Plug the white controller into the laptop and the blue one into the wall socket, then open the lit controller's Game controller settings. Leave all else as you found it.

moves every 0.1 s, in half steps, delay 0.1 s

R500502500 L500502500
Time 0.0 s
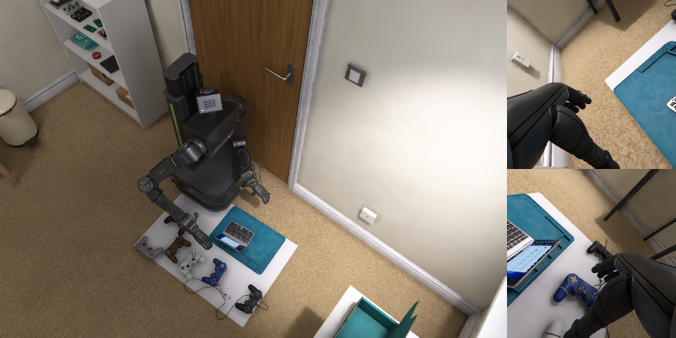C557 R425999466500600500582500443080t513490603i518589604m503590605r489590602l476588586e351963522 L506999533500600500418500558081t513510603i518411604m503410605r489410602l476412586e473999619

Rm500499500
Ri498500500m500484499r500491501l500498501
Ri496500500m500463488r500464495l502480506
Ri496500500m501454468r502447472l505455497
Ri497500500m502466463r502458456l506449473
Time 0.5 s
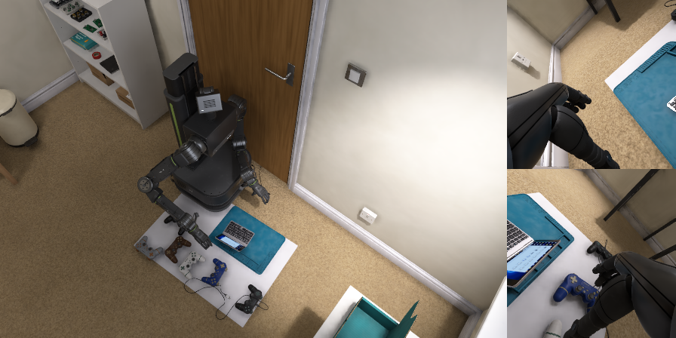C557 R425999466500600500582500443068t513490603i514589604m504551591r489551595l478564591e351963522 L506999533500600500418500558081t513510603i518411604m503410605r489410602l476412586e473999620

Rl503469461
Rl502491469
Rm500499495l500500489
Rm500500496r500501496l501501496
R518504518502492501500t500506501i500495501 L513476502494498495500
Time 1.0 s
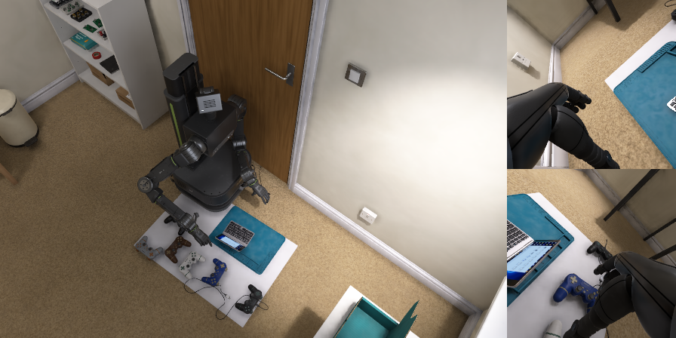C557 R426999466500600500582500443060t513489603i513589604m505536564r491533558l482532552e351963522 L506999533500600500418500558081t513510603i518411604m503410605r489410602l476412586e473999619

R548504547506480501500t500509500i500490498 L529436508483496485500e517504520
R576506576510468503500t500511495i500488493l500500499 L546400512472496475500e523504530
R591504591512462504500t500513488i500487487 L553382515468494470500e529504532
R595504597512460504500t500511487i500489489 L557374515465494467500
R596504598513460502500t501511491i501490494 L557372515465494467500
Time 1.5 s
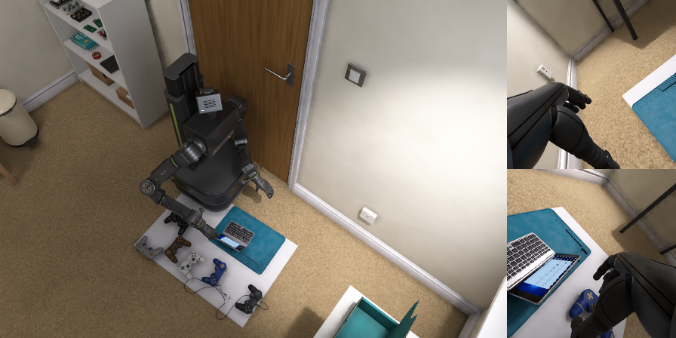C557 R439999480497600504591504459032t513508594i513569593m505537563r491534556l482533550e355966518 L514999535515597483418522553081t513510603i518411604m503410605r489410602l476412586e477999624

R596504598513460502500t501511496i501490498 L559372516465494467500
R597504600513458502500i501495500 L559372516465494467500
R598504599513458502500t500503500i500495500 L559372516464494469500
R598504599513458502500i501496500 L559372516464494469500e541494507
R598502599514458503500 L559372516463494466500e559490507
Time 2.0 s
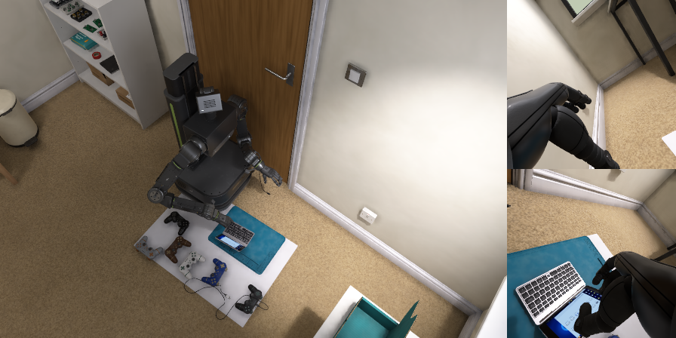C557 R458999500493599511599508487017t514517591i514559591m505537563r491534556l482533550e367974511 L526982538536585462424551541081t513510603i518411604m503410605r489410602l476412586e483999626

R598502599514458503500t500502500i500498500 L559372516463494466500e564488506
R599502601514458503500t501504500 L558372514463494466500e562488502
R599502601513460502500t500501500i500499500 L558372514463494466500e555486494
R599502601513460502500t500504499i501495499m500500499r500500498l500500499 L560374514463492466500e570478499
R600502600513460502500t500502500i500500501m501500500r500500499l500499500 L560374514463494466500e580472500
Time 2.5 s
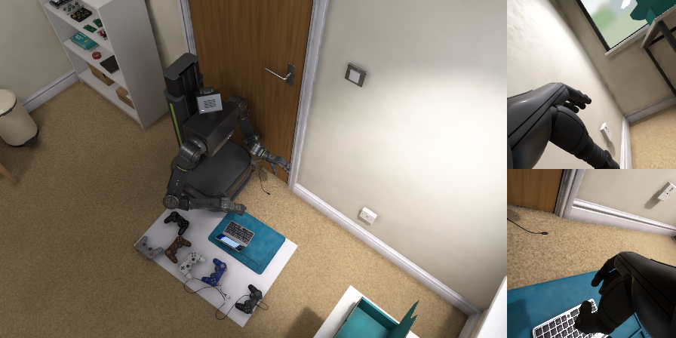C557 R477999520486598516598511516013t514520590i515555591m505536562r491534555l482533550e387985509 L539956540555563446437574523081t513510603i518411604m503410605r489410602l476412586e495997625

R500502500500500500500t500503499i500498499m500500499l501500500 L501502498500500500500
Rt501507498i501495498m500500498r500500498l500500499
Rt501510496i502491495m500500497l501500498
Rt501509497i501493497m500500497r500500498l501500498
Ri500497499m500500497r500500498l501500498
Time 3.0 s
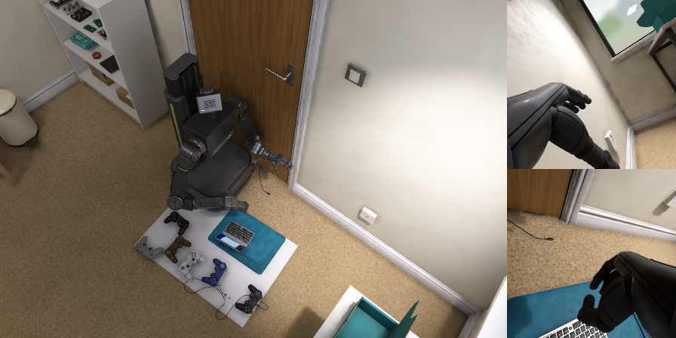C557 R478999520486598516598511516000t515531587i516547588m505536559r492534553l483533548e387985509 L539956540555563445437574523081t513510603i518411604m503410605r489410602l476412586e495997625

Rt499493503i498507504m500500499r500500499l500500499
Rt499490504i498510504m500501503r500500502l500500501
Rr500500502
Rm500500504
Rr500500502l500500502 B499493504
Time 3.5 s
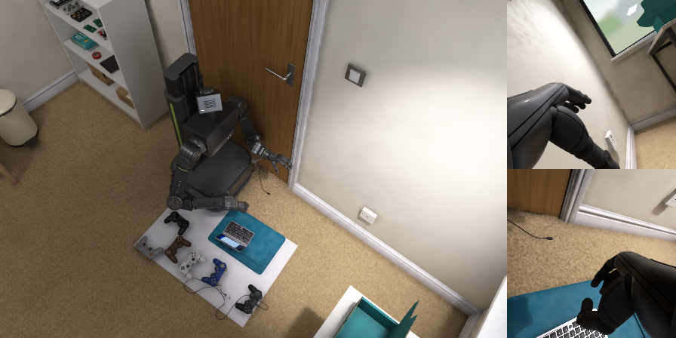C557 R477999520486598516598511516011t514523591i514556592m505537561r492534554l482533548e387985509 L539956540555563445437574523081t513510603i518411604m503410605r489410602l476412586e495997625

B496480511
B494468517
B493466518
B495476513
hold
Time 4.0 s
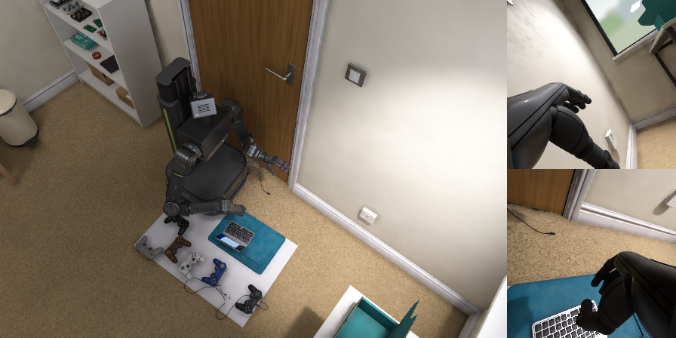C557 R472999514486598516597511520011t514522591i514557592m505537562r492534556l482533550e383985500 L532956537557563448436574520081t513510603i518411604m503410605r489410602l476412586e486997620

hold
hold
hold
hold
hold
R531502531502490501500
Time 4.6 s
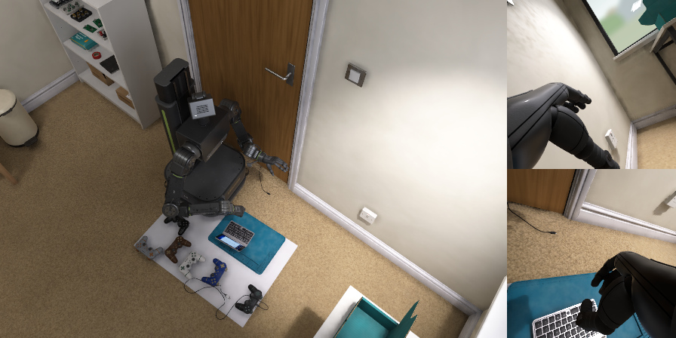C557 R472999514486598515597511521011t514522591i514557592m505537562r492534556l482533550e382985498 L532956537558563448436574520081t513510603i518411604m503410605r489410602l476412586e484997619

R561504562504478500500
R587504589506470501500
R596504598507466499500
R599502601507466499500e628522517
R598502603507466499500e630512518
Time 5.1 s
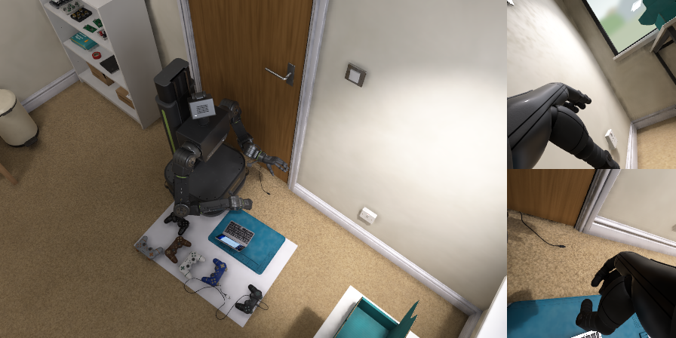C557 R485999527482597516593511536012t514522591i514557592m505537562r492534556l482533550e396990501 L532956537558563448436574520081t513510603i518411604m503410605r489410602l476412586e484997619

R597502600507466499500e631504524
R596502602507466499500e635492525
R597502600507466499500e638484529
R598502603507466499500e641468526
R599502601507466499500e644456530
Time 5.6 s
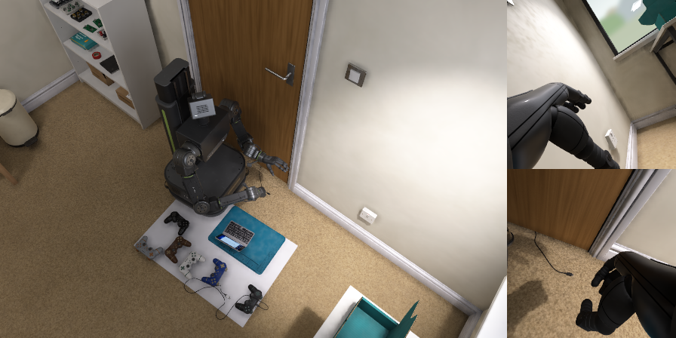C557 R507999550478596516580509560012t514522591i514557592m505537562r492534556l482533550e428990506 L532956537558563448436574520081t513510603i518411604m503410605r489410602l476412586e484997619

R597500600507466499500e641450549
R598502599507466499500e638446574
R593502596507468499500e629438585
R568500570505478498500e594448567
hold
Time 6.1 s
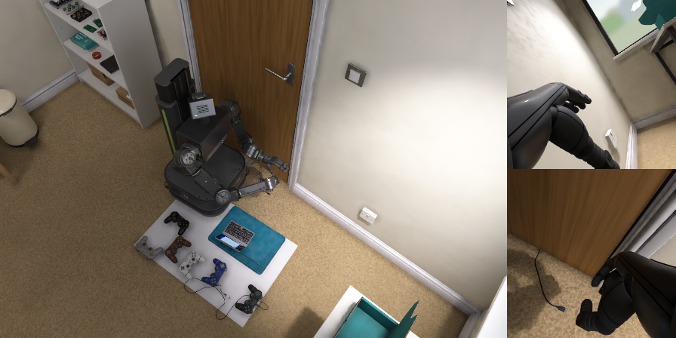C557 R524999568474595515565506576012t514522591i514557592m505537562r492534556l482533550e451981516 L532956537558563448436574520081t513510603i518411604m503410605r489410602l476412586e484997619

hold
hold
R502502501
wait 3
R500506500 L500506500
R498518499e502516501 L500518500e500518504
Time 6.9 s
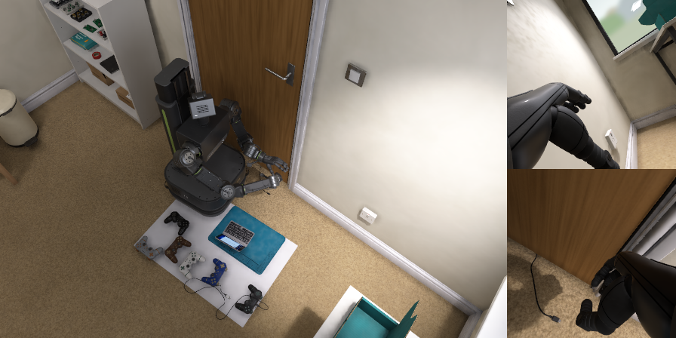C557 R527999571474595515563505578012t514522591i514557592m505537562r492534556l482533550e457977520 L532956537558563448436574520081t513510603i518411604m503410605r489410602l476412586e484997619

R498536499e502534501 L500538500e500536504
R498552499e502550501 L499552497e501552503
R500556500e504554502 L499556497e501556503
R500550500e502552501 L499548497e503552499
R500532500e502536501 L500532500e502536501
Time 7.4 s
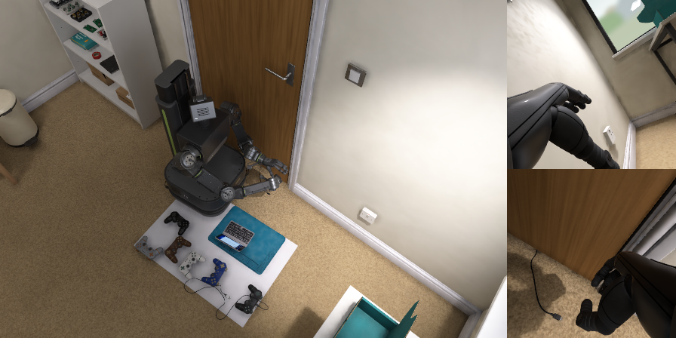C557 R527999571474595515563505578012t514522591i514557592m505537562r492534556l482533550e457984520 L532963537557563448436574520081t513510603i518411604m503410605r489410602l476412586e484999620

L500516500e502520501
Le500506504
hold
hold
L527478473499504497500
L554454446498506495500
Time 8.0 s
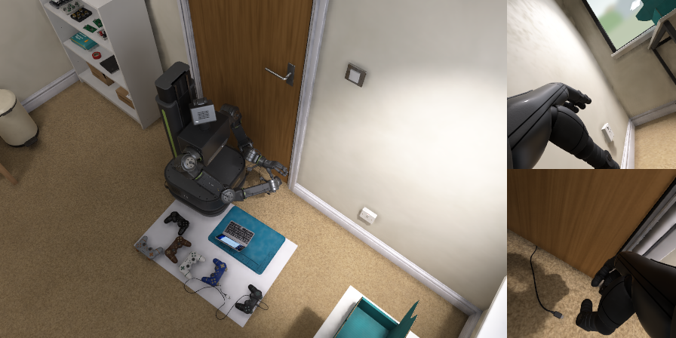C557 R527999571474595515563505578012t514522591i514557592m505537562r492534556l482533550e457988520 L532967537557563448436574520081t513510603i518411604m503410605r489410602l476412586e485999618

L575432426497510492500e598450439
L583424419497510492500e627428452
L586422418497510492500e647406471
L588420419496510491500e634398474
L590420420496510491500e607400469
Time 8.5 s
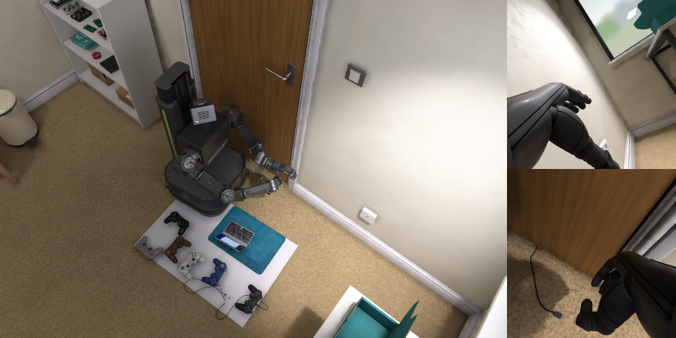C557 R527999571474595515563505578012t514522591i514557592m505537562r492534556l482533550e457989520 L547954522557560444441577522081t513510603i518411604m503410605r489410602l476412586e508993608

L590420420496512491500e591398470
L590420420496512491500e574400464
L588420419496512491500e567394464
L588420419496512491500e556392461
L583422423496510491500e541396458
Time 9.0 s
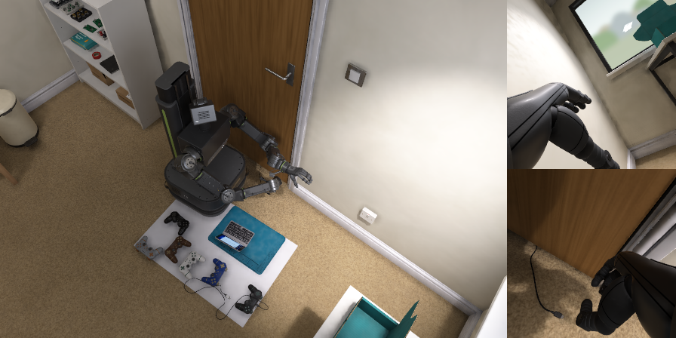C557 R527999571474595515563505578012t514522591i514557592m505537562r492534556l482533550e457989520 L565938505556555438447581525081t513510603i518411604m503410605r489410602l476412586e523972599

L560442447497508492500e524426470
L532466471
L512488490499502497500
hold
hold
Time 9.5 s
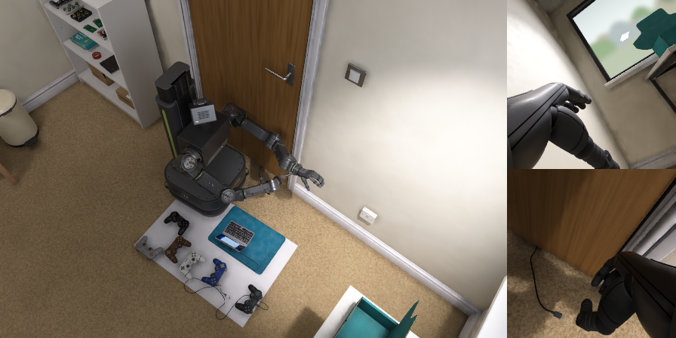C557 R527999571474595515563505578012t514522591i514557592m505537562r492534556l482533550e457988520 L575929497555552435451583526081t513510603i518411604m503410605r489410602l476412586e526963595

hold
hold
hold
L497500496
hold
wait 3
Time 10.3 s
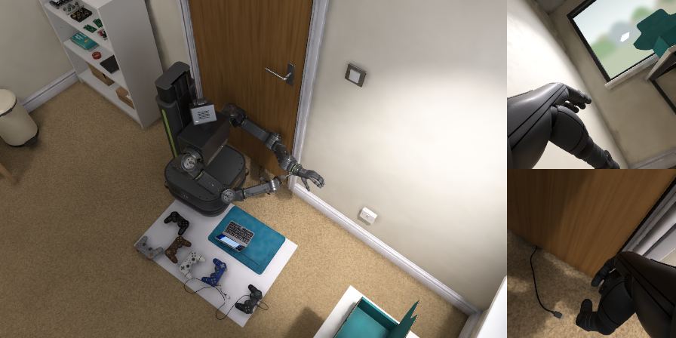C557 R527999571474595515563505578012t514522591i514557592m505537562r492534556l482533550e457988520 L575929496555552435451584526081t513510603i518411604m503410605r489410602l476412586e526963595

R500504500 L498504499
R500514500e502512501 L498514499e503514504
R500528500e502528501 L498528499e503530504
R500546500e502544501 L500546500e503546504
R500560500e502554505 L500560500e500558504
R500566500e503556508 L500566500e499564506
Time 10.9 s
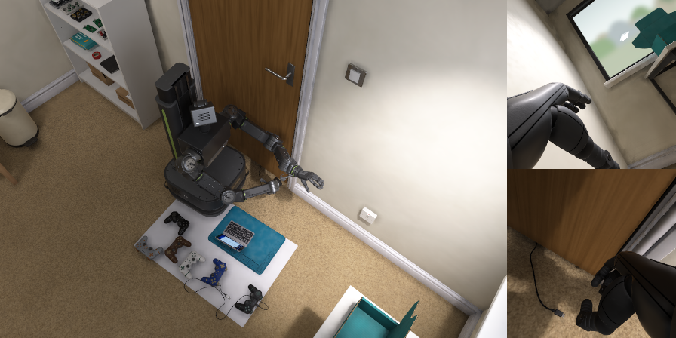C557 R527999571474595515563505578012t514522591i514557592m505537562r492534556l482533550e457994520 L575936496555552435451584526081t513510603i518411604m503410605r489410602l476412586e526969595

R500564500e502556505 L498564499e498564504
R500558500e501556503 L498560499e500560504
R498560499e501556503 L498560499e501560503
R498558499e501556503 L498558499e501558503
R500556500e501554503 L498556499e501556503
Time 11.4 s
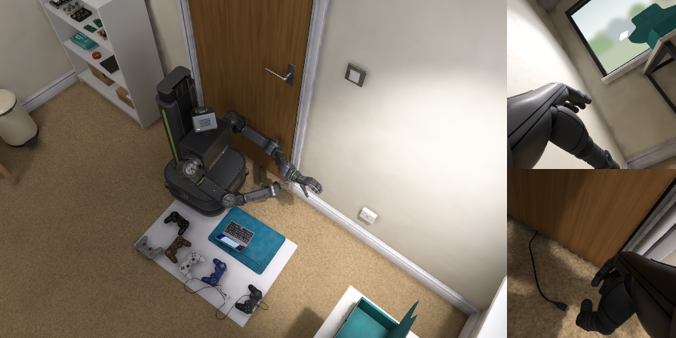C557 R527999571474595515563505578012t514522591i514557592m505537562r492534556l482533550e457999521 L575947496555552435451584526081t513510603i518411604m503410605r489410602l476412586e526979595

R500552500e502554501 L498552499e501554503
R500554500e502554501 L498554499e501556503
R500554500e502554501 L500554500e501556503
R500554500e500554500 L500552500e501554503
R500544500e502554496 L500544500e504550502
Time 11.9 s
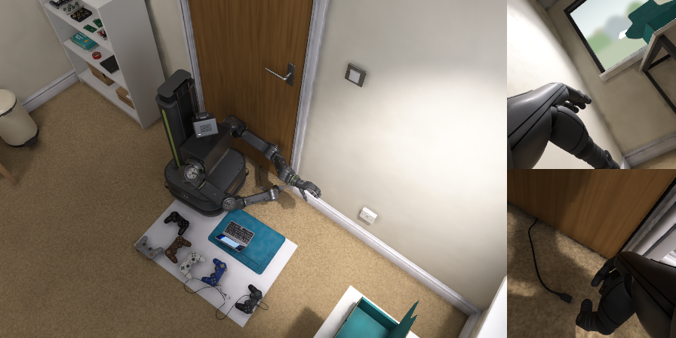C557 R527999571474595515563505578012t514522591i514557592m505537562r492534556l482533550e457999521 L575959496555552435451584526081t513510603i518411604m503410605r489410602l476412586e526992595

R500532500e500544496 L498532499e504536500
hold
hold
hold
hold
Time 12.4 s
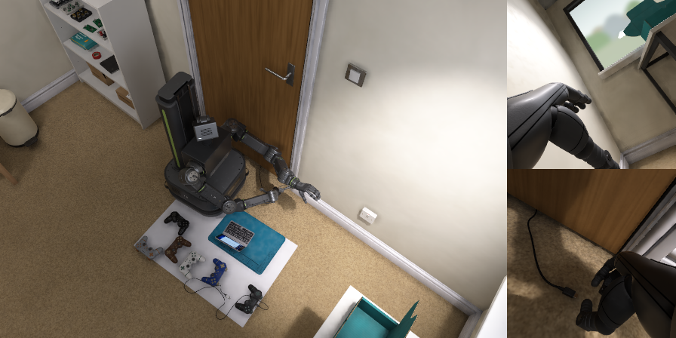C557 R527999571474595515563505578012t514522591i514557592m505537562r492534556l482533550e457999520 L574963496555552435451583526081t513510603i518411604m503410605r489410602l476412586e526996595

Re504494496
Re511482483
Re519470471
Re523460467
Re527458469
R490518511500496500500e521470488
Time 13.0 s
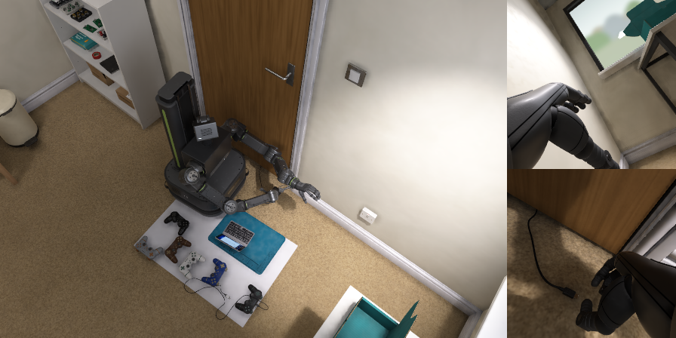C557 R527999571474595515563505578012t514522591i514557592m505537562r492534556l482533550e460999517 L574963496555552435451584526081t513510603i518411604m503410605r489410602l476412586e526997595

R477542529500488500500e514490516
R473554536500486500500e505506534
R478552529
R487542516500494500500
R494532508
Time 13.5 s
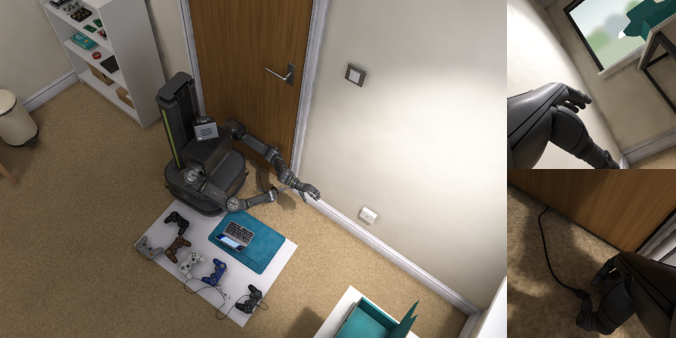C557 R523999576473595513558505582012t514522591i514557592m505537562r492534556l482533550e462999520 L574963496555552435451584526081t513510603i518411604m503410605r489410602l476412586e526997595

R498522504
hold
R496518500500500500500
Rt499499501i499503503
Ri499504504
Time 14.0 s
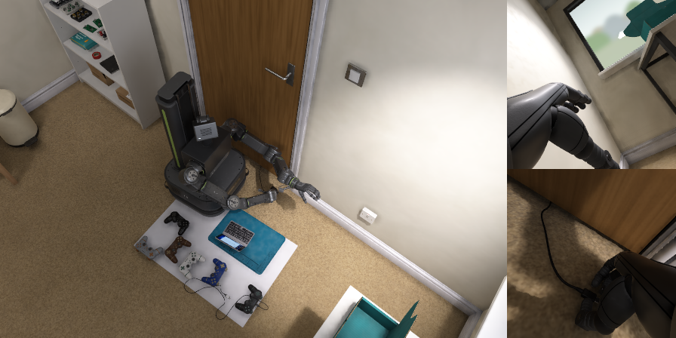C557 R524999577474596513557504582010t515523589i515554589m505537562r492534556l482533550e462999521 L574963496556552435451584526081t513510603i518411604m503410605r489410602l476412586e526997595

Rt498499502
Rt499503502i499500504
Rt499504501i500498503
Ri500498502
Rt499504501i500497502
hold
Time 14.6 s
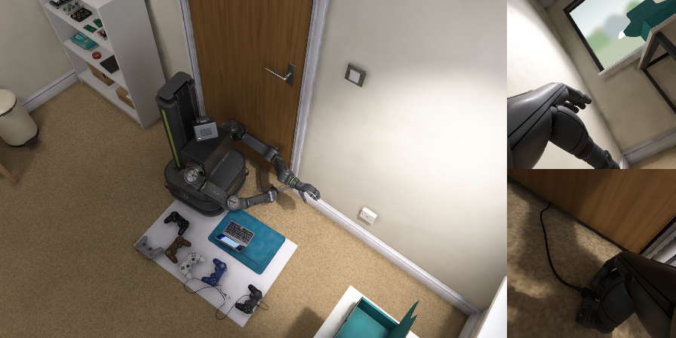C557 R524999577474596514557504582007t515525590i515553590m505537562r492534556l482533550e462999521 L574963496556552435451584525081t513510603i518411604m503410605r489410602l476412586e526997595

Rt499503501
Ri500497502
hold
Rt499502501
Rt499502501i500498502
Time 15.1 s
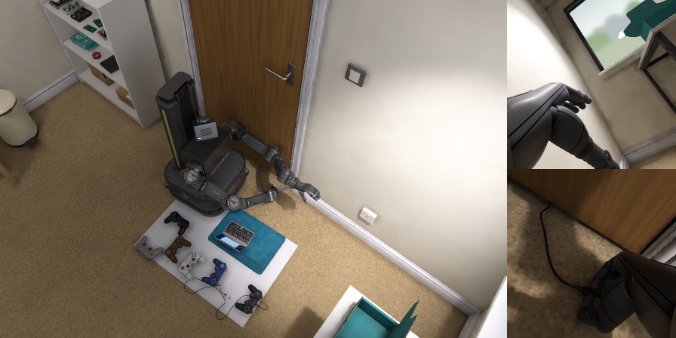C557 R524999577474596513557504582003t515527589i516550590m505537562r492534556l482533550e462999521 L574963496556552435451584525081t513510603i518411604m503410605r489410602l476412586e526997595

Rt499500500i499500501m500500499r500500499
Rt500502499i500499500m500500497r500500498l500500498
R493514496r500500497
R493510496i500498501m500500497l501500498
R495502497m500500497r500500498l501501498
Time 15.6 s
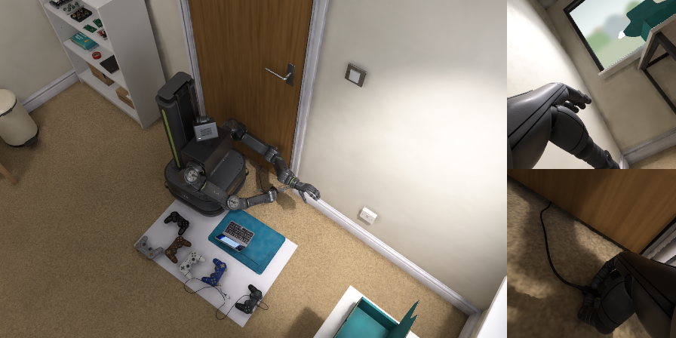C557 R524999577474596513557504582002t515528588i516550588m506537559r492534553l482533548e462999521 L574963496555552435451584526081t513510603i518411604m503410605r489410602l476412586e526997595

R495496497
R496492498m500500497r500500498l500500498
Rt499502500i500497500r500500498l500500498
R498494499i500498500m500500498r500500498
Rt500501500r500501499l500501499
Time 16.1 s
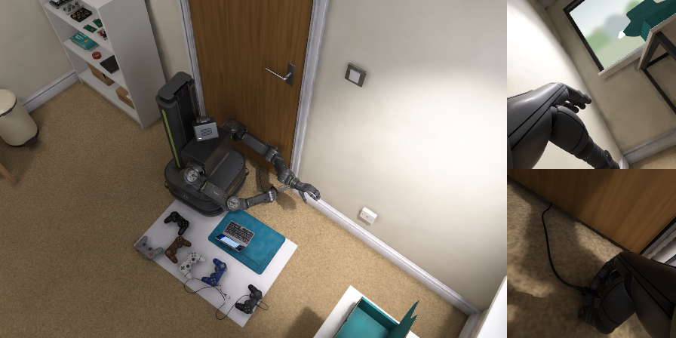C557 R523999577473595513557505582002t515528589i515549590m506537556r492534550l482533545e462999520 L574963496555552435451584526081t513510603i518411604m503410605r489410602l476412586e526997595

Rt500502500m500500501
Rl500500501
Ri500498499m500500502r500500501
R498482477500504500500t501505498i501495498m500500501
R496454446500510500500t501506497i501494497m500501498r500501499l500501499
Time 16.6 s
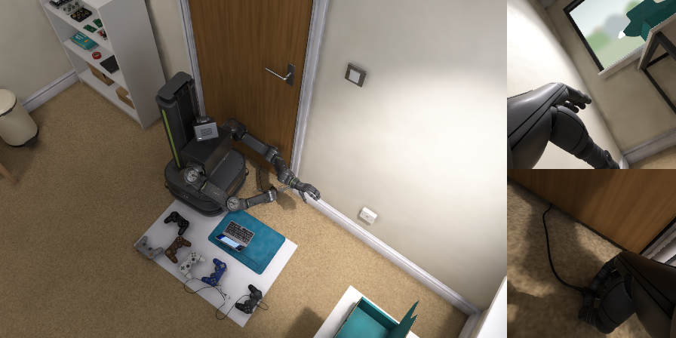C557 R523999576473595513557505582001t515529590i515549591m506537557r492534551l482534546e462999519 L574963496555552435451584526081t513510603i518411604m503410605r489410602l476412586e526997595

R494430419500516500500t501506497i501494497m500500498l500501498
R491418406500520500500t501508497i502492496m500500498r500500498e468464385
R488416400502522501500t501510496i502491495m500501498r500501498l500500498e463460387
R485418396503524499500t501511495i502489494m500501498e454458392 L500500500
R481422392504528497500t501512493i502488492
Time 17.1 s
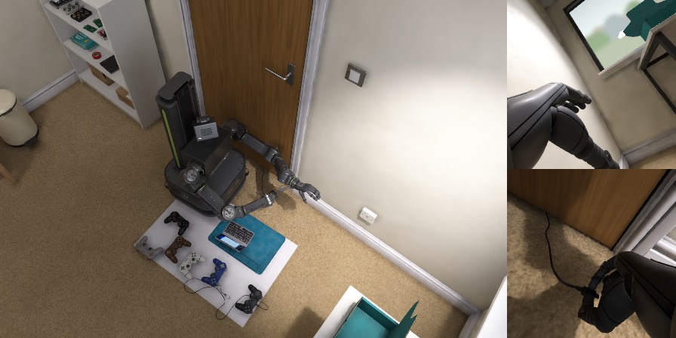C557 R521999560476596516566505575001t515529590i516548591m506538554r492536548l482535543e457999501 L574963496555552435451584526081t513510603i518411604m503410605r489410602l476412586e526997595

R478426388505532494500t501514492i502487491
R474432386506536492500r499500499
R472436383507540490500
R470438382507542490500
R470440382508542488500
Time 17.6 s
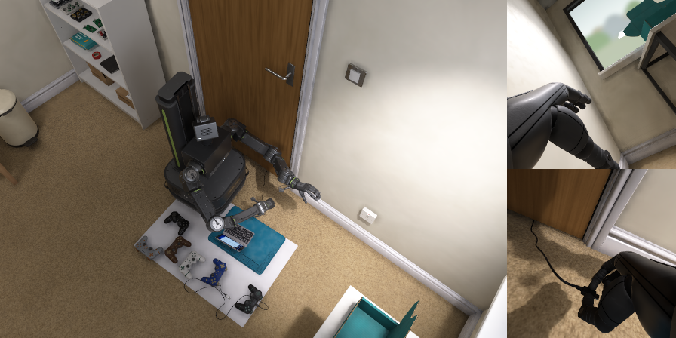C557 R516999536487596524584498554001t516529590i516548591m506538553r491536547l481535543e438999478 L575963496555552435451584526081t513510603i518411604m503410605r489410602l476412586e526996595

R470440382508542488500e402462437
R470440382506542487500
R470440382506542487500
R469440384506542487500
R469436388505542487500
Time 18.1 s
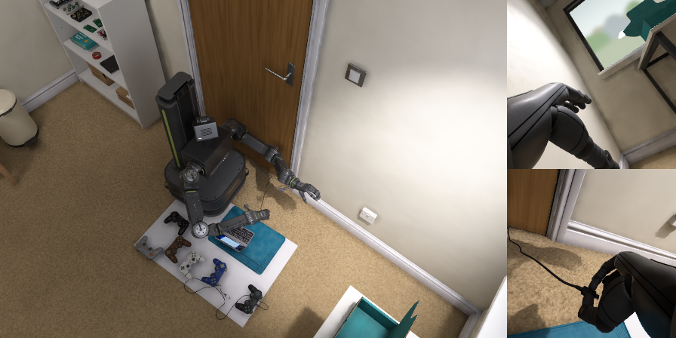C557 R512999515502595530595489530001t516529590i516548591m506538553r491536547l481535543e422999469 L575963496555552435451584526081t513510603i518411604m503410605r489410602l476412586e526996595

R470430391502542483500
R471422398499542479500
R472416405496542478500
R473410410492540476500
R474408413491540473500
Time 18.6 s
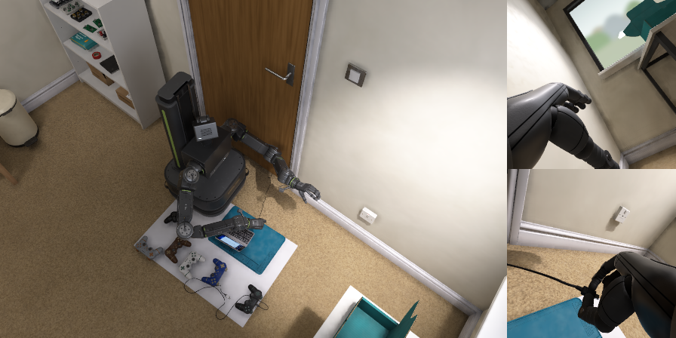C557 R506999492525594525597475499001t515529590i516548591m506538553r491536547l481535543e400989463 L575963496555552435451584526081t513510603i518411604m503410605r489410602l476412586e526997595

R476406414489540472500
R475406416489540472500
R477406417489540472500
R477408417489540472500
R481428435491532478500
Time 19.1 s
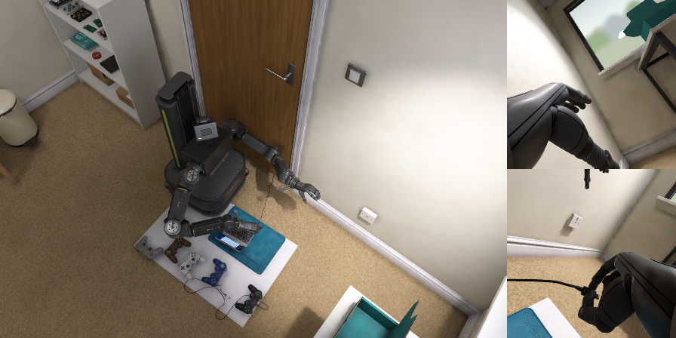C557 R502999474547588508586456475001t515529590i516548591m506538553r491536547l481535543e387982464 L575963496555552435451584526081t513510603i518411604m503410605r489410602l476412586e526997595

R488456461
hold
Rt501511495i502489493
Rt501506497i501493495l500501500
Ri501494496
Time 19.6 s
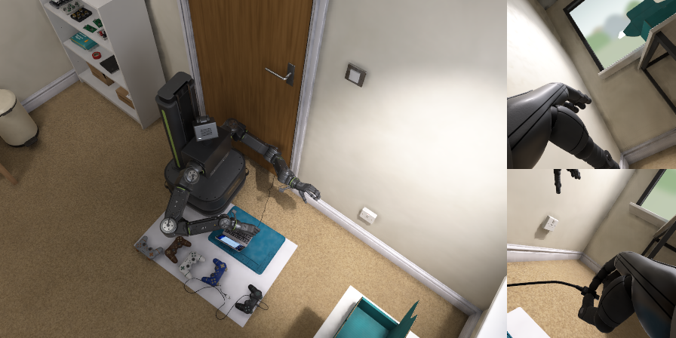C557 R501999469552585502581451469002t515529590i515548591m506538553r491536547l481535543e384980464 L575963496555552435451584526081t513510603i518411604m503410605r489410602l476412586e526997595

Rt500506497
hold
R499504497
hold
hold
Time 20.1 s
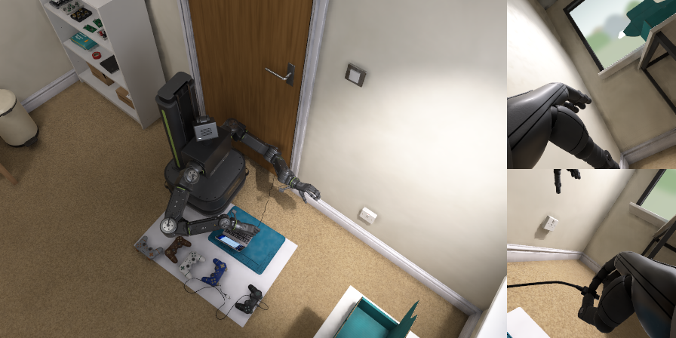C557 R501999469552585502581451469002t515529590i515548591m506538553r491536547l481536543e384980464 L575963496555552435451584526081t513510603i518411604m503410605r489410602l476412586e526997595

hold
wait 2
L498500499e485520486
Le463540466
Le442554446
Le429554437
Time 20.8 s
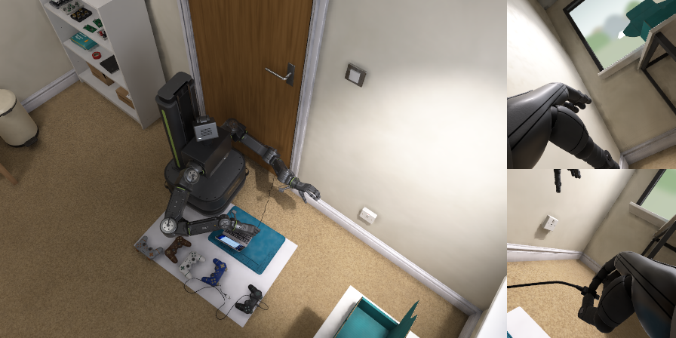C557 R501999469552585502581451469002t515529590i515548591m506538553r491536547l481536543e384981464 L574963496555552435451583526081t513510603i518411604m503410605r489410602l476412586e522999591

Le421546431
Le415536428
Le419524430
hold
hold
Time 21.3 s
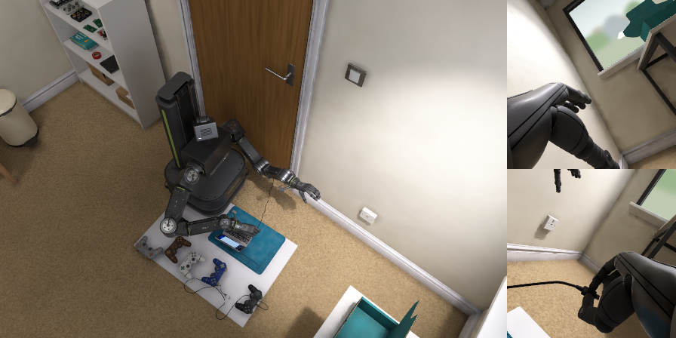C557 R501999469552585502581451469002t515529590i515548591m506538553r491536547l481536543e384981464 L574963496555552435451583526081t513510603i518411604m503410605r489410602l476412586e507999578

hold
hold
hold
R504460491496506491500
R512420481492510480500
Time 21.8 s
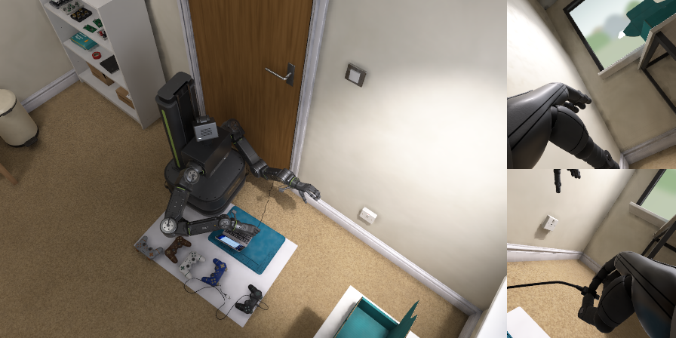C557 R501999469553585501581450469002t515529590i515548591m506538553r491536547l481536543e384981464 L574963496555552435451583526081t513510603i518411604m503410605r489410602l476412586e505999577

R516384472489514472500e509484496
R518374469488514470500
R518370469487514469500
R518370469487514469500i501493496
R518370469487514469500t500508497i502491495
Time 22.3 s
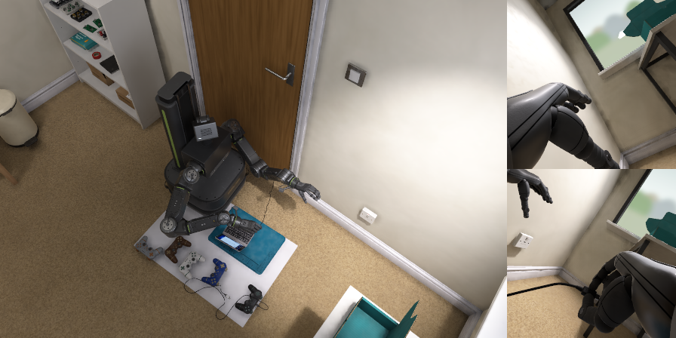C557 R505981463566574490568435467002t515529590i515548591m506538553r491536547l481536543e386978463 L574963496555552435451584526081t513510603i518411604m503410605r489410602l476412586e505999577

R518370469487514469500t500509496i502490494
R520370470487514469500t501511495i502489493
R518370469488516467500t501513494i502488492e554498491
R516368472486516466500t502514493i502487491e554494491
R512366477486514466500t502515492
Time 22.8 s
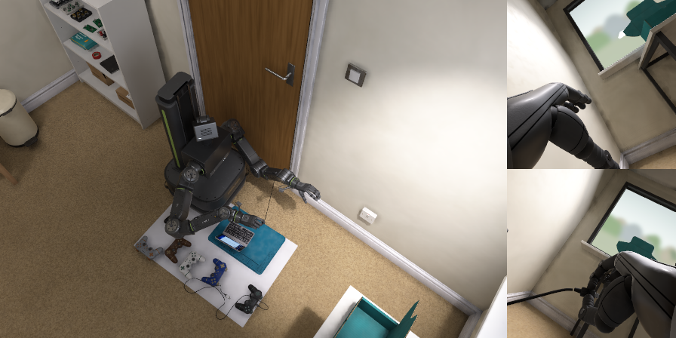C557 R509951456580555475547418468002t514528591i517548591m506538553r491536547l481536543e396978461 L574963496555552435451584526081t513510603i518411604m503410605r489410602l476412586e506999577

R507364481485512468500
R502366487484512470500
R497366492486512470500
R495366497486510470500
R490366502484510470500
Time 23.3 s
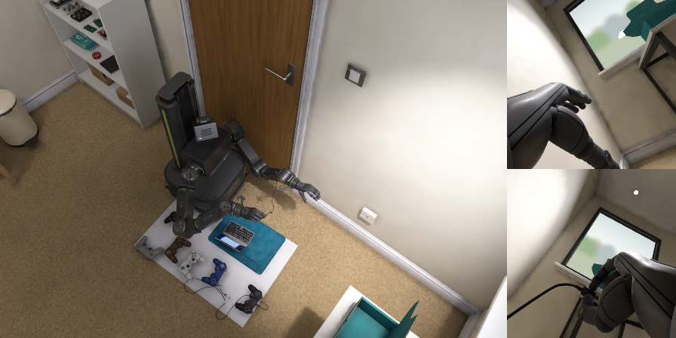C557 R511926453586537465528408474002t515528591i516548590m506538553r491536547l481536543e404976460 L574963496555552435451584526081t513510603i518411604m503410605r489410602l476412586e506999577

R486366506483508471500e557466502
R484366510483508471500e550462503
R482366513483508471500
R481366515483508471500
R479368514485508472500
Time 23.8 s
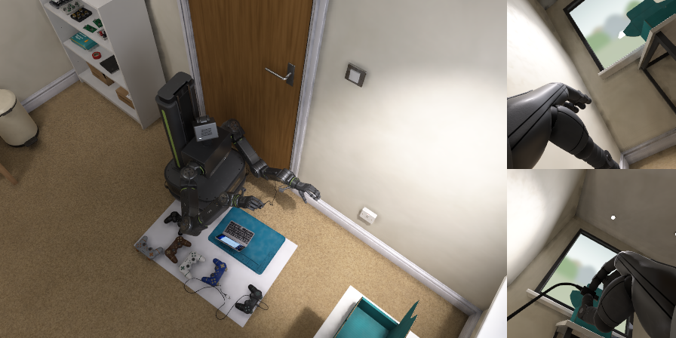C557 R508898454589515457509402483002t516529591i516548590m506538553r491536547l481536543e415969461 L574963496555552435451584526081t513510603i518411604m503410605r489410602l476412586e506999577

R480368512485508472500
R480368512485506472500e552442517
R480366512483506471500e556440522
R480366512482508473500e556438526
R480366512482508473500e558434531
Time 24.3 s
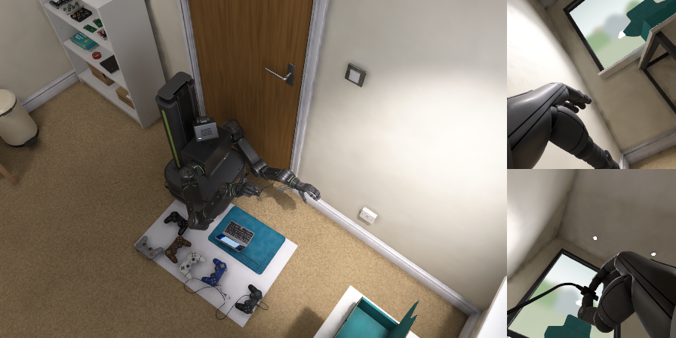C557 R504867457587492452488401495001t516529591i516548590m506538553r491536547l481536543e428956464 L574963496555552435451584526081t513510603i518411604m503410605r489410602l476412586e505999577

R480368512483508471500e555430537
R480368512483508471500
R483374512485506472500
R487408509489506481500
R491448504
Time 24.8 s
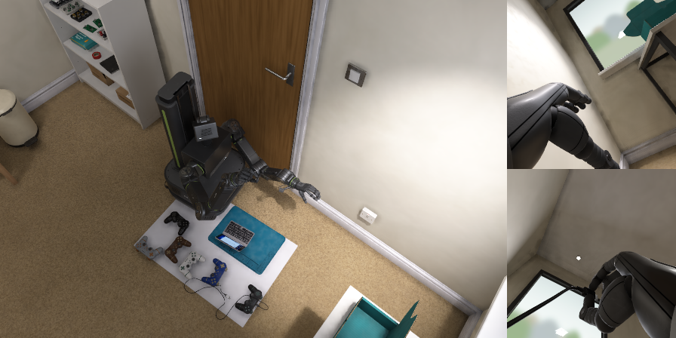C557 R501843460582473450472404506001t513529590i516548591m506538553r491536547l481536543e436945470 L575963496555552435451584525081t513510603i518411604m503410605r489410602l476412586e505999577

R494480499498502495500
R496492498
hold
hold
hold
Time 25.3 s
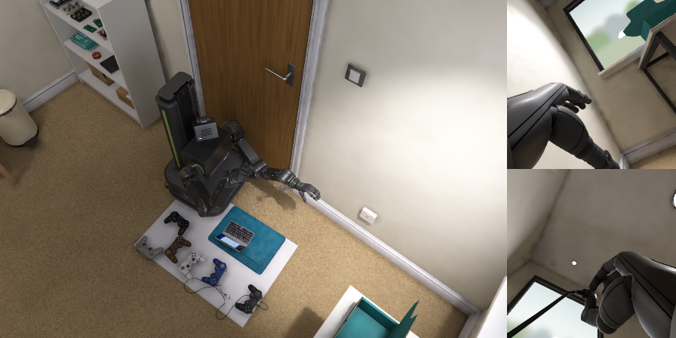C557 R501838460581469450469405508001t512529590i516547590m506538553r491536547l481536543e439941473 L575963496555552435451583526081t513510603i518411604m503410605r489410602l476412586e506999577

Rt506514493i502488492
hold
hold
hold
hold
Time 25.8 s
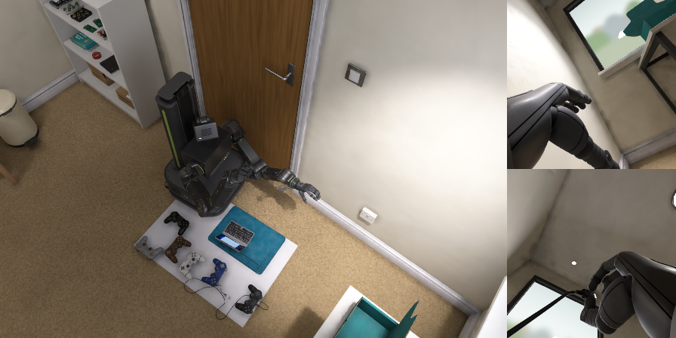C557 R501838460581469450469405508002t513528590i517547590m506538553r491536547l481536543e439941473 L575963496555552435451583526081t513510603i518411604m503410605r489410602l476412586e506999577

hold
Rt506515493
hold
hold
hold
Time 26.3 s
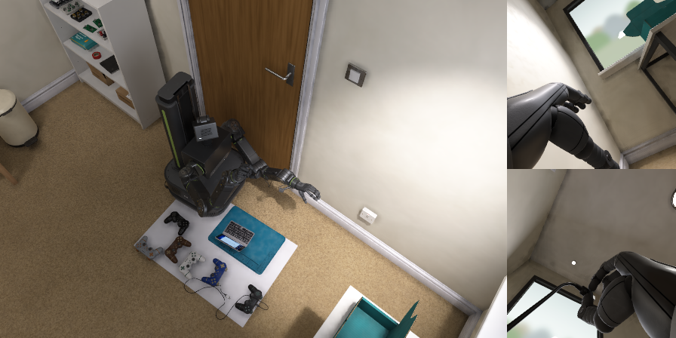C557 R500838460581469450469405508001t516529590i516547590m506538553r491536547l481536543e439941473 L574963496555552435451584526081t513510603i518411604m503410605r489410602l476412586e505999577

hold
hold
hold
hold
hold
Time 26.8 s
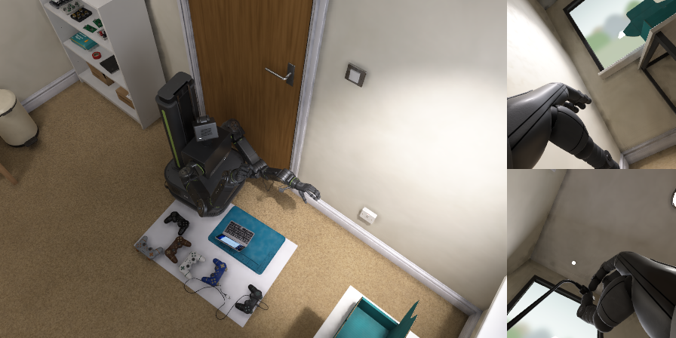C557 R501838460581469450469405508001t517529590i516547591m506538553r491536547l481536543e439941473 L574963496555552435451584526081t513510603i518411604m503410605r489410602l476412586e505999577

hold
hold
hold
hold
hold
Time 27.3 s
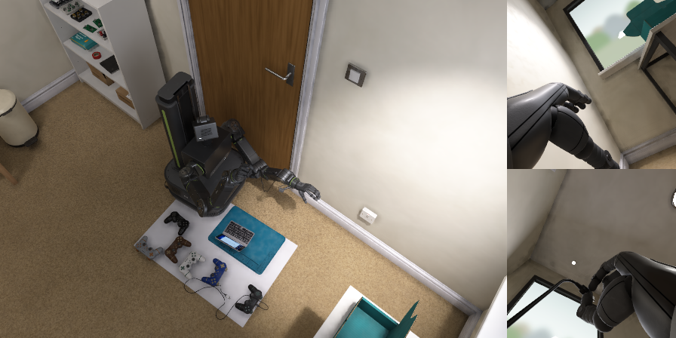C557 R501838460581469450469405508001t517529590i516547591m506538553r491536547l481536543e439941473 L574963496555552435451584526081t513510603i518411604m503410605r489410602l476412586e506999577

hold
hold
hold
hold
hold
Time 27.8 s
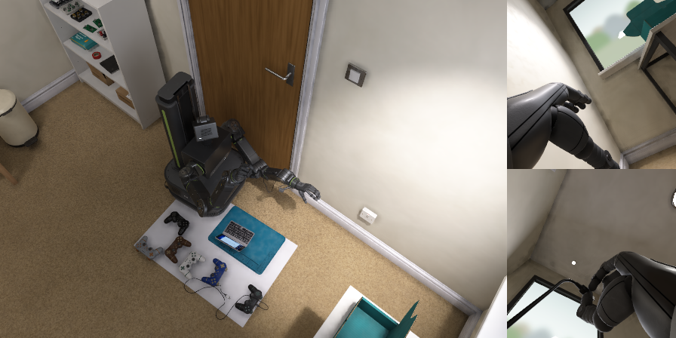C557 R501838460581469450469405508001t517529590i516547591m506538553r491536547l481536543e439941473 L574963496555552435451584526081t513510603i518411604m503410605r489410602l476412586e506999577

hold
hold
hold
hold
hold
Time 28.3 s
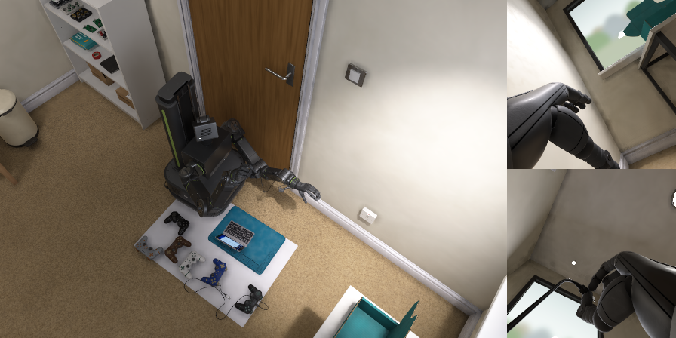C557 R501838460581469450469405508001t517529590i516547591m506538553r491536547l481536543e439941473 L574963496555552435451584526081t513510603i518411604m503410605r489410602l476412586e506999577

hold
hold
hold
hold
hold
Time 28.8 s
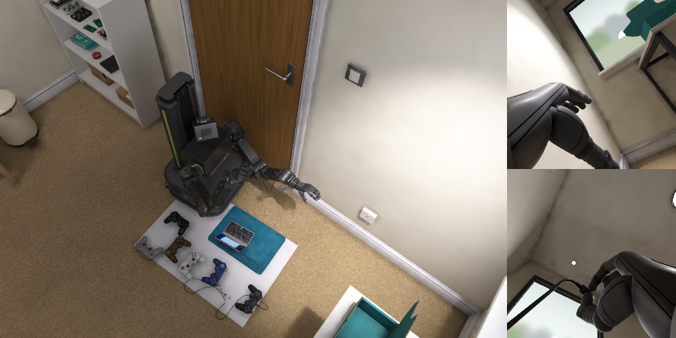C557 R501838460581469450469405508001t517529590i516547591m506538553r491536547l481536543e439941473 L574963496555552435451584526081t513510603i518411604m503410605r489410602l476412586e506999577

hold
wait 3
R498500499
R498496499t500514493i502488491e502492501 L500494500e496494498
R498488499e502484501 L500488500e496486498
R496478498e500476500 L498478499e496478498
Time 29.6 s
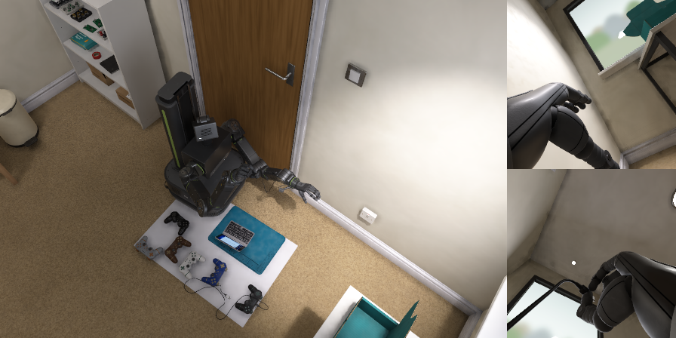C557 R501838460581469450469405508001t517529590i516547591m506538553r491536547l481536543e439940473 L575963496555552435451584526081t513510603i518411604m503410605r489410602l476412586e505999576

R496470498e502468501 L498470499e498470499
R496464498e502460501 L498460499e500462500
R498456499e502452501 L500452500e502454501
R498448499t500511494i502489492e501446503 L500446500e502446501
R498440499t500507497i502493495e503438504 L500438500e503440499
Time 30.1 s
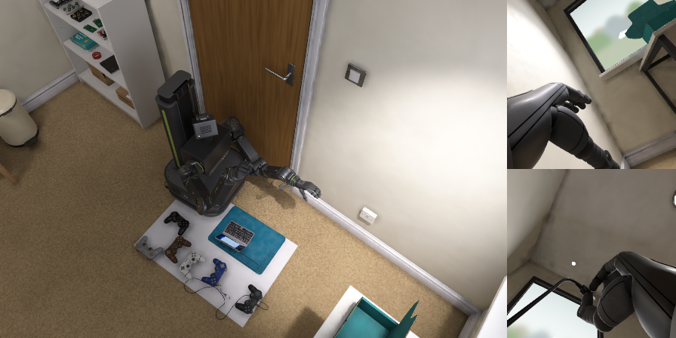C557 R501832460581469450469405508001t517529590i516547591m506538553r491536547l481536543e439935473 L574956496555552435451584526081t513510603i518411604m503410605r489410602l476412586e505999576

R497434501t499505498i500494496e504432506 L498434499e503438499
R497436501e504434506 L498434499e503438499
R497438501i500494496e502436505 L498438499e504440500
R496442498e503440504 L498442499e502444501
R496444498e503442504 L498444499e502444501
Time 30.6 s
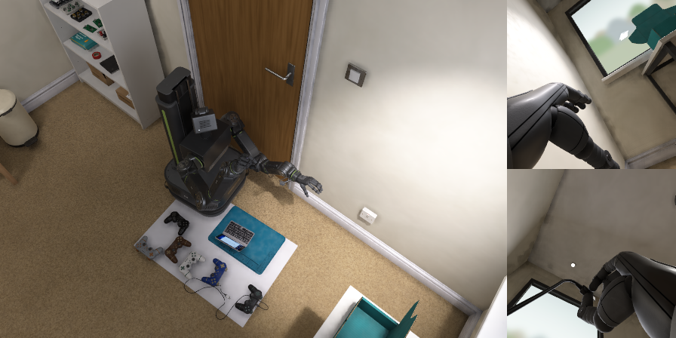C557 R501818460581469450469405508001t516529590i515548591m506538553r491536547l481536543e439919474 L575942496555552435451584526081t513510603i518411604m503410605r489410602l476412586e505987576

R496448498e504446502 L500448500e501446503
R498448499e504444502 L500446500e501446503
R498446499e504442502 L500444500e501444503
R498442499e503440504 L498442499e502442501
R498444499e502440501 L498442499e501444503
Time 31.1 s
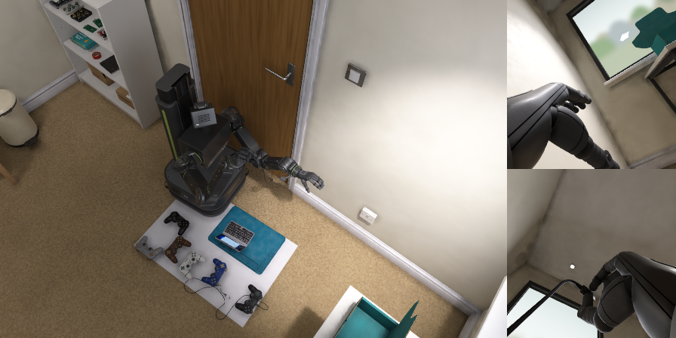C557 R501808460581470450469405508001t516529590i515548591m506538553r491536547l481536543e439911474 L575932496555552435451584526081t513510603i518411604m503410605r489410602l476412586e505978576

R498442499e503440504 L498442499e502444501
R496446498e503442504 L498444499e502444501
R496446498e503444504 L498446499e502446501
R496448498e504444502 L498446499e501446503
R498448499e502444501 L498446499e501446503
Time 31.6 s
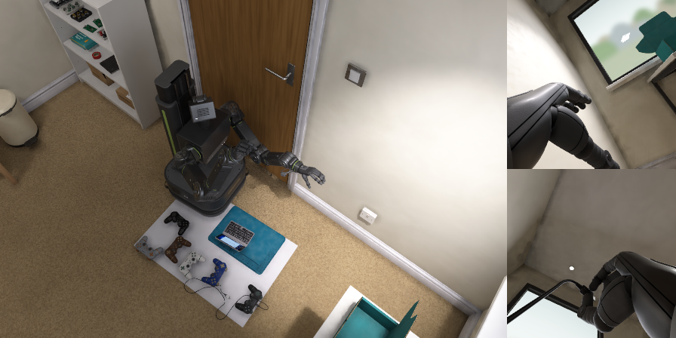C557 R501795460581469450469405508001t516529590i515548591m506538553r491536547l481536543e439897474 L575920496555552435451583526081t513510603i518411604m503410605r489410602l476412586e505964576

R498448499e502444501 L498446499e501446503
R498444499e503440504 L498444499e502444501
R496444498e503442504 L498444499e502444501
R496444498e503442504 L498444499e502446501
R496446498e504444502 L498446499e501448503
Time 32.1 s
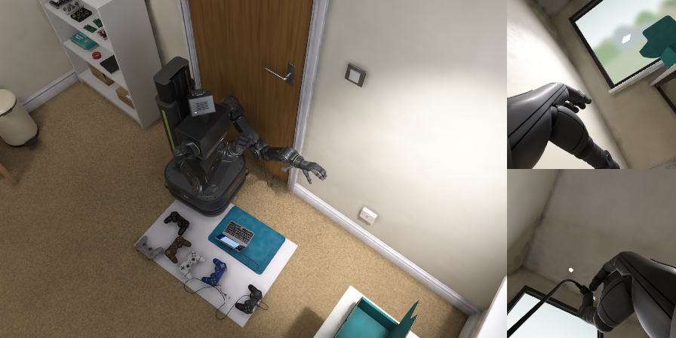C557 R501784460581469450469405508001t516529590i515548591m506538553r491536547l481536543e439886474 L575909496555552435451583526081t513510603i518411604m503410605r489410602l476412586e505953576

R498448499e504444502 L498448499e501446503
R498446499e504442502 L498444499e501444503
R498444499e504440502 L500442500e501442503
R496440498e503438504 L498440499e502442501
R496444498e504442502 L498444499e501444503
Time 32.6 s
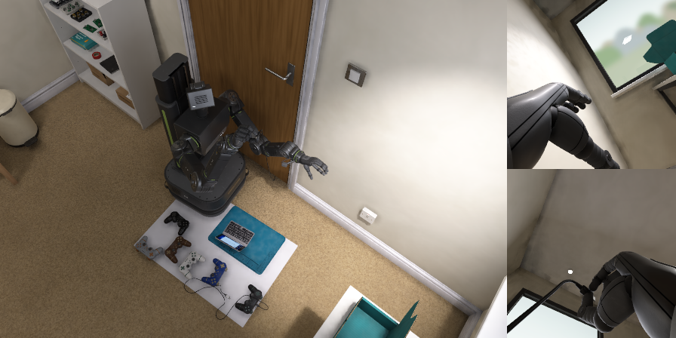C557 R501773460581469450469405508001t516529590i515548591m506538553r491536547l481536543e439874474 L575897496555552435451584526081t513510603i518411604m503410605r489410602l476412586e505942576

R496442500e503440504 L498442499e503444504
R496446498e504444502 L498446499e503446504
R496444498e503440504 L498442499e504444502
R498446499e503442504 L498444499e502446501
R498448499e503444504 L498446499e502448501
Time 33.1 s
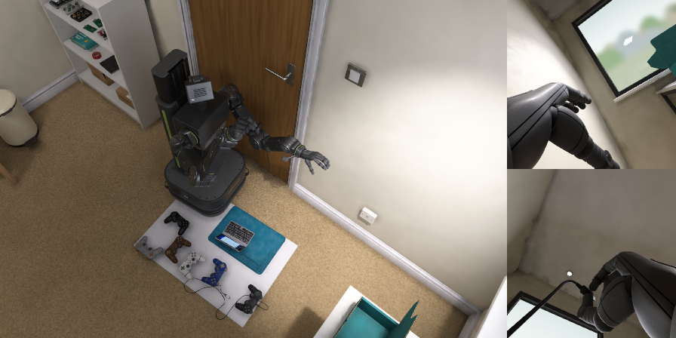C557 R501761460581469450469405508001t516529590i515548591m506538553r491536547l481536543e439863474 L575886496555552435451584526081t513510603i518411604m503410605r489410602l476412586e505930576

R496450498e504448502 L498450499e501450503
R496448498e505446503 L498448499e501448503
R496446498e505444503 L498446499e501446503
R498444499e505442503 L498444499e501444503
R498444499e504442502 L498444499e501444503
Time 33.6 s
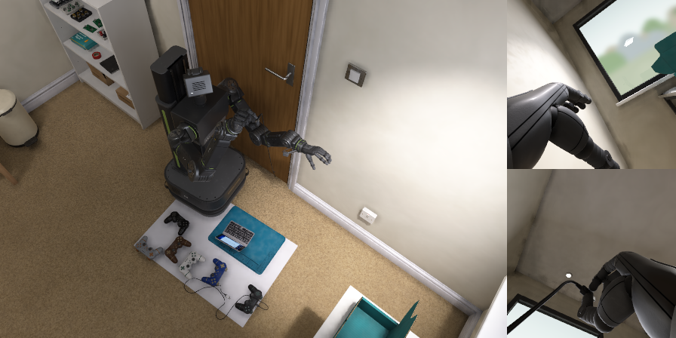C557 R501750460581469450469405508001t516529590i515548591m506538553r491536547l481536543e439852474 L575875496555552435451584526081t513510603i518411604m503410605r489410602l476412586e505919576

R496448498e502444501 L498446499e500446504
R496454498t499506497i501493495e501450498 L498452499e500450504
R496460498t500508496i502492494e501456498 L498460499e499456506
R496468498t500510496i502491494e503466499 L498470499e500466504
R496478498t501512495i503489493 L498478499e500478504
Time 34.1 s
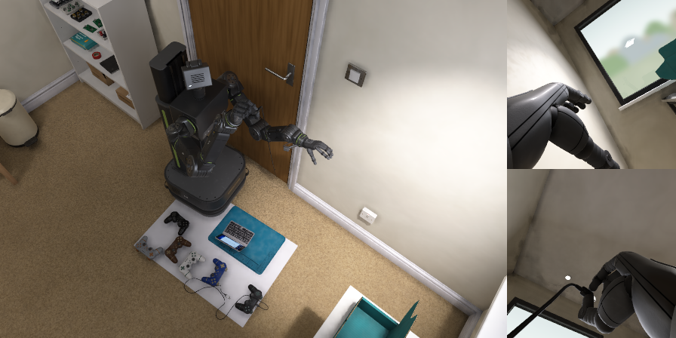C557 R501741460581469450469405508002t515528590i516548590m506538553r491536547l481536543e439844473 L575866496555552435451584526081t513510603i518411604m503410605r489410602l476412586e505911576

R496488498t501513493i502488491
Rt501514493i503487491
hold
Rt502515493i503486490
hold
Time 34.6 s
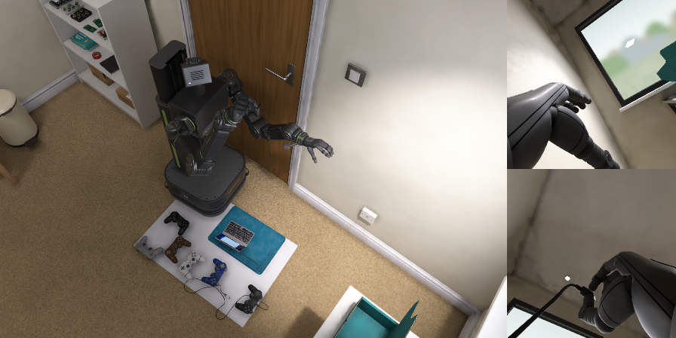C557 R501739460581469450469405508001t515529590i516547591m506538553r491536547l481536543e439842473 L575863496555552435451583526081t513510603i518411604m503410605r489410602l476412586e505908576

hold
hold
hold
hold
hold
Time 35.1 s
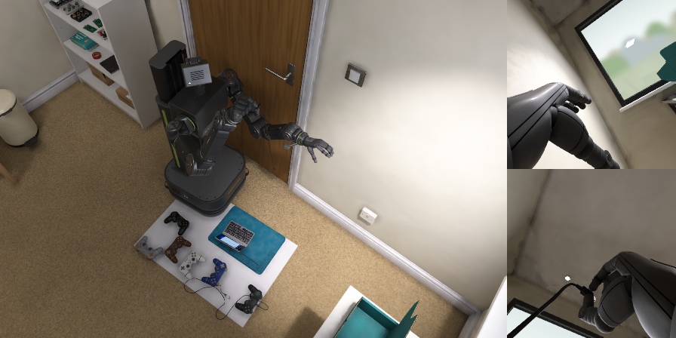C557 R501738460581469450469405508001t515529590i516548591m506538553r491536547l481536543e439841473 L575863496555552435451584526081t513510603i518411604m503410605r489410602l476412586e505908576

hold
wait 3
R496498498 L498498499
R496494498 L498494499
R496488498e503486504 L498488499e503488504
R496480498e504478502 L498480499e503480504
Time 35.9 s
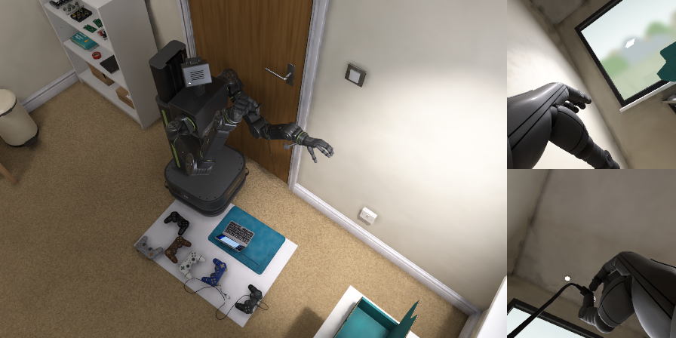C557 R501738460581469450469405508001t515529590i516548591m506538553r491536547l481536543e439841473 L575862496555552435451584526081t513510603i518411604m503410605r489410602l476412586e505907576

R496472498e504468502 L496472498e501470503
R496464498e504460502 L496464498e501464503
R496456498e504452502 L498454499e501456503
R496446498e504444504 L498446499e504448502
R496438498e505436507 L498438499e504442502
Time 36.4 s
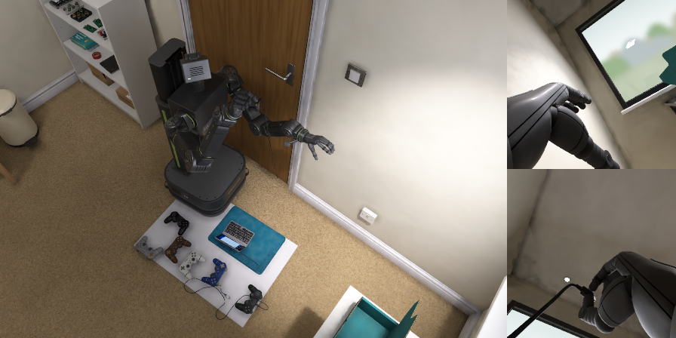C557 R501730460581469450469405508001t515529590i516548591m506538553r491536547l481536543e438833473 L575855496555552435451584526081t513510603i518411604m503410605r489410602l476412586e505900576

R496432498e506430510 L498432499e506438501
R498438499e505434507 L498436499e504440500
R496440500e504438506 L498438499e504442502
R496444500t501512494i503488491e504442504 L496444498e503446504
R496444498t500510496i502490493e504442504 L496444498e503446504
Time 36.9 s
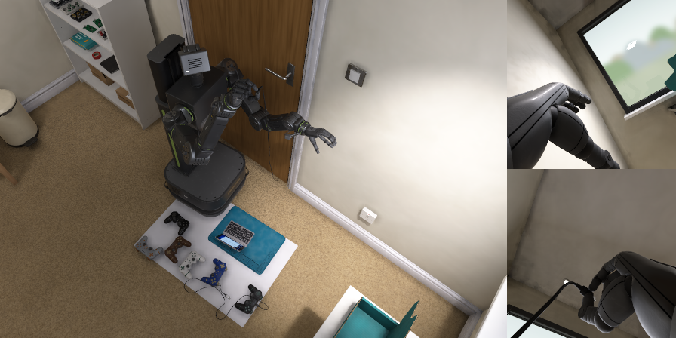C557 R501717460581469450469405508001t515529590i516548591m506538553r491536547l481536543e439820474 L575842496555552435451584526081t513510603i518411604m503410605r489410602l476412586e505887576

R496446498t500507497i502492495e504442504 L498444499e503446504
R498448499t500506498e504444502 L498446499e501448503
R496446498i499493495e504444502 L498446499e501446503
R496444498e505442503 L498444499e503444504
R496444498e505442503 L498444499e503444504
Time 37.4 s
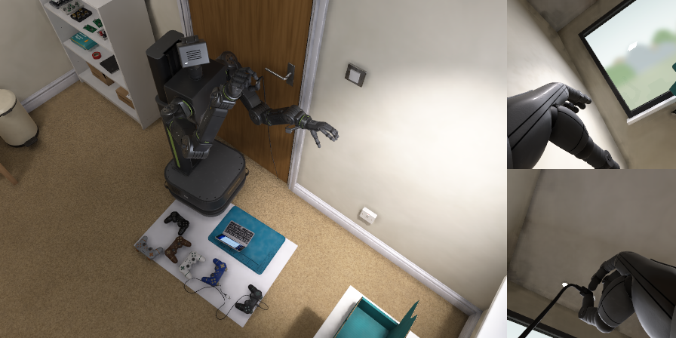C557 R501706460581469450469405508002t515529591i515548591m506538553r491536547l481536543e439809474 L575831496555552435451584526081t513510603i518411604m503410605r489410602l476412586e505876576

R496444498e504440504 L498442499e503444504
R496444498e503442504 L496444498e503446504
R496446498e503442504 L496444498e503446504
R496448498e504444502 L496446498e503448504
R496448498e505444503 L498446499e503448504
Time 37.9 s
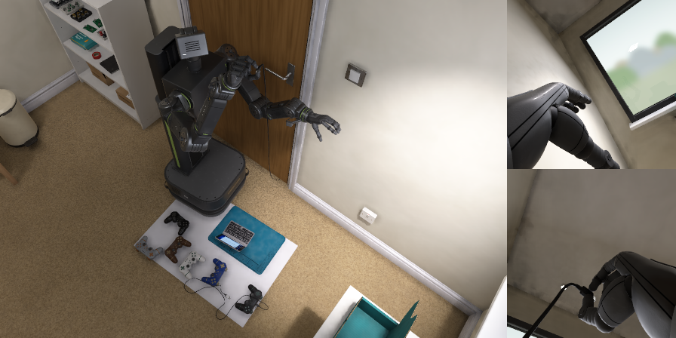C557 R501695460581469450469405508002t515528591i515548591m506538553r491536547l481536543e439798474 L575819496555552435451584526081t513510603i518411604m503410605r489410602l476412586e505865576

R496448498e505444503 L498448499e501448503
R496446498e505444503 L498448499e501448503
R496444498e504440504 L498444499e503446504
R496444498e504440504 L498442499e503446504
R496444500e504442504 L496444498e503446504
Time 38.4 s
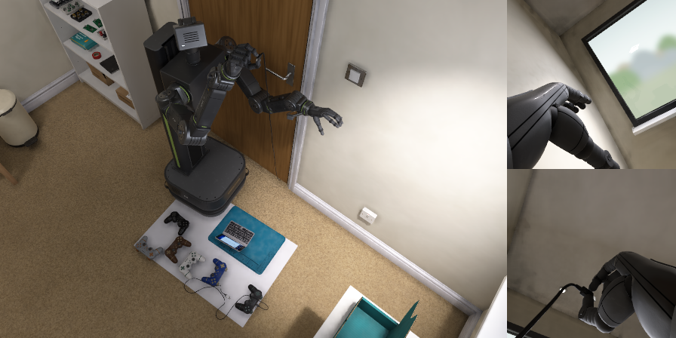C557 R501684460581469450469405508002t515528591i515548591m506538553r491536547l481536543e439787474 L575808496555552435451584526081t513510603i518411604m503410605r489410602l476412586e505854576

R496446500t502508496e505444503 L496446498e503446504
R496444498t502509496i502492495e505442503 L496444498e503446504
R496446498i502491495e505442503 L498444499e503446504
R496444498t501510495i502490494e504440504 L498444499e503446504
R496446498t500508497i500492495e505444503 L498446499e503446504
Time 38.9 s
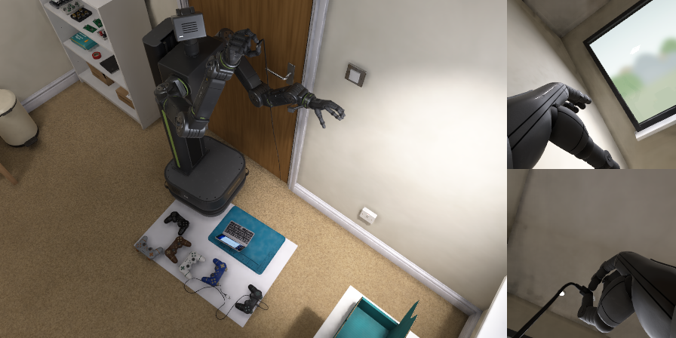C557 R501673460581469450469405508001t516529591i517547591m506538553r491536547l481536543e439776474 L575797496555552435451584526081t513510603i518411604m503410605r489410602l476412586e505843576

R496446498t500507497i500493495e505442503 L496444498e503446504
R496446498i501493496e505442503 L496444498e503446504
R496446498i502493495e504442504 L496444498e503446504
R496446498t501508496i502492495e504442504 L498446499e503446504
R496444498e504442504 L498444499e503446504
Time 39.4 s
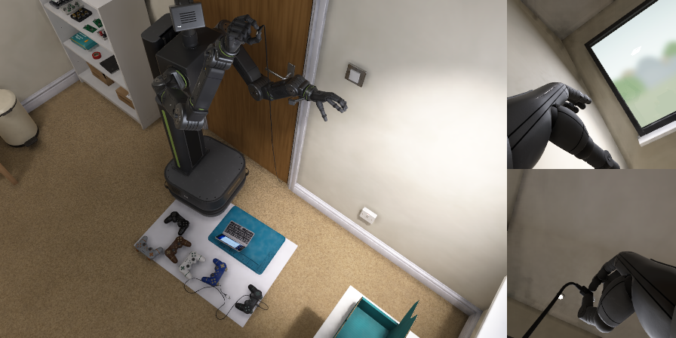C557 R501661460581469450469405508001t516529591i516548591m506538553r491536547l481536543e439765474 L575786496555552435451584526081t513510603i518411604m503410605r489410602l476412586e505832576

R496446498t500507497i500493496e505444503 L498446499e503446504
R495444497e505442503 L496444498e503446504
R495444497e505442503 L496444498e503446504
R495444497e504442502 L496444498e503446504
R496444500e505440503 L496444498e503446504
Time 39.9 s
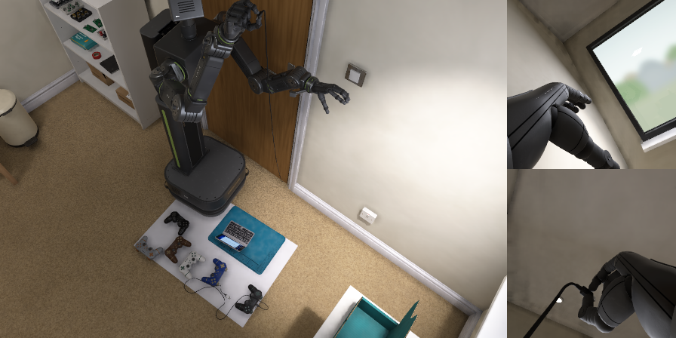C557 R501651460581469450469405508001t515529591i515548591m506538553r491536547l481536543e439756474 L575776496555552435451584526081t513510603i518411604m503410605r489410602l476412586e505822576

R496446500t501508496i502492494e504442502 L498446499e502446505
R496452498t501510495i502490493e504448500 L498450499e502448505
R496458498t501512495i502489493e504454497 L498458499e501454507
R496466498t500507497i500493495e504462500 L496466498e501464507
R496474498e504470502 L496474498e502474505
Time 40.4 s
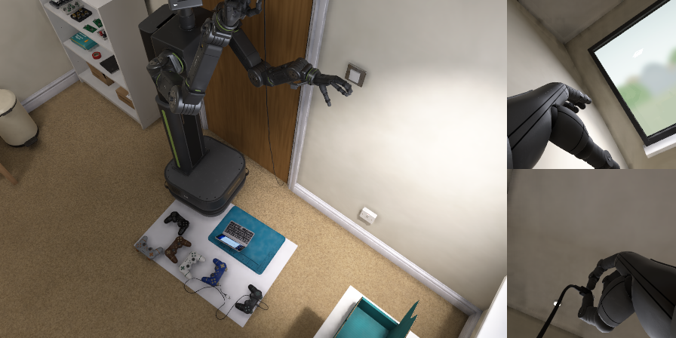C557 R501641460581469450469405508001t515529591i519547591m506538553r491536547l481536543e438745473 L575766496555552435451583526081t513510603i518411604m503410605r489410602l476412586e505812576

R497484496t501506497e507480504 L496482498
hold
hold
hold
hold
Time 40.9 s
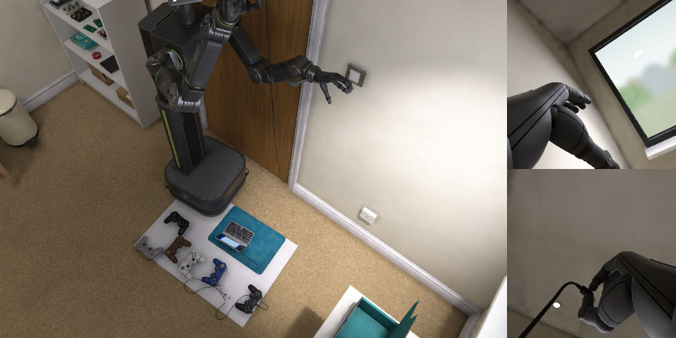C557 R501639460581470450469405508001t515529591i516548591m506538553r491536547l481536543e439741473 L575763496555552435451584526081t513510603i518411604m503410605r489410602l476412586e504808576

hold
hold
hold
hold
hold
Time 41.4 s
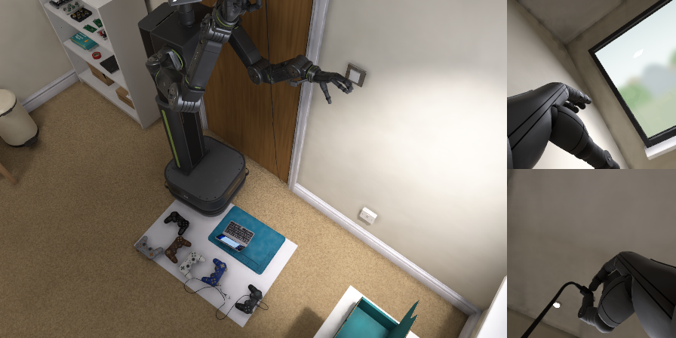C557 R501638460581469450469405508001t515529591i516548591m506538553r491536547l481536543e439741473 L575763496555552435451584526081t513510603i518411604m503410605r489410602l476412586e504808576

hold
hold
hold
R494498499 L498498499
R495488497e503484504 L498486499e504488504
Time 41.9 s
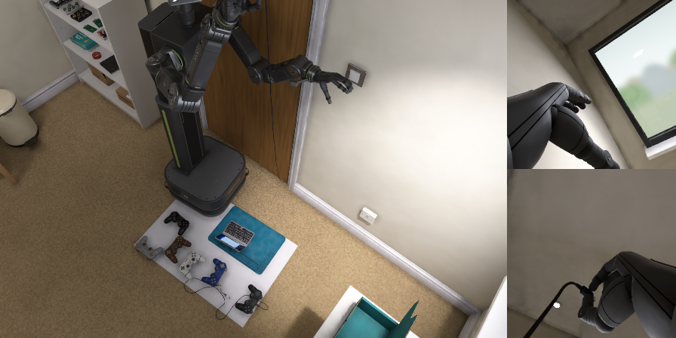C557 R501638460581469450469405508001t515529591i516548591m506538553r491536547l481536543e439741473 L575763496555552435451584526081t513510603i518411604m503410605r489410602l476412586e504808576

R495470497e503468504 L498470499e504472504
R496452498e504448504 L496452498e505454503
R496438500e507434508 L496438498e505442503
R496432500e506430510 L496432498e506438501
R496436500e507434508 L496436498e505440503
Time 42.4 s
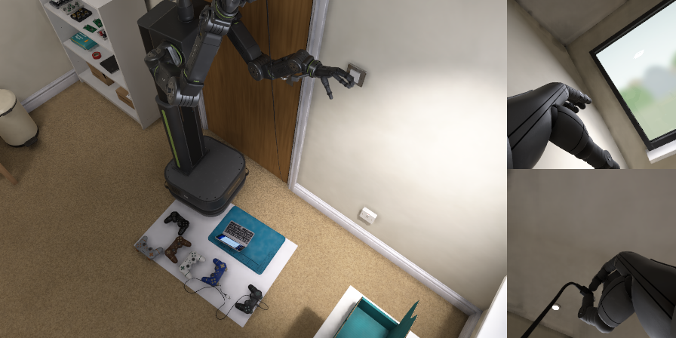C557 R501630460581469450469405508001t515529591i516548591m506538553r491536547l481536543e438735473 L575755496555552435451584526081t513510603i518411604m503410605r489410602l476412586e505802576

R496440498e506438505 L496440498e504444502
R495444497t502509496i502492495e506440505 L496442498e503444504
R495446497t503510496e505442503 L496444498e503446504
R495444497t503512495i502491494e505442503 L496444498e504446504
R495450497t503513494i501489493e506446501 L496450498e502450505
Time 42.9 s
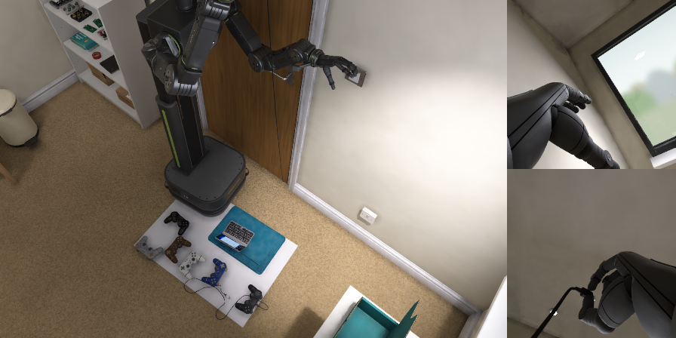C557 R501618460581470450469405508002t514528591i518547590m506538553r491536547l481536543e438723474 L575743496555552435451583526081t513510603i518411604m503410605r489410602l476412586e505789575

R495460497t504515493i499488492e505458498 L496462498e500458509
Rt506516492i499487490
Ri501487491
hold
Rt509518492i502489492
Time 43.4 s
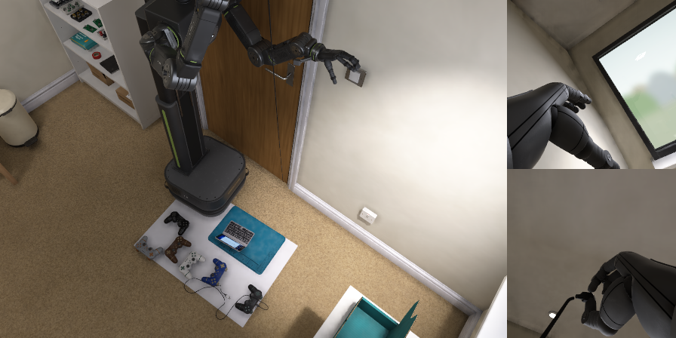C557 R501613460581470450470405509003t511526590i516546590m506538553r491536547l481536543e438716473 L575737496555552435451583526081t513510603i518411604m503410605r489410602l476412586e504782576

hold
Rt501511495i501492496
hold
Rt499499502i499500503m500499510r501498509l501497508
Rt499502502
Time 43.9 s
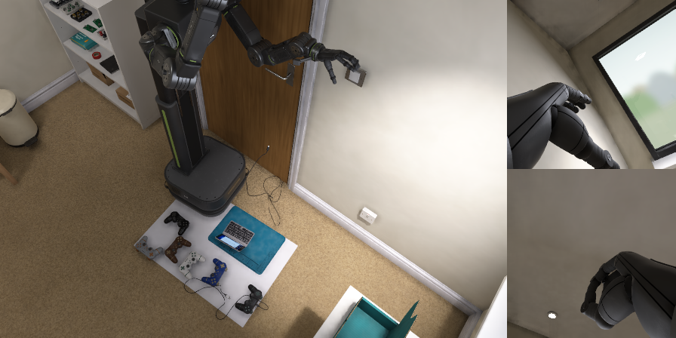C557 R501612460581469450469405508000t515535589i517542589m506538553r491536547l481535543e438715473 L575737496555552435451584526081t513510603i518411604m503410605r489410602l476412586e505782576

R495498497t500503498i500498499m500499506r500499506l501499505
R490480493500502500500t502511493i502491494m500500499r500500499l500501499
R488468492498502499500t501507496i501494497l501500498
Rt501502499i500498499m500500497r500500498l501500498
Rm500500497r500500498l500500498
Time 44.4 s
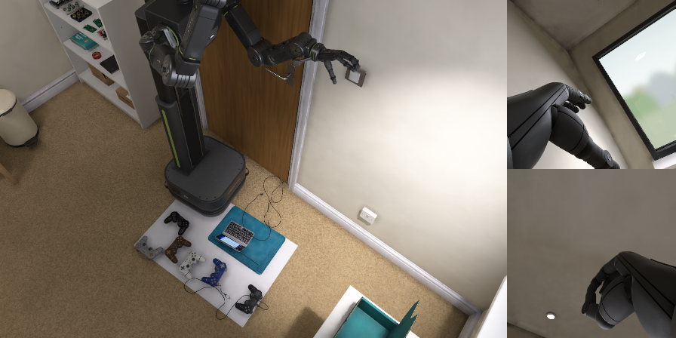C557 R500609459580469449469405509000t514534590i516543591m506536559r492534553l483533548e438712474 L575737496555552435451584526081t513510603i518411604m503410605r489410602l476412586e505782576

R495496497t501502499r500500498l500500498
Rt501502499r500501498l500501499
Ri501499500
hold
hold
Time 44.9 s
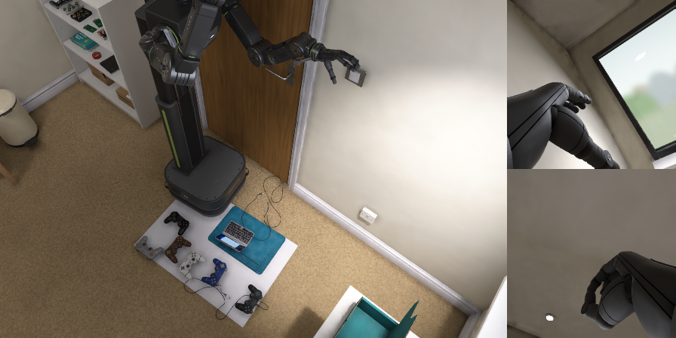C557 R500608459580469449469405509000t514534590i517543591m506536557r492535550l482534546e438712474 L575737496555552435451584526081t513510603i518411604m503410605r489410602l476412586e505782576

Ri500499499
hold
hold
hold
hold
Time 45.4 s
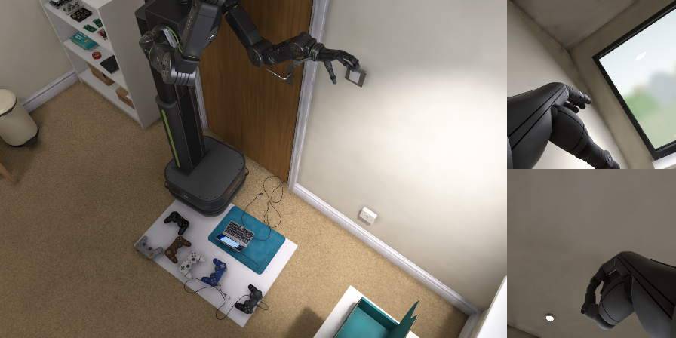C557 R500608459580469449469405509000t514534590i517543591m506536557r492535550l482534546e438712474 L575737496555552435451584526081t513510603i518411604m503410605r489410602l476412586e505782576

hold
hold
hold
hold
hold
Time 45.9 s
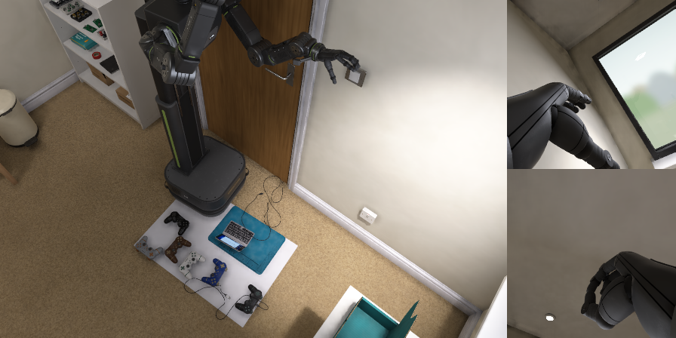C557 R500608459580469449469405509000t514534590i517543591m506536557r492535550l482534546e438712474 L575737496555552435451584526081t513510603i518411604m503410605r489410602l476412586e505782576

hold
hold
hold
hold
R500544496505498507500
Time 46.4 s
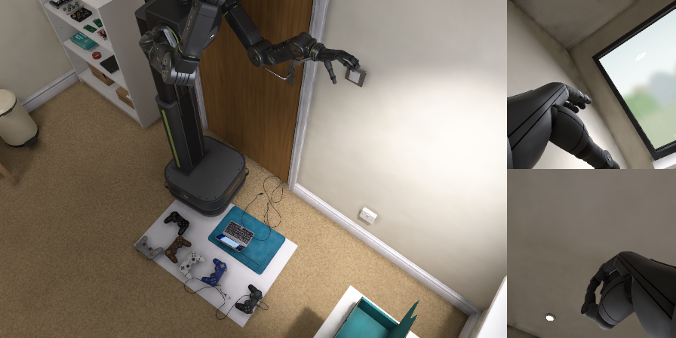C557 R500608459580469449469405509000t514534590i517543591m506536557r492535550l482534546e438712474 L575737496555552435451584526081t513510603i518411604m503410605r489410602l476412586e505782576

R504588491510496516500t500498499i500502500m500500501r500500501l500499501
R509624487513494522500t500491500i499511501m499500504r500499502l500500501
R512638486516492526500t499485501i498516501m499500505r500498503l500500501e453574456
R513642487516492526500t500487502i498514500r500499503l500500501e450570461
R514642489517492529500t500492501i498507500l500500501
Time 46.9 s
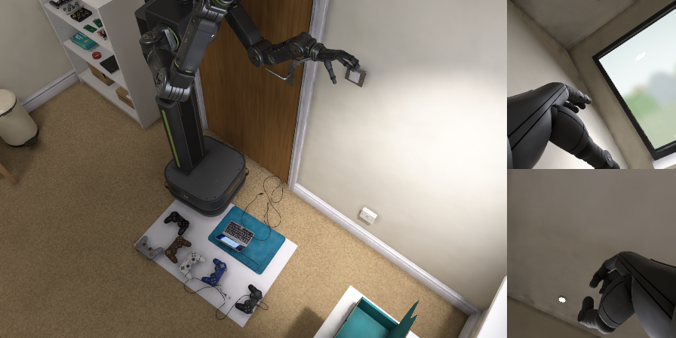C557 R502630457585484450481402500013t514521591i515558592m505536562r492533553l482534547e431725466 L575737496555552435451583526081t513510603i518411604m503410605r489410602l476412586e505782576

R514640489517492529500t500498500l500500501
R513640488517492529500t500500499r500500501l500500501
R513640487516494526500l500500501
R512640486516494526500l500499502e449550486
R513640487516494526500
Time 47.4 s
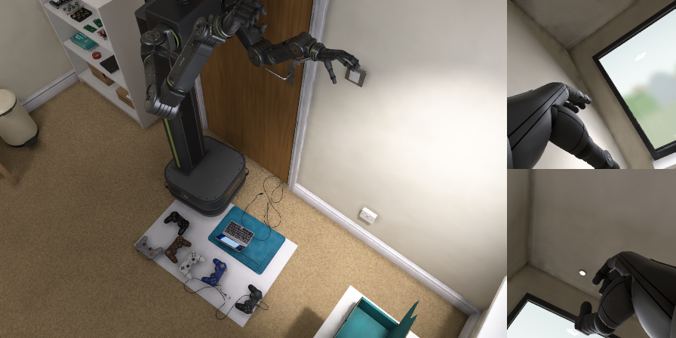C557 R506659456589505454500401489016t514519591i514560592m505536562r492533555l482533549e420738462 L575737496555552435451584526081t513510603i518411604m503410605r489410602l476412586e505782576

R513640487517492529500
R513640487517492529500
R513640488517492529500
R513640488517492529500e453532499
R512640490515492528500e457528501
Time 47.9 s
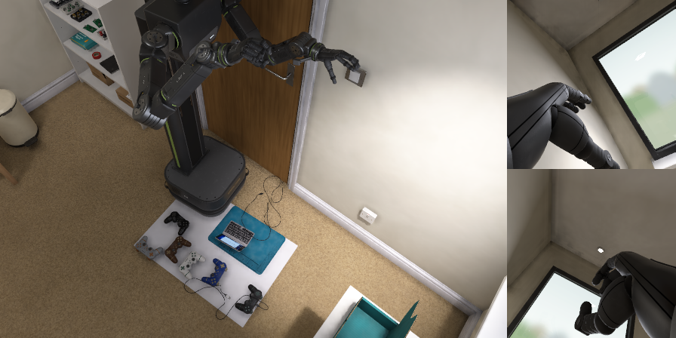C557 R509685454588524459517404479016t514519590i514560592m505536562r492533555l482533550e411746460 L575737496555552435451584526081t513510603i518411604m503410605r489410602l476412586e505782576

R510640494515492528500e454522502
R507642499514490530500
R504642506514488530500
R498642513513486531500
R494640521512484533500
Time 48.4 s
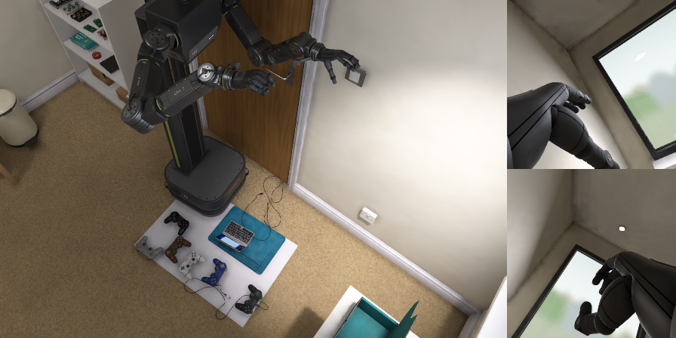C557 R511717455583547470539412471016t514519590i514560592m505536562r492533555l482533550e398752461 L575737496555552435451584526081t513510603i518411604m503410605r489410602l476412586e505782576

R489636526510482534500
R486636533510478534500
R483632538510478534500
R481632542509476536500
R480632544509476536500
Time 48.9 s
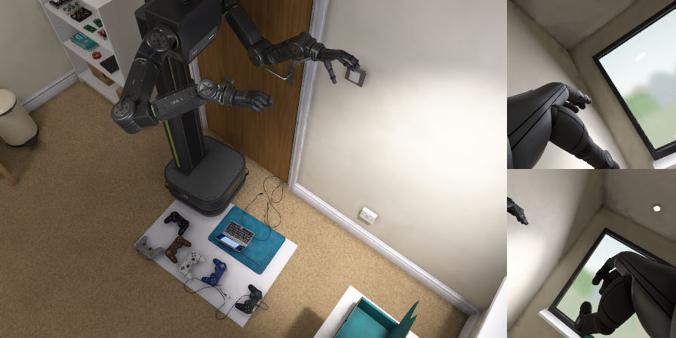C557 R509742461574565483559424472016t514519590i514560592m505536562r492533555l482533550e391753462 L575737496555552435451584526081t513510603i518411604m503410605r489410602l476412586e505782576

R480632544507476535500
R480634544507476535500
R480634544507476535500
R482634545509476536500e503506499
R482632545509476536500
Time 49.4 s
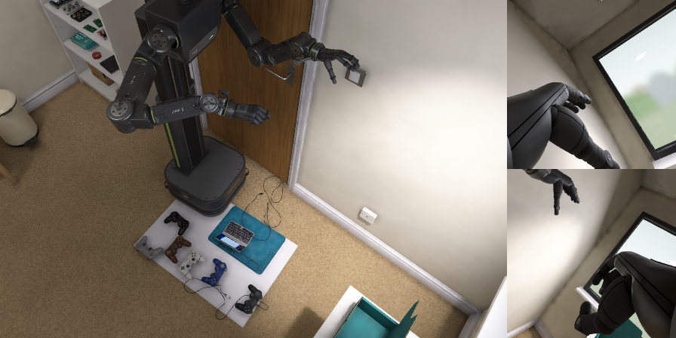C557 R504772472556583499581445482016t514519590i514560592m505536562r492533555l482533550e386754463 L575737496555552435451584526081t513510603i518411604m503410605r489410602l476412586e505782576

R482632545509476536500
R482632545507476535500
R482632545507478535500
R481634546507478535500
R481634546507478535500
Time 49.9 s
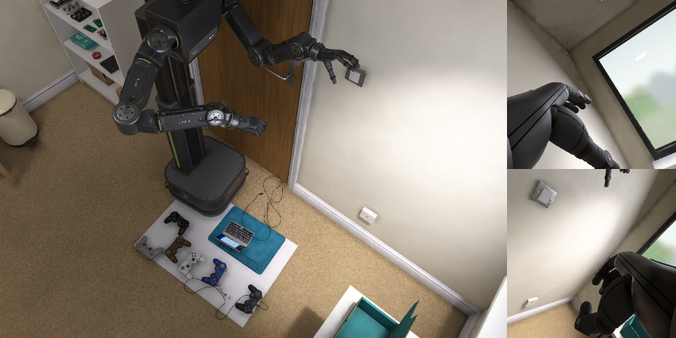C557 R501796481536593509593464492016t514519590i514560592m505536562r492533555l482533550e389757463 L575737496555552435451584526081t513510603i518411604m503410605r489410602l476412586e505782576

R481634546507476535500
R483626543508478533500
R486592531506484523500
R492552516
R496520504502496505500
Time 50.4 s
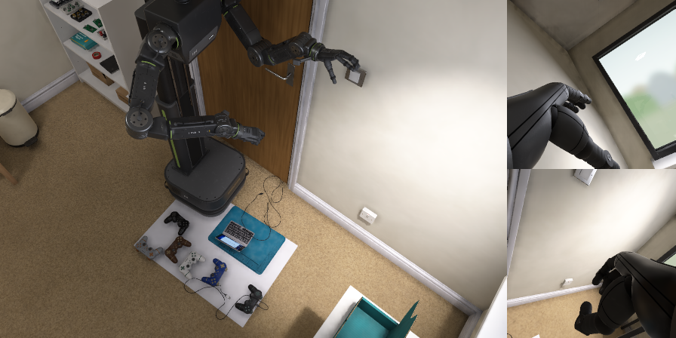C557 R497820490513597518599486505016t514519590i514560592m505536562r492533555l482533550e397764464 L575737496555552435451583526081t513510603i518411604m503410605r489410602l476412586e505782576

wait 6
R497500496
hold
hold
hold
hold
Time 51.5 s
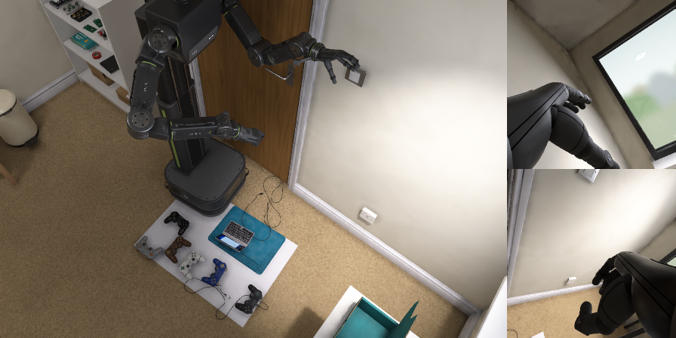C557 R497821490512598518599486506016t514519590i514560592m505536562r492533555l482533550e397765464 L575737496555552435451584526081t513510603i518411604m503410605r489410602l476412586e505782576

R497504496 L498504499
R497510496e505506498 L496510498e503512504
R497518496e505514498 L496518498e503520504
R499528497e505526498 L497528496e503530504
R498536499e504536500 L499536497e504536504
R499544497e504544500 L499544497e504544504
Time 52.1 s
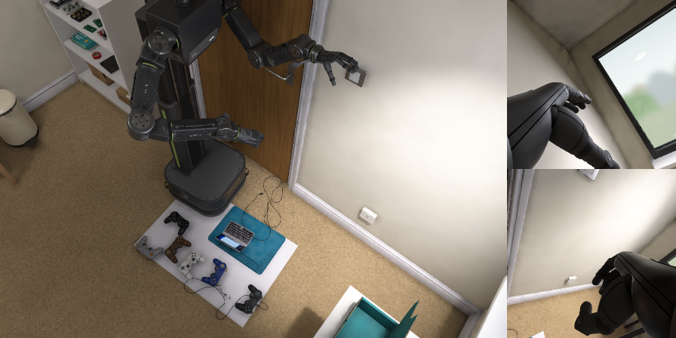C557 R497825490512598518599486506016t514519590i514560592m505536562r492533555l482533550e397768464 L575741496555552435451584526081t513510603i518411604m503410605r489410602l476412586e504785576

R499552497e504552500 L499552497e504552504
R499560497e504558500 L499560497e502558505
R498568499e506562501 L499566497e499564506
R498566499e504562500 L496566498e499564506
R498564499e504560500 L496564498e502562505
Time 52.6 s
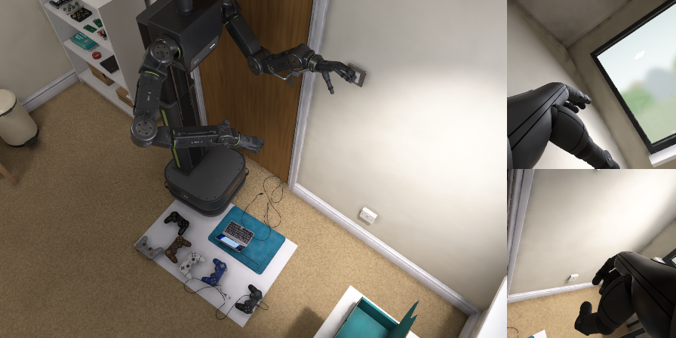C557 R497837490512598518599486506016t514519590i514560592m505536562r492533555l482533550e398779464 L575753496555552435451584526081t513510603i518411604m503410605r489410602l476412586e504797576

R499558497e504558500 L496558498e503560504
R499560497e504560500 L498560499e503560504
R497560496e502560501 L499558497e503560504
R497560496e502560501 L499558497e503560504
R497560496e502560501 L497558496e504560504
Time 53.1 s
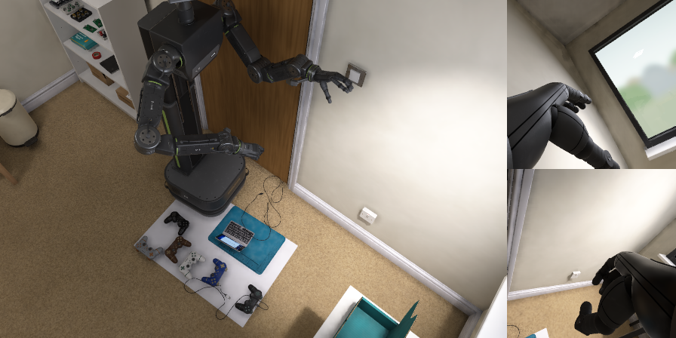C557 R497848490512598518599486506016t514519590i514560592m505536562r492533555l482533550e398790464 L575764496555552435451584526081t513510603i518411604m503410605r489410602l476412586e504808576

R498560499e504560500 L496560498e503560504
R498558499e504560500 L498558499e503560504
R498558499e504560500 L498560499e503560504
R499560497e504560502 L498560499e503560504
R499560497e504560502 L497560496e502558505
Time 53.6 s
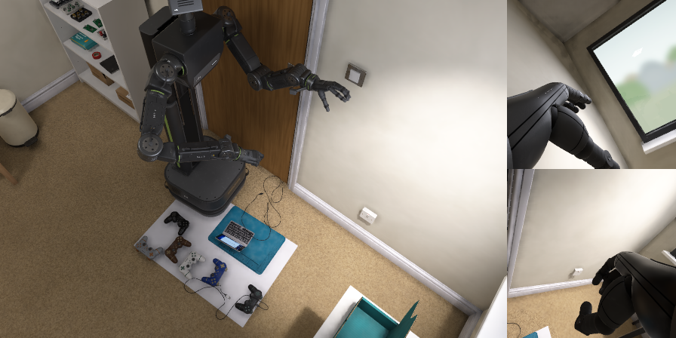C557 R497860490512598518599486506016t514519590i514560592m505536562r492533555l482533550e398802464 L575776496555552435451584526081t513510603i518411604m503410605r489410602l476412586e504820576

R499554497e504556500 L499554497e504554504
R498556499e503556499 L499556497e503556504
R498556499e503556499 L498554499e503556504
R498556499e503556499 L496556498e503558504
R499554497e503556499 L496554498e503556504
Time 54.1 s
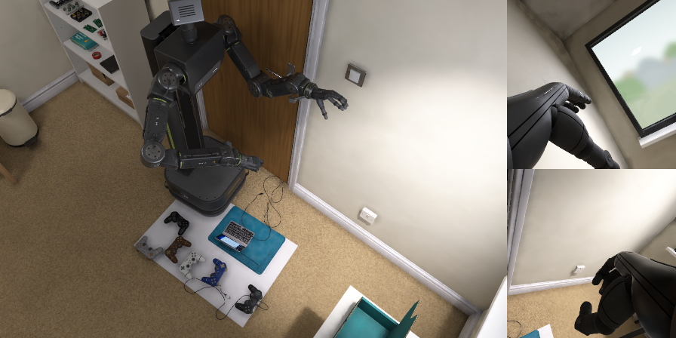C557 R497871490512598518599486506016t514519590i514560592m505536562r492533555l482533550e398813464 L575787496555552435451584526081t513510603i518411604m503410605r489410602l476412586e504831577

R499554497e503556499 L498554499e503556504
R499554497e502556501 L498554499e503556504
R498554499e502556501 L499554497e503554504
R498554499e502554501 L499554497e503554504
R498554499e503554499 L499552497e503554504
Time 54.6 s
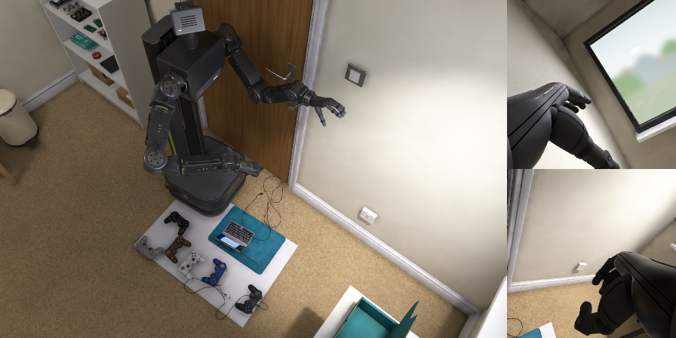C557 R497881490512598518599486506016t514519590i514560592m505536562r492533555l482533550e398822464 L575797496555552435451584526081t513510603i518411604m503410605r489410602l476412586e504840577

R499556497e503556499 L498554499e503556504
R499558497e503558499 L496558498e503558504
R499560497e502558501 L496558498e503560504
R498560499e503558499 L498560499e503560504
R498558499e503558499 L498558499e503558504
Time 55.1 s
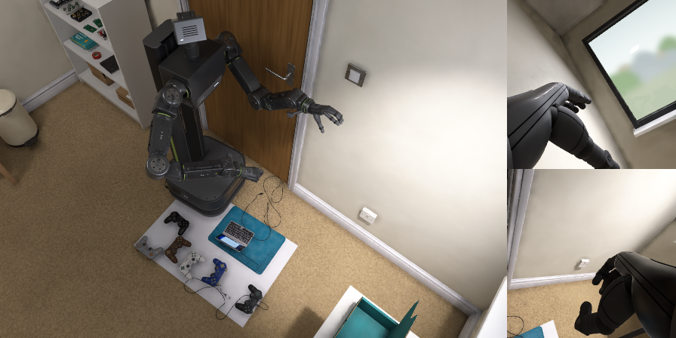C557 R497893490512598518599486506016t514519590i514560592m505536562r492533555l482533550e398835464 L575809496555552435451584526081t513510603i518411604m503410605r489410602l476412586e504854577

R498556499e502556501 L499556497e503556504
R499554497e502556501 L499554497e503554504
R499556497e502556501 L499554497e503554504
R499556497e503556499 L498554499e503556504
R498558499e503556499 L498556499e503558504
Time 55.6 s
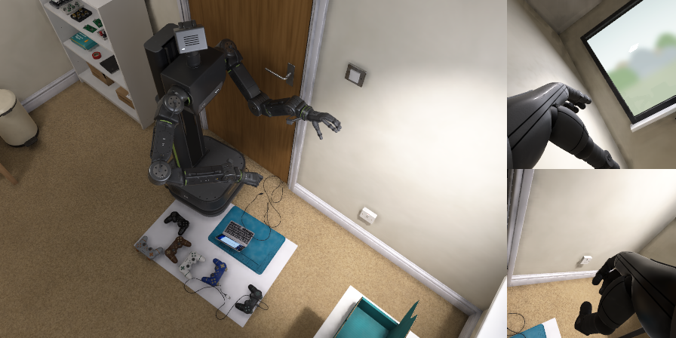C557 R497904490512598518599486506016t514519590i514560592m505536562r492533555l482533550e398846464 L575820496555552435451584526081t513510603i518411604m503410605r489410602l476412586e504864577

R498556499e503556499 L498556499e503558504
R498558499e502558501 L498558499e503558504
R498556499e502556501 L498556499e501556503
R498552499e502554501 L496552498e504554502
R499546497e501550498 L497544496e504550500
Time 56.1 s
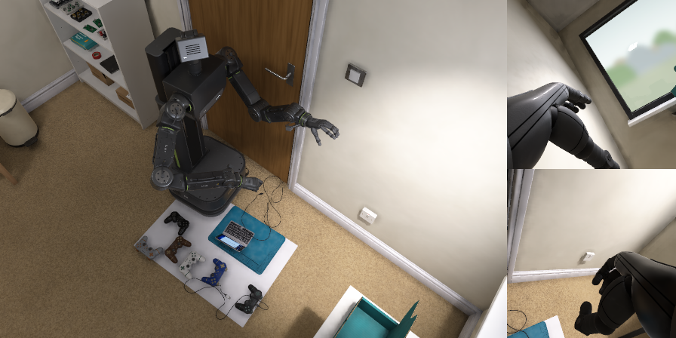C557 R497915490512598518599486506016t514519590i514560592m505536562r492533555l482533550e398858464 L575832496555552435451584526081t513510603i518411604m503410605r489410602l476412586e504876577

R499536497e501544498 L499536497e507542499
R499528497e501534498 L499528497e504532500
R498518499 L498518499
hold
hold
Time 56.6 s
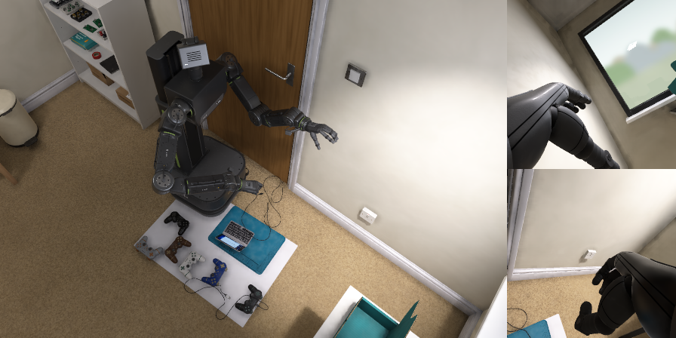C557 R497920490512598518599486506016t514519590i514560592m505536562r492533555l482533550e397864464 L575837496555552435451584526081t513510603i518411604m503410605r489410602l476412586e505881576

hold
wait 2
R501504498 L498504499
R501510498e503510499 L498508499e503510504
R499518497e503518499 L498516499e503518504
R498526499e502526501 L499526497e504526502
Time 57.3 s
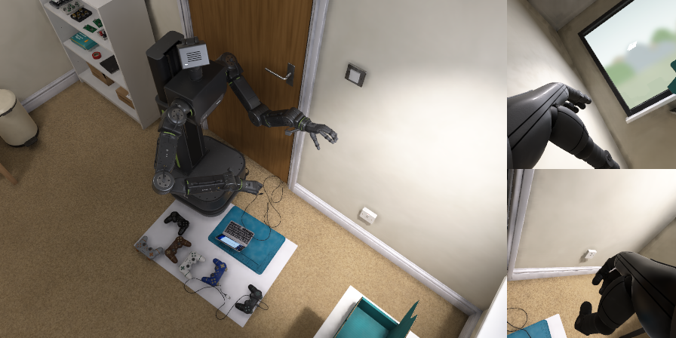C557 R497921490512598518599486506016t514519590i514560592m505536562r492533555l482533550e398864464 L575838496555552435451584526081t513510603i518411604m503410605r489410602l476412586e505882576

R498534499e502534501 L499534497e504534502
R498542499e502542501 L499542497e503542504
R498550499e502550501 L498550499e501550503
R499558497e502554501 L498558499e500556504
R499566497e504558502 L498564499e497560505
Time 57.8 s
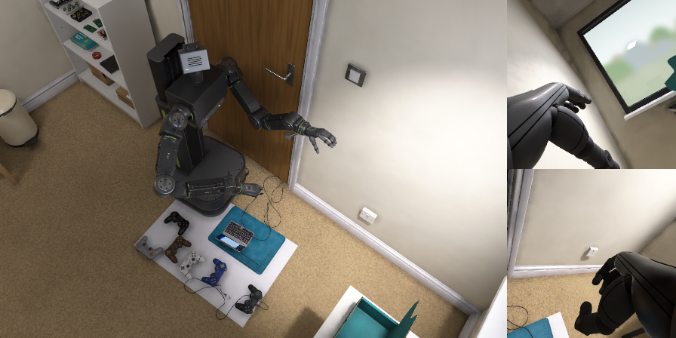C557 R497930490512598518599486506016t514519590i514560592m505536562r492533555l482533550e398873464 L575846496555552435451584526081t513510603i518411604m503410605r489410602l476412586e505891576

R499562497e504556500 L499562497e500558504
R498560499e503556499 L499560497e501558503
R498558499e503558499 L498558499e503558504
R498558499e502558501 L498556499e503558504
R501558498e502558501 L498556499e503556504
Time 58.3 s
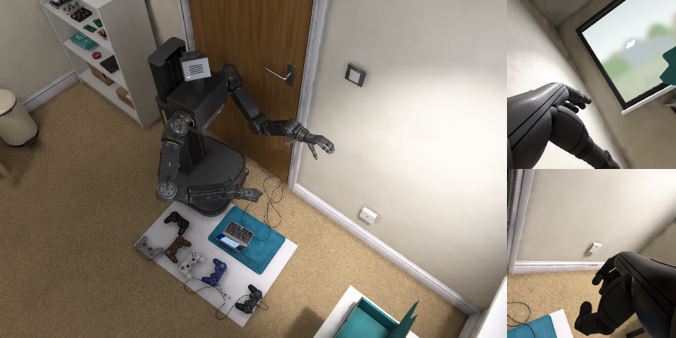C557 R497941490512598518599486506016t514519590i514560592m505536562r492533555l482533550e398882464 L575857496555552435451584526081t513510603i518411604m503410605r489410602l476412586e504900577

R501554498e503554499 L498554499e501554503
R498556499e503554499 L498556499e501556503
R498556499e502556501 L498556499e501556503
R498556499e502556501 L499556497e501556503
R499554497e502554501 L499554497e501554503
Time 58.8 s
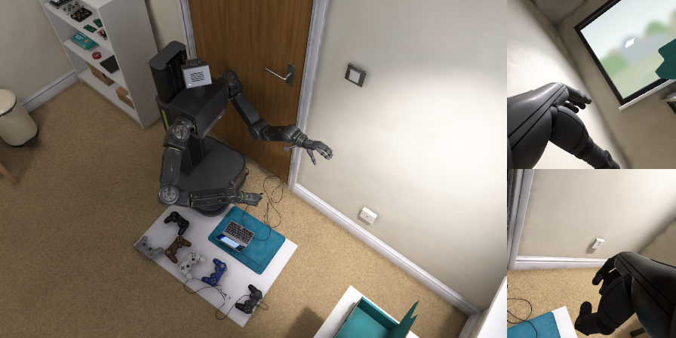C557 R497952490512598518599486506016t514519590i514560592m505536562r492533555l482533550e398893464 L575868496555552435451584526081t513510603i518411604m503410605r489410602l476412586e504911577

R499554497e503552499 L499554497e501554503
R498554499e503554499 L498554499e503554504
R500554500e503554499 L498554499e503556504
R500554500e503556499 L498554499e504556502
R500558500e503558499 L498556499e502558501
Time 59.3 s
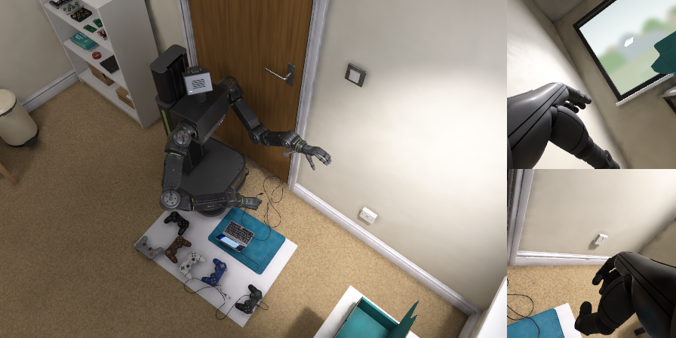C557 R497964490512598518599486506016t514519590i514560592m505536562r492533555l482533550e398906464 L575880496555552435451584526081t513510603i518411604m503410605r489410602l476412586e504924577

R498558499e500558500 L498556499e502558501
R499560497e502560501 L498560499e501560503
R499558497e502558501 L498558499e501558503
R499558497e502556501 L499558497e501556503
R498556499e502554501 L499556497e501554503
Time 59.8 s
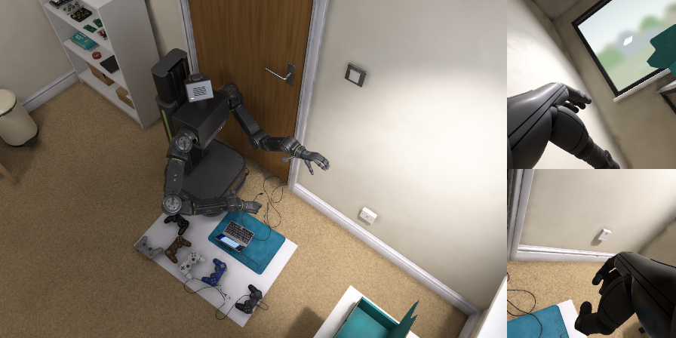C557 R497974489512598518599486506016t514519590i514560592m505536562r492533555l482533550e398915464 L574891496555552435451584526081t513510603i518411604m503410605r489410602l476412586e504934577

R500552500e503552499 L498550499e504552502
R500554500e503554499 L498554499e504554502
R500558500e503556499 L500556500e501558503
R498558499e500556500 L500558500e502558501
R498558499e500558500 L498558499e502558501
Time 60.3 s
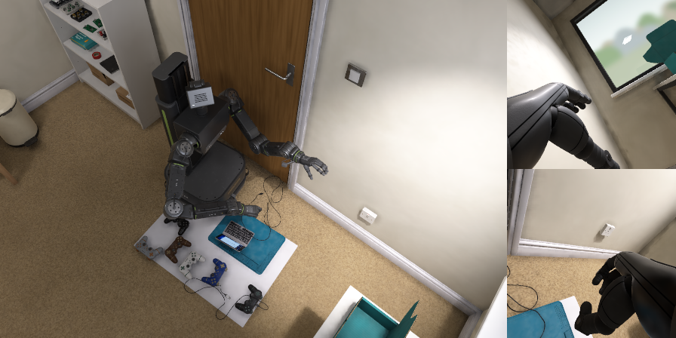C557 R497987490512598518599486506016t514519590i514560592m505536562r492533555l482533550e398929464 L575903496555552435451584526081t513510603i518411604m503410605r489410602l476412586e504947577

R498558499e500558500 L498558499e502558501
R501558498e502558501 L499558497e502558501
R501558498e502558501 L499556497e502558501
R501558498e502558501 L498558499e501558503
R498556499e500556500 L498556499e501556503
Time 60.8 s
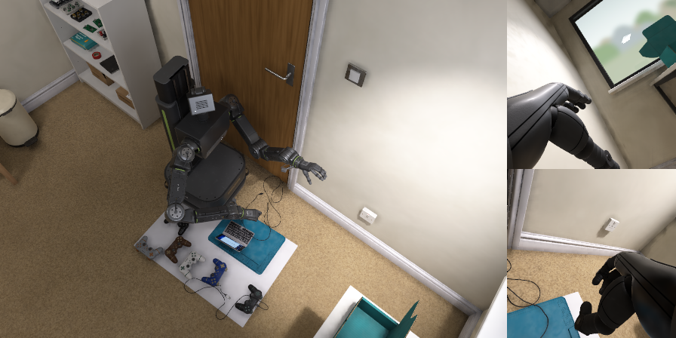C557 R497998489512598518599486506016t514519590i514560592m505536562r492533555l482533550e398940464 L575914496555552435451584526081t513510603i518411604m503410605r489410602l476412586e504958577

R498558499e500554500 L500556500e501556503
R498556499e500554500 L500556500e501556503
R500556500e502554501 L498554499e502556501
R500556500e502556501 L498556499e501556503
R500554500e502554501 L498554499e502554501
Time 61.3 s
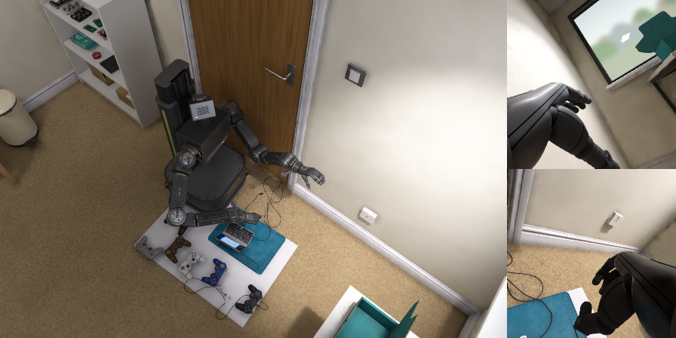C557 R497999490512598518599486506016t514519590i514560592m505536562r492533555l482533550e398951464 L574925496555552435451584526081t513510603i518411604m503410605r489410602l476412586e504969577

R498554499e500552500 L499554497e502554501
R498550499e501552498 L498550499e504552500
R498546499e499552497 L498544499e505550498
R501538498e501544498 L500536500e504542500
R501528498e500532500 L500528500e504532500
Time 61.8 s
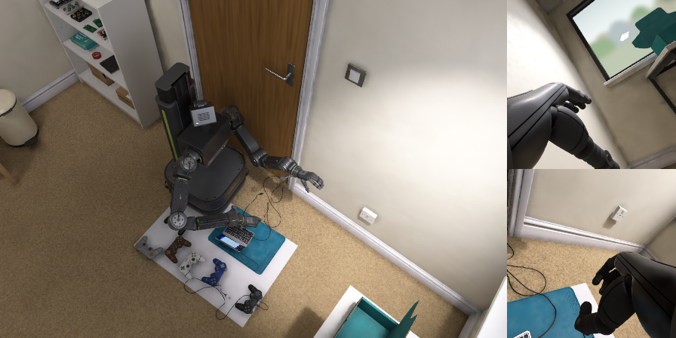C557 R497999490512598518599486506016t514519590i514560592m505536562r492533555l482533550e398961464 L574935496555552435451583526081t513510603i518411604m503410605r489410602l476412586e505979576

R500518500e502520501 L498518499e502520501
R500512500 L498512499
hold
hold
hold
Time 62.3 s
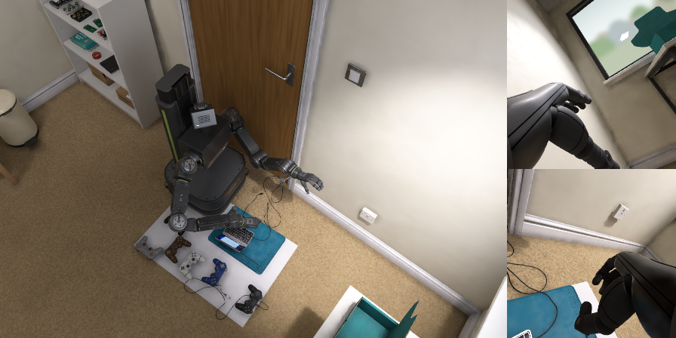C557 R497999490512598518599486506016t514519590i514560592m505536562r492533555l482533550e398964464 L574937496555552435451584526081t513510603i518411604m503410605r489410602l476412586e505982576

R502504505500498500500
R515512537501486503500
R531522576501472507500
R544532605500460509500
R550534619499456511500
R551536622501454512500
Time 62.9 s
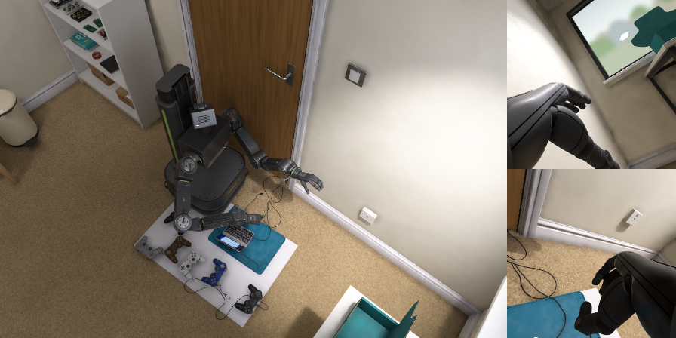C557 R502999501506598520597490521016t514519590i514560592m505536562r492533555l482533550e409969465 L574937496555552435451584526081t513510603i518411604m503410605r489410602l476412586e505982576

R552534623501454512500
R552534624501454512500e621528541
R552534624501454512500
R550534624501454512500
R550534624501454512500
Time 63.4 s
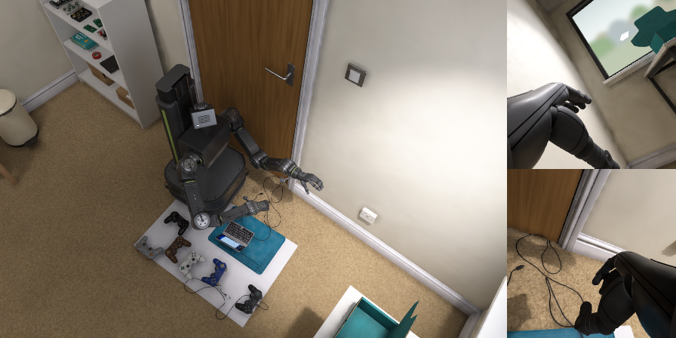C557 R512999526491598520586498551016t514519590i514560592m505536562r492533555l482533550e433976474 L574937496555552435451584526081t513510603i518411604m503410605r489410602l476412586e505982576

R552532624500454509500
R552532624500454509500
R551534626500454509500
R547532620502456510500
R535524587501468507500
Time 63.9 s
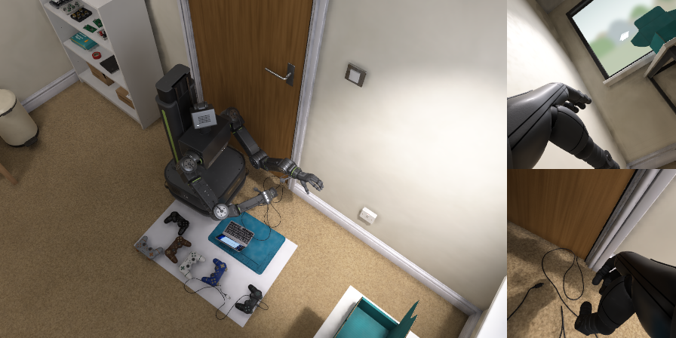C557 R522999551477596515565504576016t514519590i514560592m505536562r492533555l482533550e456981494 L574937496555552435451583526081t513510603i518411604m503410605r489410602l476412586e505982576

R519512547
hold
hold
hold
hold
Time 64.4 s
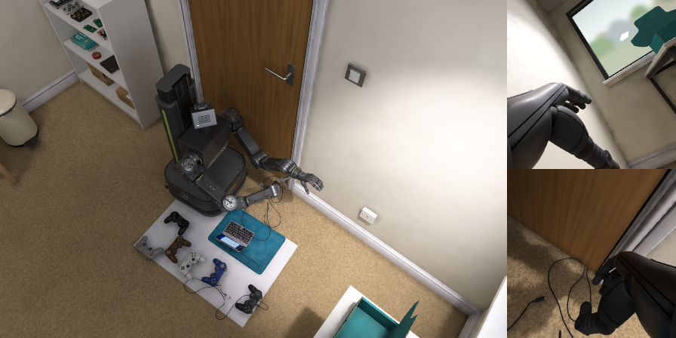C557 R525999559473595513557505582016t514519590i514560592m505536562r492533555l482533550e461982501 L574937496555552435451584526081t513510603i518411604m503410605r489410602l476412586e505982576

hold
R500500500
R501500503
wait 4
R498508499e504502500 L498508499e501508503
R498522499e504516500 L498522499e501522503
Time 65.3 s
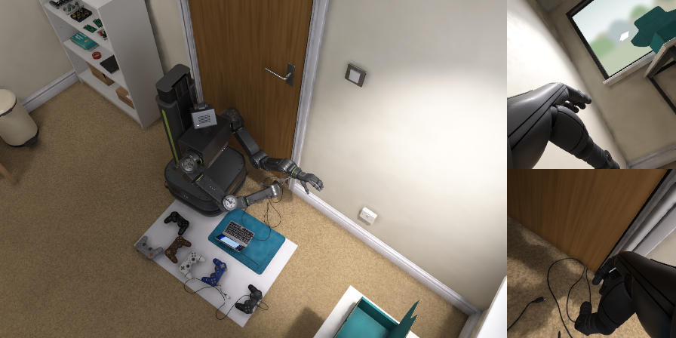C557 R525999559473596513557505582016t514519590i514560592m505536562r492533555l482533550e461982501 L574937496555552435451584526081t513510603i518411604m503410605r489410602l476412586e505982576

R498542499e504534502 L500542500e501540503
R500558500e502550505 L500558500e498554504
R500562500e502556505 L500562500e498560504
R500562500e502558505 L498562499e500560504
R500558500e503556504 L498558499e501558503
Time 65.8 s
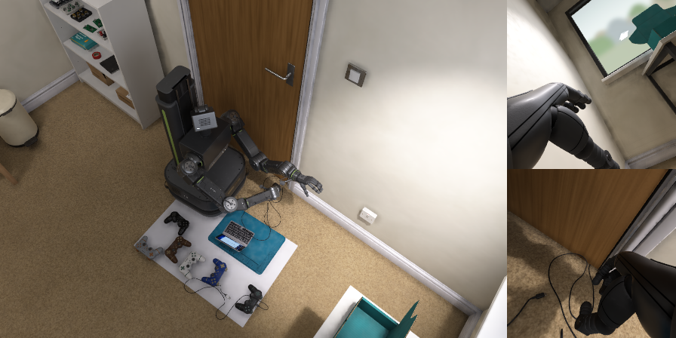C557 R525999559473595513557505582016t514519590i514560592m505536562r492533555l482533550e461990502 L575946496555552435451584526081t513510603i518411604m503410605r489410602l476412586e504992577

R500556500e501556503 L498556499e501556503
R500556500e501554503 L498556499e502556501
R500556500e501554503 L498556499e502556501
R500554500e502554501 L499554497e502554501
R500548500e501552498 L500548500e504552500
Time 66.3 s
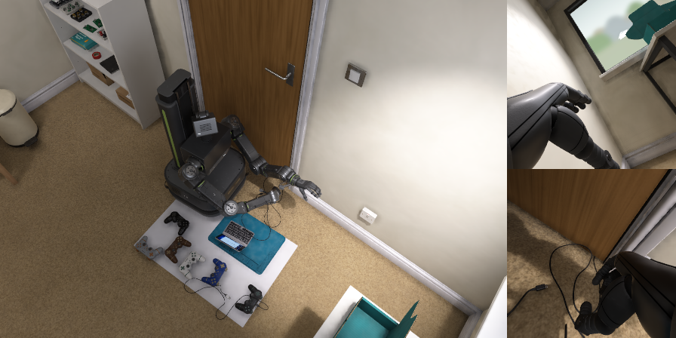C557 R525999559473595513557505582016t514519590i514560592m505536562r492533555l482533550e461999502 L574957496555552435451584526081t513510603i518411604m503410605r489410602l476412586e504999577

R500534500e503542495 L500534500e505542498
hold
L498506499
hold
hold
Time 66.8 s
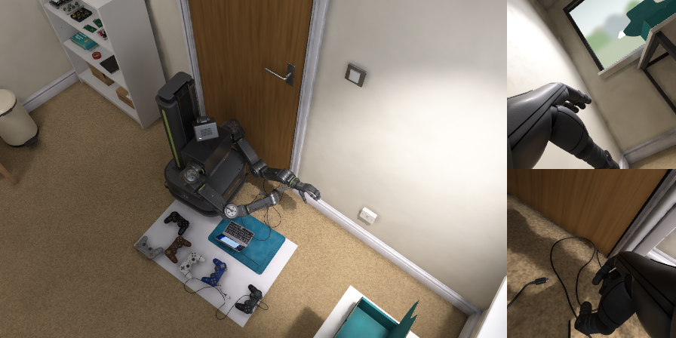C557 R525999559473596512557505582016t514519590i514560592m505536562r492533555l482533550e461999501 L575963496555552435451584526081t513510603i518411604m503410605r489410602l476412586e505999576

hold
hold
R511506505502518501500t500501500i500499500
R521512511502536501500t500505499i501495498r500501500l501500499
R530516515504552502500t500502500i500497500l501500500
R536516518504558500500t500504499i500496499
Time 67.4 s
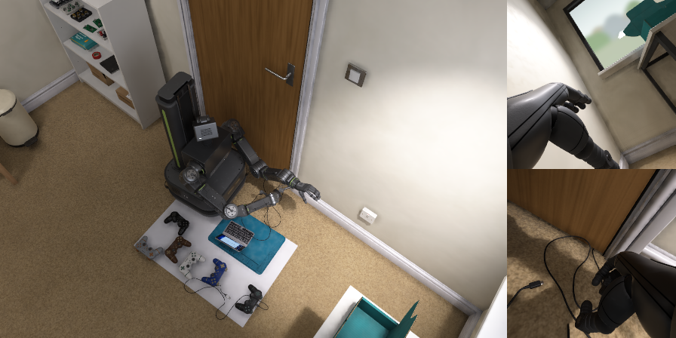C557 R527999560474595516565505575012t514522590i514557591m505536562r492534555l482533550e461999501 L575963496555552435451584526081t513510603i518411604m503410605r489410602l476412586e505999576

R536516518506560501500t501508497i501492497m500500498r500500498l500500498
R535516520506560501500t500499500i500499500m500500501r499500500l499500500
R535516520504560500500t500497501i499503501m500500501l500500501
R535516520504560500500
R535516520504560500500i500502501r500500501
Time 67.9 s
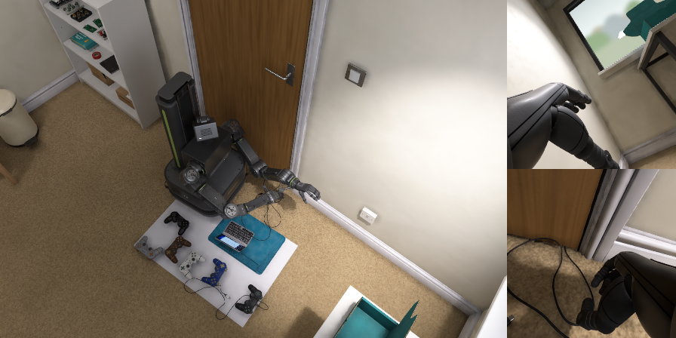C557 R535999565483594529592504539011t514523590i514556591m505536562r491534555l482533550e461999504 L575963496555552435451584526081t513510603i518411604m503410605r489410602l476412586e505999576

R536516518504560500500
R535518520504560500500
R538524519504558500500e503526548
R538546519504552500500e505528565
R538564514503544499500e508526578
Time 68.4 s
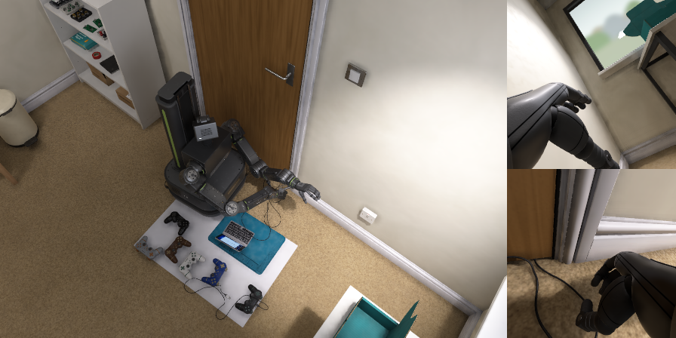C557 R542999569494593536600505504012t514522590i515557592m505536562r491534556l482533550e461999510 L575963496555552435451584526081t513510603i518411604m503410605r489410602l476412586e505999576

R526556511e506520564
R515536505500516500500
hold
hold
hold
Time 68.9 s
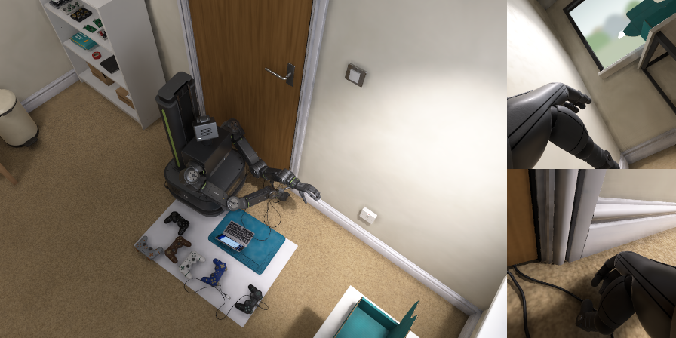C557 R547999571500592538599505488012t514522590i515557592m505536562r491534556l482533550e462999520 L575963496555552435451584526081t513510603i518411604m503410605r489410602l476412586e505999576

hold
Re504494497
Re513482491
R500498500e521470488
R500498500e526462488
R501508507e520474505
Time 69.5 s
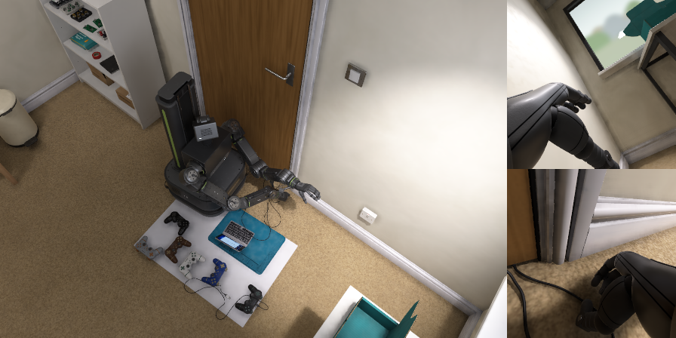C557 R547999571500593538599505488012t514522590i515557592m505536562r491534556l482533550e465999518 L575963496555552435451584526081t513510603i518411604m503410605r489410602l476412586e505999576

R502524519500502500500
R502534523
R501534521
R501528512498502499500
R502522505
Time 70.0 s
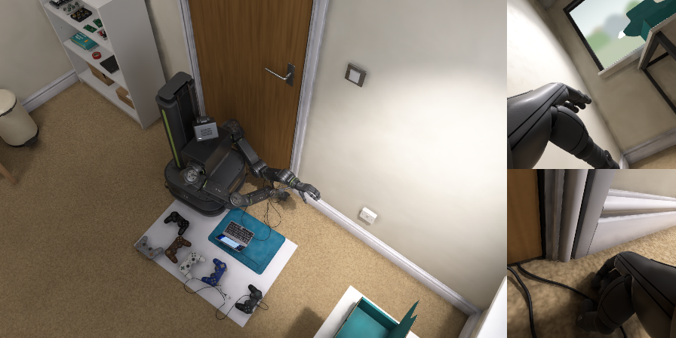C557 R547999574500593538599505487012t514522590i515557591m505536562r491534556l482533550e466999525 L575963496555552435451584526081t513510603i518411604m503410605r489410602l476412586e505999576

R499520502
Ri499502502
Ri499503503
Rt499500502
R495516502i498504504
Ri498505504
Rt499502501i499501503
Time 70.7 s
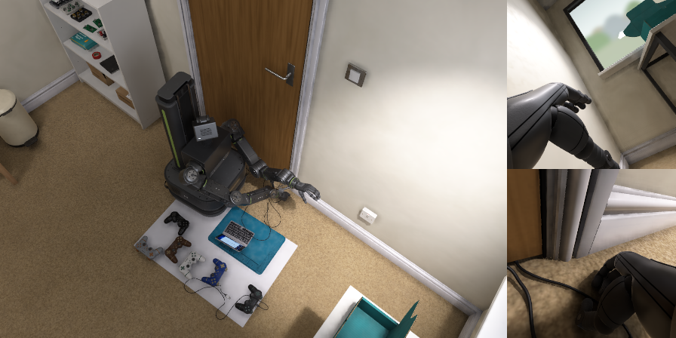C557 R548999574502593537599504486010t515523590i515555589m505536562r491534556l482533550e466999526 L574963496556552435451584526081t513510603i518411604m503410605r489410602l476412586e505999576

Rt500504501i500498503
Ri500498502
Rt500504501i500497502
Rt499503501
hold
Rt499497501i500498502
Ri500497502
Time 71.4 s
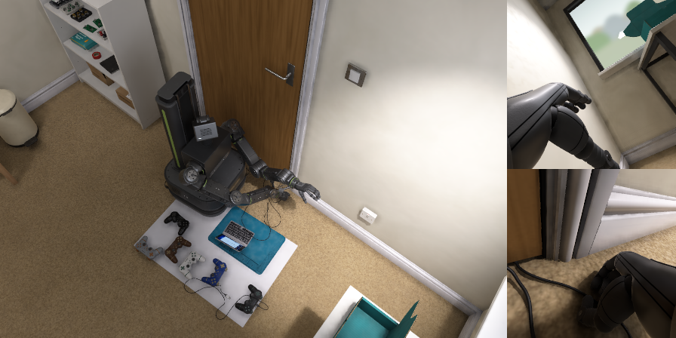C557 R548999574502593537599504486005t515527590i515552590m505536562r491534556l482533550e466999526 L574963496556552435451584526081t513510603i518411604m503410605r489410602l476412586e505999576

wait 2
Ri500498502
hold
Ri500498502
hold
Ri500498503
hold
Ri500498503
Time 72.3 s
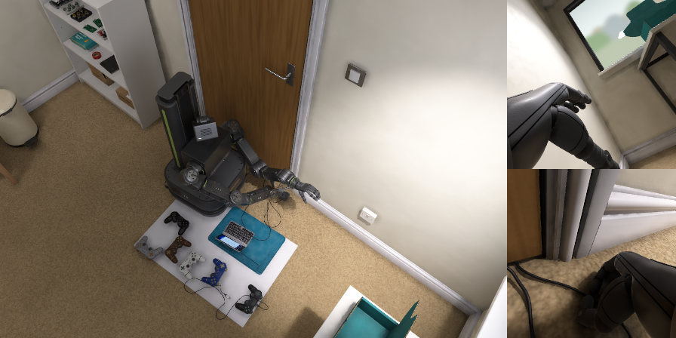C557 R548999574501593537599504486002t516526589i516546589m505536562r491534556l482533550e466999526 L574963496556552435451584526081t513510603i518411604m503410605r489410602l476412586e505999576

Ri500498502
hold
Ri500498502
hold
Ri500498502
hold
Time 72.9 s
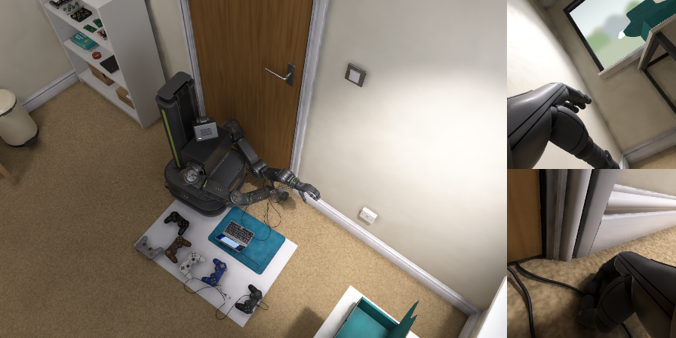C557 R548999574501593537599504486000t516526589i517541589m505536562r491534556l482533550e466999526 L574963496556552435451584526081t513510603i518411604m503410605r489410602l476412586e505999576

Ri500498501
Rt499500501i499500501
Rt499503501i500498500m500500498r500500498l500500498
Rt499504500i500498499m500500497
Rr500500497l501500498
Rt500504500i501496499m500500497l501500498
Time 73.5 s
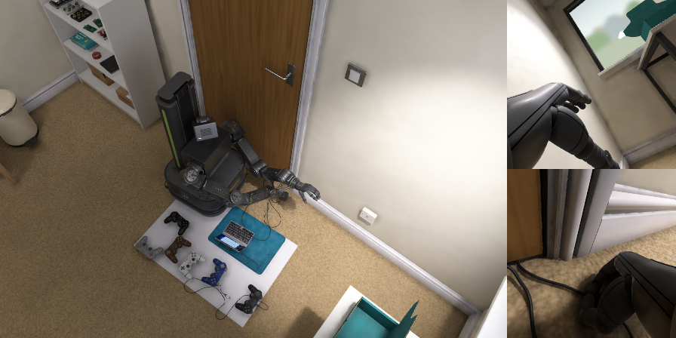C557 R548999574501593537599504486000t516528588i517540589m505536560r491534553l482533548e466999526 L574963496556552435451584526081t513510603i518411604m503410605r489410602l476412586e505999576

Rr500500498
hold
Rm500500497r500500498l500500498
hold
R488514501502504501500
R477514502502510501500m500500498r500500498l500501498
R465514503499516502500
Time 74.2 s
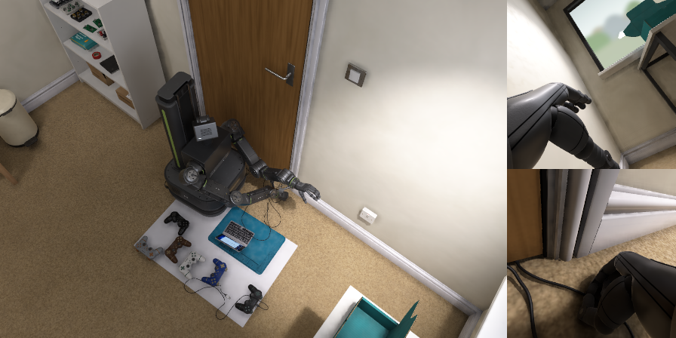C557 R547999574501593538599504486000t516528589i517540589m505537555r492534550l482533545e466999526 L574963496556552435451584526081t513510603i518411604m503410605r489410602l476412586e505999576

R459512502499520502500e478520473
R458512499500520500500m500501499r500501499l500501499e478518473
R458512495500518500500
R458512490500516500500
R461512485500514500500
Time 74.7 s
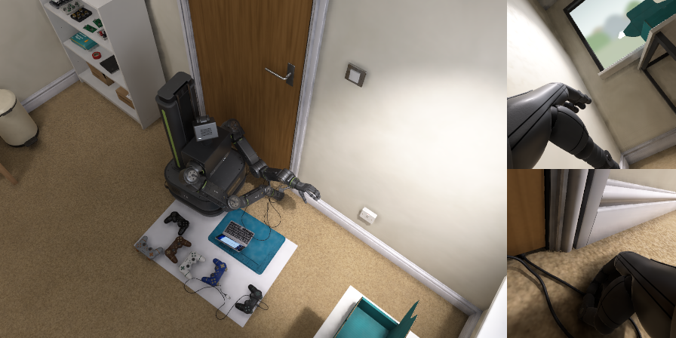C557 R540999574506593537596504473000t516528589i517540590m505538553r492534548l482535543e461999519 L574963496555552435451584526081t513510603i518411604m503410605r489410602l476412586e505999576

R462512481500512500500t500504500m500500499r500501499e465526476
R464512478502512501500e465526476
R464512478501510503500
R465512476499510502500
R471512481499508502500
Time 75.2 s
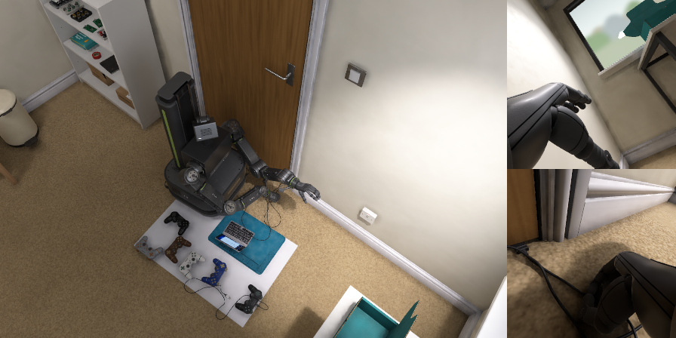C557 R533999570509592537594505465000t516528589i517540590m505538552r492535547l482535543e455999513 L574963496555552435451584526081t513510603i518411604m503410605r489410602l476412586e505999576

R480512486
R488512492500504500500
hold
hold
hold
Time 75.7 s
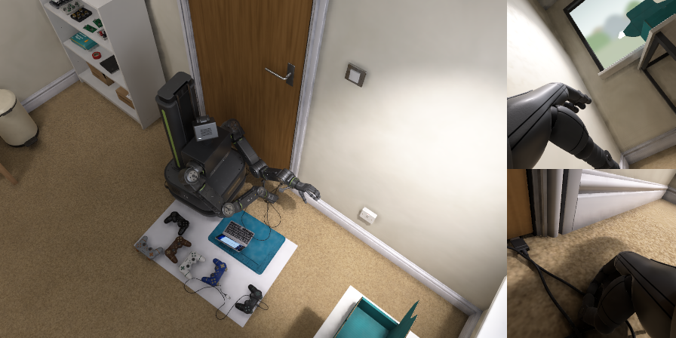C557 R532999569510592537593504463000t516528589i517540590m505538552r492535547l482535543e453999512 L574963496555552435451584526081t513510603i518411604m503410605r489410602l476412586e505999576

R483500471
R469488446
R464470426497502501500e467484423
R469452424496504500500t500505498i501494496r500501499e469474419
R477438426494506499500e477466426
R482430428494506499500t500506498
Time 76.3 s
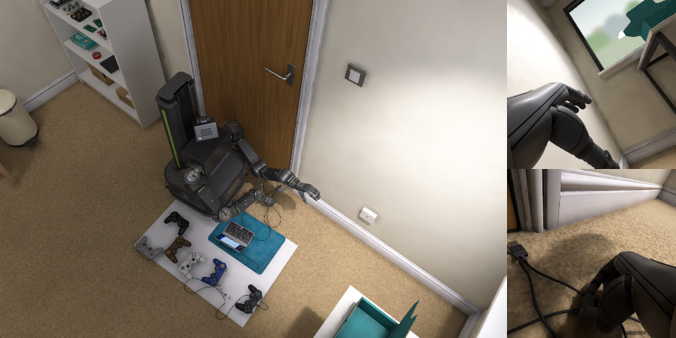C557 R526999558511593535592504461000t515528590i517539591m505537552r492536547l482535543e448999499 L574963496555552435451584526081t513510603i518411604m503410605r489410602l476412586e505999576

R485424432494508499500
R489422434494508499500
R491422433494510499500
R491424433493512501500e488456449
R490426430493518501500
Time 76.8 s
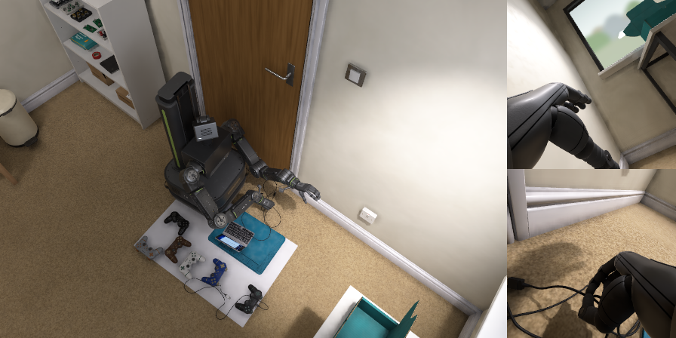C557 R524999545513594530590501456000t515529590i517540591m505537552r492536547l482535543e443999487 L575963496555552435451584526081t513510603i518411604m503410605r489410602l476412586e505999576

R491428428492522503500
R490430426493528505500
R494432423493532505500
R492434422492536507500e501456471
R493436420493538505500e509438469
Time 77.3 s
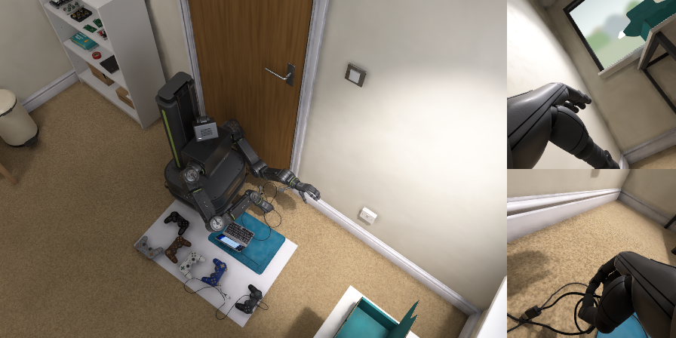C557 R522999531515596524582501443000t515529590i517540591m505537552r492536547l482535543e441999481 L575963496555552435451584526081t513510603i518411604m503410605r489410602l476412586e505999576

R492436422492538507500e521408463
R494436423492538507500e530376463
R493436420492538507500e532352467
R490438417492540507500e528346476
R483444413492544507500e519352485
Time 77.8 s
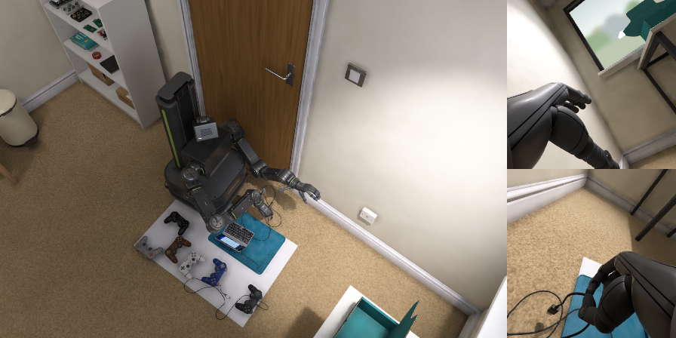C557 R521999514516598514563501422000t515529590i517540591m505537552r492536547l482535543e445982473 L575963496555552435451584526081t513510603i518411604m503410605r489410602l476412586e505999576

R475450411492546507500e513366496 Le502500501
R466462411490548506500e509380504
R460472410489548508500e506392510
R455482412487550507500e504406513
R453486416487548507500e504418515
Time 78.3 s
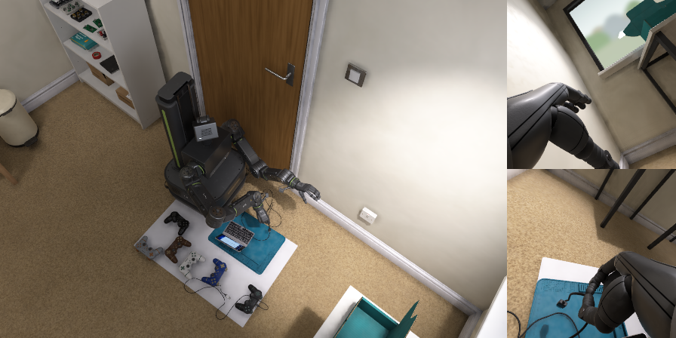C557 R516999498515599505539498408000t515529590i517540591m505537552r492536547l482535543e446963472 L575963496555552435451584526081t513510603i518411604m503410605r489410602l476412586e505999576

R456490427488542505500e504436515
R463492436491536504500e501454512
R470494449494530504500e502466510
R473496455494526504500e504472511
R474496458494524504500e501476507
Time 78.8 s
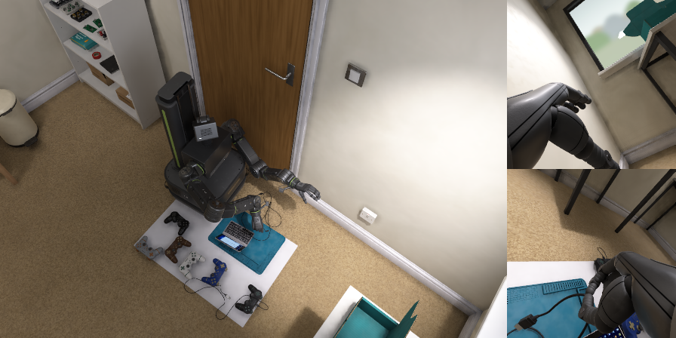C557 R507999483511599494511493401000t515529590i517540591m505537552r492536547l482535543e446949474 L575963496555552435451584526081t513510603i518411604m503410605r489410602l476412586e505999576

R477496461494522504500t500504499i501496497m500500501r500500501e503480508
R483498471t499503499i500497498m500500502r500499502l500500501e502488505
Rt500503499m500500503r500499503l501499502e504490506
R496500494m500500503
hold
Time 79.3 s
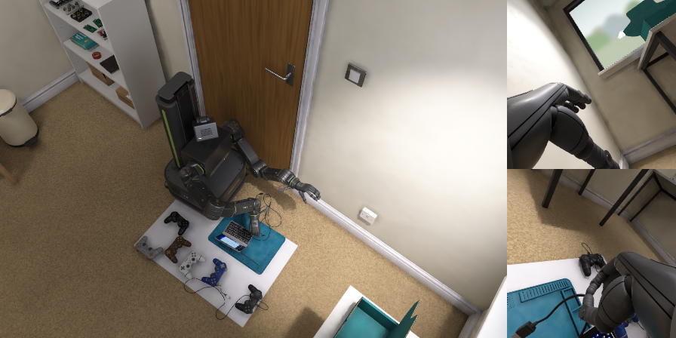C557 R503999477509599490500490401000t515529590i516540591m505537555r492535549l482534545e446947475 L575963496555552435451584526081t513510603i518411604m503410605r489410602l476412586e505999576

R498502499500502500500m500500502r500500501l500500501
hold
hold
R500500500
hold
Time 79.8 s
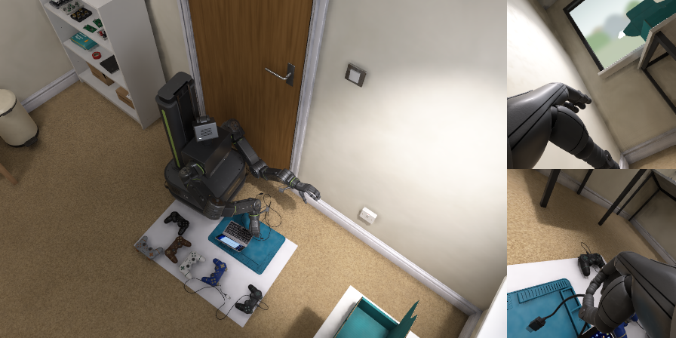C557 R503999477509599490499490401000t515529590i516540591m505537557r492535550l482534546e446947475 L575963496555552435451584526081t513510603i518411604m503410605r489410602l476412586e505999576

hold
hold
hold
hold
hold
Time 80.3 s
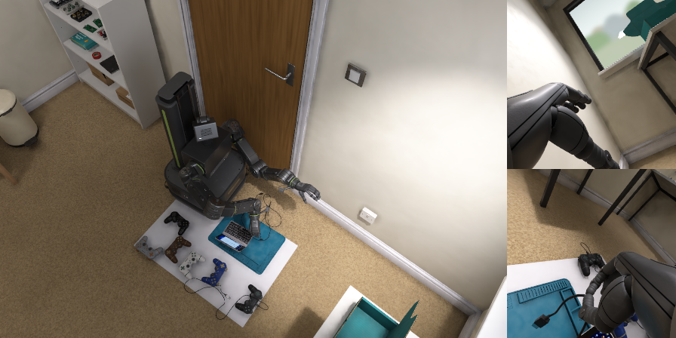C557 R503999477509599490499490401000t515529590i516540591m505537557r492535550l482534546e446947475 L575963496555552435451584526081t513510603i518411604m503410605r489410602l476412586e505999576

hold
hold
hold
hold
R488512487499502497500e498498499
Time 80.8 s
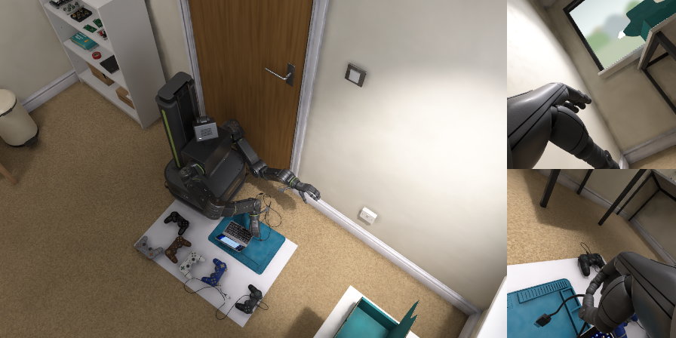C557 R503999477509599490499490401000t515529590i516540591m505537557r492535550l482534546e446947475 L575963496555552435451584526081t513510603i518411604m503410605r489410602l476412586e505999576

R478522473499506497500e492502494
R468530461499508497500e486506488
R465532458499510497500e478512482
R463532457500510496500e478514482
R465532458500510496500
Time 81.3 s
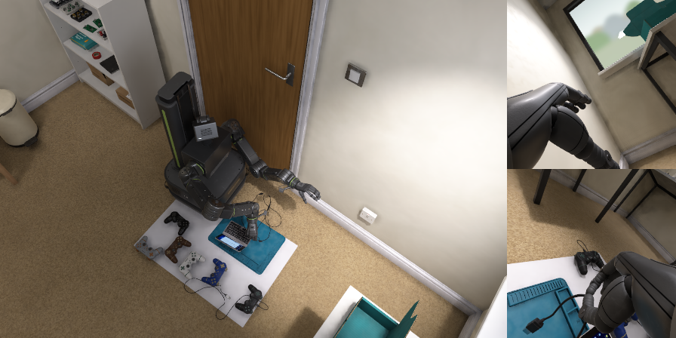C557 R499999471510599489494489401000t515529590i516540591m505537557r492535550l482534546e443948473 L575963496555552435451584526081t513510603i518411604m503410605r489410602l476412586e505999576

R465532458500512496500
R465532458499512497500
R463534457499512497500
R468536461499510497500
R481540475499508497500
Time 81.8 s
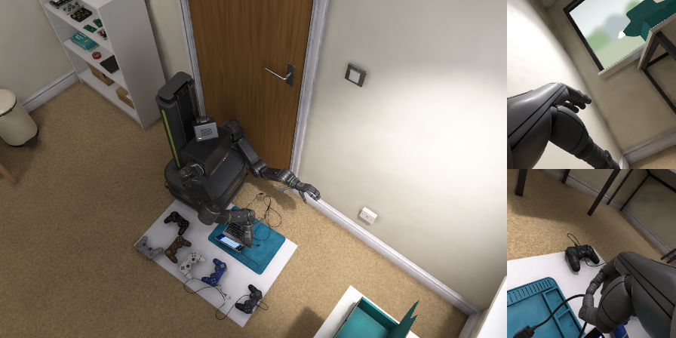C557 R492999462511599488486489402000t515529590i516540591m505537557r492535550l482534546e438952469 L575963496555552435451584526081t513510603i518411604m503410605r489410602l476412586e505999576

R500544491499506497500
R520542510e536528514
R533538523499502497500e546524521
R543530531500500496500e550522525
R546526534500500496500
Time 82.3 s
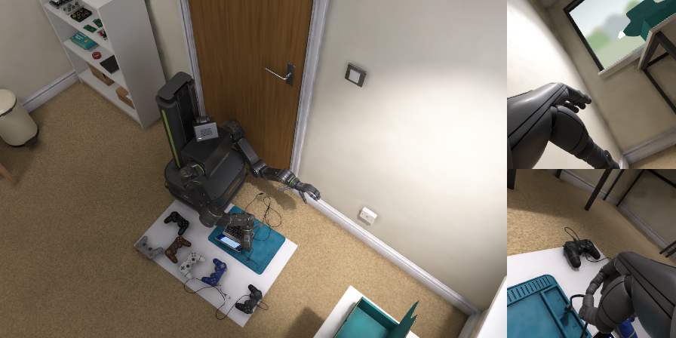C557 R493999462512598487483489402000t515529590i516540591m505537557r492535550l482534546e444958471 L575963496555552435451584526081t513510603i518411604m503410605r489410602l476412586e505999576

R547522535500500496500
R547524535500500496500
R547526531500500496500i501496497
R549530527498500495500t500504499i501495497
R549532523499500493500t500505498i501495496m500500499r499500499l500500499
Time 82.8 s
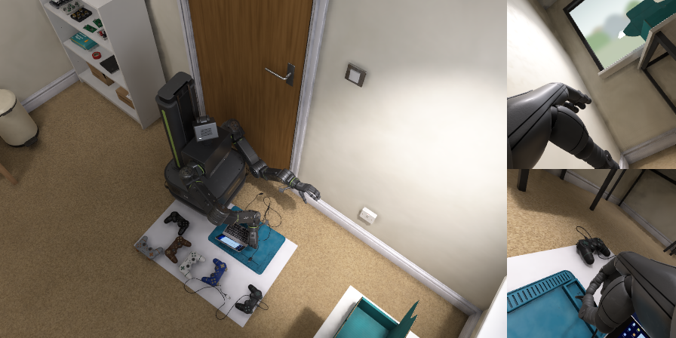C557 R503999469515598487482489402000t515529590i516540591m505537557r492535550l482534546e452964476 L575963496555552435451583526081t513510603i518411604m503410605r489410602l476412586e505999576

R548534520m500500498
R549534518501498494500t500506497i501494495r500501498l500501498e537534532
R545534518500498496500i501494496m500500498e535530533
R534524513m500501498r500501498
Rl500500499
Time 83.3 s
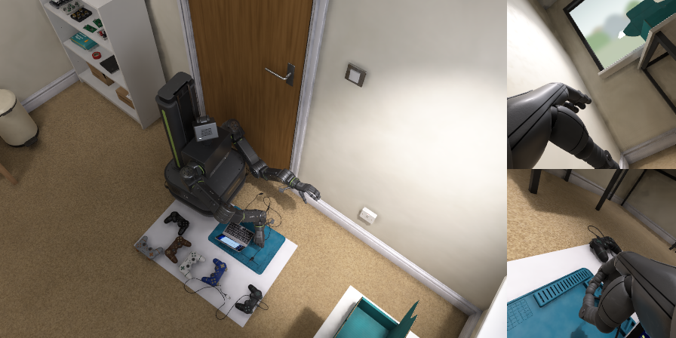C557 R513999473518597487482490402000t515529590i516540591m505537554r492536548l482535544e459971482 L575963496555552435451583526081t513510603i518411604m503410605r489410602l476412586e505999576

Rt500505498i501495496
R502502501t500503499i501496498m500499501
Ri501497498m500499502r500499502l501500501
Rm500499503l501499502
R494504508r500499502
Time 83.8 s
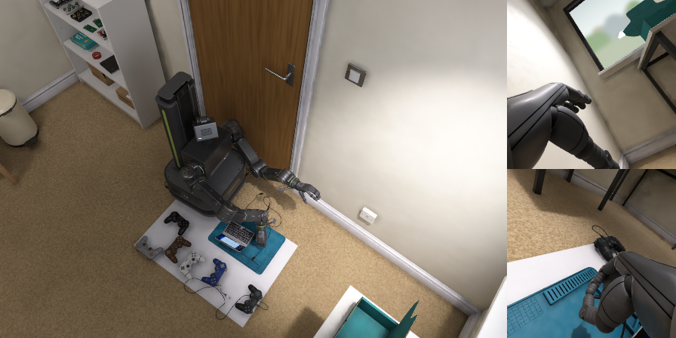C557 R515999473518597486482490402000t515530590i518539591m505537555r492536548l482535544e460971483 L575963496555552435451584526081t513510603i518411604m503410605r489410602l476412586e505999576

R483510521501498498500r500500502
R473518531500496500500m500500501r500500501l500500501
R465522538500496500500t501503499i499497498
R466524541500494500500i499500499m500500499r500500499
R467526544500494500500t501504498l500500499e507506508
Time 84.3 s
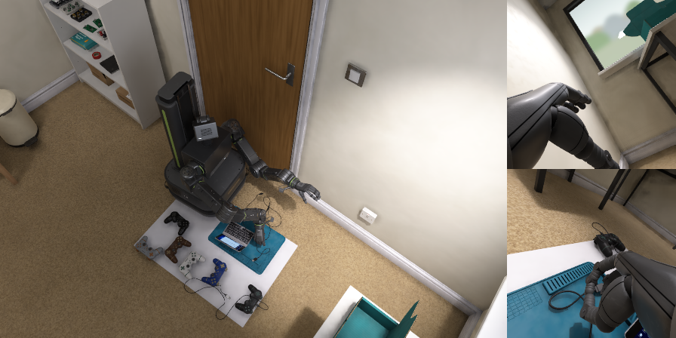C557 R510999478519597487484490402000t514530590i518538590m505537557r492535550l482534546e459973483 L575963496555552435451584526081t513510603i518411604m503410605r489410602l476412586e505999576

R470526546500492500500t501505498i499499498m500500498r500500498l500501498e507510508
R473528549500490500500t501502499i500500499m500500498r500501498e510514512
R478528552500490500500m500500499r500500499e512514515
R485526553500488500500i500499500m500500501r500500501l501499501e515518519
R494524553500488500500m500500502r500499502e513520518
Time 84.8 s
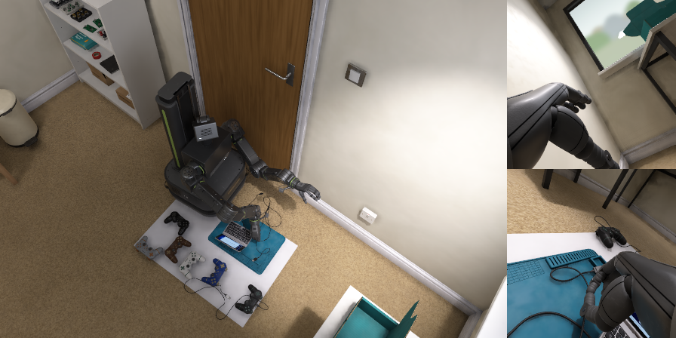C557 R505999487520597488490489401000t514531590i517541590m505537554r492536548l482535544e461975484 L575963496555552435451584526081t513510603i518411604m503410605r489410602l476412586e505999576

R502522555502486501500m500500502l500499502e508534515
R505518547l500500501e504532511
R505510530500494500500m500500501r500500501e503522508
Re499512502
hold
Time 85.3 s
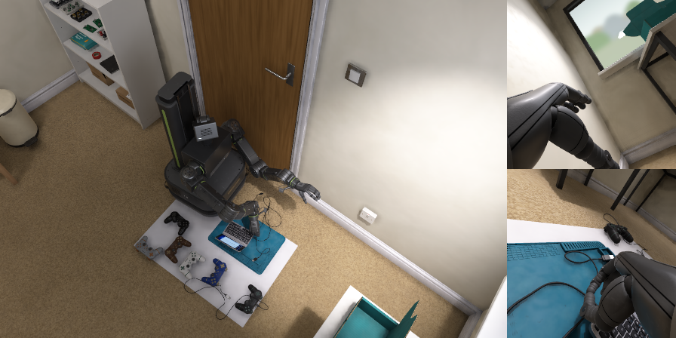C557 R505999497520597489497490401000t515531590i516541591m505537557r492535550l482534546e463980487 L575963496555552435451584526081t513510603i518411604m503410605r489410602l476412586e505999576

hold
hold
R490488466504484500500i500499499
R481474430509468500500t500498500i500504500m500500502r500500501l500500501e433466428
R473464402512454499500t499492501i498512501m500499503r500499502e387464396
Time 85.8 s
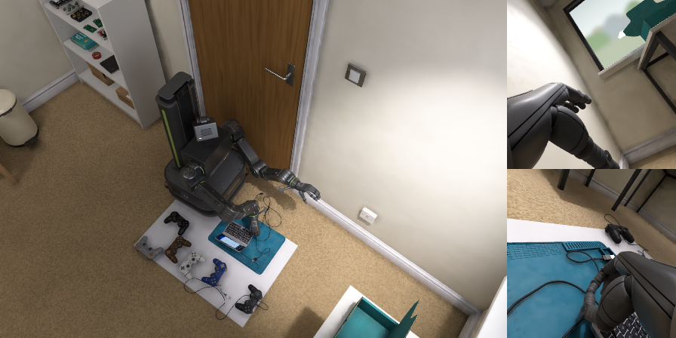C557 R505999495521597491501490400000t515531590i516541591m505537557r492535551l482534546e459978483 L575963496555552435451584526081t513510603i518411604m503410605r489410602l476412586e505999576

R471464393512450499500t500489501i498517501m500499503r500499504l500500501e355480391
R471474389512448499500t500490502i498514501m500499503r500499504l500500501e338496403
R471488385512448499500t500494500i499508500m500501503r500500502l500500501e337510423
R470508382512450499500r500500501l500500501e351522445
R470526382513450497500l500500501e372532465
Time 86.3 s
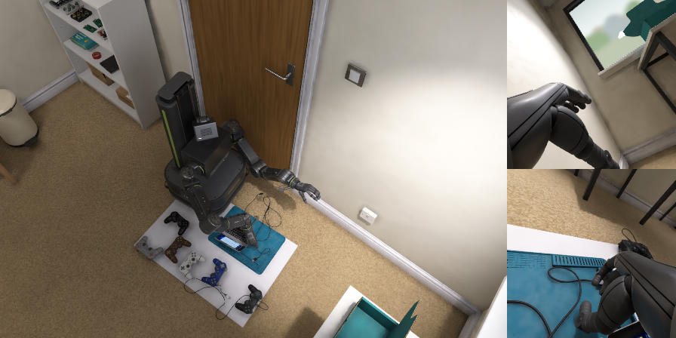C557 R500999476521598505531498405015t514520591i514559592m505536561r492534555l482534547e435976467 L575963496555552435451584526081t513510603i518411604m503410605r489410602l476412586e505999576

R470536382511450496500l501499502e398534480
R472540387510454498500l501499502e431522490
R477528417506468496500l500500501e460510495
R486516453504482497500l500500501
R494506481
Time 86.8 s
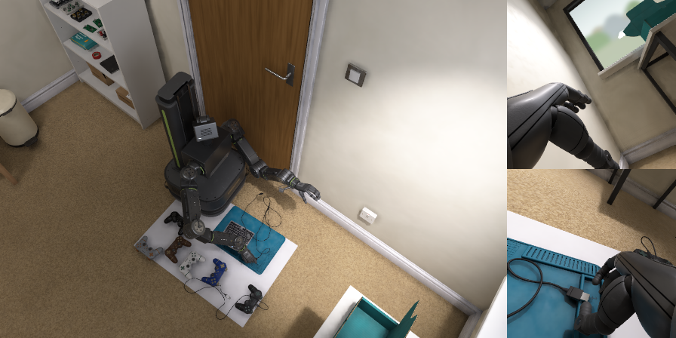C557 R494999454517597519561505421017t514519591i514560592m505537562r492534555l482533550e416981462 L575963496555552435451584526081t513510603i518411604m503410605r489410602l476412586e505999576

hold
hold
hold
R509510504495500511500e525500504
R519516512490498524500e549504509
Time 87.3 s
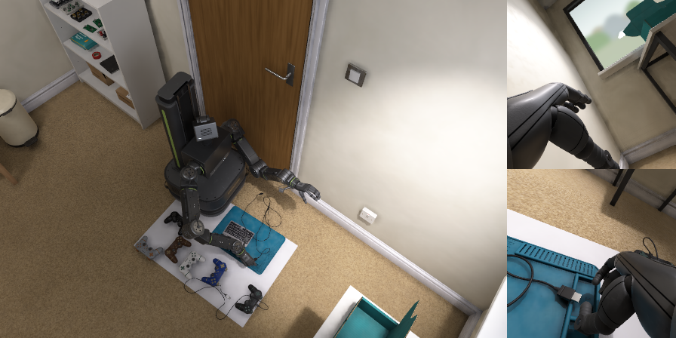C557 R494999453516597519562505422017t514519591i514560592m505537562r492534555l482533550e416981462 L574963496555552435451584526081t513510603i518411604m503410605r489410602l476412586e505999576

R525522517486498533500e564508514
R528524521486498538500e571512520
R526528520485498539500e577516525
R524530519486498536500e573520528
R518530513489498526500e553524524
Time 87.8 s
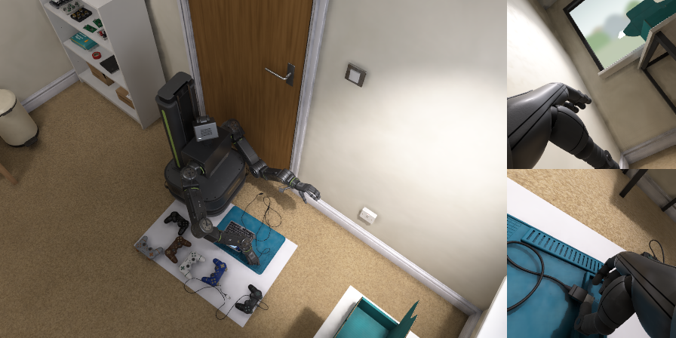C557 R498999456492599510561513422017t514519591i514560592m505537562r492534555l482533550e430984466 L575963496555552435451583526081t513510603i518411604m503410605r489410602l476412586e505999576

R511528510493498514500e531526518
R504526504e514524512
R501524503
hold
R499520502502500501500
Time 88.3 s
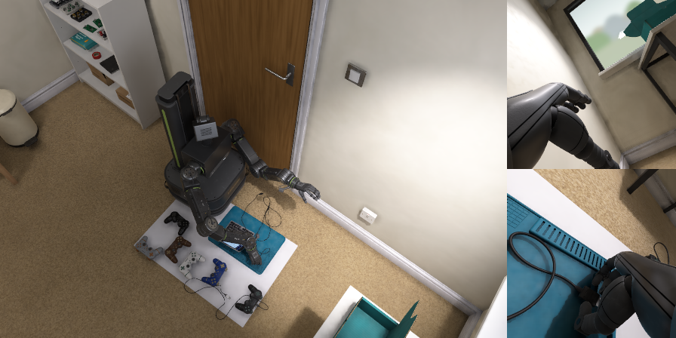C557 R499999456486599506561513422016t514519591i514558590m505537562r492534555l482533550e434987468 L574963497555552435451584525081t513510603i518411604m503410605r489410602l476412586e505999576

R498518504
Ri499503503
Ri499504504
hold
Rt500505500i500498503
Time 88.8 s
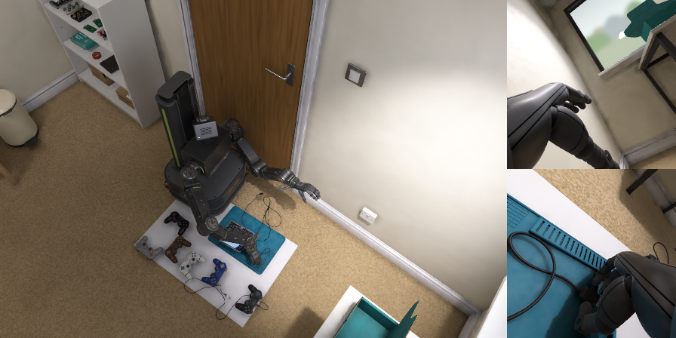C557 R499999456486599506561513422016t514519591i514558590m505537562r492534555l482533550e434988469 L574962497556552435452584525081t513510603i518411604m503410605r489410602l476412586e505999576

Ri500497502
hold
Rt500503500i500497502
Rt500499500i500497502
Rt500497500
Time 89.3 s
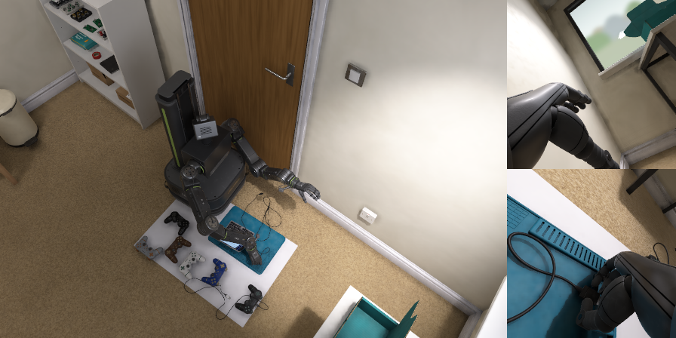C557 R500999456486599506561513422009t514524591i515556590m505537562r492534555l482533550e434989469 L574963497556552435452584525081t513510603i518411604m503410605r489410602l476412586e505999576

Ri500497502
Ri500496501
hold
Ri501495500
hold
hold
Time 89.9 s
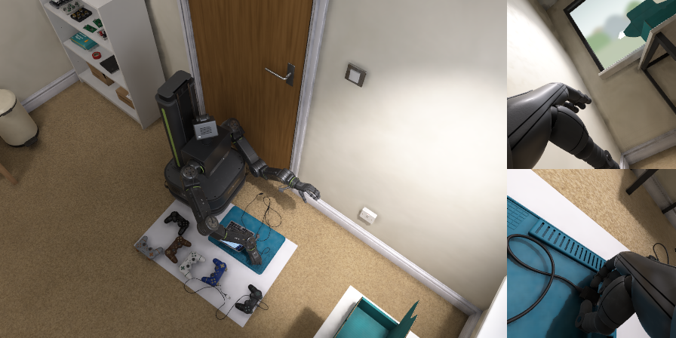C557 R500999456486599505561513422012t514521591i515554592m505537562r492534555l482533550e434989469 L574963496556552435451584525081t513510603i518411604m503410605r489410602l476412586e505999576

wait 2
Rt500501500i500499500
Rt500504499i500496499m500500499r500500499l500500499
Rt500506498i501495498m500500497r500500497l501500498
hold
Rm500500497r500500497l501500498
Rm500500497l500500498
Rr500500498l500500498
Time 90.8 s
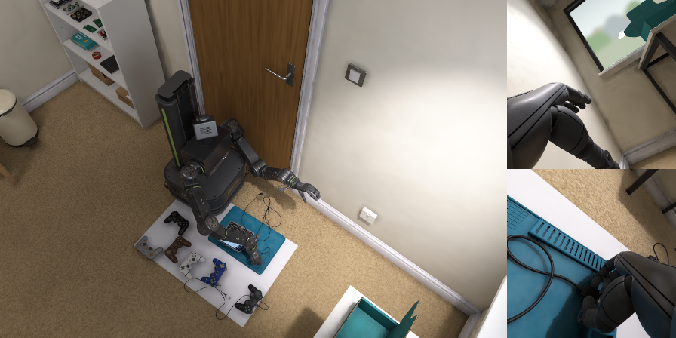C557 R500999456486599505561513422006t514527589i515554590m506537559r492533552l483533548e434989469 L574963496556552435451584525081t513510603i518411604m503410605r489410602l476412586e505999576

Rm500500497r500500498l500500498
R496516504
R496510504r500501499l500501499
R496504504
R496498504i501494499l500501499
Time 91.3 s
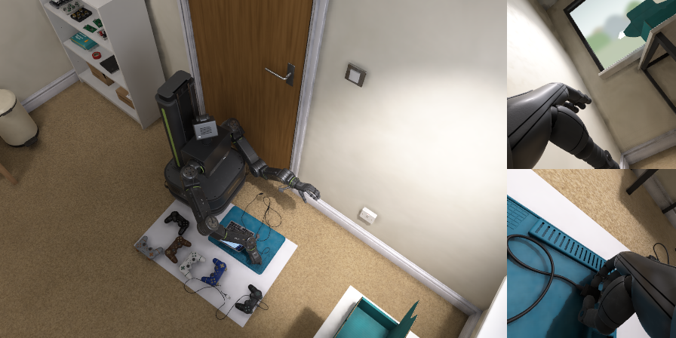C557 R500999456486599506561513422006t514527589i515554590m506537555r492534550l482533545e434989469 L574963496556552435451584525081t513510603i518411604m503410605r489410602l476412586e505999576

R497494501t501502500m500501499r499501499
Rt501504499i501495499l500501499
Rm500501498r500501498l500501499
Rt500505498l500501499
Ri500495498
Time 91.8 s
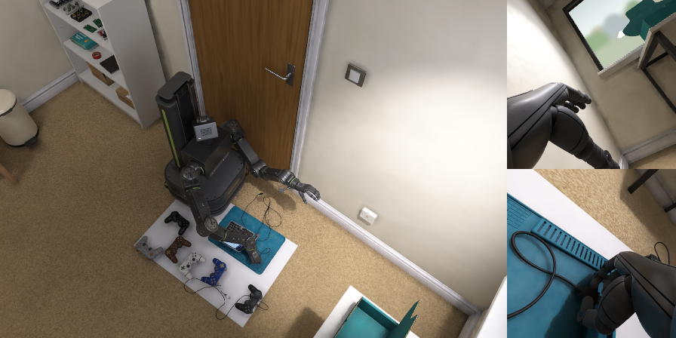C557 R499999457485599507561515422007t515525590i515551591m506538554r492535548l482535544e433987468 L574964496555552435451583526081t513510603i518411604m503410605r489410602l476412586e505999576

hold
hold
Rt500505498i501495498r499501499l500500499
hold
R502502501
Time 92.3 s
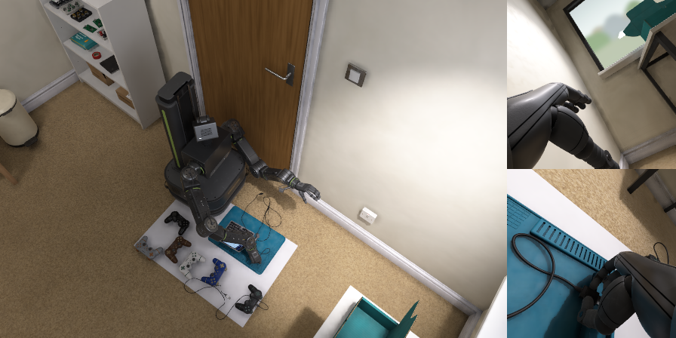C557 R499999457485599507561514422006t515526590i515551592m506538553r492536547l482535543e433987468 L575963496555552435451584526081t513510603i518411604m503410605r489410602l476412586e505999576

hold
hold
hold
R504500509500514496500
R510500516498530490500
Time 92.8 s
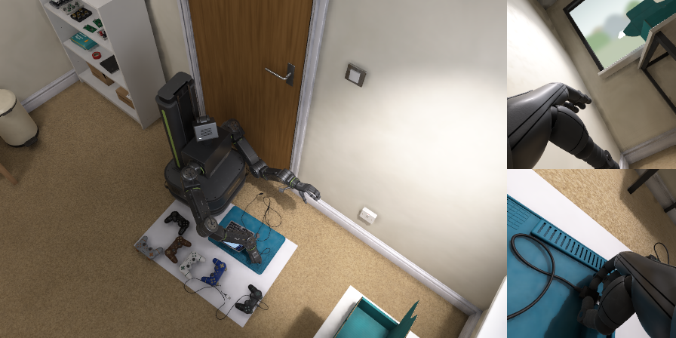C557 R500999457486599507560514421006t514526590i515551592m506538553r491536547l482535542e433987468 L575963496555552435451584526081t513510603i518411604m503410605r489410602l476412586e505999576

R512500521498542486500
R511500519499546484500
R508502515499546484500
R504504513499546484500e509514509
R503504513497546483500e509514509
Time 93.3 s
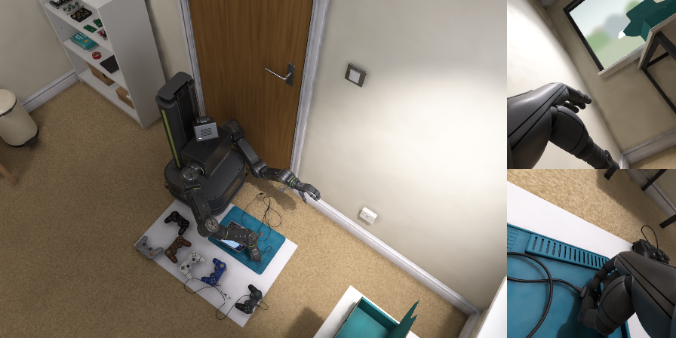C557 R502999461498600509535509407006t514526590i515551592m506538553r491536547l482535542e434990469 L575963496555552435451584526081t513510603i518411604m503410605r489410602l476412586e505999576

R503504513497548483500e511514510
R502504510497548483500e512516511
R504504511499548484500
R504504511499546484500
R503506513498546486500
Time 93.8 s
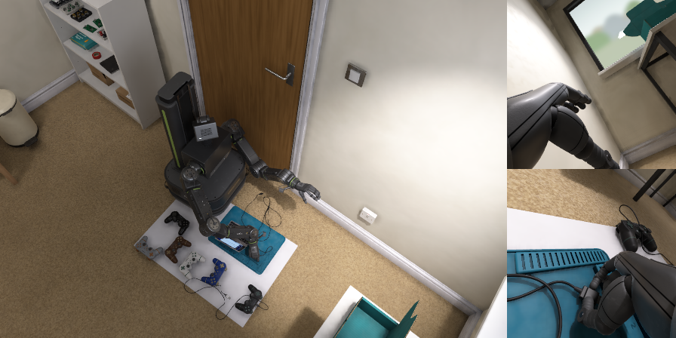C557 R503999463512599506503505400006t514526590i515551592m506538553r491536547l482535542e437994472 L575963496555552435451584526081t513510603i518411604m503410605r489410602l476412586e505999576

R502510510498544486500
R502514510497540487500
R501520507498528490500
R501520503
R502516501
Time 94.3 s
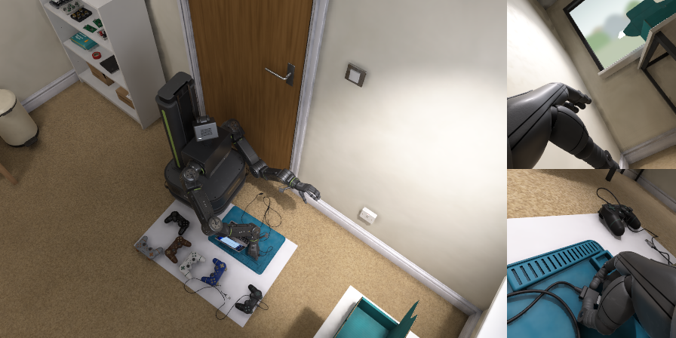C557 R503999464521598501480505402006t514526590i515551592m506538553r491536547l482535542e438997474 L575963496555552435451584526081t513510603i518411604m503410605r489410602l476412586e505999576

hold
R500512500
hold
hold
Rt501504500
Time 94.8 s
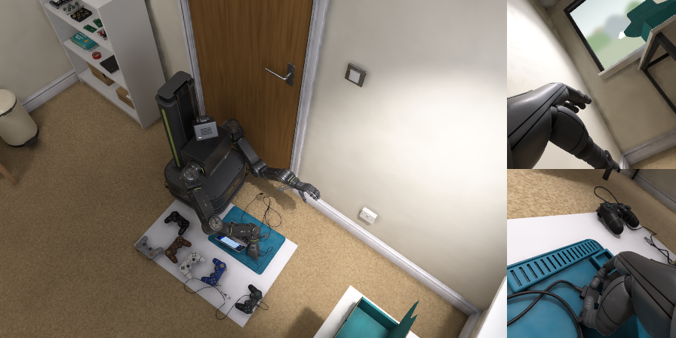C557 R504999464522598500478505402006t514526589i515552592m506538553r491536547l482535542e439999475 L574963497556552435451584525081t513510603i518411604m503410605r489410602l476412586e505999576

R500512500502500501500t500502500i500498499
Rt500499500i500501500
hold
Rt500498500i500502500
Rt500497501i500502500
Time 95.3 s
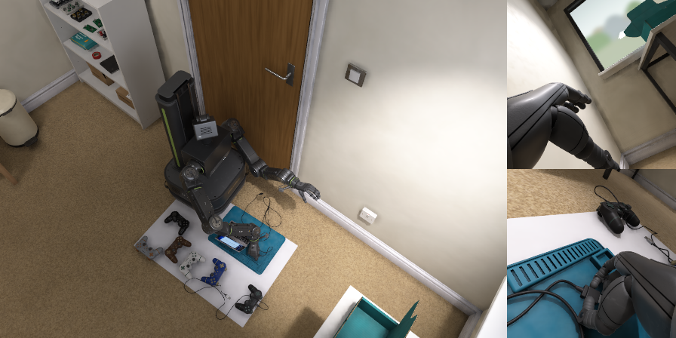C557 R504999464522598500478505403008t514525589i515553592m506538553r491536547l482535542e439999476 L574963497556552435451584525081t513510603i518411604m503410605r489410602l476412586e505999576

Rt499495502i499504500
Rt500493501i499508500m500499504r500499504l500499503
Rt500496501i499509500m500500505r500499503
Ri499508500m500500505r500498505l501498505
Rm500500505r500500503l500500503
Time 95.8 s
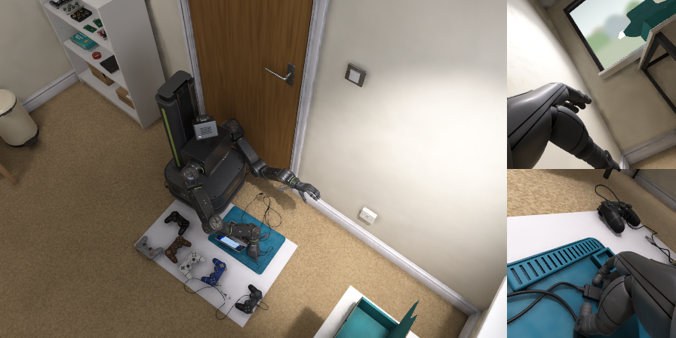C557 R504999464521598500478505402018t514518591i514561591m506538558r491535551l482534546e439999476 L574963496556552435451584525081t513510603i518411604m503410605r489410602l476412586e505999576

Rm500499504r500501503l500500502
Rr500500502l500500501
R500494500l500500501
R500480500m500500501
R500464500i499500501r500500501l501500501
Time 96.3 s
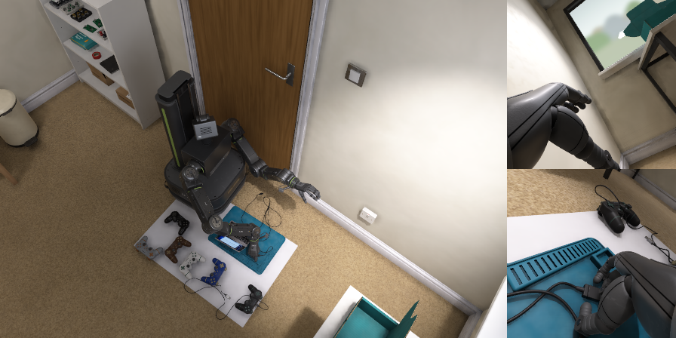C557 R504999465521598501478506403019t514518591i514564591m506537562r491534554l481534549e439999475 L574964496555552435451583526081t513510603i518411604m503410605r489410602l476412586e504999576

R500446500i500498501e491462478
R492444503i500497500e488458476
R478450504r500499501l500499501e477464475
R474466507
R480482504
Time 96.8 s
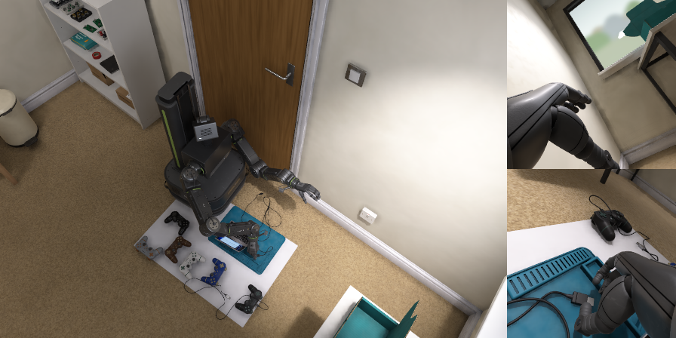C557 R502999465522598500479505402018t514518591i514561592m506537562r491534555l482533550e436993471 L574963496555552435451584526081t513510603i518411604m503410605r489410602l476412586e505999576

hold
hold
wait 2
Le519500516
Le544496538
Le563488557
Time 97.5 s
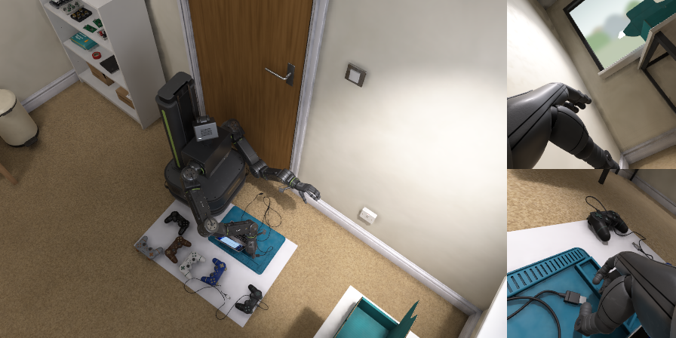C557 R500999465521598500478505402018t514518591i514561592m506537562r491534556l482533550e434992470 L575963496555552435451584525081t513510603i518411604m503410605r489410602l476412586e507999578

Le572478566
Le574468566
Le566466560
hold
L500502500
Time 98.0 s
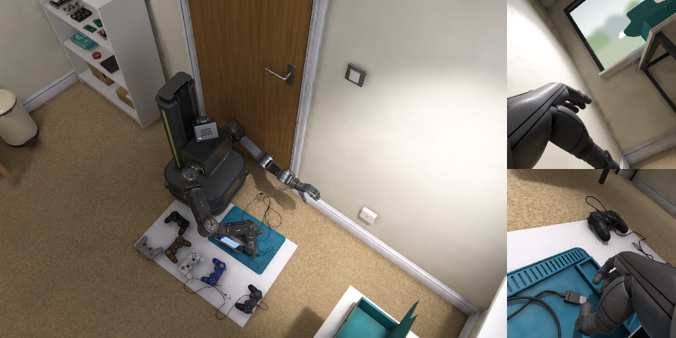C557 R500999465521598500478505402018t514518591i514561592m506537562r491534556l482533550e434992470 L574963496556552435451584525081t513510603i518411604m503410605r489410602l476412586e518999588

hold
hold
hold
R509486522500478500500t500502500i500497500
R516474544502454501500t500500499i500498499
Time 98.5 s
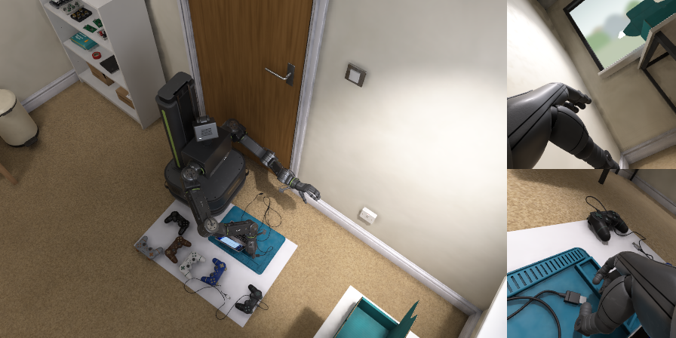C557 R500999466521598501480505402017t514519591i514560592m506537562r491534556l482533550e434991469 L575963496555552435451584526081t513510603i518411604m503410605r489410602l476412586e521999590

R522462563503434504500t501503499i501496499m500500498r500500498l501500499
R522458567503428504500i500498500m499500500r501500500l501500500e489464486
R523458570503426504500t500501500i500498500e491462487
R523456570503426504500i500500501m500500501r500500501e495460488
R525456571504426504500i500499500e498460490
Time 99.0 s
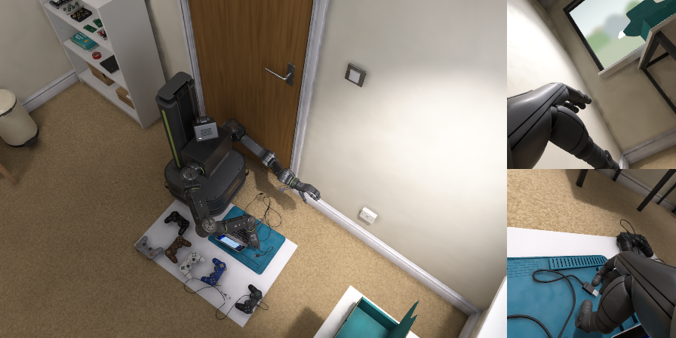C557 R504999478517598510523506403013t514521590i514557591m505537562r492534555l483533550e432987467 L575963496555552435451584526081t513510603i518411604m503410605r489410602l476412586e521999590

R525456571505426503500t500503499i500496499m500500498r499500498l500500499e502458492
R525460571505426503500t500501500i500499500m500500501r500501500l499500500
R524464573503426504500m500500501
R521476578503426504500i500502501m500500501r500500501l500500501
R519486581502424505500
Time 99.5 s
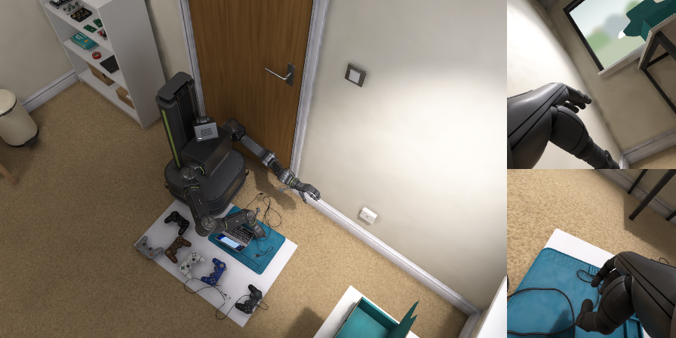C557 R509999494505598518571510430012t514522590i514556592m505536562r492534555l482533550e433978466 L575963496555552435451584526081t513510603i518411604m503410605r489410602l476412586e521999590

R516498584502426505500e536482514
R518502585500426504500e543480517
R517506587500426504500e548476520
R517506587500426504500e554474525
R514506588500426504500e562476533
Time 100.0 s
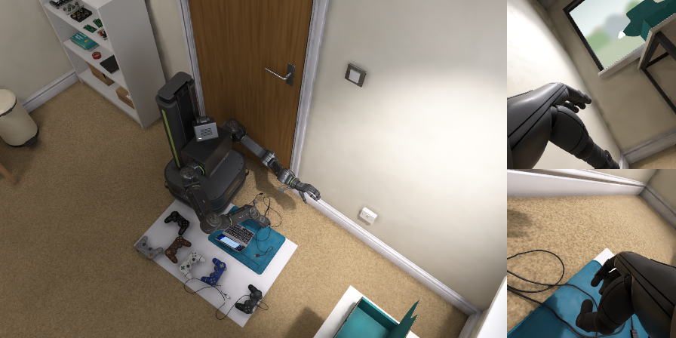C557 R512999510492598518595513470012t514522590i515557592m505536562r492534556l482533550e439975468 L575963496555552435451584526081t513510603i518411604m503410605r489410602l476412586e521999590

R514504588500426504500e569470541
R514504588500426504500e571474547
R514506588500426504500e564482546
R511508589499426502500e559502548
R510510590501426498500e548518542
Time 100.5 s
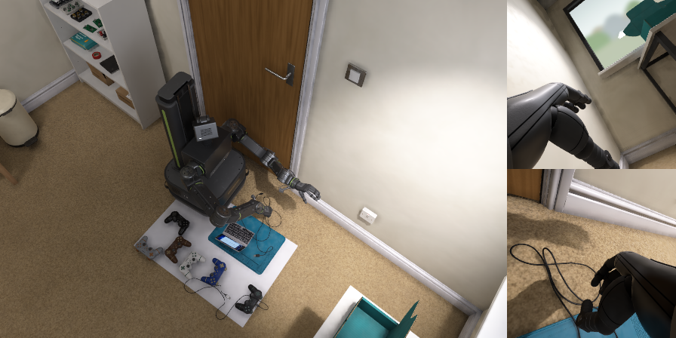C557 R515999529481598509595517525012t514522590i515557592m505536562r492534556l482533550e454970478 L575963496555552435451583526081t513510603i518411604m503410605r489410602l476412586e521999590

R505512592502426496500e544526542
R503518591502426492500e541534543
R501518592503426490500
R500518594503426490500
R498518593503426490500
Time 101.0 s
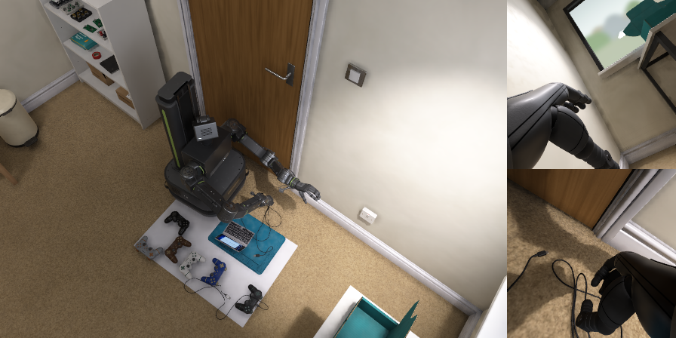C557 R515999547482598500571513569012t514522590i515557592m505536562r492534556l482533550e462977486 L575963496555552435451583526081t513510603i518411604m503410605r489410602l476412586e521999590

R496520592503426490500
R496526588504426491500
R495536585504426491500
R494548578504426493500e526572578
R494562575504426493500
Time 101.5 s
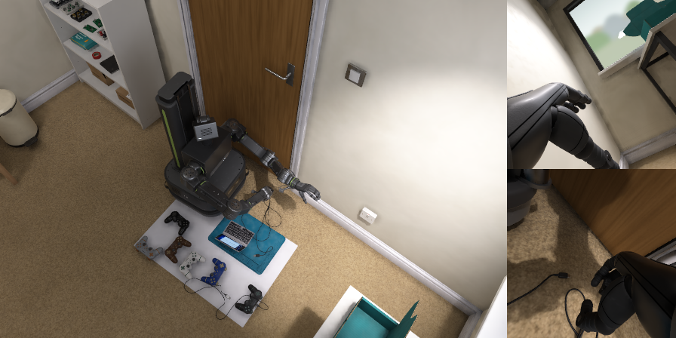C557 R515999565489599494528509596012t514522590i515557592m505536562r492534556l482533550e468991498 L575963496555552435451583526081t513510603i518411604m503410605r489410602l476412586e521999590

R491570572504426493500
R491568567506430492500e506584599
R491550549505448494500e500564576
R495528527e497540546
hold
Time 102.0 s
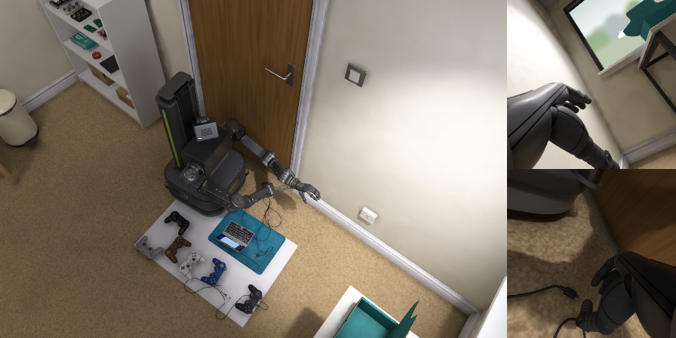C557 R514999576495600494486505599012t514522590i515557592m505536562r492534556l482533550e469999515 L575963496555552435451584526081t513510603i518411604m503410605r489410602l476412586e521999590

hold
hold
hold
R486520497499496502500
R476536495498492504500e484532510
R473544495e479540514
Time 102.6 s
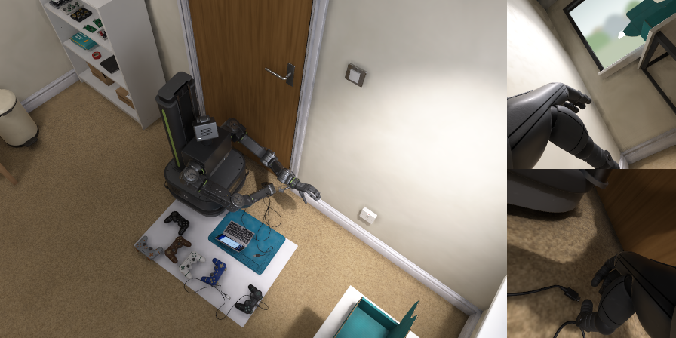C557 R512999576495600494483505598012t514522590i515557592m505536562r492534556l482533550e468999516 L575963496555552435451584526081t513510603i518411604m503410605r489410602l476412586e521999590

R482538495499494502500e481536515
R490530497e487528518
R496524498e489522517
R497516501
hold
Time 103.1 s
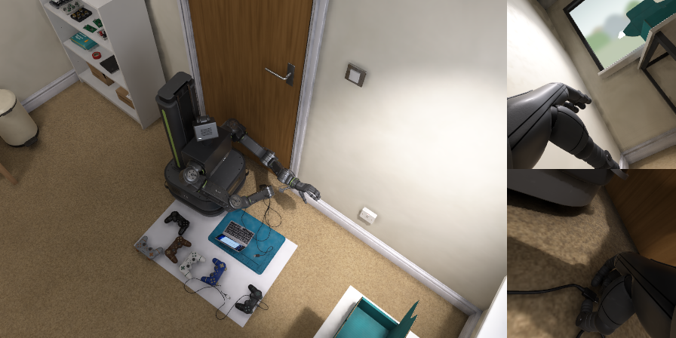C557 R510999576494600494481505598012t514522590i515556591m505536562r492534556l482533550e465999518 L574963496555552435451584526081t513510603i518411604m503410605r489410602l476412586e521999590

hold
Ri499501502
hold
R499508497i499502503
Rt501504500i500497502
hold
Rt500504500
Rt500503500i500496501
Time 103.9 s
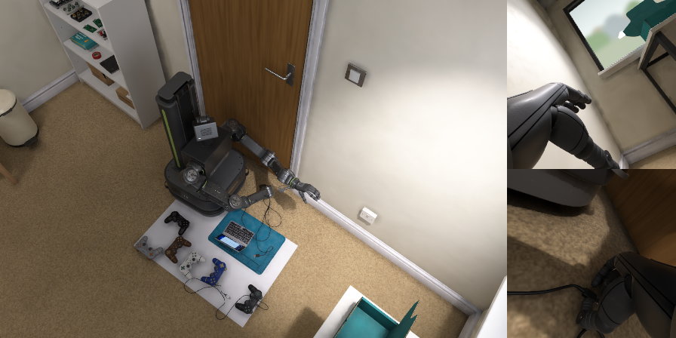C557 R510999576494600494481505598008t515525590i515555590m505536562r492534556l482533550e465999518 L574963496555552435451584526081t513510603i518411604m503410605r489410602l476412586e521999590

hold
Rt500502500
Ri500497501
Rt500502501
Ri500497502
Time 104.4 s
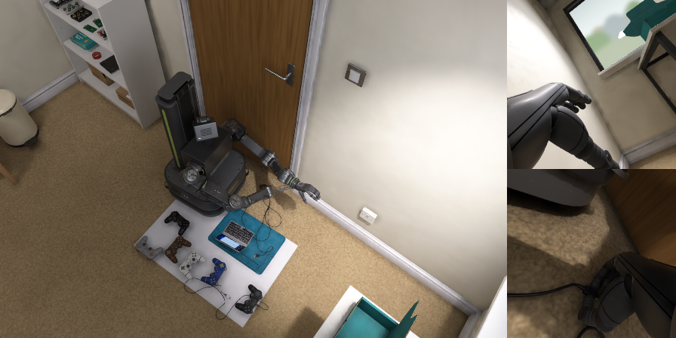C557 R510999576494600494481505598003t515528590i515551590m505536562r492534556l482533550e465999518 L574963496555552435451584526081t513510603i518411604m503410605r489410602l476412586e521999590

Rt500503501i500497502
Rt500500499i500500501
Rt500502498i500498499m500500498r500500498l500500498
R499508497m500500497l501500498
R499502497t500503499i500497500r500500497
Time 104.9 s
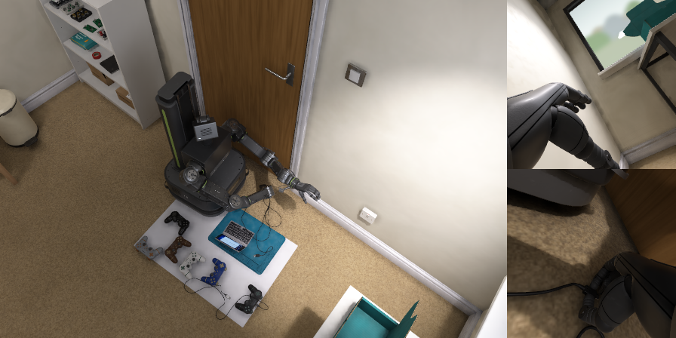C557 R510999576494600494481505598002t515529590i515550590m505536561r492534555l482533549e465999518 L574963496555552435451584526081t513510603i518411604m503410605r489410602l476412586e521999590

R499494497m500500497l501500498e497504496
R499488497r500500498e495506493
R500486500i500497499m500500497r500500498l500500498e494506495
Rt501503499i501496498r500500498l500500498
Rm500500498r500500498
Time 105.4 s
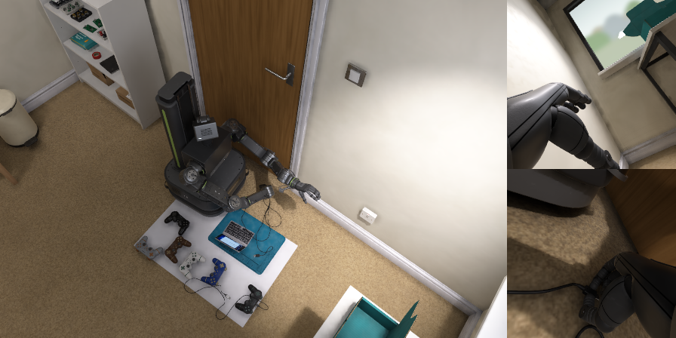C557 R510999576494600493481505598001t515529590i515550591m505536557r492534551l482533546e464999517 L575963496555552435451584526081t513510603i518411604m503410605r489410602l476412586e521999590

Rm500501498r500501498l500501498
hold
hold
R502464483500520500500t500506497i501494497r500501499l500501500e484500461
R504428466500540500500t501510495i502490495
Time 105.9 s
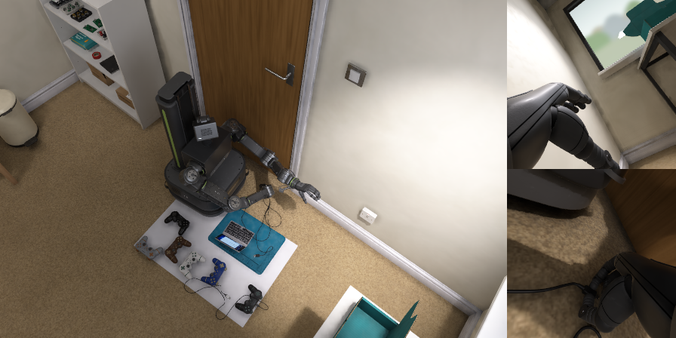C557 R510999576494600493481505598001t515529590i516549591m505537555r492535549l482534544e464999517 L575963496555552435451584526081t513510603i518411604m503410605r489410602l476412586e521999590

R507400450500558500500t501511495i502490494m500500499r500501499l500501499
R511394443500564500500i501489494r500501499
R514400436499566502500t501511495m500500499
R520412429501566503500r499501499
R527426420500566504500
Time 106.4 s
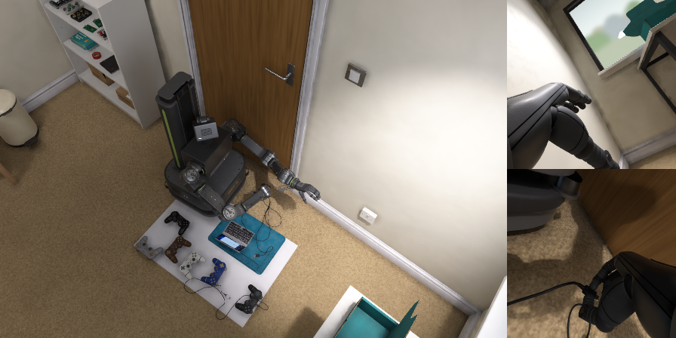C557 R512999566492600495520506598001t515530590i515549591m505537554r492536548l482535543e458999500 L575963496555552435451584526081t513510603i518411604m503410605r489410602l476412586e521999590

R531438412499564506500
R535446408496564507500
R536450406496564507500
R536452406496566507500
R537452404496566507500
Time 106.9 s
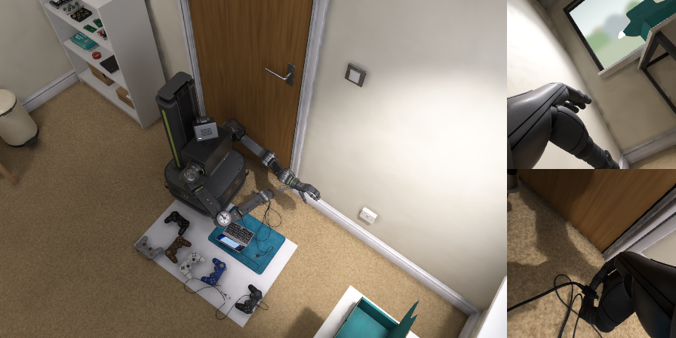C557 R518999548486599498560509579001t515530590i515549591m505537553r491536547l482535543e452999487 L575963496555552435451584526081t513510603i518411604m503410605r489410602l476412586e521999590

R533454403497566505500
R531458399496564503500e476466463
R527462393498564499500e470470462
R524468386499564497500e463474461
R520472380503564495500e458480463
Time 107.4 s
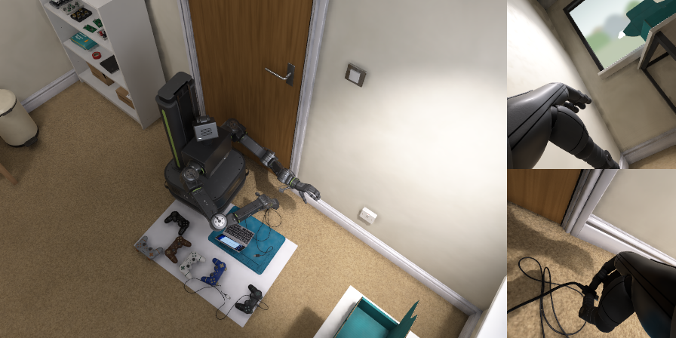C557 R525999526485599505591512540001t515530590i515549591m505537553r491536547l482535543e446996478 L575963496555552435451584526081t513510603i518411604m503410605r489410602l476412586e521999590

R516472378503566495500
R515474378504566493500
R513474377504566493500
R513476377502564492500
R510478377501564494500
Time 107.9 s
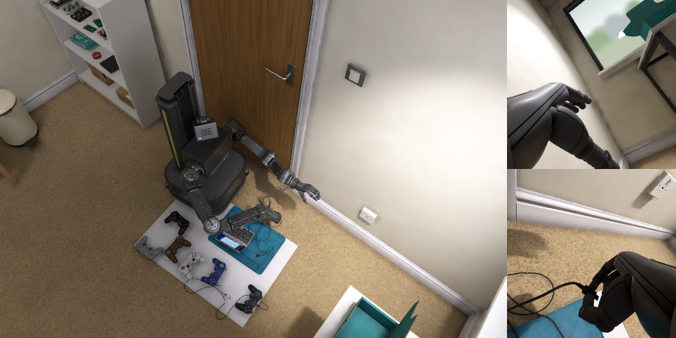C557 R528999504492599512600508500001t515530590i515549591m505537553r491536547l482535543e439993473 L575963496555552435451584526081t513510603i518411604m503410605r489410602l476412586e521999590

R501484377501564494500
R489494376501564494500
R473506376498564495500
R460516379497562496500e454496481
R450522381497560496500
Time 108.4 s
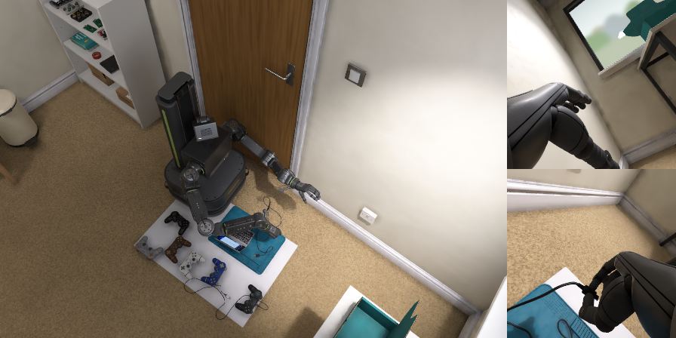C557 R526999477503599514588504453001t515530590i515549591m505537553r491536547l482535543e430992468 L575963496555552435451584526081t513510603i518411604m503410605r489410602l476412586e521999590

R445528383497558496500
R441528385496556496500
R441530385495556497500
R439534391496556498500
R434542395496558498500
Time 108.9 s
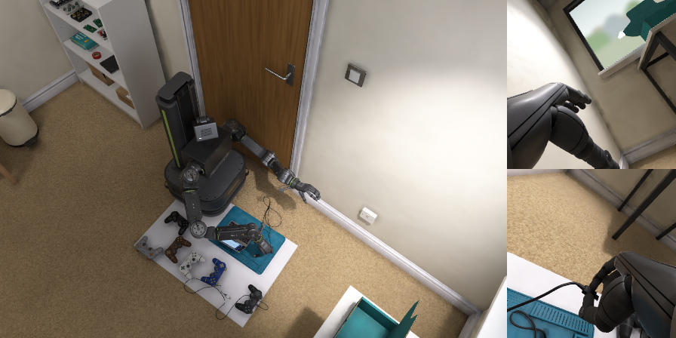C557 R515999453510599510563501423001t515530590i515549591m505537553r491536547l482535543e420993466 L575963496555552435451584526081t513510603i518411604m503410605r489410602l476412586e521999590

R426552407496556500500
R422562420497554501500e469512500
R416572431496552503500t501511495i503489493m500500499e470514501
R413576436498550504500
R412578440498550504500
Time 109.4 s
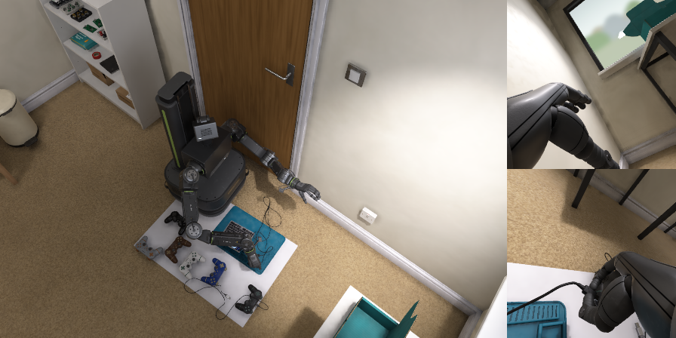C557 R500999437512599504530500405001t515530591i515549591m505537553r491536547l482535543e413996466 L575963496555552435451584526081t513510603i518411604m503410605r489410602l476412586e521999590

R416574444498546504500
R438556462498534504500
hold
hold
R496504498
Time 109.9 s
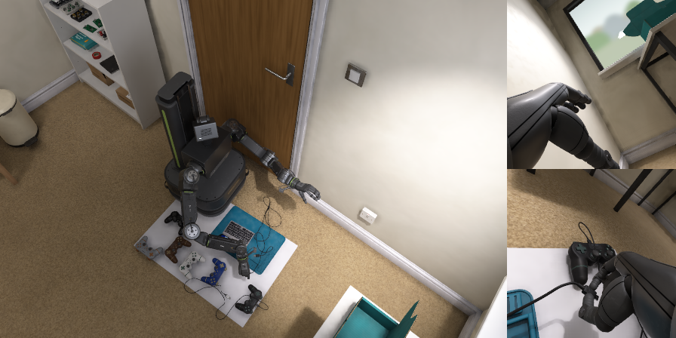C557 R488999429511599501509500400001t515530591i515549591m505537552r491536547l482535543e411999467 L575963496555552435451584526081t513510603i518411604m503410605r489410602l476412586e521999590

hold
hold
R482522500502510501500
R463542502504518502500
R447560503507526504500
R442564500507528504500
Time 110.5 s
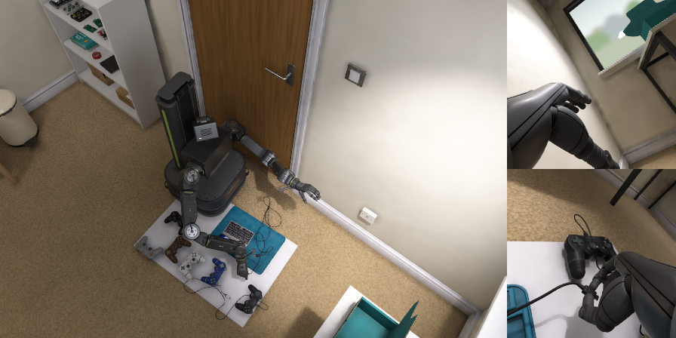C557 R484999430510600502501502400001t515530591i515549591m505537552r491536547l482535543e409999468 L575963496555552435451584526081t513510603i518411604m503410605r489410602l476412586e521999590

R444566501506526505500
R450566502504522504500
R463558502503516504500
R476548504e504510506
R486536502
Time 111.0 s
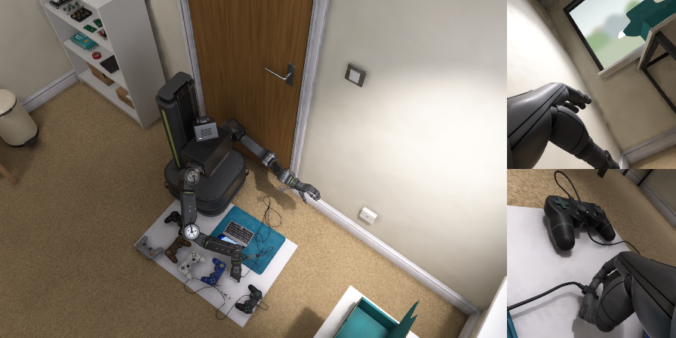C557 R475999430507600504487505401001t515530591i515549591m505537552r491536547l482535543e409999470 L575963496555552435451584526081t513510603i518411604m503410605r489410602l476412586e521999590

R492528503
hold
R497510501
hold
hold
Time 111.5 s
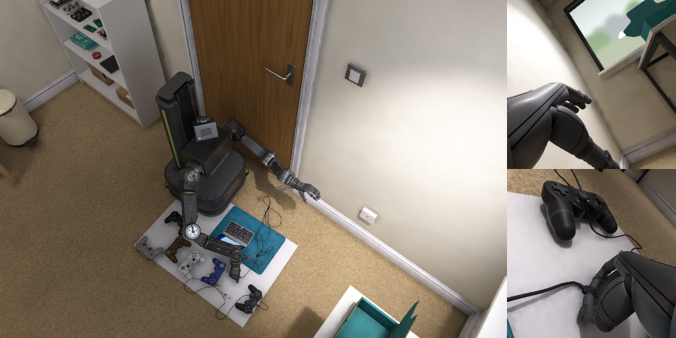C557 R474999430507600503486504401001t515530591i515549591m505537552r491536547l482535543e409999470 L574963496555552435451584525081t513510603i518411604m503410605r489410602l476412586e521999590

hold
hold
Rt500509496
Rt500504498i501495497
Rt500499500i500501500
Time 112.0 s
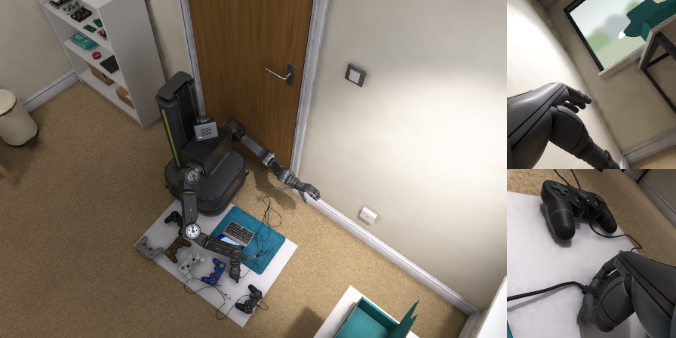C557 R473999430507600503486504401001t515530590i515549591m505537552r491536547l482535543e409999471 L574963496555552435451584525081t513510603i518411604m503410605r489410602l476412586e521999590

hold
Rt500498500i500502500
Rt500498500i500502500
Rt500496500i499504500
Rt500492501i499507500m500499504r500498503l500500501
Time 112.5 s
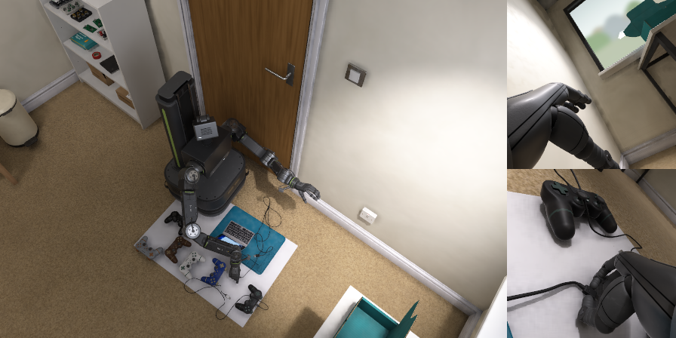C557 R473999430507600503486504401005t515527591i515552591m505537552r491536547l482535543e409999471 L574963496556552435451584525081t513510603i518411604m503410605r489410602l476412586e520999590

Rt499493501m500498506r500499503l500498505
Rt499496500i499504501m500499506r500499505
Rm500500505l500500502
Rm500501504l501500501
Ri500502500r500500502l501500502
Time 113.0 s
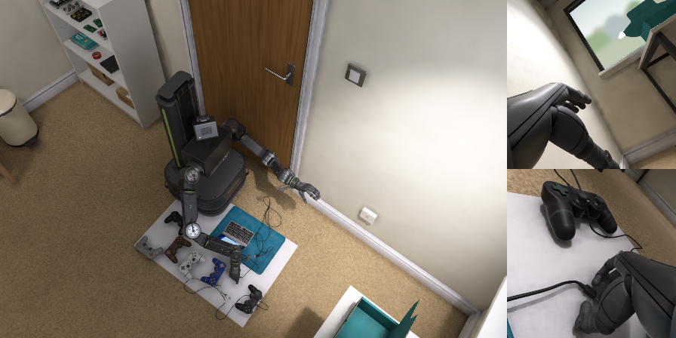C557 R474999430507600503486504401014t514520591i514558591m505536561r491535553l482533547e410999471 L574963496556552435451584525081t513510603i518411604m503410605r489410602l476412586e520999590

R500496500l501499502
R500482500m500500501
R500464500r500499501l500500501
R500446500
R491434500i500499500
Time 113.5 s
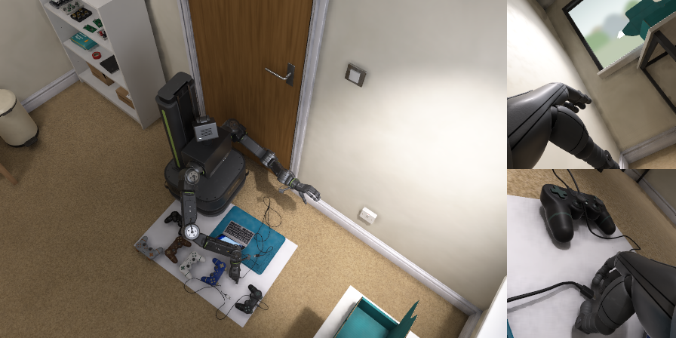C557 R473999430507600504486505401015t514520591i514559591m505536562r491534555l482533550e407999469 L574963496555552435451584526081t513510603i518411604m503410605r489410602l476412586e521999590

R477436502
R474448503
R481468502
hold
hold
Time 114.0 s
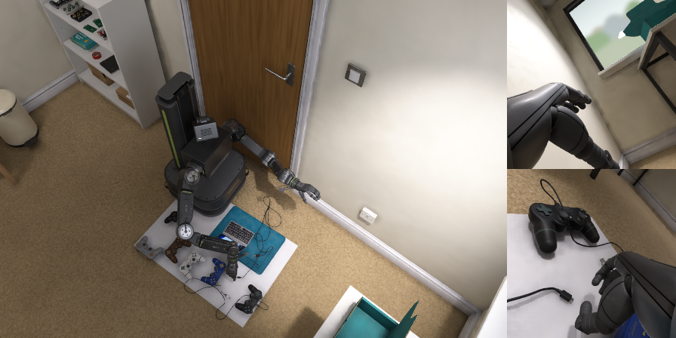C557 R470999431507600503486504401015t514520591i514558591m505536562r491534555l482533550e401999467 L574963496555552435451584526081t513510603i518411604m503410605r489410602l476412586e521999590

hold
R500502500
R488494489502506496500
R447468458509520487500
R404438425513538478500
R371418404515550470500
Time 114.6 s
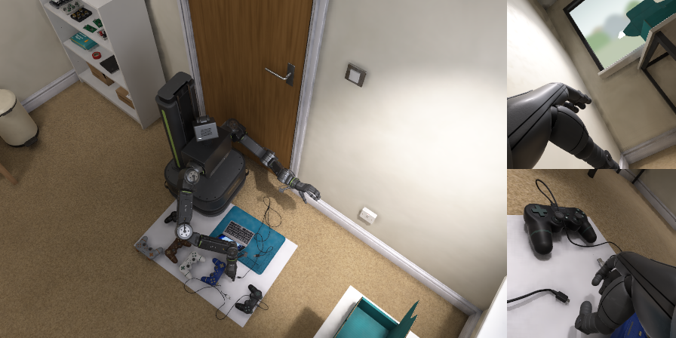C557 R466999428511599505481507402015t514520591i514558591m505536562r491534555l482533550e395995466 L575963496555552435451584526081t513510603i518411604m503410605r489410602l476412586e521999590

R360410400515556465500
R356406403513560462500
R357404406509560460500
R357400410505562460500
R359396416501562458500
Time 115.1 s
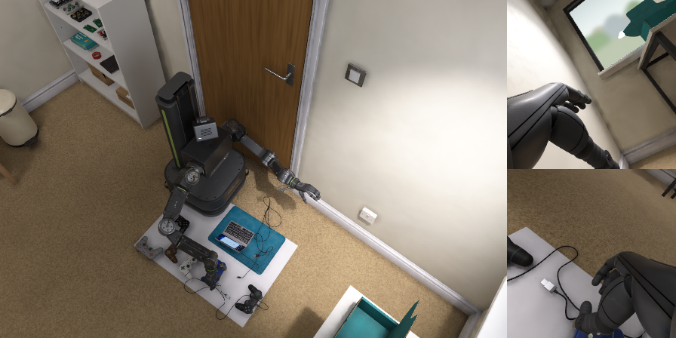C557 R439999408538592504449525418015t514520591i514558591m505536562r491534555l482533550e375977467 L574963496555552435451584526081t513510603i518411604m503410605r489410602l476412586e521999590

R360394423497560458500
R358396431495560457500e435410536
R354404442495560462500
R349418462497560470500
R342448494507558486500
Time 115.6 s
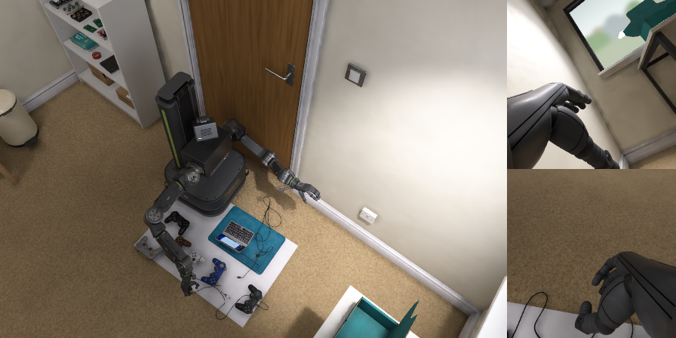C557 R411999393560578481429542444015t514520591i514558591m505536562r491534555l482533550e361959474 L574963496555552435451584525081t513510603i518411604m503410605r489410602l476412586e521999590

R338474524517556497500
R337492548526554506500
R339498562529554510500
R341498572531556514500
R344496578530556515500
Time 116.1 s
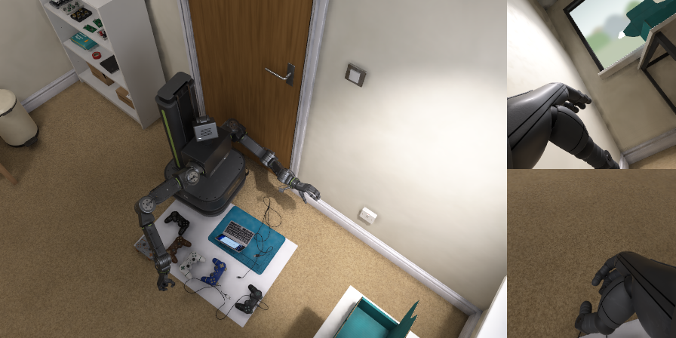C557 R378999399551580468414547480015t514520591i514558591m505536562r491534555l482533550e354947483 L574963496555552435451584525081t513510603i518411604m503410605r489410602l476412586e521999590

R349492585530558515500
R355488593529558514500
R363482599527560513500
R369478604527562513500
R378472609528564512500
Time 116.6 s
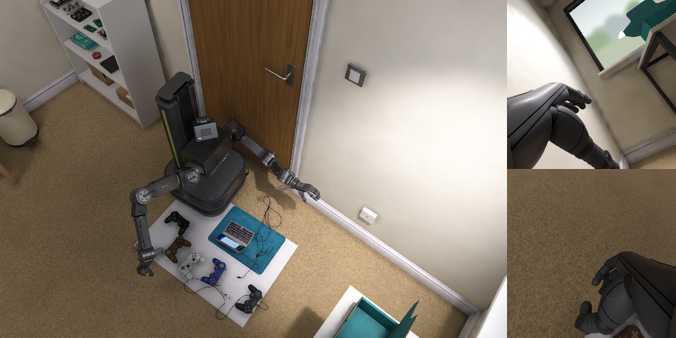C557 R348999417530589467412539525015t514520591i514558591m505536562r491534555l482533550e351938492 L574963496555552435451584525081t513510603i518411604m503410605r489410602l476412586e521999590

R387468613526566511500
R396464618526566511500
R408464621523566512500e507450535
R418466622521568511500e524444523
R434472613520564510500e536444509
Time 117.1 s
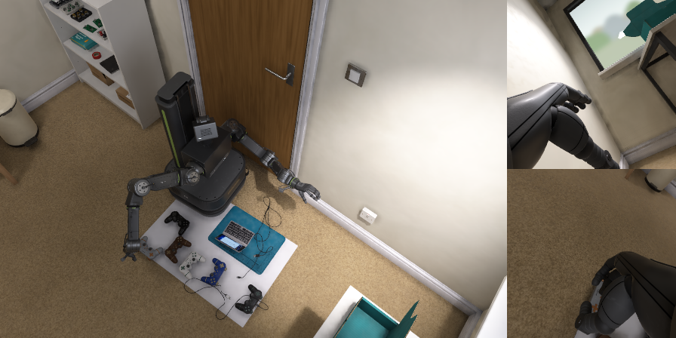C557 R326999440510596472431527567015t514520591i514558591m505536562r491534555l482533550e351928500 L574963496556552435451584525081t513510603i518411604m503410605r489410602l476412586e521999590

R458482579514544507500e531460500
hold
R493500514
hold
hold
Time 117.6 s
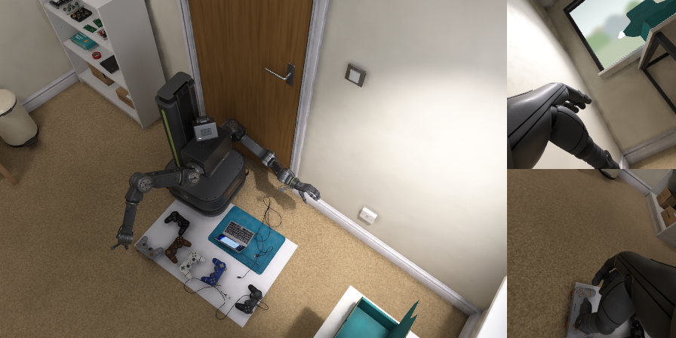C557 R318999453500597478448519583015t514520591i514558591m505536562r491534555l482533550e354924500 L574963496556552435451584525081t513510603i518411604m503410605r489410602l476412586e521999590

hold
hold
hold
R499504497
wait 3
R532530480502480487500t500501499i500499500
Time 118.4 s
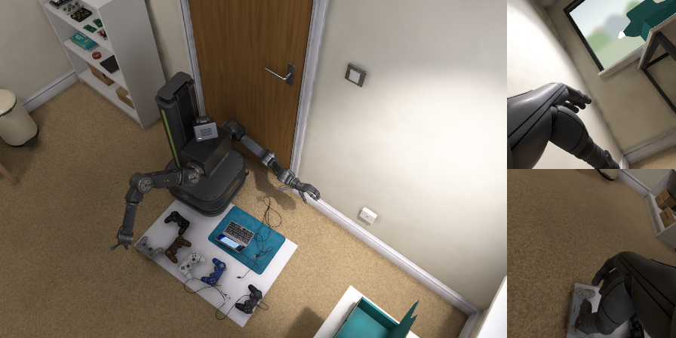C557 R318999453500598478448519584015t514520591i514558591m505536562r491534555l482533550e354924500 L574963496555552435451584525081t513510603i518411604m503410605r489410602l476412586e521999590

R565558461504460475500t500502499i500498500
R597578446504442466500t501505498i501495498m500500498r500500499l501500499
R610580441503434463500t500501500i500499500m500501500r501500500l501500500
R623574443501430462500i500501501m500500501r500500501
R633568446499430462500m500500501r500500501
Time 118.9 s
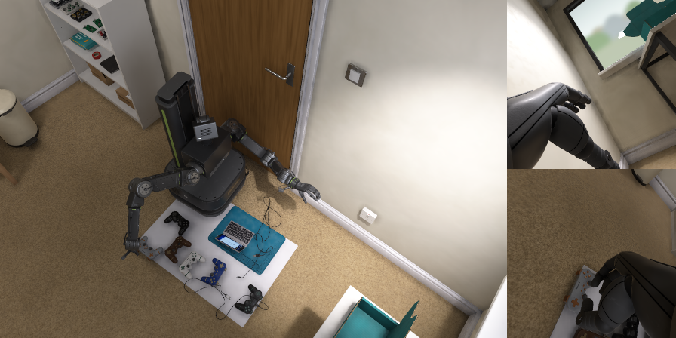C557 R336999444527595485427530561011t514522590i514556591m505537562r492534555l482533550e352932495 L574963496555552435451584526081t513510603i518411604m503410605r489410602l476412586e521999590

R644558449497430462500
R651550453494430463500
R658540457490430462500
R664534459488430462500
R669526462487430464500
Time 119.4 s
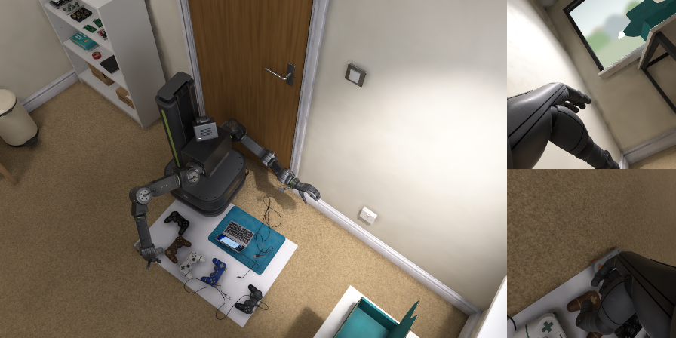C557 R364999435551586500417549525012t514522590i515557592m505537562r492534556l482533550e351939490 L574963496555552435451584526081t513510603i518411604m503410605r489410602l476412586e521999590

R674520467485432463500
R677510473482432464500
R680502476480432465500
R682496482477432466500
R684490485475434465500
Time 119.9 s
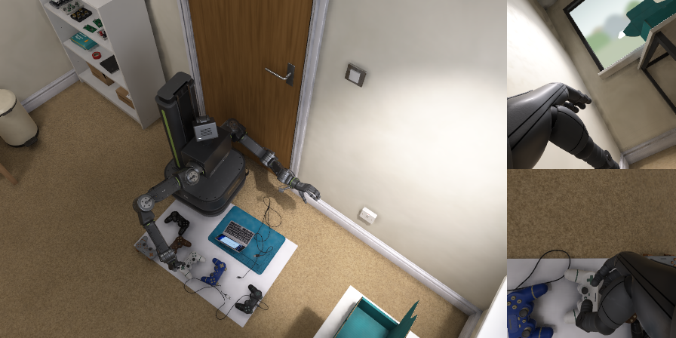C557 R403999430566572522432570476012t514522590i515557592m505537562r492534556l482533550e355951481 L574963496556552435451584526081t513510603i518411604m503410605r489410602l476412586e521999590

R685484492473436464500
R685478497472436466500
R682478507471434468500
R681480519472430470500
R673490538472426475500
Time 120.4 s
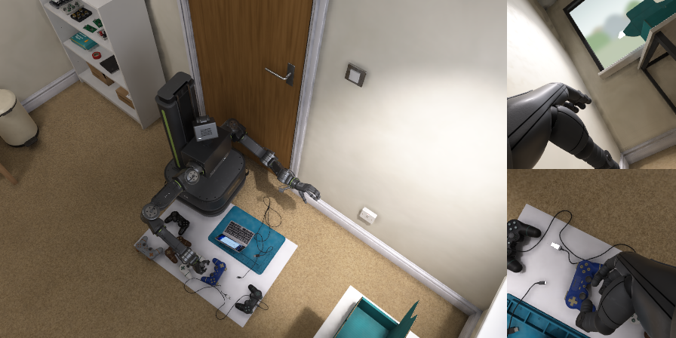C557 R440999430566563541469573439012t514522590i515557592m505537562r492534556l482533550e363963473 L574963496556552435451584526081t513510603i518411604m503410605r489410602l476412586e521999590

R664502556474424480500
R657508570475422483500
R650512580474422485500
R645512586474422485500
R639512588472422484500e595558476
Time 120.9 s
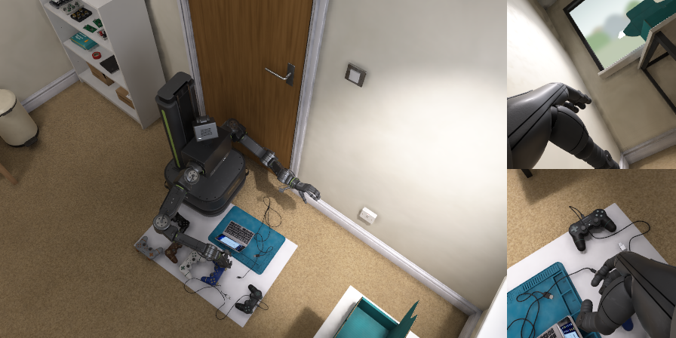C557 R471999444545565561516561422012t514522590i515557592m505537562r492534556l482533550e379977465 L574963496555552435451584526081t513510603i518411604m503410605r489410602l476412586e521999590

R633512592471422483500e597552481
R622510591471426483500e594544487
R587508568479446487500
R550504539
R518502513
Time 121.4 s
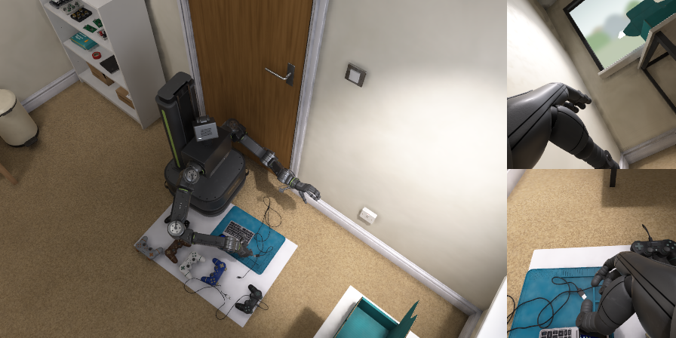C557 R492999460523573565555545430012t514522590i515557592m505537562r492534556l482533550e395985463 L574963496555552435451584526081t513510603i518411604m503410605r489410602l476412586e521999590

R505502503498498499500
R500502500
hold
hold
R535504533490476493500
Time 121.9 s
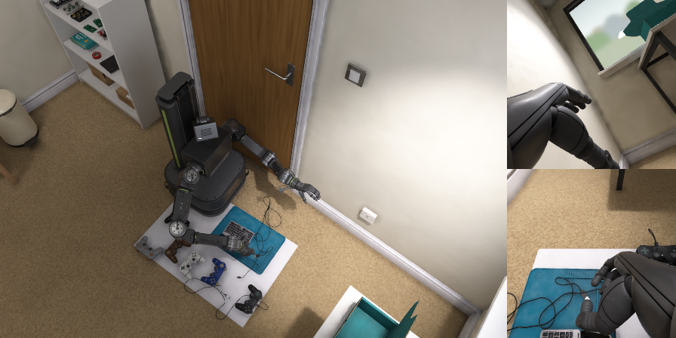C557 R493999460522573564556545430012t514522590i515557592m505537562r492534556l482533550e395986463 L574963496555552435451584526081t513510603i518411604m503410605r489410602l476412586e521999590

R570506565479454487500
R598508594471434481500
R603508606466428478500
R603506612465428476500
R599504615463428475500e598524518
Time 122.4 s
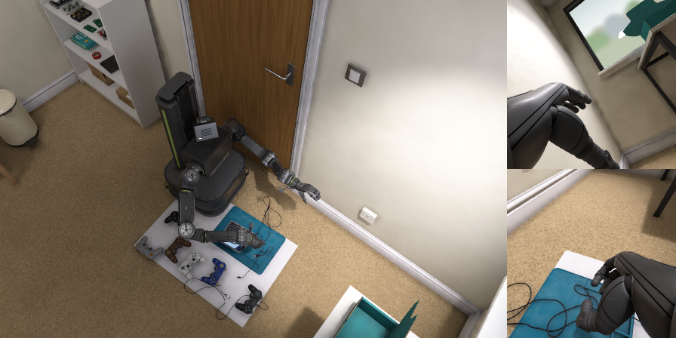C557 R509999476507583556584526452012t514522590i515557592m505537562r492534556l482533550e411992464 L575963496555552435451584526081t513510603i518411604m503410605r489410602l476412586e521999590

R593504618463428475500e598518523
R584502614465432476500
R559502583474450480500
hold
hold
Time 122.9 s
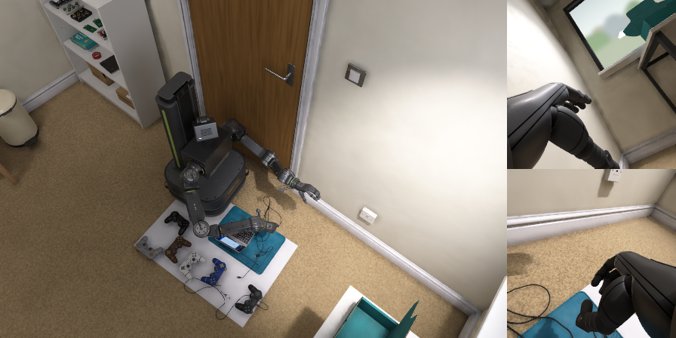C557 R523999494500592539599506486012t514522590i515557592m505537562r492534556l482533550e425995468 L575963496555552435451584526081t513510603i518411604m503410605r489410602l476412586e521999590

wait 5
R500500500
R500498500
hold
hold
hold
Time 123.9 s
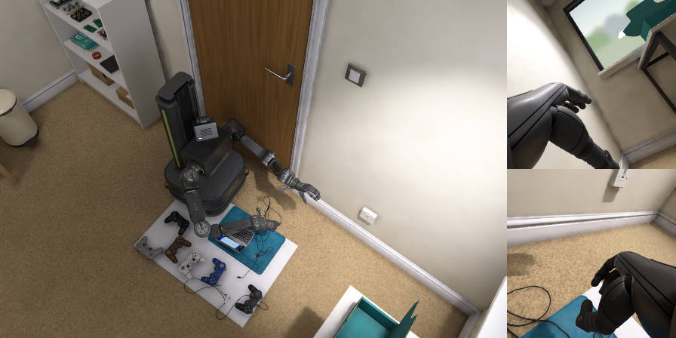C557 R524999496500593538599505488012t514522590i515557592m505537562r492534556l482533550e427995468 L575963496555552435451584526081t513510603i518411604m503410605r489410602l476412586e521999590

hold
B495500500
B486499500
B475498500
B465497499
B456497499
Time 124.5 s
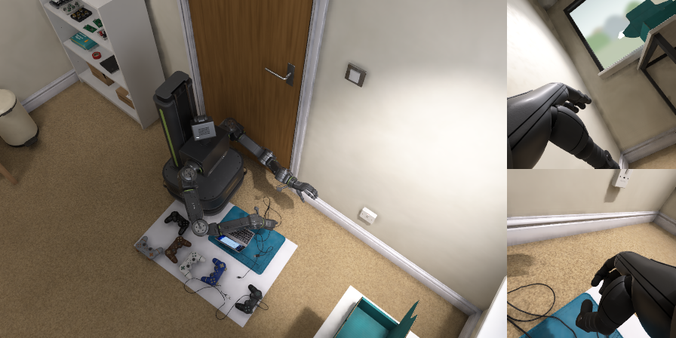C557 R520999498500593538599505488012t514522590i515557592m505537562r492534556l482533550e422995471 L570963499555552435451584526081t513510603i518411604m503410605r489410602l476412586e516999593

B448496499
B442495500
B436495500
B432495500
B430495499
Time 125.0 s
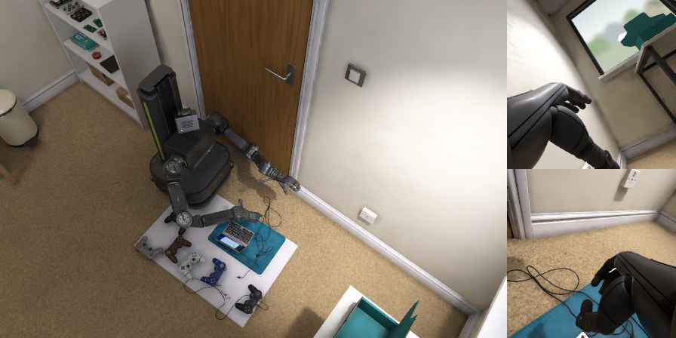C557 R492999513500593538599505488012t514522590i515557592m505537562r492534556l482533550e391995487 L542963513555552435451584526081t513510603i518411604m503410605r489410602l476412586e485999609

B429495499
B429495499
B432495500
B436495500
B442495500
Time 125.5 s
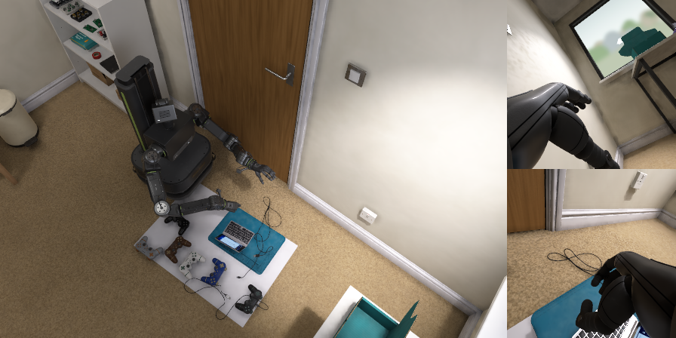C557 R459999530501593538599505487012t514522590i515557592m505537562r492534556l482533550e359995504 L510963530555552435452584526081t513510603i518411604m503410605r489410602l476412586e454999626

B448496500
B456497500
B464498500
B474498499
B485499500
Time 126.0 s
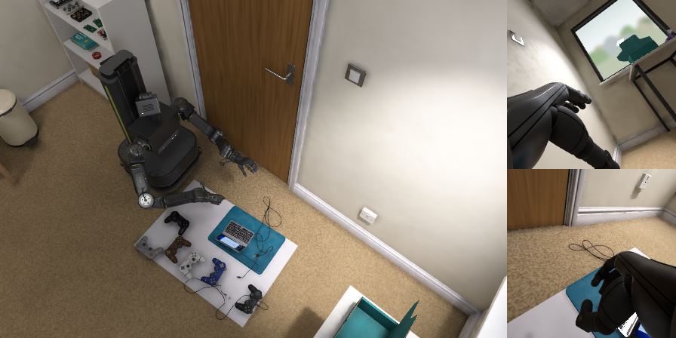C557 R440999540500593538599505487012t514522590i515557592m505537562r492534556l482533550e343995513 L490964541555552435451584526081t513510603i518411604m503410605r489410602l476412586e437999635

B495499500
B499496500
B500490499
B500483500
B499477500
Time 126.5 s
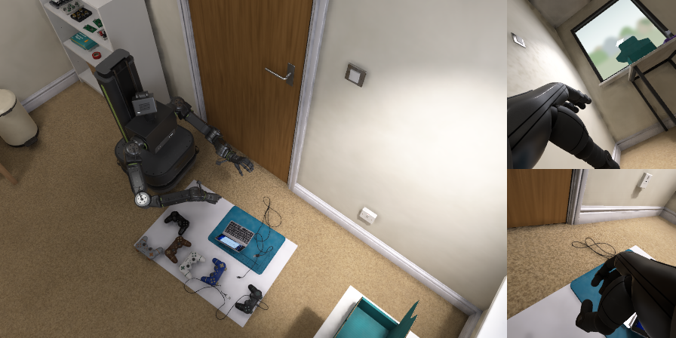C557 R435999540500593538599505487012t514522590i515557592m505537562r492534556l482533550e337995512 L485964540555552435451584526081t513510603i518411604m503410605r489410602l476412586e431999634

B499470499
B498464499
B498459499
B498454499
B498448498
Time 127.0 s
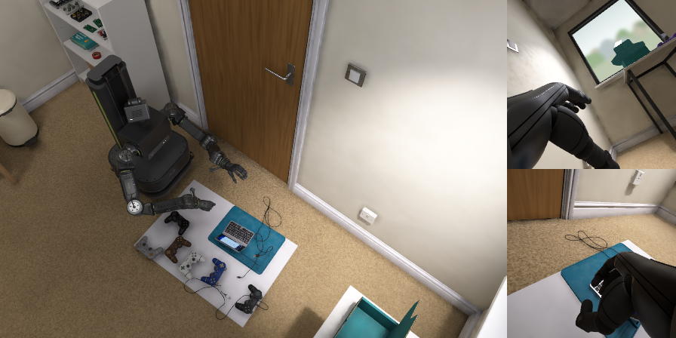C557 R424999525500593538599505487012t514522590i515557592m505537562r492534556l482533550e325995496 L474964525555552435452584526081t513510603i518411604m503410605r489410602l476412586e420999618

B498443498
B498439498
B498436499
B497432499
B497429498
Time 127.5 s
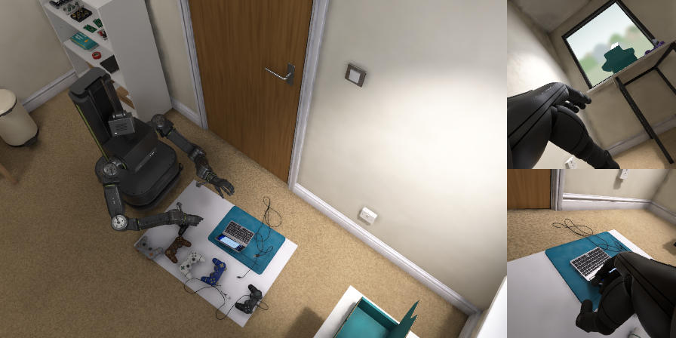C557 R406999499501593538599505487012t514522590i515557592m505537562r492534556l482533550e306995470 L456964499555552435452583526081t513510603i518411604m503410605r489410602l476412586e401999591

B497427497
B497426498
B497425498
B497424498
B497424498
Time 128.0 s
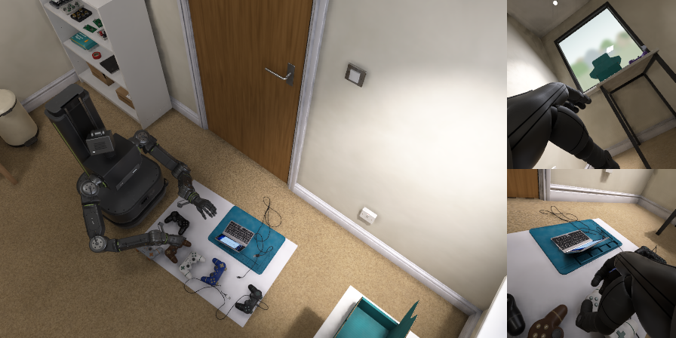C557 R382999466501593538599505486012t514522590i515557592m505537562r492534556l482533550e282995438 L433964466554552434452584527081t513510603i518411604m503410605r489410602l476412586e379999558

B497424498
B497425498
B497427498
B497430498
B497433498
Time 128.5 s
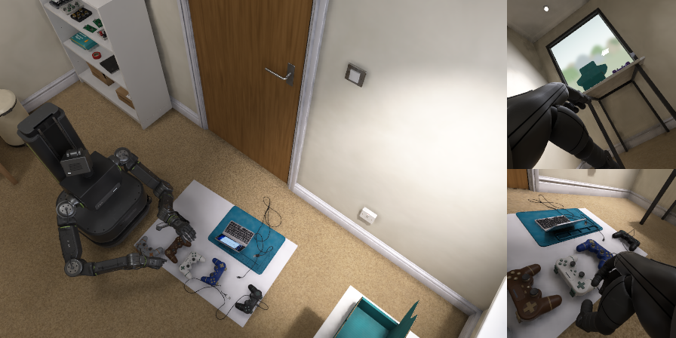C557 R359999434501593538599505485012t514522590i515557592m505537562r492534556l482533550e258995407 L409964433554552434452584527081t513510603i518411604m503410605r489410602l476412586e356999526

B497436499
B498440499
B498444498
B498449498
B498454499
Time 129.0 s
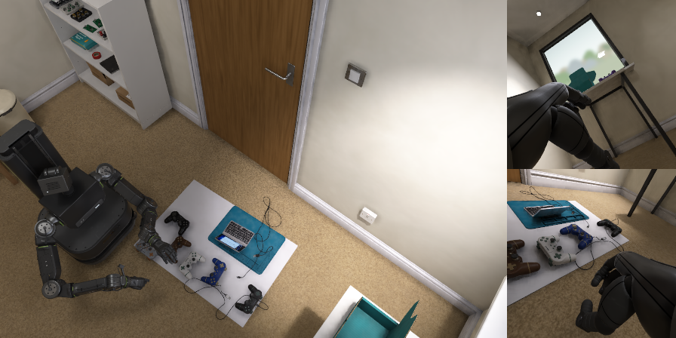C557 R341999410502593538599505485012t514522590i515557592m505537562r492534556l482533550e243995386 L391964409553552433452583527081t513510603i518411604m503410605r489410602l476412586e341999505

B498459499
B498465499
B499471499
B499477500
B499484500
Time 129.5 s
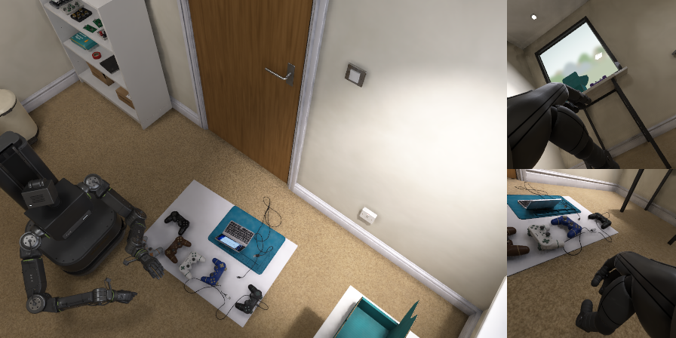C557 R328999393502593538599505484012t514522590i515557592m505537562r492534556l482533550e230995370 L378964392553552433452584527081t513510603i518411604m503410605r489410602l476412586e328999488

B500491500
hold
hold
hold
hold
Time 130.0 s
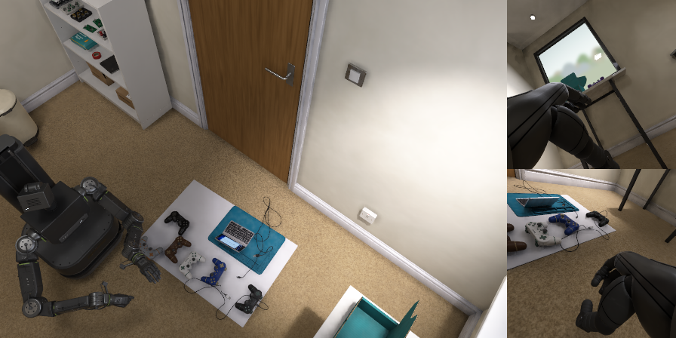C557 R325999389502593538599505484012t514522590i515557592m505537562r492534556l482533550e227995366 L376964388553552433452583527081t513510603i518411604m503410605r489410602l476412586e326999485

hold
B502497504
B506490514
B513481526
B519472539
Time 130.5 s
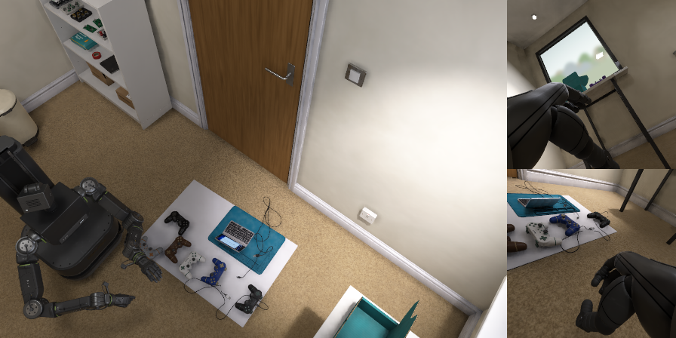C557 R329999389500593538599505488012t514522590i515557592m505537562r492534556l482533550e232995361 L379963390556552435451584526081t513510603i518411604m503410605r489410602l476412586e326999484

B525465550
B530458560
B534453567
B538449573
B540446578
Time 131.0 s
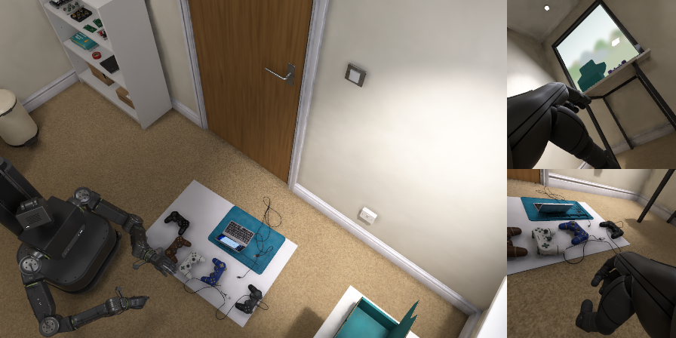C557 R350999387492593537599505510012t514522590i515557592m505537562r492534556l482533550e262995339 L400963399568552449447584514081t513510603i518411604m503410605r489410602l476412586e326999479

B541445580
B540445579
B539447576
B537450572
B533455565
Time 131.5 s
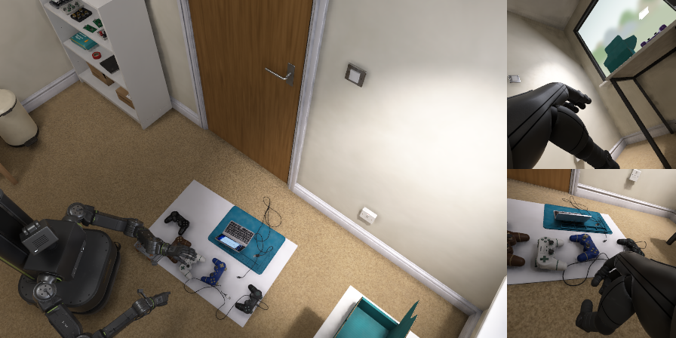C557 R375999391483593534594505535012t514522590i515557592m505537562r492534556l482533550e297995323 L420964415579552468445583501081t513510603i518411604m503410605r489410602l476412586e328999474

B528461556
B523468546
B517475535
B510484522
B505493510
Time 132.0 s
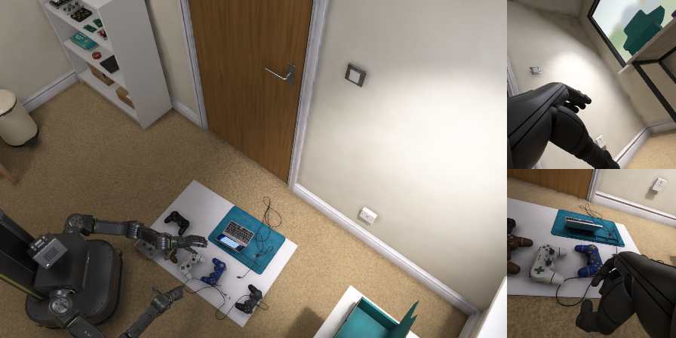C557 R391999397477593530586505551012t514522590i515557592m505537562r492534556l482533550e331995317 L431964429583552483446583491081t513510603i518411604m503410605r489410602l476412586e331999471

B503496503
B506493503
B511487507
B517481511
B522476514
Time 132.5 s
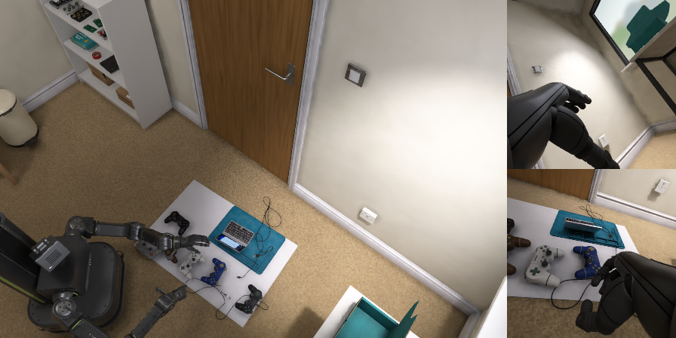C557 R397999396476593529585505553012t514522590i515557592m505537562r492534556l482533550e338995314 L435964428584552485446584489081t513510603i518411604m503410605r489410602l476412586e334999468

B526471516
B530466519
B534462522
B538458524
B542455526
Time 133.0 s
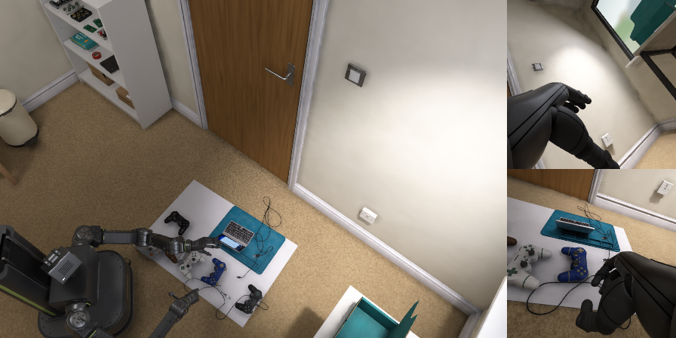C557 R413999391475593528581505558012t514522590i515557592m505537562r492534556l482533550e357995306 L450964426585552490447584486081t513510603i518411604m503410605r489410602l476412586e345999460

B545452527
B547449529
B548447530
B549446531
B550445531
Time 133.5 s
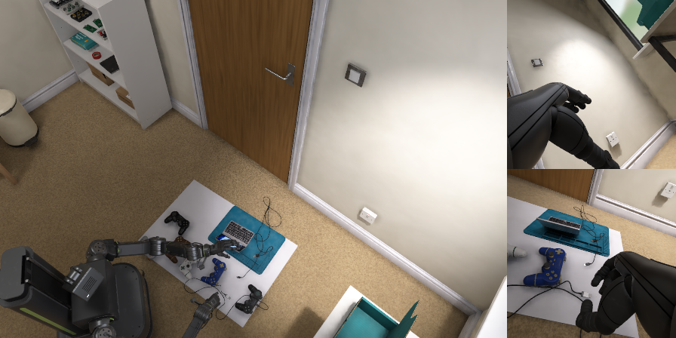C557 R444999385472593525574505567012t514522590i515557592m505537562r492534556l482533550e401995293 L477964423585552500449584480081t513510603i518411604m503410605r489410602l476412586e370999444

B551445532
B551445532
B550446531
B548447530
B546450529
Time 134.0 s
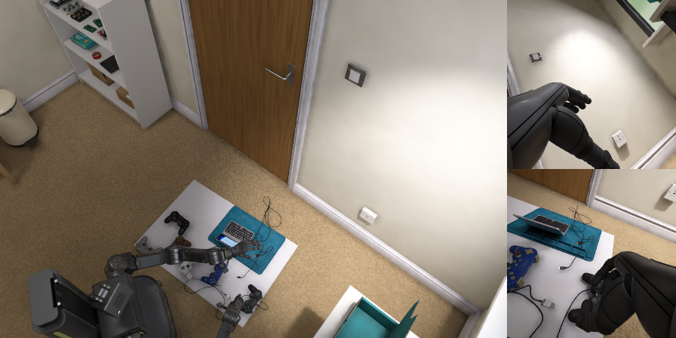C557 R475999382469593521566505575012t514522590i515557592m505537562r492534556l482533550e443995286 L503964424585552509451583474081t513510603i518411604m503410605r489410602l476412586e395999433

B544452527
B541455526
B538458524
B534463522
B530467519
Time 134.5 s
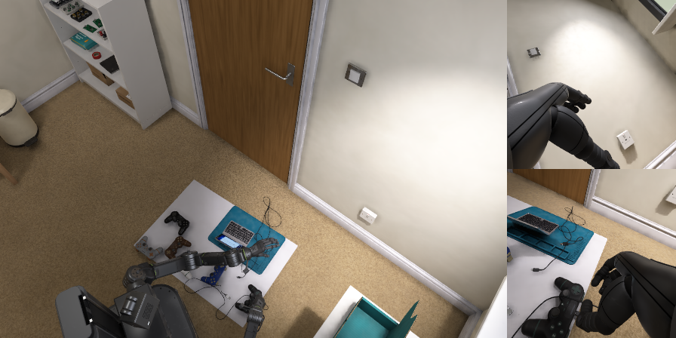C557 R500999382467593519559505581012t514522590i515557592m505537562r492534556l482533550e477995284 L524964427583552517454583470081t513510603i518411604m503410605r489410602l476412586e415999426

B526471516
B521476513
B516482510
B511487507
B507493504
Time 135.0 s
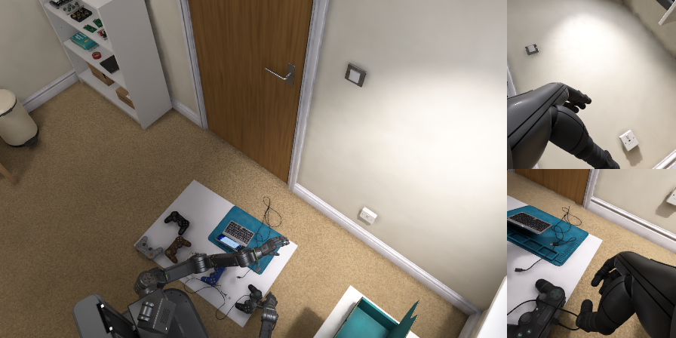C557 R512999383466593517555505583012t514522590i515557592m505537562r492534556l482533550e494995284 L534964429583552521455583468081t513510603i518411604m503410605r489410602l476412586e426999423

hold
hold
hold
hold
hold
Lt512493502i500495498m500498500
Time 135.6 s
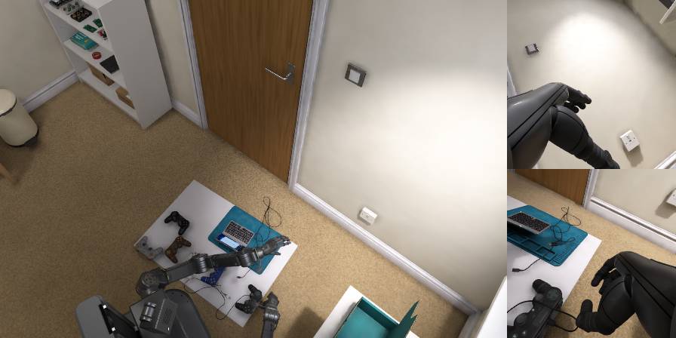C557 R513999384466593517555505584012t514522590i515557592m505537562r492534556l482533550e495995284 L535964429583552521455584468081t513510603i518411604m503410605r489410602l476412586e426999423

Lt538470498i502485492m500488498r499495498l499499499
Lt549445484i503478487m500477493r498486494l497495496
Lt534428467i504476482m500469485r497475485l493489491
Lt501431461r497480488l492487489
Lt483454472m500488491r498484487l493489489
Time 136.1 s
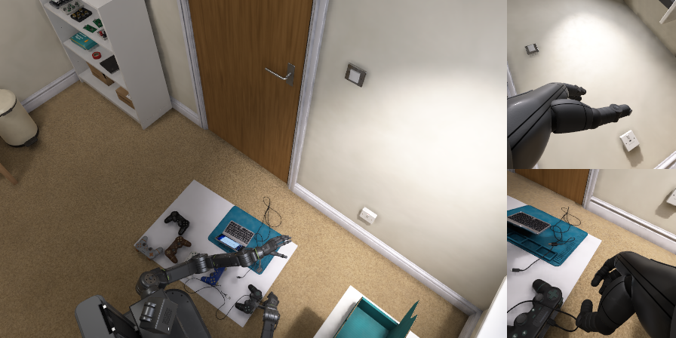C557 R513999384466593517555505584012t514522590i515557592m505537562r492534556l482533550e495995284 L535964429583552521455584468050t568446582i521386589m503381595r487390592l472406582e426999423

Lt483480489m500494494
Lt492497500i498506506m500501501r499497497
Lt497509508i493529519m500528515r500517512l499502501
Lt492521511i493557522m500572508r503556516l503530512
Lt483532508i496563512m501579477r506580489l511560499
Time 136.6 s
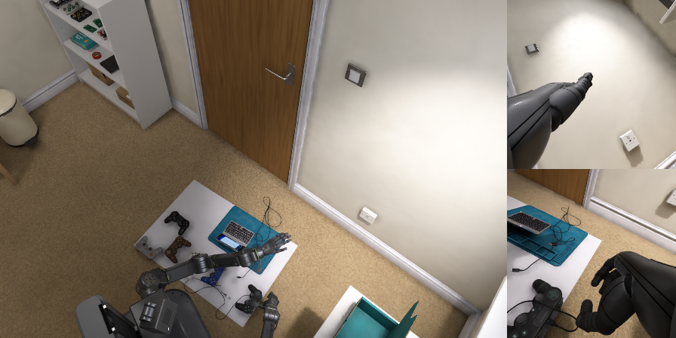C557 R513999384466593517555505584012t514522590i515557592m505537562r492534556l482533550e495995284 L535964429583552521455584468018t549417566i519392594m503382595r485384587l467401576e426999423

Lt473537497i499547501m502554461r505563460l513560473
Lr504528458l505534463
Lt486517495r501505478
Lt494506498i500504499m501501494r500500494l503500494
R498502499 L496502498t498502499r500500498l501500497
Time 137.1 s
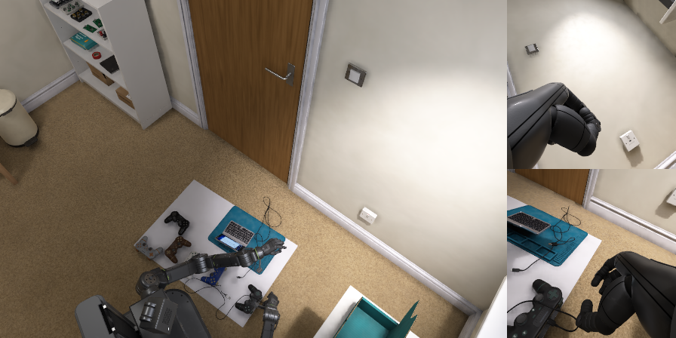C557 R513999384466593517555505584012t514522590i515557592m505537562r492534556l482533550e495995284 L535964429583552521455584468000t520461568i514457605m505463566r492466557l481468552e426999423

R496538498 L484530487491498509500t499501499e487506513
R494582495 L470564476480498517500e471512530
R490620493 L456594467471496526500e461512541
R488634492 L450608461468496529500e462522530
R488638492 L449614459467496530500e465534512
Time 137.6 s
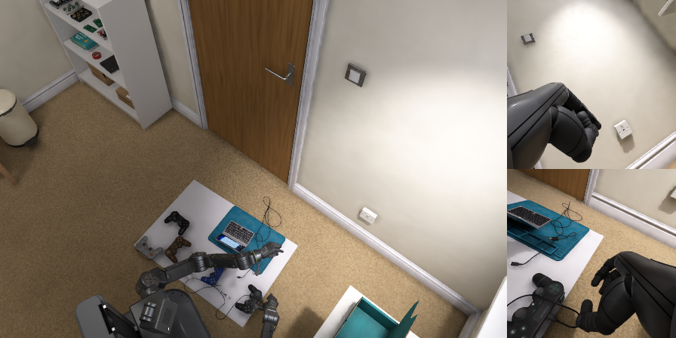C557 R512999383466592517555505584012t514522590i514557592m505537562r492534556l482533550e492999285 L530974425577561517449576459000t518463567i514459605m506463563r492466555l481468550e421999427

R488636492 L449616459467496530500e470544498
R492602494 L449614459466496532500e470536503
L449614459466494532500e470532503
L447614458466494532500e470534498
R498504499 L447616458466496532500e471542487
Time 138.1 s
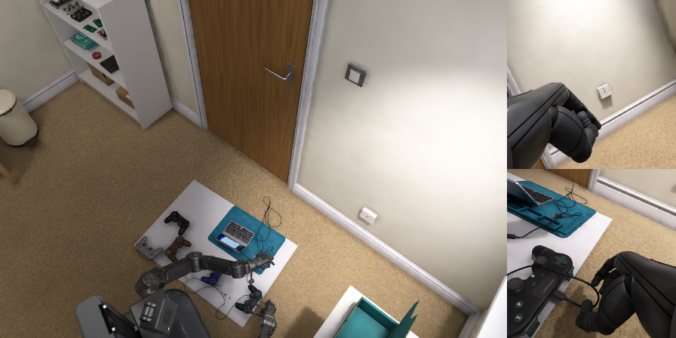C557 R511999382466592517555505584012t514522590i515557592m505537562r492534556l482533550e488999287 L520997417563578503438552442000t518463567i514459605m506463563r492466555l481468550e415999428

L449616459466496532500e469546482
R500498500500502500500 L449616459466496532500e469546478
R500498500 L449616459465496529500e467544477
L449616459467496530500
L450616461467494530500
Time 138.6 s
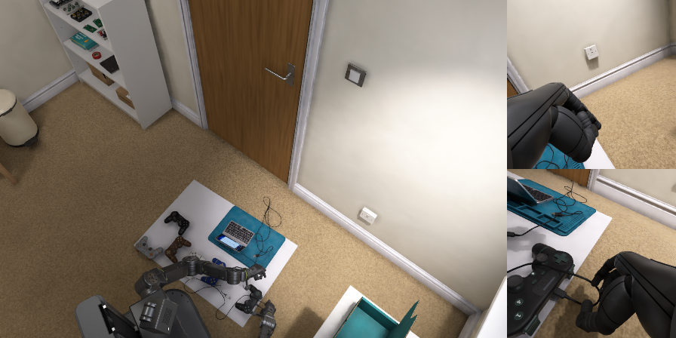C557 R510999382466592517555505583012t514522590i515557592m505537562r492534556l482533550e488999287 L509999408545588485431523431000t518463567i514459605m506463563r492466555l481468550e408999424

L451614460467494530500
L451614460466494532500
L449616459467496530500e467530486
L449616459467496530500e467520499
L450614461468496529500e469518500
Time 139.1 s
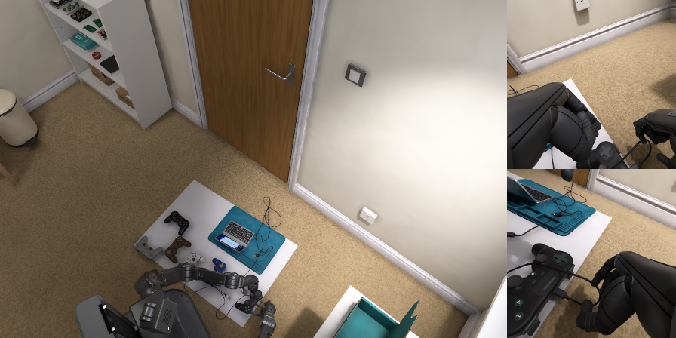C557 R510999382466592517555505583012t514522590i515557592m505537562r492534556l482533550e488999287 L498999399527590465432492427000t518463567i514459605m506463563r492466555l481468550e401999420

L463582472476496521500
L479546485
L491516496495500506500
hold
hold
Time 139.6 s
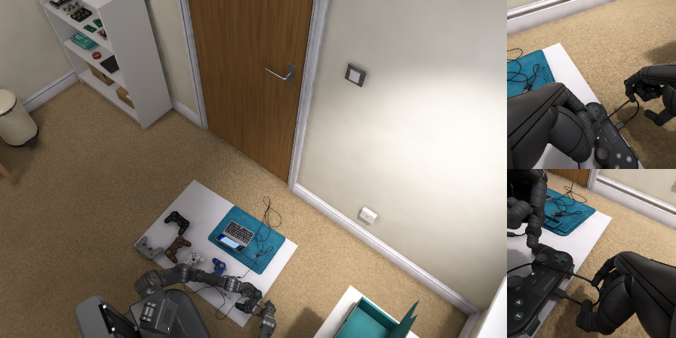C557 R510999382466592517555505583012t514522590i515557592m505537562r492534556l482533550e488999287 L492999394518587454436475428000t518463567i514459605m506463563r492466555l481468550e398999419

hold
hold
hold
R499496502 L499496502
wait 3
R481498502 L510526494
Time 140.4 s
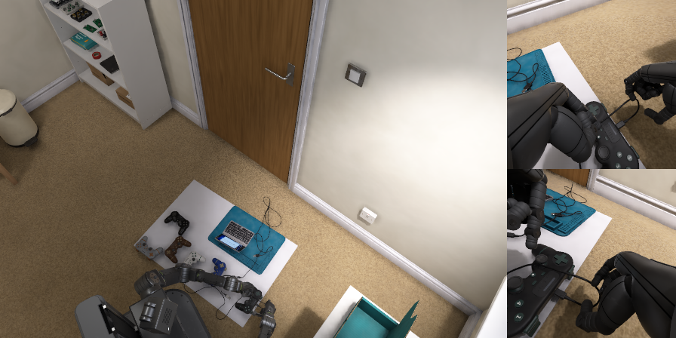C557 R510999382466592517555505583012t514522590i515557592m505537562r492534556l482533550e488999287 L492999395517587454436475428000t518463567i514459605m506463563r492466555l481468550e398999419

R462500505 L517554488
R453510508 L518572487e507504486
R456522512 L512570490e505498498
R470534519 L507558495e503496504
R483540525 L503544499
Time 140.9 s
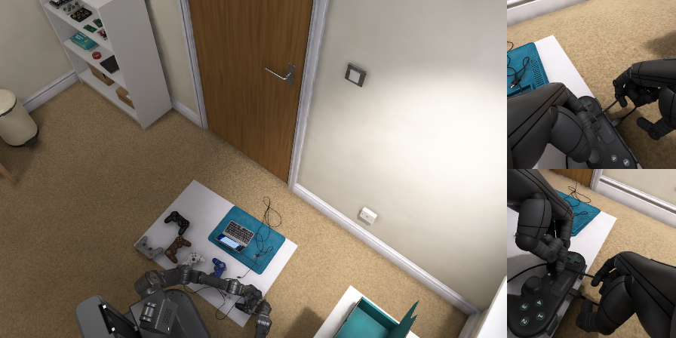C557 R503999384466592517555505583012t514522590i514557592m505537562r492534556l482533550e487999287 L495999393517587454436475428000t518463567i514459605m506463563r492466555l481468550e399999418

R495540524 L500536500
R500534518 L500528500
R501528512501500498500 L498522499
R500522504
R499516502 L496518494m499500500r500500501
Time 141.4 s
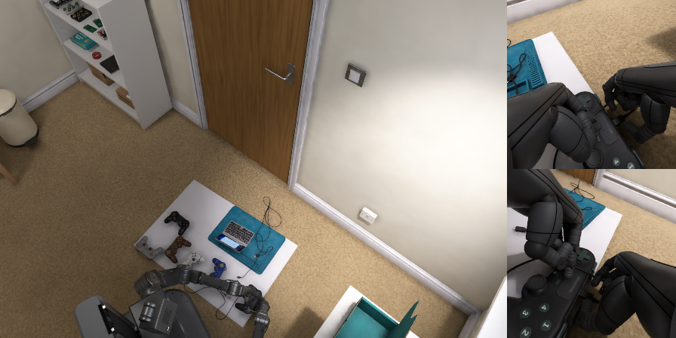C557 R503999387466593517555504583012t514522590i515557592m505537562r492534556l482533550e485999292 L496999394518588456436476427000t518463567i515462604m506463563r492466555l481468550e399999417

R499508502
hold
Li499496501
hold
Ri499501500
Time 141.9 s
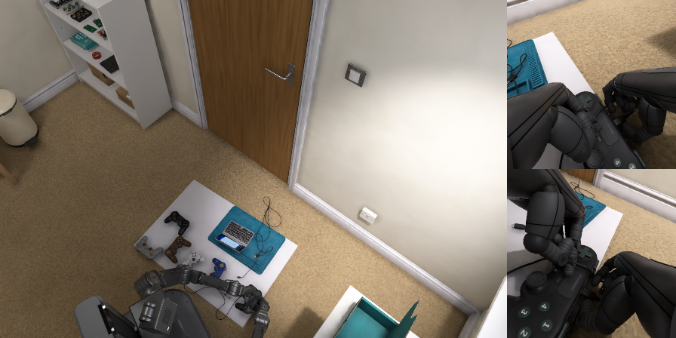C557 R503999387467593518555504583012t514522590i515557592m505537562r492534556l482533550e484999293 L495999394518588456436477427000t518463567i515463604m505463563r492466556l481468550e399999417

Rt500501500i499499500 Li499494502
Rt500505500i500495500 Li499493502
Ri501495500 Li499495502m501501500
Ri501495500
Rt500497500i500495500 Li499494502
Ri500495500 Li499493502
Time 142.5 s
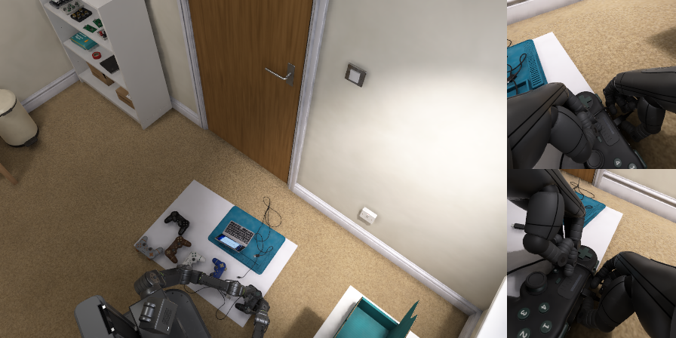C557 R503999387467593518555504583006t514526590i515553592m505536562r492534556l482533550e484999293 L496999394518588456436477427000t518463567i515463604m505464563r492466556l481468550e399999417

Ri500495500 Lm500500499
Ri501495500 Li499492503
Ri501495499 Li499493502
Rt500501500i500498499 Li498492502m500500499
Rt501506498i501495496m500500499r500500499l500500499
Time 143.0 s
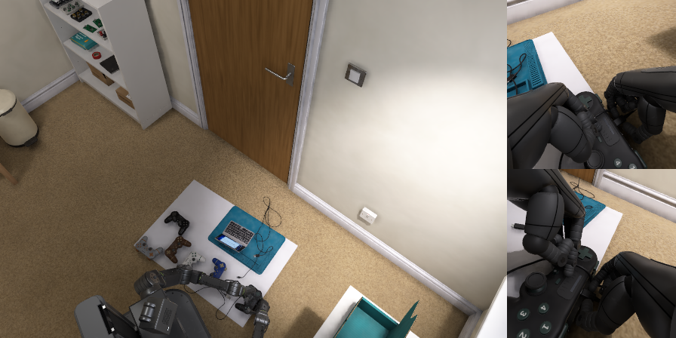C557 R503999387467593518555504583006t514522590i516545592m505536562r492534556l482533550e485999293 L496999394518588456436476427000t518463567i515463603m505464562r492466556l481468550e399999417

Rt501512495i502490493m500500497r500500497l500500498
Rt502517492i503485490 Li498492503
Rt502516492m500500497r500500498l501500498 Li498491503
Rt502516492i503484489m500500497r500500498l501500498 Lr499500500
Rt502517491i503483488r500500498
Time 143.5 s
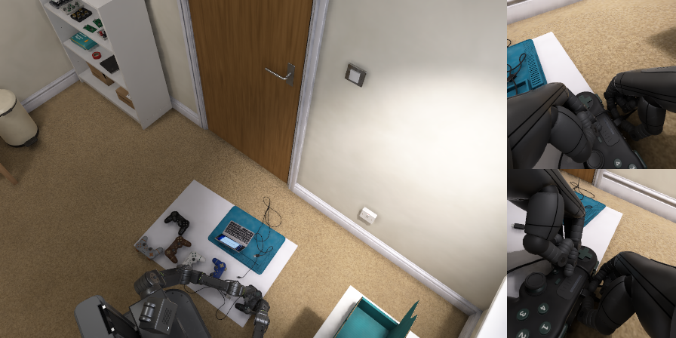C557 R503999387467593518555504583002t514526590i516545592m505537559r492534553l483533548e485999293 L496999393518588455436476427000t518463567i515463604m505463562r492466556l481468550e399999417

Rm500500497r500500498l500500498 Li498490503
hold
Rt503518490i504482487m500500498r500500498l500500498 Li498489503m500500501
Rm500500498r500500498 Li498488503
Rt502517491i503484488
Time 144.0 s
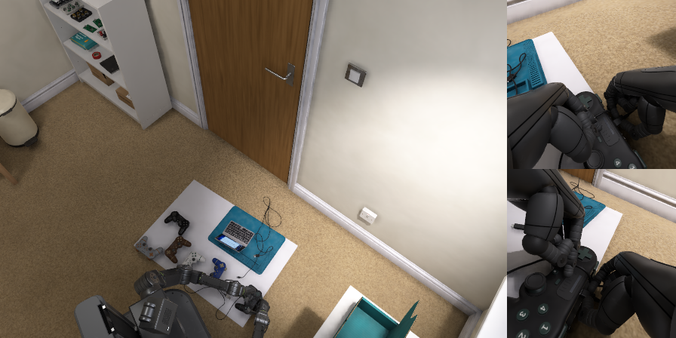C557 R503999387467593518555504583002t514526591i516545593m505537555r492534550l482533545e485999293 L496999393518588455436476427000t518463567i515462604m505464562r491466556l481468550e399999417

Rt502510495i502493494m500500502r500500501l500500501 Li498487503r501499500
Rt501501499i500506498m500500506r500501504l500500503 Lm500499500
Rt500496501i498511499m500500508r500500504l500500505
Rt500494502i496512500
Rt500495501i497507500r500500502 Lr500500499
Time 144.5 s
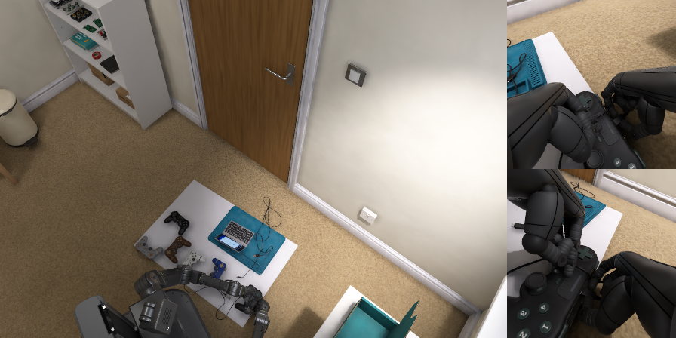C557 R503999387467593518555504583007t514524591i516553591m505536561r492534553l482533548e484999293 L495999393518588455436476427000t518463567i515462604m505463562r492466556l481468550e399999417

Rt500499499i499502500r500500502l500500501
Li498486503r500501499
hold
Rr500500501 Lm500500501
R501502498501500503500 Li497485504
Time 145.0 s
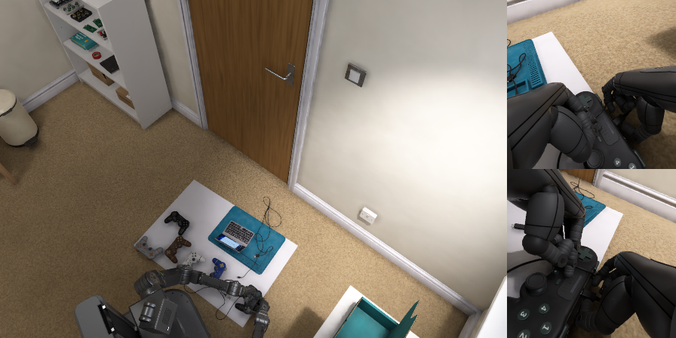C557 R503999387467593518555504583012t514522590i514557591m505537562r492534555l482533550e484999293 L495999393518588455435476427000t518463567i515462604m505463562r492466555l481468550e399999417

R501506498504500506500
R501508498505500507500 Li497484504
Li497484504
Lm501500500r500501500
hold
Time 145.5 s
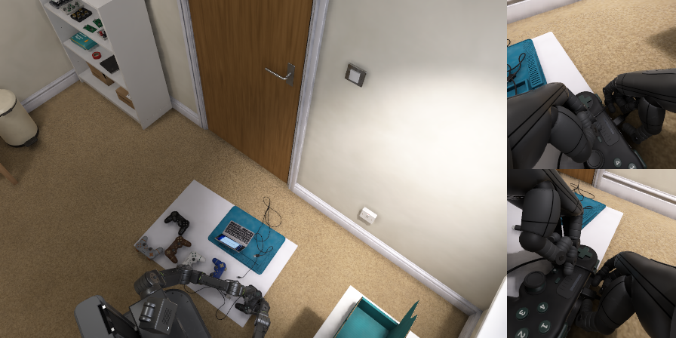C557 R503999387464591520555504583012t514522590i514557591m505537562r492533556l482533550e484999293 L496999393518587455435476428000t518463567i515462604m505463563r492466555l481468550e399999417

Li497484504
hold
Lr500499500
Lm500501500
R500502500
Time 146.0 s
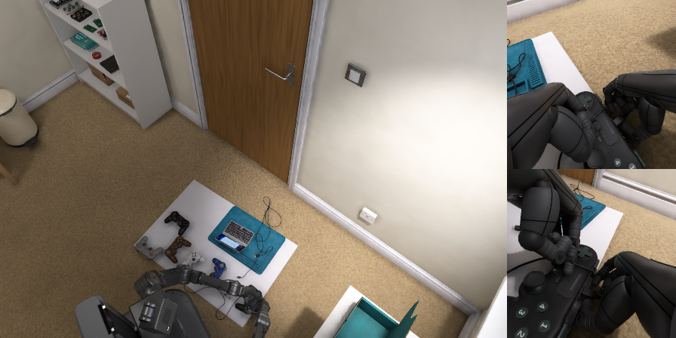C557 R503999387463591520555504583012t514522590i514557591m505537562r492534556l482533550e484999293 L495999393518587455435476428000t518463567i515461604m506463563r492467555l481468550e399999417

hold
Lr500500501
Lm499500499
Li497483503
hold
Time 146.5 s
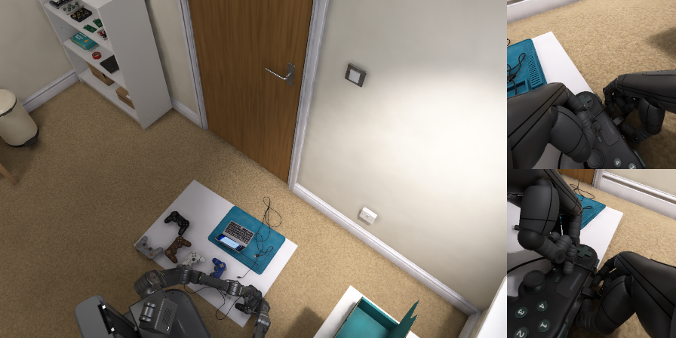C557 R503999387463591520555504583012t514522590i514557591m505537562r492534556l482533550e484999293 L495999393518587455435476428000t518463567i515461604m506464563r492467555l481468550e399999417

hold
hold
Rt500505500i500495500
Lr500499500
Ri500495500 Li497482503m500499500
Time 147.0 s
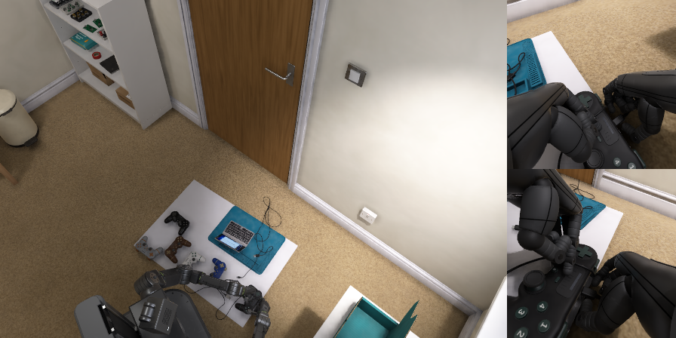C557 R503999387463591520555504583010t514523590i514556591m505537562r492534556l482533550e484999293 L495999393518587454435476428000t518463567i515462604m505464562r492466556l481468550e399999417

Rt500497500i501495500
Rt500497500i501495500 Li497481503
Ri501495500
Ri500495500
Ri500495500 Li497480504m501500501r500501500
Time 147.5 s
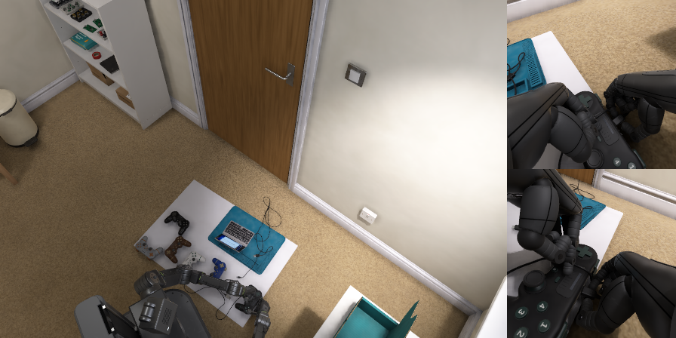C557 R503999387463591520555504583006t514523591i516548592m505537562r492534556l482533550e484999293 L495999393518587454435476428000t518463567i515462604m505463562r492466556l481468550e399999417

Rt500502499i500499499
Rt501508497i501494496m500500499r500500499l500500499 Li497479504
Rt502514494i503489492m500500497r500500497l501500498
Rt502517492i503485490 Li497480504m500501500
Rt502516492m500500497r500500497l501500498
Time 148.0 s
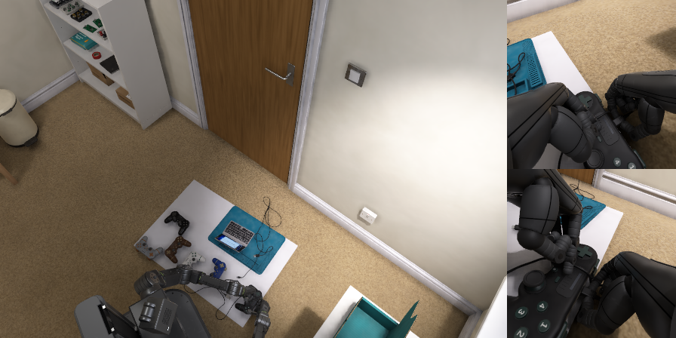C557 R503999387463591520555504583001t515526590i516544591m506537560r492534554l482533548e484999293 L495999393518587454435476428000t518463567i515461604m506463563r492466556l481468550e399999417

Rt502516492i503485490m500500497l500500498
Rt502517492r500500498 Li497479503
Rm500500497r500500498l500500498
hold
Ri503484489m500500498r500500498l500501498 Lm499500499
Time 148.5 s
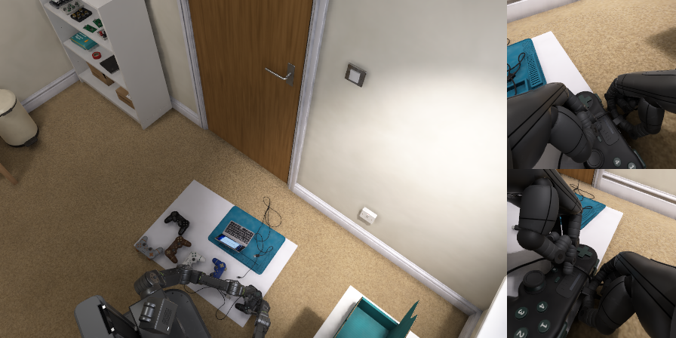C557 R503999387463591520555504583001t514527590i516544591m506537556r492533550l482533546e484999293 L495999393518587454435476428000t518463567i515461604m506464563r492466556l481468550e399999417

R501500498m500500498
R502500496500498500500 Lm500499499
R505500494500496500500m500501498r499501499l500501499 L496516498
R510500494500492500500 L495516497
R513500493500490500500 L494516499i497479503
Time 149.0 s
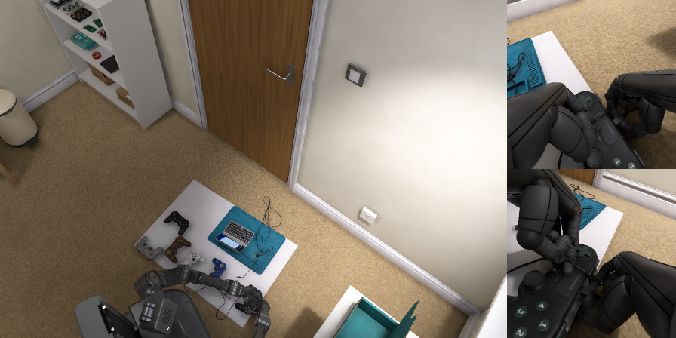C557 R503999387463591520554504584001t515527590i516544592m506537553r492534548l482534544e484999293 L495999393518587454435476428000t518463567i515461604m505463562r492466556l481468550e399999417

R515500492500494500500 Li497478503
R516502490498500499500t501518491i504483488r500501499
R517500488498504499500
R518500487498506499500 L496518500i496479503m500501501
R514498489500506500500 L496518498
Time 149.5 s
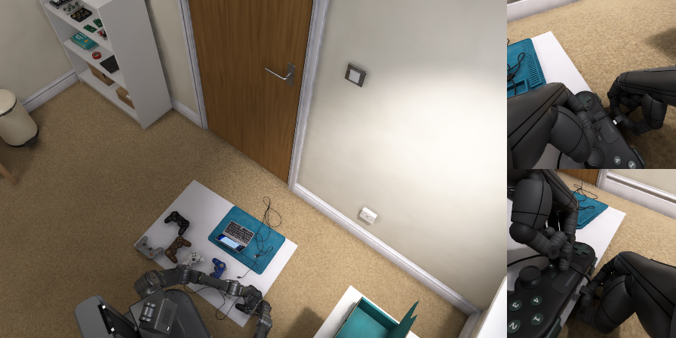C557 R505999385463591518552504585001t515527591i516544592m506538553r491535547l482535543e485999293 L495999393518587454435476428000t518463567i515460604m505463562r492466556l481468550e399999417

R512498490 L499518497
R508500493500504500500 Li496478503
Li496478503
L497518496
Li496477503
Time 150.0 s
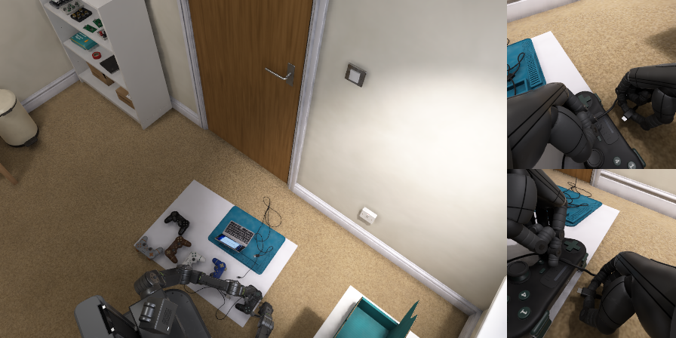C557 R507999384463591519555504583001t513527590i516544592m506538553r491535547l482535543e485999292 L496999393518587454435476428000t518463567i515461604m505464563r492466556l481468550e399999417

Lm500499500
hold
L497500496
L498468499i496476503
R500498500 L495438502500502500500i496477503m500500499
L487412507500508500500i497481501
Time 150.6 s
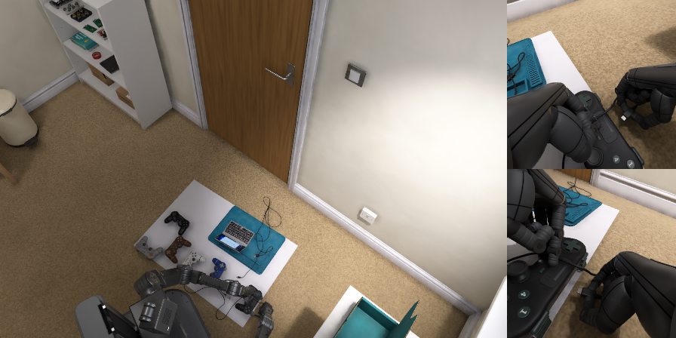C557 R507999384463591519555505583001t513527590i516544592m506538553r491535547l482535543e485999292 L495999393517587454436475428000t518463567i513448607m505463563r492466556l481468550e399999418

R503480495 L474404512501516498500i500505499e489476548
R506456483 L459408515502526496500i502512498e477464571
R507430472500498500500 L444416517501536494500i502513498m500500501e467448593
R506414465500496500500 L436424519501542494500i501509498e460432605
R503410463500490500500 L435438514500546496500e458426602
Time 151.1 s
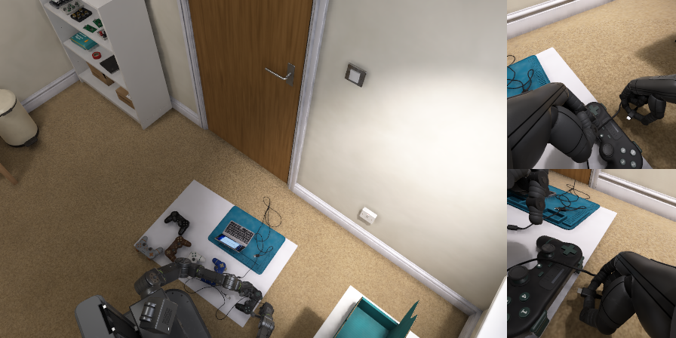C557 R508999382463591519555504583001t513528590i516544592m506538553r491535547l482535543e486999288 L490999395514587453427477435000t518463567i514455606m505463562r492466556l481468550e397999428

R497408461500482500500 L438452507502548496500e462432584
R493408461500472500500 L446470500502550496500
R487410460500464500500 L455486491501550494500
R482412460500460500500 L461498485501550494500
R479418458500456500500e513458471 L464504482501548494500
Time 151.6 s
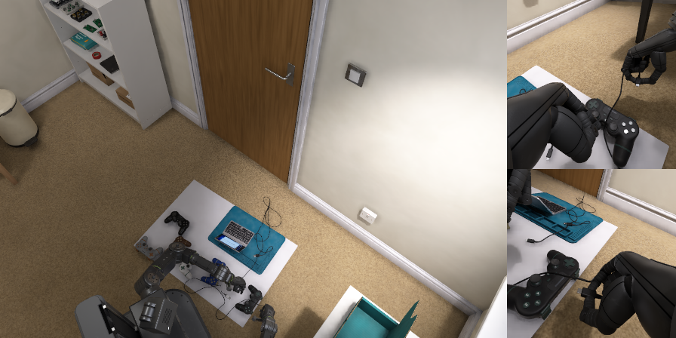C557 R507999373462591513541504591001t513528590i516544592m506538553r491535547l482535543e490999277 L477999396501588452408482465000t518463567i514459605m505463563r492466556l481468550e388999444

R474430458500454500500 L465506480501548494500
R466454456500452500500 L467508481501548494500
R458478454500450500500 L468506479501548494500
R454498454500450500500 L468506479503548495500
R450512457500450500500 L466506478503548495500
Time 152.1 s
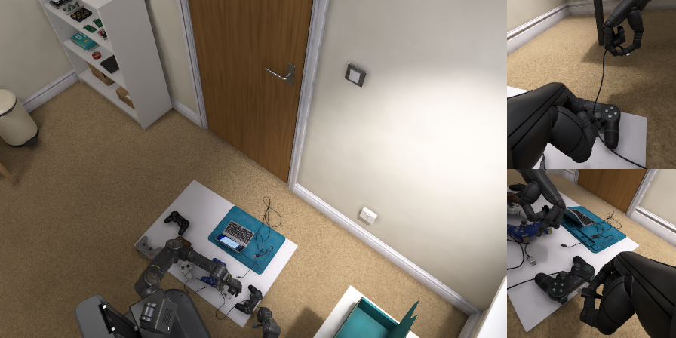C557 R501999364461592501511504599001t513528590i516544592m506538553r491535547l482535543e491997272 L470999392489589455401487497000t518463567i514459605m505463563r492466556l481468550e385999447

R448518456500450500500 L466508478503548495500
R448520456500450500500 L466506478501548494500
R448520456500450500500 L466506478501548494500
R447522458500450500500 L466506478501548494500
R449526459498450499500 L466508478501548494500
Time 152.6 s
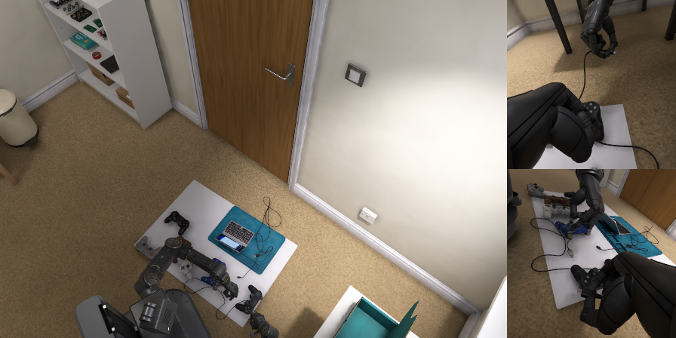C557 R491999355463592488477503597001t513528590i516544592m506538553r491535547l482535543e489999269 L463999388479590462405491530000t518463567i514459605m505463563r492466556l481468550e384999447

R453536465498450499500 L468506479501546494500
R458550472498450499500e501514521 L466506478502546492500
R467568481498452499500e505512534 L466506478504548493500
R474582489498454499500e508514547 L466508478504548493500
R479590496501454498500e509516558 L471506481503540495500
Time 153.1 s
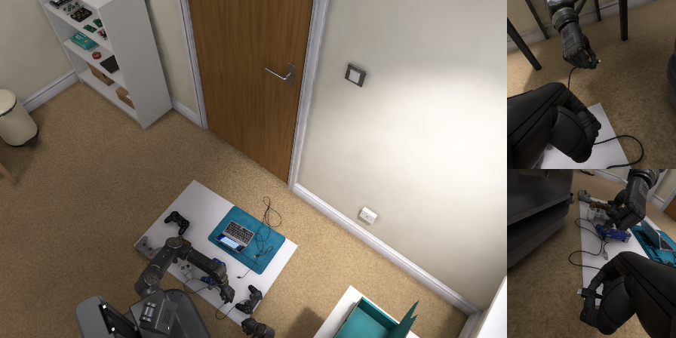C557 R483999348470592476446504584001t513528590i516544592m506538553r491535547l482535543e489999274 L456999384473592472419494559000t518463567i514459605m505463563r492466556l481468550e386999447

R481594497501454498500e506520564 L482504487501526498500
R486580497501462498500e503516555
R492550498
hold
hold
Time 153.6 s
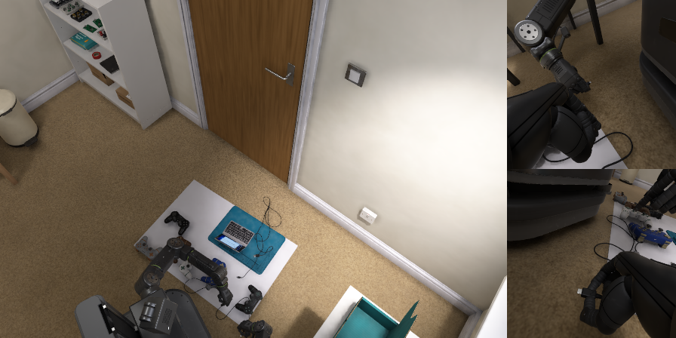C557 R480999348477592469426504568001t513528590i516544592m506538553r491535547l482535543e490999283 L453999382470593477429495570000t518463567i514459605m505463563r492466556l481468550e387999447

hold
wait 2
Lt499500507i499493502
Lt498506523i498477503
Lt496526535i498463501
Lt496545527i500464498l501500500
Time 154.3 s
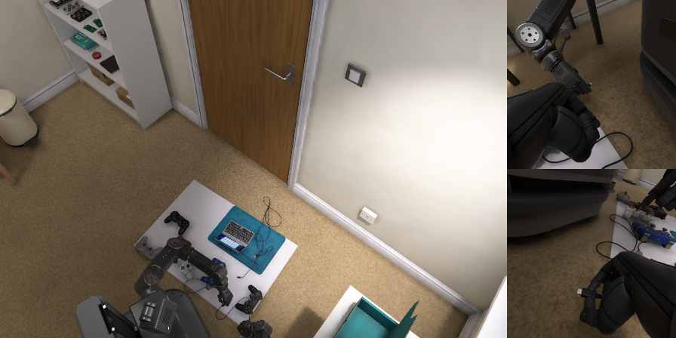C557 R480999348478593469426504567001t513528590i516544592m506538553r491535547l482535543e490999283 L453999382470593476429495570000t517465583i513446608m505463563r492466556l481468550e387999447

Lt497540513i500471496
Lt499523501
Lt499509498
Lt500503499
hold
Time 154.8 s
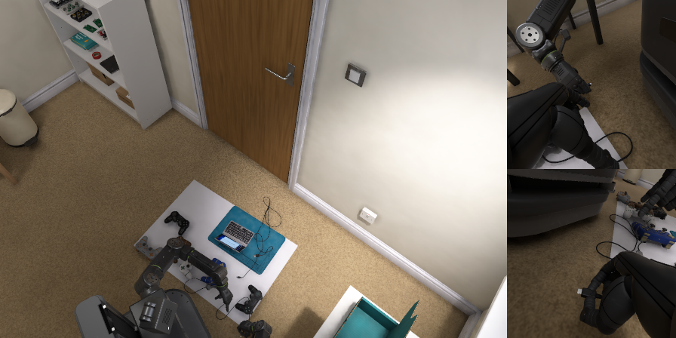C557 R480999348478593469426504567001t513528590i516544592m506538553r491535547l482535543e490999283 L453999382470593476429495570059t513509604i513413604m505463563r492467556l482468550e387999447

hold
hold
R500526500
R500550500
R498562499
R500556500
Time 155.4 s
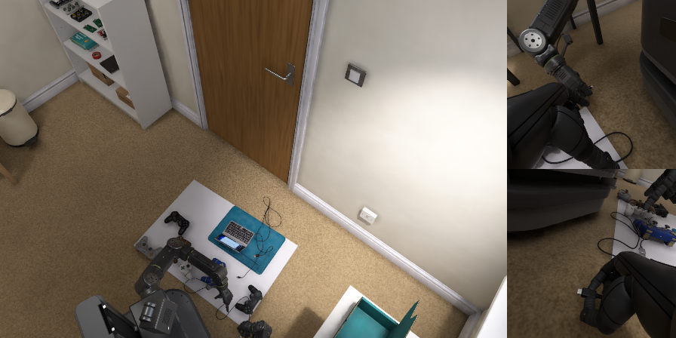C557 R480999348477592469426504567001t513528590i516544592m506538553r491535547l482535543e489999285 L453999382470593476429495570060t513510603i513413604m505463563r492467556l482468550e387999447

R500544500
R500532500
hold
R500508500
hold
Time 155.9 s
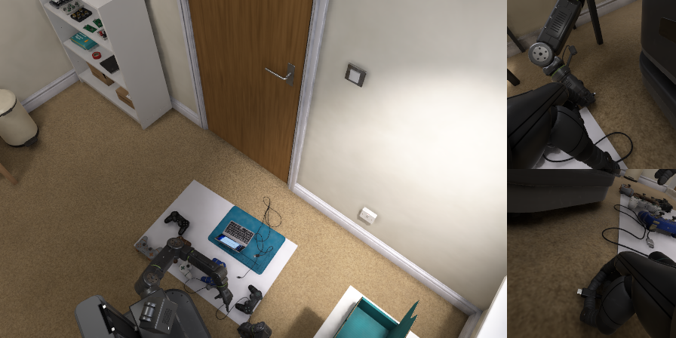C557 R480999348477593470426504567001t513528590i516544592m506538553r491535547l482535543e487999288 L453999382470593476429495570060t513510603i513413604m505463563r492467556l482468550e387999447

hold
hold
hold
Rt504516492i504485489m500500501r500501500
Rt502508496i501495495m500499504r500500503l500500501
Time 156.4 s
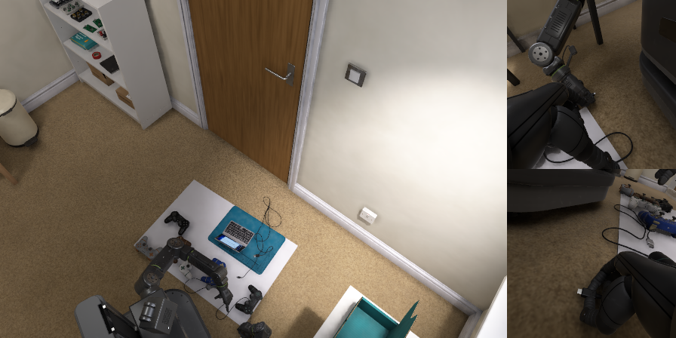C557 R480999348478593470426504567001t513527590i516544592m506538553r491535547l482535543e487999288 L453999382470593476429495570060t513510603i513413604m505463563r492467556l482468550e387999447

Rt502497500i499509499m500499508r500499506l501499505
Rt501492501i498515500m500499505r500499504l500499504
Rt501491501i498516500l500499502
Rt500491501i498514501m500500502r500500502l500500501
Rt500494501i499510501m500500503l500500501
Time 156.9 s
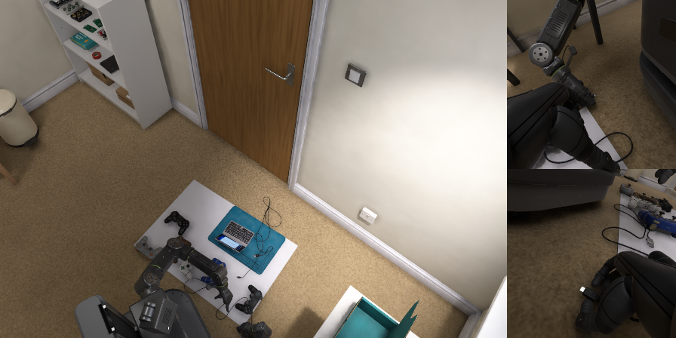C557 R480999348478593470426504567016t514519590i514559590m506536560r492534553l482533547e487999288 L453999382470593476429495570060t513510603i513413604m505463563r492467556l482468550e387999447

Rt500496501
Rt500502500i500500501r500500502l501499502
Rt500509498i501491499m500500498r500500499l501500500
R498494499t501516495i502485496m500500497r500500498l500500498
R499482497t501516495i502485495l500500498
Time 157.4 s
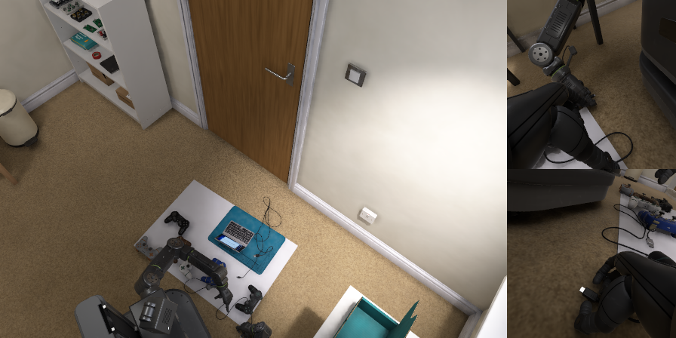C557 R480999348478593470426504567008t514525589i515554589m506536560r492534553l482533548e487999288 L453999382470592476429495570060t513510603i513413604m505463563r492467556l482468550e387999447

R507460499t499494502i499505503m500500502r500500502l500500501
R525442499t499489502i498510504m500500502r500500502e519466489
R533442501t499488503i498510504e522462496
R527458500t500495501i500503501m500500501r500500501l500500501
Rt500499501
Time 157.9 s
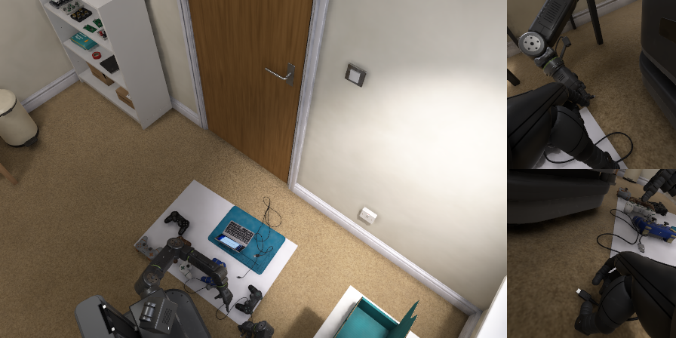C557 R483999348478593470426505567017t514518590i514561592m506536561r492534555l482533549e490999286 L453999382470593476429495570060t513510603i513413604m505463563r492467556l482468550e387999447

Rt500501500
hold
hold
hold
hold
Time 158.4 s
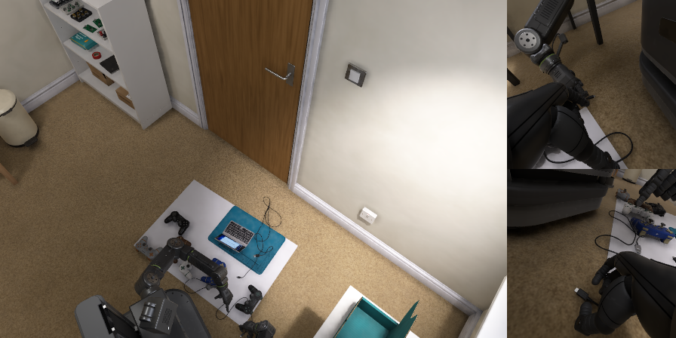C557 R484999348478593469426504567017t514519591i514560592m506536562r492534555l482533549e491999286 L453999382470593476429495570060t513510603i513413604m505463563r492467556l482468550e387999447

hold
hold
R504494500 Lt500498500i500501500
R525468508501510498500 Lt500491500i500506501
R550436516501524498500 Lt500488496i500511494
R571416527501536498500 Lt500485489i500509490
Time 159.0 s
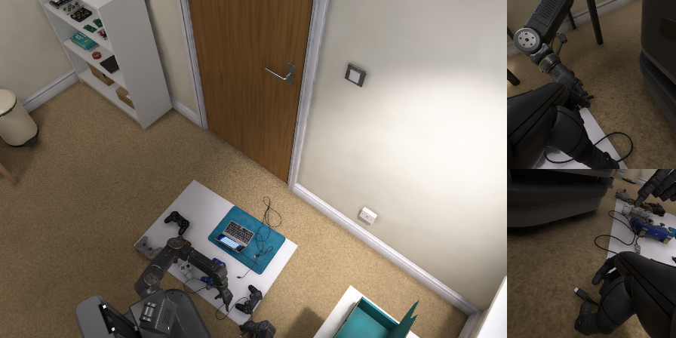C557 R485999348478593470427504568017t514519591i514560592m506536562r492534555l482533549e491999286 L453999382470592476429495570054t513507604i513417606m505463563r492467556l482468550e387999447

R581410534501542498500 L504500497t500488488i500507488
R584420547504550497500 L523510480500504500500t500489491i500507490
R583432557504556497500e515470514 L546520458500508500500t501490496i501510495
R581446566504560497500 L565530443500510500500i501510497
R581452570504560497500 L574532434501512498500t501495499i501505499
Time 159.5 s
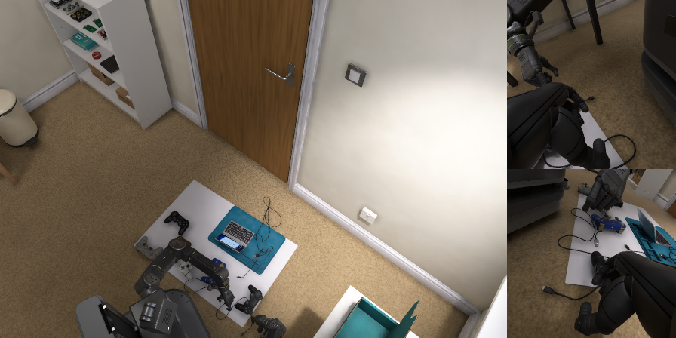C557 R502999357470593480454505588017t514519591i514560592m506536562r492534555l482533549e494996286 L457999378469592477431495572023t514485591i513435592m505463563r492467556l482468550e394999443

R580454572504562496500 L574534432501512498500t500498500i501505500e588514437
R579456571503562495500 L575534430501512498500i501505500
R578456573503562495500 L574536432501512498500i500504500
R578456573504562496500 L575538435501512498500t500497500
R578456573504562496500 L571548439499510497500t500499500
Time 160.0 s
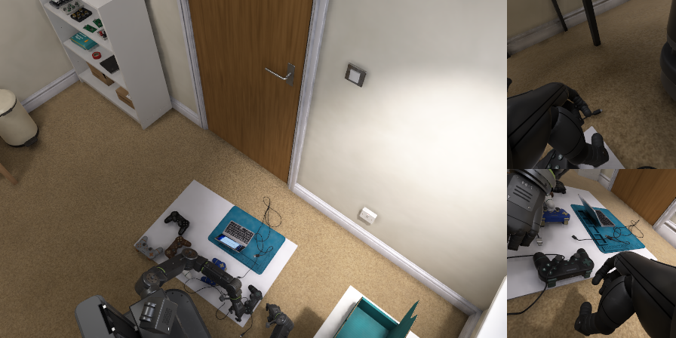C557 R518999372467594495494504600017t514519591i514560592m506536562r492534555l482533549e496993292 L472999365467592480437495578016t514481591i514443591m505463563r492467556l482468550e411999428

R578456573504562496500 L566558444499508497500t500496499i501505499m500500499r500500499l500499499
R578456573504562496500e507470548 L557572453t500499500i500501500r500499500l500499500
R572458570503560495500 L548578462t500497499i500502499
R553468551503544495500 L533560474t500499500i499498500
Lm500500501
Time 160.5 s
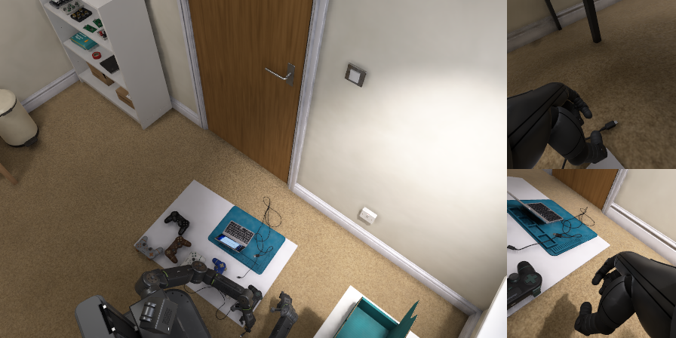C557 R534999387470595510536501593016t514519591i514560592m506536562r492534555l482533549e497987302 L485999355466592481441495581011t514477590i515445591m505463562r492466556l482467550e422999411

Lr500501500
Lt500501500
R499498502 L500500500
hold
hold
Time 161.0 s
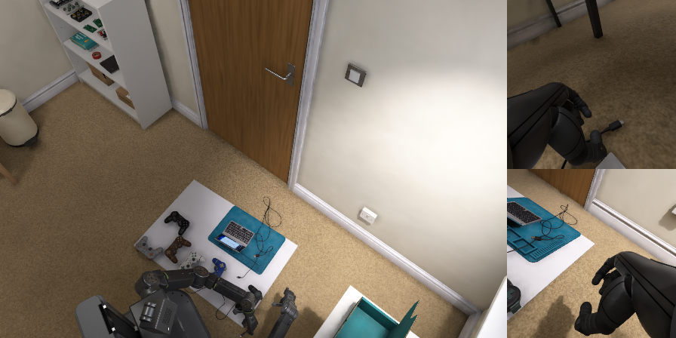C557 R536999389472595513542500591016t514519591i514560592m506536562r492534555l482533549e498987302 L486999354467592481440495580012t514478590i514444591m505463563r492467556l482467550e422999409

hold
hold
R497496501
hold
hold
R500498500
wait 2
L481522484500504500500
L466544469500506500500
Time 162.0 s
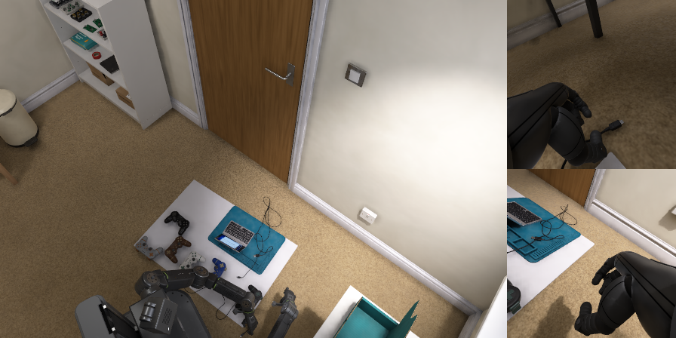C557 R536999389472595513542500591016t514519591i514560592m506536562r492534555l482533549e498987302 L486999353467592481441495580012t514478590i514444591m505463563r492467556l482467550e422999409

L463554468
L472548475501504498500
L485538486e498508486
L494528495e505502489
L498516499500500500500
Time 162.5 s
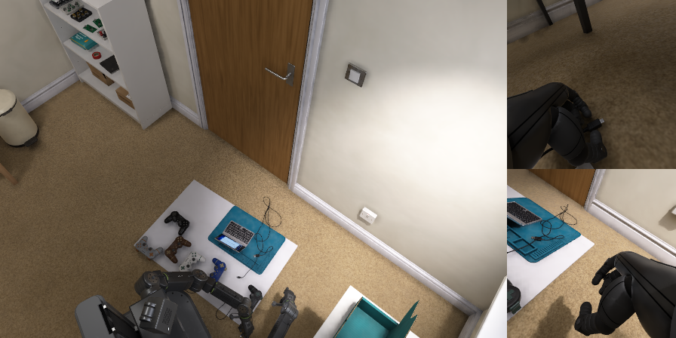C557 R536999389472595513542500591016t514519591i514560592m506536562r492534555l482533549e498987302 L480999349467593482443495582012t514478590i514444591m505463563r492467556l482467550e420999406

hold
L500502500i500500501
Li500499501
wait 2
Lt501495500i500504501
hold
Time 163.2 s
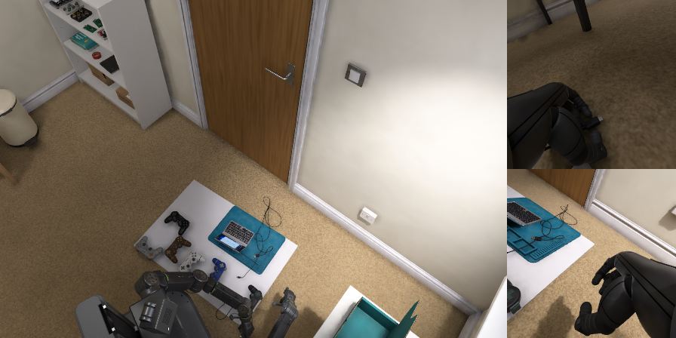C557 R536999389472595513542500591016t514519591i514560592m506536562r492534555l482533549e498987302 L481999349467593482443496582012t514478590i515444591m505463563r492467556l482467550e420999405

Li500504501
Lt500498500i500505500
hold
Lt500499500i501505500
Lt500498500i501504501
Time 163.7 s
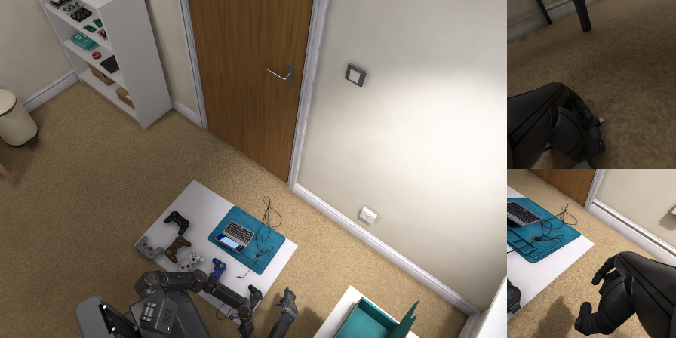C557 R536999389472595513542500591016t514519591i514560592m506536562r492534555l482533549e498987302 L481999349467593482443496582003t515473590i515451591m505463563r492467556l482467550e420999405

Lt500501500i500500501
Lt500499499i500501499m500500498r500499499l500500499
Lt500497498i500502498m500500497r500500497l500500498
L499498502t500495498i500504498l501500498
L499492502m500500497r500500498l501500498
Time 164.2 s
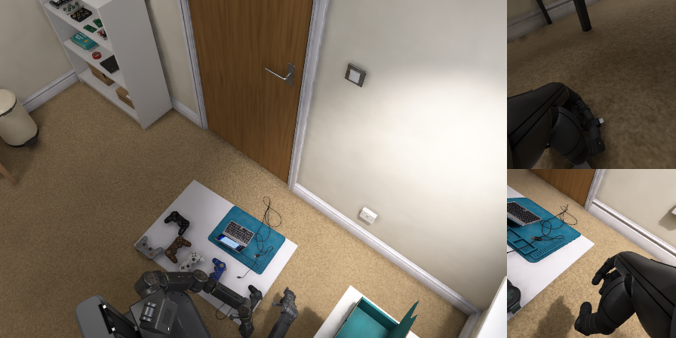C557 R536999389472595513542500591016t514519591i514560592m506536562r492534555l482533549e498987302 L480999349467593482443495582002t514472590i516452590m505463560r492466553l482467548e420999405

L500486500t501496499r500500498l501500498
L500482500t501498500i500502500m500500497r500500498l500500498
L500482500
Lr500499499l500499499
hold
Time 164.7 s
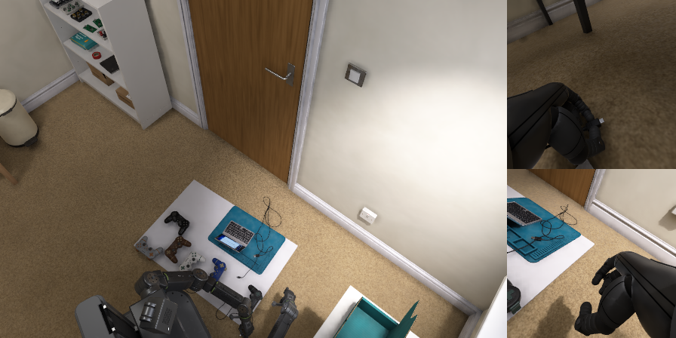C557 R536999389472595513542500591016t514519591i514560592m506536562r492534555l482533549e498987302 L481999349467593482443495582002t515472590i515452592m505463557r492467551l482467546e420999407

hold
hold
L503462508500494500500t501496498i501504498
L504428518501486498500t501493496i502507496m500500499r499499499
L508398529501480498500m500500498r500499498l500500499
L509390536501476498500t501491496i501508495m500500498l500500498
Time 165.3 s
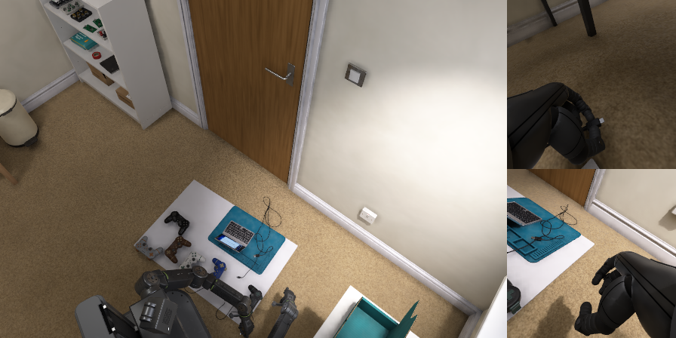C557 R536999389472595513542500591016t514519591i514560592m506536562r492534555l482533549e498987302 L481999351468593481440495580002t515472590i516453591m505463556r492465550l482466545e420999410

L507390544499470497500t501490495i501510494m500500498r500499498e483466579
L507394553499464497500t501488494i501511493m500499498l500499499
L505398561499458497500t502486493i503512492r499499498l500499499
L503402569499456497500t501485492i502514491
L503404573500454496500t502484491i502514490
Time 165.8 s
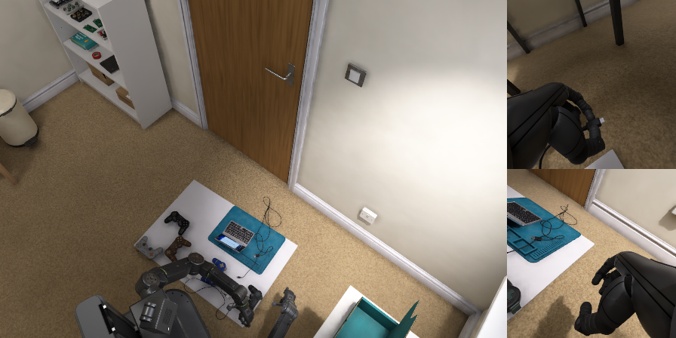C557 R536999389472595513542500591016t514519591i514560592m506536562r492534555l482533549e498987302 L483999361476594474421497561002t516472590i516453591m505462553r491464547l482465543e414999429

L502406575500452496500
L503408578500452496500
L500412580500452496500
L497418586502452496500
L493424589502452496500
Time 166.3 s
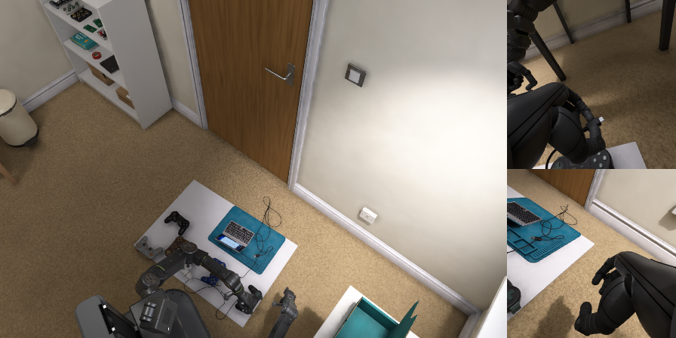C557 R536999389472595513542500591016t514519591i514560592m506536562r492534555l482533549e498987302 L484999377489594469405499531002t516472590i515453591m505462553r491464547l482465543e406999441

L489430593502452496500
L487434597500452496500
L486434598500452496500
L486436598500454496500
L485436597502454496500e453464535
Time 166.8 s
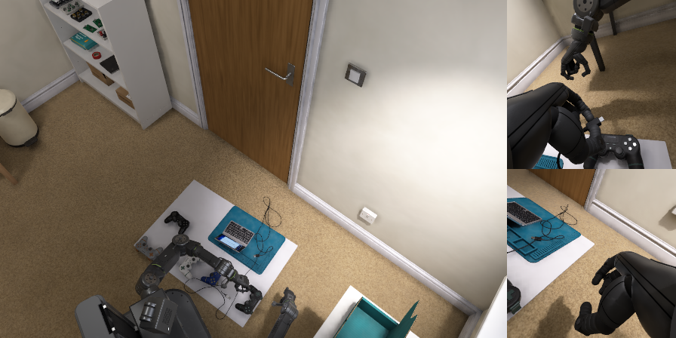C557 R536999389472595513542500591016t514519591i514560592m506536562r492534555l482533549e498987302 L482999397503595467400502498002t516472590i515453591m505462553r491464547l482465543e395999450

L485438597502454496500e454462533
L484438599502454496500
L486440594502456496500
L488456568501468498500
hold
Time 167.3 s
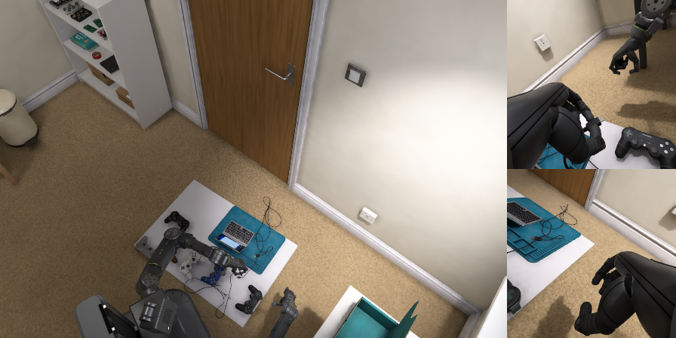C557 R536999389472595513542500591016t514519591i514560592m506536562r492534555l482533549e498987302 L480999415515594471405505468002t516472590i515453591m505462553r491464547l482465543e387993456

hold
Lt499489494i502511493
Lt499494497i501507496m500500499
L500498500
hold
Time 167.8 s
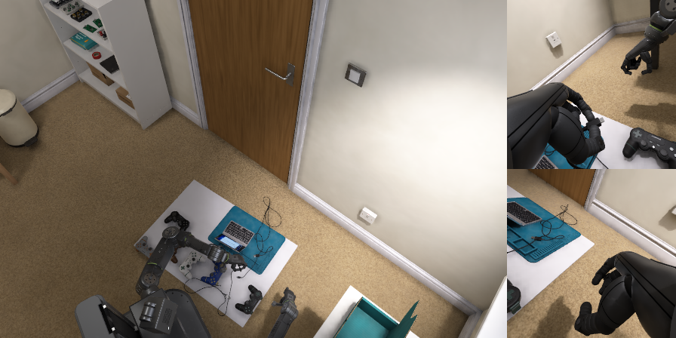C557 R536999389472595513542500591016t514519591i514560592m506536562r492534555l482533549e498987302 L479999417516595471406505465002t515472590i515453591m505462552r491464547l482465543e386993456

Lt500493497
hold
hold
hold
hold
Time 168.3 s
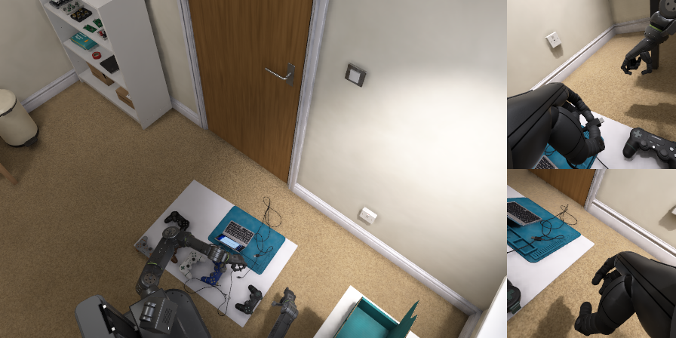C557 R536999389472595513542500591016t514519591i514560592m506536562r492534555l482533549e498987302 L479999417516595471406505465002t515472590i515453591m505462552r491464547l482465543e386993456

hold
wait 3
B500501504
B499503514
B497506527
B495508539
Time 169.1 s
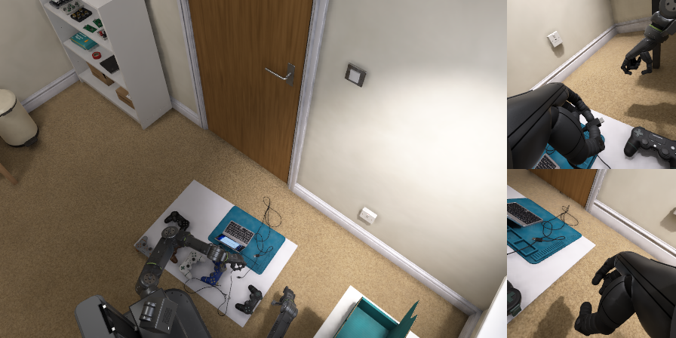C557 R534999394472595512540500592016t514519591i514560592m506536562r492534555l482533549e498987308 L477999420516595472407505463002t515472590i515453591m505462552r491464547l482465543e381993457

B494511550
B493513560
B492515569
B491516575
B491517578
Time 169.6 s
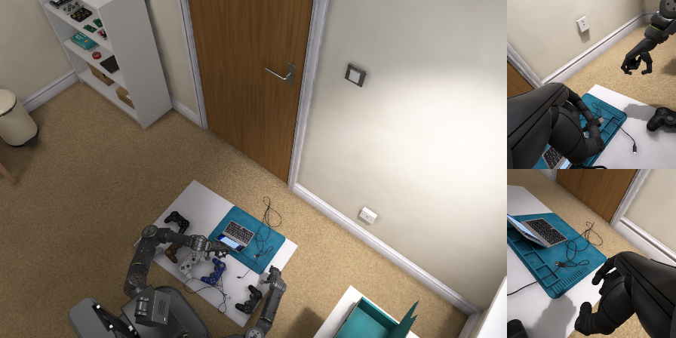C557 R514999423470595507523500597016t514519591i514560592m506536562r492534555l482533549e495987330 L453999439521595475415505447002t515472590i515453591m505462552r491464547l482465543e354993458

B491517580
B491516579
B491516576
B491515570
B492514563
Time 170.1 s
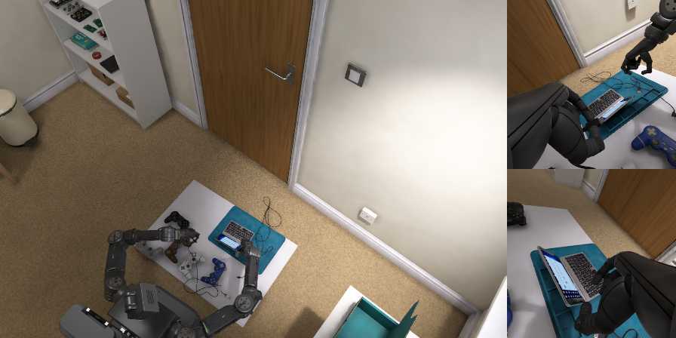C557 R470999464469595497492500600016t514519591i514560592m506536562r492534555l482533549e478987373 L407999460528594483436505424002t515472590i515453591m505462552r491464547l482465543e303993447

B494511554
B496509544
B497507532
B498504518
hold
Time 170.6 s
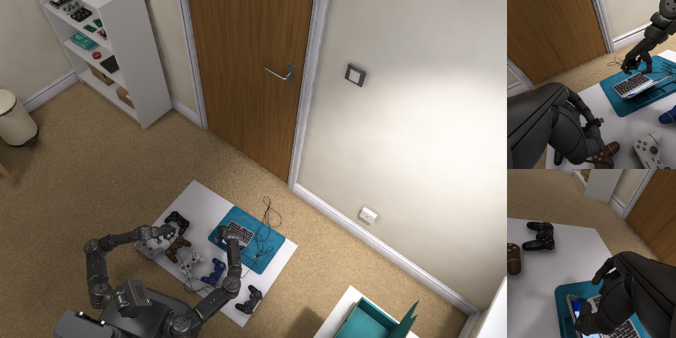C557 R443999479470595492476500597016t514519591i514560592m506536562r492534555l482533549e468987388 L382999466530594487449505414002t515472590i515453591m505462552r491464547l482465543e285993438

hold
hold
hold
hold
hold
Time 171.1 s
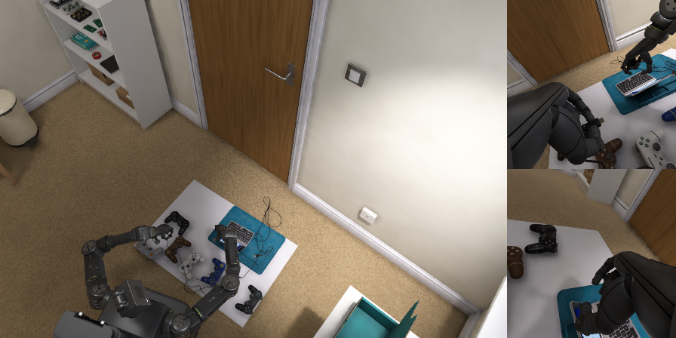C557 R441999480470595492475500597016t514519591i514560592m506536562r492534555l482533549e467987388 L380999466530595488449505414002t515472590i515453591m505462552r491464547l482465543e284993437

hold
hold
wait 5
Rt500500501i499501501
Rt500495507i498507508
Rt501485513i498517513
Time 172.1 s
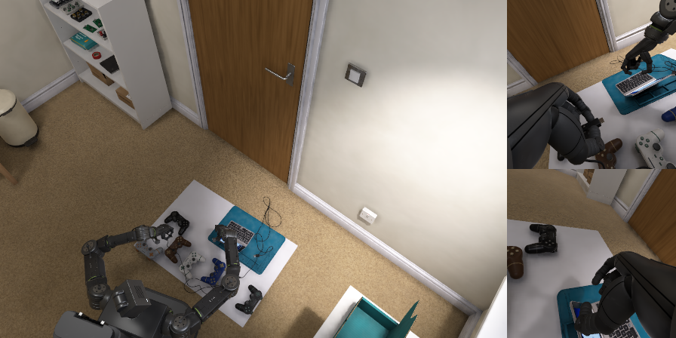C557 R442999480470595492475500597017t514519591i514561593m506536562r492534555l482533549e467987388 L380999466530595488449505414002t515472590i515453591m505462552r491464547l482465543e284993437

Rt499476512i499523510
Rt499477505i501518503
Ri501510499
hold
hold
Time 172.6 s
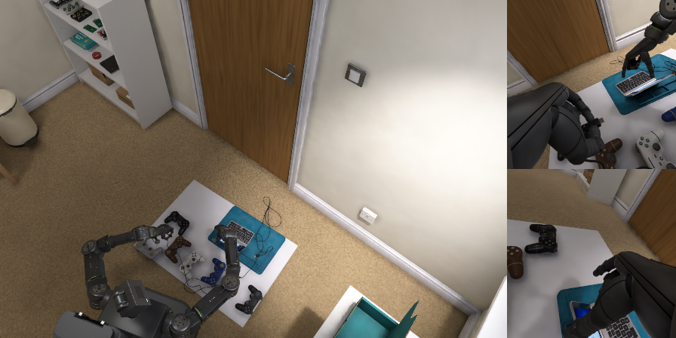C557 R442999480470595492475500597059t513491604i513589604m506536562r492534555l482533549e467987388 L380999466530595488449505414002t515472590i515453591m505462552r491464547l482465543e284993437

hold
R471514472513486500500t500509501i500495501 L478536487500498500500
R442528446525474499500t500515501i500490501 L454572475500496500500
R421540422536462500500t500514501i500489501 L438604467500494500500
R411544415538458501500t500512500i500487500 L435616465500494500500
R410546412539456502500t500512500i500487500e526548435 L445624468500492500500
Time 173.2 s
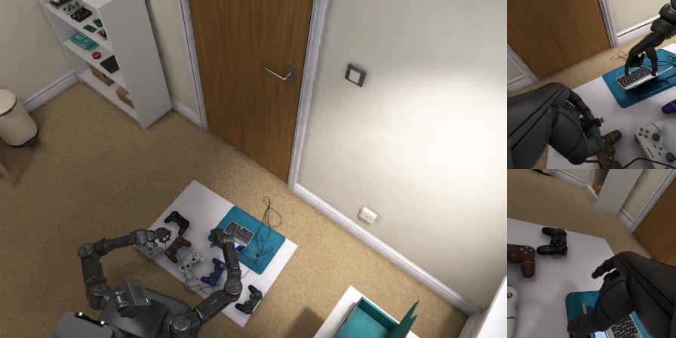C557 R435999474471596499465490593042t513503605i513579605m506536562r492534555l482533549e471990382 L375999463531595488451505413002t515472590i515453591m505462552r491464547l482465543e277996432

R408546411539456502500t500512500i500488500e517550439 L462630474500492500500
R408546411539456502500t500511500i500488500e508558439 L488634483
R408548411540458500500t499502500i500496500e498566441 L512634495500494500500
R410548412540458500500t500512497i501487497m500500498r500500498l501500499e489572441 L538630505500494500500t501492496i502508495m500500501
R414544417538460501500t500501500i500497500m499500500r500499500l500500501e483572444 L557624515502494501500t501490495i502510494
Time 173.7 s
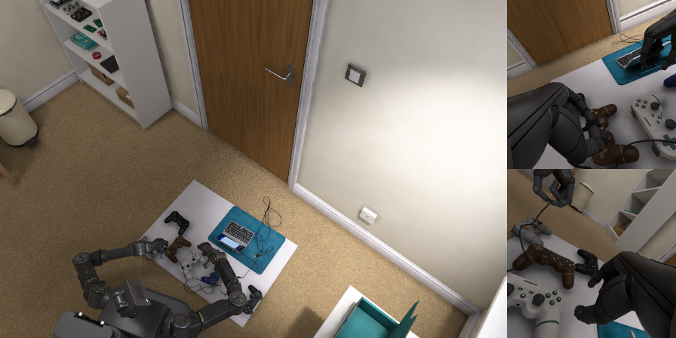C557 R414999456469593518438465570017t513518605i513561605m506536562r492534555l482533549e474999367 L369999459531594490456505411002t515472590i515453591m505462552r491464547l482465543e273999422

R438532440528470503500t500505499i500494499r500499500l500500501e484554461 L572618521502494501500t501488494i502511493
R465516467t501514496i502487496m500500499r500500499l500500499e488532479 L574610522t502487493i502512492
R487506487506492501500t500502500i500498500m500501501r500501500l501500500 L556576517502496501500t502485492i501514490
R496500496t500494501i499506502 L533542510t502484491
Rr500500501l500500501 Lt502483491i503515490
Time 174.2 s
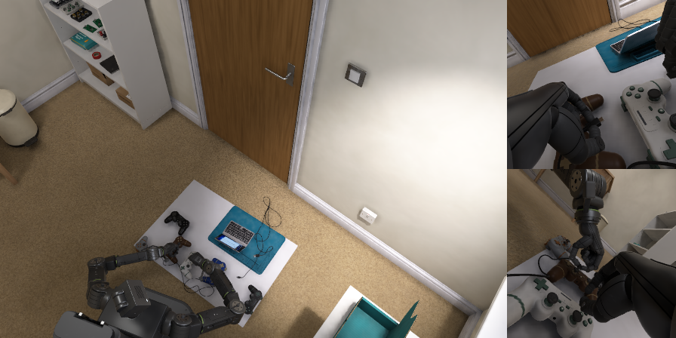C557 R405999447464590527428456553002t513529603i514550604m505537561r492534554l482533549e472999362 L381999463531595491458505409002t515472590i516453591m505462553r491464547l482465543e287999422

Lt502485493i503514492
Lt501490496i502510495m500500499
Lt500493497i501508496
hold
hold
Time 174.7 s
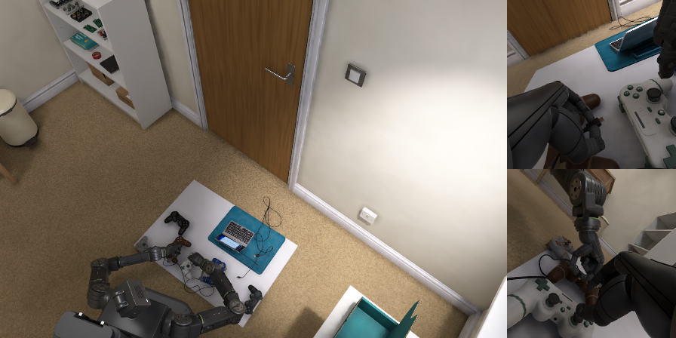C557 R405999446464590526428456553014t513521604i513557605m505537562r492534555l482533550e472999362 L382999463531595491459505409002t515472591i515453592m505462552r491464547l482465543e288999422

R489526508 L508514493509502496500t501492496
R478554516 L519528485516504490500
R476572517 L523542480519504489500
R480570512 L522542482518500491500
R490558506500500500500 L518536487m500500501
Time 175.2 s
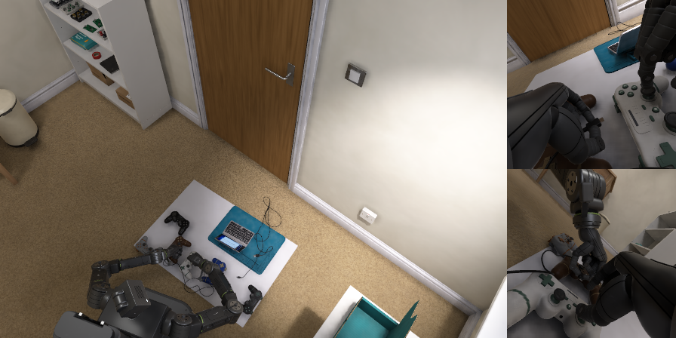C557 R402999449464590526428456553014t513521604i513557605m505537562r492534555l482533550e466999364 L385999461535594498458514410002t515472591i515453592m505462552r491464547l482465543e290999417

R494544504 L511530492506496496500
R496536503 L504522496503496499500t501490495i502509494
R495528502 Lt501489494i502511493
R497520501 L503500499500498500500t501492496i502508495
R498516499
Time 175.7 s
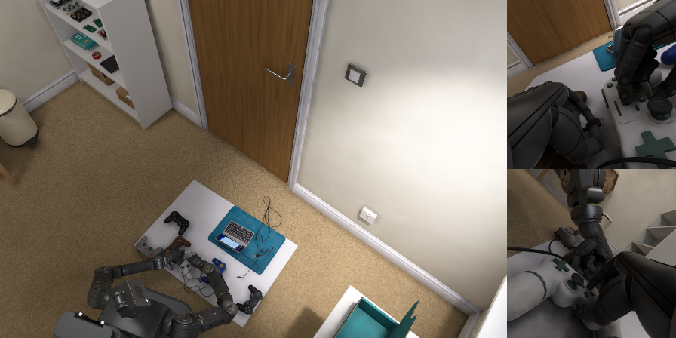C557 R401999450463589526428455552014t513521604i513558605m505537562r492534555l482533550e461999364 L387999460536593502460518410002t515472591i517453592m505462553r491464547l482465543e292999414

hold
L500500500
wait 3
Ri500498500
L498500499
hold
hold
Ri500497501 L501500498497490501500e506502501
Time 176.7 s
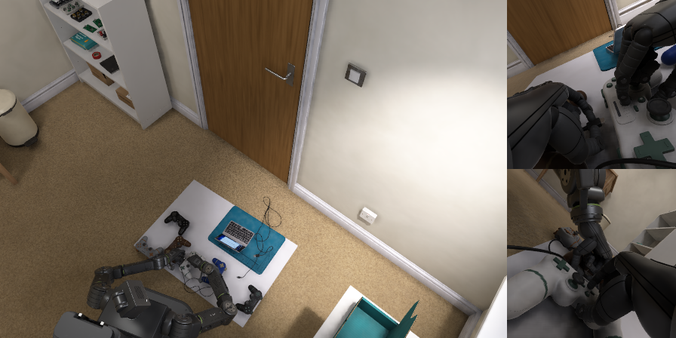C557 R401999450463589527428454552015t513521604i513559605m505537562r492534555l482533550e461999364 L387999460536593502460518410002t515472591i517453592m505462553r491464547l482465543e292999414

L504500497494484504500
L507500495495484502500
L511500492496490503500
L511500492
Ri500496499 L511500492
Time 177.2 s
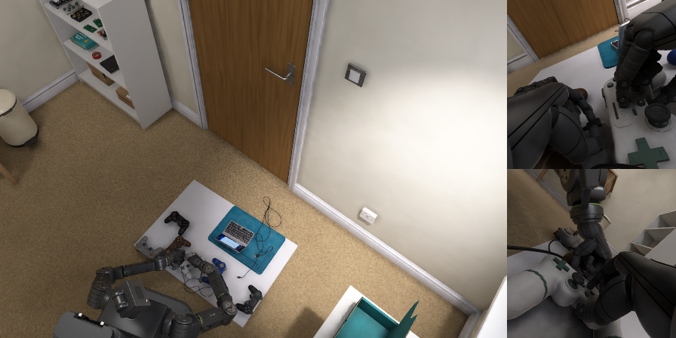C557 R401999450463589527428454552015t513521604i513559606m505537562r492534555l482533550e461999364 L388999459535594502467515407002t515472591i517453592m505462553r491464547l482465543e294999413

L507502495494500504500
Ri500495499 L504502497489500504500
L503500499503500499500
L501496498517500493500
Ri501494499 L500498496511500496500t502490495i500509494
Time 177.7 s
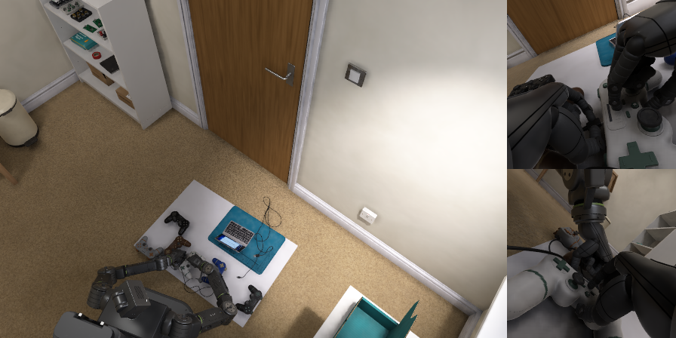C557 R401999450463589527428454552015t513520604i512559605m505537562r492534555l482533550e461999364 L389999458534594501467513406002t515472591i517453592m505462553r491464547l482465543e295999413

L499500493495500502500t502489495i501511493
L498500495492502503500t502487493i502512492
L498500495500504500500t501489495i502510494
Ri501493499 L498500495509506496500t502487493i503512492
L499500493512506495500t502486493i503514491
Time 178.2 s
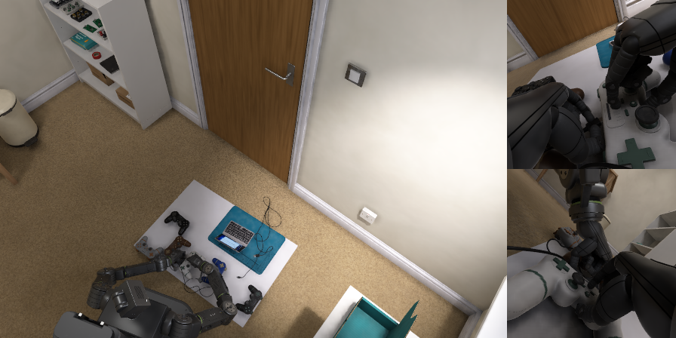C557 R401999450463589527428454552015t513520604i512559605m505537562r492534555l482533550e461999364 L389999458535594502466515407001t516471591i517453592m505462553r491464547l482465543e294999412

Lt502484491i502515489
Ri501492499
Li504516489
hold
hold
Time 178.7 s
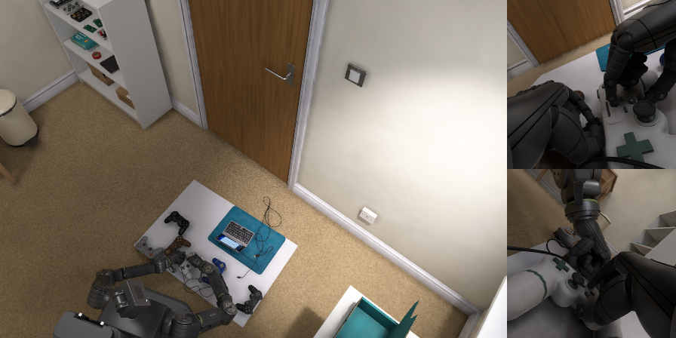C557 R401999450463589527428454552015t513520604i513559605m505537562r492534555l482533550e461999364 L389999457537593506465519408001t516471591i515453592m505462553r491464547l482465543e293999411

Ri501491499 L503500499503516499500
L504500500503528499500
L506500501497534501500
L509500500495532502500
L507500499501528498500
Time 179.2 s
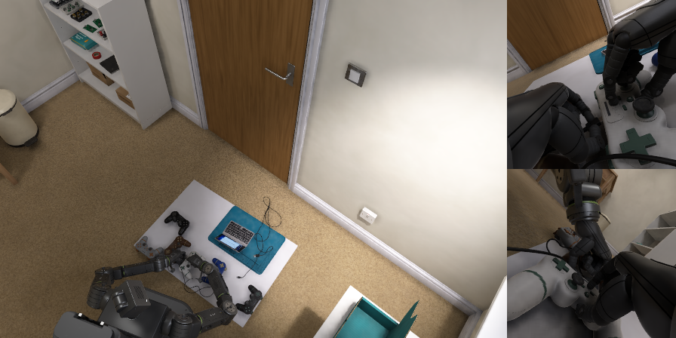C557 R400999450463589527428454552014t513520604i513558605m505537562r492534555l482533550e461999364 L389999458537593502455520413001t516471591i515453592m505462553r491464547l482465543e292999414

L508500497507524495500
Ri501491499 L510500498500522500500e502472532
L510500498489520508500e511458553
L510498498493518505500e510464543
L509498496501514498500e504486518
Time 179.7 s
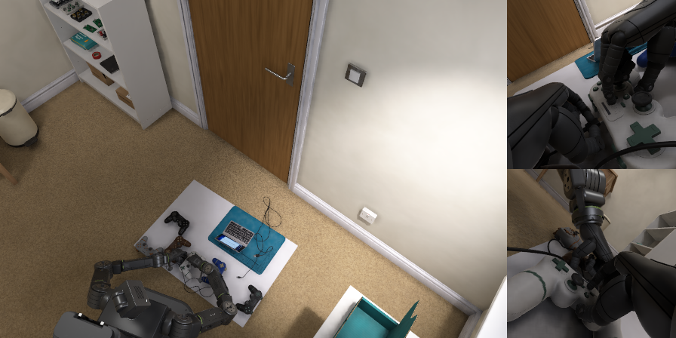C557 R401999450463589527428454552014t513520604i513558606m505537562r492534555l482533550e461999364 L390999458535593494440518422001t515471591i515453592m505462553r491464547l482465543e292999423

L509498496504502504500e508502502
L510498494501490512500e516508499
L508500493494482504500
L506500492492482489500
L508500493495494493500
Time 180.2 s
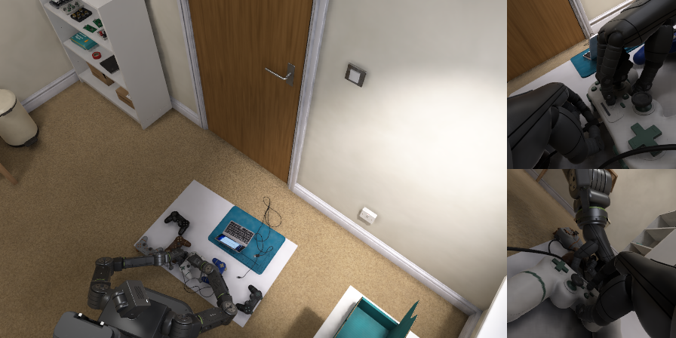C557 R401999450463589527428454552014t513520604i513557606m505537562r492534555l482533550e461999364 L390999458532595494440516421001t514471591i515453592m505462553r491464547l482465543e293999423

L510498494497506505500
L509500496497506505500
Ri500494498 L506500496495498497500
L502500496498494495500
Rt500501501i501495499 L501500498501496498500
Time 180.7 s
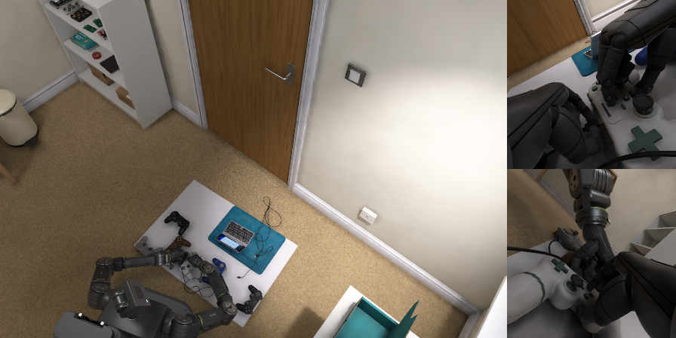C557 R401999450463589527428454552014t513520604i512556605m505537562r492534555l482533550e461999364 L391999458534594491443514419001t514471591i515453592m505462553r491464547l482465543e293999423

L500498500504498502500
Rt500503500i501496500
Rt500507498i501493498m500499498r500500498l500500498
Ri501493499m500500497 L503500499
Rt500505499i501493499m500500497r500500497l501500498
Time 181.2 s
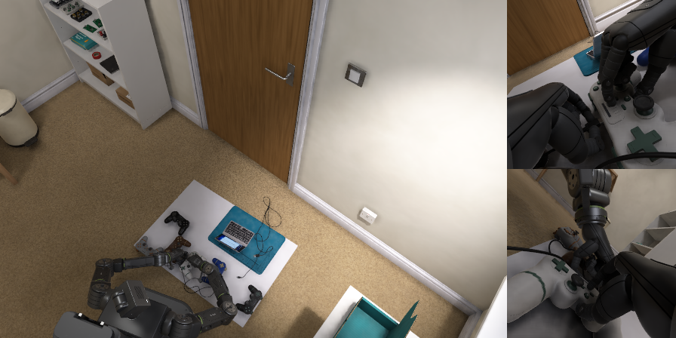C557 R401999450463589527428454552012t513522604i512558605m505537561r492534554l482533549e461999364 L390999458534594493444515419001t514472591i515453592m505462553r491464547l482465543e293999422

Rt500506499i501492499m500500497l501500498
Ri501491499m500500497r500500498 L501500498500500496500
Rr500500498l500500498 L501502498502500487500
Rt500505499i501493499m500500497 L503504499501506480500
Rt500503499i501495499m500500499r500501499l500501499 L504504500496512476500
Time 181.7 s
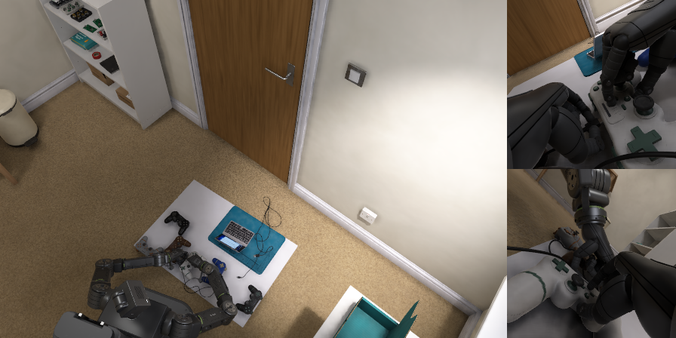C557 R401999450463589527428454552012t513522604i512557605m505537557r492534551l482533546e461999364 L390999458537593493444517419001t515471591i515453592m505462553r491464547l482465543e292999421

Rt500502499i501496499 L504504500491512478500
Rt500502500m500500502r500501501l500500501 L504504497484504487500
Rt501504500i501495500
Rt500507499i501491499 L506500496498500499500
Rr500500499l500500499 L506498496512506499500
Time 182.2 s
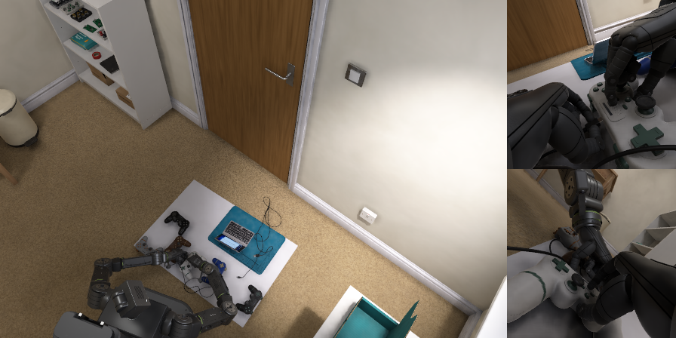C557 R401999450463589527428454552013t513522605i512558605m505537557r492535551l482534547e461999364 L391999458546588486442517420001t515471591i515453591m505462553r491464547l482465543e291999423

Rt500507498m500500499 L508498497519510498500
Rt500506499i501492499m500500498r499501498 L508498497515510501500
Rt500504499i501494499 L507498495505504507500
Rt500503499i501495499m500501500r499500500 L507496495498496513500
Rt501502500i501496500m500500502r500499501l501500501 L507498495492492516500
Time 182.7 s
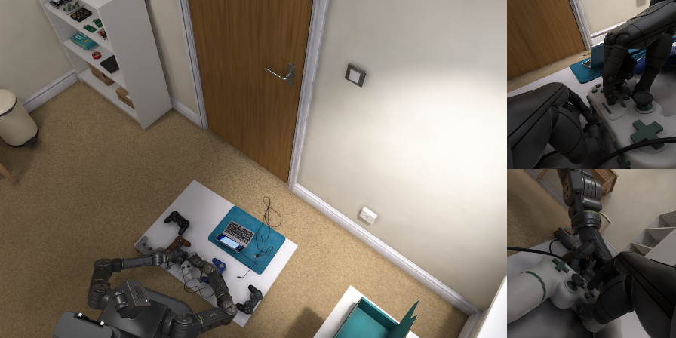C557 R401999450463589527428454552012t512522604i512557605m505537556r491535549l482534545e461999364 L391999458544589491439522424001t515472590i515453591m505462553r491464547l482465543e291999422

Rr500499502 L507498495491494509500
Rt500506499i501493499 L506500496493500496500
Rm500500499r500501500 L506500496496502489500
Rt500504499i501495500m500500499l500500499 L504500497499500493500
Rt500503499i501496500 L501498498500496500500
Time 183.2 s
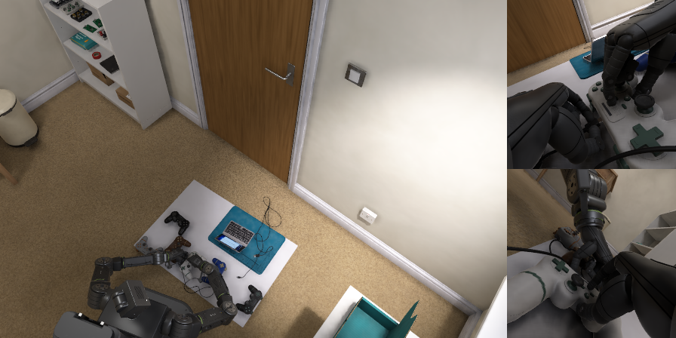C557 R401999450463589527428454552012t513522605i512557605m505537557r491535551l482534546e461999364 L391999458542590488440517422001t515472591i515453591m505462553r491464547l482465543e292999423

Rt500502499m500500501r500499501l500500501
Ri500496500m500500502
Rt500501500
Rt500504499i501494499
hold
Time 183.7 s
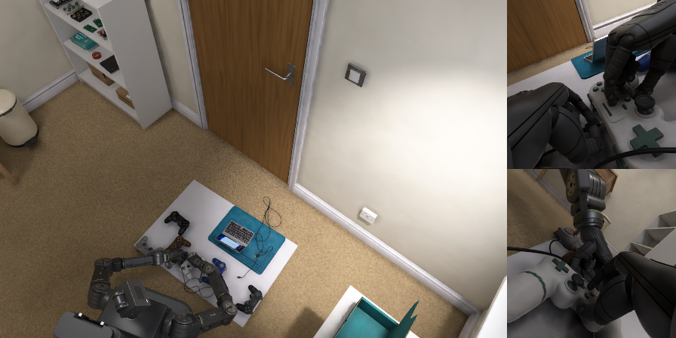C557 R401999450463589527428454552012t513522604i512557605m505537558r491534552l482534547e461999364 L391999458542590489442517421001t515472591i515453591m505462553r491464547l482465543e292999423

Rt500503500i501495500l500500499 L501500498502498501500
Rt500505499i501493499m500500499 L494498504501490507500
Rt500507499i501491499m500500498r500501498 L485496508502482514500
Rt500506499i501492499l501501498 L479492512504476515500
Rt500504499i501494499 L478486513504474513500e493508487
Rt501502499i501495499l501500500 L482480509504478509500t502485492i503514490
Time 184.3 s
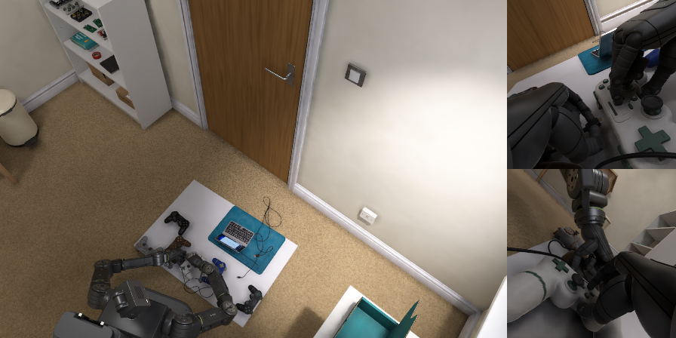C557 R401999450463589527428454552012t512523604i512558605m505537556r492535550l482534545e461999364 L388999459537593493448515416001t516472591i516453591m505462553r491464547l482465543e291999421

Rm500500501r500500501 L488474505503482504500t502486493i503513491
Rt500501500i500496500m500500502l500499502 L493480501t501491496i502509494m500500499
Rt500505499i501492499 Lt501493497i501508495
Rt500507499i501491499m500501500l501500500
Rm500500499r500500499l500500499 L500498500
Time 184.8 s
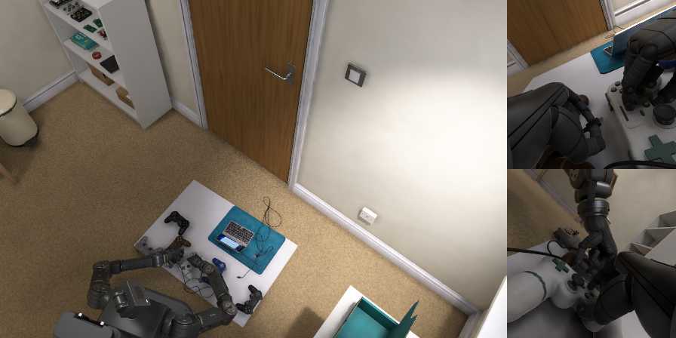C557 R401999450463589527428454552012t512522604i512558605m506536558r492535551l482533547e461999364 L386999460535594498456515411002t516472591i515453591m505462552r491464547l482465543e290999419

Rm500500498
Rt501505499m500500498r500500498l500501499
Rt500503499i501494499m500500499r500500499 L503504499504502502500
Rt500502500i501495500m500500501r500500501 L506512496505502503500
Rt500501500i501496500m500500502l500499501 L512520495507504504500
Rt500501500m500500503r500500502l500499502 L513522493505506503500
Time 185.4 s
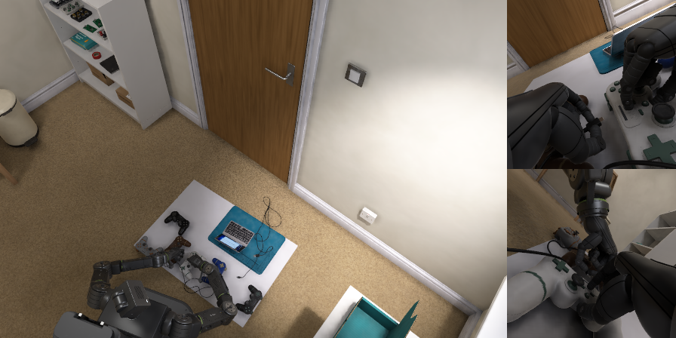C557 R401999450463589527428454552012t512522604i512558605m506537557r492535550l482534545e461999364 L387999460534594500455516412002t516472591i515453591m505462552r491464547l482465543e291999419

Ri500497500r500499502 L512520495
Rt501500500m500500502l501500502
Rr500500502
Rm500500502
Ri501498500
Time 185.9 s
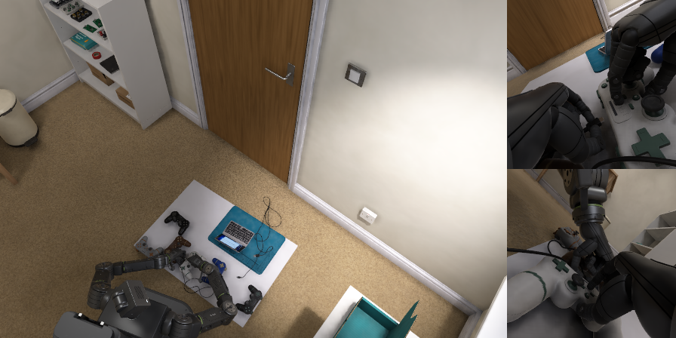C557 R401999450463589527428454552013t513522604i512558605m506536559r492534553l482534548e461999364 L388999459533594500453517413002t516472591i515453591m505462552r491464547l482465543e292999418

Rl500499501
hold
Rr500500501 L504500497
L507500495498500499500
L510500494
L510498494
L509500496493500501500
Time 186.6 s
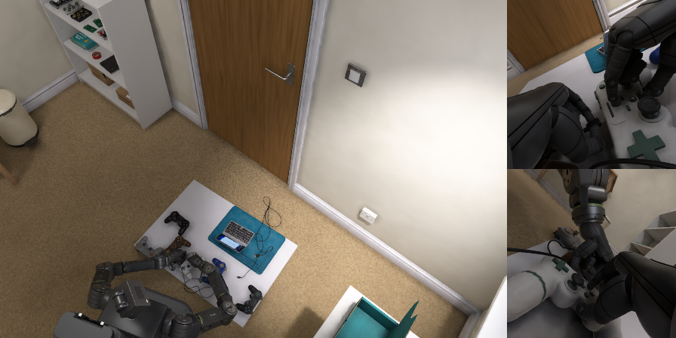C557 R401999450463589527428454552013t513522604i513558605m506536561r492534554l482533549e461999364 L390999458534594500453517413002t516472591i515453591m505462552r491464547l482465543e293999418

L506502496489500504500
Ri500498500 L504500497501500498500
L501498494516502495500t500491496i502509494m500500501
Rt499500500 L499498493511502496500t501489495i503511493
L499500493497502501500t501487494i503512492
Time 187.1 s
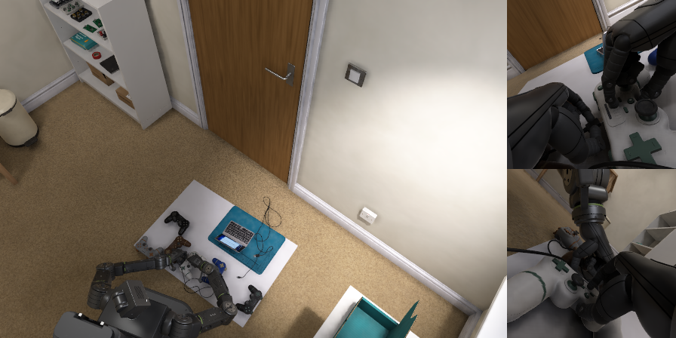C557 R401999450463589527428454552013t513522604i512558605m506536561r492534554l482533549e461999364 L390999458535594501453518414002t515472591i515453591m505462552r491464547l482465543e294999418

L499502493495502502500t501486493i503513491
Rt500501500i500497500 L499500493500504500500t502484491i504515489e496494504
L499500493508506497500i504516488e493500496
Rr500500499 L499500493509506496500
L499500493507504495500
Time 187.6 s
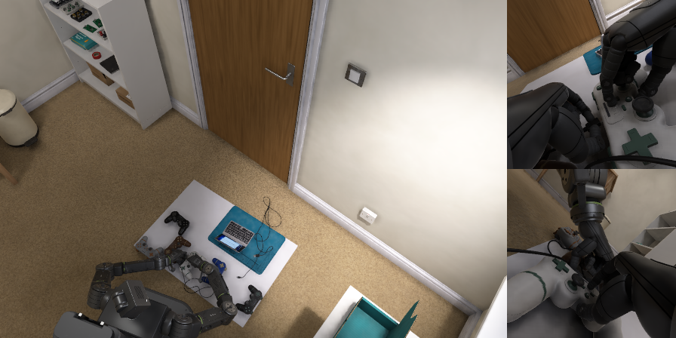C557 R401999450463589527428454552013t512522605i512558605m506536561r492534554l482533549e461999364 L390999457535594502451520415001t516471591i515453592m505462553r491464547l482465543e292999418

hold
L501500494503502499500
hold
Rr500500501
hold
L500500496496500500500
Ri500498500 L500502496489498504500
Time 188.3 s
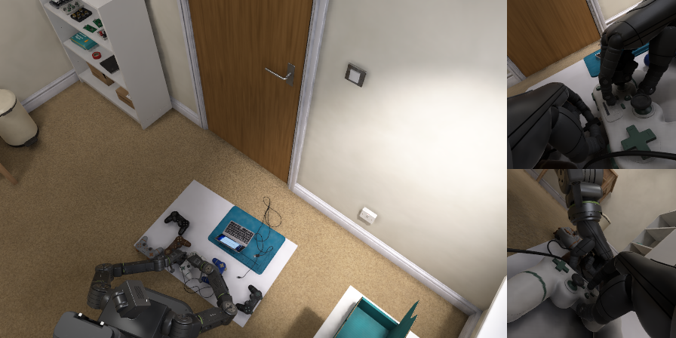C557 R401999450463589527428454552013t512522605i512558605m506536561r492534554l482533549e461999364 L390999457536593503451522416001t516471591i515452592m505462553r491464547l482465543e292999417

L500502496489500504500
L501500494497504501500
L503500495505510498500
Ri500497500 L504500496505514498500
Rt500502500i501496500r500500499 L506502496500520500500
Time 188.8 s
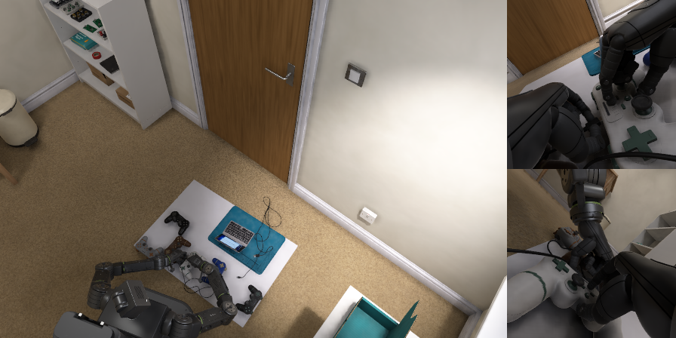C557 R401999450463589527428454552013t512522605i512558605m506536561r492534554l482533549e461999364 L390999457535594500448520417001t516471591i515452592m505462553r491464547l482465543e292999418

Rm500500499l500501499 L506500496494522504500
L506500496495524502500
Rt500501499 L507500495504522496500
Ri500497500 L509500496504522496500
L512500495494522504500
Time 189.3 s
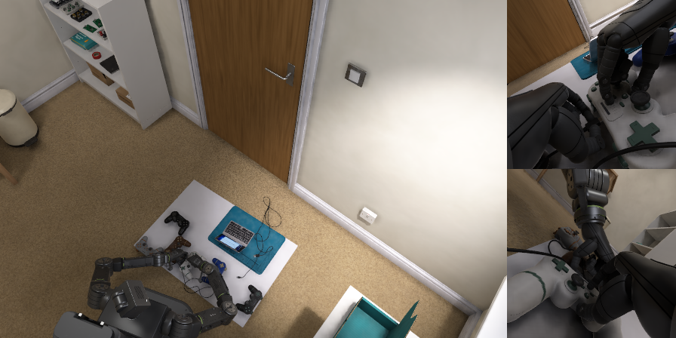C557 R401999450463589527428454552013t513521604i512557605m506536560r492534553l482533548e461999364 L390999457535593495437520425001t515471591i515452592m505462553r491464547l482465543e292999423

Rt500503500i500496500m500500501 L511500496489520508500
Rt500507499i501492499m500500499r500500499l500500499 L509500496499518502500
Rm500500498r500500498l500500498 L507498495504508502500
Rm500500497r500500498 L508498493504496511500
Rt501504499i501494499r500500498l500501498 L507498490497486510500e512508499
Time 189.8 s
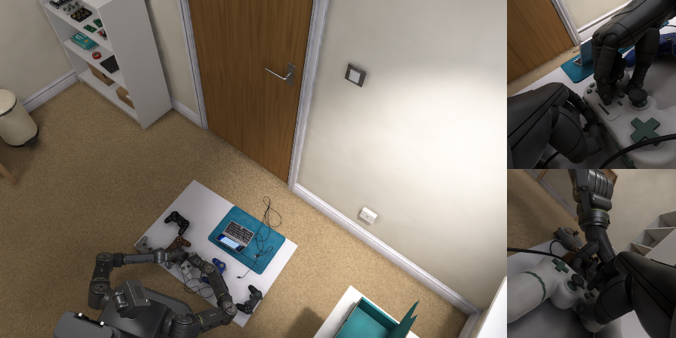C557 R401999450463589527428454552012t512522604i512557605m506537558r492534552l482533547e461999364 L391999458531595491430516430001t515471591i515453591m505462553r491464547l482465543e294999428

Rt501503499i501495499 L507500490492482494500
Rt501502500i501496500l501500500 L507502490493488487500
Rt500502500i501497500m500500501r500500501l501499501 L509500491496502500500
Rt500506499i501493499
Rt500505499i501494499r500501500 L508500493497502501500
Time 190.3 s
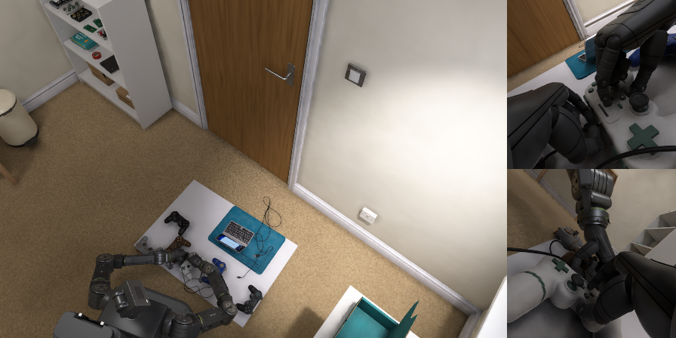C557 R401999450463589527428454552013t513521605i513557605m506536557r492534551l482534546e461999364 L391999457532594490435514425001t514471590i515453591m505462553r491464547l482465543e294999427

Rt500504499i500495499 L505502494496496496500
Rt500503500 L503500495499496497500
Rt500503499i501495500 L502500496502498501500
Rt500506498i501492499m500500499
Rm500501498r499500499l500501499 L502500496
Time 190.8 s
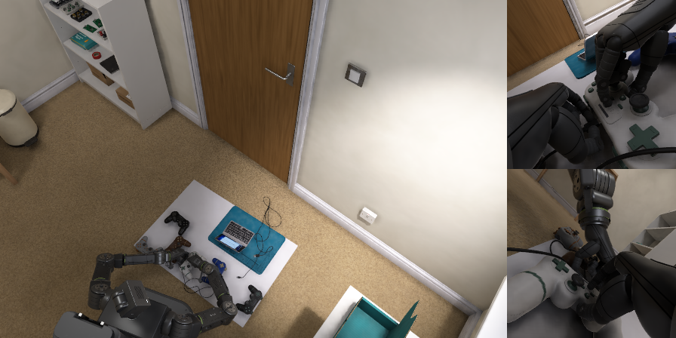C557 R401999450463589527428454552012t513522604i512558605m506536558r492535551l482533546e461999364 L391999457532594490436514425001t514471591i515453591m505462553r491464547l482465543e294999427

hold
Rt501506499r500500498l500501499
Rm500500499l500500499
Lt502488494i503513491
Lt501496498i501505497
Lt500501500i500499500
Lt500502500
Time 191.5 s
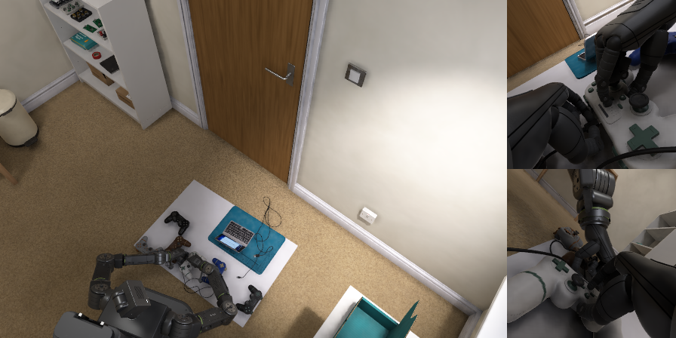C557 R401999450463589527428454552012t513522604i512558605m506537555r492535549l482534545e461999364 L391999457532594490436514425001t514471591i515453591m505462553r491464547l482465543e294999427

Lt500502500i500498500
L501500498t501502500i500498500
Rm500500499 Lt500505500i499493500m500500501r500501501l500501501
Rl500500499 Lm500501504
Lt500502500m500502506r500502505l501502504
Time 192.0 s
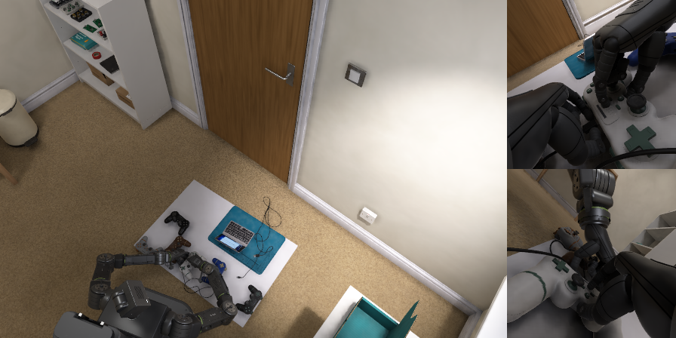C557 R401999450463589527428454552012t513523604i512558605m506537555r492535549l482534545e461999364 L392999457532594490435514425009t514476590i515446592m505462554r491464547l481465543e294999427

Lm500501506r500501503l501501503
Lm500500505r500501506l501501505
hold
Lm500500502r500500504l500500503
Rl500500501
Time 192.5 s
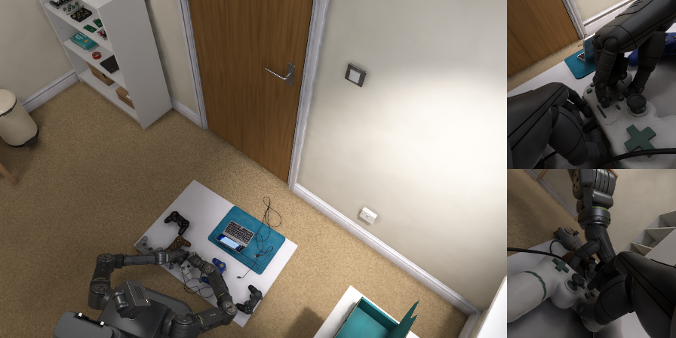C557 R401999450463589527428454552012t513523604i512558605m506537554r492535549l482534544e461999364 L392999457532594490436514425011t514477590i514444592m505463561r491466554l482467549e294999427

hold
Rt500505499m500500501
hold
L496500503495496502500
L489502508486488506500
L481504515477482511500
L476504517472480515500
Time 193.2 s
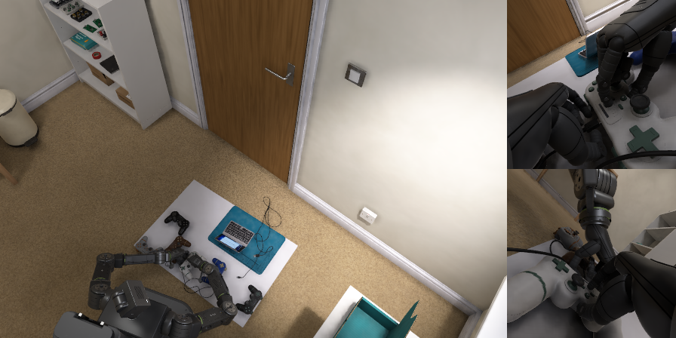C557 R401999450463589527428454552012t512522604i512558605m506537555r492535549l482534545e461999364 L390999458530594486439507421011t514477590i514443592m505464562r491466556l482467550e294999428

L478504516476482512500
hold
L494500504491494504500
hold
hold
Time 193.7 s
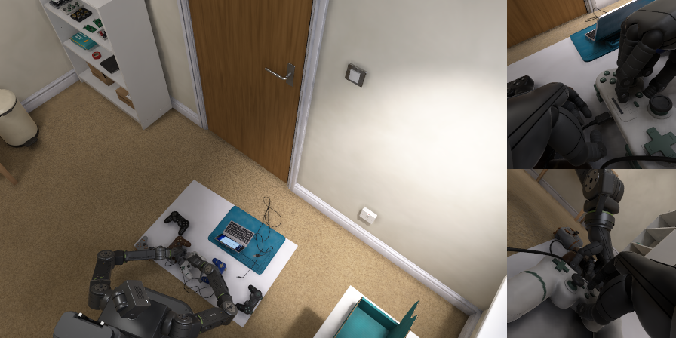C557 R401999450463589527428454552012t512522604i512558605m506537555r492535549l482534545e461999364 L387999459526594477446495416011t514477590i514443592m505464562r491466556l482467550e295999430

L500500500500500500500
Lt500497500i500503500
Lt501495500i501505500
Li501505500
Li501505500
Lt500499500i501505500
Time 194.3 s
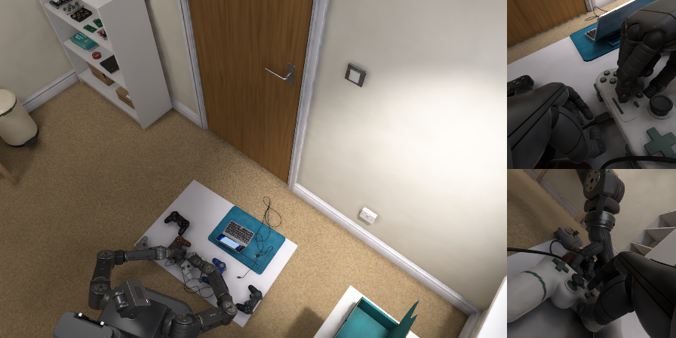C557 R401999450463589527428454552012t512522604i512558605m506537555r492535549l482534545e461999364 L387999459526594477446495416004t515473591i515448592m505464562r491466556l482467550e295999431

Li500505500
Lt499498500i500505500
Lt499497500i500505499
Lt500496500i501504499
Lt500498500i500501500
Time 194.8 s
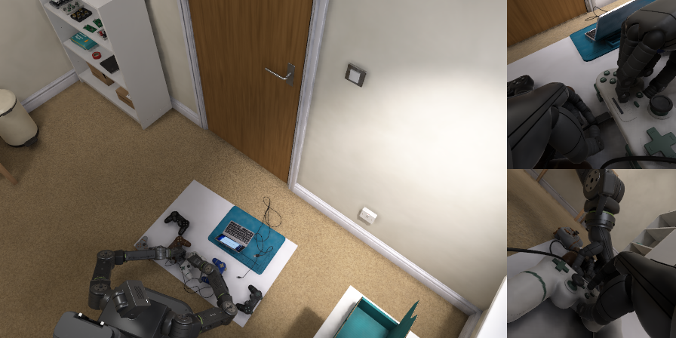C557 R401999450463589527428454552012t512522604i512558605m506537555r492535549l482534545e461999364 L387999459526594477446495416000t514470591i516455592m505464562r491466556l482467550e295999431

Lt501494496i501507496m500500499r500500499l500500499
Lt502487492i503513491m500500497r500500497l500500498
Lt503482488i504517486l501500498
Lt503483490i504516488m500500497r500500498l501499498
Lm500500497r500500498l501499498
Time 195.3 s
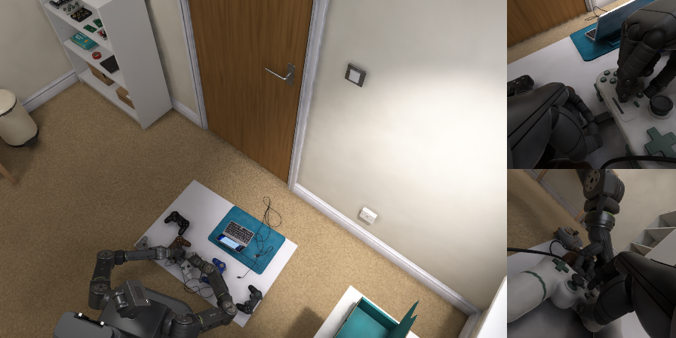C557 R401999450463589527428454552012t512522604i512558605m506537555r492535549l482534545e461999364 L387999459526594477446495416000t515467588i516458590m506464559r491466553l482467548e295999430

Lt502489495i503512493r500500498
Lt501492496i502509494m500500497r500500498l500500498
Lt502489495i503511493r500500498
Lt502487493i503513491m500500498r500500498l500500498
Lt502485491i503515489m500500498r500499498
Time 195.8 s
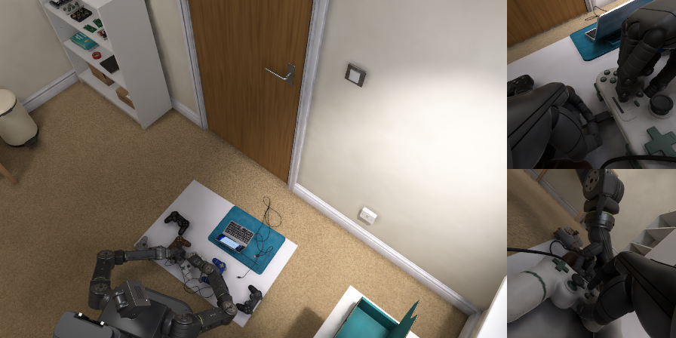C557 R401999450463589527428454552012t512522604i512558605m506537555r492535549l482534545e461999364 L387999459526594477446495416000t515466589i516458591m506464555r492466549l482466545e295999430

R496514500 L503498499t503484490i504516487m500499498r500499498l500499498
R495514502 L506498496
R492514503 L510498494r500499499
R491514504 L511496492t503484490r500499499
R491516504 L512496490
R488516505t501508498i501493499m500500499 L512496490
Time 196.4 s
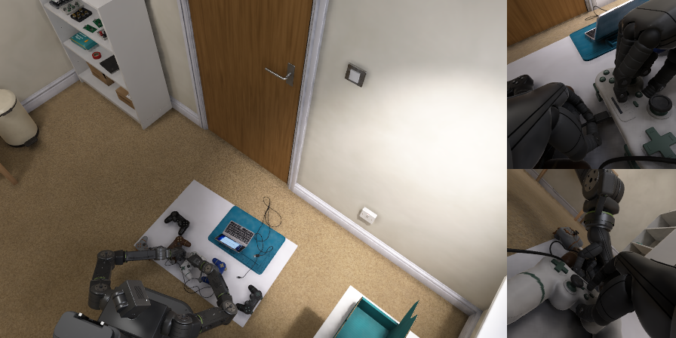C557 R400999450463589527428454552014t513520604i513555604m506537555r492535549l482534545e461999364 L388999459526594478446495416000t514466589i516459591m506463553r492464547l482465543e295999430

R488516505 L513496488
R488518505m499500500 L514498489
R488518505m499500501r500500501
R489518504m500500502l501500501 L514494489
Rm500500502r500500501
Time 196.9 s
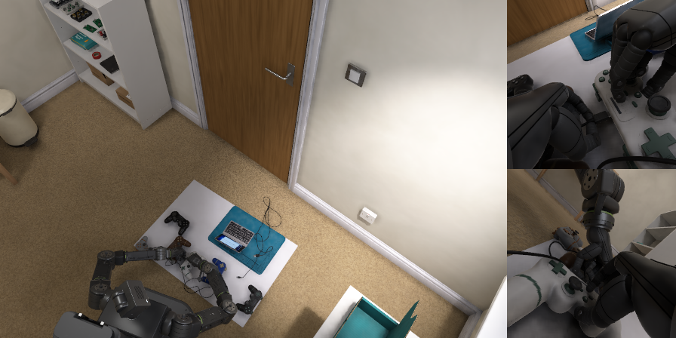C557 R400999451463589527428455553016t513516604i513552603m505537555r492535550l482534545e461999365 L388999459526594478446495416000t513466589i516459591m506463553r492464547l482465543e296999430

Rm500500502r500500501 L514496489
Rr500500501l500500501 L516496490
hold
Rm500500501r500500501
hold
hold
L515496488
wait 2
L517494488
R489518504
L519496489
R487520503 L517496488
L516496486
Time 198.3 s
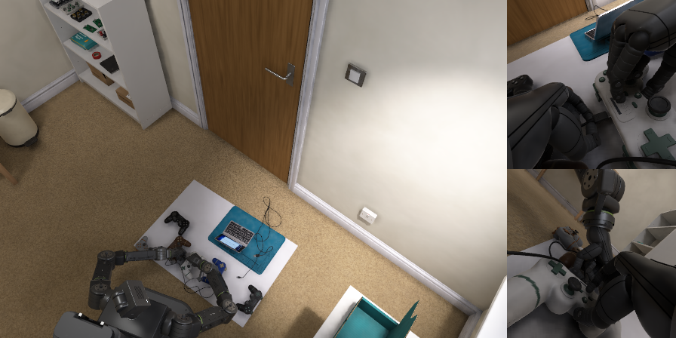C557 R400999451464589526428455553016t513514604i513550603m505537558r492535551l482534546e461999365 L388999459526594478446495416000t513465589i516459591m506463553r492464547l482465543e296999430

hold
Rm500500501
hold
Rl500499501
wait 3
L516496486
R487520503 L518496487
L518494487
L520494488
R487520503 L520496488
hold
Rr500499501 L519496485
hold
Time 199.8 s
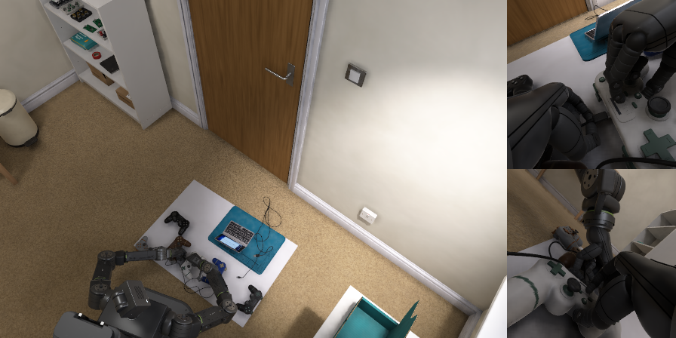C557 R400999451464590526428455553017t514513604i514549603m505537558r492534552l482533547e461999366 L388999459526594478447495416000t513465589i516458591m506463553r492464547l482465543e296999430

hold
L517496484
L518496482
R486520502 L520496483
L521494486
hold
L522496487
R485522504 L521496486
L520496483
hold
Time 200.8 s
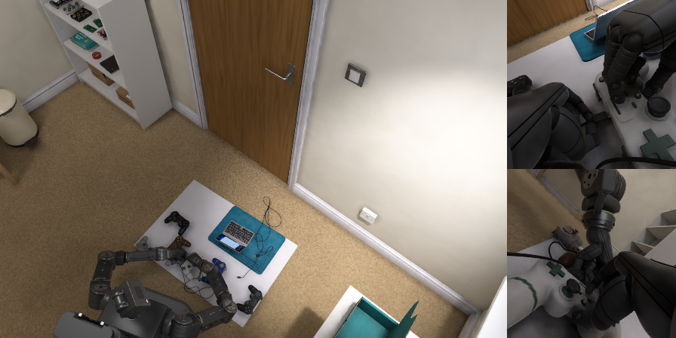C557 R400999451464590526428456553019t513511604i514548602m505537558r492534552l482533547e461999366 L389999458526594478447495416000t513465589i516458591m506463553r492464547l482465543e296999430

hold
hold
R488522501 L512496490t504485490i504517487e509496504
R491522500 L504494496t506484489
R492522498 L504494497i504517486
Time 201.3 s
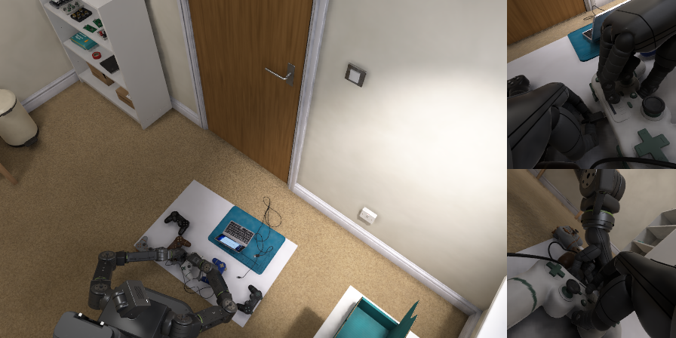C557 R399999451464590526428456553019t513511604i514548602m505537558r492534552l482533547e461999366 L390999458526594477446494416000t511464590i516459591m506462553r492464547l482465543e297999430

L504496496
R488520501 L505498494
R487520503 L508498493
L508498493
R487520503 L510498494
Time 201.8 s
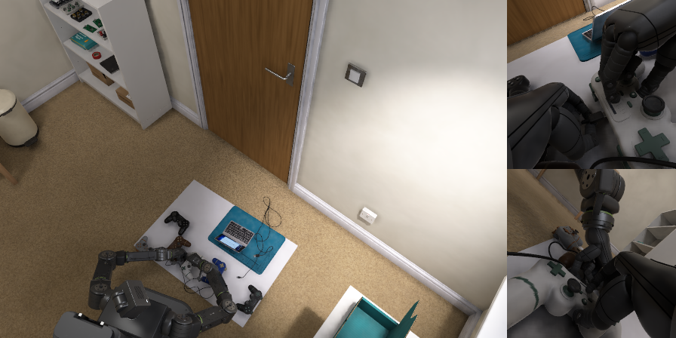C557 R400999451464590526428455553018t513513604i514550603m505537559r492534552l482533547e461999366 L389999458526594477446495416000t511464590i516459591m506463553r492464547l482465543e297999430

L508496493t506483488
hold
L506496492
hold
Li504517485
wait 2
R492520498 L502498496t506486490i503514487m500500501
R495520497e492506503 L497500501t505496497i501502495m500500502r500500501l501501502
R498520495 L496500503t503511500i498487499m500501505r500502506l500501504
R498520495 L496500503t502516502i497482500m500501509r500502507l500501504
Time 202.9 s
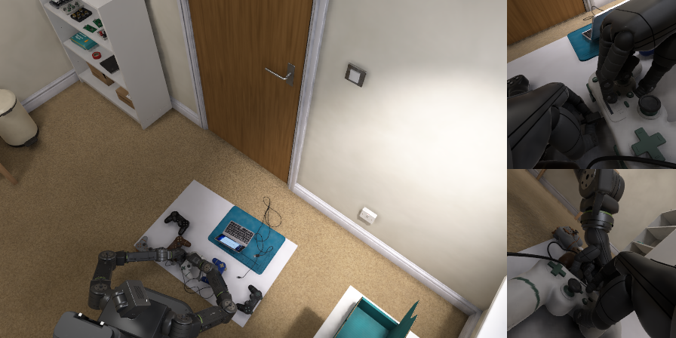C557 R399999451464589526428455553017t512515604i513552603m505537559r492534552l482533547e461999366 L389999457526594477446495416000t511464589i517458591m506462553r492464548l482466544e297999430

Lt502517503i497484501m499501509r500501507
L497502501t501509501i499490500m499500507
R496518498t501510499 L497502501t501502499i500497500m500500503l500500501
L497500501i500501500m500500501l500500501
L497498501l500500501
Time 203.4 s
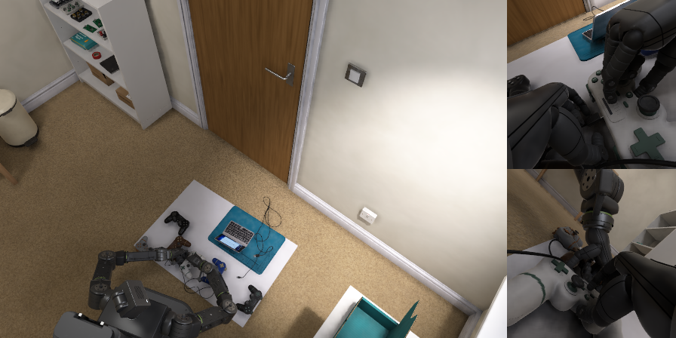C557 R400999451463589527428454552013t512520604i512557605m505537559r492534552l482533547e461999365 L389999458526594477446495416016t514480591i514439591m505464563r492466556l482466548e296999430

Rr500500499 Lm500500499l500500501
Rm500500499l501501499 Ll501501502
Rr500501499
Rm500500498r500501499l500501499
Rm500500498r500501498l500500498 Lr500500499
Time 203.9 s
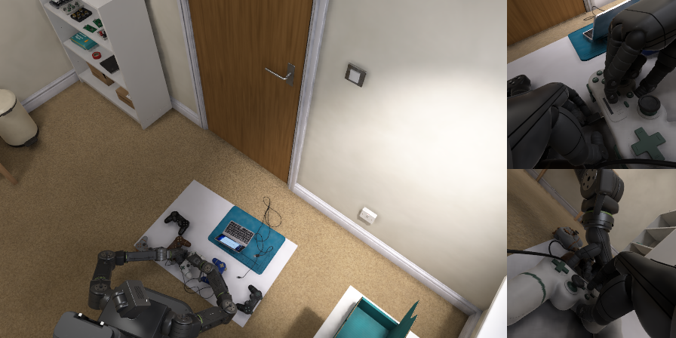C557 R400999451463589527428454552013t512521604i512557605m505537557r492535551l482534546e461999365 L388999458526594477446495416015t514480590i514441592m505464562r492466556l482467550e296999430

Rt501507499i501493499 L500494500
Rt501506499i501494499 L498482499
Rt501505499 L497468501
Ri501495500l500500501 L497454501
Rt501506499i501494500m500500501r499500501 L499456502
Rt501508499i501491499m500501500r499500500 L499470502
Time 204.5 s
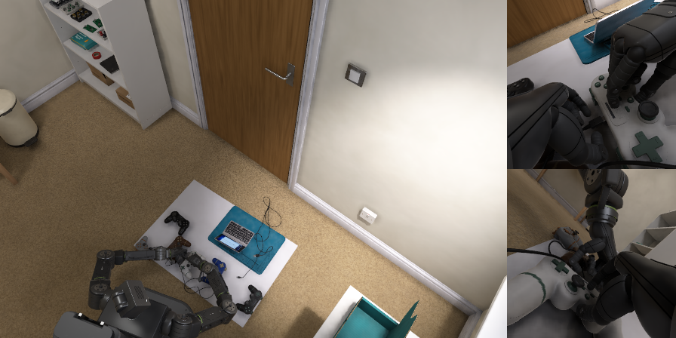C557 R400999451463589527428454552013t512521604i512557605m506537556r492535550l482534545e461999365 L388999458526594477446495416015t514480590i514441592m505464562r492466555l482467550e295999431

Rt501507499i501491499m500500499l500500499
Rt501504499i501493499m500500499r500500499
Rt501503499i501494499m500500501l501500500
Rt501502499i501495499r500500501
Rt501502500i501496500m500500502r500499502l500500502
Rm500500502r500499502 Lt500502504i499497505
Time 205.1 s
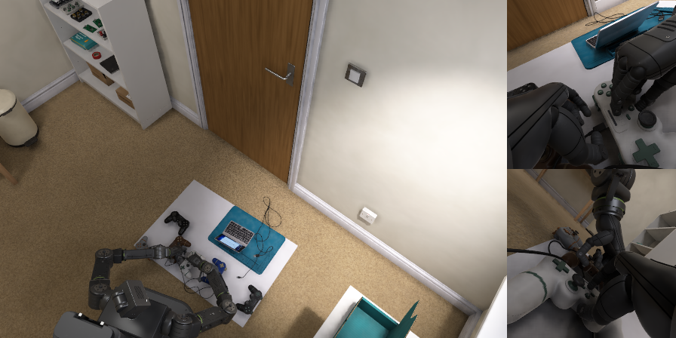C557 R400999451463589527428454552013t512522604i512558605m506537557r491535550l482534545e461999365 L388999458526594477446495416015t514480590i514441592m505464562r492466555l482467550e294999432

Rt501502500m500500502r500500502l500500502 Lt500510511i498487512
Lt501522513i499477512
Lt500525508i500478506
Lt499519502i501484500
Lt498510500
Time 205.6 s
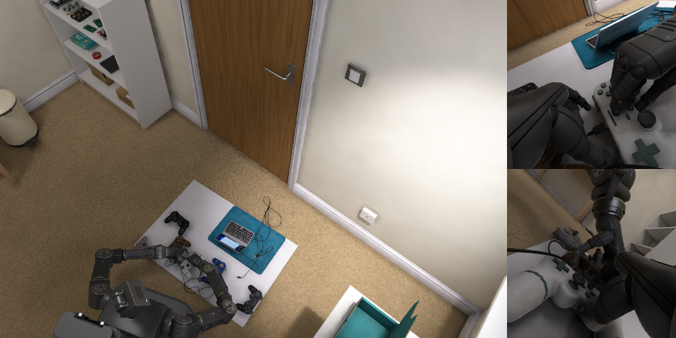C557 R400999451463589527428454552013t512522604i512559606m506537559r491535552l482534547e461999365 L388999458526594477446495416046t515500604i512418605m505464562r492466555l482467550e294999432

Lt498505499
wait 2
Rt501501500m500500501
Rr500499501
Rt501500500i501496499 L497500501t501495502i500508502
Rm500500501l501499501 L489502508499504493500t501489502i500514502
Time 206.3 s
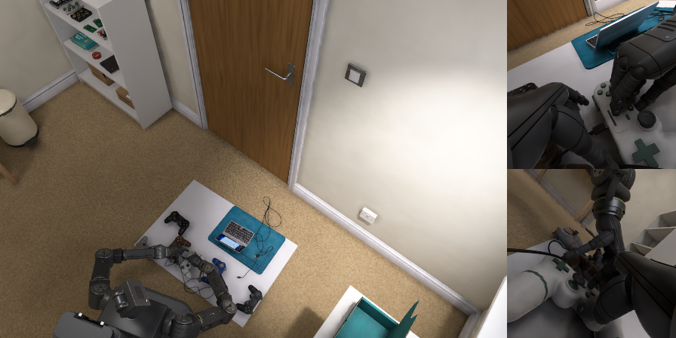C557 R400999451463589527428454552013t512522604i512559606m506537559r492534553l482534548e461999365 L388999458526594477446495416061t512511603i513411604m505464562r492466555l482467550e294999432

L483504516500506487500t500487501i500515501
Rt501503499i501494499 L482508518501508485500t500489500i500511500
Rt501508499i501490499m500500499r500501499l500500499 L487512513502506487500t500491499i500510499
R496514498m500500498r500501498 L492514507t500489500i500511500
Rt501507499 L496516503500502496500t500488500i500512500
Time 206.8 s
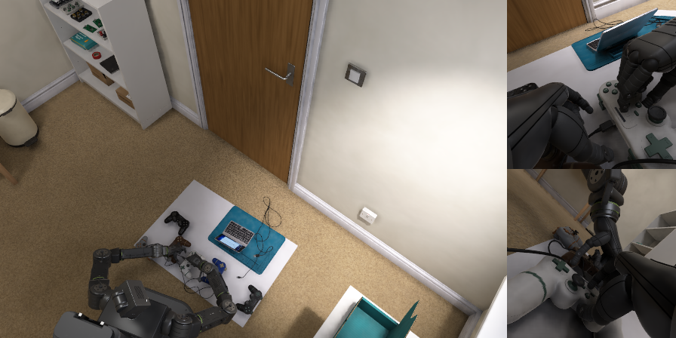C557 R400999451463589527428454552013t512522604i512559605m506537559r492534553l482533548e461999365 L386999461532592477442499419033t513493605i513432605m505464562r492466555l482467550e291999431

Rl500501499 Lt500490500i500512500
Rm500500499r500500499l500501499 Lt500491500i500505500
Rm500500498r500500498l500501498 Lt500490500i500505500
Rt501505499i501491499 Lt500497499i500505499
Rt501504499i501493499 Lt501487496i502517495m500500498r500500498l500500498
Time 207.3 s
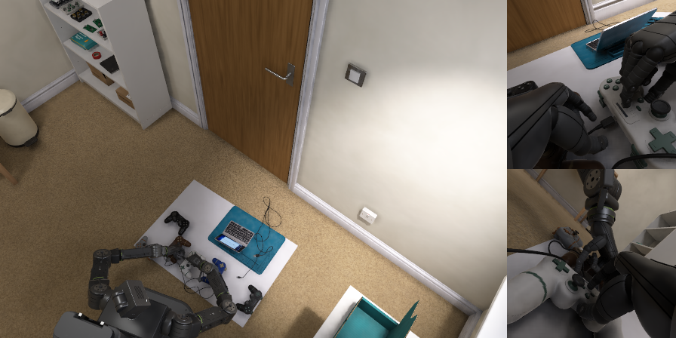C557 R400999451463589527428454552013t512522604i512559605m506537557r492535550l482534546e461999365 L385999461533591476442500419011t513478605i513445605m505464562r492466555l482467550e291999431

Rt501502499i501494499 Lt500499500i500501500m500500501r500500501l500499500
Ri501495499m500500501r500500501l501499501 Lt500497500i500501500m500499500r499500500
Rt501501500m500500502r500500502l501499502 Lt499502502i499497503m500500501r500500501l500500501
Rt501502500m500500503 Lt500498501i500501501
Rt501507499i501491499m500500501 Lt499497501i500503501
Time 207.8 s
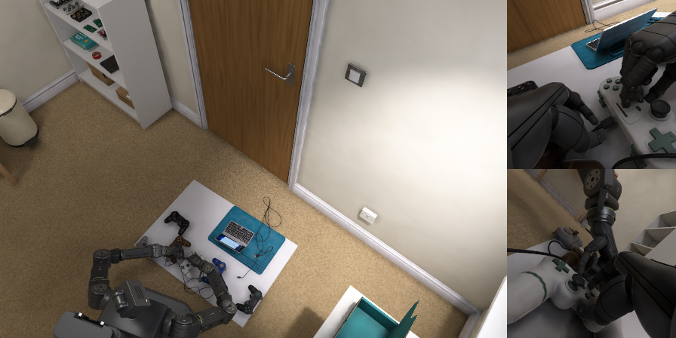C557 R400999451463589527428454552014t512521604i512559605m506537558r492534551l482533547e461999365 L385999461533591476442500419004t513473604i513451605m505463562r492466555l482467550e291999431

Ri501490498m500500499r500500499l500501499 Lt500494500i501506500
Rm500500498r500500498 Lt500494500i501506500
Rm500500498l500500498 Lt500494500i501505499
Rt501506499i501491499m500500498r500501498l500500498 Lt500494498i501508498
Ri501492499 Lt501486495i502515494m500500498r500500498l500500498
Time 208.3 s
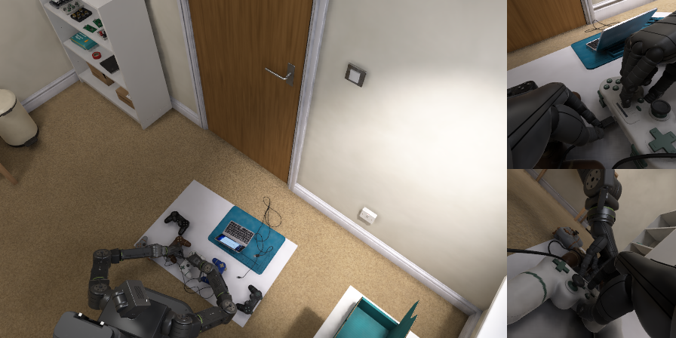C557 R400999451463589527428454552013t512522604i512558605m506537556r492535550l482534545e461999365 L385999461533591476442500419000t512469606i514454606m505464562r492466556l482467550e291999431

Rt501505499 Lt502479491i504522490m500500497
Rt501504499i501493499r500500501l500500501 Lr500500497l501500498
Rt501503499i501494499m500500501 Li504520491m500500497l501499498
Rt501502500i501495500m499500502r500499502l501500502 Lr500500498
Rm499500503r500499502 Lm500500497r500500498l500500498
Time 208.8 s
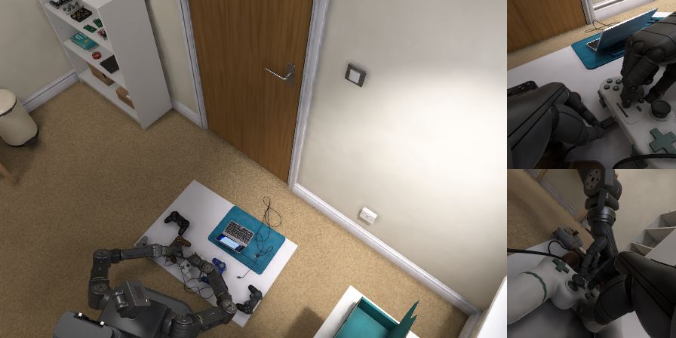C557 R400999451463589527428454552013t512522604i512558605m506537556r492535550l482534545e461999365 L385999461533591476442500419000t513469605i514457605m505464558r492466552l483466547e291999431

Rt501505499i501492499m500500502
Ri501493499m500501500r499500500 Lm500500497r500500498l500500498
Rt501503499i501495499
Rt501502500m500500501 L504502497m500500498r500500498l500499498
R496514500r500500501l500500501 L504502496
R493514501t501506499i501492499 L508502493
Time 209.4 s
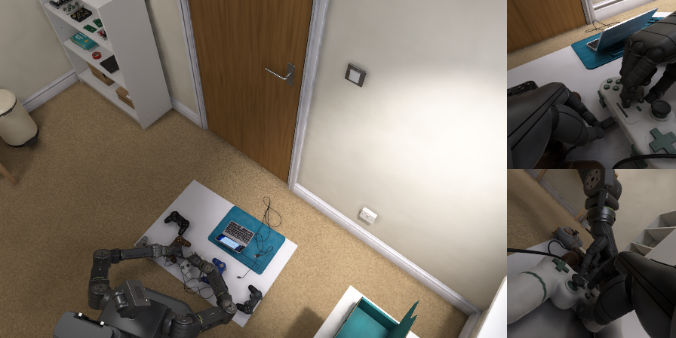C557 R400999451463589527428454552014t512521604i512558605m505537558r491534552l482534547e461999365 L386999461533591476442500419000t512469605i514457605m505463554r492466549l482466544e291999431

R492514503t501508498i501490498m500500499r500500499l500500499 L508502493m500499499r500499499l500499499
R490514502m500500498 L511502492
Rm500500498r500500498l500500498 L511502492
R493516501i501492499r500501498
R493516501r500501499 L509500491r499499499
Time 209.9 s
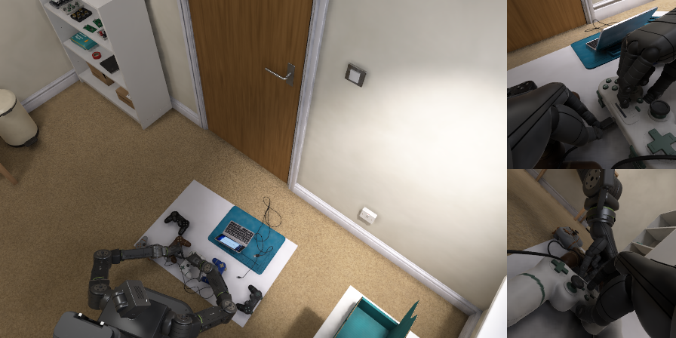C557 R399999451463589527428454552014t512519604i513556604m505537556r491535550l482534545e461999366 L386999461533592477442500418000t511469605i514457605m505463553r492465548l482465543e291999430

Rl501500500
Rm500500501r500500501l501500501
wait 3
L509500491
R493516501 L511498492
hold
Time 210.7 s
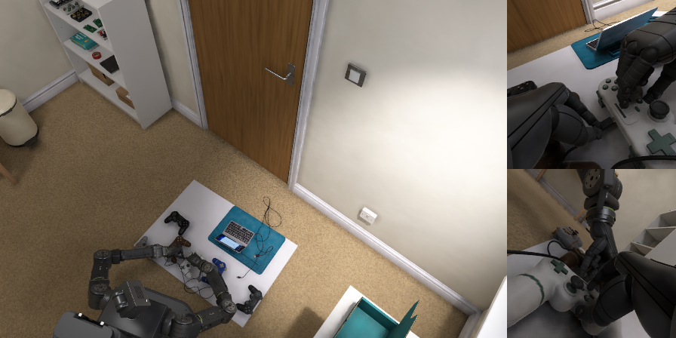C557 R399999451463589527428454552014t512519604i513556604m506536557r491535551l482534546e460999366 L386999461533592477442500418000t510468605i514457605m505463553r491465547l482465543e291999430

L511496492
hold
R493516501
hold
L509500491
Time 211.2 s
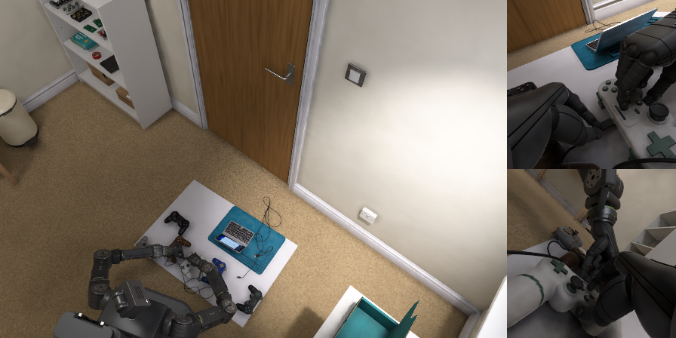C557 R399999451463589527428454552015t512518604i513555604m506536557r491535551l482534546e460999366 L386999461533592477442500418000t510468605i514457605m505463553r491465547l482465543e292999431

hold
R493518501
hold
hold
hold
L512500490
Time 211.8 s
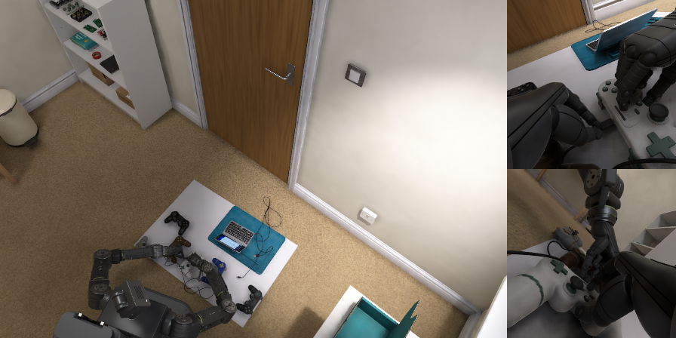C557 R399999451463589527428454552015t512518604i513555604m506536557r491535551l482534546e460999366 L387999461533592477442500418000t510468605i514457605m505463553r491465547l482465543e292999431

R490518502 L513502488
hold
hold
L509502491
hold
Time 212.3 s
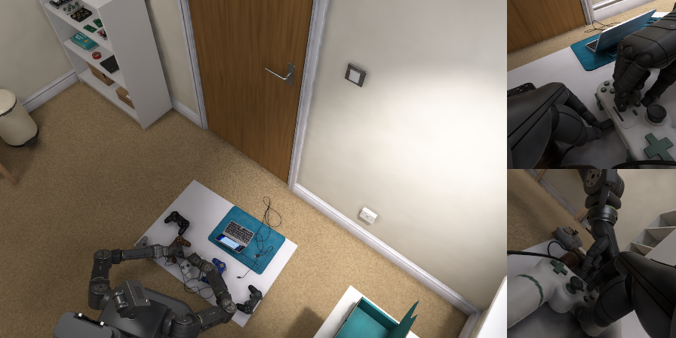C557 R399999451463589527428454553015t513517605i513554604m506536557r491535551l482534546e460999366 L387999460533592477442500419000t510468605i514457605m505463553r491465547l482465543e292999430

hold
R498508499t501511498 L502500496t505480492i504519491r500499500
R502502496t500508499i500499500m500500502r500500501l500500501 L497500501t504488495i502510495m500500502r500500501l500500501
R504500497t500502500i500505501m500500504r500498503l500500502 L496500503t503502499i500495499m500500505r500501503l501502505
Rt500497500i500508501m500500504r500499504l500500502 Lt502511500i499486500m500502507r500502507l500501505
R500498500t500496500i500508501m500500503r500499503 Lt502513500i499485500m500501504r500501504l500501503
Rt500496500l500500501 Lm500500502r500500502l500500501
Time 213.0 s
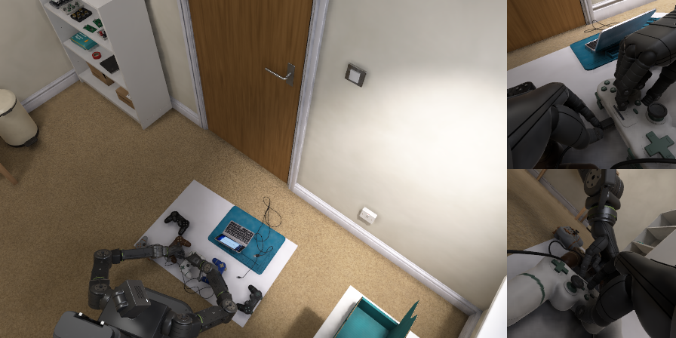C557 R399999451464589526428455553017t512518604i513559605m506536560r492534553l482534548e461999366 L387999460533591476442500419001t512471604i514452605m505463558r491466551l482466547e292999431

Rt500498500i500502500r500500501l500500501 Lt500504500i499496500m500500502r500500502l500500501
Lm500500502
Ri500499500 Lm500500502l500500501
Li500501500r500500501
R501488498l500499501 L496490503r500500501
R504468497 L490478506l501500501e490480511
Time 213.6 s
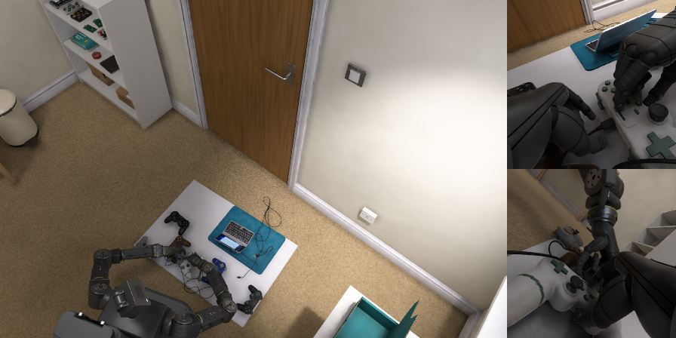C557 R399999451464590526428456553022t512515604i513563605m506536562r492534555l482533549e461999366 L387999461533591476442500419015t513480604i512441605m505464562r491466555l481466549e291999431

R510440494 L479454514
R517412488l501500500 L463428524
R518414487e552444495 L462424526l500501501
R513440488 L472446520
L487474509
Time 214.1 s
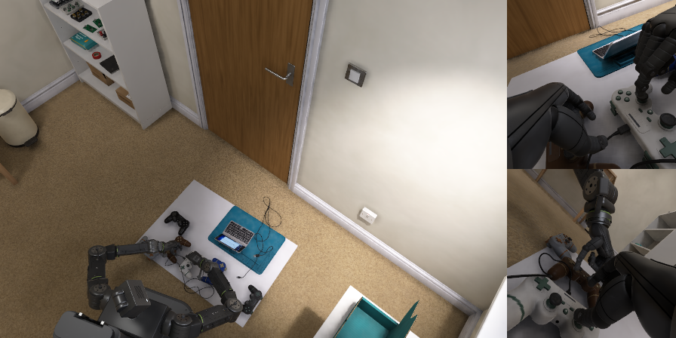C557 R402999449464590526428456553022t512515604i513563605m506536562r492534555l482533550e470999365 L381999465533591477442500419015t513480604i513441605m505464562r491466556l482467550e285999433

hold
hold
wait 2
Rt500498501i500504501
Rt500490501i500512501
Rt500482500i500520499
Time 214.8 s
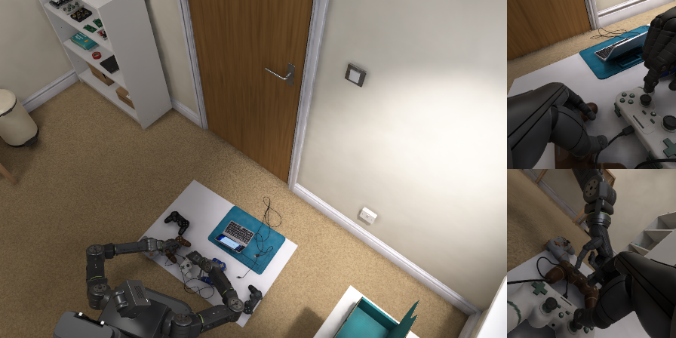C557 R402999449464590526428456553025t512513605i512566606m506536562r492534555l482533550e471999365 L380999465533591476442500419015t513480604i513441605m505464562r491466556l482467550e285999434

Rt500479498i500520497
Rt500484498
hold
hold
hold
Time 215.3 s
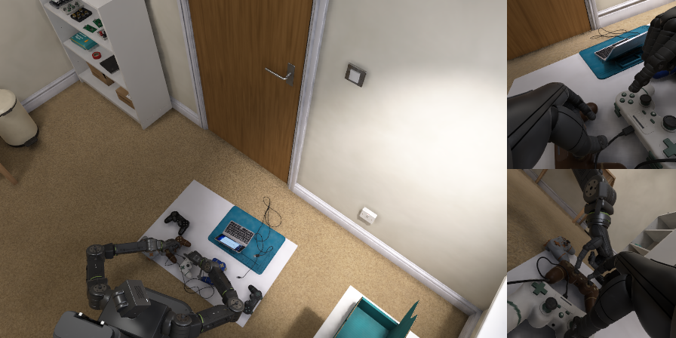C557 R402999449464590526428456553060t512490603i512588604m506536562r492534555l482533550e471999365 L380999465533591476442500419015t513480604i513441605m505464562r491466556l482467550e285999434

hold
Li500499500
Lt500505501i500493501
Lt500515501i500483501
Lt500524500i500475499
Lt500524498i500478497
Lt500516497
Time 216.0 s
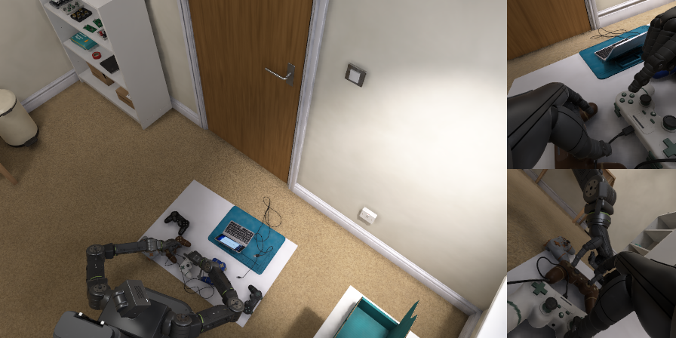C557 R402999449464590526428456553060t512489603i512588604m506536562r492534555l482533550e471999365 L380999465533591476442500419038t513494606i512424607m505464562r491466556l482467550e285999434

Lt500508498
hold
hold
hold
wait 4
R530498477493520501500t500509500i500491499 L500458500480492499500t500495501i500510499
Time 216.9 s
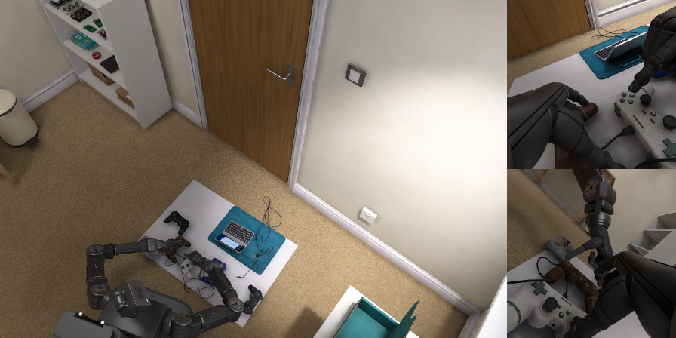C557 R402999449464590526428456553060t512489603i512588604m506536562r492534555l482533550e471999365 L380999465533591476442500419061t513511603i512411604m505464562r491466556l482467550e285999434

R559498454484540501500t500513497i500483490 L501420503463486497500t500491500i500517491
R578496434479552503500t500515490i500484487e564442431 L504404502449482494500t500488495i500516487
R575494430479554505500t501513488i501489490e545478406 L505416498446480495500t500487489i501511490
R574494430479554507500t501511490i501490496e523514384 L510434494442480495500t500489488i501510496
R581496429477560506500t501511495i501491499 L513448491437478495500t500489491i501509499
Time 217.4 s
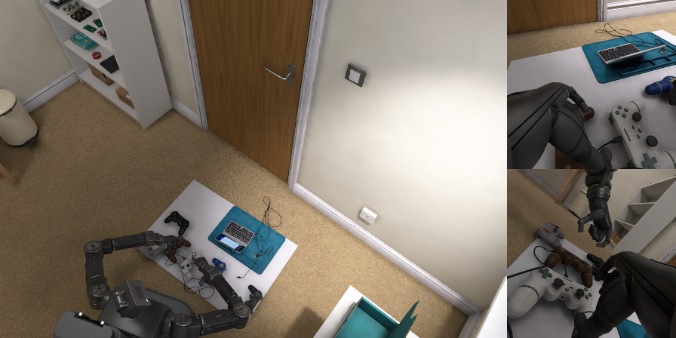C557 R414999439470592525446462575030t513509594i513567592m506536562r492534555l482533550e479999356 L381999464538582457450479416034t513494597i513433592m505464562r491466556l482467550e284995436

R593496426476564504500t501509498i501495500 L517458488434476494500t501489496i501505500
R600498422474568503500t500504500i500498500 L518464487431474494500t500494499i500501499
R600498421474570503500i500499500 L519468485429474494500t500498499i501505498r500500499l500500499
R600498421474570503500 L518470482429474494500i500501500r501500500l501500500
R599498420473570504500t500498500i500498500 L518470482429474494500t501498500r501500500
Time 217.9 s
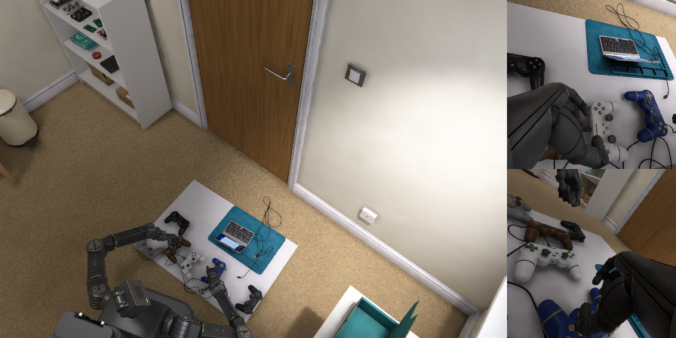C557 R434999422478595520490478597018t513518591i514560591m506536562r492534555l482533550e481999327 L385999461552550431464440429019t513484590i514442591m505464562r492466555l482467550e288994438

R598498422471570503500t501503499i501495499m500500499r500500499l500500499 L518472482429474494500t501500500i500500501r500500501
R599498420471570503500t500502500i500501500m500500501r500500501l500500501 L518470482429472494500t501496500i501504499m500500499r499500499l500500499
R599498420472568502500i500502500r500500501l500500501 L519472480429472494500t500499500i500499500m500500501r499500500l499500500e510514498
R598508422474566503500 L519470480430474492500t500498500m500500501
R594530424474560503500 L517470479431474494500
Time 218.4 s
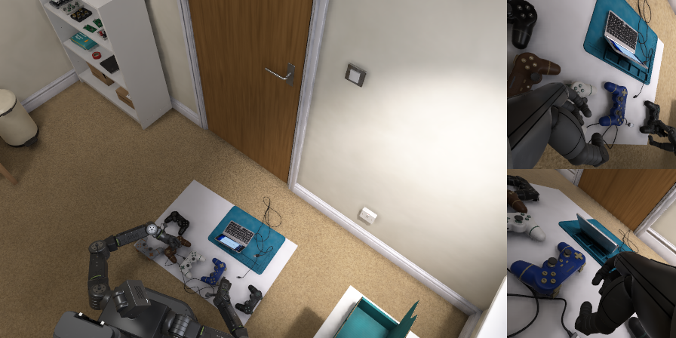C557 R454999406482598511537496593016t514519591i514560591m506536563r492534556l482533550e484991315 L390999457568511427471413460016t514481590i514441591m505464562r491466555l482467550e290998438

R585558433479550503500r500500499 L517470479429474494500i500499500l501500500
R568590445486532502500 L518470478429474494500l501500500
R547596461 L518470478430474492500
R526572475496508498500 L519470476430474492500
R511538488 L519470476429472494500
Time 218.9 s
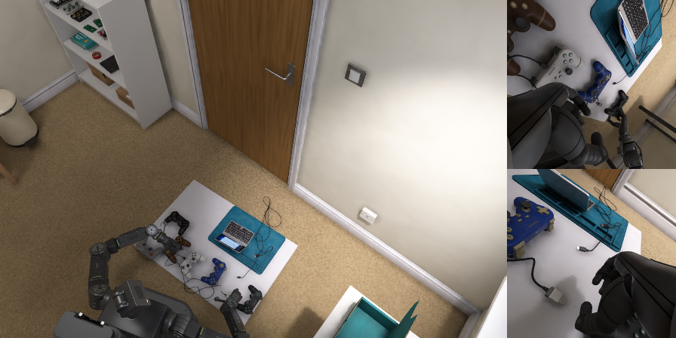C557 R467999396482598506556505582016t514519591i514560591m506536563r492534555l482533550e483991312 L394999453579476444471404500016t514481590i514440591m505464563r491466555l482467550e290999435

L518470473429474494500
L516472477438476494500e486516484
L510482485458484495500e490510488
Le496504496
hold
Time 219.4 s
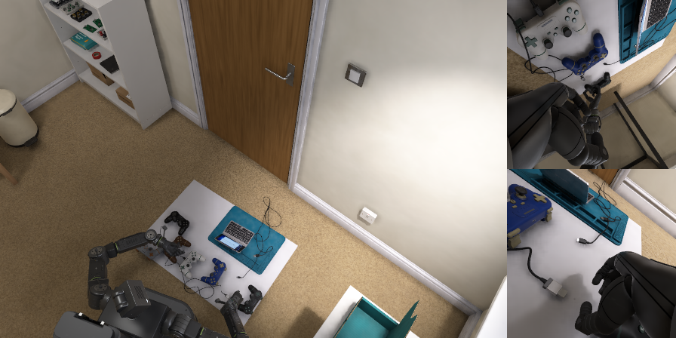C557 R467999395483598506557505582016t514519591i514560591m506536563r492534555l482533550e482993311 L397999450585457469466411530016t514481590i514440591m505464563r491466555l482467550e288999433

hold
hold
R482522513500498500500e487536507
R466546523
R460554527
R470548520500498500500
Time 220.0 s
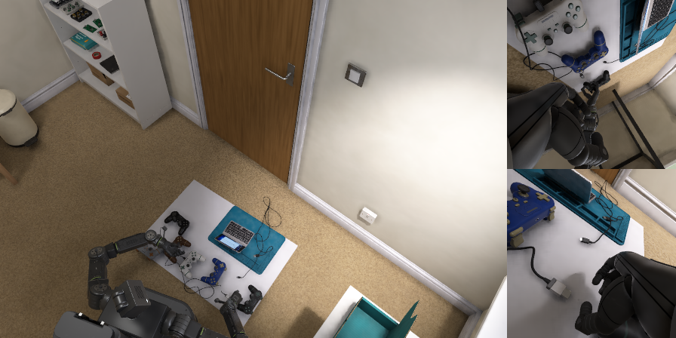C557 R465999397483598506557505582016t514519591i514560591m506536563r492534555l482533550e479999313 L397999450585456470465412531016t514481590i514440591m505464563r491466555l482467550e287999432

R483536512
R491528504
R497518501
hold
hold
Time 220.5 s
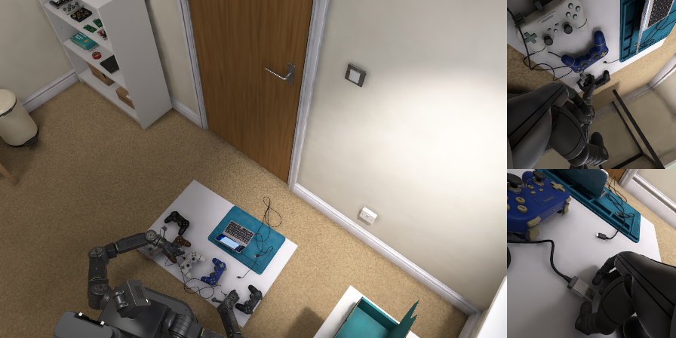C557 R461999399483598506556505583016t514519591i514559590m506536563r492534555l482533550e476999314 L397999450585456470465412531016t514481590i514440591m505464563r491466555l482467550e287999432

Ri499500502
Rt500499500
Ri499501502
Rt501505500i500496501
Rt501505500
hold
Rt500502500i500496501
Rt500502500
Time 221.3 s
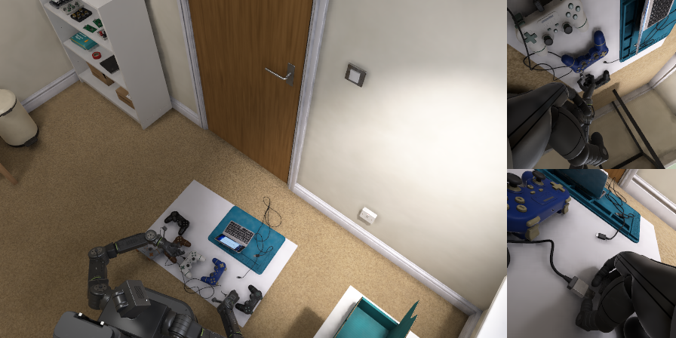C557 R462999399483598506556505583010t514523590i515556590m506536563r492534555l482533550e476999314 L397999450584456470465412531016t514481590i514440591m505464563r491466555l482467550e287999432

Rt500502500i500496501
Rt500503500i500496501
Rt500503500
Rt500503500i500496501
Ri500496501
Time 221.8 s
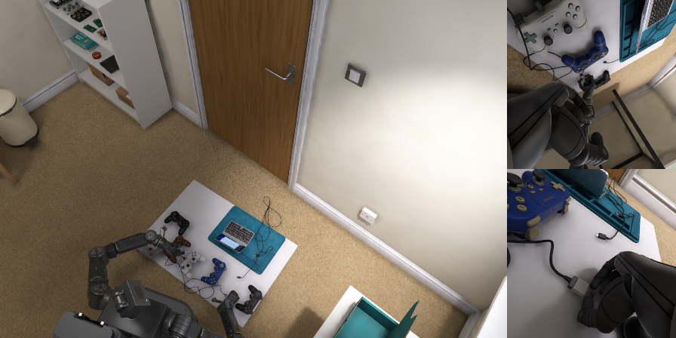C557 R462999399483598506556505583004t515527590i515550591m506536563r492534555l482533550e476999314 L397999450584456470465412531016t514481590i514440591m505464563r491466555l482467550e287999432

Rt500498500i500501501
Rt500501499i500499499m500500498r500500499l500500499
Rt500503499i500498499m500500497r500500497l500500498
Rl501500498
R499500497i500497500m500500497l501500498
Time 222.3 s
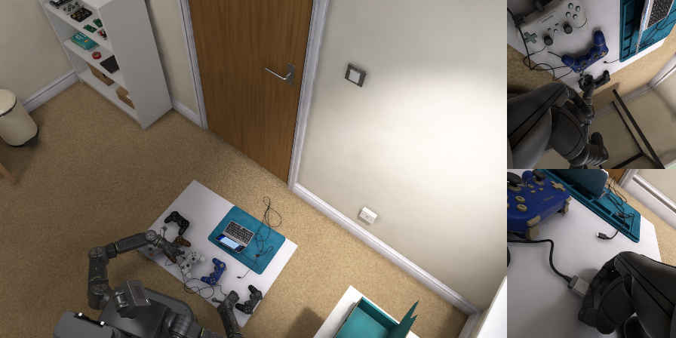C557 R462999399483598506556505583002t515528590i515549590m506536560r492534553l482533549e476999314 L397999450584456470465412531016t514481590i514440591m505464563r491466555l482467550e287999432

R499496497m500500497r500500498l501500498
R499490497t500503499r500500498l500500498
R500484500t501504499i501496499m500500497r500500498l500500498
R500482500
Rt500503499i500497499m500501498r500501499l500501498
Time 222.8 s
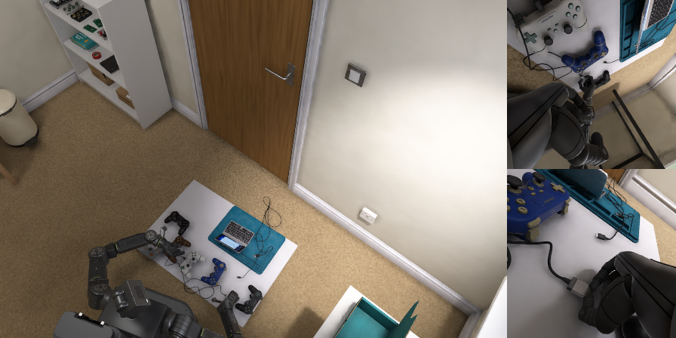C557 R461999399483598505556505583002t515528590i516548591m506536556r492533550l482533546e477999313 L397999450585456470465412531016t514481590i514440591m505464563r491466555l482467550e287999432

Rm500501500l500501499
hold
R500498500t501503499r500501500
Rm500500501
R500492500t501504499i501497499l500500501
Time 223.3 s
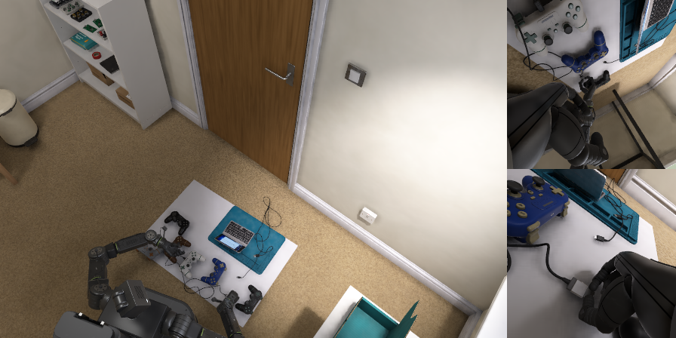C557 R461999399483598505556505583002t515528590i515548591m506537556r492535550l482534545e477999313 L397999450585456470465412531016t514481590i514440591m505464563r491466555l482467550e287999432

R489458499t501506498i501495498m500500499l500501500
R479418498t501506497m500500498r500501498l500501499
R466388501506494501500t501507496i501494497
R458376503511488501500t501509496i501493497m500500498l500500498
R452376511519480503500t501510494i501492496r500500499
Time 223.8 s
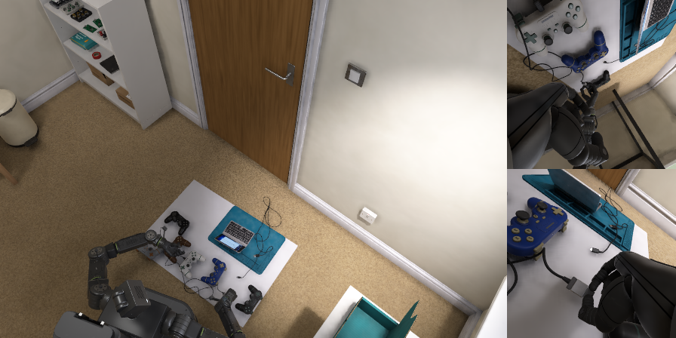C557 R458999399483598507555504583001t515528591i516547591m506537554r492536548l482535544e480999313 L397999450584456470465412531016t514481590i514440591m505464563r491466555l482467550e287999432

R446378518523474503500t501512494i502491496
R440382526531468505500t501513492i502491495
R436388533536462505500t501515491i501489494
R430396545542458505500t502516490
R426406554546454506500r499501499
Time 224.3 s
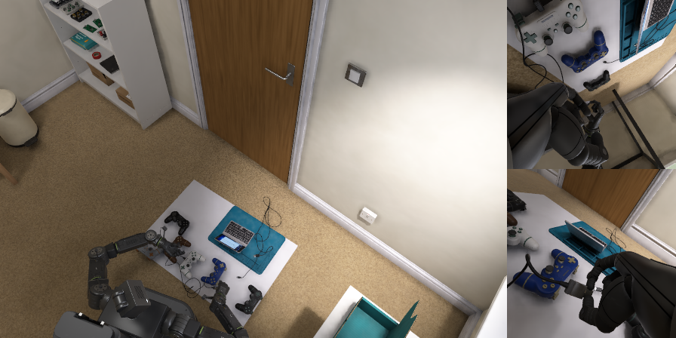C557 R445999405478595523535486592001t514528592i518546591m506537553r492536548l482535543e486982314 L397999450584456470465412531016t514481590i514440591m505464563r491466555l482467550e287999432

R422420566548450506500
R419432576551450506500
R419442585551448506500
R417446590553448506500
R416450592553448506500
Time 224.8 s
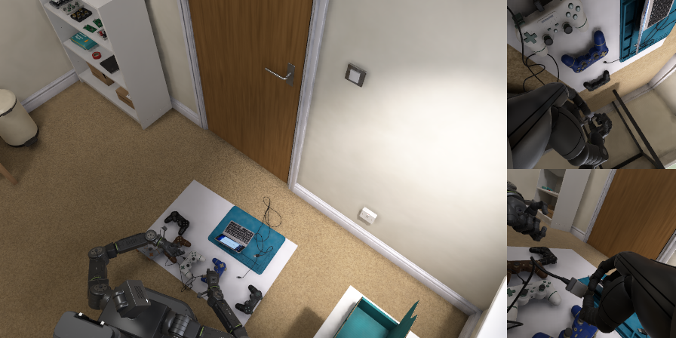C557 R429999420463583542504456590001t514528592i518546591m506537553r491536547l481535543e484995318 L397999450585456470465412531016t514481590i514440591m505464563r491466555l482467550e287999432

R416450592553448506500
R416452592553448506500
R417452593553448506500t504515490
R417452595553448506500
R417452595553448506500e479508644 L493494501
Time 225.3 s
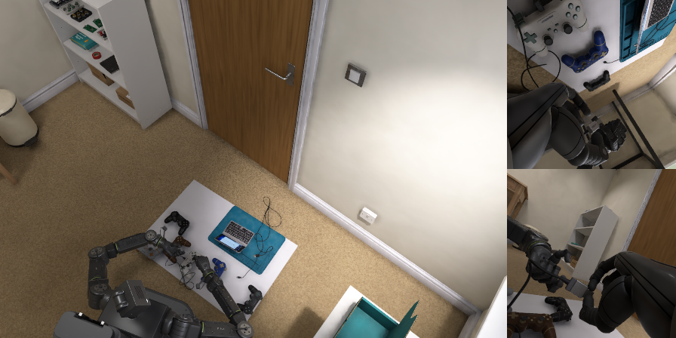C557 R412999439443563552478427565001t514528592i518546591m506537553r491536547l481535543e482999340 L397999450585456470465412531016t514481590i514440591m505464563r491466555l482467550e287999432

R417452595551448506500 L460480513
R420456587547450504500 L427466524e450486484
R442468562535464502500 L430468523e454492481
R467482535 L455478513
Rt504516489i500490495
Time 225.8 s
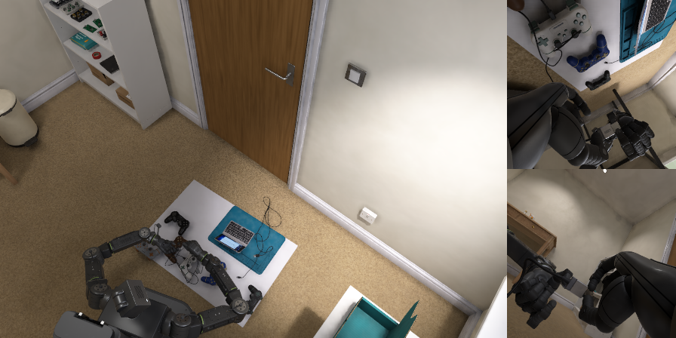C557 R398999455426547548466412534001t514528592i518546591m506537553r491536547l481535543e476999364 L387999453585456470465412531016t514481590i514440591m505464563r491466555l482467550e281999430

L495496502
Rt504512492i499494498m500501499
Rt503508494i499497499
Rt503509494
Ri500498499
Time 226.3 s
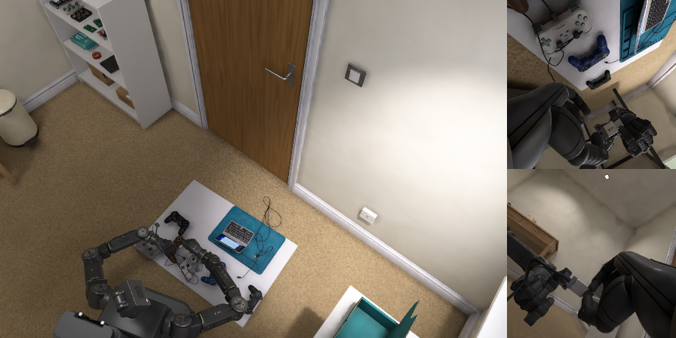C557 R397999455426547548466412533001t516528591i516546591m506538552r491536547l481535543e475999365 L387999453585456470465412531016t514481590i514440591m505464563r491466555l482467550e280999430

hold
hold
hold
hold
hold
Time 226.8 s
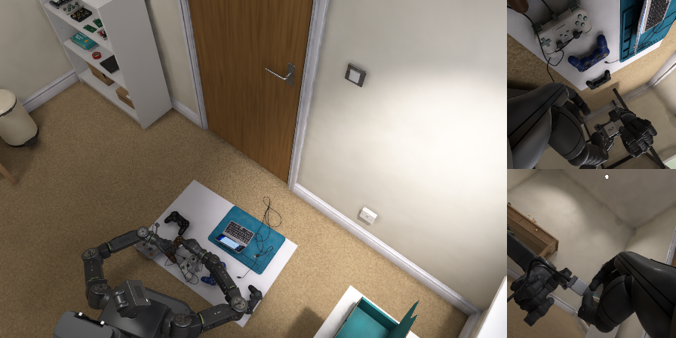C557 R398999455426547548466412533001t516529591i515547591m506538552r491536547l481535543e475999365 L387999453584456470465412531016t514481590i514440591m505464563r491466555l482467550e280999430

R498498499
hold
hold
hold
hold
Rt501507496i501495499
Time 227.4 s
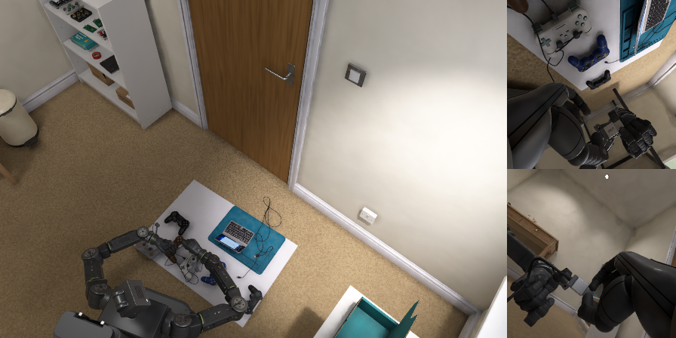C557 R397999455426547548466412533001t516529590i515548591m506538552r491536547l481535543e475999365 L387999453584456470465412531016t514481590i514440591m505464563r491466555l482467550e280999430

hold
hold
hold
hold
hold
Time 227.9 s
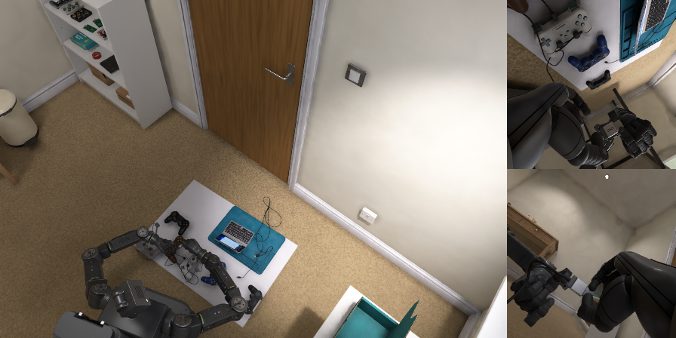C557 R397999455426547548466412533001t516529590i516547592m506538552r491536547l481535543e475999365 L387999453584456470465412531016t514481590i514440591m505464563r491466555l482467550e280999430

hold
L505494498510498512500
L513490497520498523500
Rt500507496i501494497 L517486497527496531500
L518484496529494535500
L518482496529494535500
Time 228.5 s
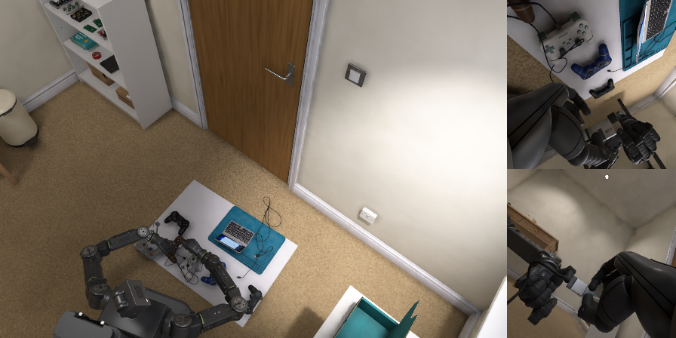C557 R397999455426547548466412533001t516529591i516547592m506538552r491536547l481535543e475999365 L389999453589469467475406522016t514481590i514440591m505464563r491466555l482467550e280999432

L520482496529494535500
L520482496529494535500
L521482495529496535500
L524486492524496528500
L526490488515496519500
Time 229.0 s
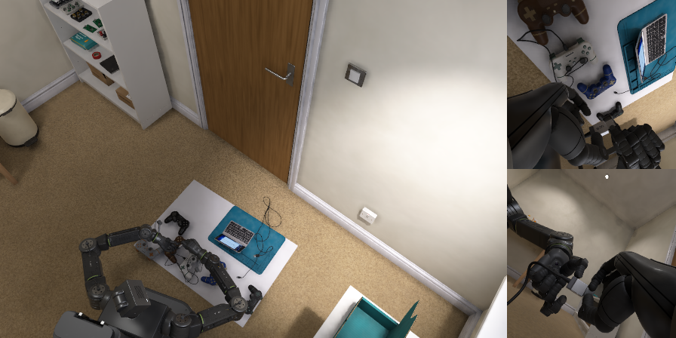C557 R397999455426547548466412533001t516529591i516547592m506538552r491536547l481535543e475999365 L393999452594498467499400502016t514481590i514440591m505464563r491466555l482467550e281988437

L527496487508498511500
L522500487
hold
L507500495
hold
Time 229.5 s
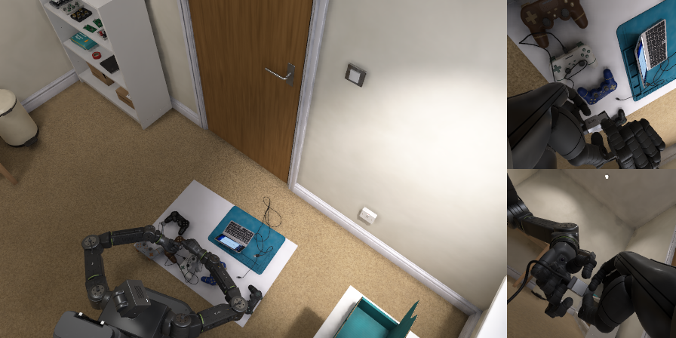C557 R397999455426547548466412533001t515529591i516547592m506538552r491536547l481535543e475999365 L397999450595506469505400496016t514481590i514440591m505464563r491466555l482467550e285984440

hold
hold
hold
Lt500496500i500504500
Lt500495500i500505500
Li500505500
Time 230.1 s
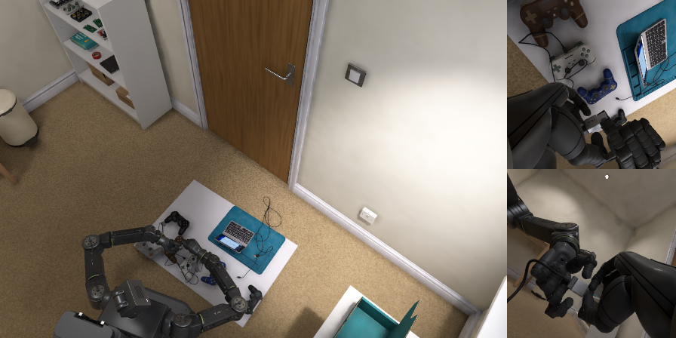C557 R397999455426547548466412533001t515529591i516547592m506538552r491536547l481535543e475999365 L397999450595506468505400496013t514479590i514442591m505464563r491466555l482467550e285984440

Li501505500
Li501505500
Lt500499500i500505500
Lt501497500i499500500
Lt500499499i500502499m500500499
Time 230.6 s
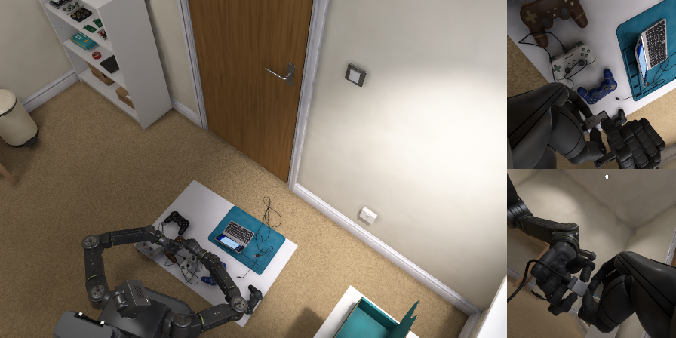C557 R397999455426547548466412533001t515529591i516547592m506538552r491536547l481535543e475999365 L397999450595506469505400497007t514476591i515448592m505464563r491466555l482467550e285984440

Lt500495498i501506497m500500498r500500498l500500498
Lt501492496i502510495m500500497
Lm500500497r500500497l501500498
Lt501491496i502510495m500500497l501500498
Lm500500497r500500498
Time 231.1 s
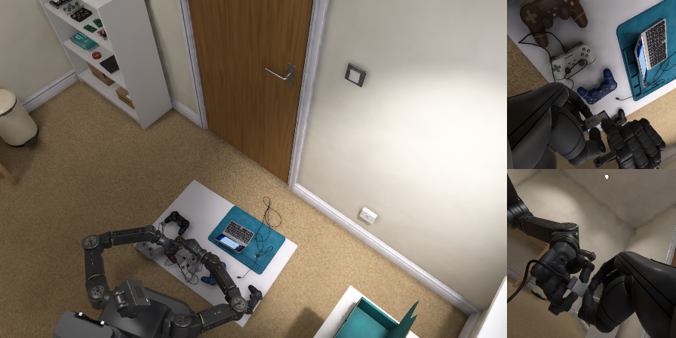C557 R397999455426547548466412533001t515529591i516547592m506538552r491536547l481535543e475999365 L397999450595506469505400497005t514474590i515449591m505464558r491467552l482467547e285984440

Lr500500498l500500498
Lm500500497r500500498l500500498
hold
Rt500506497 Lm500500498r500499498l500499498
Rt500503499i500498499
Rt500499500i500501500 Lm500499498r500499498
hold
Rt500498500i500502500
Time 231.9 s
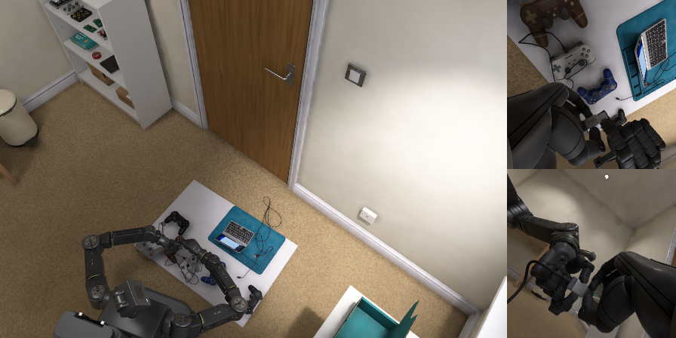C557 R397999455426547548466412533002t515528591i516548592m506538552r491536547l481535543e475999365 L397999450595506469505400497005t514474590i515449591m506463553r492466548l482466544e285984440

Rt500497500i500502500 Lr500499499l500499499
Rt500496500i500504500
Rt499492500i498511500m500499504r500499503l500500502
Rt499494500i498509500m500499505l500499503
Ri499505500m500500505r500498506l501498505
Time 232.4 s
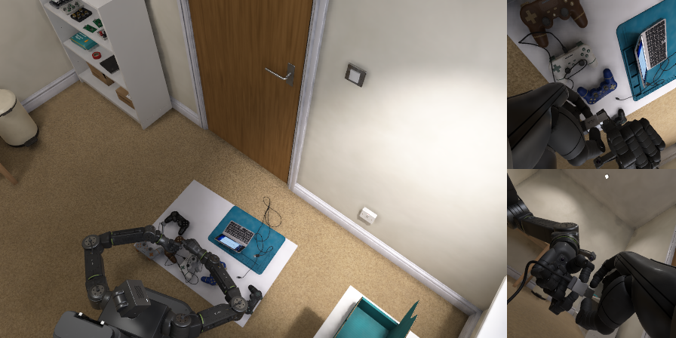C557 R397999455426547548466412533014t515521591i514558592m506537555r491535549l481534545e475999365 L397999450595506469505400496005t514474590i515450591m506463553r492465547l482465543e285984440

Rm500500505r500500503l501499503
R511496492m499500505r500501503l500500502
R528492480m499499504r500500502l500500501
R556486459l500500501
R583478437l501500501
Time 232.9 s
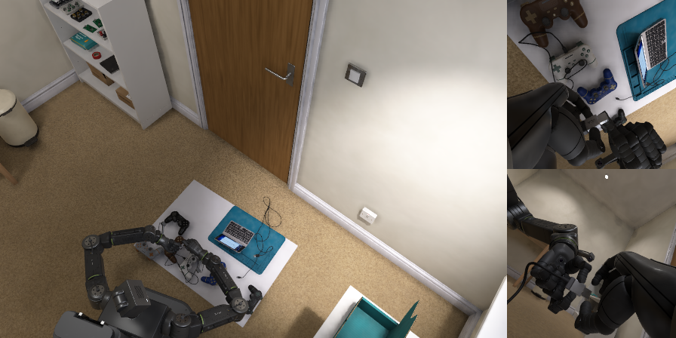C557 R401999452426547548466412533015t514520591i514559592m505537562r491535554l482533548e477999362 L397999450595506469505400497005t514474590i515450591m506463553r492465547l482465543e285984440

R580480439r500500501l501500501
R552486459
Rr500499501l500500501
hold
hold
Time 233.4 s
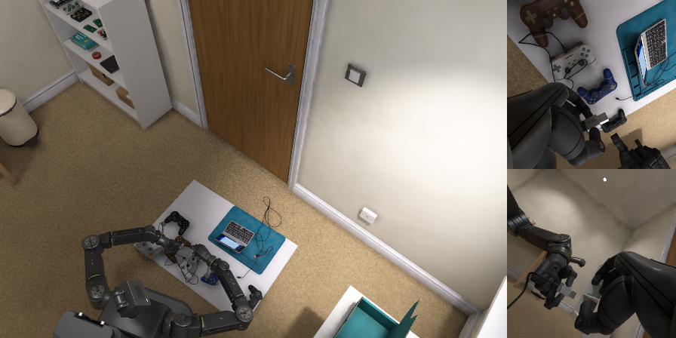C557 R411999445426547548466412533015t514520591i514559592m505536562r491534555l482533550e483998352 L397999450595506469505400497005t514474590i515450591m506463553r492465547l482465543e285984440

hold
B502499499
B510496490
B524490476
B538483462
B548479453
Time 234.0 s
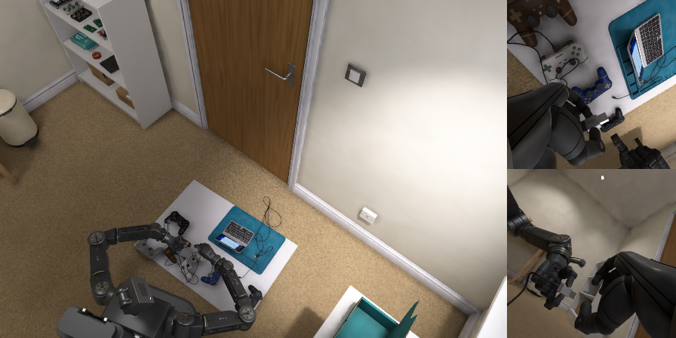C557 R424999448429547553468412535015t514520591i514559592m505536562r491534555l482533550e490998352 L411999454593506463505400496005t514474590i515450591m506463553r492465547l482465543e299984452

B551477449
B549478451
B541481458
B530487470
B515494485
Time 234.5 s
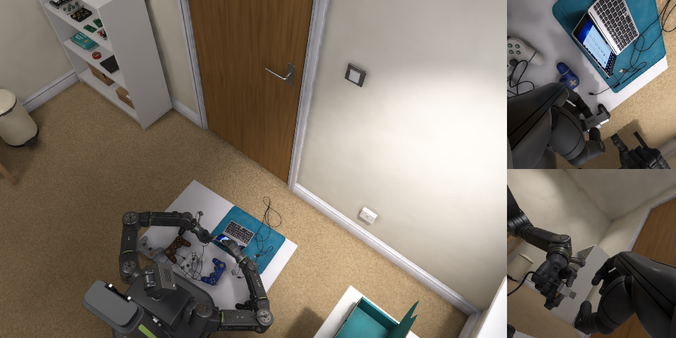C557 R459999454438546563474412539015t514520591i514559592m505536562r491534555l482533550e509998348 L447999462586506449504400496005t514474590i515450591m506463553r492465547l482465543e335984477

hold
hold
hold
hold
hold
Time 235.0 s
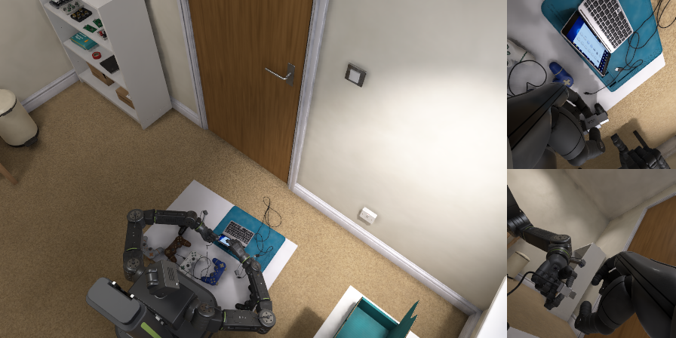C557 R460999454439547564474412539015t514520591i514559592m505536562r491534555l482533550e509998348 L448999462585506448504400495005t514474590i515450591m506463553r492465547l482465543e337984478

hold
hold
hold
hold
hold
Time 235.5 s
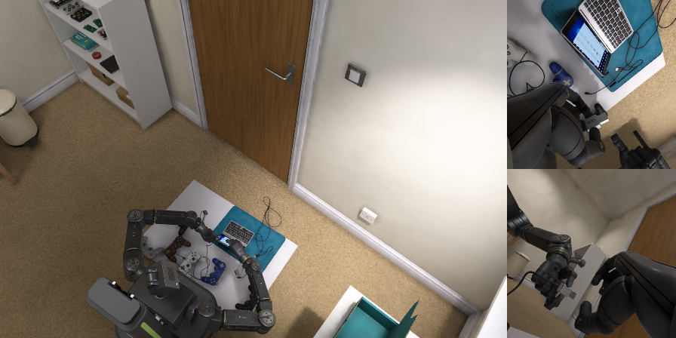C557 R460999454439547564474412539015t514520591i514559592m505536562r491534555l482533550e509998348 L448999462585506448504400495005t514474590i515450591m506463553r492465547l482465543e337984478

R502502501497502501500 L498500504503502499500
R516516513483514503500t499494500i499506500 L495514522520512501500t502487494i503514492r500499500
R533534523465526507500t498489501i498511501 L492528543538522501500t502485493i503515491
R547548535453538510500t498489502i498511502 L490538560553530502500t502484492i503516491
R554554539445542511500t499493502 L488542568559534503500i503515491
R556558540444544510500t500497501 L487544570563536505500r500500499
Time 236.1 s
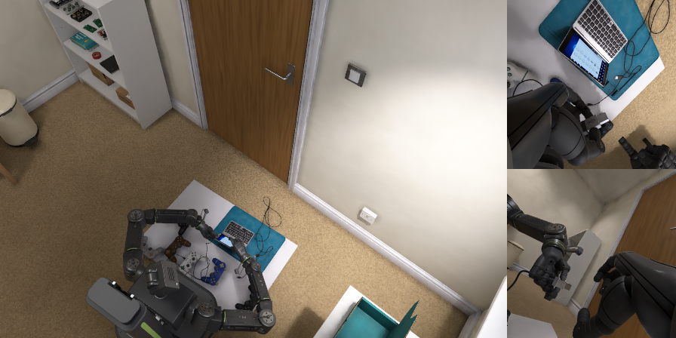C557 R465999458445556562484420558031t512509592i512570593m505536562r491534555l482533550e510996348 L447999469579517441503403475005t514474590i516451591m506463553r492464547l482465543e338984478

R558558540444544510500i500501500 L487546570563536505500
R557558542444544510500 L487546570563536505500
R557558542443546511500 L488546568563536505500
R557558542443546511500 L488544568563536503500
R557558542444546510500 L489544566563536503500
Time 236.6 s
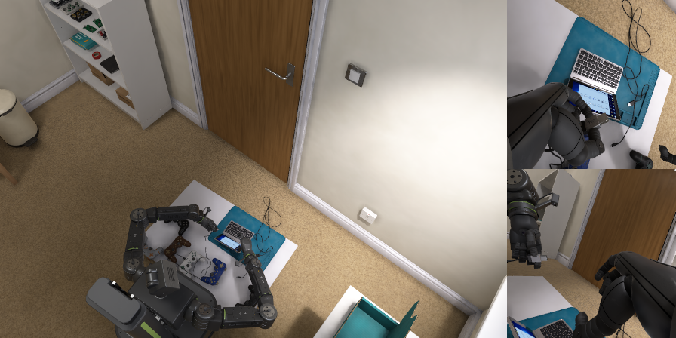C557 R476999466456572553508445583034t513507593i512571594m505536562r491534555l482533550e512990354 L444999481563543436495420441004t514474590i516450591m506463553r492464547l482465543e341983479

R557558542442544509500 L489544566563536503500e513498502
R559558543442544509500 L489546566563536503500e508494502
R561566544445542508500 L487546565563536503500e506498501
R560578541447540507500 L488546563563536503500
R554594536460532504500 L488546563563536503500
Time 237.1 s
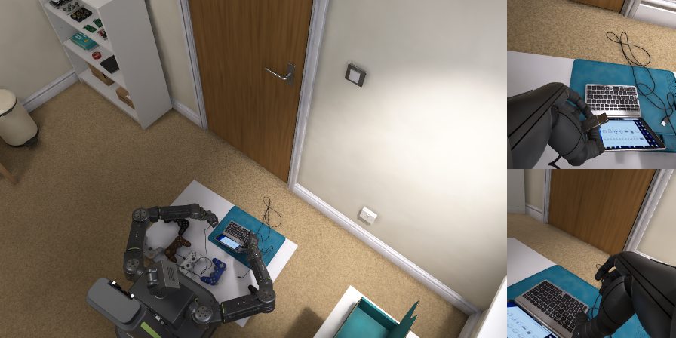C557 R487999474462586533538482591034t513507593i512571594m505536562r491534555l482533550e511978371 L441999495547570446477451416004t514474590i516450591m506463553r492464547l482465543e343983479

R543608531474522503500 L488548563563536503500
R535620524 L486560563561534504500
R526622520e450570560 L487574561557532502500
R518590513e461558543 L487596552544524502500
R510550507 L489612544529516501500
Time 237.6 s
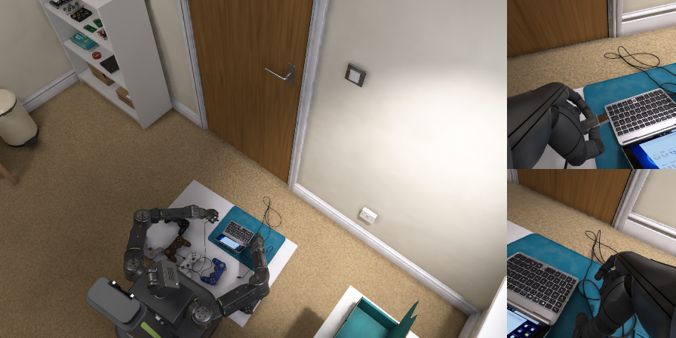C557 R496999479463590522551501586034t513507593i512571594m505536562r491534555l482533550e501984390 L438999510534590473454491412004t514474590i516450591m506463553r492464547l482465543e345988478

R504518504 L492624534
L493622528507502499500
L495592520e545542482
hold
hold
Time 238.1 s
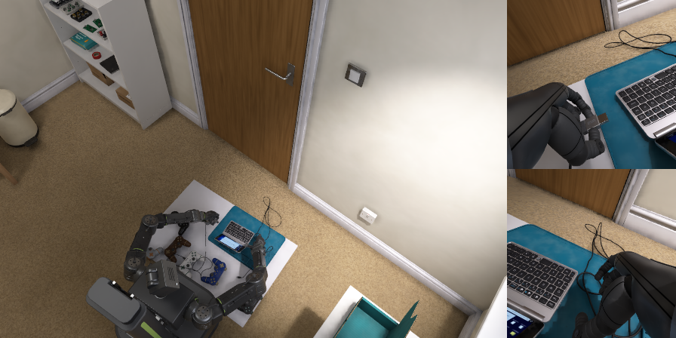C557 R497999480464591522552500586034t513507593i512571594m505536562r491534555l482533550e500986390 L436999516532592479449498414004t514474590i516450591m506463553r492464547l482465543e352997475

Lt504484492
hold
hold
hold
L501498498
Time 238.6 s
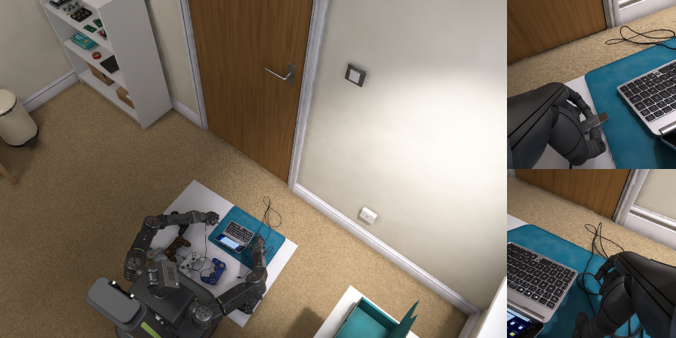C557 R497999480464591522552500586034t513507593i512571594m505536562r491534555l482533550e499986390 L436999517532592480450499413005t515474590i516451591m506463553r492464547l482465543e353998474

R501498498 L502498496
hold
hold
R499498497 L501498498
hold
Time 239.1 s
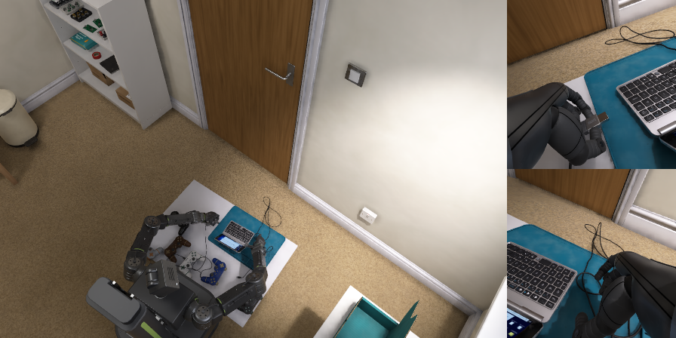C557 R498999480464590522552500586034t513507593i512571594m505536562r491534555l482533550e499986391 L437999517532592480450499413005t515474590i516451591m506463553r492464547l482465543e353998474

hold
hold
R489520504e489524504 L511516492506496505500
R479540510e478546509 L521532486512492513500
R471556512 L528544480513490513500
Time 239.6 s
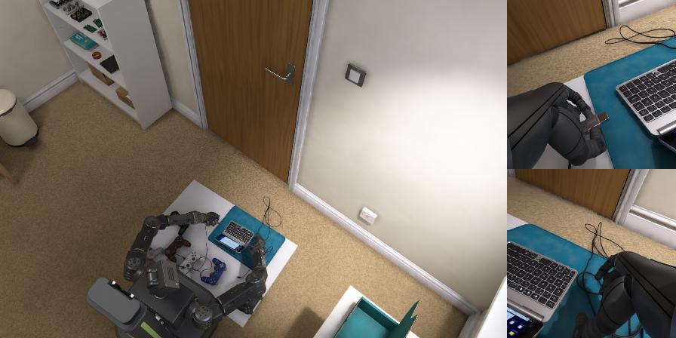C557 R496999481464591522551500586034t513507593i512571594m505536562r491534555l482533550e498988391 L438999516530594482451499413005t515474590i516451591m506463553r492464547l482465543e355999474

R472558515 L530540480513490513500
R476548512e463548520 L527532482
R480536512e469540513 L522522487
R487522507 L513512491
hold
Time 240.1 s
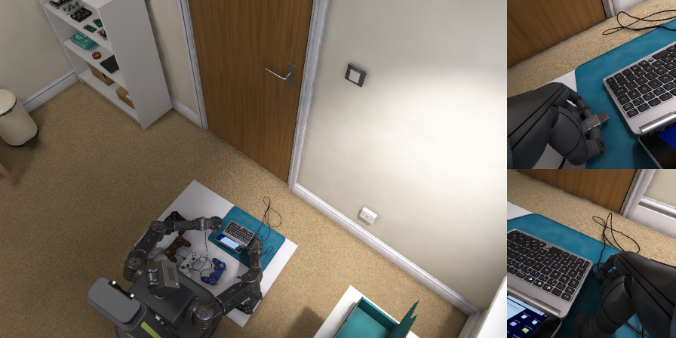C557 R492999483463590522551500586034t513507593i512571594m505536562r491534555l482533550e492997394 L443999513525596489455501411005t515474590i516451591m506463553r492464547l482465543e361999470

hold
hold
L500498500
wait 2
L505500498498496504500
L512502495497494505500
L515502492497494505500
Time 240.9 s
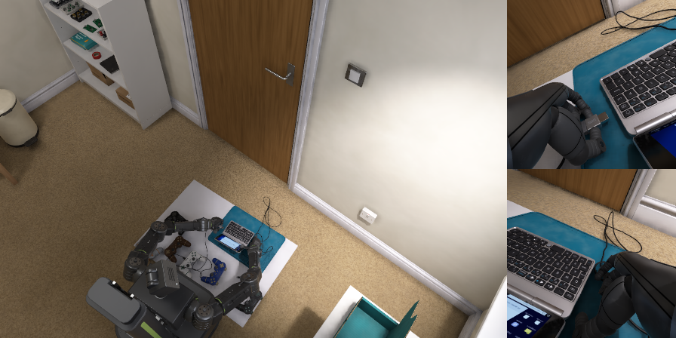C557 R492999483464590522552500586034t513507593i512571594m505536562r491534555l482533550e492998394 L443999513525596489456501410005t515474590i516451591m506463553r492464547l482465543e363999469

L513500491
L510498494
L510498494
L505496494499500502500
L502496496496500503500
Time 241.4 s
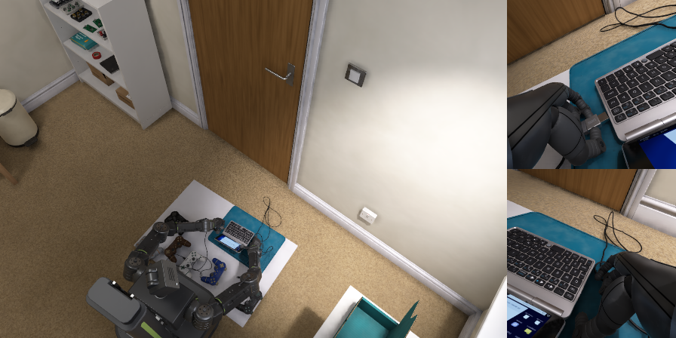C557 R492999483464590522552500586034t513507593i512571594m505536562r491534555l482533550e492998394 L446999511523597488458499409005t515474590i516451591m506463553r492464547l482465543e365999469

L500494496495500502500
L498494495
L498494495499500497500
L501494494503502495500
L501496494506504492500
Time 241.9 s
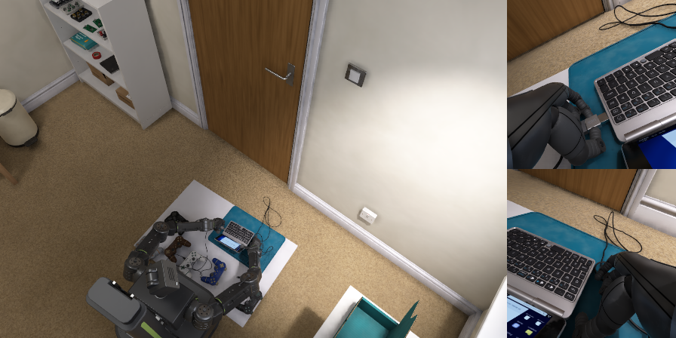C557 R492999483464590522552500586034t513507593i512571594m505536562r491534555l482533550e492998394 L445999511522596486458497409005t515474590i516450591m506463553r492464547l482465543e364999469

L501496494507506490500
L500498496502504492500
L499500497496504494500
L499500502493502496500
L499500502490502497500
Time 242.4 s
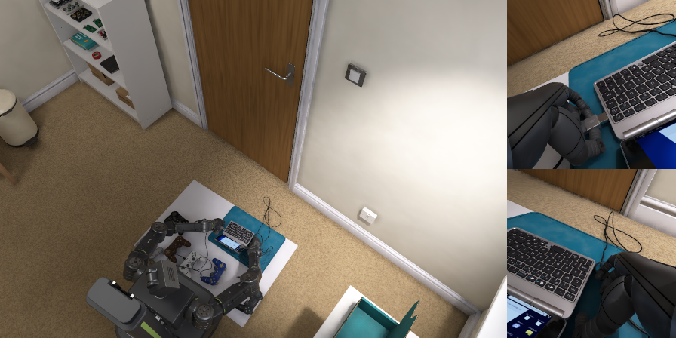C557 R492999483464590522552500586034t513507593i512571594m505536562r491534555l482533550e492998394 L446999510527596488456501410005t515474590i516450591m506463553r492464547l482465543e362999469

L499498502493502496500
L502498501498504495500
L503500499502504492500
L504500497502504492500
Le503498499
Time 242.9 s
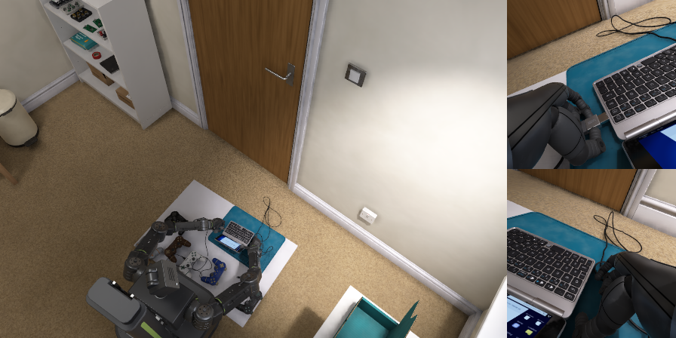C557 R492999483464590522552500586034t513507593i512571594m505536562r491534555l482533550e492998394 L446999510530594484454499411005t515474590i516450591m506463553r492464547l482465543e362999469

L500500500497502496500
L499502502495502497500
L499502502494504499500
L502502501
L503500499501504498500
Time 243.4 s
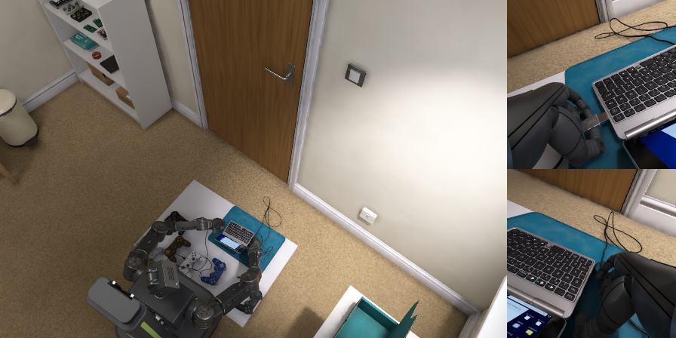C557 R492999483464590522552500586034t513507593i512571594m505536562r491534555l482533550e491998394 L446999510532593481452498412005t515474590i516450591m506463553r492464547l482465543e363999470

L505500498504502497500
L506500496505502498500
L508500497
L509500496
L509500496500498500500
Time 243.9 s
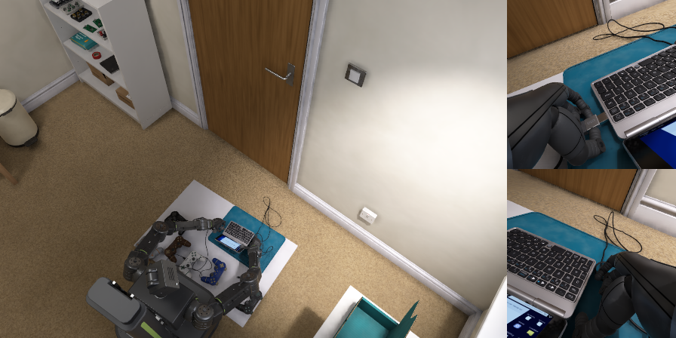C557 R492999483464590522552500586034t513507593i512571594m505536562r491534555l482533550e491998394 L447999510532593482450500413005t515474590i516450591m506463553r492464547l482465543e364999469

L510500494497498501500
hold
L507500495
hold
hold
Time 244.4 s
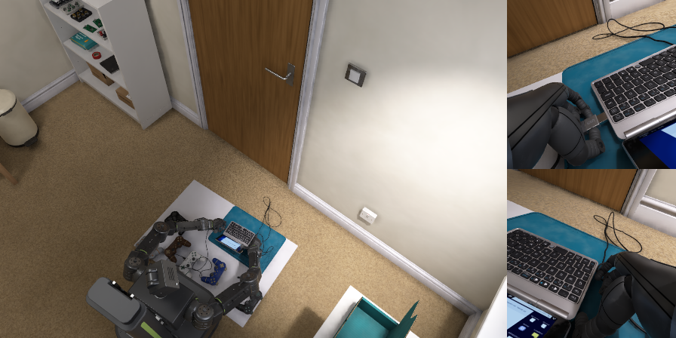C557 R492999483464590522552500586034t513507593i512571594m505536562r491534555l482533550e491998394 L448999510532593481451499413004t514474590i516450591m506463553r492464547l482465543e365999469

L504500497
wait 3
R501500498 L498500499503496504500
R502504496 L495500502503492508500
R502508496e496516496 L493498501506488514500
R499510497e494520495 L496498500507486517500
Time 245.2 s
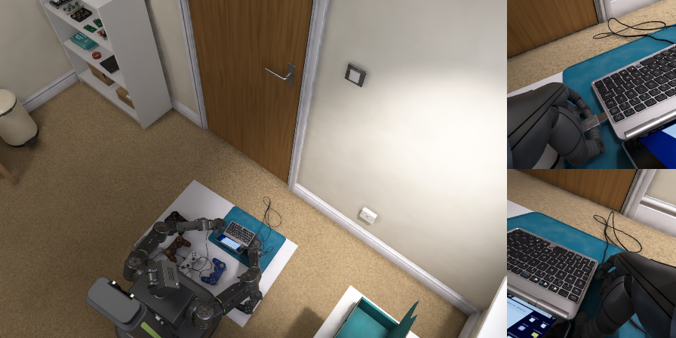C557 R492999483464590522552500586034t513507593i512571594m505536562r491534555l482533550e491998394 L447999510531593482453499412005t515474590i516450591m506463553r492464547l482465543e365999469

R498508499e493518496 L501496498507488513500
R495504502e494510499 L506496496505492507500
L508498493
L508498493
Rt501500500 L506496492499500502500
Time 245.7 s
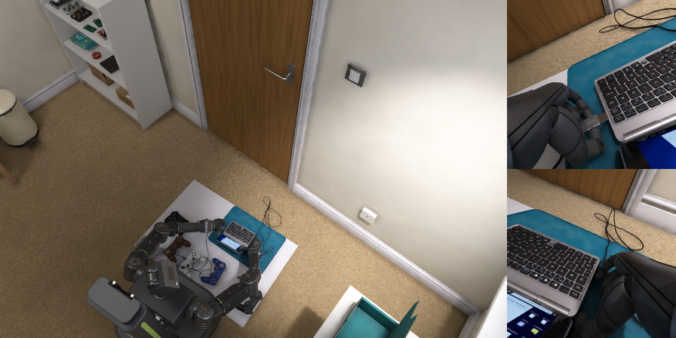C557 R492999483464591522551500586034t512507593i512571594m505536562r491534555l482533550e490999394 L447999510525596488459499409005t515474590i516450591m506463553r492464547l482465543e366999468

L504494493496500503500
L504494493495500502500
Rt503499500 L501494494
Rt504499500 L501494494499502497500
L503494495503504495500
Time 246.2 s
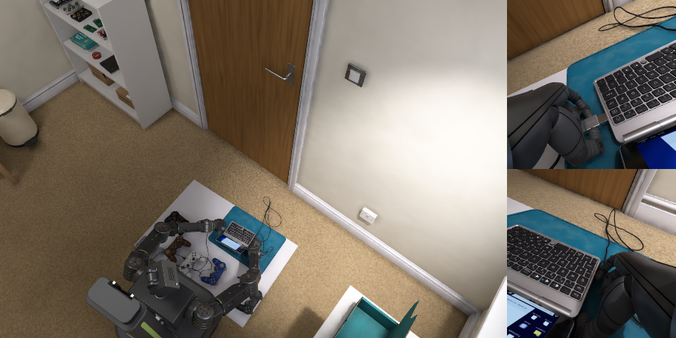C557 R492999483464591522551500586034t511507593i512571594m505536562r491534555l482533550e490999394 L447999509524596486460496409004t514473590i516450591m506463553r492464547l482465543e366999469

Rt505499500 L504496493506504492500
L504496491505504489500
L504496493503504490500
Rt506500500 L502496496496504494500
Rt507500500 L501496498493504496500
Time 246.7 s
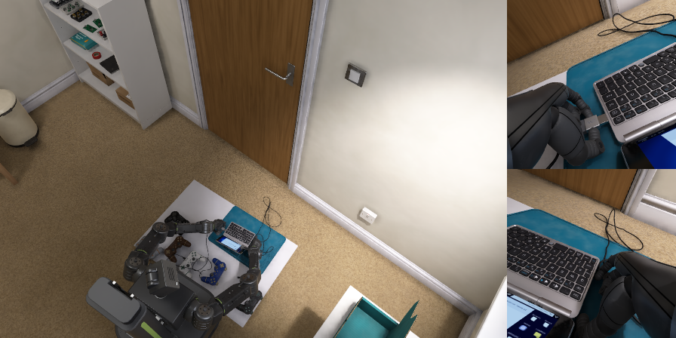C557 R492999483464591522551500586034t511507592i512571594m505536562r491534555l482533550e491999394 L447999509528595488458501409004t514473590i516450591m506463553r492464547l482465543e364999469

L502496501490504497500
Rt507500500 L502496501494504495500
Rt507499501 L504496500497504492500
L506498496502504492500
Rt506500500 L506498496502504492500
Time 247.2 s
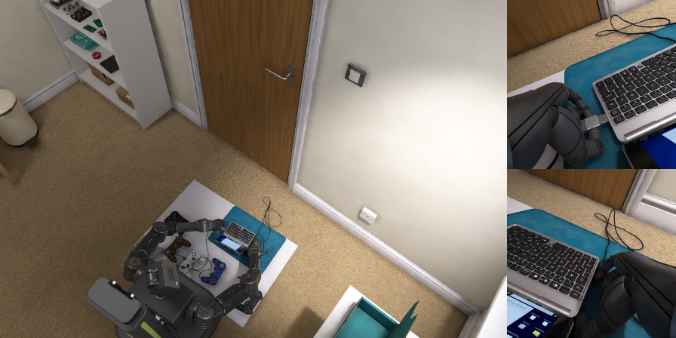C557 R492999483464591522551500586034t512507593i512571594m505536562r491534555l482533550e491999394 L447999509530594483455498411004t514474590i516450591m506463553r492464547l482465543e363999469

hold
L504498497497504496500
L503498499495504497500
Rt505500500 L502498501494504499500e515484505
L504498500496504498500
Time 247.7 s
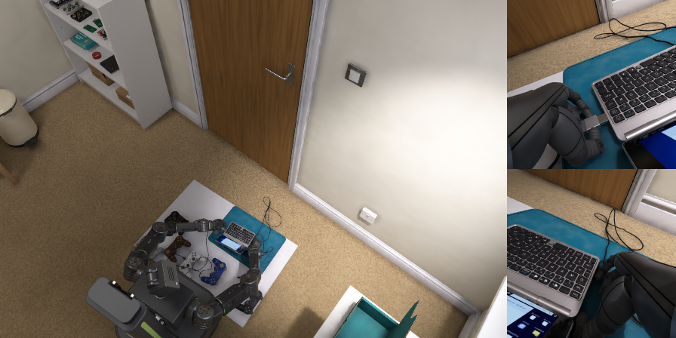C557 R492999483464591522551500586034t512507593i512571594m505536562r491534555l482533550e491999394 L447999509533593481453498412004t514474590i516450591m506463553r492464547l482465543e364999469

L505498498501504498500
L508498497504502497500
L509498496504502496500
L512498495
L513500493501500498500
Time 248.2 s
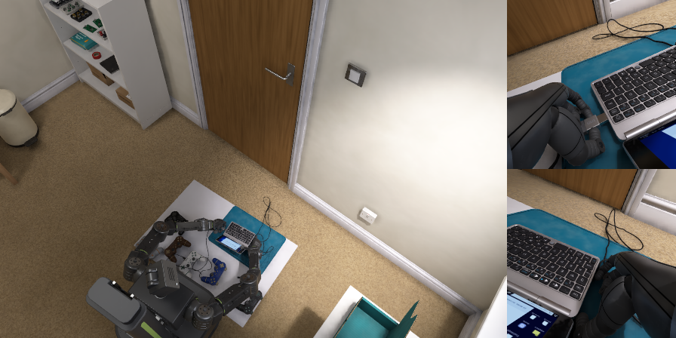C557 R492999483464591522551500586034t512507593i512571594m505536562r491534555l482533550e491999394 L448999509534592481452499412004t514474590i516450591m506463553r492464547l482465543e364999469

L514500494
L515500492497498501500
hold
hold
hold
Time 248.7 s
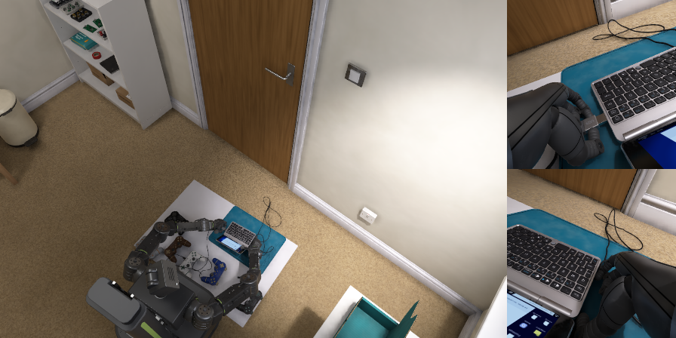C557 R492999483464591522551500586034t511507592i512571594m505536562r491534555l482533550e491999393 L449999509534592481453498412004t513473589i516450591m506463553r492464547l482465543e366999469

Ri501500500
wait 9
Lt506484493i503515492
hold
hold
hold
Ri501500501 L508500493
L499500497504498506500
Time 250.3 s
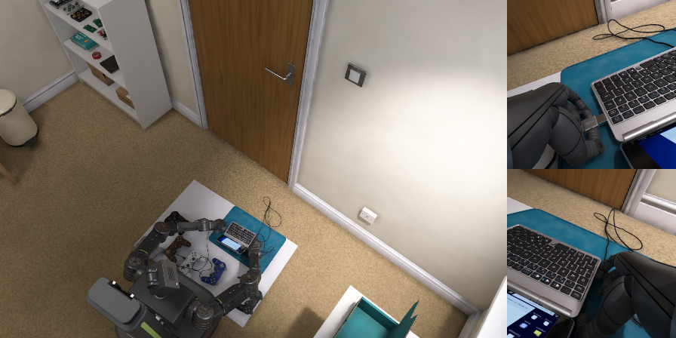C557 R492999483464591522551500586034t511507592i512572594m505536562r491534555l482533550e491999393 L449999509534592480453498412004t513473589i515450591m506463553r492464547l482465543e366999469

L492498503506494510500
R494498504 L488498505510490516500
Ri501501500 L487498507509488518500
Ri501501500 L492498507508492515500
hold
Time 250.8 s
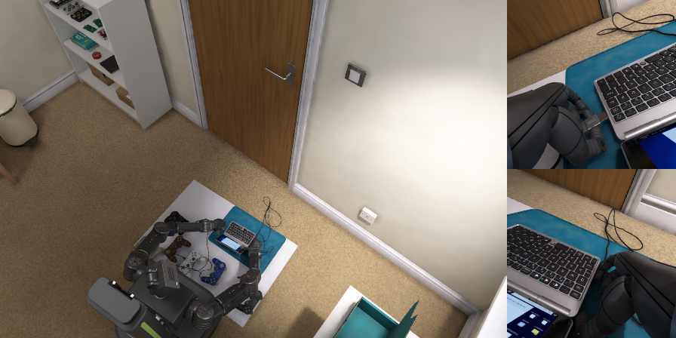C557 R492999483464591522551500586034t513507593i513572594m505536562r491534555l482533550e491999393 L447999510527595486458499409005t517474590i515450591m506463553r492464547l482465543e366999469

Ri499500499 L497498501503498504500
hold
hold
Rt503499500 L500498500
L499498502505504503500
L497500505514514507500
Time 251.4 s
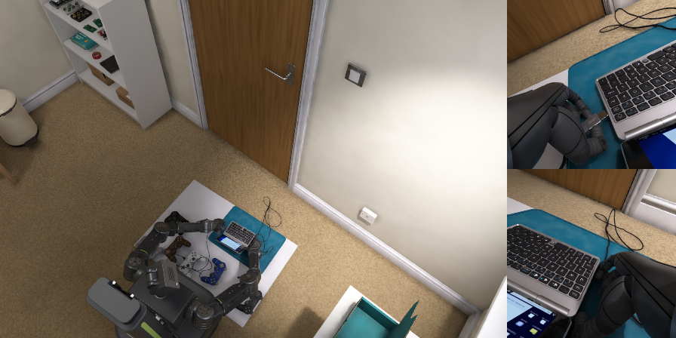C557 R492999483464591522551500586034t513507593i512572593m505536562r491534555l482533550e490999394 L447999510524596488459499409004t518473590i515450592m506463553r492464547l482465543e366999469

L497500505517518511500t500484492i504515490
L502500501513516509500
L505500498
L506500496504504502500
Rt503500500 L507498495
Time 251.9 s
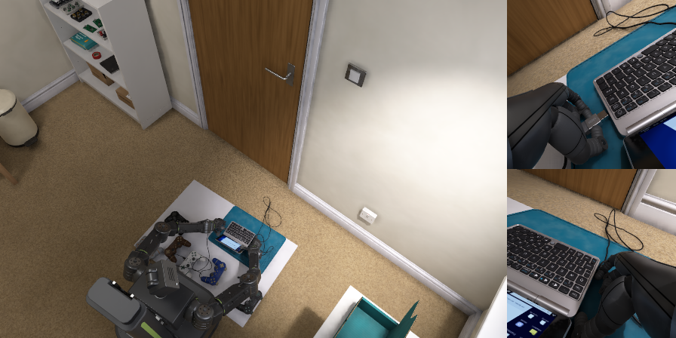C557 R492999483464591522551500586035t513507592i512572593m505536562r491534555l482533550e490999394 L447999511519598494451504413004t517473590i515450591m506463553r492464547l482465543e367999469

L504498496498500499500
L501496494496498500500
L498494495495498502500
L498494495497500501500
L500494496502502496500t500485492
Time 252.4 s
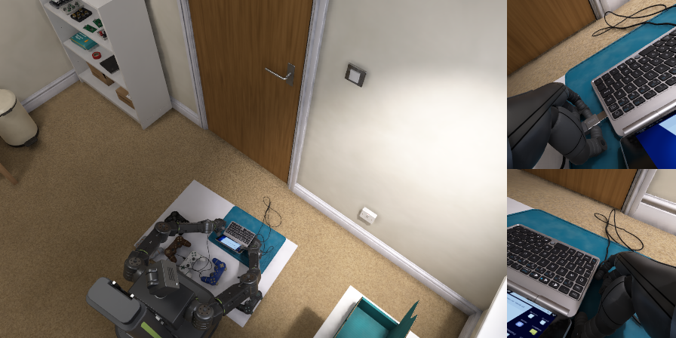C557 R492999483464591522551500586035t513507592i512572593m505536562r491534555l482533550e490999394 L447999510518598493451502413004t517473590i515450591m506463553r492464547l482465543e367999469

L501496494505504494500
L501496494507504490500
L501496494504504491500
L501498498499504493500
L500500500494504495500
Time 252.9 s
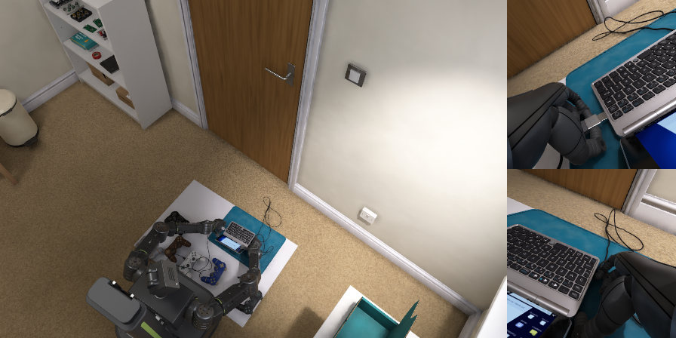C557 R492999483464591522551500586035t513507592i512572593m505536562r491534555l482533550e491999394 L447999510522597495450507414004t516473590i515450591m506463553r492464547l482465543e364999469

L497500501491504496500e506488505
hold
L500498500496502496500
L503498499499502493500
L504500497502504492500
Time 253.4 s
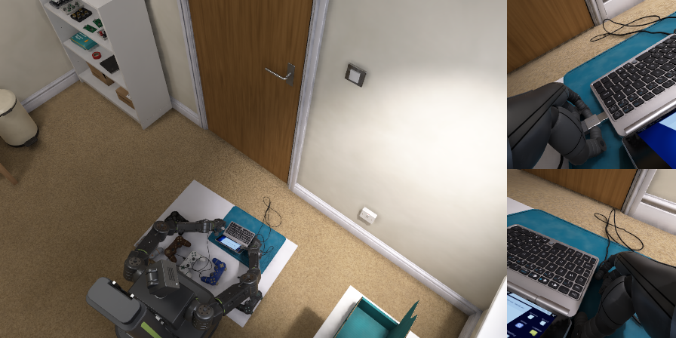C557 R492999483464590522551500586035t514507592i512572593m505536562r491534555l482533550e490999394 L447999510524596490448504415004t516473590i515450591m506463553r492464547l482465543e365999470

Rt503500501 L504500497502504492500
L501502498498504495500
L500502500496504498500
L500502500494504499500
hold
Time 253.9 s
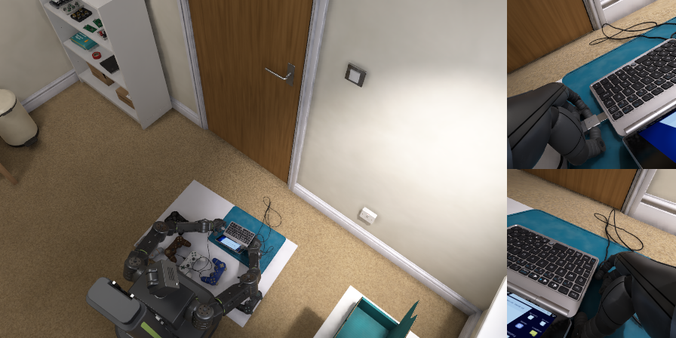C557 R492999483464590522551500586035t513507593i512572593m505536562r491534555l482533550e490999394 L447999510528595488446506416004t515473590i515450591m506463553r492464547l482465543e365999470

Rt503500500 L503500499498502499500
L504500497504502497500
L505502498505504498500
L506502496
L509504496503500499500
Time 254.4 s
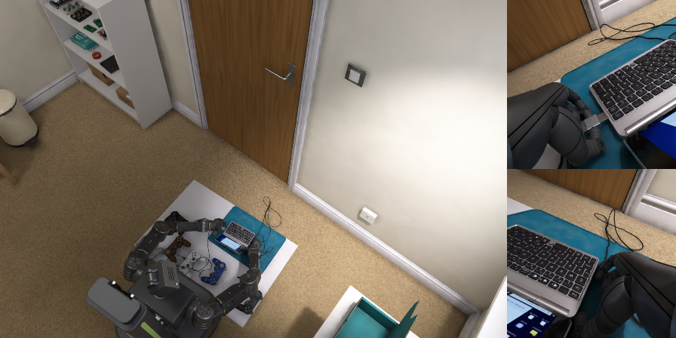C557 R492999483464590522551500586034t513507593i512572593m505536562r491534555l482533550e490999394 L448999510529595488445506417005t515474590i515450591m506463553r492464547l482465543e365999469

Rt503500500 L510504494500498500500
L513504493t500484493i503515491
L513504493498498499500
hold
Rt504499500
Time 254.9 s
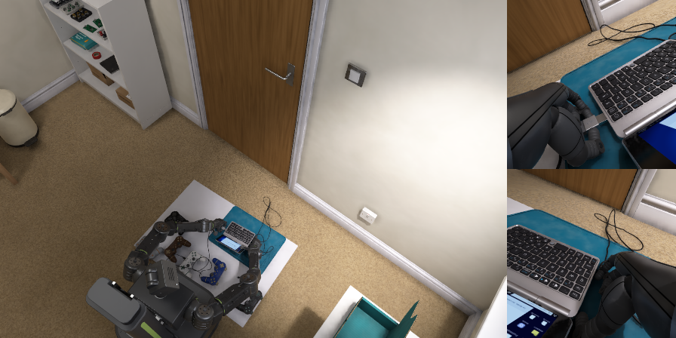C557 R492999483464591522551500586034t512508593i512572593m505536562r491534555l482533550e490999394 L448999510529595488446506416004t513474589i516450591m506463553r492464547l482465543e366999469

Rt505499500
hold
hold
L496502498493500501500t504485494
L487498503487500500500
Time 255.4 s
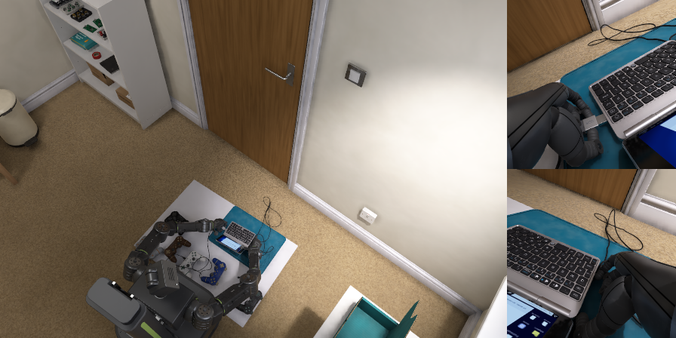C557 R492999483464591522551500586034t512507592i512572593m505536562r491534555l482533550e491999394 L449999510529595487446505416004t512473589i516450591m506463553r492464547l482465543e366999469

L479498505479500501500
L478498509479498501500
L481496511485498499500
hold
hold
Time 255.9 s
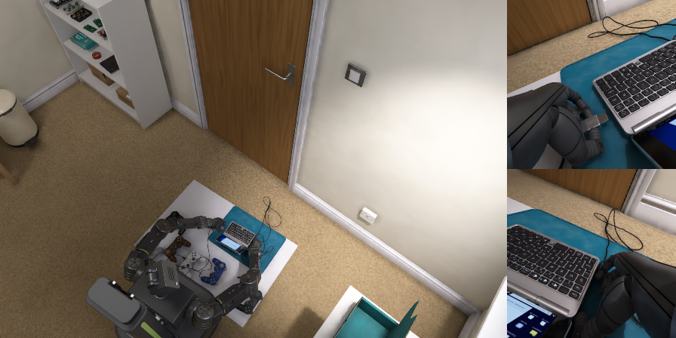C557 R492999483464591522551500586035t513507592i512572593m505536562r491534555l482533550e491999394 L446999511529593476446496416005t514474590i516451591m506463553r492464547l482465543e367999471

hold
hold
hold
Lt501491497i501508496
Rt504500500 Lt501500500i500501500
Lt500501500i500499500
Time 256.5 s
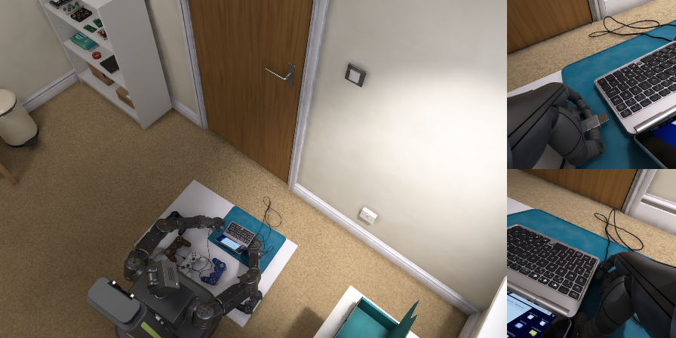C557 R492999483464591522551500586035t514507593i512572593m505536562r491534555l482533550e490999394 L445999511530592476446495416005t514474591i516450591m506463553r492464547l482465543e367999471

Lt500501499i500499499
Lt499502499i500499499
Lt500503500i500498500
Lt500507501i499492500m500501503r500500502l500501503
Lt500505500m500500505r500501503
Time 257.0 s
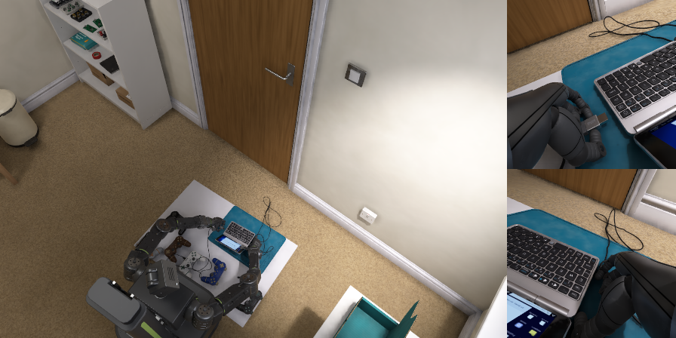C557 R492999483464591522551500586035t514507593i512572593m505536562r491534555l482533550e490999394 L445999511530592476446495416011t514478590i516447591m506463553r492464547l482465543e367999471

Lt500501500m500500505r500502506l501501505
Lm500500505r500501503
Li499500501m500500504l500500502
Lm500500503r500500502l500500501
Ll500500501
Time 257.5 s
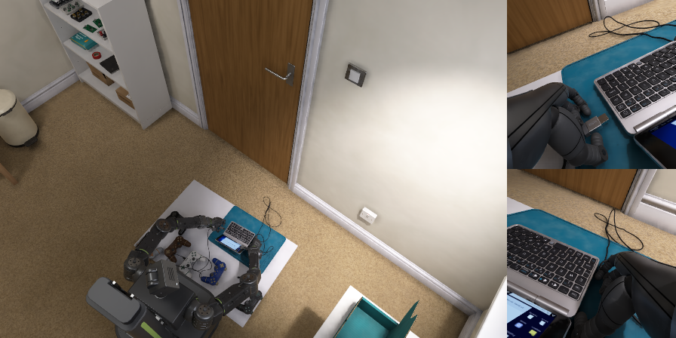C557 R492999483464591522551500586035t514507593i512572593m505536562r491534555l482533550e490999394 L445999511530592476446495416016t514481591i514441591m506463561r492466552l482466548e367999471

Lm500500501l500501502
Lr500500502l500500501
Ll500500501
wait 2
L498502495499490502500e505494503
L499504493499482502500
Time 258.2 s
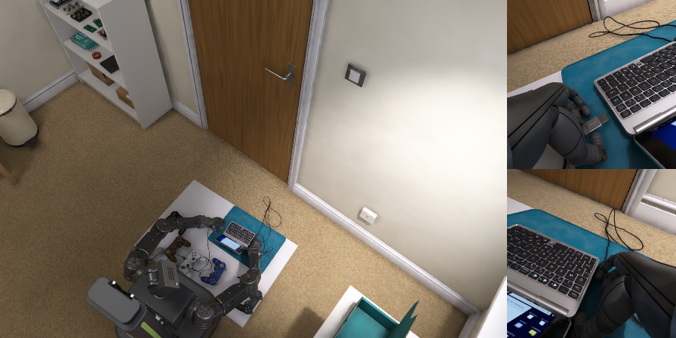C557 R492999483464590522551500586035t514507593i512572593m505536562r491534555l482533550e490999394 L445999511530592476447495416016t514480591i514441592m505463562r492466555l482467550e367999471

L501502494500482500500
hold
hold
hold
hold
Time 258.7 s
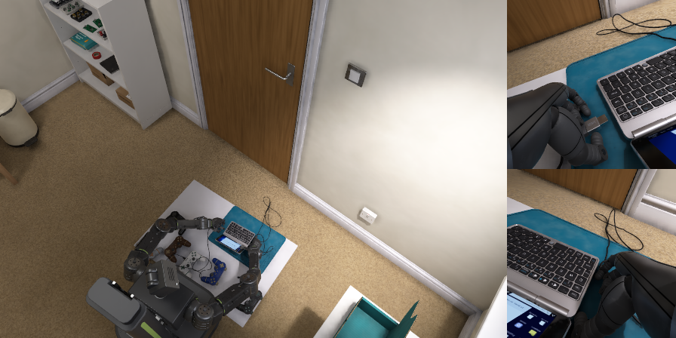C557 R492999483464591522551500586035t514507593i512572593m505536562r491534555l482533550e491999394 L446999511532593479454495411016t514480591i514440591m505463562r492466555l482467550e366999471

hold
Lt501495500i500505500
hold
Li501505500
Li500504501
L499500497i500504501
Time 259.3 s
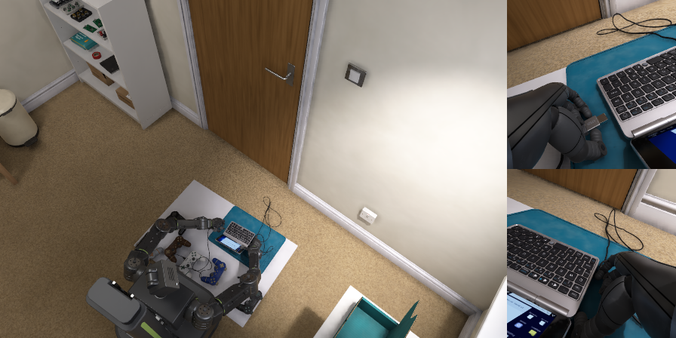C557 R492999483464591522551500586035t514507593i512572593m505536562r491534555l482533550e491999394 L445999511532592479454495411008t515475591i515446591m506463562r492466555l482467550e366999471

Rt504501500 Lt500498500i500505501
Lt500497500i501505500
Lt500501499i500501499
Lt500498498i500503498m500500499r500500499l501500499
Lt501495497i501505497m500500497r500500497l501500498
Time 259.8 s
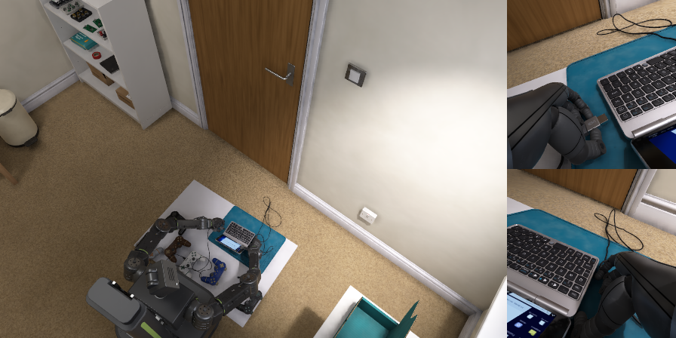C557 R492999483464591522551500586034t514507593i512572593m505536562r491534555l482533550e491999394 L445999511532592479454495411007t514475590i515448591m506463562r492466555l482467550e366999471

hold
Li501506498m500500497l500500498
Lm500500497r500500498l500500498
Lr500500498
Rt503500499 Lt500495498m500500497r500500498l500500498
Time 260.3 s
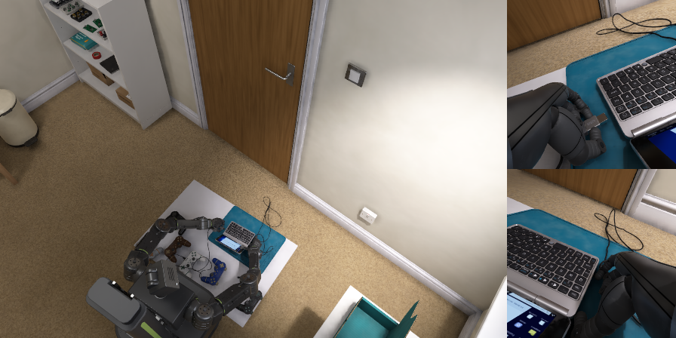C557 R492999483464591522551500586034t514507593i512572593m505536562r491534555l482533550e491999394 L445999511532592479454495411006t515474590i515449591m506463557r492466551l482467547e366999471

Lr500500498
Lt500493498i501507498m500500498r500500498l500499498
L499496497t501488495i502511495m500499498
Rt503499500 L499492497t502485493i503513493r499499499l500499498
Rt503499501 L501492498i503514492r499499499
L500492500t501489495i502511495m500500499r500499499
Lt500493497i502507497r500499499l500499499
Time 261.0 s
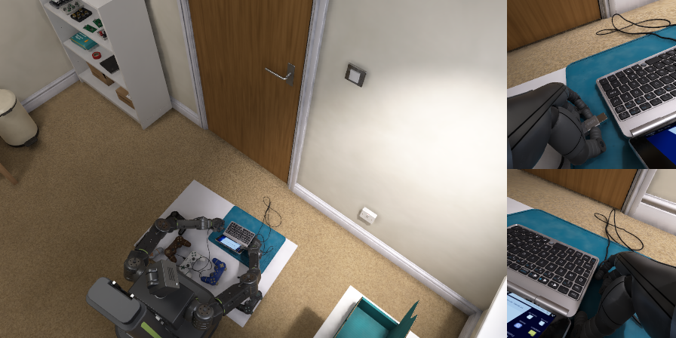C557 R492999483464591522551500586034t514507592i512572593m505536562r491534555l482533550e491999394 L445999510531592479454495411006t516474590i515449591m506462553r491465548l482465543e366999472

Li501507497r500499499
hold
Lr500499499
hold
L503500499507500504500
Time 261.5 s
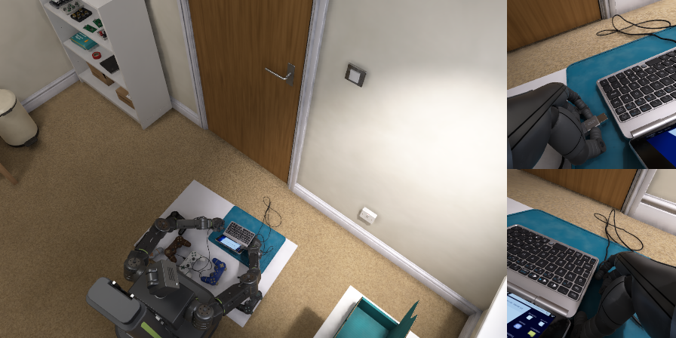C557 R492999483464591522551500586034t514507592i512572593m505536562r491534555l482533550e491999394 L445999510531592479454495411006t515474590i515449592m506462553r492464547l482464543e366999472

L505502498516502508500
L507504499518502509500
L507504499514502507500
Rt503499501 L505502498
hold
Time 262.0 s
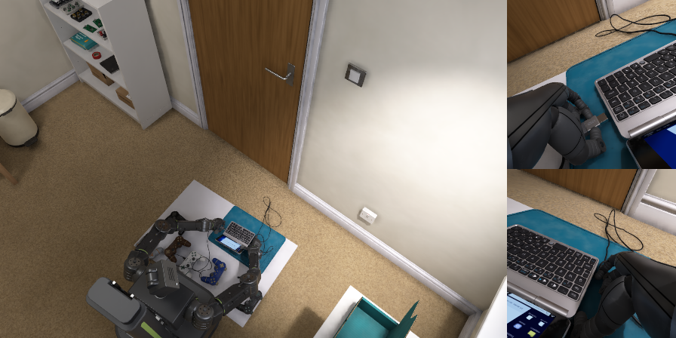C557 R492999483464591522551500586034t514507592i512572593m505536562r491534555l482533550e491999394 L446999511527595486453500412006t515474590i515449592m506462553r492464547l482464543e366999471

hold
hold
L504498497
L506498496
L506500496
L506498496499500502500
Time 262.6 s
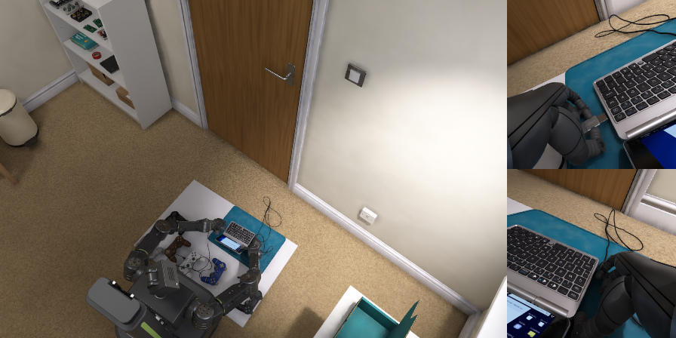C557 R492999483464590522551500586034t514507593i512572593m505536562r491534555l482533550e491999394 L447999510527595487453501412006t515474590i515449592m506462553r492464547l482464543e367999470

L503498495496500503500e513490502
L503496495i501508497
Rt503499500 L501496494501502498500t501491496i502509496
L501496494505504494500t501489495i502511494
L498498495500504491500t502488494i503512493
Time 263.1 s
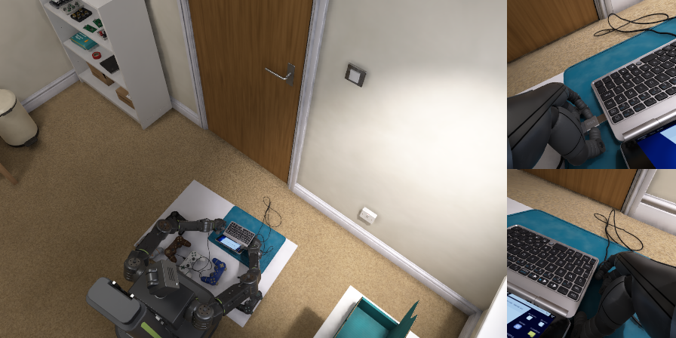C557 R492999483464590522551500586034t514507593i512572593m505536562r491534555l482533550e491999394 L447999510526596486453500412006t514474590i515449592m506462553r492464547l482464543e367999471

L497500496493502492500t502487493i503514492
Rt503499500 L502500496492504489500t502485492i502515491
L506500496496504489500
L506502496497506492500
L508502497497506496500
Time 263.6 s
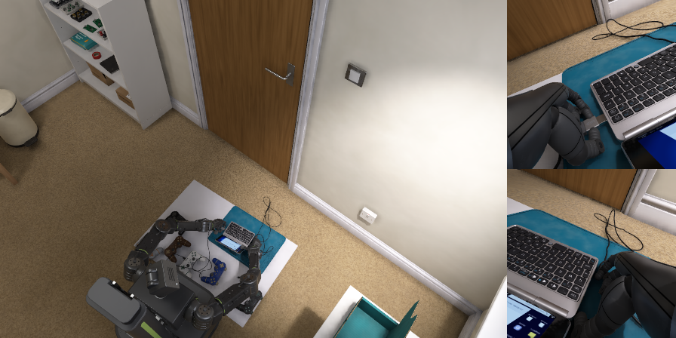C557 R492999483464591522551500586035t514507592i512572593m505536562r491534555l482533550e491999394 L448999509532593483451501413005t513473590i515449592m506462553r492464547l482464543e366999471

L508502497500506500500
L511500496504502500500
L512500495504498502500
hold
Rt504499501 L510500494499498502500
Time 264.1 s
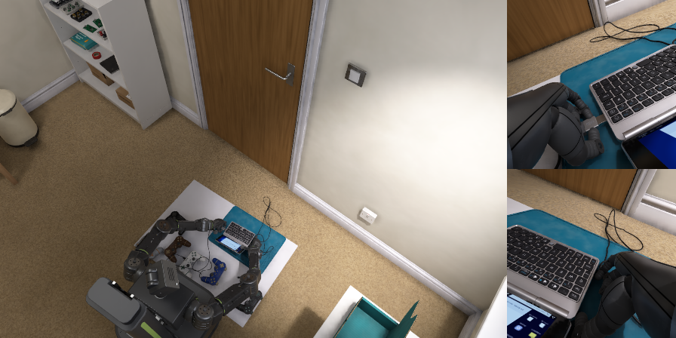C557 R492999483464591522551500586035t513507592i512572593m505536562r491534555l482533550e491999394 L448999509532593483449502414005t513474590i515449592m506462553r492464547l482464543e367999470

hold
Lt505485493
hold
hold
L499500497500496500500
L493500501501492503500e496502500
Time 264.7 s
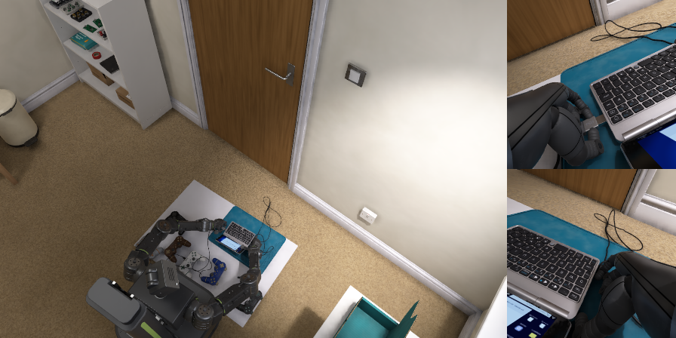C557 R492999483464591522551500586035t513507593i512572593m505536562r491534555l482533550e491999394 L449999509531594483450501413005t513474590i515449592m506462553r492464547l482464543e368999470

L488500505504488506500
L487500509504484509500
Rt504500500
Lt501489495i502510494
Lt501488495i502511494
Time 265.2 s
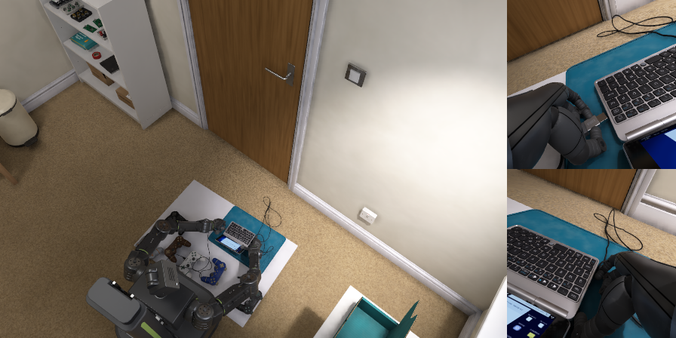C557 R492999483464591522551500586035t514507593i512572593m505536562r491534555l482533550e491999393 L447999510529595487457500410005t516474590i515449592m506462553r492464547l482464543e367999471

Lt500492497i501508496
Lt500493498i501507497
Lt500492497i501508496
L504500497502502501500t501489495i502510494
L510500494503506499500t501488495i503512494
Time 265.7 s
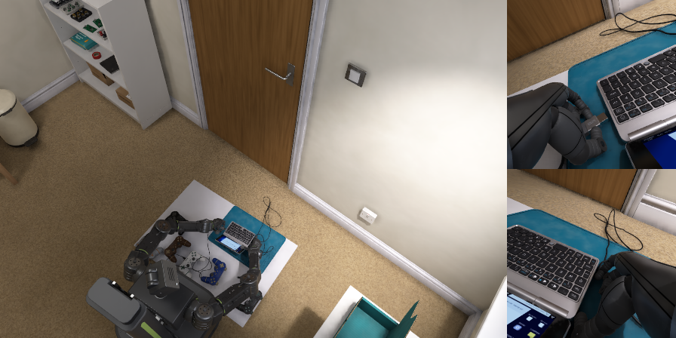C557 R492999483464591522551500586035t514507593i512572593m505536562r491534555l482533550e491999394 L447999511528595487458500409006t516474590i515449591m506462553r492464547l482464543e367999470

L513500491503508499500t501486494i503513493
L514500489503508499500t501485492i501514491
L511498492500504500500i499515491
L508496493496502500500t503485493i503514492
Rt504500501 L508494493496500498500
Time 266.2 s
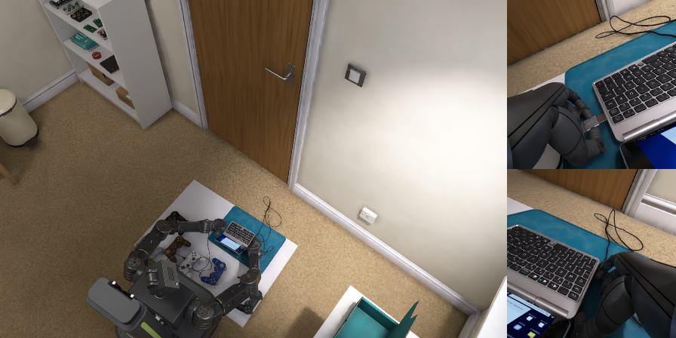C557 R492999483464591522551500586035t514507592i512572593m505536562r491534555l482533550e491999394 L448999510528595487454501411005t515474590i516449592m506462553r492464547l482464543e368999470

L507494490504502496500
L505494489505502494500
L504496488497500496500
Rt504501500 L504498488493502496500
L505498487496504494500
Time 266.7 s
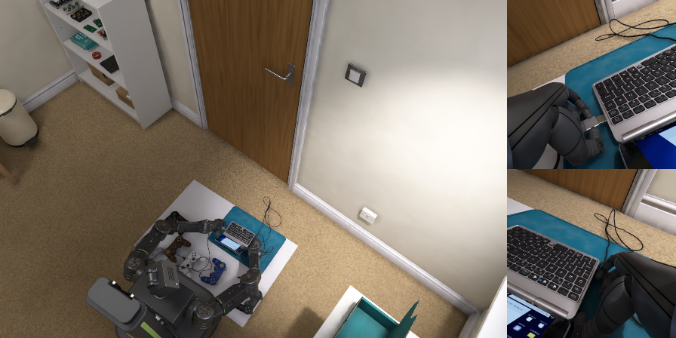C557 R492999483464591522551500586035t513507593i512572593m505536562r491534555l482533550e491999394 L448999509529595487454502411005t514473590i515449592m506462553r492464547l482464543e366999471

L504500488504504493500e492506498
Le495508497
hold
L506500492501502498500
hold
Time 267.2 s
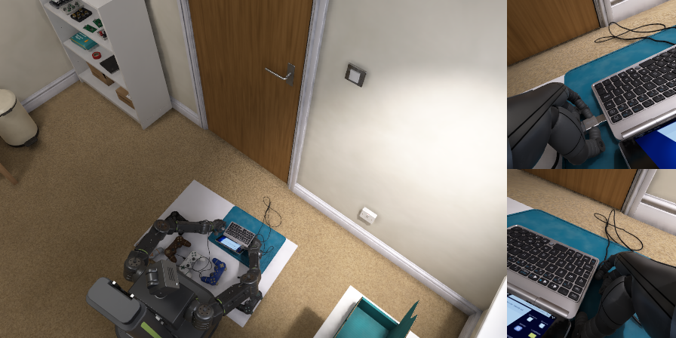C557 R492999483464591522551500586034t513507593i512572593m505536562r491534555l482533550e491999394 L448999509532594488453504412005t515473590i515449592m506462553r492464547l482464543e365999471

hold
L506502492492504494500
L508502493487506487500
L508504493488508480500
L511504492491510478500
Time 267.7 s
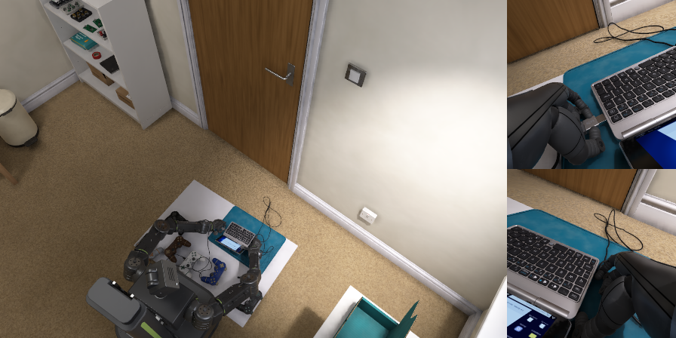C557 R492999483464591522551500586034t513507593i512572593m505536562r491534555l482533550e491999393 L448999509535592483452502412005t514473590i515448592m506462553r492464547l482464543e365999471

Rt505500500 L513506488491512482500
L514504489490510488500
L517506484497504496500
L515502488504496500500e490534484
L514502489506496501500t503486493e486536484
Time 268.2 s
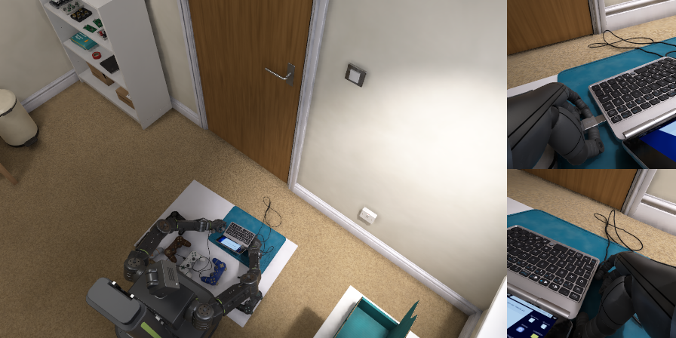C557 R492999483464591522551500586034t512508592i512572593m505536562r491534555l482533550e491999393 L449999508542588477448503415005t513473589i515448592m506462553r492464547l482464543e367999471

R494500504500502500500t506499500 L513502493503500499500e503518490
Le514504494
L513502493
R496500504t506499501
Ri500500501
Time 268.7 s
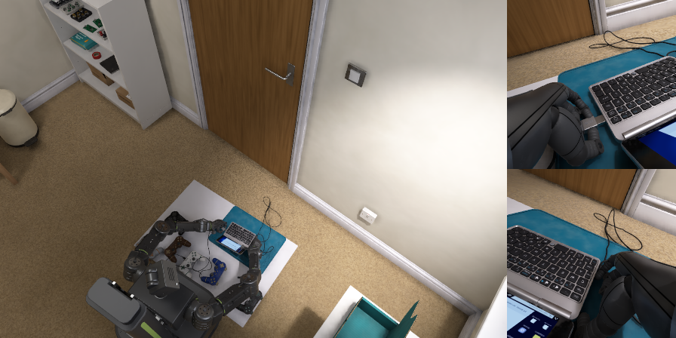C557 R492999483464591522552500586034t511508592i512572593m505536562r491534555l482533550e491999393 L449999508542588479449504414005t513473589i515449592m506462553r492464547l482464543e365999470

hold
hold
hold
L493498505504506500500
L475494519509512500500
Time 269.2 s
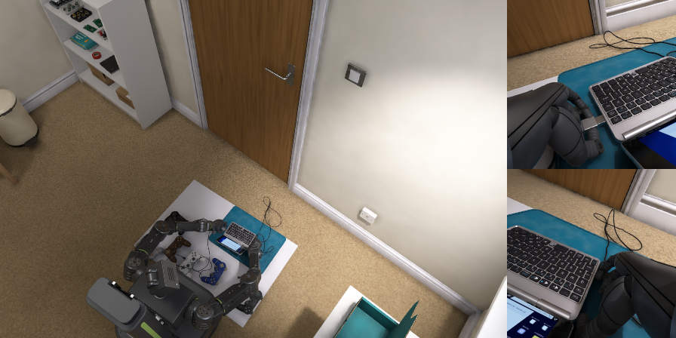C557 R492999483464591522551500586034t511507592i512572594m505536562r491534555l482533550e491999394 L449999508542588479448504415005t513473589i515449592m506462553r492464547l482464543e365999470

L461488528518518496500
L454482533526520488500t501487494i502513493
L453480532530520481500t501491496i502508496
L453478530533520479500t500492497i498507497
L451478531533520479500t502490496i495508496
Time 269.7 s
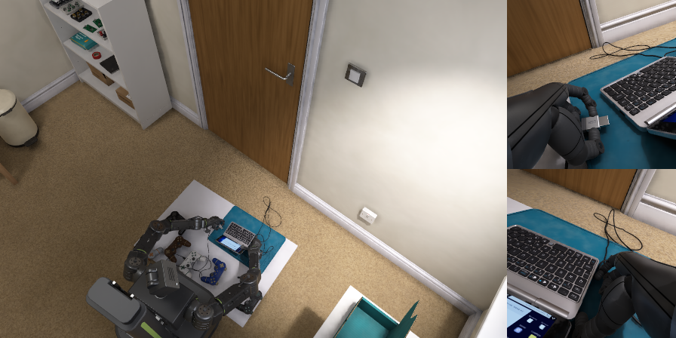C557 R492999483464591522552500586034t513507593i512572594m505536562r491534555l482533550e491999394 L442999514546588487439522424005t513474590i518449592m506462553r492464547l482464543e356999470

L451478531534520477500t502489495i499510495
L453478532532520476500t503487494i502512494
L457480528531520478500t503486493i502513493
L468484520523514485500t502485491i501514491
L482492509513508491500
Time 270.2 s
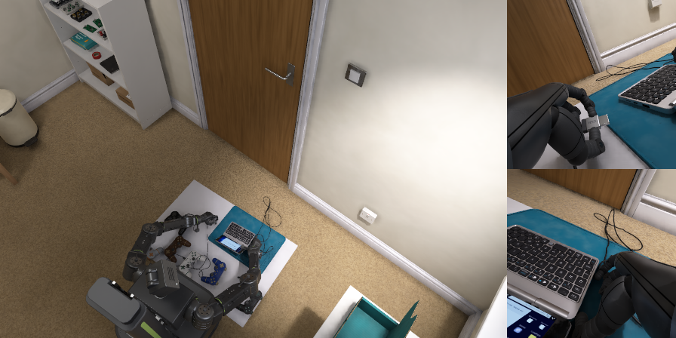C557 R492999483464591522552500586034t513507593i512572594m505536562r491534555l482533550e491999394 L433999521558582499434546440005t514474590i520450592m506462553r492464547l482464543e348999468

Lt503486493i498512493
Lt503491496i500508496
Lt502493497i498507497
hold
hold
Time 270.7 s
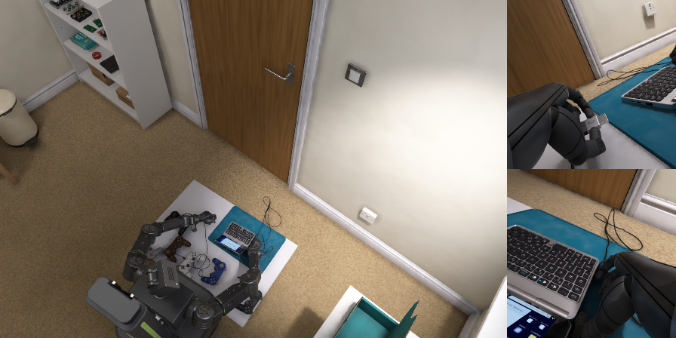C557 R492999483464591522552500586034t513507593i512572594m505536562r491534555l482533550e491999394 L432999521559581500434548442006t515474590i515449592m506462553r492464547l482464543e348999468

Li501506497
Rt503501500i501498498
R501490498500500500500t501506498i501495497 L507500495493496505500
R504480496500498500500 L515504488487492513500
R508476493502492496500i500496499 L522506482479486519500
R507482490504484493500t500505499i500495500 L525508481478484522500
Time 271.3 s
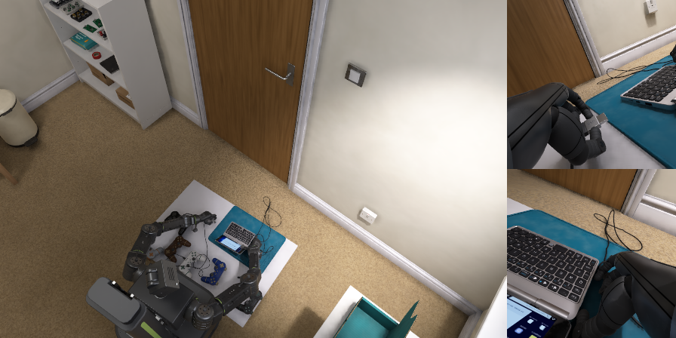C557 R492999483464591522551500586027t514512591i513567591m505536562r491534555l482533550e492999393 L433999520556583498434543438006t515474590i515449592m506462553r492464547l482464543e348999469

R504490491504476491500i500495500 L528510480475484523500
R502498492505474489500i501495500 L528510480475484523500t500491495i501508496
R504500493505472489500t500502500i500495500 L528510480475484523500t501489495i502509496
R502500492505472489500i500495500 L526510480477484524500t501488494i502511495
R502500492505472489500t501502500i501495500 L529510479477484524500t501486493i502512493
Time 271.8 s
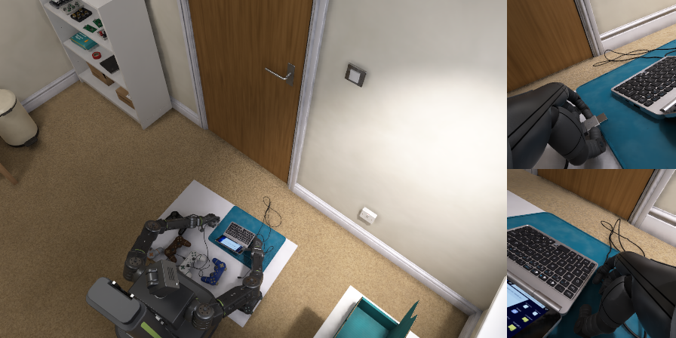C557 R493999481466592519536494593018t513517590i514560591m505536562r491534555l482533550e493999388 L439999516543589489437521425005t515474590i515449592m506462553r492464547l482464543e355999472

R502500492505472489500t501503500i501495500 L529512479477484524500t501485492i502514492
R501500494505472489500t501504500i501495500 L527514482484488519500i503514492
R500502496505472489500t500504500i500495500 L525512486491492513500
R497502496t500504500i500495500 L516510490496496507500
R498500499503488495500t500504500i500495500
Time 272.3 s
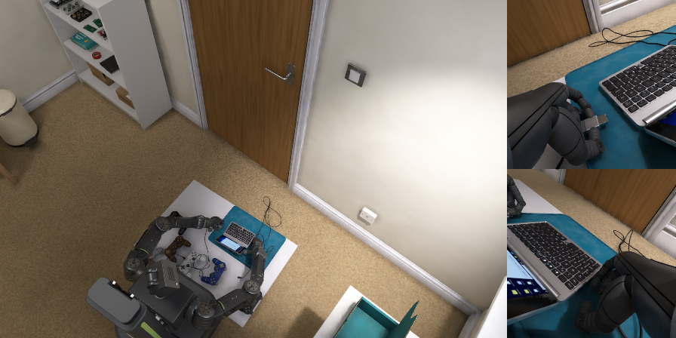C557 R494999480470594516517489598010t514522590i515552592m505536562r491534555l482533550e490999387 L444999512533592480442504418005t513473590i516449592m506462553r492464547l482464543e368996473

R496506500t500504500i500495500 Lt502490495i501509496
R494512504t500504500i501495500 Lt502493496i501506497
R491518504t500503500i501495500
R490516506t500503500i501495500
R492510503t500504500
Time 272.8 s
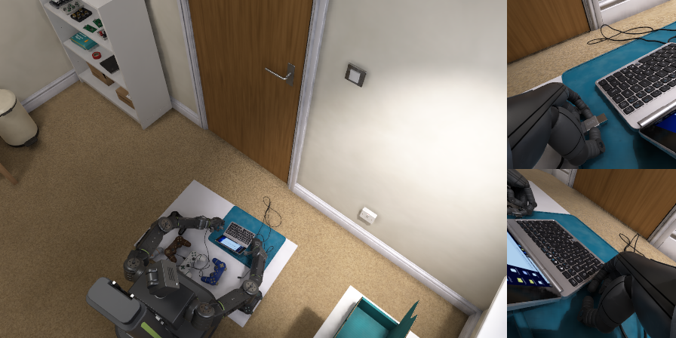C557 R493999481471594515514488598002t514527591i516546592m505536562r491534555l482533550e488999388 L445999511532593480442503418006t514474590i515449592m506462553r492464547l482464543e369996473

Rt500504500
Rt500505500i500499500
Rt500505500
Rt500505500
Rt500501499i500499499
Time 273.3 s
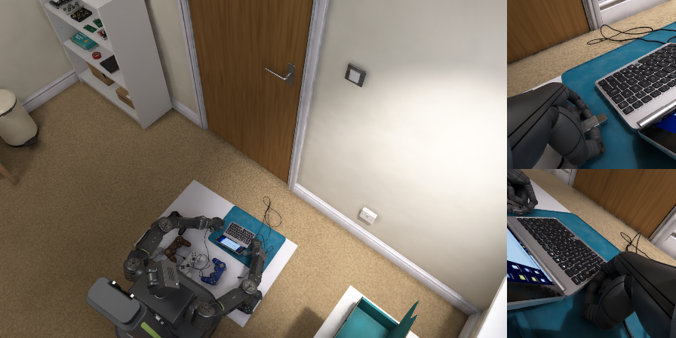C557 R492999481471594515514488598000t515533591i516543592m505536562r491534555l482533550e487999388 L445999511532593480442503418006t515474590i515449592m506462553r492464547l482464543e369996473

Rt501505496i501494496m500500499r500500499l500500499
Rt501509494i502491494m501500497r500500497l501500498
Rt501503498i501496498
R497498501t500502499i500498499m500500497r500500498l501500498 L498498499
Ri500499499m500500497r500500498l500500498
Rt500502499 Lt499492496
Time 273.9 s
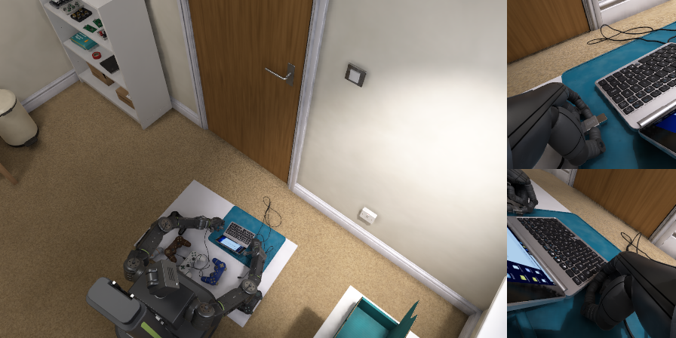C557 R492999481471594515514488598000t514533590i516542591m505536558r491534552l482533547e487999389 L444999511532593480442503418006t515474590i515449592m506462553r492464547l482464543e369996473

Rr500501499l500501499
Rr500501499
Rt500501499
hold
L503502490502496501500
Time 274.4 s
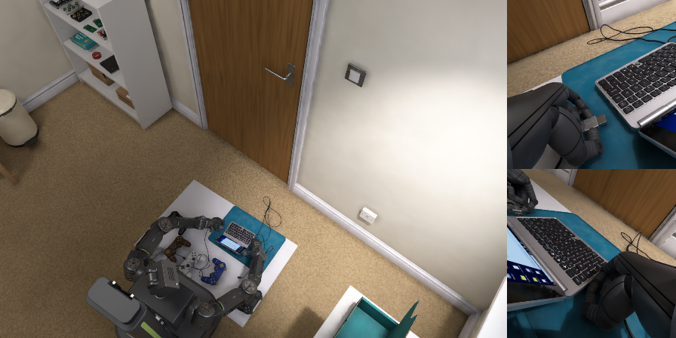C557 R492999481471594515514488598000t514533590i516542591m506536557r492534551l482534546e487999389 L444999511532593480442503418005t513473590i515449592m506462553r492464547l482464543e368996473

L506498487509488500500
L507494490513482500500
L508494497513484500500t503492497i502509496e460560478
L508496502t503491496i502511495
Lt503489495i502512495
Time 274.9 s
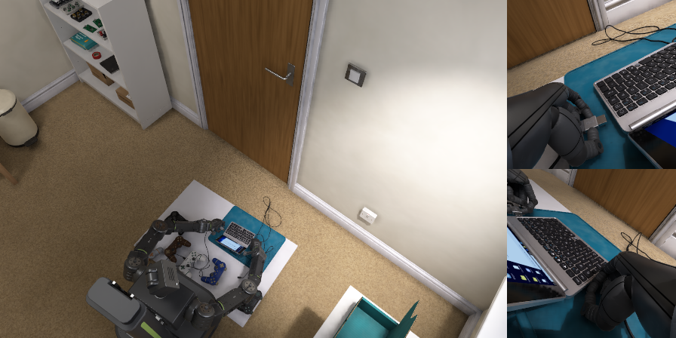C557 R492999481471594515514488598000t514533590i516542591m506536557r492534551l482534546e487999389 L446999510533594488449507414005t513473590i516449592m506462553r492464547l482464543e362999470

L503498499503498499500t502493497i501507497
hold
L501498498
hold
hold
L503500499500488500500
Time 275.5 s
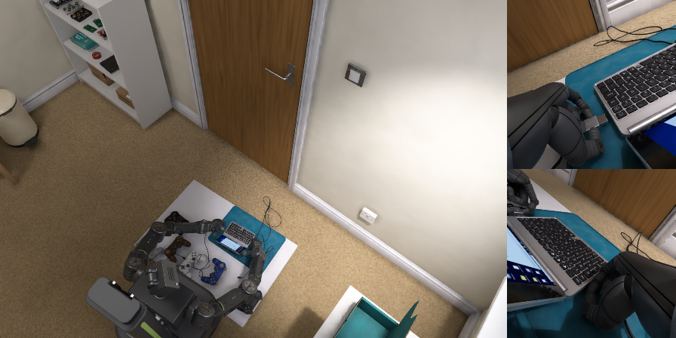C557 R492999481471594515514488598000t514532590i516542591m506536557r492534551l482534546e487999389 L446999510533594490450508414006t514474590i516449592m506462553r492464547l482464543e361999469

L504500497498476499500
L506502496497476501500
hold
L504500497500494500500
hold
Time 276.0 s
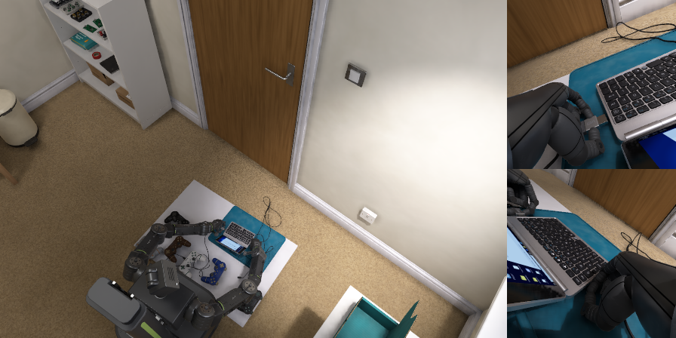C557 R492999481471594515514488598000t514532590i516542591m506536557r492534551l482534546e487999389 L447999510534594492459507409006t513474590i516449592m506462553r492464547l482464543e362999468

Lt502491496i501508496
Lt501492496
Lt502490496i501509496
Lt502489495i501510495
Lt502490496i501509496
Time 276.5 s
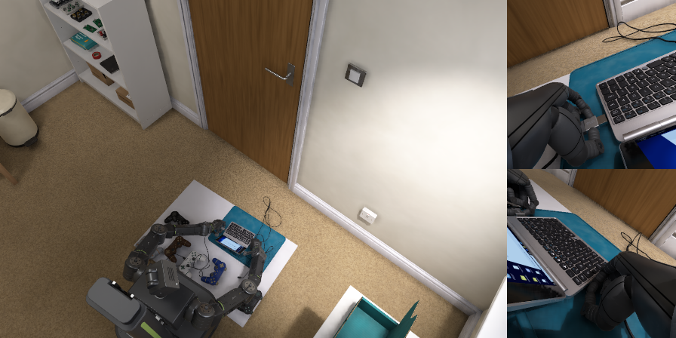C557 R492999481471594515514488598000t514532590i516542591m506536557r492534551l482534546e487999389 L447999509534594493460507409005t513474590i515449592m506462553r492464547l482464543e362999467

Lt502489495i502510495
Lt502488494i502511494
Ri501500499 Lt502487493i502512493
Lt503485492i503514492
L503500499t503486493i503513493
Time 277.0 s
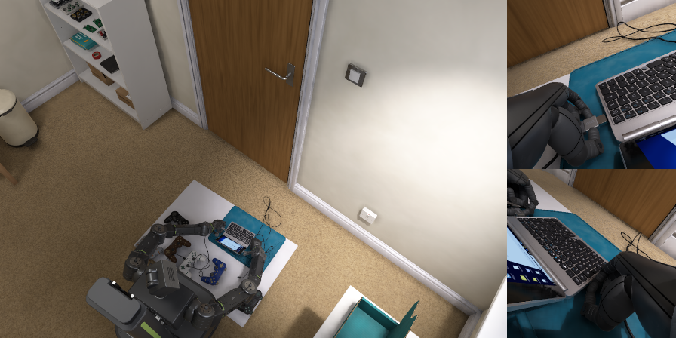C557 R492999481471594515514488598000t514533590i516542590m506536557r492534551l482534546e487999389 L447999509534594493460507409005t513473589i515449592m506462553r492464547l482464543e362999468

Ri500499500 L505500498t503485492i503514493
hold
L506500496
L506500496498500499500
L504498496496500498500
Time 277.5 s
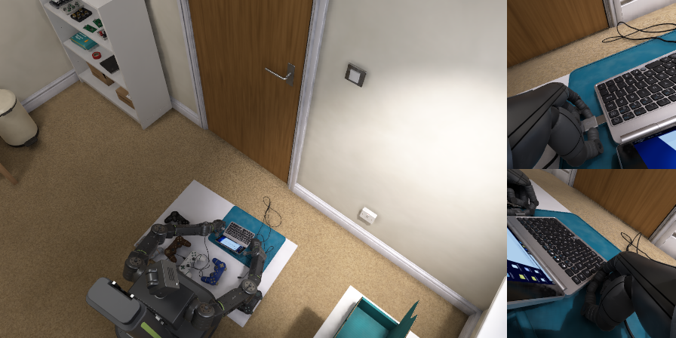C557 R492999481471594515514488598000t514533590i517542590m506536557r492534551l482534546e487999389 L448999509534594493460507409005t512473589i515449592m506462553r492464547l482464543e362999467

L504498493497500496500
L504498493502502492500
L504500493500504491500
L507500495496506491500
hold
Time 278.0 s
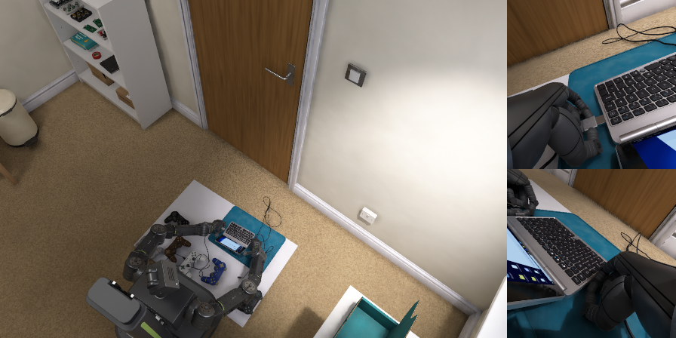C557 R492999481471594515514488598000t514533590i517542590m506536557r492534551l482534546e487999389 L448999509537592491460508409005t512473589i515449592m506462553r492464547l482464543e361999467

hold
hold
hold
L500500500503498504500
L494498504506494510500
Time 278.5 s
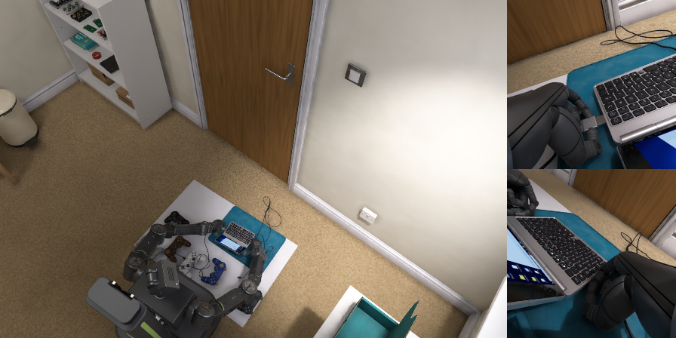C557 R492999481471594515514488598000t514533590i517542590m506536557r492534551l482534546e487999389 L448999509538592489459507409005t511473589i515449592m506462553r492464547l482464543e361999468

L492498507508490515500
L492498507511488519500
L498498504t503487493i502512493
L505500498t502491496i501508496
L509500496t502493497i501506497
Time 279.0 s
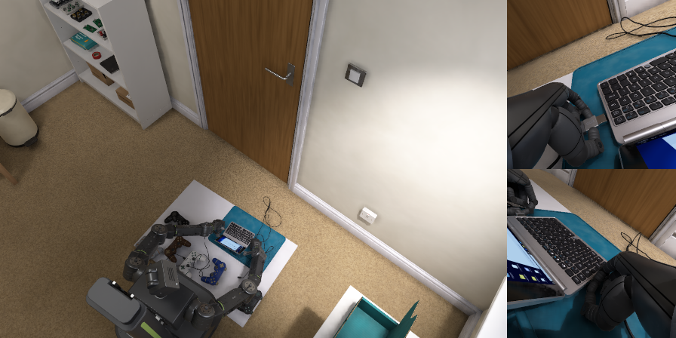C557 R492999481471594515514488598000t514533590i517542591m506536557r492534551l482534546e487999389 L447999510530595496463507407005t513473590i515449592m506462553r492464547l482464543e362999467

L510500494
L507500495496500496500t503491496i502508496e509496500
L504500496494500490500t503490495i502510495
L504500497495500484500t503489495i502511495
Ri500499500 L503500495496500480500t503487494i502513494
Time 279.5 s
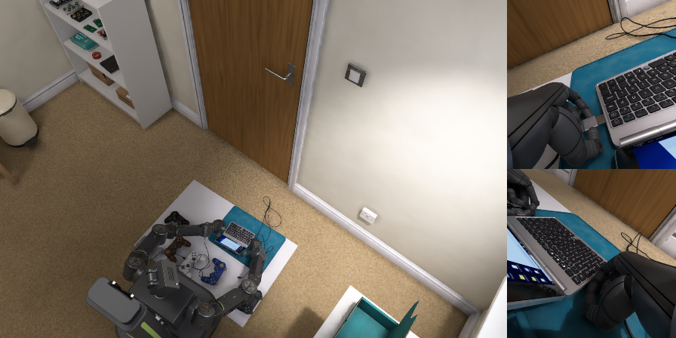C557 R492999481471594515514488598000t514533590i517542590m506536557r492534551l482534546e487999389 L448999509533594494464507407005t513473589i515448592m506462553r492464547l482464543e363999467

L501500494493500483500t504486493i503514493
L501500494491500487500t504486493i503515492
L500500491494500490500
L500500491501500494500
L503500490502502496500
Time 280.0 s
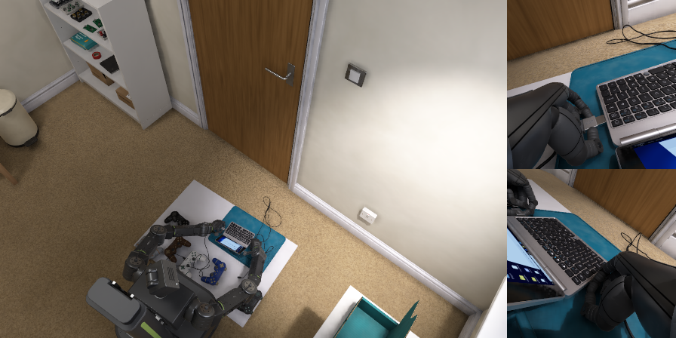C557 R492999481471594515514488598000t514532590i517542591m506536557r492534551l482534546e487999389 L448999509541591491465507407005t512473589i515448592m506462553r492464547l482464543e360999466

L504500493501504498500
L504500493498504499500
hold
hold
hold
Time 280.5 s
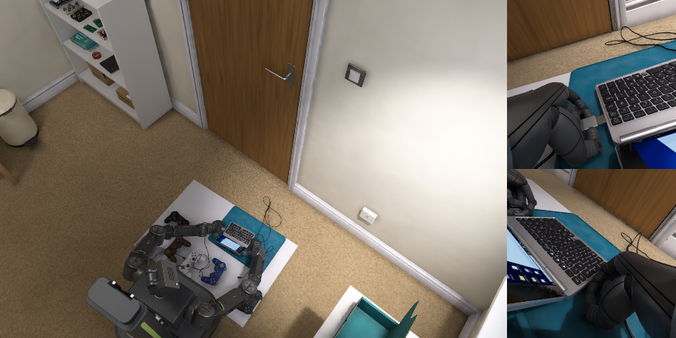C557 R492999481471594515514488598000t514532590i517541591m506536557r492534551l482534546e487999389 L448999508542590490464507407005t512472589i515448592m506462553r492464547l482464543e360999467

hold
L504500496496504504500
L506500496493506510500
L506500496490506511500
L505500498491506509500
L504500497497504505500
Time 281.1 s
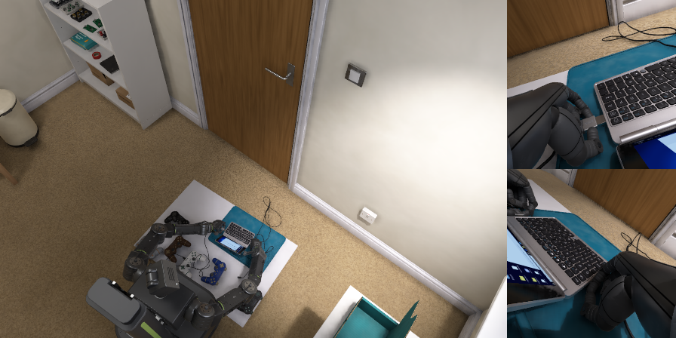C557 R492999481471594515514488598000t514532590i517541591m506536557r492534551l482534546e487999389 L448999508537592486461502408005t512473589i515448592m506462553r492464547l482464543e362999468

L502500496506504501500
L504500497511504496500
L504500496512506495500
L505500498511506492500
L504500497509506491500
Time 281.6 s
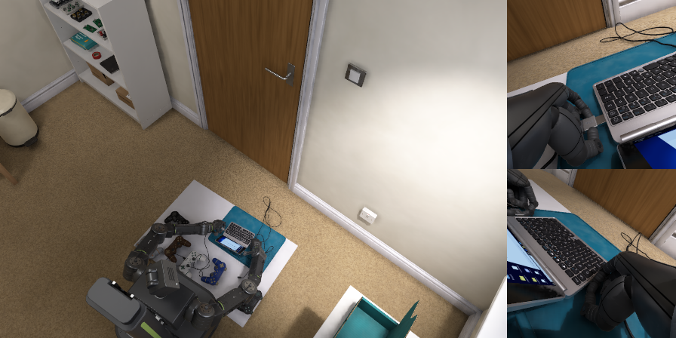C557 R492999481471594515514488598000t514532590i517542591m506536557r492534551l482534546e487999389 L448999509537592489458506409005t513473589i515449592m506462553r492464547l482464543e361999468

L504500496500504496500
L507500495492502503500e520478510
L506500496486500506500
L505502498488498505500
L504502496495496502500
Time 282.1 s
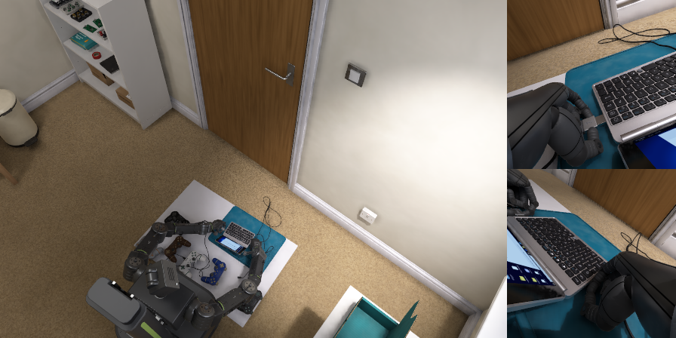C557 R492999481471594515514488598000t514532590i517541591m506536557r492534551l482534546e487999389 L448999508537592485457502410005t512473589i515449592m506462553r492464547l482464543e363999469

Ri500500499 L505502494504496497500
L508500493
L508500493503502499500
hold
hold
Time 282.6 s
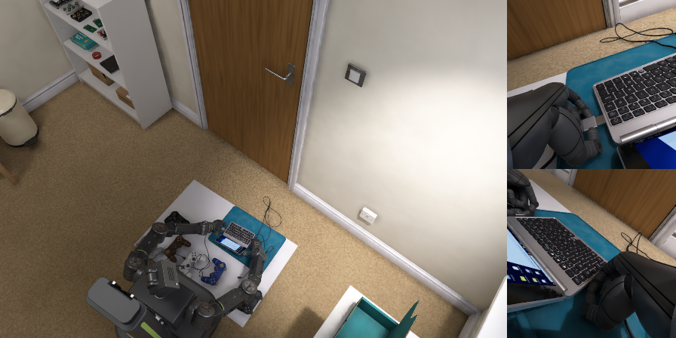C557 R492999481471594515514488598000t514532590i516542590m506536557r492534551l482534546e487999389 L448999508537592487459504409005t512473589i515449592m506462553r492464547l482464543e363999469

hold
hold
L504500497504500500500
L498500499510500503500
L494498504512494508500
L490498506512486513500
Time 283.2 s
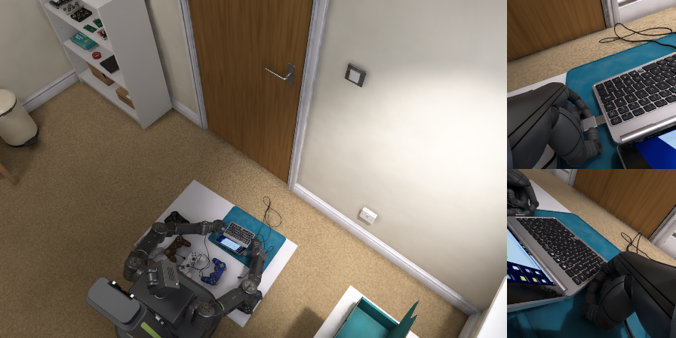C557 R492999481471594515514488598000t514532590i516542590m506536557r492534551l482534546e487999389 L448999509536593489458506409005t513473589i515449592m506462553r492464547l482464543e362999468

L491498509509480513500
L494498508507480513500t503487494i502512494
Lt502491496i501508496
L499498502503492504500t502493497i501506497
hold
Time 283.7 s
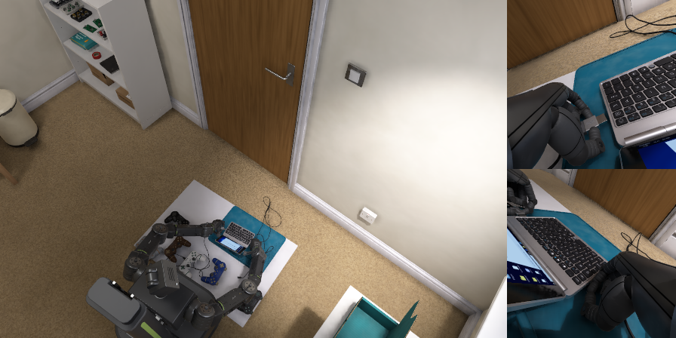C557 R492999481471594515514488598000t514532590i516542590m506536557r492534551l482534546e487999389 L447999510530595497468507406005t515474590i515449592m506462553r492464547l482464543e364999468

L500498500
hold
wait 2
L498498495499504497500
L498498490499506493500
L501498489
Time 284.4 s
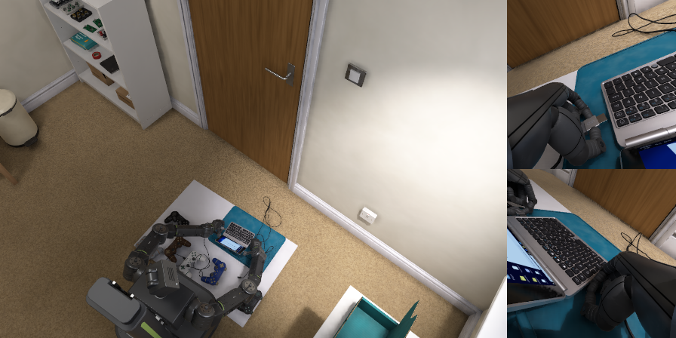C557 R492999481471594515514488598000t514532590i516542590m506536557r492534551l482534546e487999389 L446999510530595498469508405006t515474590i515449592m506462553r492464547l482464543e363999468

Ri500499500 L504498493500504496500
L507498495
L507498495
hold
Rm500501501 Lt500492497i501507497
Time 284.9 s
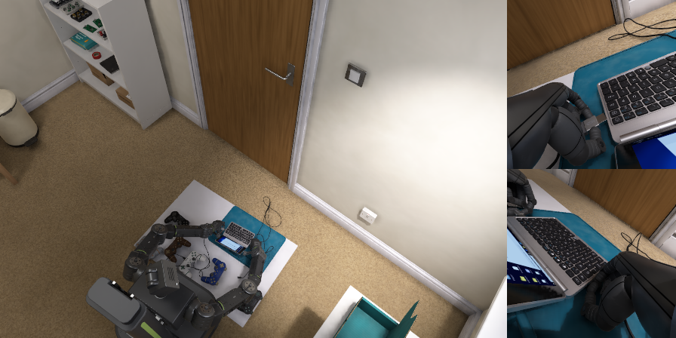C557 R492999481471594515514488598000t514532590i516542590m506536557r492534551l482534546e487999389 L447999509532595497466508406006t515474590i515449592m506462553r492464547l482464543e362999467

Lt501490496i502509496
Lt501489495i502511495
Lt501488494i502512494
Lt502487493i503514493
Lt502485492i503515492
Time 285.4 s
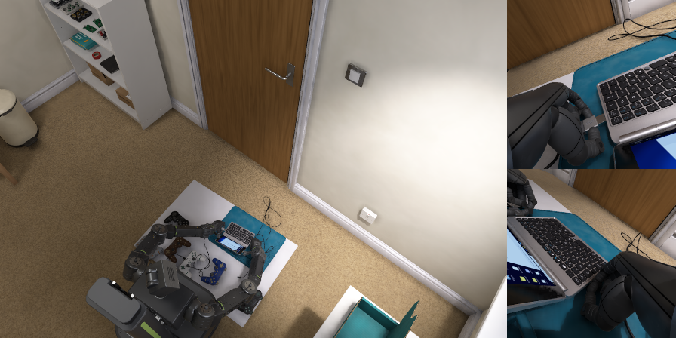C557 R492999481471594515514488598000t514532590i516542590m506537558r492534551l482534546e487999389 L447999509532595497466508406005t514473590i515449592m506462553r492464547l482464543e362999467

L501498498499500497500
L501498498497500496500
L501498498498500495500
hold
hold
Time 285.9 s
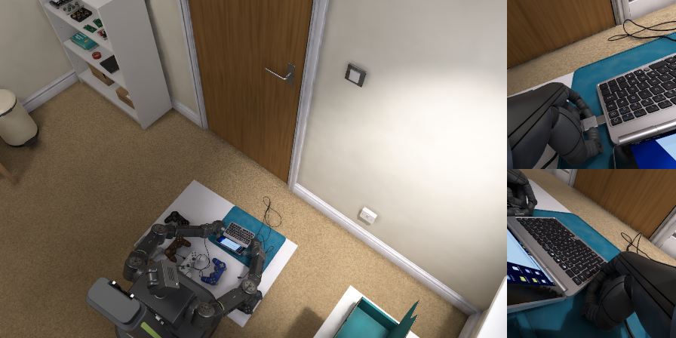C557 R492999481471594515514488598000t514532590i516542590m506537558r492534551l482534546e487999389 L447999508534594496467508406005t513473590i515449592m506462553r492464547l482464543e362999467

hold
hold
L503500499495500502500
L504500502490500502500
L504500502487500503500
L504498502490500502500
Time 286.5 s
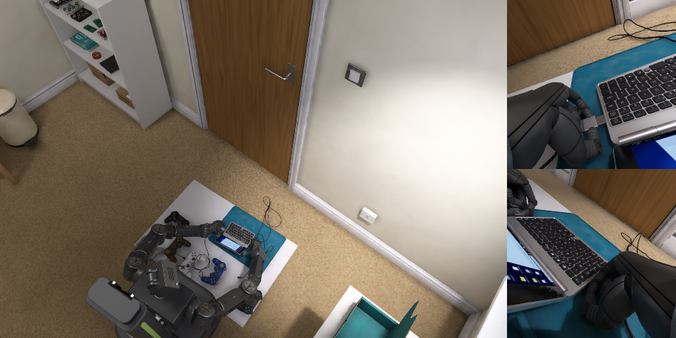C557 R492999481471594515514488598000t514532590i516542590m506537558r492534551l482534546e487999389 L448999508534594493467505406005t512473590i515449592m506462553r492464547l482464543e363999468

hold
hold
hold
hold
hold
hold
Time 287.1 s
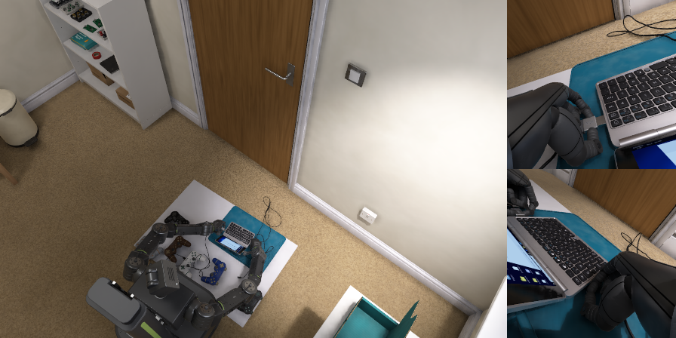C557 R492999481471594515514488598000t514532590i516542590m506537558r492534551l482534546e487999389 L448999509534594490467501406005t512473590i515449592m506462553r492464547l482464543e363999468

hold
hold
Lt505485492
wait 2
L497498501503500499500
L495498502505500498500
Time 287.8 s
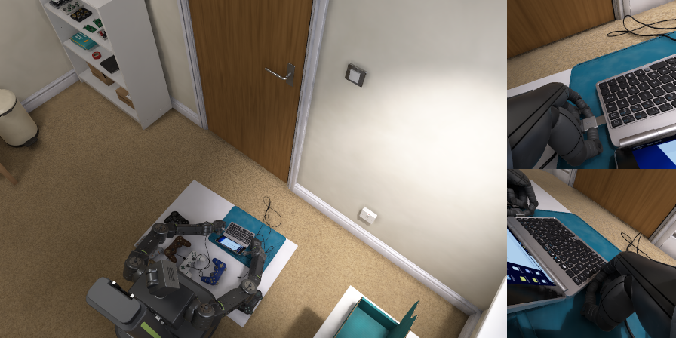C557 R492999481471594515514488598000t514532590i516542590m506537558r492534551l482534546e487999389 L448999509534594490467502406005t512473590i515449592m506462553r492464547l482464543e363999468

L490498502508498497500
L490496502t504488494i502512494
L493496501505496498500t503492496i501507497
L498498499t502493496
Le504498502
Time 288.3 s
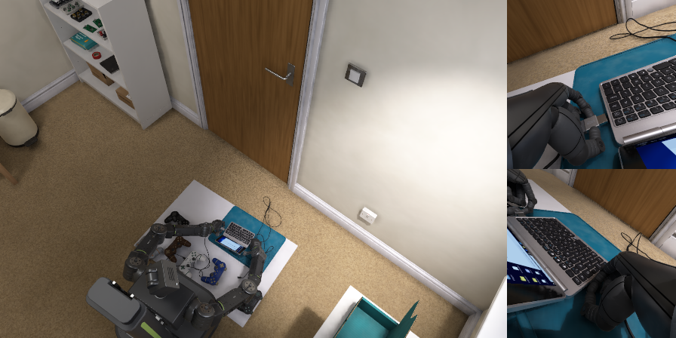C557 R492999481471594515514488598000t514532590i516542591m506537558r492534551l482534546e487999389 L446999509535594494468506405005t515473590i516449592m506462553r492464547l482464543e361999468

Li500507497
L501498498t501493497
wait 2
L501498498
L504500497
L504500496500498500500
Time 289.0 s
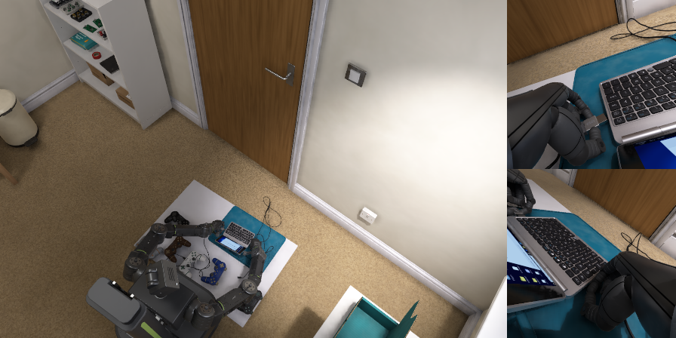C557 R492999481471594515514488598000t514532590i516542591m506537558r492534551l482534546e487999389 L447999509535593494468506405006t515474590i515449592m506462553r492464547l482464543e361999468

L506500496
hold
hold
L501498498
hold
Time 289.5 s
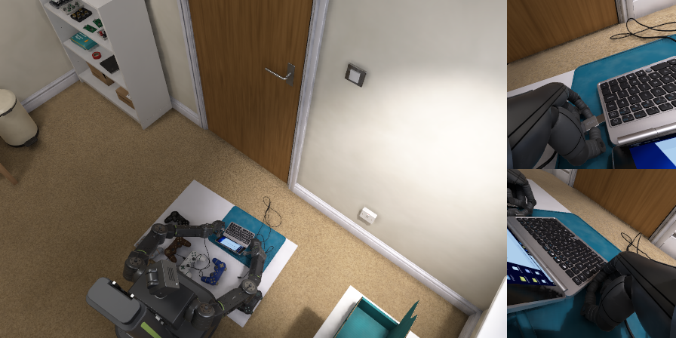C557 R492999481471594515514488598000t514532590i516542591m506537558r492534551l482534546e487999389 L447999508535593494469506405006t515474590i515449592m506462553r492464547l482464543e362999468

hold
hold
hold
hold
hold
hold
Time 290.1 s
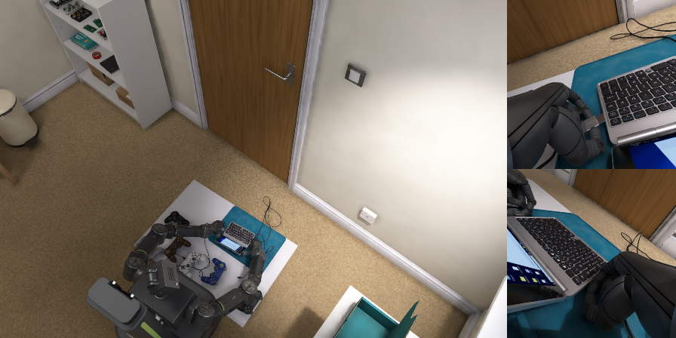C557 R492999481471594515514488598000t514532590i516542591m506537558r492534551l482534546e487999389 L448999508535593494469506405006t515474590i515449592m506462553r492464547l482464543e362999468

L503498499503506499500
L503498499504510497500
L503498499502516496500t500493497
L504498500502520496500t500492496
L506500501500522496500t501490496i502509496
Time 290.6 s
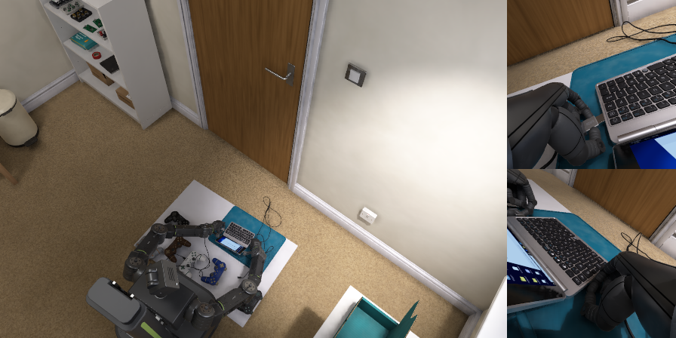C557 R492999481471594515514488598000t514532590i516542591m506537558r492534551l482534546e487999389 L448999508536593493463508408006t514474590i515449592m506462553r492464547l482464543e362999468

L506500501500522496500t501489495i502511495
L509498500499520497500t501488494i502512494
L510498498498518499500t502486493i503513493
L511498496t502485492i503515492
L512498495501508498500
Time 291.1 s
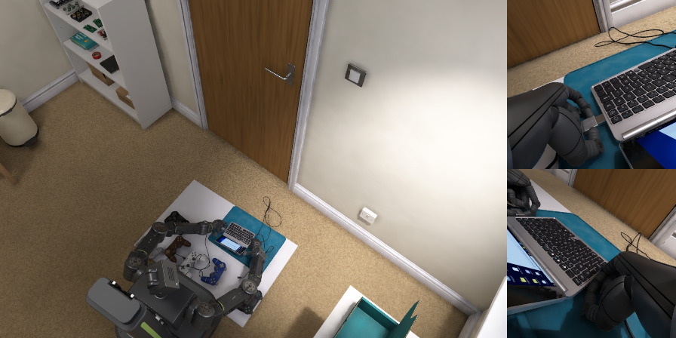C557 R493999481471594515514488598000t514532590i516541590m506537558r492534551l482534546e487999388 L448999509536593488451508413005t512473589i520449592m506462553r492464547l482464543e363999469

hold
Lt506485493
hold
hold
hold
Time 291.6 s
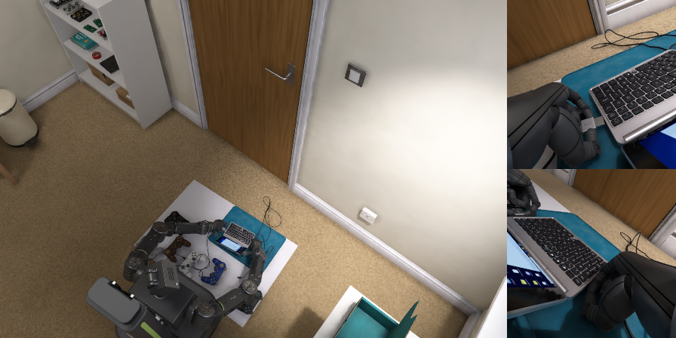C557 R493999481471594516514488598000t514532590i516541590m506537558r492534551l482534546e487999388 L449999508536592488450508414005t510473589i516449592m506462553r492464547l482464543e363999469

hold
Ri501500500 L499498497499494502500
L492498498500484504500
L487498498499474506500
L486496497499468506500
L488496496498470504500
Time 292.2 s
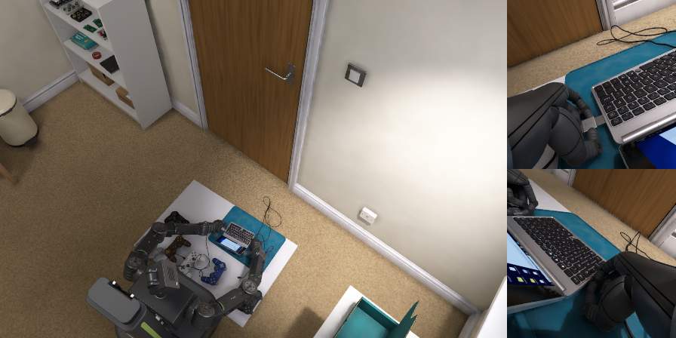C557 R492999481471594515514488598000t514532590i517542591m506537558r492534551l482534546e487999388 L448999508535593491459507409005t513473590i516450592m506462553r492464547l482464543e361999469

L494498495499474502500t505486493i502512493
L497498496499482502500t504491495i501507496
Lt503493497i499506497
Lt503492496i499507496
L501498498t502493497i500507497
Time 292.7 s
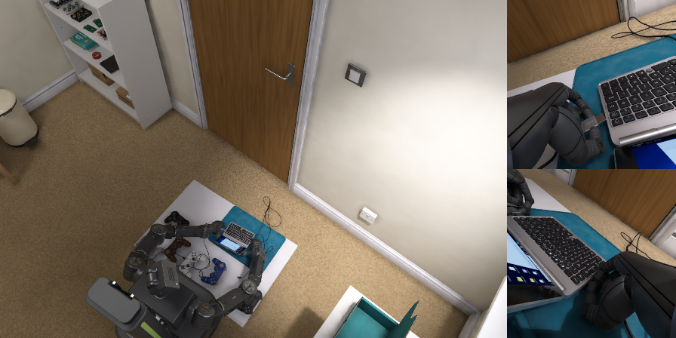C557 R492999481471594515514488598000t514532590i517542590m506537558r492534551l482534546e487999389 L447999508534594495471505405005t515473590i515449592m506462553r492464547l482464543e361999468

hold
Lt501493497
L497498501
L492498503
hold
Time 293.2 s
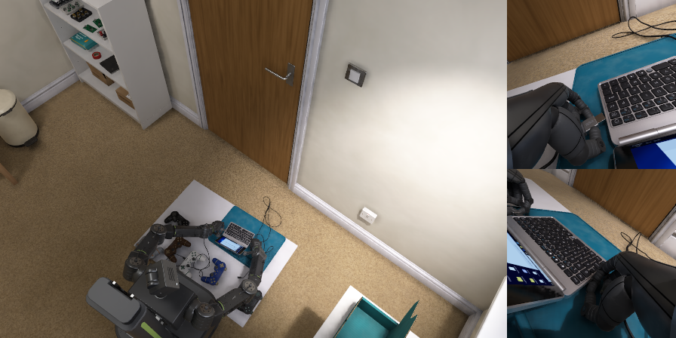C557 R492999481471594515514488598000t514532590i517542590m506537558r492534551l482534546e487999389 L446999508534594495471505405005t515474590i515449592m506462553r492464547l482464543e361999468

L495500502503500499500
L498500499
hold
hold
hold
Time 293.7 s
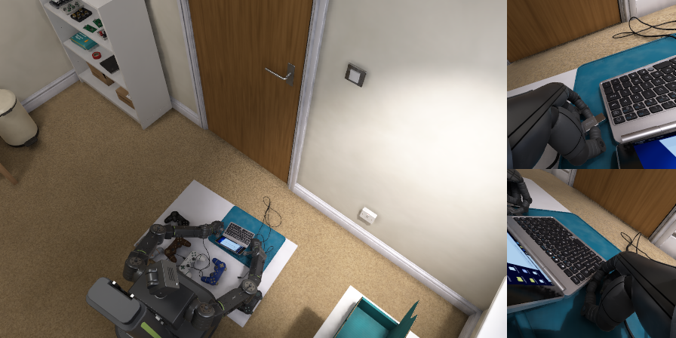C557 R492999481471594515514488598000t514532590i517542590m506537558r492534551l482534546e487999389 L446999508535594496471506405006t515474590i515449592m506462553r492464547l482464543e360999467

L502498501503510499500e504492504
Ri500499500 L504500502504520500500
L506498501
L506498496504512502500t499493497
L507498495
hold
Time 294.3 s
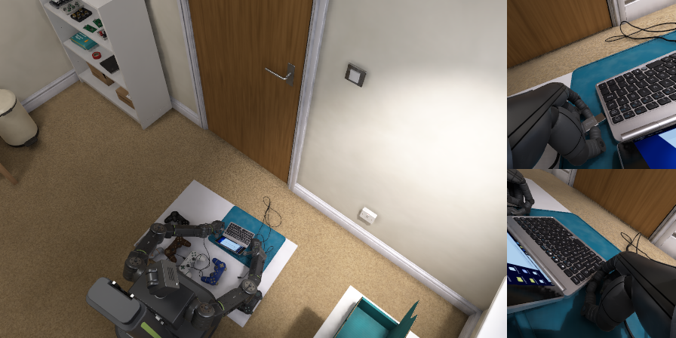C557 R492999481471594515514488598000t514532590i517542591m506537558r492534551l482534546e487999389 L447999508534594495462508408005t514474590i515449592m506462553r492464547l482464543e361999468

Rt501502499
hold
hold
L503500499498498499500
L503500499496494500500
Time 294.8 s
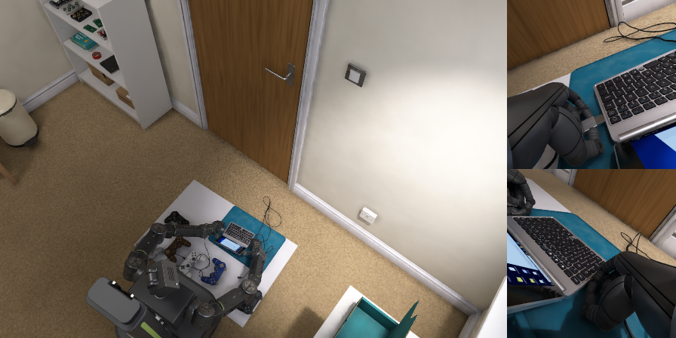C557 R492999481471594515514488598000t514532590i517541591m506537558r492534551l482534546e487999389 L447999507534594495462508408005t513473589i515449593m506462553r492464547l482464543e361999468

L503500499497492501500t502492496i502509495
L503498499t503490496i502510495
L503498499500496500500t503489495i502512494
Lt503487494i502513493
Lt504486493i503514492
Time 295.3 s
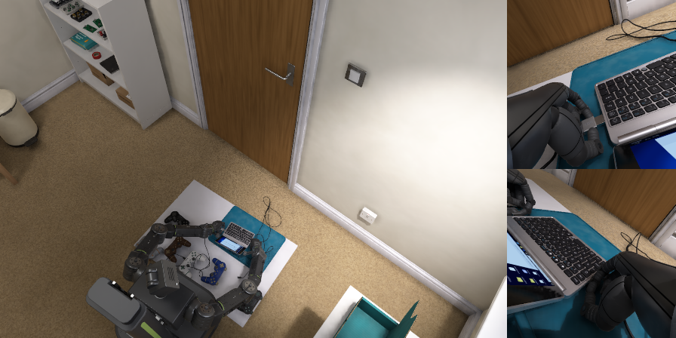C557 R492999481471594515514488598000t514532590i517541591m506537558r492534551l482534546e487999389 L447999508534594495465507406005t512473589i515449592m506462553r492464547l482464543e362999468

Lt504485493
hold
hold
L501498498501510498500
L502498501501518498500
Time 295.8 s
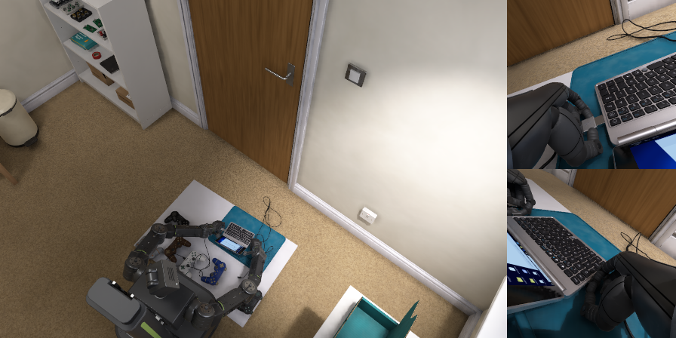C557 R492999481471594515514488598000t514532590i517541591m506537558r492534551l482534546e487999389 L447999508534594495466507406005t512473589i515449592m506462553r492464547l482464543e362999468

L502498501504526497500
L502498501504526497500t504489495i502510495
L500498500503520499500t504491496i502509496
L501498498t504489495i502510495
Lt503488494i502512494
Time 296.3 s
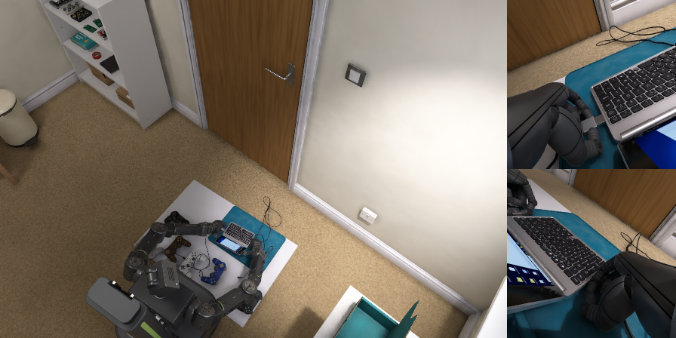C557 R492999481471594515514488598000t514532590i517541591m506537558r492534551l482534546e487999389 L447999508534594491453509412005t513473590i515449592m506462553r492464547l482464543e361999469

Lt503486493i502513492
Lt503485492i503514491
hold
L503498499498500499500
L503498499496500500500i503514492
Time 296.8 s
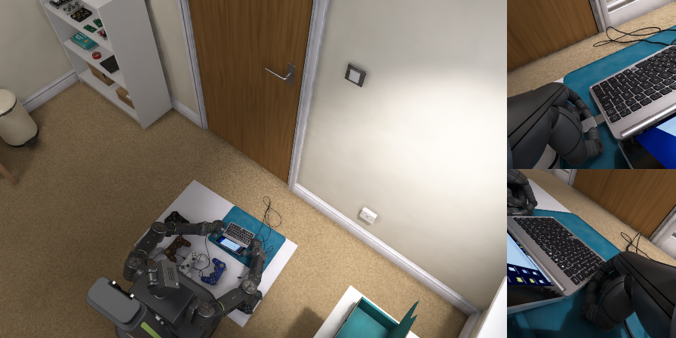C557 R492999481471594515514488598000t514532590i517541591m506537558r492534551l482534546e487999389 L447999508534594490451509413005t513473590i515449592m506462553r492464547l482464543e361999469

L502498501495500502500
L502498501494500504500
L502498501
hold
hold
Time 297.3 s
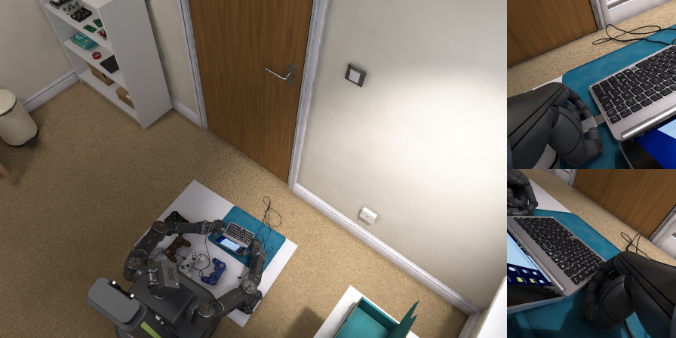C557 R492999481471594515514488598000t514532590i517542591m506537558r492534551l482534546e487999389 L447999508533594487451505413005t513473590i515449592m506462553r492464547l482464543e363999470

hold
hold
hold
hold
hold
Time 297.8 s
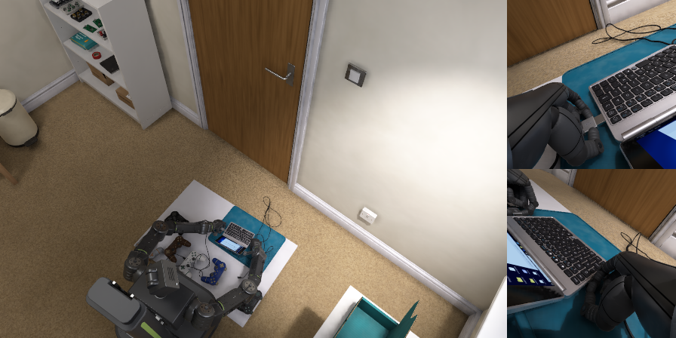C557 R492999481471594515514488598000t514532590i517541591m506537558r492534551l482534546e487999389 L448999508532594487451505413005t513473590i515449592m506462553r492464547l482464543e363999470

L496498498503496499500
L493498501504492500500
L491498500507488499500
L491498500507484499500t503489494i502509496
Lt502493496i501505498
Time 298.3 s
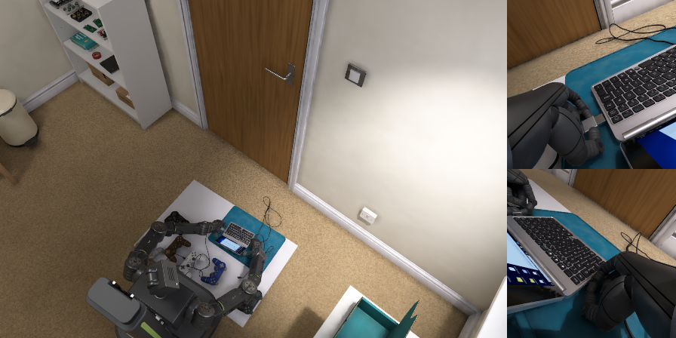C557 R492999481471594515514488598000t514532590i517542591m506537558r492534551l482534546e487999389 L447999508533594491456507411005t514473590i515449592m506462553r492464547l482464543e361999469

L498498499
Lt501493497i500506498
Li501507497
hold
hold
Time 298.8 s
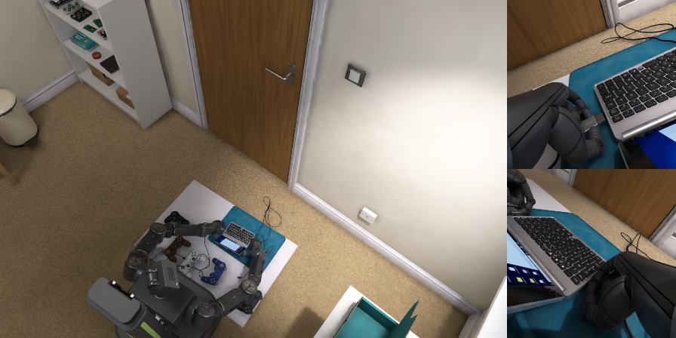C557 R492999481471594515514488598000t514532590i517542591m506537558r492534551l482534546e487999389 L446999508534594493459509409005t514473589i515448592m506462553r492464547l482464543e360999469

L500498500503492504500
L499498497505486507500
L499500497505486507500
L501500498
L501500498502496501500
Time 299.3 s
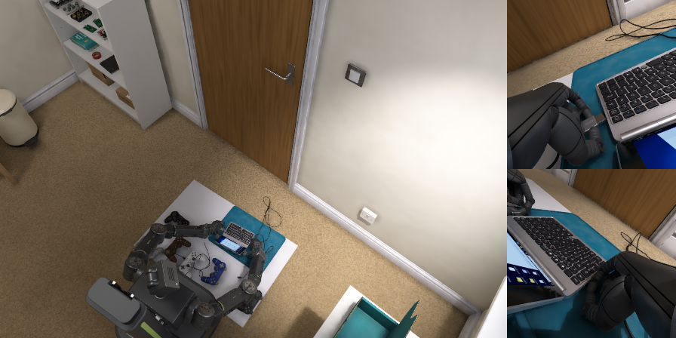C557 R492999481471594515514488598000t514532590i517542591m506537558r492534551l482534546e487999389 L446999508531595498464509407005t514473589i515448592m506462553r492464547l482464543e361999468

hold
hold
hold
L501498498501500503500
L503496499503500504500
hold
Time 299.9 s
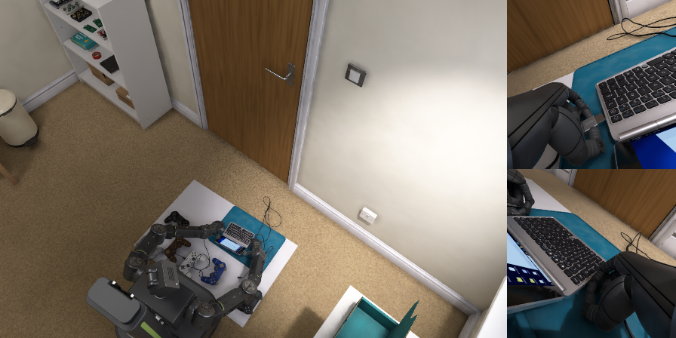C557 R492999481471594515514488598000t514532590i517542591m506537558r492534551l482534546e487999389 L446999508530595498465510407005t514473589i515448592m506462553r492464547l482464543e361999468

L504496497
L504498497
hold
hold
hold
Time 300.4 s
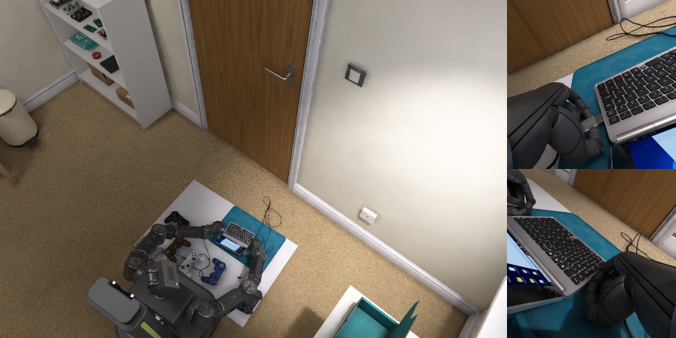C557 R492999481471594515514488598000t514532590i517542591m506537558r492534551l482534546e487999389 L447999507529596499465510407005t514473589i515448592m506462553r492464547l482464543e362999467

L500498500498502499500
L498498499498504499500
L498498499498506499500
L499500497498506499500
Lt500493497
hold
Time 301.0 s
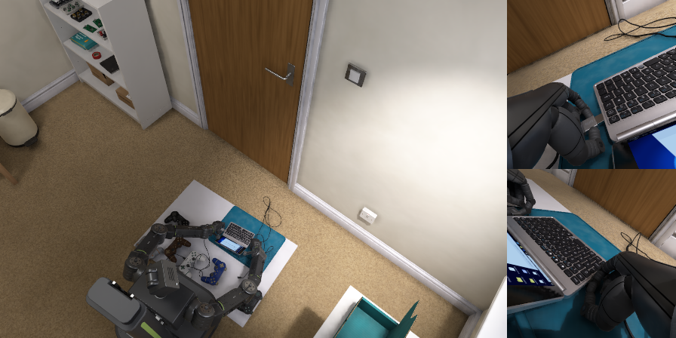C557 R492999481471594515514488598000t514532590i517542591m506537558r492534551l482534546e487999389 L447999507530595497462509408005t514473589i515448592m506462553r492464547l482464543e362999468

L498498499
hold
hold
hold
L500498500498506499500
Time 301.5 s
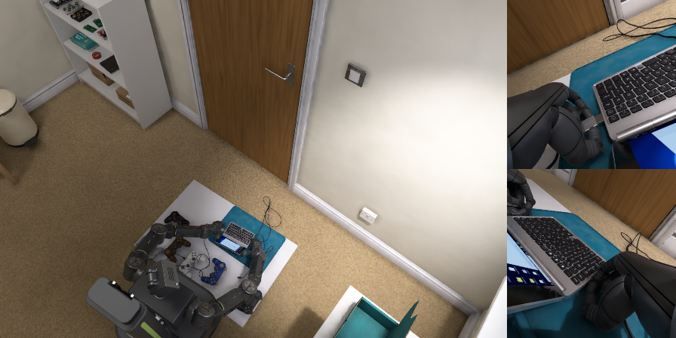C557 R492999481471594515514488598000t514532590i517542591m506537558r492534551l482534546e487999389 L447999507530595497462509408005t514473589i515448592m506462553r492464547l482464543e361999468

L502498501498512499500
L504500502499516497500
L504500500499518497500
L506498501497516496500
L507498499497514496500
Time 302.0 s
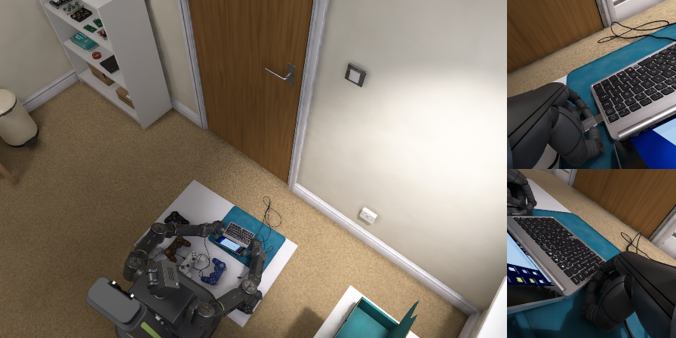C557 R492999481471594515514488598000t514532590i517541591m506537558r492534551l482534546e487999389 L447999507530595494455508411005t514473589i515448592m506462553r492464547l482464543e362999468

L505498498499510497500
L506498496499508497500
Lt501492497i502509496
Lt501491496i502511494
Lt502489495i502512493
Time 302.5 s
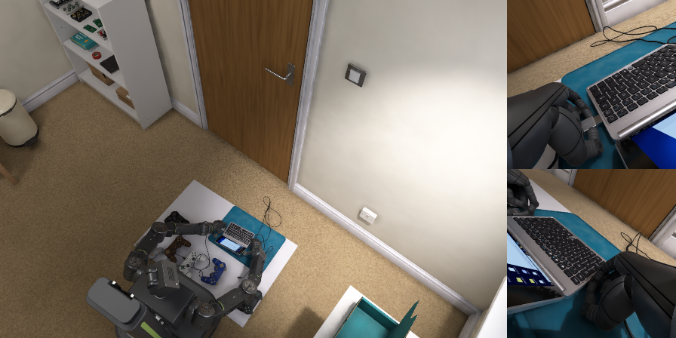C557 R492999481471594515514488598000t514532590i517541591m506537558r492534551l482534546e487999389 L448999507532594490449508414005t512473589i515448592m506462553r492464547l482464543e362999469

Lt502488494i502514492
Lt503487494i503515492
L504498497t503486493i502515491
Rt500501499
L502498496500498500500e504496502
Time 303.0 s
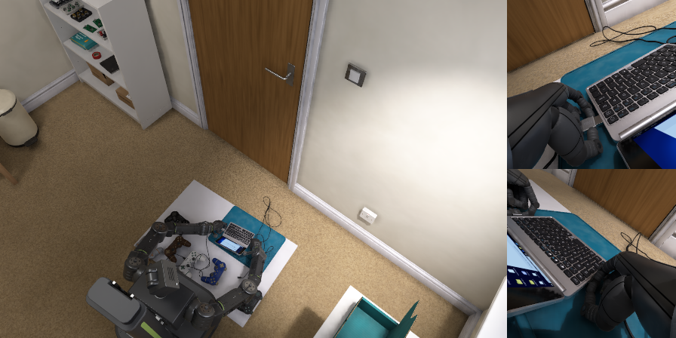C557 R492999481471594515514488598000t514532590i517541591m506537558r492534551l482534546e487999389 L448999507532594490449508415005t511473589i515449592m506462553r492464547l482464543e362999469

Ri500500499 L499498497500494500500
L498498495497490501500
L498498495497490501500
L501498494
Rt501502500 L505498494
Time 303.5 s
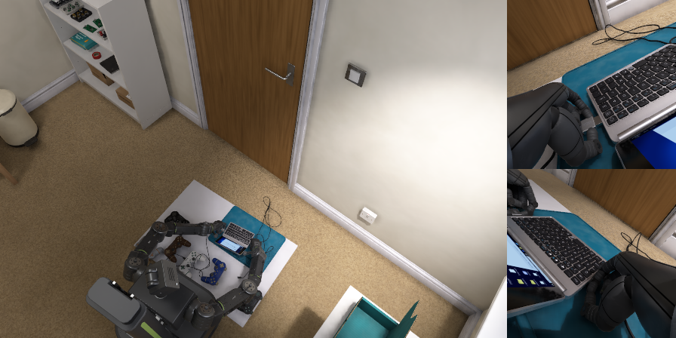C557 R492999481471594515514488598000t514532589i517542590m506537558r492534551l482534546e487999389 L448999507532594490453507412005t511473589i515449592m506462553r492464547l482464543e362999469

L505498494501498498500
hold
L504498496
hold
hold
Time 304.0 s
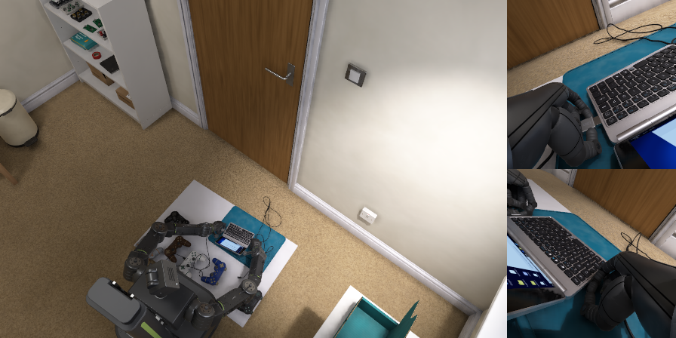C557 R492999481471594515514488598000t515532590i517542590m506537558r492534551l482534546e487999389 L448999506532594490454507412004t511473589i515449592m506462553r492464547l482464543e362999469

L502496496499494502500
L501496494498486504500
L501496494498482504500
L504496493498482504500t506486493
L507498495497486501500
L508498493498490499500
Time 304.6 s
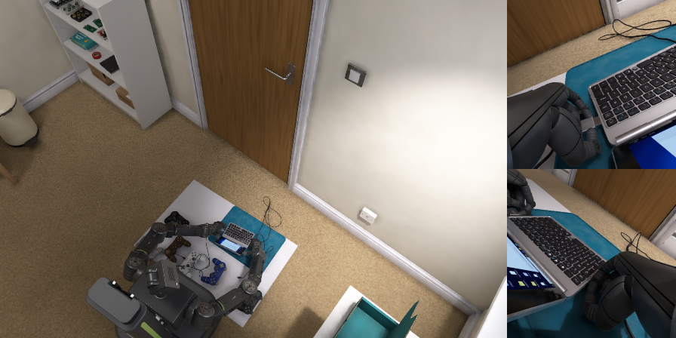C557 R492999481471594515514488598000t515533590i517542590m506537558r492534551l482534546e487999388 L448999506531595492462505408004t511473589i515449592m506462553r492464547l482464543e362999468

L507498495499494497500
hold
hold
hold
L506496496
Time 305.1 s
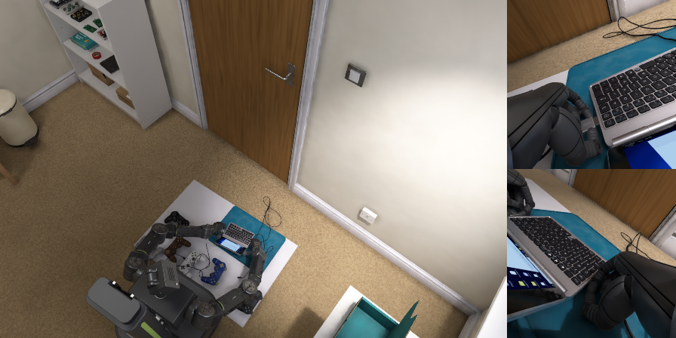C557 R492999481471594515514488598000t515533590i517542590m506537558r492534551l482534546e487999388 L448999505532594492465504406005t511473589i515449592m506462553r492464547l482464543e362999468

hold
L509496496503500499500
hold
L509496496500500500500
L507496495497500501500
L509496496
L509496496500500500500
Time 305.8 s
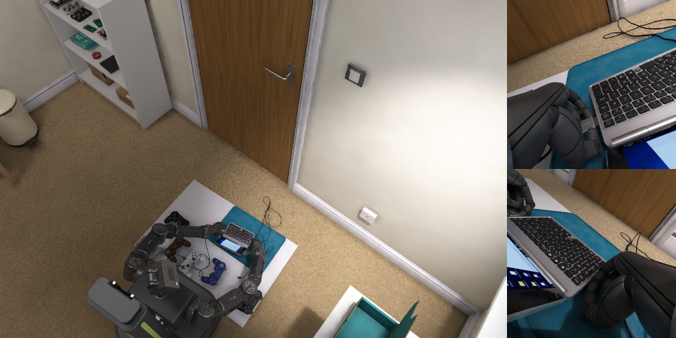C557 R492999481471594516514488598000t515532590i517542590m506537558r492534551l482534546e487999388 L449999505532595492465504406005t511473589i515449592m506462553r492464547l482464543e363999468

hold
hold
hold
L504496497t506485492i503514492
L501496498
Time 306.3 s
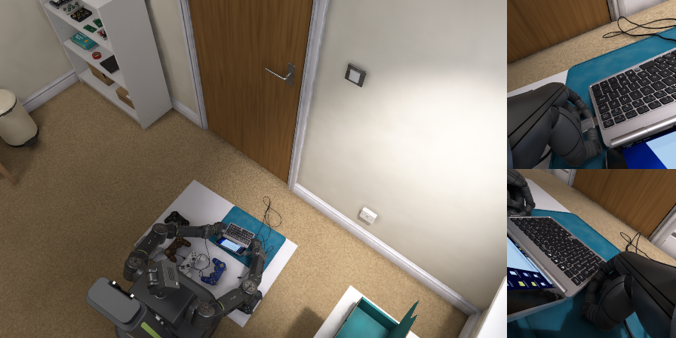C557 R493999481471594516514488598000t515532590i517542590m506537558r492534551l482534546e487999388 L449999505532595492466504406005t511473589i515449592m506462553r492464547l482464543e363999468

hold
hold
L503496499
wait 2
Lt503492497i501508497
Lt499500500i500501500
Lt500501500i500499500
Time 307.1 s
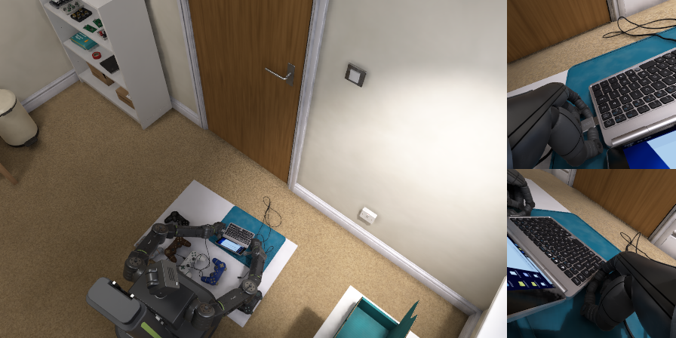C557 R493999481471594516514488598000t515532590i517542590m506537558r492534551l482534546e487999388 L449999505532595492465504406005t512473590i515448592m506462553r492464547l482464543e363999468

Lt500502500i500499500
Lt501503500i500499499
Rt500501499 Lt501503500i500498499
Lt501506500i499493499m500501504r500501503l500501503
Lt501504501m500500505
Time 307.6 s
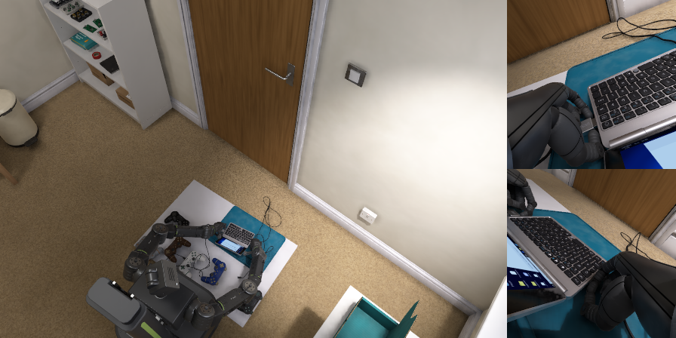C557 R492999481471594515514488598000t514532590i517542590m506537558r492534551l482534546e487999388 L449999505532595492465504406012t512478590i514444592m506463554r492464547l482465543e363999468

Li499496500m500500505r500502506l500501503
Lt501501501m500500505r500500503l501502503
Li500501500m500501504r500500503l501502503
Lt501500500m500501503r500500502l500500502
Ll500500501
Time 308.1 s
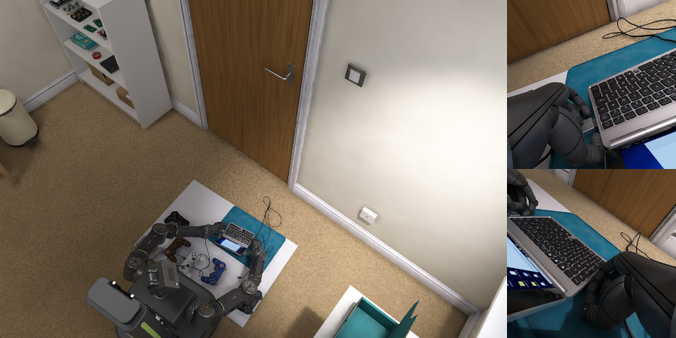C557 R492999481471594515514488598000t514532589i517542590m506537558r492534551l482534546e487999388 L449999505532595492465504406016t513480591i514441592m506464562r492465554l482467548e363999468

Lr500500502l500500502
Lt501500500r500500501
hold
L497498501r500501501
L487498507496504500500
Rt501502499 L475500514490508502500t501500500
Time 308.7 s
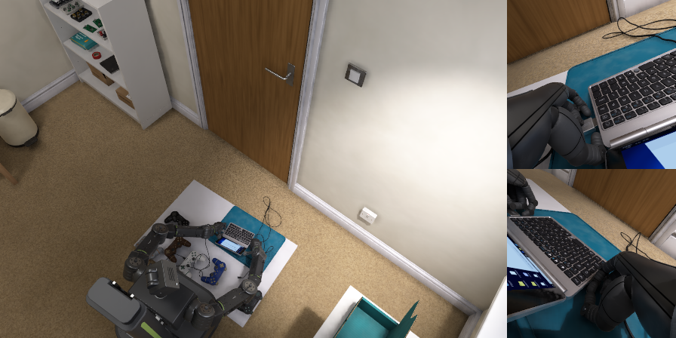C557 R492999481471594515514488598000t514532589i517542590m506537558r492534551l482534546e487999388 L449999505532594492465504406015t514480591i514441592m506464562r492466556l482467550e363999468

Ri500499500 L463502520486512502500
L462502521486512502500
Rt500502500 L471500517488510501500t499500500e495472515
L484498510
hold
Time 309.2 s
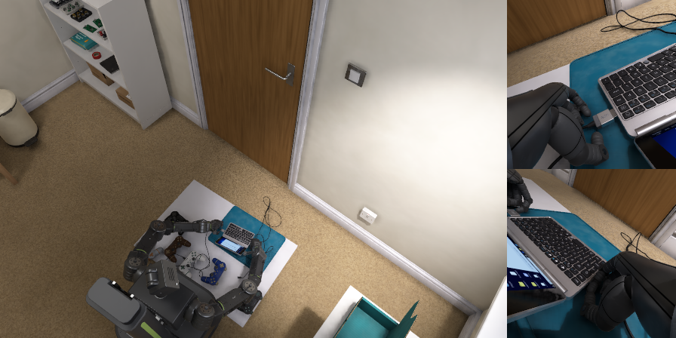C557 R492999481471594515514488598000t514532590i517541590m506537558r492534551l482534546e487999389 L443999508530594482459496409015t514480591i514442591m506464562r492466556l482467550e360999471

Li500499500
hold
Li500499501
L499498497t501495500i500504501
hold
Li501505500
Lt500498500i501505500
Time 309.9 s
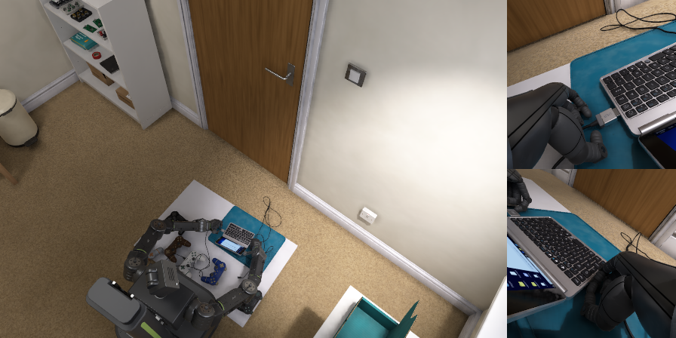C557 R492999481471594515514488598000t514532590i517541590m506537558r492534551l482534546e487999389 L442999508530594481458495409010t514476591i514444592m506464562r492466556l482467550e360999471

Li501505500
Lt500498500i500505500
Lt500497500i500505500
Lt500497500i500505500
Lt500497500i501505500
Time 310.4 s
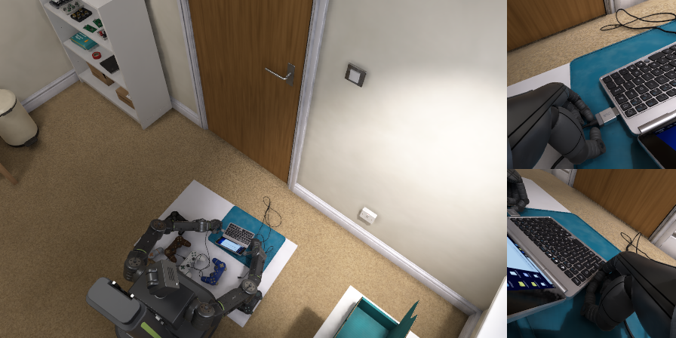C557 R492999481471594515514488598000t514532590i517542590m506537558r492534551l482534546e487999389 L442999508530594481458495409003t514473591i515452592m506464562r492466556l482467550e360999471

Lt500497500i501505499
Lt500496500
L501498498t500500499i500501499
Lt501492496i501508495m500500499r500500498l500500499
Lt502486491i503514490m500500497l501500498
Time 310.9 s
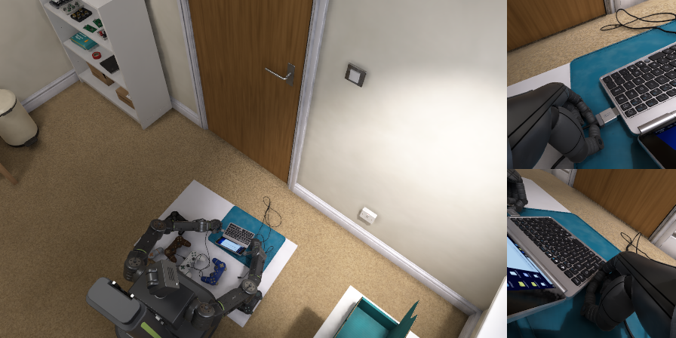C557 R492999481471594515514488598000t514532590i517541590m506537558r492534551l482534546e487999389 L442999508530594481458495409000t514471591i516455592m506464562r492466556l482467550e360999471

Lt503482489i503517487r500500497
L501498498m500500497l501500498
Lm500500497r500500498l500500498
Lr500500498l500500498
Lm500500497r500500498l500500498
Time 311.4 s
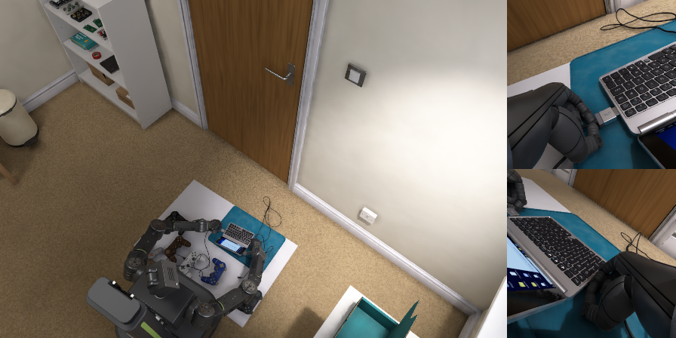C557 R492999481471594515514488598000t514532590i517541590m506537558r492534551l482534546e487999389 L442999508530594481458495409000t515468589i516457591m506464557r492466552l482467547e360999471

L504496497r500500498
L507496495i504516488m500500498r500500498l500499498
R495498502 L510496494
L513496493m500499498r500499498l500499498
L513496491500500500500
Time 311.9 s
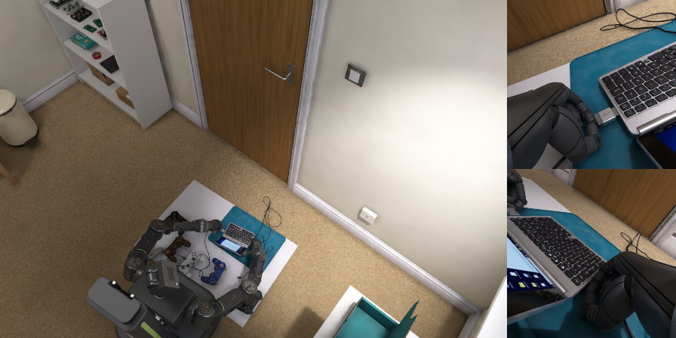C557 R492999481471594515514488598000t514532590i517541590m506537558r492534551l482534546e487999389 L443999508529594481458495409000t514468589i516457591m506463554r492466549l482466544e360999471

R492500503i500501500 L514496489
Ri500501500 L516498490
R489500504t501501499 L516498490r499499499l500499499
L517498488
L518496487
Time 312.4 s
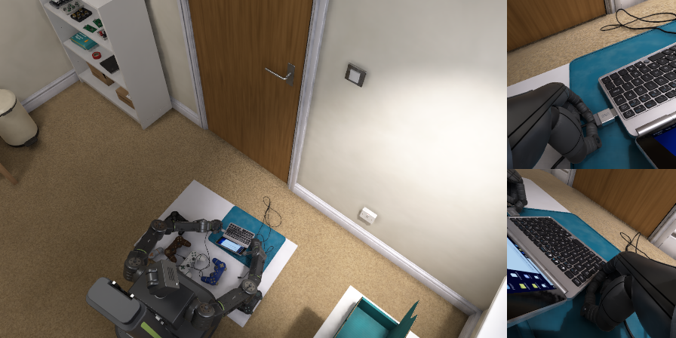C557 R492999481471594516514488598000t514532590i517541590m506537558r492534551l482534546e487999389 L443999508529594482459495409000t513468588i516457591m506463553r491465547l482465543e361999471

hold
Ri500501501
hold
Lt504484491i503515488r500499500
hold
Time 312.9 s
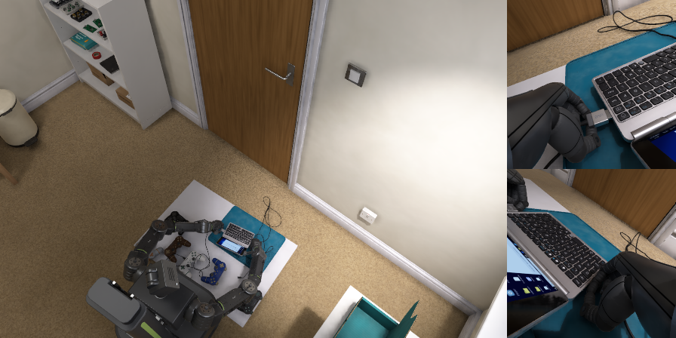C557 R492999481471594516515488598000t515532590i517541590m506537558r492534551l482534546e487999389 L445999507530594481458495409000t513466589i516460591m506462552r491464547l482465542e362999471

Lt505483490i504515487
L504498497
R493498501 L501498498i504516486
R496498500 L497498501t505483489
Rt500502499 L494498504
R498498499 L491498504
L488498505
Ri500499500 L488498505t505484490i504515487
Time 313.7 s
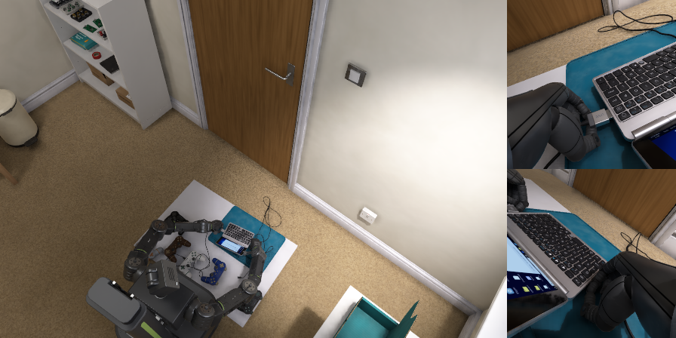C557 R492999481471594516514488598000t514532589i517542590m506537558r492534551l482534546e487999389 L444999507530594481458495409000t512466590i516460591m506462552r491464547l482465542e362999471

L487496504t504488493i503512490r500499499
Rt500502500 L489496504t503492496i502508494m500499500
L492496503
hold
Rt501502499
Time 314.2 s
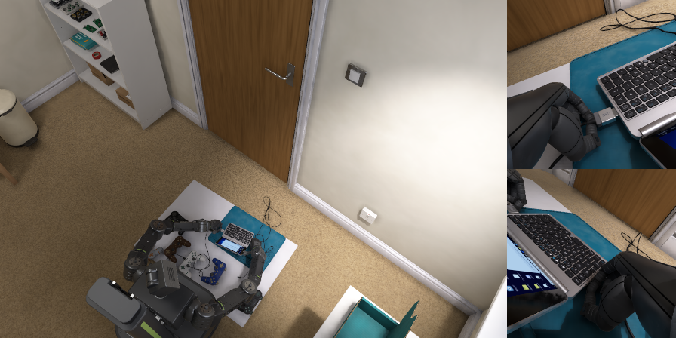C557 R492999481471594515514488598000t514532590i516542591m506537558r492534551l482534546e487999389 L442999508529594481458495409000t512466590i516460591m506462552r492463546l482465542e360999471

hold
Ri500498499
hold
hold
hold
L499496502
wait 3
L497496501t503493496i502507494m500501501r500501501l500500501
L495496502t502500499i500499498m500500502r500500502l501501503
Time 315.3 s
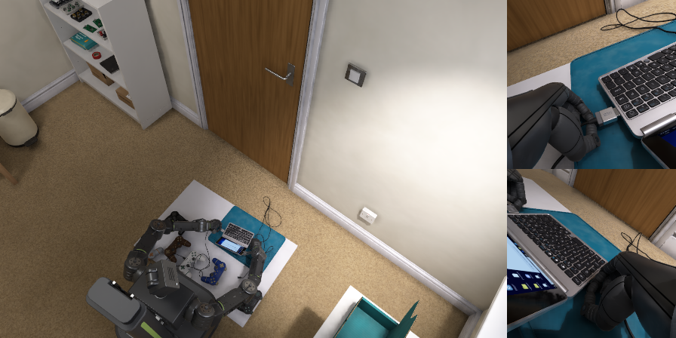C557 R492999481471594515514488598000t514533590i516542591m506537558r492534551l482534546e487999389 L442999508529594481458495409000t512466590i516460591m506462553r492464547l482465542e360999471

Lt502509501i499487500m499501505r500503505l501502506
L495498502t502514502i498482500m499501505r500501505l500501504
L495498502t501514502i498484500m500501504r500501503
L495498502t500508501i499492500m500500505r500500502l500500501
L495494502t500503499r500500502l500500501
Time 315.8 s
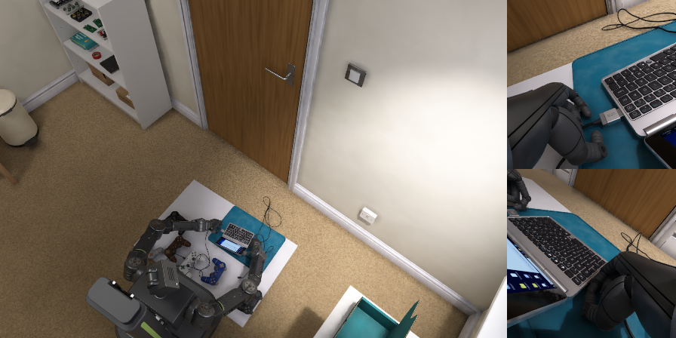C557 R492999481471594515514488598000t514533590i516542591m506537558r492534551l482534546e487999389 L441999509529594481458495409015t514480591i514441591m505463558r492465552l482466547e359999472

L495488502t500500499m500500503l500500501
L492480503r500500502l500500501
L491474504
L492476503
Lr500501501l501500501
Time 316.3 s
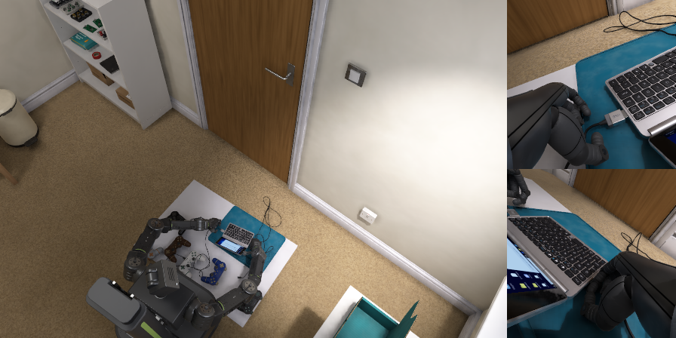C557 R492999481471594515514488598000t514533590i516542591m506537558r492534551l482534546e487999389 L440999509529594481458495409016t514481590i514440591m505463562r492466555l482466549e357999473

hold
hold
Ll500501501
hold
hold
hold
L500500500
hold
hold
L500500500
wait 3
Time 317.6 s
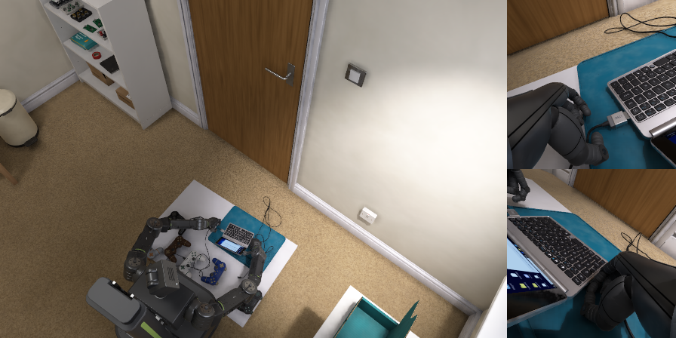C557 R492999481471594515514488598000t514533590i516542591m506537558r492534551l482534546e487999389 L439999510529594481458495409016t514480590i514440591m505463562r492467556l482467551e356999473

L500486500
L500474500
L500474500
hold
hold
Ri500499499
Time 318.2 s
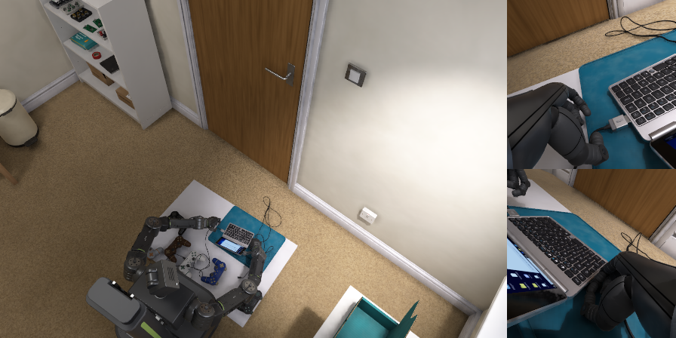C557 R492999481471594515514488598000t514533590i516542591m506537558r492534551l482534546e487999389 L439999510529594481458495409016t514480590i514440591m505463562r492467556l482467551e355999474

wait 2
Lt500501501i500499502
Lt500505507i498493509
Lt500515513i498482513
Lt500524512i499477510
Lt500524505i500482503
Lt498515500i501490499
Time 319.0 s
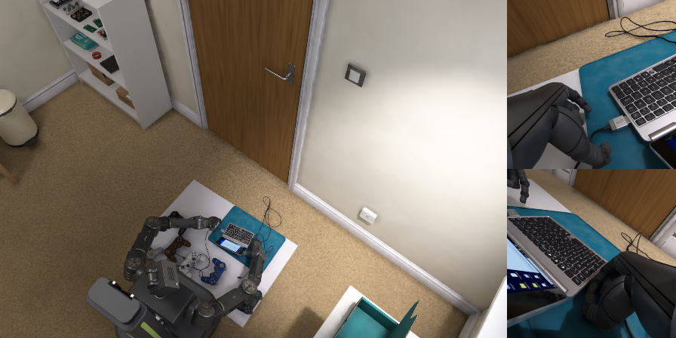C557 R492999481471594515514488598000t514533590i516542591m506537558r492534551l482534546e487999389 L439999510529594481458495409040t514495604i512421605m505463562r492467556l482467551e355999474

hold
hold
hold
L498502495503496490500t500494501i500506501
L497506492504490484500t500489501i500512501
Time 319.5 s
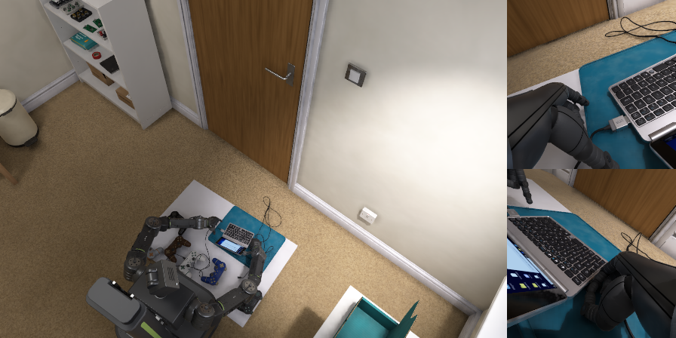C557 R492999481471594515514488598000t514533590i516542591m506537558r492534551l482534546e487999389 L439999510530594481458495409060t513510603i513412604m505463562r492467556l482467551e354999474

L498512490504492484500t500485501i500511501
L504514493504494488500t500488500i500511500e496522489
L507514495t500488500i500512500e508514493
Ri500498499 L507514495t500487500i500512500
L504510496t500488500i500512500
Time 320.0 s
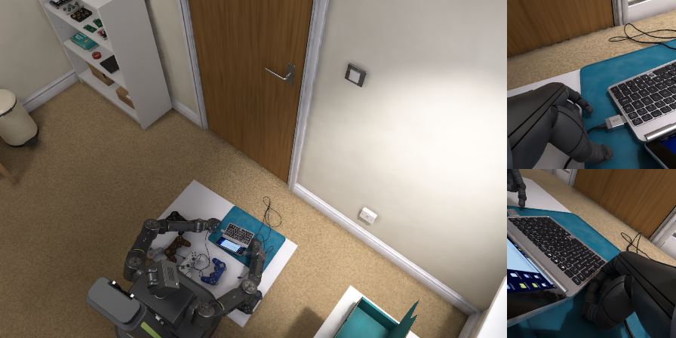C557 R492999481471594515514488598000t514533590i516542591m506537558r492534551l482534546e487999389 L440999508538591485462500408033t513492605i513430605m505463562r492467556l482467551e352999472

L504504497500500500500t500491500i500512500
Lt500492500i500505500
Lt500497500i500506500
Lt500496500
Lt500497499i500505499l500500499
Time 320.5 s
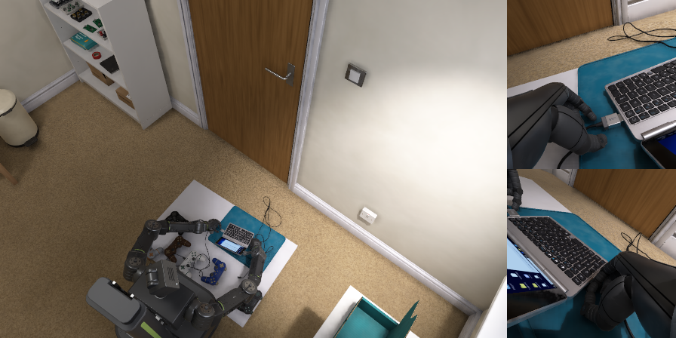C557 R492999481471594515514488598000t514533590i516542591m506537558r492534551l482534546e487999389 L441999508538591485462500407011t513478605i513444606m505463562r492467556l482467551e353999471

Lt500498500i500503500
Lt500496500i501505500
Li500504500
Lt500495500i501505500
Lt499495500i500505500
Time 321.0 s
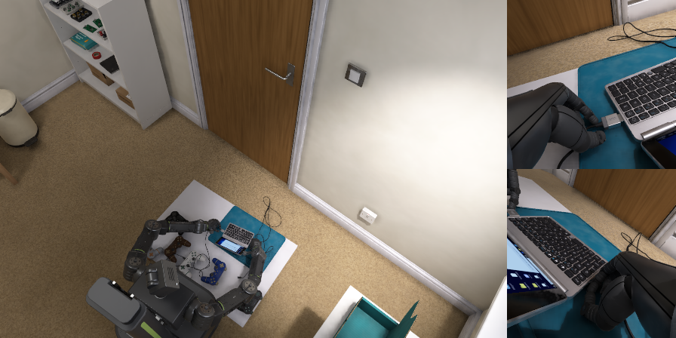C557 R492999481471594515514488598000t514533590i516542591m506537558r492534551l482534546e487999389 L441999508538591485462500407004t513474605i513450606m505463562r492467556l482467550e353999471

Lt500495500i500500499
Lt500495500i500499500
Lt500495500
Lt500495500i500499500
Lt500494500
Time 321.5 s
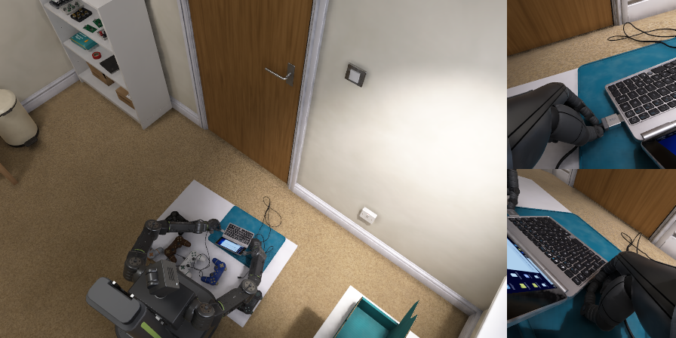C557 R492999481471594515514488598000t514533590i516542591m506537558r492534551l482534546e487999389 L441999508538591485462500407000t513466605i513451606m505463562r492467556l482467550e353999471

Lt501493498i501509498
Lt501492496i501511497m500500498r500500498l500499498
Lt501491496i502512497m500500497
Lr500500498
Lm500500497r500500498l501500498
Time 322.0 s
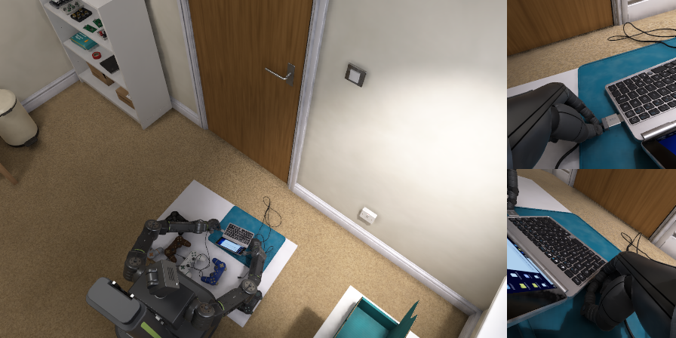C557 R492999481471594515514488598000t514533590i516542591m506537558r492534551l482534546e487999389 L441999508538591485462500407000t513464605i514453606m505463560r492467554l482467548e353999472

L504500497r500500498
L506500496m500500497r500500498l500500498
L510500494r500500498
R497498501 L510498494m500500498r500499498l500499499
L510500494t502492497i501508497l500499499
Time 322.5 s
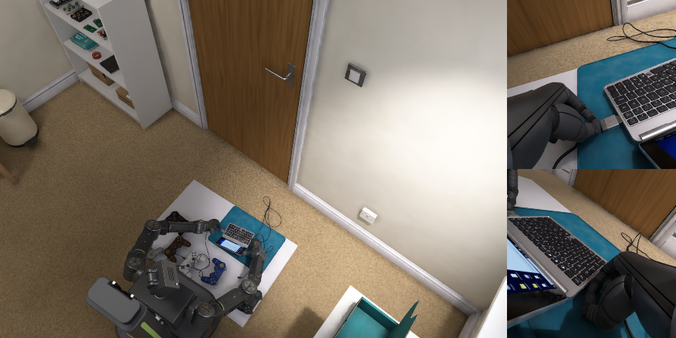C557 R492999481471594515514488598000t514533590i516542591m506537558r492534551l482534546e487999389 L442999508538591485462500407000t511462604i514456605m505463556r492466551l482466545e354999471

R495498502 L510500494t502491497i501509497r500499499
L511500492t503490497i502511496r500499499
R495498502 L512500490t504488496i502512495
L513500491t503492498i501509497
L513500491i501508497m500500501
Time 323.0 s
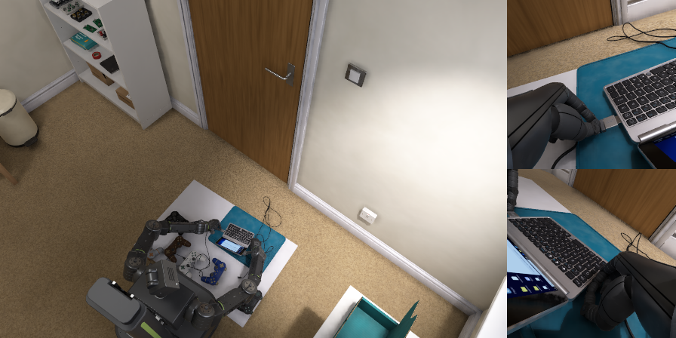C557 R492999481471594515514488598000t514532590i516541590m506537558r492534551l482534546e487999389 L442999507537592485463500407000t510462604i514455606m505463555r492465549l482466545e354999471

Ri500499500 Lr500500501l501501501
Lm500500502
Lr500500502
Ll500500501
hold
R492500503i500500499
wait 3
R494500499t500501499 L510502494
R496500500 L506502496
R498500499 L503502499
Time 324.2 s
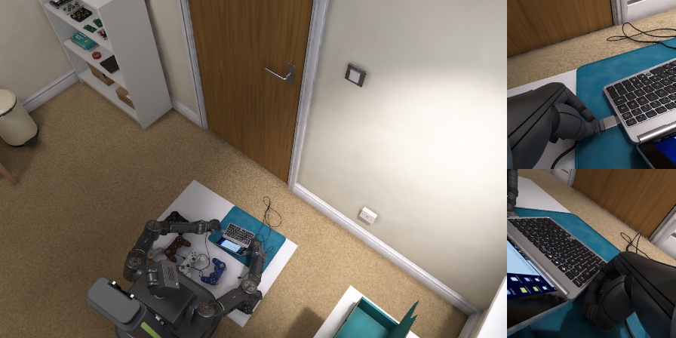C557 R492999481471594516514488598000t514532590i516541590m506537558r492534551l482534546e487999389 L442999507537592485463500407000t509462604i514455606m505463557r492465551l482466546e355999471

L500502500
R498498499
hold
Lt504492497
Ri500499500 L501500498
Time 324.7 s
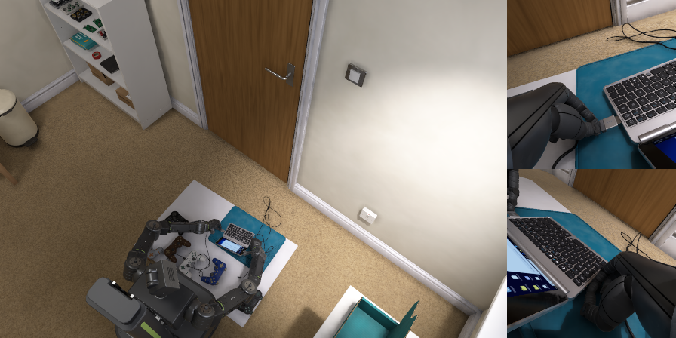C557 R492999481471594515514488598000t514532589i516542590m506537558r492534551l482534546e487999389 L442999508538591485462500407000t510462604i514456605m505463557r492465551l482466546e354999471

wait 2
Rt500502500 L498502499500498500500t503494498i501507498m500500501
L498502499500492500500t503501500i500501499m500500502r500500501l500500501
Rt501502500 L496502498500488500500t503509500i499494500m500500504r500500502l500501503
L496504500500484500500t503511500i499491500m500500504l500501503
L494504499500482500500i499491500r500500502
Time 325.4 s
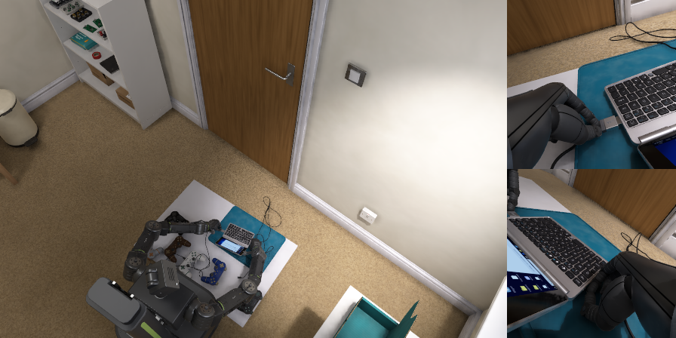C557 R492999481471594515514488598000t514532590i516542590m506537558r492534551l482534546e487999389 L442999507539591486466500406000t511467604i514454605m505463561r492465553l482467548e354999471

L496502500500482500500t501507500i499493500
Lt500503500i500498500
Lr500501501
Li500501500
hold
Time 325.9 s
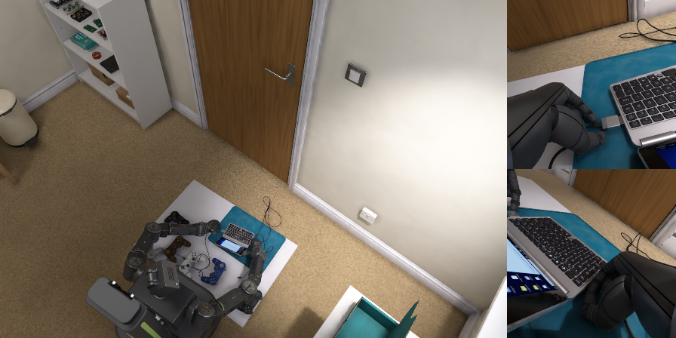C557 R492999481471594515514488598000t515532590i516542591m506537558r492534551l482534546e487999389 L441999508540591490475500403007t513475604i513447605m505463562r492466555l482467550e354999469

hold
L502498501500512500500t500507500i500494500
L501498503500526500500t499509500
L503496504500536500500t499509500
L503496504500538500500t499506500
L508498502500530500500
L514498498500522500500t500499500
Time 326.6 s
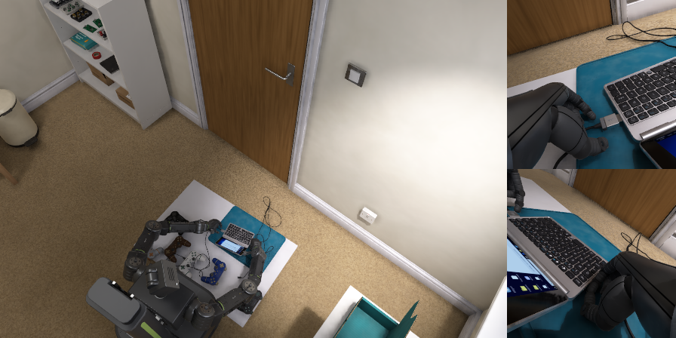C557 R492999481471594515514488598000t515532590i516542591m506537558r492534551l482534546e487999389 L442999508537591482457500410019t512484604i513441605m505463562r492466555l482467550e355999472

L517498493t500497500
L517498493t501495500i500504500
Lt501489499i501510498m500500498r500500498l500500499
L506500496t500499500i500499500m499500500r500500501l500500501
Rt500502499 Lm500500501r500500501
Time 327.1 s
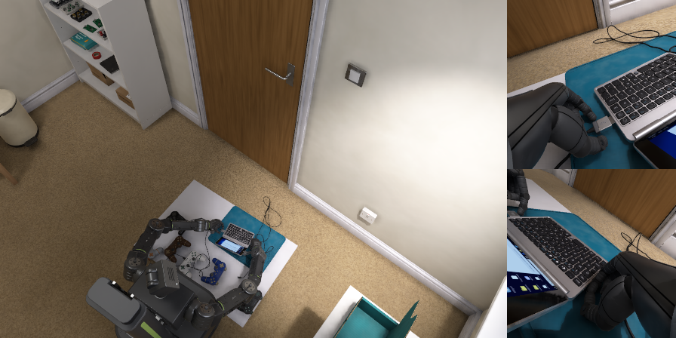C557 R492999481471594515514488598000t515532590i516542591m506537558r492534551l482534546e487999389 L444999507535591480451500413012t513479604i513445605m505463562r492466555l482467549e358999472

Li499494501m500500501
hold
Lt500502501
L498500499501500498500t500502501
L498500499504500497500
L498502499t500502500
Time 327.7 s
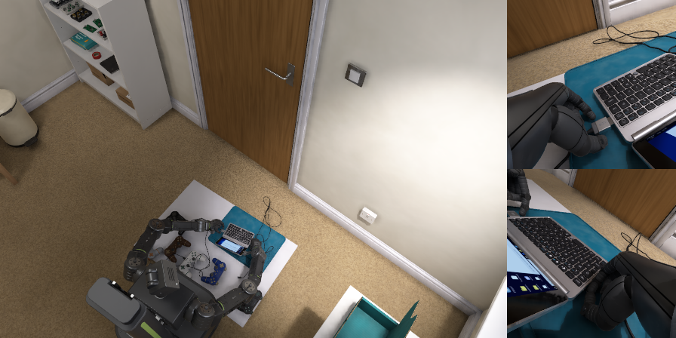C557 R492999481471594515514488598000t514533590i516542591m506537558r492534551l482534546e487999389 L445999507536591480451500413015t513480605i513441605m505463562r492466556l482467551e358999472

hold
Lt499503500
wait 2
L501502498t499496500i500505500
hold
Lt499496500i500506500
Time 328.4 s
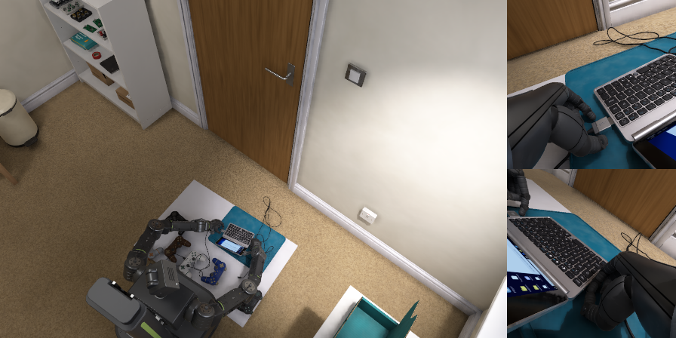C557 R492999481471594515514488598000t514533590i516542591m506537558r492534551l482534546e487999389 L445999507536591481451501413014t513480605i513444606m505463562r492466556l482467551e357999472

Lt499495500i500506500
Lt500494500i501506500
Li500501500
Lt500492499
Lt500491499
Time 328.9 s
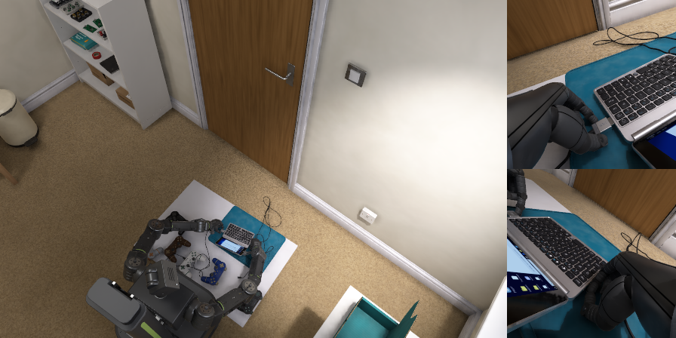C557 R492999481471594515514488598000t514533590i516542591m506537558r492534551l482534546e487999389 L445999507536591481451501413011t513479605i513448606m505463562r492466556l482467551e357999472

hold
Lt499491499
Lt499491499
hold
Lt499489499
Lt500487496i502510497l500500499
Lt502473489i504523490m500500497r500500498l501500498
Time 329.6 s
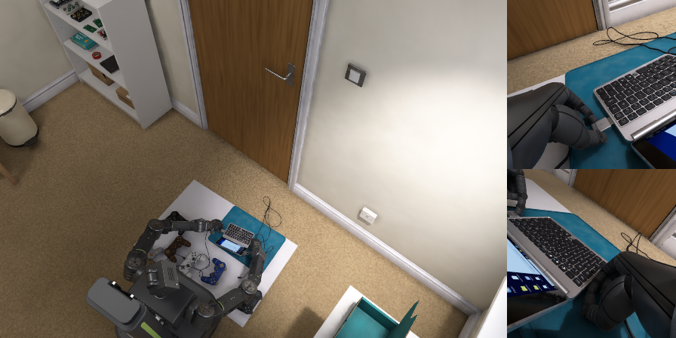C557 R492999481471594515514488598000t514533590i516542591m506537558r492534551l482534546e487999389 L445999507536591481451501413007t513475606i513447606m505463562r492466556l482467550e357999472

Lt504462479i507533481
Lt504460477i507534479m500500497r500500497l501500498
Lm500500497l501500498
Lt504462478r500500498
Lm500500497r500500498l500500498
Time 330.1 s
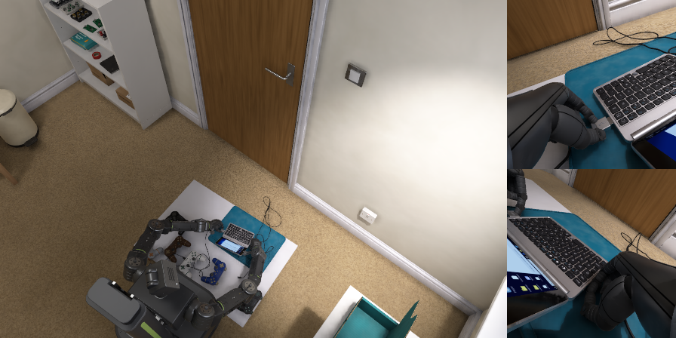C557 R492999481471594515514488598000t514533590i516542591m506537558r492534551l482534546e487999389 L445999507536591481451501413003t514472605i513449605m505463558r492466552l483467547e357999472

Lr500500498l500500498
hold
Lm500500498r500500498l500500498
L499502497502492501500
L500500496502484501500
L500498496500478500500m500499498r499499498l500499499
L500498496500476500500
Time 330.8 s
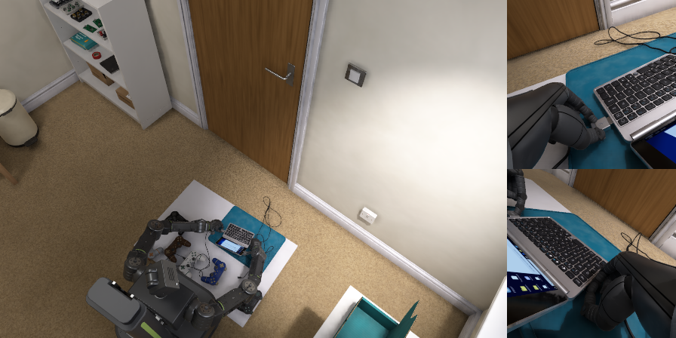C557 R492999481471594515514488598000t514533590i516542591m506537558r492534551l482534546e487999389 L445999506537591483455501411003t513472605i513449605m505463554r492466549l482467544e356999471

hold
L499498497500490500500t506466482i507532482r500499499l500499499
Lt506469485i506530485
Lt504477490i504522490m500500499r500499499
L500498500t504482493i503519492r500499499l500499500
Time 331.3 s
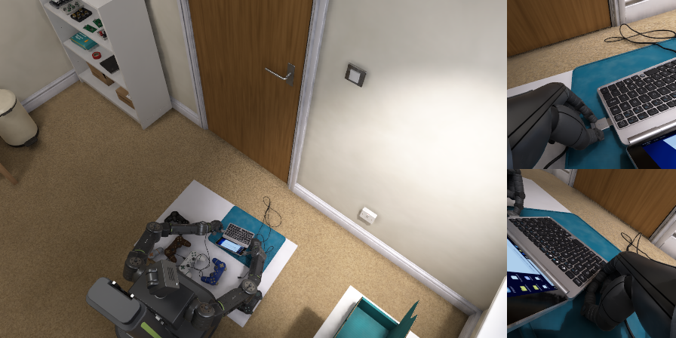C557 R492999481471594515514488598000t514533590i516542591m506537558r492534551l482534546e487999389 L445999506538591486463501407004t512471605i513448606m505462553r492465547l482466543e355999470

Le505494503
hold
hold
hold
hold
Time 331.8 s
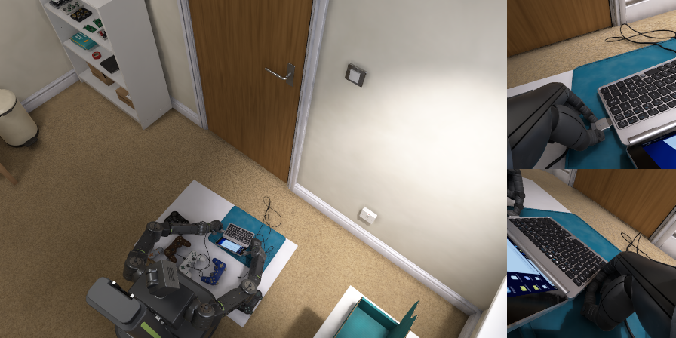C557 R492999481471594515514488598000t514533590i516542591m506537558r492534551l482534546e487999389 L445999506538591486463501407004t512472605i513449605m505462552r492464546l482465543e356999470

L503496499502500505500
L505494498502500510500
L508494497502496510500
R497498501 L509496496501492507500t505476491i504522491m500500501
L510498494501490503500t506473488i505525488
R495498502 L511500492500492500500t508469486i506528486
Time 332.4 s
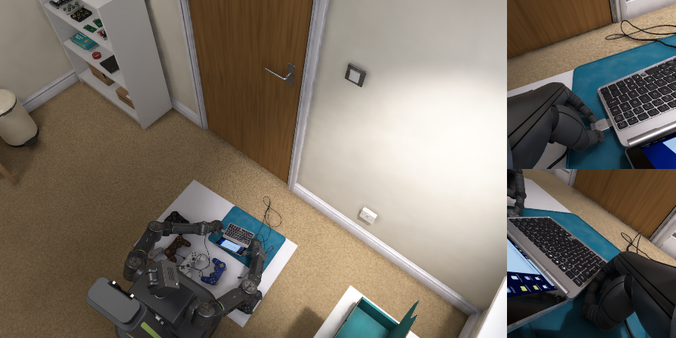C557 R492999481471594515514488598000t514533590i516542591m506537558r492534551l482534546e487999389 L445999506534593487465500406004t511473605i513449605m506462552r492464546l482465543e357999470

L511498492500494500500t509467484i507531483
L513496493500494500500t510464481i508534480
R492500503i500499500 L513498493t511463479i508535478
L513500493
L511500492
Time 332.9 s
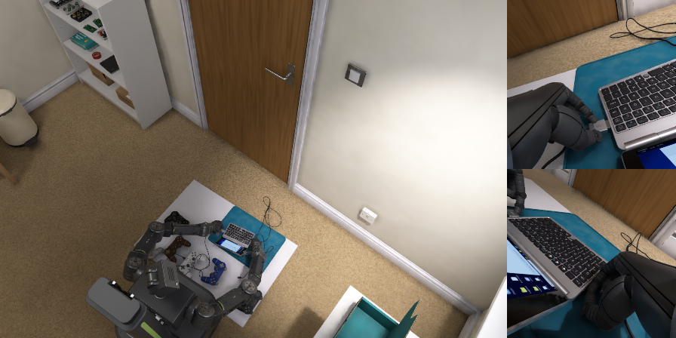C557 R492999481471594516514488598000t514533590i516542590m506537558r492534551l482534546e487999389 L446999506534594490470500405003t509471604i513449605m506462553r492464546l482465543e359999469

L513498491
hold
L511498492t515465480
hold
hold
L509498491499500497500
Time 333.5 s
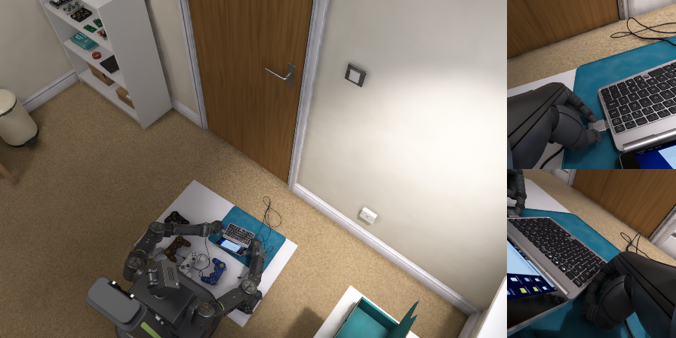C557 R492999481471594516514488598000t514532590i516541590m506537558r492534551l482534546e487999389 L446999506533594490471500404002t508470604i513448605m506462553r492464546l482465543e359999469

L510498489499498497500
L509498487499496497500t516465480i509536479
L509498487499496497500
hold
L510498489
L512498490
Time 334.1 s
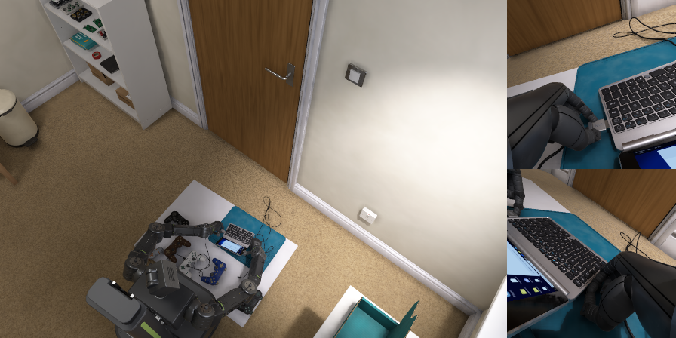C557 R492999481471594516514488598000t514532590i516541590m506537558r492534551l482534546e487999389 L446999505534594491474500403002t509470604i513447606m506462553r492464546l482465543e359999469

Rt501501499
Ri501500500 Lt517465480i510537478
hold
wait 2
L510498489498500499500i509536479
L510498489498498499500
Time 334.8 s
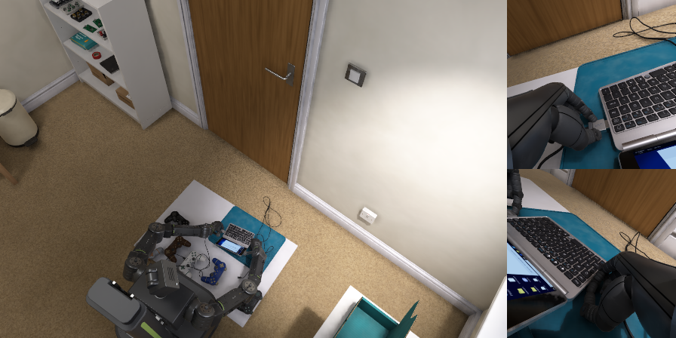C557 R493999481471594516515488598000t515532590i517541590m506537558r492534551l482534546e487999389 L446999505534594491474500403002t509470604i513447606m506462553r492464546l482465543e359999469

L511498488499496497500
L511500488
Ri500501500 L511498488
R487498504 L513496488
hold
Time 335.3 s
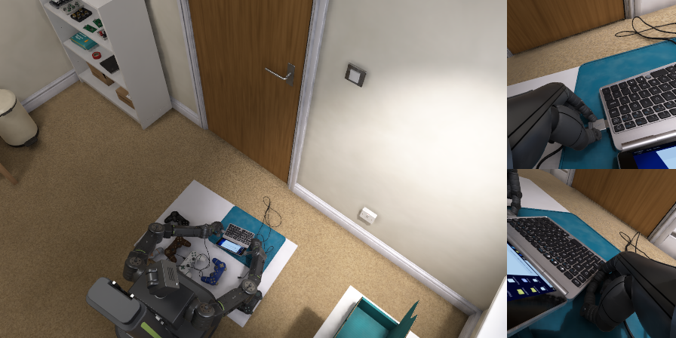C557 R493999481471594516515488598000t515532590i517541590m506537558r492534551l482534546e487999389 L446999504535593492476500403002t509469604i513447606m506462553r492464546l482465543e358999469

R487498504 L513498491
L513498491
Lt508465480i508537478
hold
hold
hold
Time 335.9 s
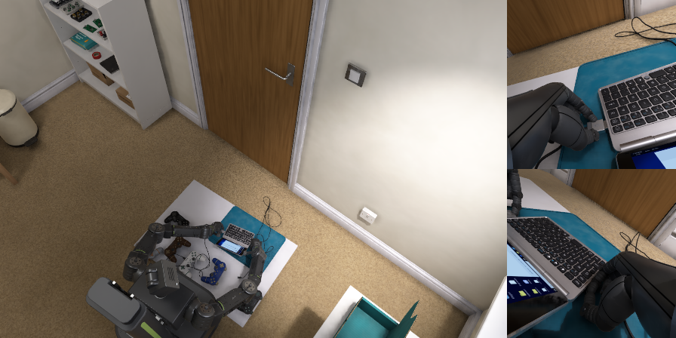C557 R492999481471594516515488598000t515532589i517541590m506537558r492534551l482534546e487999389 L446999504535593492476500403001t505468603i513447606m506462553r492464546l482465543e359999469

Lt514466481
R489500504 L507498495500504500500
R490500502 L504498497500512500500
R493500501 L500500500500518500500t515466481
R496500500 L497500501498524499500
L495500502499524497500
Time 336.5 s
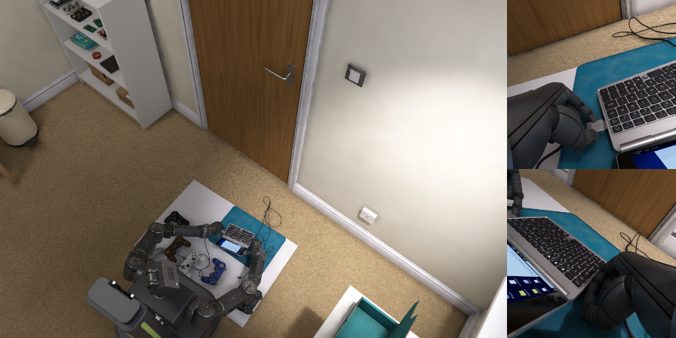C557 R492999481471594516515488598000t515532589i517541590m506537558r492534551l482534546e487999389 L446999504534594490473500404001t505468603i513447606m506462553r492464546l482465543e358999469

R496498498 L494500504501520498500
L495500502501514498500
L497498501500508500500t510467482i507534481
R497500501 Lt509474488i505527487m500500499r500499500
Rt500502500i500499500 Lt507482493i503519493
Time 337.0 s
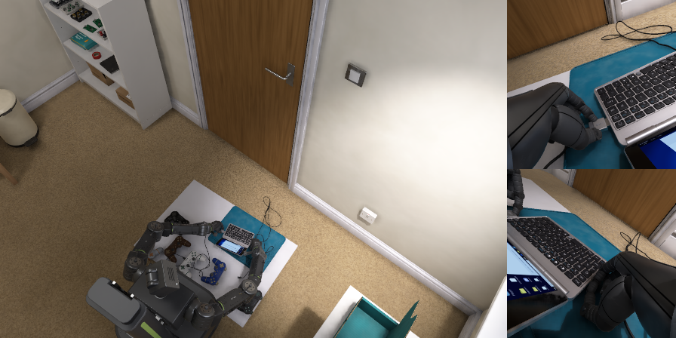C557 R492999481471594516514488598000t515532589i517542590m506537558r492534551l482534546e487999388 L445999504533593486461500408003t510470604i513447606m506462553r492464546l482465543e357999470

hold
Lt506481493
Lt506478491i503523491m500500501
R501498498 L499498497500496500500t506474488i503527488
R503498495 L497498496500490500500t506475489i504525489
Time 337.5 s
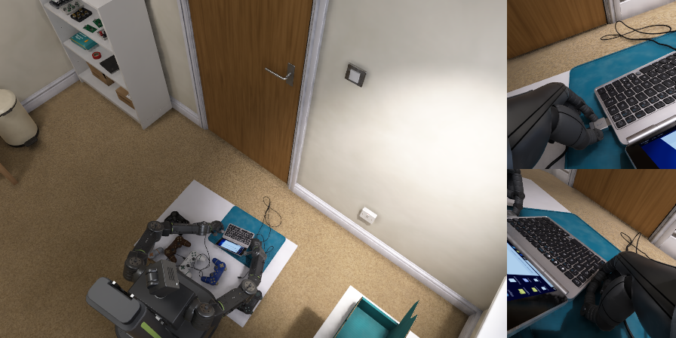C557 R492999481471594516514488598000t514532590i517542590m506537558r492534551l482534546e486999389 L445999504533593486461500408004t511471605i513447606m506462552r492463547l482465543e357999470

R502498487 L497498496500486500500t505480493i503519493
R497500483 L497498496500486500500t505481493
R492498485
R491498491 L498498499500498500500t505480492
R491498496 Le503494504
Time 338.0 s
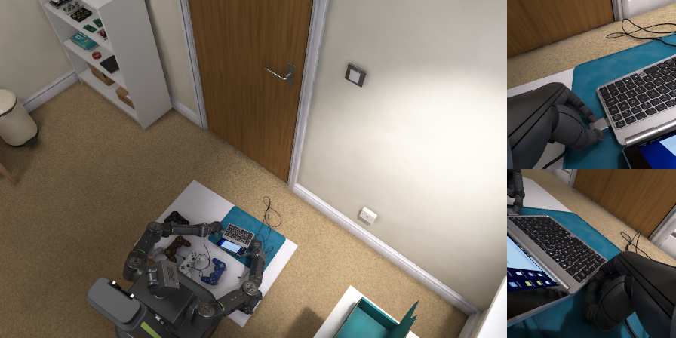C557 R492999479471594515514488598000t514533590i517542591m506537558r492534551l482534546e489999386 L445999504534593488467500405004t511471605i513447606m506462553r492463547l482465543e356999469

Lt505478491i504521492
hold
Lt504480493i503519493
Lt504479492i500522491
Ri500498499 Lt504476489i500525488
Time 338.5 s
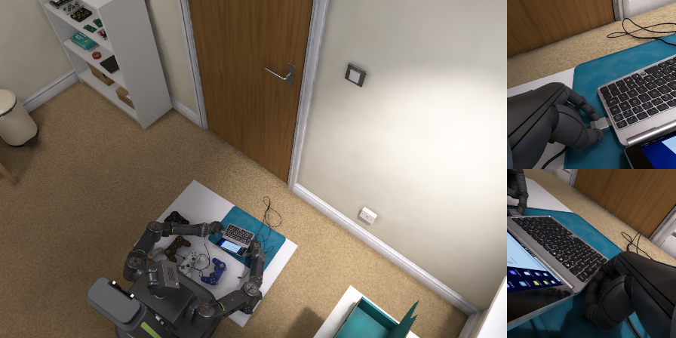C557 R492999479471594515514488598000t514533590i517542591m506537558r492534551l482534546e489999385 L445999504534593488467500406003t511470605i517447606m506462553r492463547l482465543e357999470

Lt503487496i501514496
Lt501500500i503501500
Lt501501500i502499500
Lt501501500i501499500
Lt501502500i501498500
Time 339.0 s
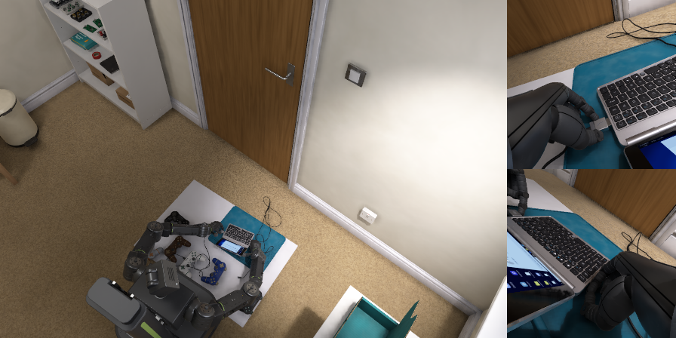C557 R491999479471594515514488598000t514533590i516542591m506537558r492534551l482534546e489999385 L445999504534593488467500406006t511472605i516445606m506462553r492463547l482465543e357999470

Lt501502500i501498500
L500498500t501507499i500495499m500501503r500502503l500501503
Lt501506500i498497499m500502506r500501503
Li497499499m500502506r500503504l501502505
Li497501500m500500505r500501505l500500503
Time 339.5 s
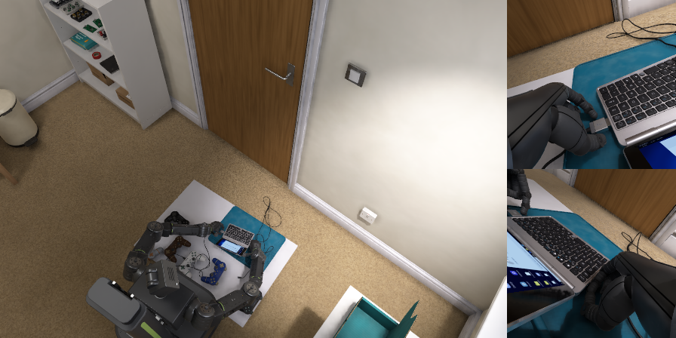C557 R491999479471594515514488598000t514533590i516542591m506537558r492534551l482534546e489999386 L445999504534593488467500406014t512478604i516441606m506464557r492465549l481466545e357999470

Li498501500m500499504r500500503l500500501
Rt500502499 Lr500500503l500500501
L496498503501498498500
L490500506499494497500r500500502l500500501
Rt501502499 L484500510498490495500r500500501l500500501
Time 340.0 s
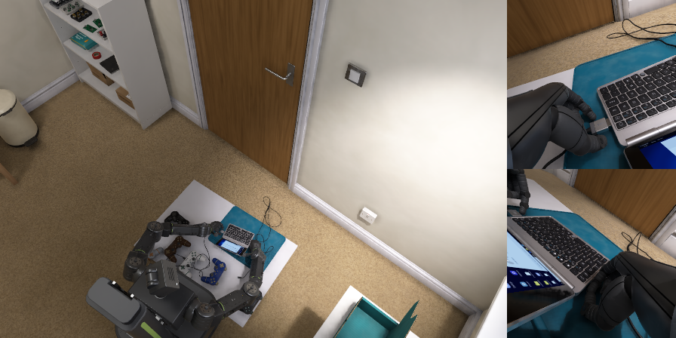C557 R491999479471594515514488598000t514533590i516542591m506537558r492534551l482534546e489999386 L445999504534593488467500405015t512480605i513442606m506463562r492466554l482466548e356999470

L479502512497488492500
L479502510497490492500l501501501
L487502504l501501501
L492502503
L497500501501498498500
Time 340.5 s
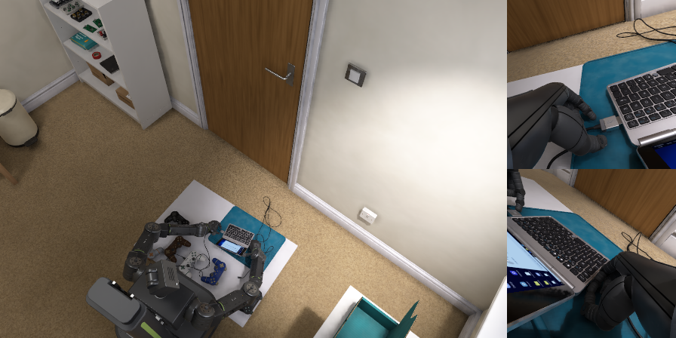C557 R491999479471594515514488598000t514533590i516542591m506537558r492534551l482534546e489999385 L441999506539591489473499404015t512480605i513442606m506463562r492466555l482467550e353999469

hold
hold
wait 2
L498500499500496500500
L496500498500492500500
L496500498500492500500t500500499
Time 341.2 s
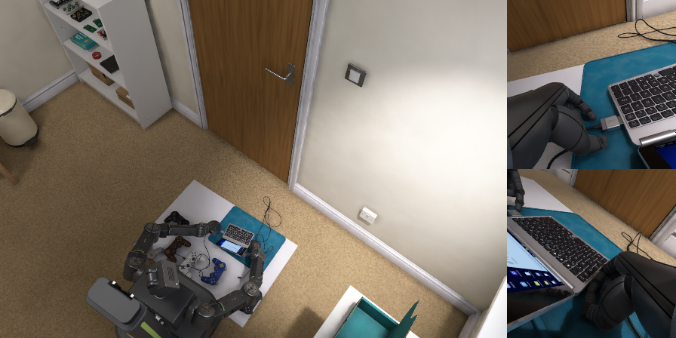C557 R491999479471594515514488598000t514533590i516542591m506537558r492534551l482534546e489999386 L441999506539591489474500403015t512480605i513442606m506463562r492466555l482467550e353999469

Lt500500499
hold
Li499500500
L500500500
Lt500500501
Lt500497501i500506500
hold
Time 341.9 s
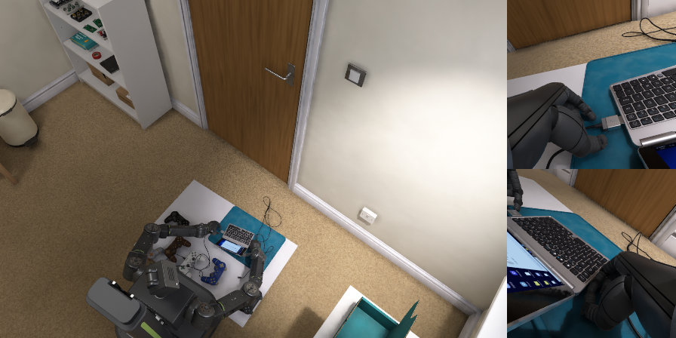C557 R491999479471594515514488598000t514533590i516542591m506537558r492534551l482534546e489999386 L441999506540591491478500403014t513479605i513442606m506463562r492466555l482467550e352999469

Lt500494500i500507500
Lt500494500i501507500
Lt500493500i501506500
Lt500491499i501507500
Lt500490499i501507499
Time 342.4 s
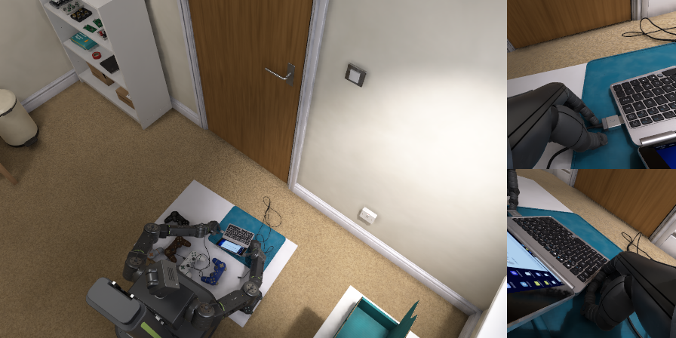C557 R491999479471594515514488598000t514533590i516542591m506537558r492534551l482534546e489999386 L441999506540591490478500403008t513477606i513451606m506463562r492466555l482467550e352999469

Lt499490499i500502499
Lt499492499
Lt499491499
Lt499490499
Lt499490499
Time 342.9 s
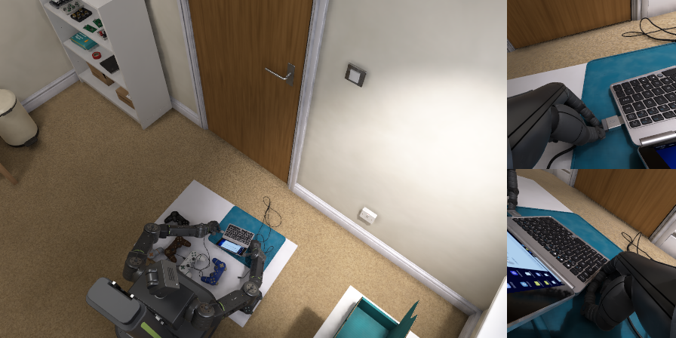C557 R491999479471594515514488598000t514533590i516542591m506537558r492534551l482534546e489999386 L441999506540591490478500403000t514470606i513453606m506463562r492466555l482467550e352999469

Lt499489498i500503499
Lt500485495i502511497m500500499r500500499l500500499
Lt501479493i503516494m500500497r500500497l500500498
L503500499t501477492i503518493
L505498498t501479493m500500497l501500498
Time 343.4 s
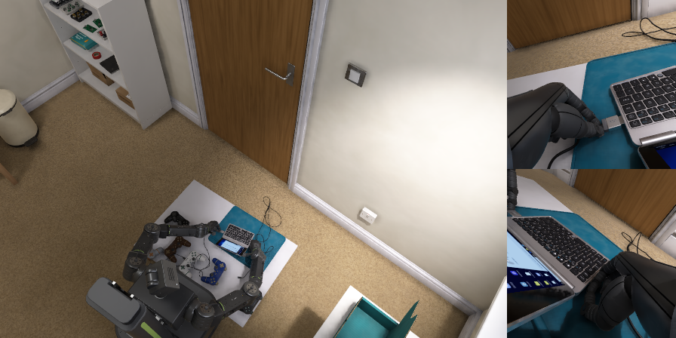C557 R491999479471594515514488598000t514533590i516542591m506537558r492534551l482534546e489999386 L441999506540591491478500403000t513466606i515454606m506463560r492466553l482467548e352999469

R497498501 L506498496t500487496i500510497m500500497r500500498l501500498
L509498496r500500498
L510500494r500499498l500499499
R496498500 L511500492t503488496i501508497
R495498502i500499499 L512500490
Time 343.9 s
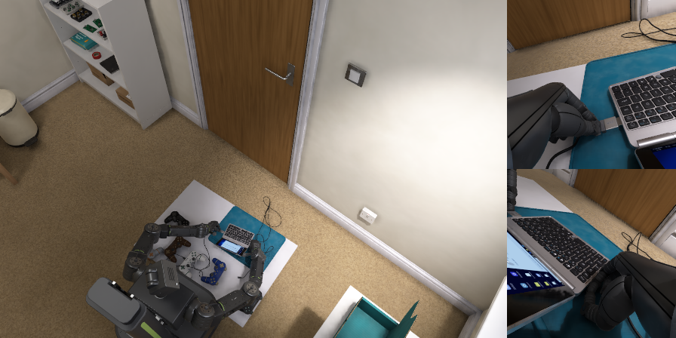C557 R491999479471594515514488598000t515533590i516542591m506537558r492534551l482534546e489999386 L442999506539591491478500402000t510463605i514457606m506463557r492466550l482466546e353999469

L513498491i501509497
R494500504t500501499i500499500 L516500490r499500500
R492500503 L516500490t504489497
Re498494508 L516500490
L517500488
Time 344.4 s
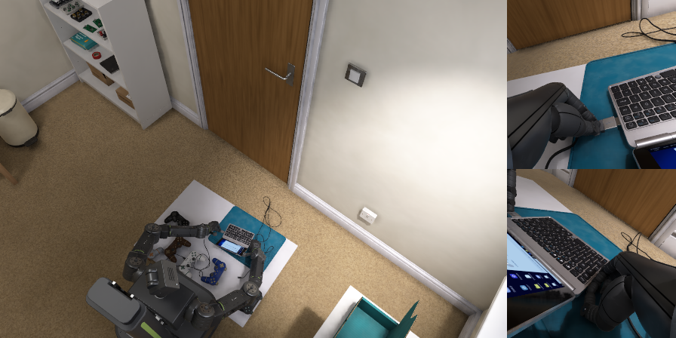C557 R491999479471594516514488598000t514532590i516541590m506537558r492534551l482534546e489999386 L442999505539592492479500402000t509463605i514456606m506462557r491465550l482466546e353999468

Lm500501500
Lt504487496i502511496
L516500490t504486495i502513495l500500499
Lt505485495i503514495m500501499r500499499
Lt505484495i503516494m500501498l500499499
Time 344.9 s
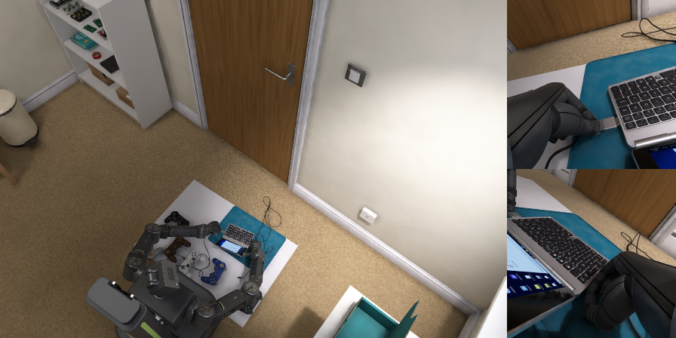C557 R491999479471594516514488598000t514532590i516541590m506537558r492534551l482534546e490999386 L442999505539592492479500402000t509461605i514455606m505462557r491465550l482466546e354999468

Ri500501500 Lm500500498r500499498l500499499
R487500504 Lt503491497i499511496r500500499
Lm500501500r500500501l501500500
R490500502 L508500493t505490497i502511496l501501501
R493500501 L502500496m500501501
R495500502 L497500501
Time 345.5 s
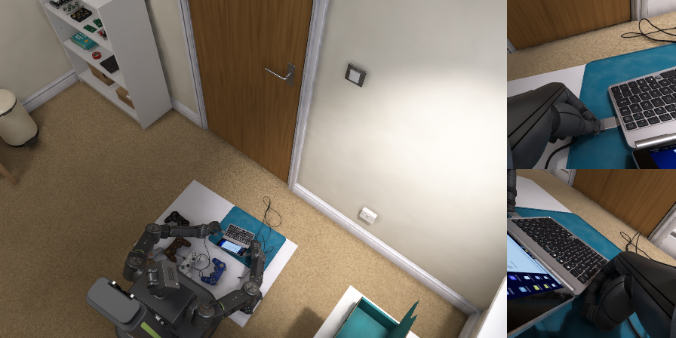C557 R492999479471594516515488598000t514532590i516541590m506537558r492534551l482534546e490999386 L443999505539592492479500402000t509461605i514456606m505462556r491465550l482466545e354999468

R496500500 L494502504
L494502504r500501501
hold
Li501509497
L497500501
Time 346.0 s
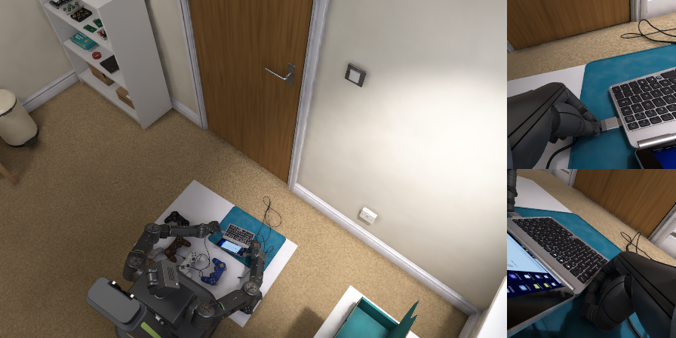C557 R492999478471594516514488598000t514532590i516542590m506537558r492534551l482534546e490999386 L442999506540591491478500403000t509463605i515458605m505463557r492466551l482466546e353999468

hold
hold
L496502503t505489497l500500501
L494502504t504496499i500502499m500500501r500500502
L493504505500502500500t504506500i499494500m500500502r500501502l500500502
L495504506500504500500t503512500i498487501m500502504r500501503l500500503
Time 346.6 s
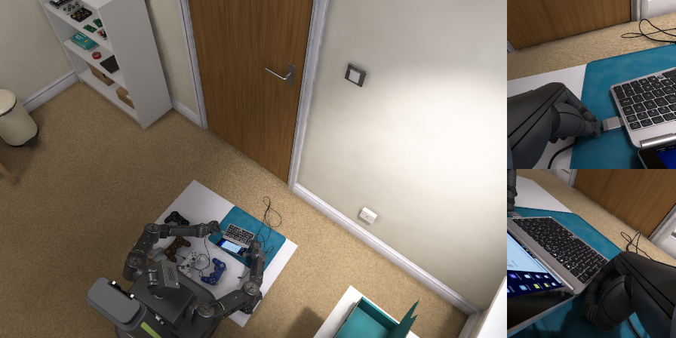C557 R492999478471594516514488598000t514532590i516542590m506537558r492534551l482534546e490999386 L441999506540591491477500403000t509465605i515458605m505463558r492466552l482466547e353999468

Ri500499500 L496506504t503509499i497485501m500501504
L496506503500504500500i498487498m500500503r500500502
L500504500500504500500i499494498
hold
L500502500t499503500i500501501l500501501
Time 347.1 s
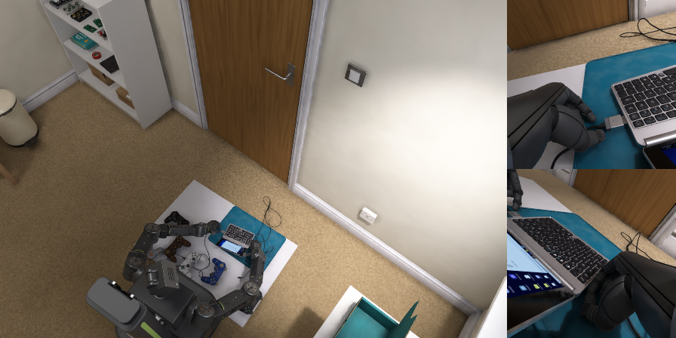C557 R492999478471594516514488598000t514532590i516541590m506537558r492534551l482534546e490999386 L441999507540591489475500403006t513473604i513445604m505463562r492467555l482466549e352999469

Li500502501
Lt499503501
Lt500497500
L502502496503500499500t500490498i501507498m500500498r500499498l501500498
L507504495505500498500t501485495i502513495m500500497r500500497
L509504496507500499500i502512496
Lt499508502i499495503m500500502r500500502l500500501e508506497
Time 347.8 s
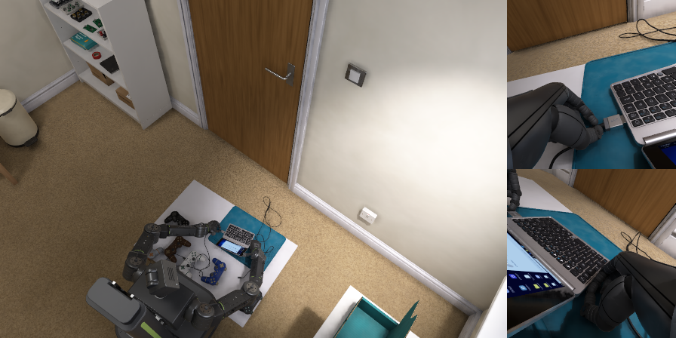C557 R492999479471594516514488598000t514532590i516541590m506537558r492534551l482534546e490999386 L441999506540591491475501403000t514465602i514453602m505463560r492466553l482467548e352999468

Lt499508503i499492503l500500502
Lt500501501i500498501m500500502r500500501l500500501
L502502496t500500501m500500497r500500498l500500498
Lt500504501i499498500m500500497
Lt500505502i499500501m500500501r500500501l500500501
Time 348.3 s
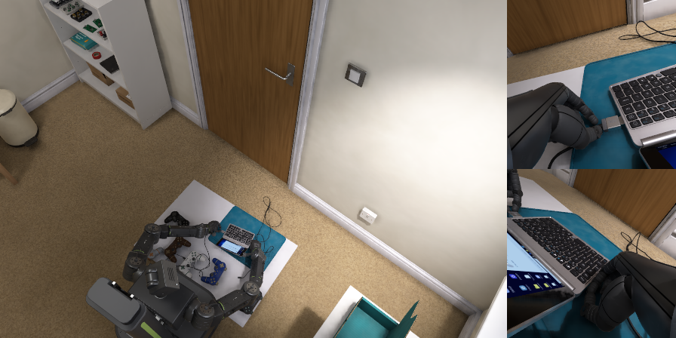C557 R492999478471594516514488598000t514532590i516541590m506537558r492534551l482534546e490999386 L442999506540591492475503403000t512466603i513450605m505463560r492466553l482467548e353999468

L501502498501502498500i500502501
hold
L502504496t500505501i500505500
L502504496500500500500i501506500
Li501507499
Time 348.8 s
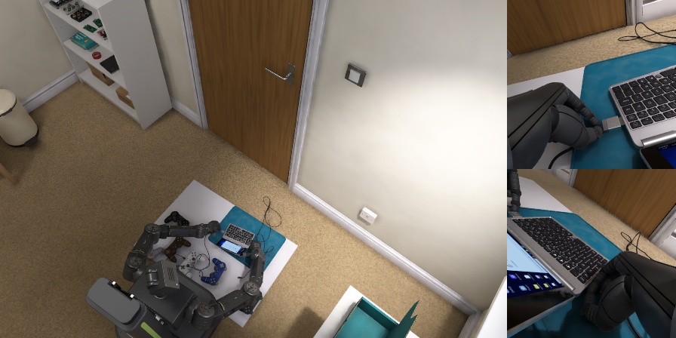C557 R492999478471594516514488598000t514532590i516541590m506537558r492534551l482534546e490999386 L442999507540591493474504403000t513468604i513452606m505463562r492466555l482467550e353999468

Lt500497500i501506498
Lt501492498i502510496m500500498r500500498l500500498
Lt501493499i502508497m500500497l501500498
Li501508497r500500497
Lm500500497l501500498
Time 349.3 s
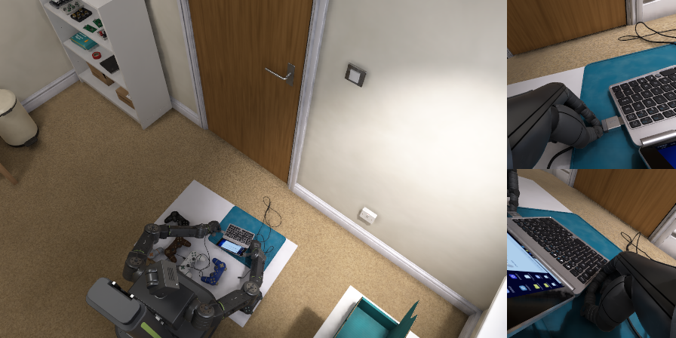C557 R492999478471594516514488598000t514532590i516541590m506537558r492534551l482534546e490999386 L442999506540591493474503403000t513467604i514455606m505463559r492466553l483467548e353999468

Lr500499498
Lm500500498
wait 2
L501504498497498501500
L500502496497496501500
L500500496495496502500
L501498494495494502500
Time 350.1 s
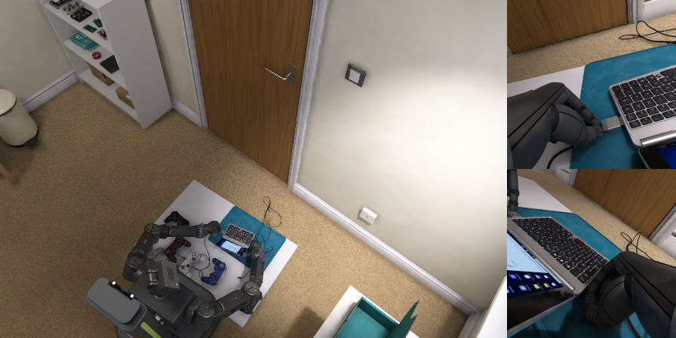C557 R492999478471594516514488598000t514532590i516541590m506537558r492534551l482534546e490999386 L442999506540591492476502403000t512466604i514454606m505463557r492466551l483467547e353999468

hold
hold
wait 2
L504498497
L506500496
R495500502 L510500494
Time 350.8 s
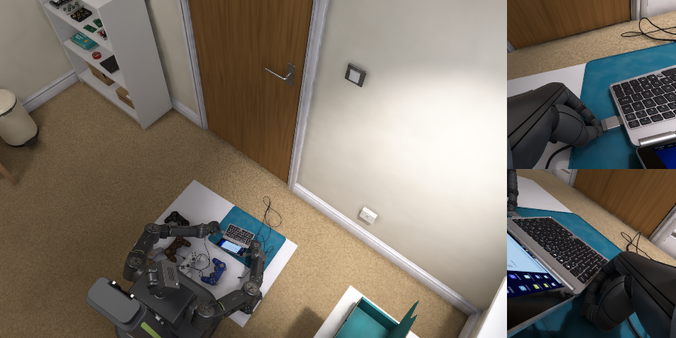C557 R492999478471594516514488598000t514532590i516541590m506537558r492534551l482534546e490999386 L442999506539592491478500402000t512466604i514454606m505463557r492466551l483467547e353999468

L511500492
R492500503 L511500492
L511500492
L511500492
hold
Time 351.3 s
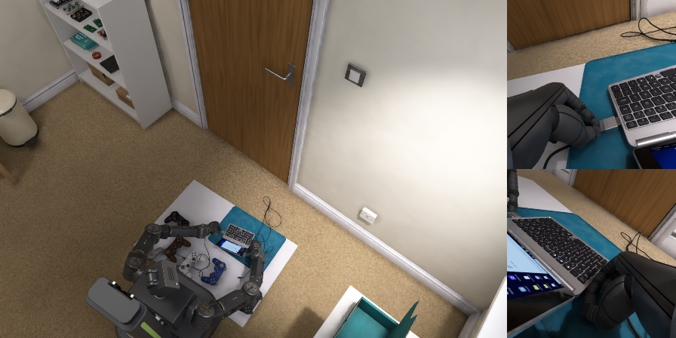C557 R492999479471594516514488598000t514532590i516541590m506537558r492534551l482534546e490999386 L442999505539592491478500402000t510465603i514454606m505463557r492466551l483467547e354999468

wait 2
L509498491
L511496492
R489500504 L511496492
L512496490
Ri500501500 L513496491
hold
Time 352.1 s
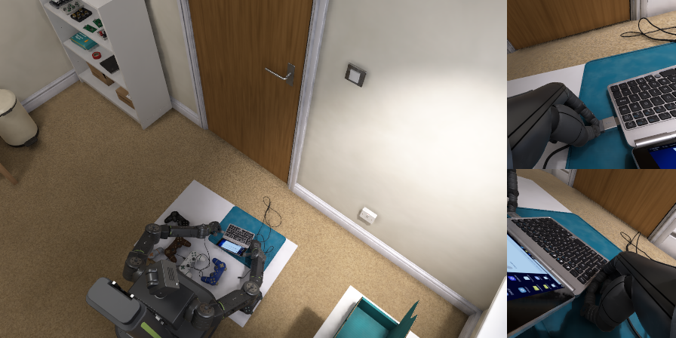C557 R492999479471594516514488598000t514532590i516541590m506537558r492534551l482534546e490999386 L443999505539592492478500402000t510464603i513453606m505463557r492466551l483467547e354999468

L513496491
hold
hold
hold
hold
L513498491
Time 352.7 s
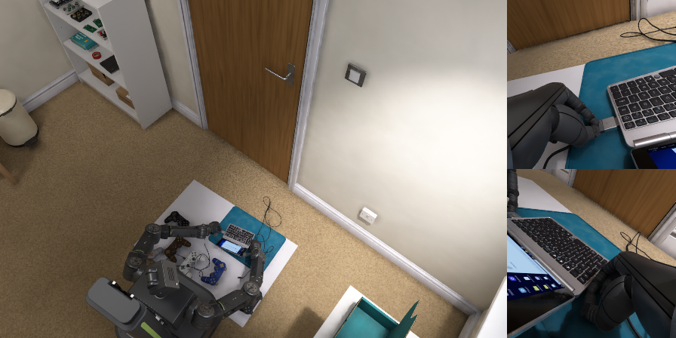C557 R492999479471594516515488598000t514532590i516541590m506537558r492534551l482534546e490999386 L443999505539592492479500402000t510464603i513453606m505463557r492466551l483467547e354999468

L514498489
R487500504
L514498489
hold
hold
hold
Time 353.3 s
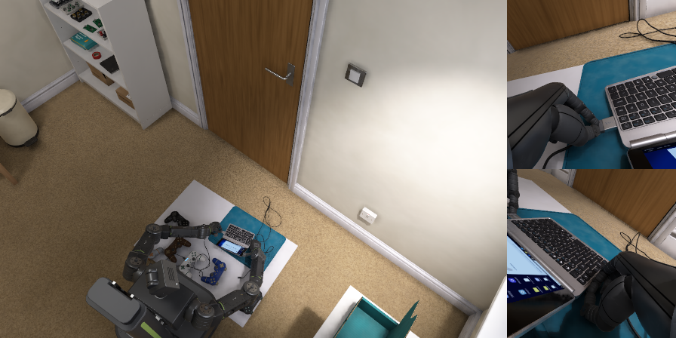C557 R491999479471594516515488598000t514532589i516541590m506537558r492534551l482534546e490999386 L444999504539592492478500402000t510464603i513453606m505463557r492466551l483467547e355999468

hold
R493506501 L507498495
R496506498 L504500497
R499506497 L500500500e501494503
R500506496 L496500503
R502506496
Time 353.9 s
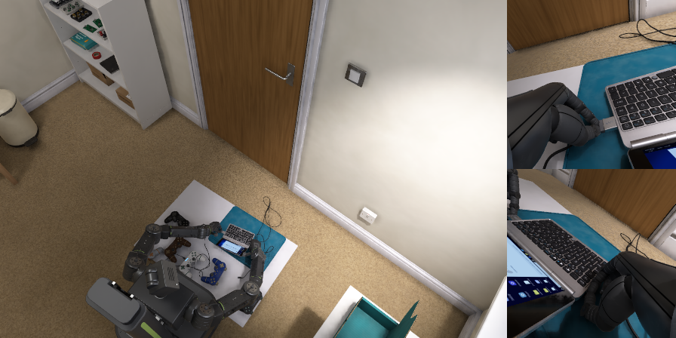C557 R491999479471594516514488598000t514532589i517541590m506537558r492534551l482534546e490999386 L443999504539592491478500402000t510464603i513453606m505463557r492466551l483467547e354999468

hold
hold
hold
hold
R502500496i500499500 L497498501t502498499i501507498l500499500
R507496495 L496496503t501504500i500499499m500500502r500500501l500500501
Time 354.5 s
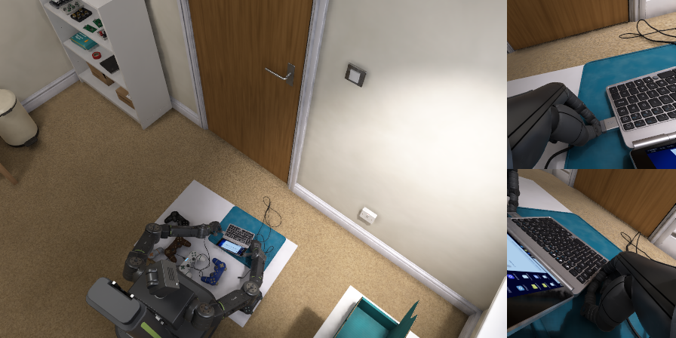C557 R492999479471594516514488598000t514532589i516542590m506537558r492534551l482534546e490999386 L443999505539591491478500403000t512465603i514455606m505463557r492466551l483467547e354999469

R511484492 L495486502500502500500t501511501i499491500m500500505r500501503l500500502
R515468492 L492474503500504500500t500513501i499488500l500500503
R517444493t501502500 L487450507500510500500m500500502r500501502
R518424491 L481430511500514500500m500500501r500500502
R518406491 L476410512500518500500e451438531
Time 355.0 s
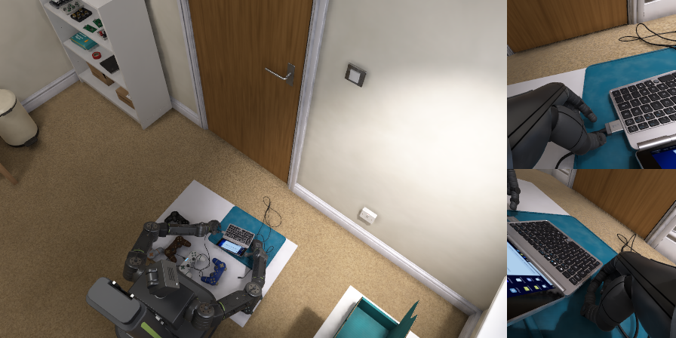C557 R495999477471595515514488598000t515533590i516542591m506537558r492534551l482534546e495999383 L441999506539592489474500404011t512478604i513444605m505463562r492467555l482467550e350999471

R513402491 L474404512500518500500e453436530
R510426494 L479426510e464448522
R504458496t500502499 L488458505498508499500
Ri500498499
hold
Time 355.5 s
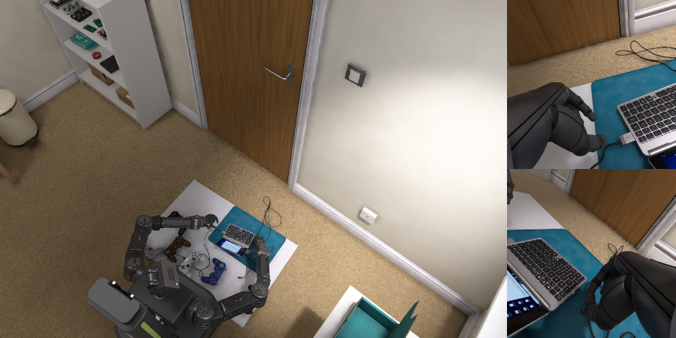C557 R497999476471595515514488598000t514533590i516542591m506537558r492534551l482534546e502996379 L438999507538591486466500406012t512478604i513444605m506463562r492466555l482467550e344997475

hold
hold
hold
R498472486497498501500 L497458492503502499500t500501500i500499500
R495448470494494504500t501499500i500503500m500499501r500500501l500500501e528458476 L493420483504506497500
R476434454487488507500t500493502i499510501m500499503r500500502 L490404466511522496500
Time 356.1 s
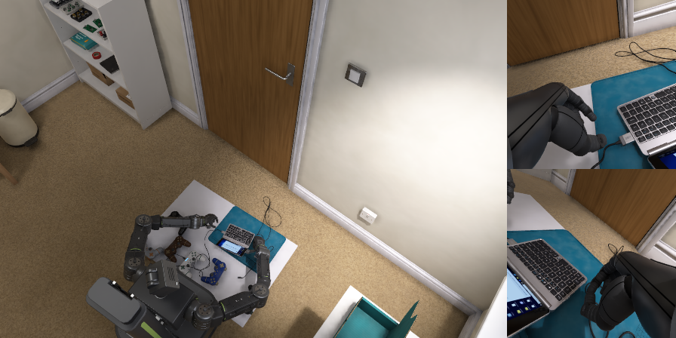C557 R497999474470595514513489599000t514532590i516543591m506537558r492534551l482534546e504994377 L437999507539591486465501406013t512479604i513443605m506463562r492466555l482467550e342994476

R455442444482482509500t500489502i498514501m499500504l500500501 L491422451517538493500
R433456437477478511500i498512501m500500503r500500502l500500501 L496452442522554491500
R428468439477478511500t500495500i499506500m500500502l500500501 L498476436523560489500
R443480453482482509500t500499499r500500502l500500501 L498490436526564488500
Rt500500499l500500501 L499498435527566487500e476484499
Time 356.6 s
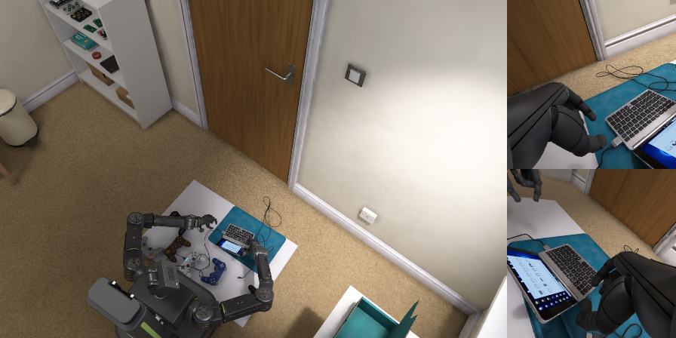C557 R487999464465594499502502600012t514522592i514557592m505536562r492534553l482534548e509987372 L436999497539591486440514421013t512479604i513443605m505463562r492466555l482467550e334990476

L498500436527566487500
Rr500500501 L498500436527566487500
R498498499 L498500436526564488500
L501500436526566488500
L500500437526566488500
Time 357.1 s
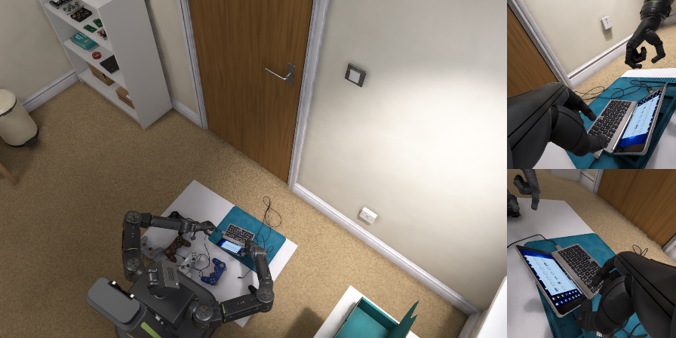C557 R484999461463593495498505600012t514522591i514557591m505536562r492534555l481534549e509986371 L436999483540590486413533463013t512479604i513443605m505463562r492466555l482467550e331985477

L500502437526566488500
L498502436526564488500
L498502436526564488500
L498500436528566489500
L498500441526562488500
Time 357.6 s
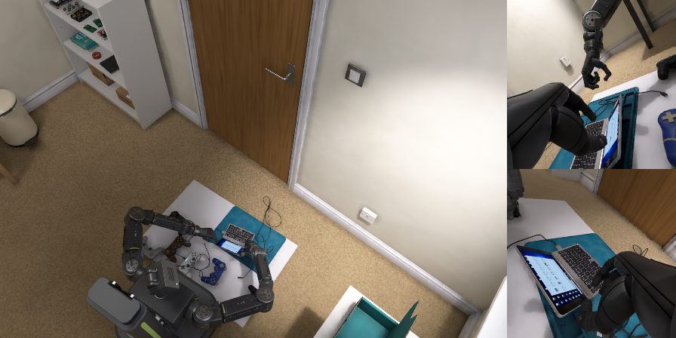C557 R484999461463593495498505600012t514522591i514557591m505536562r492534555l481534549e509986371 L437999471541590485410543511013t512479604i513443605m506463562r492466555l482467550e337977479

L499500457520546492500
L499500475
hold
L500500496500504500500
hold
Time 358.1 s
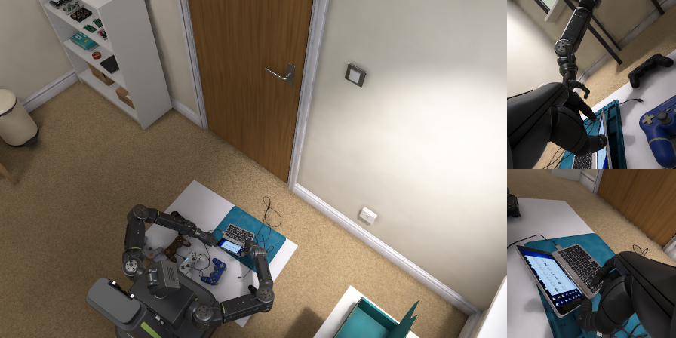C557 R484999461463593495498505600012t514522591i514557591m505536562r492534555l481534549e509986371 L436999465542590485416544532013t512479604i513443605m506463562r492466555l482467550e341974480

hold
hold
B496500497
B483500488
B467500476
B455501467
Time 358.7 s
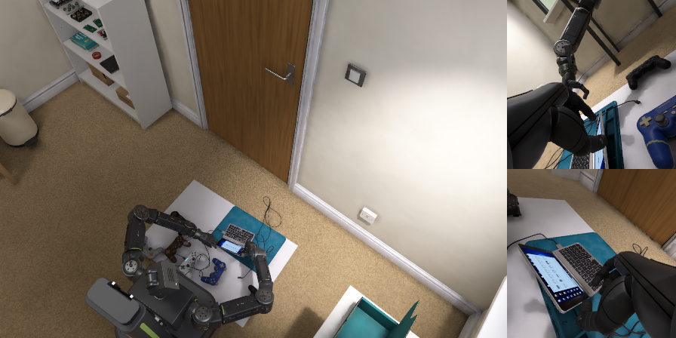C557 R484999455463593496501505600012t514522591i514557591m505536562r492534555l481534549e506986361 L436999460541590483417544534013t512479604i513443605m506463562r492466555l482467550e341974476

B452501465
B457501469
B470500478
hold
hold
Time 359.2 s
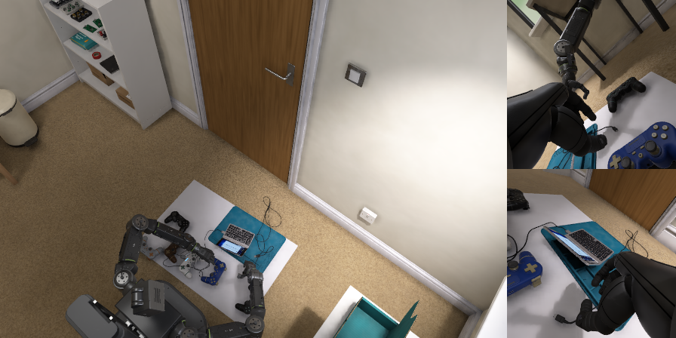C557 R482999428463593500511504599012t514522591i514557591m505536562r492534555l481534549e495986335 L435999438539590479421544542013t512479604i513443605m506463562r492466555l482467550e342974464

hold
hold
hold
hold
R498542499 L498522499
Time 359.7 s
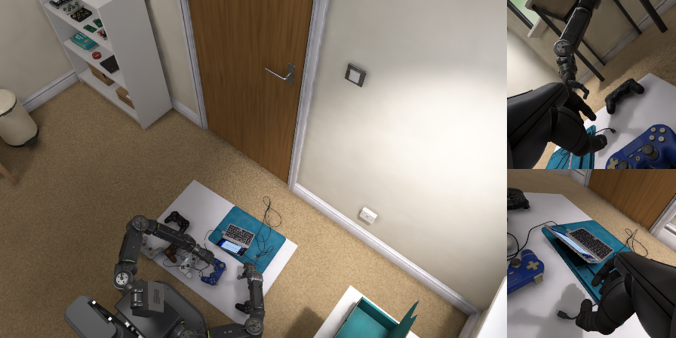C557 R482999428463593500511505599012t514522591i514557591m505536562r492534555l481534549e496986336 L435999438539590479421544542013t512479604i513443605m506463562r492466555l482467550e342974465

R497586501 L497546501
R496624500 L496568500
R497628501500500500500 L496570500
R498594499 L496552498
R498554499
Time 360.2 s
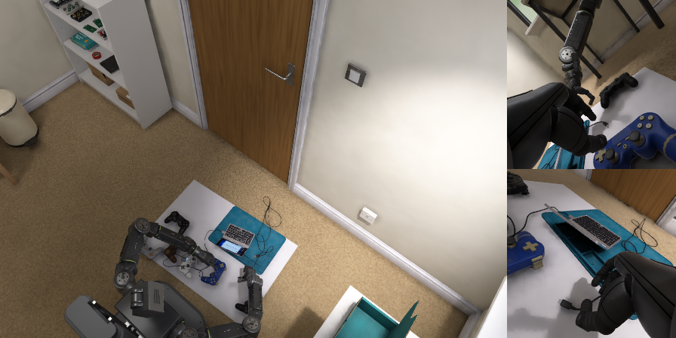C557 R481999429462592499510505599012t514522591i514557591m505536562r492534555l481534549e492996339 L435999438539590479421544542013t512479604i513443605m506463562r492466555l482467550e343981464

L498510499
hold
hold
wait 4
R502498501
hold
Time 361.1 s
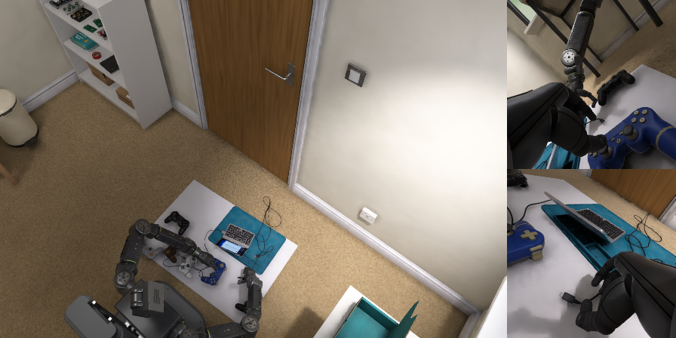C557 R481999429462593499511505599012t514522591i514557591m505536562r492534555l481534549e490999340 L434999438539590479421544542013t512479604i513443605m506463562r492466555l482467550e343984463

hold
hold
R479522503500498500500e491510513
R462546505500496500500e482524522
R459556506
R470550505500496500500
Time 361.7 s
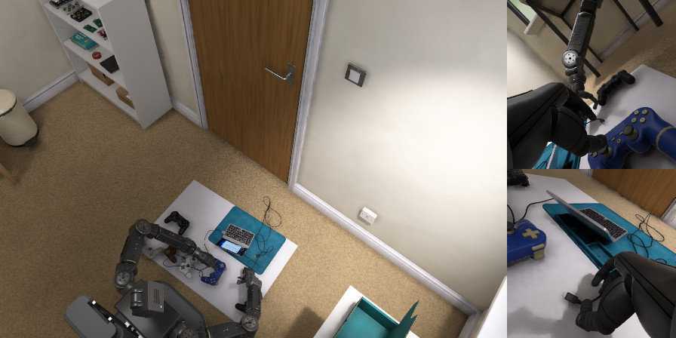C557 R479999429462593499510505599012t514522591i514557591m505536562r492534555l481534549e489999342 L434999438539590479421544542013t512479604i513443605m506463562r492466555l482467550e343984463

R485536504
R493528501
hold
hold
hold
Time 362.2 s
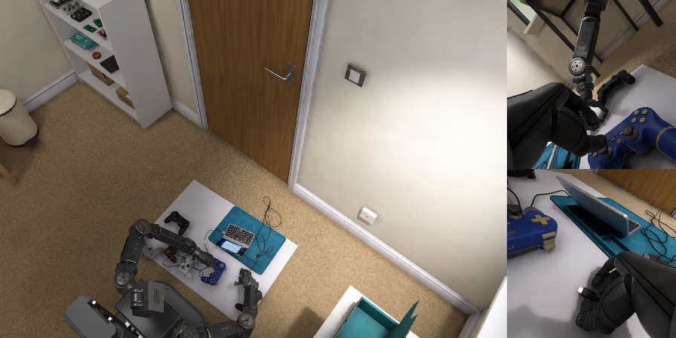C557 R475999430462592499508505600011t514522591i515556591m505536562r492534555l481534549e485999344 L434999438539590479421544542013t512479604i513443605m506463562r492466555l482467550e343984463

R499504497
hold
Ri500501502
Rt500501500l501499502
Rt500505500i500496501
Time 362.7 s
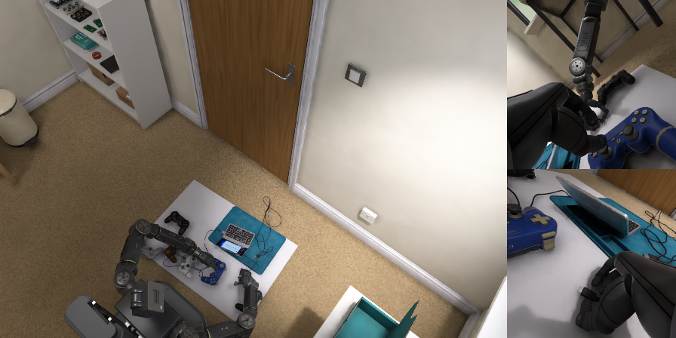C557 R475999430462593499508504600011t515522591i515556591m505536562r492534555l482534549e485999344 L434999438539590479421544542013t512479604i513443605m506463562r492466555l482467550e343984463

hold
Ri500496501
Ri500496501
Rt500501500i500496501
Rt500501500i500496501
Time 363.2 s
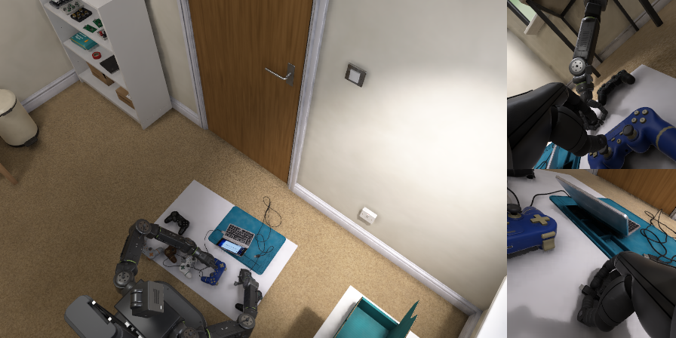C557 R475999430462593499508504600004t515527591i515552591m505536562r492534555l482533550e485999344 L434999438539590479421544542013t512479604i513443605m506463562r492466555l482467550e343984463

Rt500502500i500496501
Rt500499499i500499500
Rt500503499i500497499m500500499r500500499l500500499
Rt501504498i501496498m500500497r500500497l500500498
R499500497
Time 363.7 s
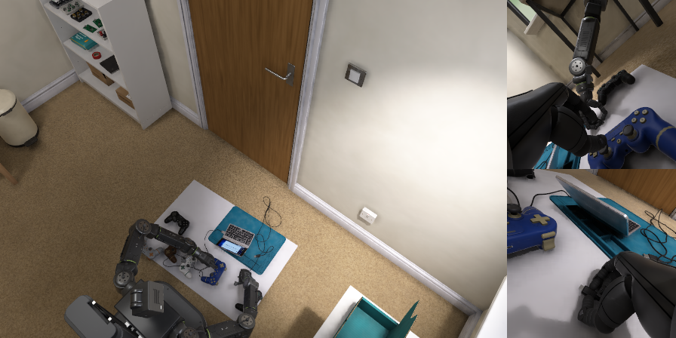C557 R475999430462593499508505600002t515528590i515549591m505536562r492534555l482533550e485999344 L434999438539590479421544542013t512479604i513443605m506463562r492466555l482467550e343984463

R499494497t500503499m500500497l501500498
R499488497t500503499m500500497r500500498l501500498
R500482500i500497499r500500498
R500482500t500502500i500498500m500500498r500500498l500500498
Rm500501499r500501498
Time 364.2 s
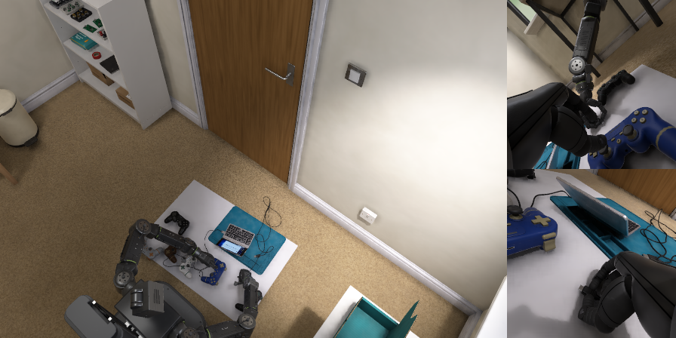C557 R475999430462593499508505600002t515528590i515549591m506536557r492534551l483533547e486999344 L434999438539590479421544542013t512479604i513443605m506463562r492466555l482467550e343984463

Rt500502499r500501499l500501499
Ri500497499
Rm500500501
hold
R496492500501502498500t500504499i501496498r500500501 L505506498
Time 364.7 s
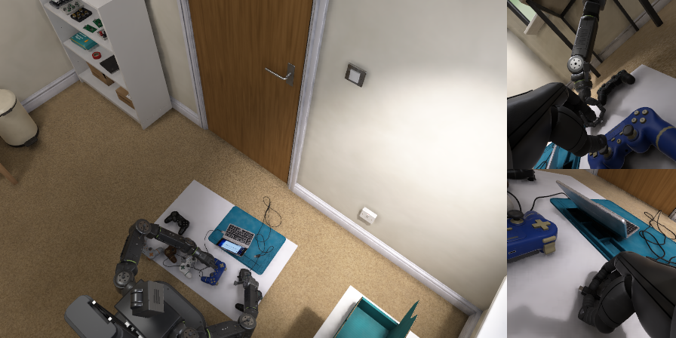C557 R475999430462592498508505600002t515528590i515549592m506537556r492535550l482534545e486999344 L434999438539590479421544542013t512479604i513443605m506463562r492466555l482467550e343984463

R481478497502512496500t500507497i501493496m500500499r500500499 L517530493500502500500
R465468494503520495500t501508497i502492496m500500498l500500499 L526554488501504498500
R454470490504528496500r500500498l500500498 L524562488
R447478489506530496500t502510496i502490495m500500498 L516560490
R445486490508536497500t502512495i502488493m500500498r500501498l500501499 L510548494
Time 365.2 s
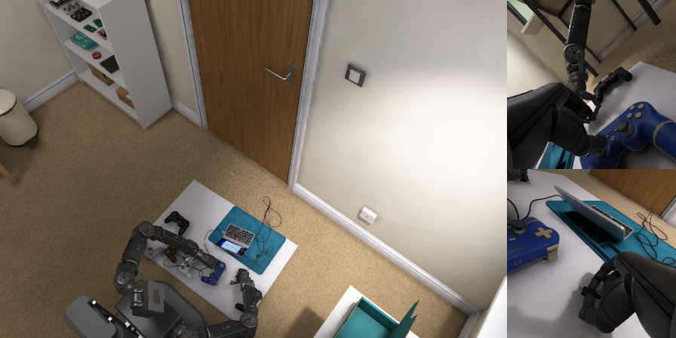C557 R470999429465594504519503598001t514529590i517548592m506537555r492535549l482534544e490998342 L438999436539589478422545543013t512479604i513443605m505463562r492466555l482467550e349991461

R445488493510542494500t502513493i502487491l500501499 L506540496
R451488495509548491500t502515492i503485490m500501499 L504534497502500501500
R453488496510550489500t503516491i504484489 L504532497
R454490494510550489500 L503524499
R454490494509546491500
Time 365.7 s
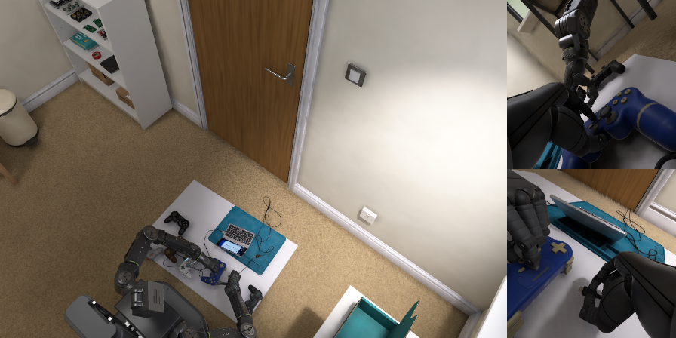C557 R459999428473595517546497589000t514530590i515548592m506538553r492536547l482535543e484999332 L439999436539589479422545544014t512479604i513442605m506463562r492466555l482467550e351996459

R464494495508536493500e464546491
L501514498
hold
R496500498t502511494i502489493m500500499r499501499
Rt501507497i501493496 Li499502500
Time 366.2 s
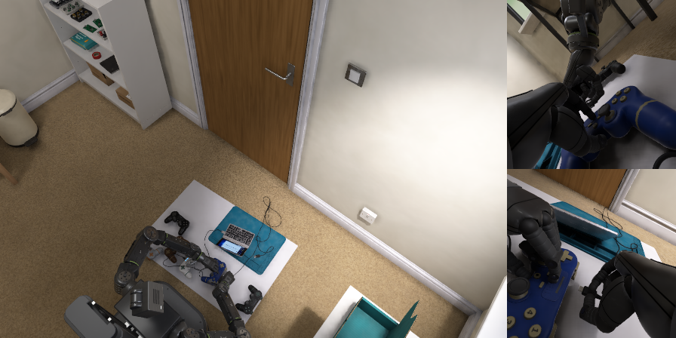C557 R454999428480595526562491578000t514530590i515547592m506538553r492536547l482535543e479999331 L439999436540589478423546544014t512479604i513441605m505463562r492466555l482467550e351997459

Ri501493496
Li500503500
hold
R500500500 Li500505500
hold
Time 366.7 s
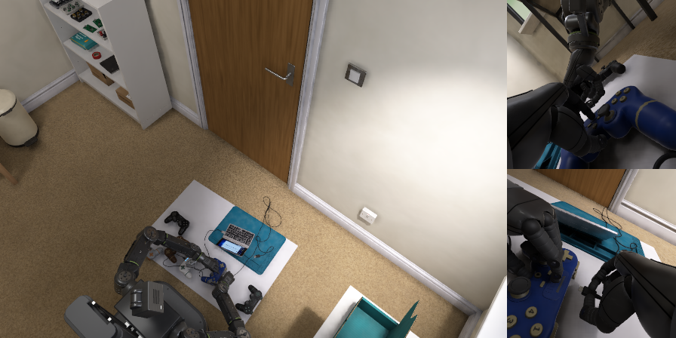C557 R454999427480595526562491578001t514529590i516548592m506538552r491537547l482535543e479999331 L439999436540589478423546544015t512479604i512440605m506463562r492466555l482467550e351997459

Li501506500
hold
Li501507500
Li501508500
hold
R500502500499502502500 Li501508499
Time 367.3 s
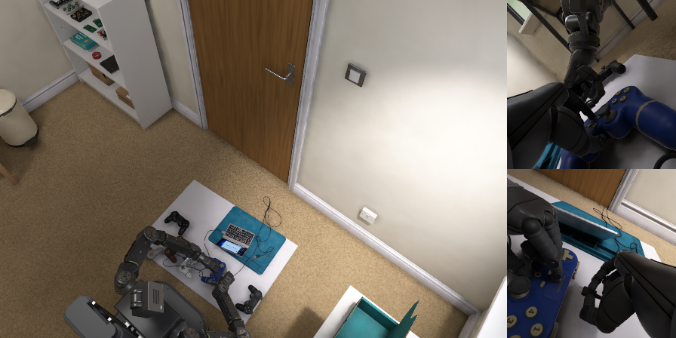C557 R454999427480595526562491578001t514529590i516548592m506538552r491537547l482535543e479999331 L439999436540589478423546544015t512479604i512440606m506463562r492466555l482467550e351997459

R498510499498508504500 Li501508498
R498518499496516507500
R496520500496522507500 Li502509498
R493518501495522506500
R492514503496516503500 Li502510498
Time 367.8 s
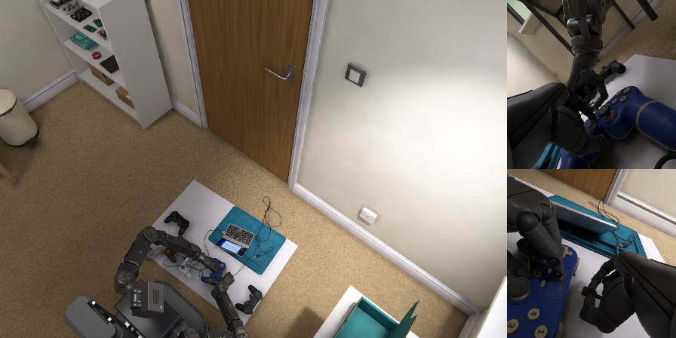C557 R454999427479594526570496572001t514529590i516548592m506538552r491537547l482535543e476999332 L439999436540589478423546544015t512479604i512440606m506463562r492466555l482467550e351997459

R491506504
hold
Li501511498
R497500501
Li502511498
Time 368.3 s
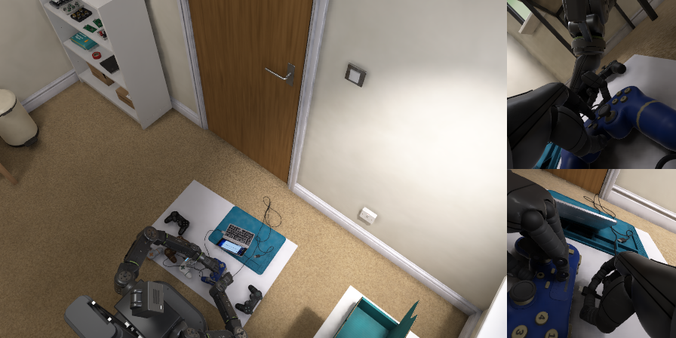C557 R453999428480595526572496569001t514529590i516548592m506538552r491537547l482535543e475999333 L439999436540589478423546544015t512479604i512441605m506463562r492466555l482467550e351997459

Li502512498
Lt500499500
R498500499
R496500500500502500500
R493500501 Li502513497
R492500503
hold
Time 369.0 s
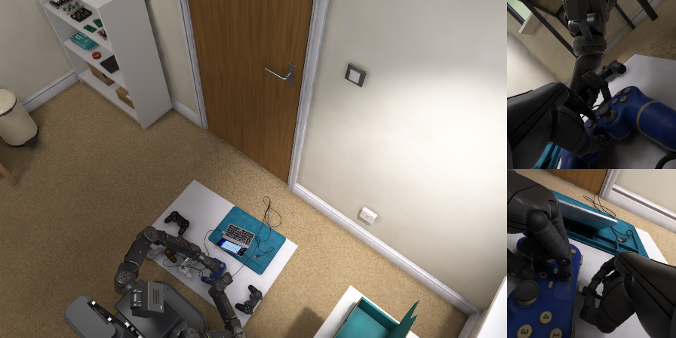C557 R452999428480595526573497568001t514529590i516548592m506538552r491537547l482535543e474999333 L439999436540589478423546544015t512479604i512441606m506463562r492466555l482467550e351997459

Li502514497
R497500501
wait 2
R500500500
Li502515496
hold
R498500499500498500500 Li503515496
R498500499500496500500 Lt501499500
R496500498
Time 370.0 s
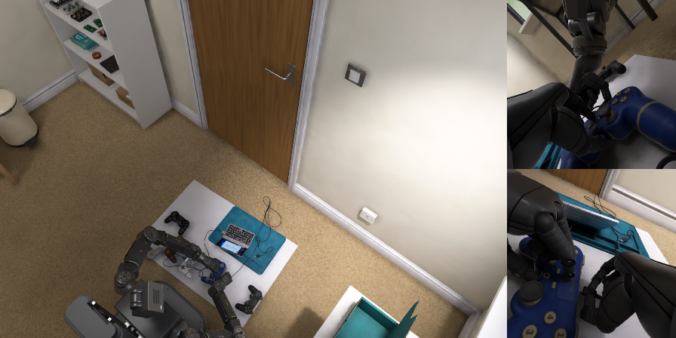C557 R451999428480595526573497569001t513529590i516548592m506538552r491537547l482535543e474999333 L440999436540589478423546544015t512480605i513441605m506463562r492466555l482467550e352997459

R498500499500496500500 Lt500498500
Lt500498500i502516496
hold
hold
R497498501496500503500
R497498501496500504500
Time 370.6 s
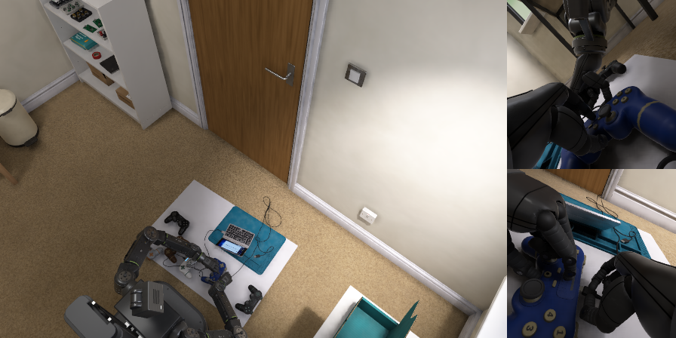C557 R451999428480595525571496570001t514529590i516548592m506538552r491537547l482535543e474999333 L440999436540589478423546544015t513480605i513441605m506463562r492466555l482467550e352997459

R497500501500500500500 Li503517496
R498502499507500495500t502509496i501491495
R498502499506500496500t503510495i502489494 Lt500497500
R498500499500500500500t503512493i503488492 Lt500497499
R496500498497498501500t503514492i503486491
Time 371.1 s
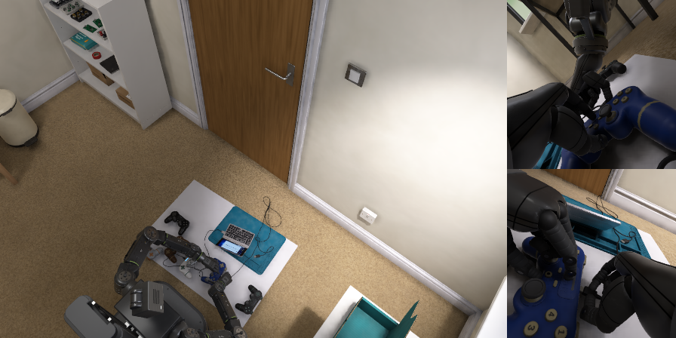C557 R451999428480594527571495570001t514530590i515548592m506538552r491537547l482535543e474999333 L440999436540589478423546543014t513479605i513441606m506463562r492466555l482467550e352997459

R496498498497496501500t503515491i503485490
Lt499497499i502518495
hold
hold
R498500499 Lt500497500
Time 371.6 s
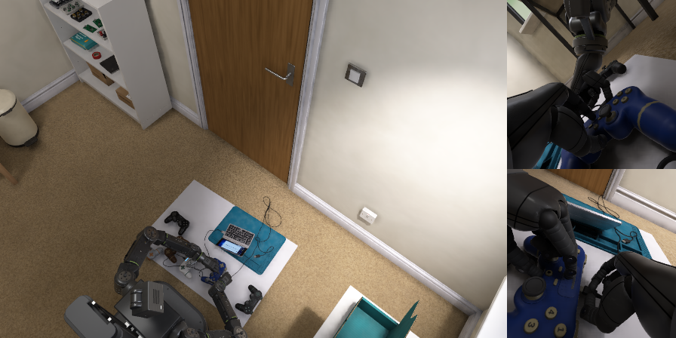C557 R451999428479595525570497571000t514530589i516548592m506538552r491537547l482535543e474999333 L440999436540589478423546544014t512479604i512442605m506463562r492466555l482467550e351997459

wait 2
Li503518495
R496500498500498500500
hold
R496500498500496500500 Li503519495
hold
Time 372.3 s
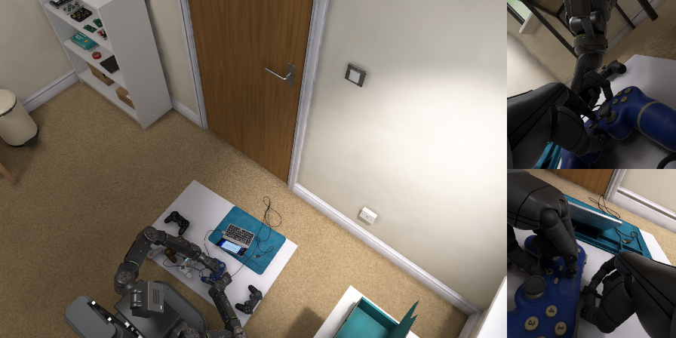C557 R450999428479595525570497572000t514530589i516548592m506538552r491537547l482535543e474999333 L440999436540589478423546544014t512479605i513442606m506463562r492466555l482467550e352997459

hold
Li502519494
Lt500496499
hold
Li503519494
R500500500
R504500500500502500500
R508500502500506500500
R509502504500510500500t503513493i502486491
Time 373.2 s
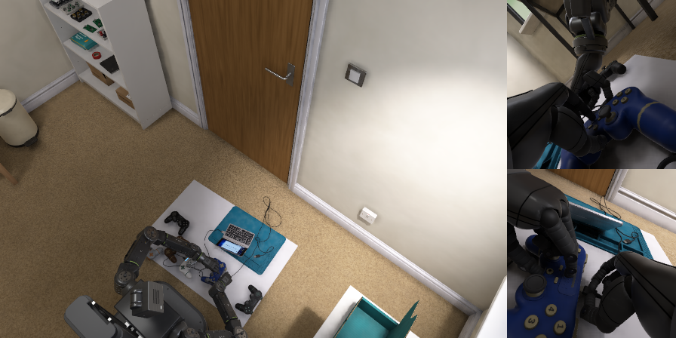C557 R451999428479595525570497572000t514530589i516548592m506538552r491537547l482535543e475999333 L440999435540589478423546544014t512480604i512442605m506463562r492466555l482467550e352997459

R504504506t502508496i501490494e496502509
R499502506500506500500t502506497i501493496e496500512 Lt501495499
R496502504
R496500503
hold
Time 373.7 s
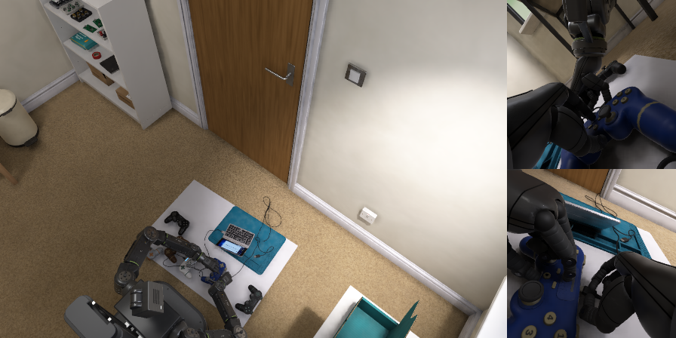C557 R451999429480595526573497569001t514529590i516548592m506538552r491537547l482535543e474999334 L440999435540589478423546544014t512479604i512442605m506463562r492466555l482467550e352997459

Rt502509496i501491495
Rt502510496i501489494 Li504519494
Rt502512494i501488492
Rt502513493i501486491
Rt503514492i501485490
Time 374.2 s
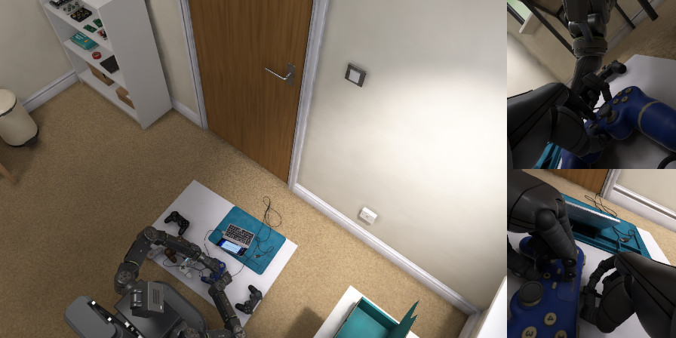C557 R451999429480595526573497569000t514530590i518548592m506538552r491537547l482535543e474999334 L440999436541589478423546543014t513479604i514442605m506463562r492466555l482467550e352997459

Rt503515491 Li502520493
Rt504513493i502487492
R500498500t503508496i502491495
Rt502506497i501493496 Lt500494500
R500496500t503508496i502491495
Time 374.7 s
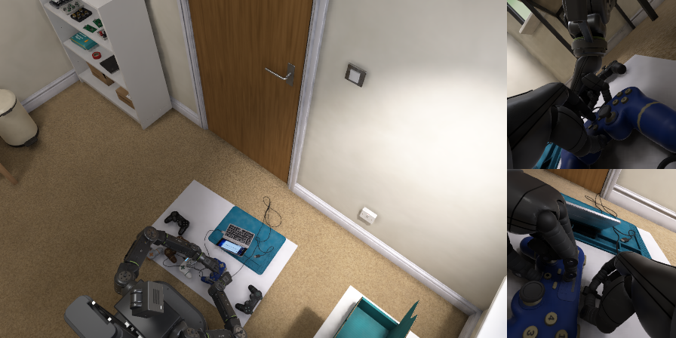C557 R451999429480595526572497569001t514529590i516548592m506538552r491537547l482535543e474999334 L440999435540589478423546544014t512480605i512442605m506463562r492466555l482467550e352997459

Rt503510495i502490494
R500496500t502507497i501493496
R497496501t502509496i500491495 Li503519494
Rt502510495i501490494 Lt501494498
R500496500t502507497i502493496
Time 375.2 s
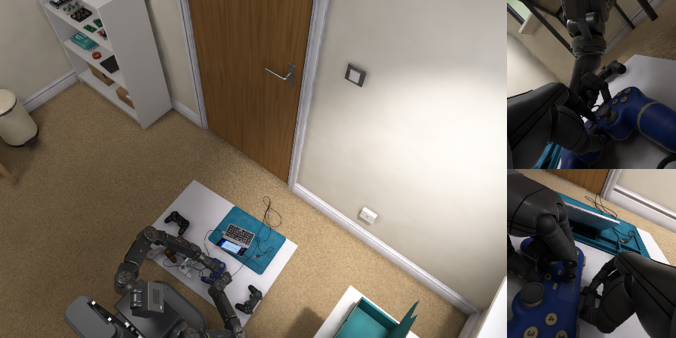C557 R451999429480595526572497569001t514530590i516548592m506538552r491537547l482535543e474999334 L440999435540589478423546544014t512479605i512443605m506463562r492466555l482467550e352997459

Rt502508497i501492496
Rt501509496i499490494
Rt502511495i501488493
R500500500t502507497i502492496
Li504519495
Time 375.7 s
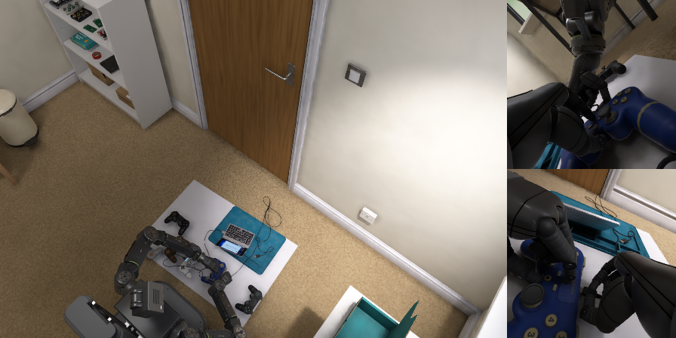C557 R451999429480595526572497569001t514529590i515548592m506538552r491537547l482535543e474999334 L440999435540589478423546544014t512479604i512443605m506463562r492466555l482467550e352997459

hold
R498502499i501492495
hold
R497502496500498500500 Li502519494
R497502496
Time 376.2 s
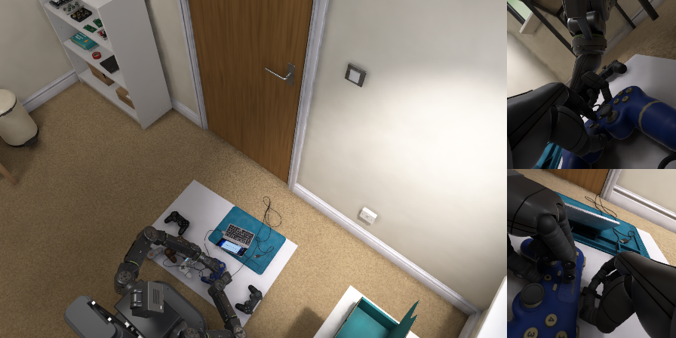C557 R451999429480595526572497569001t514529590i516548592m506538552r491537547l482535543e474999334 L440999436541589478423546543013t514479604i514443606m505463562r492466555l482467550e351997459

R496502496500496500500 Lt499495499
R497500496500496500500
Li501519494
R498500499
hold
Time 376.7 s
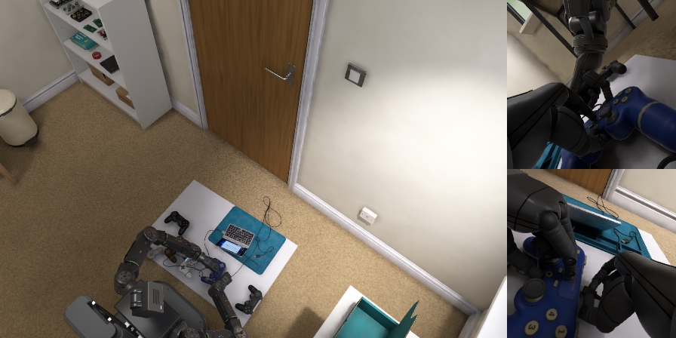C557 R450999428479595525571497570001t515529590i515548592m506538552r491537547l482535543e474999333 L439999435540589478423546544013t512479604i512443605m506463562r492466555l482467550e351997459

hold
R500500500500492500500t500510495i502490494
R499500502500484500500t500511494i502488492 Li503518495
R501500503503478499500t501513493i503487491
R500498504503476499500t502514492i502485490
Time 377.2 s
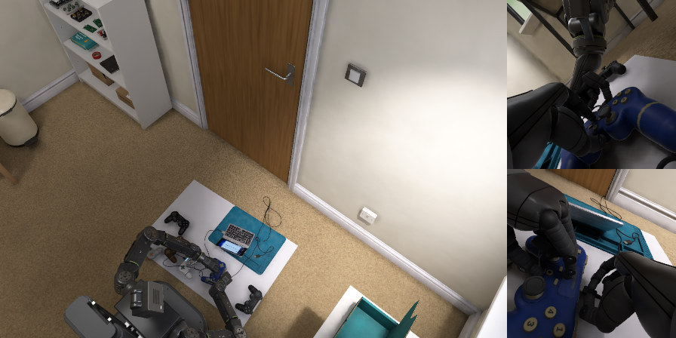C557 R451999428478595524567497574001t514530590i517548592m506538552r491537547l482535543e475999333 L439999435540589478423546544013t512479604i512443605m506463562r492466555l482467550e351997459

R500500504501476498500t502515492i502484489
R500500504500476500500t503511494i503488492
R500498504499482502500t503512494i503487491
R500498504499488502500t503511495i503488493 Li503517495
R498498504t503512494i503487492 Lt501494500
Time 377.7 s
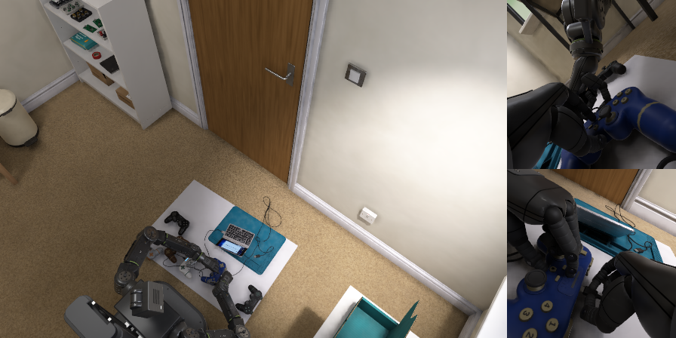C557 R451999429474594521555497583001t513530590i515548592m506538552r491537547l482535543e478999334 L439999436540589478423546544013t512479604i512443605m506463562r492466555l482467550e351997459

Rt503514493i503486491
R499498502500498500500t503515491i503484489
hold
Ri503484489
R497498501 Lt501495499i502517495
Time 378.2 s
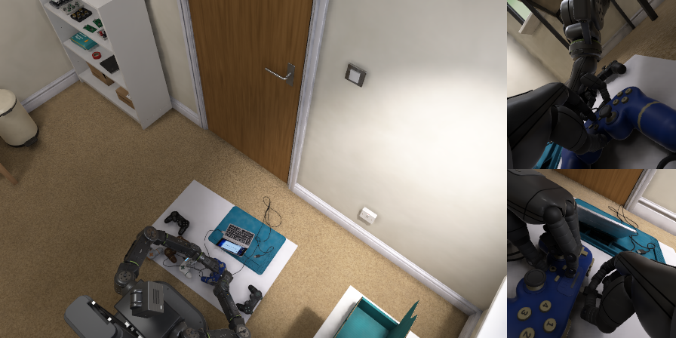C557 R451999429474594520554497584000t513530589i516548592m506538552r491537547l482535543e479999334 L439999436540589478423546544013t513479605i513443605m506463562r492466555l482467550e351997459

R498498499500506500500 Lt501495498
R502498496500514500500
R504498496500526500500
R504498496500534500500e481520497 Li503516495
R502498496500536500500
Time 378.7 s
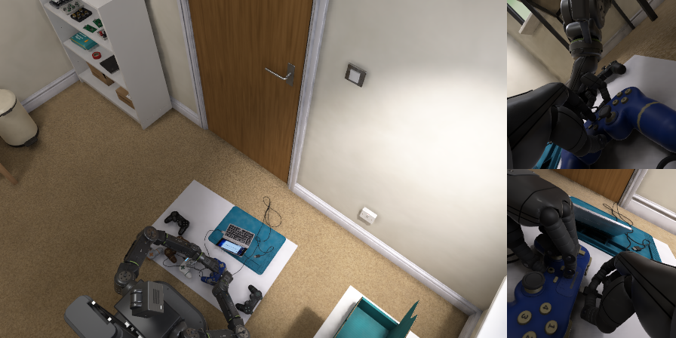C557 R451999429476594523562497578000t513530590i516548592m506538552r491537547l482535543e477999333 L439999436540589478423546544013t512479604i512443605m506463562r492466555l482467550e351997459

R499500497501528498500
Rt503513493i502486491
R497500501500508500500t502508496i501491494
R496500503t502506497i501493496
hold
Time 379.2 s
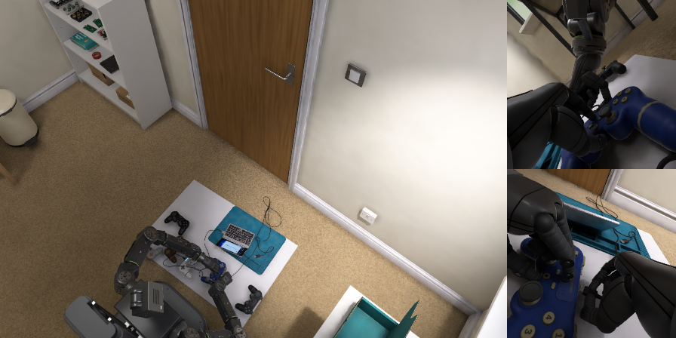C557 R451999429479594526572497570001t514529590i515548592m506538552r491537547l482535543e474999334 L440999436540589478423546544013t513479604i513443605m506463562r492466555l482467550e352997459

hold
R498500499
hold
Li502516496
Rt502509496i501491495
hold
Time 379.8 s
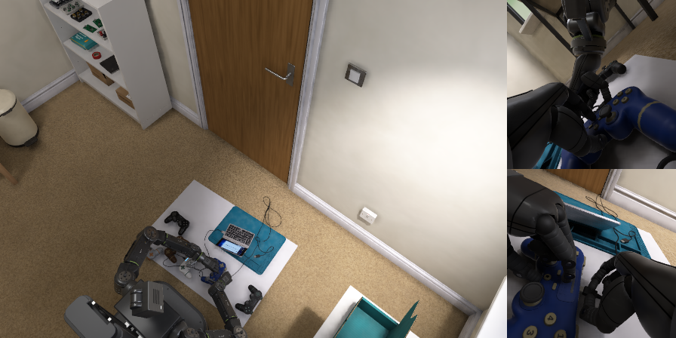C557 R451999429479594525572497569001t514529590i516548592m506538552r491537547l482535543e474999334 L440999436540589478423546544013t513479604i513443605m506463562r492466555l482467550e351997459

Rt502510495i501489494 Lt501495500
R498502499
hold
Rt503512494i498488492
R497502501t503513493i498487491
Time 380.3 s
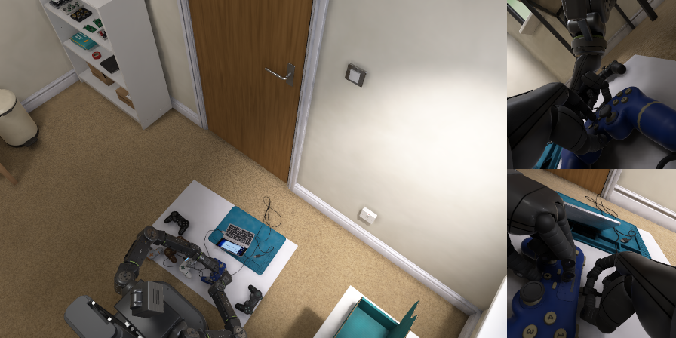C557 R451999429479594525572497569000t513530590i520547592m506538552r491537547l482535543e474999334 L439999436540589478423546544013t513479605i513443605m506463562r492466555l482467550e351997459

Rt504515492i499486490 Li502516496
Rt504512494i500489493
Rt504508496i501492495 Lt501495499i502515496
Rt504510495i501490494
Rt504512494i501488493
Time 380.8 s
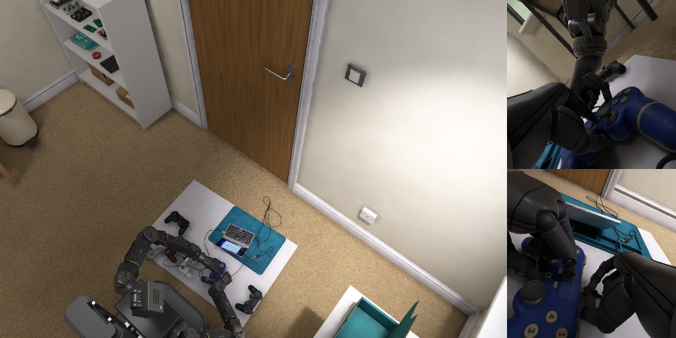C557 R451999429479594525572497569001t514529590i516547592m506538552r491537547l482535543e474999334 L439999436540589478423546544013t512479605i512443605m506463562r492466555l482467550e351997459

Rt504513494
Rt504515492i503486491
R502498501502500501500t504516491i503485490
R502498501504498502500 Lt501496498
R501498503503498504500
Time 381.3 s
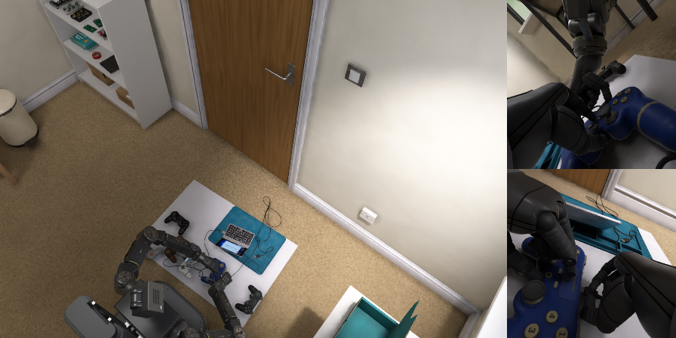C557 R451999429479594526572497570001t514529590i516547591m506538552r491537547l482535543e474999333 L439999436540589478423546544013t512479605i512443605m506463562r492466555l482467550e351997459

R501498503503498504500
R501496503503500504500
R500496500503500504500
Rt503514492i502487492
Rt503509495i501492495
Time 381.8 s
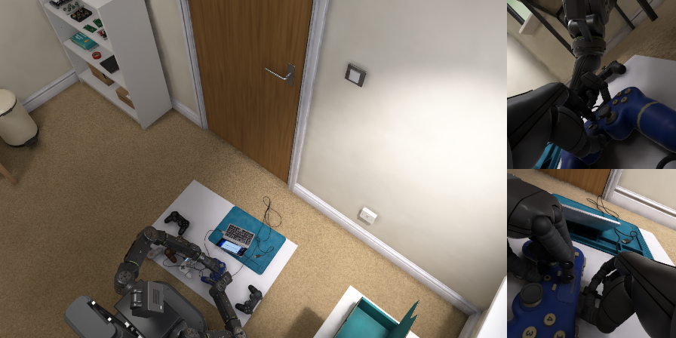C557 R451999429476593527571497570000t514530590i516547591m506538552r491537547l482535543e474999333 L439999436540589478423546544013t513479604i512443605m506463562r492466555l482467550e351997459

Rt503507497i501494497 Lt501496500
hold
Rt502507497 Li503514496
Rt502508496i501492495
Rt502511495i501490494
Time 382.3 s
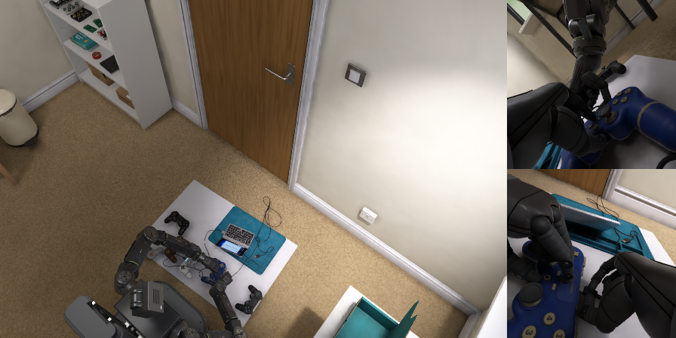C557 R451999429476593528571498570001t514529590i516548592m506538552r491537547l482535543e474999332 L439999436540589478423546544013t513479604i513443605m506463562r492466555l482467550e351997459

R497500501t502509496i501491495 Li502514496
R497500501499500497500t502507497i501493496 Lt500496500
R497502501
Rt502509496i501491495
Rt502511495i502490494
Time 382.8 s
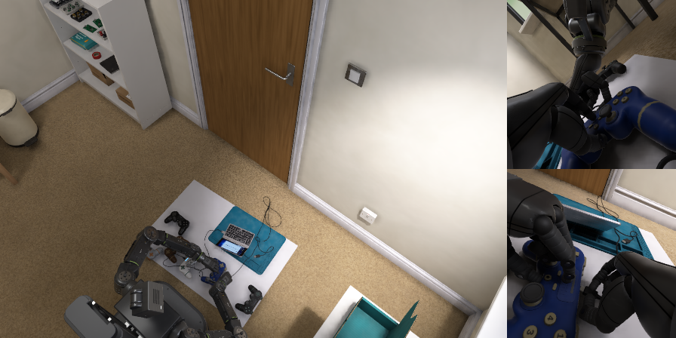C557 R451999429477593527571497570001t514529590i515548592m506538552r491537547l482535543e474999333 L439999436540589478423546544013t513479605i513442605m506463562r492466555l482467550e351997459

Rt503512494i503488493
Rt503514493i503487492
Rt503515492i503486491
Rt503516491i503485491 Lt499496499
Li501514497
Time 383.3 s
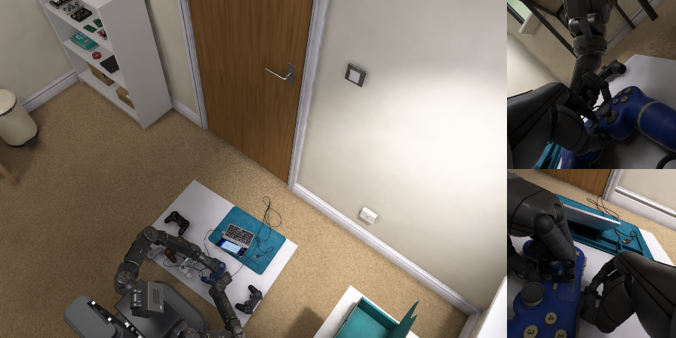C557 R451999429477593527571497570000t514530590i516548591m506538552r491537547l482535543e474999333 L439999436540589478423546544013t513479605i513442605m506463562r492466555l482467550e352997459

R497500501498500499500
R497502501
Lt500497499
hold
hold
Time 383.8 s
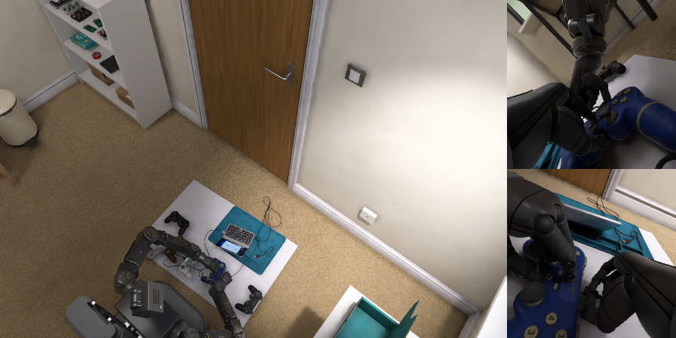C557 R451999429477594527571497570000t513530590i516548592m506538552r491537547l482535543e474999333 L439999436540589478423546544013t512479604i512443605m506463562r492466555l482467550e351997459

hold
R498502499499500497500
hold
R498502499497500496500 Lt501497500
hold
hold
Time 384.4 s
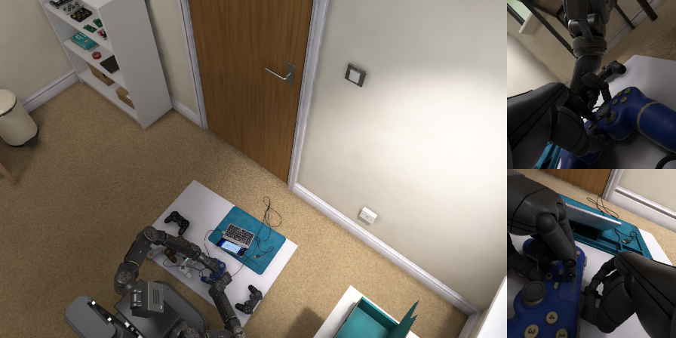C557 R451999429479594526571497570000t513530590i516548592m506538552r491537547l482535543e474999334 L439999436540589478423546544013t512479604i512443605m506463562r492466555l482467550e351997459

hold
R499502502
hold
hold
R498502499
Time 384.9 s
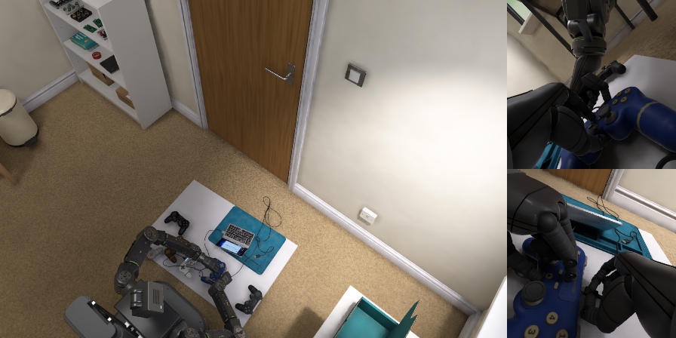C557 R451999429479594526571497570000t513530590i516548592m506538552r491537547l482535543e474999334 L439999436540589478423546544013t512479605i512443605m506463562r492466555l482467550e351997459

R498502499 Lt501497499
hold
Li503514496
Li503514497
hold
hold
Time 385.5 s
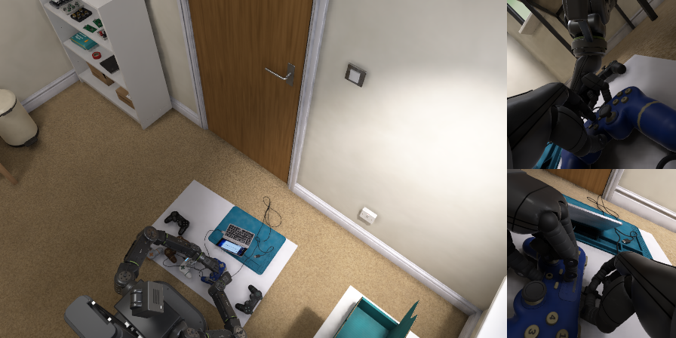C557 R450999429479594526571497570000t513530590i516548592m506538552r491537547l482535543e474999334 L440999436540589478423546544013t513479604i513443606m506463562r492466555l482467550e351997459

hold
R496502500 Lt500497500
hold
hold
Li501513496
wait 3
R496500498 Lt500497499i502513497
R497500496500498500500
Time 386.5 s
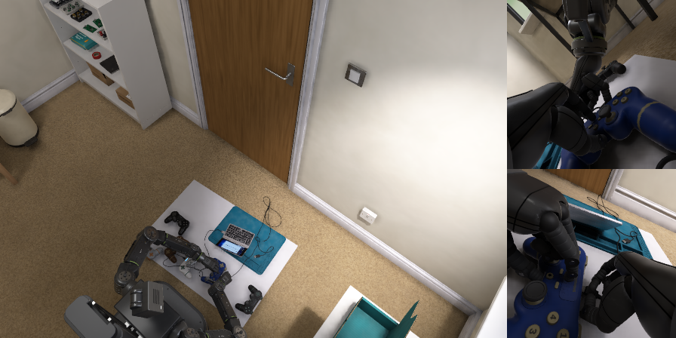C557 R450999429479594526571497570000t513530590i516548592m506538552r491537547l482535543e474999334 L439999436540589478423546544014t513479605i512443605m506463562r492466555l482467550e351997459

R496500496
R496502496500496500500
Lt500497500
hold
hold
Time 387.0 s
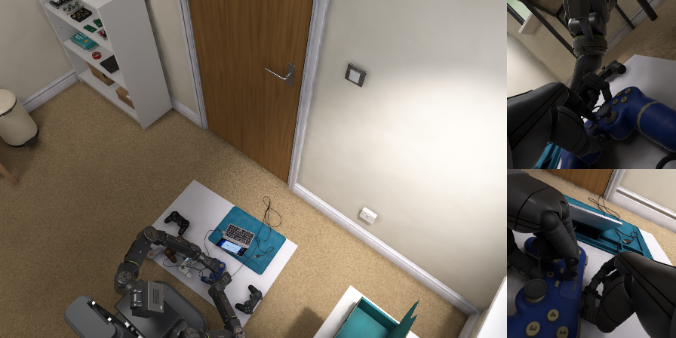C557 R450999429479594525570497571000t514530590i516548592m506538552r491537547l482535543e474999333 L439999436540589478423546544014t513479604i513443605m506463562r492466555l482467550e351997459

hold
R496502498494498504500
R497500496493496505500
R497502496501494498500 Li502513498
R497502496511494492500
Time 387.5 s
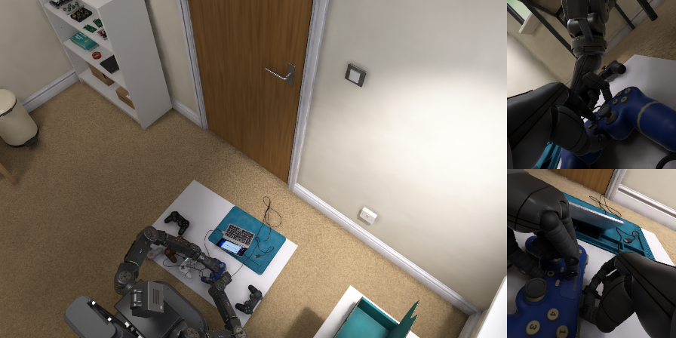C557 R450999428477595523570500572000t514530590i516548592m506538552r491537547l482535543e475999334 L439999436540589478423546544014t513479605i513442605m506463562r492466555l482467550e351997459

R496502498508492493500e504500493
R496502498501494498500
R498500499496494503500
Li502512497
hold
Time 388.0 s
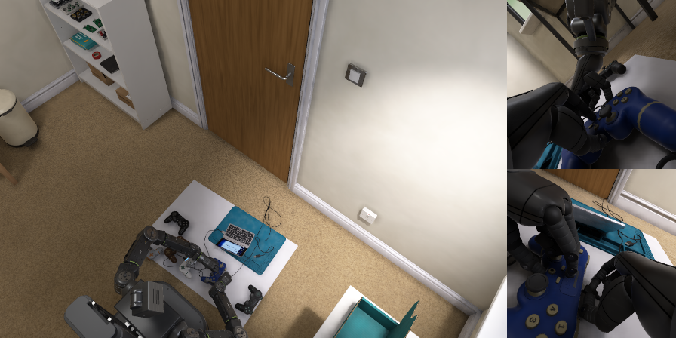C557 R450999428478594524567496575000t515530590i516548592m506538552r491537547l482535543e475999333 L439999436540589478423546544013t513479605i513443606m506463562r492466555l482467550e351997459

hold
R496500498500500500500 Li501512496
hold
hold
R497500501494496504500 Li502512497
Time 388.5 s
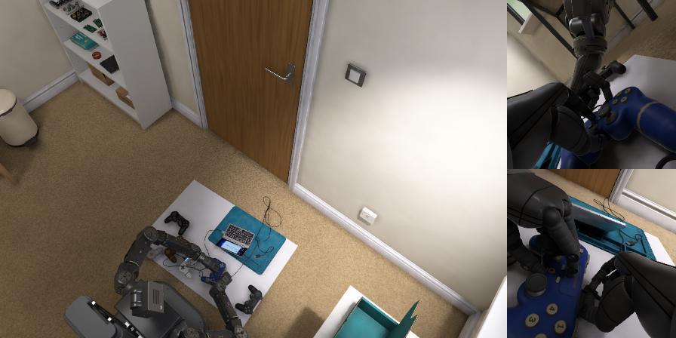C557 R450999428478594524566497575000t515530590i516548592m506538552r491537547l482535543e475999333 L439999435540589478423546544013t512479605i512442605m506463562r492466555l482467550e351997459

R499500502490492506500
R498500499501490498500
R498502499513490491500
R498500499507492495500
R498500499494494504500
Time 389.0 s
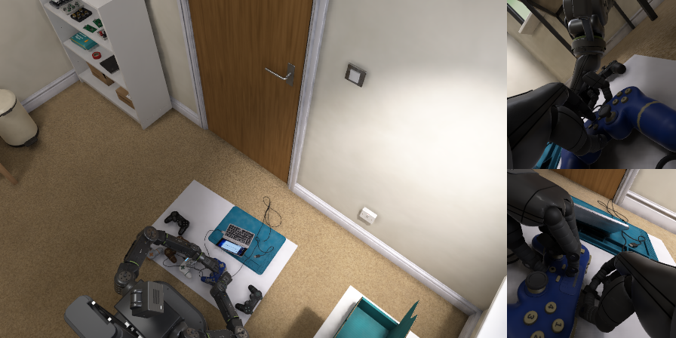C557 R450999428478594524562495578000t515530590i516548592m506538552r491537547l482535543e476999333 L439999436540589478423546544014t512479605i513442605m506463562r492466555l482467550e351997459

R497500501493496505500
R496500500502498501500 Li502513498
R496500500506498496500
hold
hold
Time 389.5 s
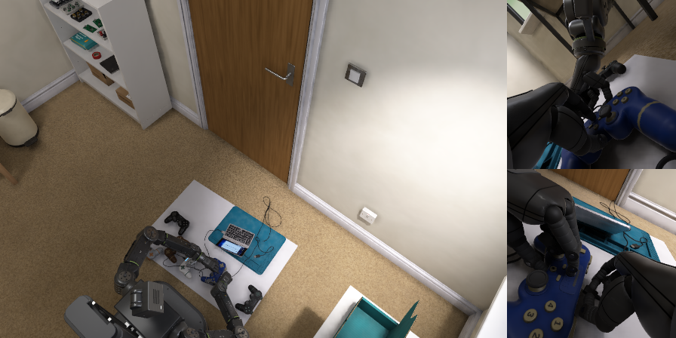C557 R450999428476594523561496579000t515530590i516548592m506538552r491537547l482535543e477999333 L439999436540589478423546544013t513479605i513443606m506463562r492466555l482467550e351997459

hold
Li502512497
Lt500498499
R497500501497498501500
R496500503494494504500 Li501512497
R496500503496490503500e512484513
R496500503505488498500
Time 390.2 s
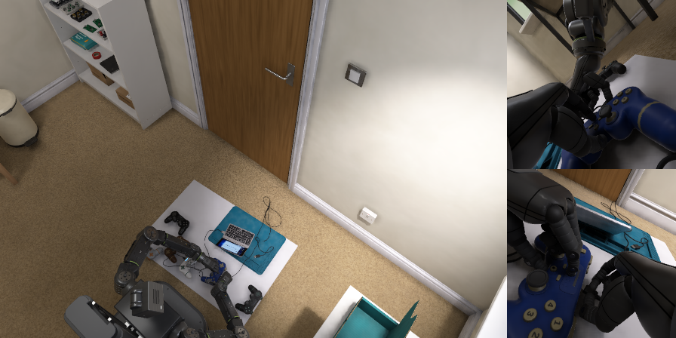C557 R450999428475595521559498580000t515530590i516548592m506538552r491537547l482535543e477999334 L439999436540589478423546544014t513480604i512443605m506463562r492466555l482467550e351997459

R496500503509488496500 Li502511497
R494500504504488497500
R496500504497492501500 Lt501497500
hold
Lt500496500i501506499
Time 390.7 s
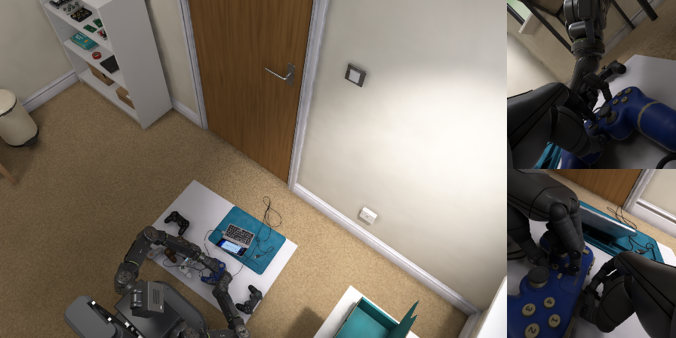C557 R450999429475595521554496584000t514530590i516548592m506538552r491537547l482535543e478999334 L439999436540589478423546544014t513479604i513443605m506463562r492466555l482467550e351997459

Lt500493498i501508498m500500498r500499498l500500499
Li501507499m500500497r500500497l500500498
Rt502515490i503484489 Li501508499
Lm500500497r500500498l500500498
R494498499508498497500 Lr500500498l500500498
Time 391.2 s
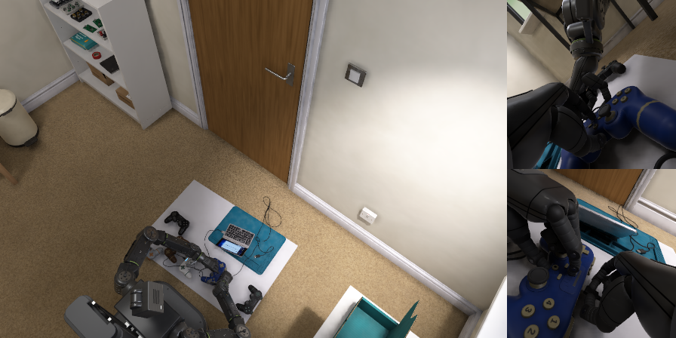C557 R450999429475595520554496584000t514530590i516548592m506538552r491537547l482535543e479999334 L439999436540589478423546544013t513477604i513441605m506463559r492466553l482467548e351997459

R494498499517498493500 Lr500499498
R494500499521496488500
R495500502521496488500
R495500502506496496500
R495498502493498505500
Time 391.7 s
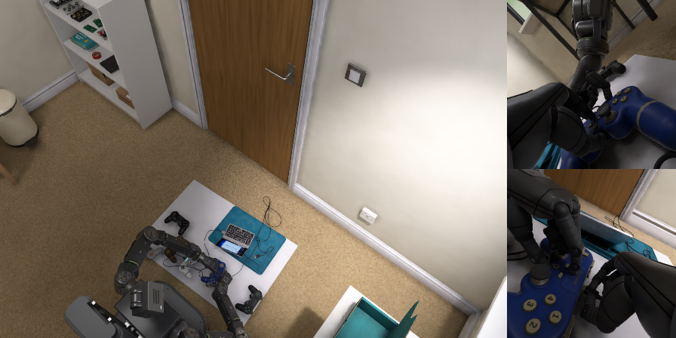C557 R450999429479593530552485584000t514530589i516548592m506538552r491537547l482535543e477999330 L439999436540589478423546544012t513477604i513441605m506463557r492465551l482467546e351997459

R496498503491496504500
R496500503500496500500
R495500502
hold
R495500502503498499500
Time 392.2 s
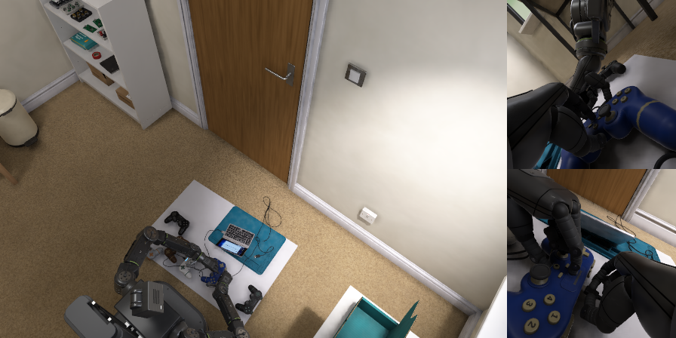C557 R450999429478594528551487585000t514530589i516548592m506538552r491537547l482535543e477999331 L439999436540589478423546544013t513477604i513441605m506463557r492465551l482467546e351997459

hold
hold
hold
R496500500491506504500
R497500496479514510500
R497498496473516513500e509482531
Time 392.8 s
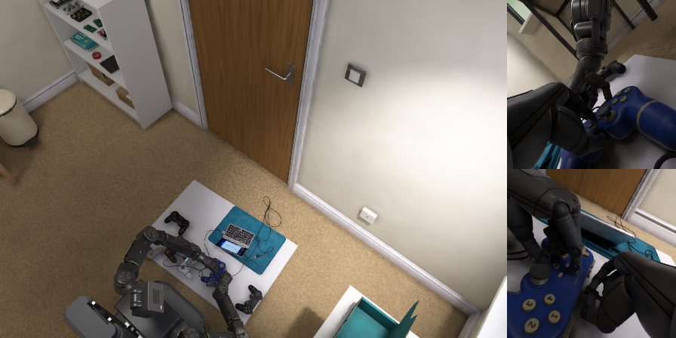C557 R450999429476594525553491584000t514530589i516548592m506538552r491537547l482535543e478999332 L439999436540589478423546544012t513477604i513441605m506463557r492465551l482467546e351997459

R497498496470512514500
R496500498473506513500
R496500498478502513500
R496500498494500504500
R496498498507500495500
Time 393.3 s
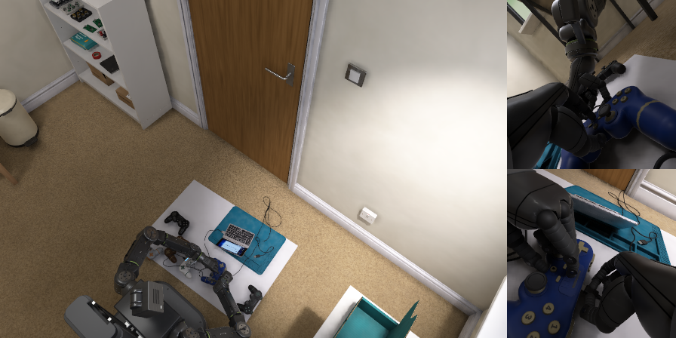C557 R450999428469595511558509581000t514530589i516548591m506538552r491537547l482535543e479999337 L439999436540589478423546544012t513477604i513441605m506463557r492465551l482467546e351997459

R496498498509500496500
R496500500500500500500
hold
hold
hold
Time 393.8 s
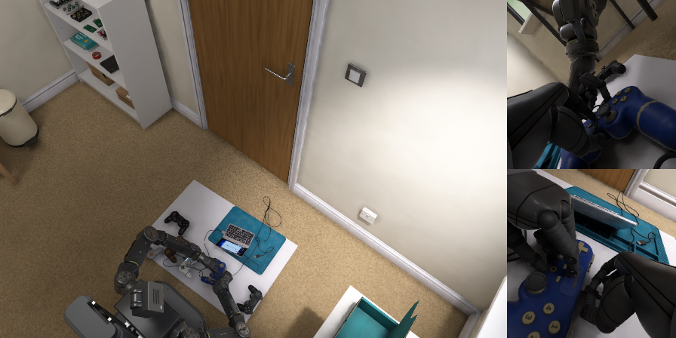C557 R450999428471595513559507581000t514530589i516548591m506538552r491537547l482535543e479999337 L439999436540589478423546544012t513477604i513441605m506463557r492465551l482467546e351997459

hold
R496500500509490496500
R496500503521484490500
R496500503524478488500
R494500504521478490500
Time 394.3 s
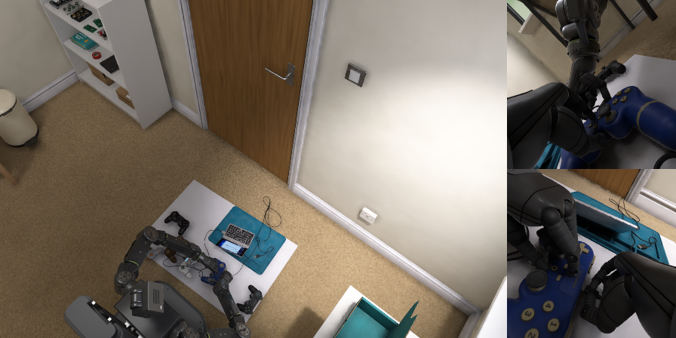C557 R450999429473595517555501584000t514530589i516548591m506538552r491537547l482535543e479999336 L439999436540589478423546544012t513477604i513441605m506463557r492465551l482467546e351997459

R494498504504482493500
R496498504491484496500
R495500506496486503500e512482515
R495500506510486507500e508492497
R494500504507488504500e507490504
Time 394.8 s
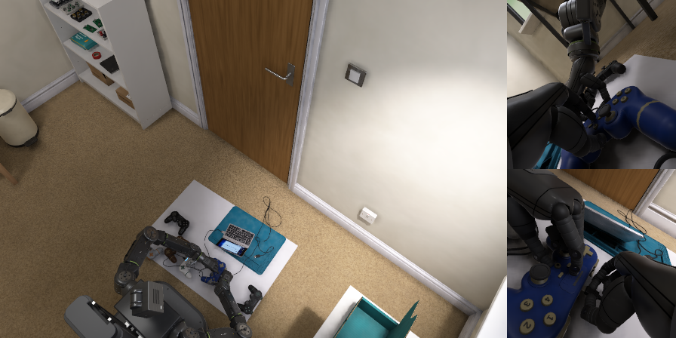C557 R450999429473595517544496590000t513530589i516548591m506538552r491537547l482535543e481999335 L439999436540589478423546544012t513477604i513442605m506463557r492465551l482467546e351997459

R494498504496492496500
R494498504494498495500
R494498504500504500500
hold
hold
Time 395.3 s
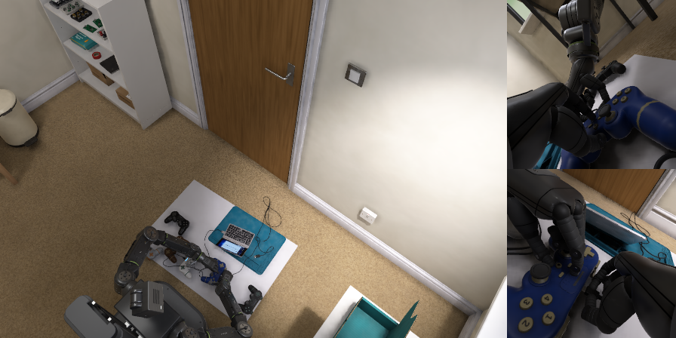C557 R450999430473595517543496590000t512530589i516548591m506538552r491537547l482535543e481999336 L439999436540589478423546544012t513477604i513442605m506463557r492465551l482467546e351997459

hold
R493500501
hold
hold
R493498501499502502500
R494496499497506501500
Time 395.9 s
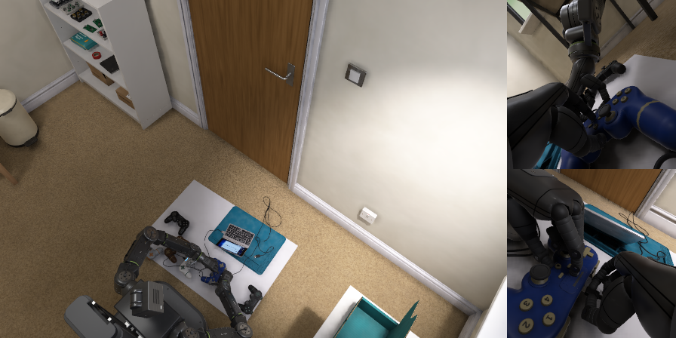C557 R450999430473595518544496590000t512530589i516548591m506538552r491537547l482535543e481999336 L439999436540589478423546544012t513477604i513442605m506463557r492465551l482467546e351997459

hold
R493496501
hold
hold
R495498502
R495500502
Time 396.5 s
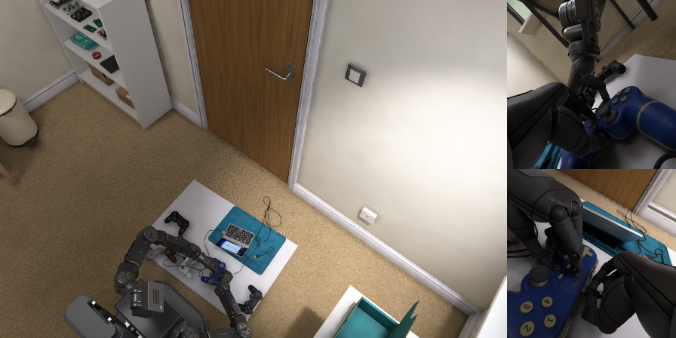C557 R450999430473595517546497589000t512530589i516548592m506538552r491537547l482535543e481999336 L439999436540589478423546544012t513477604i513442605m506463557r492465551l482467546e351997459

R495502502
R493504501
hold
R493504501
hold
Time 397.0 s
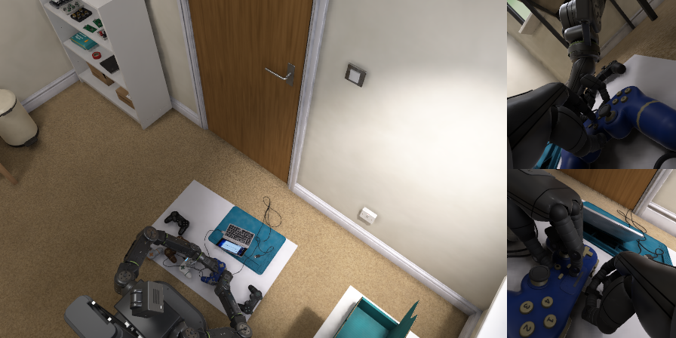C557 R450999430473595517546497589000t512530589i516548592m506538552r491537547l482535543e480999336 L439999436540589478423546544012t513477604i513442605m506463557r492465551l482467546e351997459

hold
hold
R496500500500508500500
R496498500499516502500
R496498500496522503500
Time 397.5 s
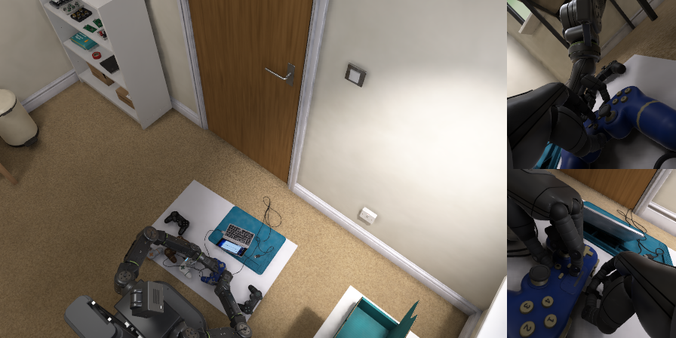C557 R450999430473595518548497588000t512530589i516548592m506538552r491537547l482535543e480999336 L439999436540589478423546544012t513477604i513441605m506463557r492465551l482467546e351997459

R495498502496522503500
R495496502499518502500
R495496502504512497500
R496498503510504494500t506515491i503485490
R497498505513496493500
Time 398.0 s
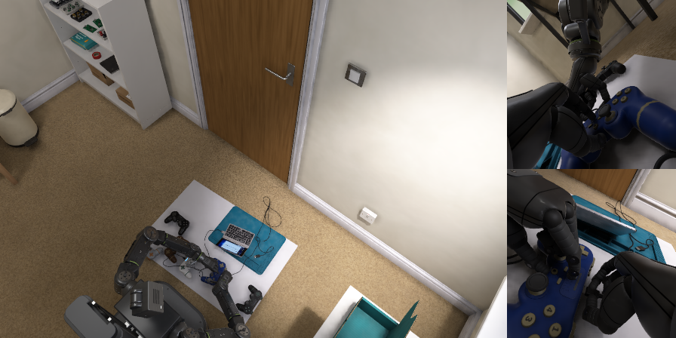C557 R450999430475595520558498581000t511530589i516548592m506538552r491537547l482535543e477999335 L439999436540589478423546544012t513477604i513442605m506463557r492465551l482467546e351997459

R497500505506494496500
R496502504497496501500
R495502502491502504500
R494502499490506506500
R495500502496506503500
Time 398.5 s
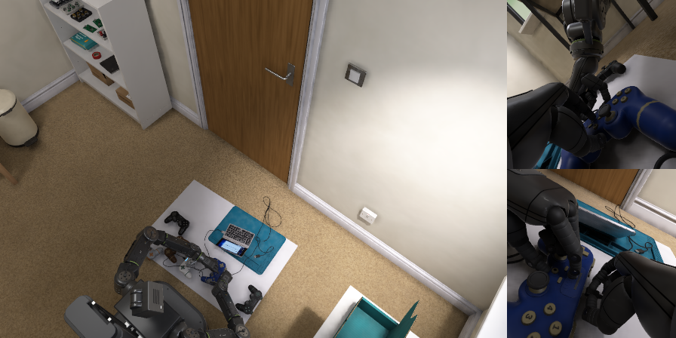C557 R450999430475595521557496582000t511530589i515548591m506538552r491537547l482535543e478999335 L439999436540589478423546544012t513477604i513442605m506463557r492465551l482467546e351997459

R495498502503502499500
hold
hold
hold
hold
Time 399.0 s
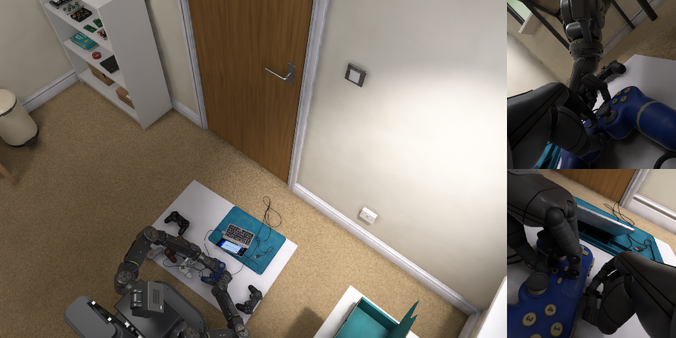C557 R450999430475595521558497581000t511530589i515548591m506538552r491537547l482535543e477999335 L439999436540589478423546544012t513477604i513442605m506463557r492465551l482467546e351997459

R496498503504498497500
R496498503509498496500
R495498502513500493500e496508491
R495498502515500492500
R495498502515500492500
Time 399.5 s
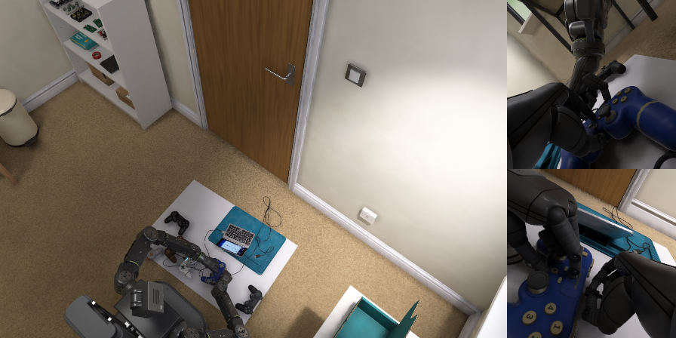C557 R450999430478594526558491581000t512530589i515548592m506538552r491537547l482535543e477999333 L439999436540589478423546544012t513477604i513442605m506463557r492465551l482467546e351997459

R495498502513500493500
R496498503504500497500
R496498504496500503500
R496498504493500505500
hold
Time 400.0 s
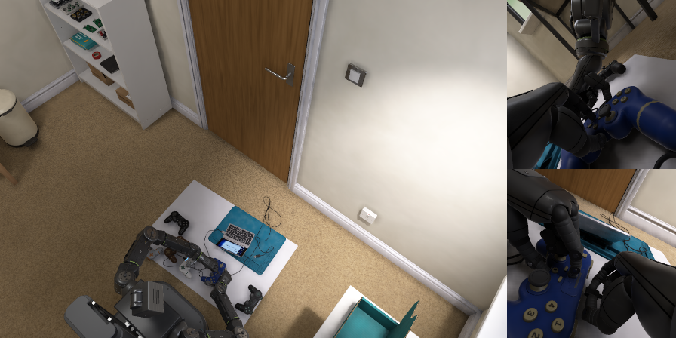C557 R450999430479594528558489581001t512530589i515548592m506538552r491537547l482535543e477999333 L439999436540589478423546544012t513477604i513442605m506463557r492465551l482467546e351997459

hold
hold
hold
R496498503494500504500t507516492i503485491
R496498503487500507500
R496498504484500510500
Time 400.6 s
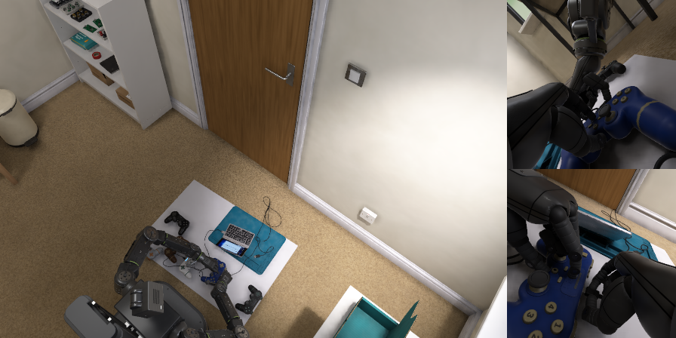C557 R450999430478594525558492581000t512530589i516548592m506538552r491537547l482535543e477999334 L439999436540589478423546544012t513477604i513442605m506463557r492465551l482467546e351997459

R494498504484500510500
R496498504484500510500
R494498504485500508500
R496498504485500508500
R496498503487500507500
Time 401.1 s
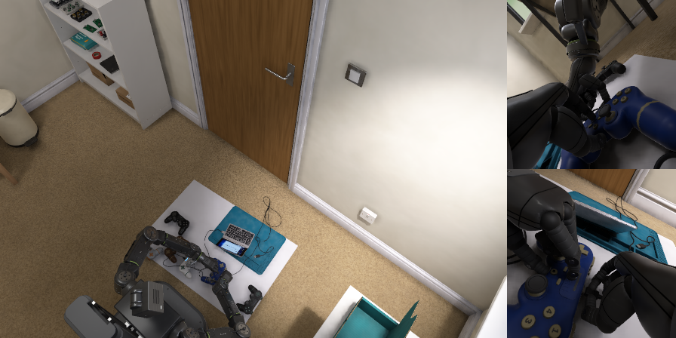C557 R450999430472595516558504581000t512530590i516547592m506538552r491537547l482535543e479999337 L439999436540589478423546544012t513477604i513442605m506463557r492465551l482467546e351997459

R496498503496498503500
R495498502505498498500
R495498502509500496500t507517490
R495498502506500496500
hold
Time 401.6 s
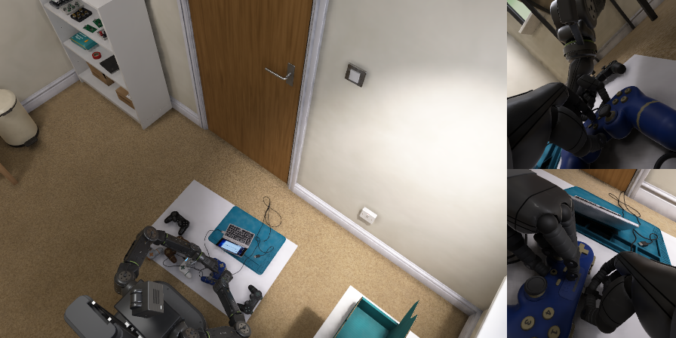C557 R450999429471595514558506581000t513530590i516547592m506538552r491537547l482535543e479999337 L439999436540589478423546544012t513477604i513442605m506463557r492465551l482467546e351997459

hold
hold
R496500504494500504500
R494500504489500508500e505486521
R494498504484502510500
R494496504487502509500
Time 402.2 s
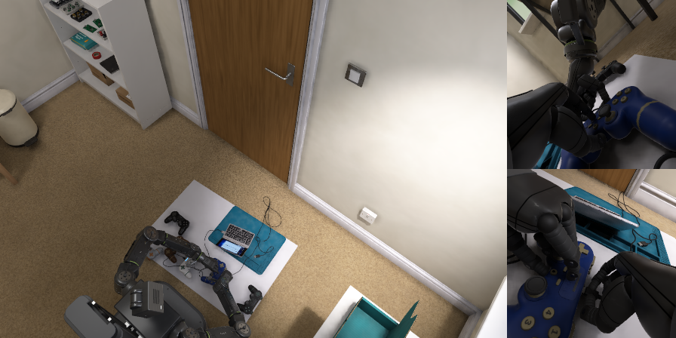C557 R450999429470595511558509581000t513530590i516547592m506538552r491537547l482535543e479999339 L439999436540589478423546544012t513477604i513442605m506463557r492465551l482467546e351997459

R494498504497498501500
R496498504507494495500
R494500504505496498500
R494502504497500501500
R494500504497502501500
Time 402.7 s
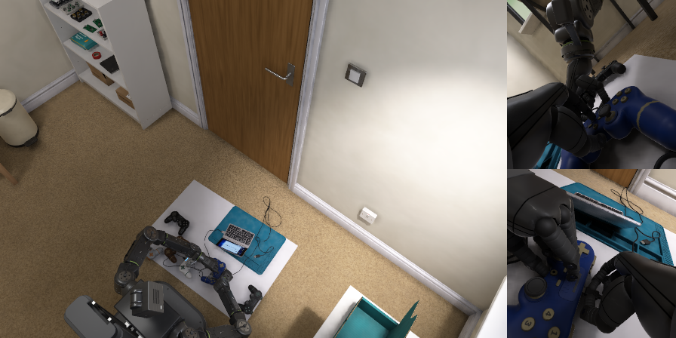C557 R450999429469594510557510581000t513530590i516547592m506538552r491537547l482535543e480999340 L439999436540589478423546544012t513478604i513442605m506463557r492465551l482467546e351997459

R494498504503502499500
R494498504506500496500
hold
hold
hold
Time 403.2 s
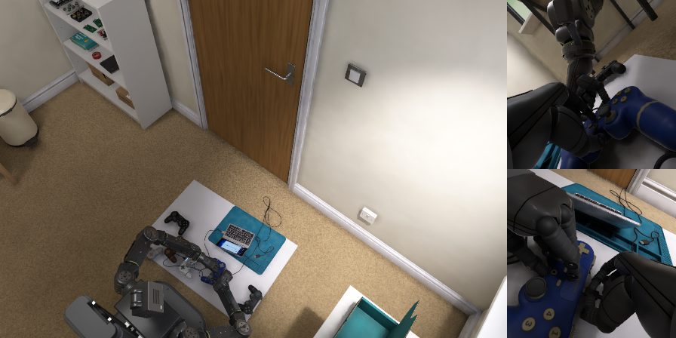C557 R450999429470595511558509581000t513530590i516547591m506538552r491537547l482535543e479999339 L439999436540589478423546544012t513478604i513442605m506463557r492465551l482467546e351997459

hold
R492498503493504501500
R492498503487506503500
R493500505489498508500
R495500506496490512500
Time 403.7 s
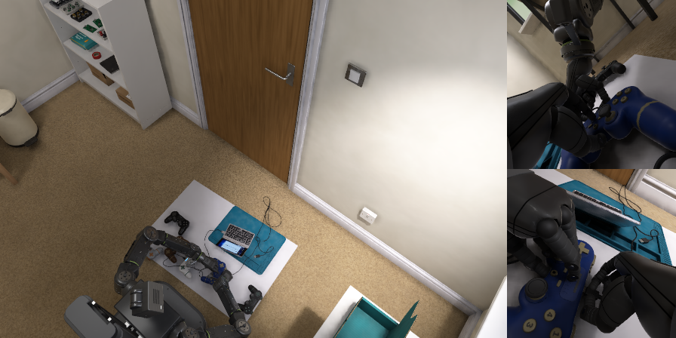C557 R449999429469595508559513579000t513530590i516547591m506538552r491537547l482535543e479999341 L439999436540589478423546544013t513478604i513442605m506463557r492465551l482467546e351997459

R493498505501494503500t506517489i503487492
R492496503504502493500
R492498503504502496500
R494500504507498504500
R494500504506498505500
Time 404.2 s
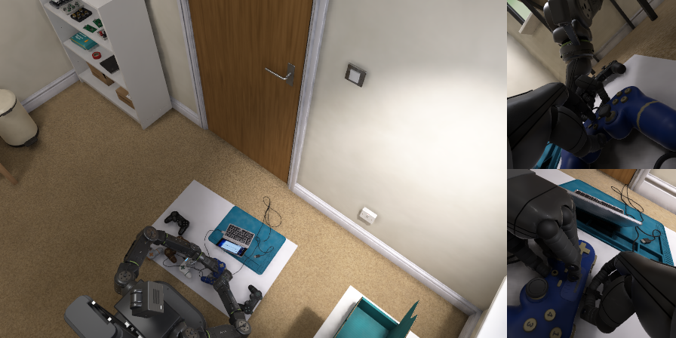C557 R449999429468594509558512581000t513530590i515547591m506538552r491537547l482535543e479999340 L439999436540589478423546544013t513478604i513442605m506463557r492465551l482467546e351997459

R494500504503500499500
R494498504
hold
hold
hold
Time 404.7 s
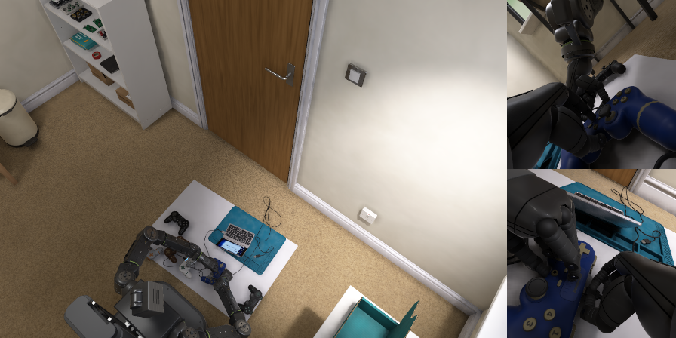C557 R449999429469594510558511581000t513530590i515547591m506538552r491537547l482535543e479999339 L439999436540589478423546544013t513478604i513442605m506463557r492465551l482467546e351997459

R496500503
R499500502
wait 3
Rt503509495i502493497
Rt499500500i500499500
Rt500499500i500501500
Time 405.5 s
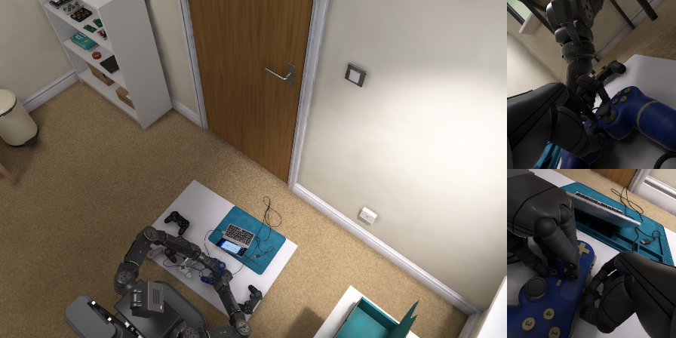C557 R450999429469594510558511581001t513529590i516548592m506538552r491537547l482535543e479999339 L439999436540589478423546544013t513478604i513442605m506463557r492465551l482467546e351997459

Rt500498500i499501500
Rt501498500i499502500
R500500500t501498500i499502500
Rt501493501i499508499m500499504r500499503l500498502
Rt500495501i499507500m500498506l500499502
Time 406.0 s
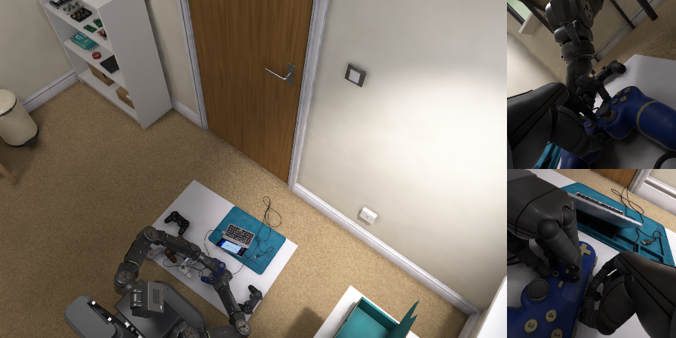C557 R449999430468594510558511581006t514526590i515551592m506538552r491537547l482535543e479999340 L439999436540589478423546544012t513477603i513441605m506463557r492465551l482467546e351997459

Rt500498500m500499507r500498505l501499505
Rm500500505r500499503l500500503
Rt501500499m500500504r501498503
Rr500499503l500500501
R504496497502500501500l500500501
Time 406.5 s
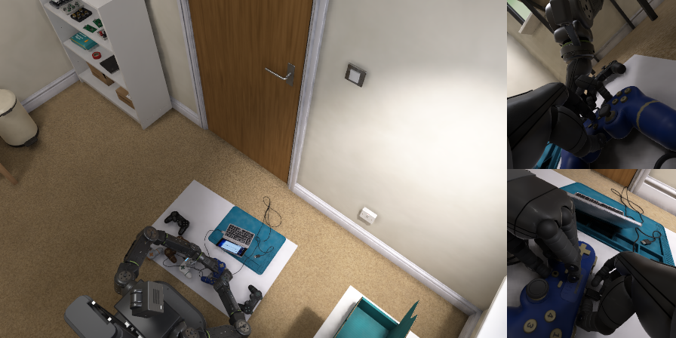C557 R449999430468594510558511581012t514522590i514557592m506536562r492533553l481534548e479999339 L439999436540589478423546544012t513477604i513441605m506463557r492465551l482467546e351997459

R513490493504498500500l500500501
R520486488509494500500t500500501r500500501l500500501e520484479
R524484488514488503500r500500501e524482470
R527486487519484503500l501500501e523482463
R527486487521482504500
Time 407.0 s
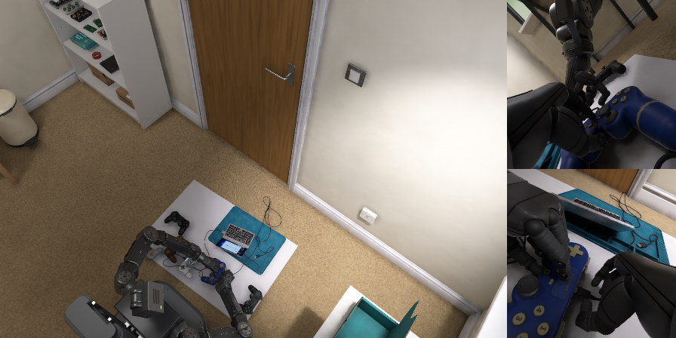C557 R453999428467593514553506584012t514522591i514557592m506536562r491533555l482534549e482999335 L439999436540589478423546544012t513477604i513441605m506463557r492465551l482467546e351997459

R521488488519484503500
Rl500499501
hold
hold
hold
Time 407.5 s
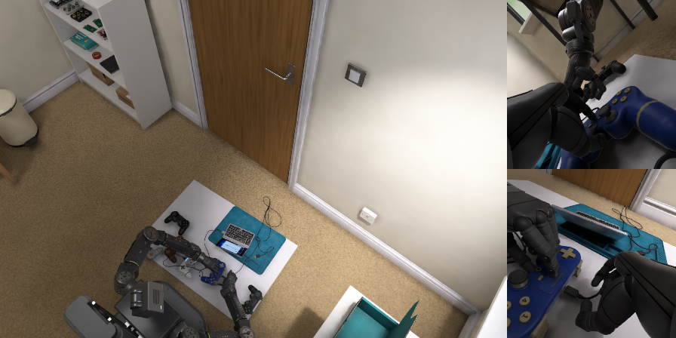C557 R455999427465592519547499588012t514522591i514557592m506536562r491533555l482533550e484999331 L439999436540589478423546544012t513477604i513441605m506463557r492465551l482467546e351997459

hold
Rt500499501i500501502
Rt500495506i499507508
Rt500483513i498519513
Rt500475512i499525510
Rt500474505i500520503
Rt498484499i501512498
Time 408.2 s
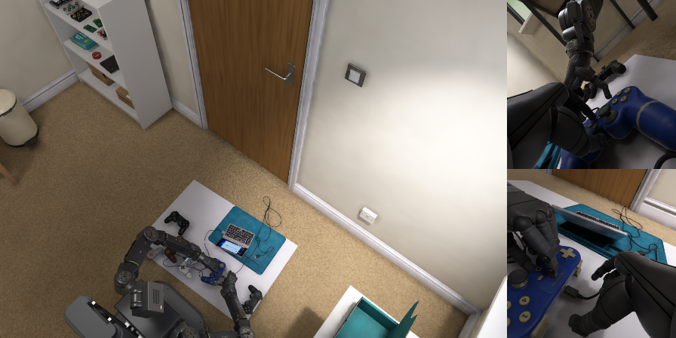C557 R456999427465592519547499588045t514501605i512582606m506536562r491533555l482533550e484999331 L439999436540589478423546544012t513477604i513441605m506463557r492465551l482467546e351997459

hold
hold
hold
Rt500501501i499500500
Rt500512501i500494500
Rt500517501i500489500
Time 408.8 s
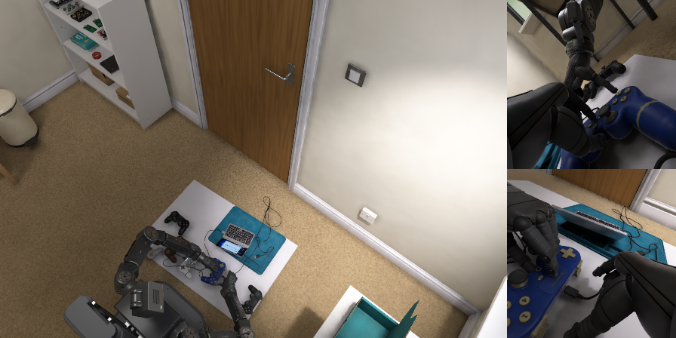C557 R455999427465592519547499588058t513490603i513585605m506536562r491533555l482533550e484999331 L439999436540589478423546544012t513477604i513441605m506463557r492465551l482467546e351997459

Ri500489500
Rt500511500i500489500
Rt500512500i500488500
Rt500512500i500489500
Rt500510500i500488500
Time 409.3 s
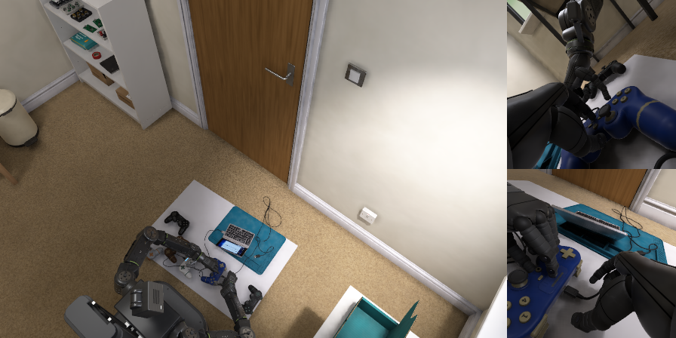C557 R455999427465592519547499588028t513511604i513568606m506536562r491533555l482533550e484999331 L439999436540589478423546544012t513477604i513441605m506463557r492465551l482467546e351997459

Rt500508500i500489500
Rt500507500i500494500
Rt500503500i500496500
hold
Rt500505499i501492498l501500499
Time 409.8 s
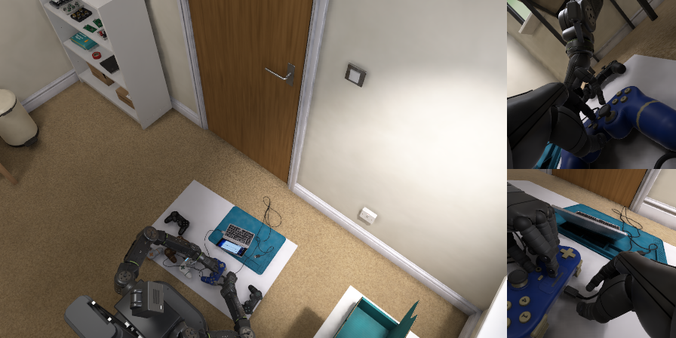C557 R456999427465592519547499588009t513524605i513554606m506536562r491533555l482533550e484999331 L439999436540589478423546544012t513477604i513441605m506463557r492465551l482467546e351997459

Rt500502500i500500499l501500500
Ri500502500
hold
hold
R497500501
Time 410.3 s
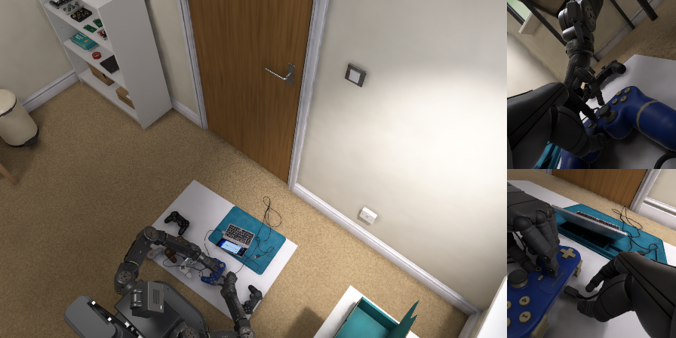C557 R455999427465592519547499588006t513525604i513553605m506536562r491533555l482533550e484999331 L439999436540589478423546544012t513477604i513441605m506463557r492465551l482467546e351997459

R495504502502498501500
hold
R496504503
hold
hold
hold
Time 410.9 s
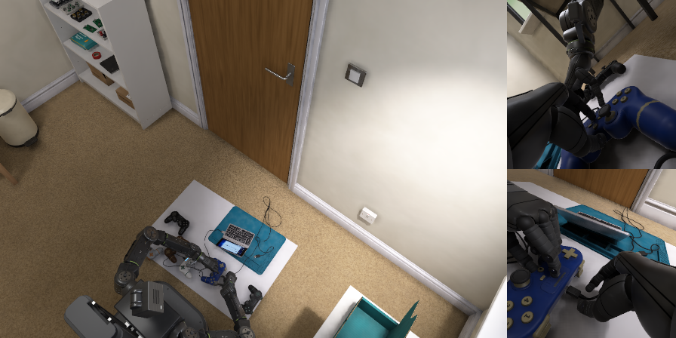C557 R455999427464591520547499588006t513525604i513553605m506536562r491533555l482533550e484999331 L439999436540589478423546544012t513477604i513441605m506463557r492465551l482467546e351997459

Rt500503500i500497500
R498500499t500505500i500496500
Rt500505500i500495500
Rt500505500i501495500
Rt500505500i501495500
Rt500505500i501495500
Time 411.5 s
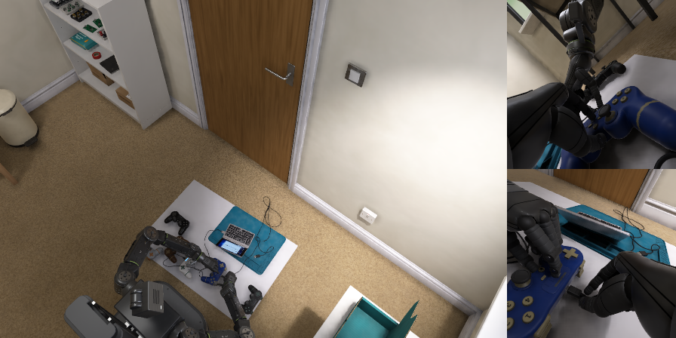C557 R455999427464591520547499588000t513532605i514547606m506536562r491533555l482533550e484999331 L439999436540589478423546544012t513477604i513441605m506463557r492465551l482467546e351997459

Rt500500499
Rt501507498i501493498
Rt501511497i501490497m500500498r500501498l500500498
Rr500500498
Rm500500497r500500497l500500498
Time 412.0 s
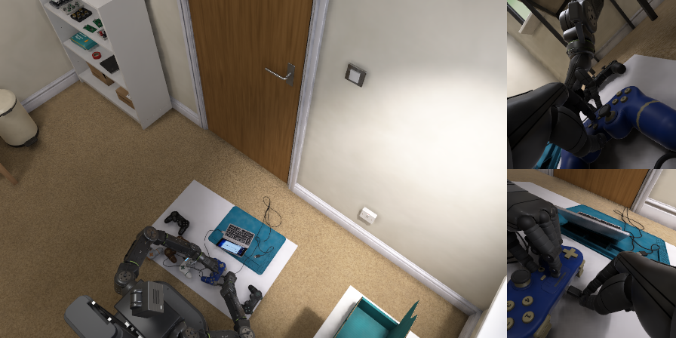C557 R455999427464591520547499588000t513533605i514545606m506536560r492534554l482533549e484999331 L439999436540589478423546544012t513477604i513441605m506463557r492465551l482467546e351997459

R497500501t501511497i502490497r500500498l500500498
R495500502m500500498l500501498
R494500504r500501499 L501514498
R491500504
R491500504 L504514497
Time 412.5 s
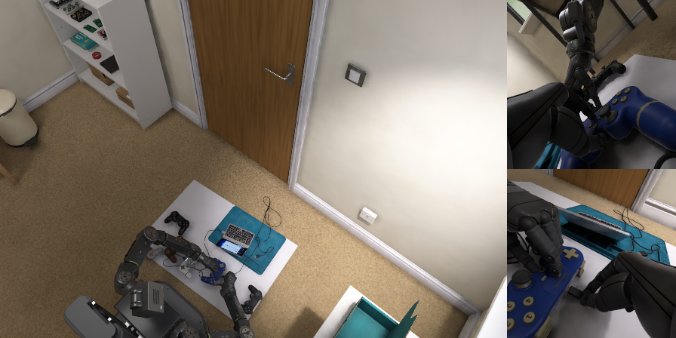C557 R454999427464591520547499588000t511535605i515542605m506536558r492534552l482534546e484999331 L439999436540589478423546544012t513477604i513442605m506463557r492465551l482467546e351997459

R489502504 L504514496
hold
R489502504 L504514496
R488502505 L504514496
Rt503510497i501492497r500500499 L504516496
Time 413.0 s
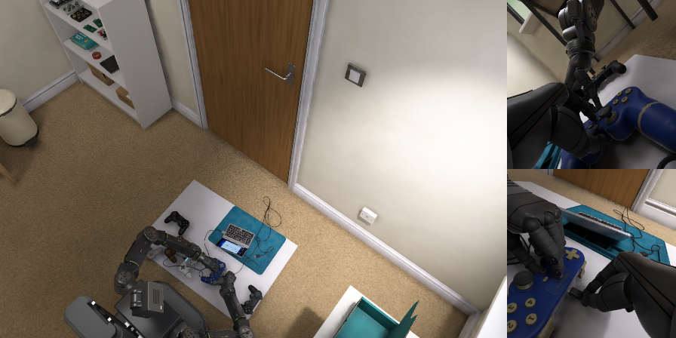C557 R454999428465591520547499588000t510535605i515542605m506536558r492534551l482534546e484999331 L440999436540589478423546544013t513479604i513443605m506463557r492465551l482467546e352997459

L504516496
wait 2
R489504504
R487504503
hold
R487506503 L504516496
R487506503
Rt504511497i501491497m500501499
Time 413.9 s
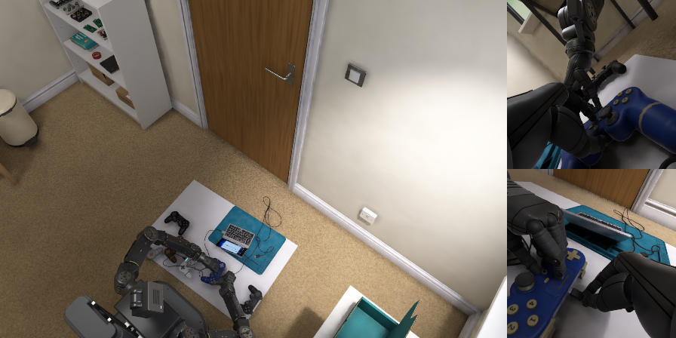C557 R453999428465591520547499588000t509535605i514542605m506536558r492534551l482534546e483999332 L440999436540589478423546544014t513480604i513444605m506463557r492465551l482467546e352997459

Rt505512496i502490496l500500499
R488506501t505513495i502489495m500500498r500501499 L504516496
Rt506516495i503486494m500500498
Rt505515496i503486494m500500498r500501498l500501499
R490506502t505516495i503484493m500501498l500501498
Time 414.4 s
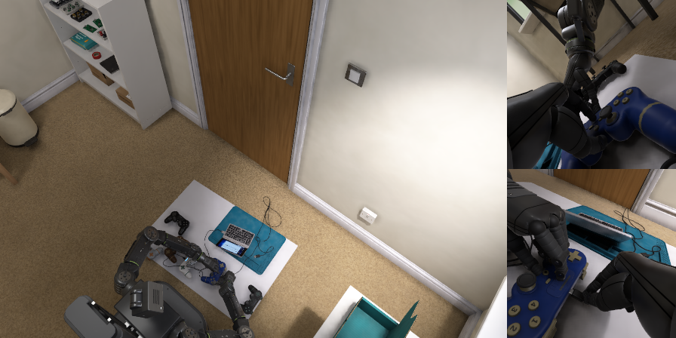C557 R453999428465592520547499588000t509538604i514541605m506537556r492535550l482534545e483999332 L440999436540589478422546544014t513480604i513444605m506463557r492465551l482467546e352997459

R490506502499500502500i503483492r500501498
Lr499500501
hold
hold
R496506500t505515494r500500499 L502516496
R501504498t505509497i502490496m500499500r500499501l501500501 L499516497
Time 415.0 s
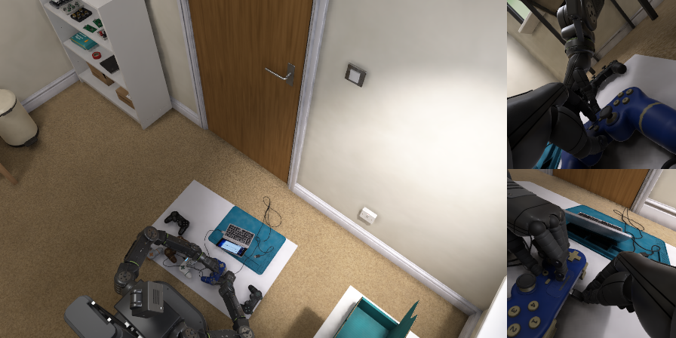C557 R453999428465592520547499588000t509539604i515542605m506538555r492536548l481535543e483999332 L440999435540589478422546544014t513481604i513444605m506463557r491466551l482467546e352996459

R504504496t504496500i500502499m500498503r500498503l501499503 L498516499
R507504495t503487500i497511500m500498507r500499504l501498506 L498516499
R509506496t503485500i497512500m500499504r500499503 L498516499
R509506496i497513500m500500504
Ri498507500r500500502 L498516499
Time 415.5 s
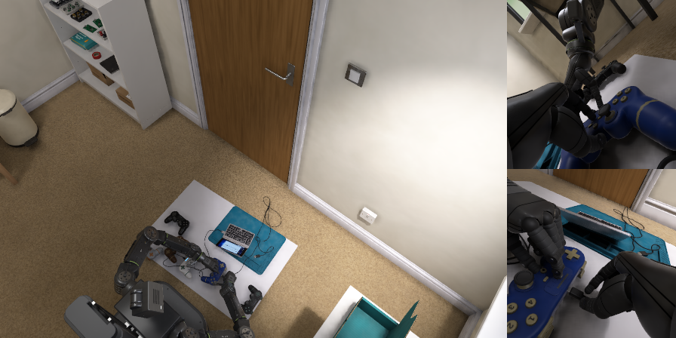C557 R454999427464591520547499588006t513526604i513553605m506536560r492534552l482533549e484999331 L440999436540589478423546544012t513478603i513442605m506463557r491465551l482467546e352997459

R504504497t500499500i499501500r500500502l500500501
R503504499 Lr500500499
Ri500498500r500500502
hold
hold
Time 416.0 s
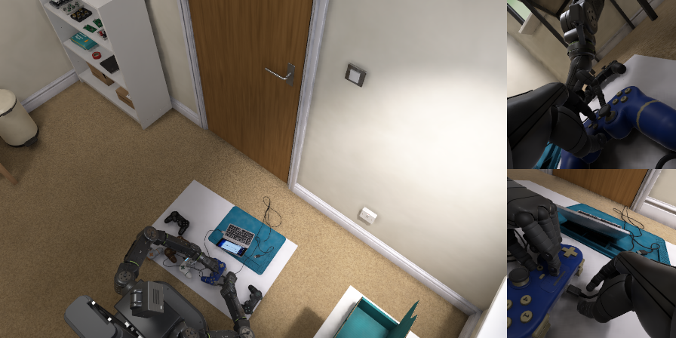C557 R455999427464591520547499588007t513525604i513554605m506536562r492534555l482533550e484999331 L439999436540589478423546544012t513478603i513442605m506463557r491466551l482467546e351997459

Rt500502500i500499500
Rt500504500i500496500
R499502502t500504500
Rt500504500i501496500
Rt500504500i501496500
R500500500t500504500i501496500
Rt500504500i500496500
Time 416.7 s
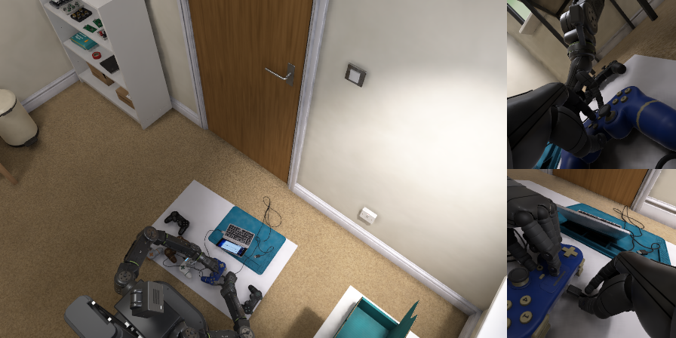C557 R455999427464591520547499588000t513530604i514548605m506536562r492534555l482533550e483999331 L439999436540589478423546544012t513478603i513442605m506463557r491466551l482467546e351997459

Rt500499500i500496500
Ri500496500
Rt501508498i501494498
Rt501516495i502488495m500500498r500500498l500500498
R498500499t502521492i503483492m500500497
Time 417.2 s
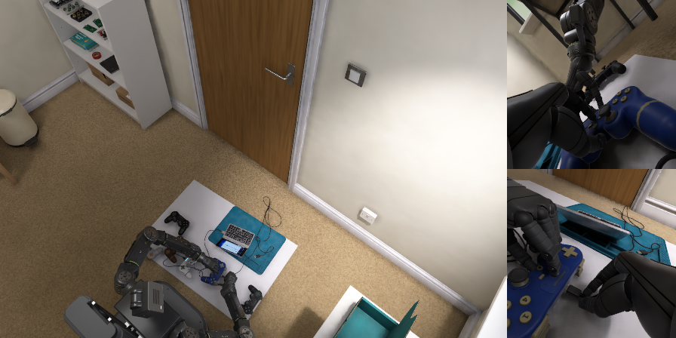C557 R455999427464591520547499588000t513530605i514545606m506536562r492534555l482533550e484999331 L439999436540589478423546544012t513478603i513442605m506463557r491466551l482467546e351997459

R496498500r500500498l501500498
R493498501m500500497r500500498l501500498
R492498503r500500498
Rm500500497r500500498l500500498
R493500501r500500498l500500498
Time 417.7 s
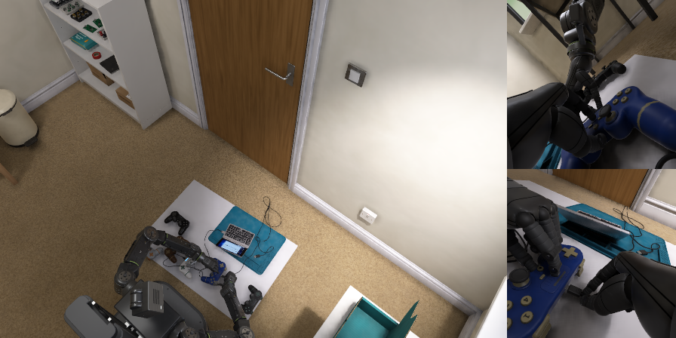C557 R455999427465591520547499588000t512533604i515545606m506536557r492534552l483533547e483999331 L439999436540589478423546544013t513478604i513442605m506463557r491466551l482467546e351997459

hold
Rm500500498r500500498l500500498
hold
hold
R495498502496506503500m500501499r499501499l500501499
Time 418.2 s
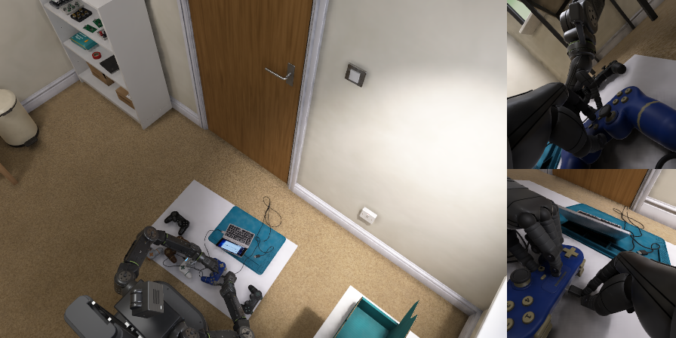C557 R454999427465591520547499588000t511533604i515545606m506536554r492534549l482533544e483999331 L439999436540589478423546544013t513478604i513442605m506463557r491466551l482467546e351997459

R493498501493514505500 L502514496
R491498500489520508500 L504514497
R491498500488524510500 L504514496
R490500502488522510500t504518493m500500499r500501499l500501499
R489500504489520508500 L504514496
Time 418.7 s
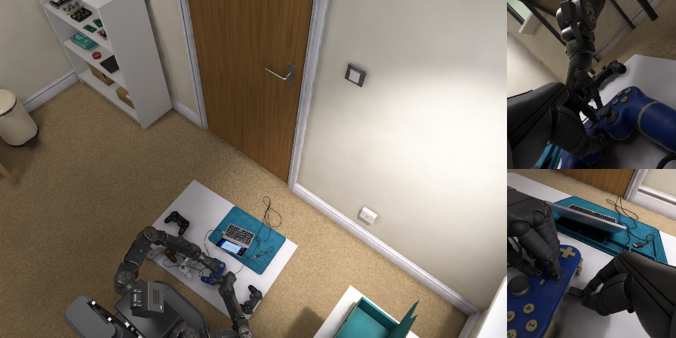C557 R454999427463591519557506582000t510534604i515545606m506537553r491535548l482534543e482999332 L440999436540589478423546544013t513479604i513443605m506463557r491466551l482467546e352997459

R488502501496512503500e494506508
R488500501504506497500 L504516496
R488500501504502497500 L504516496
R489500504499500502500 L504516496
L504516496
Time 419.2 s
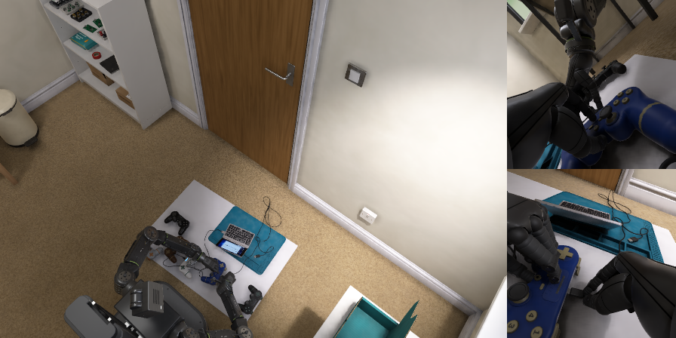C557 R454999427464591520563508577000t509535604i515546606m506537553r491536547l482535542e481999332 L440999436540589478423546544014t513480604i513444605m506463557r491466551l482467546e352997459

hold
hold
hold
R489500499
R487500498 Lr500500501
R487500495503498499500
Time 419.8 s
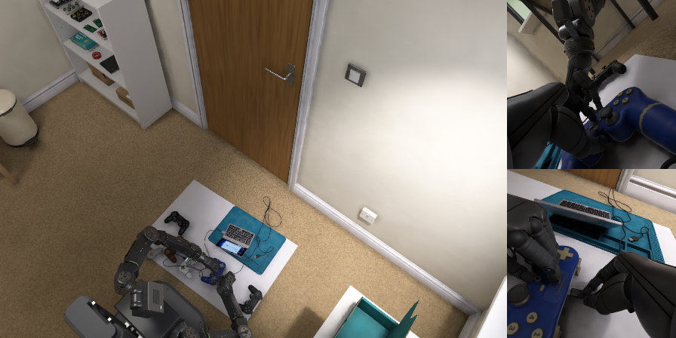C557 R454999428463591519563509577000t509536603i515547606m506537553r491536547l482535542e481999333 L440999435540589478422546544014t513480604i513444605m506463557r491466551l482467546e352997459

R486500497505498498500 L504516496
R487500498502498501500
R488502501496498504500
R487502503
R487500503498498504500 L504516496
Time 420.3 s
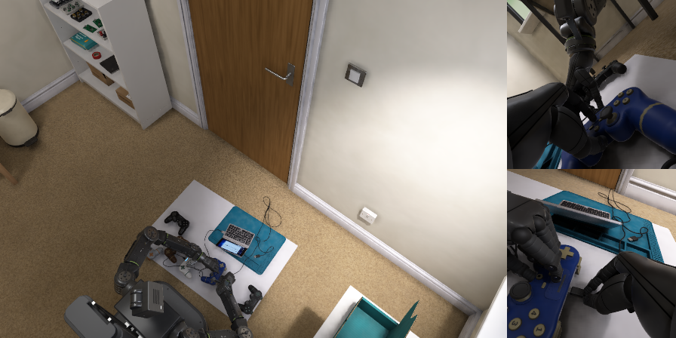C557 R453999427463591519563509577000t509536603i514548606m506537553r491536547l482535542e481999332 L440999435540589478422546544014t513481604i513445604m506463557r491466551l482467546e352996459

R487500503
hold
hold
R487502503
R487504503502498501500 Lm500500501
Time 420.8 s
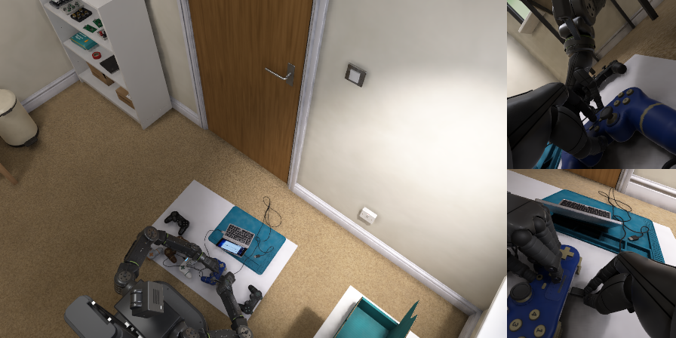C557 R453999427463591519563510577000t509537603i514548606m506537553r491536547l482535542e481999333 L440999435540589478422546544014t513481604i513445604m506463557r491466551l482467546e352996459

R485504504503498499500 L505516494
R485502504505498498500
R485500504503498499500
R486500502499498502500
R486500502498498504500
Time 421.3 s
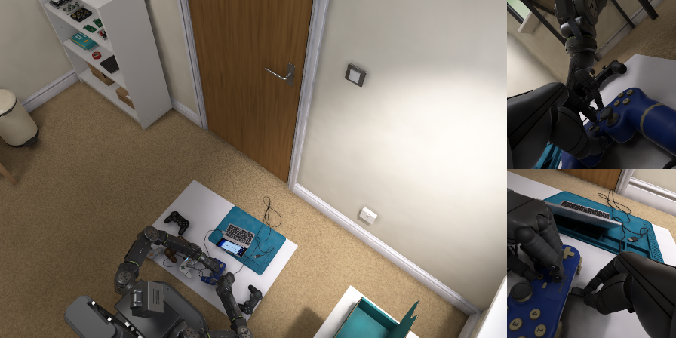C557 R453999427464591520563508577000t508537603i514548606m506537553r491536547l482535542e481999332 L440999435540589478422545544015t513482604i513446604m506463558r491466551l482467546e352996459

R486500502501498503500
hold
hold
hold
hold
R487500504
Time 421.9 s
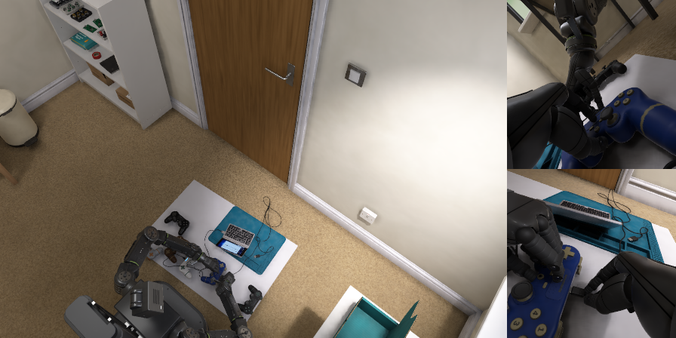C557 R453999427464591520563508577000t508537603i514548606m506537553r491536547l482535542e481999332 L440999435540589478422545544015t513482604i513446604m506463558r491466551l482467546e352996459

R487498504
R487496504502498501500
R485496504503498499500
hold
R488500501501498503500
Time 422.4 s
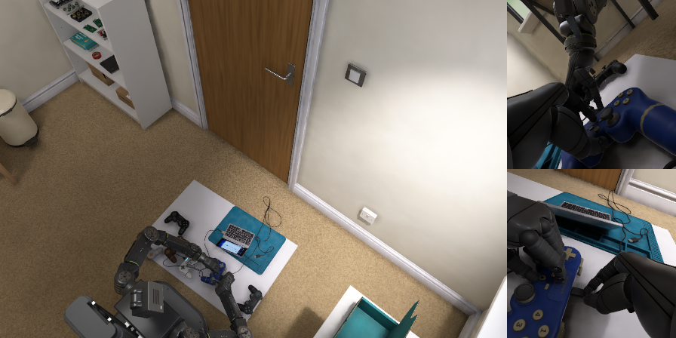C557 R452999427465591520563507577000t509537603i514548606m506537553r491536547l482535542e481999332 L440999435540589478422545544015t513482604i513446604m506463558r491466551l482467546e352996459

R488502501501498503500
R488502501502498501500
hold
hold
hold
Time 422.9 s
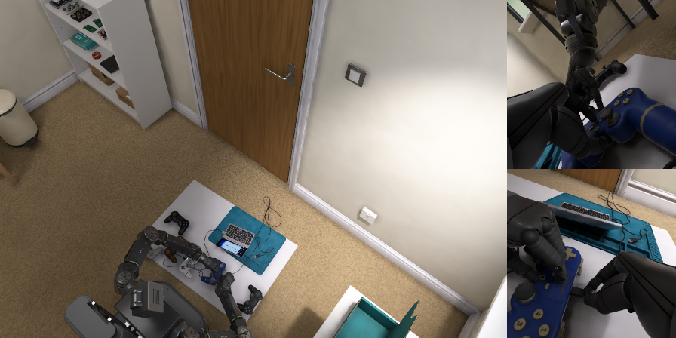C557 R452999427465591521563506577000t509537603i514548606m506537553r491536547l482535542e481999332 L440999435540589478422545544015t513482604i513446604m506463558r491466551l482467546e352996459

hold
R497500501t506512495i503481492m500500501l500500501 L501508498t500491499i500503500l501500501
R504500500t505501499i501492496m500499504r500499502l501499502 L498500499t500496500i500498501m500500502r500500502
R507500499t504489501i500505499m500499507r500499506l500499504 L497498501t500501501i500493501m500501503r500501503l500500502
Rt504485501i500510499m499500508r500499507l500499504 Lt500504500i500492500l500500502
Rt503485501i499511500r500499505 Li500492500m500500502r500500502
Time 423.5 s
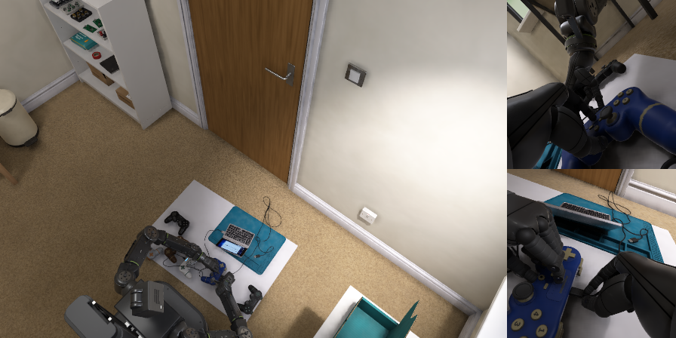C557 R453999427464591521563507578003t512528604i513552605m506536559r492534552l482534546e481999331 L440999435539590479422544544018t513483605i513440605m506464561r491466554l482467548e352996459

Rt501492500i499507500m500500502 L500498500500500500500t500503500i500496500l500500501
Rt500498500i499502500m500500501r500500501l500500501 Lt500501500l500500501
Rr500500501l500500501 Li499500500
Rl500500501
Rl501500501
R504492497l501499502 L498488499
R510478494l500500501 L496468503
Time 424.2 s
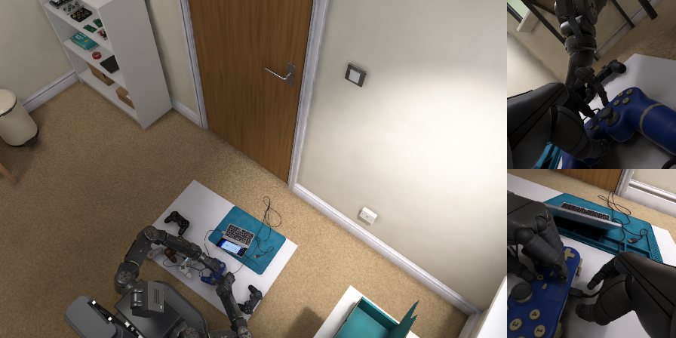C557 R453999427464591521563507578014t513521604i512558605m505537562r492534555l482533549e481999331 L440999435539590479422544544023t513485604i512436605m506464562r491466555l482467549e352995459

R522454487l500500501e526470484 L490438506
R538428479e539452475 L480412512
R540424478 L479414510
R530446486 L483442507
L492472503
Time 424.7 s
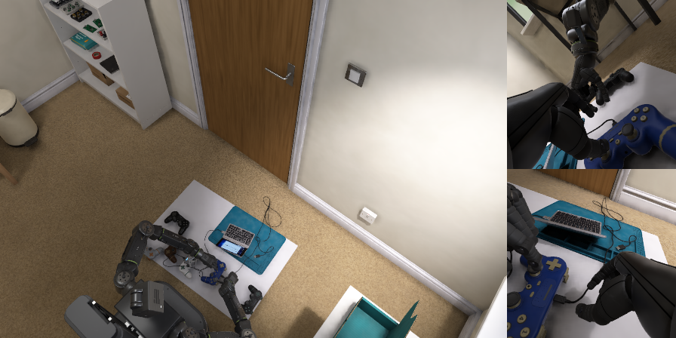C557 R459999424464591521563506578014t513521604i512558605m505537562r492534555l482533550e487999327 L437999437539590479422544544023t513485604i512436605m506464562r491466555l482467549e346985463

hold
R501498498
hold
hold
Lt500503501i500497501
Lt500510501i500488501
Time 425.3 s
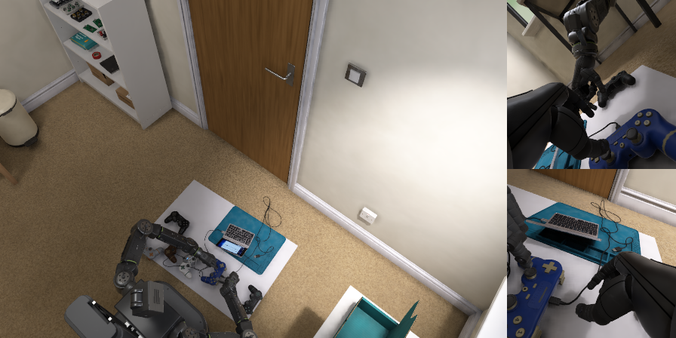C557 R460999423464591521563507578014t513521604i512558605m505537562r492534555l482533550e488999327 L437999437539590479422544544024t513486605i512435605m506464562r491466555l482467549e346984463

Lt500518500i500481500
Lt500521498i501480498
Lt500516498
hold
hold
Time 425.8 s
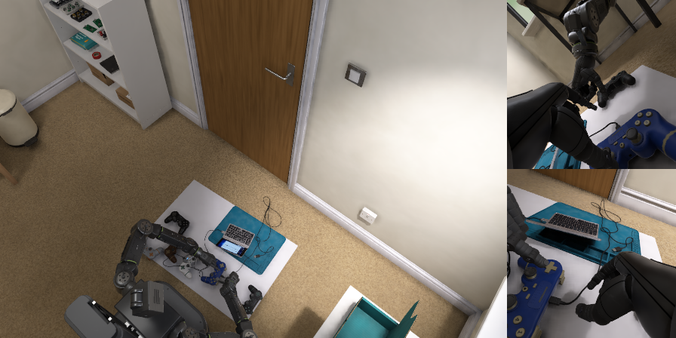C557 R460999423464591521563507578014t513521604i512558605m505537562r492534555l482533550e488999327 L437999437539590479422544544060t512510603i513412604m506464562r491466555l482467549e346984463

hold
R523474480504502493500 L502470501497478505500t500498501i500502501
R547450461507504486500 L503444504495456511500t500492501i499508501
R565428443510506476500 L505434512490438515500t500489498i499511496
R569420438512508472500 L505446521489432517500t500488494i500512491
R570418437513508471500 L505468530488430519500i501511487
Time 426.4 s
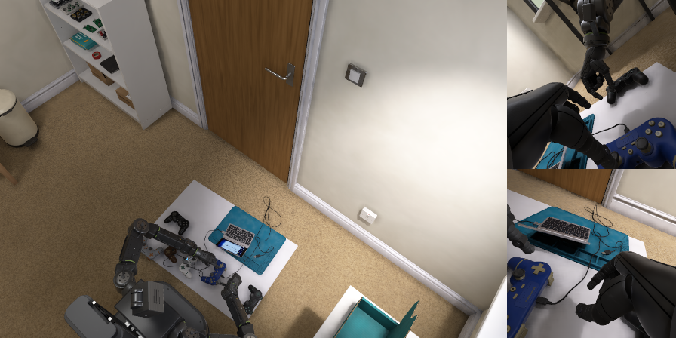C557 R467999418472593525565499576014t513521604i512558605m505537562r492534555l482533550e491999317 L437999438538591484412541523047t512503603i512423603m506464562r491466555l482467549e338984463

R570416437513508471500e515442420 L508482538491428518500i501510491
R570416437513508471500e511438420 L508492542491428518500i501510495
R566420439513508471500 L510496547491428518500t500504490i501509499
R548442457509506478500 L511496546490428515500t499500488i500505500
L512496547492426516500t500492491i500504500
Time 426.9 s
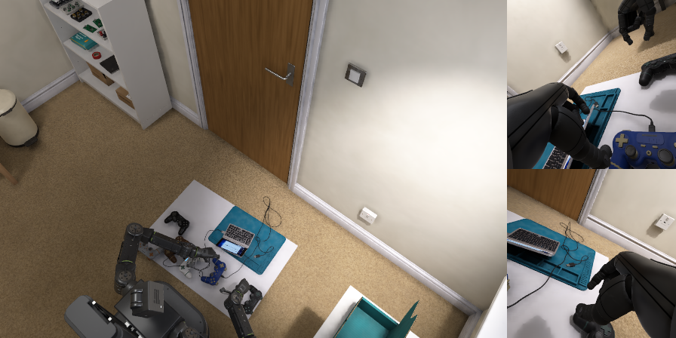C557 R480999406491594533567481572014t513521604i512558605m505537562r492534555l482533550e493994304 L439999445531595494407529480030t513494599i514438592m506464562r491466555l482467549e333993460

R509488491 L513498545492426516500t501490495
L513498545491428518500t501490498
L513498545491428518500t500495499i500501500e564516494
R500498500 L514498543491428518500t500498499e571510493
L514496543491428518500t500499500e578506492
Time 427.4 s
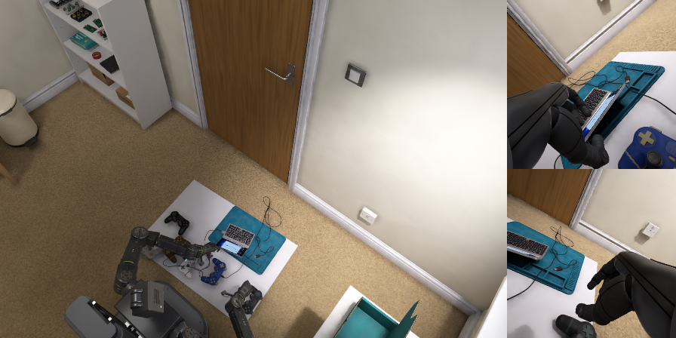C557 R484999403497593536567475570014t513521604i512558605m505537562r492534555l482533550e493991300 L441999456520598500429514431017t513482591i514442592m506464562r491466555l482467549e344999458

L514496543491428518500i500501500e584494493
L517498542491428518500t501497499i501504498e596460501
L516498544490428520500t501498500i500499500e609406510
L517496547492428521500i500499500e618378506
L512492551492428521500e618378492
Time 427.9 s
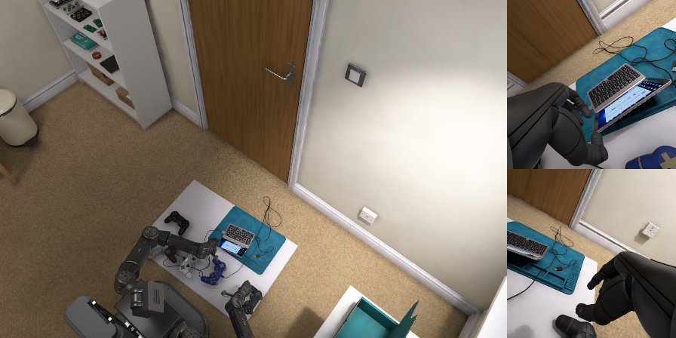C557 R484999404497593535567475570014t513521604i512558605m505537562r492534555l482533550e493991300 L443999464507600499470501405014t514480590i514443591m506464562r491466555l482467550e362989459

L511490555493428519500e615396475
L511490550494432517500e601420464
L509490536496450512500e577450467
hold
hold
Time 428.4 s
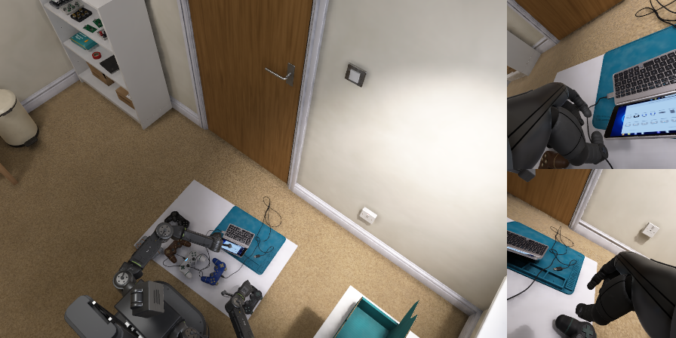C557 R484999404497593536567475570014t513521604i512558605m505537562r492534555l482533550e493991300 L445999473497600494512495401014t514479591i514443591m506464562r491466555l482467550e379975455

L501498503
hold
L500500500500500500500
hold
B501497500
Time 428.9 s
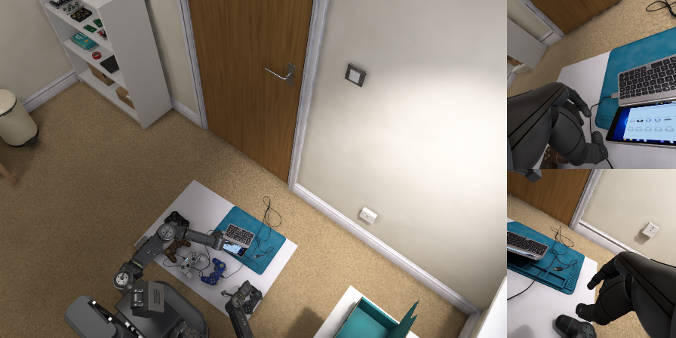C557 R484999404497593536567475570014t513521604i512558605m505537562r492534555l482533550e493991300 L445999474496600494517495402014t514479591i514443591m506464562r491466555l482467550e381974453

B505489500
B511477501
B518465502
B523455503
B526448503
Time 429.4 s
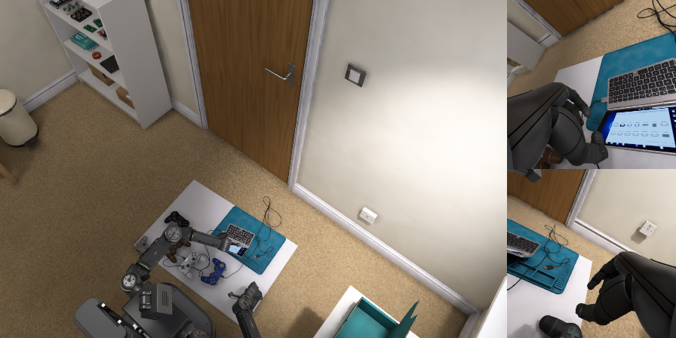C557 R498999401497593535566475571014t513521604i512558605m505537562r492534555l482533550e508991297 L459999471496600494517495402014t514479591i514443591m506464562r491466555l482467550e395974450

B528444503
B528442503
B528443503
B526447503
B523454502
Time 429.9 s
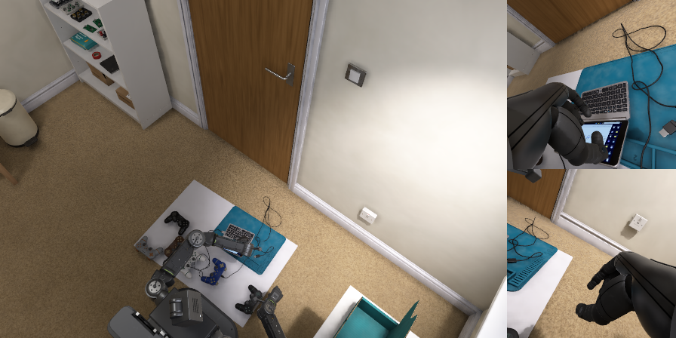C557 R529999395496593536565476572014t513521604i512558605m505537562r492534555l482533550e540991291 L490999464496600494518495402014t514479591i514443591m506464562r491466555l482467550e426974443

B518464502
B512475501
B506488501
hold
hold
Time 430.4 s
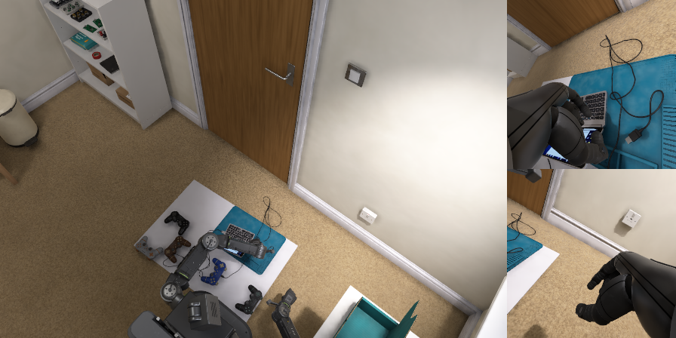C557 R541999393496593535565475572014t513521604i512558605m505537562r492534555l482533550e552991289 L502999462496600494519495402014t514479591i514443591m506464562r491466555l482467550e437974440

hold
hold
L498532499e511508492
L496566500499500502500e519526485
L493594501e522546479
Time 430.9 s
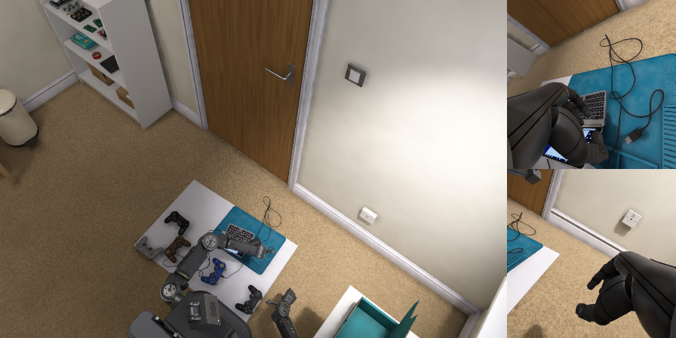C557 R541999393496593535565475572014t513521604i512558605m505537562r492534555l482533550e552991289 L501999462496600494519495402014t514479591i514443591m506464562r491466555l482467550e439975439

L493602501e523560476
L494600499e517568475
L494592499500500500500e515570474
L494576499
L494558499
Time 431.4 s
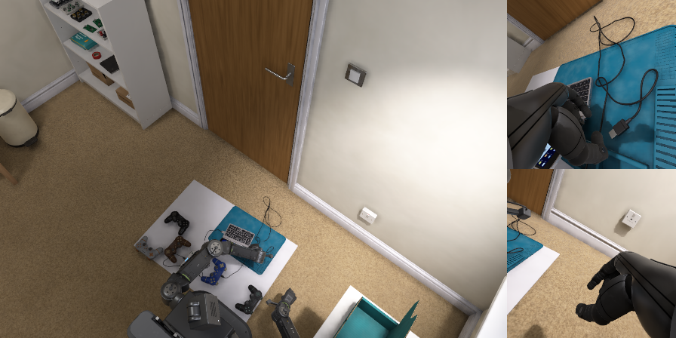C557 R541999393496593535565475572014t513521604i512558605m505537562r492534555l482533550e552991289 L500999462494600493519494402014t514479591i514443591m506464562r491466555l482467550e442987435

L496536498502500501500
hold
hold
hold
L500500500
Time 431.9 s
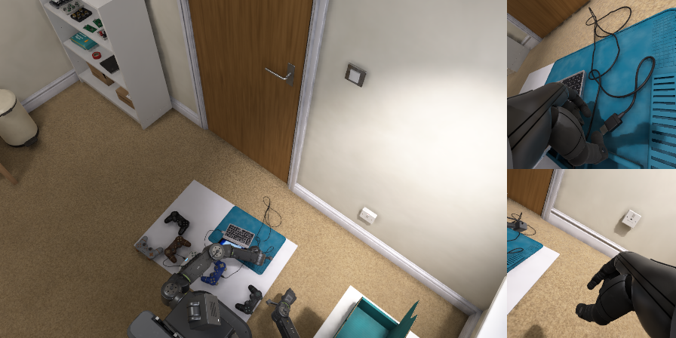C557 R541999393496593535565475572014t513521604i512558605m505537562r492534555l482533550e552991289 L500999462494600494519495402014t514479591i514443591m506464562r491466555l482467550e443991433

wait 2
L496518498
L492536498
L492544498
L494536499
L498526499
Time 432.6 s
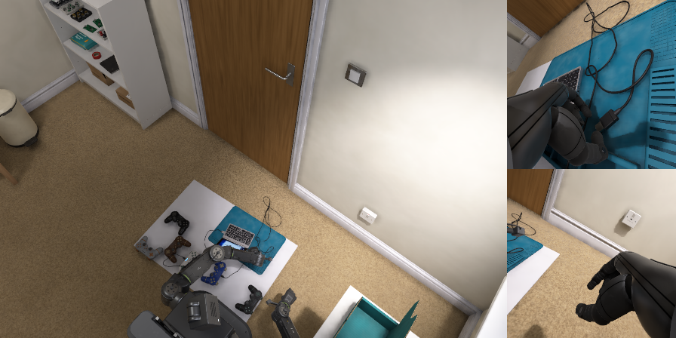C557 R541999393496593535565475572014t513521604i512558605m505537562r492534555l482533550e552991289 L499999462494600494519495402014t514479591i514443591m506464562r491466555l482467550e443994431

L498520499
L500514500
hold
Lt501499500
hold
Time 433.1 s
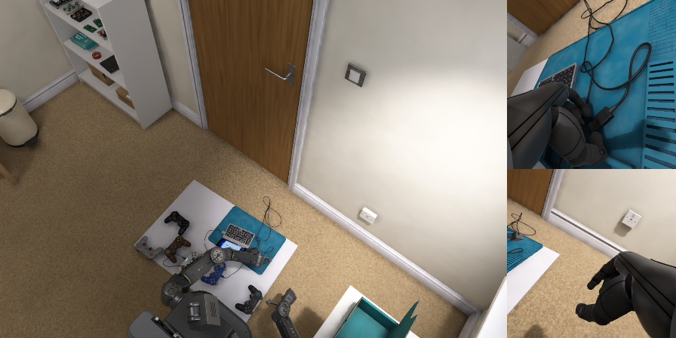C557 R541999393496593536565475572014t513521604i512558605m505537562r492534555l482533550e552991289 L499999462494600493519494402014t513480591i514443591m506464562r491466555l482467550e444997430

hold
Lt502495500i500504500
hold
L496512498i501504500
Li501505500
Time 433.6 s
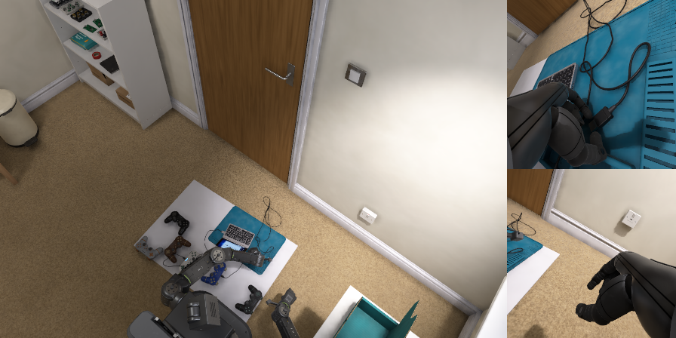C557 R541999393496593536565475572014t513521604i512558605m505537562r492534555l482533550e552991289 L499999462494600492519494402012t513479591i515446591m506464562r491466555l482467550e444997430

Lt502495500
Lt501495500i500504501
Lt501495500i500505501
Lt501494499i500505500
Lt501494499i501506499
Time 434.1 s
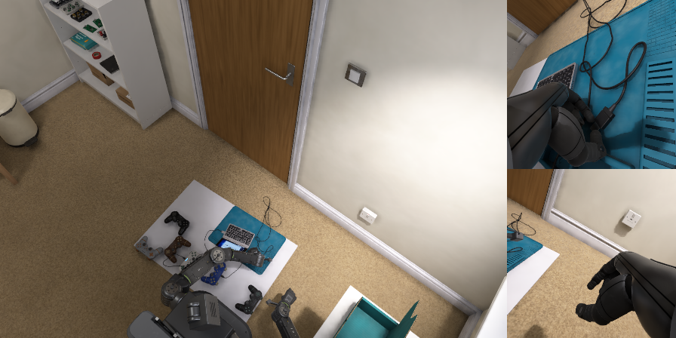C557 R541999393496593536565475572014t513521604i512558605m505537562r492534555l482533550e552991289 L499999462494600493519494402006t514477591i515452592m506464562r491466555l482467550e444997429

L496510498t501494499i501506498
Lt501499499i501503499
Lt501496498i501503498
Lt501493497i501505497m500500498r500500497l501500498
Lm500500497
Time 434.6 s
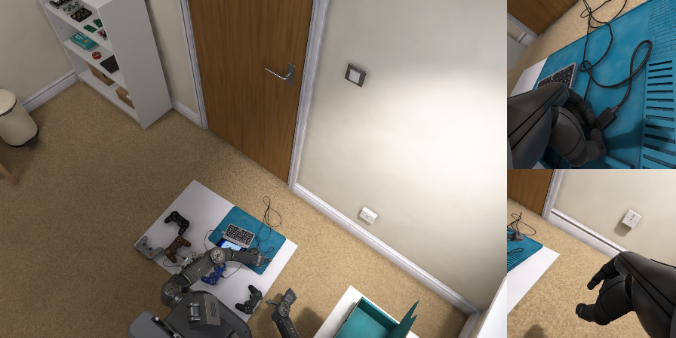C557 R541999393496593536565475572014t513521604i512558605m505537562r492534555l482533550e552991289 L499999462494600493519494402003t514475591i516455592m506464561r491466555l482467549e444997429

L496506498
L496502498m500500497r500500498l500500498
L496496500
L497490501
L497486501m500500497r500500498l500499498
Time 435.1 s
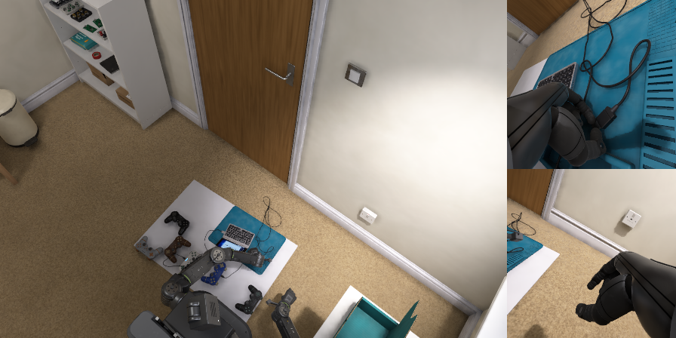C557 R541999393496593535565475572014t513521604i512558605m505537562r492534555l482533550e552991289 L499999462494600493519494402003t515475591i516455592m506464557r492466551l482467546e444996430

hold
L500492500t500495498i500505498m500499498r500499498
Li500504498m500499501
Lr500499500l500500501
Lr500500501
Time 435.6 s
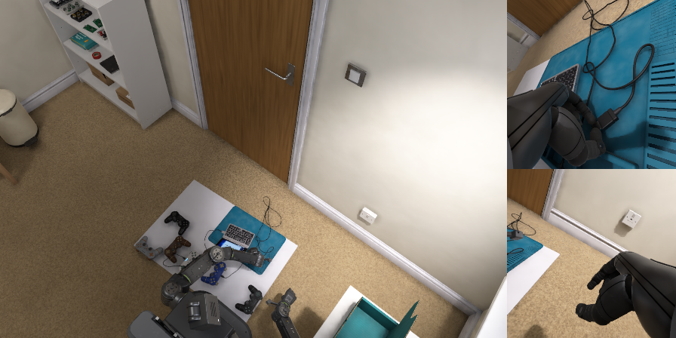C557 R541999393496593535565475572014t513521604i512558605m505537562r492534555l482533550e552991289 L499999462494600494519495402003t514475591i516455593m506463556r492465550l482466545e443995431

L500500500m500500501
L500506500
L500510500
L500512500
L500512500
hold
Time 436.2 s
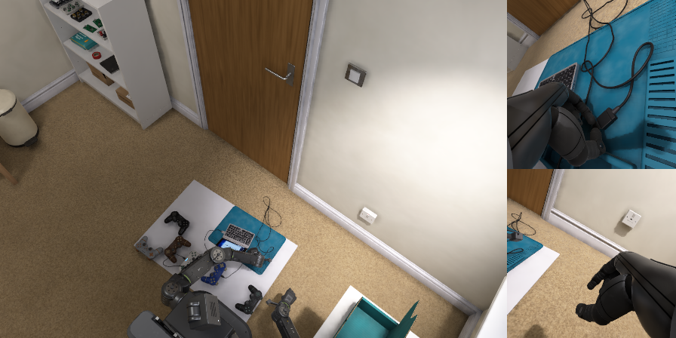C557 R541999393496593536565475572014t513521604i512558605m505537562r492534555l482533550e552991289 L499999462494600494519495402003t514475591i516455592m506463556r492465550l482466545e444997430

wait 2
Li501505497
Lt501494497i501506497
Lm500500499r500499499l501500499
Lt502491496i502509495
Lt502489495i502510494m500500498r500499498l500499498
L499504497m500500498
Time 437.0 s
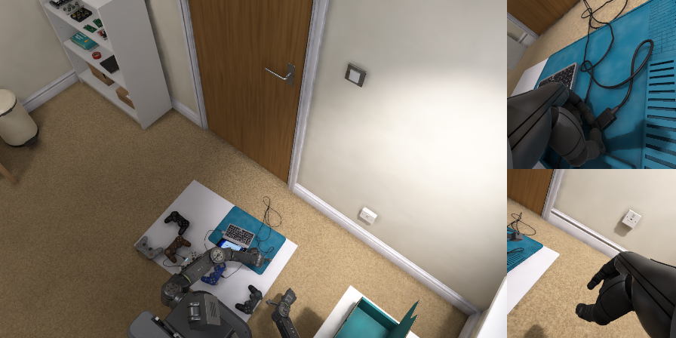C557 R541999393496593536565475572014t513521604i512558605m505537562r492534555l482533550e552991289 L499999462494600493519495402003t514475591i516455592m506463555r492464549l482465544e444997430

L499498497r500499498
L499490497m500500498
L499482497
L500472500
L500468500t501493497i501506497
L499474502t501494497m500500501e495478511
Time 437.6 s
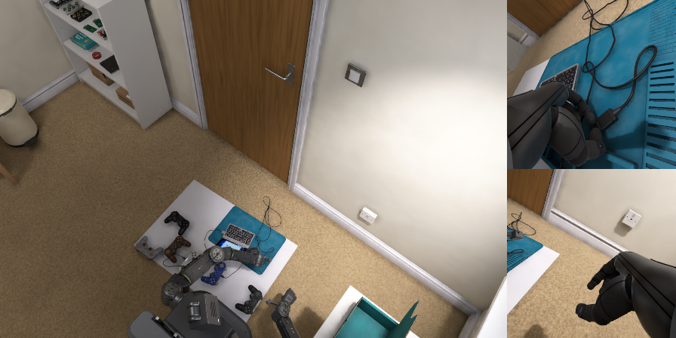C557 R541999393496593535565475572014t513521604i512558605m505537562r492534555l482533550e552991289 L499999462494600494519495402003t514475592i516455592m506463553r492464547l482465543e443995431

L500484500r500501501e500484504
Lm500500502
Ll500501501
hold
hold
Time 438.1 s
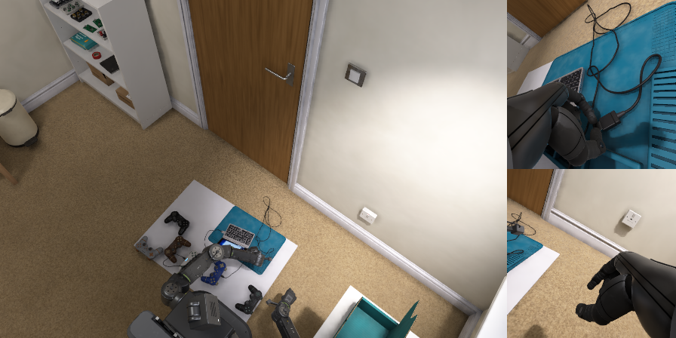C557 R541999393496593535565475572014t513521604i512558605m505537562r492534555l482533550e552991289 L499999462494600494519495402003t515475591i517456593m506463555r492465548l482466544e443992433

L500512500
L500524500
L498532499
L498530499
L500520500
hold
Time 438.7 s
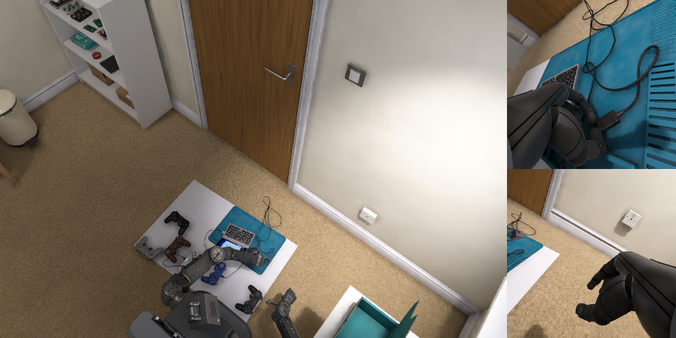C557 R541999393496593535565475572014t513521604i512558605m505537562r492534555l482533550e552991289 L498999462494600494519495402003t515475591i517456593m506463555r492465548l481466544e444995430

hold
Lt501492497i500507496m500500499
Lt501491496r500499499l501499499
Li500508495
Lt501495498i500504497
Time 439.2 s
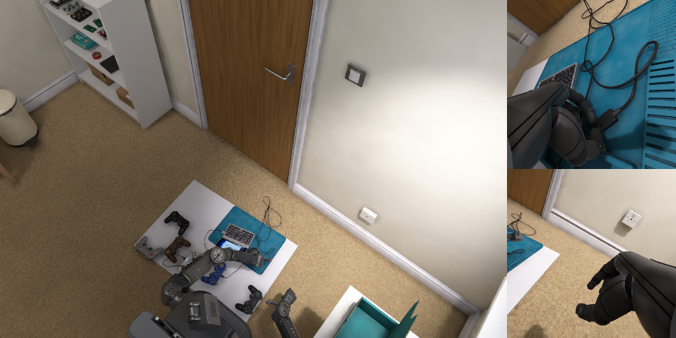C557 R541999393496593536565475572014t513521604i512558605m505537562r492534555l482533550e552991289 L499999462494600494519495402003t514475592i517456592m506463554r492464548l482465544e444996430

Lt500501500i499500500m500500501r500501501l500501501
Li500499500l500501501
Lt500502500i500498500
Lt500503500i500497500
Lt501504500i500497500
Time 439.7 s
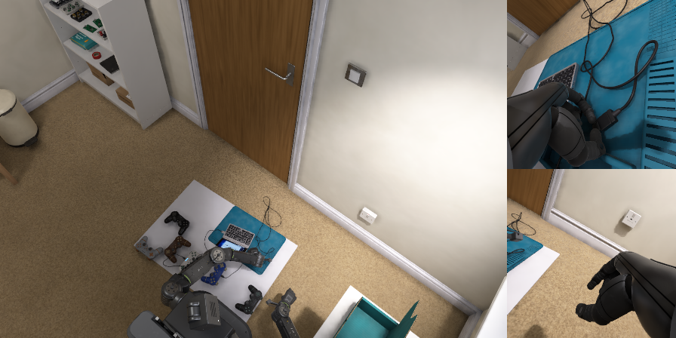C557 R541999393496593536565475572014t513521604i512558605m505537562r492534555l482533550e552991289 L499999462494600494519495402005t514476591i517454592m506463555r492465549l482466544e444996430

Lt500509501i499489500m500501503r500500502l500501501
Lt500511502i498489500m500500505r500501504l500501503
Lt500511501m499500505
Lt500509500m499500504r499500503
L499506493t500508499i499499499m500500503r500500502l500500501
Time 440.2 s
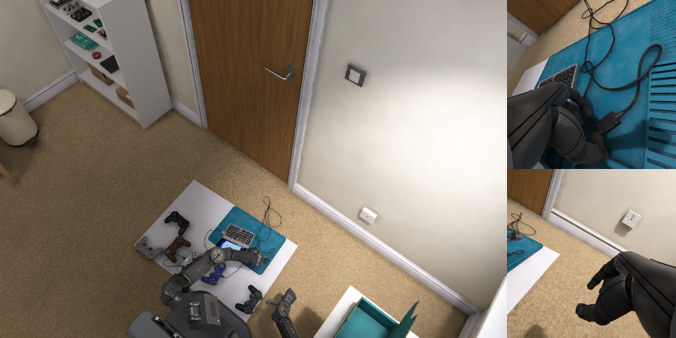C557 R541999393496593536565475572014t513521604i512558605m505537562r492534555l482533550e552991289 L499999462494600493519495402015t514481591i515443592m506463559r492466552l482467547e444996430

L499510488t500507500m500500502r500500502l500500501
L500510487l500500501
Lt501507500r500500501l500500501
L501510489500502500500r500500501l500500501
L501510489l501500502
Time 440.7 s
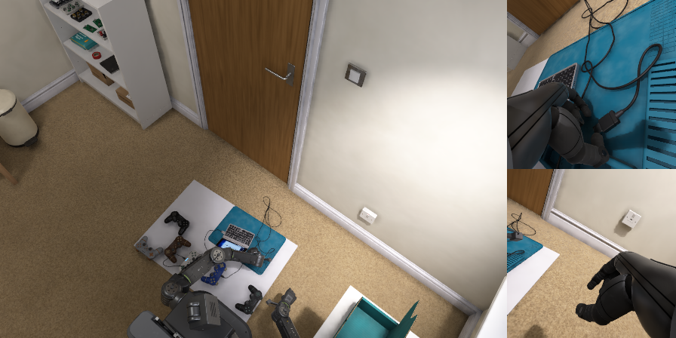C557 R541999393496593536565475572014t513521604i512558605m505537562r492534555l482533550e552991289 L499999462494600493519494402017t514482590i515442591m505463562r492466555l482467549e444996430

Lt501508501
hold
hold
Lt502509500
hold
Lt503509500
Lt503510500
hold
hold
hold
hold
Lt502509500
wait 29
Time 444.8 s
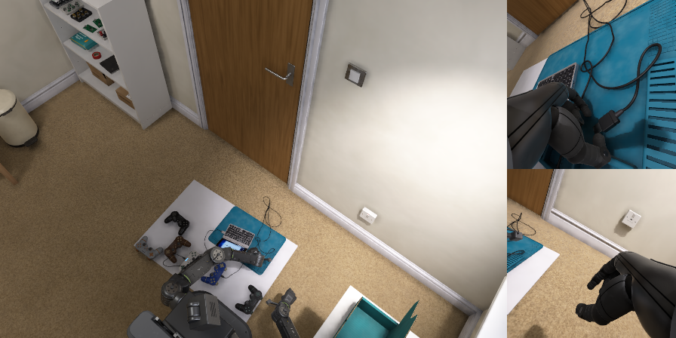C557 R541999393496593536565475572014t513521604i512558605m505537562r492534555l482533550e552991289 L499999462494600493519494402018t516483590i514442591m505463562r492466555l482467550e443996430

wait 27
L500502496t500509501
L501496498t499501500i500501500
L502496492507508499500t498497500i499500500
L505500485510514498500t497501500i500503500m500500499l500500499
L505504485t498498499i501507498m500500497r500500498l500500498
L503508490505508498500t499495499i502511497
Lt499495499m500500497r500500498l500500498
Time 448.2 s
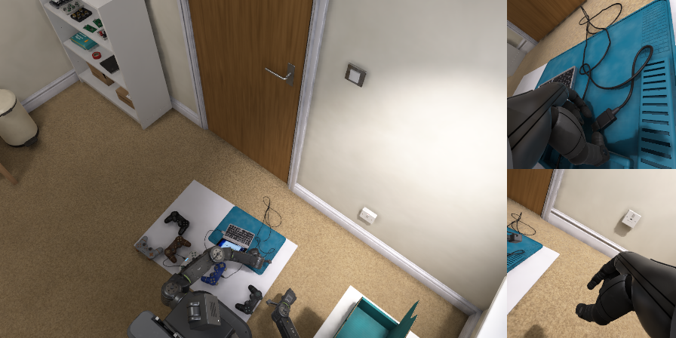C557 R541999393496593536565475572014t513521604i512558605m505537562r492534555l482533550e552991289 L500999460495600497513497401012t515479589i515447590m505463560r492466554l482467549e443995431

Lt500496500i501504499m500500497r500500498l501500498
Lt500501502i498491503m500500502r500500502l500500501
Lm500499503r500500502
Lt500503503l500500502
Lm500500502r500500501
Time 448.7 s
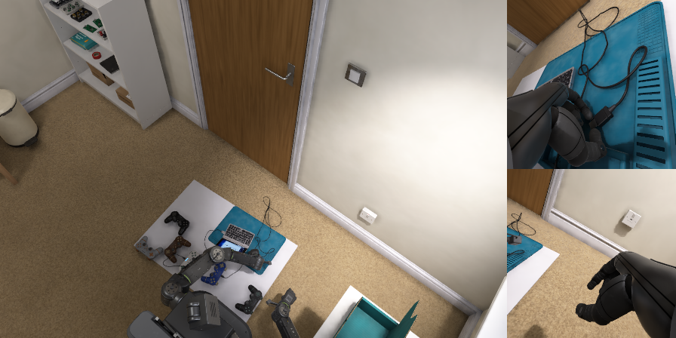C557 R541999393496593536565475572014t513521604i512558605m505537562r492534555l482533550e552991289 L500999460495600497512498401011t514477589i514444591m505463560r492466555l482467549e443995431

Lt500502503l500500501
Lt500496501i501505500
hold
Lt500495500i501505500
Lt500496500i500505500
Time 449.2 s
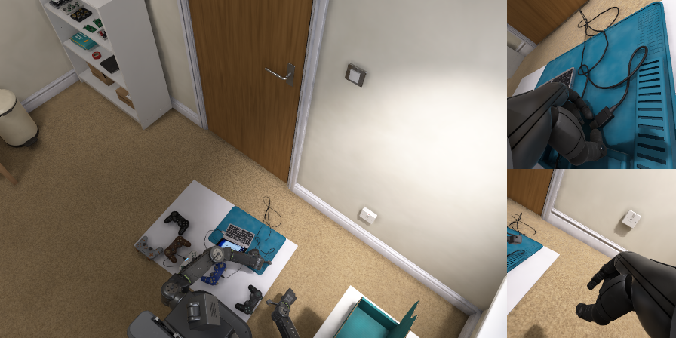C557 R541999393496593536565475572014t513521604i512558605m505537562r492534555l482533550e552991289 L500999460495600497512497401008t514476590i515448592m505463562r492466555l482467550e443995431

Li500505500
Li500505500
Lt500496500i501505500
Lt500496500i501505499
Lt500495500i501505499
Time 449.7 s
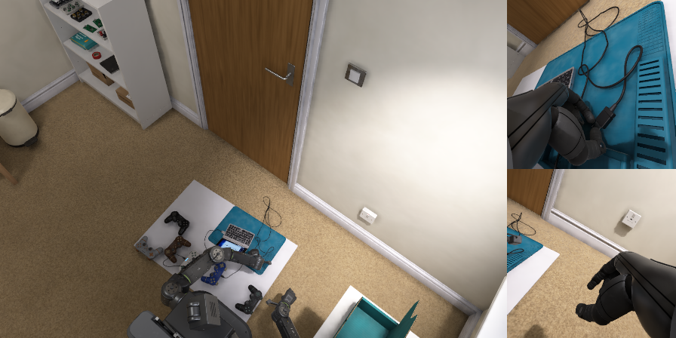C557 R541999393496593536565475572014t513521604i512558605m505537562r492534555l482533550e552991289 L500999460495600497512498401002t515474591i516454592m505463562r492466555l482467550e443995431

Lt499495500
Lt500495500
Lt500494499
hold
Lt500495500
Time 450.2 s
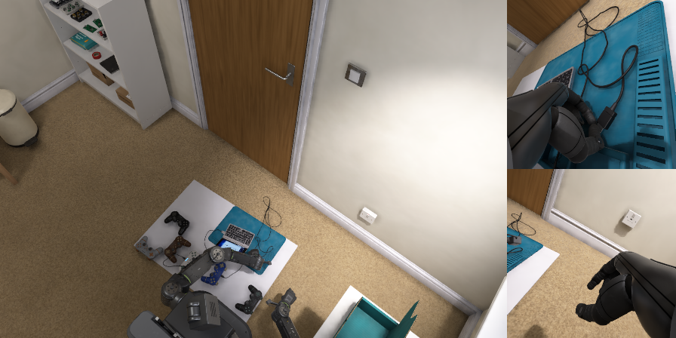C557 R541999393496593536565475572014t513521604i512558605m505537562r492534555l482533550e552991289 L500999460495600497512498401000t515469591i516458591m505463562r492466555l482467550e443996431

hold
Lt500495500
Lt500495500
Lt500499499
Lt500497498i500503498
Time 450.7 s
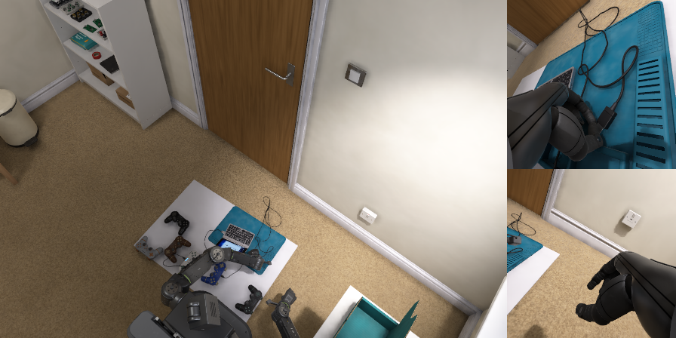C557 R541999393496593536565475572014t513521604i512558605m505537562r492534555l482533550e552991289 L500999460495600497512498401000t515467591i516457591m505463562r492466555l482467550e443995431

Lt501495497i501505497m500500498r500500498l500500498
Lt501493496i501506496m500500497l501500498
Lr500500497l501500498
Lt501493497i500505497m500500497l501500498
Lr500500498l500500498
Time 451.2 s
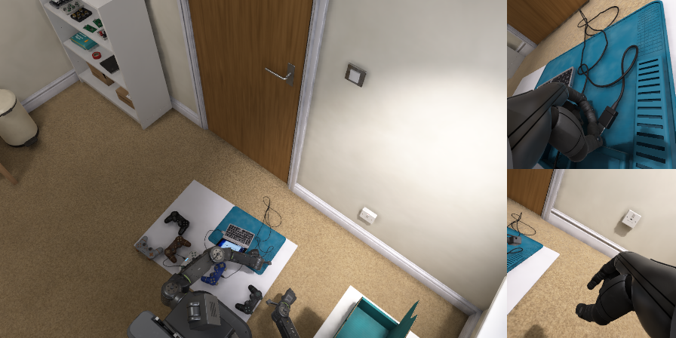C557 R541999393496593536565475572014t513521604i512558605m505537562r492534555l482533550e552991289 L500999460495600497512498401000t515467590i518459590m505463558r492466552l483467547e443996431

Lm500500497r500500498l500500498
Lr500500498l500500498
Lm500500498r500500498
Lm500500498r500500498l500499498
Lt501495498i499503498m500500498r500500498
L497500501t500498500i498501500m500499498r499499499
L497494501i498500500m500500501l500500501
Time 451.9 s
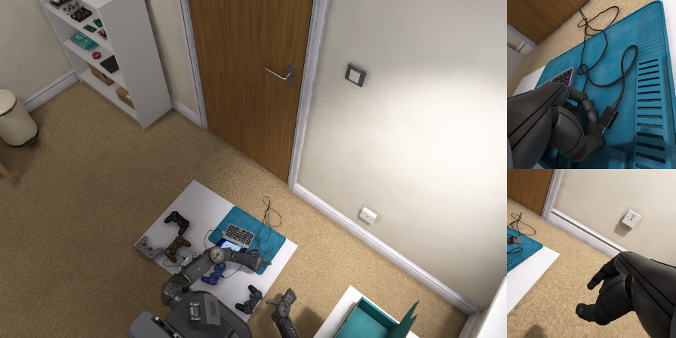C557 R541999393496593536565475572014t513521604i512558605m505537562r492534555l482533550e552991289 L500999460495600497512498401000t515467590i518459590m505463554r492466549l482466544e443996431

L497486501t500495498i499503498m500500502r500499501
L498478499t501492496i501506496m500500501r500499500
L500472500m500500499r500499499l500499499
L500470500m500499498e501476512
L500476500r500499499
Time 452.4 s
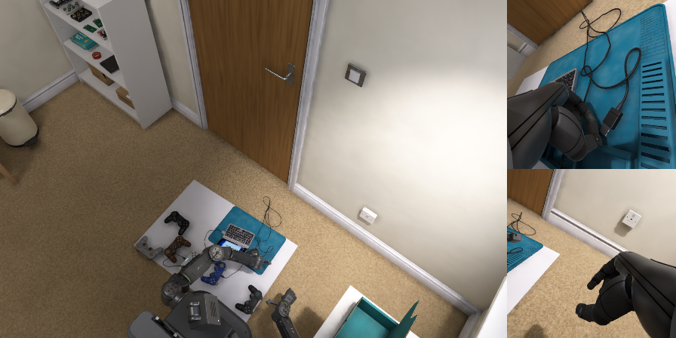C557 R541999393496593536565475572014t513521604i512558605m505537562r492534555l482533550e552991289 L500999460495600498512498401000t514466590i516458591m505463554r492465548l482465544e442993433

Lr500499499l500500499
Lt500498499i500502499m500500499
Lt500499499m500501501r500500501l500500501
Li500501499m500501503r500501502l501501502
Li501501499r500501502
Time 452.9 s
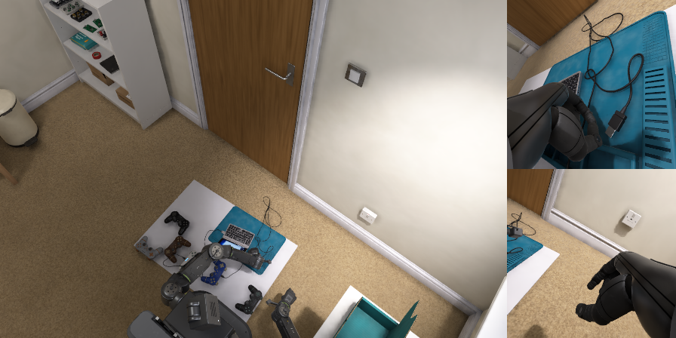C557 R541999393496593535565475572014t513521604i512558605m505537562r492534555l482533550e552991289 L500999460495600498512498401000t514467590i516458591m505463553r492464548l482465544e442991434

L503500499501494498500t500500499i500500499
L508502497501482494500t500506501i499493501m500499503r500502502l501501502
L511506496501472489500t500511501i498485501m500500505r500500503l500501505
L513508496501466485500t500512501i498484501m500500503r500500504
L516508495502464483500m500500502
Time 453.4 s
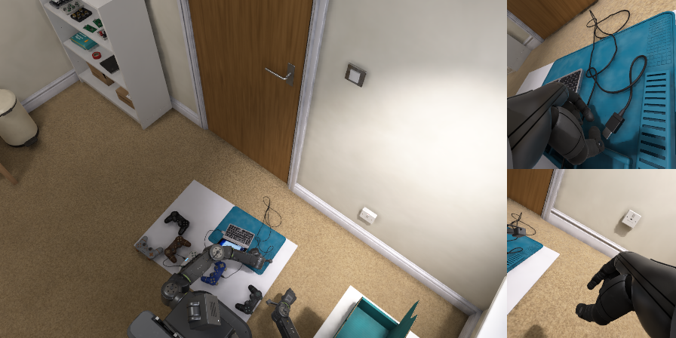C557 R541999393496593535565475572014t513521604i512558605m505537562r492534555l482533550e552991289 L501999459499600498522498402007t514475591i515447592m505463559r492465552l482467548e443992432

L516510495502464483500m500500503
L514514494501468485500r500500501
L509522496501476489500i500501500
L506526496
L504526497r500501501
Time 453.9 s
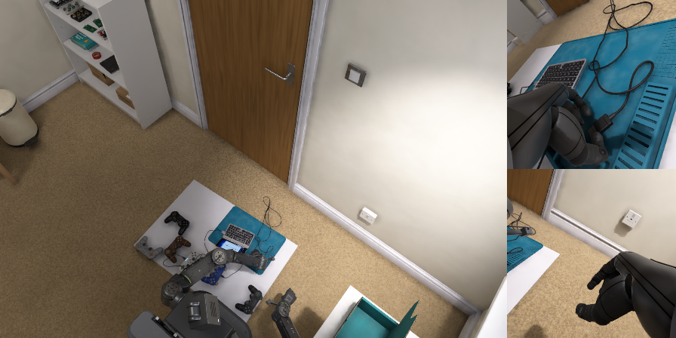C557 R541999393496593535565475572014t513521604i512558605m505537562r492534555l482533550e552991289 L504999459509600499542495409016t514480591i514441592m505463562r492465554l482467550e446997428

L501520498501498498500
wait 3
Lt499500499
Li500499500
Lt499497499i500503500
Lt500496500i501505500
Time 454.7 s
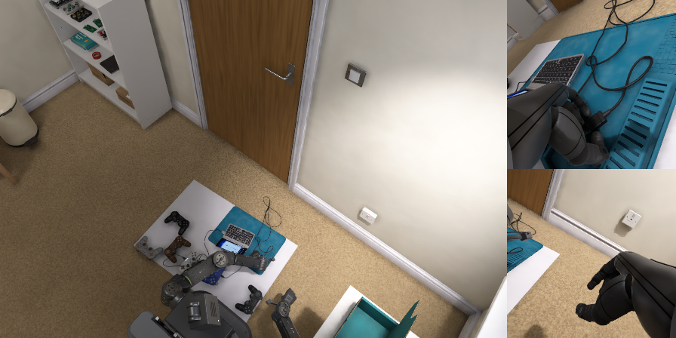C557 R541999393496593535565475572014t513521604i512558605m505537562r492534555l482533550e552991289 L504999459510599499544495410015t515480590i514441591m505463562r492466555l482467550e448999425

hold
Lt500497500i500505500
Lt500498500i500504500
L500500500t500498500i500504500
Lt500498500
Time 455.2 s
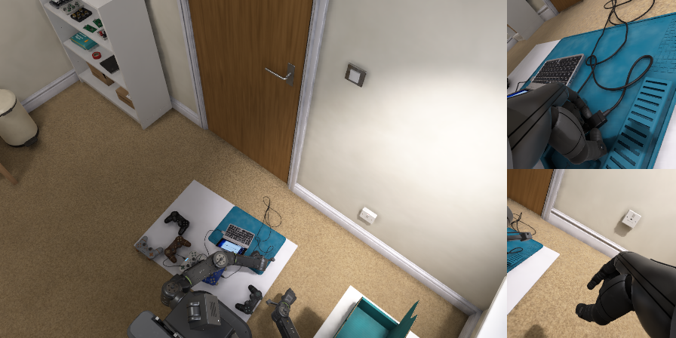C557 R541999393496593536565475572014t513521604i512558605m505537562r492534555l482533550e552991289 L504999458510600500544495410008t514475590i515447591m505463562r492466555l482467550e448999425

Lt500500499i500501500
Lt500498498i500503498m500501498r500500498l500500499
Lt500495497i501506497m500500497l501500498
Lm500500497r500500497
Lt501495499i501506498m500500497l501500498
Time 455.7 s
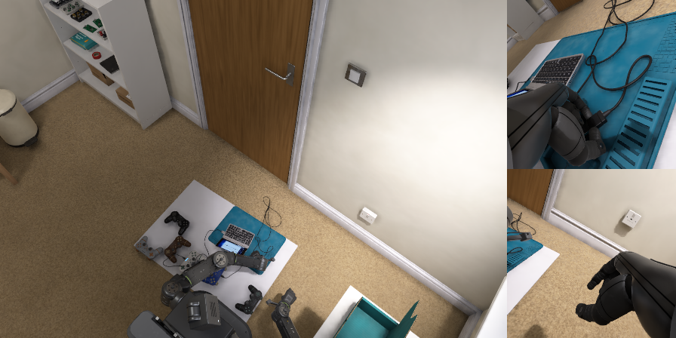C557 R541999393496593535565475572014t513521604i512558605m505537562r492534555l482533550e552991289 L504999458510600499544495410006t514474589i515448591m505463560r492466553l483467548e448999424

Lm500500497r500500498l500500498
Lt501494499r500500498l500500498
Li501507498m500500497r500500498l500500498
hold
Lm500500498r500500498l500499498
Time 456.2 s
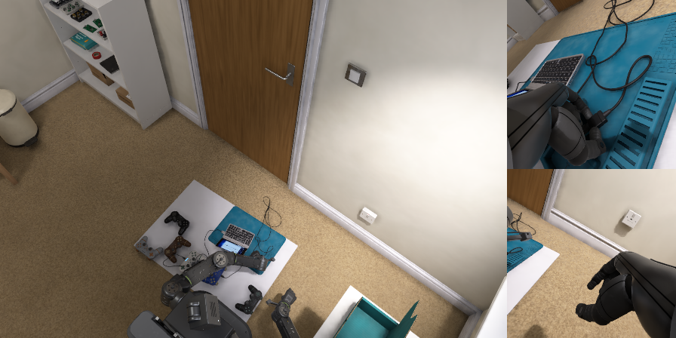C557 R541999393496593536565475572014t513521604i512558605m505537562r492534555l482533550e552991289 L504999458510600499544495410006t515474590i515449591m505463556r492466550l482467545e448999424

L500498500
L500492500t500494497m500499498r500499498
L500486500
L500480500
L498476499
L498474499r499499499l500499499
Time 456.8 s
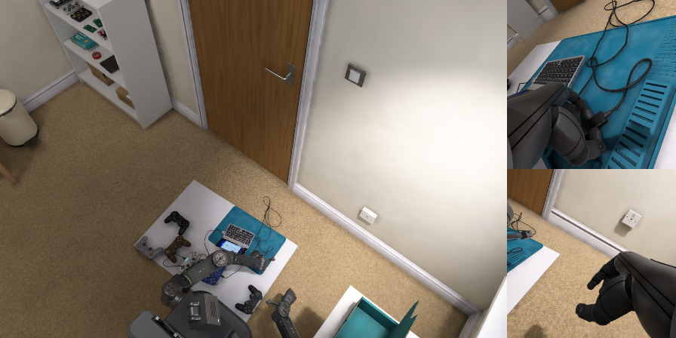C557 R541999393496593535565475572014t513521604i512558605m505537562r492534555l482533550e552991289 L504999458510599499544495410006t514475590i515449592m505462553r492466548l482466544e447998426

L500476500
L500484500
hold
hold
hold
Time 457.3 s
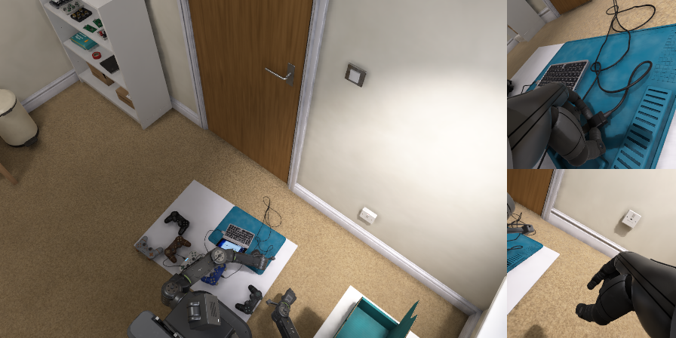C557 R541999393496593535565475572014t513521604i512558605m505537562r492534555l482533550e552991289 L504999458510600499543495410006t514475590i515449592m505462553r491465547l482465543e446996428

hold
Rt500497501i500504501
Rt500487502i500514502
Rt500477500i500523500
Rt500474498i500524498
Rt500481497i500517497
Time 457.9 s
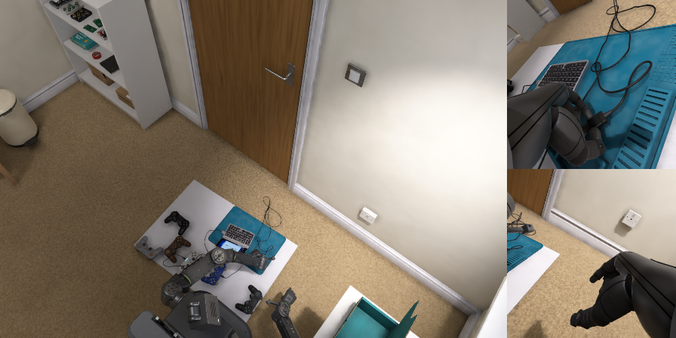C557 R541999393496593535565475572046t513500605i512581606m505537562r492534555l482533550e552991289 L504999458510600499544495410006t514475590i515449592m505462553r491465547l482465543e446996428

hold
hold
hold
R496492503501508521500t500507501i500497501 L506458496t502492497i502508495r500499500e497468514
R492486503503518544500t500510498i500492501 L513420493498502499500t502488495i503512493e495442529
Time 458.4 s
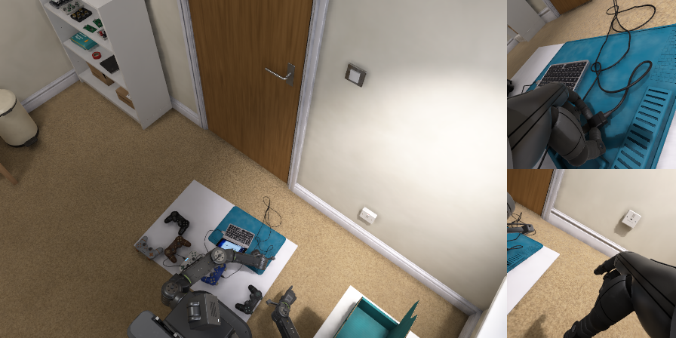C557 R541999393495593536566477571058t513492604i512588604m505537562r492534555l482533550e552991289 L504999458510600499544495410006t515475590i515449592m505462553r491465547l482465543e446995429

R491480504503526560500t500513493i500489496 L526406488494514495500t502487494i503513492
R488480505504528567500t500513487i500488491 L535422484489528490500t501486494
R488480505503528569500t500511489i500489487 L544452480485542486500i500513492
R487480504503528569500t501511493i501490491 L548474480484552483500t502486494
R488480505503528569500t501510497i501490495 L549490478485556481500
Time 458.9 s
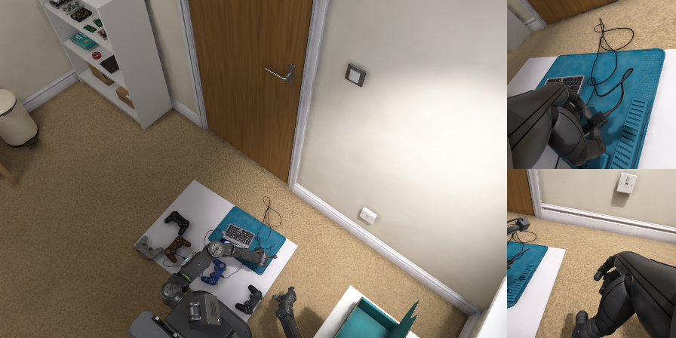C557 R538999394462582542582509557028t513512591i513568593m505537562r492534555l482533550e553989289 L512999455515598490525487404006t515474591i515449592m505462553r491464547l482465543e443985435

R487482504503528569500t500505499i501492499 L550496476487558478500
R487482504503528569500t500502500 L547498472488558476500e482500513
R487484504503528569500i500497500 L546498472490558475500
R487484504503528569500 L543496468492560476500
R485484504503528569500t500501500 L539492466495558475500
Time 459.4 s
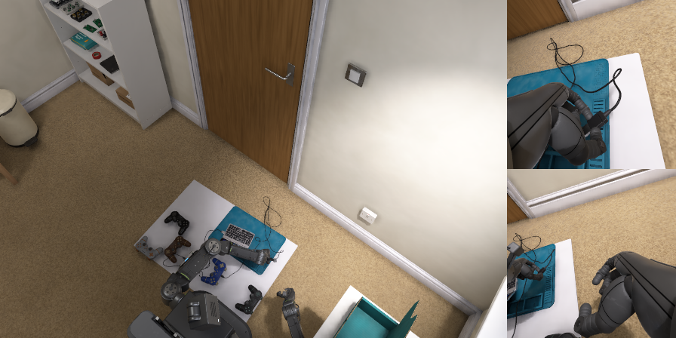C557 R534999395439559552579544543018t514517591i514560592m505537562r492534555l482533550e552988287 L521999450522595476487479403006t515474591i515449592m505462553r491464547l482465543e440985437

R485484504503528569500t500501499i501497499 L538486465496558473500
R482484504505528570500t500501500i500501500 L536482464499558470500
R482486504505528570500i500501500 L532476463500558469500e481500511
R480486504503528569500 L530472463503556468500
R480484504503528569500 L526466462503556468500
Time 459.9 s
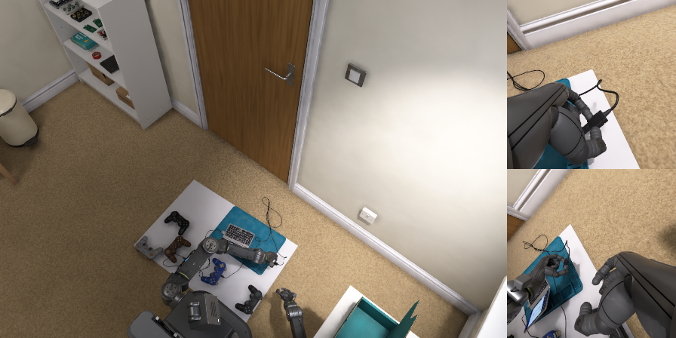C557 R530999397430521568553579530017t514519591i514560591m505537562r492534555l482533550e551989285 L529999441527589464443485419005t515474591i515449592m505462553r491464547l482465543e436986439

R480484504503528569500 L522462460505554467500
R480484504503528569500 L518458460506554465500
R480486504503528569500 L516456459507552463500
R478484504503528569500e495508493 L512456459508550462500
R478484504503528569500 L509454460511550461500
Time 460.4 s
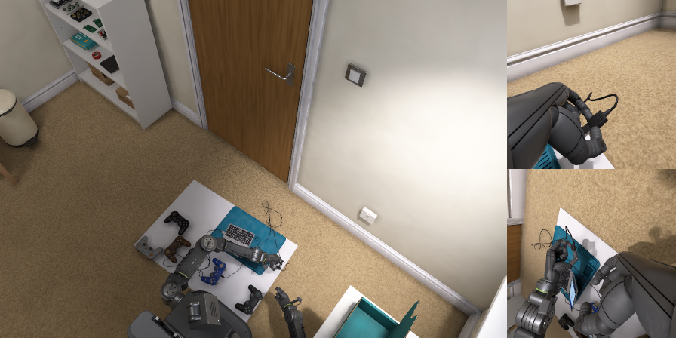C557 R527999398443488581515596525017t514519591i514560591m505537562r492534555l482533550e550991283 L533999433533584457416504446005t516474591i515449592m505462553r491464547l482465543e434983441

R476484504503528569500 L503450459512548459500e518442500
R476484504503528569500 L498446459512546459500e511454501
R475484505503528569500 L493446461513544457500e493476505
R477482506505526565500 L491444460513544457500e490488506
R482488504503520547500 L488442461514542455500e485494508
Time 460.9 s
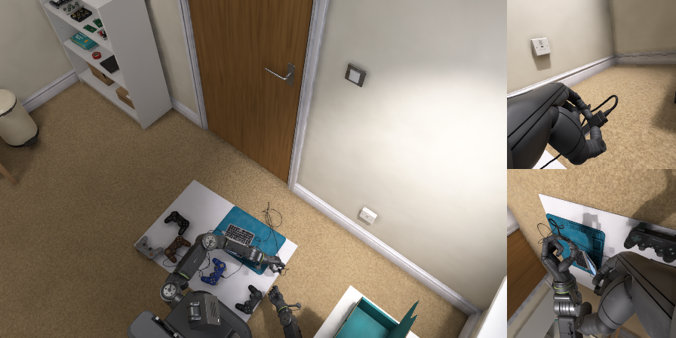C557 R523999399469466589478594528017t514519591i514560591m505537562r492534555l482533550e549993281 L534999426541578453409531473005t516474591i515450592m505462553r491464547l482465543e435975442

R490494502 L485442459514540454500e482500509
L480440461514538451500
R497498501501500503500 L476440463514538451500
L473438464513536448500
L470438467513534448500
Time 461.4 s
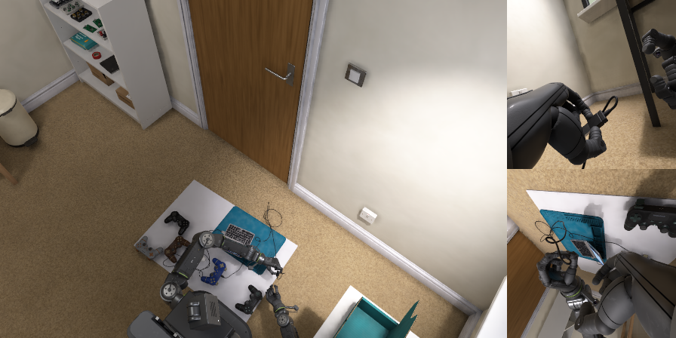C557 R522999400481461590465589531017t514519591i514560591m505537562r492534555l482533550e547996281 L531999418551569448420561502005t516474591i515450591m505462553r491464547l482465543e431974444

L464438469512532445500
R498498499 L461438471512530445500
L458436472511528443500
L459440475509524446500
L469456482506518461500
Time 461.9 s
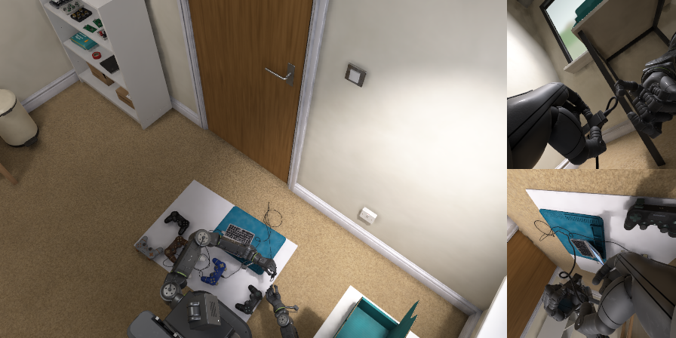C557 R522999399481461590465589531017t514519591i514560591m505537562r492534555l482533550e547997281 L523999411563550441454586524005t516474591i515450591m505462553r491464547l482465543e425977446

L482476491503510477500
hold
hold
hold
hold
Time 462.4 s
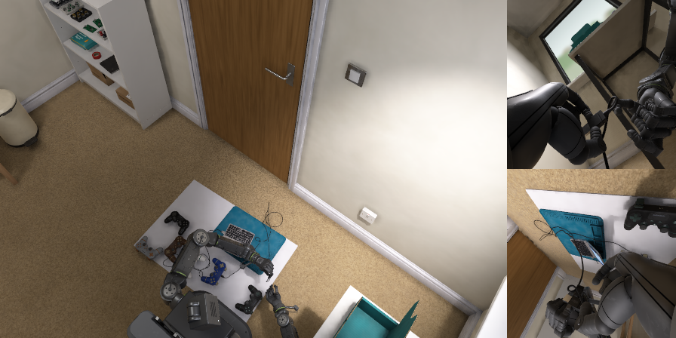C557 R522999399481461590465589531017t514519591i514560591m505537562r492534555l482533550e547997281 L521999410566544439464590527005t516474591i515450591m505462553r491464547l482465543e424978446

hold
hold
hold
hold
hold
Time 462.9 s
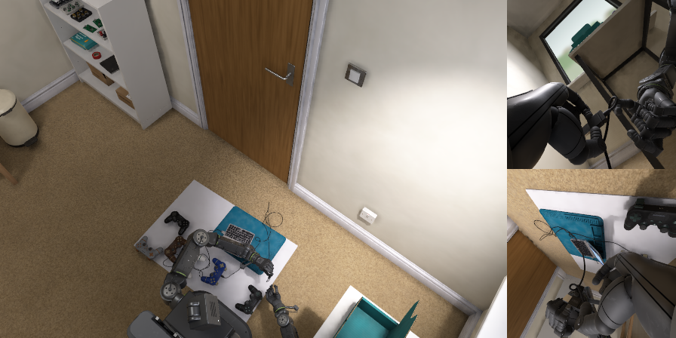C557 R522999399481461590465589531017t514519591i514560591m505537562r492534555l482533550e547997281 L521999410566544439464590526005t516474591i515450592m505462553r491464547l482465543e424978446

hold
hold
Lt500487494
hold
hold
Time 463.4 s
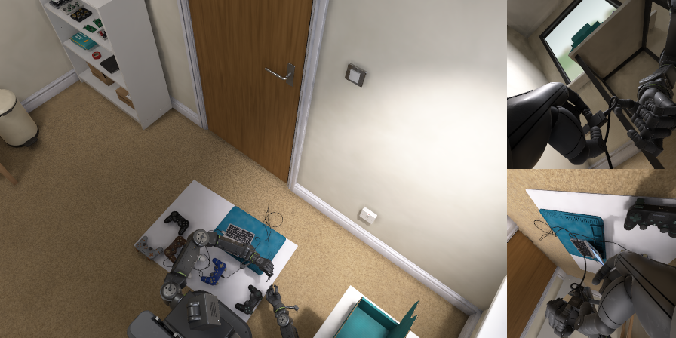C557 R522999399481461590465589531017t514519591i514560591m505537562r492534555l482533550e547997281 L521999410566544439464590526005t516474591i515449592m505462553r491464547l482465543e424978446

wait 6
R499500502512498490500 L498494499513500488500e504494500
R502502505523498480500 L499492497522500478500
R504504506533496474500 L497488496531500469500
R508504506537496471500 L499488497536500464500
R509502504538496470500 L498488499536500464500
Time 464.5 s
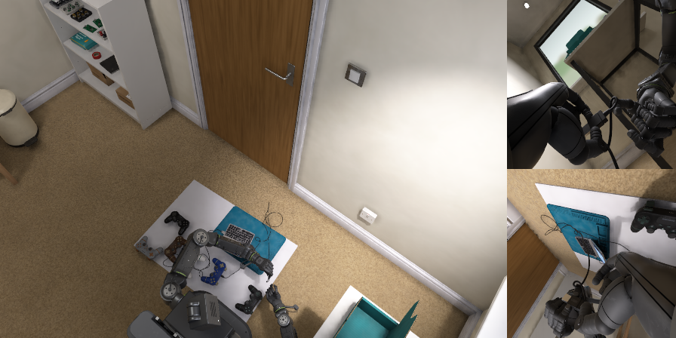C557 R522999400474453584473587541017t514519591i514560591m505537562r492534555l482533550e540999280 L521999410571543444474589537005t516474591i515449592m505462553r491464547l482465543e423977446

R511502505538498470500 L498488499537502463500
R512502508538496470500 L497490501536502464500
R512502511536496469500 L498488499536500464500
R512500511537496467500 L500488500536500464500e500494500
R512498513537496467500 L500488500537500463500
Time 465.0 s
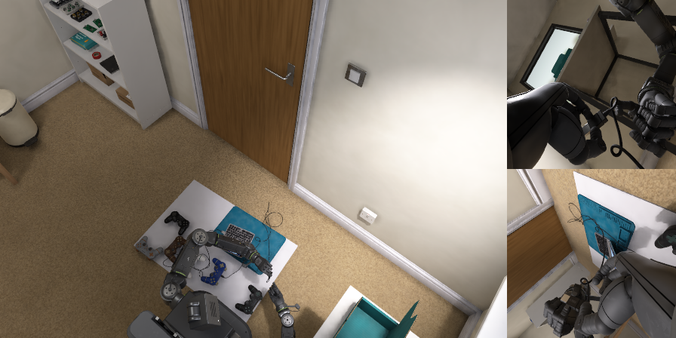C557 R524999401460440569489578562017t514519591i514560591m505537562r492534555l482533550e527999284 L521999410581537454496581559005t516474591i515449592m505462553r491464547l482465543e422977447

R513496513537494467500 L500488500537500463500
R512496515536494469500 L499488502537500463500
R514494516534494468500 L501488503536500464500
R516492517535494466500 L502490501538500465500
R516488517535494466500 L502488501538500465500
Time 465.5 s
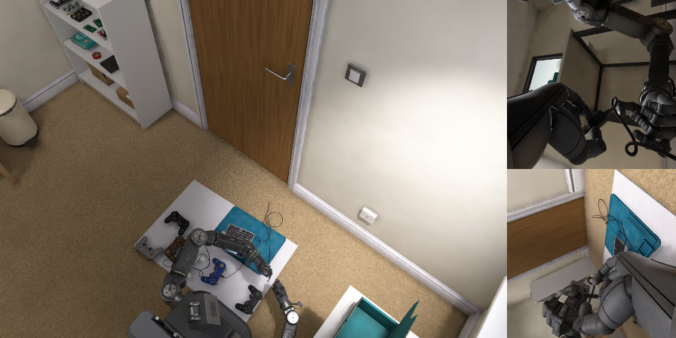C557 R526999403445436553501563578017t514519591i514560591m505537562r492534555l482533550e521999292 L522999410588527462513564576005t516474591i515449592m505462553r491464547l482465543e422977447

R518486518535494466500 L502488501536500464500
R518486518533494465500 L501488503536500464500e502494501
R518484518533494465500 L503486504537500463500
R518482518531494464500 L503486504537500463500
R517480520531494464500 L503486504537500463500
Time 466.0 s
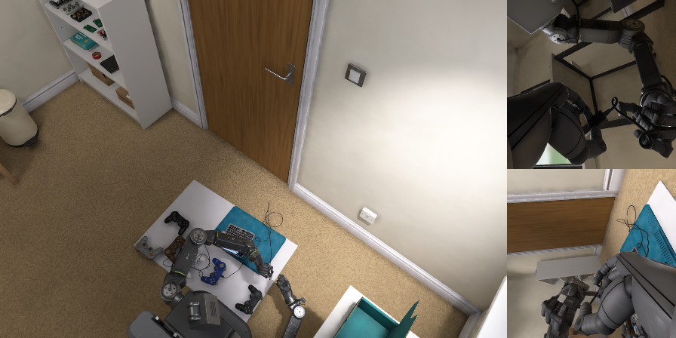C557 R529999406428441535510541591017t514519591i514560591m505537562r492534555l482533550e520999304 L522999411594513467526537589005t516474591i515449592m505462553r491464547l482465543e422976447

R517478520531494464500 L503486504536500464500
R516476517531494466500 L503486504535500466500
R512482513522496475500 L504488502526500475500t499487494
hold
R501496503505500494500
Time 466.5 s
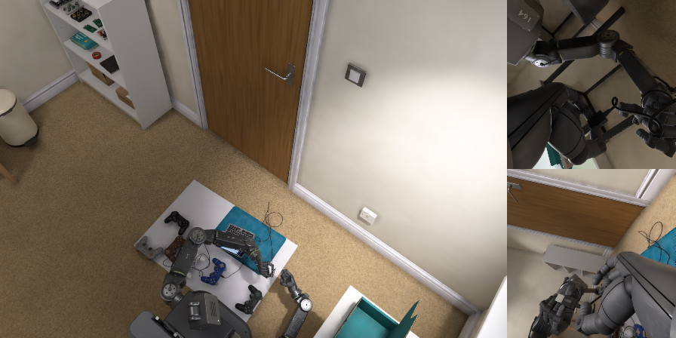C557 R532999410413454520513517598017t514519591i514560591m505537562r492534555l482533550e524999317 L523999412595497469532506595005t515474591i515449592m505462553r491464547l482465543e421975447

hold
R500498500
hold
hold
R496496500502500501500
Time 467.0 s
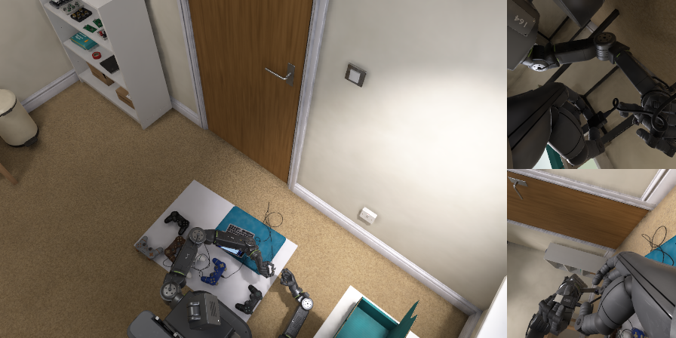C557 R532999410413455519514516598017t514519591i514560591m505537562r492534555l482533550e524999317 L523999412595497469532505595005t514473590i515449592m505462553r491464547l482465543e421975447

R482490504508498502500
R466480510517496506500
R453476514521496506500
R450474515521496506500e472516520
R456480512
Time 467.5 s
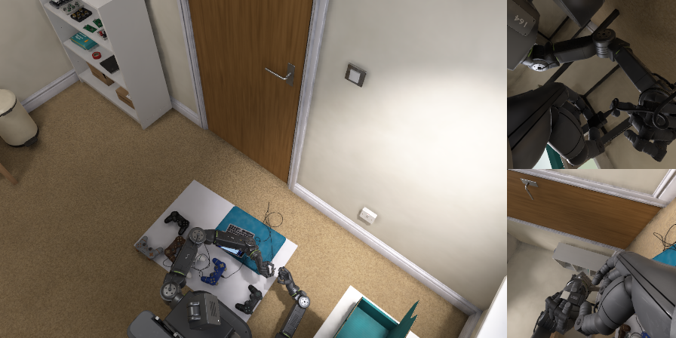C557 R526999411414451513512506599017t514519591i514560591m505537562r492534555l482533550e520999320 L523999412595497469532505595005t514473590i515449592m505462553r491464547l482465543e421975447

R465486507508498502500
R473492504
R479494503502500501500 Lt502488495i503514491
R486498502
hold
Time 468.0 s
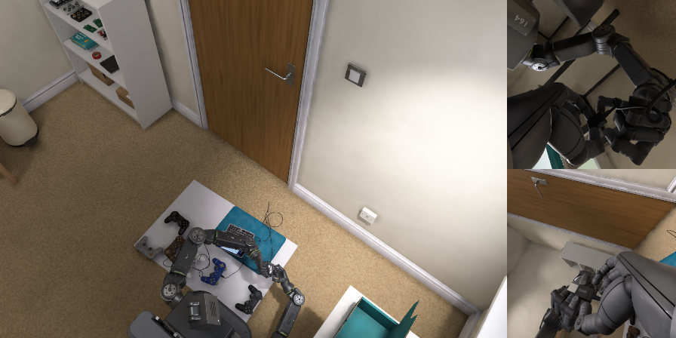C557 R521999413414449511511503599017t514519591i514560591m505537562r492534555l482533550e518999320 L523999412595497469532505595005t514474590i515449592m505462553r491464547l482465543e421976447

hold
hold
R500498500
hold
hold
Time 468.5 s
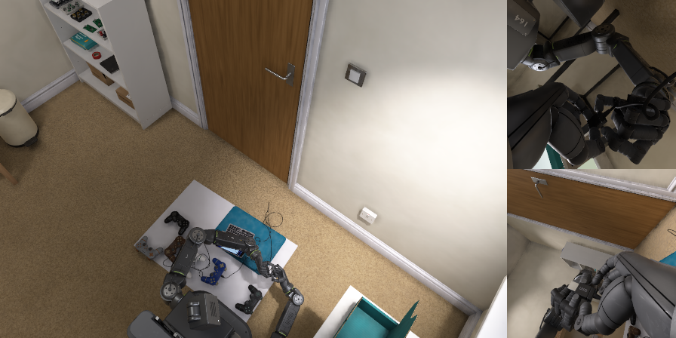C557 R520999413414449511511503599017t514519591i514560591m505537562r492534555l482533550e517999320 L523999412595497469532505595005t514474590i515449592m505462553r491464547l482465543e421976447

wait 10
Rr500501500
hold
hold
hold
hold
hold
Rr500499501
hold
hold
hold
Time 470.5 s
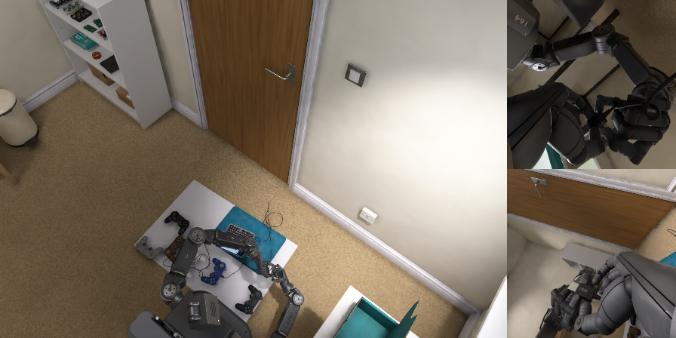C557 R520999413414449511511503599017t514519591i514560591m505537562r492533555l482533550e517999320 L523999412595497469532505595005t514474590i515449592m505462553r491464547l482465543e421976447

hold
hold
Rr500500499
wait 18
R498496499
R498494499
hold
hold
R500496500 Lt502488496i503514490
Rr500501501
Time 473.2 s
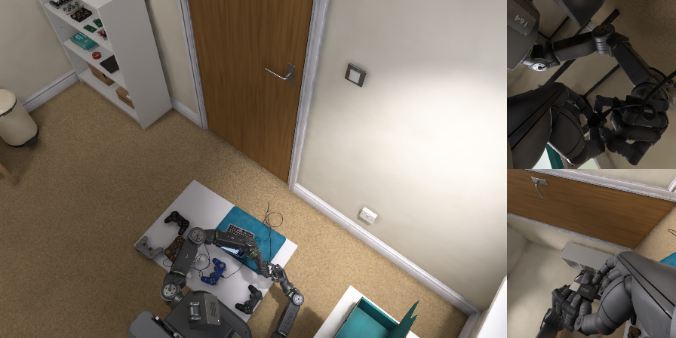C557 R520999413414449511511503599017t514519591i514560591m505537562r492533555l482533550e518999320 L523999412595497469532505595005t514474590i515449592m505462553r491464547l482465543e421976447

hold
hold
hold
Rt500503500i500498500
Rt501505500i501495500
hold
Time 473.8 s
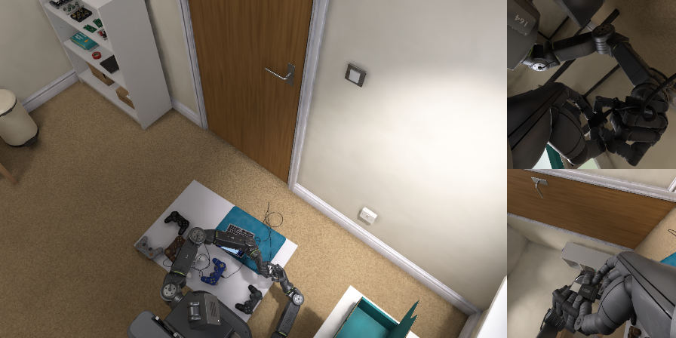C557 R520999413414449511511503599015t514520591i514559591m505537562r492534556l482533550e518999320 L523999412595497469532505595005t515474591i516450592m505462553r491464547l482465543e421976447

Ri500495500
Rt500502500i500495500
Ri500495500
Rt500502500i501495500
Rt500497500i501495500
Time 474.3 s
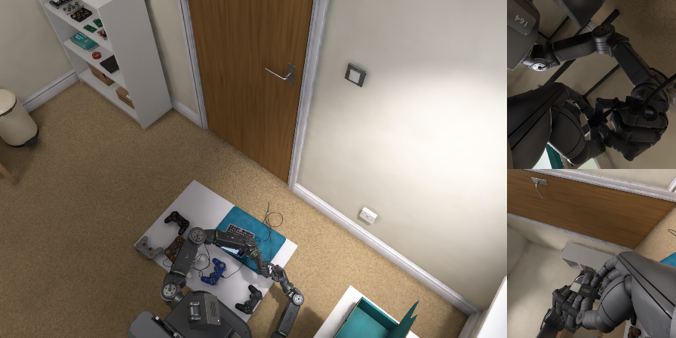C557 R520999413414449511511503599008t514524591i515552592m505537562r492534556l482533550e518999320 L523999412595497469532505595005t514474591i516450592m505462553r491464547l482465543e421976447

Rt500501499i500497499r500500499 Lt503488495
Rt501507497i501493496m500500498r500500498l500500499
Rt501512495i502489493m500500497r500500497l501500498
R498498499t501513495i502488493
Rm500500497r500500498l501500498
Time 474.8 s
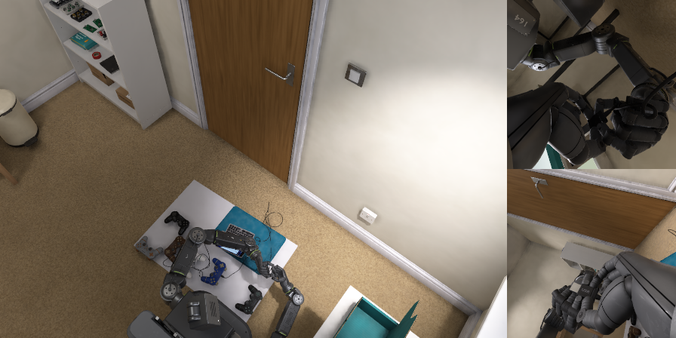C557 R520999413414449511511503599006t515525590i515551592m505537559r492534553l482533548e518999320 L524999412595497469531505595005t515474590i516450592m505462553r491464547l482465543e421976447

Rr500500498l500500498
Rm500500497r500500498l500500498
Rr500500498l500500498
hold
Rm500500498r500500498l500500498
hold
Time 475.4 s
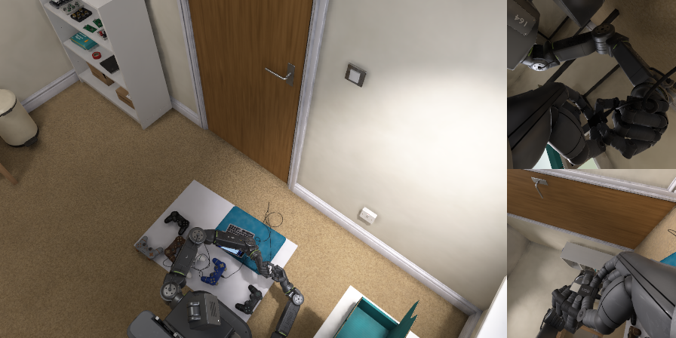C557 R520999413414449511511503599005t515526590i515551592m505537555r492534550l482533545e518999320 L523999412595497469531505595005t515474590i516450592m505462553r491464547l482465543e421976447

hold
Rm500501498r500501498l500501499
R498496499
hold
hold
Rr499501499l500501499
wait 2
Lt502494498i501508495
Lt501500500i500501500
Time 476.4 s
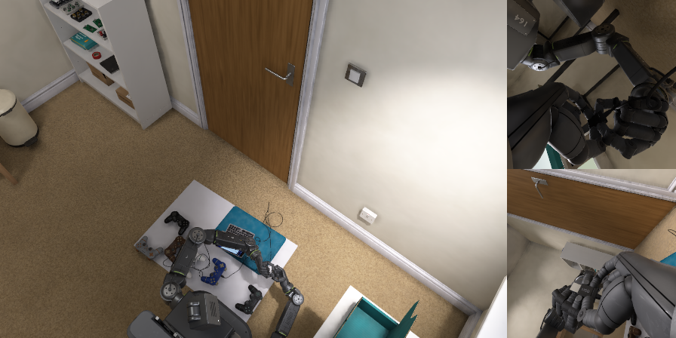C557 R520999413415449511511503599006t515526590i515551592m505538553r491536547l482535543e518999320 L523999412595497469531505595005t515474590i516449592m505462553r491464547l482465543e421975447

Lt500501500i500499500
Lt500502500i500498500
Lt500503500i500498499
Lt501504501i500498499
Lt500508501i499493500m500501503r500502502l500500502
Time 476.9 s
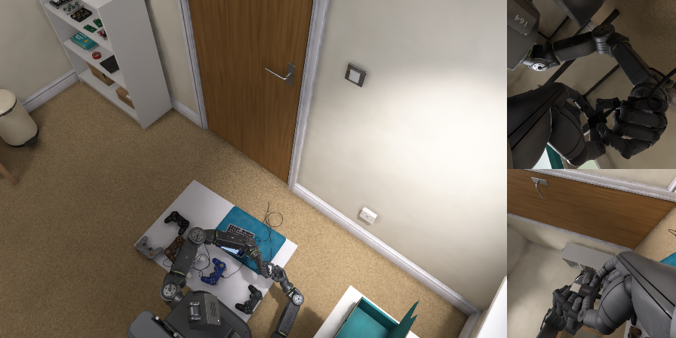C557 R520999413414449511511503599006t514526590i515551592m505538553r491536547l482535543e518999320 L523999412595497469531505595009t514476590i516447592m505462553r491464547l482465543e421976447

Lt500508500i498493500m500500505r500503503l500501503
Lt500507500m500500505r500501505l500502505
Lt500505500m500500505r500500504
L487500503t500499500m500501504r500500503l500500502
L470500507m500501503l501500501
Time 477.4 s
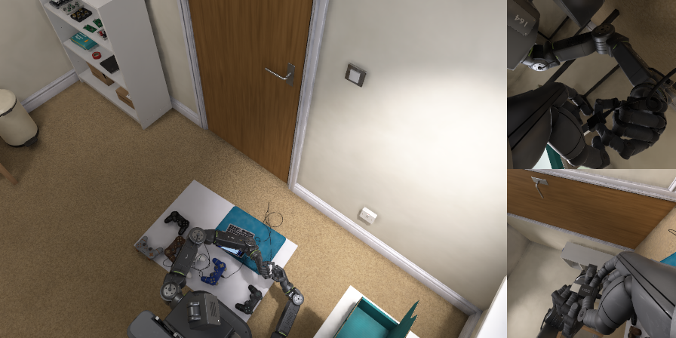C557 R520999413414449511511503599006t514526590i515551592m505538553r491536547l482535543e518999320 L523999412595497469532505595022t514486591i514439591m505463560r492466552l482467548e421976448

L439502514m500500502r500500502l501500501e444490514
L402506522t500498500e412486519
L399506523t500498500r500500502l500500501
L427504517l500500501
hold
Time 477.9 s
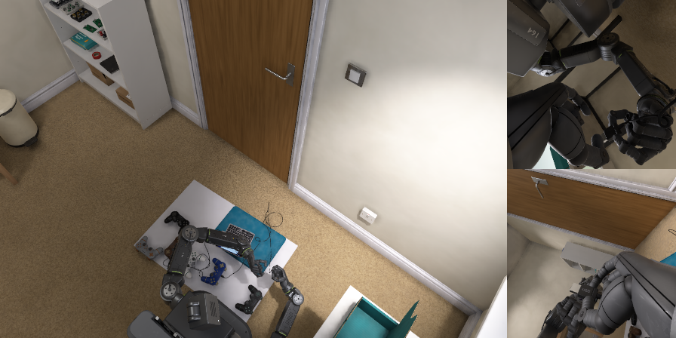C557 R520999413414449511511503599006t514526590i515551592m505538553r491536547l482535543e518999320 L511999415595497469531505595019t514483591i514439591m505463562r492466555l482467549e409974450

hold
hold
hold
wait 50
Lt500500501i500499502m500500501
Lt501505507i500493509m499499511
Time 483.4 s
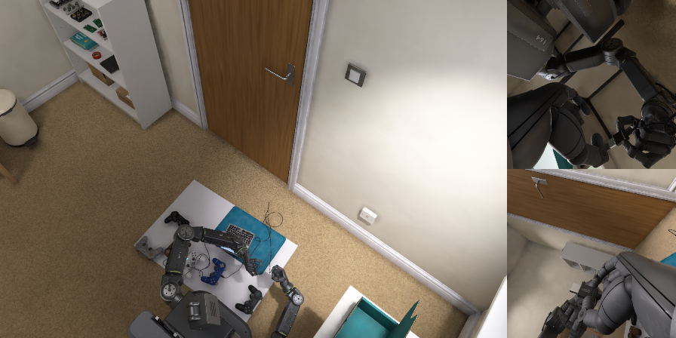C557 R520999413414449511511503599006t514526590i515551592m505538553r491536547l482535543e517999320 L506999416595497469532505595018t514482590i514439592m505463562r492466556l482467550e405974451

Lt501516513i501482513m498486531
Lt499524511i503476509m499461539
Lt500522505i504484503m501450528
Lt499513501i505494501m502467511
Lt499506499i503496500m501481501
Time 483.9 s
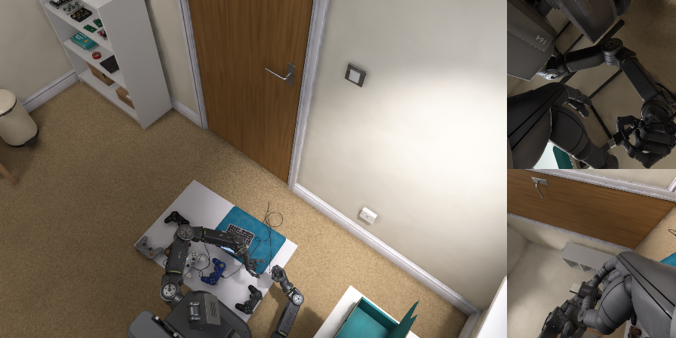C557 R520999413414449511511503599006t514526590i515551592m505538553r491536547l482535543e517999320 L506999416595497469532505595077t514507604i517414605m505421605r492466556l482467550e405974451

hold
hold
Lm500499500
L497500496499498502500t500494501i501502501m500502500
L480506481494490517500i501505501m500505500
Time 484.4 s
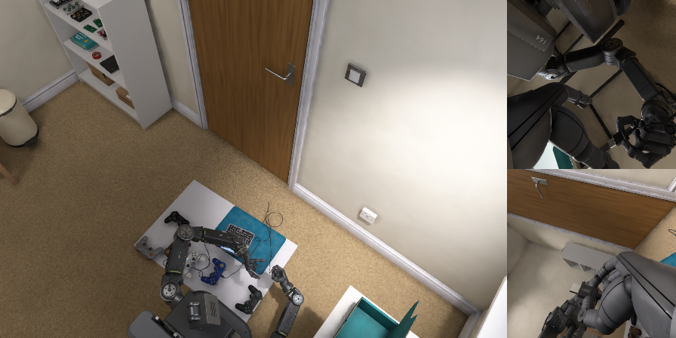C557 R520999413414449511511503599006t514526590i515551592m505538553r491536547l482535543e517999320 L506999416595497469531505595081t513509604i520413605m505411605r492466556l482467550e405974451

L461516462486480536500
L450526448481472551500m500505500
L449538445477470558500t500494501m500502500r500500499
L462548452476468562500t499500500m500502500r500499500
L474560458476468562500t500501500r500499500
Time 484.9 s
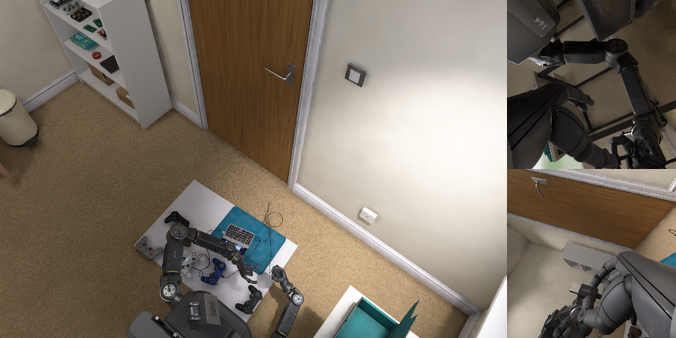C557 R520999413414449511511503599006t514526590i515551592m505538553r491536547l482535543e517999320 L499999408596524485510523597072t513501605i520417606m505417605r492466555l482467550e395971451

L485570463476468562500r500500501
L491578469476468562500
L495580470476468562500
L497580471477468563500
L498580472477468563500
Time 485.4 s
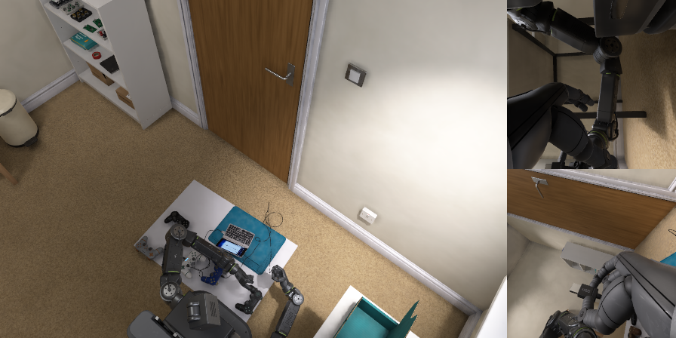C557 R520999413414449511511503599006t514526590i515551592m505538553r491536547l482535543e517999320 L496999402579561497475536590074t513504605i520417606m505417605r492466556l482467550e396974451

L500582473477466563500
L500582473476466562500
L500582473476466562500
L499582475476466562500e548544489
L501582476478468561500e554540487
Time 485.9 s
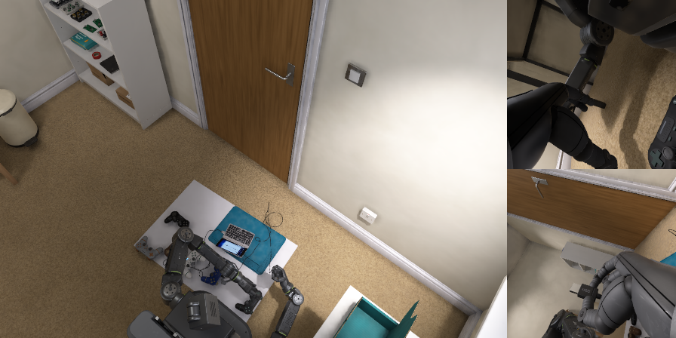C557 R520999413414449511511503599006t514526590i515551592m505538553r491536547l482535543e517999320 L496999397550587500443533576074t513504605i520417606m505417605r492466556l482467550e403980450

L501584476478468561500e559536485
L501582476479468559500e564528483
L500560482485476544500e552518486
Le531508491
L500512496497494510500
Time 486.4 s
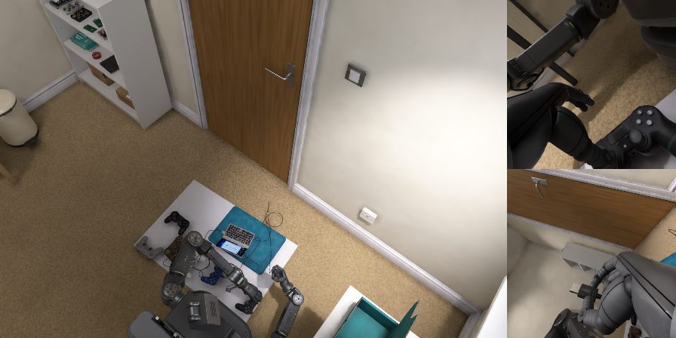C557 R520999413414449511511503599006t514526590i515551592m505538553r491536547l482535543e518999320 L494999392513599493419515557074t513504605i520417606m505417605r492466556l482467550e416987447

hold
hold
L500498500
hold
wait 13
L503528499500502500500
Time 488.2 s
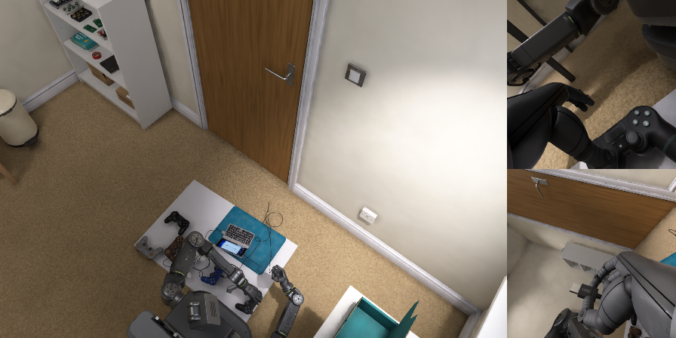C557 R520999413414449511511503599006t514526590i515551592m505538553r491536547l482535543e517999320 L494999392511599492418514556074t513504605i520417606m505417605r492466556l482467550e416987447

L506554496
L506574496500504500500
L506576496
L503564499
L501552498
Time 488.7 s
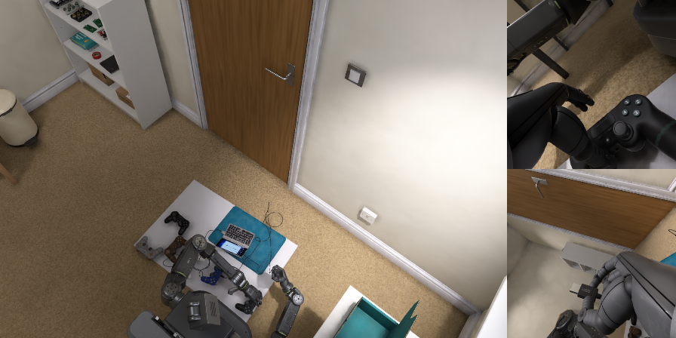C557 R520999413414449511511503599006t514526590i515551592m505538553r491536547l482535543e518999320 L496999392511599492420514558074t513504605i520417606m505417605r492466556l482467550e420993444

L500540500
L500532500
L500520500
hold
hold
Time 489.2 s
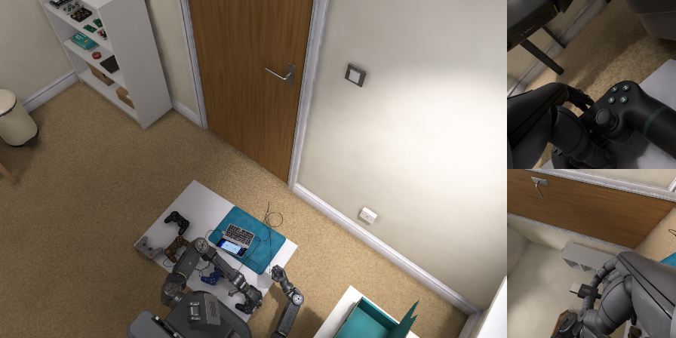C557 R520999413414449511511503599006t514526590i515551592m505538553r491536547l482535543e518999320 L496999392511599492420514558074t513504605i520417606m505417605r492466556l482467550e421997442

hold
hold
Li500499500
Lt500495500i500503500m500505500
hold
Lt500496500m500505500
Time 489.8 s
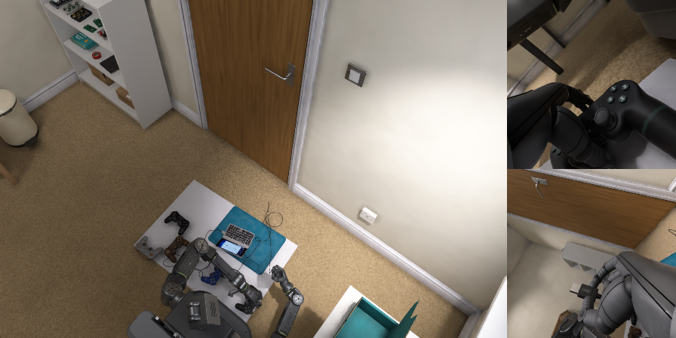C557 R520999413414449511511503599006t514526590i515551592m505538553r491536547l482535543e517999320 L496999392511599492419514558067t513500605i520420606m505421605r492466556l482467550e421997442

Lt500496500i500503500m500505500
Lt500496500m500505500
Lt500496500i500503500m500505500
Lt500496500i500503500m500505500
Lt500496500m500505500
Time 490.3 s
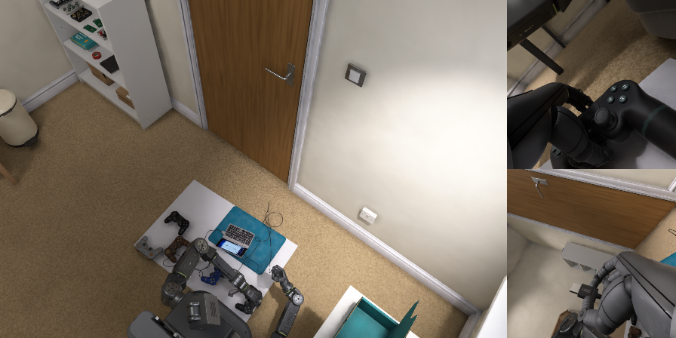C557 R520999413414449511511503599006t514526590i515551592m505538553r491536547l482535543e517999320 L496999392511599492419514558056t513495605i520424606m505429605r492466556l482467550e421997442

Lt500496500i500503500m500505500
Lt500496500m500505500
Lt500496500i500503500m501500500r500500499
Lt500496500
Lt500501500i500503500m500499500
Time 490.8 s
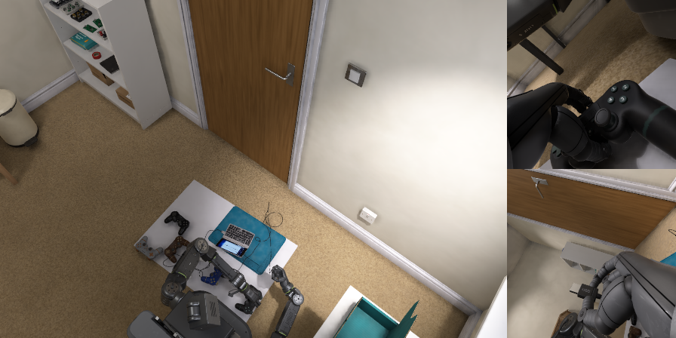C557 R520999413414449511511503599006t514526590i515551592m505538553r491536547l482535543e517999320 L496999392511599492419514558048t513490605i520428606m506432605r492466555l482467550e421997442

Li500503500
Li500503500
Li500503500
Li500504500
Li500505500
Lt500499500i500500499m500501500
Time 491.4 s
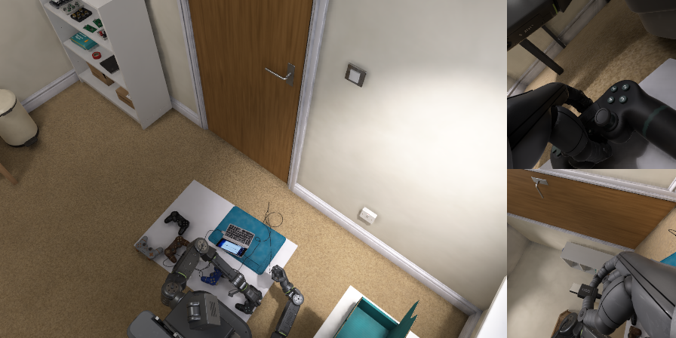C557 R520999413414449511511503599006t514526590i515551592m505538553r491536547l482535543e517999320 L496999392511599492419514558047t513492605i520433606m505431605r492466555l482467550e421997442

Lt500488499i499505499m500506499r500500499l500500499
Lt501477496i499510498m500511497r500500497l500500498
Lt502472494i499513498m500513497l501500498
Lt502474494i499513498m500512497l501500498
Lt502472493i499516497m500514496r500500498l501500498
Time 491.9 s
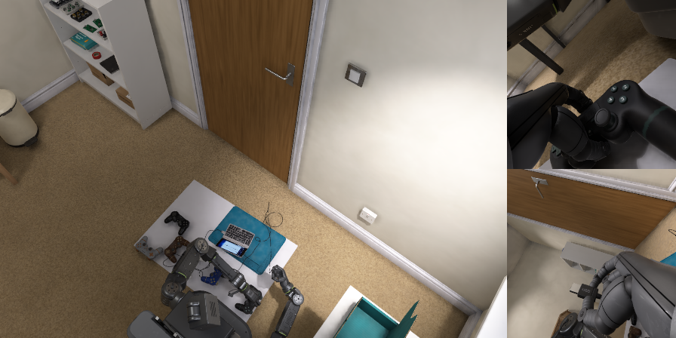C557 R520999413414449511511503599006t514526590i515551592m505538553r491536547l482535543e517999320 L496999392511599492419514558042t513488604i520434605m505434605r492466553l482467548e421997442

Lr500500498
Lm499514496r500500498l500500498
Lr500500498
hold
Lr500499498l500499498
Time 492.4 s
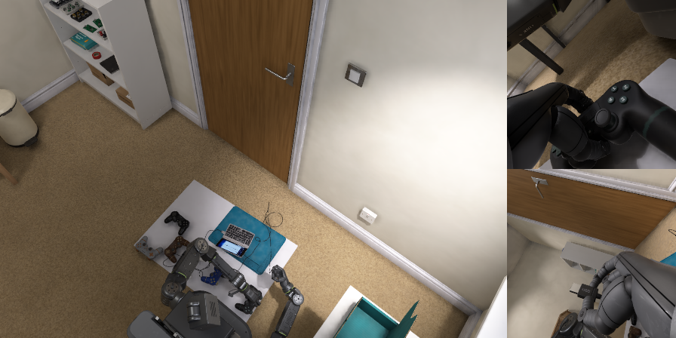C557 R520999413414449511511503599006t514526590i515551592m505538553r491536547l482535543e517999320 L496999392511599492419514558042t513488605i521434605m505434605r492466550l482467545e421997442

hold
hold
hold
Lr500499499l500499499
L499498502
L495488515
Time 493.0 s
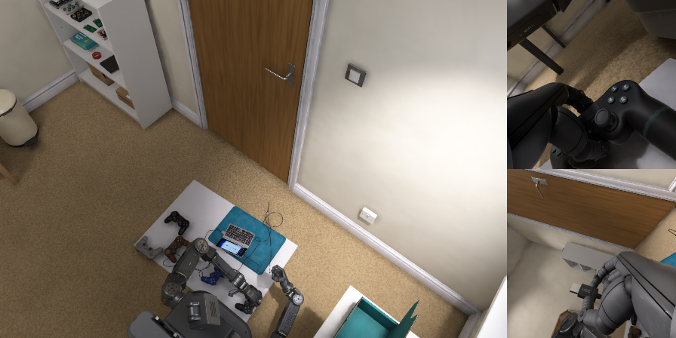C557 R520999413414449511511503599006t514526590i515551592m505538553r491536547l482535543e517999320 L496999392511599492419514558042t513488605i521434605m505434605r492465548l482465543e421997442

L488474532
L480472553
L473478567
L469488579
L468494585e555400498
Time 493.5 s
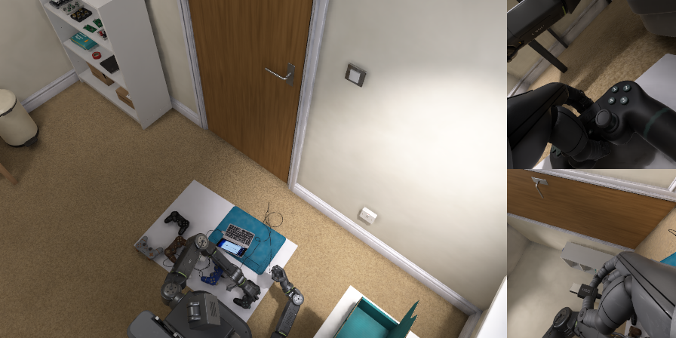C557 R520999413414449511511503599006t514526590i515551592m505538553r491536547l482535543e517999320 L492999401512599492420514558042t512488605i521434605m505434605r492465547l482465543e424983445

L471500580e532434498
L474508565e506474501
L481516542e495504502
L491520522e493518501
L496516509
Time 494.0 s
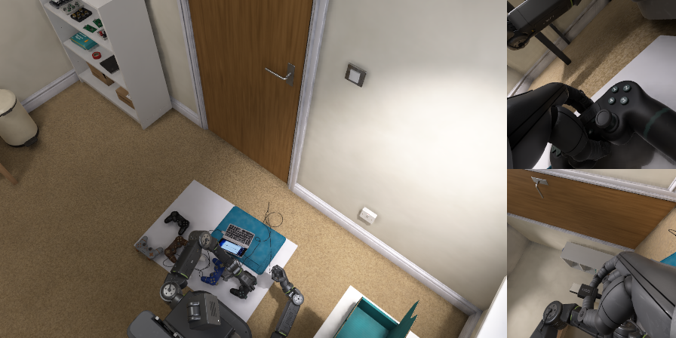C557 R520999413414449511511503599006t514526590i515551592m505538553r491536547l482535543e517999320 L487999414512599492420514558041t512488605i521434605m505434605r492465547l482465543e426976446

L499510502
hold
hold
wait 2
L500498500
hold
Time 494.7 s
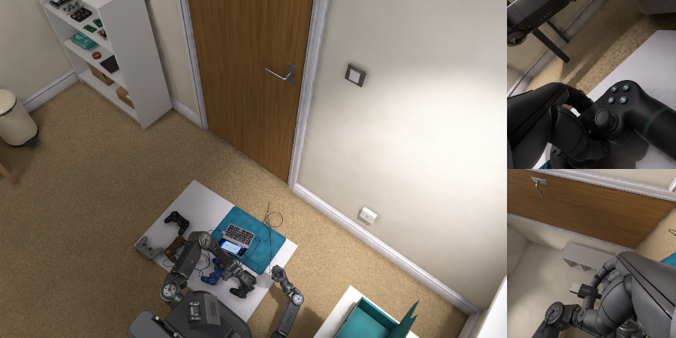C557 R520999413414449511511503599006t514526590i515551592m505538553r491536547l482535543e518999320 L487999414511599492419514558042t512488605i521434605m505434605r492465547l482465543e426978445

Lt503472493r499499499
L500500500t503475494i498513498m500512497
Lt501488498i499506499m500506499
Lt499500500i501500500m499500500r501501501
Lt500501500i501499500m500499500
Lt500501500i500498500m500498500
Lt500501500i500498500m500498500
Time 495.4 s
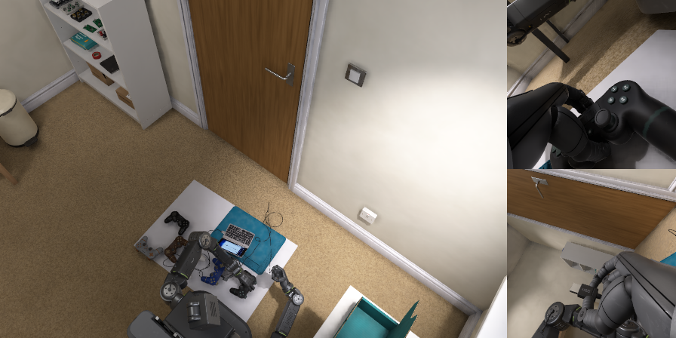C557 R520999413414449511511503599006t514526590i515551592m505538553r491536547l482535543e518999320 L487999414511599492419514558047t513491604i521432605m505432605r492465548l482465543e426978445

Lt500503500i500496500m500496500
Lt500509500i500491500m500491500r500501502l500501503
Lt500507500i499493500m500493500r499501505
Ll500502505
Lt500501500l500500503
Lr500500503l500500502
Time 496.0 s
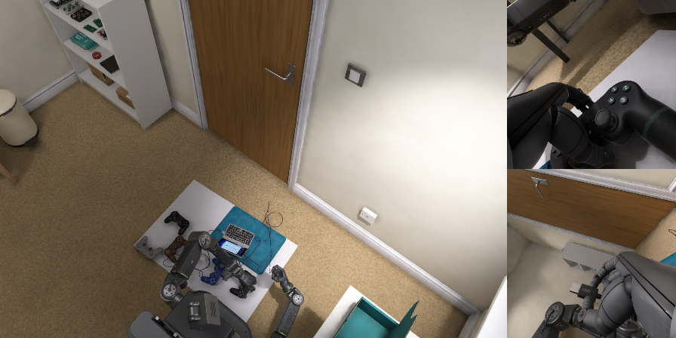C557 R520999413414449511511503599006t514526590i515551592m505538553r491536547l482535543e518999320 L487999414511599492420514558062t512499605i520424605m505424605r492466552l482467547e426978445

Lt500499500r500500503l500500501
L500480500r500500504l500500501
L500450500r500500504
L500414500r500501504l501500501
L500386500r500501500e483402507
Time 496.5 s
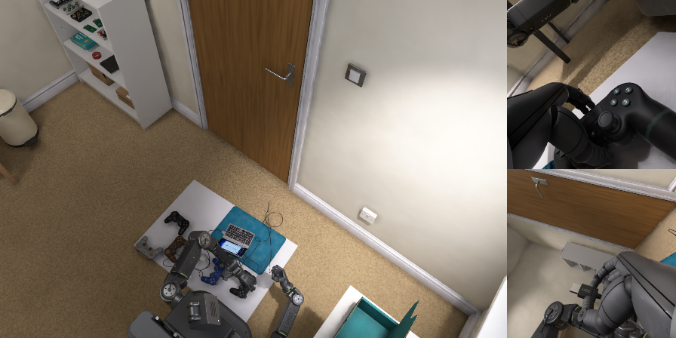C557 R520999413414449511511503599006t514526590i515551592m505538553r491536547l482535543e518999320 L487999414511599492420514558062t512498605i520424605m505424605r492466556l481466549e425975446

L500370500l501501501e476388504
L498364499e472386497
L498392499e479410494
L499434497e487448495
Le497478496
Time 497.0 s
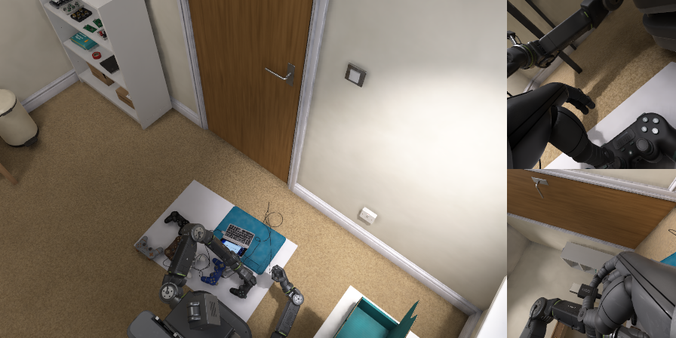C557 R520999413414449511511503599006t514526590i515551592m505538553r491536547l482535543e518999320 L487999414512599493419514558062t512498605i520424605m505424605r492467556l482467550e420953447

hold
hold
hold
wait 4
B501498505
B502494516
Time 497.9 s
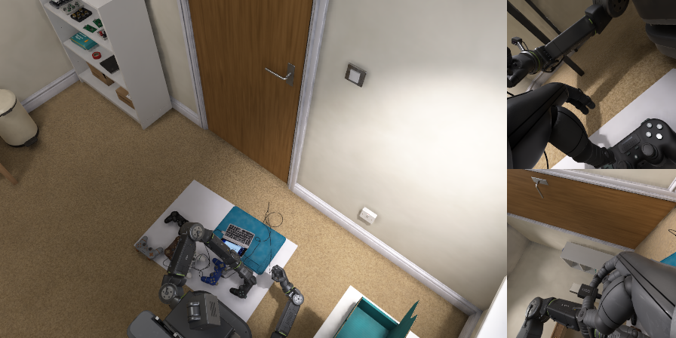C557 R520999413414449511511503599006t514526590i515551592m505538553r491536547l482535543e518999321 L487999414511599492419514558062t512498605i520424605m505424605r492467556l482467550e419952446

B504490529
B506485542
B508481554
B510478564
B511476571
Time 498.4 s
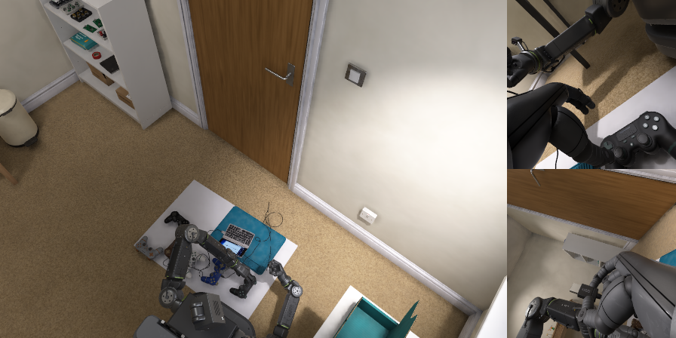C557 R516999421414449501499503600006t514526590i515551592m505538553r491536547l482535543e524999329 L483999418512599494413514548062t512498605i520424605m505424605r492467556l482467550e412952443

B512474575
B512473578
B512473578
B512474576
B511475571
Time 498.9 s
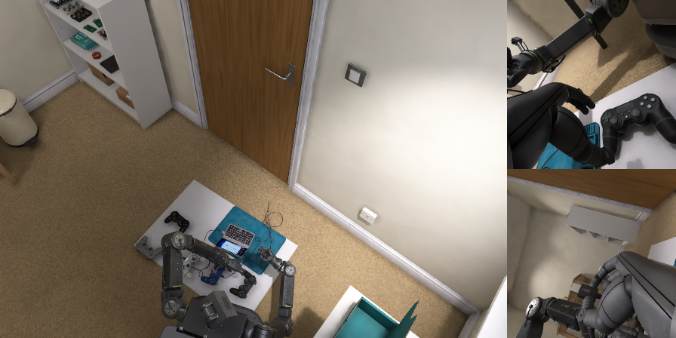C557 R500999440417449475469503595005t514526590i515551592m505538553r491536547l482535543e536999357 L470999428513599497403514520062t512498605i520424605m505424605r492467556l482467550e393952429

B510478564
B508481554
B506485542
B504489530
B502494517
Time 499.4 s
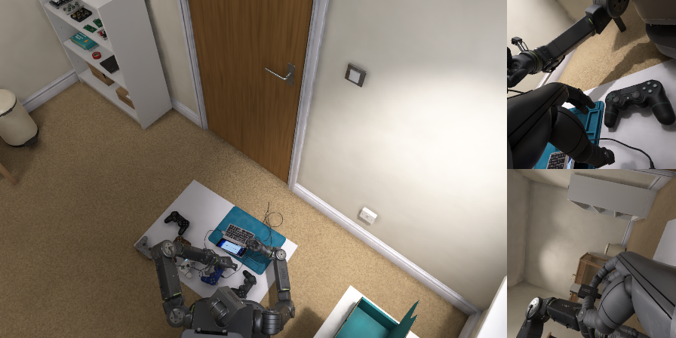C557 R488999449424449460452503588005t514526590i515551592m505538553r491536547l482535543e539999372 L460999431514599500401514501062t512498605i520424605m505424605r492467556l482467550e386952419

hold
hold
hold
hold
hold
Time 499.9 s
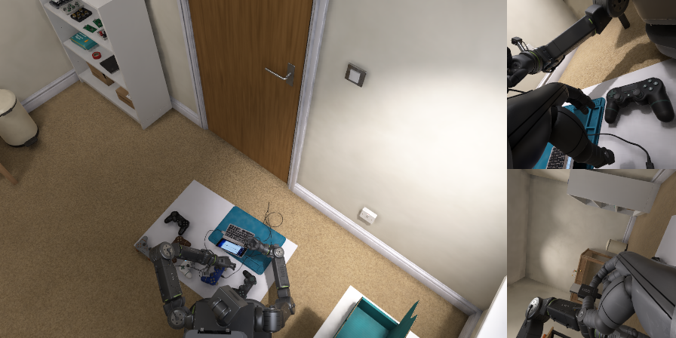C557 R486999450425449458450503586005t514526590i515551592m505538553r491536547l482535543e539999375 L459999432514599500401514498062t512498605i520424605m505424605r492467556l482467550e385952418

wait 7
R503496504501502498500
R508492515504508496500e492500507
R519486534510518489500e483498516
R534478557514530480500e472496524
R558468581519546471500e471490535
R587458602519562462500e472484542
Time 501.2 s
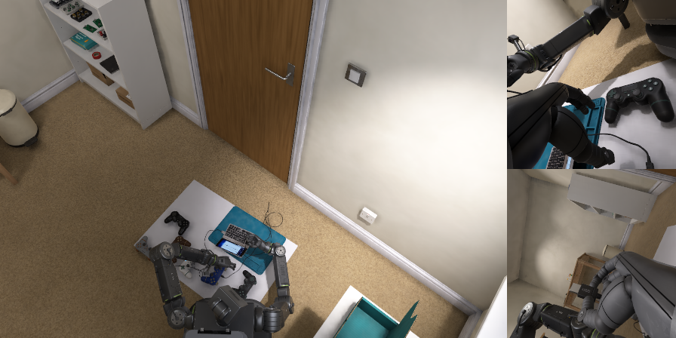C557 R488999455419455462457502590005t514526590i515551592m505538553r491536547l482535543e537999377 L459999432514599500401514498062t512498605i520424605m505424605r492467556l482467550e385952418

R622450618518578455500e480478548
R655440623514590451500e490472551
R686430616508598448500e502466550
R708426598501602449500e511462548
R722424576496602451500e518460545
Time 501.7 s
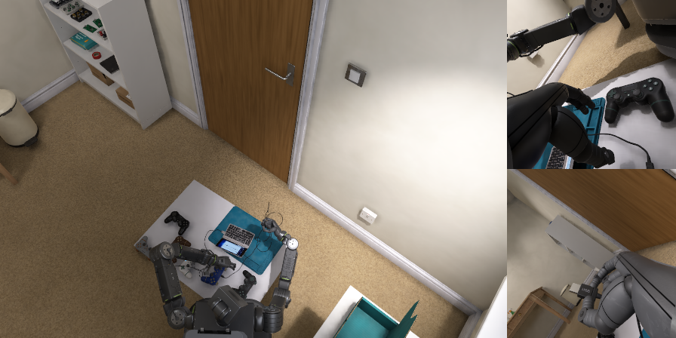C557 R512996479401485505506496600005t514526590i515551592m505538553r491536547l482535543e534999386 L459999432514599500401514498062t512498605i520424605m505424605r492467556l482467550e385952418

R723426550491600455500e520460541
R718432525486594461500e520460539
R702440503485586468500e519462534
R679450487484576474500e517464529
R649462479485564481500e513470522
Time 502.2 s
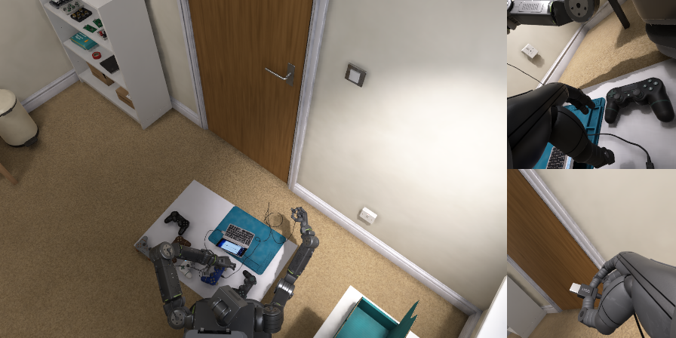C557 R559982491429517568567491573005t514526590i515551592m505538553r491536547l482535543e539999396 L459999432514599500401514498062t512498605i520424605m505424605r492467556l482467550e385952418

R612472478487548487500e509478518
R573482483491532491500e505486512
hold
hold
hold
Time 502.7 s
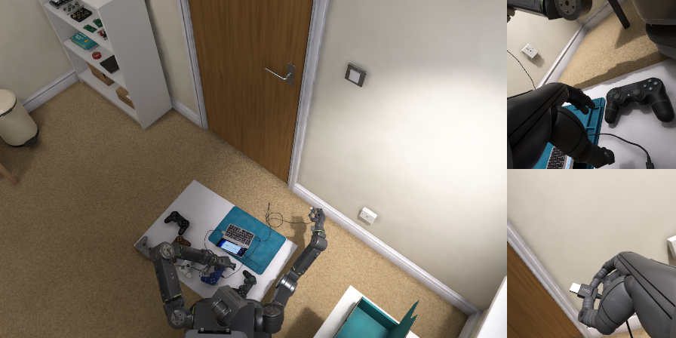C557 R579979488450528582584489554005t514526590i515551592m505538553r491536547l482535543e540999398 L459999432514599500401514498062t512498605i520424605m505424605r492467556l482467550e385952418

R501498498
hold
hold
hold
R505496498500504500500
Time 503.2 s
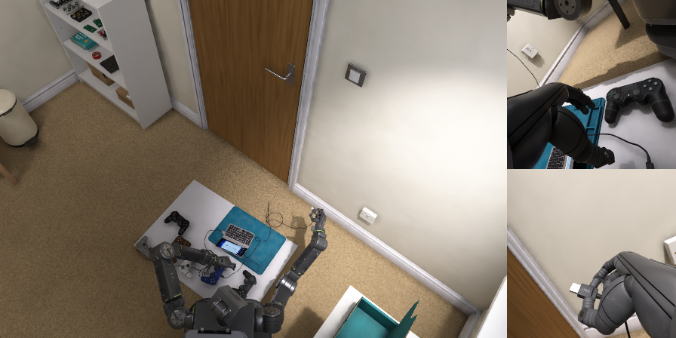C557 R579979488451528583584489553005t514526590i515551592m505538553r491536547l482535543e540999398 L459999432514599500401514498062t512498605i520424605m505424605r492467556l482467550e385952418

R521494493496510498500
R551490483494522499500e503488508
R586486467488536496500e504480515
R621484447483552498500e504470522
R650486424477566497500e507464526
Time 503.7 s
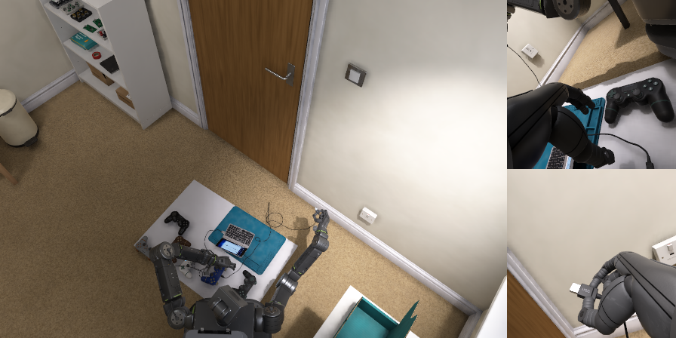C557 R588977485462532587590490542005t514526590i515551592m505538553r491536547l482535543e541999400 L459999432514599500401514498062t512498605i520424605m505424605r492467556l482467550e385952418

R673492397472580502500e508458529
R684506366466590505500e507454530
R683522337465600512500e503454530
R670542310462606517500e499454529
R646562289464608522500e495458527
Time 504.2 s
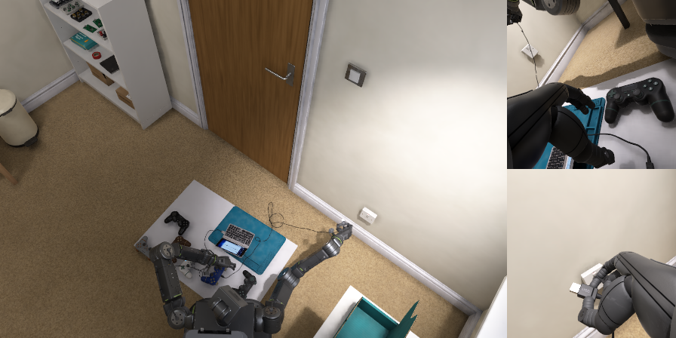C557 R625979462512549586599497489005t514526590i515551592m505538553r491536547l482535543e543999406 L459999432514599500401514498062t512498605i520424605m505424605r492467556l482467550e385952418

R614580278467606526500e489460526
R580594274471602530500e486464524
R544602278474598534500e484466523
R513606292478590534500e485468521
R487600317484576532500e481472520
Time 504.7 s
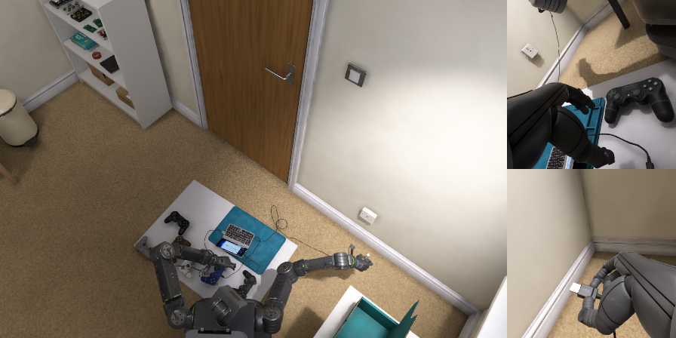C557 R645994421548568556573505432005t514526590i515550592m505538553r491536547l482535543e541999409 L459999432514599500401514498062t512498605i520424605m505424605r492467556l482467550e385952418

R473582354488560528500e485474517
R473558399492540521500e489480512
R480532445494524513500
R490514475
hold
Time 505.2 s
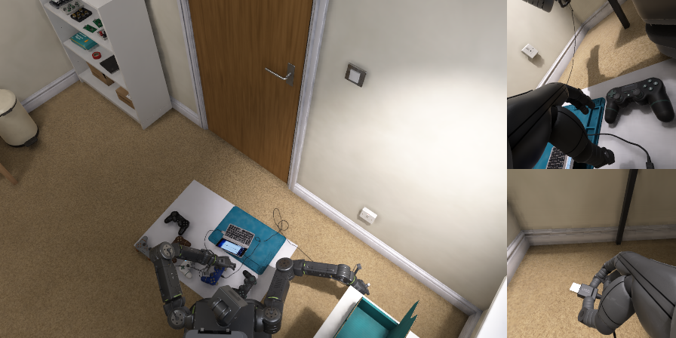C557 R642999392552580531540509409005t514526590i515550592m505538553r491536547l482535543e538996413 L459999432514599500401514498062t512498605i520424605m505424605r492467556l482467550e385952418

hold
hold
hold
hold
hold
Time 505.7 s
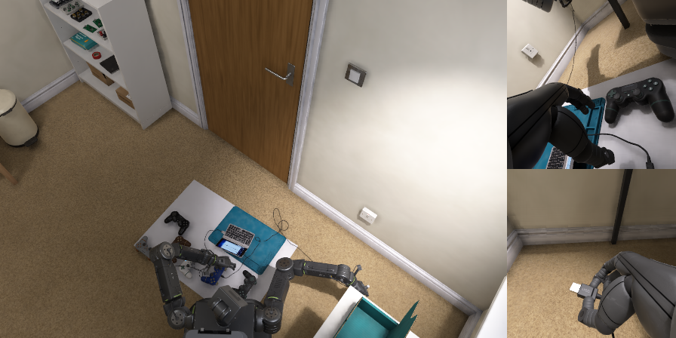C557 R642999392552580529538509408005t514526590i515550592m505538553r491536547l482535543e538996413 L459999432514599500401514498062t512498605i520424605m505424605r492467556l482467550e385952418

hold
hold
hold
hold
hold
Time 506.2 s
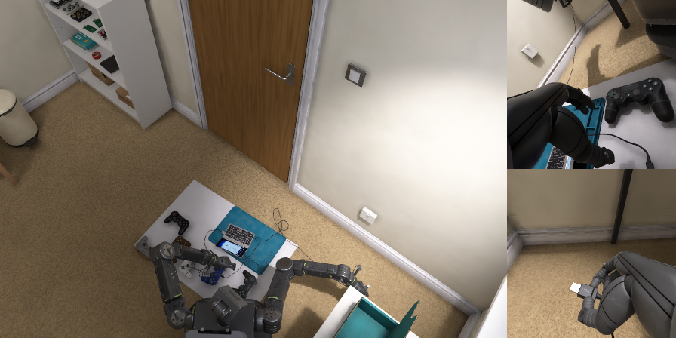C557 R642999392552581529538509408005t514526590i515551592m505538553r491536547l482535543e538996412 L459999432514599500401514498062t512498605i520424605m505424605r492467556l482467550e385952418

B500499502
B500498504
B500496506
B500494508
B500493510
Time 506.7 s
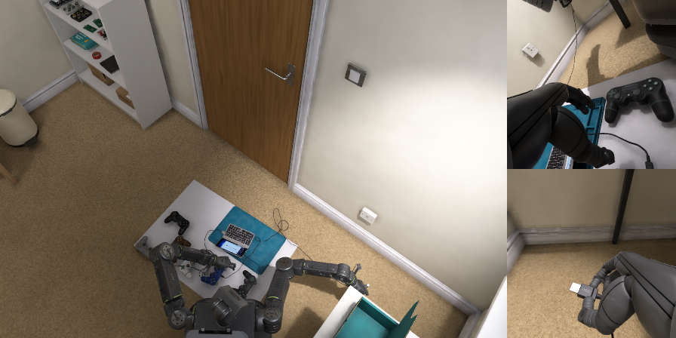C557 R642999393551580530539509408005t514526590i515551592m505538553r491536547l482535543e538996413 L459999432514599501401514497062t512498605i520424605m505424605r492467556l482467550e385952417

B500492511
B500491513
B501490515
B501490516
B500489515
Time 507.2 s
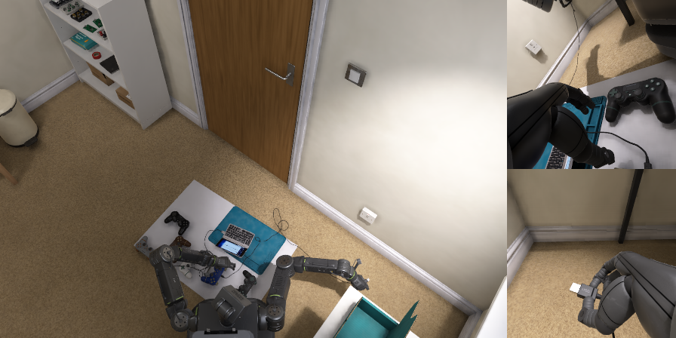C557 R643999402550580532544509411005t514526590i515551592m505538553r491536547l482535543e539996417 L458999431514599501401514493062t512498605i520424605m505424605r492467556l482467550e386952412

B500489515
B500490515
B500490515
B500491513
B500492512
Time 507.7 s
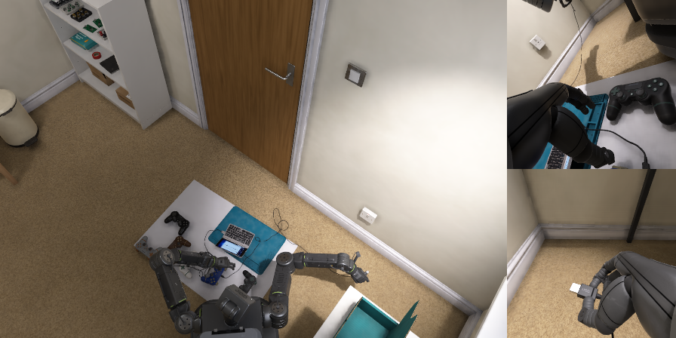C557 R645999412548580535549509413005t514526590i515551592m505538553r491536547l482535543e539996421 L458999431514599502402514487062t512498605i520424605m505424605r492467556l482467550e387952408

B500494510
B500495508
B501496505
B500497503
hold
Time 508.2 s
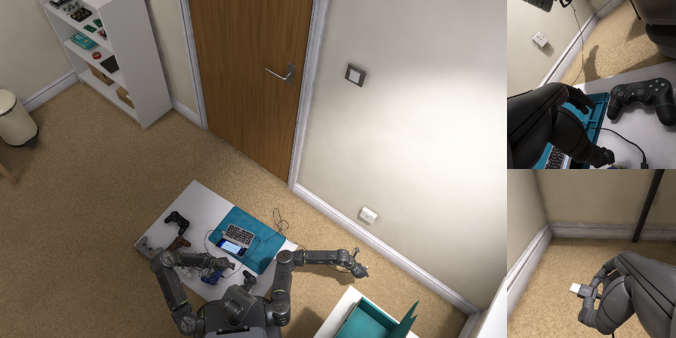C557 R645999417547581536551509415005t514526590i515551592m505538553r491536547l482535543e539996423 L458999431513599502402514484062t512498605i520424605m505424605r492467556l482467550e387952406

hold
B500500501
B500499502
B500499502
B500498503
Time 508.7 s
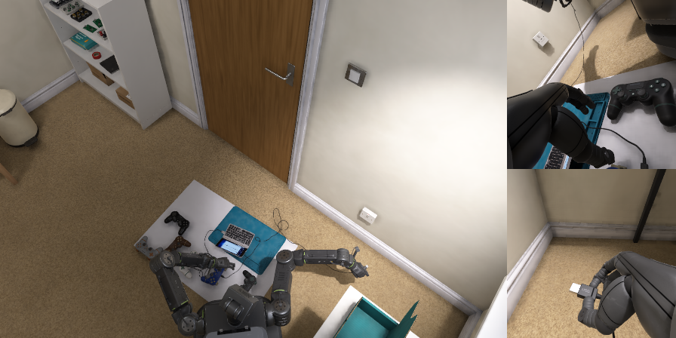C557 R645999418547580536552509415005t514526590i515551592m505538553r491536547l482535543e539996423 L458999431513599502402514484062t512498605i520424605m505424605r492467556l482467550e387952406

B501498503
B501497504
B500497504
B500497505
B500497505
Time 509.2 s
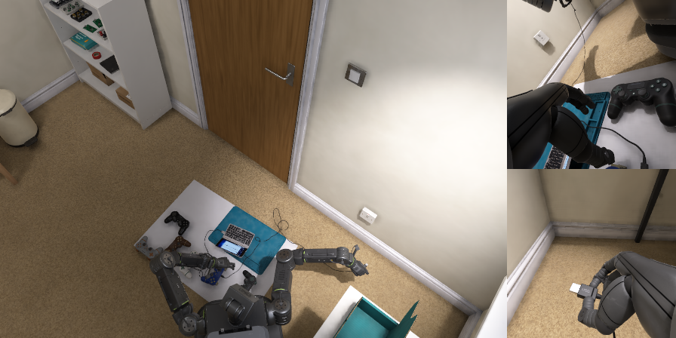C557 R645999420546581537553509415005t514526590i515551592m505538553r491536547l482535543e539996425 L458999431513599503402514483062t512498605i520424605m505424605r492467556l482467550e387952405

B500496506
B500496506
B500495506
B500495506
B500495507
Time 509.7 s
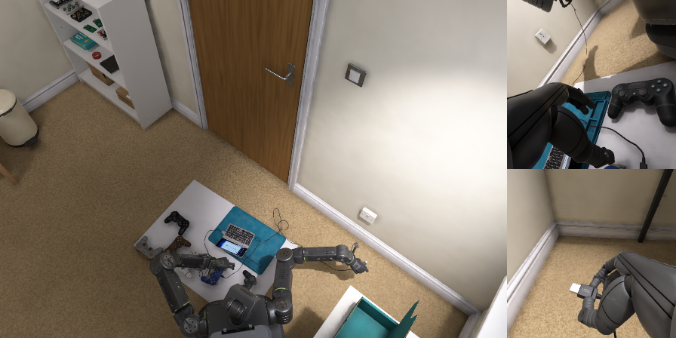C557 R645999424546580538554509417005t514526590i515551592m505538553r491536547l482535543e540996426 L458999431513599503403514480062t512498605i520424605m505424605r492467556l482467550e388952403

B500495508
B500495508
B500495508
B500495508
B500494508
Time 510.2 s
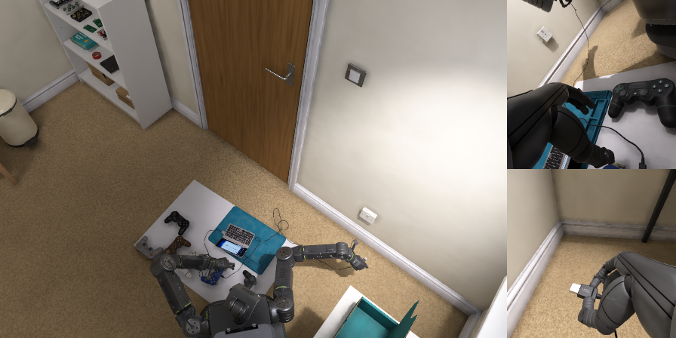C557 R645999429544581539557509418005t514526590i515551592m505538553r491536547l482535543e539996428 L458999430513599503403514478062t512498605i520424605m505424605r492467556l482467550e388952401

B500494508
B500494508
B500495508
B500495508
B500494509
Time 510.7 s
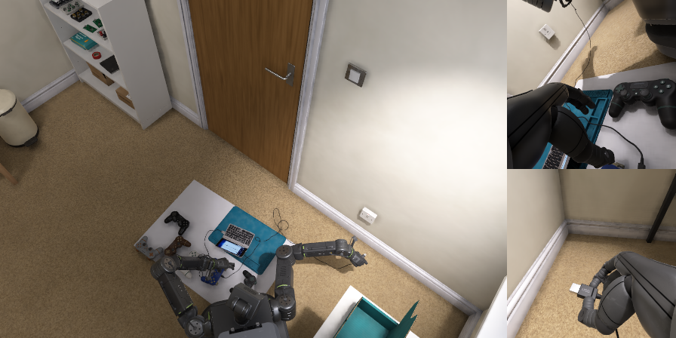C557 R645999435543581541559509420005t514526590i515551592m505538553r491536547l482535543e539996430 L457999430513599504404514475062t512498605i520424605m505424605r492467556l482467550e389952398

B500494509
B500494508
B500501498
hold
hold
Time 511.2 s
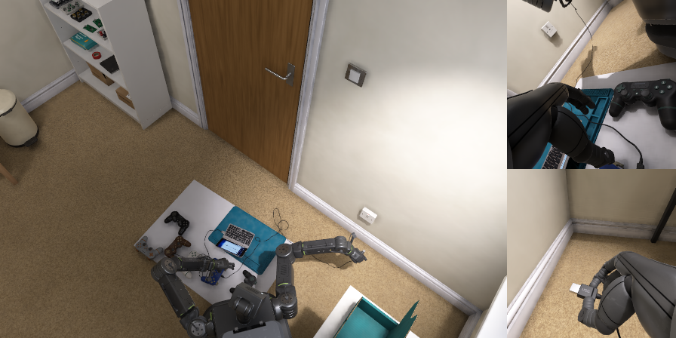C557 R645999437543581541560509421005t514526590i515551592m505538553r491536547l482535543e539996431 L458999430513599504404513474062t512498605i520424605m505424605r492467556l482467550e390952398

hold
hold
hold
Ri503487492
hold
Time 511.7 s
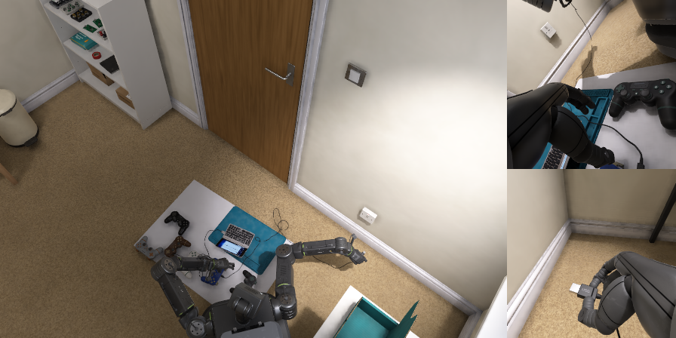C557 R645999437543581541560509421005t514526590i515551592m505538553r491536547l482535543e539996431 L457999430513599504404514474062t512498605i520424605m505424605r492467556l482467550e390952398

hold
hold
hold
hold
hold
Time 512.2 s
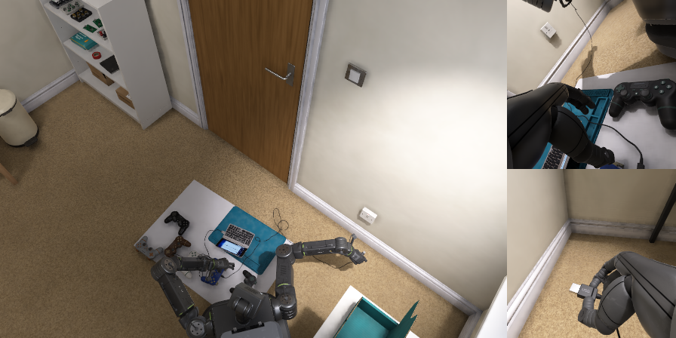C557 R645999437543581541560509421005t514526590i515551592m505538553r491536547l482535543e539996431 L457999430513599504404514474062t512498605i520424605m505424605r492467556l482467550e390952398

hold
hold
hold
B500502497
B500505493
B500506492
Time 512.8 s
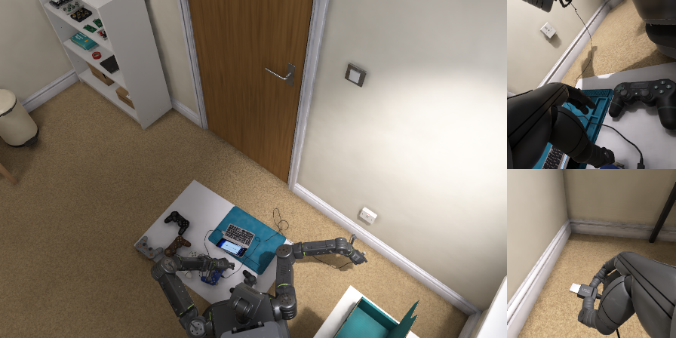C557 R645999436543581541560509420005t514526590i515551592m505538553r491536547l482535543e539996431 L458999430513599504404514474062t512498605i520424605m505424605r492467556l482467550e390952398

B500504494
B500499502
hold
hold
hold
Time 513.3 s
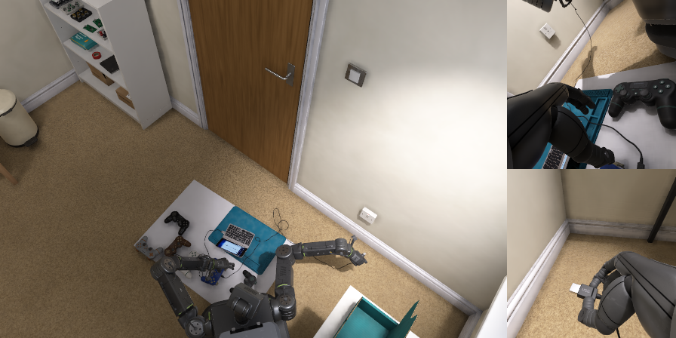C557 R645999435543581541559509420005t514526590i515551592m505538553r491536547l482535543e539996430 L457999430513599504404514475062t512498605i520424605m505424605r492467556l482467550e389952398

hold
hold
B501499500
B502497500
B503496501
B504495502
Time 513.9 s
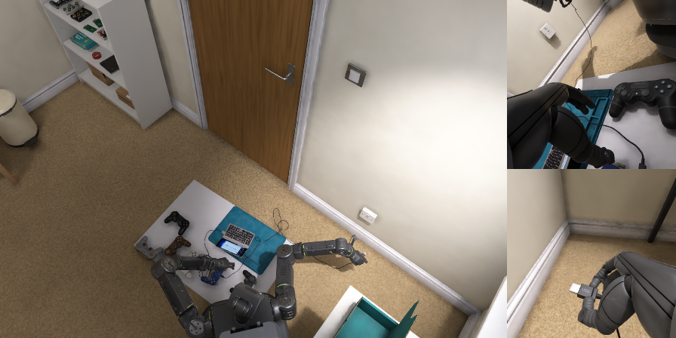C557 R645999436543581541559509420005t514526590i515551592m505538553r491536547l482535543e540996431 L458999431513599504404514475062t512498605i520424605m505424605r492467556l482467550e390952399

B505495502
B506494502
B507493502
B507492502
B507492502
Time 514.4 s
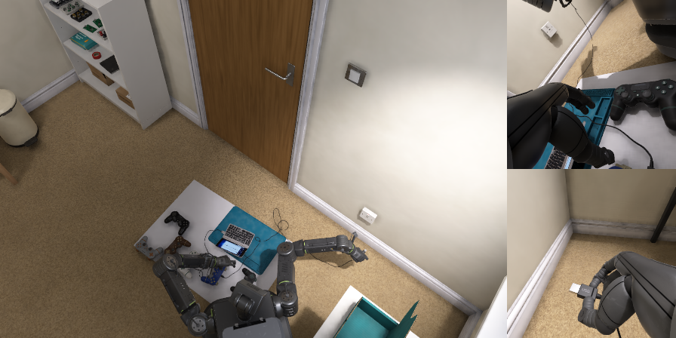C557 R647999441543581541560509420005t514526590i515551592m505538553r491536547l482535543e542996435 L460999434513599504404514474062t512498605i520424605m505424605r492467556l482467550e392952402

B507492503
B507492503
B506493502
B505494501
B504495501
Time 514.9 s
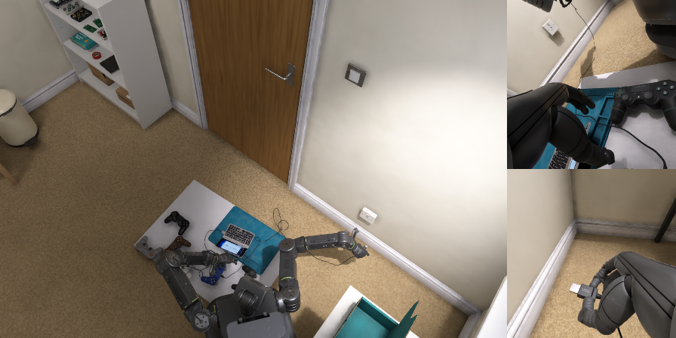C557 R649999446543581541561509421005t514526590i515551592m505538553r491536547l482535543e544996440 L462999438513599504405514473062t512498605i520424605m505424605r492467556l482467550e394952406

B503497501
B502498501
hold
hold
hold
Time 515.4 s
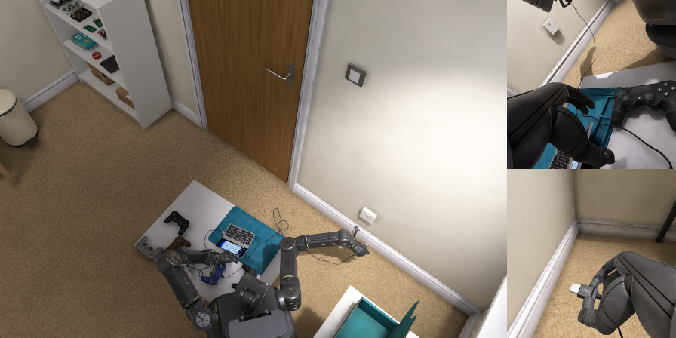C557 R650999448542581541561509421005t514526590i515551592m505538553r491536547l482535543e544996441 L463999439513599504405514473062t512498605i520424605m505424605r492467556l482467550e395952407

hold
R495500527500494500500t502513494i503485490
R492502556500490500500t502515493i504483489
R488502581500486500500t502516492i503483488
R486502589500484500500
R485502591503484499500
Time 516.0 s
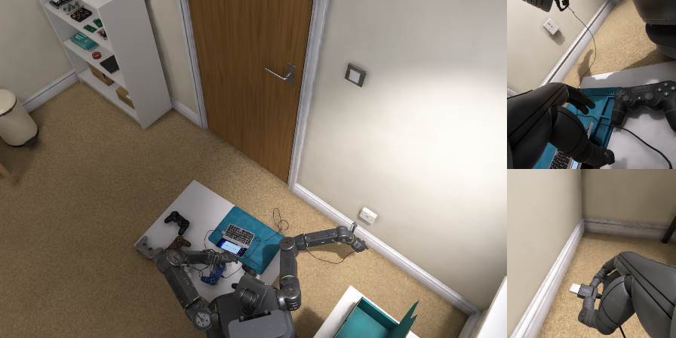C557 R648999458540581544566508425005t514526590i516551592m505538553r491536547l482535543e544995441 L463999439513599504405514473062t512498605i520424605m505424605r492467556l482467550e395952407

R485502591503484499500
R485502591503482499500
R486502585502484501500
R489502562502488501500
R495500533
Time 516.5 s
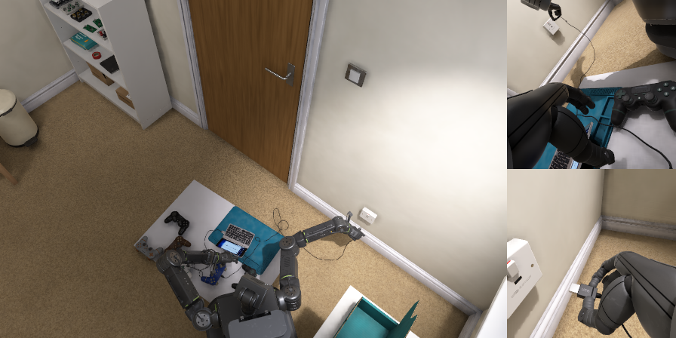C557 R646999476535580548573509432005t514526590i516551592m505538553r491536547l482535543e545994442 L463999439513599504405514473062t512498605i520424605m505424605r492467556l482467550e395952407

hold
hold
hold
hold
hold
hold
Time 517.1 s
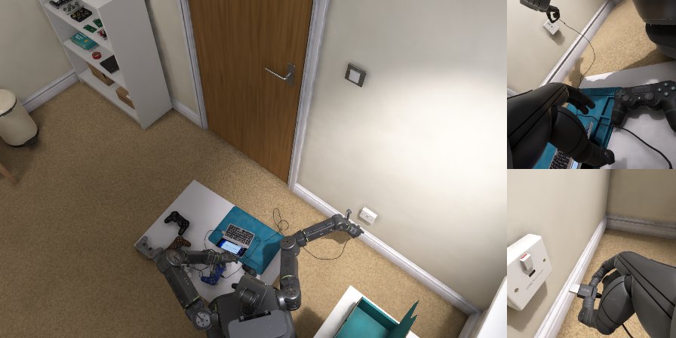C557 R645999478534580549574509433005t514526590i516551592m505538553r491536547l482535543e545993442 L463999439513599504405514473062t512498605i520424605m505424605r492467556l482467550e395952407

hold
hold
R515500514499498497500
R533504528499496497500
R545506540499494497500
R548506542499492497500
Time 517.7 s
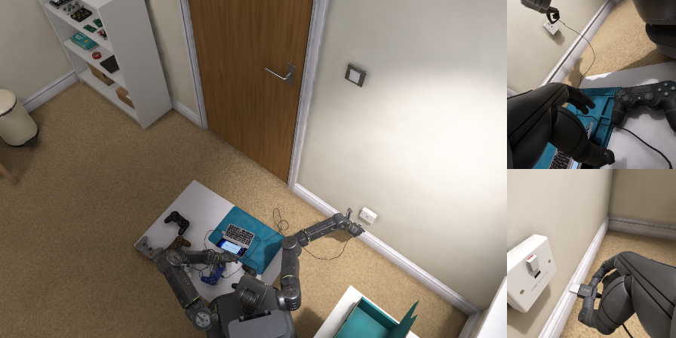C557 R649999481534580549575508434005t514526590i516551592m505538553r491536547l482535543e550993442 L463999439513599504405514473062t512498605i520424605m505424605r492467556l482467550e395952407

R542504537
R535504529500494496500t503516493i503482487
R522502518
hold
hold
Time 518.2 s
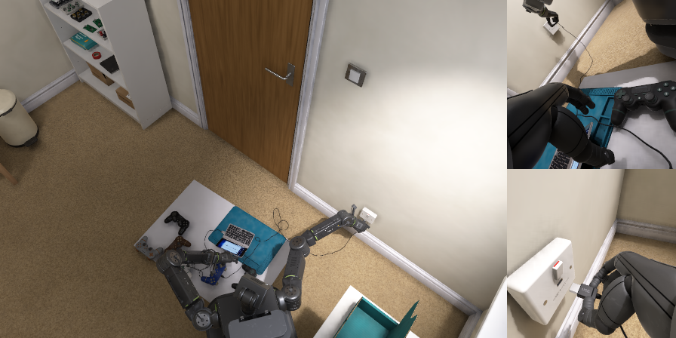C557 R656999487534580549577506437005t514526590i515551592m505538553r491536547l482535543e559991441 L463999439513599504405514473062t512498605i520424605m505424605r492467556l482467550e395952406

hold
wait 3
R503496504502492496500
R505494507502486492500
R507494508
R506496505501492494500
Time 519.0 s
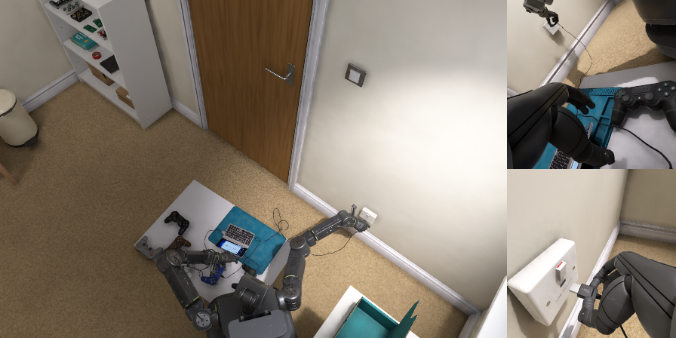C557 R656999488534579552580505441005t514526590i515551592m505538553r491536547l482535543e558992440 L463999439513599504405514473062t512498605i520424605m505424605r492467556l482467550e395952407

R506496505
R504498504
hold
hold
hold
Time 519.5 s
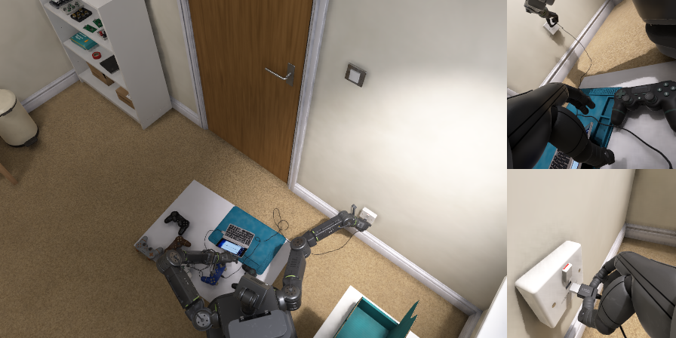C557 R658999489534578553582503442005t514526590i515551592m505538553r491536547l482535543e559992440 L463999439513599504405514473062t512498605i520424605m505424605r492467556l482467550e395952407

hold
R501498503508496497500
R503498504513494496500
R504498504
R505496503
R504496504
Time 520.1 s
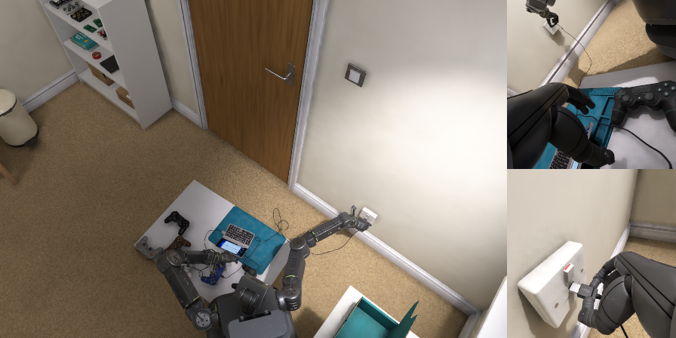C557 R658999490534574558583505445005t514526590i515551592m505538553r491536547l482535543e559993440 L463999439513599504405514473062t512498605i520424605m505424605r492467556l482467550e395952407

hold
R503498504
hold
R504500502
hold
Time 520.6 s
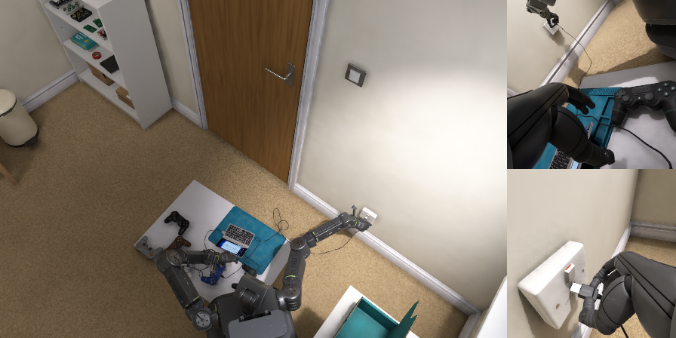C557 R658999490534574558583505445005t513526590i515551592m505538553r491536547l482535543e559993440 L463999439513599504405514473062t512498605i520424605m505424605r492467556l482467550e395952406

R504498500
R504498500497500501500
R505496498496502503500
R504494500494504504500
R504494502494506504500
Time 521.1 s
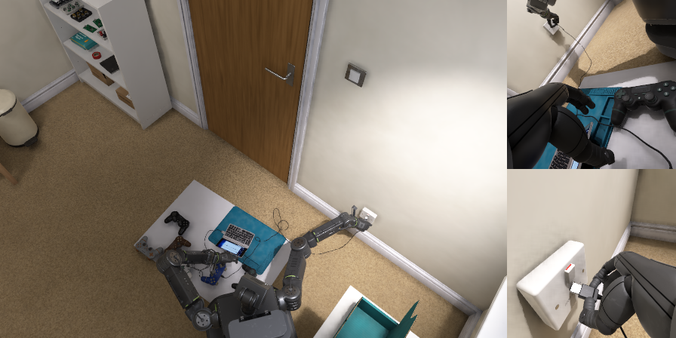C557 R659999490534575556583505444005t512526590i515550592m505538553r491536547l482535543e560993440 L463999439513599504405514473062t512498605i520424605m505424605r492467556l482467550e395952406

R503492504496506504500
hold
hold
hold
hold
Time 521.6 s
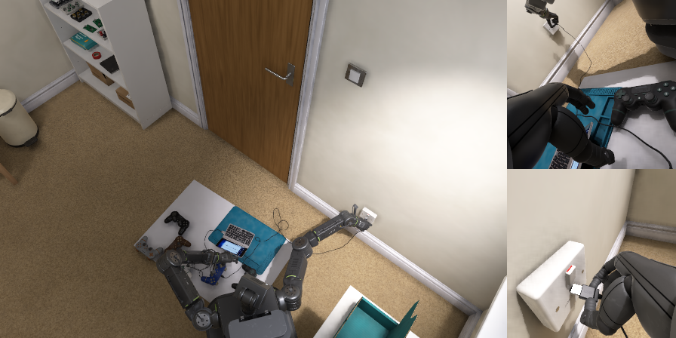C557 R659999490534577554581505442005t511526590i515550592m505538553r491536547l482535543e562991440 L463999439513599504405514473062t512498605i520424605m505424605r492467556l482467550e395952407

hold
R502494501
R500496500
Rt508516493i504483489
R500496500
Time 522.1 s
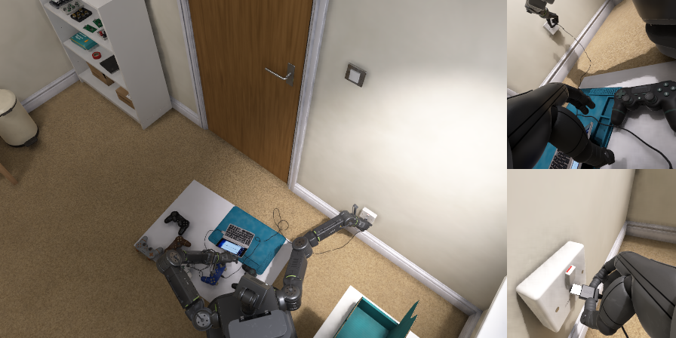C557 R659999490534577554581505442005t511526590i515550592m505538553r491536547l482535543e562991440 L463999439513599504405514473062t512498605i520424605m505424605r492467556l482467550e395952406

R499496497
hold
hold
hold
hold
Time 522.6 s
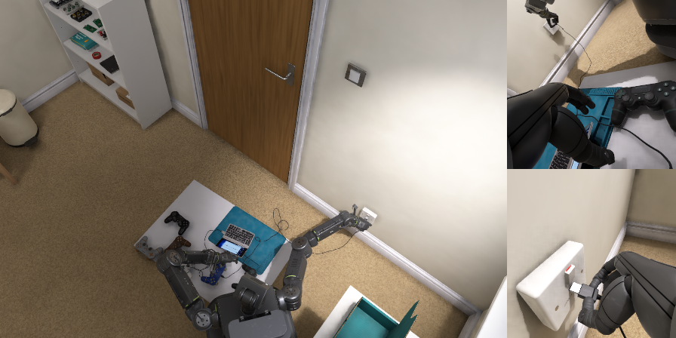C557 R659999490533577554581505442005t514526590i515550592m505538553r491536547l482535543e561992440 L463999439513599504405514473062t512498605i520424605m505424605r492467556l482467550e395952407

R504498502
hold
R505496503
hold
hold
hold
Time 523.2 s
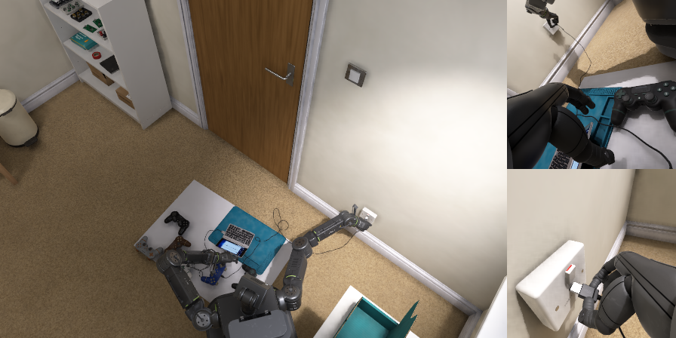C557 R659999490533577554581505442005t513526590i515550592m505538553r491536547l482535543e562992440 L463999439513599504405514473062t512498605i520424605m505424605r492467556l482467550e395952406

R500496500499502502500
R497498496498504504500
R496498496496506507500
R497498496495506511500
R499496497491506513500
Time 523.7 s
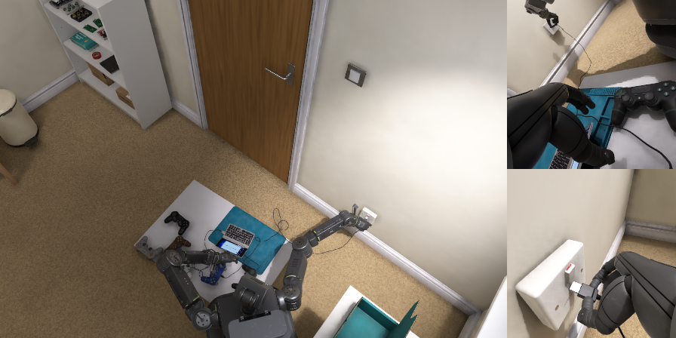C557 R659999490533578553580506441005t515526590i515549592m505538553r491536547l482535543e562991440 L463999439513599504405514473062t512498605i520424605m505424605r492467556l482467550e395952406

R499496497491504513500
R499496497493504510500
hold
hold
hold
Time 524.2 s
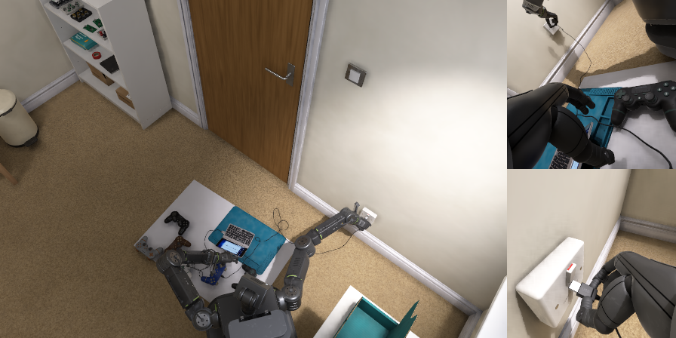C557 R658999489529583548578509438005t516525591i515549592m505538553r491536547l482535543e565988440 L463999439513599504405514473062t512498605i520424605m505424605r492467556l482467550e395952407

hold
R502498496501496498500
R502498496503492499500e492500503
R502500496504488497500
R502500496504486497500t502517492i504485490
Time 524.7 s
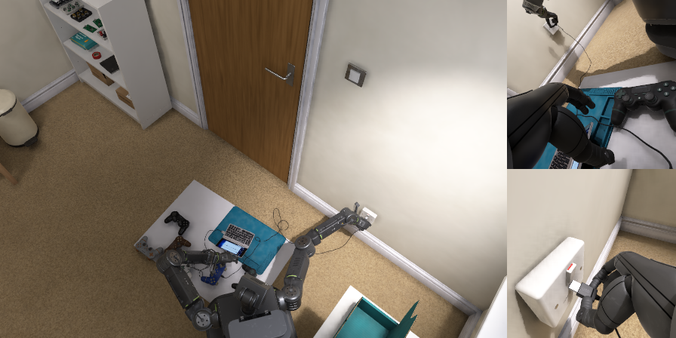C557 R658999489528583549579509440005t516525591i515549592m505538553r491536547l482535543e565988440 L463999439513599504405514473062t512498605i520424605m505424605r492467556l482467550e395952407

R501500498
hold
hold
hold
R500498500
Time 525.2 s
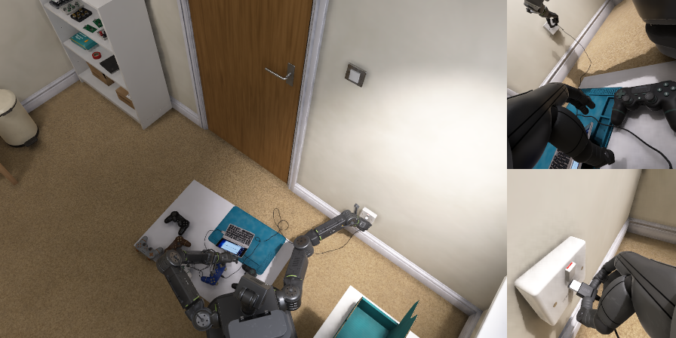C557 R658999489526582552583509445005t516525590i515549592m505538553r491536547l482535543e563988440 L463999439513599504405514473062t512498605i520424605m505424605r492467556l482467550e395952407

R499498502498498499500
R501500503
hold
R502502501
hold
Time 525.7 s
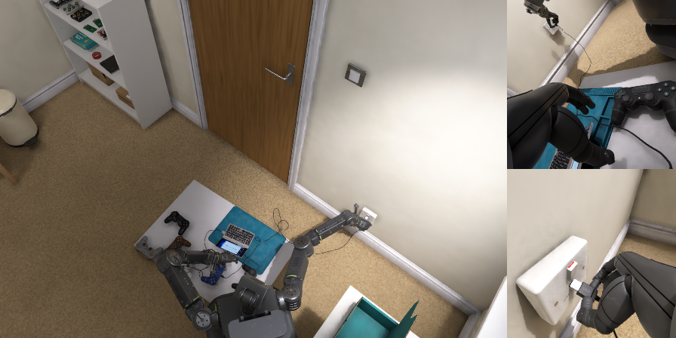C557 R658999490526582551583508445005t516525591i515549592m505538553r491536547l482535543e563988440 L463999439513599504405514473062t512498605i520424605m505424605r492467556l482467550e395952407

R501502498
R504502497
R504500497500502500500
R504498497497504501500
R503496499496506503500
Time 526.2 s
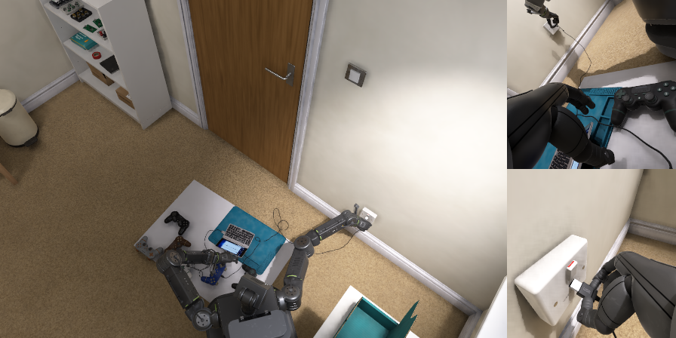C557 R659999489526582551583508445005t515525591i515549591m505538553r491536547l482535543e564989440 L463999439513599504405514473062t512498605i520424605m505424605r492467556l482467550e395952407

R502496501494508504500
hold
hold
hold
hold
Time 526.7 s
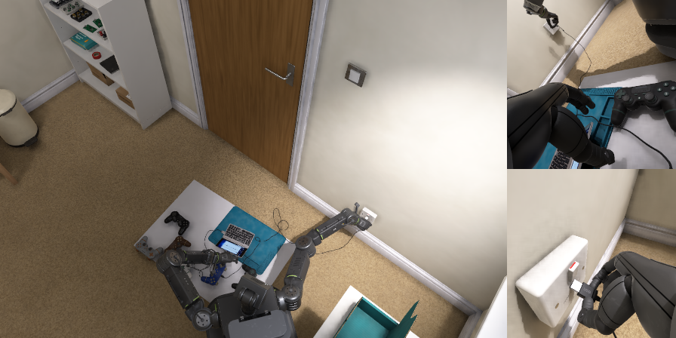C557 R659999490526584548581507442005t514525590i515549591m505538553r491536547l482535543e566987440 L463999439513599504405514473062t512498605i520424605m505424605r492467556l482467550e395952407

R500496500496502504500
R500494500491506509500
R499494502490508511500
R501494503488510510500
R501494503488510510500
R501492503489510508500
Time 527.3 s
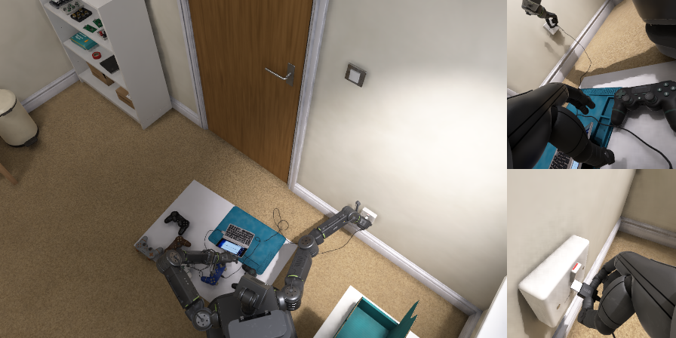C557 R659999490524588542578508438005t514526590i515549591m505538553r491536547l482535543e571983438 L463999439513599504405514473062t512498605i520424605m505424605r492467556l482467550e395952407

R499492502492508507500
hold
hold
R502496501499502502500
Rt505517491i503486491
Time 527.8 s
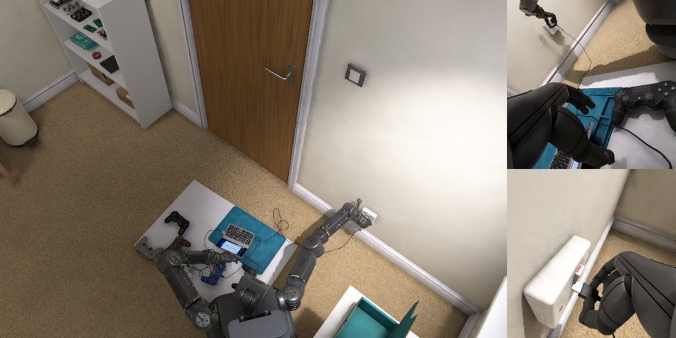C557 R659999490522590537575508435005t513526590i515549591m505538553r491536547l482535543e575979437 L463999439513599504405514473062t512498605i520424605m505424605r492467556l482467550e395952407

hold
R500498500
hold
hold
hold
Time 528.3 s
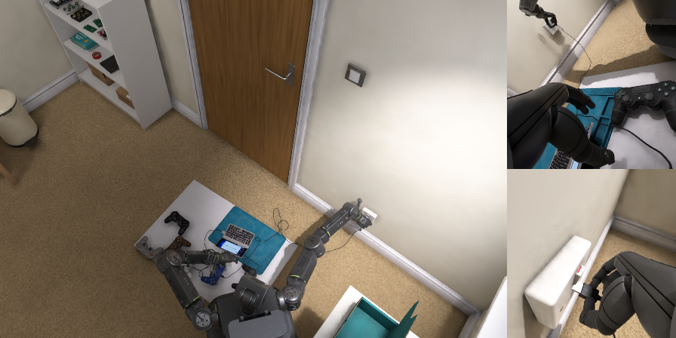C557 R659999490522590536575508434005t512526590i516549592m505538553r491536547l482535543e576979437 L463999439513599504405514473062t512498605i520424605m505424605r492467556l482467550e395952407

R501496503
R501494503
R501492503501500498500
R501490503504500496500
R500492504507500495500
R502492505508500493500
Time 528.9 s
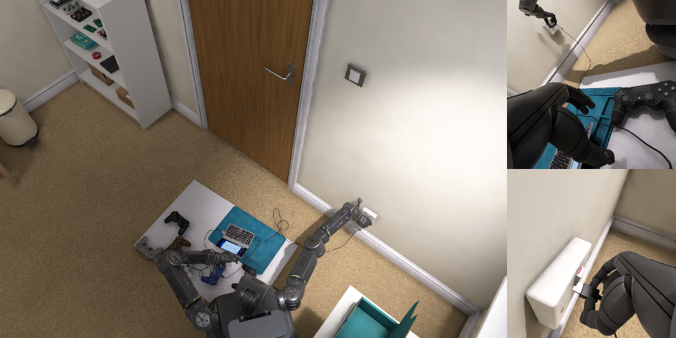C557 R659999490523590537575508434005t512526590i515550592m505538553r491536547l482535543e575979437 L463999439513599504405514473062t512498605i520424605m505424605r492467556l482467550e395952407

R502494505509500491500
R502494505512500490500
R502494505512500490500
R504494506510500489500
Rt504516492i503483490
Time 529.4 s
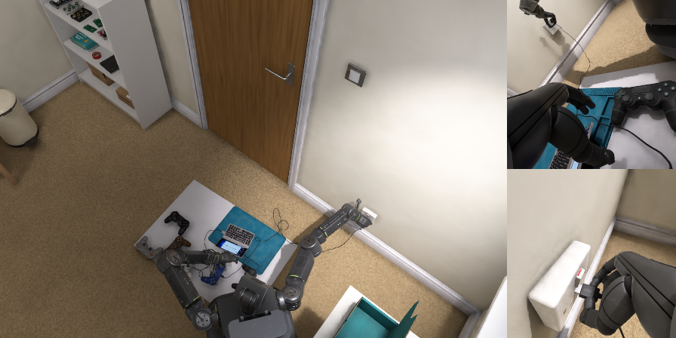C557 R659999491528586543575508435005t512527589i515550592m505538553r491536547l482535543e571983439 L463999439513599504405514473062t512498605i520424605m505424605r492467556l482467550e395952407

R503496504504500496500
hold
hold
hold
R502494505501502498500t505518491i504481487
R501494507501506498500t505519490i504480486
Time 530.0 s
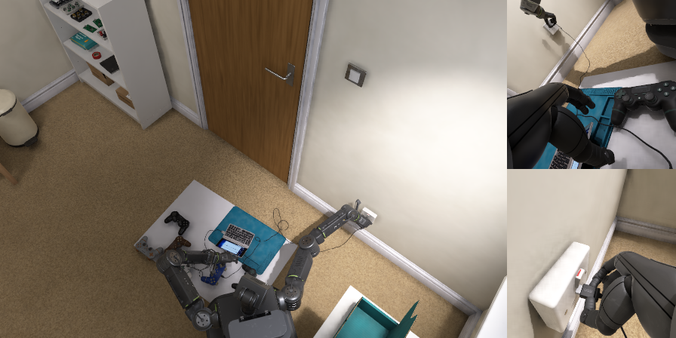C557 R659999491530584545575508435005t512527589i515551592m505538553r491536547l482535543e570984439 L463999439513599504405514473062t512498605i520424605m505424605r492467556l482467550e395952407

R502496510500510500500
R502496510500512500500
R503498508500510500500
R504498506501508498500
R503498508501506498500
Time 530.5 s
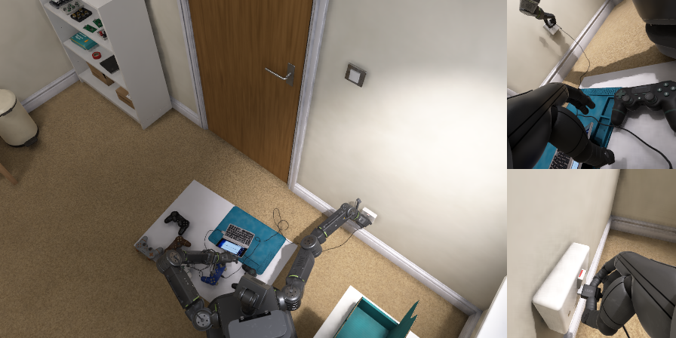C557 R659999492533584543571508430004t511527589i515551592m505538553r491536547l482535543e573982438 L463999439513599504405514473062t512498605i520424605m505424605r492467556l482467550e395952407

R503496508501506498500
R503496508
hold
R504498506
hold
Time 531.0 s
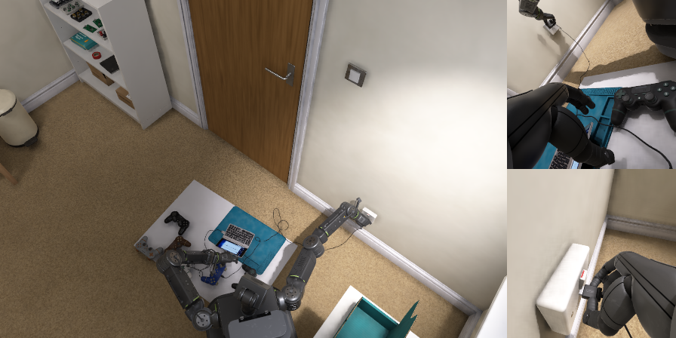C557 R660999492535584542568508427004t509528588i515551592m505538553r491536547l482535543e575980437 L463999439513599504405514473062t512498605i520424605m505424605r492467556l482467550e395952407

hold
hold
R500496500
R496496496
R496496494
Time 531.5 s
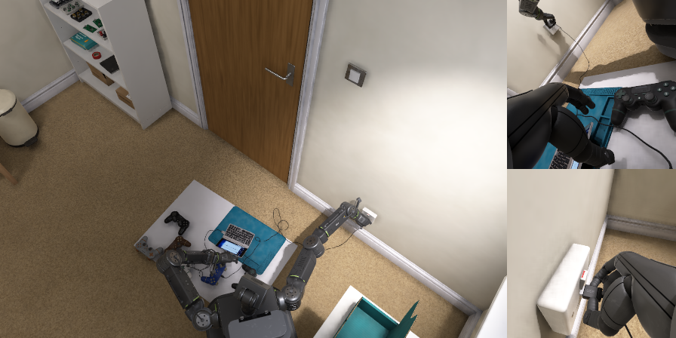C557 R660999492535584542568508427004t509528589i515551593m505538553r491536547l482535543e574981437 L463999439513599504405514473062t512498605i520424605m505424605r492467556l482467550e395952407

hold
hold
hold
R498496499500500500500
hold
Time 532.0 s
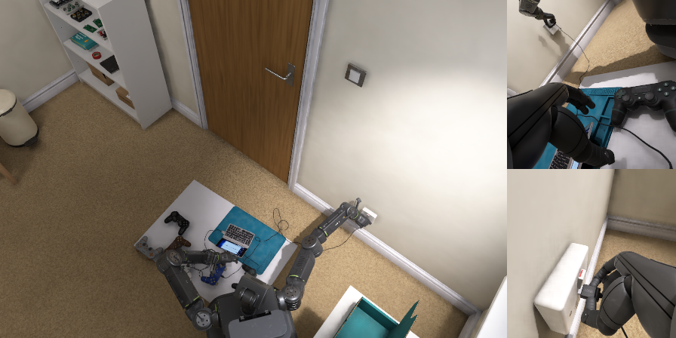C557 R659999492535584542569508428004t511527589i515551593m505538553r491536547l482535543e573982438 L463999439513599504405514473062t512498605i520424605m505424605r492467556l482467550e395952407

Rt506519490
Rt505517492i504482488m500500501r500500501l500500501
Rt503506498i501493494m500499504r500500503l501498502
Rt503496501i500505498m500500505r500498506l501497505
Rt502492501i499509499m500499507r500498507l500499504
Rt502491502i499509500m500500506l500500503
Rt501494500r501499504
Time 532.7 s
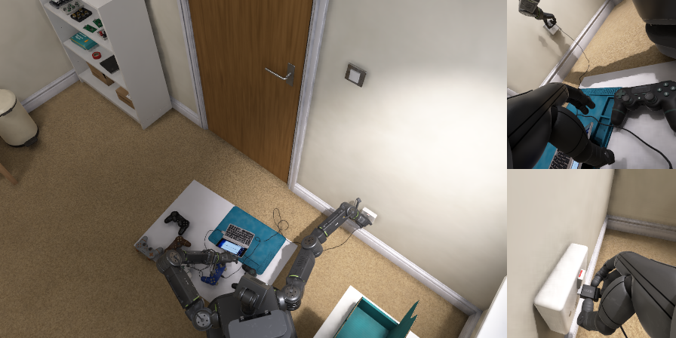C557 R659999492535584542569508428015t514520591i514558591m505537561r491534554l482533547e573981438 L463999439513599504405514473062t512498605i520424605m505424605r492467556l482467550e395952407

Rt501499500i500502500m500500502r501500503l501499502
Rl500500501
Rt500501500i500499500l500500502
hold
R498492495r499500501
R492480489r499500500
R482472478
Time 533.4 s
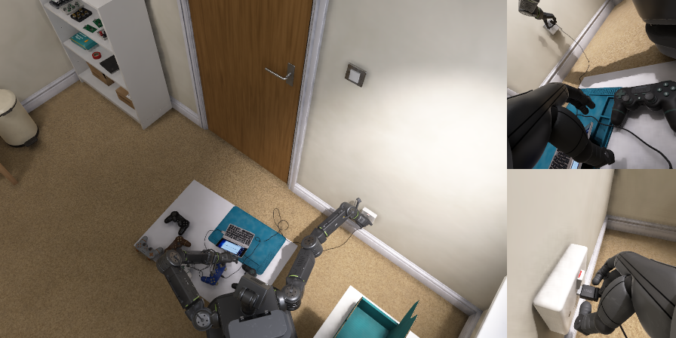C557 R659999491535584542568508428016t514519591i514560591m505537562r492534557l482533550e572982438 L463999439513599504405514473062t512498605i520424605m505424605r492467556l482467550e395952407

R470468467e434514525
R471476465r500500499
R477486475
R489494486
hold
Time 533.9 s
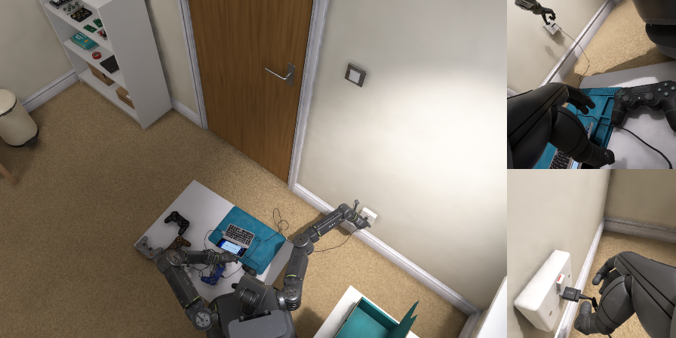C557 R654999486535584543569508428016t514519591i514560591m505537562r491534556l482533550e562984442 L463999439513599504405514473062t512498605i520424605m505424605r492467556l482467550e395952407

hold
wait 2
Rt500498504i499504506
Rt500489511i498513512
Rt500479513i499523512
Rt499475508i500523505
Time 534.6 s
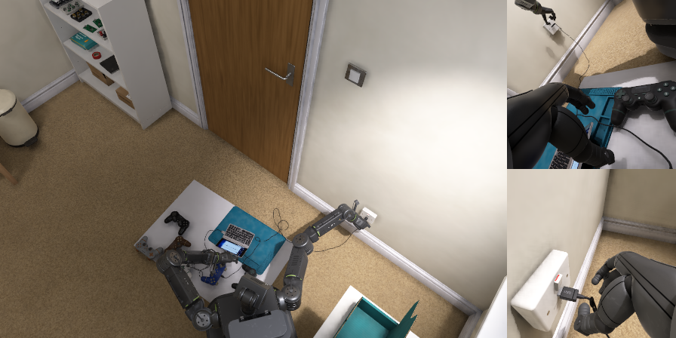C557 R654999486535584542568508428028t514512599i512570602m505537562r491534556l482533550e562984442 L463999439513599504405514473062t512498605i520424605m505424605r492467556l482467550e395952407

Rt499481502i501512501
Rt499491499i501506499
Rt499497499
hold
R498496499502498496500t500507501i500497501
R497496496509496487500t500512501i500491501
R495498493515492474500t500515501i500489501
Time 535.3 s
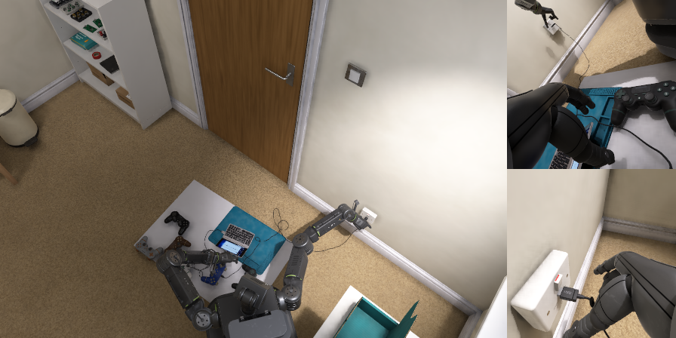C557 R654999486535583543569508428055t513494604i513587605m505537562r491534556l482533550e561985442 L463999439513599504405514473062t512498605i520424605m505424605r492467556l482467550e395952406

R492498489522488466500t500512500i500489500
R492500489522488464500t500512500i500488500
R496504494519490467500t500513500i500487500
R501510498514492476500t500513500i500487500
R505514503508496484500t500510500i500488500
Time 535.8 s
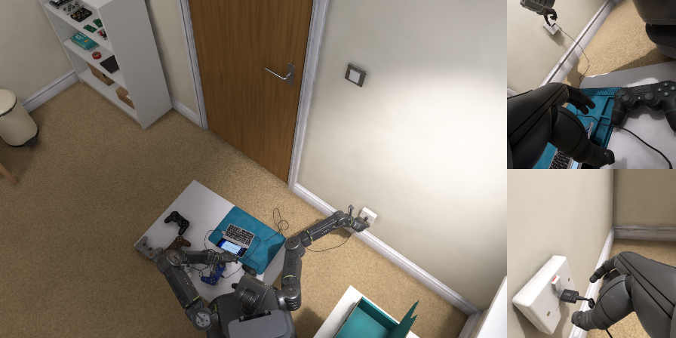C557 R654999485548568556575502434024t513515605i513567605m505537562r491534556l482533550e550997440 L463999439513599504405514473062t512498605i520424605m505424605r492467556l482467550e395952407

R506516505t500508500i500489500
Rt500503499i500495499r500500499l500500499
Rt501516495i502484495m500500498r500500498l500500498
Rt500501500i500499500m500500499r500500499l501500500
Rt501510497i501490497m500500499r500500499l501500499
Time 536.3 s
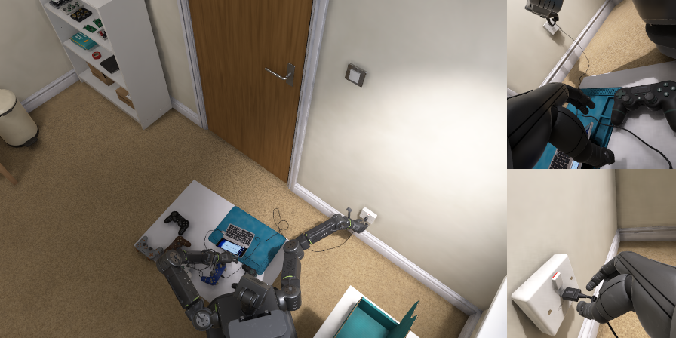C557 R655999486550564558576500435000t513530602i514549603m505537561r491533555l482533549e551999439 L463999439513599504405514473062t512498605i520424605m505424605r492467556l482467550e395952407

Rt499494502i498506502m500500501r500500501l500500501
Rt500505499i500496499m500500501r500501500l500501500
R500500500t499495502i499507502r500500501l500500501
R501502503500504500500t499495501i499504501
R503502504500508500500
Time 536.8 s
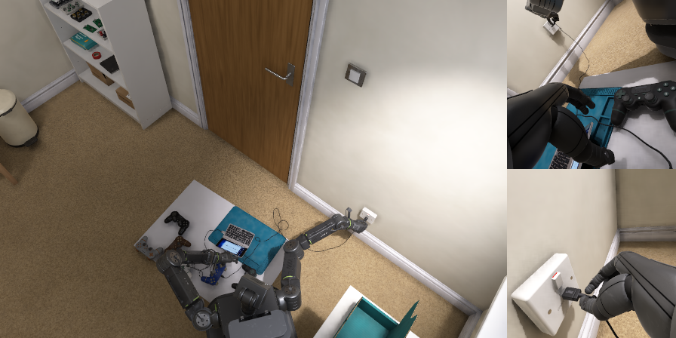C557 R655999486550564558576500435000t513531603i513549604m505537562r492534555l482533549e551999439 L463999439513599504405514473062t512498605i520424605m505424605r492467556l482467550e395952407

R503500504500510500500
R503498504t500499500
hold
hold
hold
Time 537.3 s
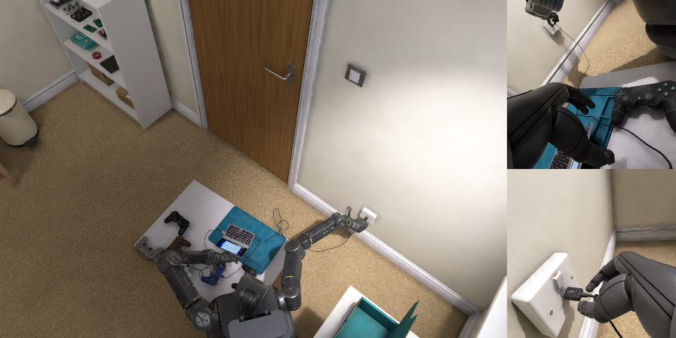C557 R656999487553564556573500431007t512525604i513553605m505537562r492533556l482533550e553999439 L463999439513599504405514473062t512498605i520424605m505424605r492467556l482467550e395952407

Ri500501500
Rt500504500i500497500
hold
Rt500504500
Rt500504500i500497500
Ri500497500
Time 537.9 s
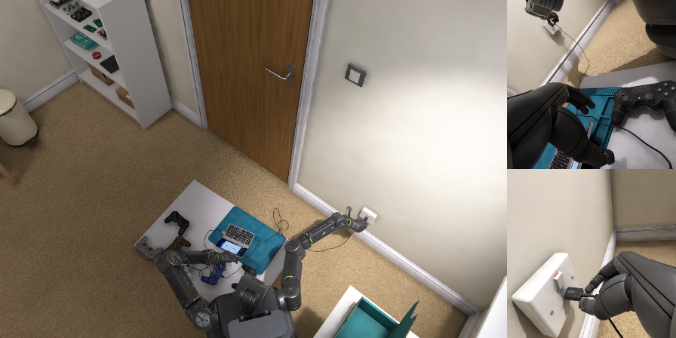C557 R656999487553564556573500431001t512530604i513550605m505537562r492533556l482533550e553999439 L463999439513599504405514473062t512498605i520424605m505424605r492467556l482467550e395952407

Rt500504500i500497500
Rt500504500i500496500
Rt500504500
Rt501503499
Rt501508497i501492497m500500498r500501498l500500499
Rt502514494i502487494m500500497r500500497l501500498
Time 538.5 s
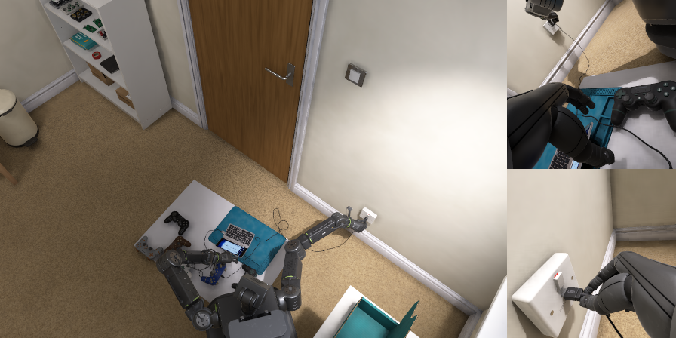C557 R655999487553564556573500431000t512533605i513547606m505537562r492533556l482533550e553999439 L463999439513599504405514473062t512498605i520424605m505424605r492467556l482467550e395952407

Rt502517493i503483493
Rm500500497r500500498l501500498
Rr500500498l500500498
Rt502517493i501483492m500500497r500500498l500500498
Rr500500498l500500498
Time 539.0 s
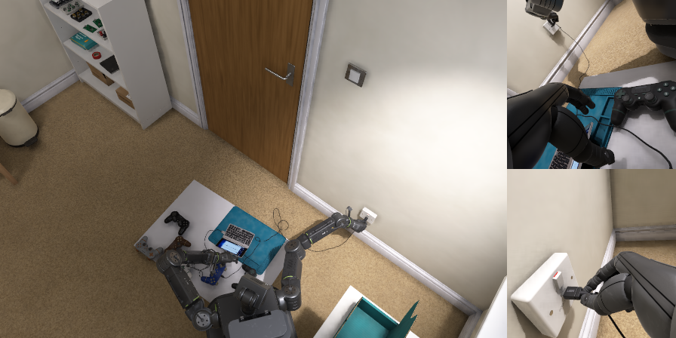C557 R655999487553564555573500431000t513535604i516546606m505537558r492534552l482533547e553999439 L463999439513599504405514473062t512498605i520424605m505424605r492467556l482467550e395952407

Rm500500497r500500498
Ri500483492r500500498l500501498
hold
Rm500501498r500501498
Rt503512495i502486494l500501499
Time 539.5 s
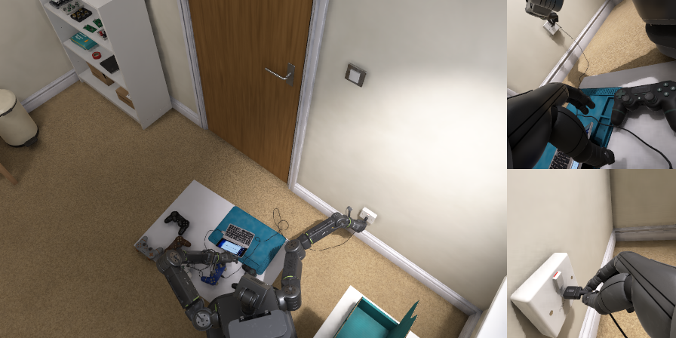C557 R656999487553564555573500431000t511537603i515545605m505537554r492533549l482534544e553999439 L463999439513599504405514473062t512498605i520424605m505424605r492467556l482467550e395952406

Rt502505499i500493498
R496494503503502499500i498493497r500501499
R496488509501506498500t501505498i496492496l500501499
R496492509501508498500t504507497i500489495
R497492510500508500500t505509497i502487495r499501499
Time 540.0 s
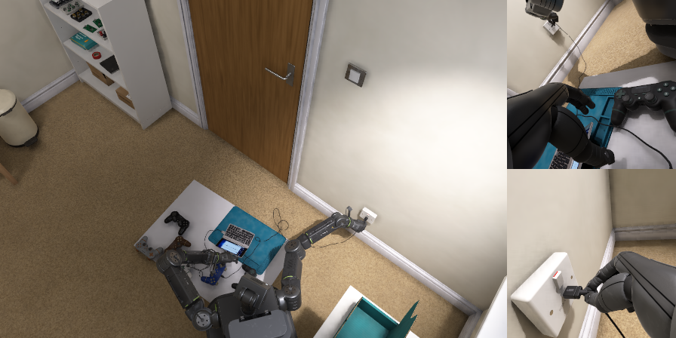C557 R655999487554564554571500430000t509540602i514545605m505538553r492535547l482535543e553999439 L463999439513599504405514473062t512498605i520424605m505424605r492467556l482467550e395952406

R499492511500508500500t506510496i503485494
R501490512t506511495i502483492
R502488514501506498500i501483492r500501500
R502490514501506498500
R504490515
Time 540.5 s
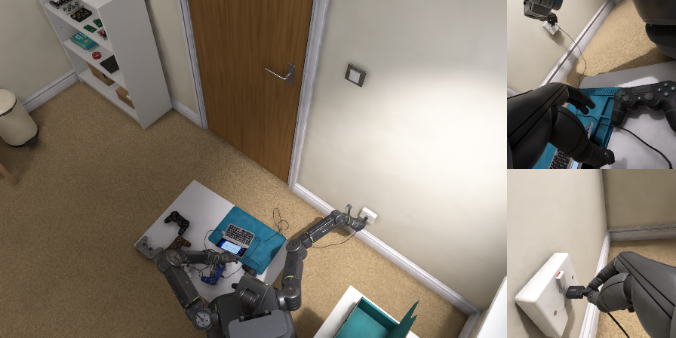C557 R655999488556565551568500426000t507543601i514545605m505538553r491536547l481535542e555998439 L463999439513599504405514473062t512498605i520424605m505424605r492467556l482467550e395952406

R504488513
R505488512
R505488512503498499500t507507497
hold
hold
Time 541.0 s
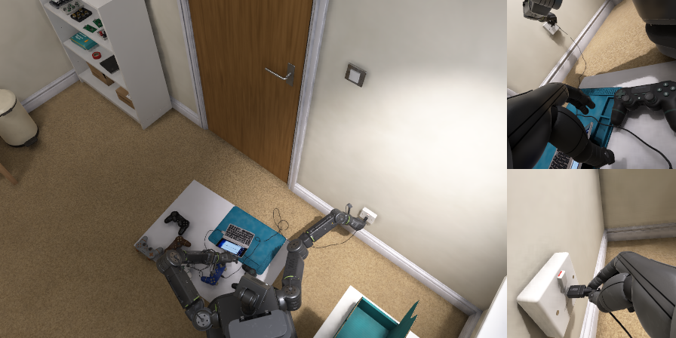C557 R656999489558565550565500424000t507545600i514546605m505538553r491536547l481535542e556997439 L463999439513599504405514473062t512498605i520424605m505424605r492467556l482467550e395952406

R501492503
R496496494
R496496494
hold
hold
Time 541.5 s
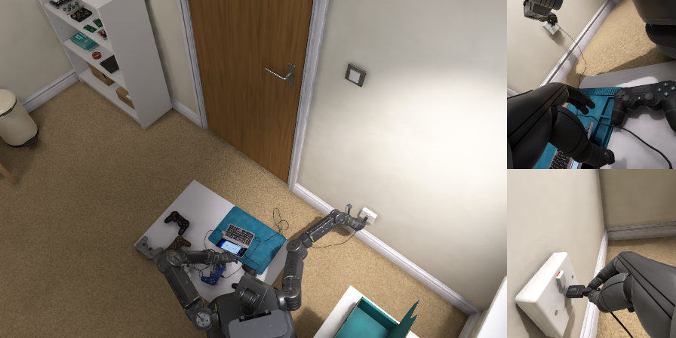C557 R655999488557564551566500425000t507544600i514545605m505538553r491536547l481535542e555998439 L463999439513599504405514473062t512498605i520424605m505424605r492467556l482467550e395952406

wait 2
Rt507505498i503486493m500500501r500500501l500499501
Rt506494502i501496498m500498503l500500502
Rt505483504i499508500m500499505r500499504l501498505
Rt505480504i499512501m500499505r500498504l501498506
R498496499t504483503i499511501
Ri499509500m500500502r500500502l500499503
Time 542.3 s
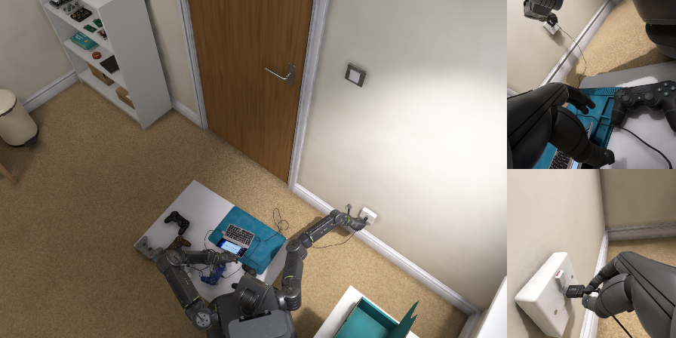C557 R655999488557564551566500425001t511530604i513551605m505537557r491535551l482533547e555998439 L463999439513599504405514473062t512498605i520424605m505424605r492467556l482467550e395952406

Rt500497500i499504500m500500502r500500502
Ri500500499
Ri500498500m500500502r500500502
Rm500500502
R499496497
R496496496r500499501
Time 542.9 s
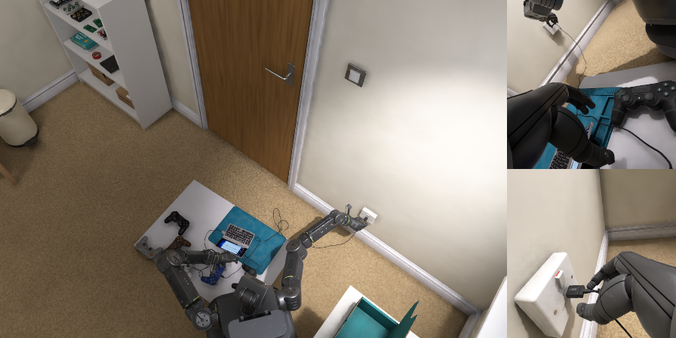C557 R655999488557564551566500425012t512522604i513557605m505536561r492535554l482532550e555998439 L463999439513599504405514473062t512498605i520424605m505424605r492467556l482467550e395952407

R496494496m500500501
hold
R499496497
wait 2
R498498495506494492500t500501500i500499500
R497498492515490483500t501506499i501494499m500500499r500500499l501501499
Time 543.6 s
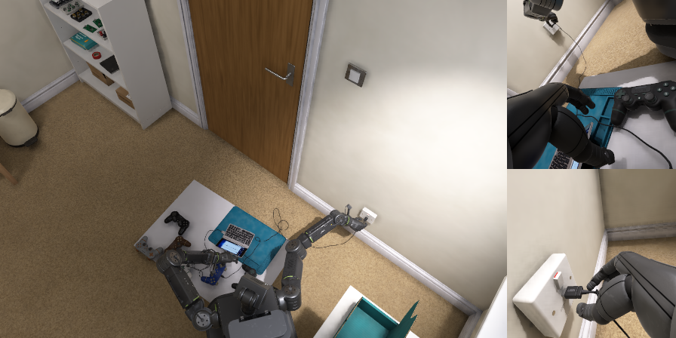C557 R655999488557564551566500425012t512522604i513557605m506536562r492534555l482532550e553999439 L463999439513599504405514473062t512498605i520424605m505424605r492467556l482467550e395952407

R498498490522488478500t500502500i500498500m499500500r500500501l501500500
R499498493526488475500t500503499i500496499r500500501
R500500496527490473500t501509497i501491497m500500498r500500498l500500499
R501500498527494473500t500501500i500499500m500501500r500500499l500501500
R500502500519496480500t501505499i501495499m500500499r500500499l500501499
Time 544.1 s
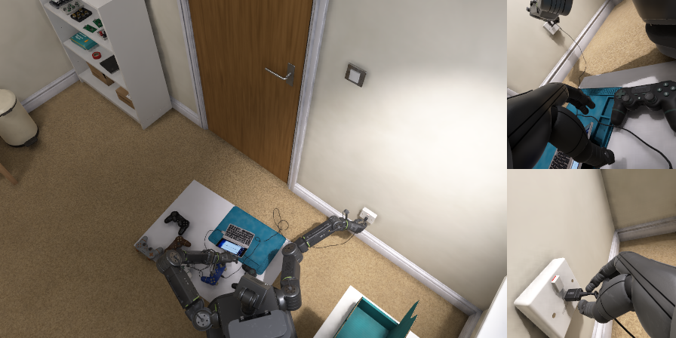C557 R655999487561548563572500430003t513528603i513550604m505536562r492534555l482533550e549999436 L463999439513599504405514473062t512498605i520424605m505424605r492467556l482467550e395952407

R500500500t501509498i502491497m500500498r500500498l500500498
Rt499496501i499504501m500500501r500500501l500500501
Rt499492502i498508502l500500501
Rt499491502i498509502
Rt500496501i499503501
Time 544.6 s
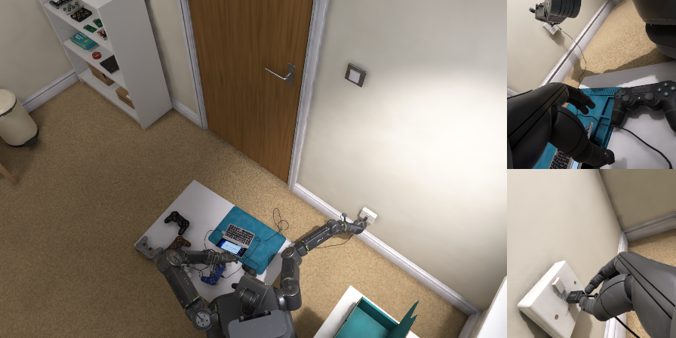C557 R655999487563538567573500432005t513526604i513552605m505537562r492534555l482533550e548999433 L463999439513599504405514473062t512498605i520424605m505424605r492467556l482467550e395952407

Rt500499500
R500500500t500501500i500499500
R499500502
hold
hold
R500498500
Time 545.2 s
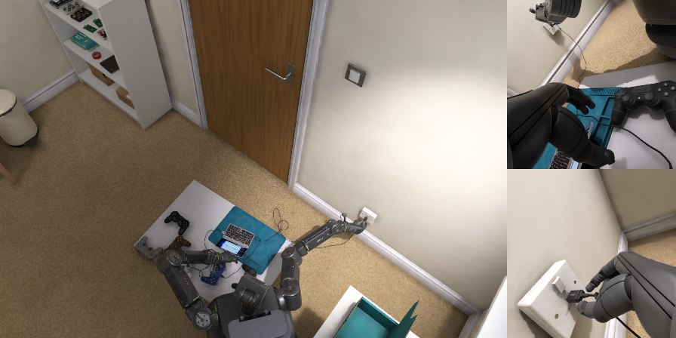C557 R655999487564538567573500431008t513525604i513554606m505537562r492534555l482533550e549999433 L463999439513599504405514473062t512498605i520424605m505424605r492467556l482467550e395952407

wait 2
Rt500505500i501494500
hold
Rt500505500i501494500
Rt500505500i501494500
Rt500505500i501494499
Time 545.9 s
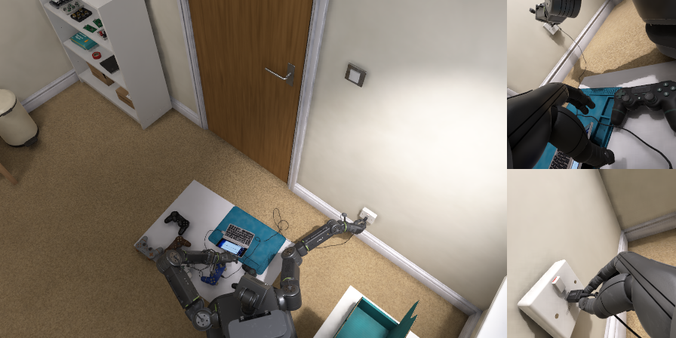C557 R655999487564538567573500431000t513530605i514548606m505537562r492534555l482533550e549999433 L463999439513599504405514473062t512498605i520424605m505424605r492467556l482467550e395952407

Rt500505500i500496499
Rt500503499i500494498
Rt501508497i501489497m500500499r500500499l500500499
Rt502513495i503484494m500500497r500500497l500500498
Rt502514494i503482493l501500498
Rt502514495m500500497r500500498l501500498
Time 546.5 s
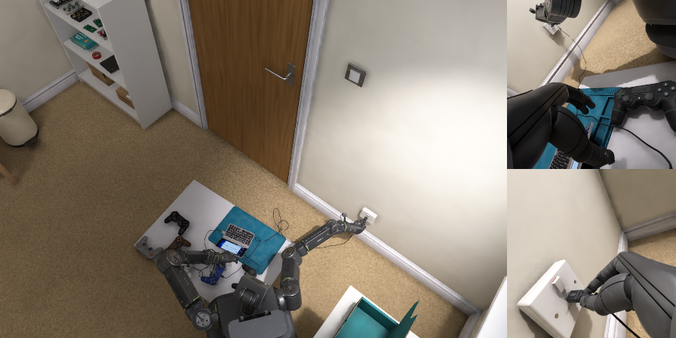C557 R655999487564538567573500431000t513532605i515545606m505537560r492534553l482533548e549999433 L463999439513599504405514473062t512498605i520424605m505424605r492467556l482467550e395952407

Rm500500497r500500498l501500498
Rr500500498
Rm500500497r500500498l500500498
hold
Rm500500498r500500498l500500498
Rm500500498
R503498504501502498500
R504496506501504498500
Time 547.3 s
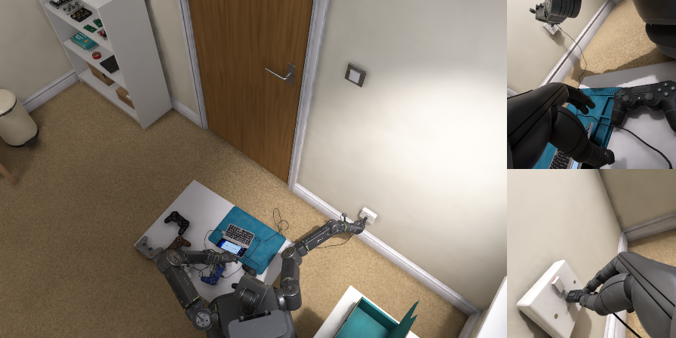C557 R655999487564538567573500431000t513533605i516545606m505537554r492533549l482533544e549999433 L463999439513599504405514473062t512498605i520424605m505424605r492467556l482467550e395952407

R504496509501506498500m500501499r500501499l500501499
R504496509500506500500
R506498510
R508498511
R509498513r500501499l500501499
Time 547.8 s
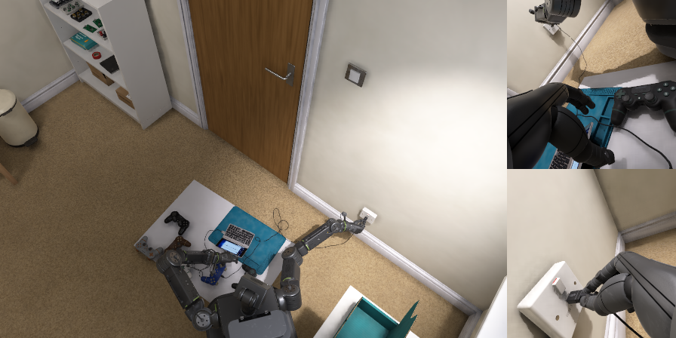C557 R655999487566538565570500429000t512533604i516545606m505538553r492534548l482534543e550999433 L463999439513599504405514473062t512498605i520424605m505424605r492467556l482467550e395952406

R509498513
hold
hold
Rr499501500
hold
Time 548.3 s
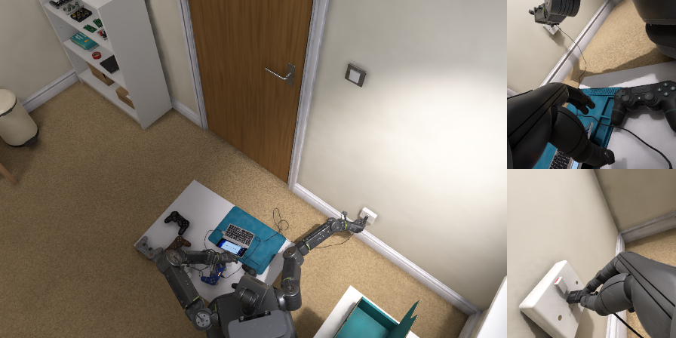C557 R656999488566538565570500428000t511533604i516545606m505538553r492535547l482535542e551999433 L463999439513599504405514473062t512498605i520424605m505424605r492467556l482467550e395952407

hold
R501498503t503512496i501485494m500500501l500500501
R497498496t502502498i500496497m500499504r500500501l501498502
Rt501491500i498508500m500498507r500499505l501497504e492498503
R497494496t501487500i498513499m500500505r500498507l501498506
R496484494t500487500i498514499m500500505
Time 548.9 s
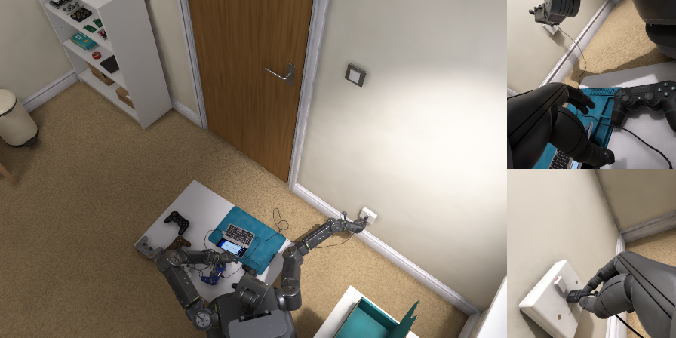C557 R656999488566537565570500429001t513529604i515549606m505536558r491535550l482533545e550999434 L463999439513599504405514473062t512498605i520424605m505424605r492467556l482467550e395952407

R492472489499500502500t500493500i498509499m500500502r500499504
R485454481492496507500t500498500i499503500m500500502r500500502l500500501
R477438470484492514500i499499500l500500501
R461424449476488521500m500500501
R447422433474486525500i500499500m500500501
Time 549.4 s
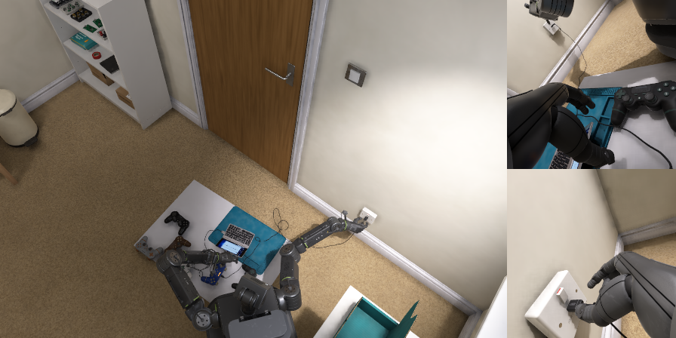C557 R653999485563544564572499431016t513520604i513560605m505537562r491534555l482532550e546999436 L463999439513599504405514473062t512498605i520424605m505424605r492467556l482467550e395952407

R455442444478488521500
R471468465
hold
hold
hold
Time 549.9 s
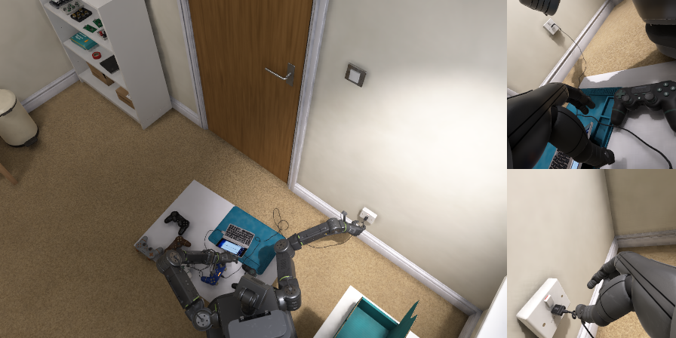C557 R646996476553557562576500435015t513520604i513559605m505536562r491534555l482533550e538999440 L463999439513599504405514473062t512498605i520424605m505424605r492467556l482467550e395952406

hold
R455494522497484492500
R410492546493466483500
R373490566490454475500e429572453
R361490571489448472500e455602433
R357492576489446472500e490618419
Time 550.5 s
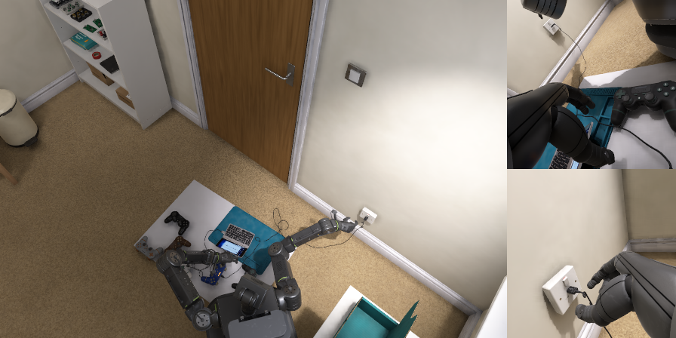C557 R629995485546555570587488452015t513520604i513559605m505536562r491534556l482533550e529999434 L463999439513599504405514473062t512498605i520424605m505424605r492467556l482467550e395952407

R354494576488444474500e520614416
R353494578488444474500e545602420
R351496577488444474500e569584425
R350496575490442475500e587568434
R349498569488442474500e602548444
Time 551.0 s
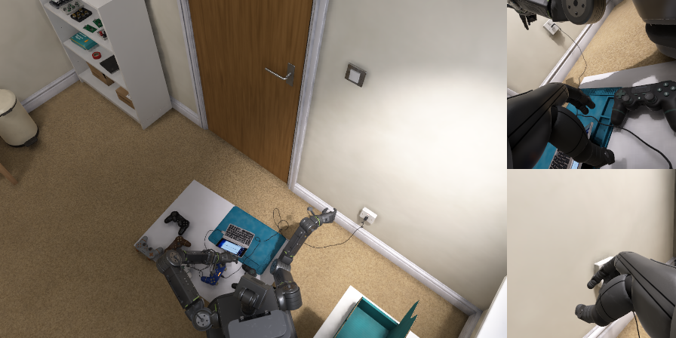C557 R600993501529554579594468488015t513520604i513559605m505536562r491534556l482533550e537999420 L463999439513599504405514473062t512498605i520424605m505424605r492467556l482467550e395952407

R345502563488442474500e602530457
R344506556487442473500e573516472
R342508548487440473500e539508484
R342510543488440471500e513504493
R341510536489442472500e504502497
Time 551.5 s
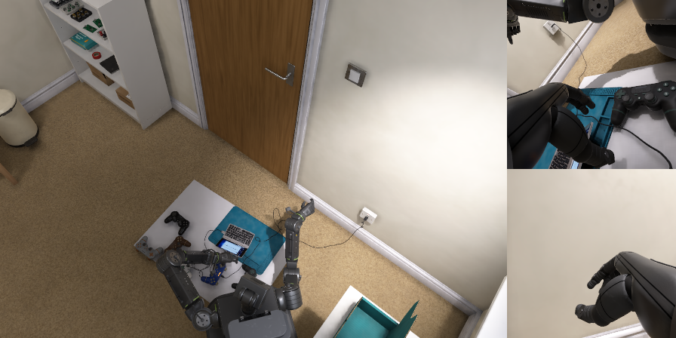C557 R571993512509557582585453523015t513520604i513559605m505536562r491534556l482533550e549999414 L463999439513599504405514473062t512498605i520424605m505424605r492467556l482467550e395952407

R339510531489442472500
R339510526488442474500
R337512525488442474500
R337512525488444474500
R337512525489444472500e494476530
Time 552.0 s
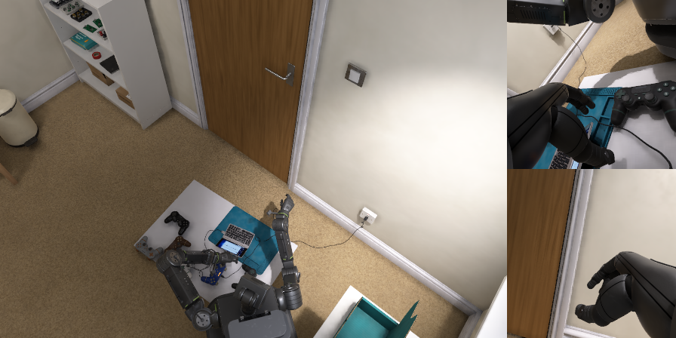C557 R535996519488565575556442559015t513520604i513559605m505536562r491534556l482533550e547999416 L463999439513599504405514473062t512498605i520424605m505424605r492467556l482467550e395952407

R339510526489444472500
R347510524488446474500
R391508517491460482500
R439504510
hold
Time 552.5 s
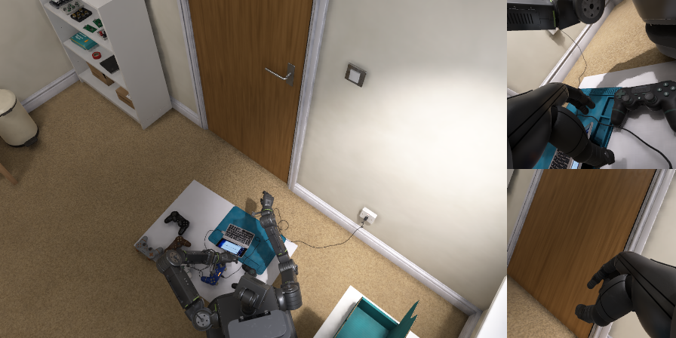C557 R508999523477572565526440576015t513520604i513559605m505536562r491534556l482533550e544999423 L463999439513599504405514473062t512498605i520424605m505424605r492467556l482467550e395952407

hold
R500498500500498500500
hold
hold
hold
B499504495
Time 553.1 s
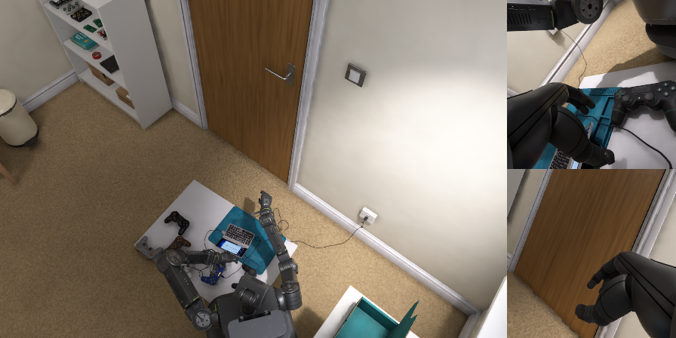C557 R507999523476572565524440576015t513520604i513559605m505536562r491534556l482533550e545999423 L463999439513599504405514473062t512498605i520424605m505424605r492467556l482467550e395952407

B496515482
B493530464
B490543449
B488550440
B488551438
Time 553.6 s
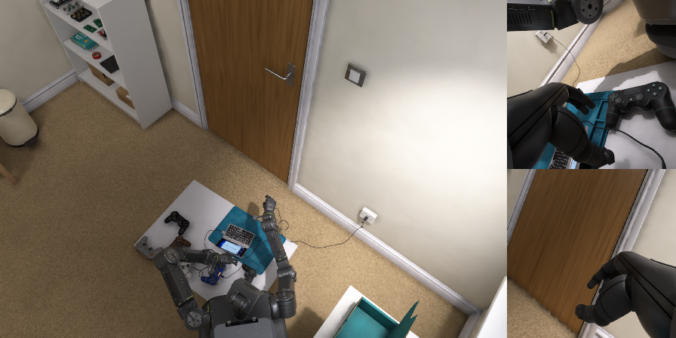C557 R517999512485572567535440572015t513520604i513559605m505536562r491534556l482533550e540999408 L461999435514599502402514486062t512498605i520424605m505424605r492467556l482467550e390952412

B489546444
B492535457
B495520475
B498508488
B498505488
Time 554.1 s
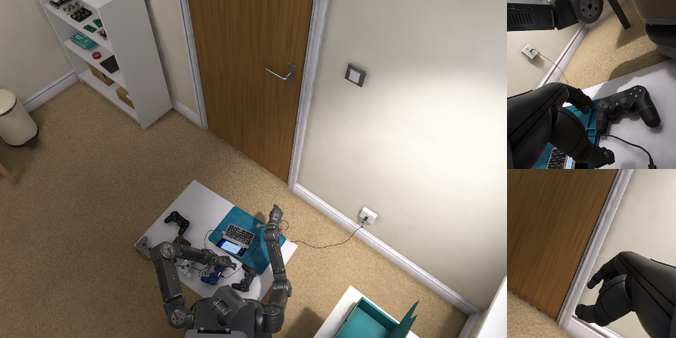C557 R525999501494572569544440567015t513520604i513559605m505536562r491534556l482533550e535999394 L460999432514599500401514499062t512498605i520424605m505424605r492467556l482467550e386952419

B497508477
B496513463
B495518450
B493522440
B492524432
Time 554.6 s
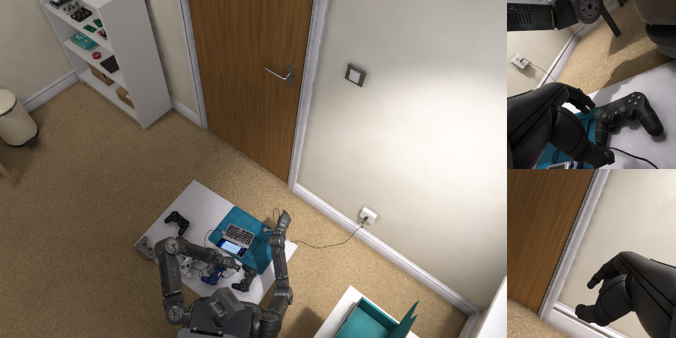C557 R539999490502572569552440561015t513520604i513559605m505536562r491534556l482533550e536999386 L466999430514599499402514511062t512498605i520424605m505424605r492467556l482467550e390952424

B492526426
B492528422
B492529421
B492528422
B493527426
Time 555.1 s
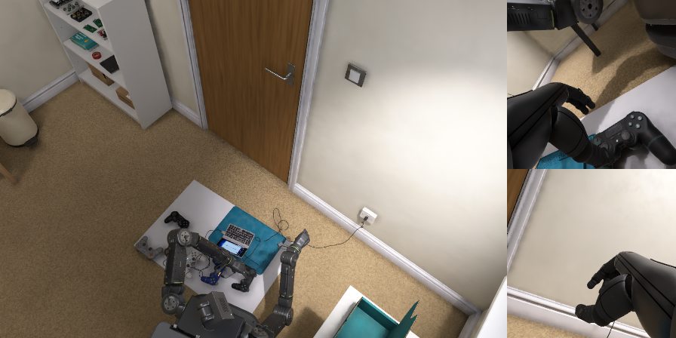C557 R566999461521572566566440545015t513520604i513559605m505536562r491534556l482533550e534999362 L479999423513599495408514538062t512498605i520424605m505424605r492467556l482467550e404952438

B493524433
B494521441
B494517451
B496514462
B497509476
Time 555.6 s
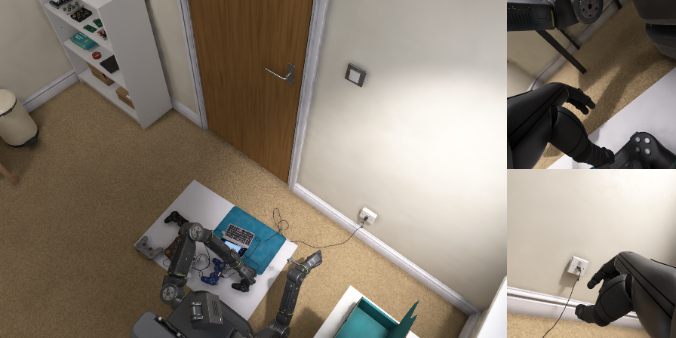C557 R582999432535572559575440528015t513520604i513559605m505536562r491534556l482533550e527999340 L488999414511599492419514558062t512498605i520424605m505424605r492467556l482467550e421952447

B499504489
hold
hold
hold
L497520519500492500500t500502500i500498500m500498500
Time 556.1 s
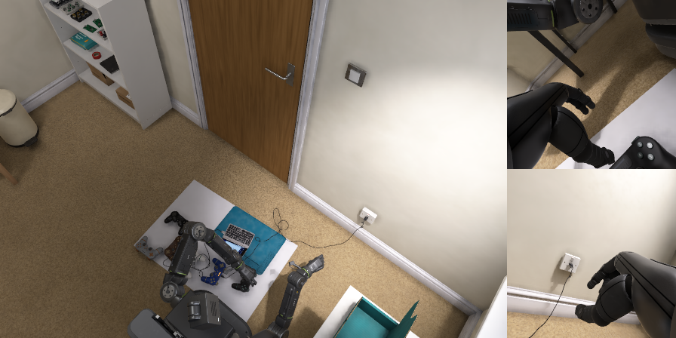C557 R583999429537572559575440527015t513520604i513559605m505536562r491534556l482533550e526999339 L489999414511599492421514559062t512498605i520424605m505424605r492467556l482467550e422952447

L496542538500484500500t500506500i500494500m500494500
L494558555500476500500i500494500m500494500
L494562557500474500500
L496544543
L497524523
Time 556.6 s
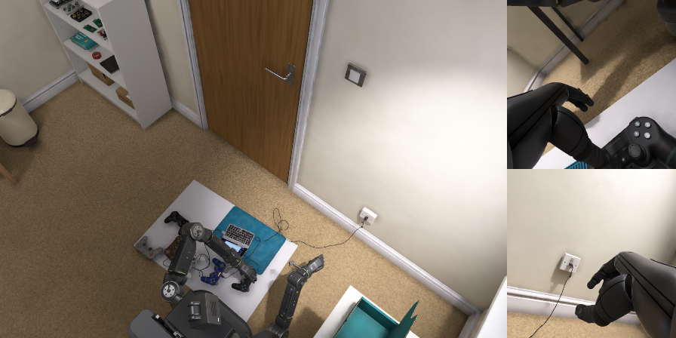C557 R583999429537572559575440527015t513520604i513559605m505536562r491534556l482533550e526999339 L488999422512599493414514549074t512504605i520417605m505418605r492467556l482467550e418960450

L500508509
hold
hold
hold
L500526500500498500500
L500554500
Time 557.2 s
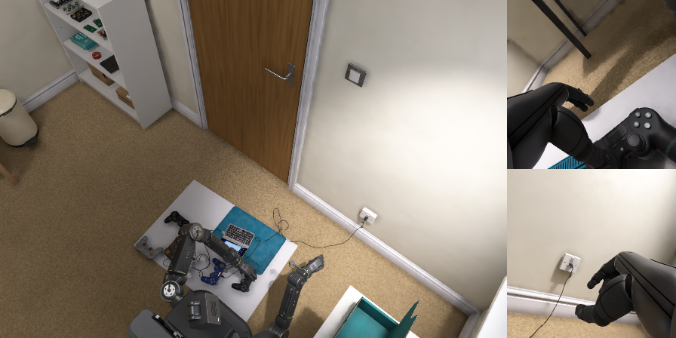C557 R583999429537572559575440527015t513520604i513559605m505536562r491534556l482533550e526999339 L488999424512599493413514547074t512504605i520417605m505417605r492467556l482467550e417964450

L502576501
L502578501
L500566500
L500552500
L498540499
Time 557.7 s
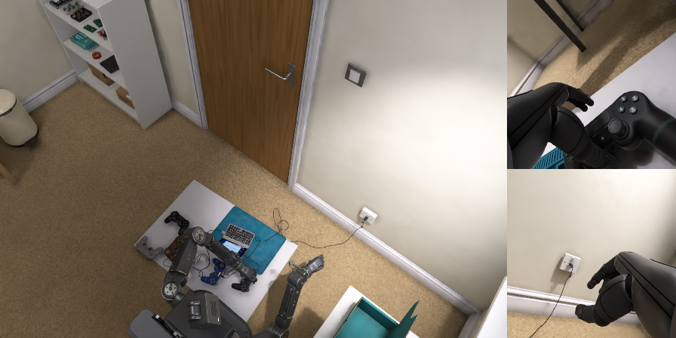C557 R583999429537572559575440527015t513520604i513559605m505536562r491534556l482533550e526999339 L489999424512599493412514546074t512504605i520417605m505417605r492467556l482467550e419977450

L500530500
L500520500
hold
hold
L499500502
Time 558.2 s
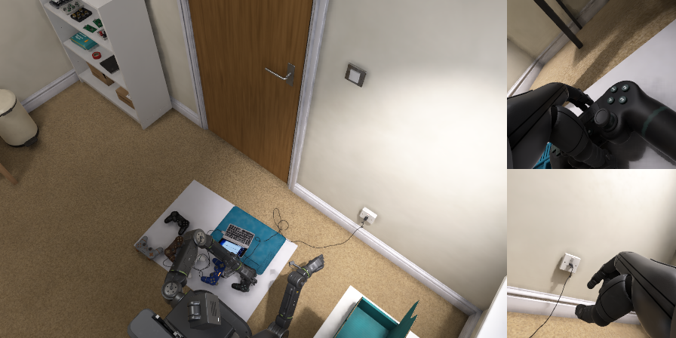C557 R583999429537572559575440527015t513520604i513559605m505536562r491534556l482533550e526999339 L489999424512599493412514546074t512504605i520417605m505417605r492467556l482467550e419981449

hold
hold
Lt500499500i500501500m500501500
Lt500495500i500505500m500505500
Li500505500
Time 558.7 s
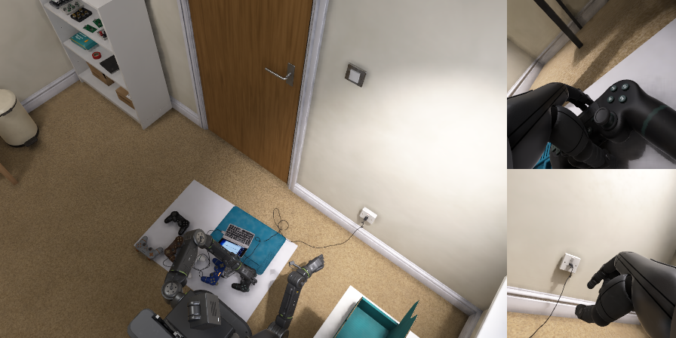C557 R583999429537572559575440527015t513520604i513559605m505536562r491534556l482533550e526999339 L489999424512599493412514546072t512503605i520418605m505418605r492467556l482467550e419981449

Lt500496500i500505500m500505500
Lt500496500i500505500m500505500
Lt500496500i500505500m500505500
Lt500496500i500505500m500505500
Lt500496500i500505500m500505500
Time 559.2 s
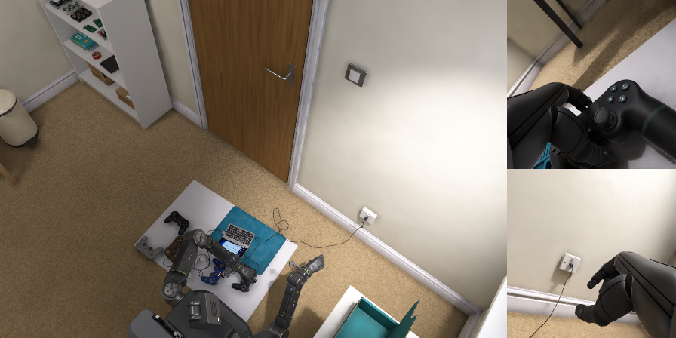C557 R583999429537572559575440527015t513520604i513559605m505536562r491534556l482533550e526999339 L489999424512599493412514546057t513496605i520427605m505427605r492467556l482467550e419981449

Lt500496500i500505500m500505500
Lt500496500i500505500m500505500
Lt500496500i500505500m500505500
Lt500496500i500499500m500505500
Lt500499500i500501500m500501500
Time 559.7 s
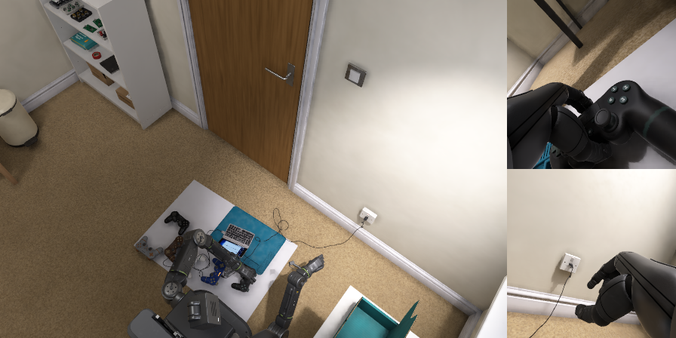C557 R583999429537572559575440527015t513520604i513559605m505536562r491534556l482533550e526999339 L489999424512599493412514546046t513491605i520432605m505433606r492467556l482467550e419981449

Lt501488499i500506500m500505499r500500498l500500499
Lt502477496i499512498m500510497r500500497l500500498
Lt502472494i499513498m500513496
Lr500500497l501500498
Lt502472493i499515497m500515496l501500498
Lr500500498
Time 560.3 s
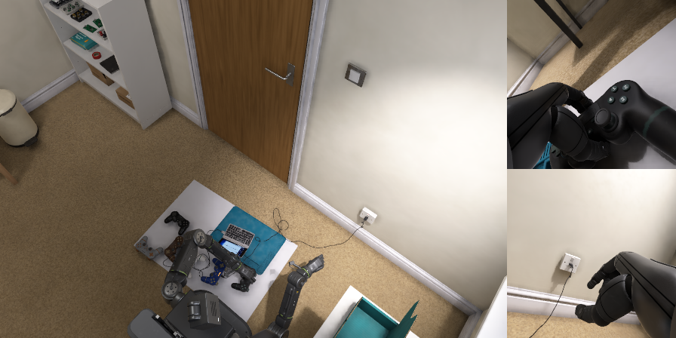C557 R583999429537572559575440527015t513520604i513559605m505536562r491534556l482533550e526999339 L489999424512599493412514546042t513489604i520434605m506434605r492467552l483467547e419981449

Lr500500498l500500498
hold
Lm499514496r500500498l500500498
hold
hold
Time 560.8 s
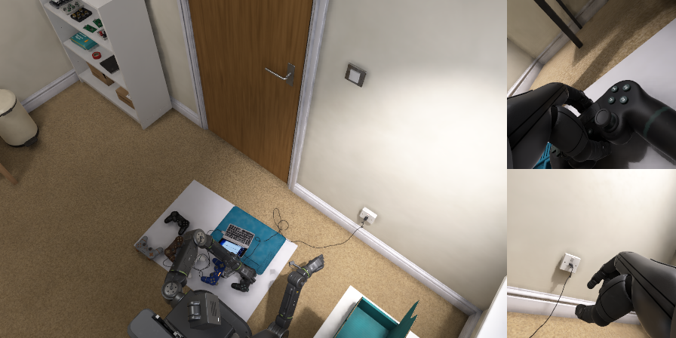C557 R583999429537572559575440527015t513520604i513559605m505536562r491534556l482533550e526999339 L489999424512599493412514546042t513489604i520435605m505435605r492467550l482467544e419981449

Lr500499498l500499499
L504492488
L510478462501504498500
L517470435501508498500
L522474408500512500500
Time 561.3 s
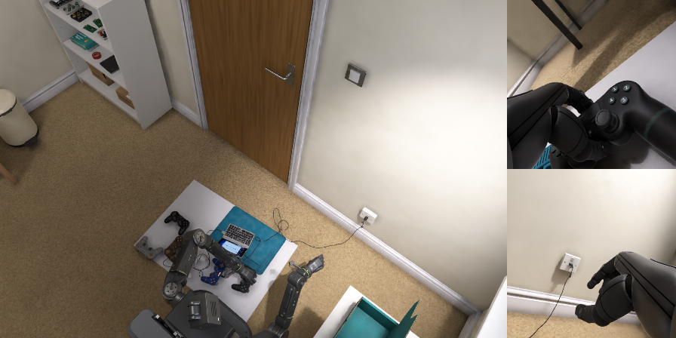C557 R583999429537572559575440527015t513520604i513559605m505536562r491534556l482533550e526999339 L489999421512599494413514547042t513489604i520435605m505435605r492466548l482466543e419981449

L524484394500514500500
L526492386500514500500
L526498390498514499500
L524504403498512499500
L517512426
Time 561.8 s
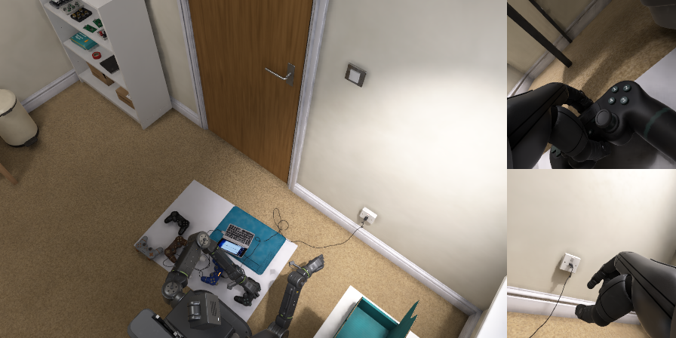C557 R583999429537572559575440527015t513520604i513559605m505536562r491534556l482533550e526999339 L494999400511599492417514555042t513489604i520435605m505435605r492466548l482466543e424985447

L510518454500506500500
L505520478
hold
hold
hold
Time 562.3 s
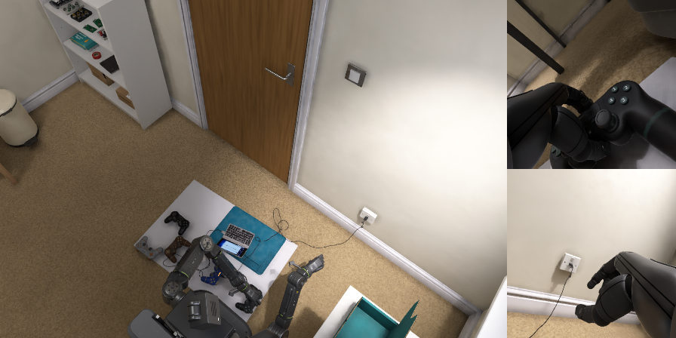C557 R583999429537572559575440527015t513520604i513559605m505536562r491534556l482533550e526999339 L496999392511599492419514557042t513489604i520435605m505435605r492466548l482466543e428991444

hold
L500500500t501484498i499508499m500508498r500499500l500499500
Lt500499500i500501500m500501500r500500499l500499500
Lt500501500i500499500m500499500r500501500l500501500
Lt500501500i500498500m500498500r500501500l500501500
Lt500501500i500498500m500498500
Lt500502500i500498500m500498500
Lt500507500i500493500m500493500r500500503l500500502
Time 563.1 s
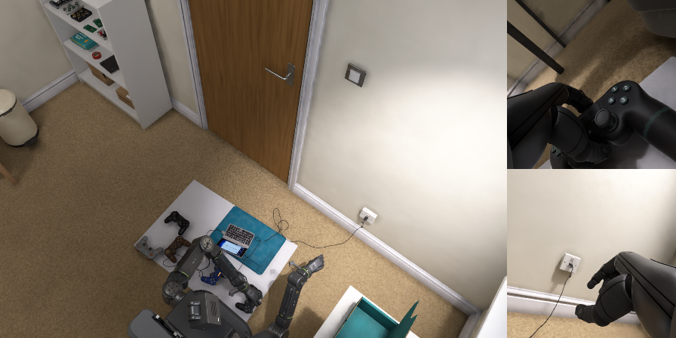C557 R583999429537572559575440527015t513520604i513559605m505536562r491534556l482533550e526999339 L496999393511599492419514557047t513492605i520432605m506432605r492467548l482466543e428991444

Lt500507500i500492500m500492500l501501503
Lt500505500r500499505l500499504
Lt500501500r500499505l500500504
Lr500500504
Lr499500504l501501502
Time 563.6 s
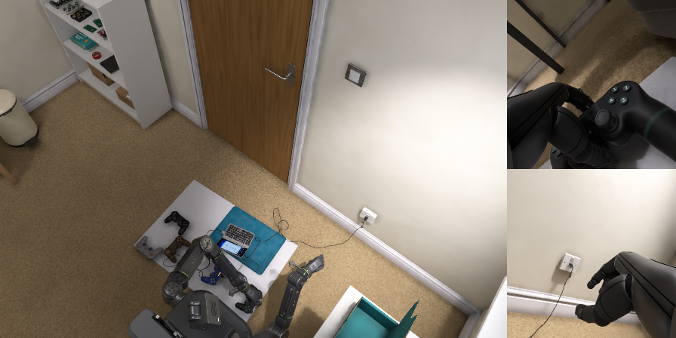C557 R583999429537572559575440527015t513520604i513559605m505536562r491534556l482533550e526999339 L496999392511599492419514558062t512499605i520424605m506424605r492466553l482466547e428991444

L500488500r499500504
L500466500l500500501
L500436500
L500408500r500500499
L498408499
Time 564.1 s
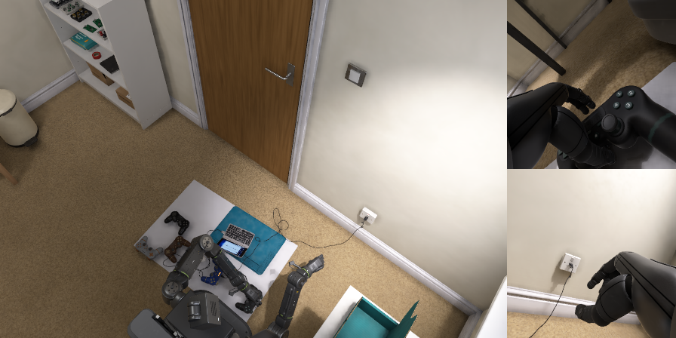C557 R583999429537572559575440527015t513520604i513559605m505536562r491534556l482533550e526999339 L496999393511599492419514557062t512498605i520424605m506424605r491466557l482467550e428984446

L500434500
hold
hold
hold
Lr500500499
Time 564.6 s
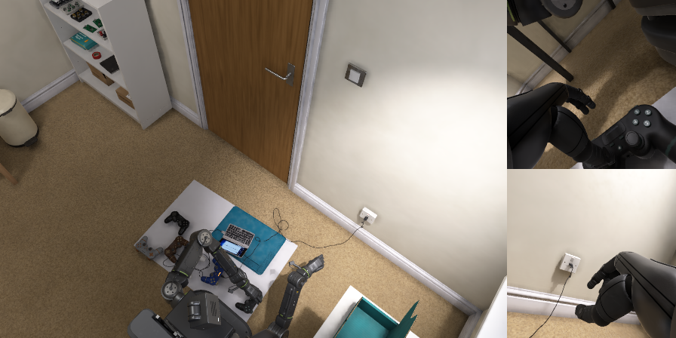C557 R583999429537572559575440527015t513520604i513559605m505536562r491534556l482533550e526999339 L496999393511599492419514557062t512498605i520424605m506424605r491466556l482467550e428977447

L498496504500498500500
L486476536498482504500
L476454575497462510500
L465438610495446515500
L458438627495436520500
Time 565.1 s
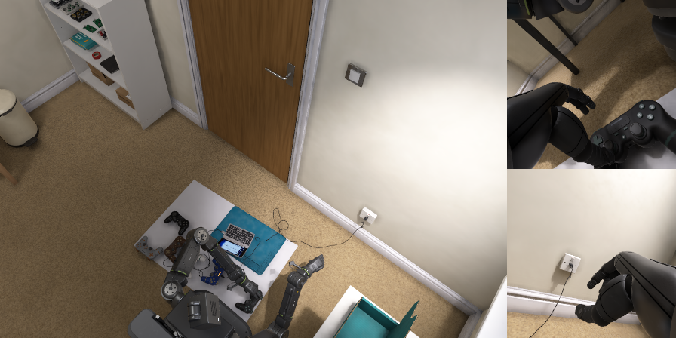C557 R583999429537572559575440527015t513520604i513559605m505536562r491534556l482533550e526999339 L493999402508599492411511544062t512498605i520424605m506424605r491466555l482467550e420972450

L456450632494432521500
L456464632494428521500
L458478631494426521500e422484508
L459486630493426523500e421510505
L458492629493426523500e425526502
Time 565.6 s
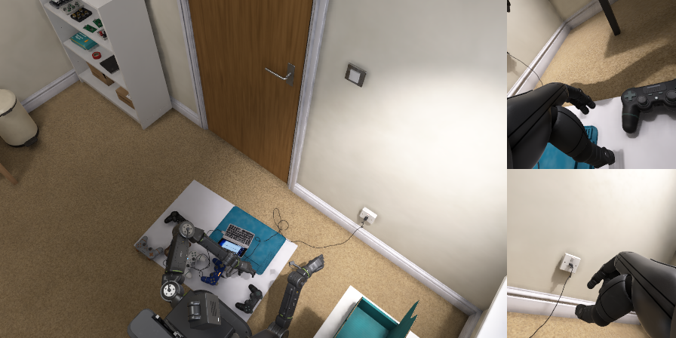C557 R583999429537572559575440527015t513520604i513559605m505536562r491534556l482533550e526999339 L486999425500599489400500501062t512498605i520424605m506424605r491466555l482467550e406965452

L457496630493426523500
L457496630493426523500
L457494630495426524500
L457494630495428522500
L457494630495428522500e498486499
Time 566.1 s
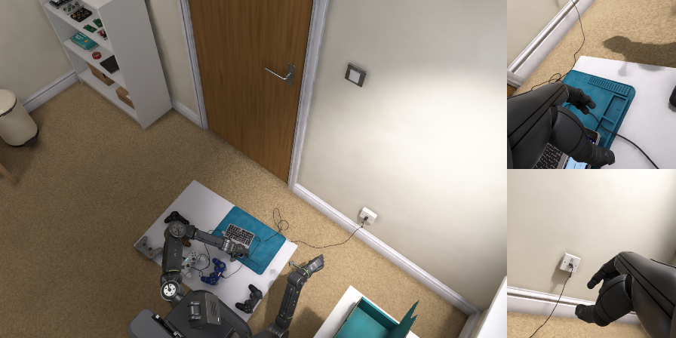C557 R583999429537572559575440527015t513520604i513559605m505536562r491534556l482533550e526999339 L477999451491598481414483453062t512498605i520424605m506424605r491466555l482467550e395967452

L455498634495426522500
L456504637495426524500
L453510642495426522500
L455518639495430522500
L466516604496450516500
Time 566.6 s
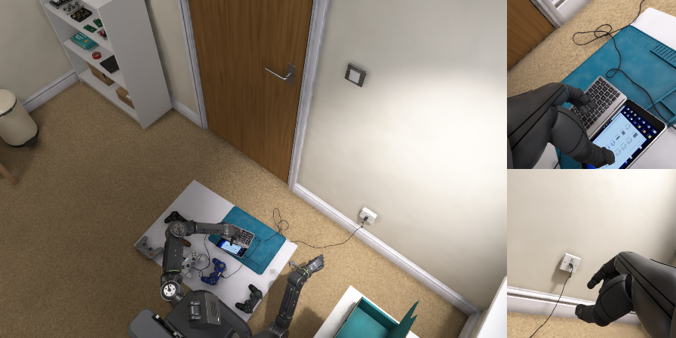C557 R583999429537572559575440527015t513520604i513559605m505536562r491534556l482533550e526999339 L468999478488595471451469419062t512498605i520424605m506424605r491466555l482467550e396967452

L478510561500470509500
hold
hold
L499500502502500501500
hold
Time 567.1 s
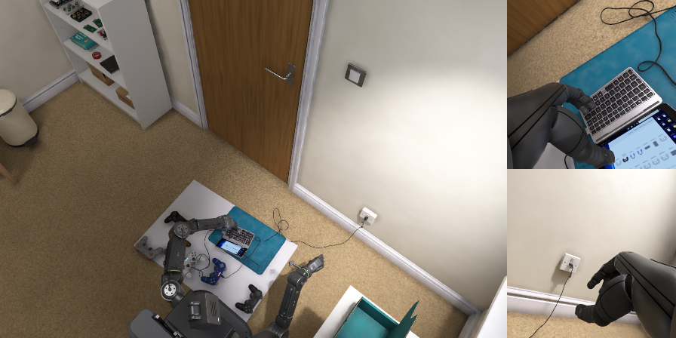C557 R583999429537572559575440527015t513520604i513559605m505536562r491534556l482533550e526999339 L464999488489594468468466412062t512498605i520424605m506424605r491466555l482467550e400969452

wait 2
Lt503498500i500497500m500499500
Lt524485500i500490498m500492500r500500502l501500501
Lt544463490i501473490m499478499r499495526l500500511
Lt543444475i501466483m499459489r496462545l494484533
Lt517436462i501473484m498463486r491425530l485450532
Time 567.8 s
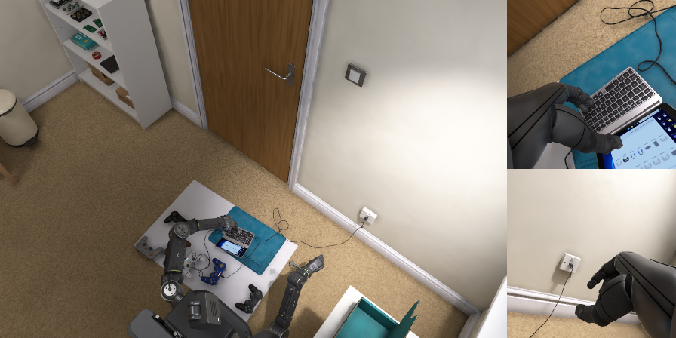C557 R583999429537572559575440527015t513520604i513559605m505536562r491534556l482533550e526999339 L464999488488594468468466412059t538484604i521411603m505414606r493467563l482468553e400969453

Lt492449467i501485489m499474483r495420499l484434509
Lt485471480i501492493m499488490r499453485l490451491
Lt493489492i500497497m500497497r502485490l496482491
Lt497502502i495514512m499517512r501500500l498496497
Lt495516509i492542523m499557516r502534514l500510506
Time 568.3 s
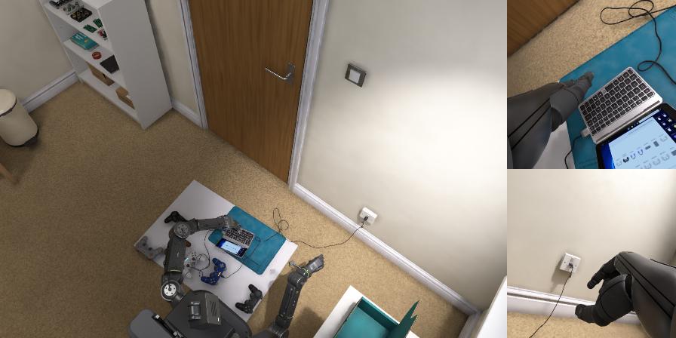C557 R583999429537572559575440527015t513520604i513559605m505536562r491534556l482533550e526999339 L464999488488594468467466412024t551415563i522382585m504374589r485383587l466403577e400969453

Lt486528511i493566519m501581489r505572501l509545508
Lt476536503i497558508m502566465r506574470l515562485
Lt476532497i500533499m504531461r504544457l512549469
Lt482522494i500512498m501507482r502513469l509519468
Lt491510496i500504499m500501493
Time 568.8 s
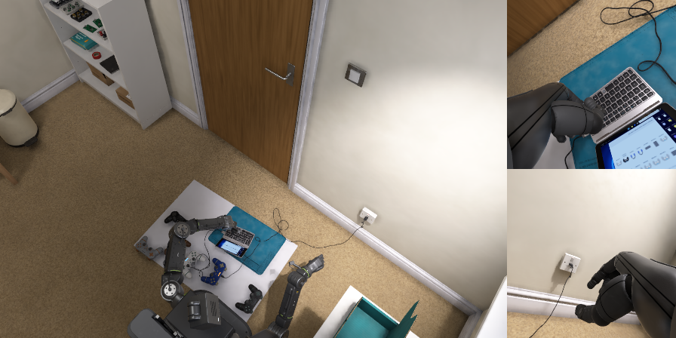C557 R583999429537572559575440527015t513520604i513559605m505536562r491534556l482533550e526999339 L464999488488594468467466412000t525456571i514454606m505463567r491466563l480467561e400969453

Lm500500497r500500496l501500494
L495508493t498502499i501505499r500500498
L485528481e496502500
L473548469e480518499
L466558461e470530498
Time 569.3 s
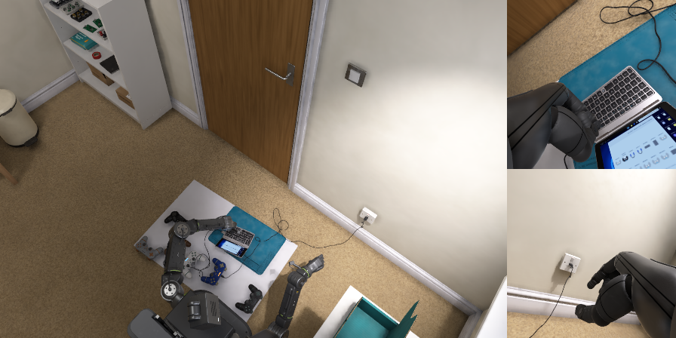C557 R583999429537572559575440527015t513520604i513559605m505536562r491534556l482533550e526999339 L463999487488594468468466412000t518463568i515460604m505463563r492466556l481468551e399970452

L463560461
L470550467
L477536475
L488522485
L493510492
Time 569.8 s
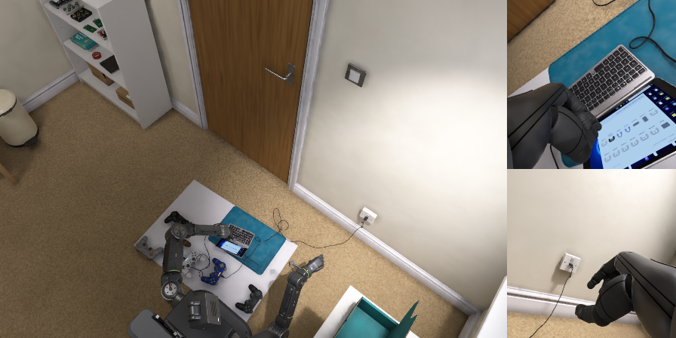C557 R583999429537572559575440527015t513520604i513559605m505536562r491534556l482533550e526999339 L457999480488594468467466412000t518463568i515461604m505463563r492466556l481468551e394975452

L497502496
hold
hold
L497510496
L496522491
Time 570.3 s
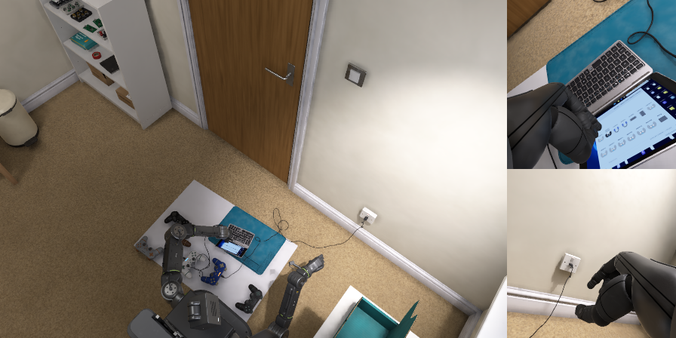C557 R583999429537572559575440527015t513520604i513559605m505536562r491534556l482533550e526999339 L456999480488594468467466412000t518463568i515461604m505463563r492466556l481468551e394975452

L493526487
L495522488
L495516488
L496512491
L498508495
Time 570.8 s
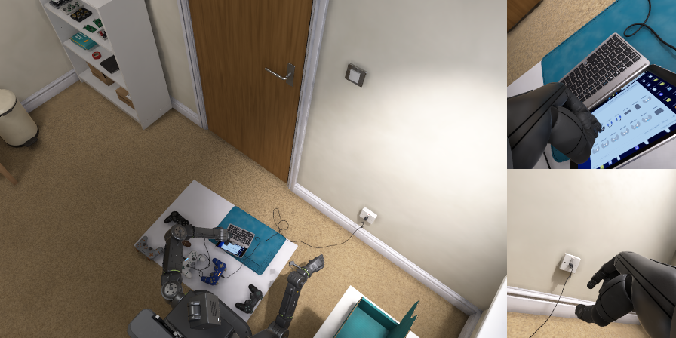C557 R583999429537572559575440527015t513520604i513559605m505536562r491534556l482533550e526999339 L455999477488594468467466412000t518463568i515461604m505463563r492466556l481468551e394977452

hold
hold
hold
hold
Li499498501
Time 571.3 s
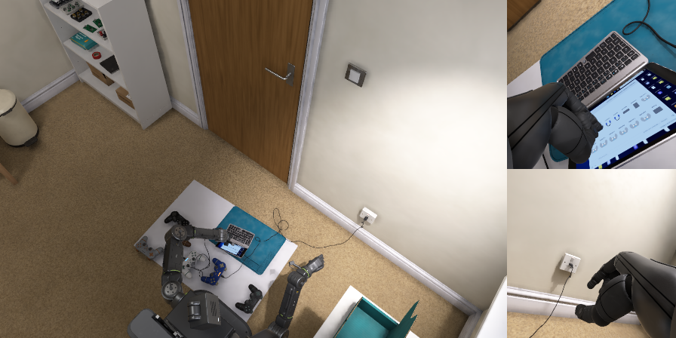C557 R583999429537572559575440527015t513520604i513559605m505536562r491534556l482533550e526999339 L455999477488594468467466412000t518463568i515461604m505463563r492466556l481468551e394978452

hold
Li499497501
hold
hold
hold
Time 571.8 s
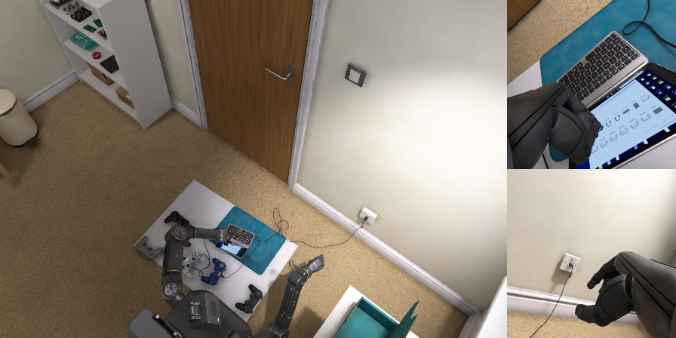C557 R583999429537572559575440527015t513520604i513559605m505536562r491534556l482533550e526999339 L455999477488594468467466412000t518463568i514459605m505463563r492466556l481468551e394978452

L500496500
L502490505
L504480511i500501500
L503472521
L500468527
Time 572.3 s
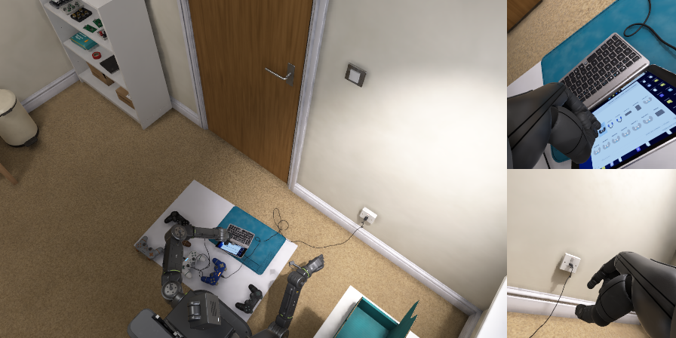C557 R583999429537572559575440527015t513520604i513559605m505536562r491534556l482533550e526999339 L456999479488594468467466412000t518463568i514459605m505463563r492466556l481468551e394977452

L497474523
hold
hold
hold
hold
L491512500
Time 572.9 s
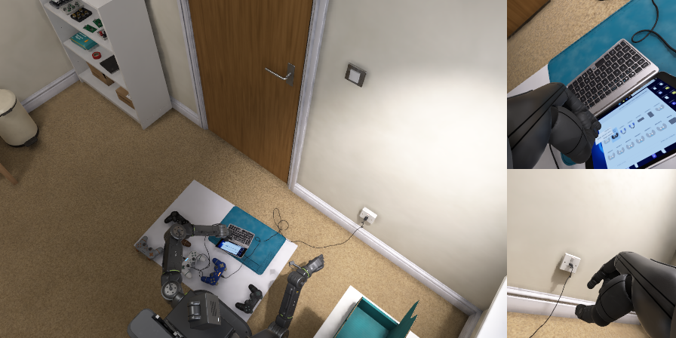C557 R583999429537572559575440527015t513520604i513559605m505536562r491534556l482533550e526999339 L455999482488594468468466412000t518463568i514459605m505463563r492466556l481468551e393976452

L483524498e503506499
L482528495e501506498
L486524493e503506499
L493518492e498512499
L495512493e500510500
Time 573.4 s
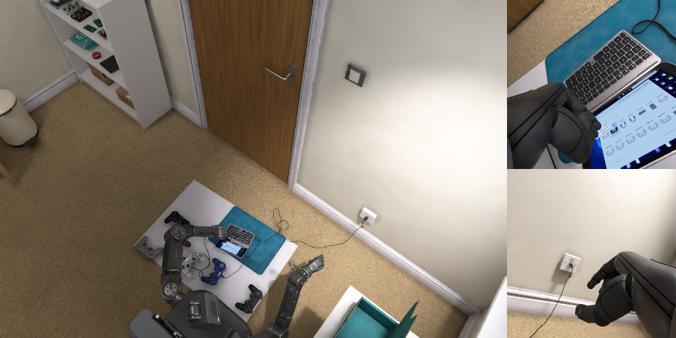C557 R583999429537572559575440527015t513520604i513559605m505536562r491534556l482533550e526999339 L453999481488594468467466412000t518463568i514459605m505463563r492466556l481468551e393976452

L496510494
L496508494
hold
L499500497
L503490504
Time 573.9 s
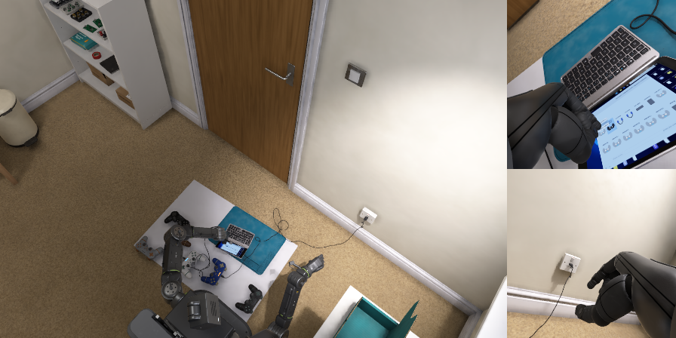C557 R583999429537572559575440527015t513520604i513559605m505536562r491534556l482533550e526999339 L452999480488594468467466412000t518463568i514459605m505463563r492466556l481468551e393978452

L505478512
L507458526
L509442540
L513430549
L516428548
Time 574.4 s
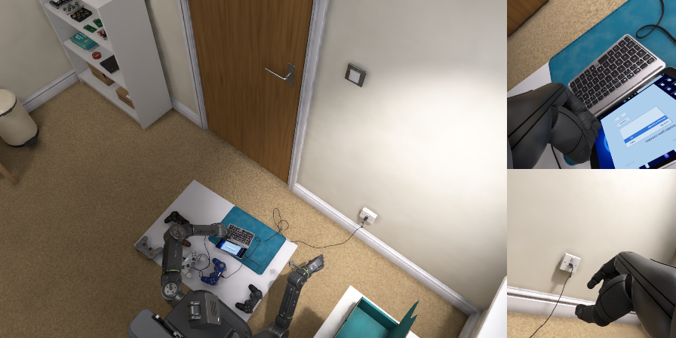C557 R583999429537572559575440527015t513520604i513559605m505536562r491534556l482533550e526999339 L454999486488594468468466412000t518463568i514459605m505463563r492466556l481468551e393975452

L514446534
hold
hold
hold
hold
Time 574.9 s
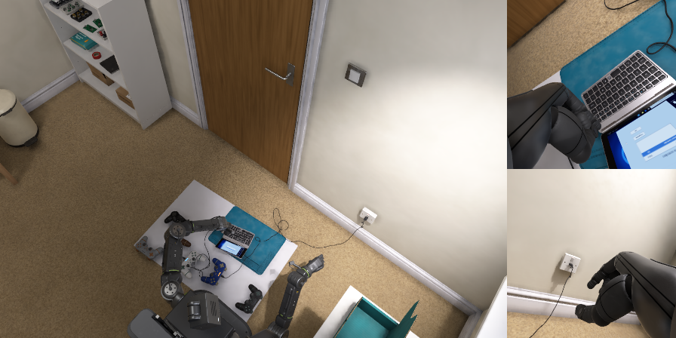C557 R583999429537572559575440527015t513520604i513559605m505536562r491534556l482533550e526999339 L455999490488594468468466412000t518463568i514459605m505463563r492466556l481468551e394973452

hold
L499498479512518499500
L499498457524538496500e468482497
L499500439534554495500e454486494
L499500430537560494500e440504490
L498500428538562495500
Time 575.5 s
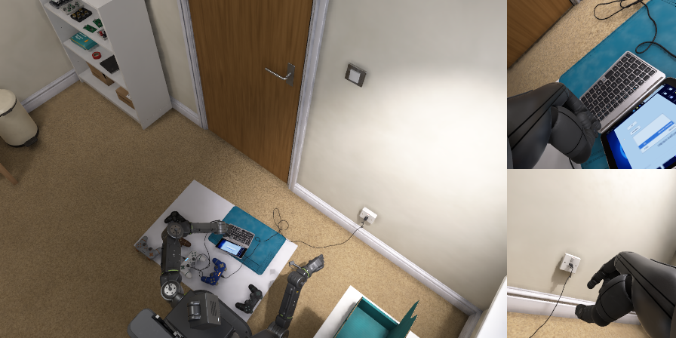C557 R583999429537572559575440527015t513520604i513559605m505536562r491534556l482533550e526999339 L455999484485597483450478416000t518463568i514459605m505463563r492466556l481468551e387971451

L500500428538562495500
L498500429538562495500
L497500431537562494500
L497500431537562494500
L497502431537562494500
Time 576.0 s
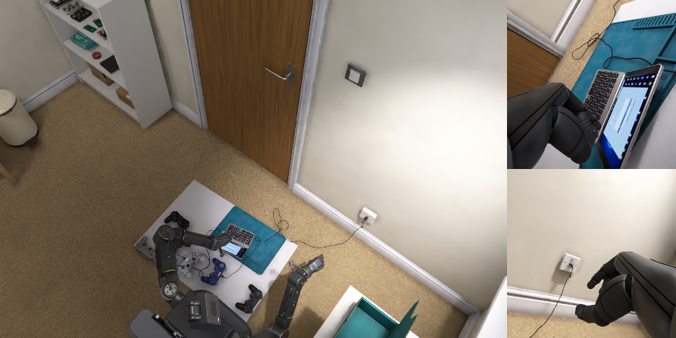C557 R583999429537572559575440527015t513520604i513559605m505536562r491534556l482533550e526999339 L455999471488598516418499442000t518463568i514459605m505463563r492466556l481468551e376975449

L498508434538562495500
L497516440538560495500
L497536456536556496500e481530488
L498554472531550496500e494540490
L497560487524540496500e499538493
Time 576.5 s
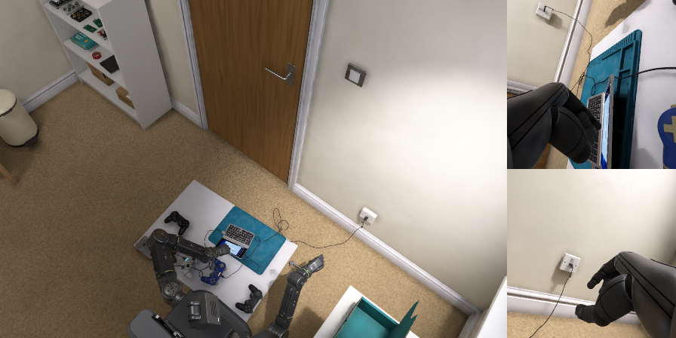C557 R583999429537572559575440527015t513520604i513559605m505536562r491534556l482533550e526999339 L455999461504590543402512482000t518463568i514459605m505463563r492466556l481468551e370981446

L496554494517530497500e503534495
L499534497510518498500
L499518497505510498500
hold
hold
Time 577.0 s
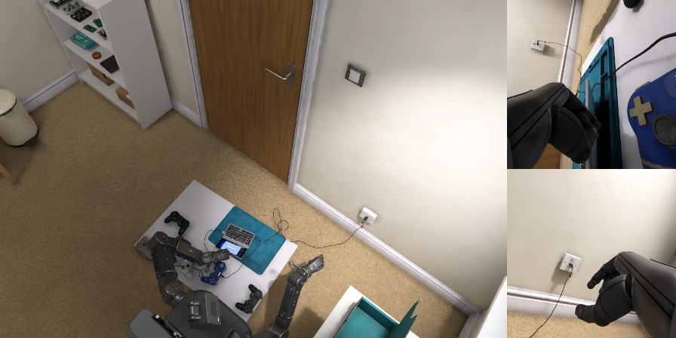C557 R583999429537572559575440527015t513520604i513559605m505536562r491534556l482533550e526999339 L455999460513585550401515500000t518463568i514459605m505463563r492466556l481468551e371986445

hold
hold
L504494506
L505492512
L506486514
L507482513
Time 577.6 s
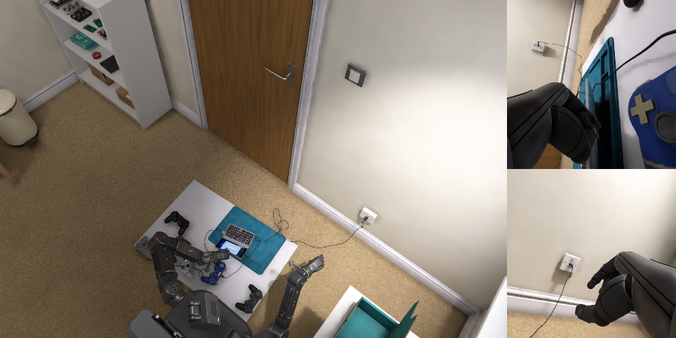C557 R583999429537572559575440527015t513520604i513559605m505536562r491534556l482533550e526999339 L455999461513585550401515501000t518463568i514459605m505463563r492466556l481468551e371985445

L505476512
L507474513
L506472514
L508474515
L508474515
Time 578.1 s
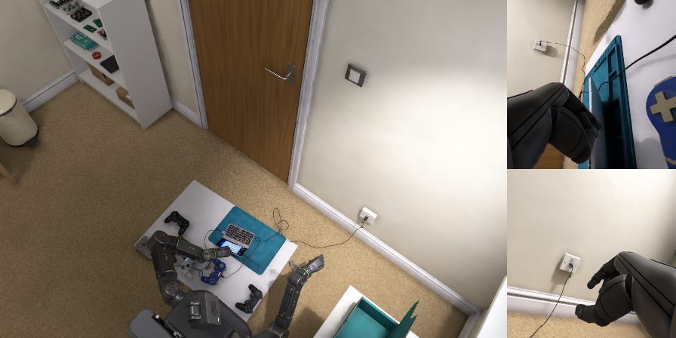C557 R583999429537572559575440527015t513520604i513559605m505536562r491534556l482533550e526999339 L457999464513585550401515500000t518463568i514460605m505463563r492466556l481468551e371982445

L507478513
L506482510
hold
hold
hold
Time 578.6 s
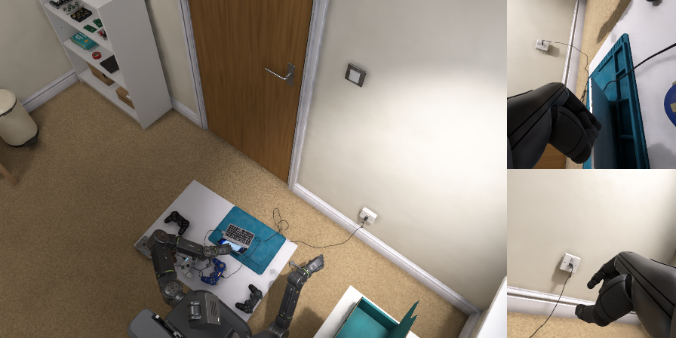C557 R583999429537572559575440527015t513520604i513559605m505536562r491534556l482533550e526999339 L458999465513585550401515500000t518463568i515461604m505463563r492466556l481468551e371981446

hold
L493492487
L487484473
L479462458
L478434451
L478402451
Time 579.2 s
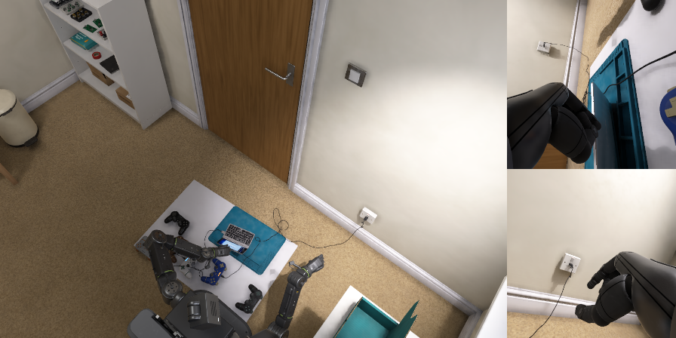C557 R583999429537572559575440527015t513520604i513559605m505536562r491534556l482533550e526999339 L456999461514585551401515501000t518463568i514460605m505463563r492466556l481468551e368980445

L480388454
L485410468
hold
hold
hold
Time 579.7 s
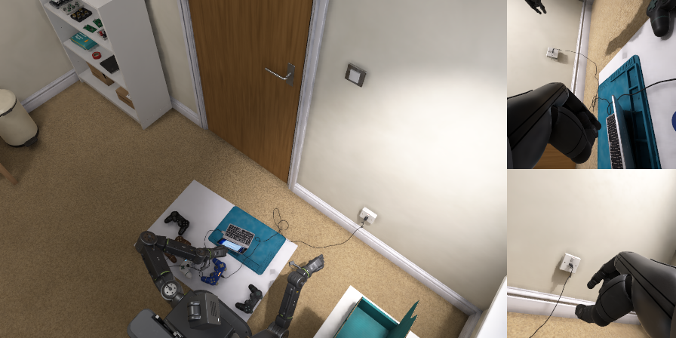C557 R583999429537572559575440527015t513520604i513559605m505536562r491534556l482533550e526999339 L452999454513585551401515500000t518463568i514460605m505463563r492466556l481468551e358973440

hold
hold
Rt500493500i500506500 L524484483
Rt500488500i500512500 L548472466
Rt500483500i500516500 L566460453
Rt500482500i500517500 L573458447
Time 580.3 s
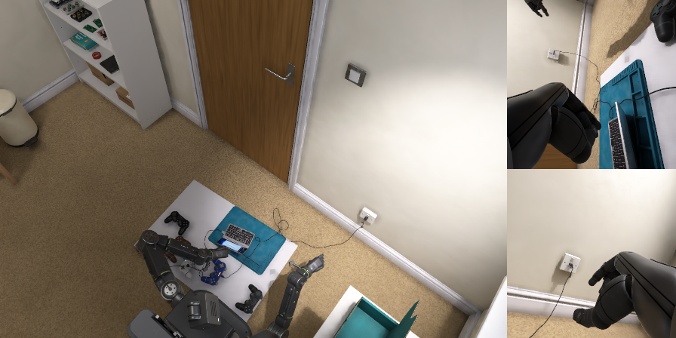C557 R583999429537572559575440527032t513509604i513571605m505537562r491534556l482533550e526999339 L458999450513585550401515500000t518463568i514460605m505463563r492466556l481468551e363973443

Rt500482499i500517499 L576458447
Rt500487498i500513498 L572460447
Rt500493499 L551470461
hold
L511492492
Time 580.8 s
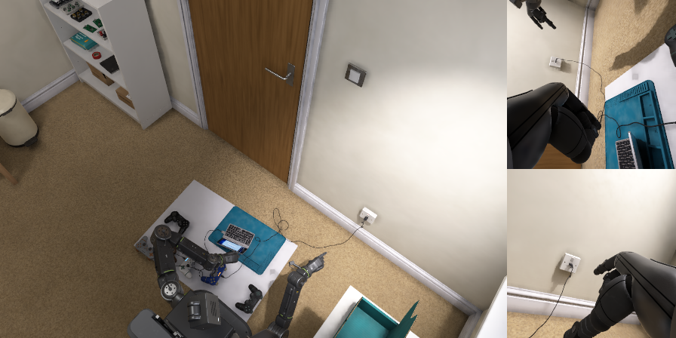C557 R583999429537572559575440527061t513490603i513589604m505537562r491534556l482533550e526999339 L470999441513585551401515500000t518463568i514460605m505463563r492466556l481468551e377972449

hold
hold
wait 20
Lt500499504i499495501m500500501
Lt499504521i499480504m500498515r500501508l500501502
Lt497523534i500464502m499486532r499494529l501502517
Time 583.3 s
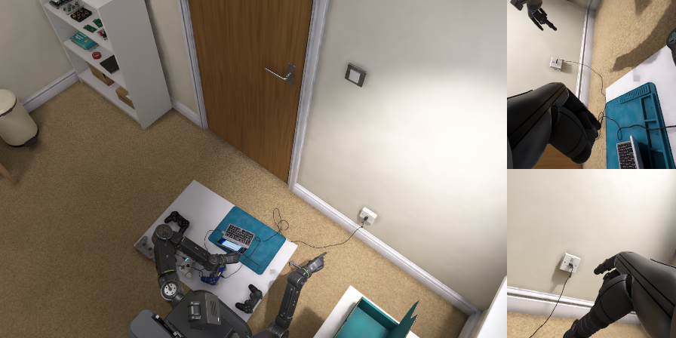C557 R583999429537572559575440527061t513490603i513589603m505537562r491534556l482533550e526999339 L471999441513585551401515500000t517463570i514457605m505463564r492467556l481468551e378972449

Lt496543530i503461499m498458538r498472544l498484536
Lt497540515i504471496m499454526r498450536l493455535
Lt498527501m500464509r499455516l494450518
Lm500482500r500471502l498465501
Lr500486498l501484495
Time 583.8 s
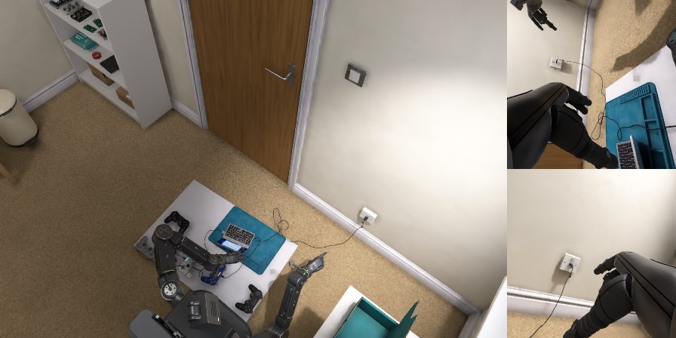C557 R583999429537572559575440527061t513490603i513589603m505537562r491534556l482533550e526999339 L471999441513585551401515500081t513508604i517412604m503415606r490420603l476425591e378972449

Ll501493497
Ll500495497
Ll500497498
Ll500498499
Ll500500501
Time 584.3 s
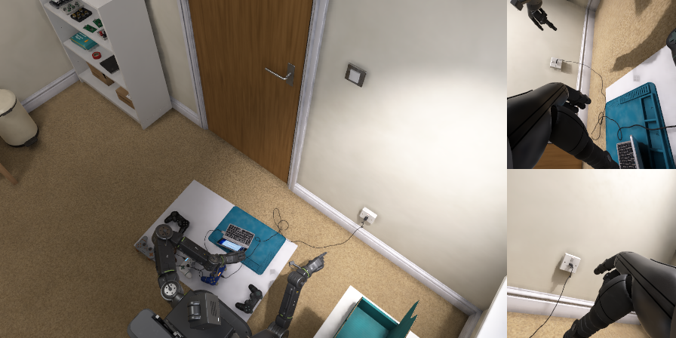C557 R583999429537572559575440527061t513490603i513589603m505537562r491534556l482533550e526999339 L471999441513585551401515500081t513510603i517411604m503410605r489410602l476413586e378972449

Ll500500501
hold
Ll500499500
hold
hold
hold
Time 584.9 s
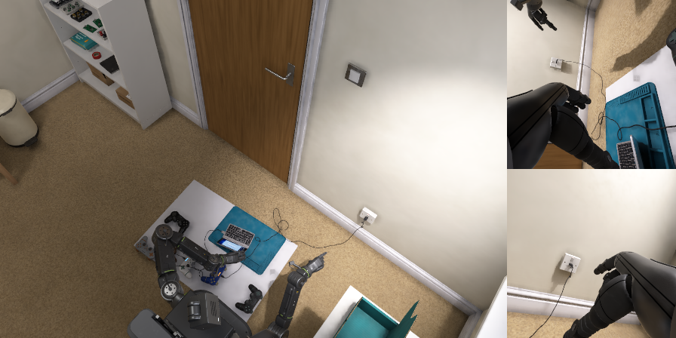C557 R583999429537572559575440527061t513490603i513589603m505537562r491534556l482533550e526999339 L471999441513585551401515500081t513511603i517411604m503410605r489410602l476412586e378972449

hold
hold
hold
hold
hold
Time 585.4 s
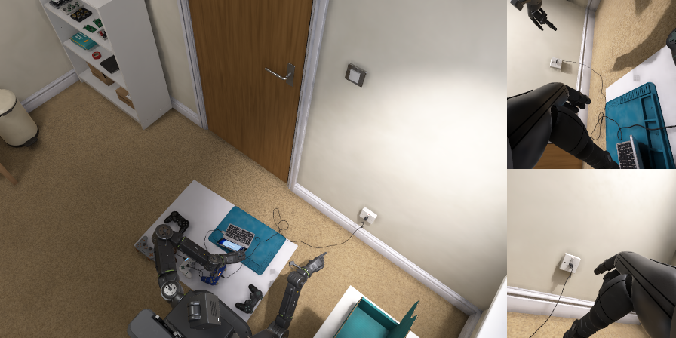C557 R583999429537572559575440527061t513490603i513589603m505537562r491534556l482533550e526999339 L471999441513585551401515500081t513511603i517411604m503410605r489410602l476412586e378972449

hold
hold
hold
hold
hold
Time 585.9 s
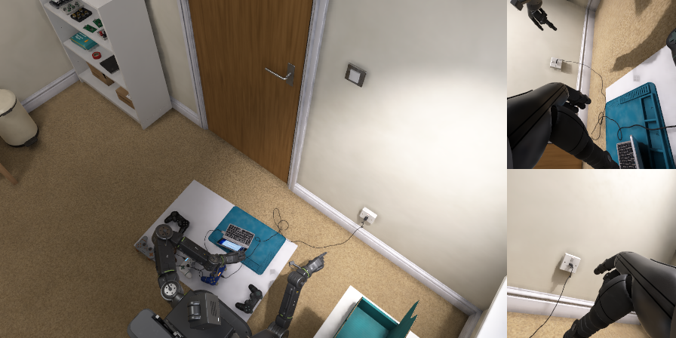C557 R583999429537572559575440527061t513490603i513589603m505537562r491534556l482533550e526999339 L471999441513585551401515500081t513511603i517411604m503410605r489410602l476412586e378972449

done
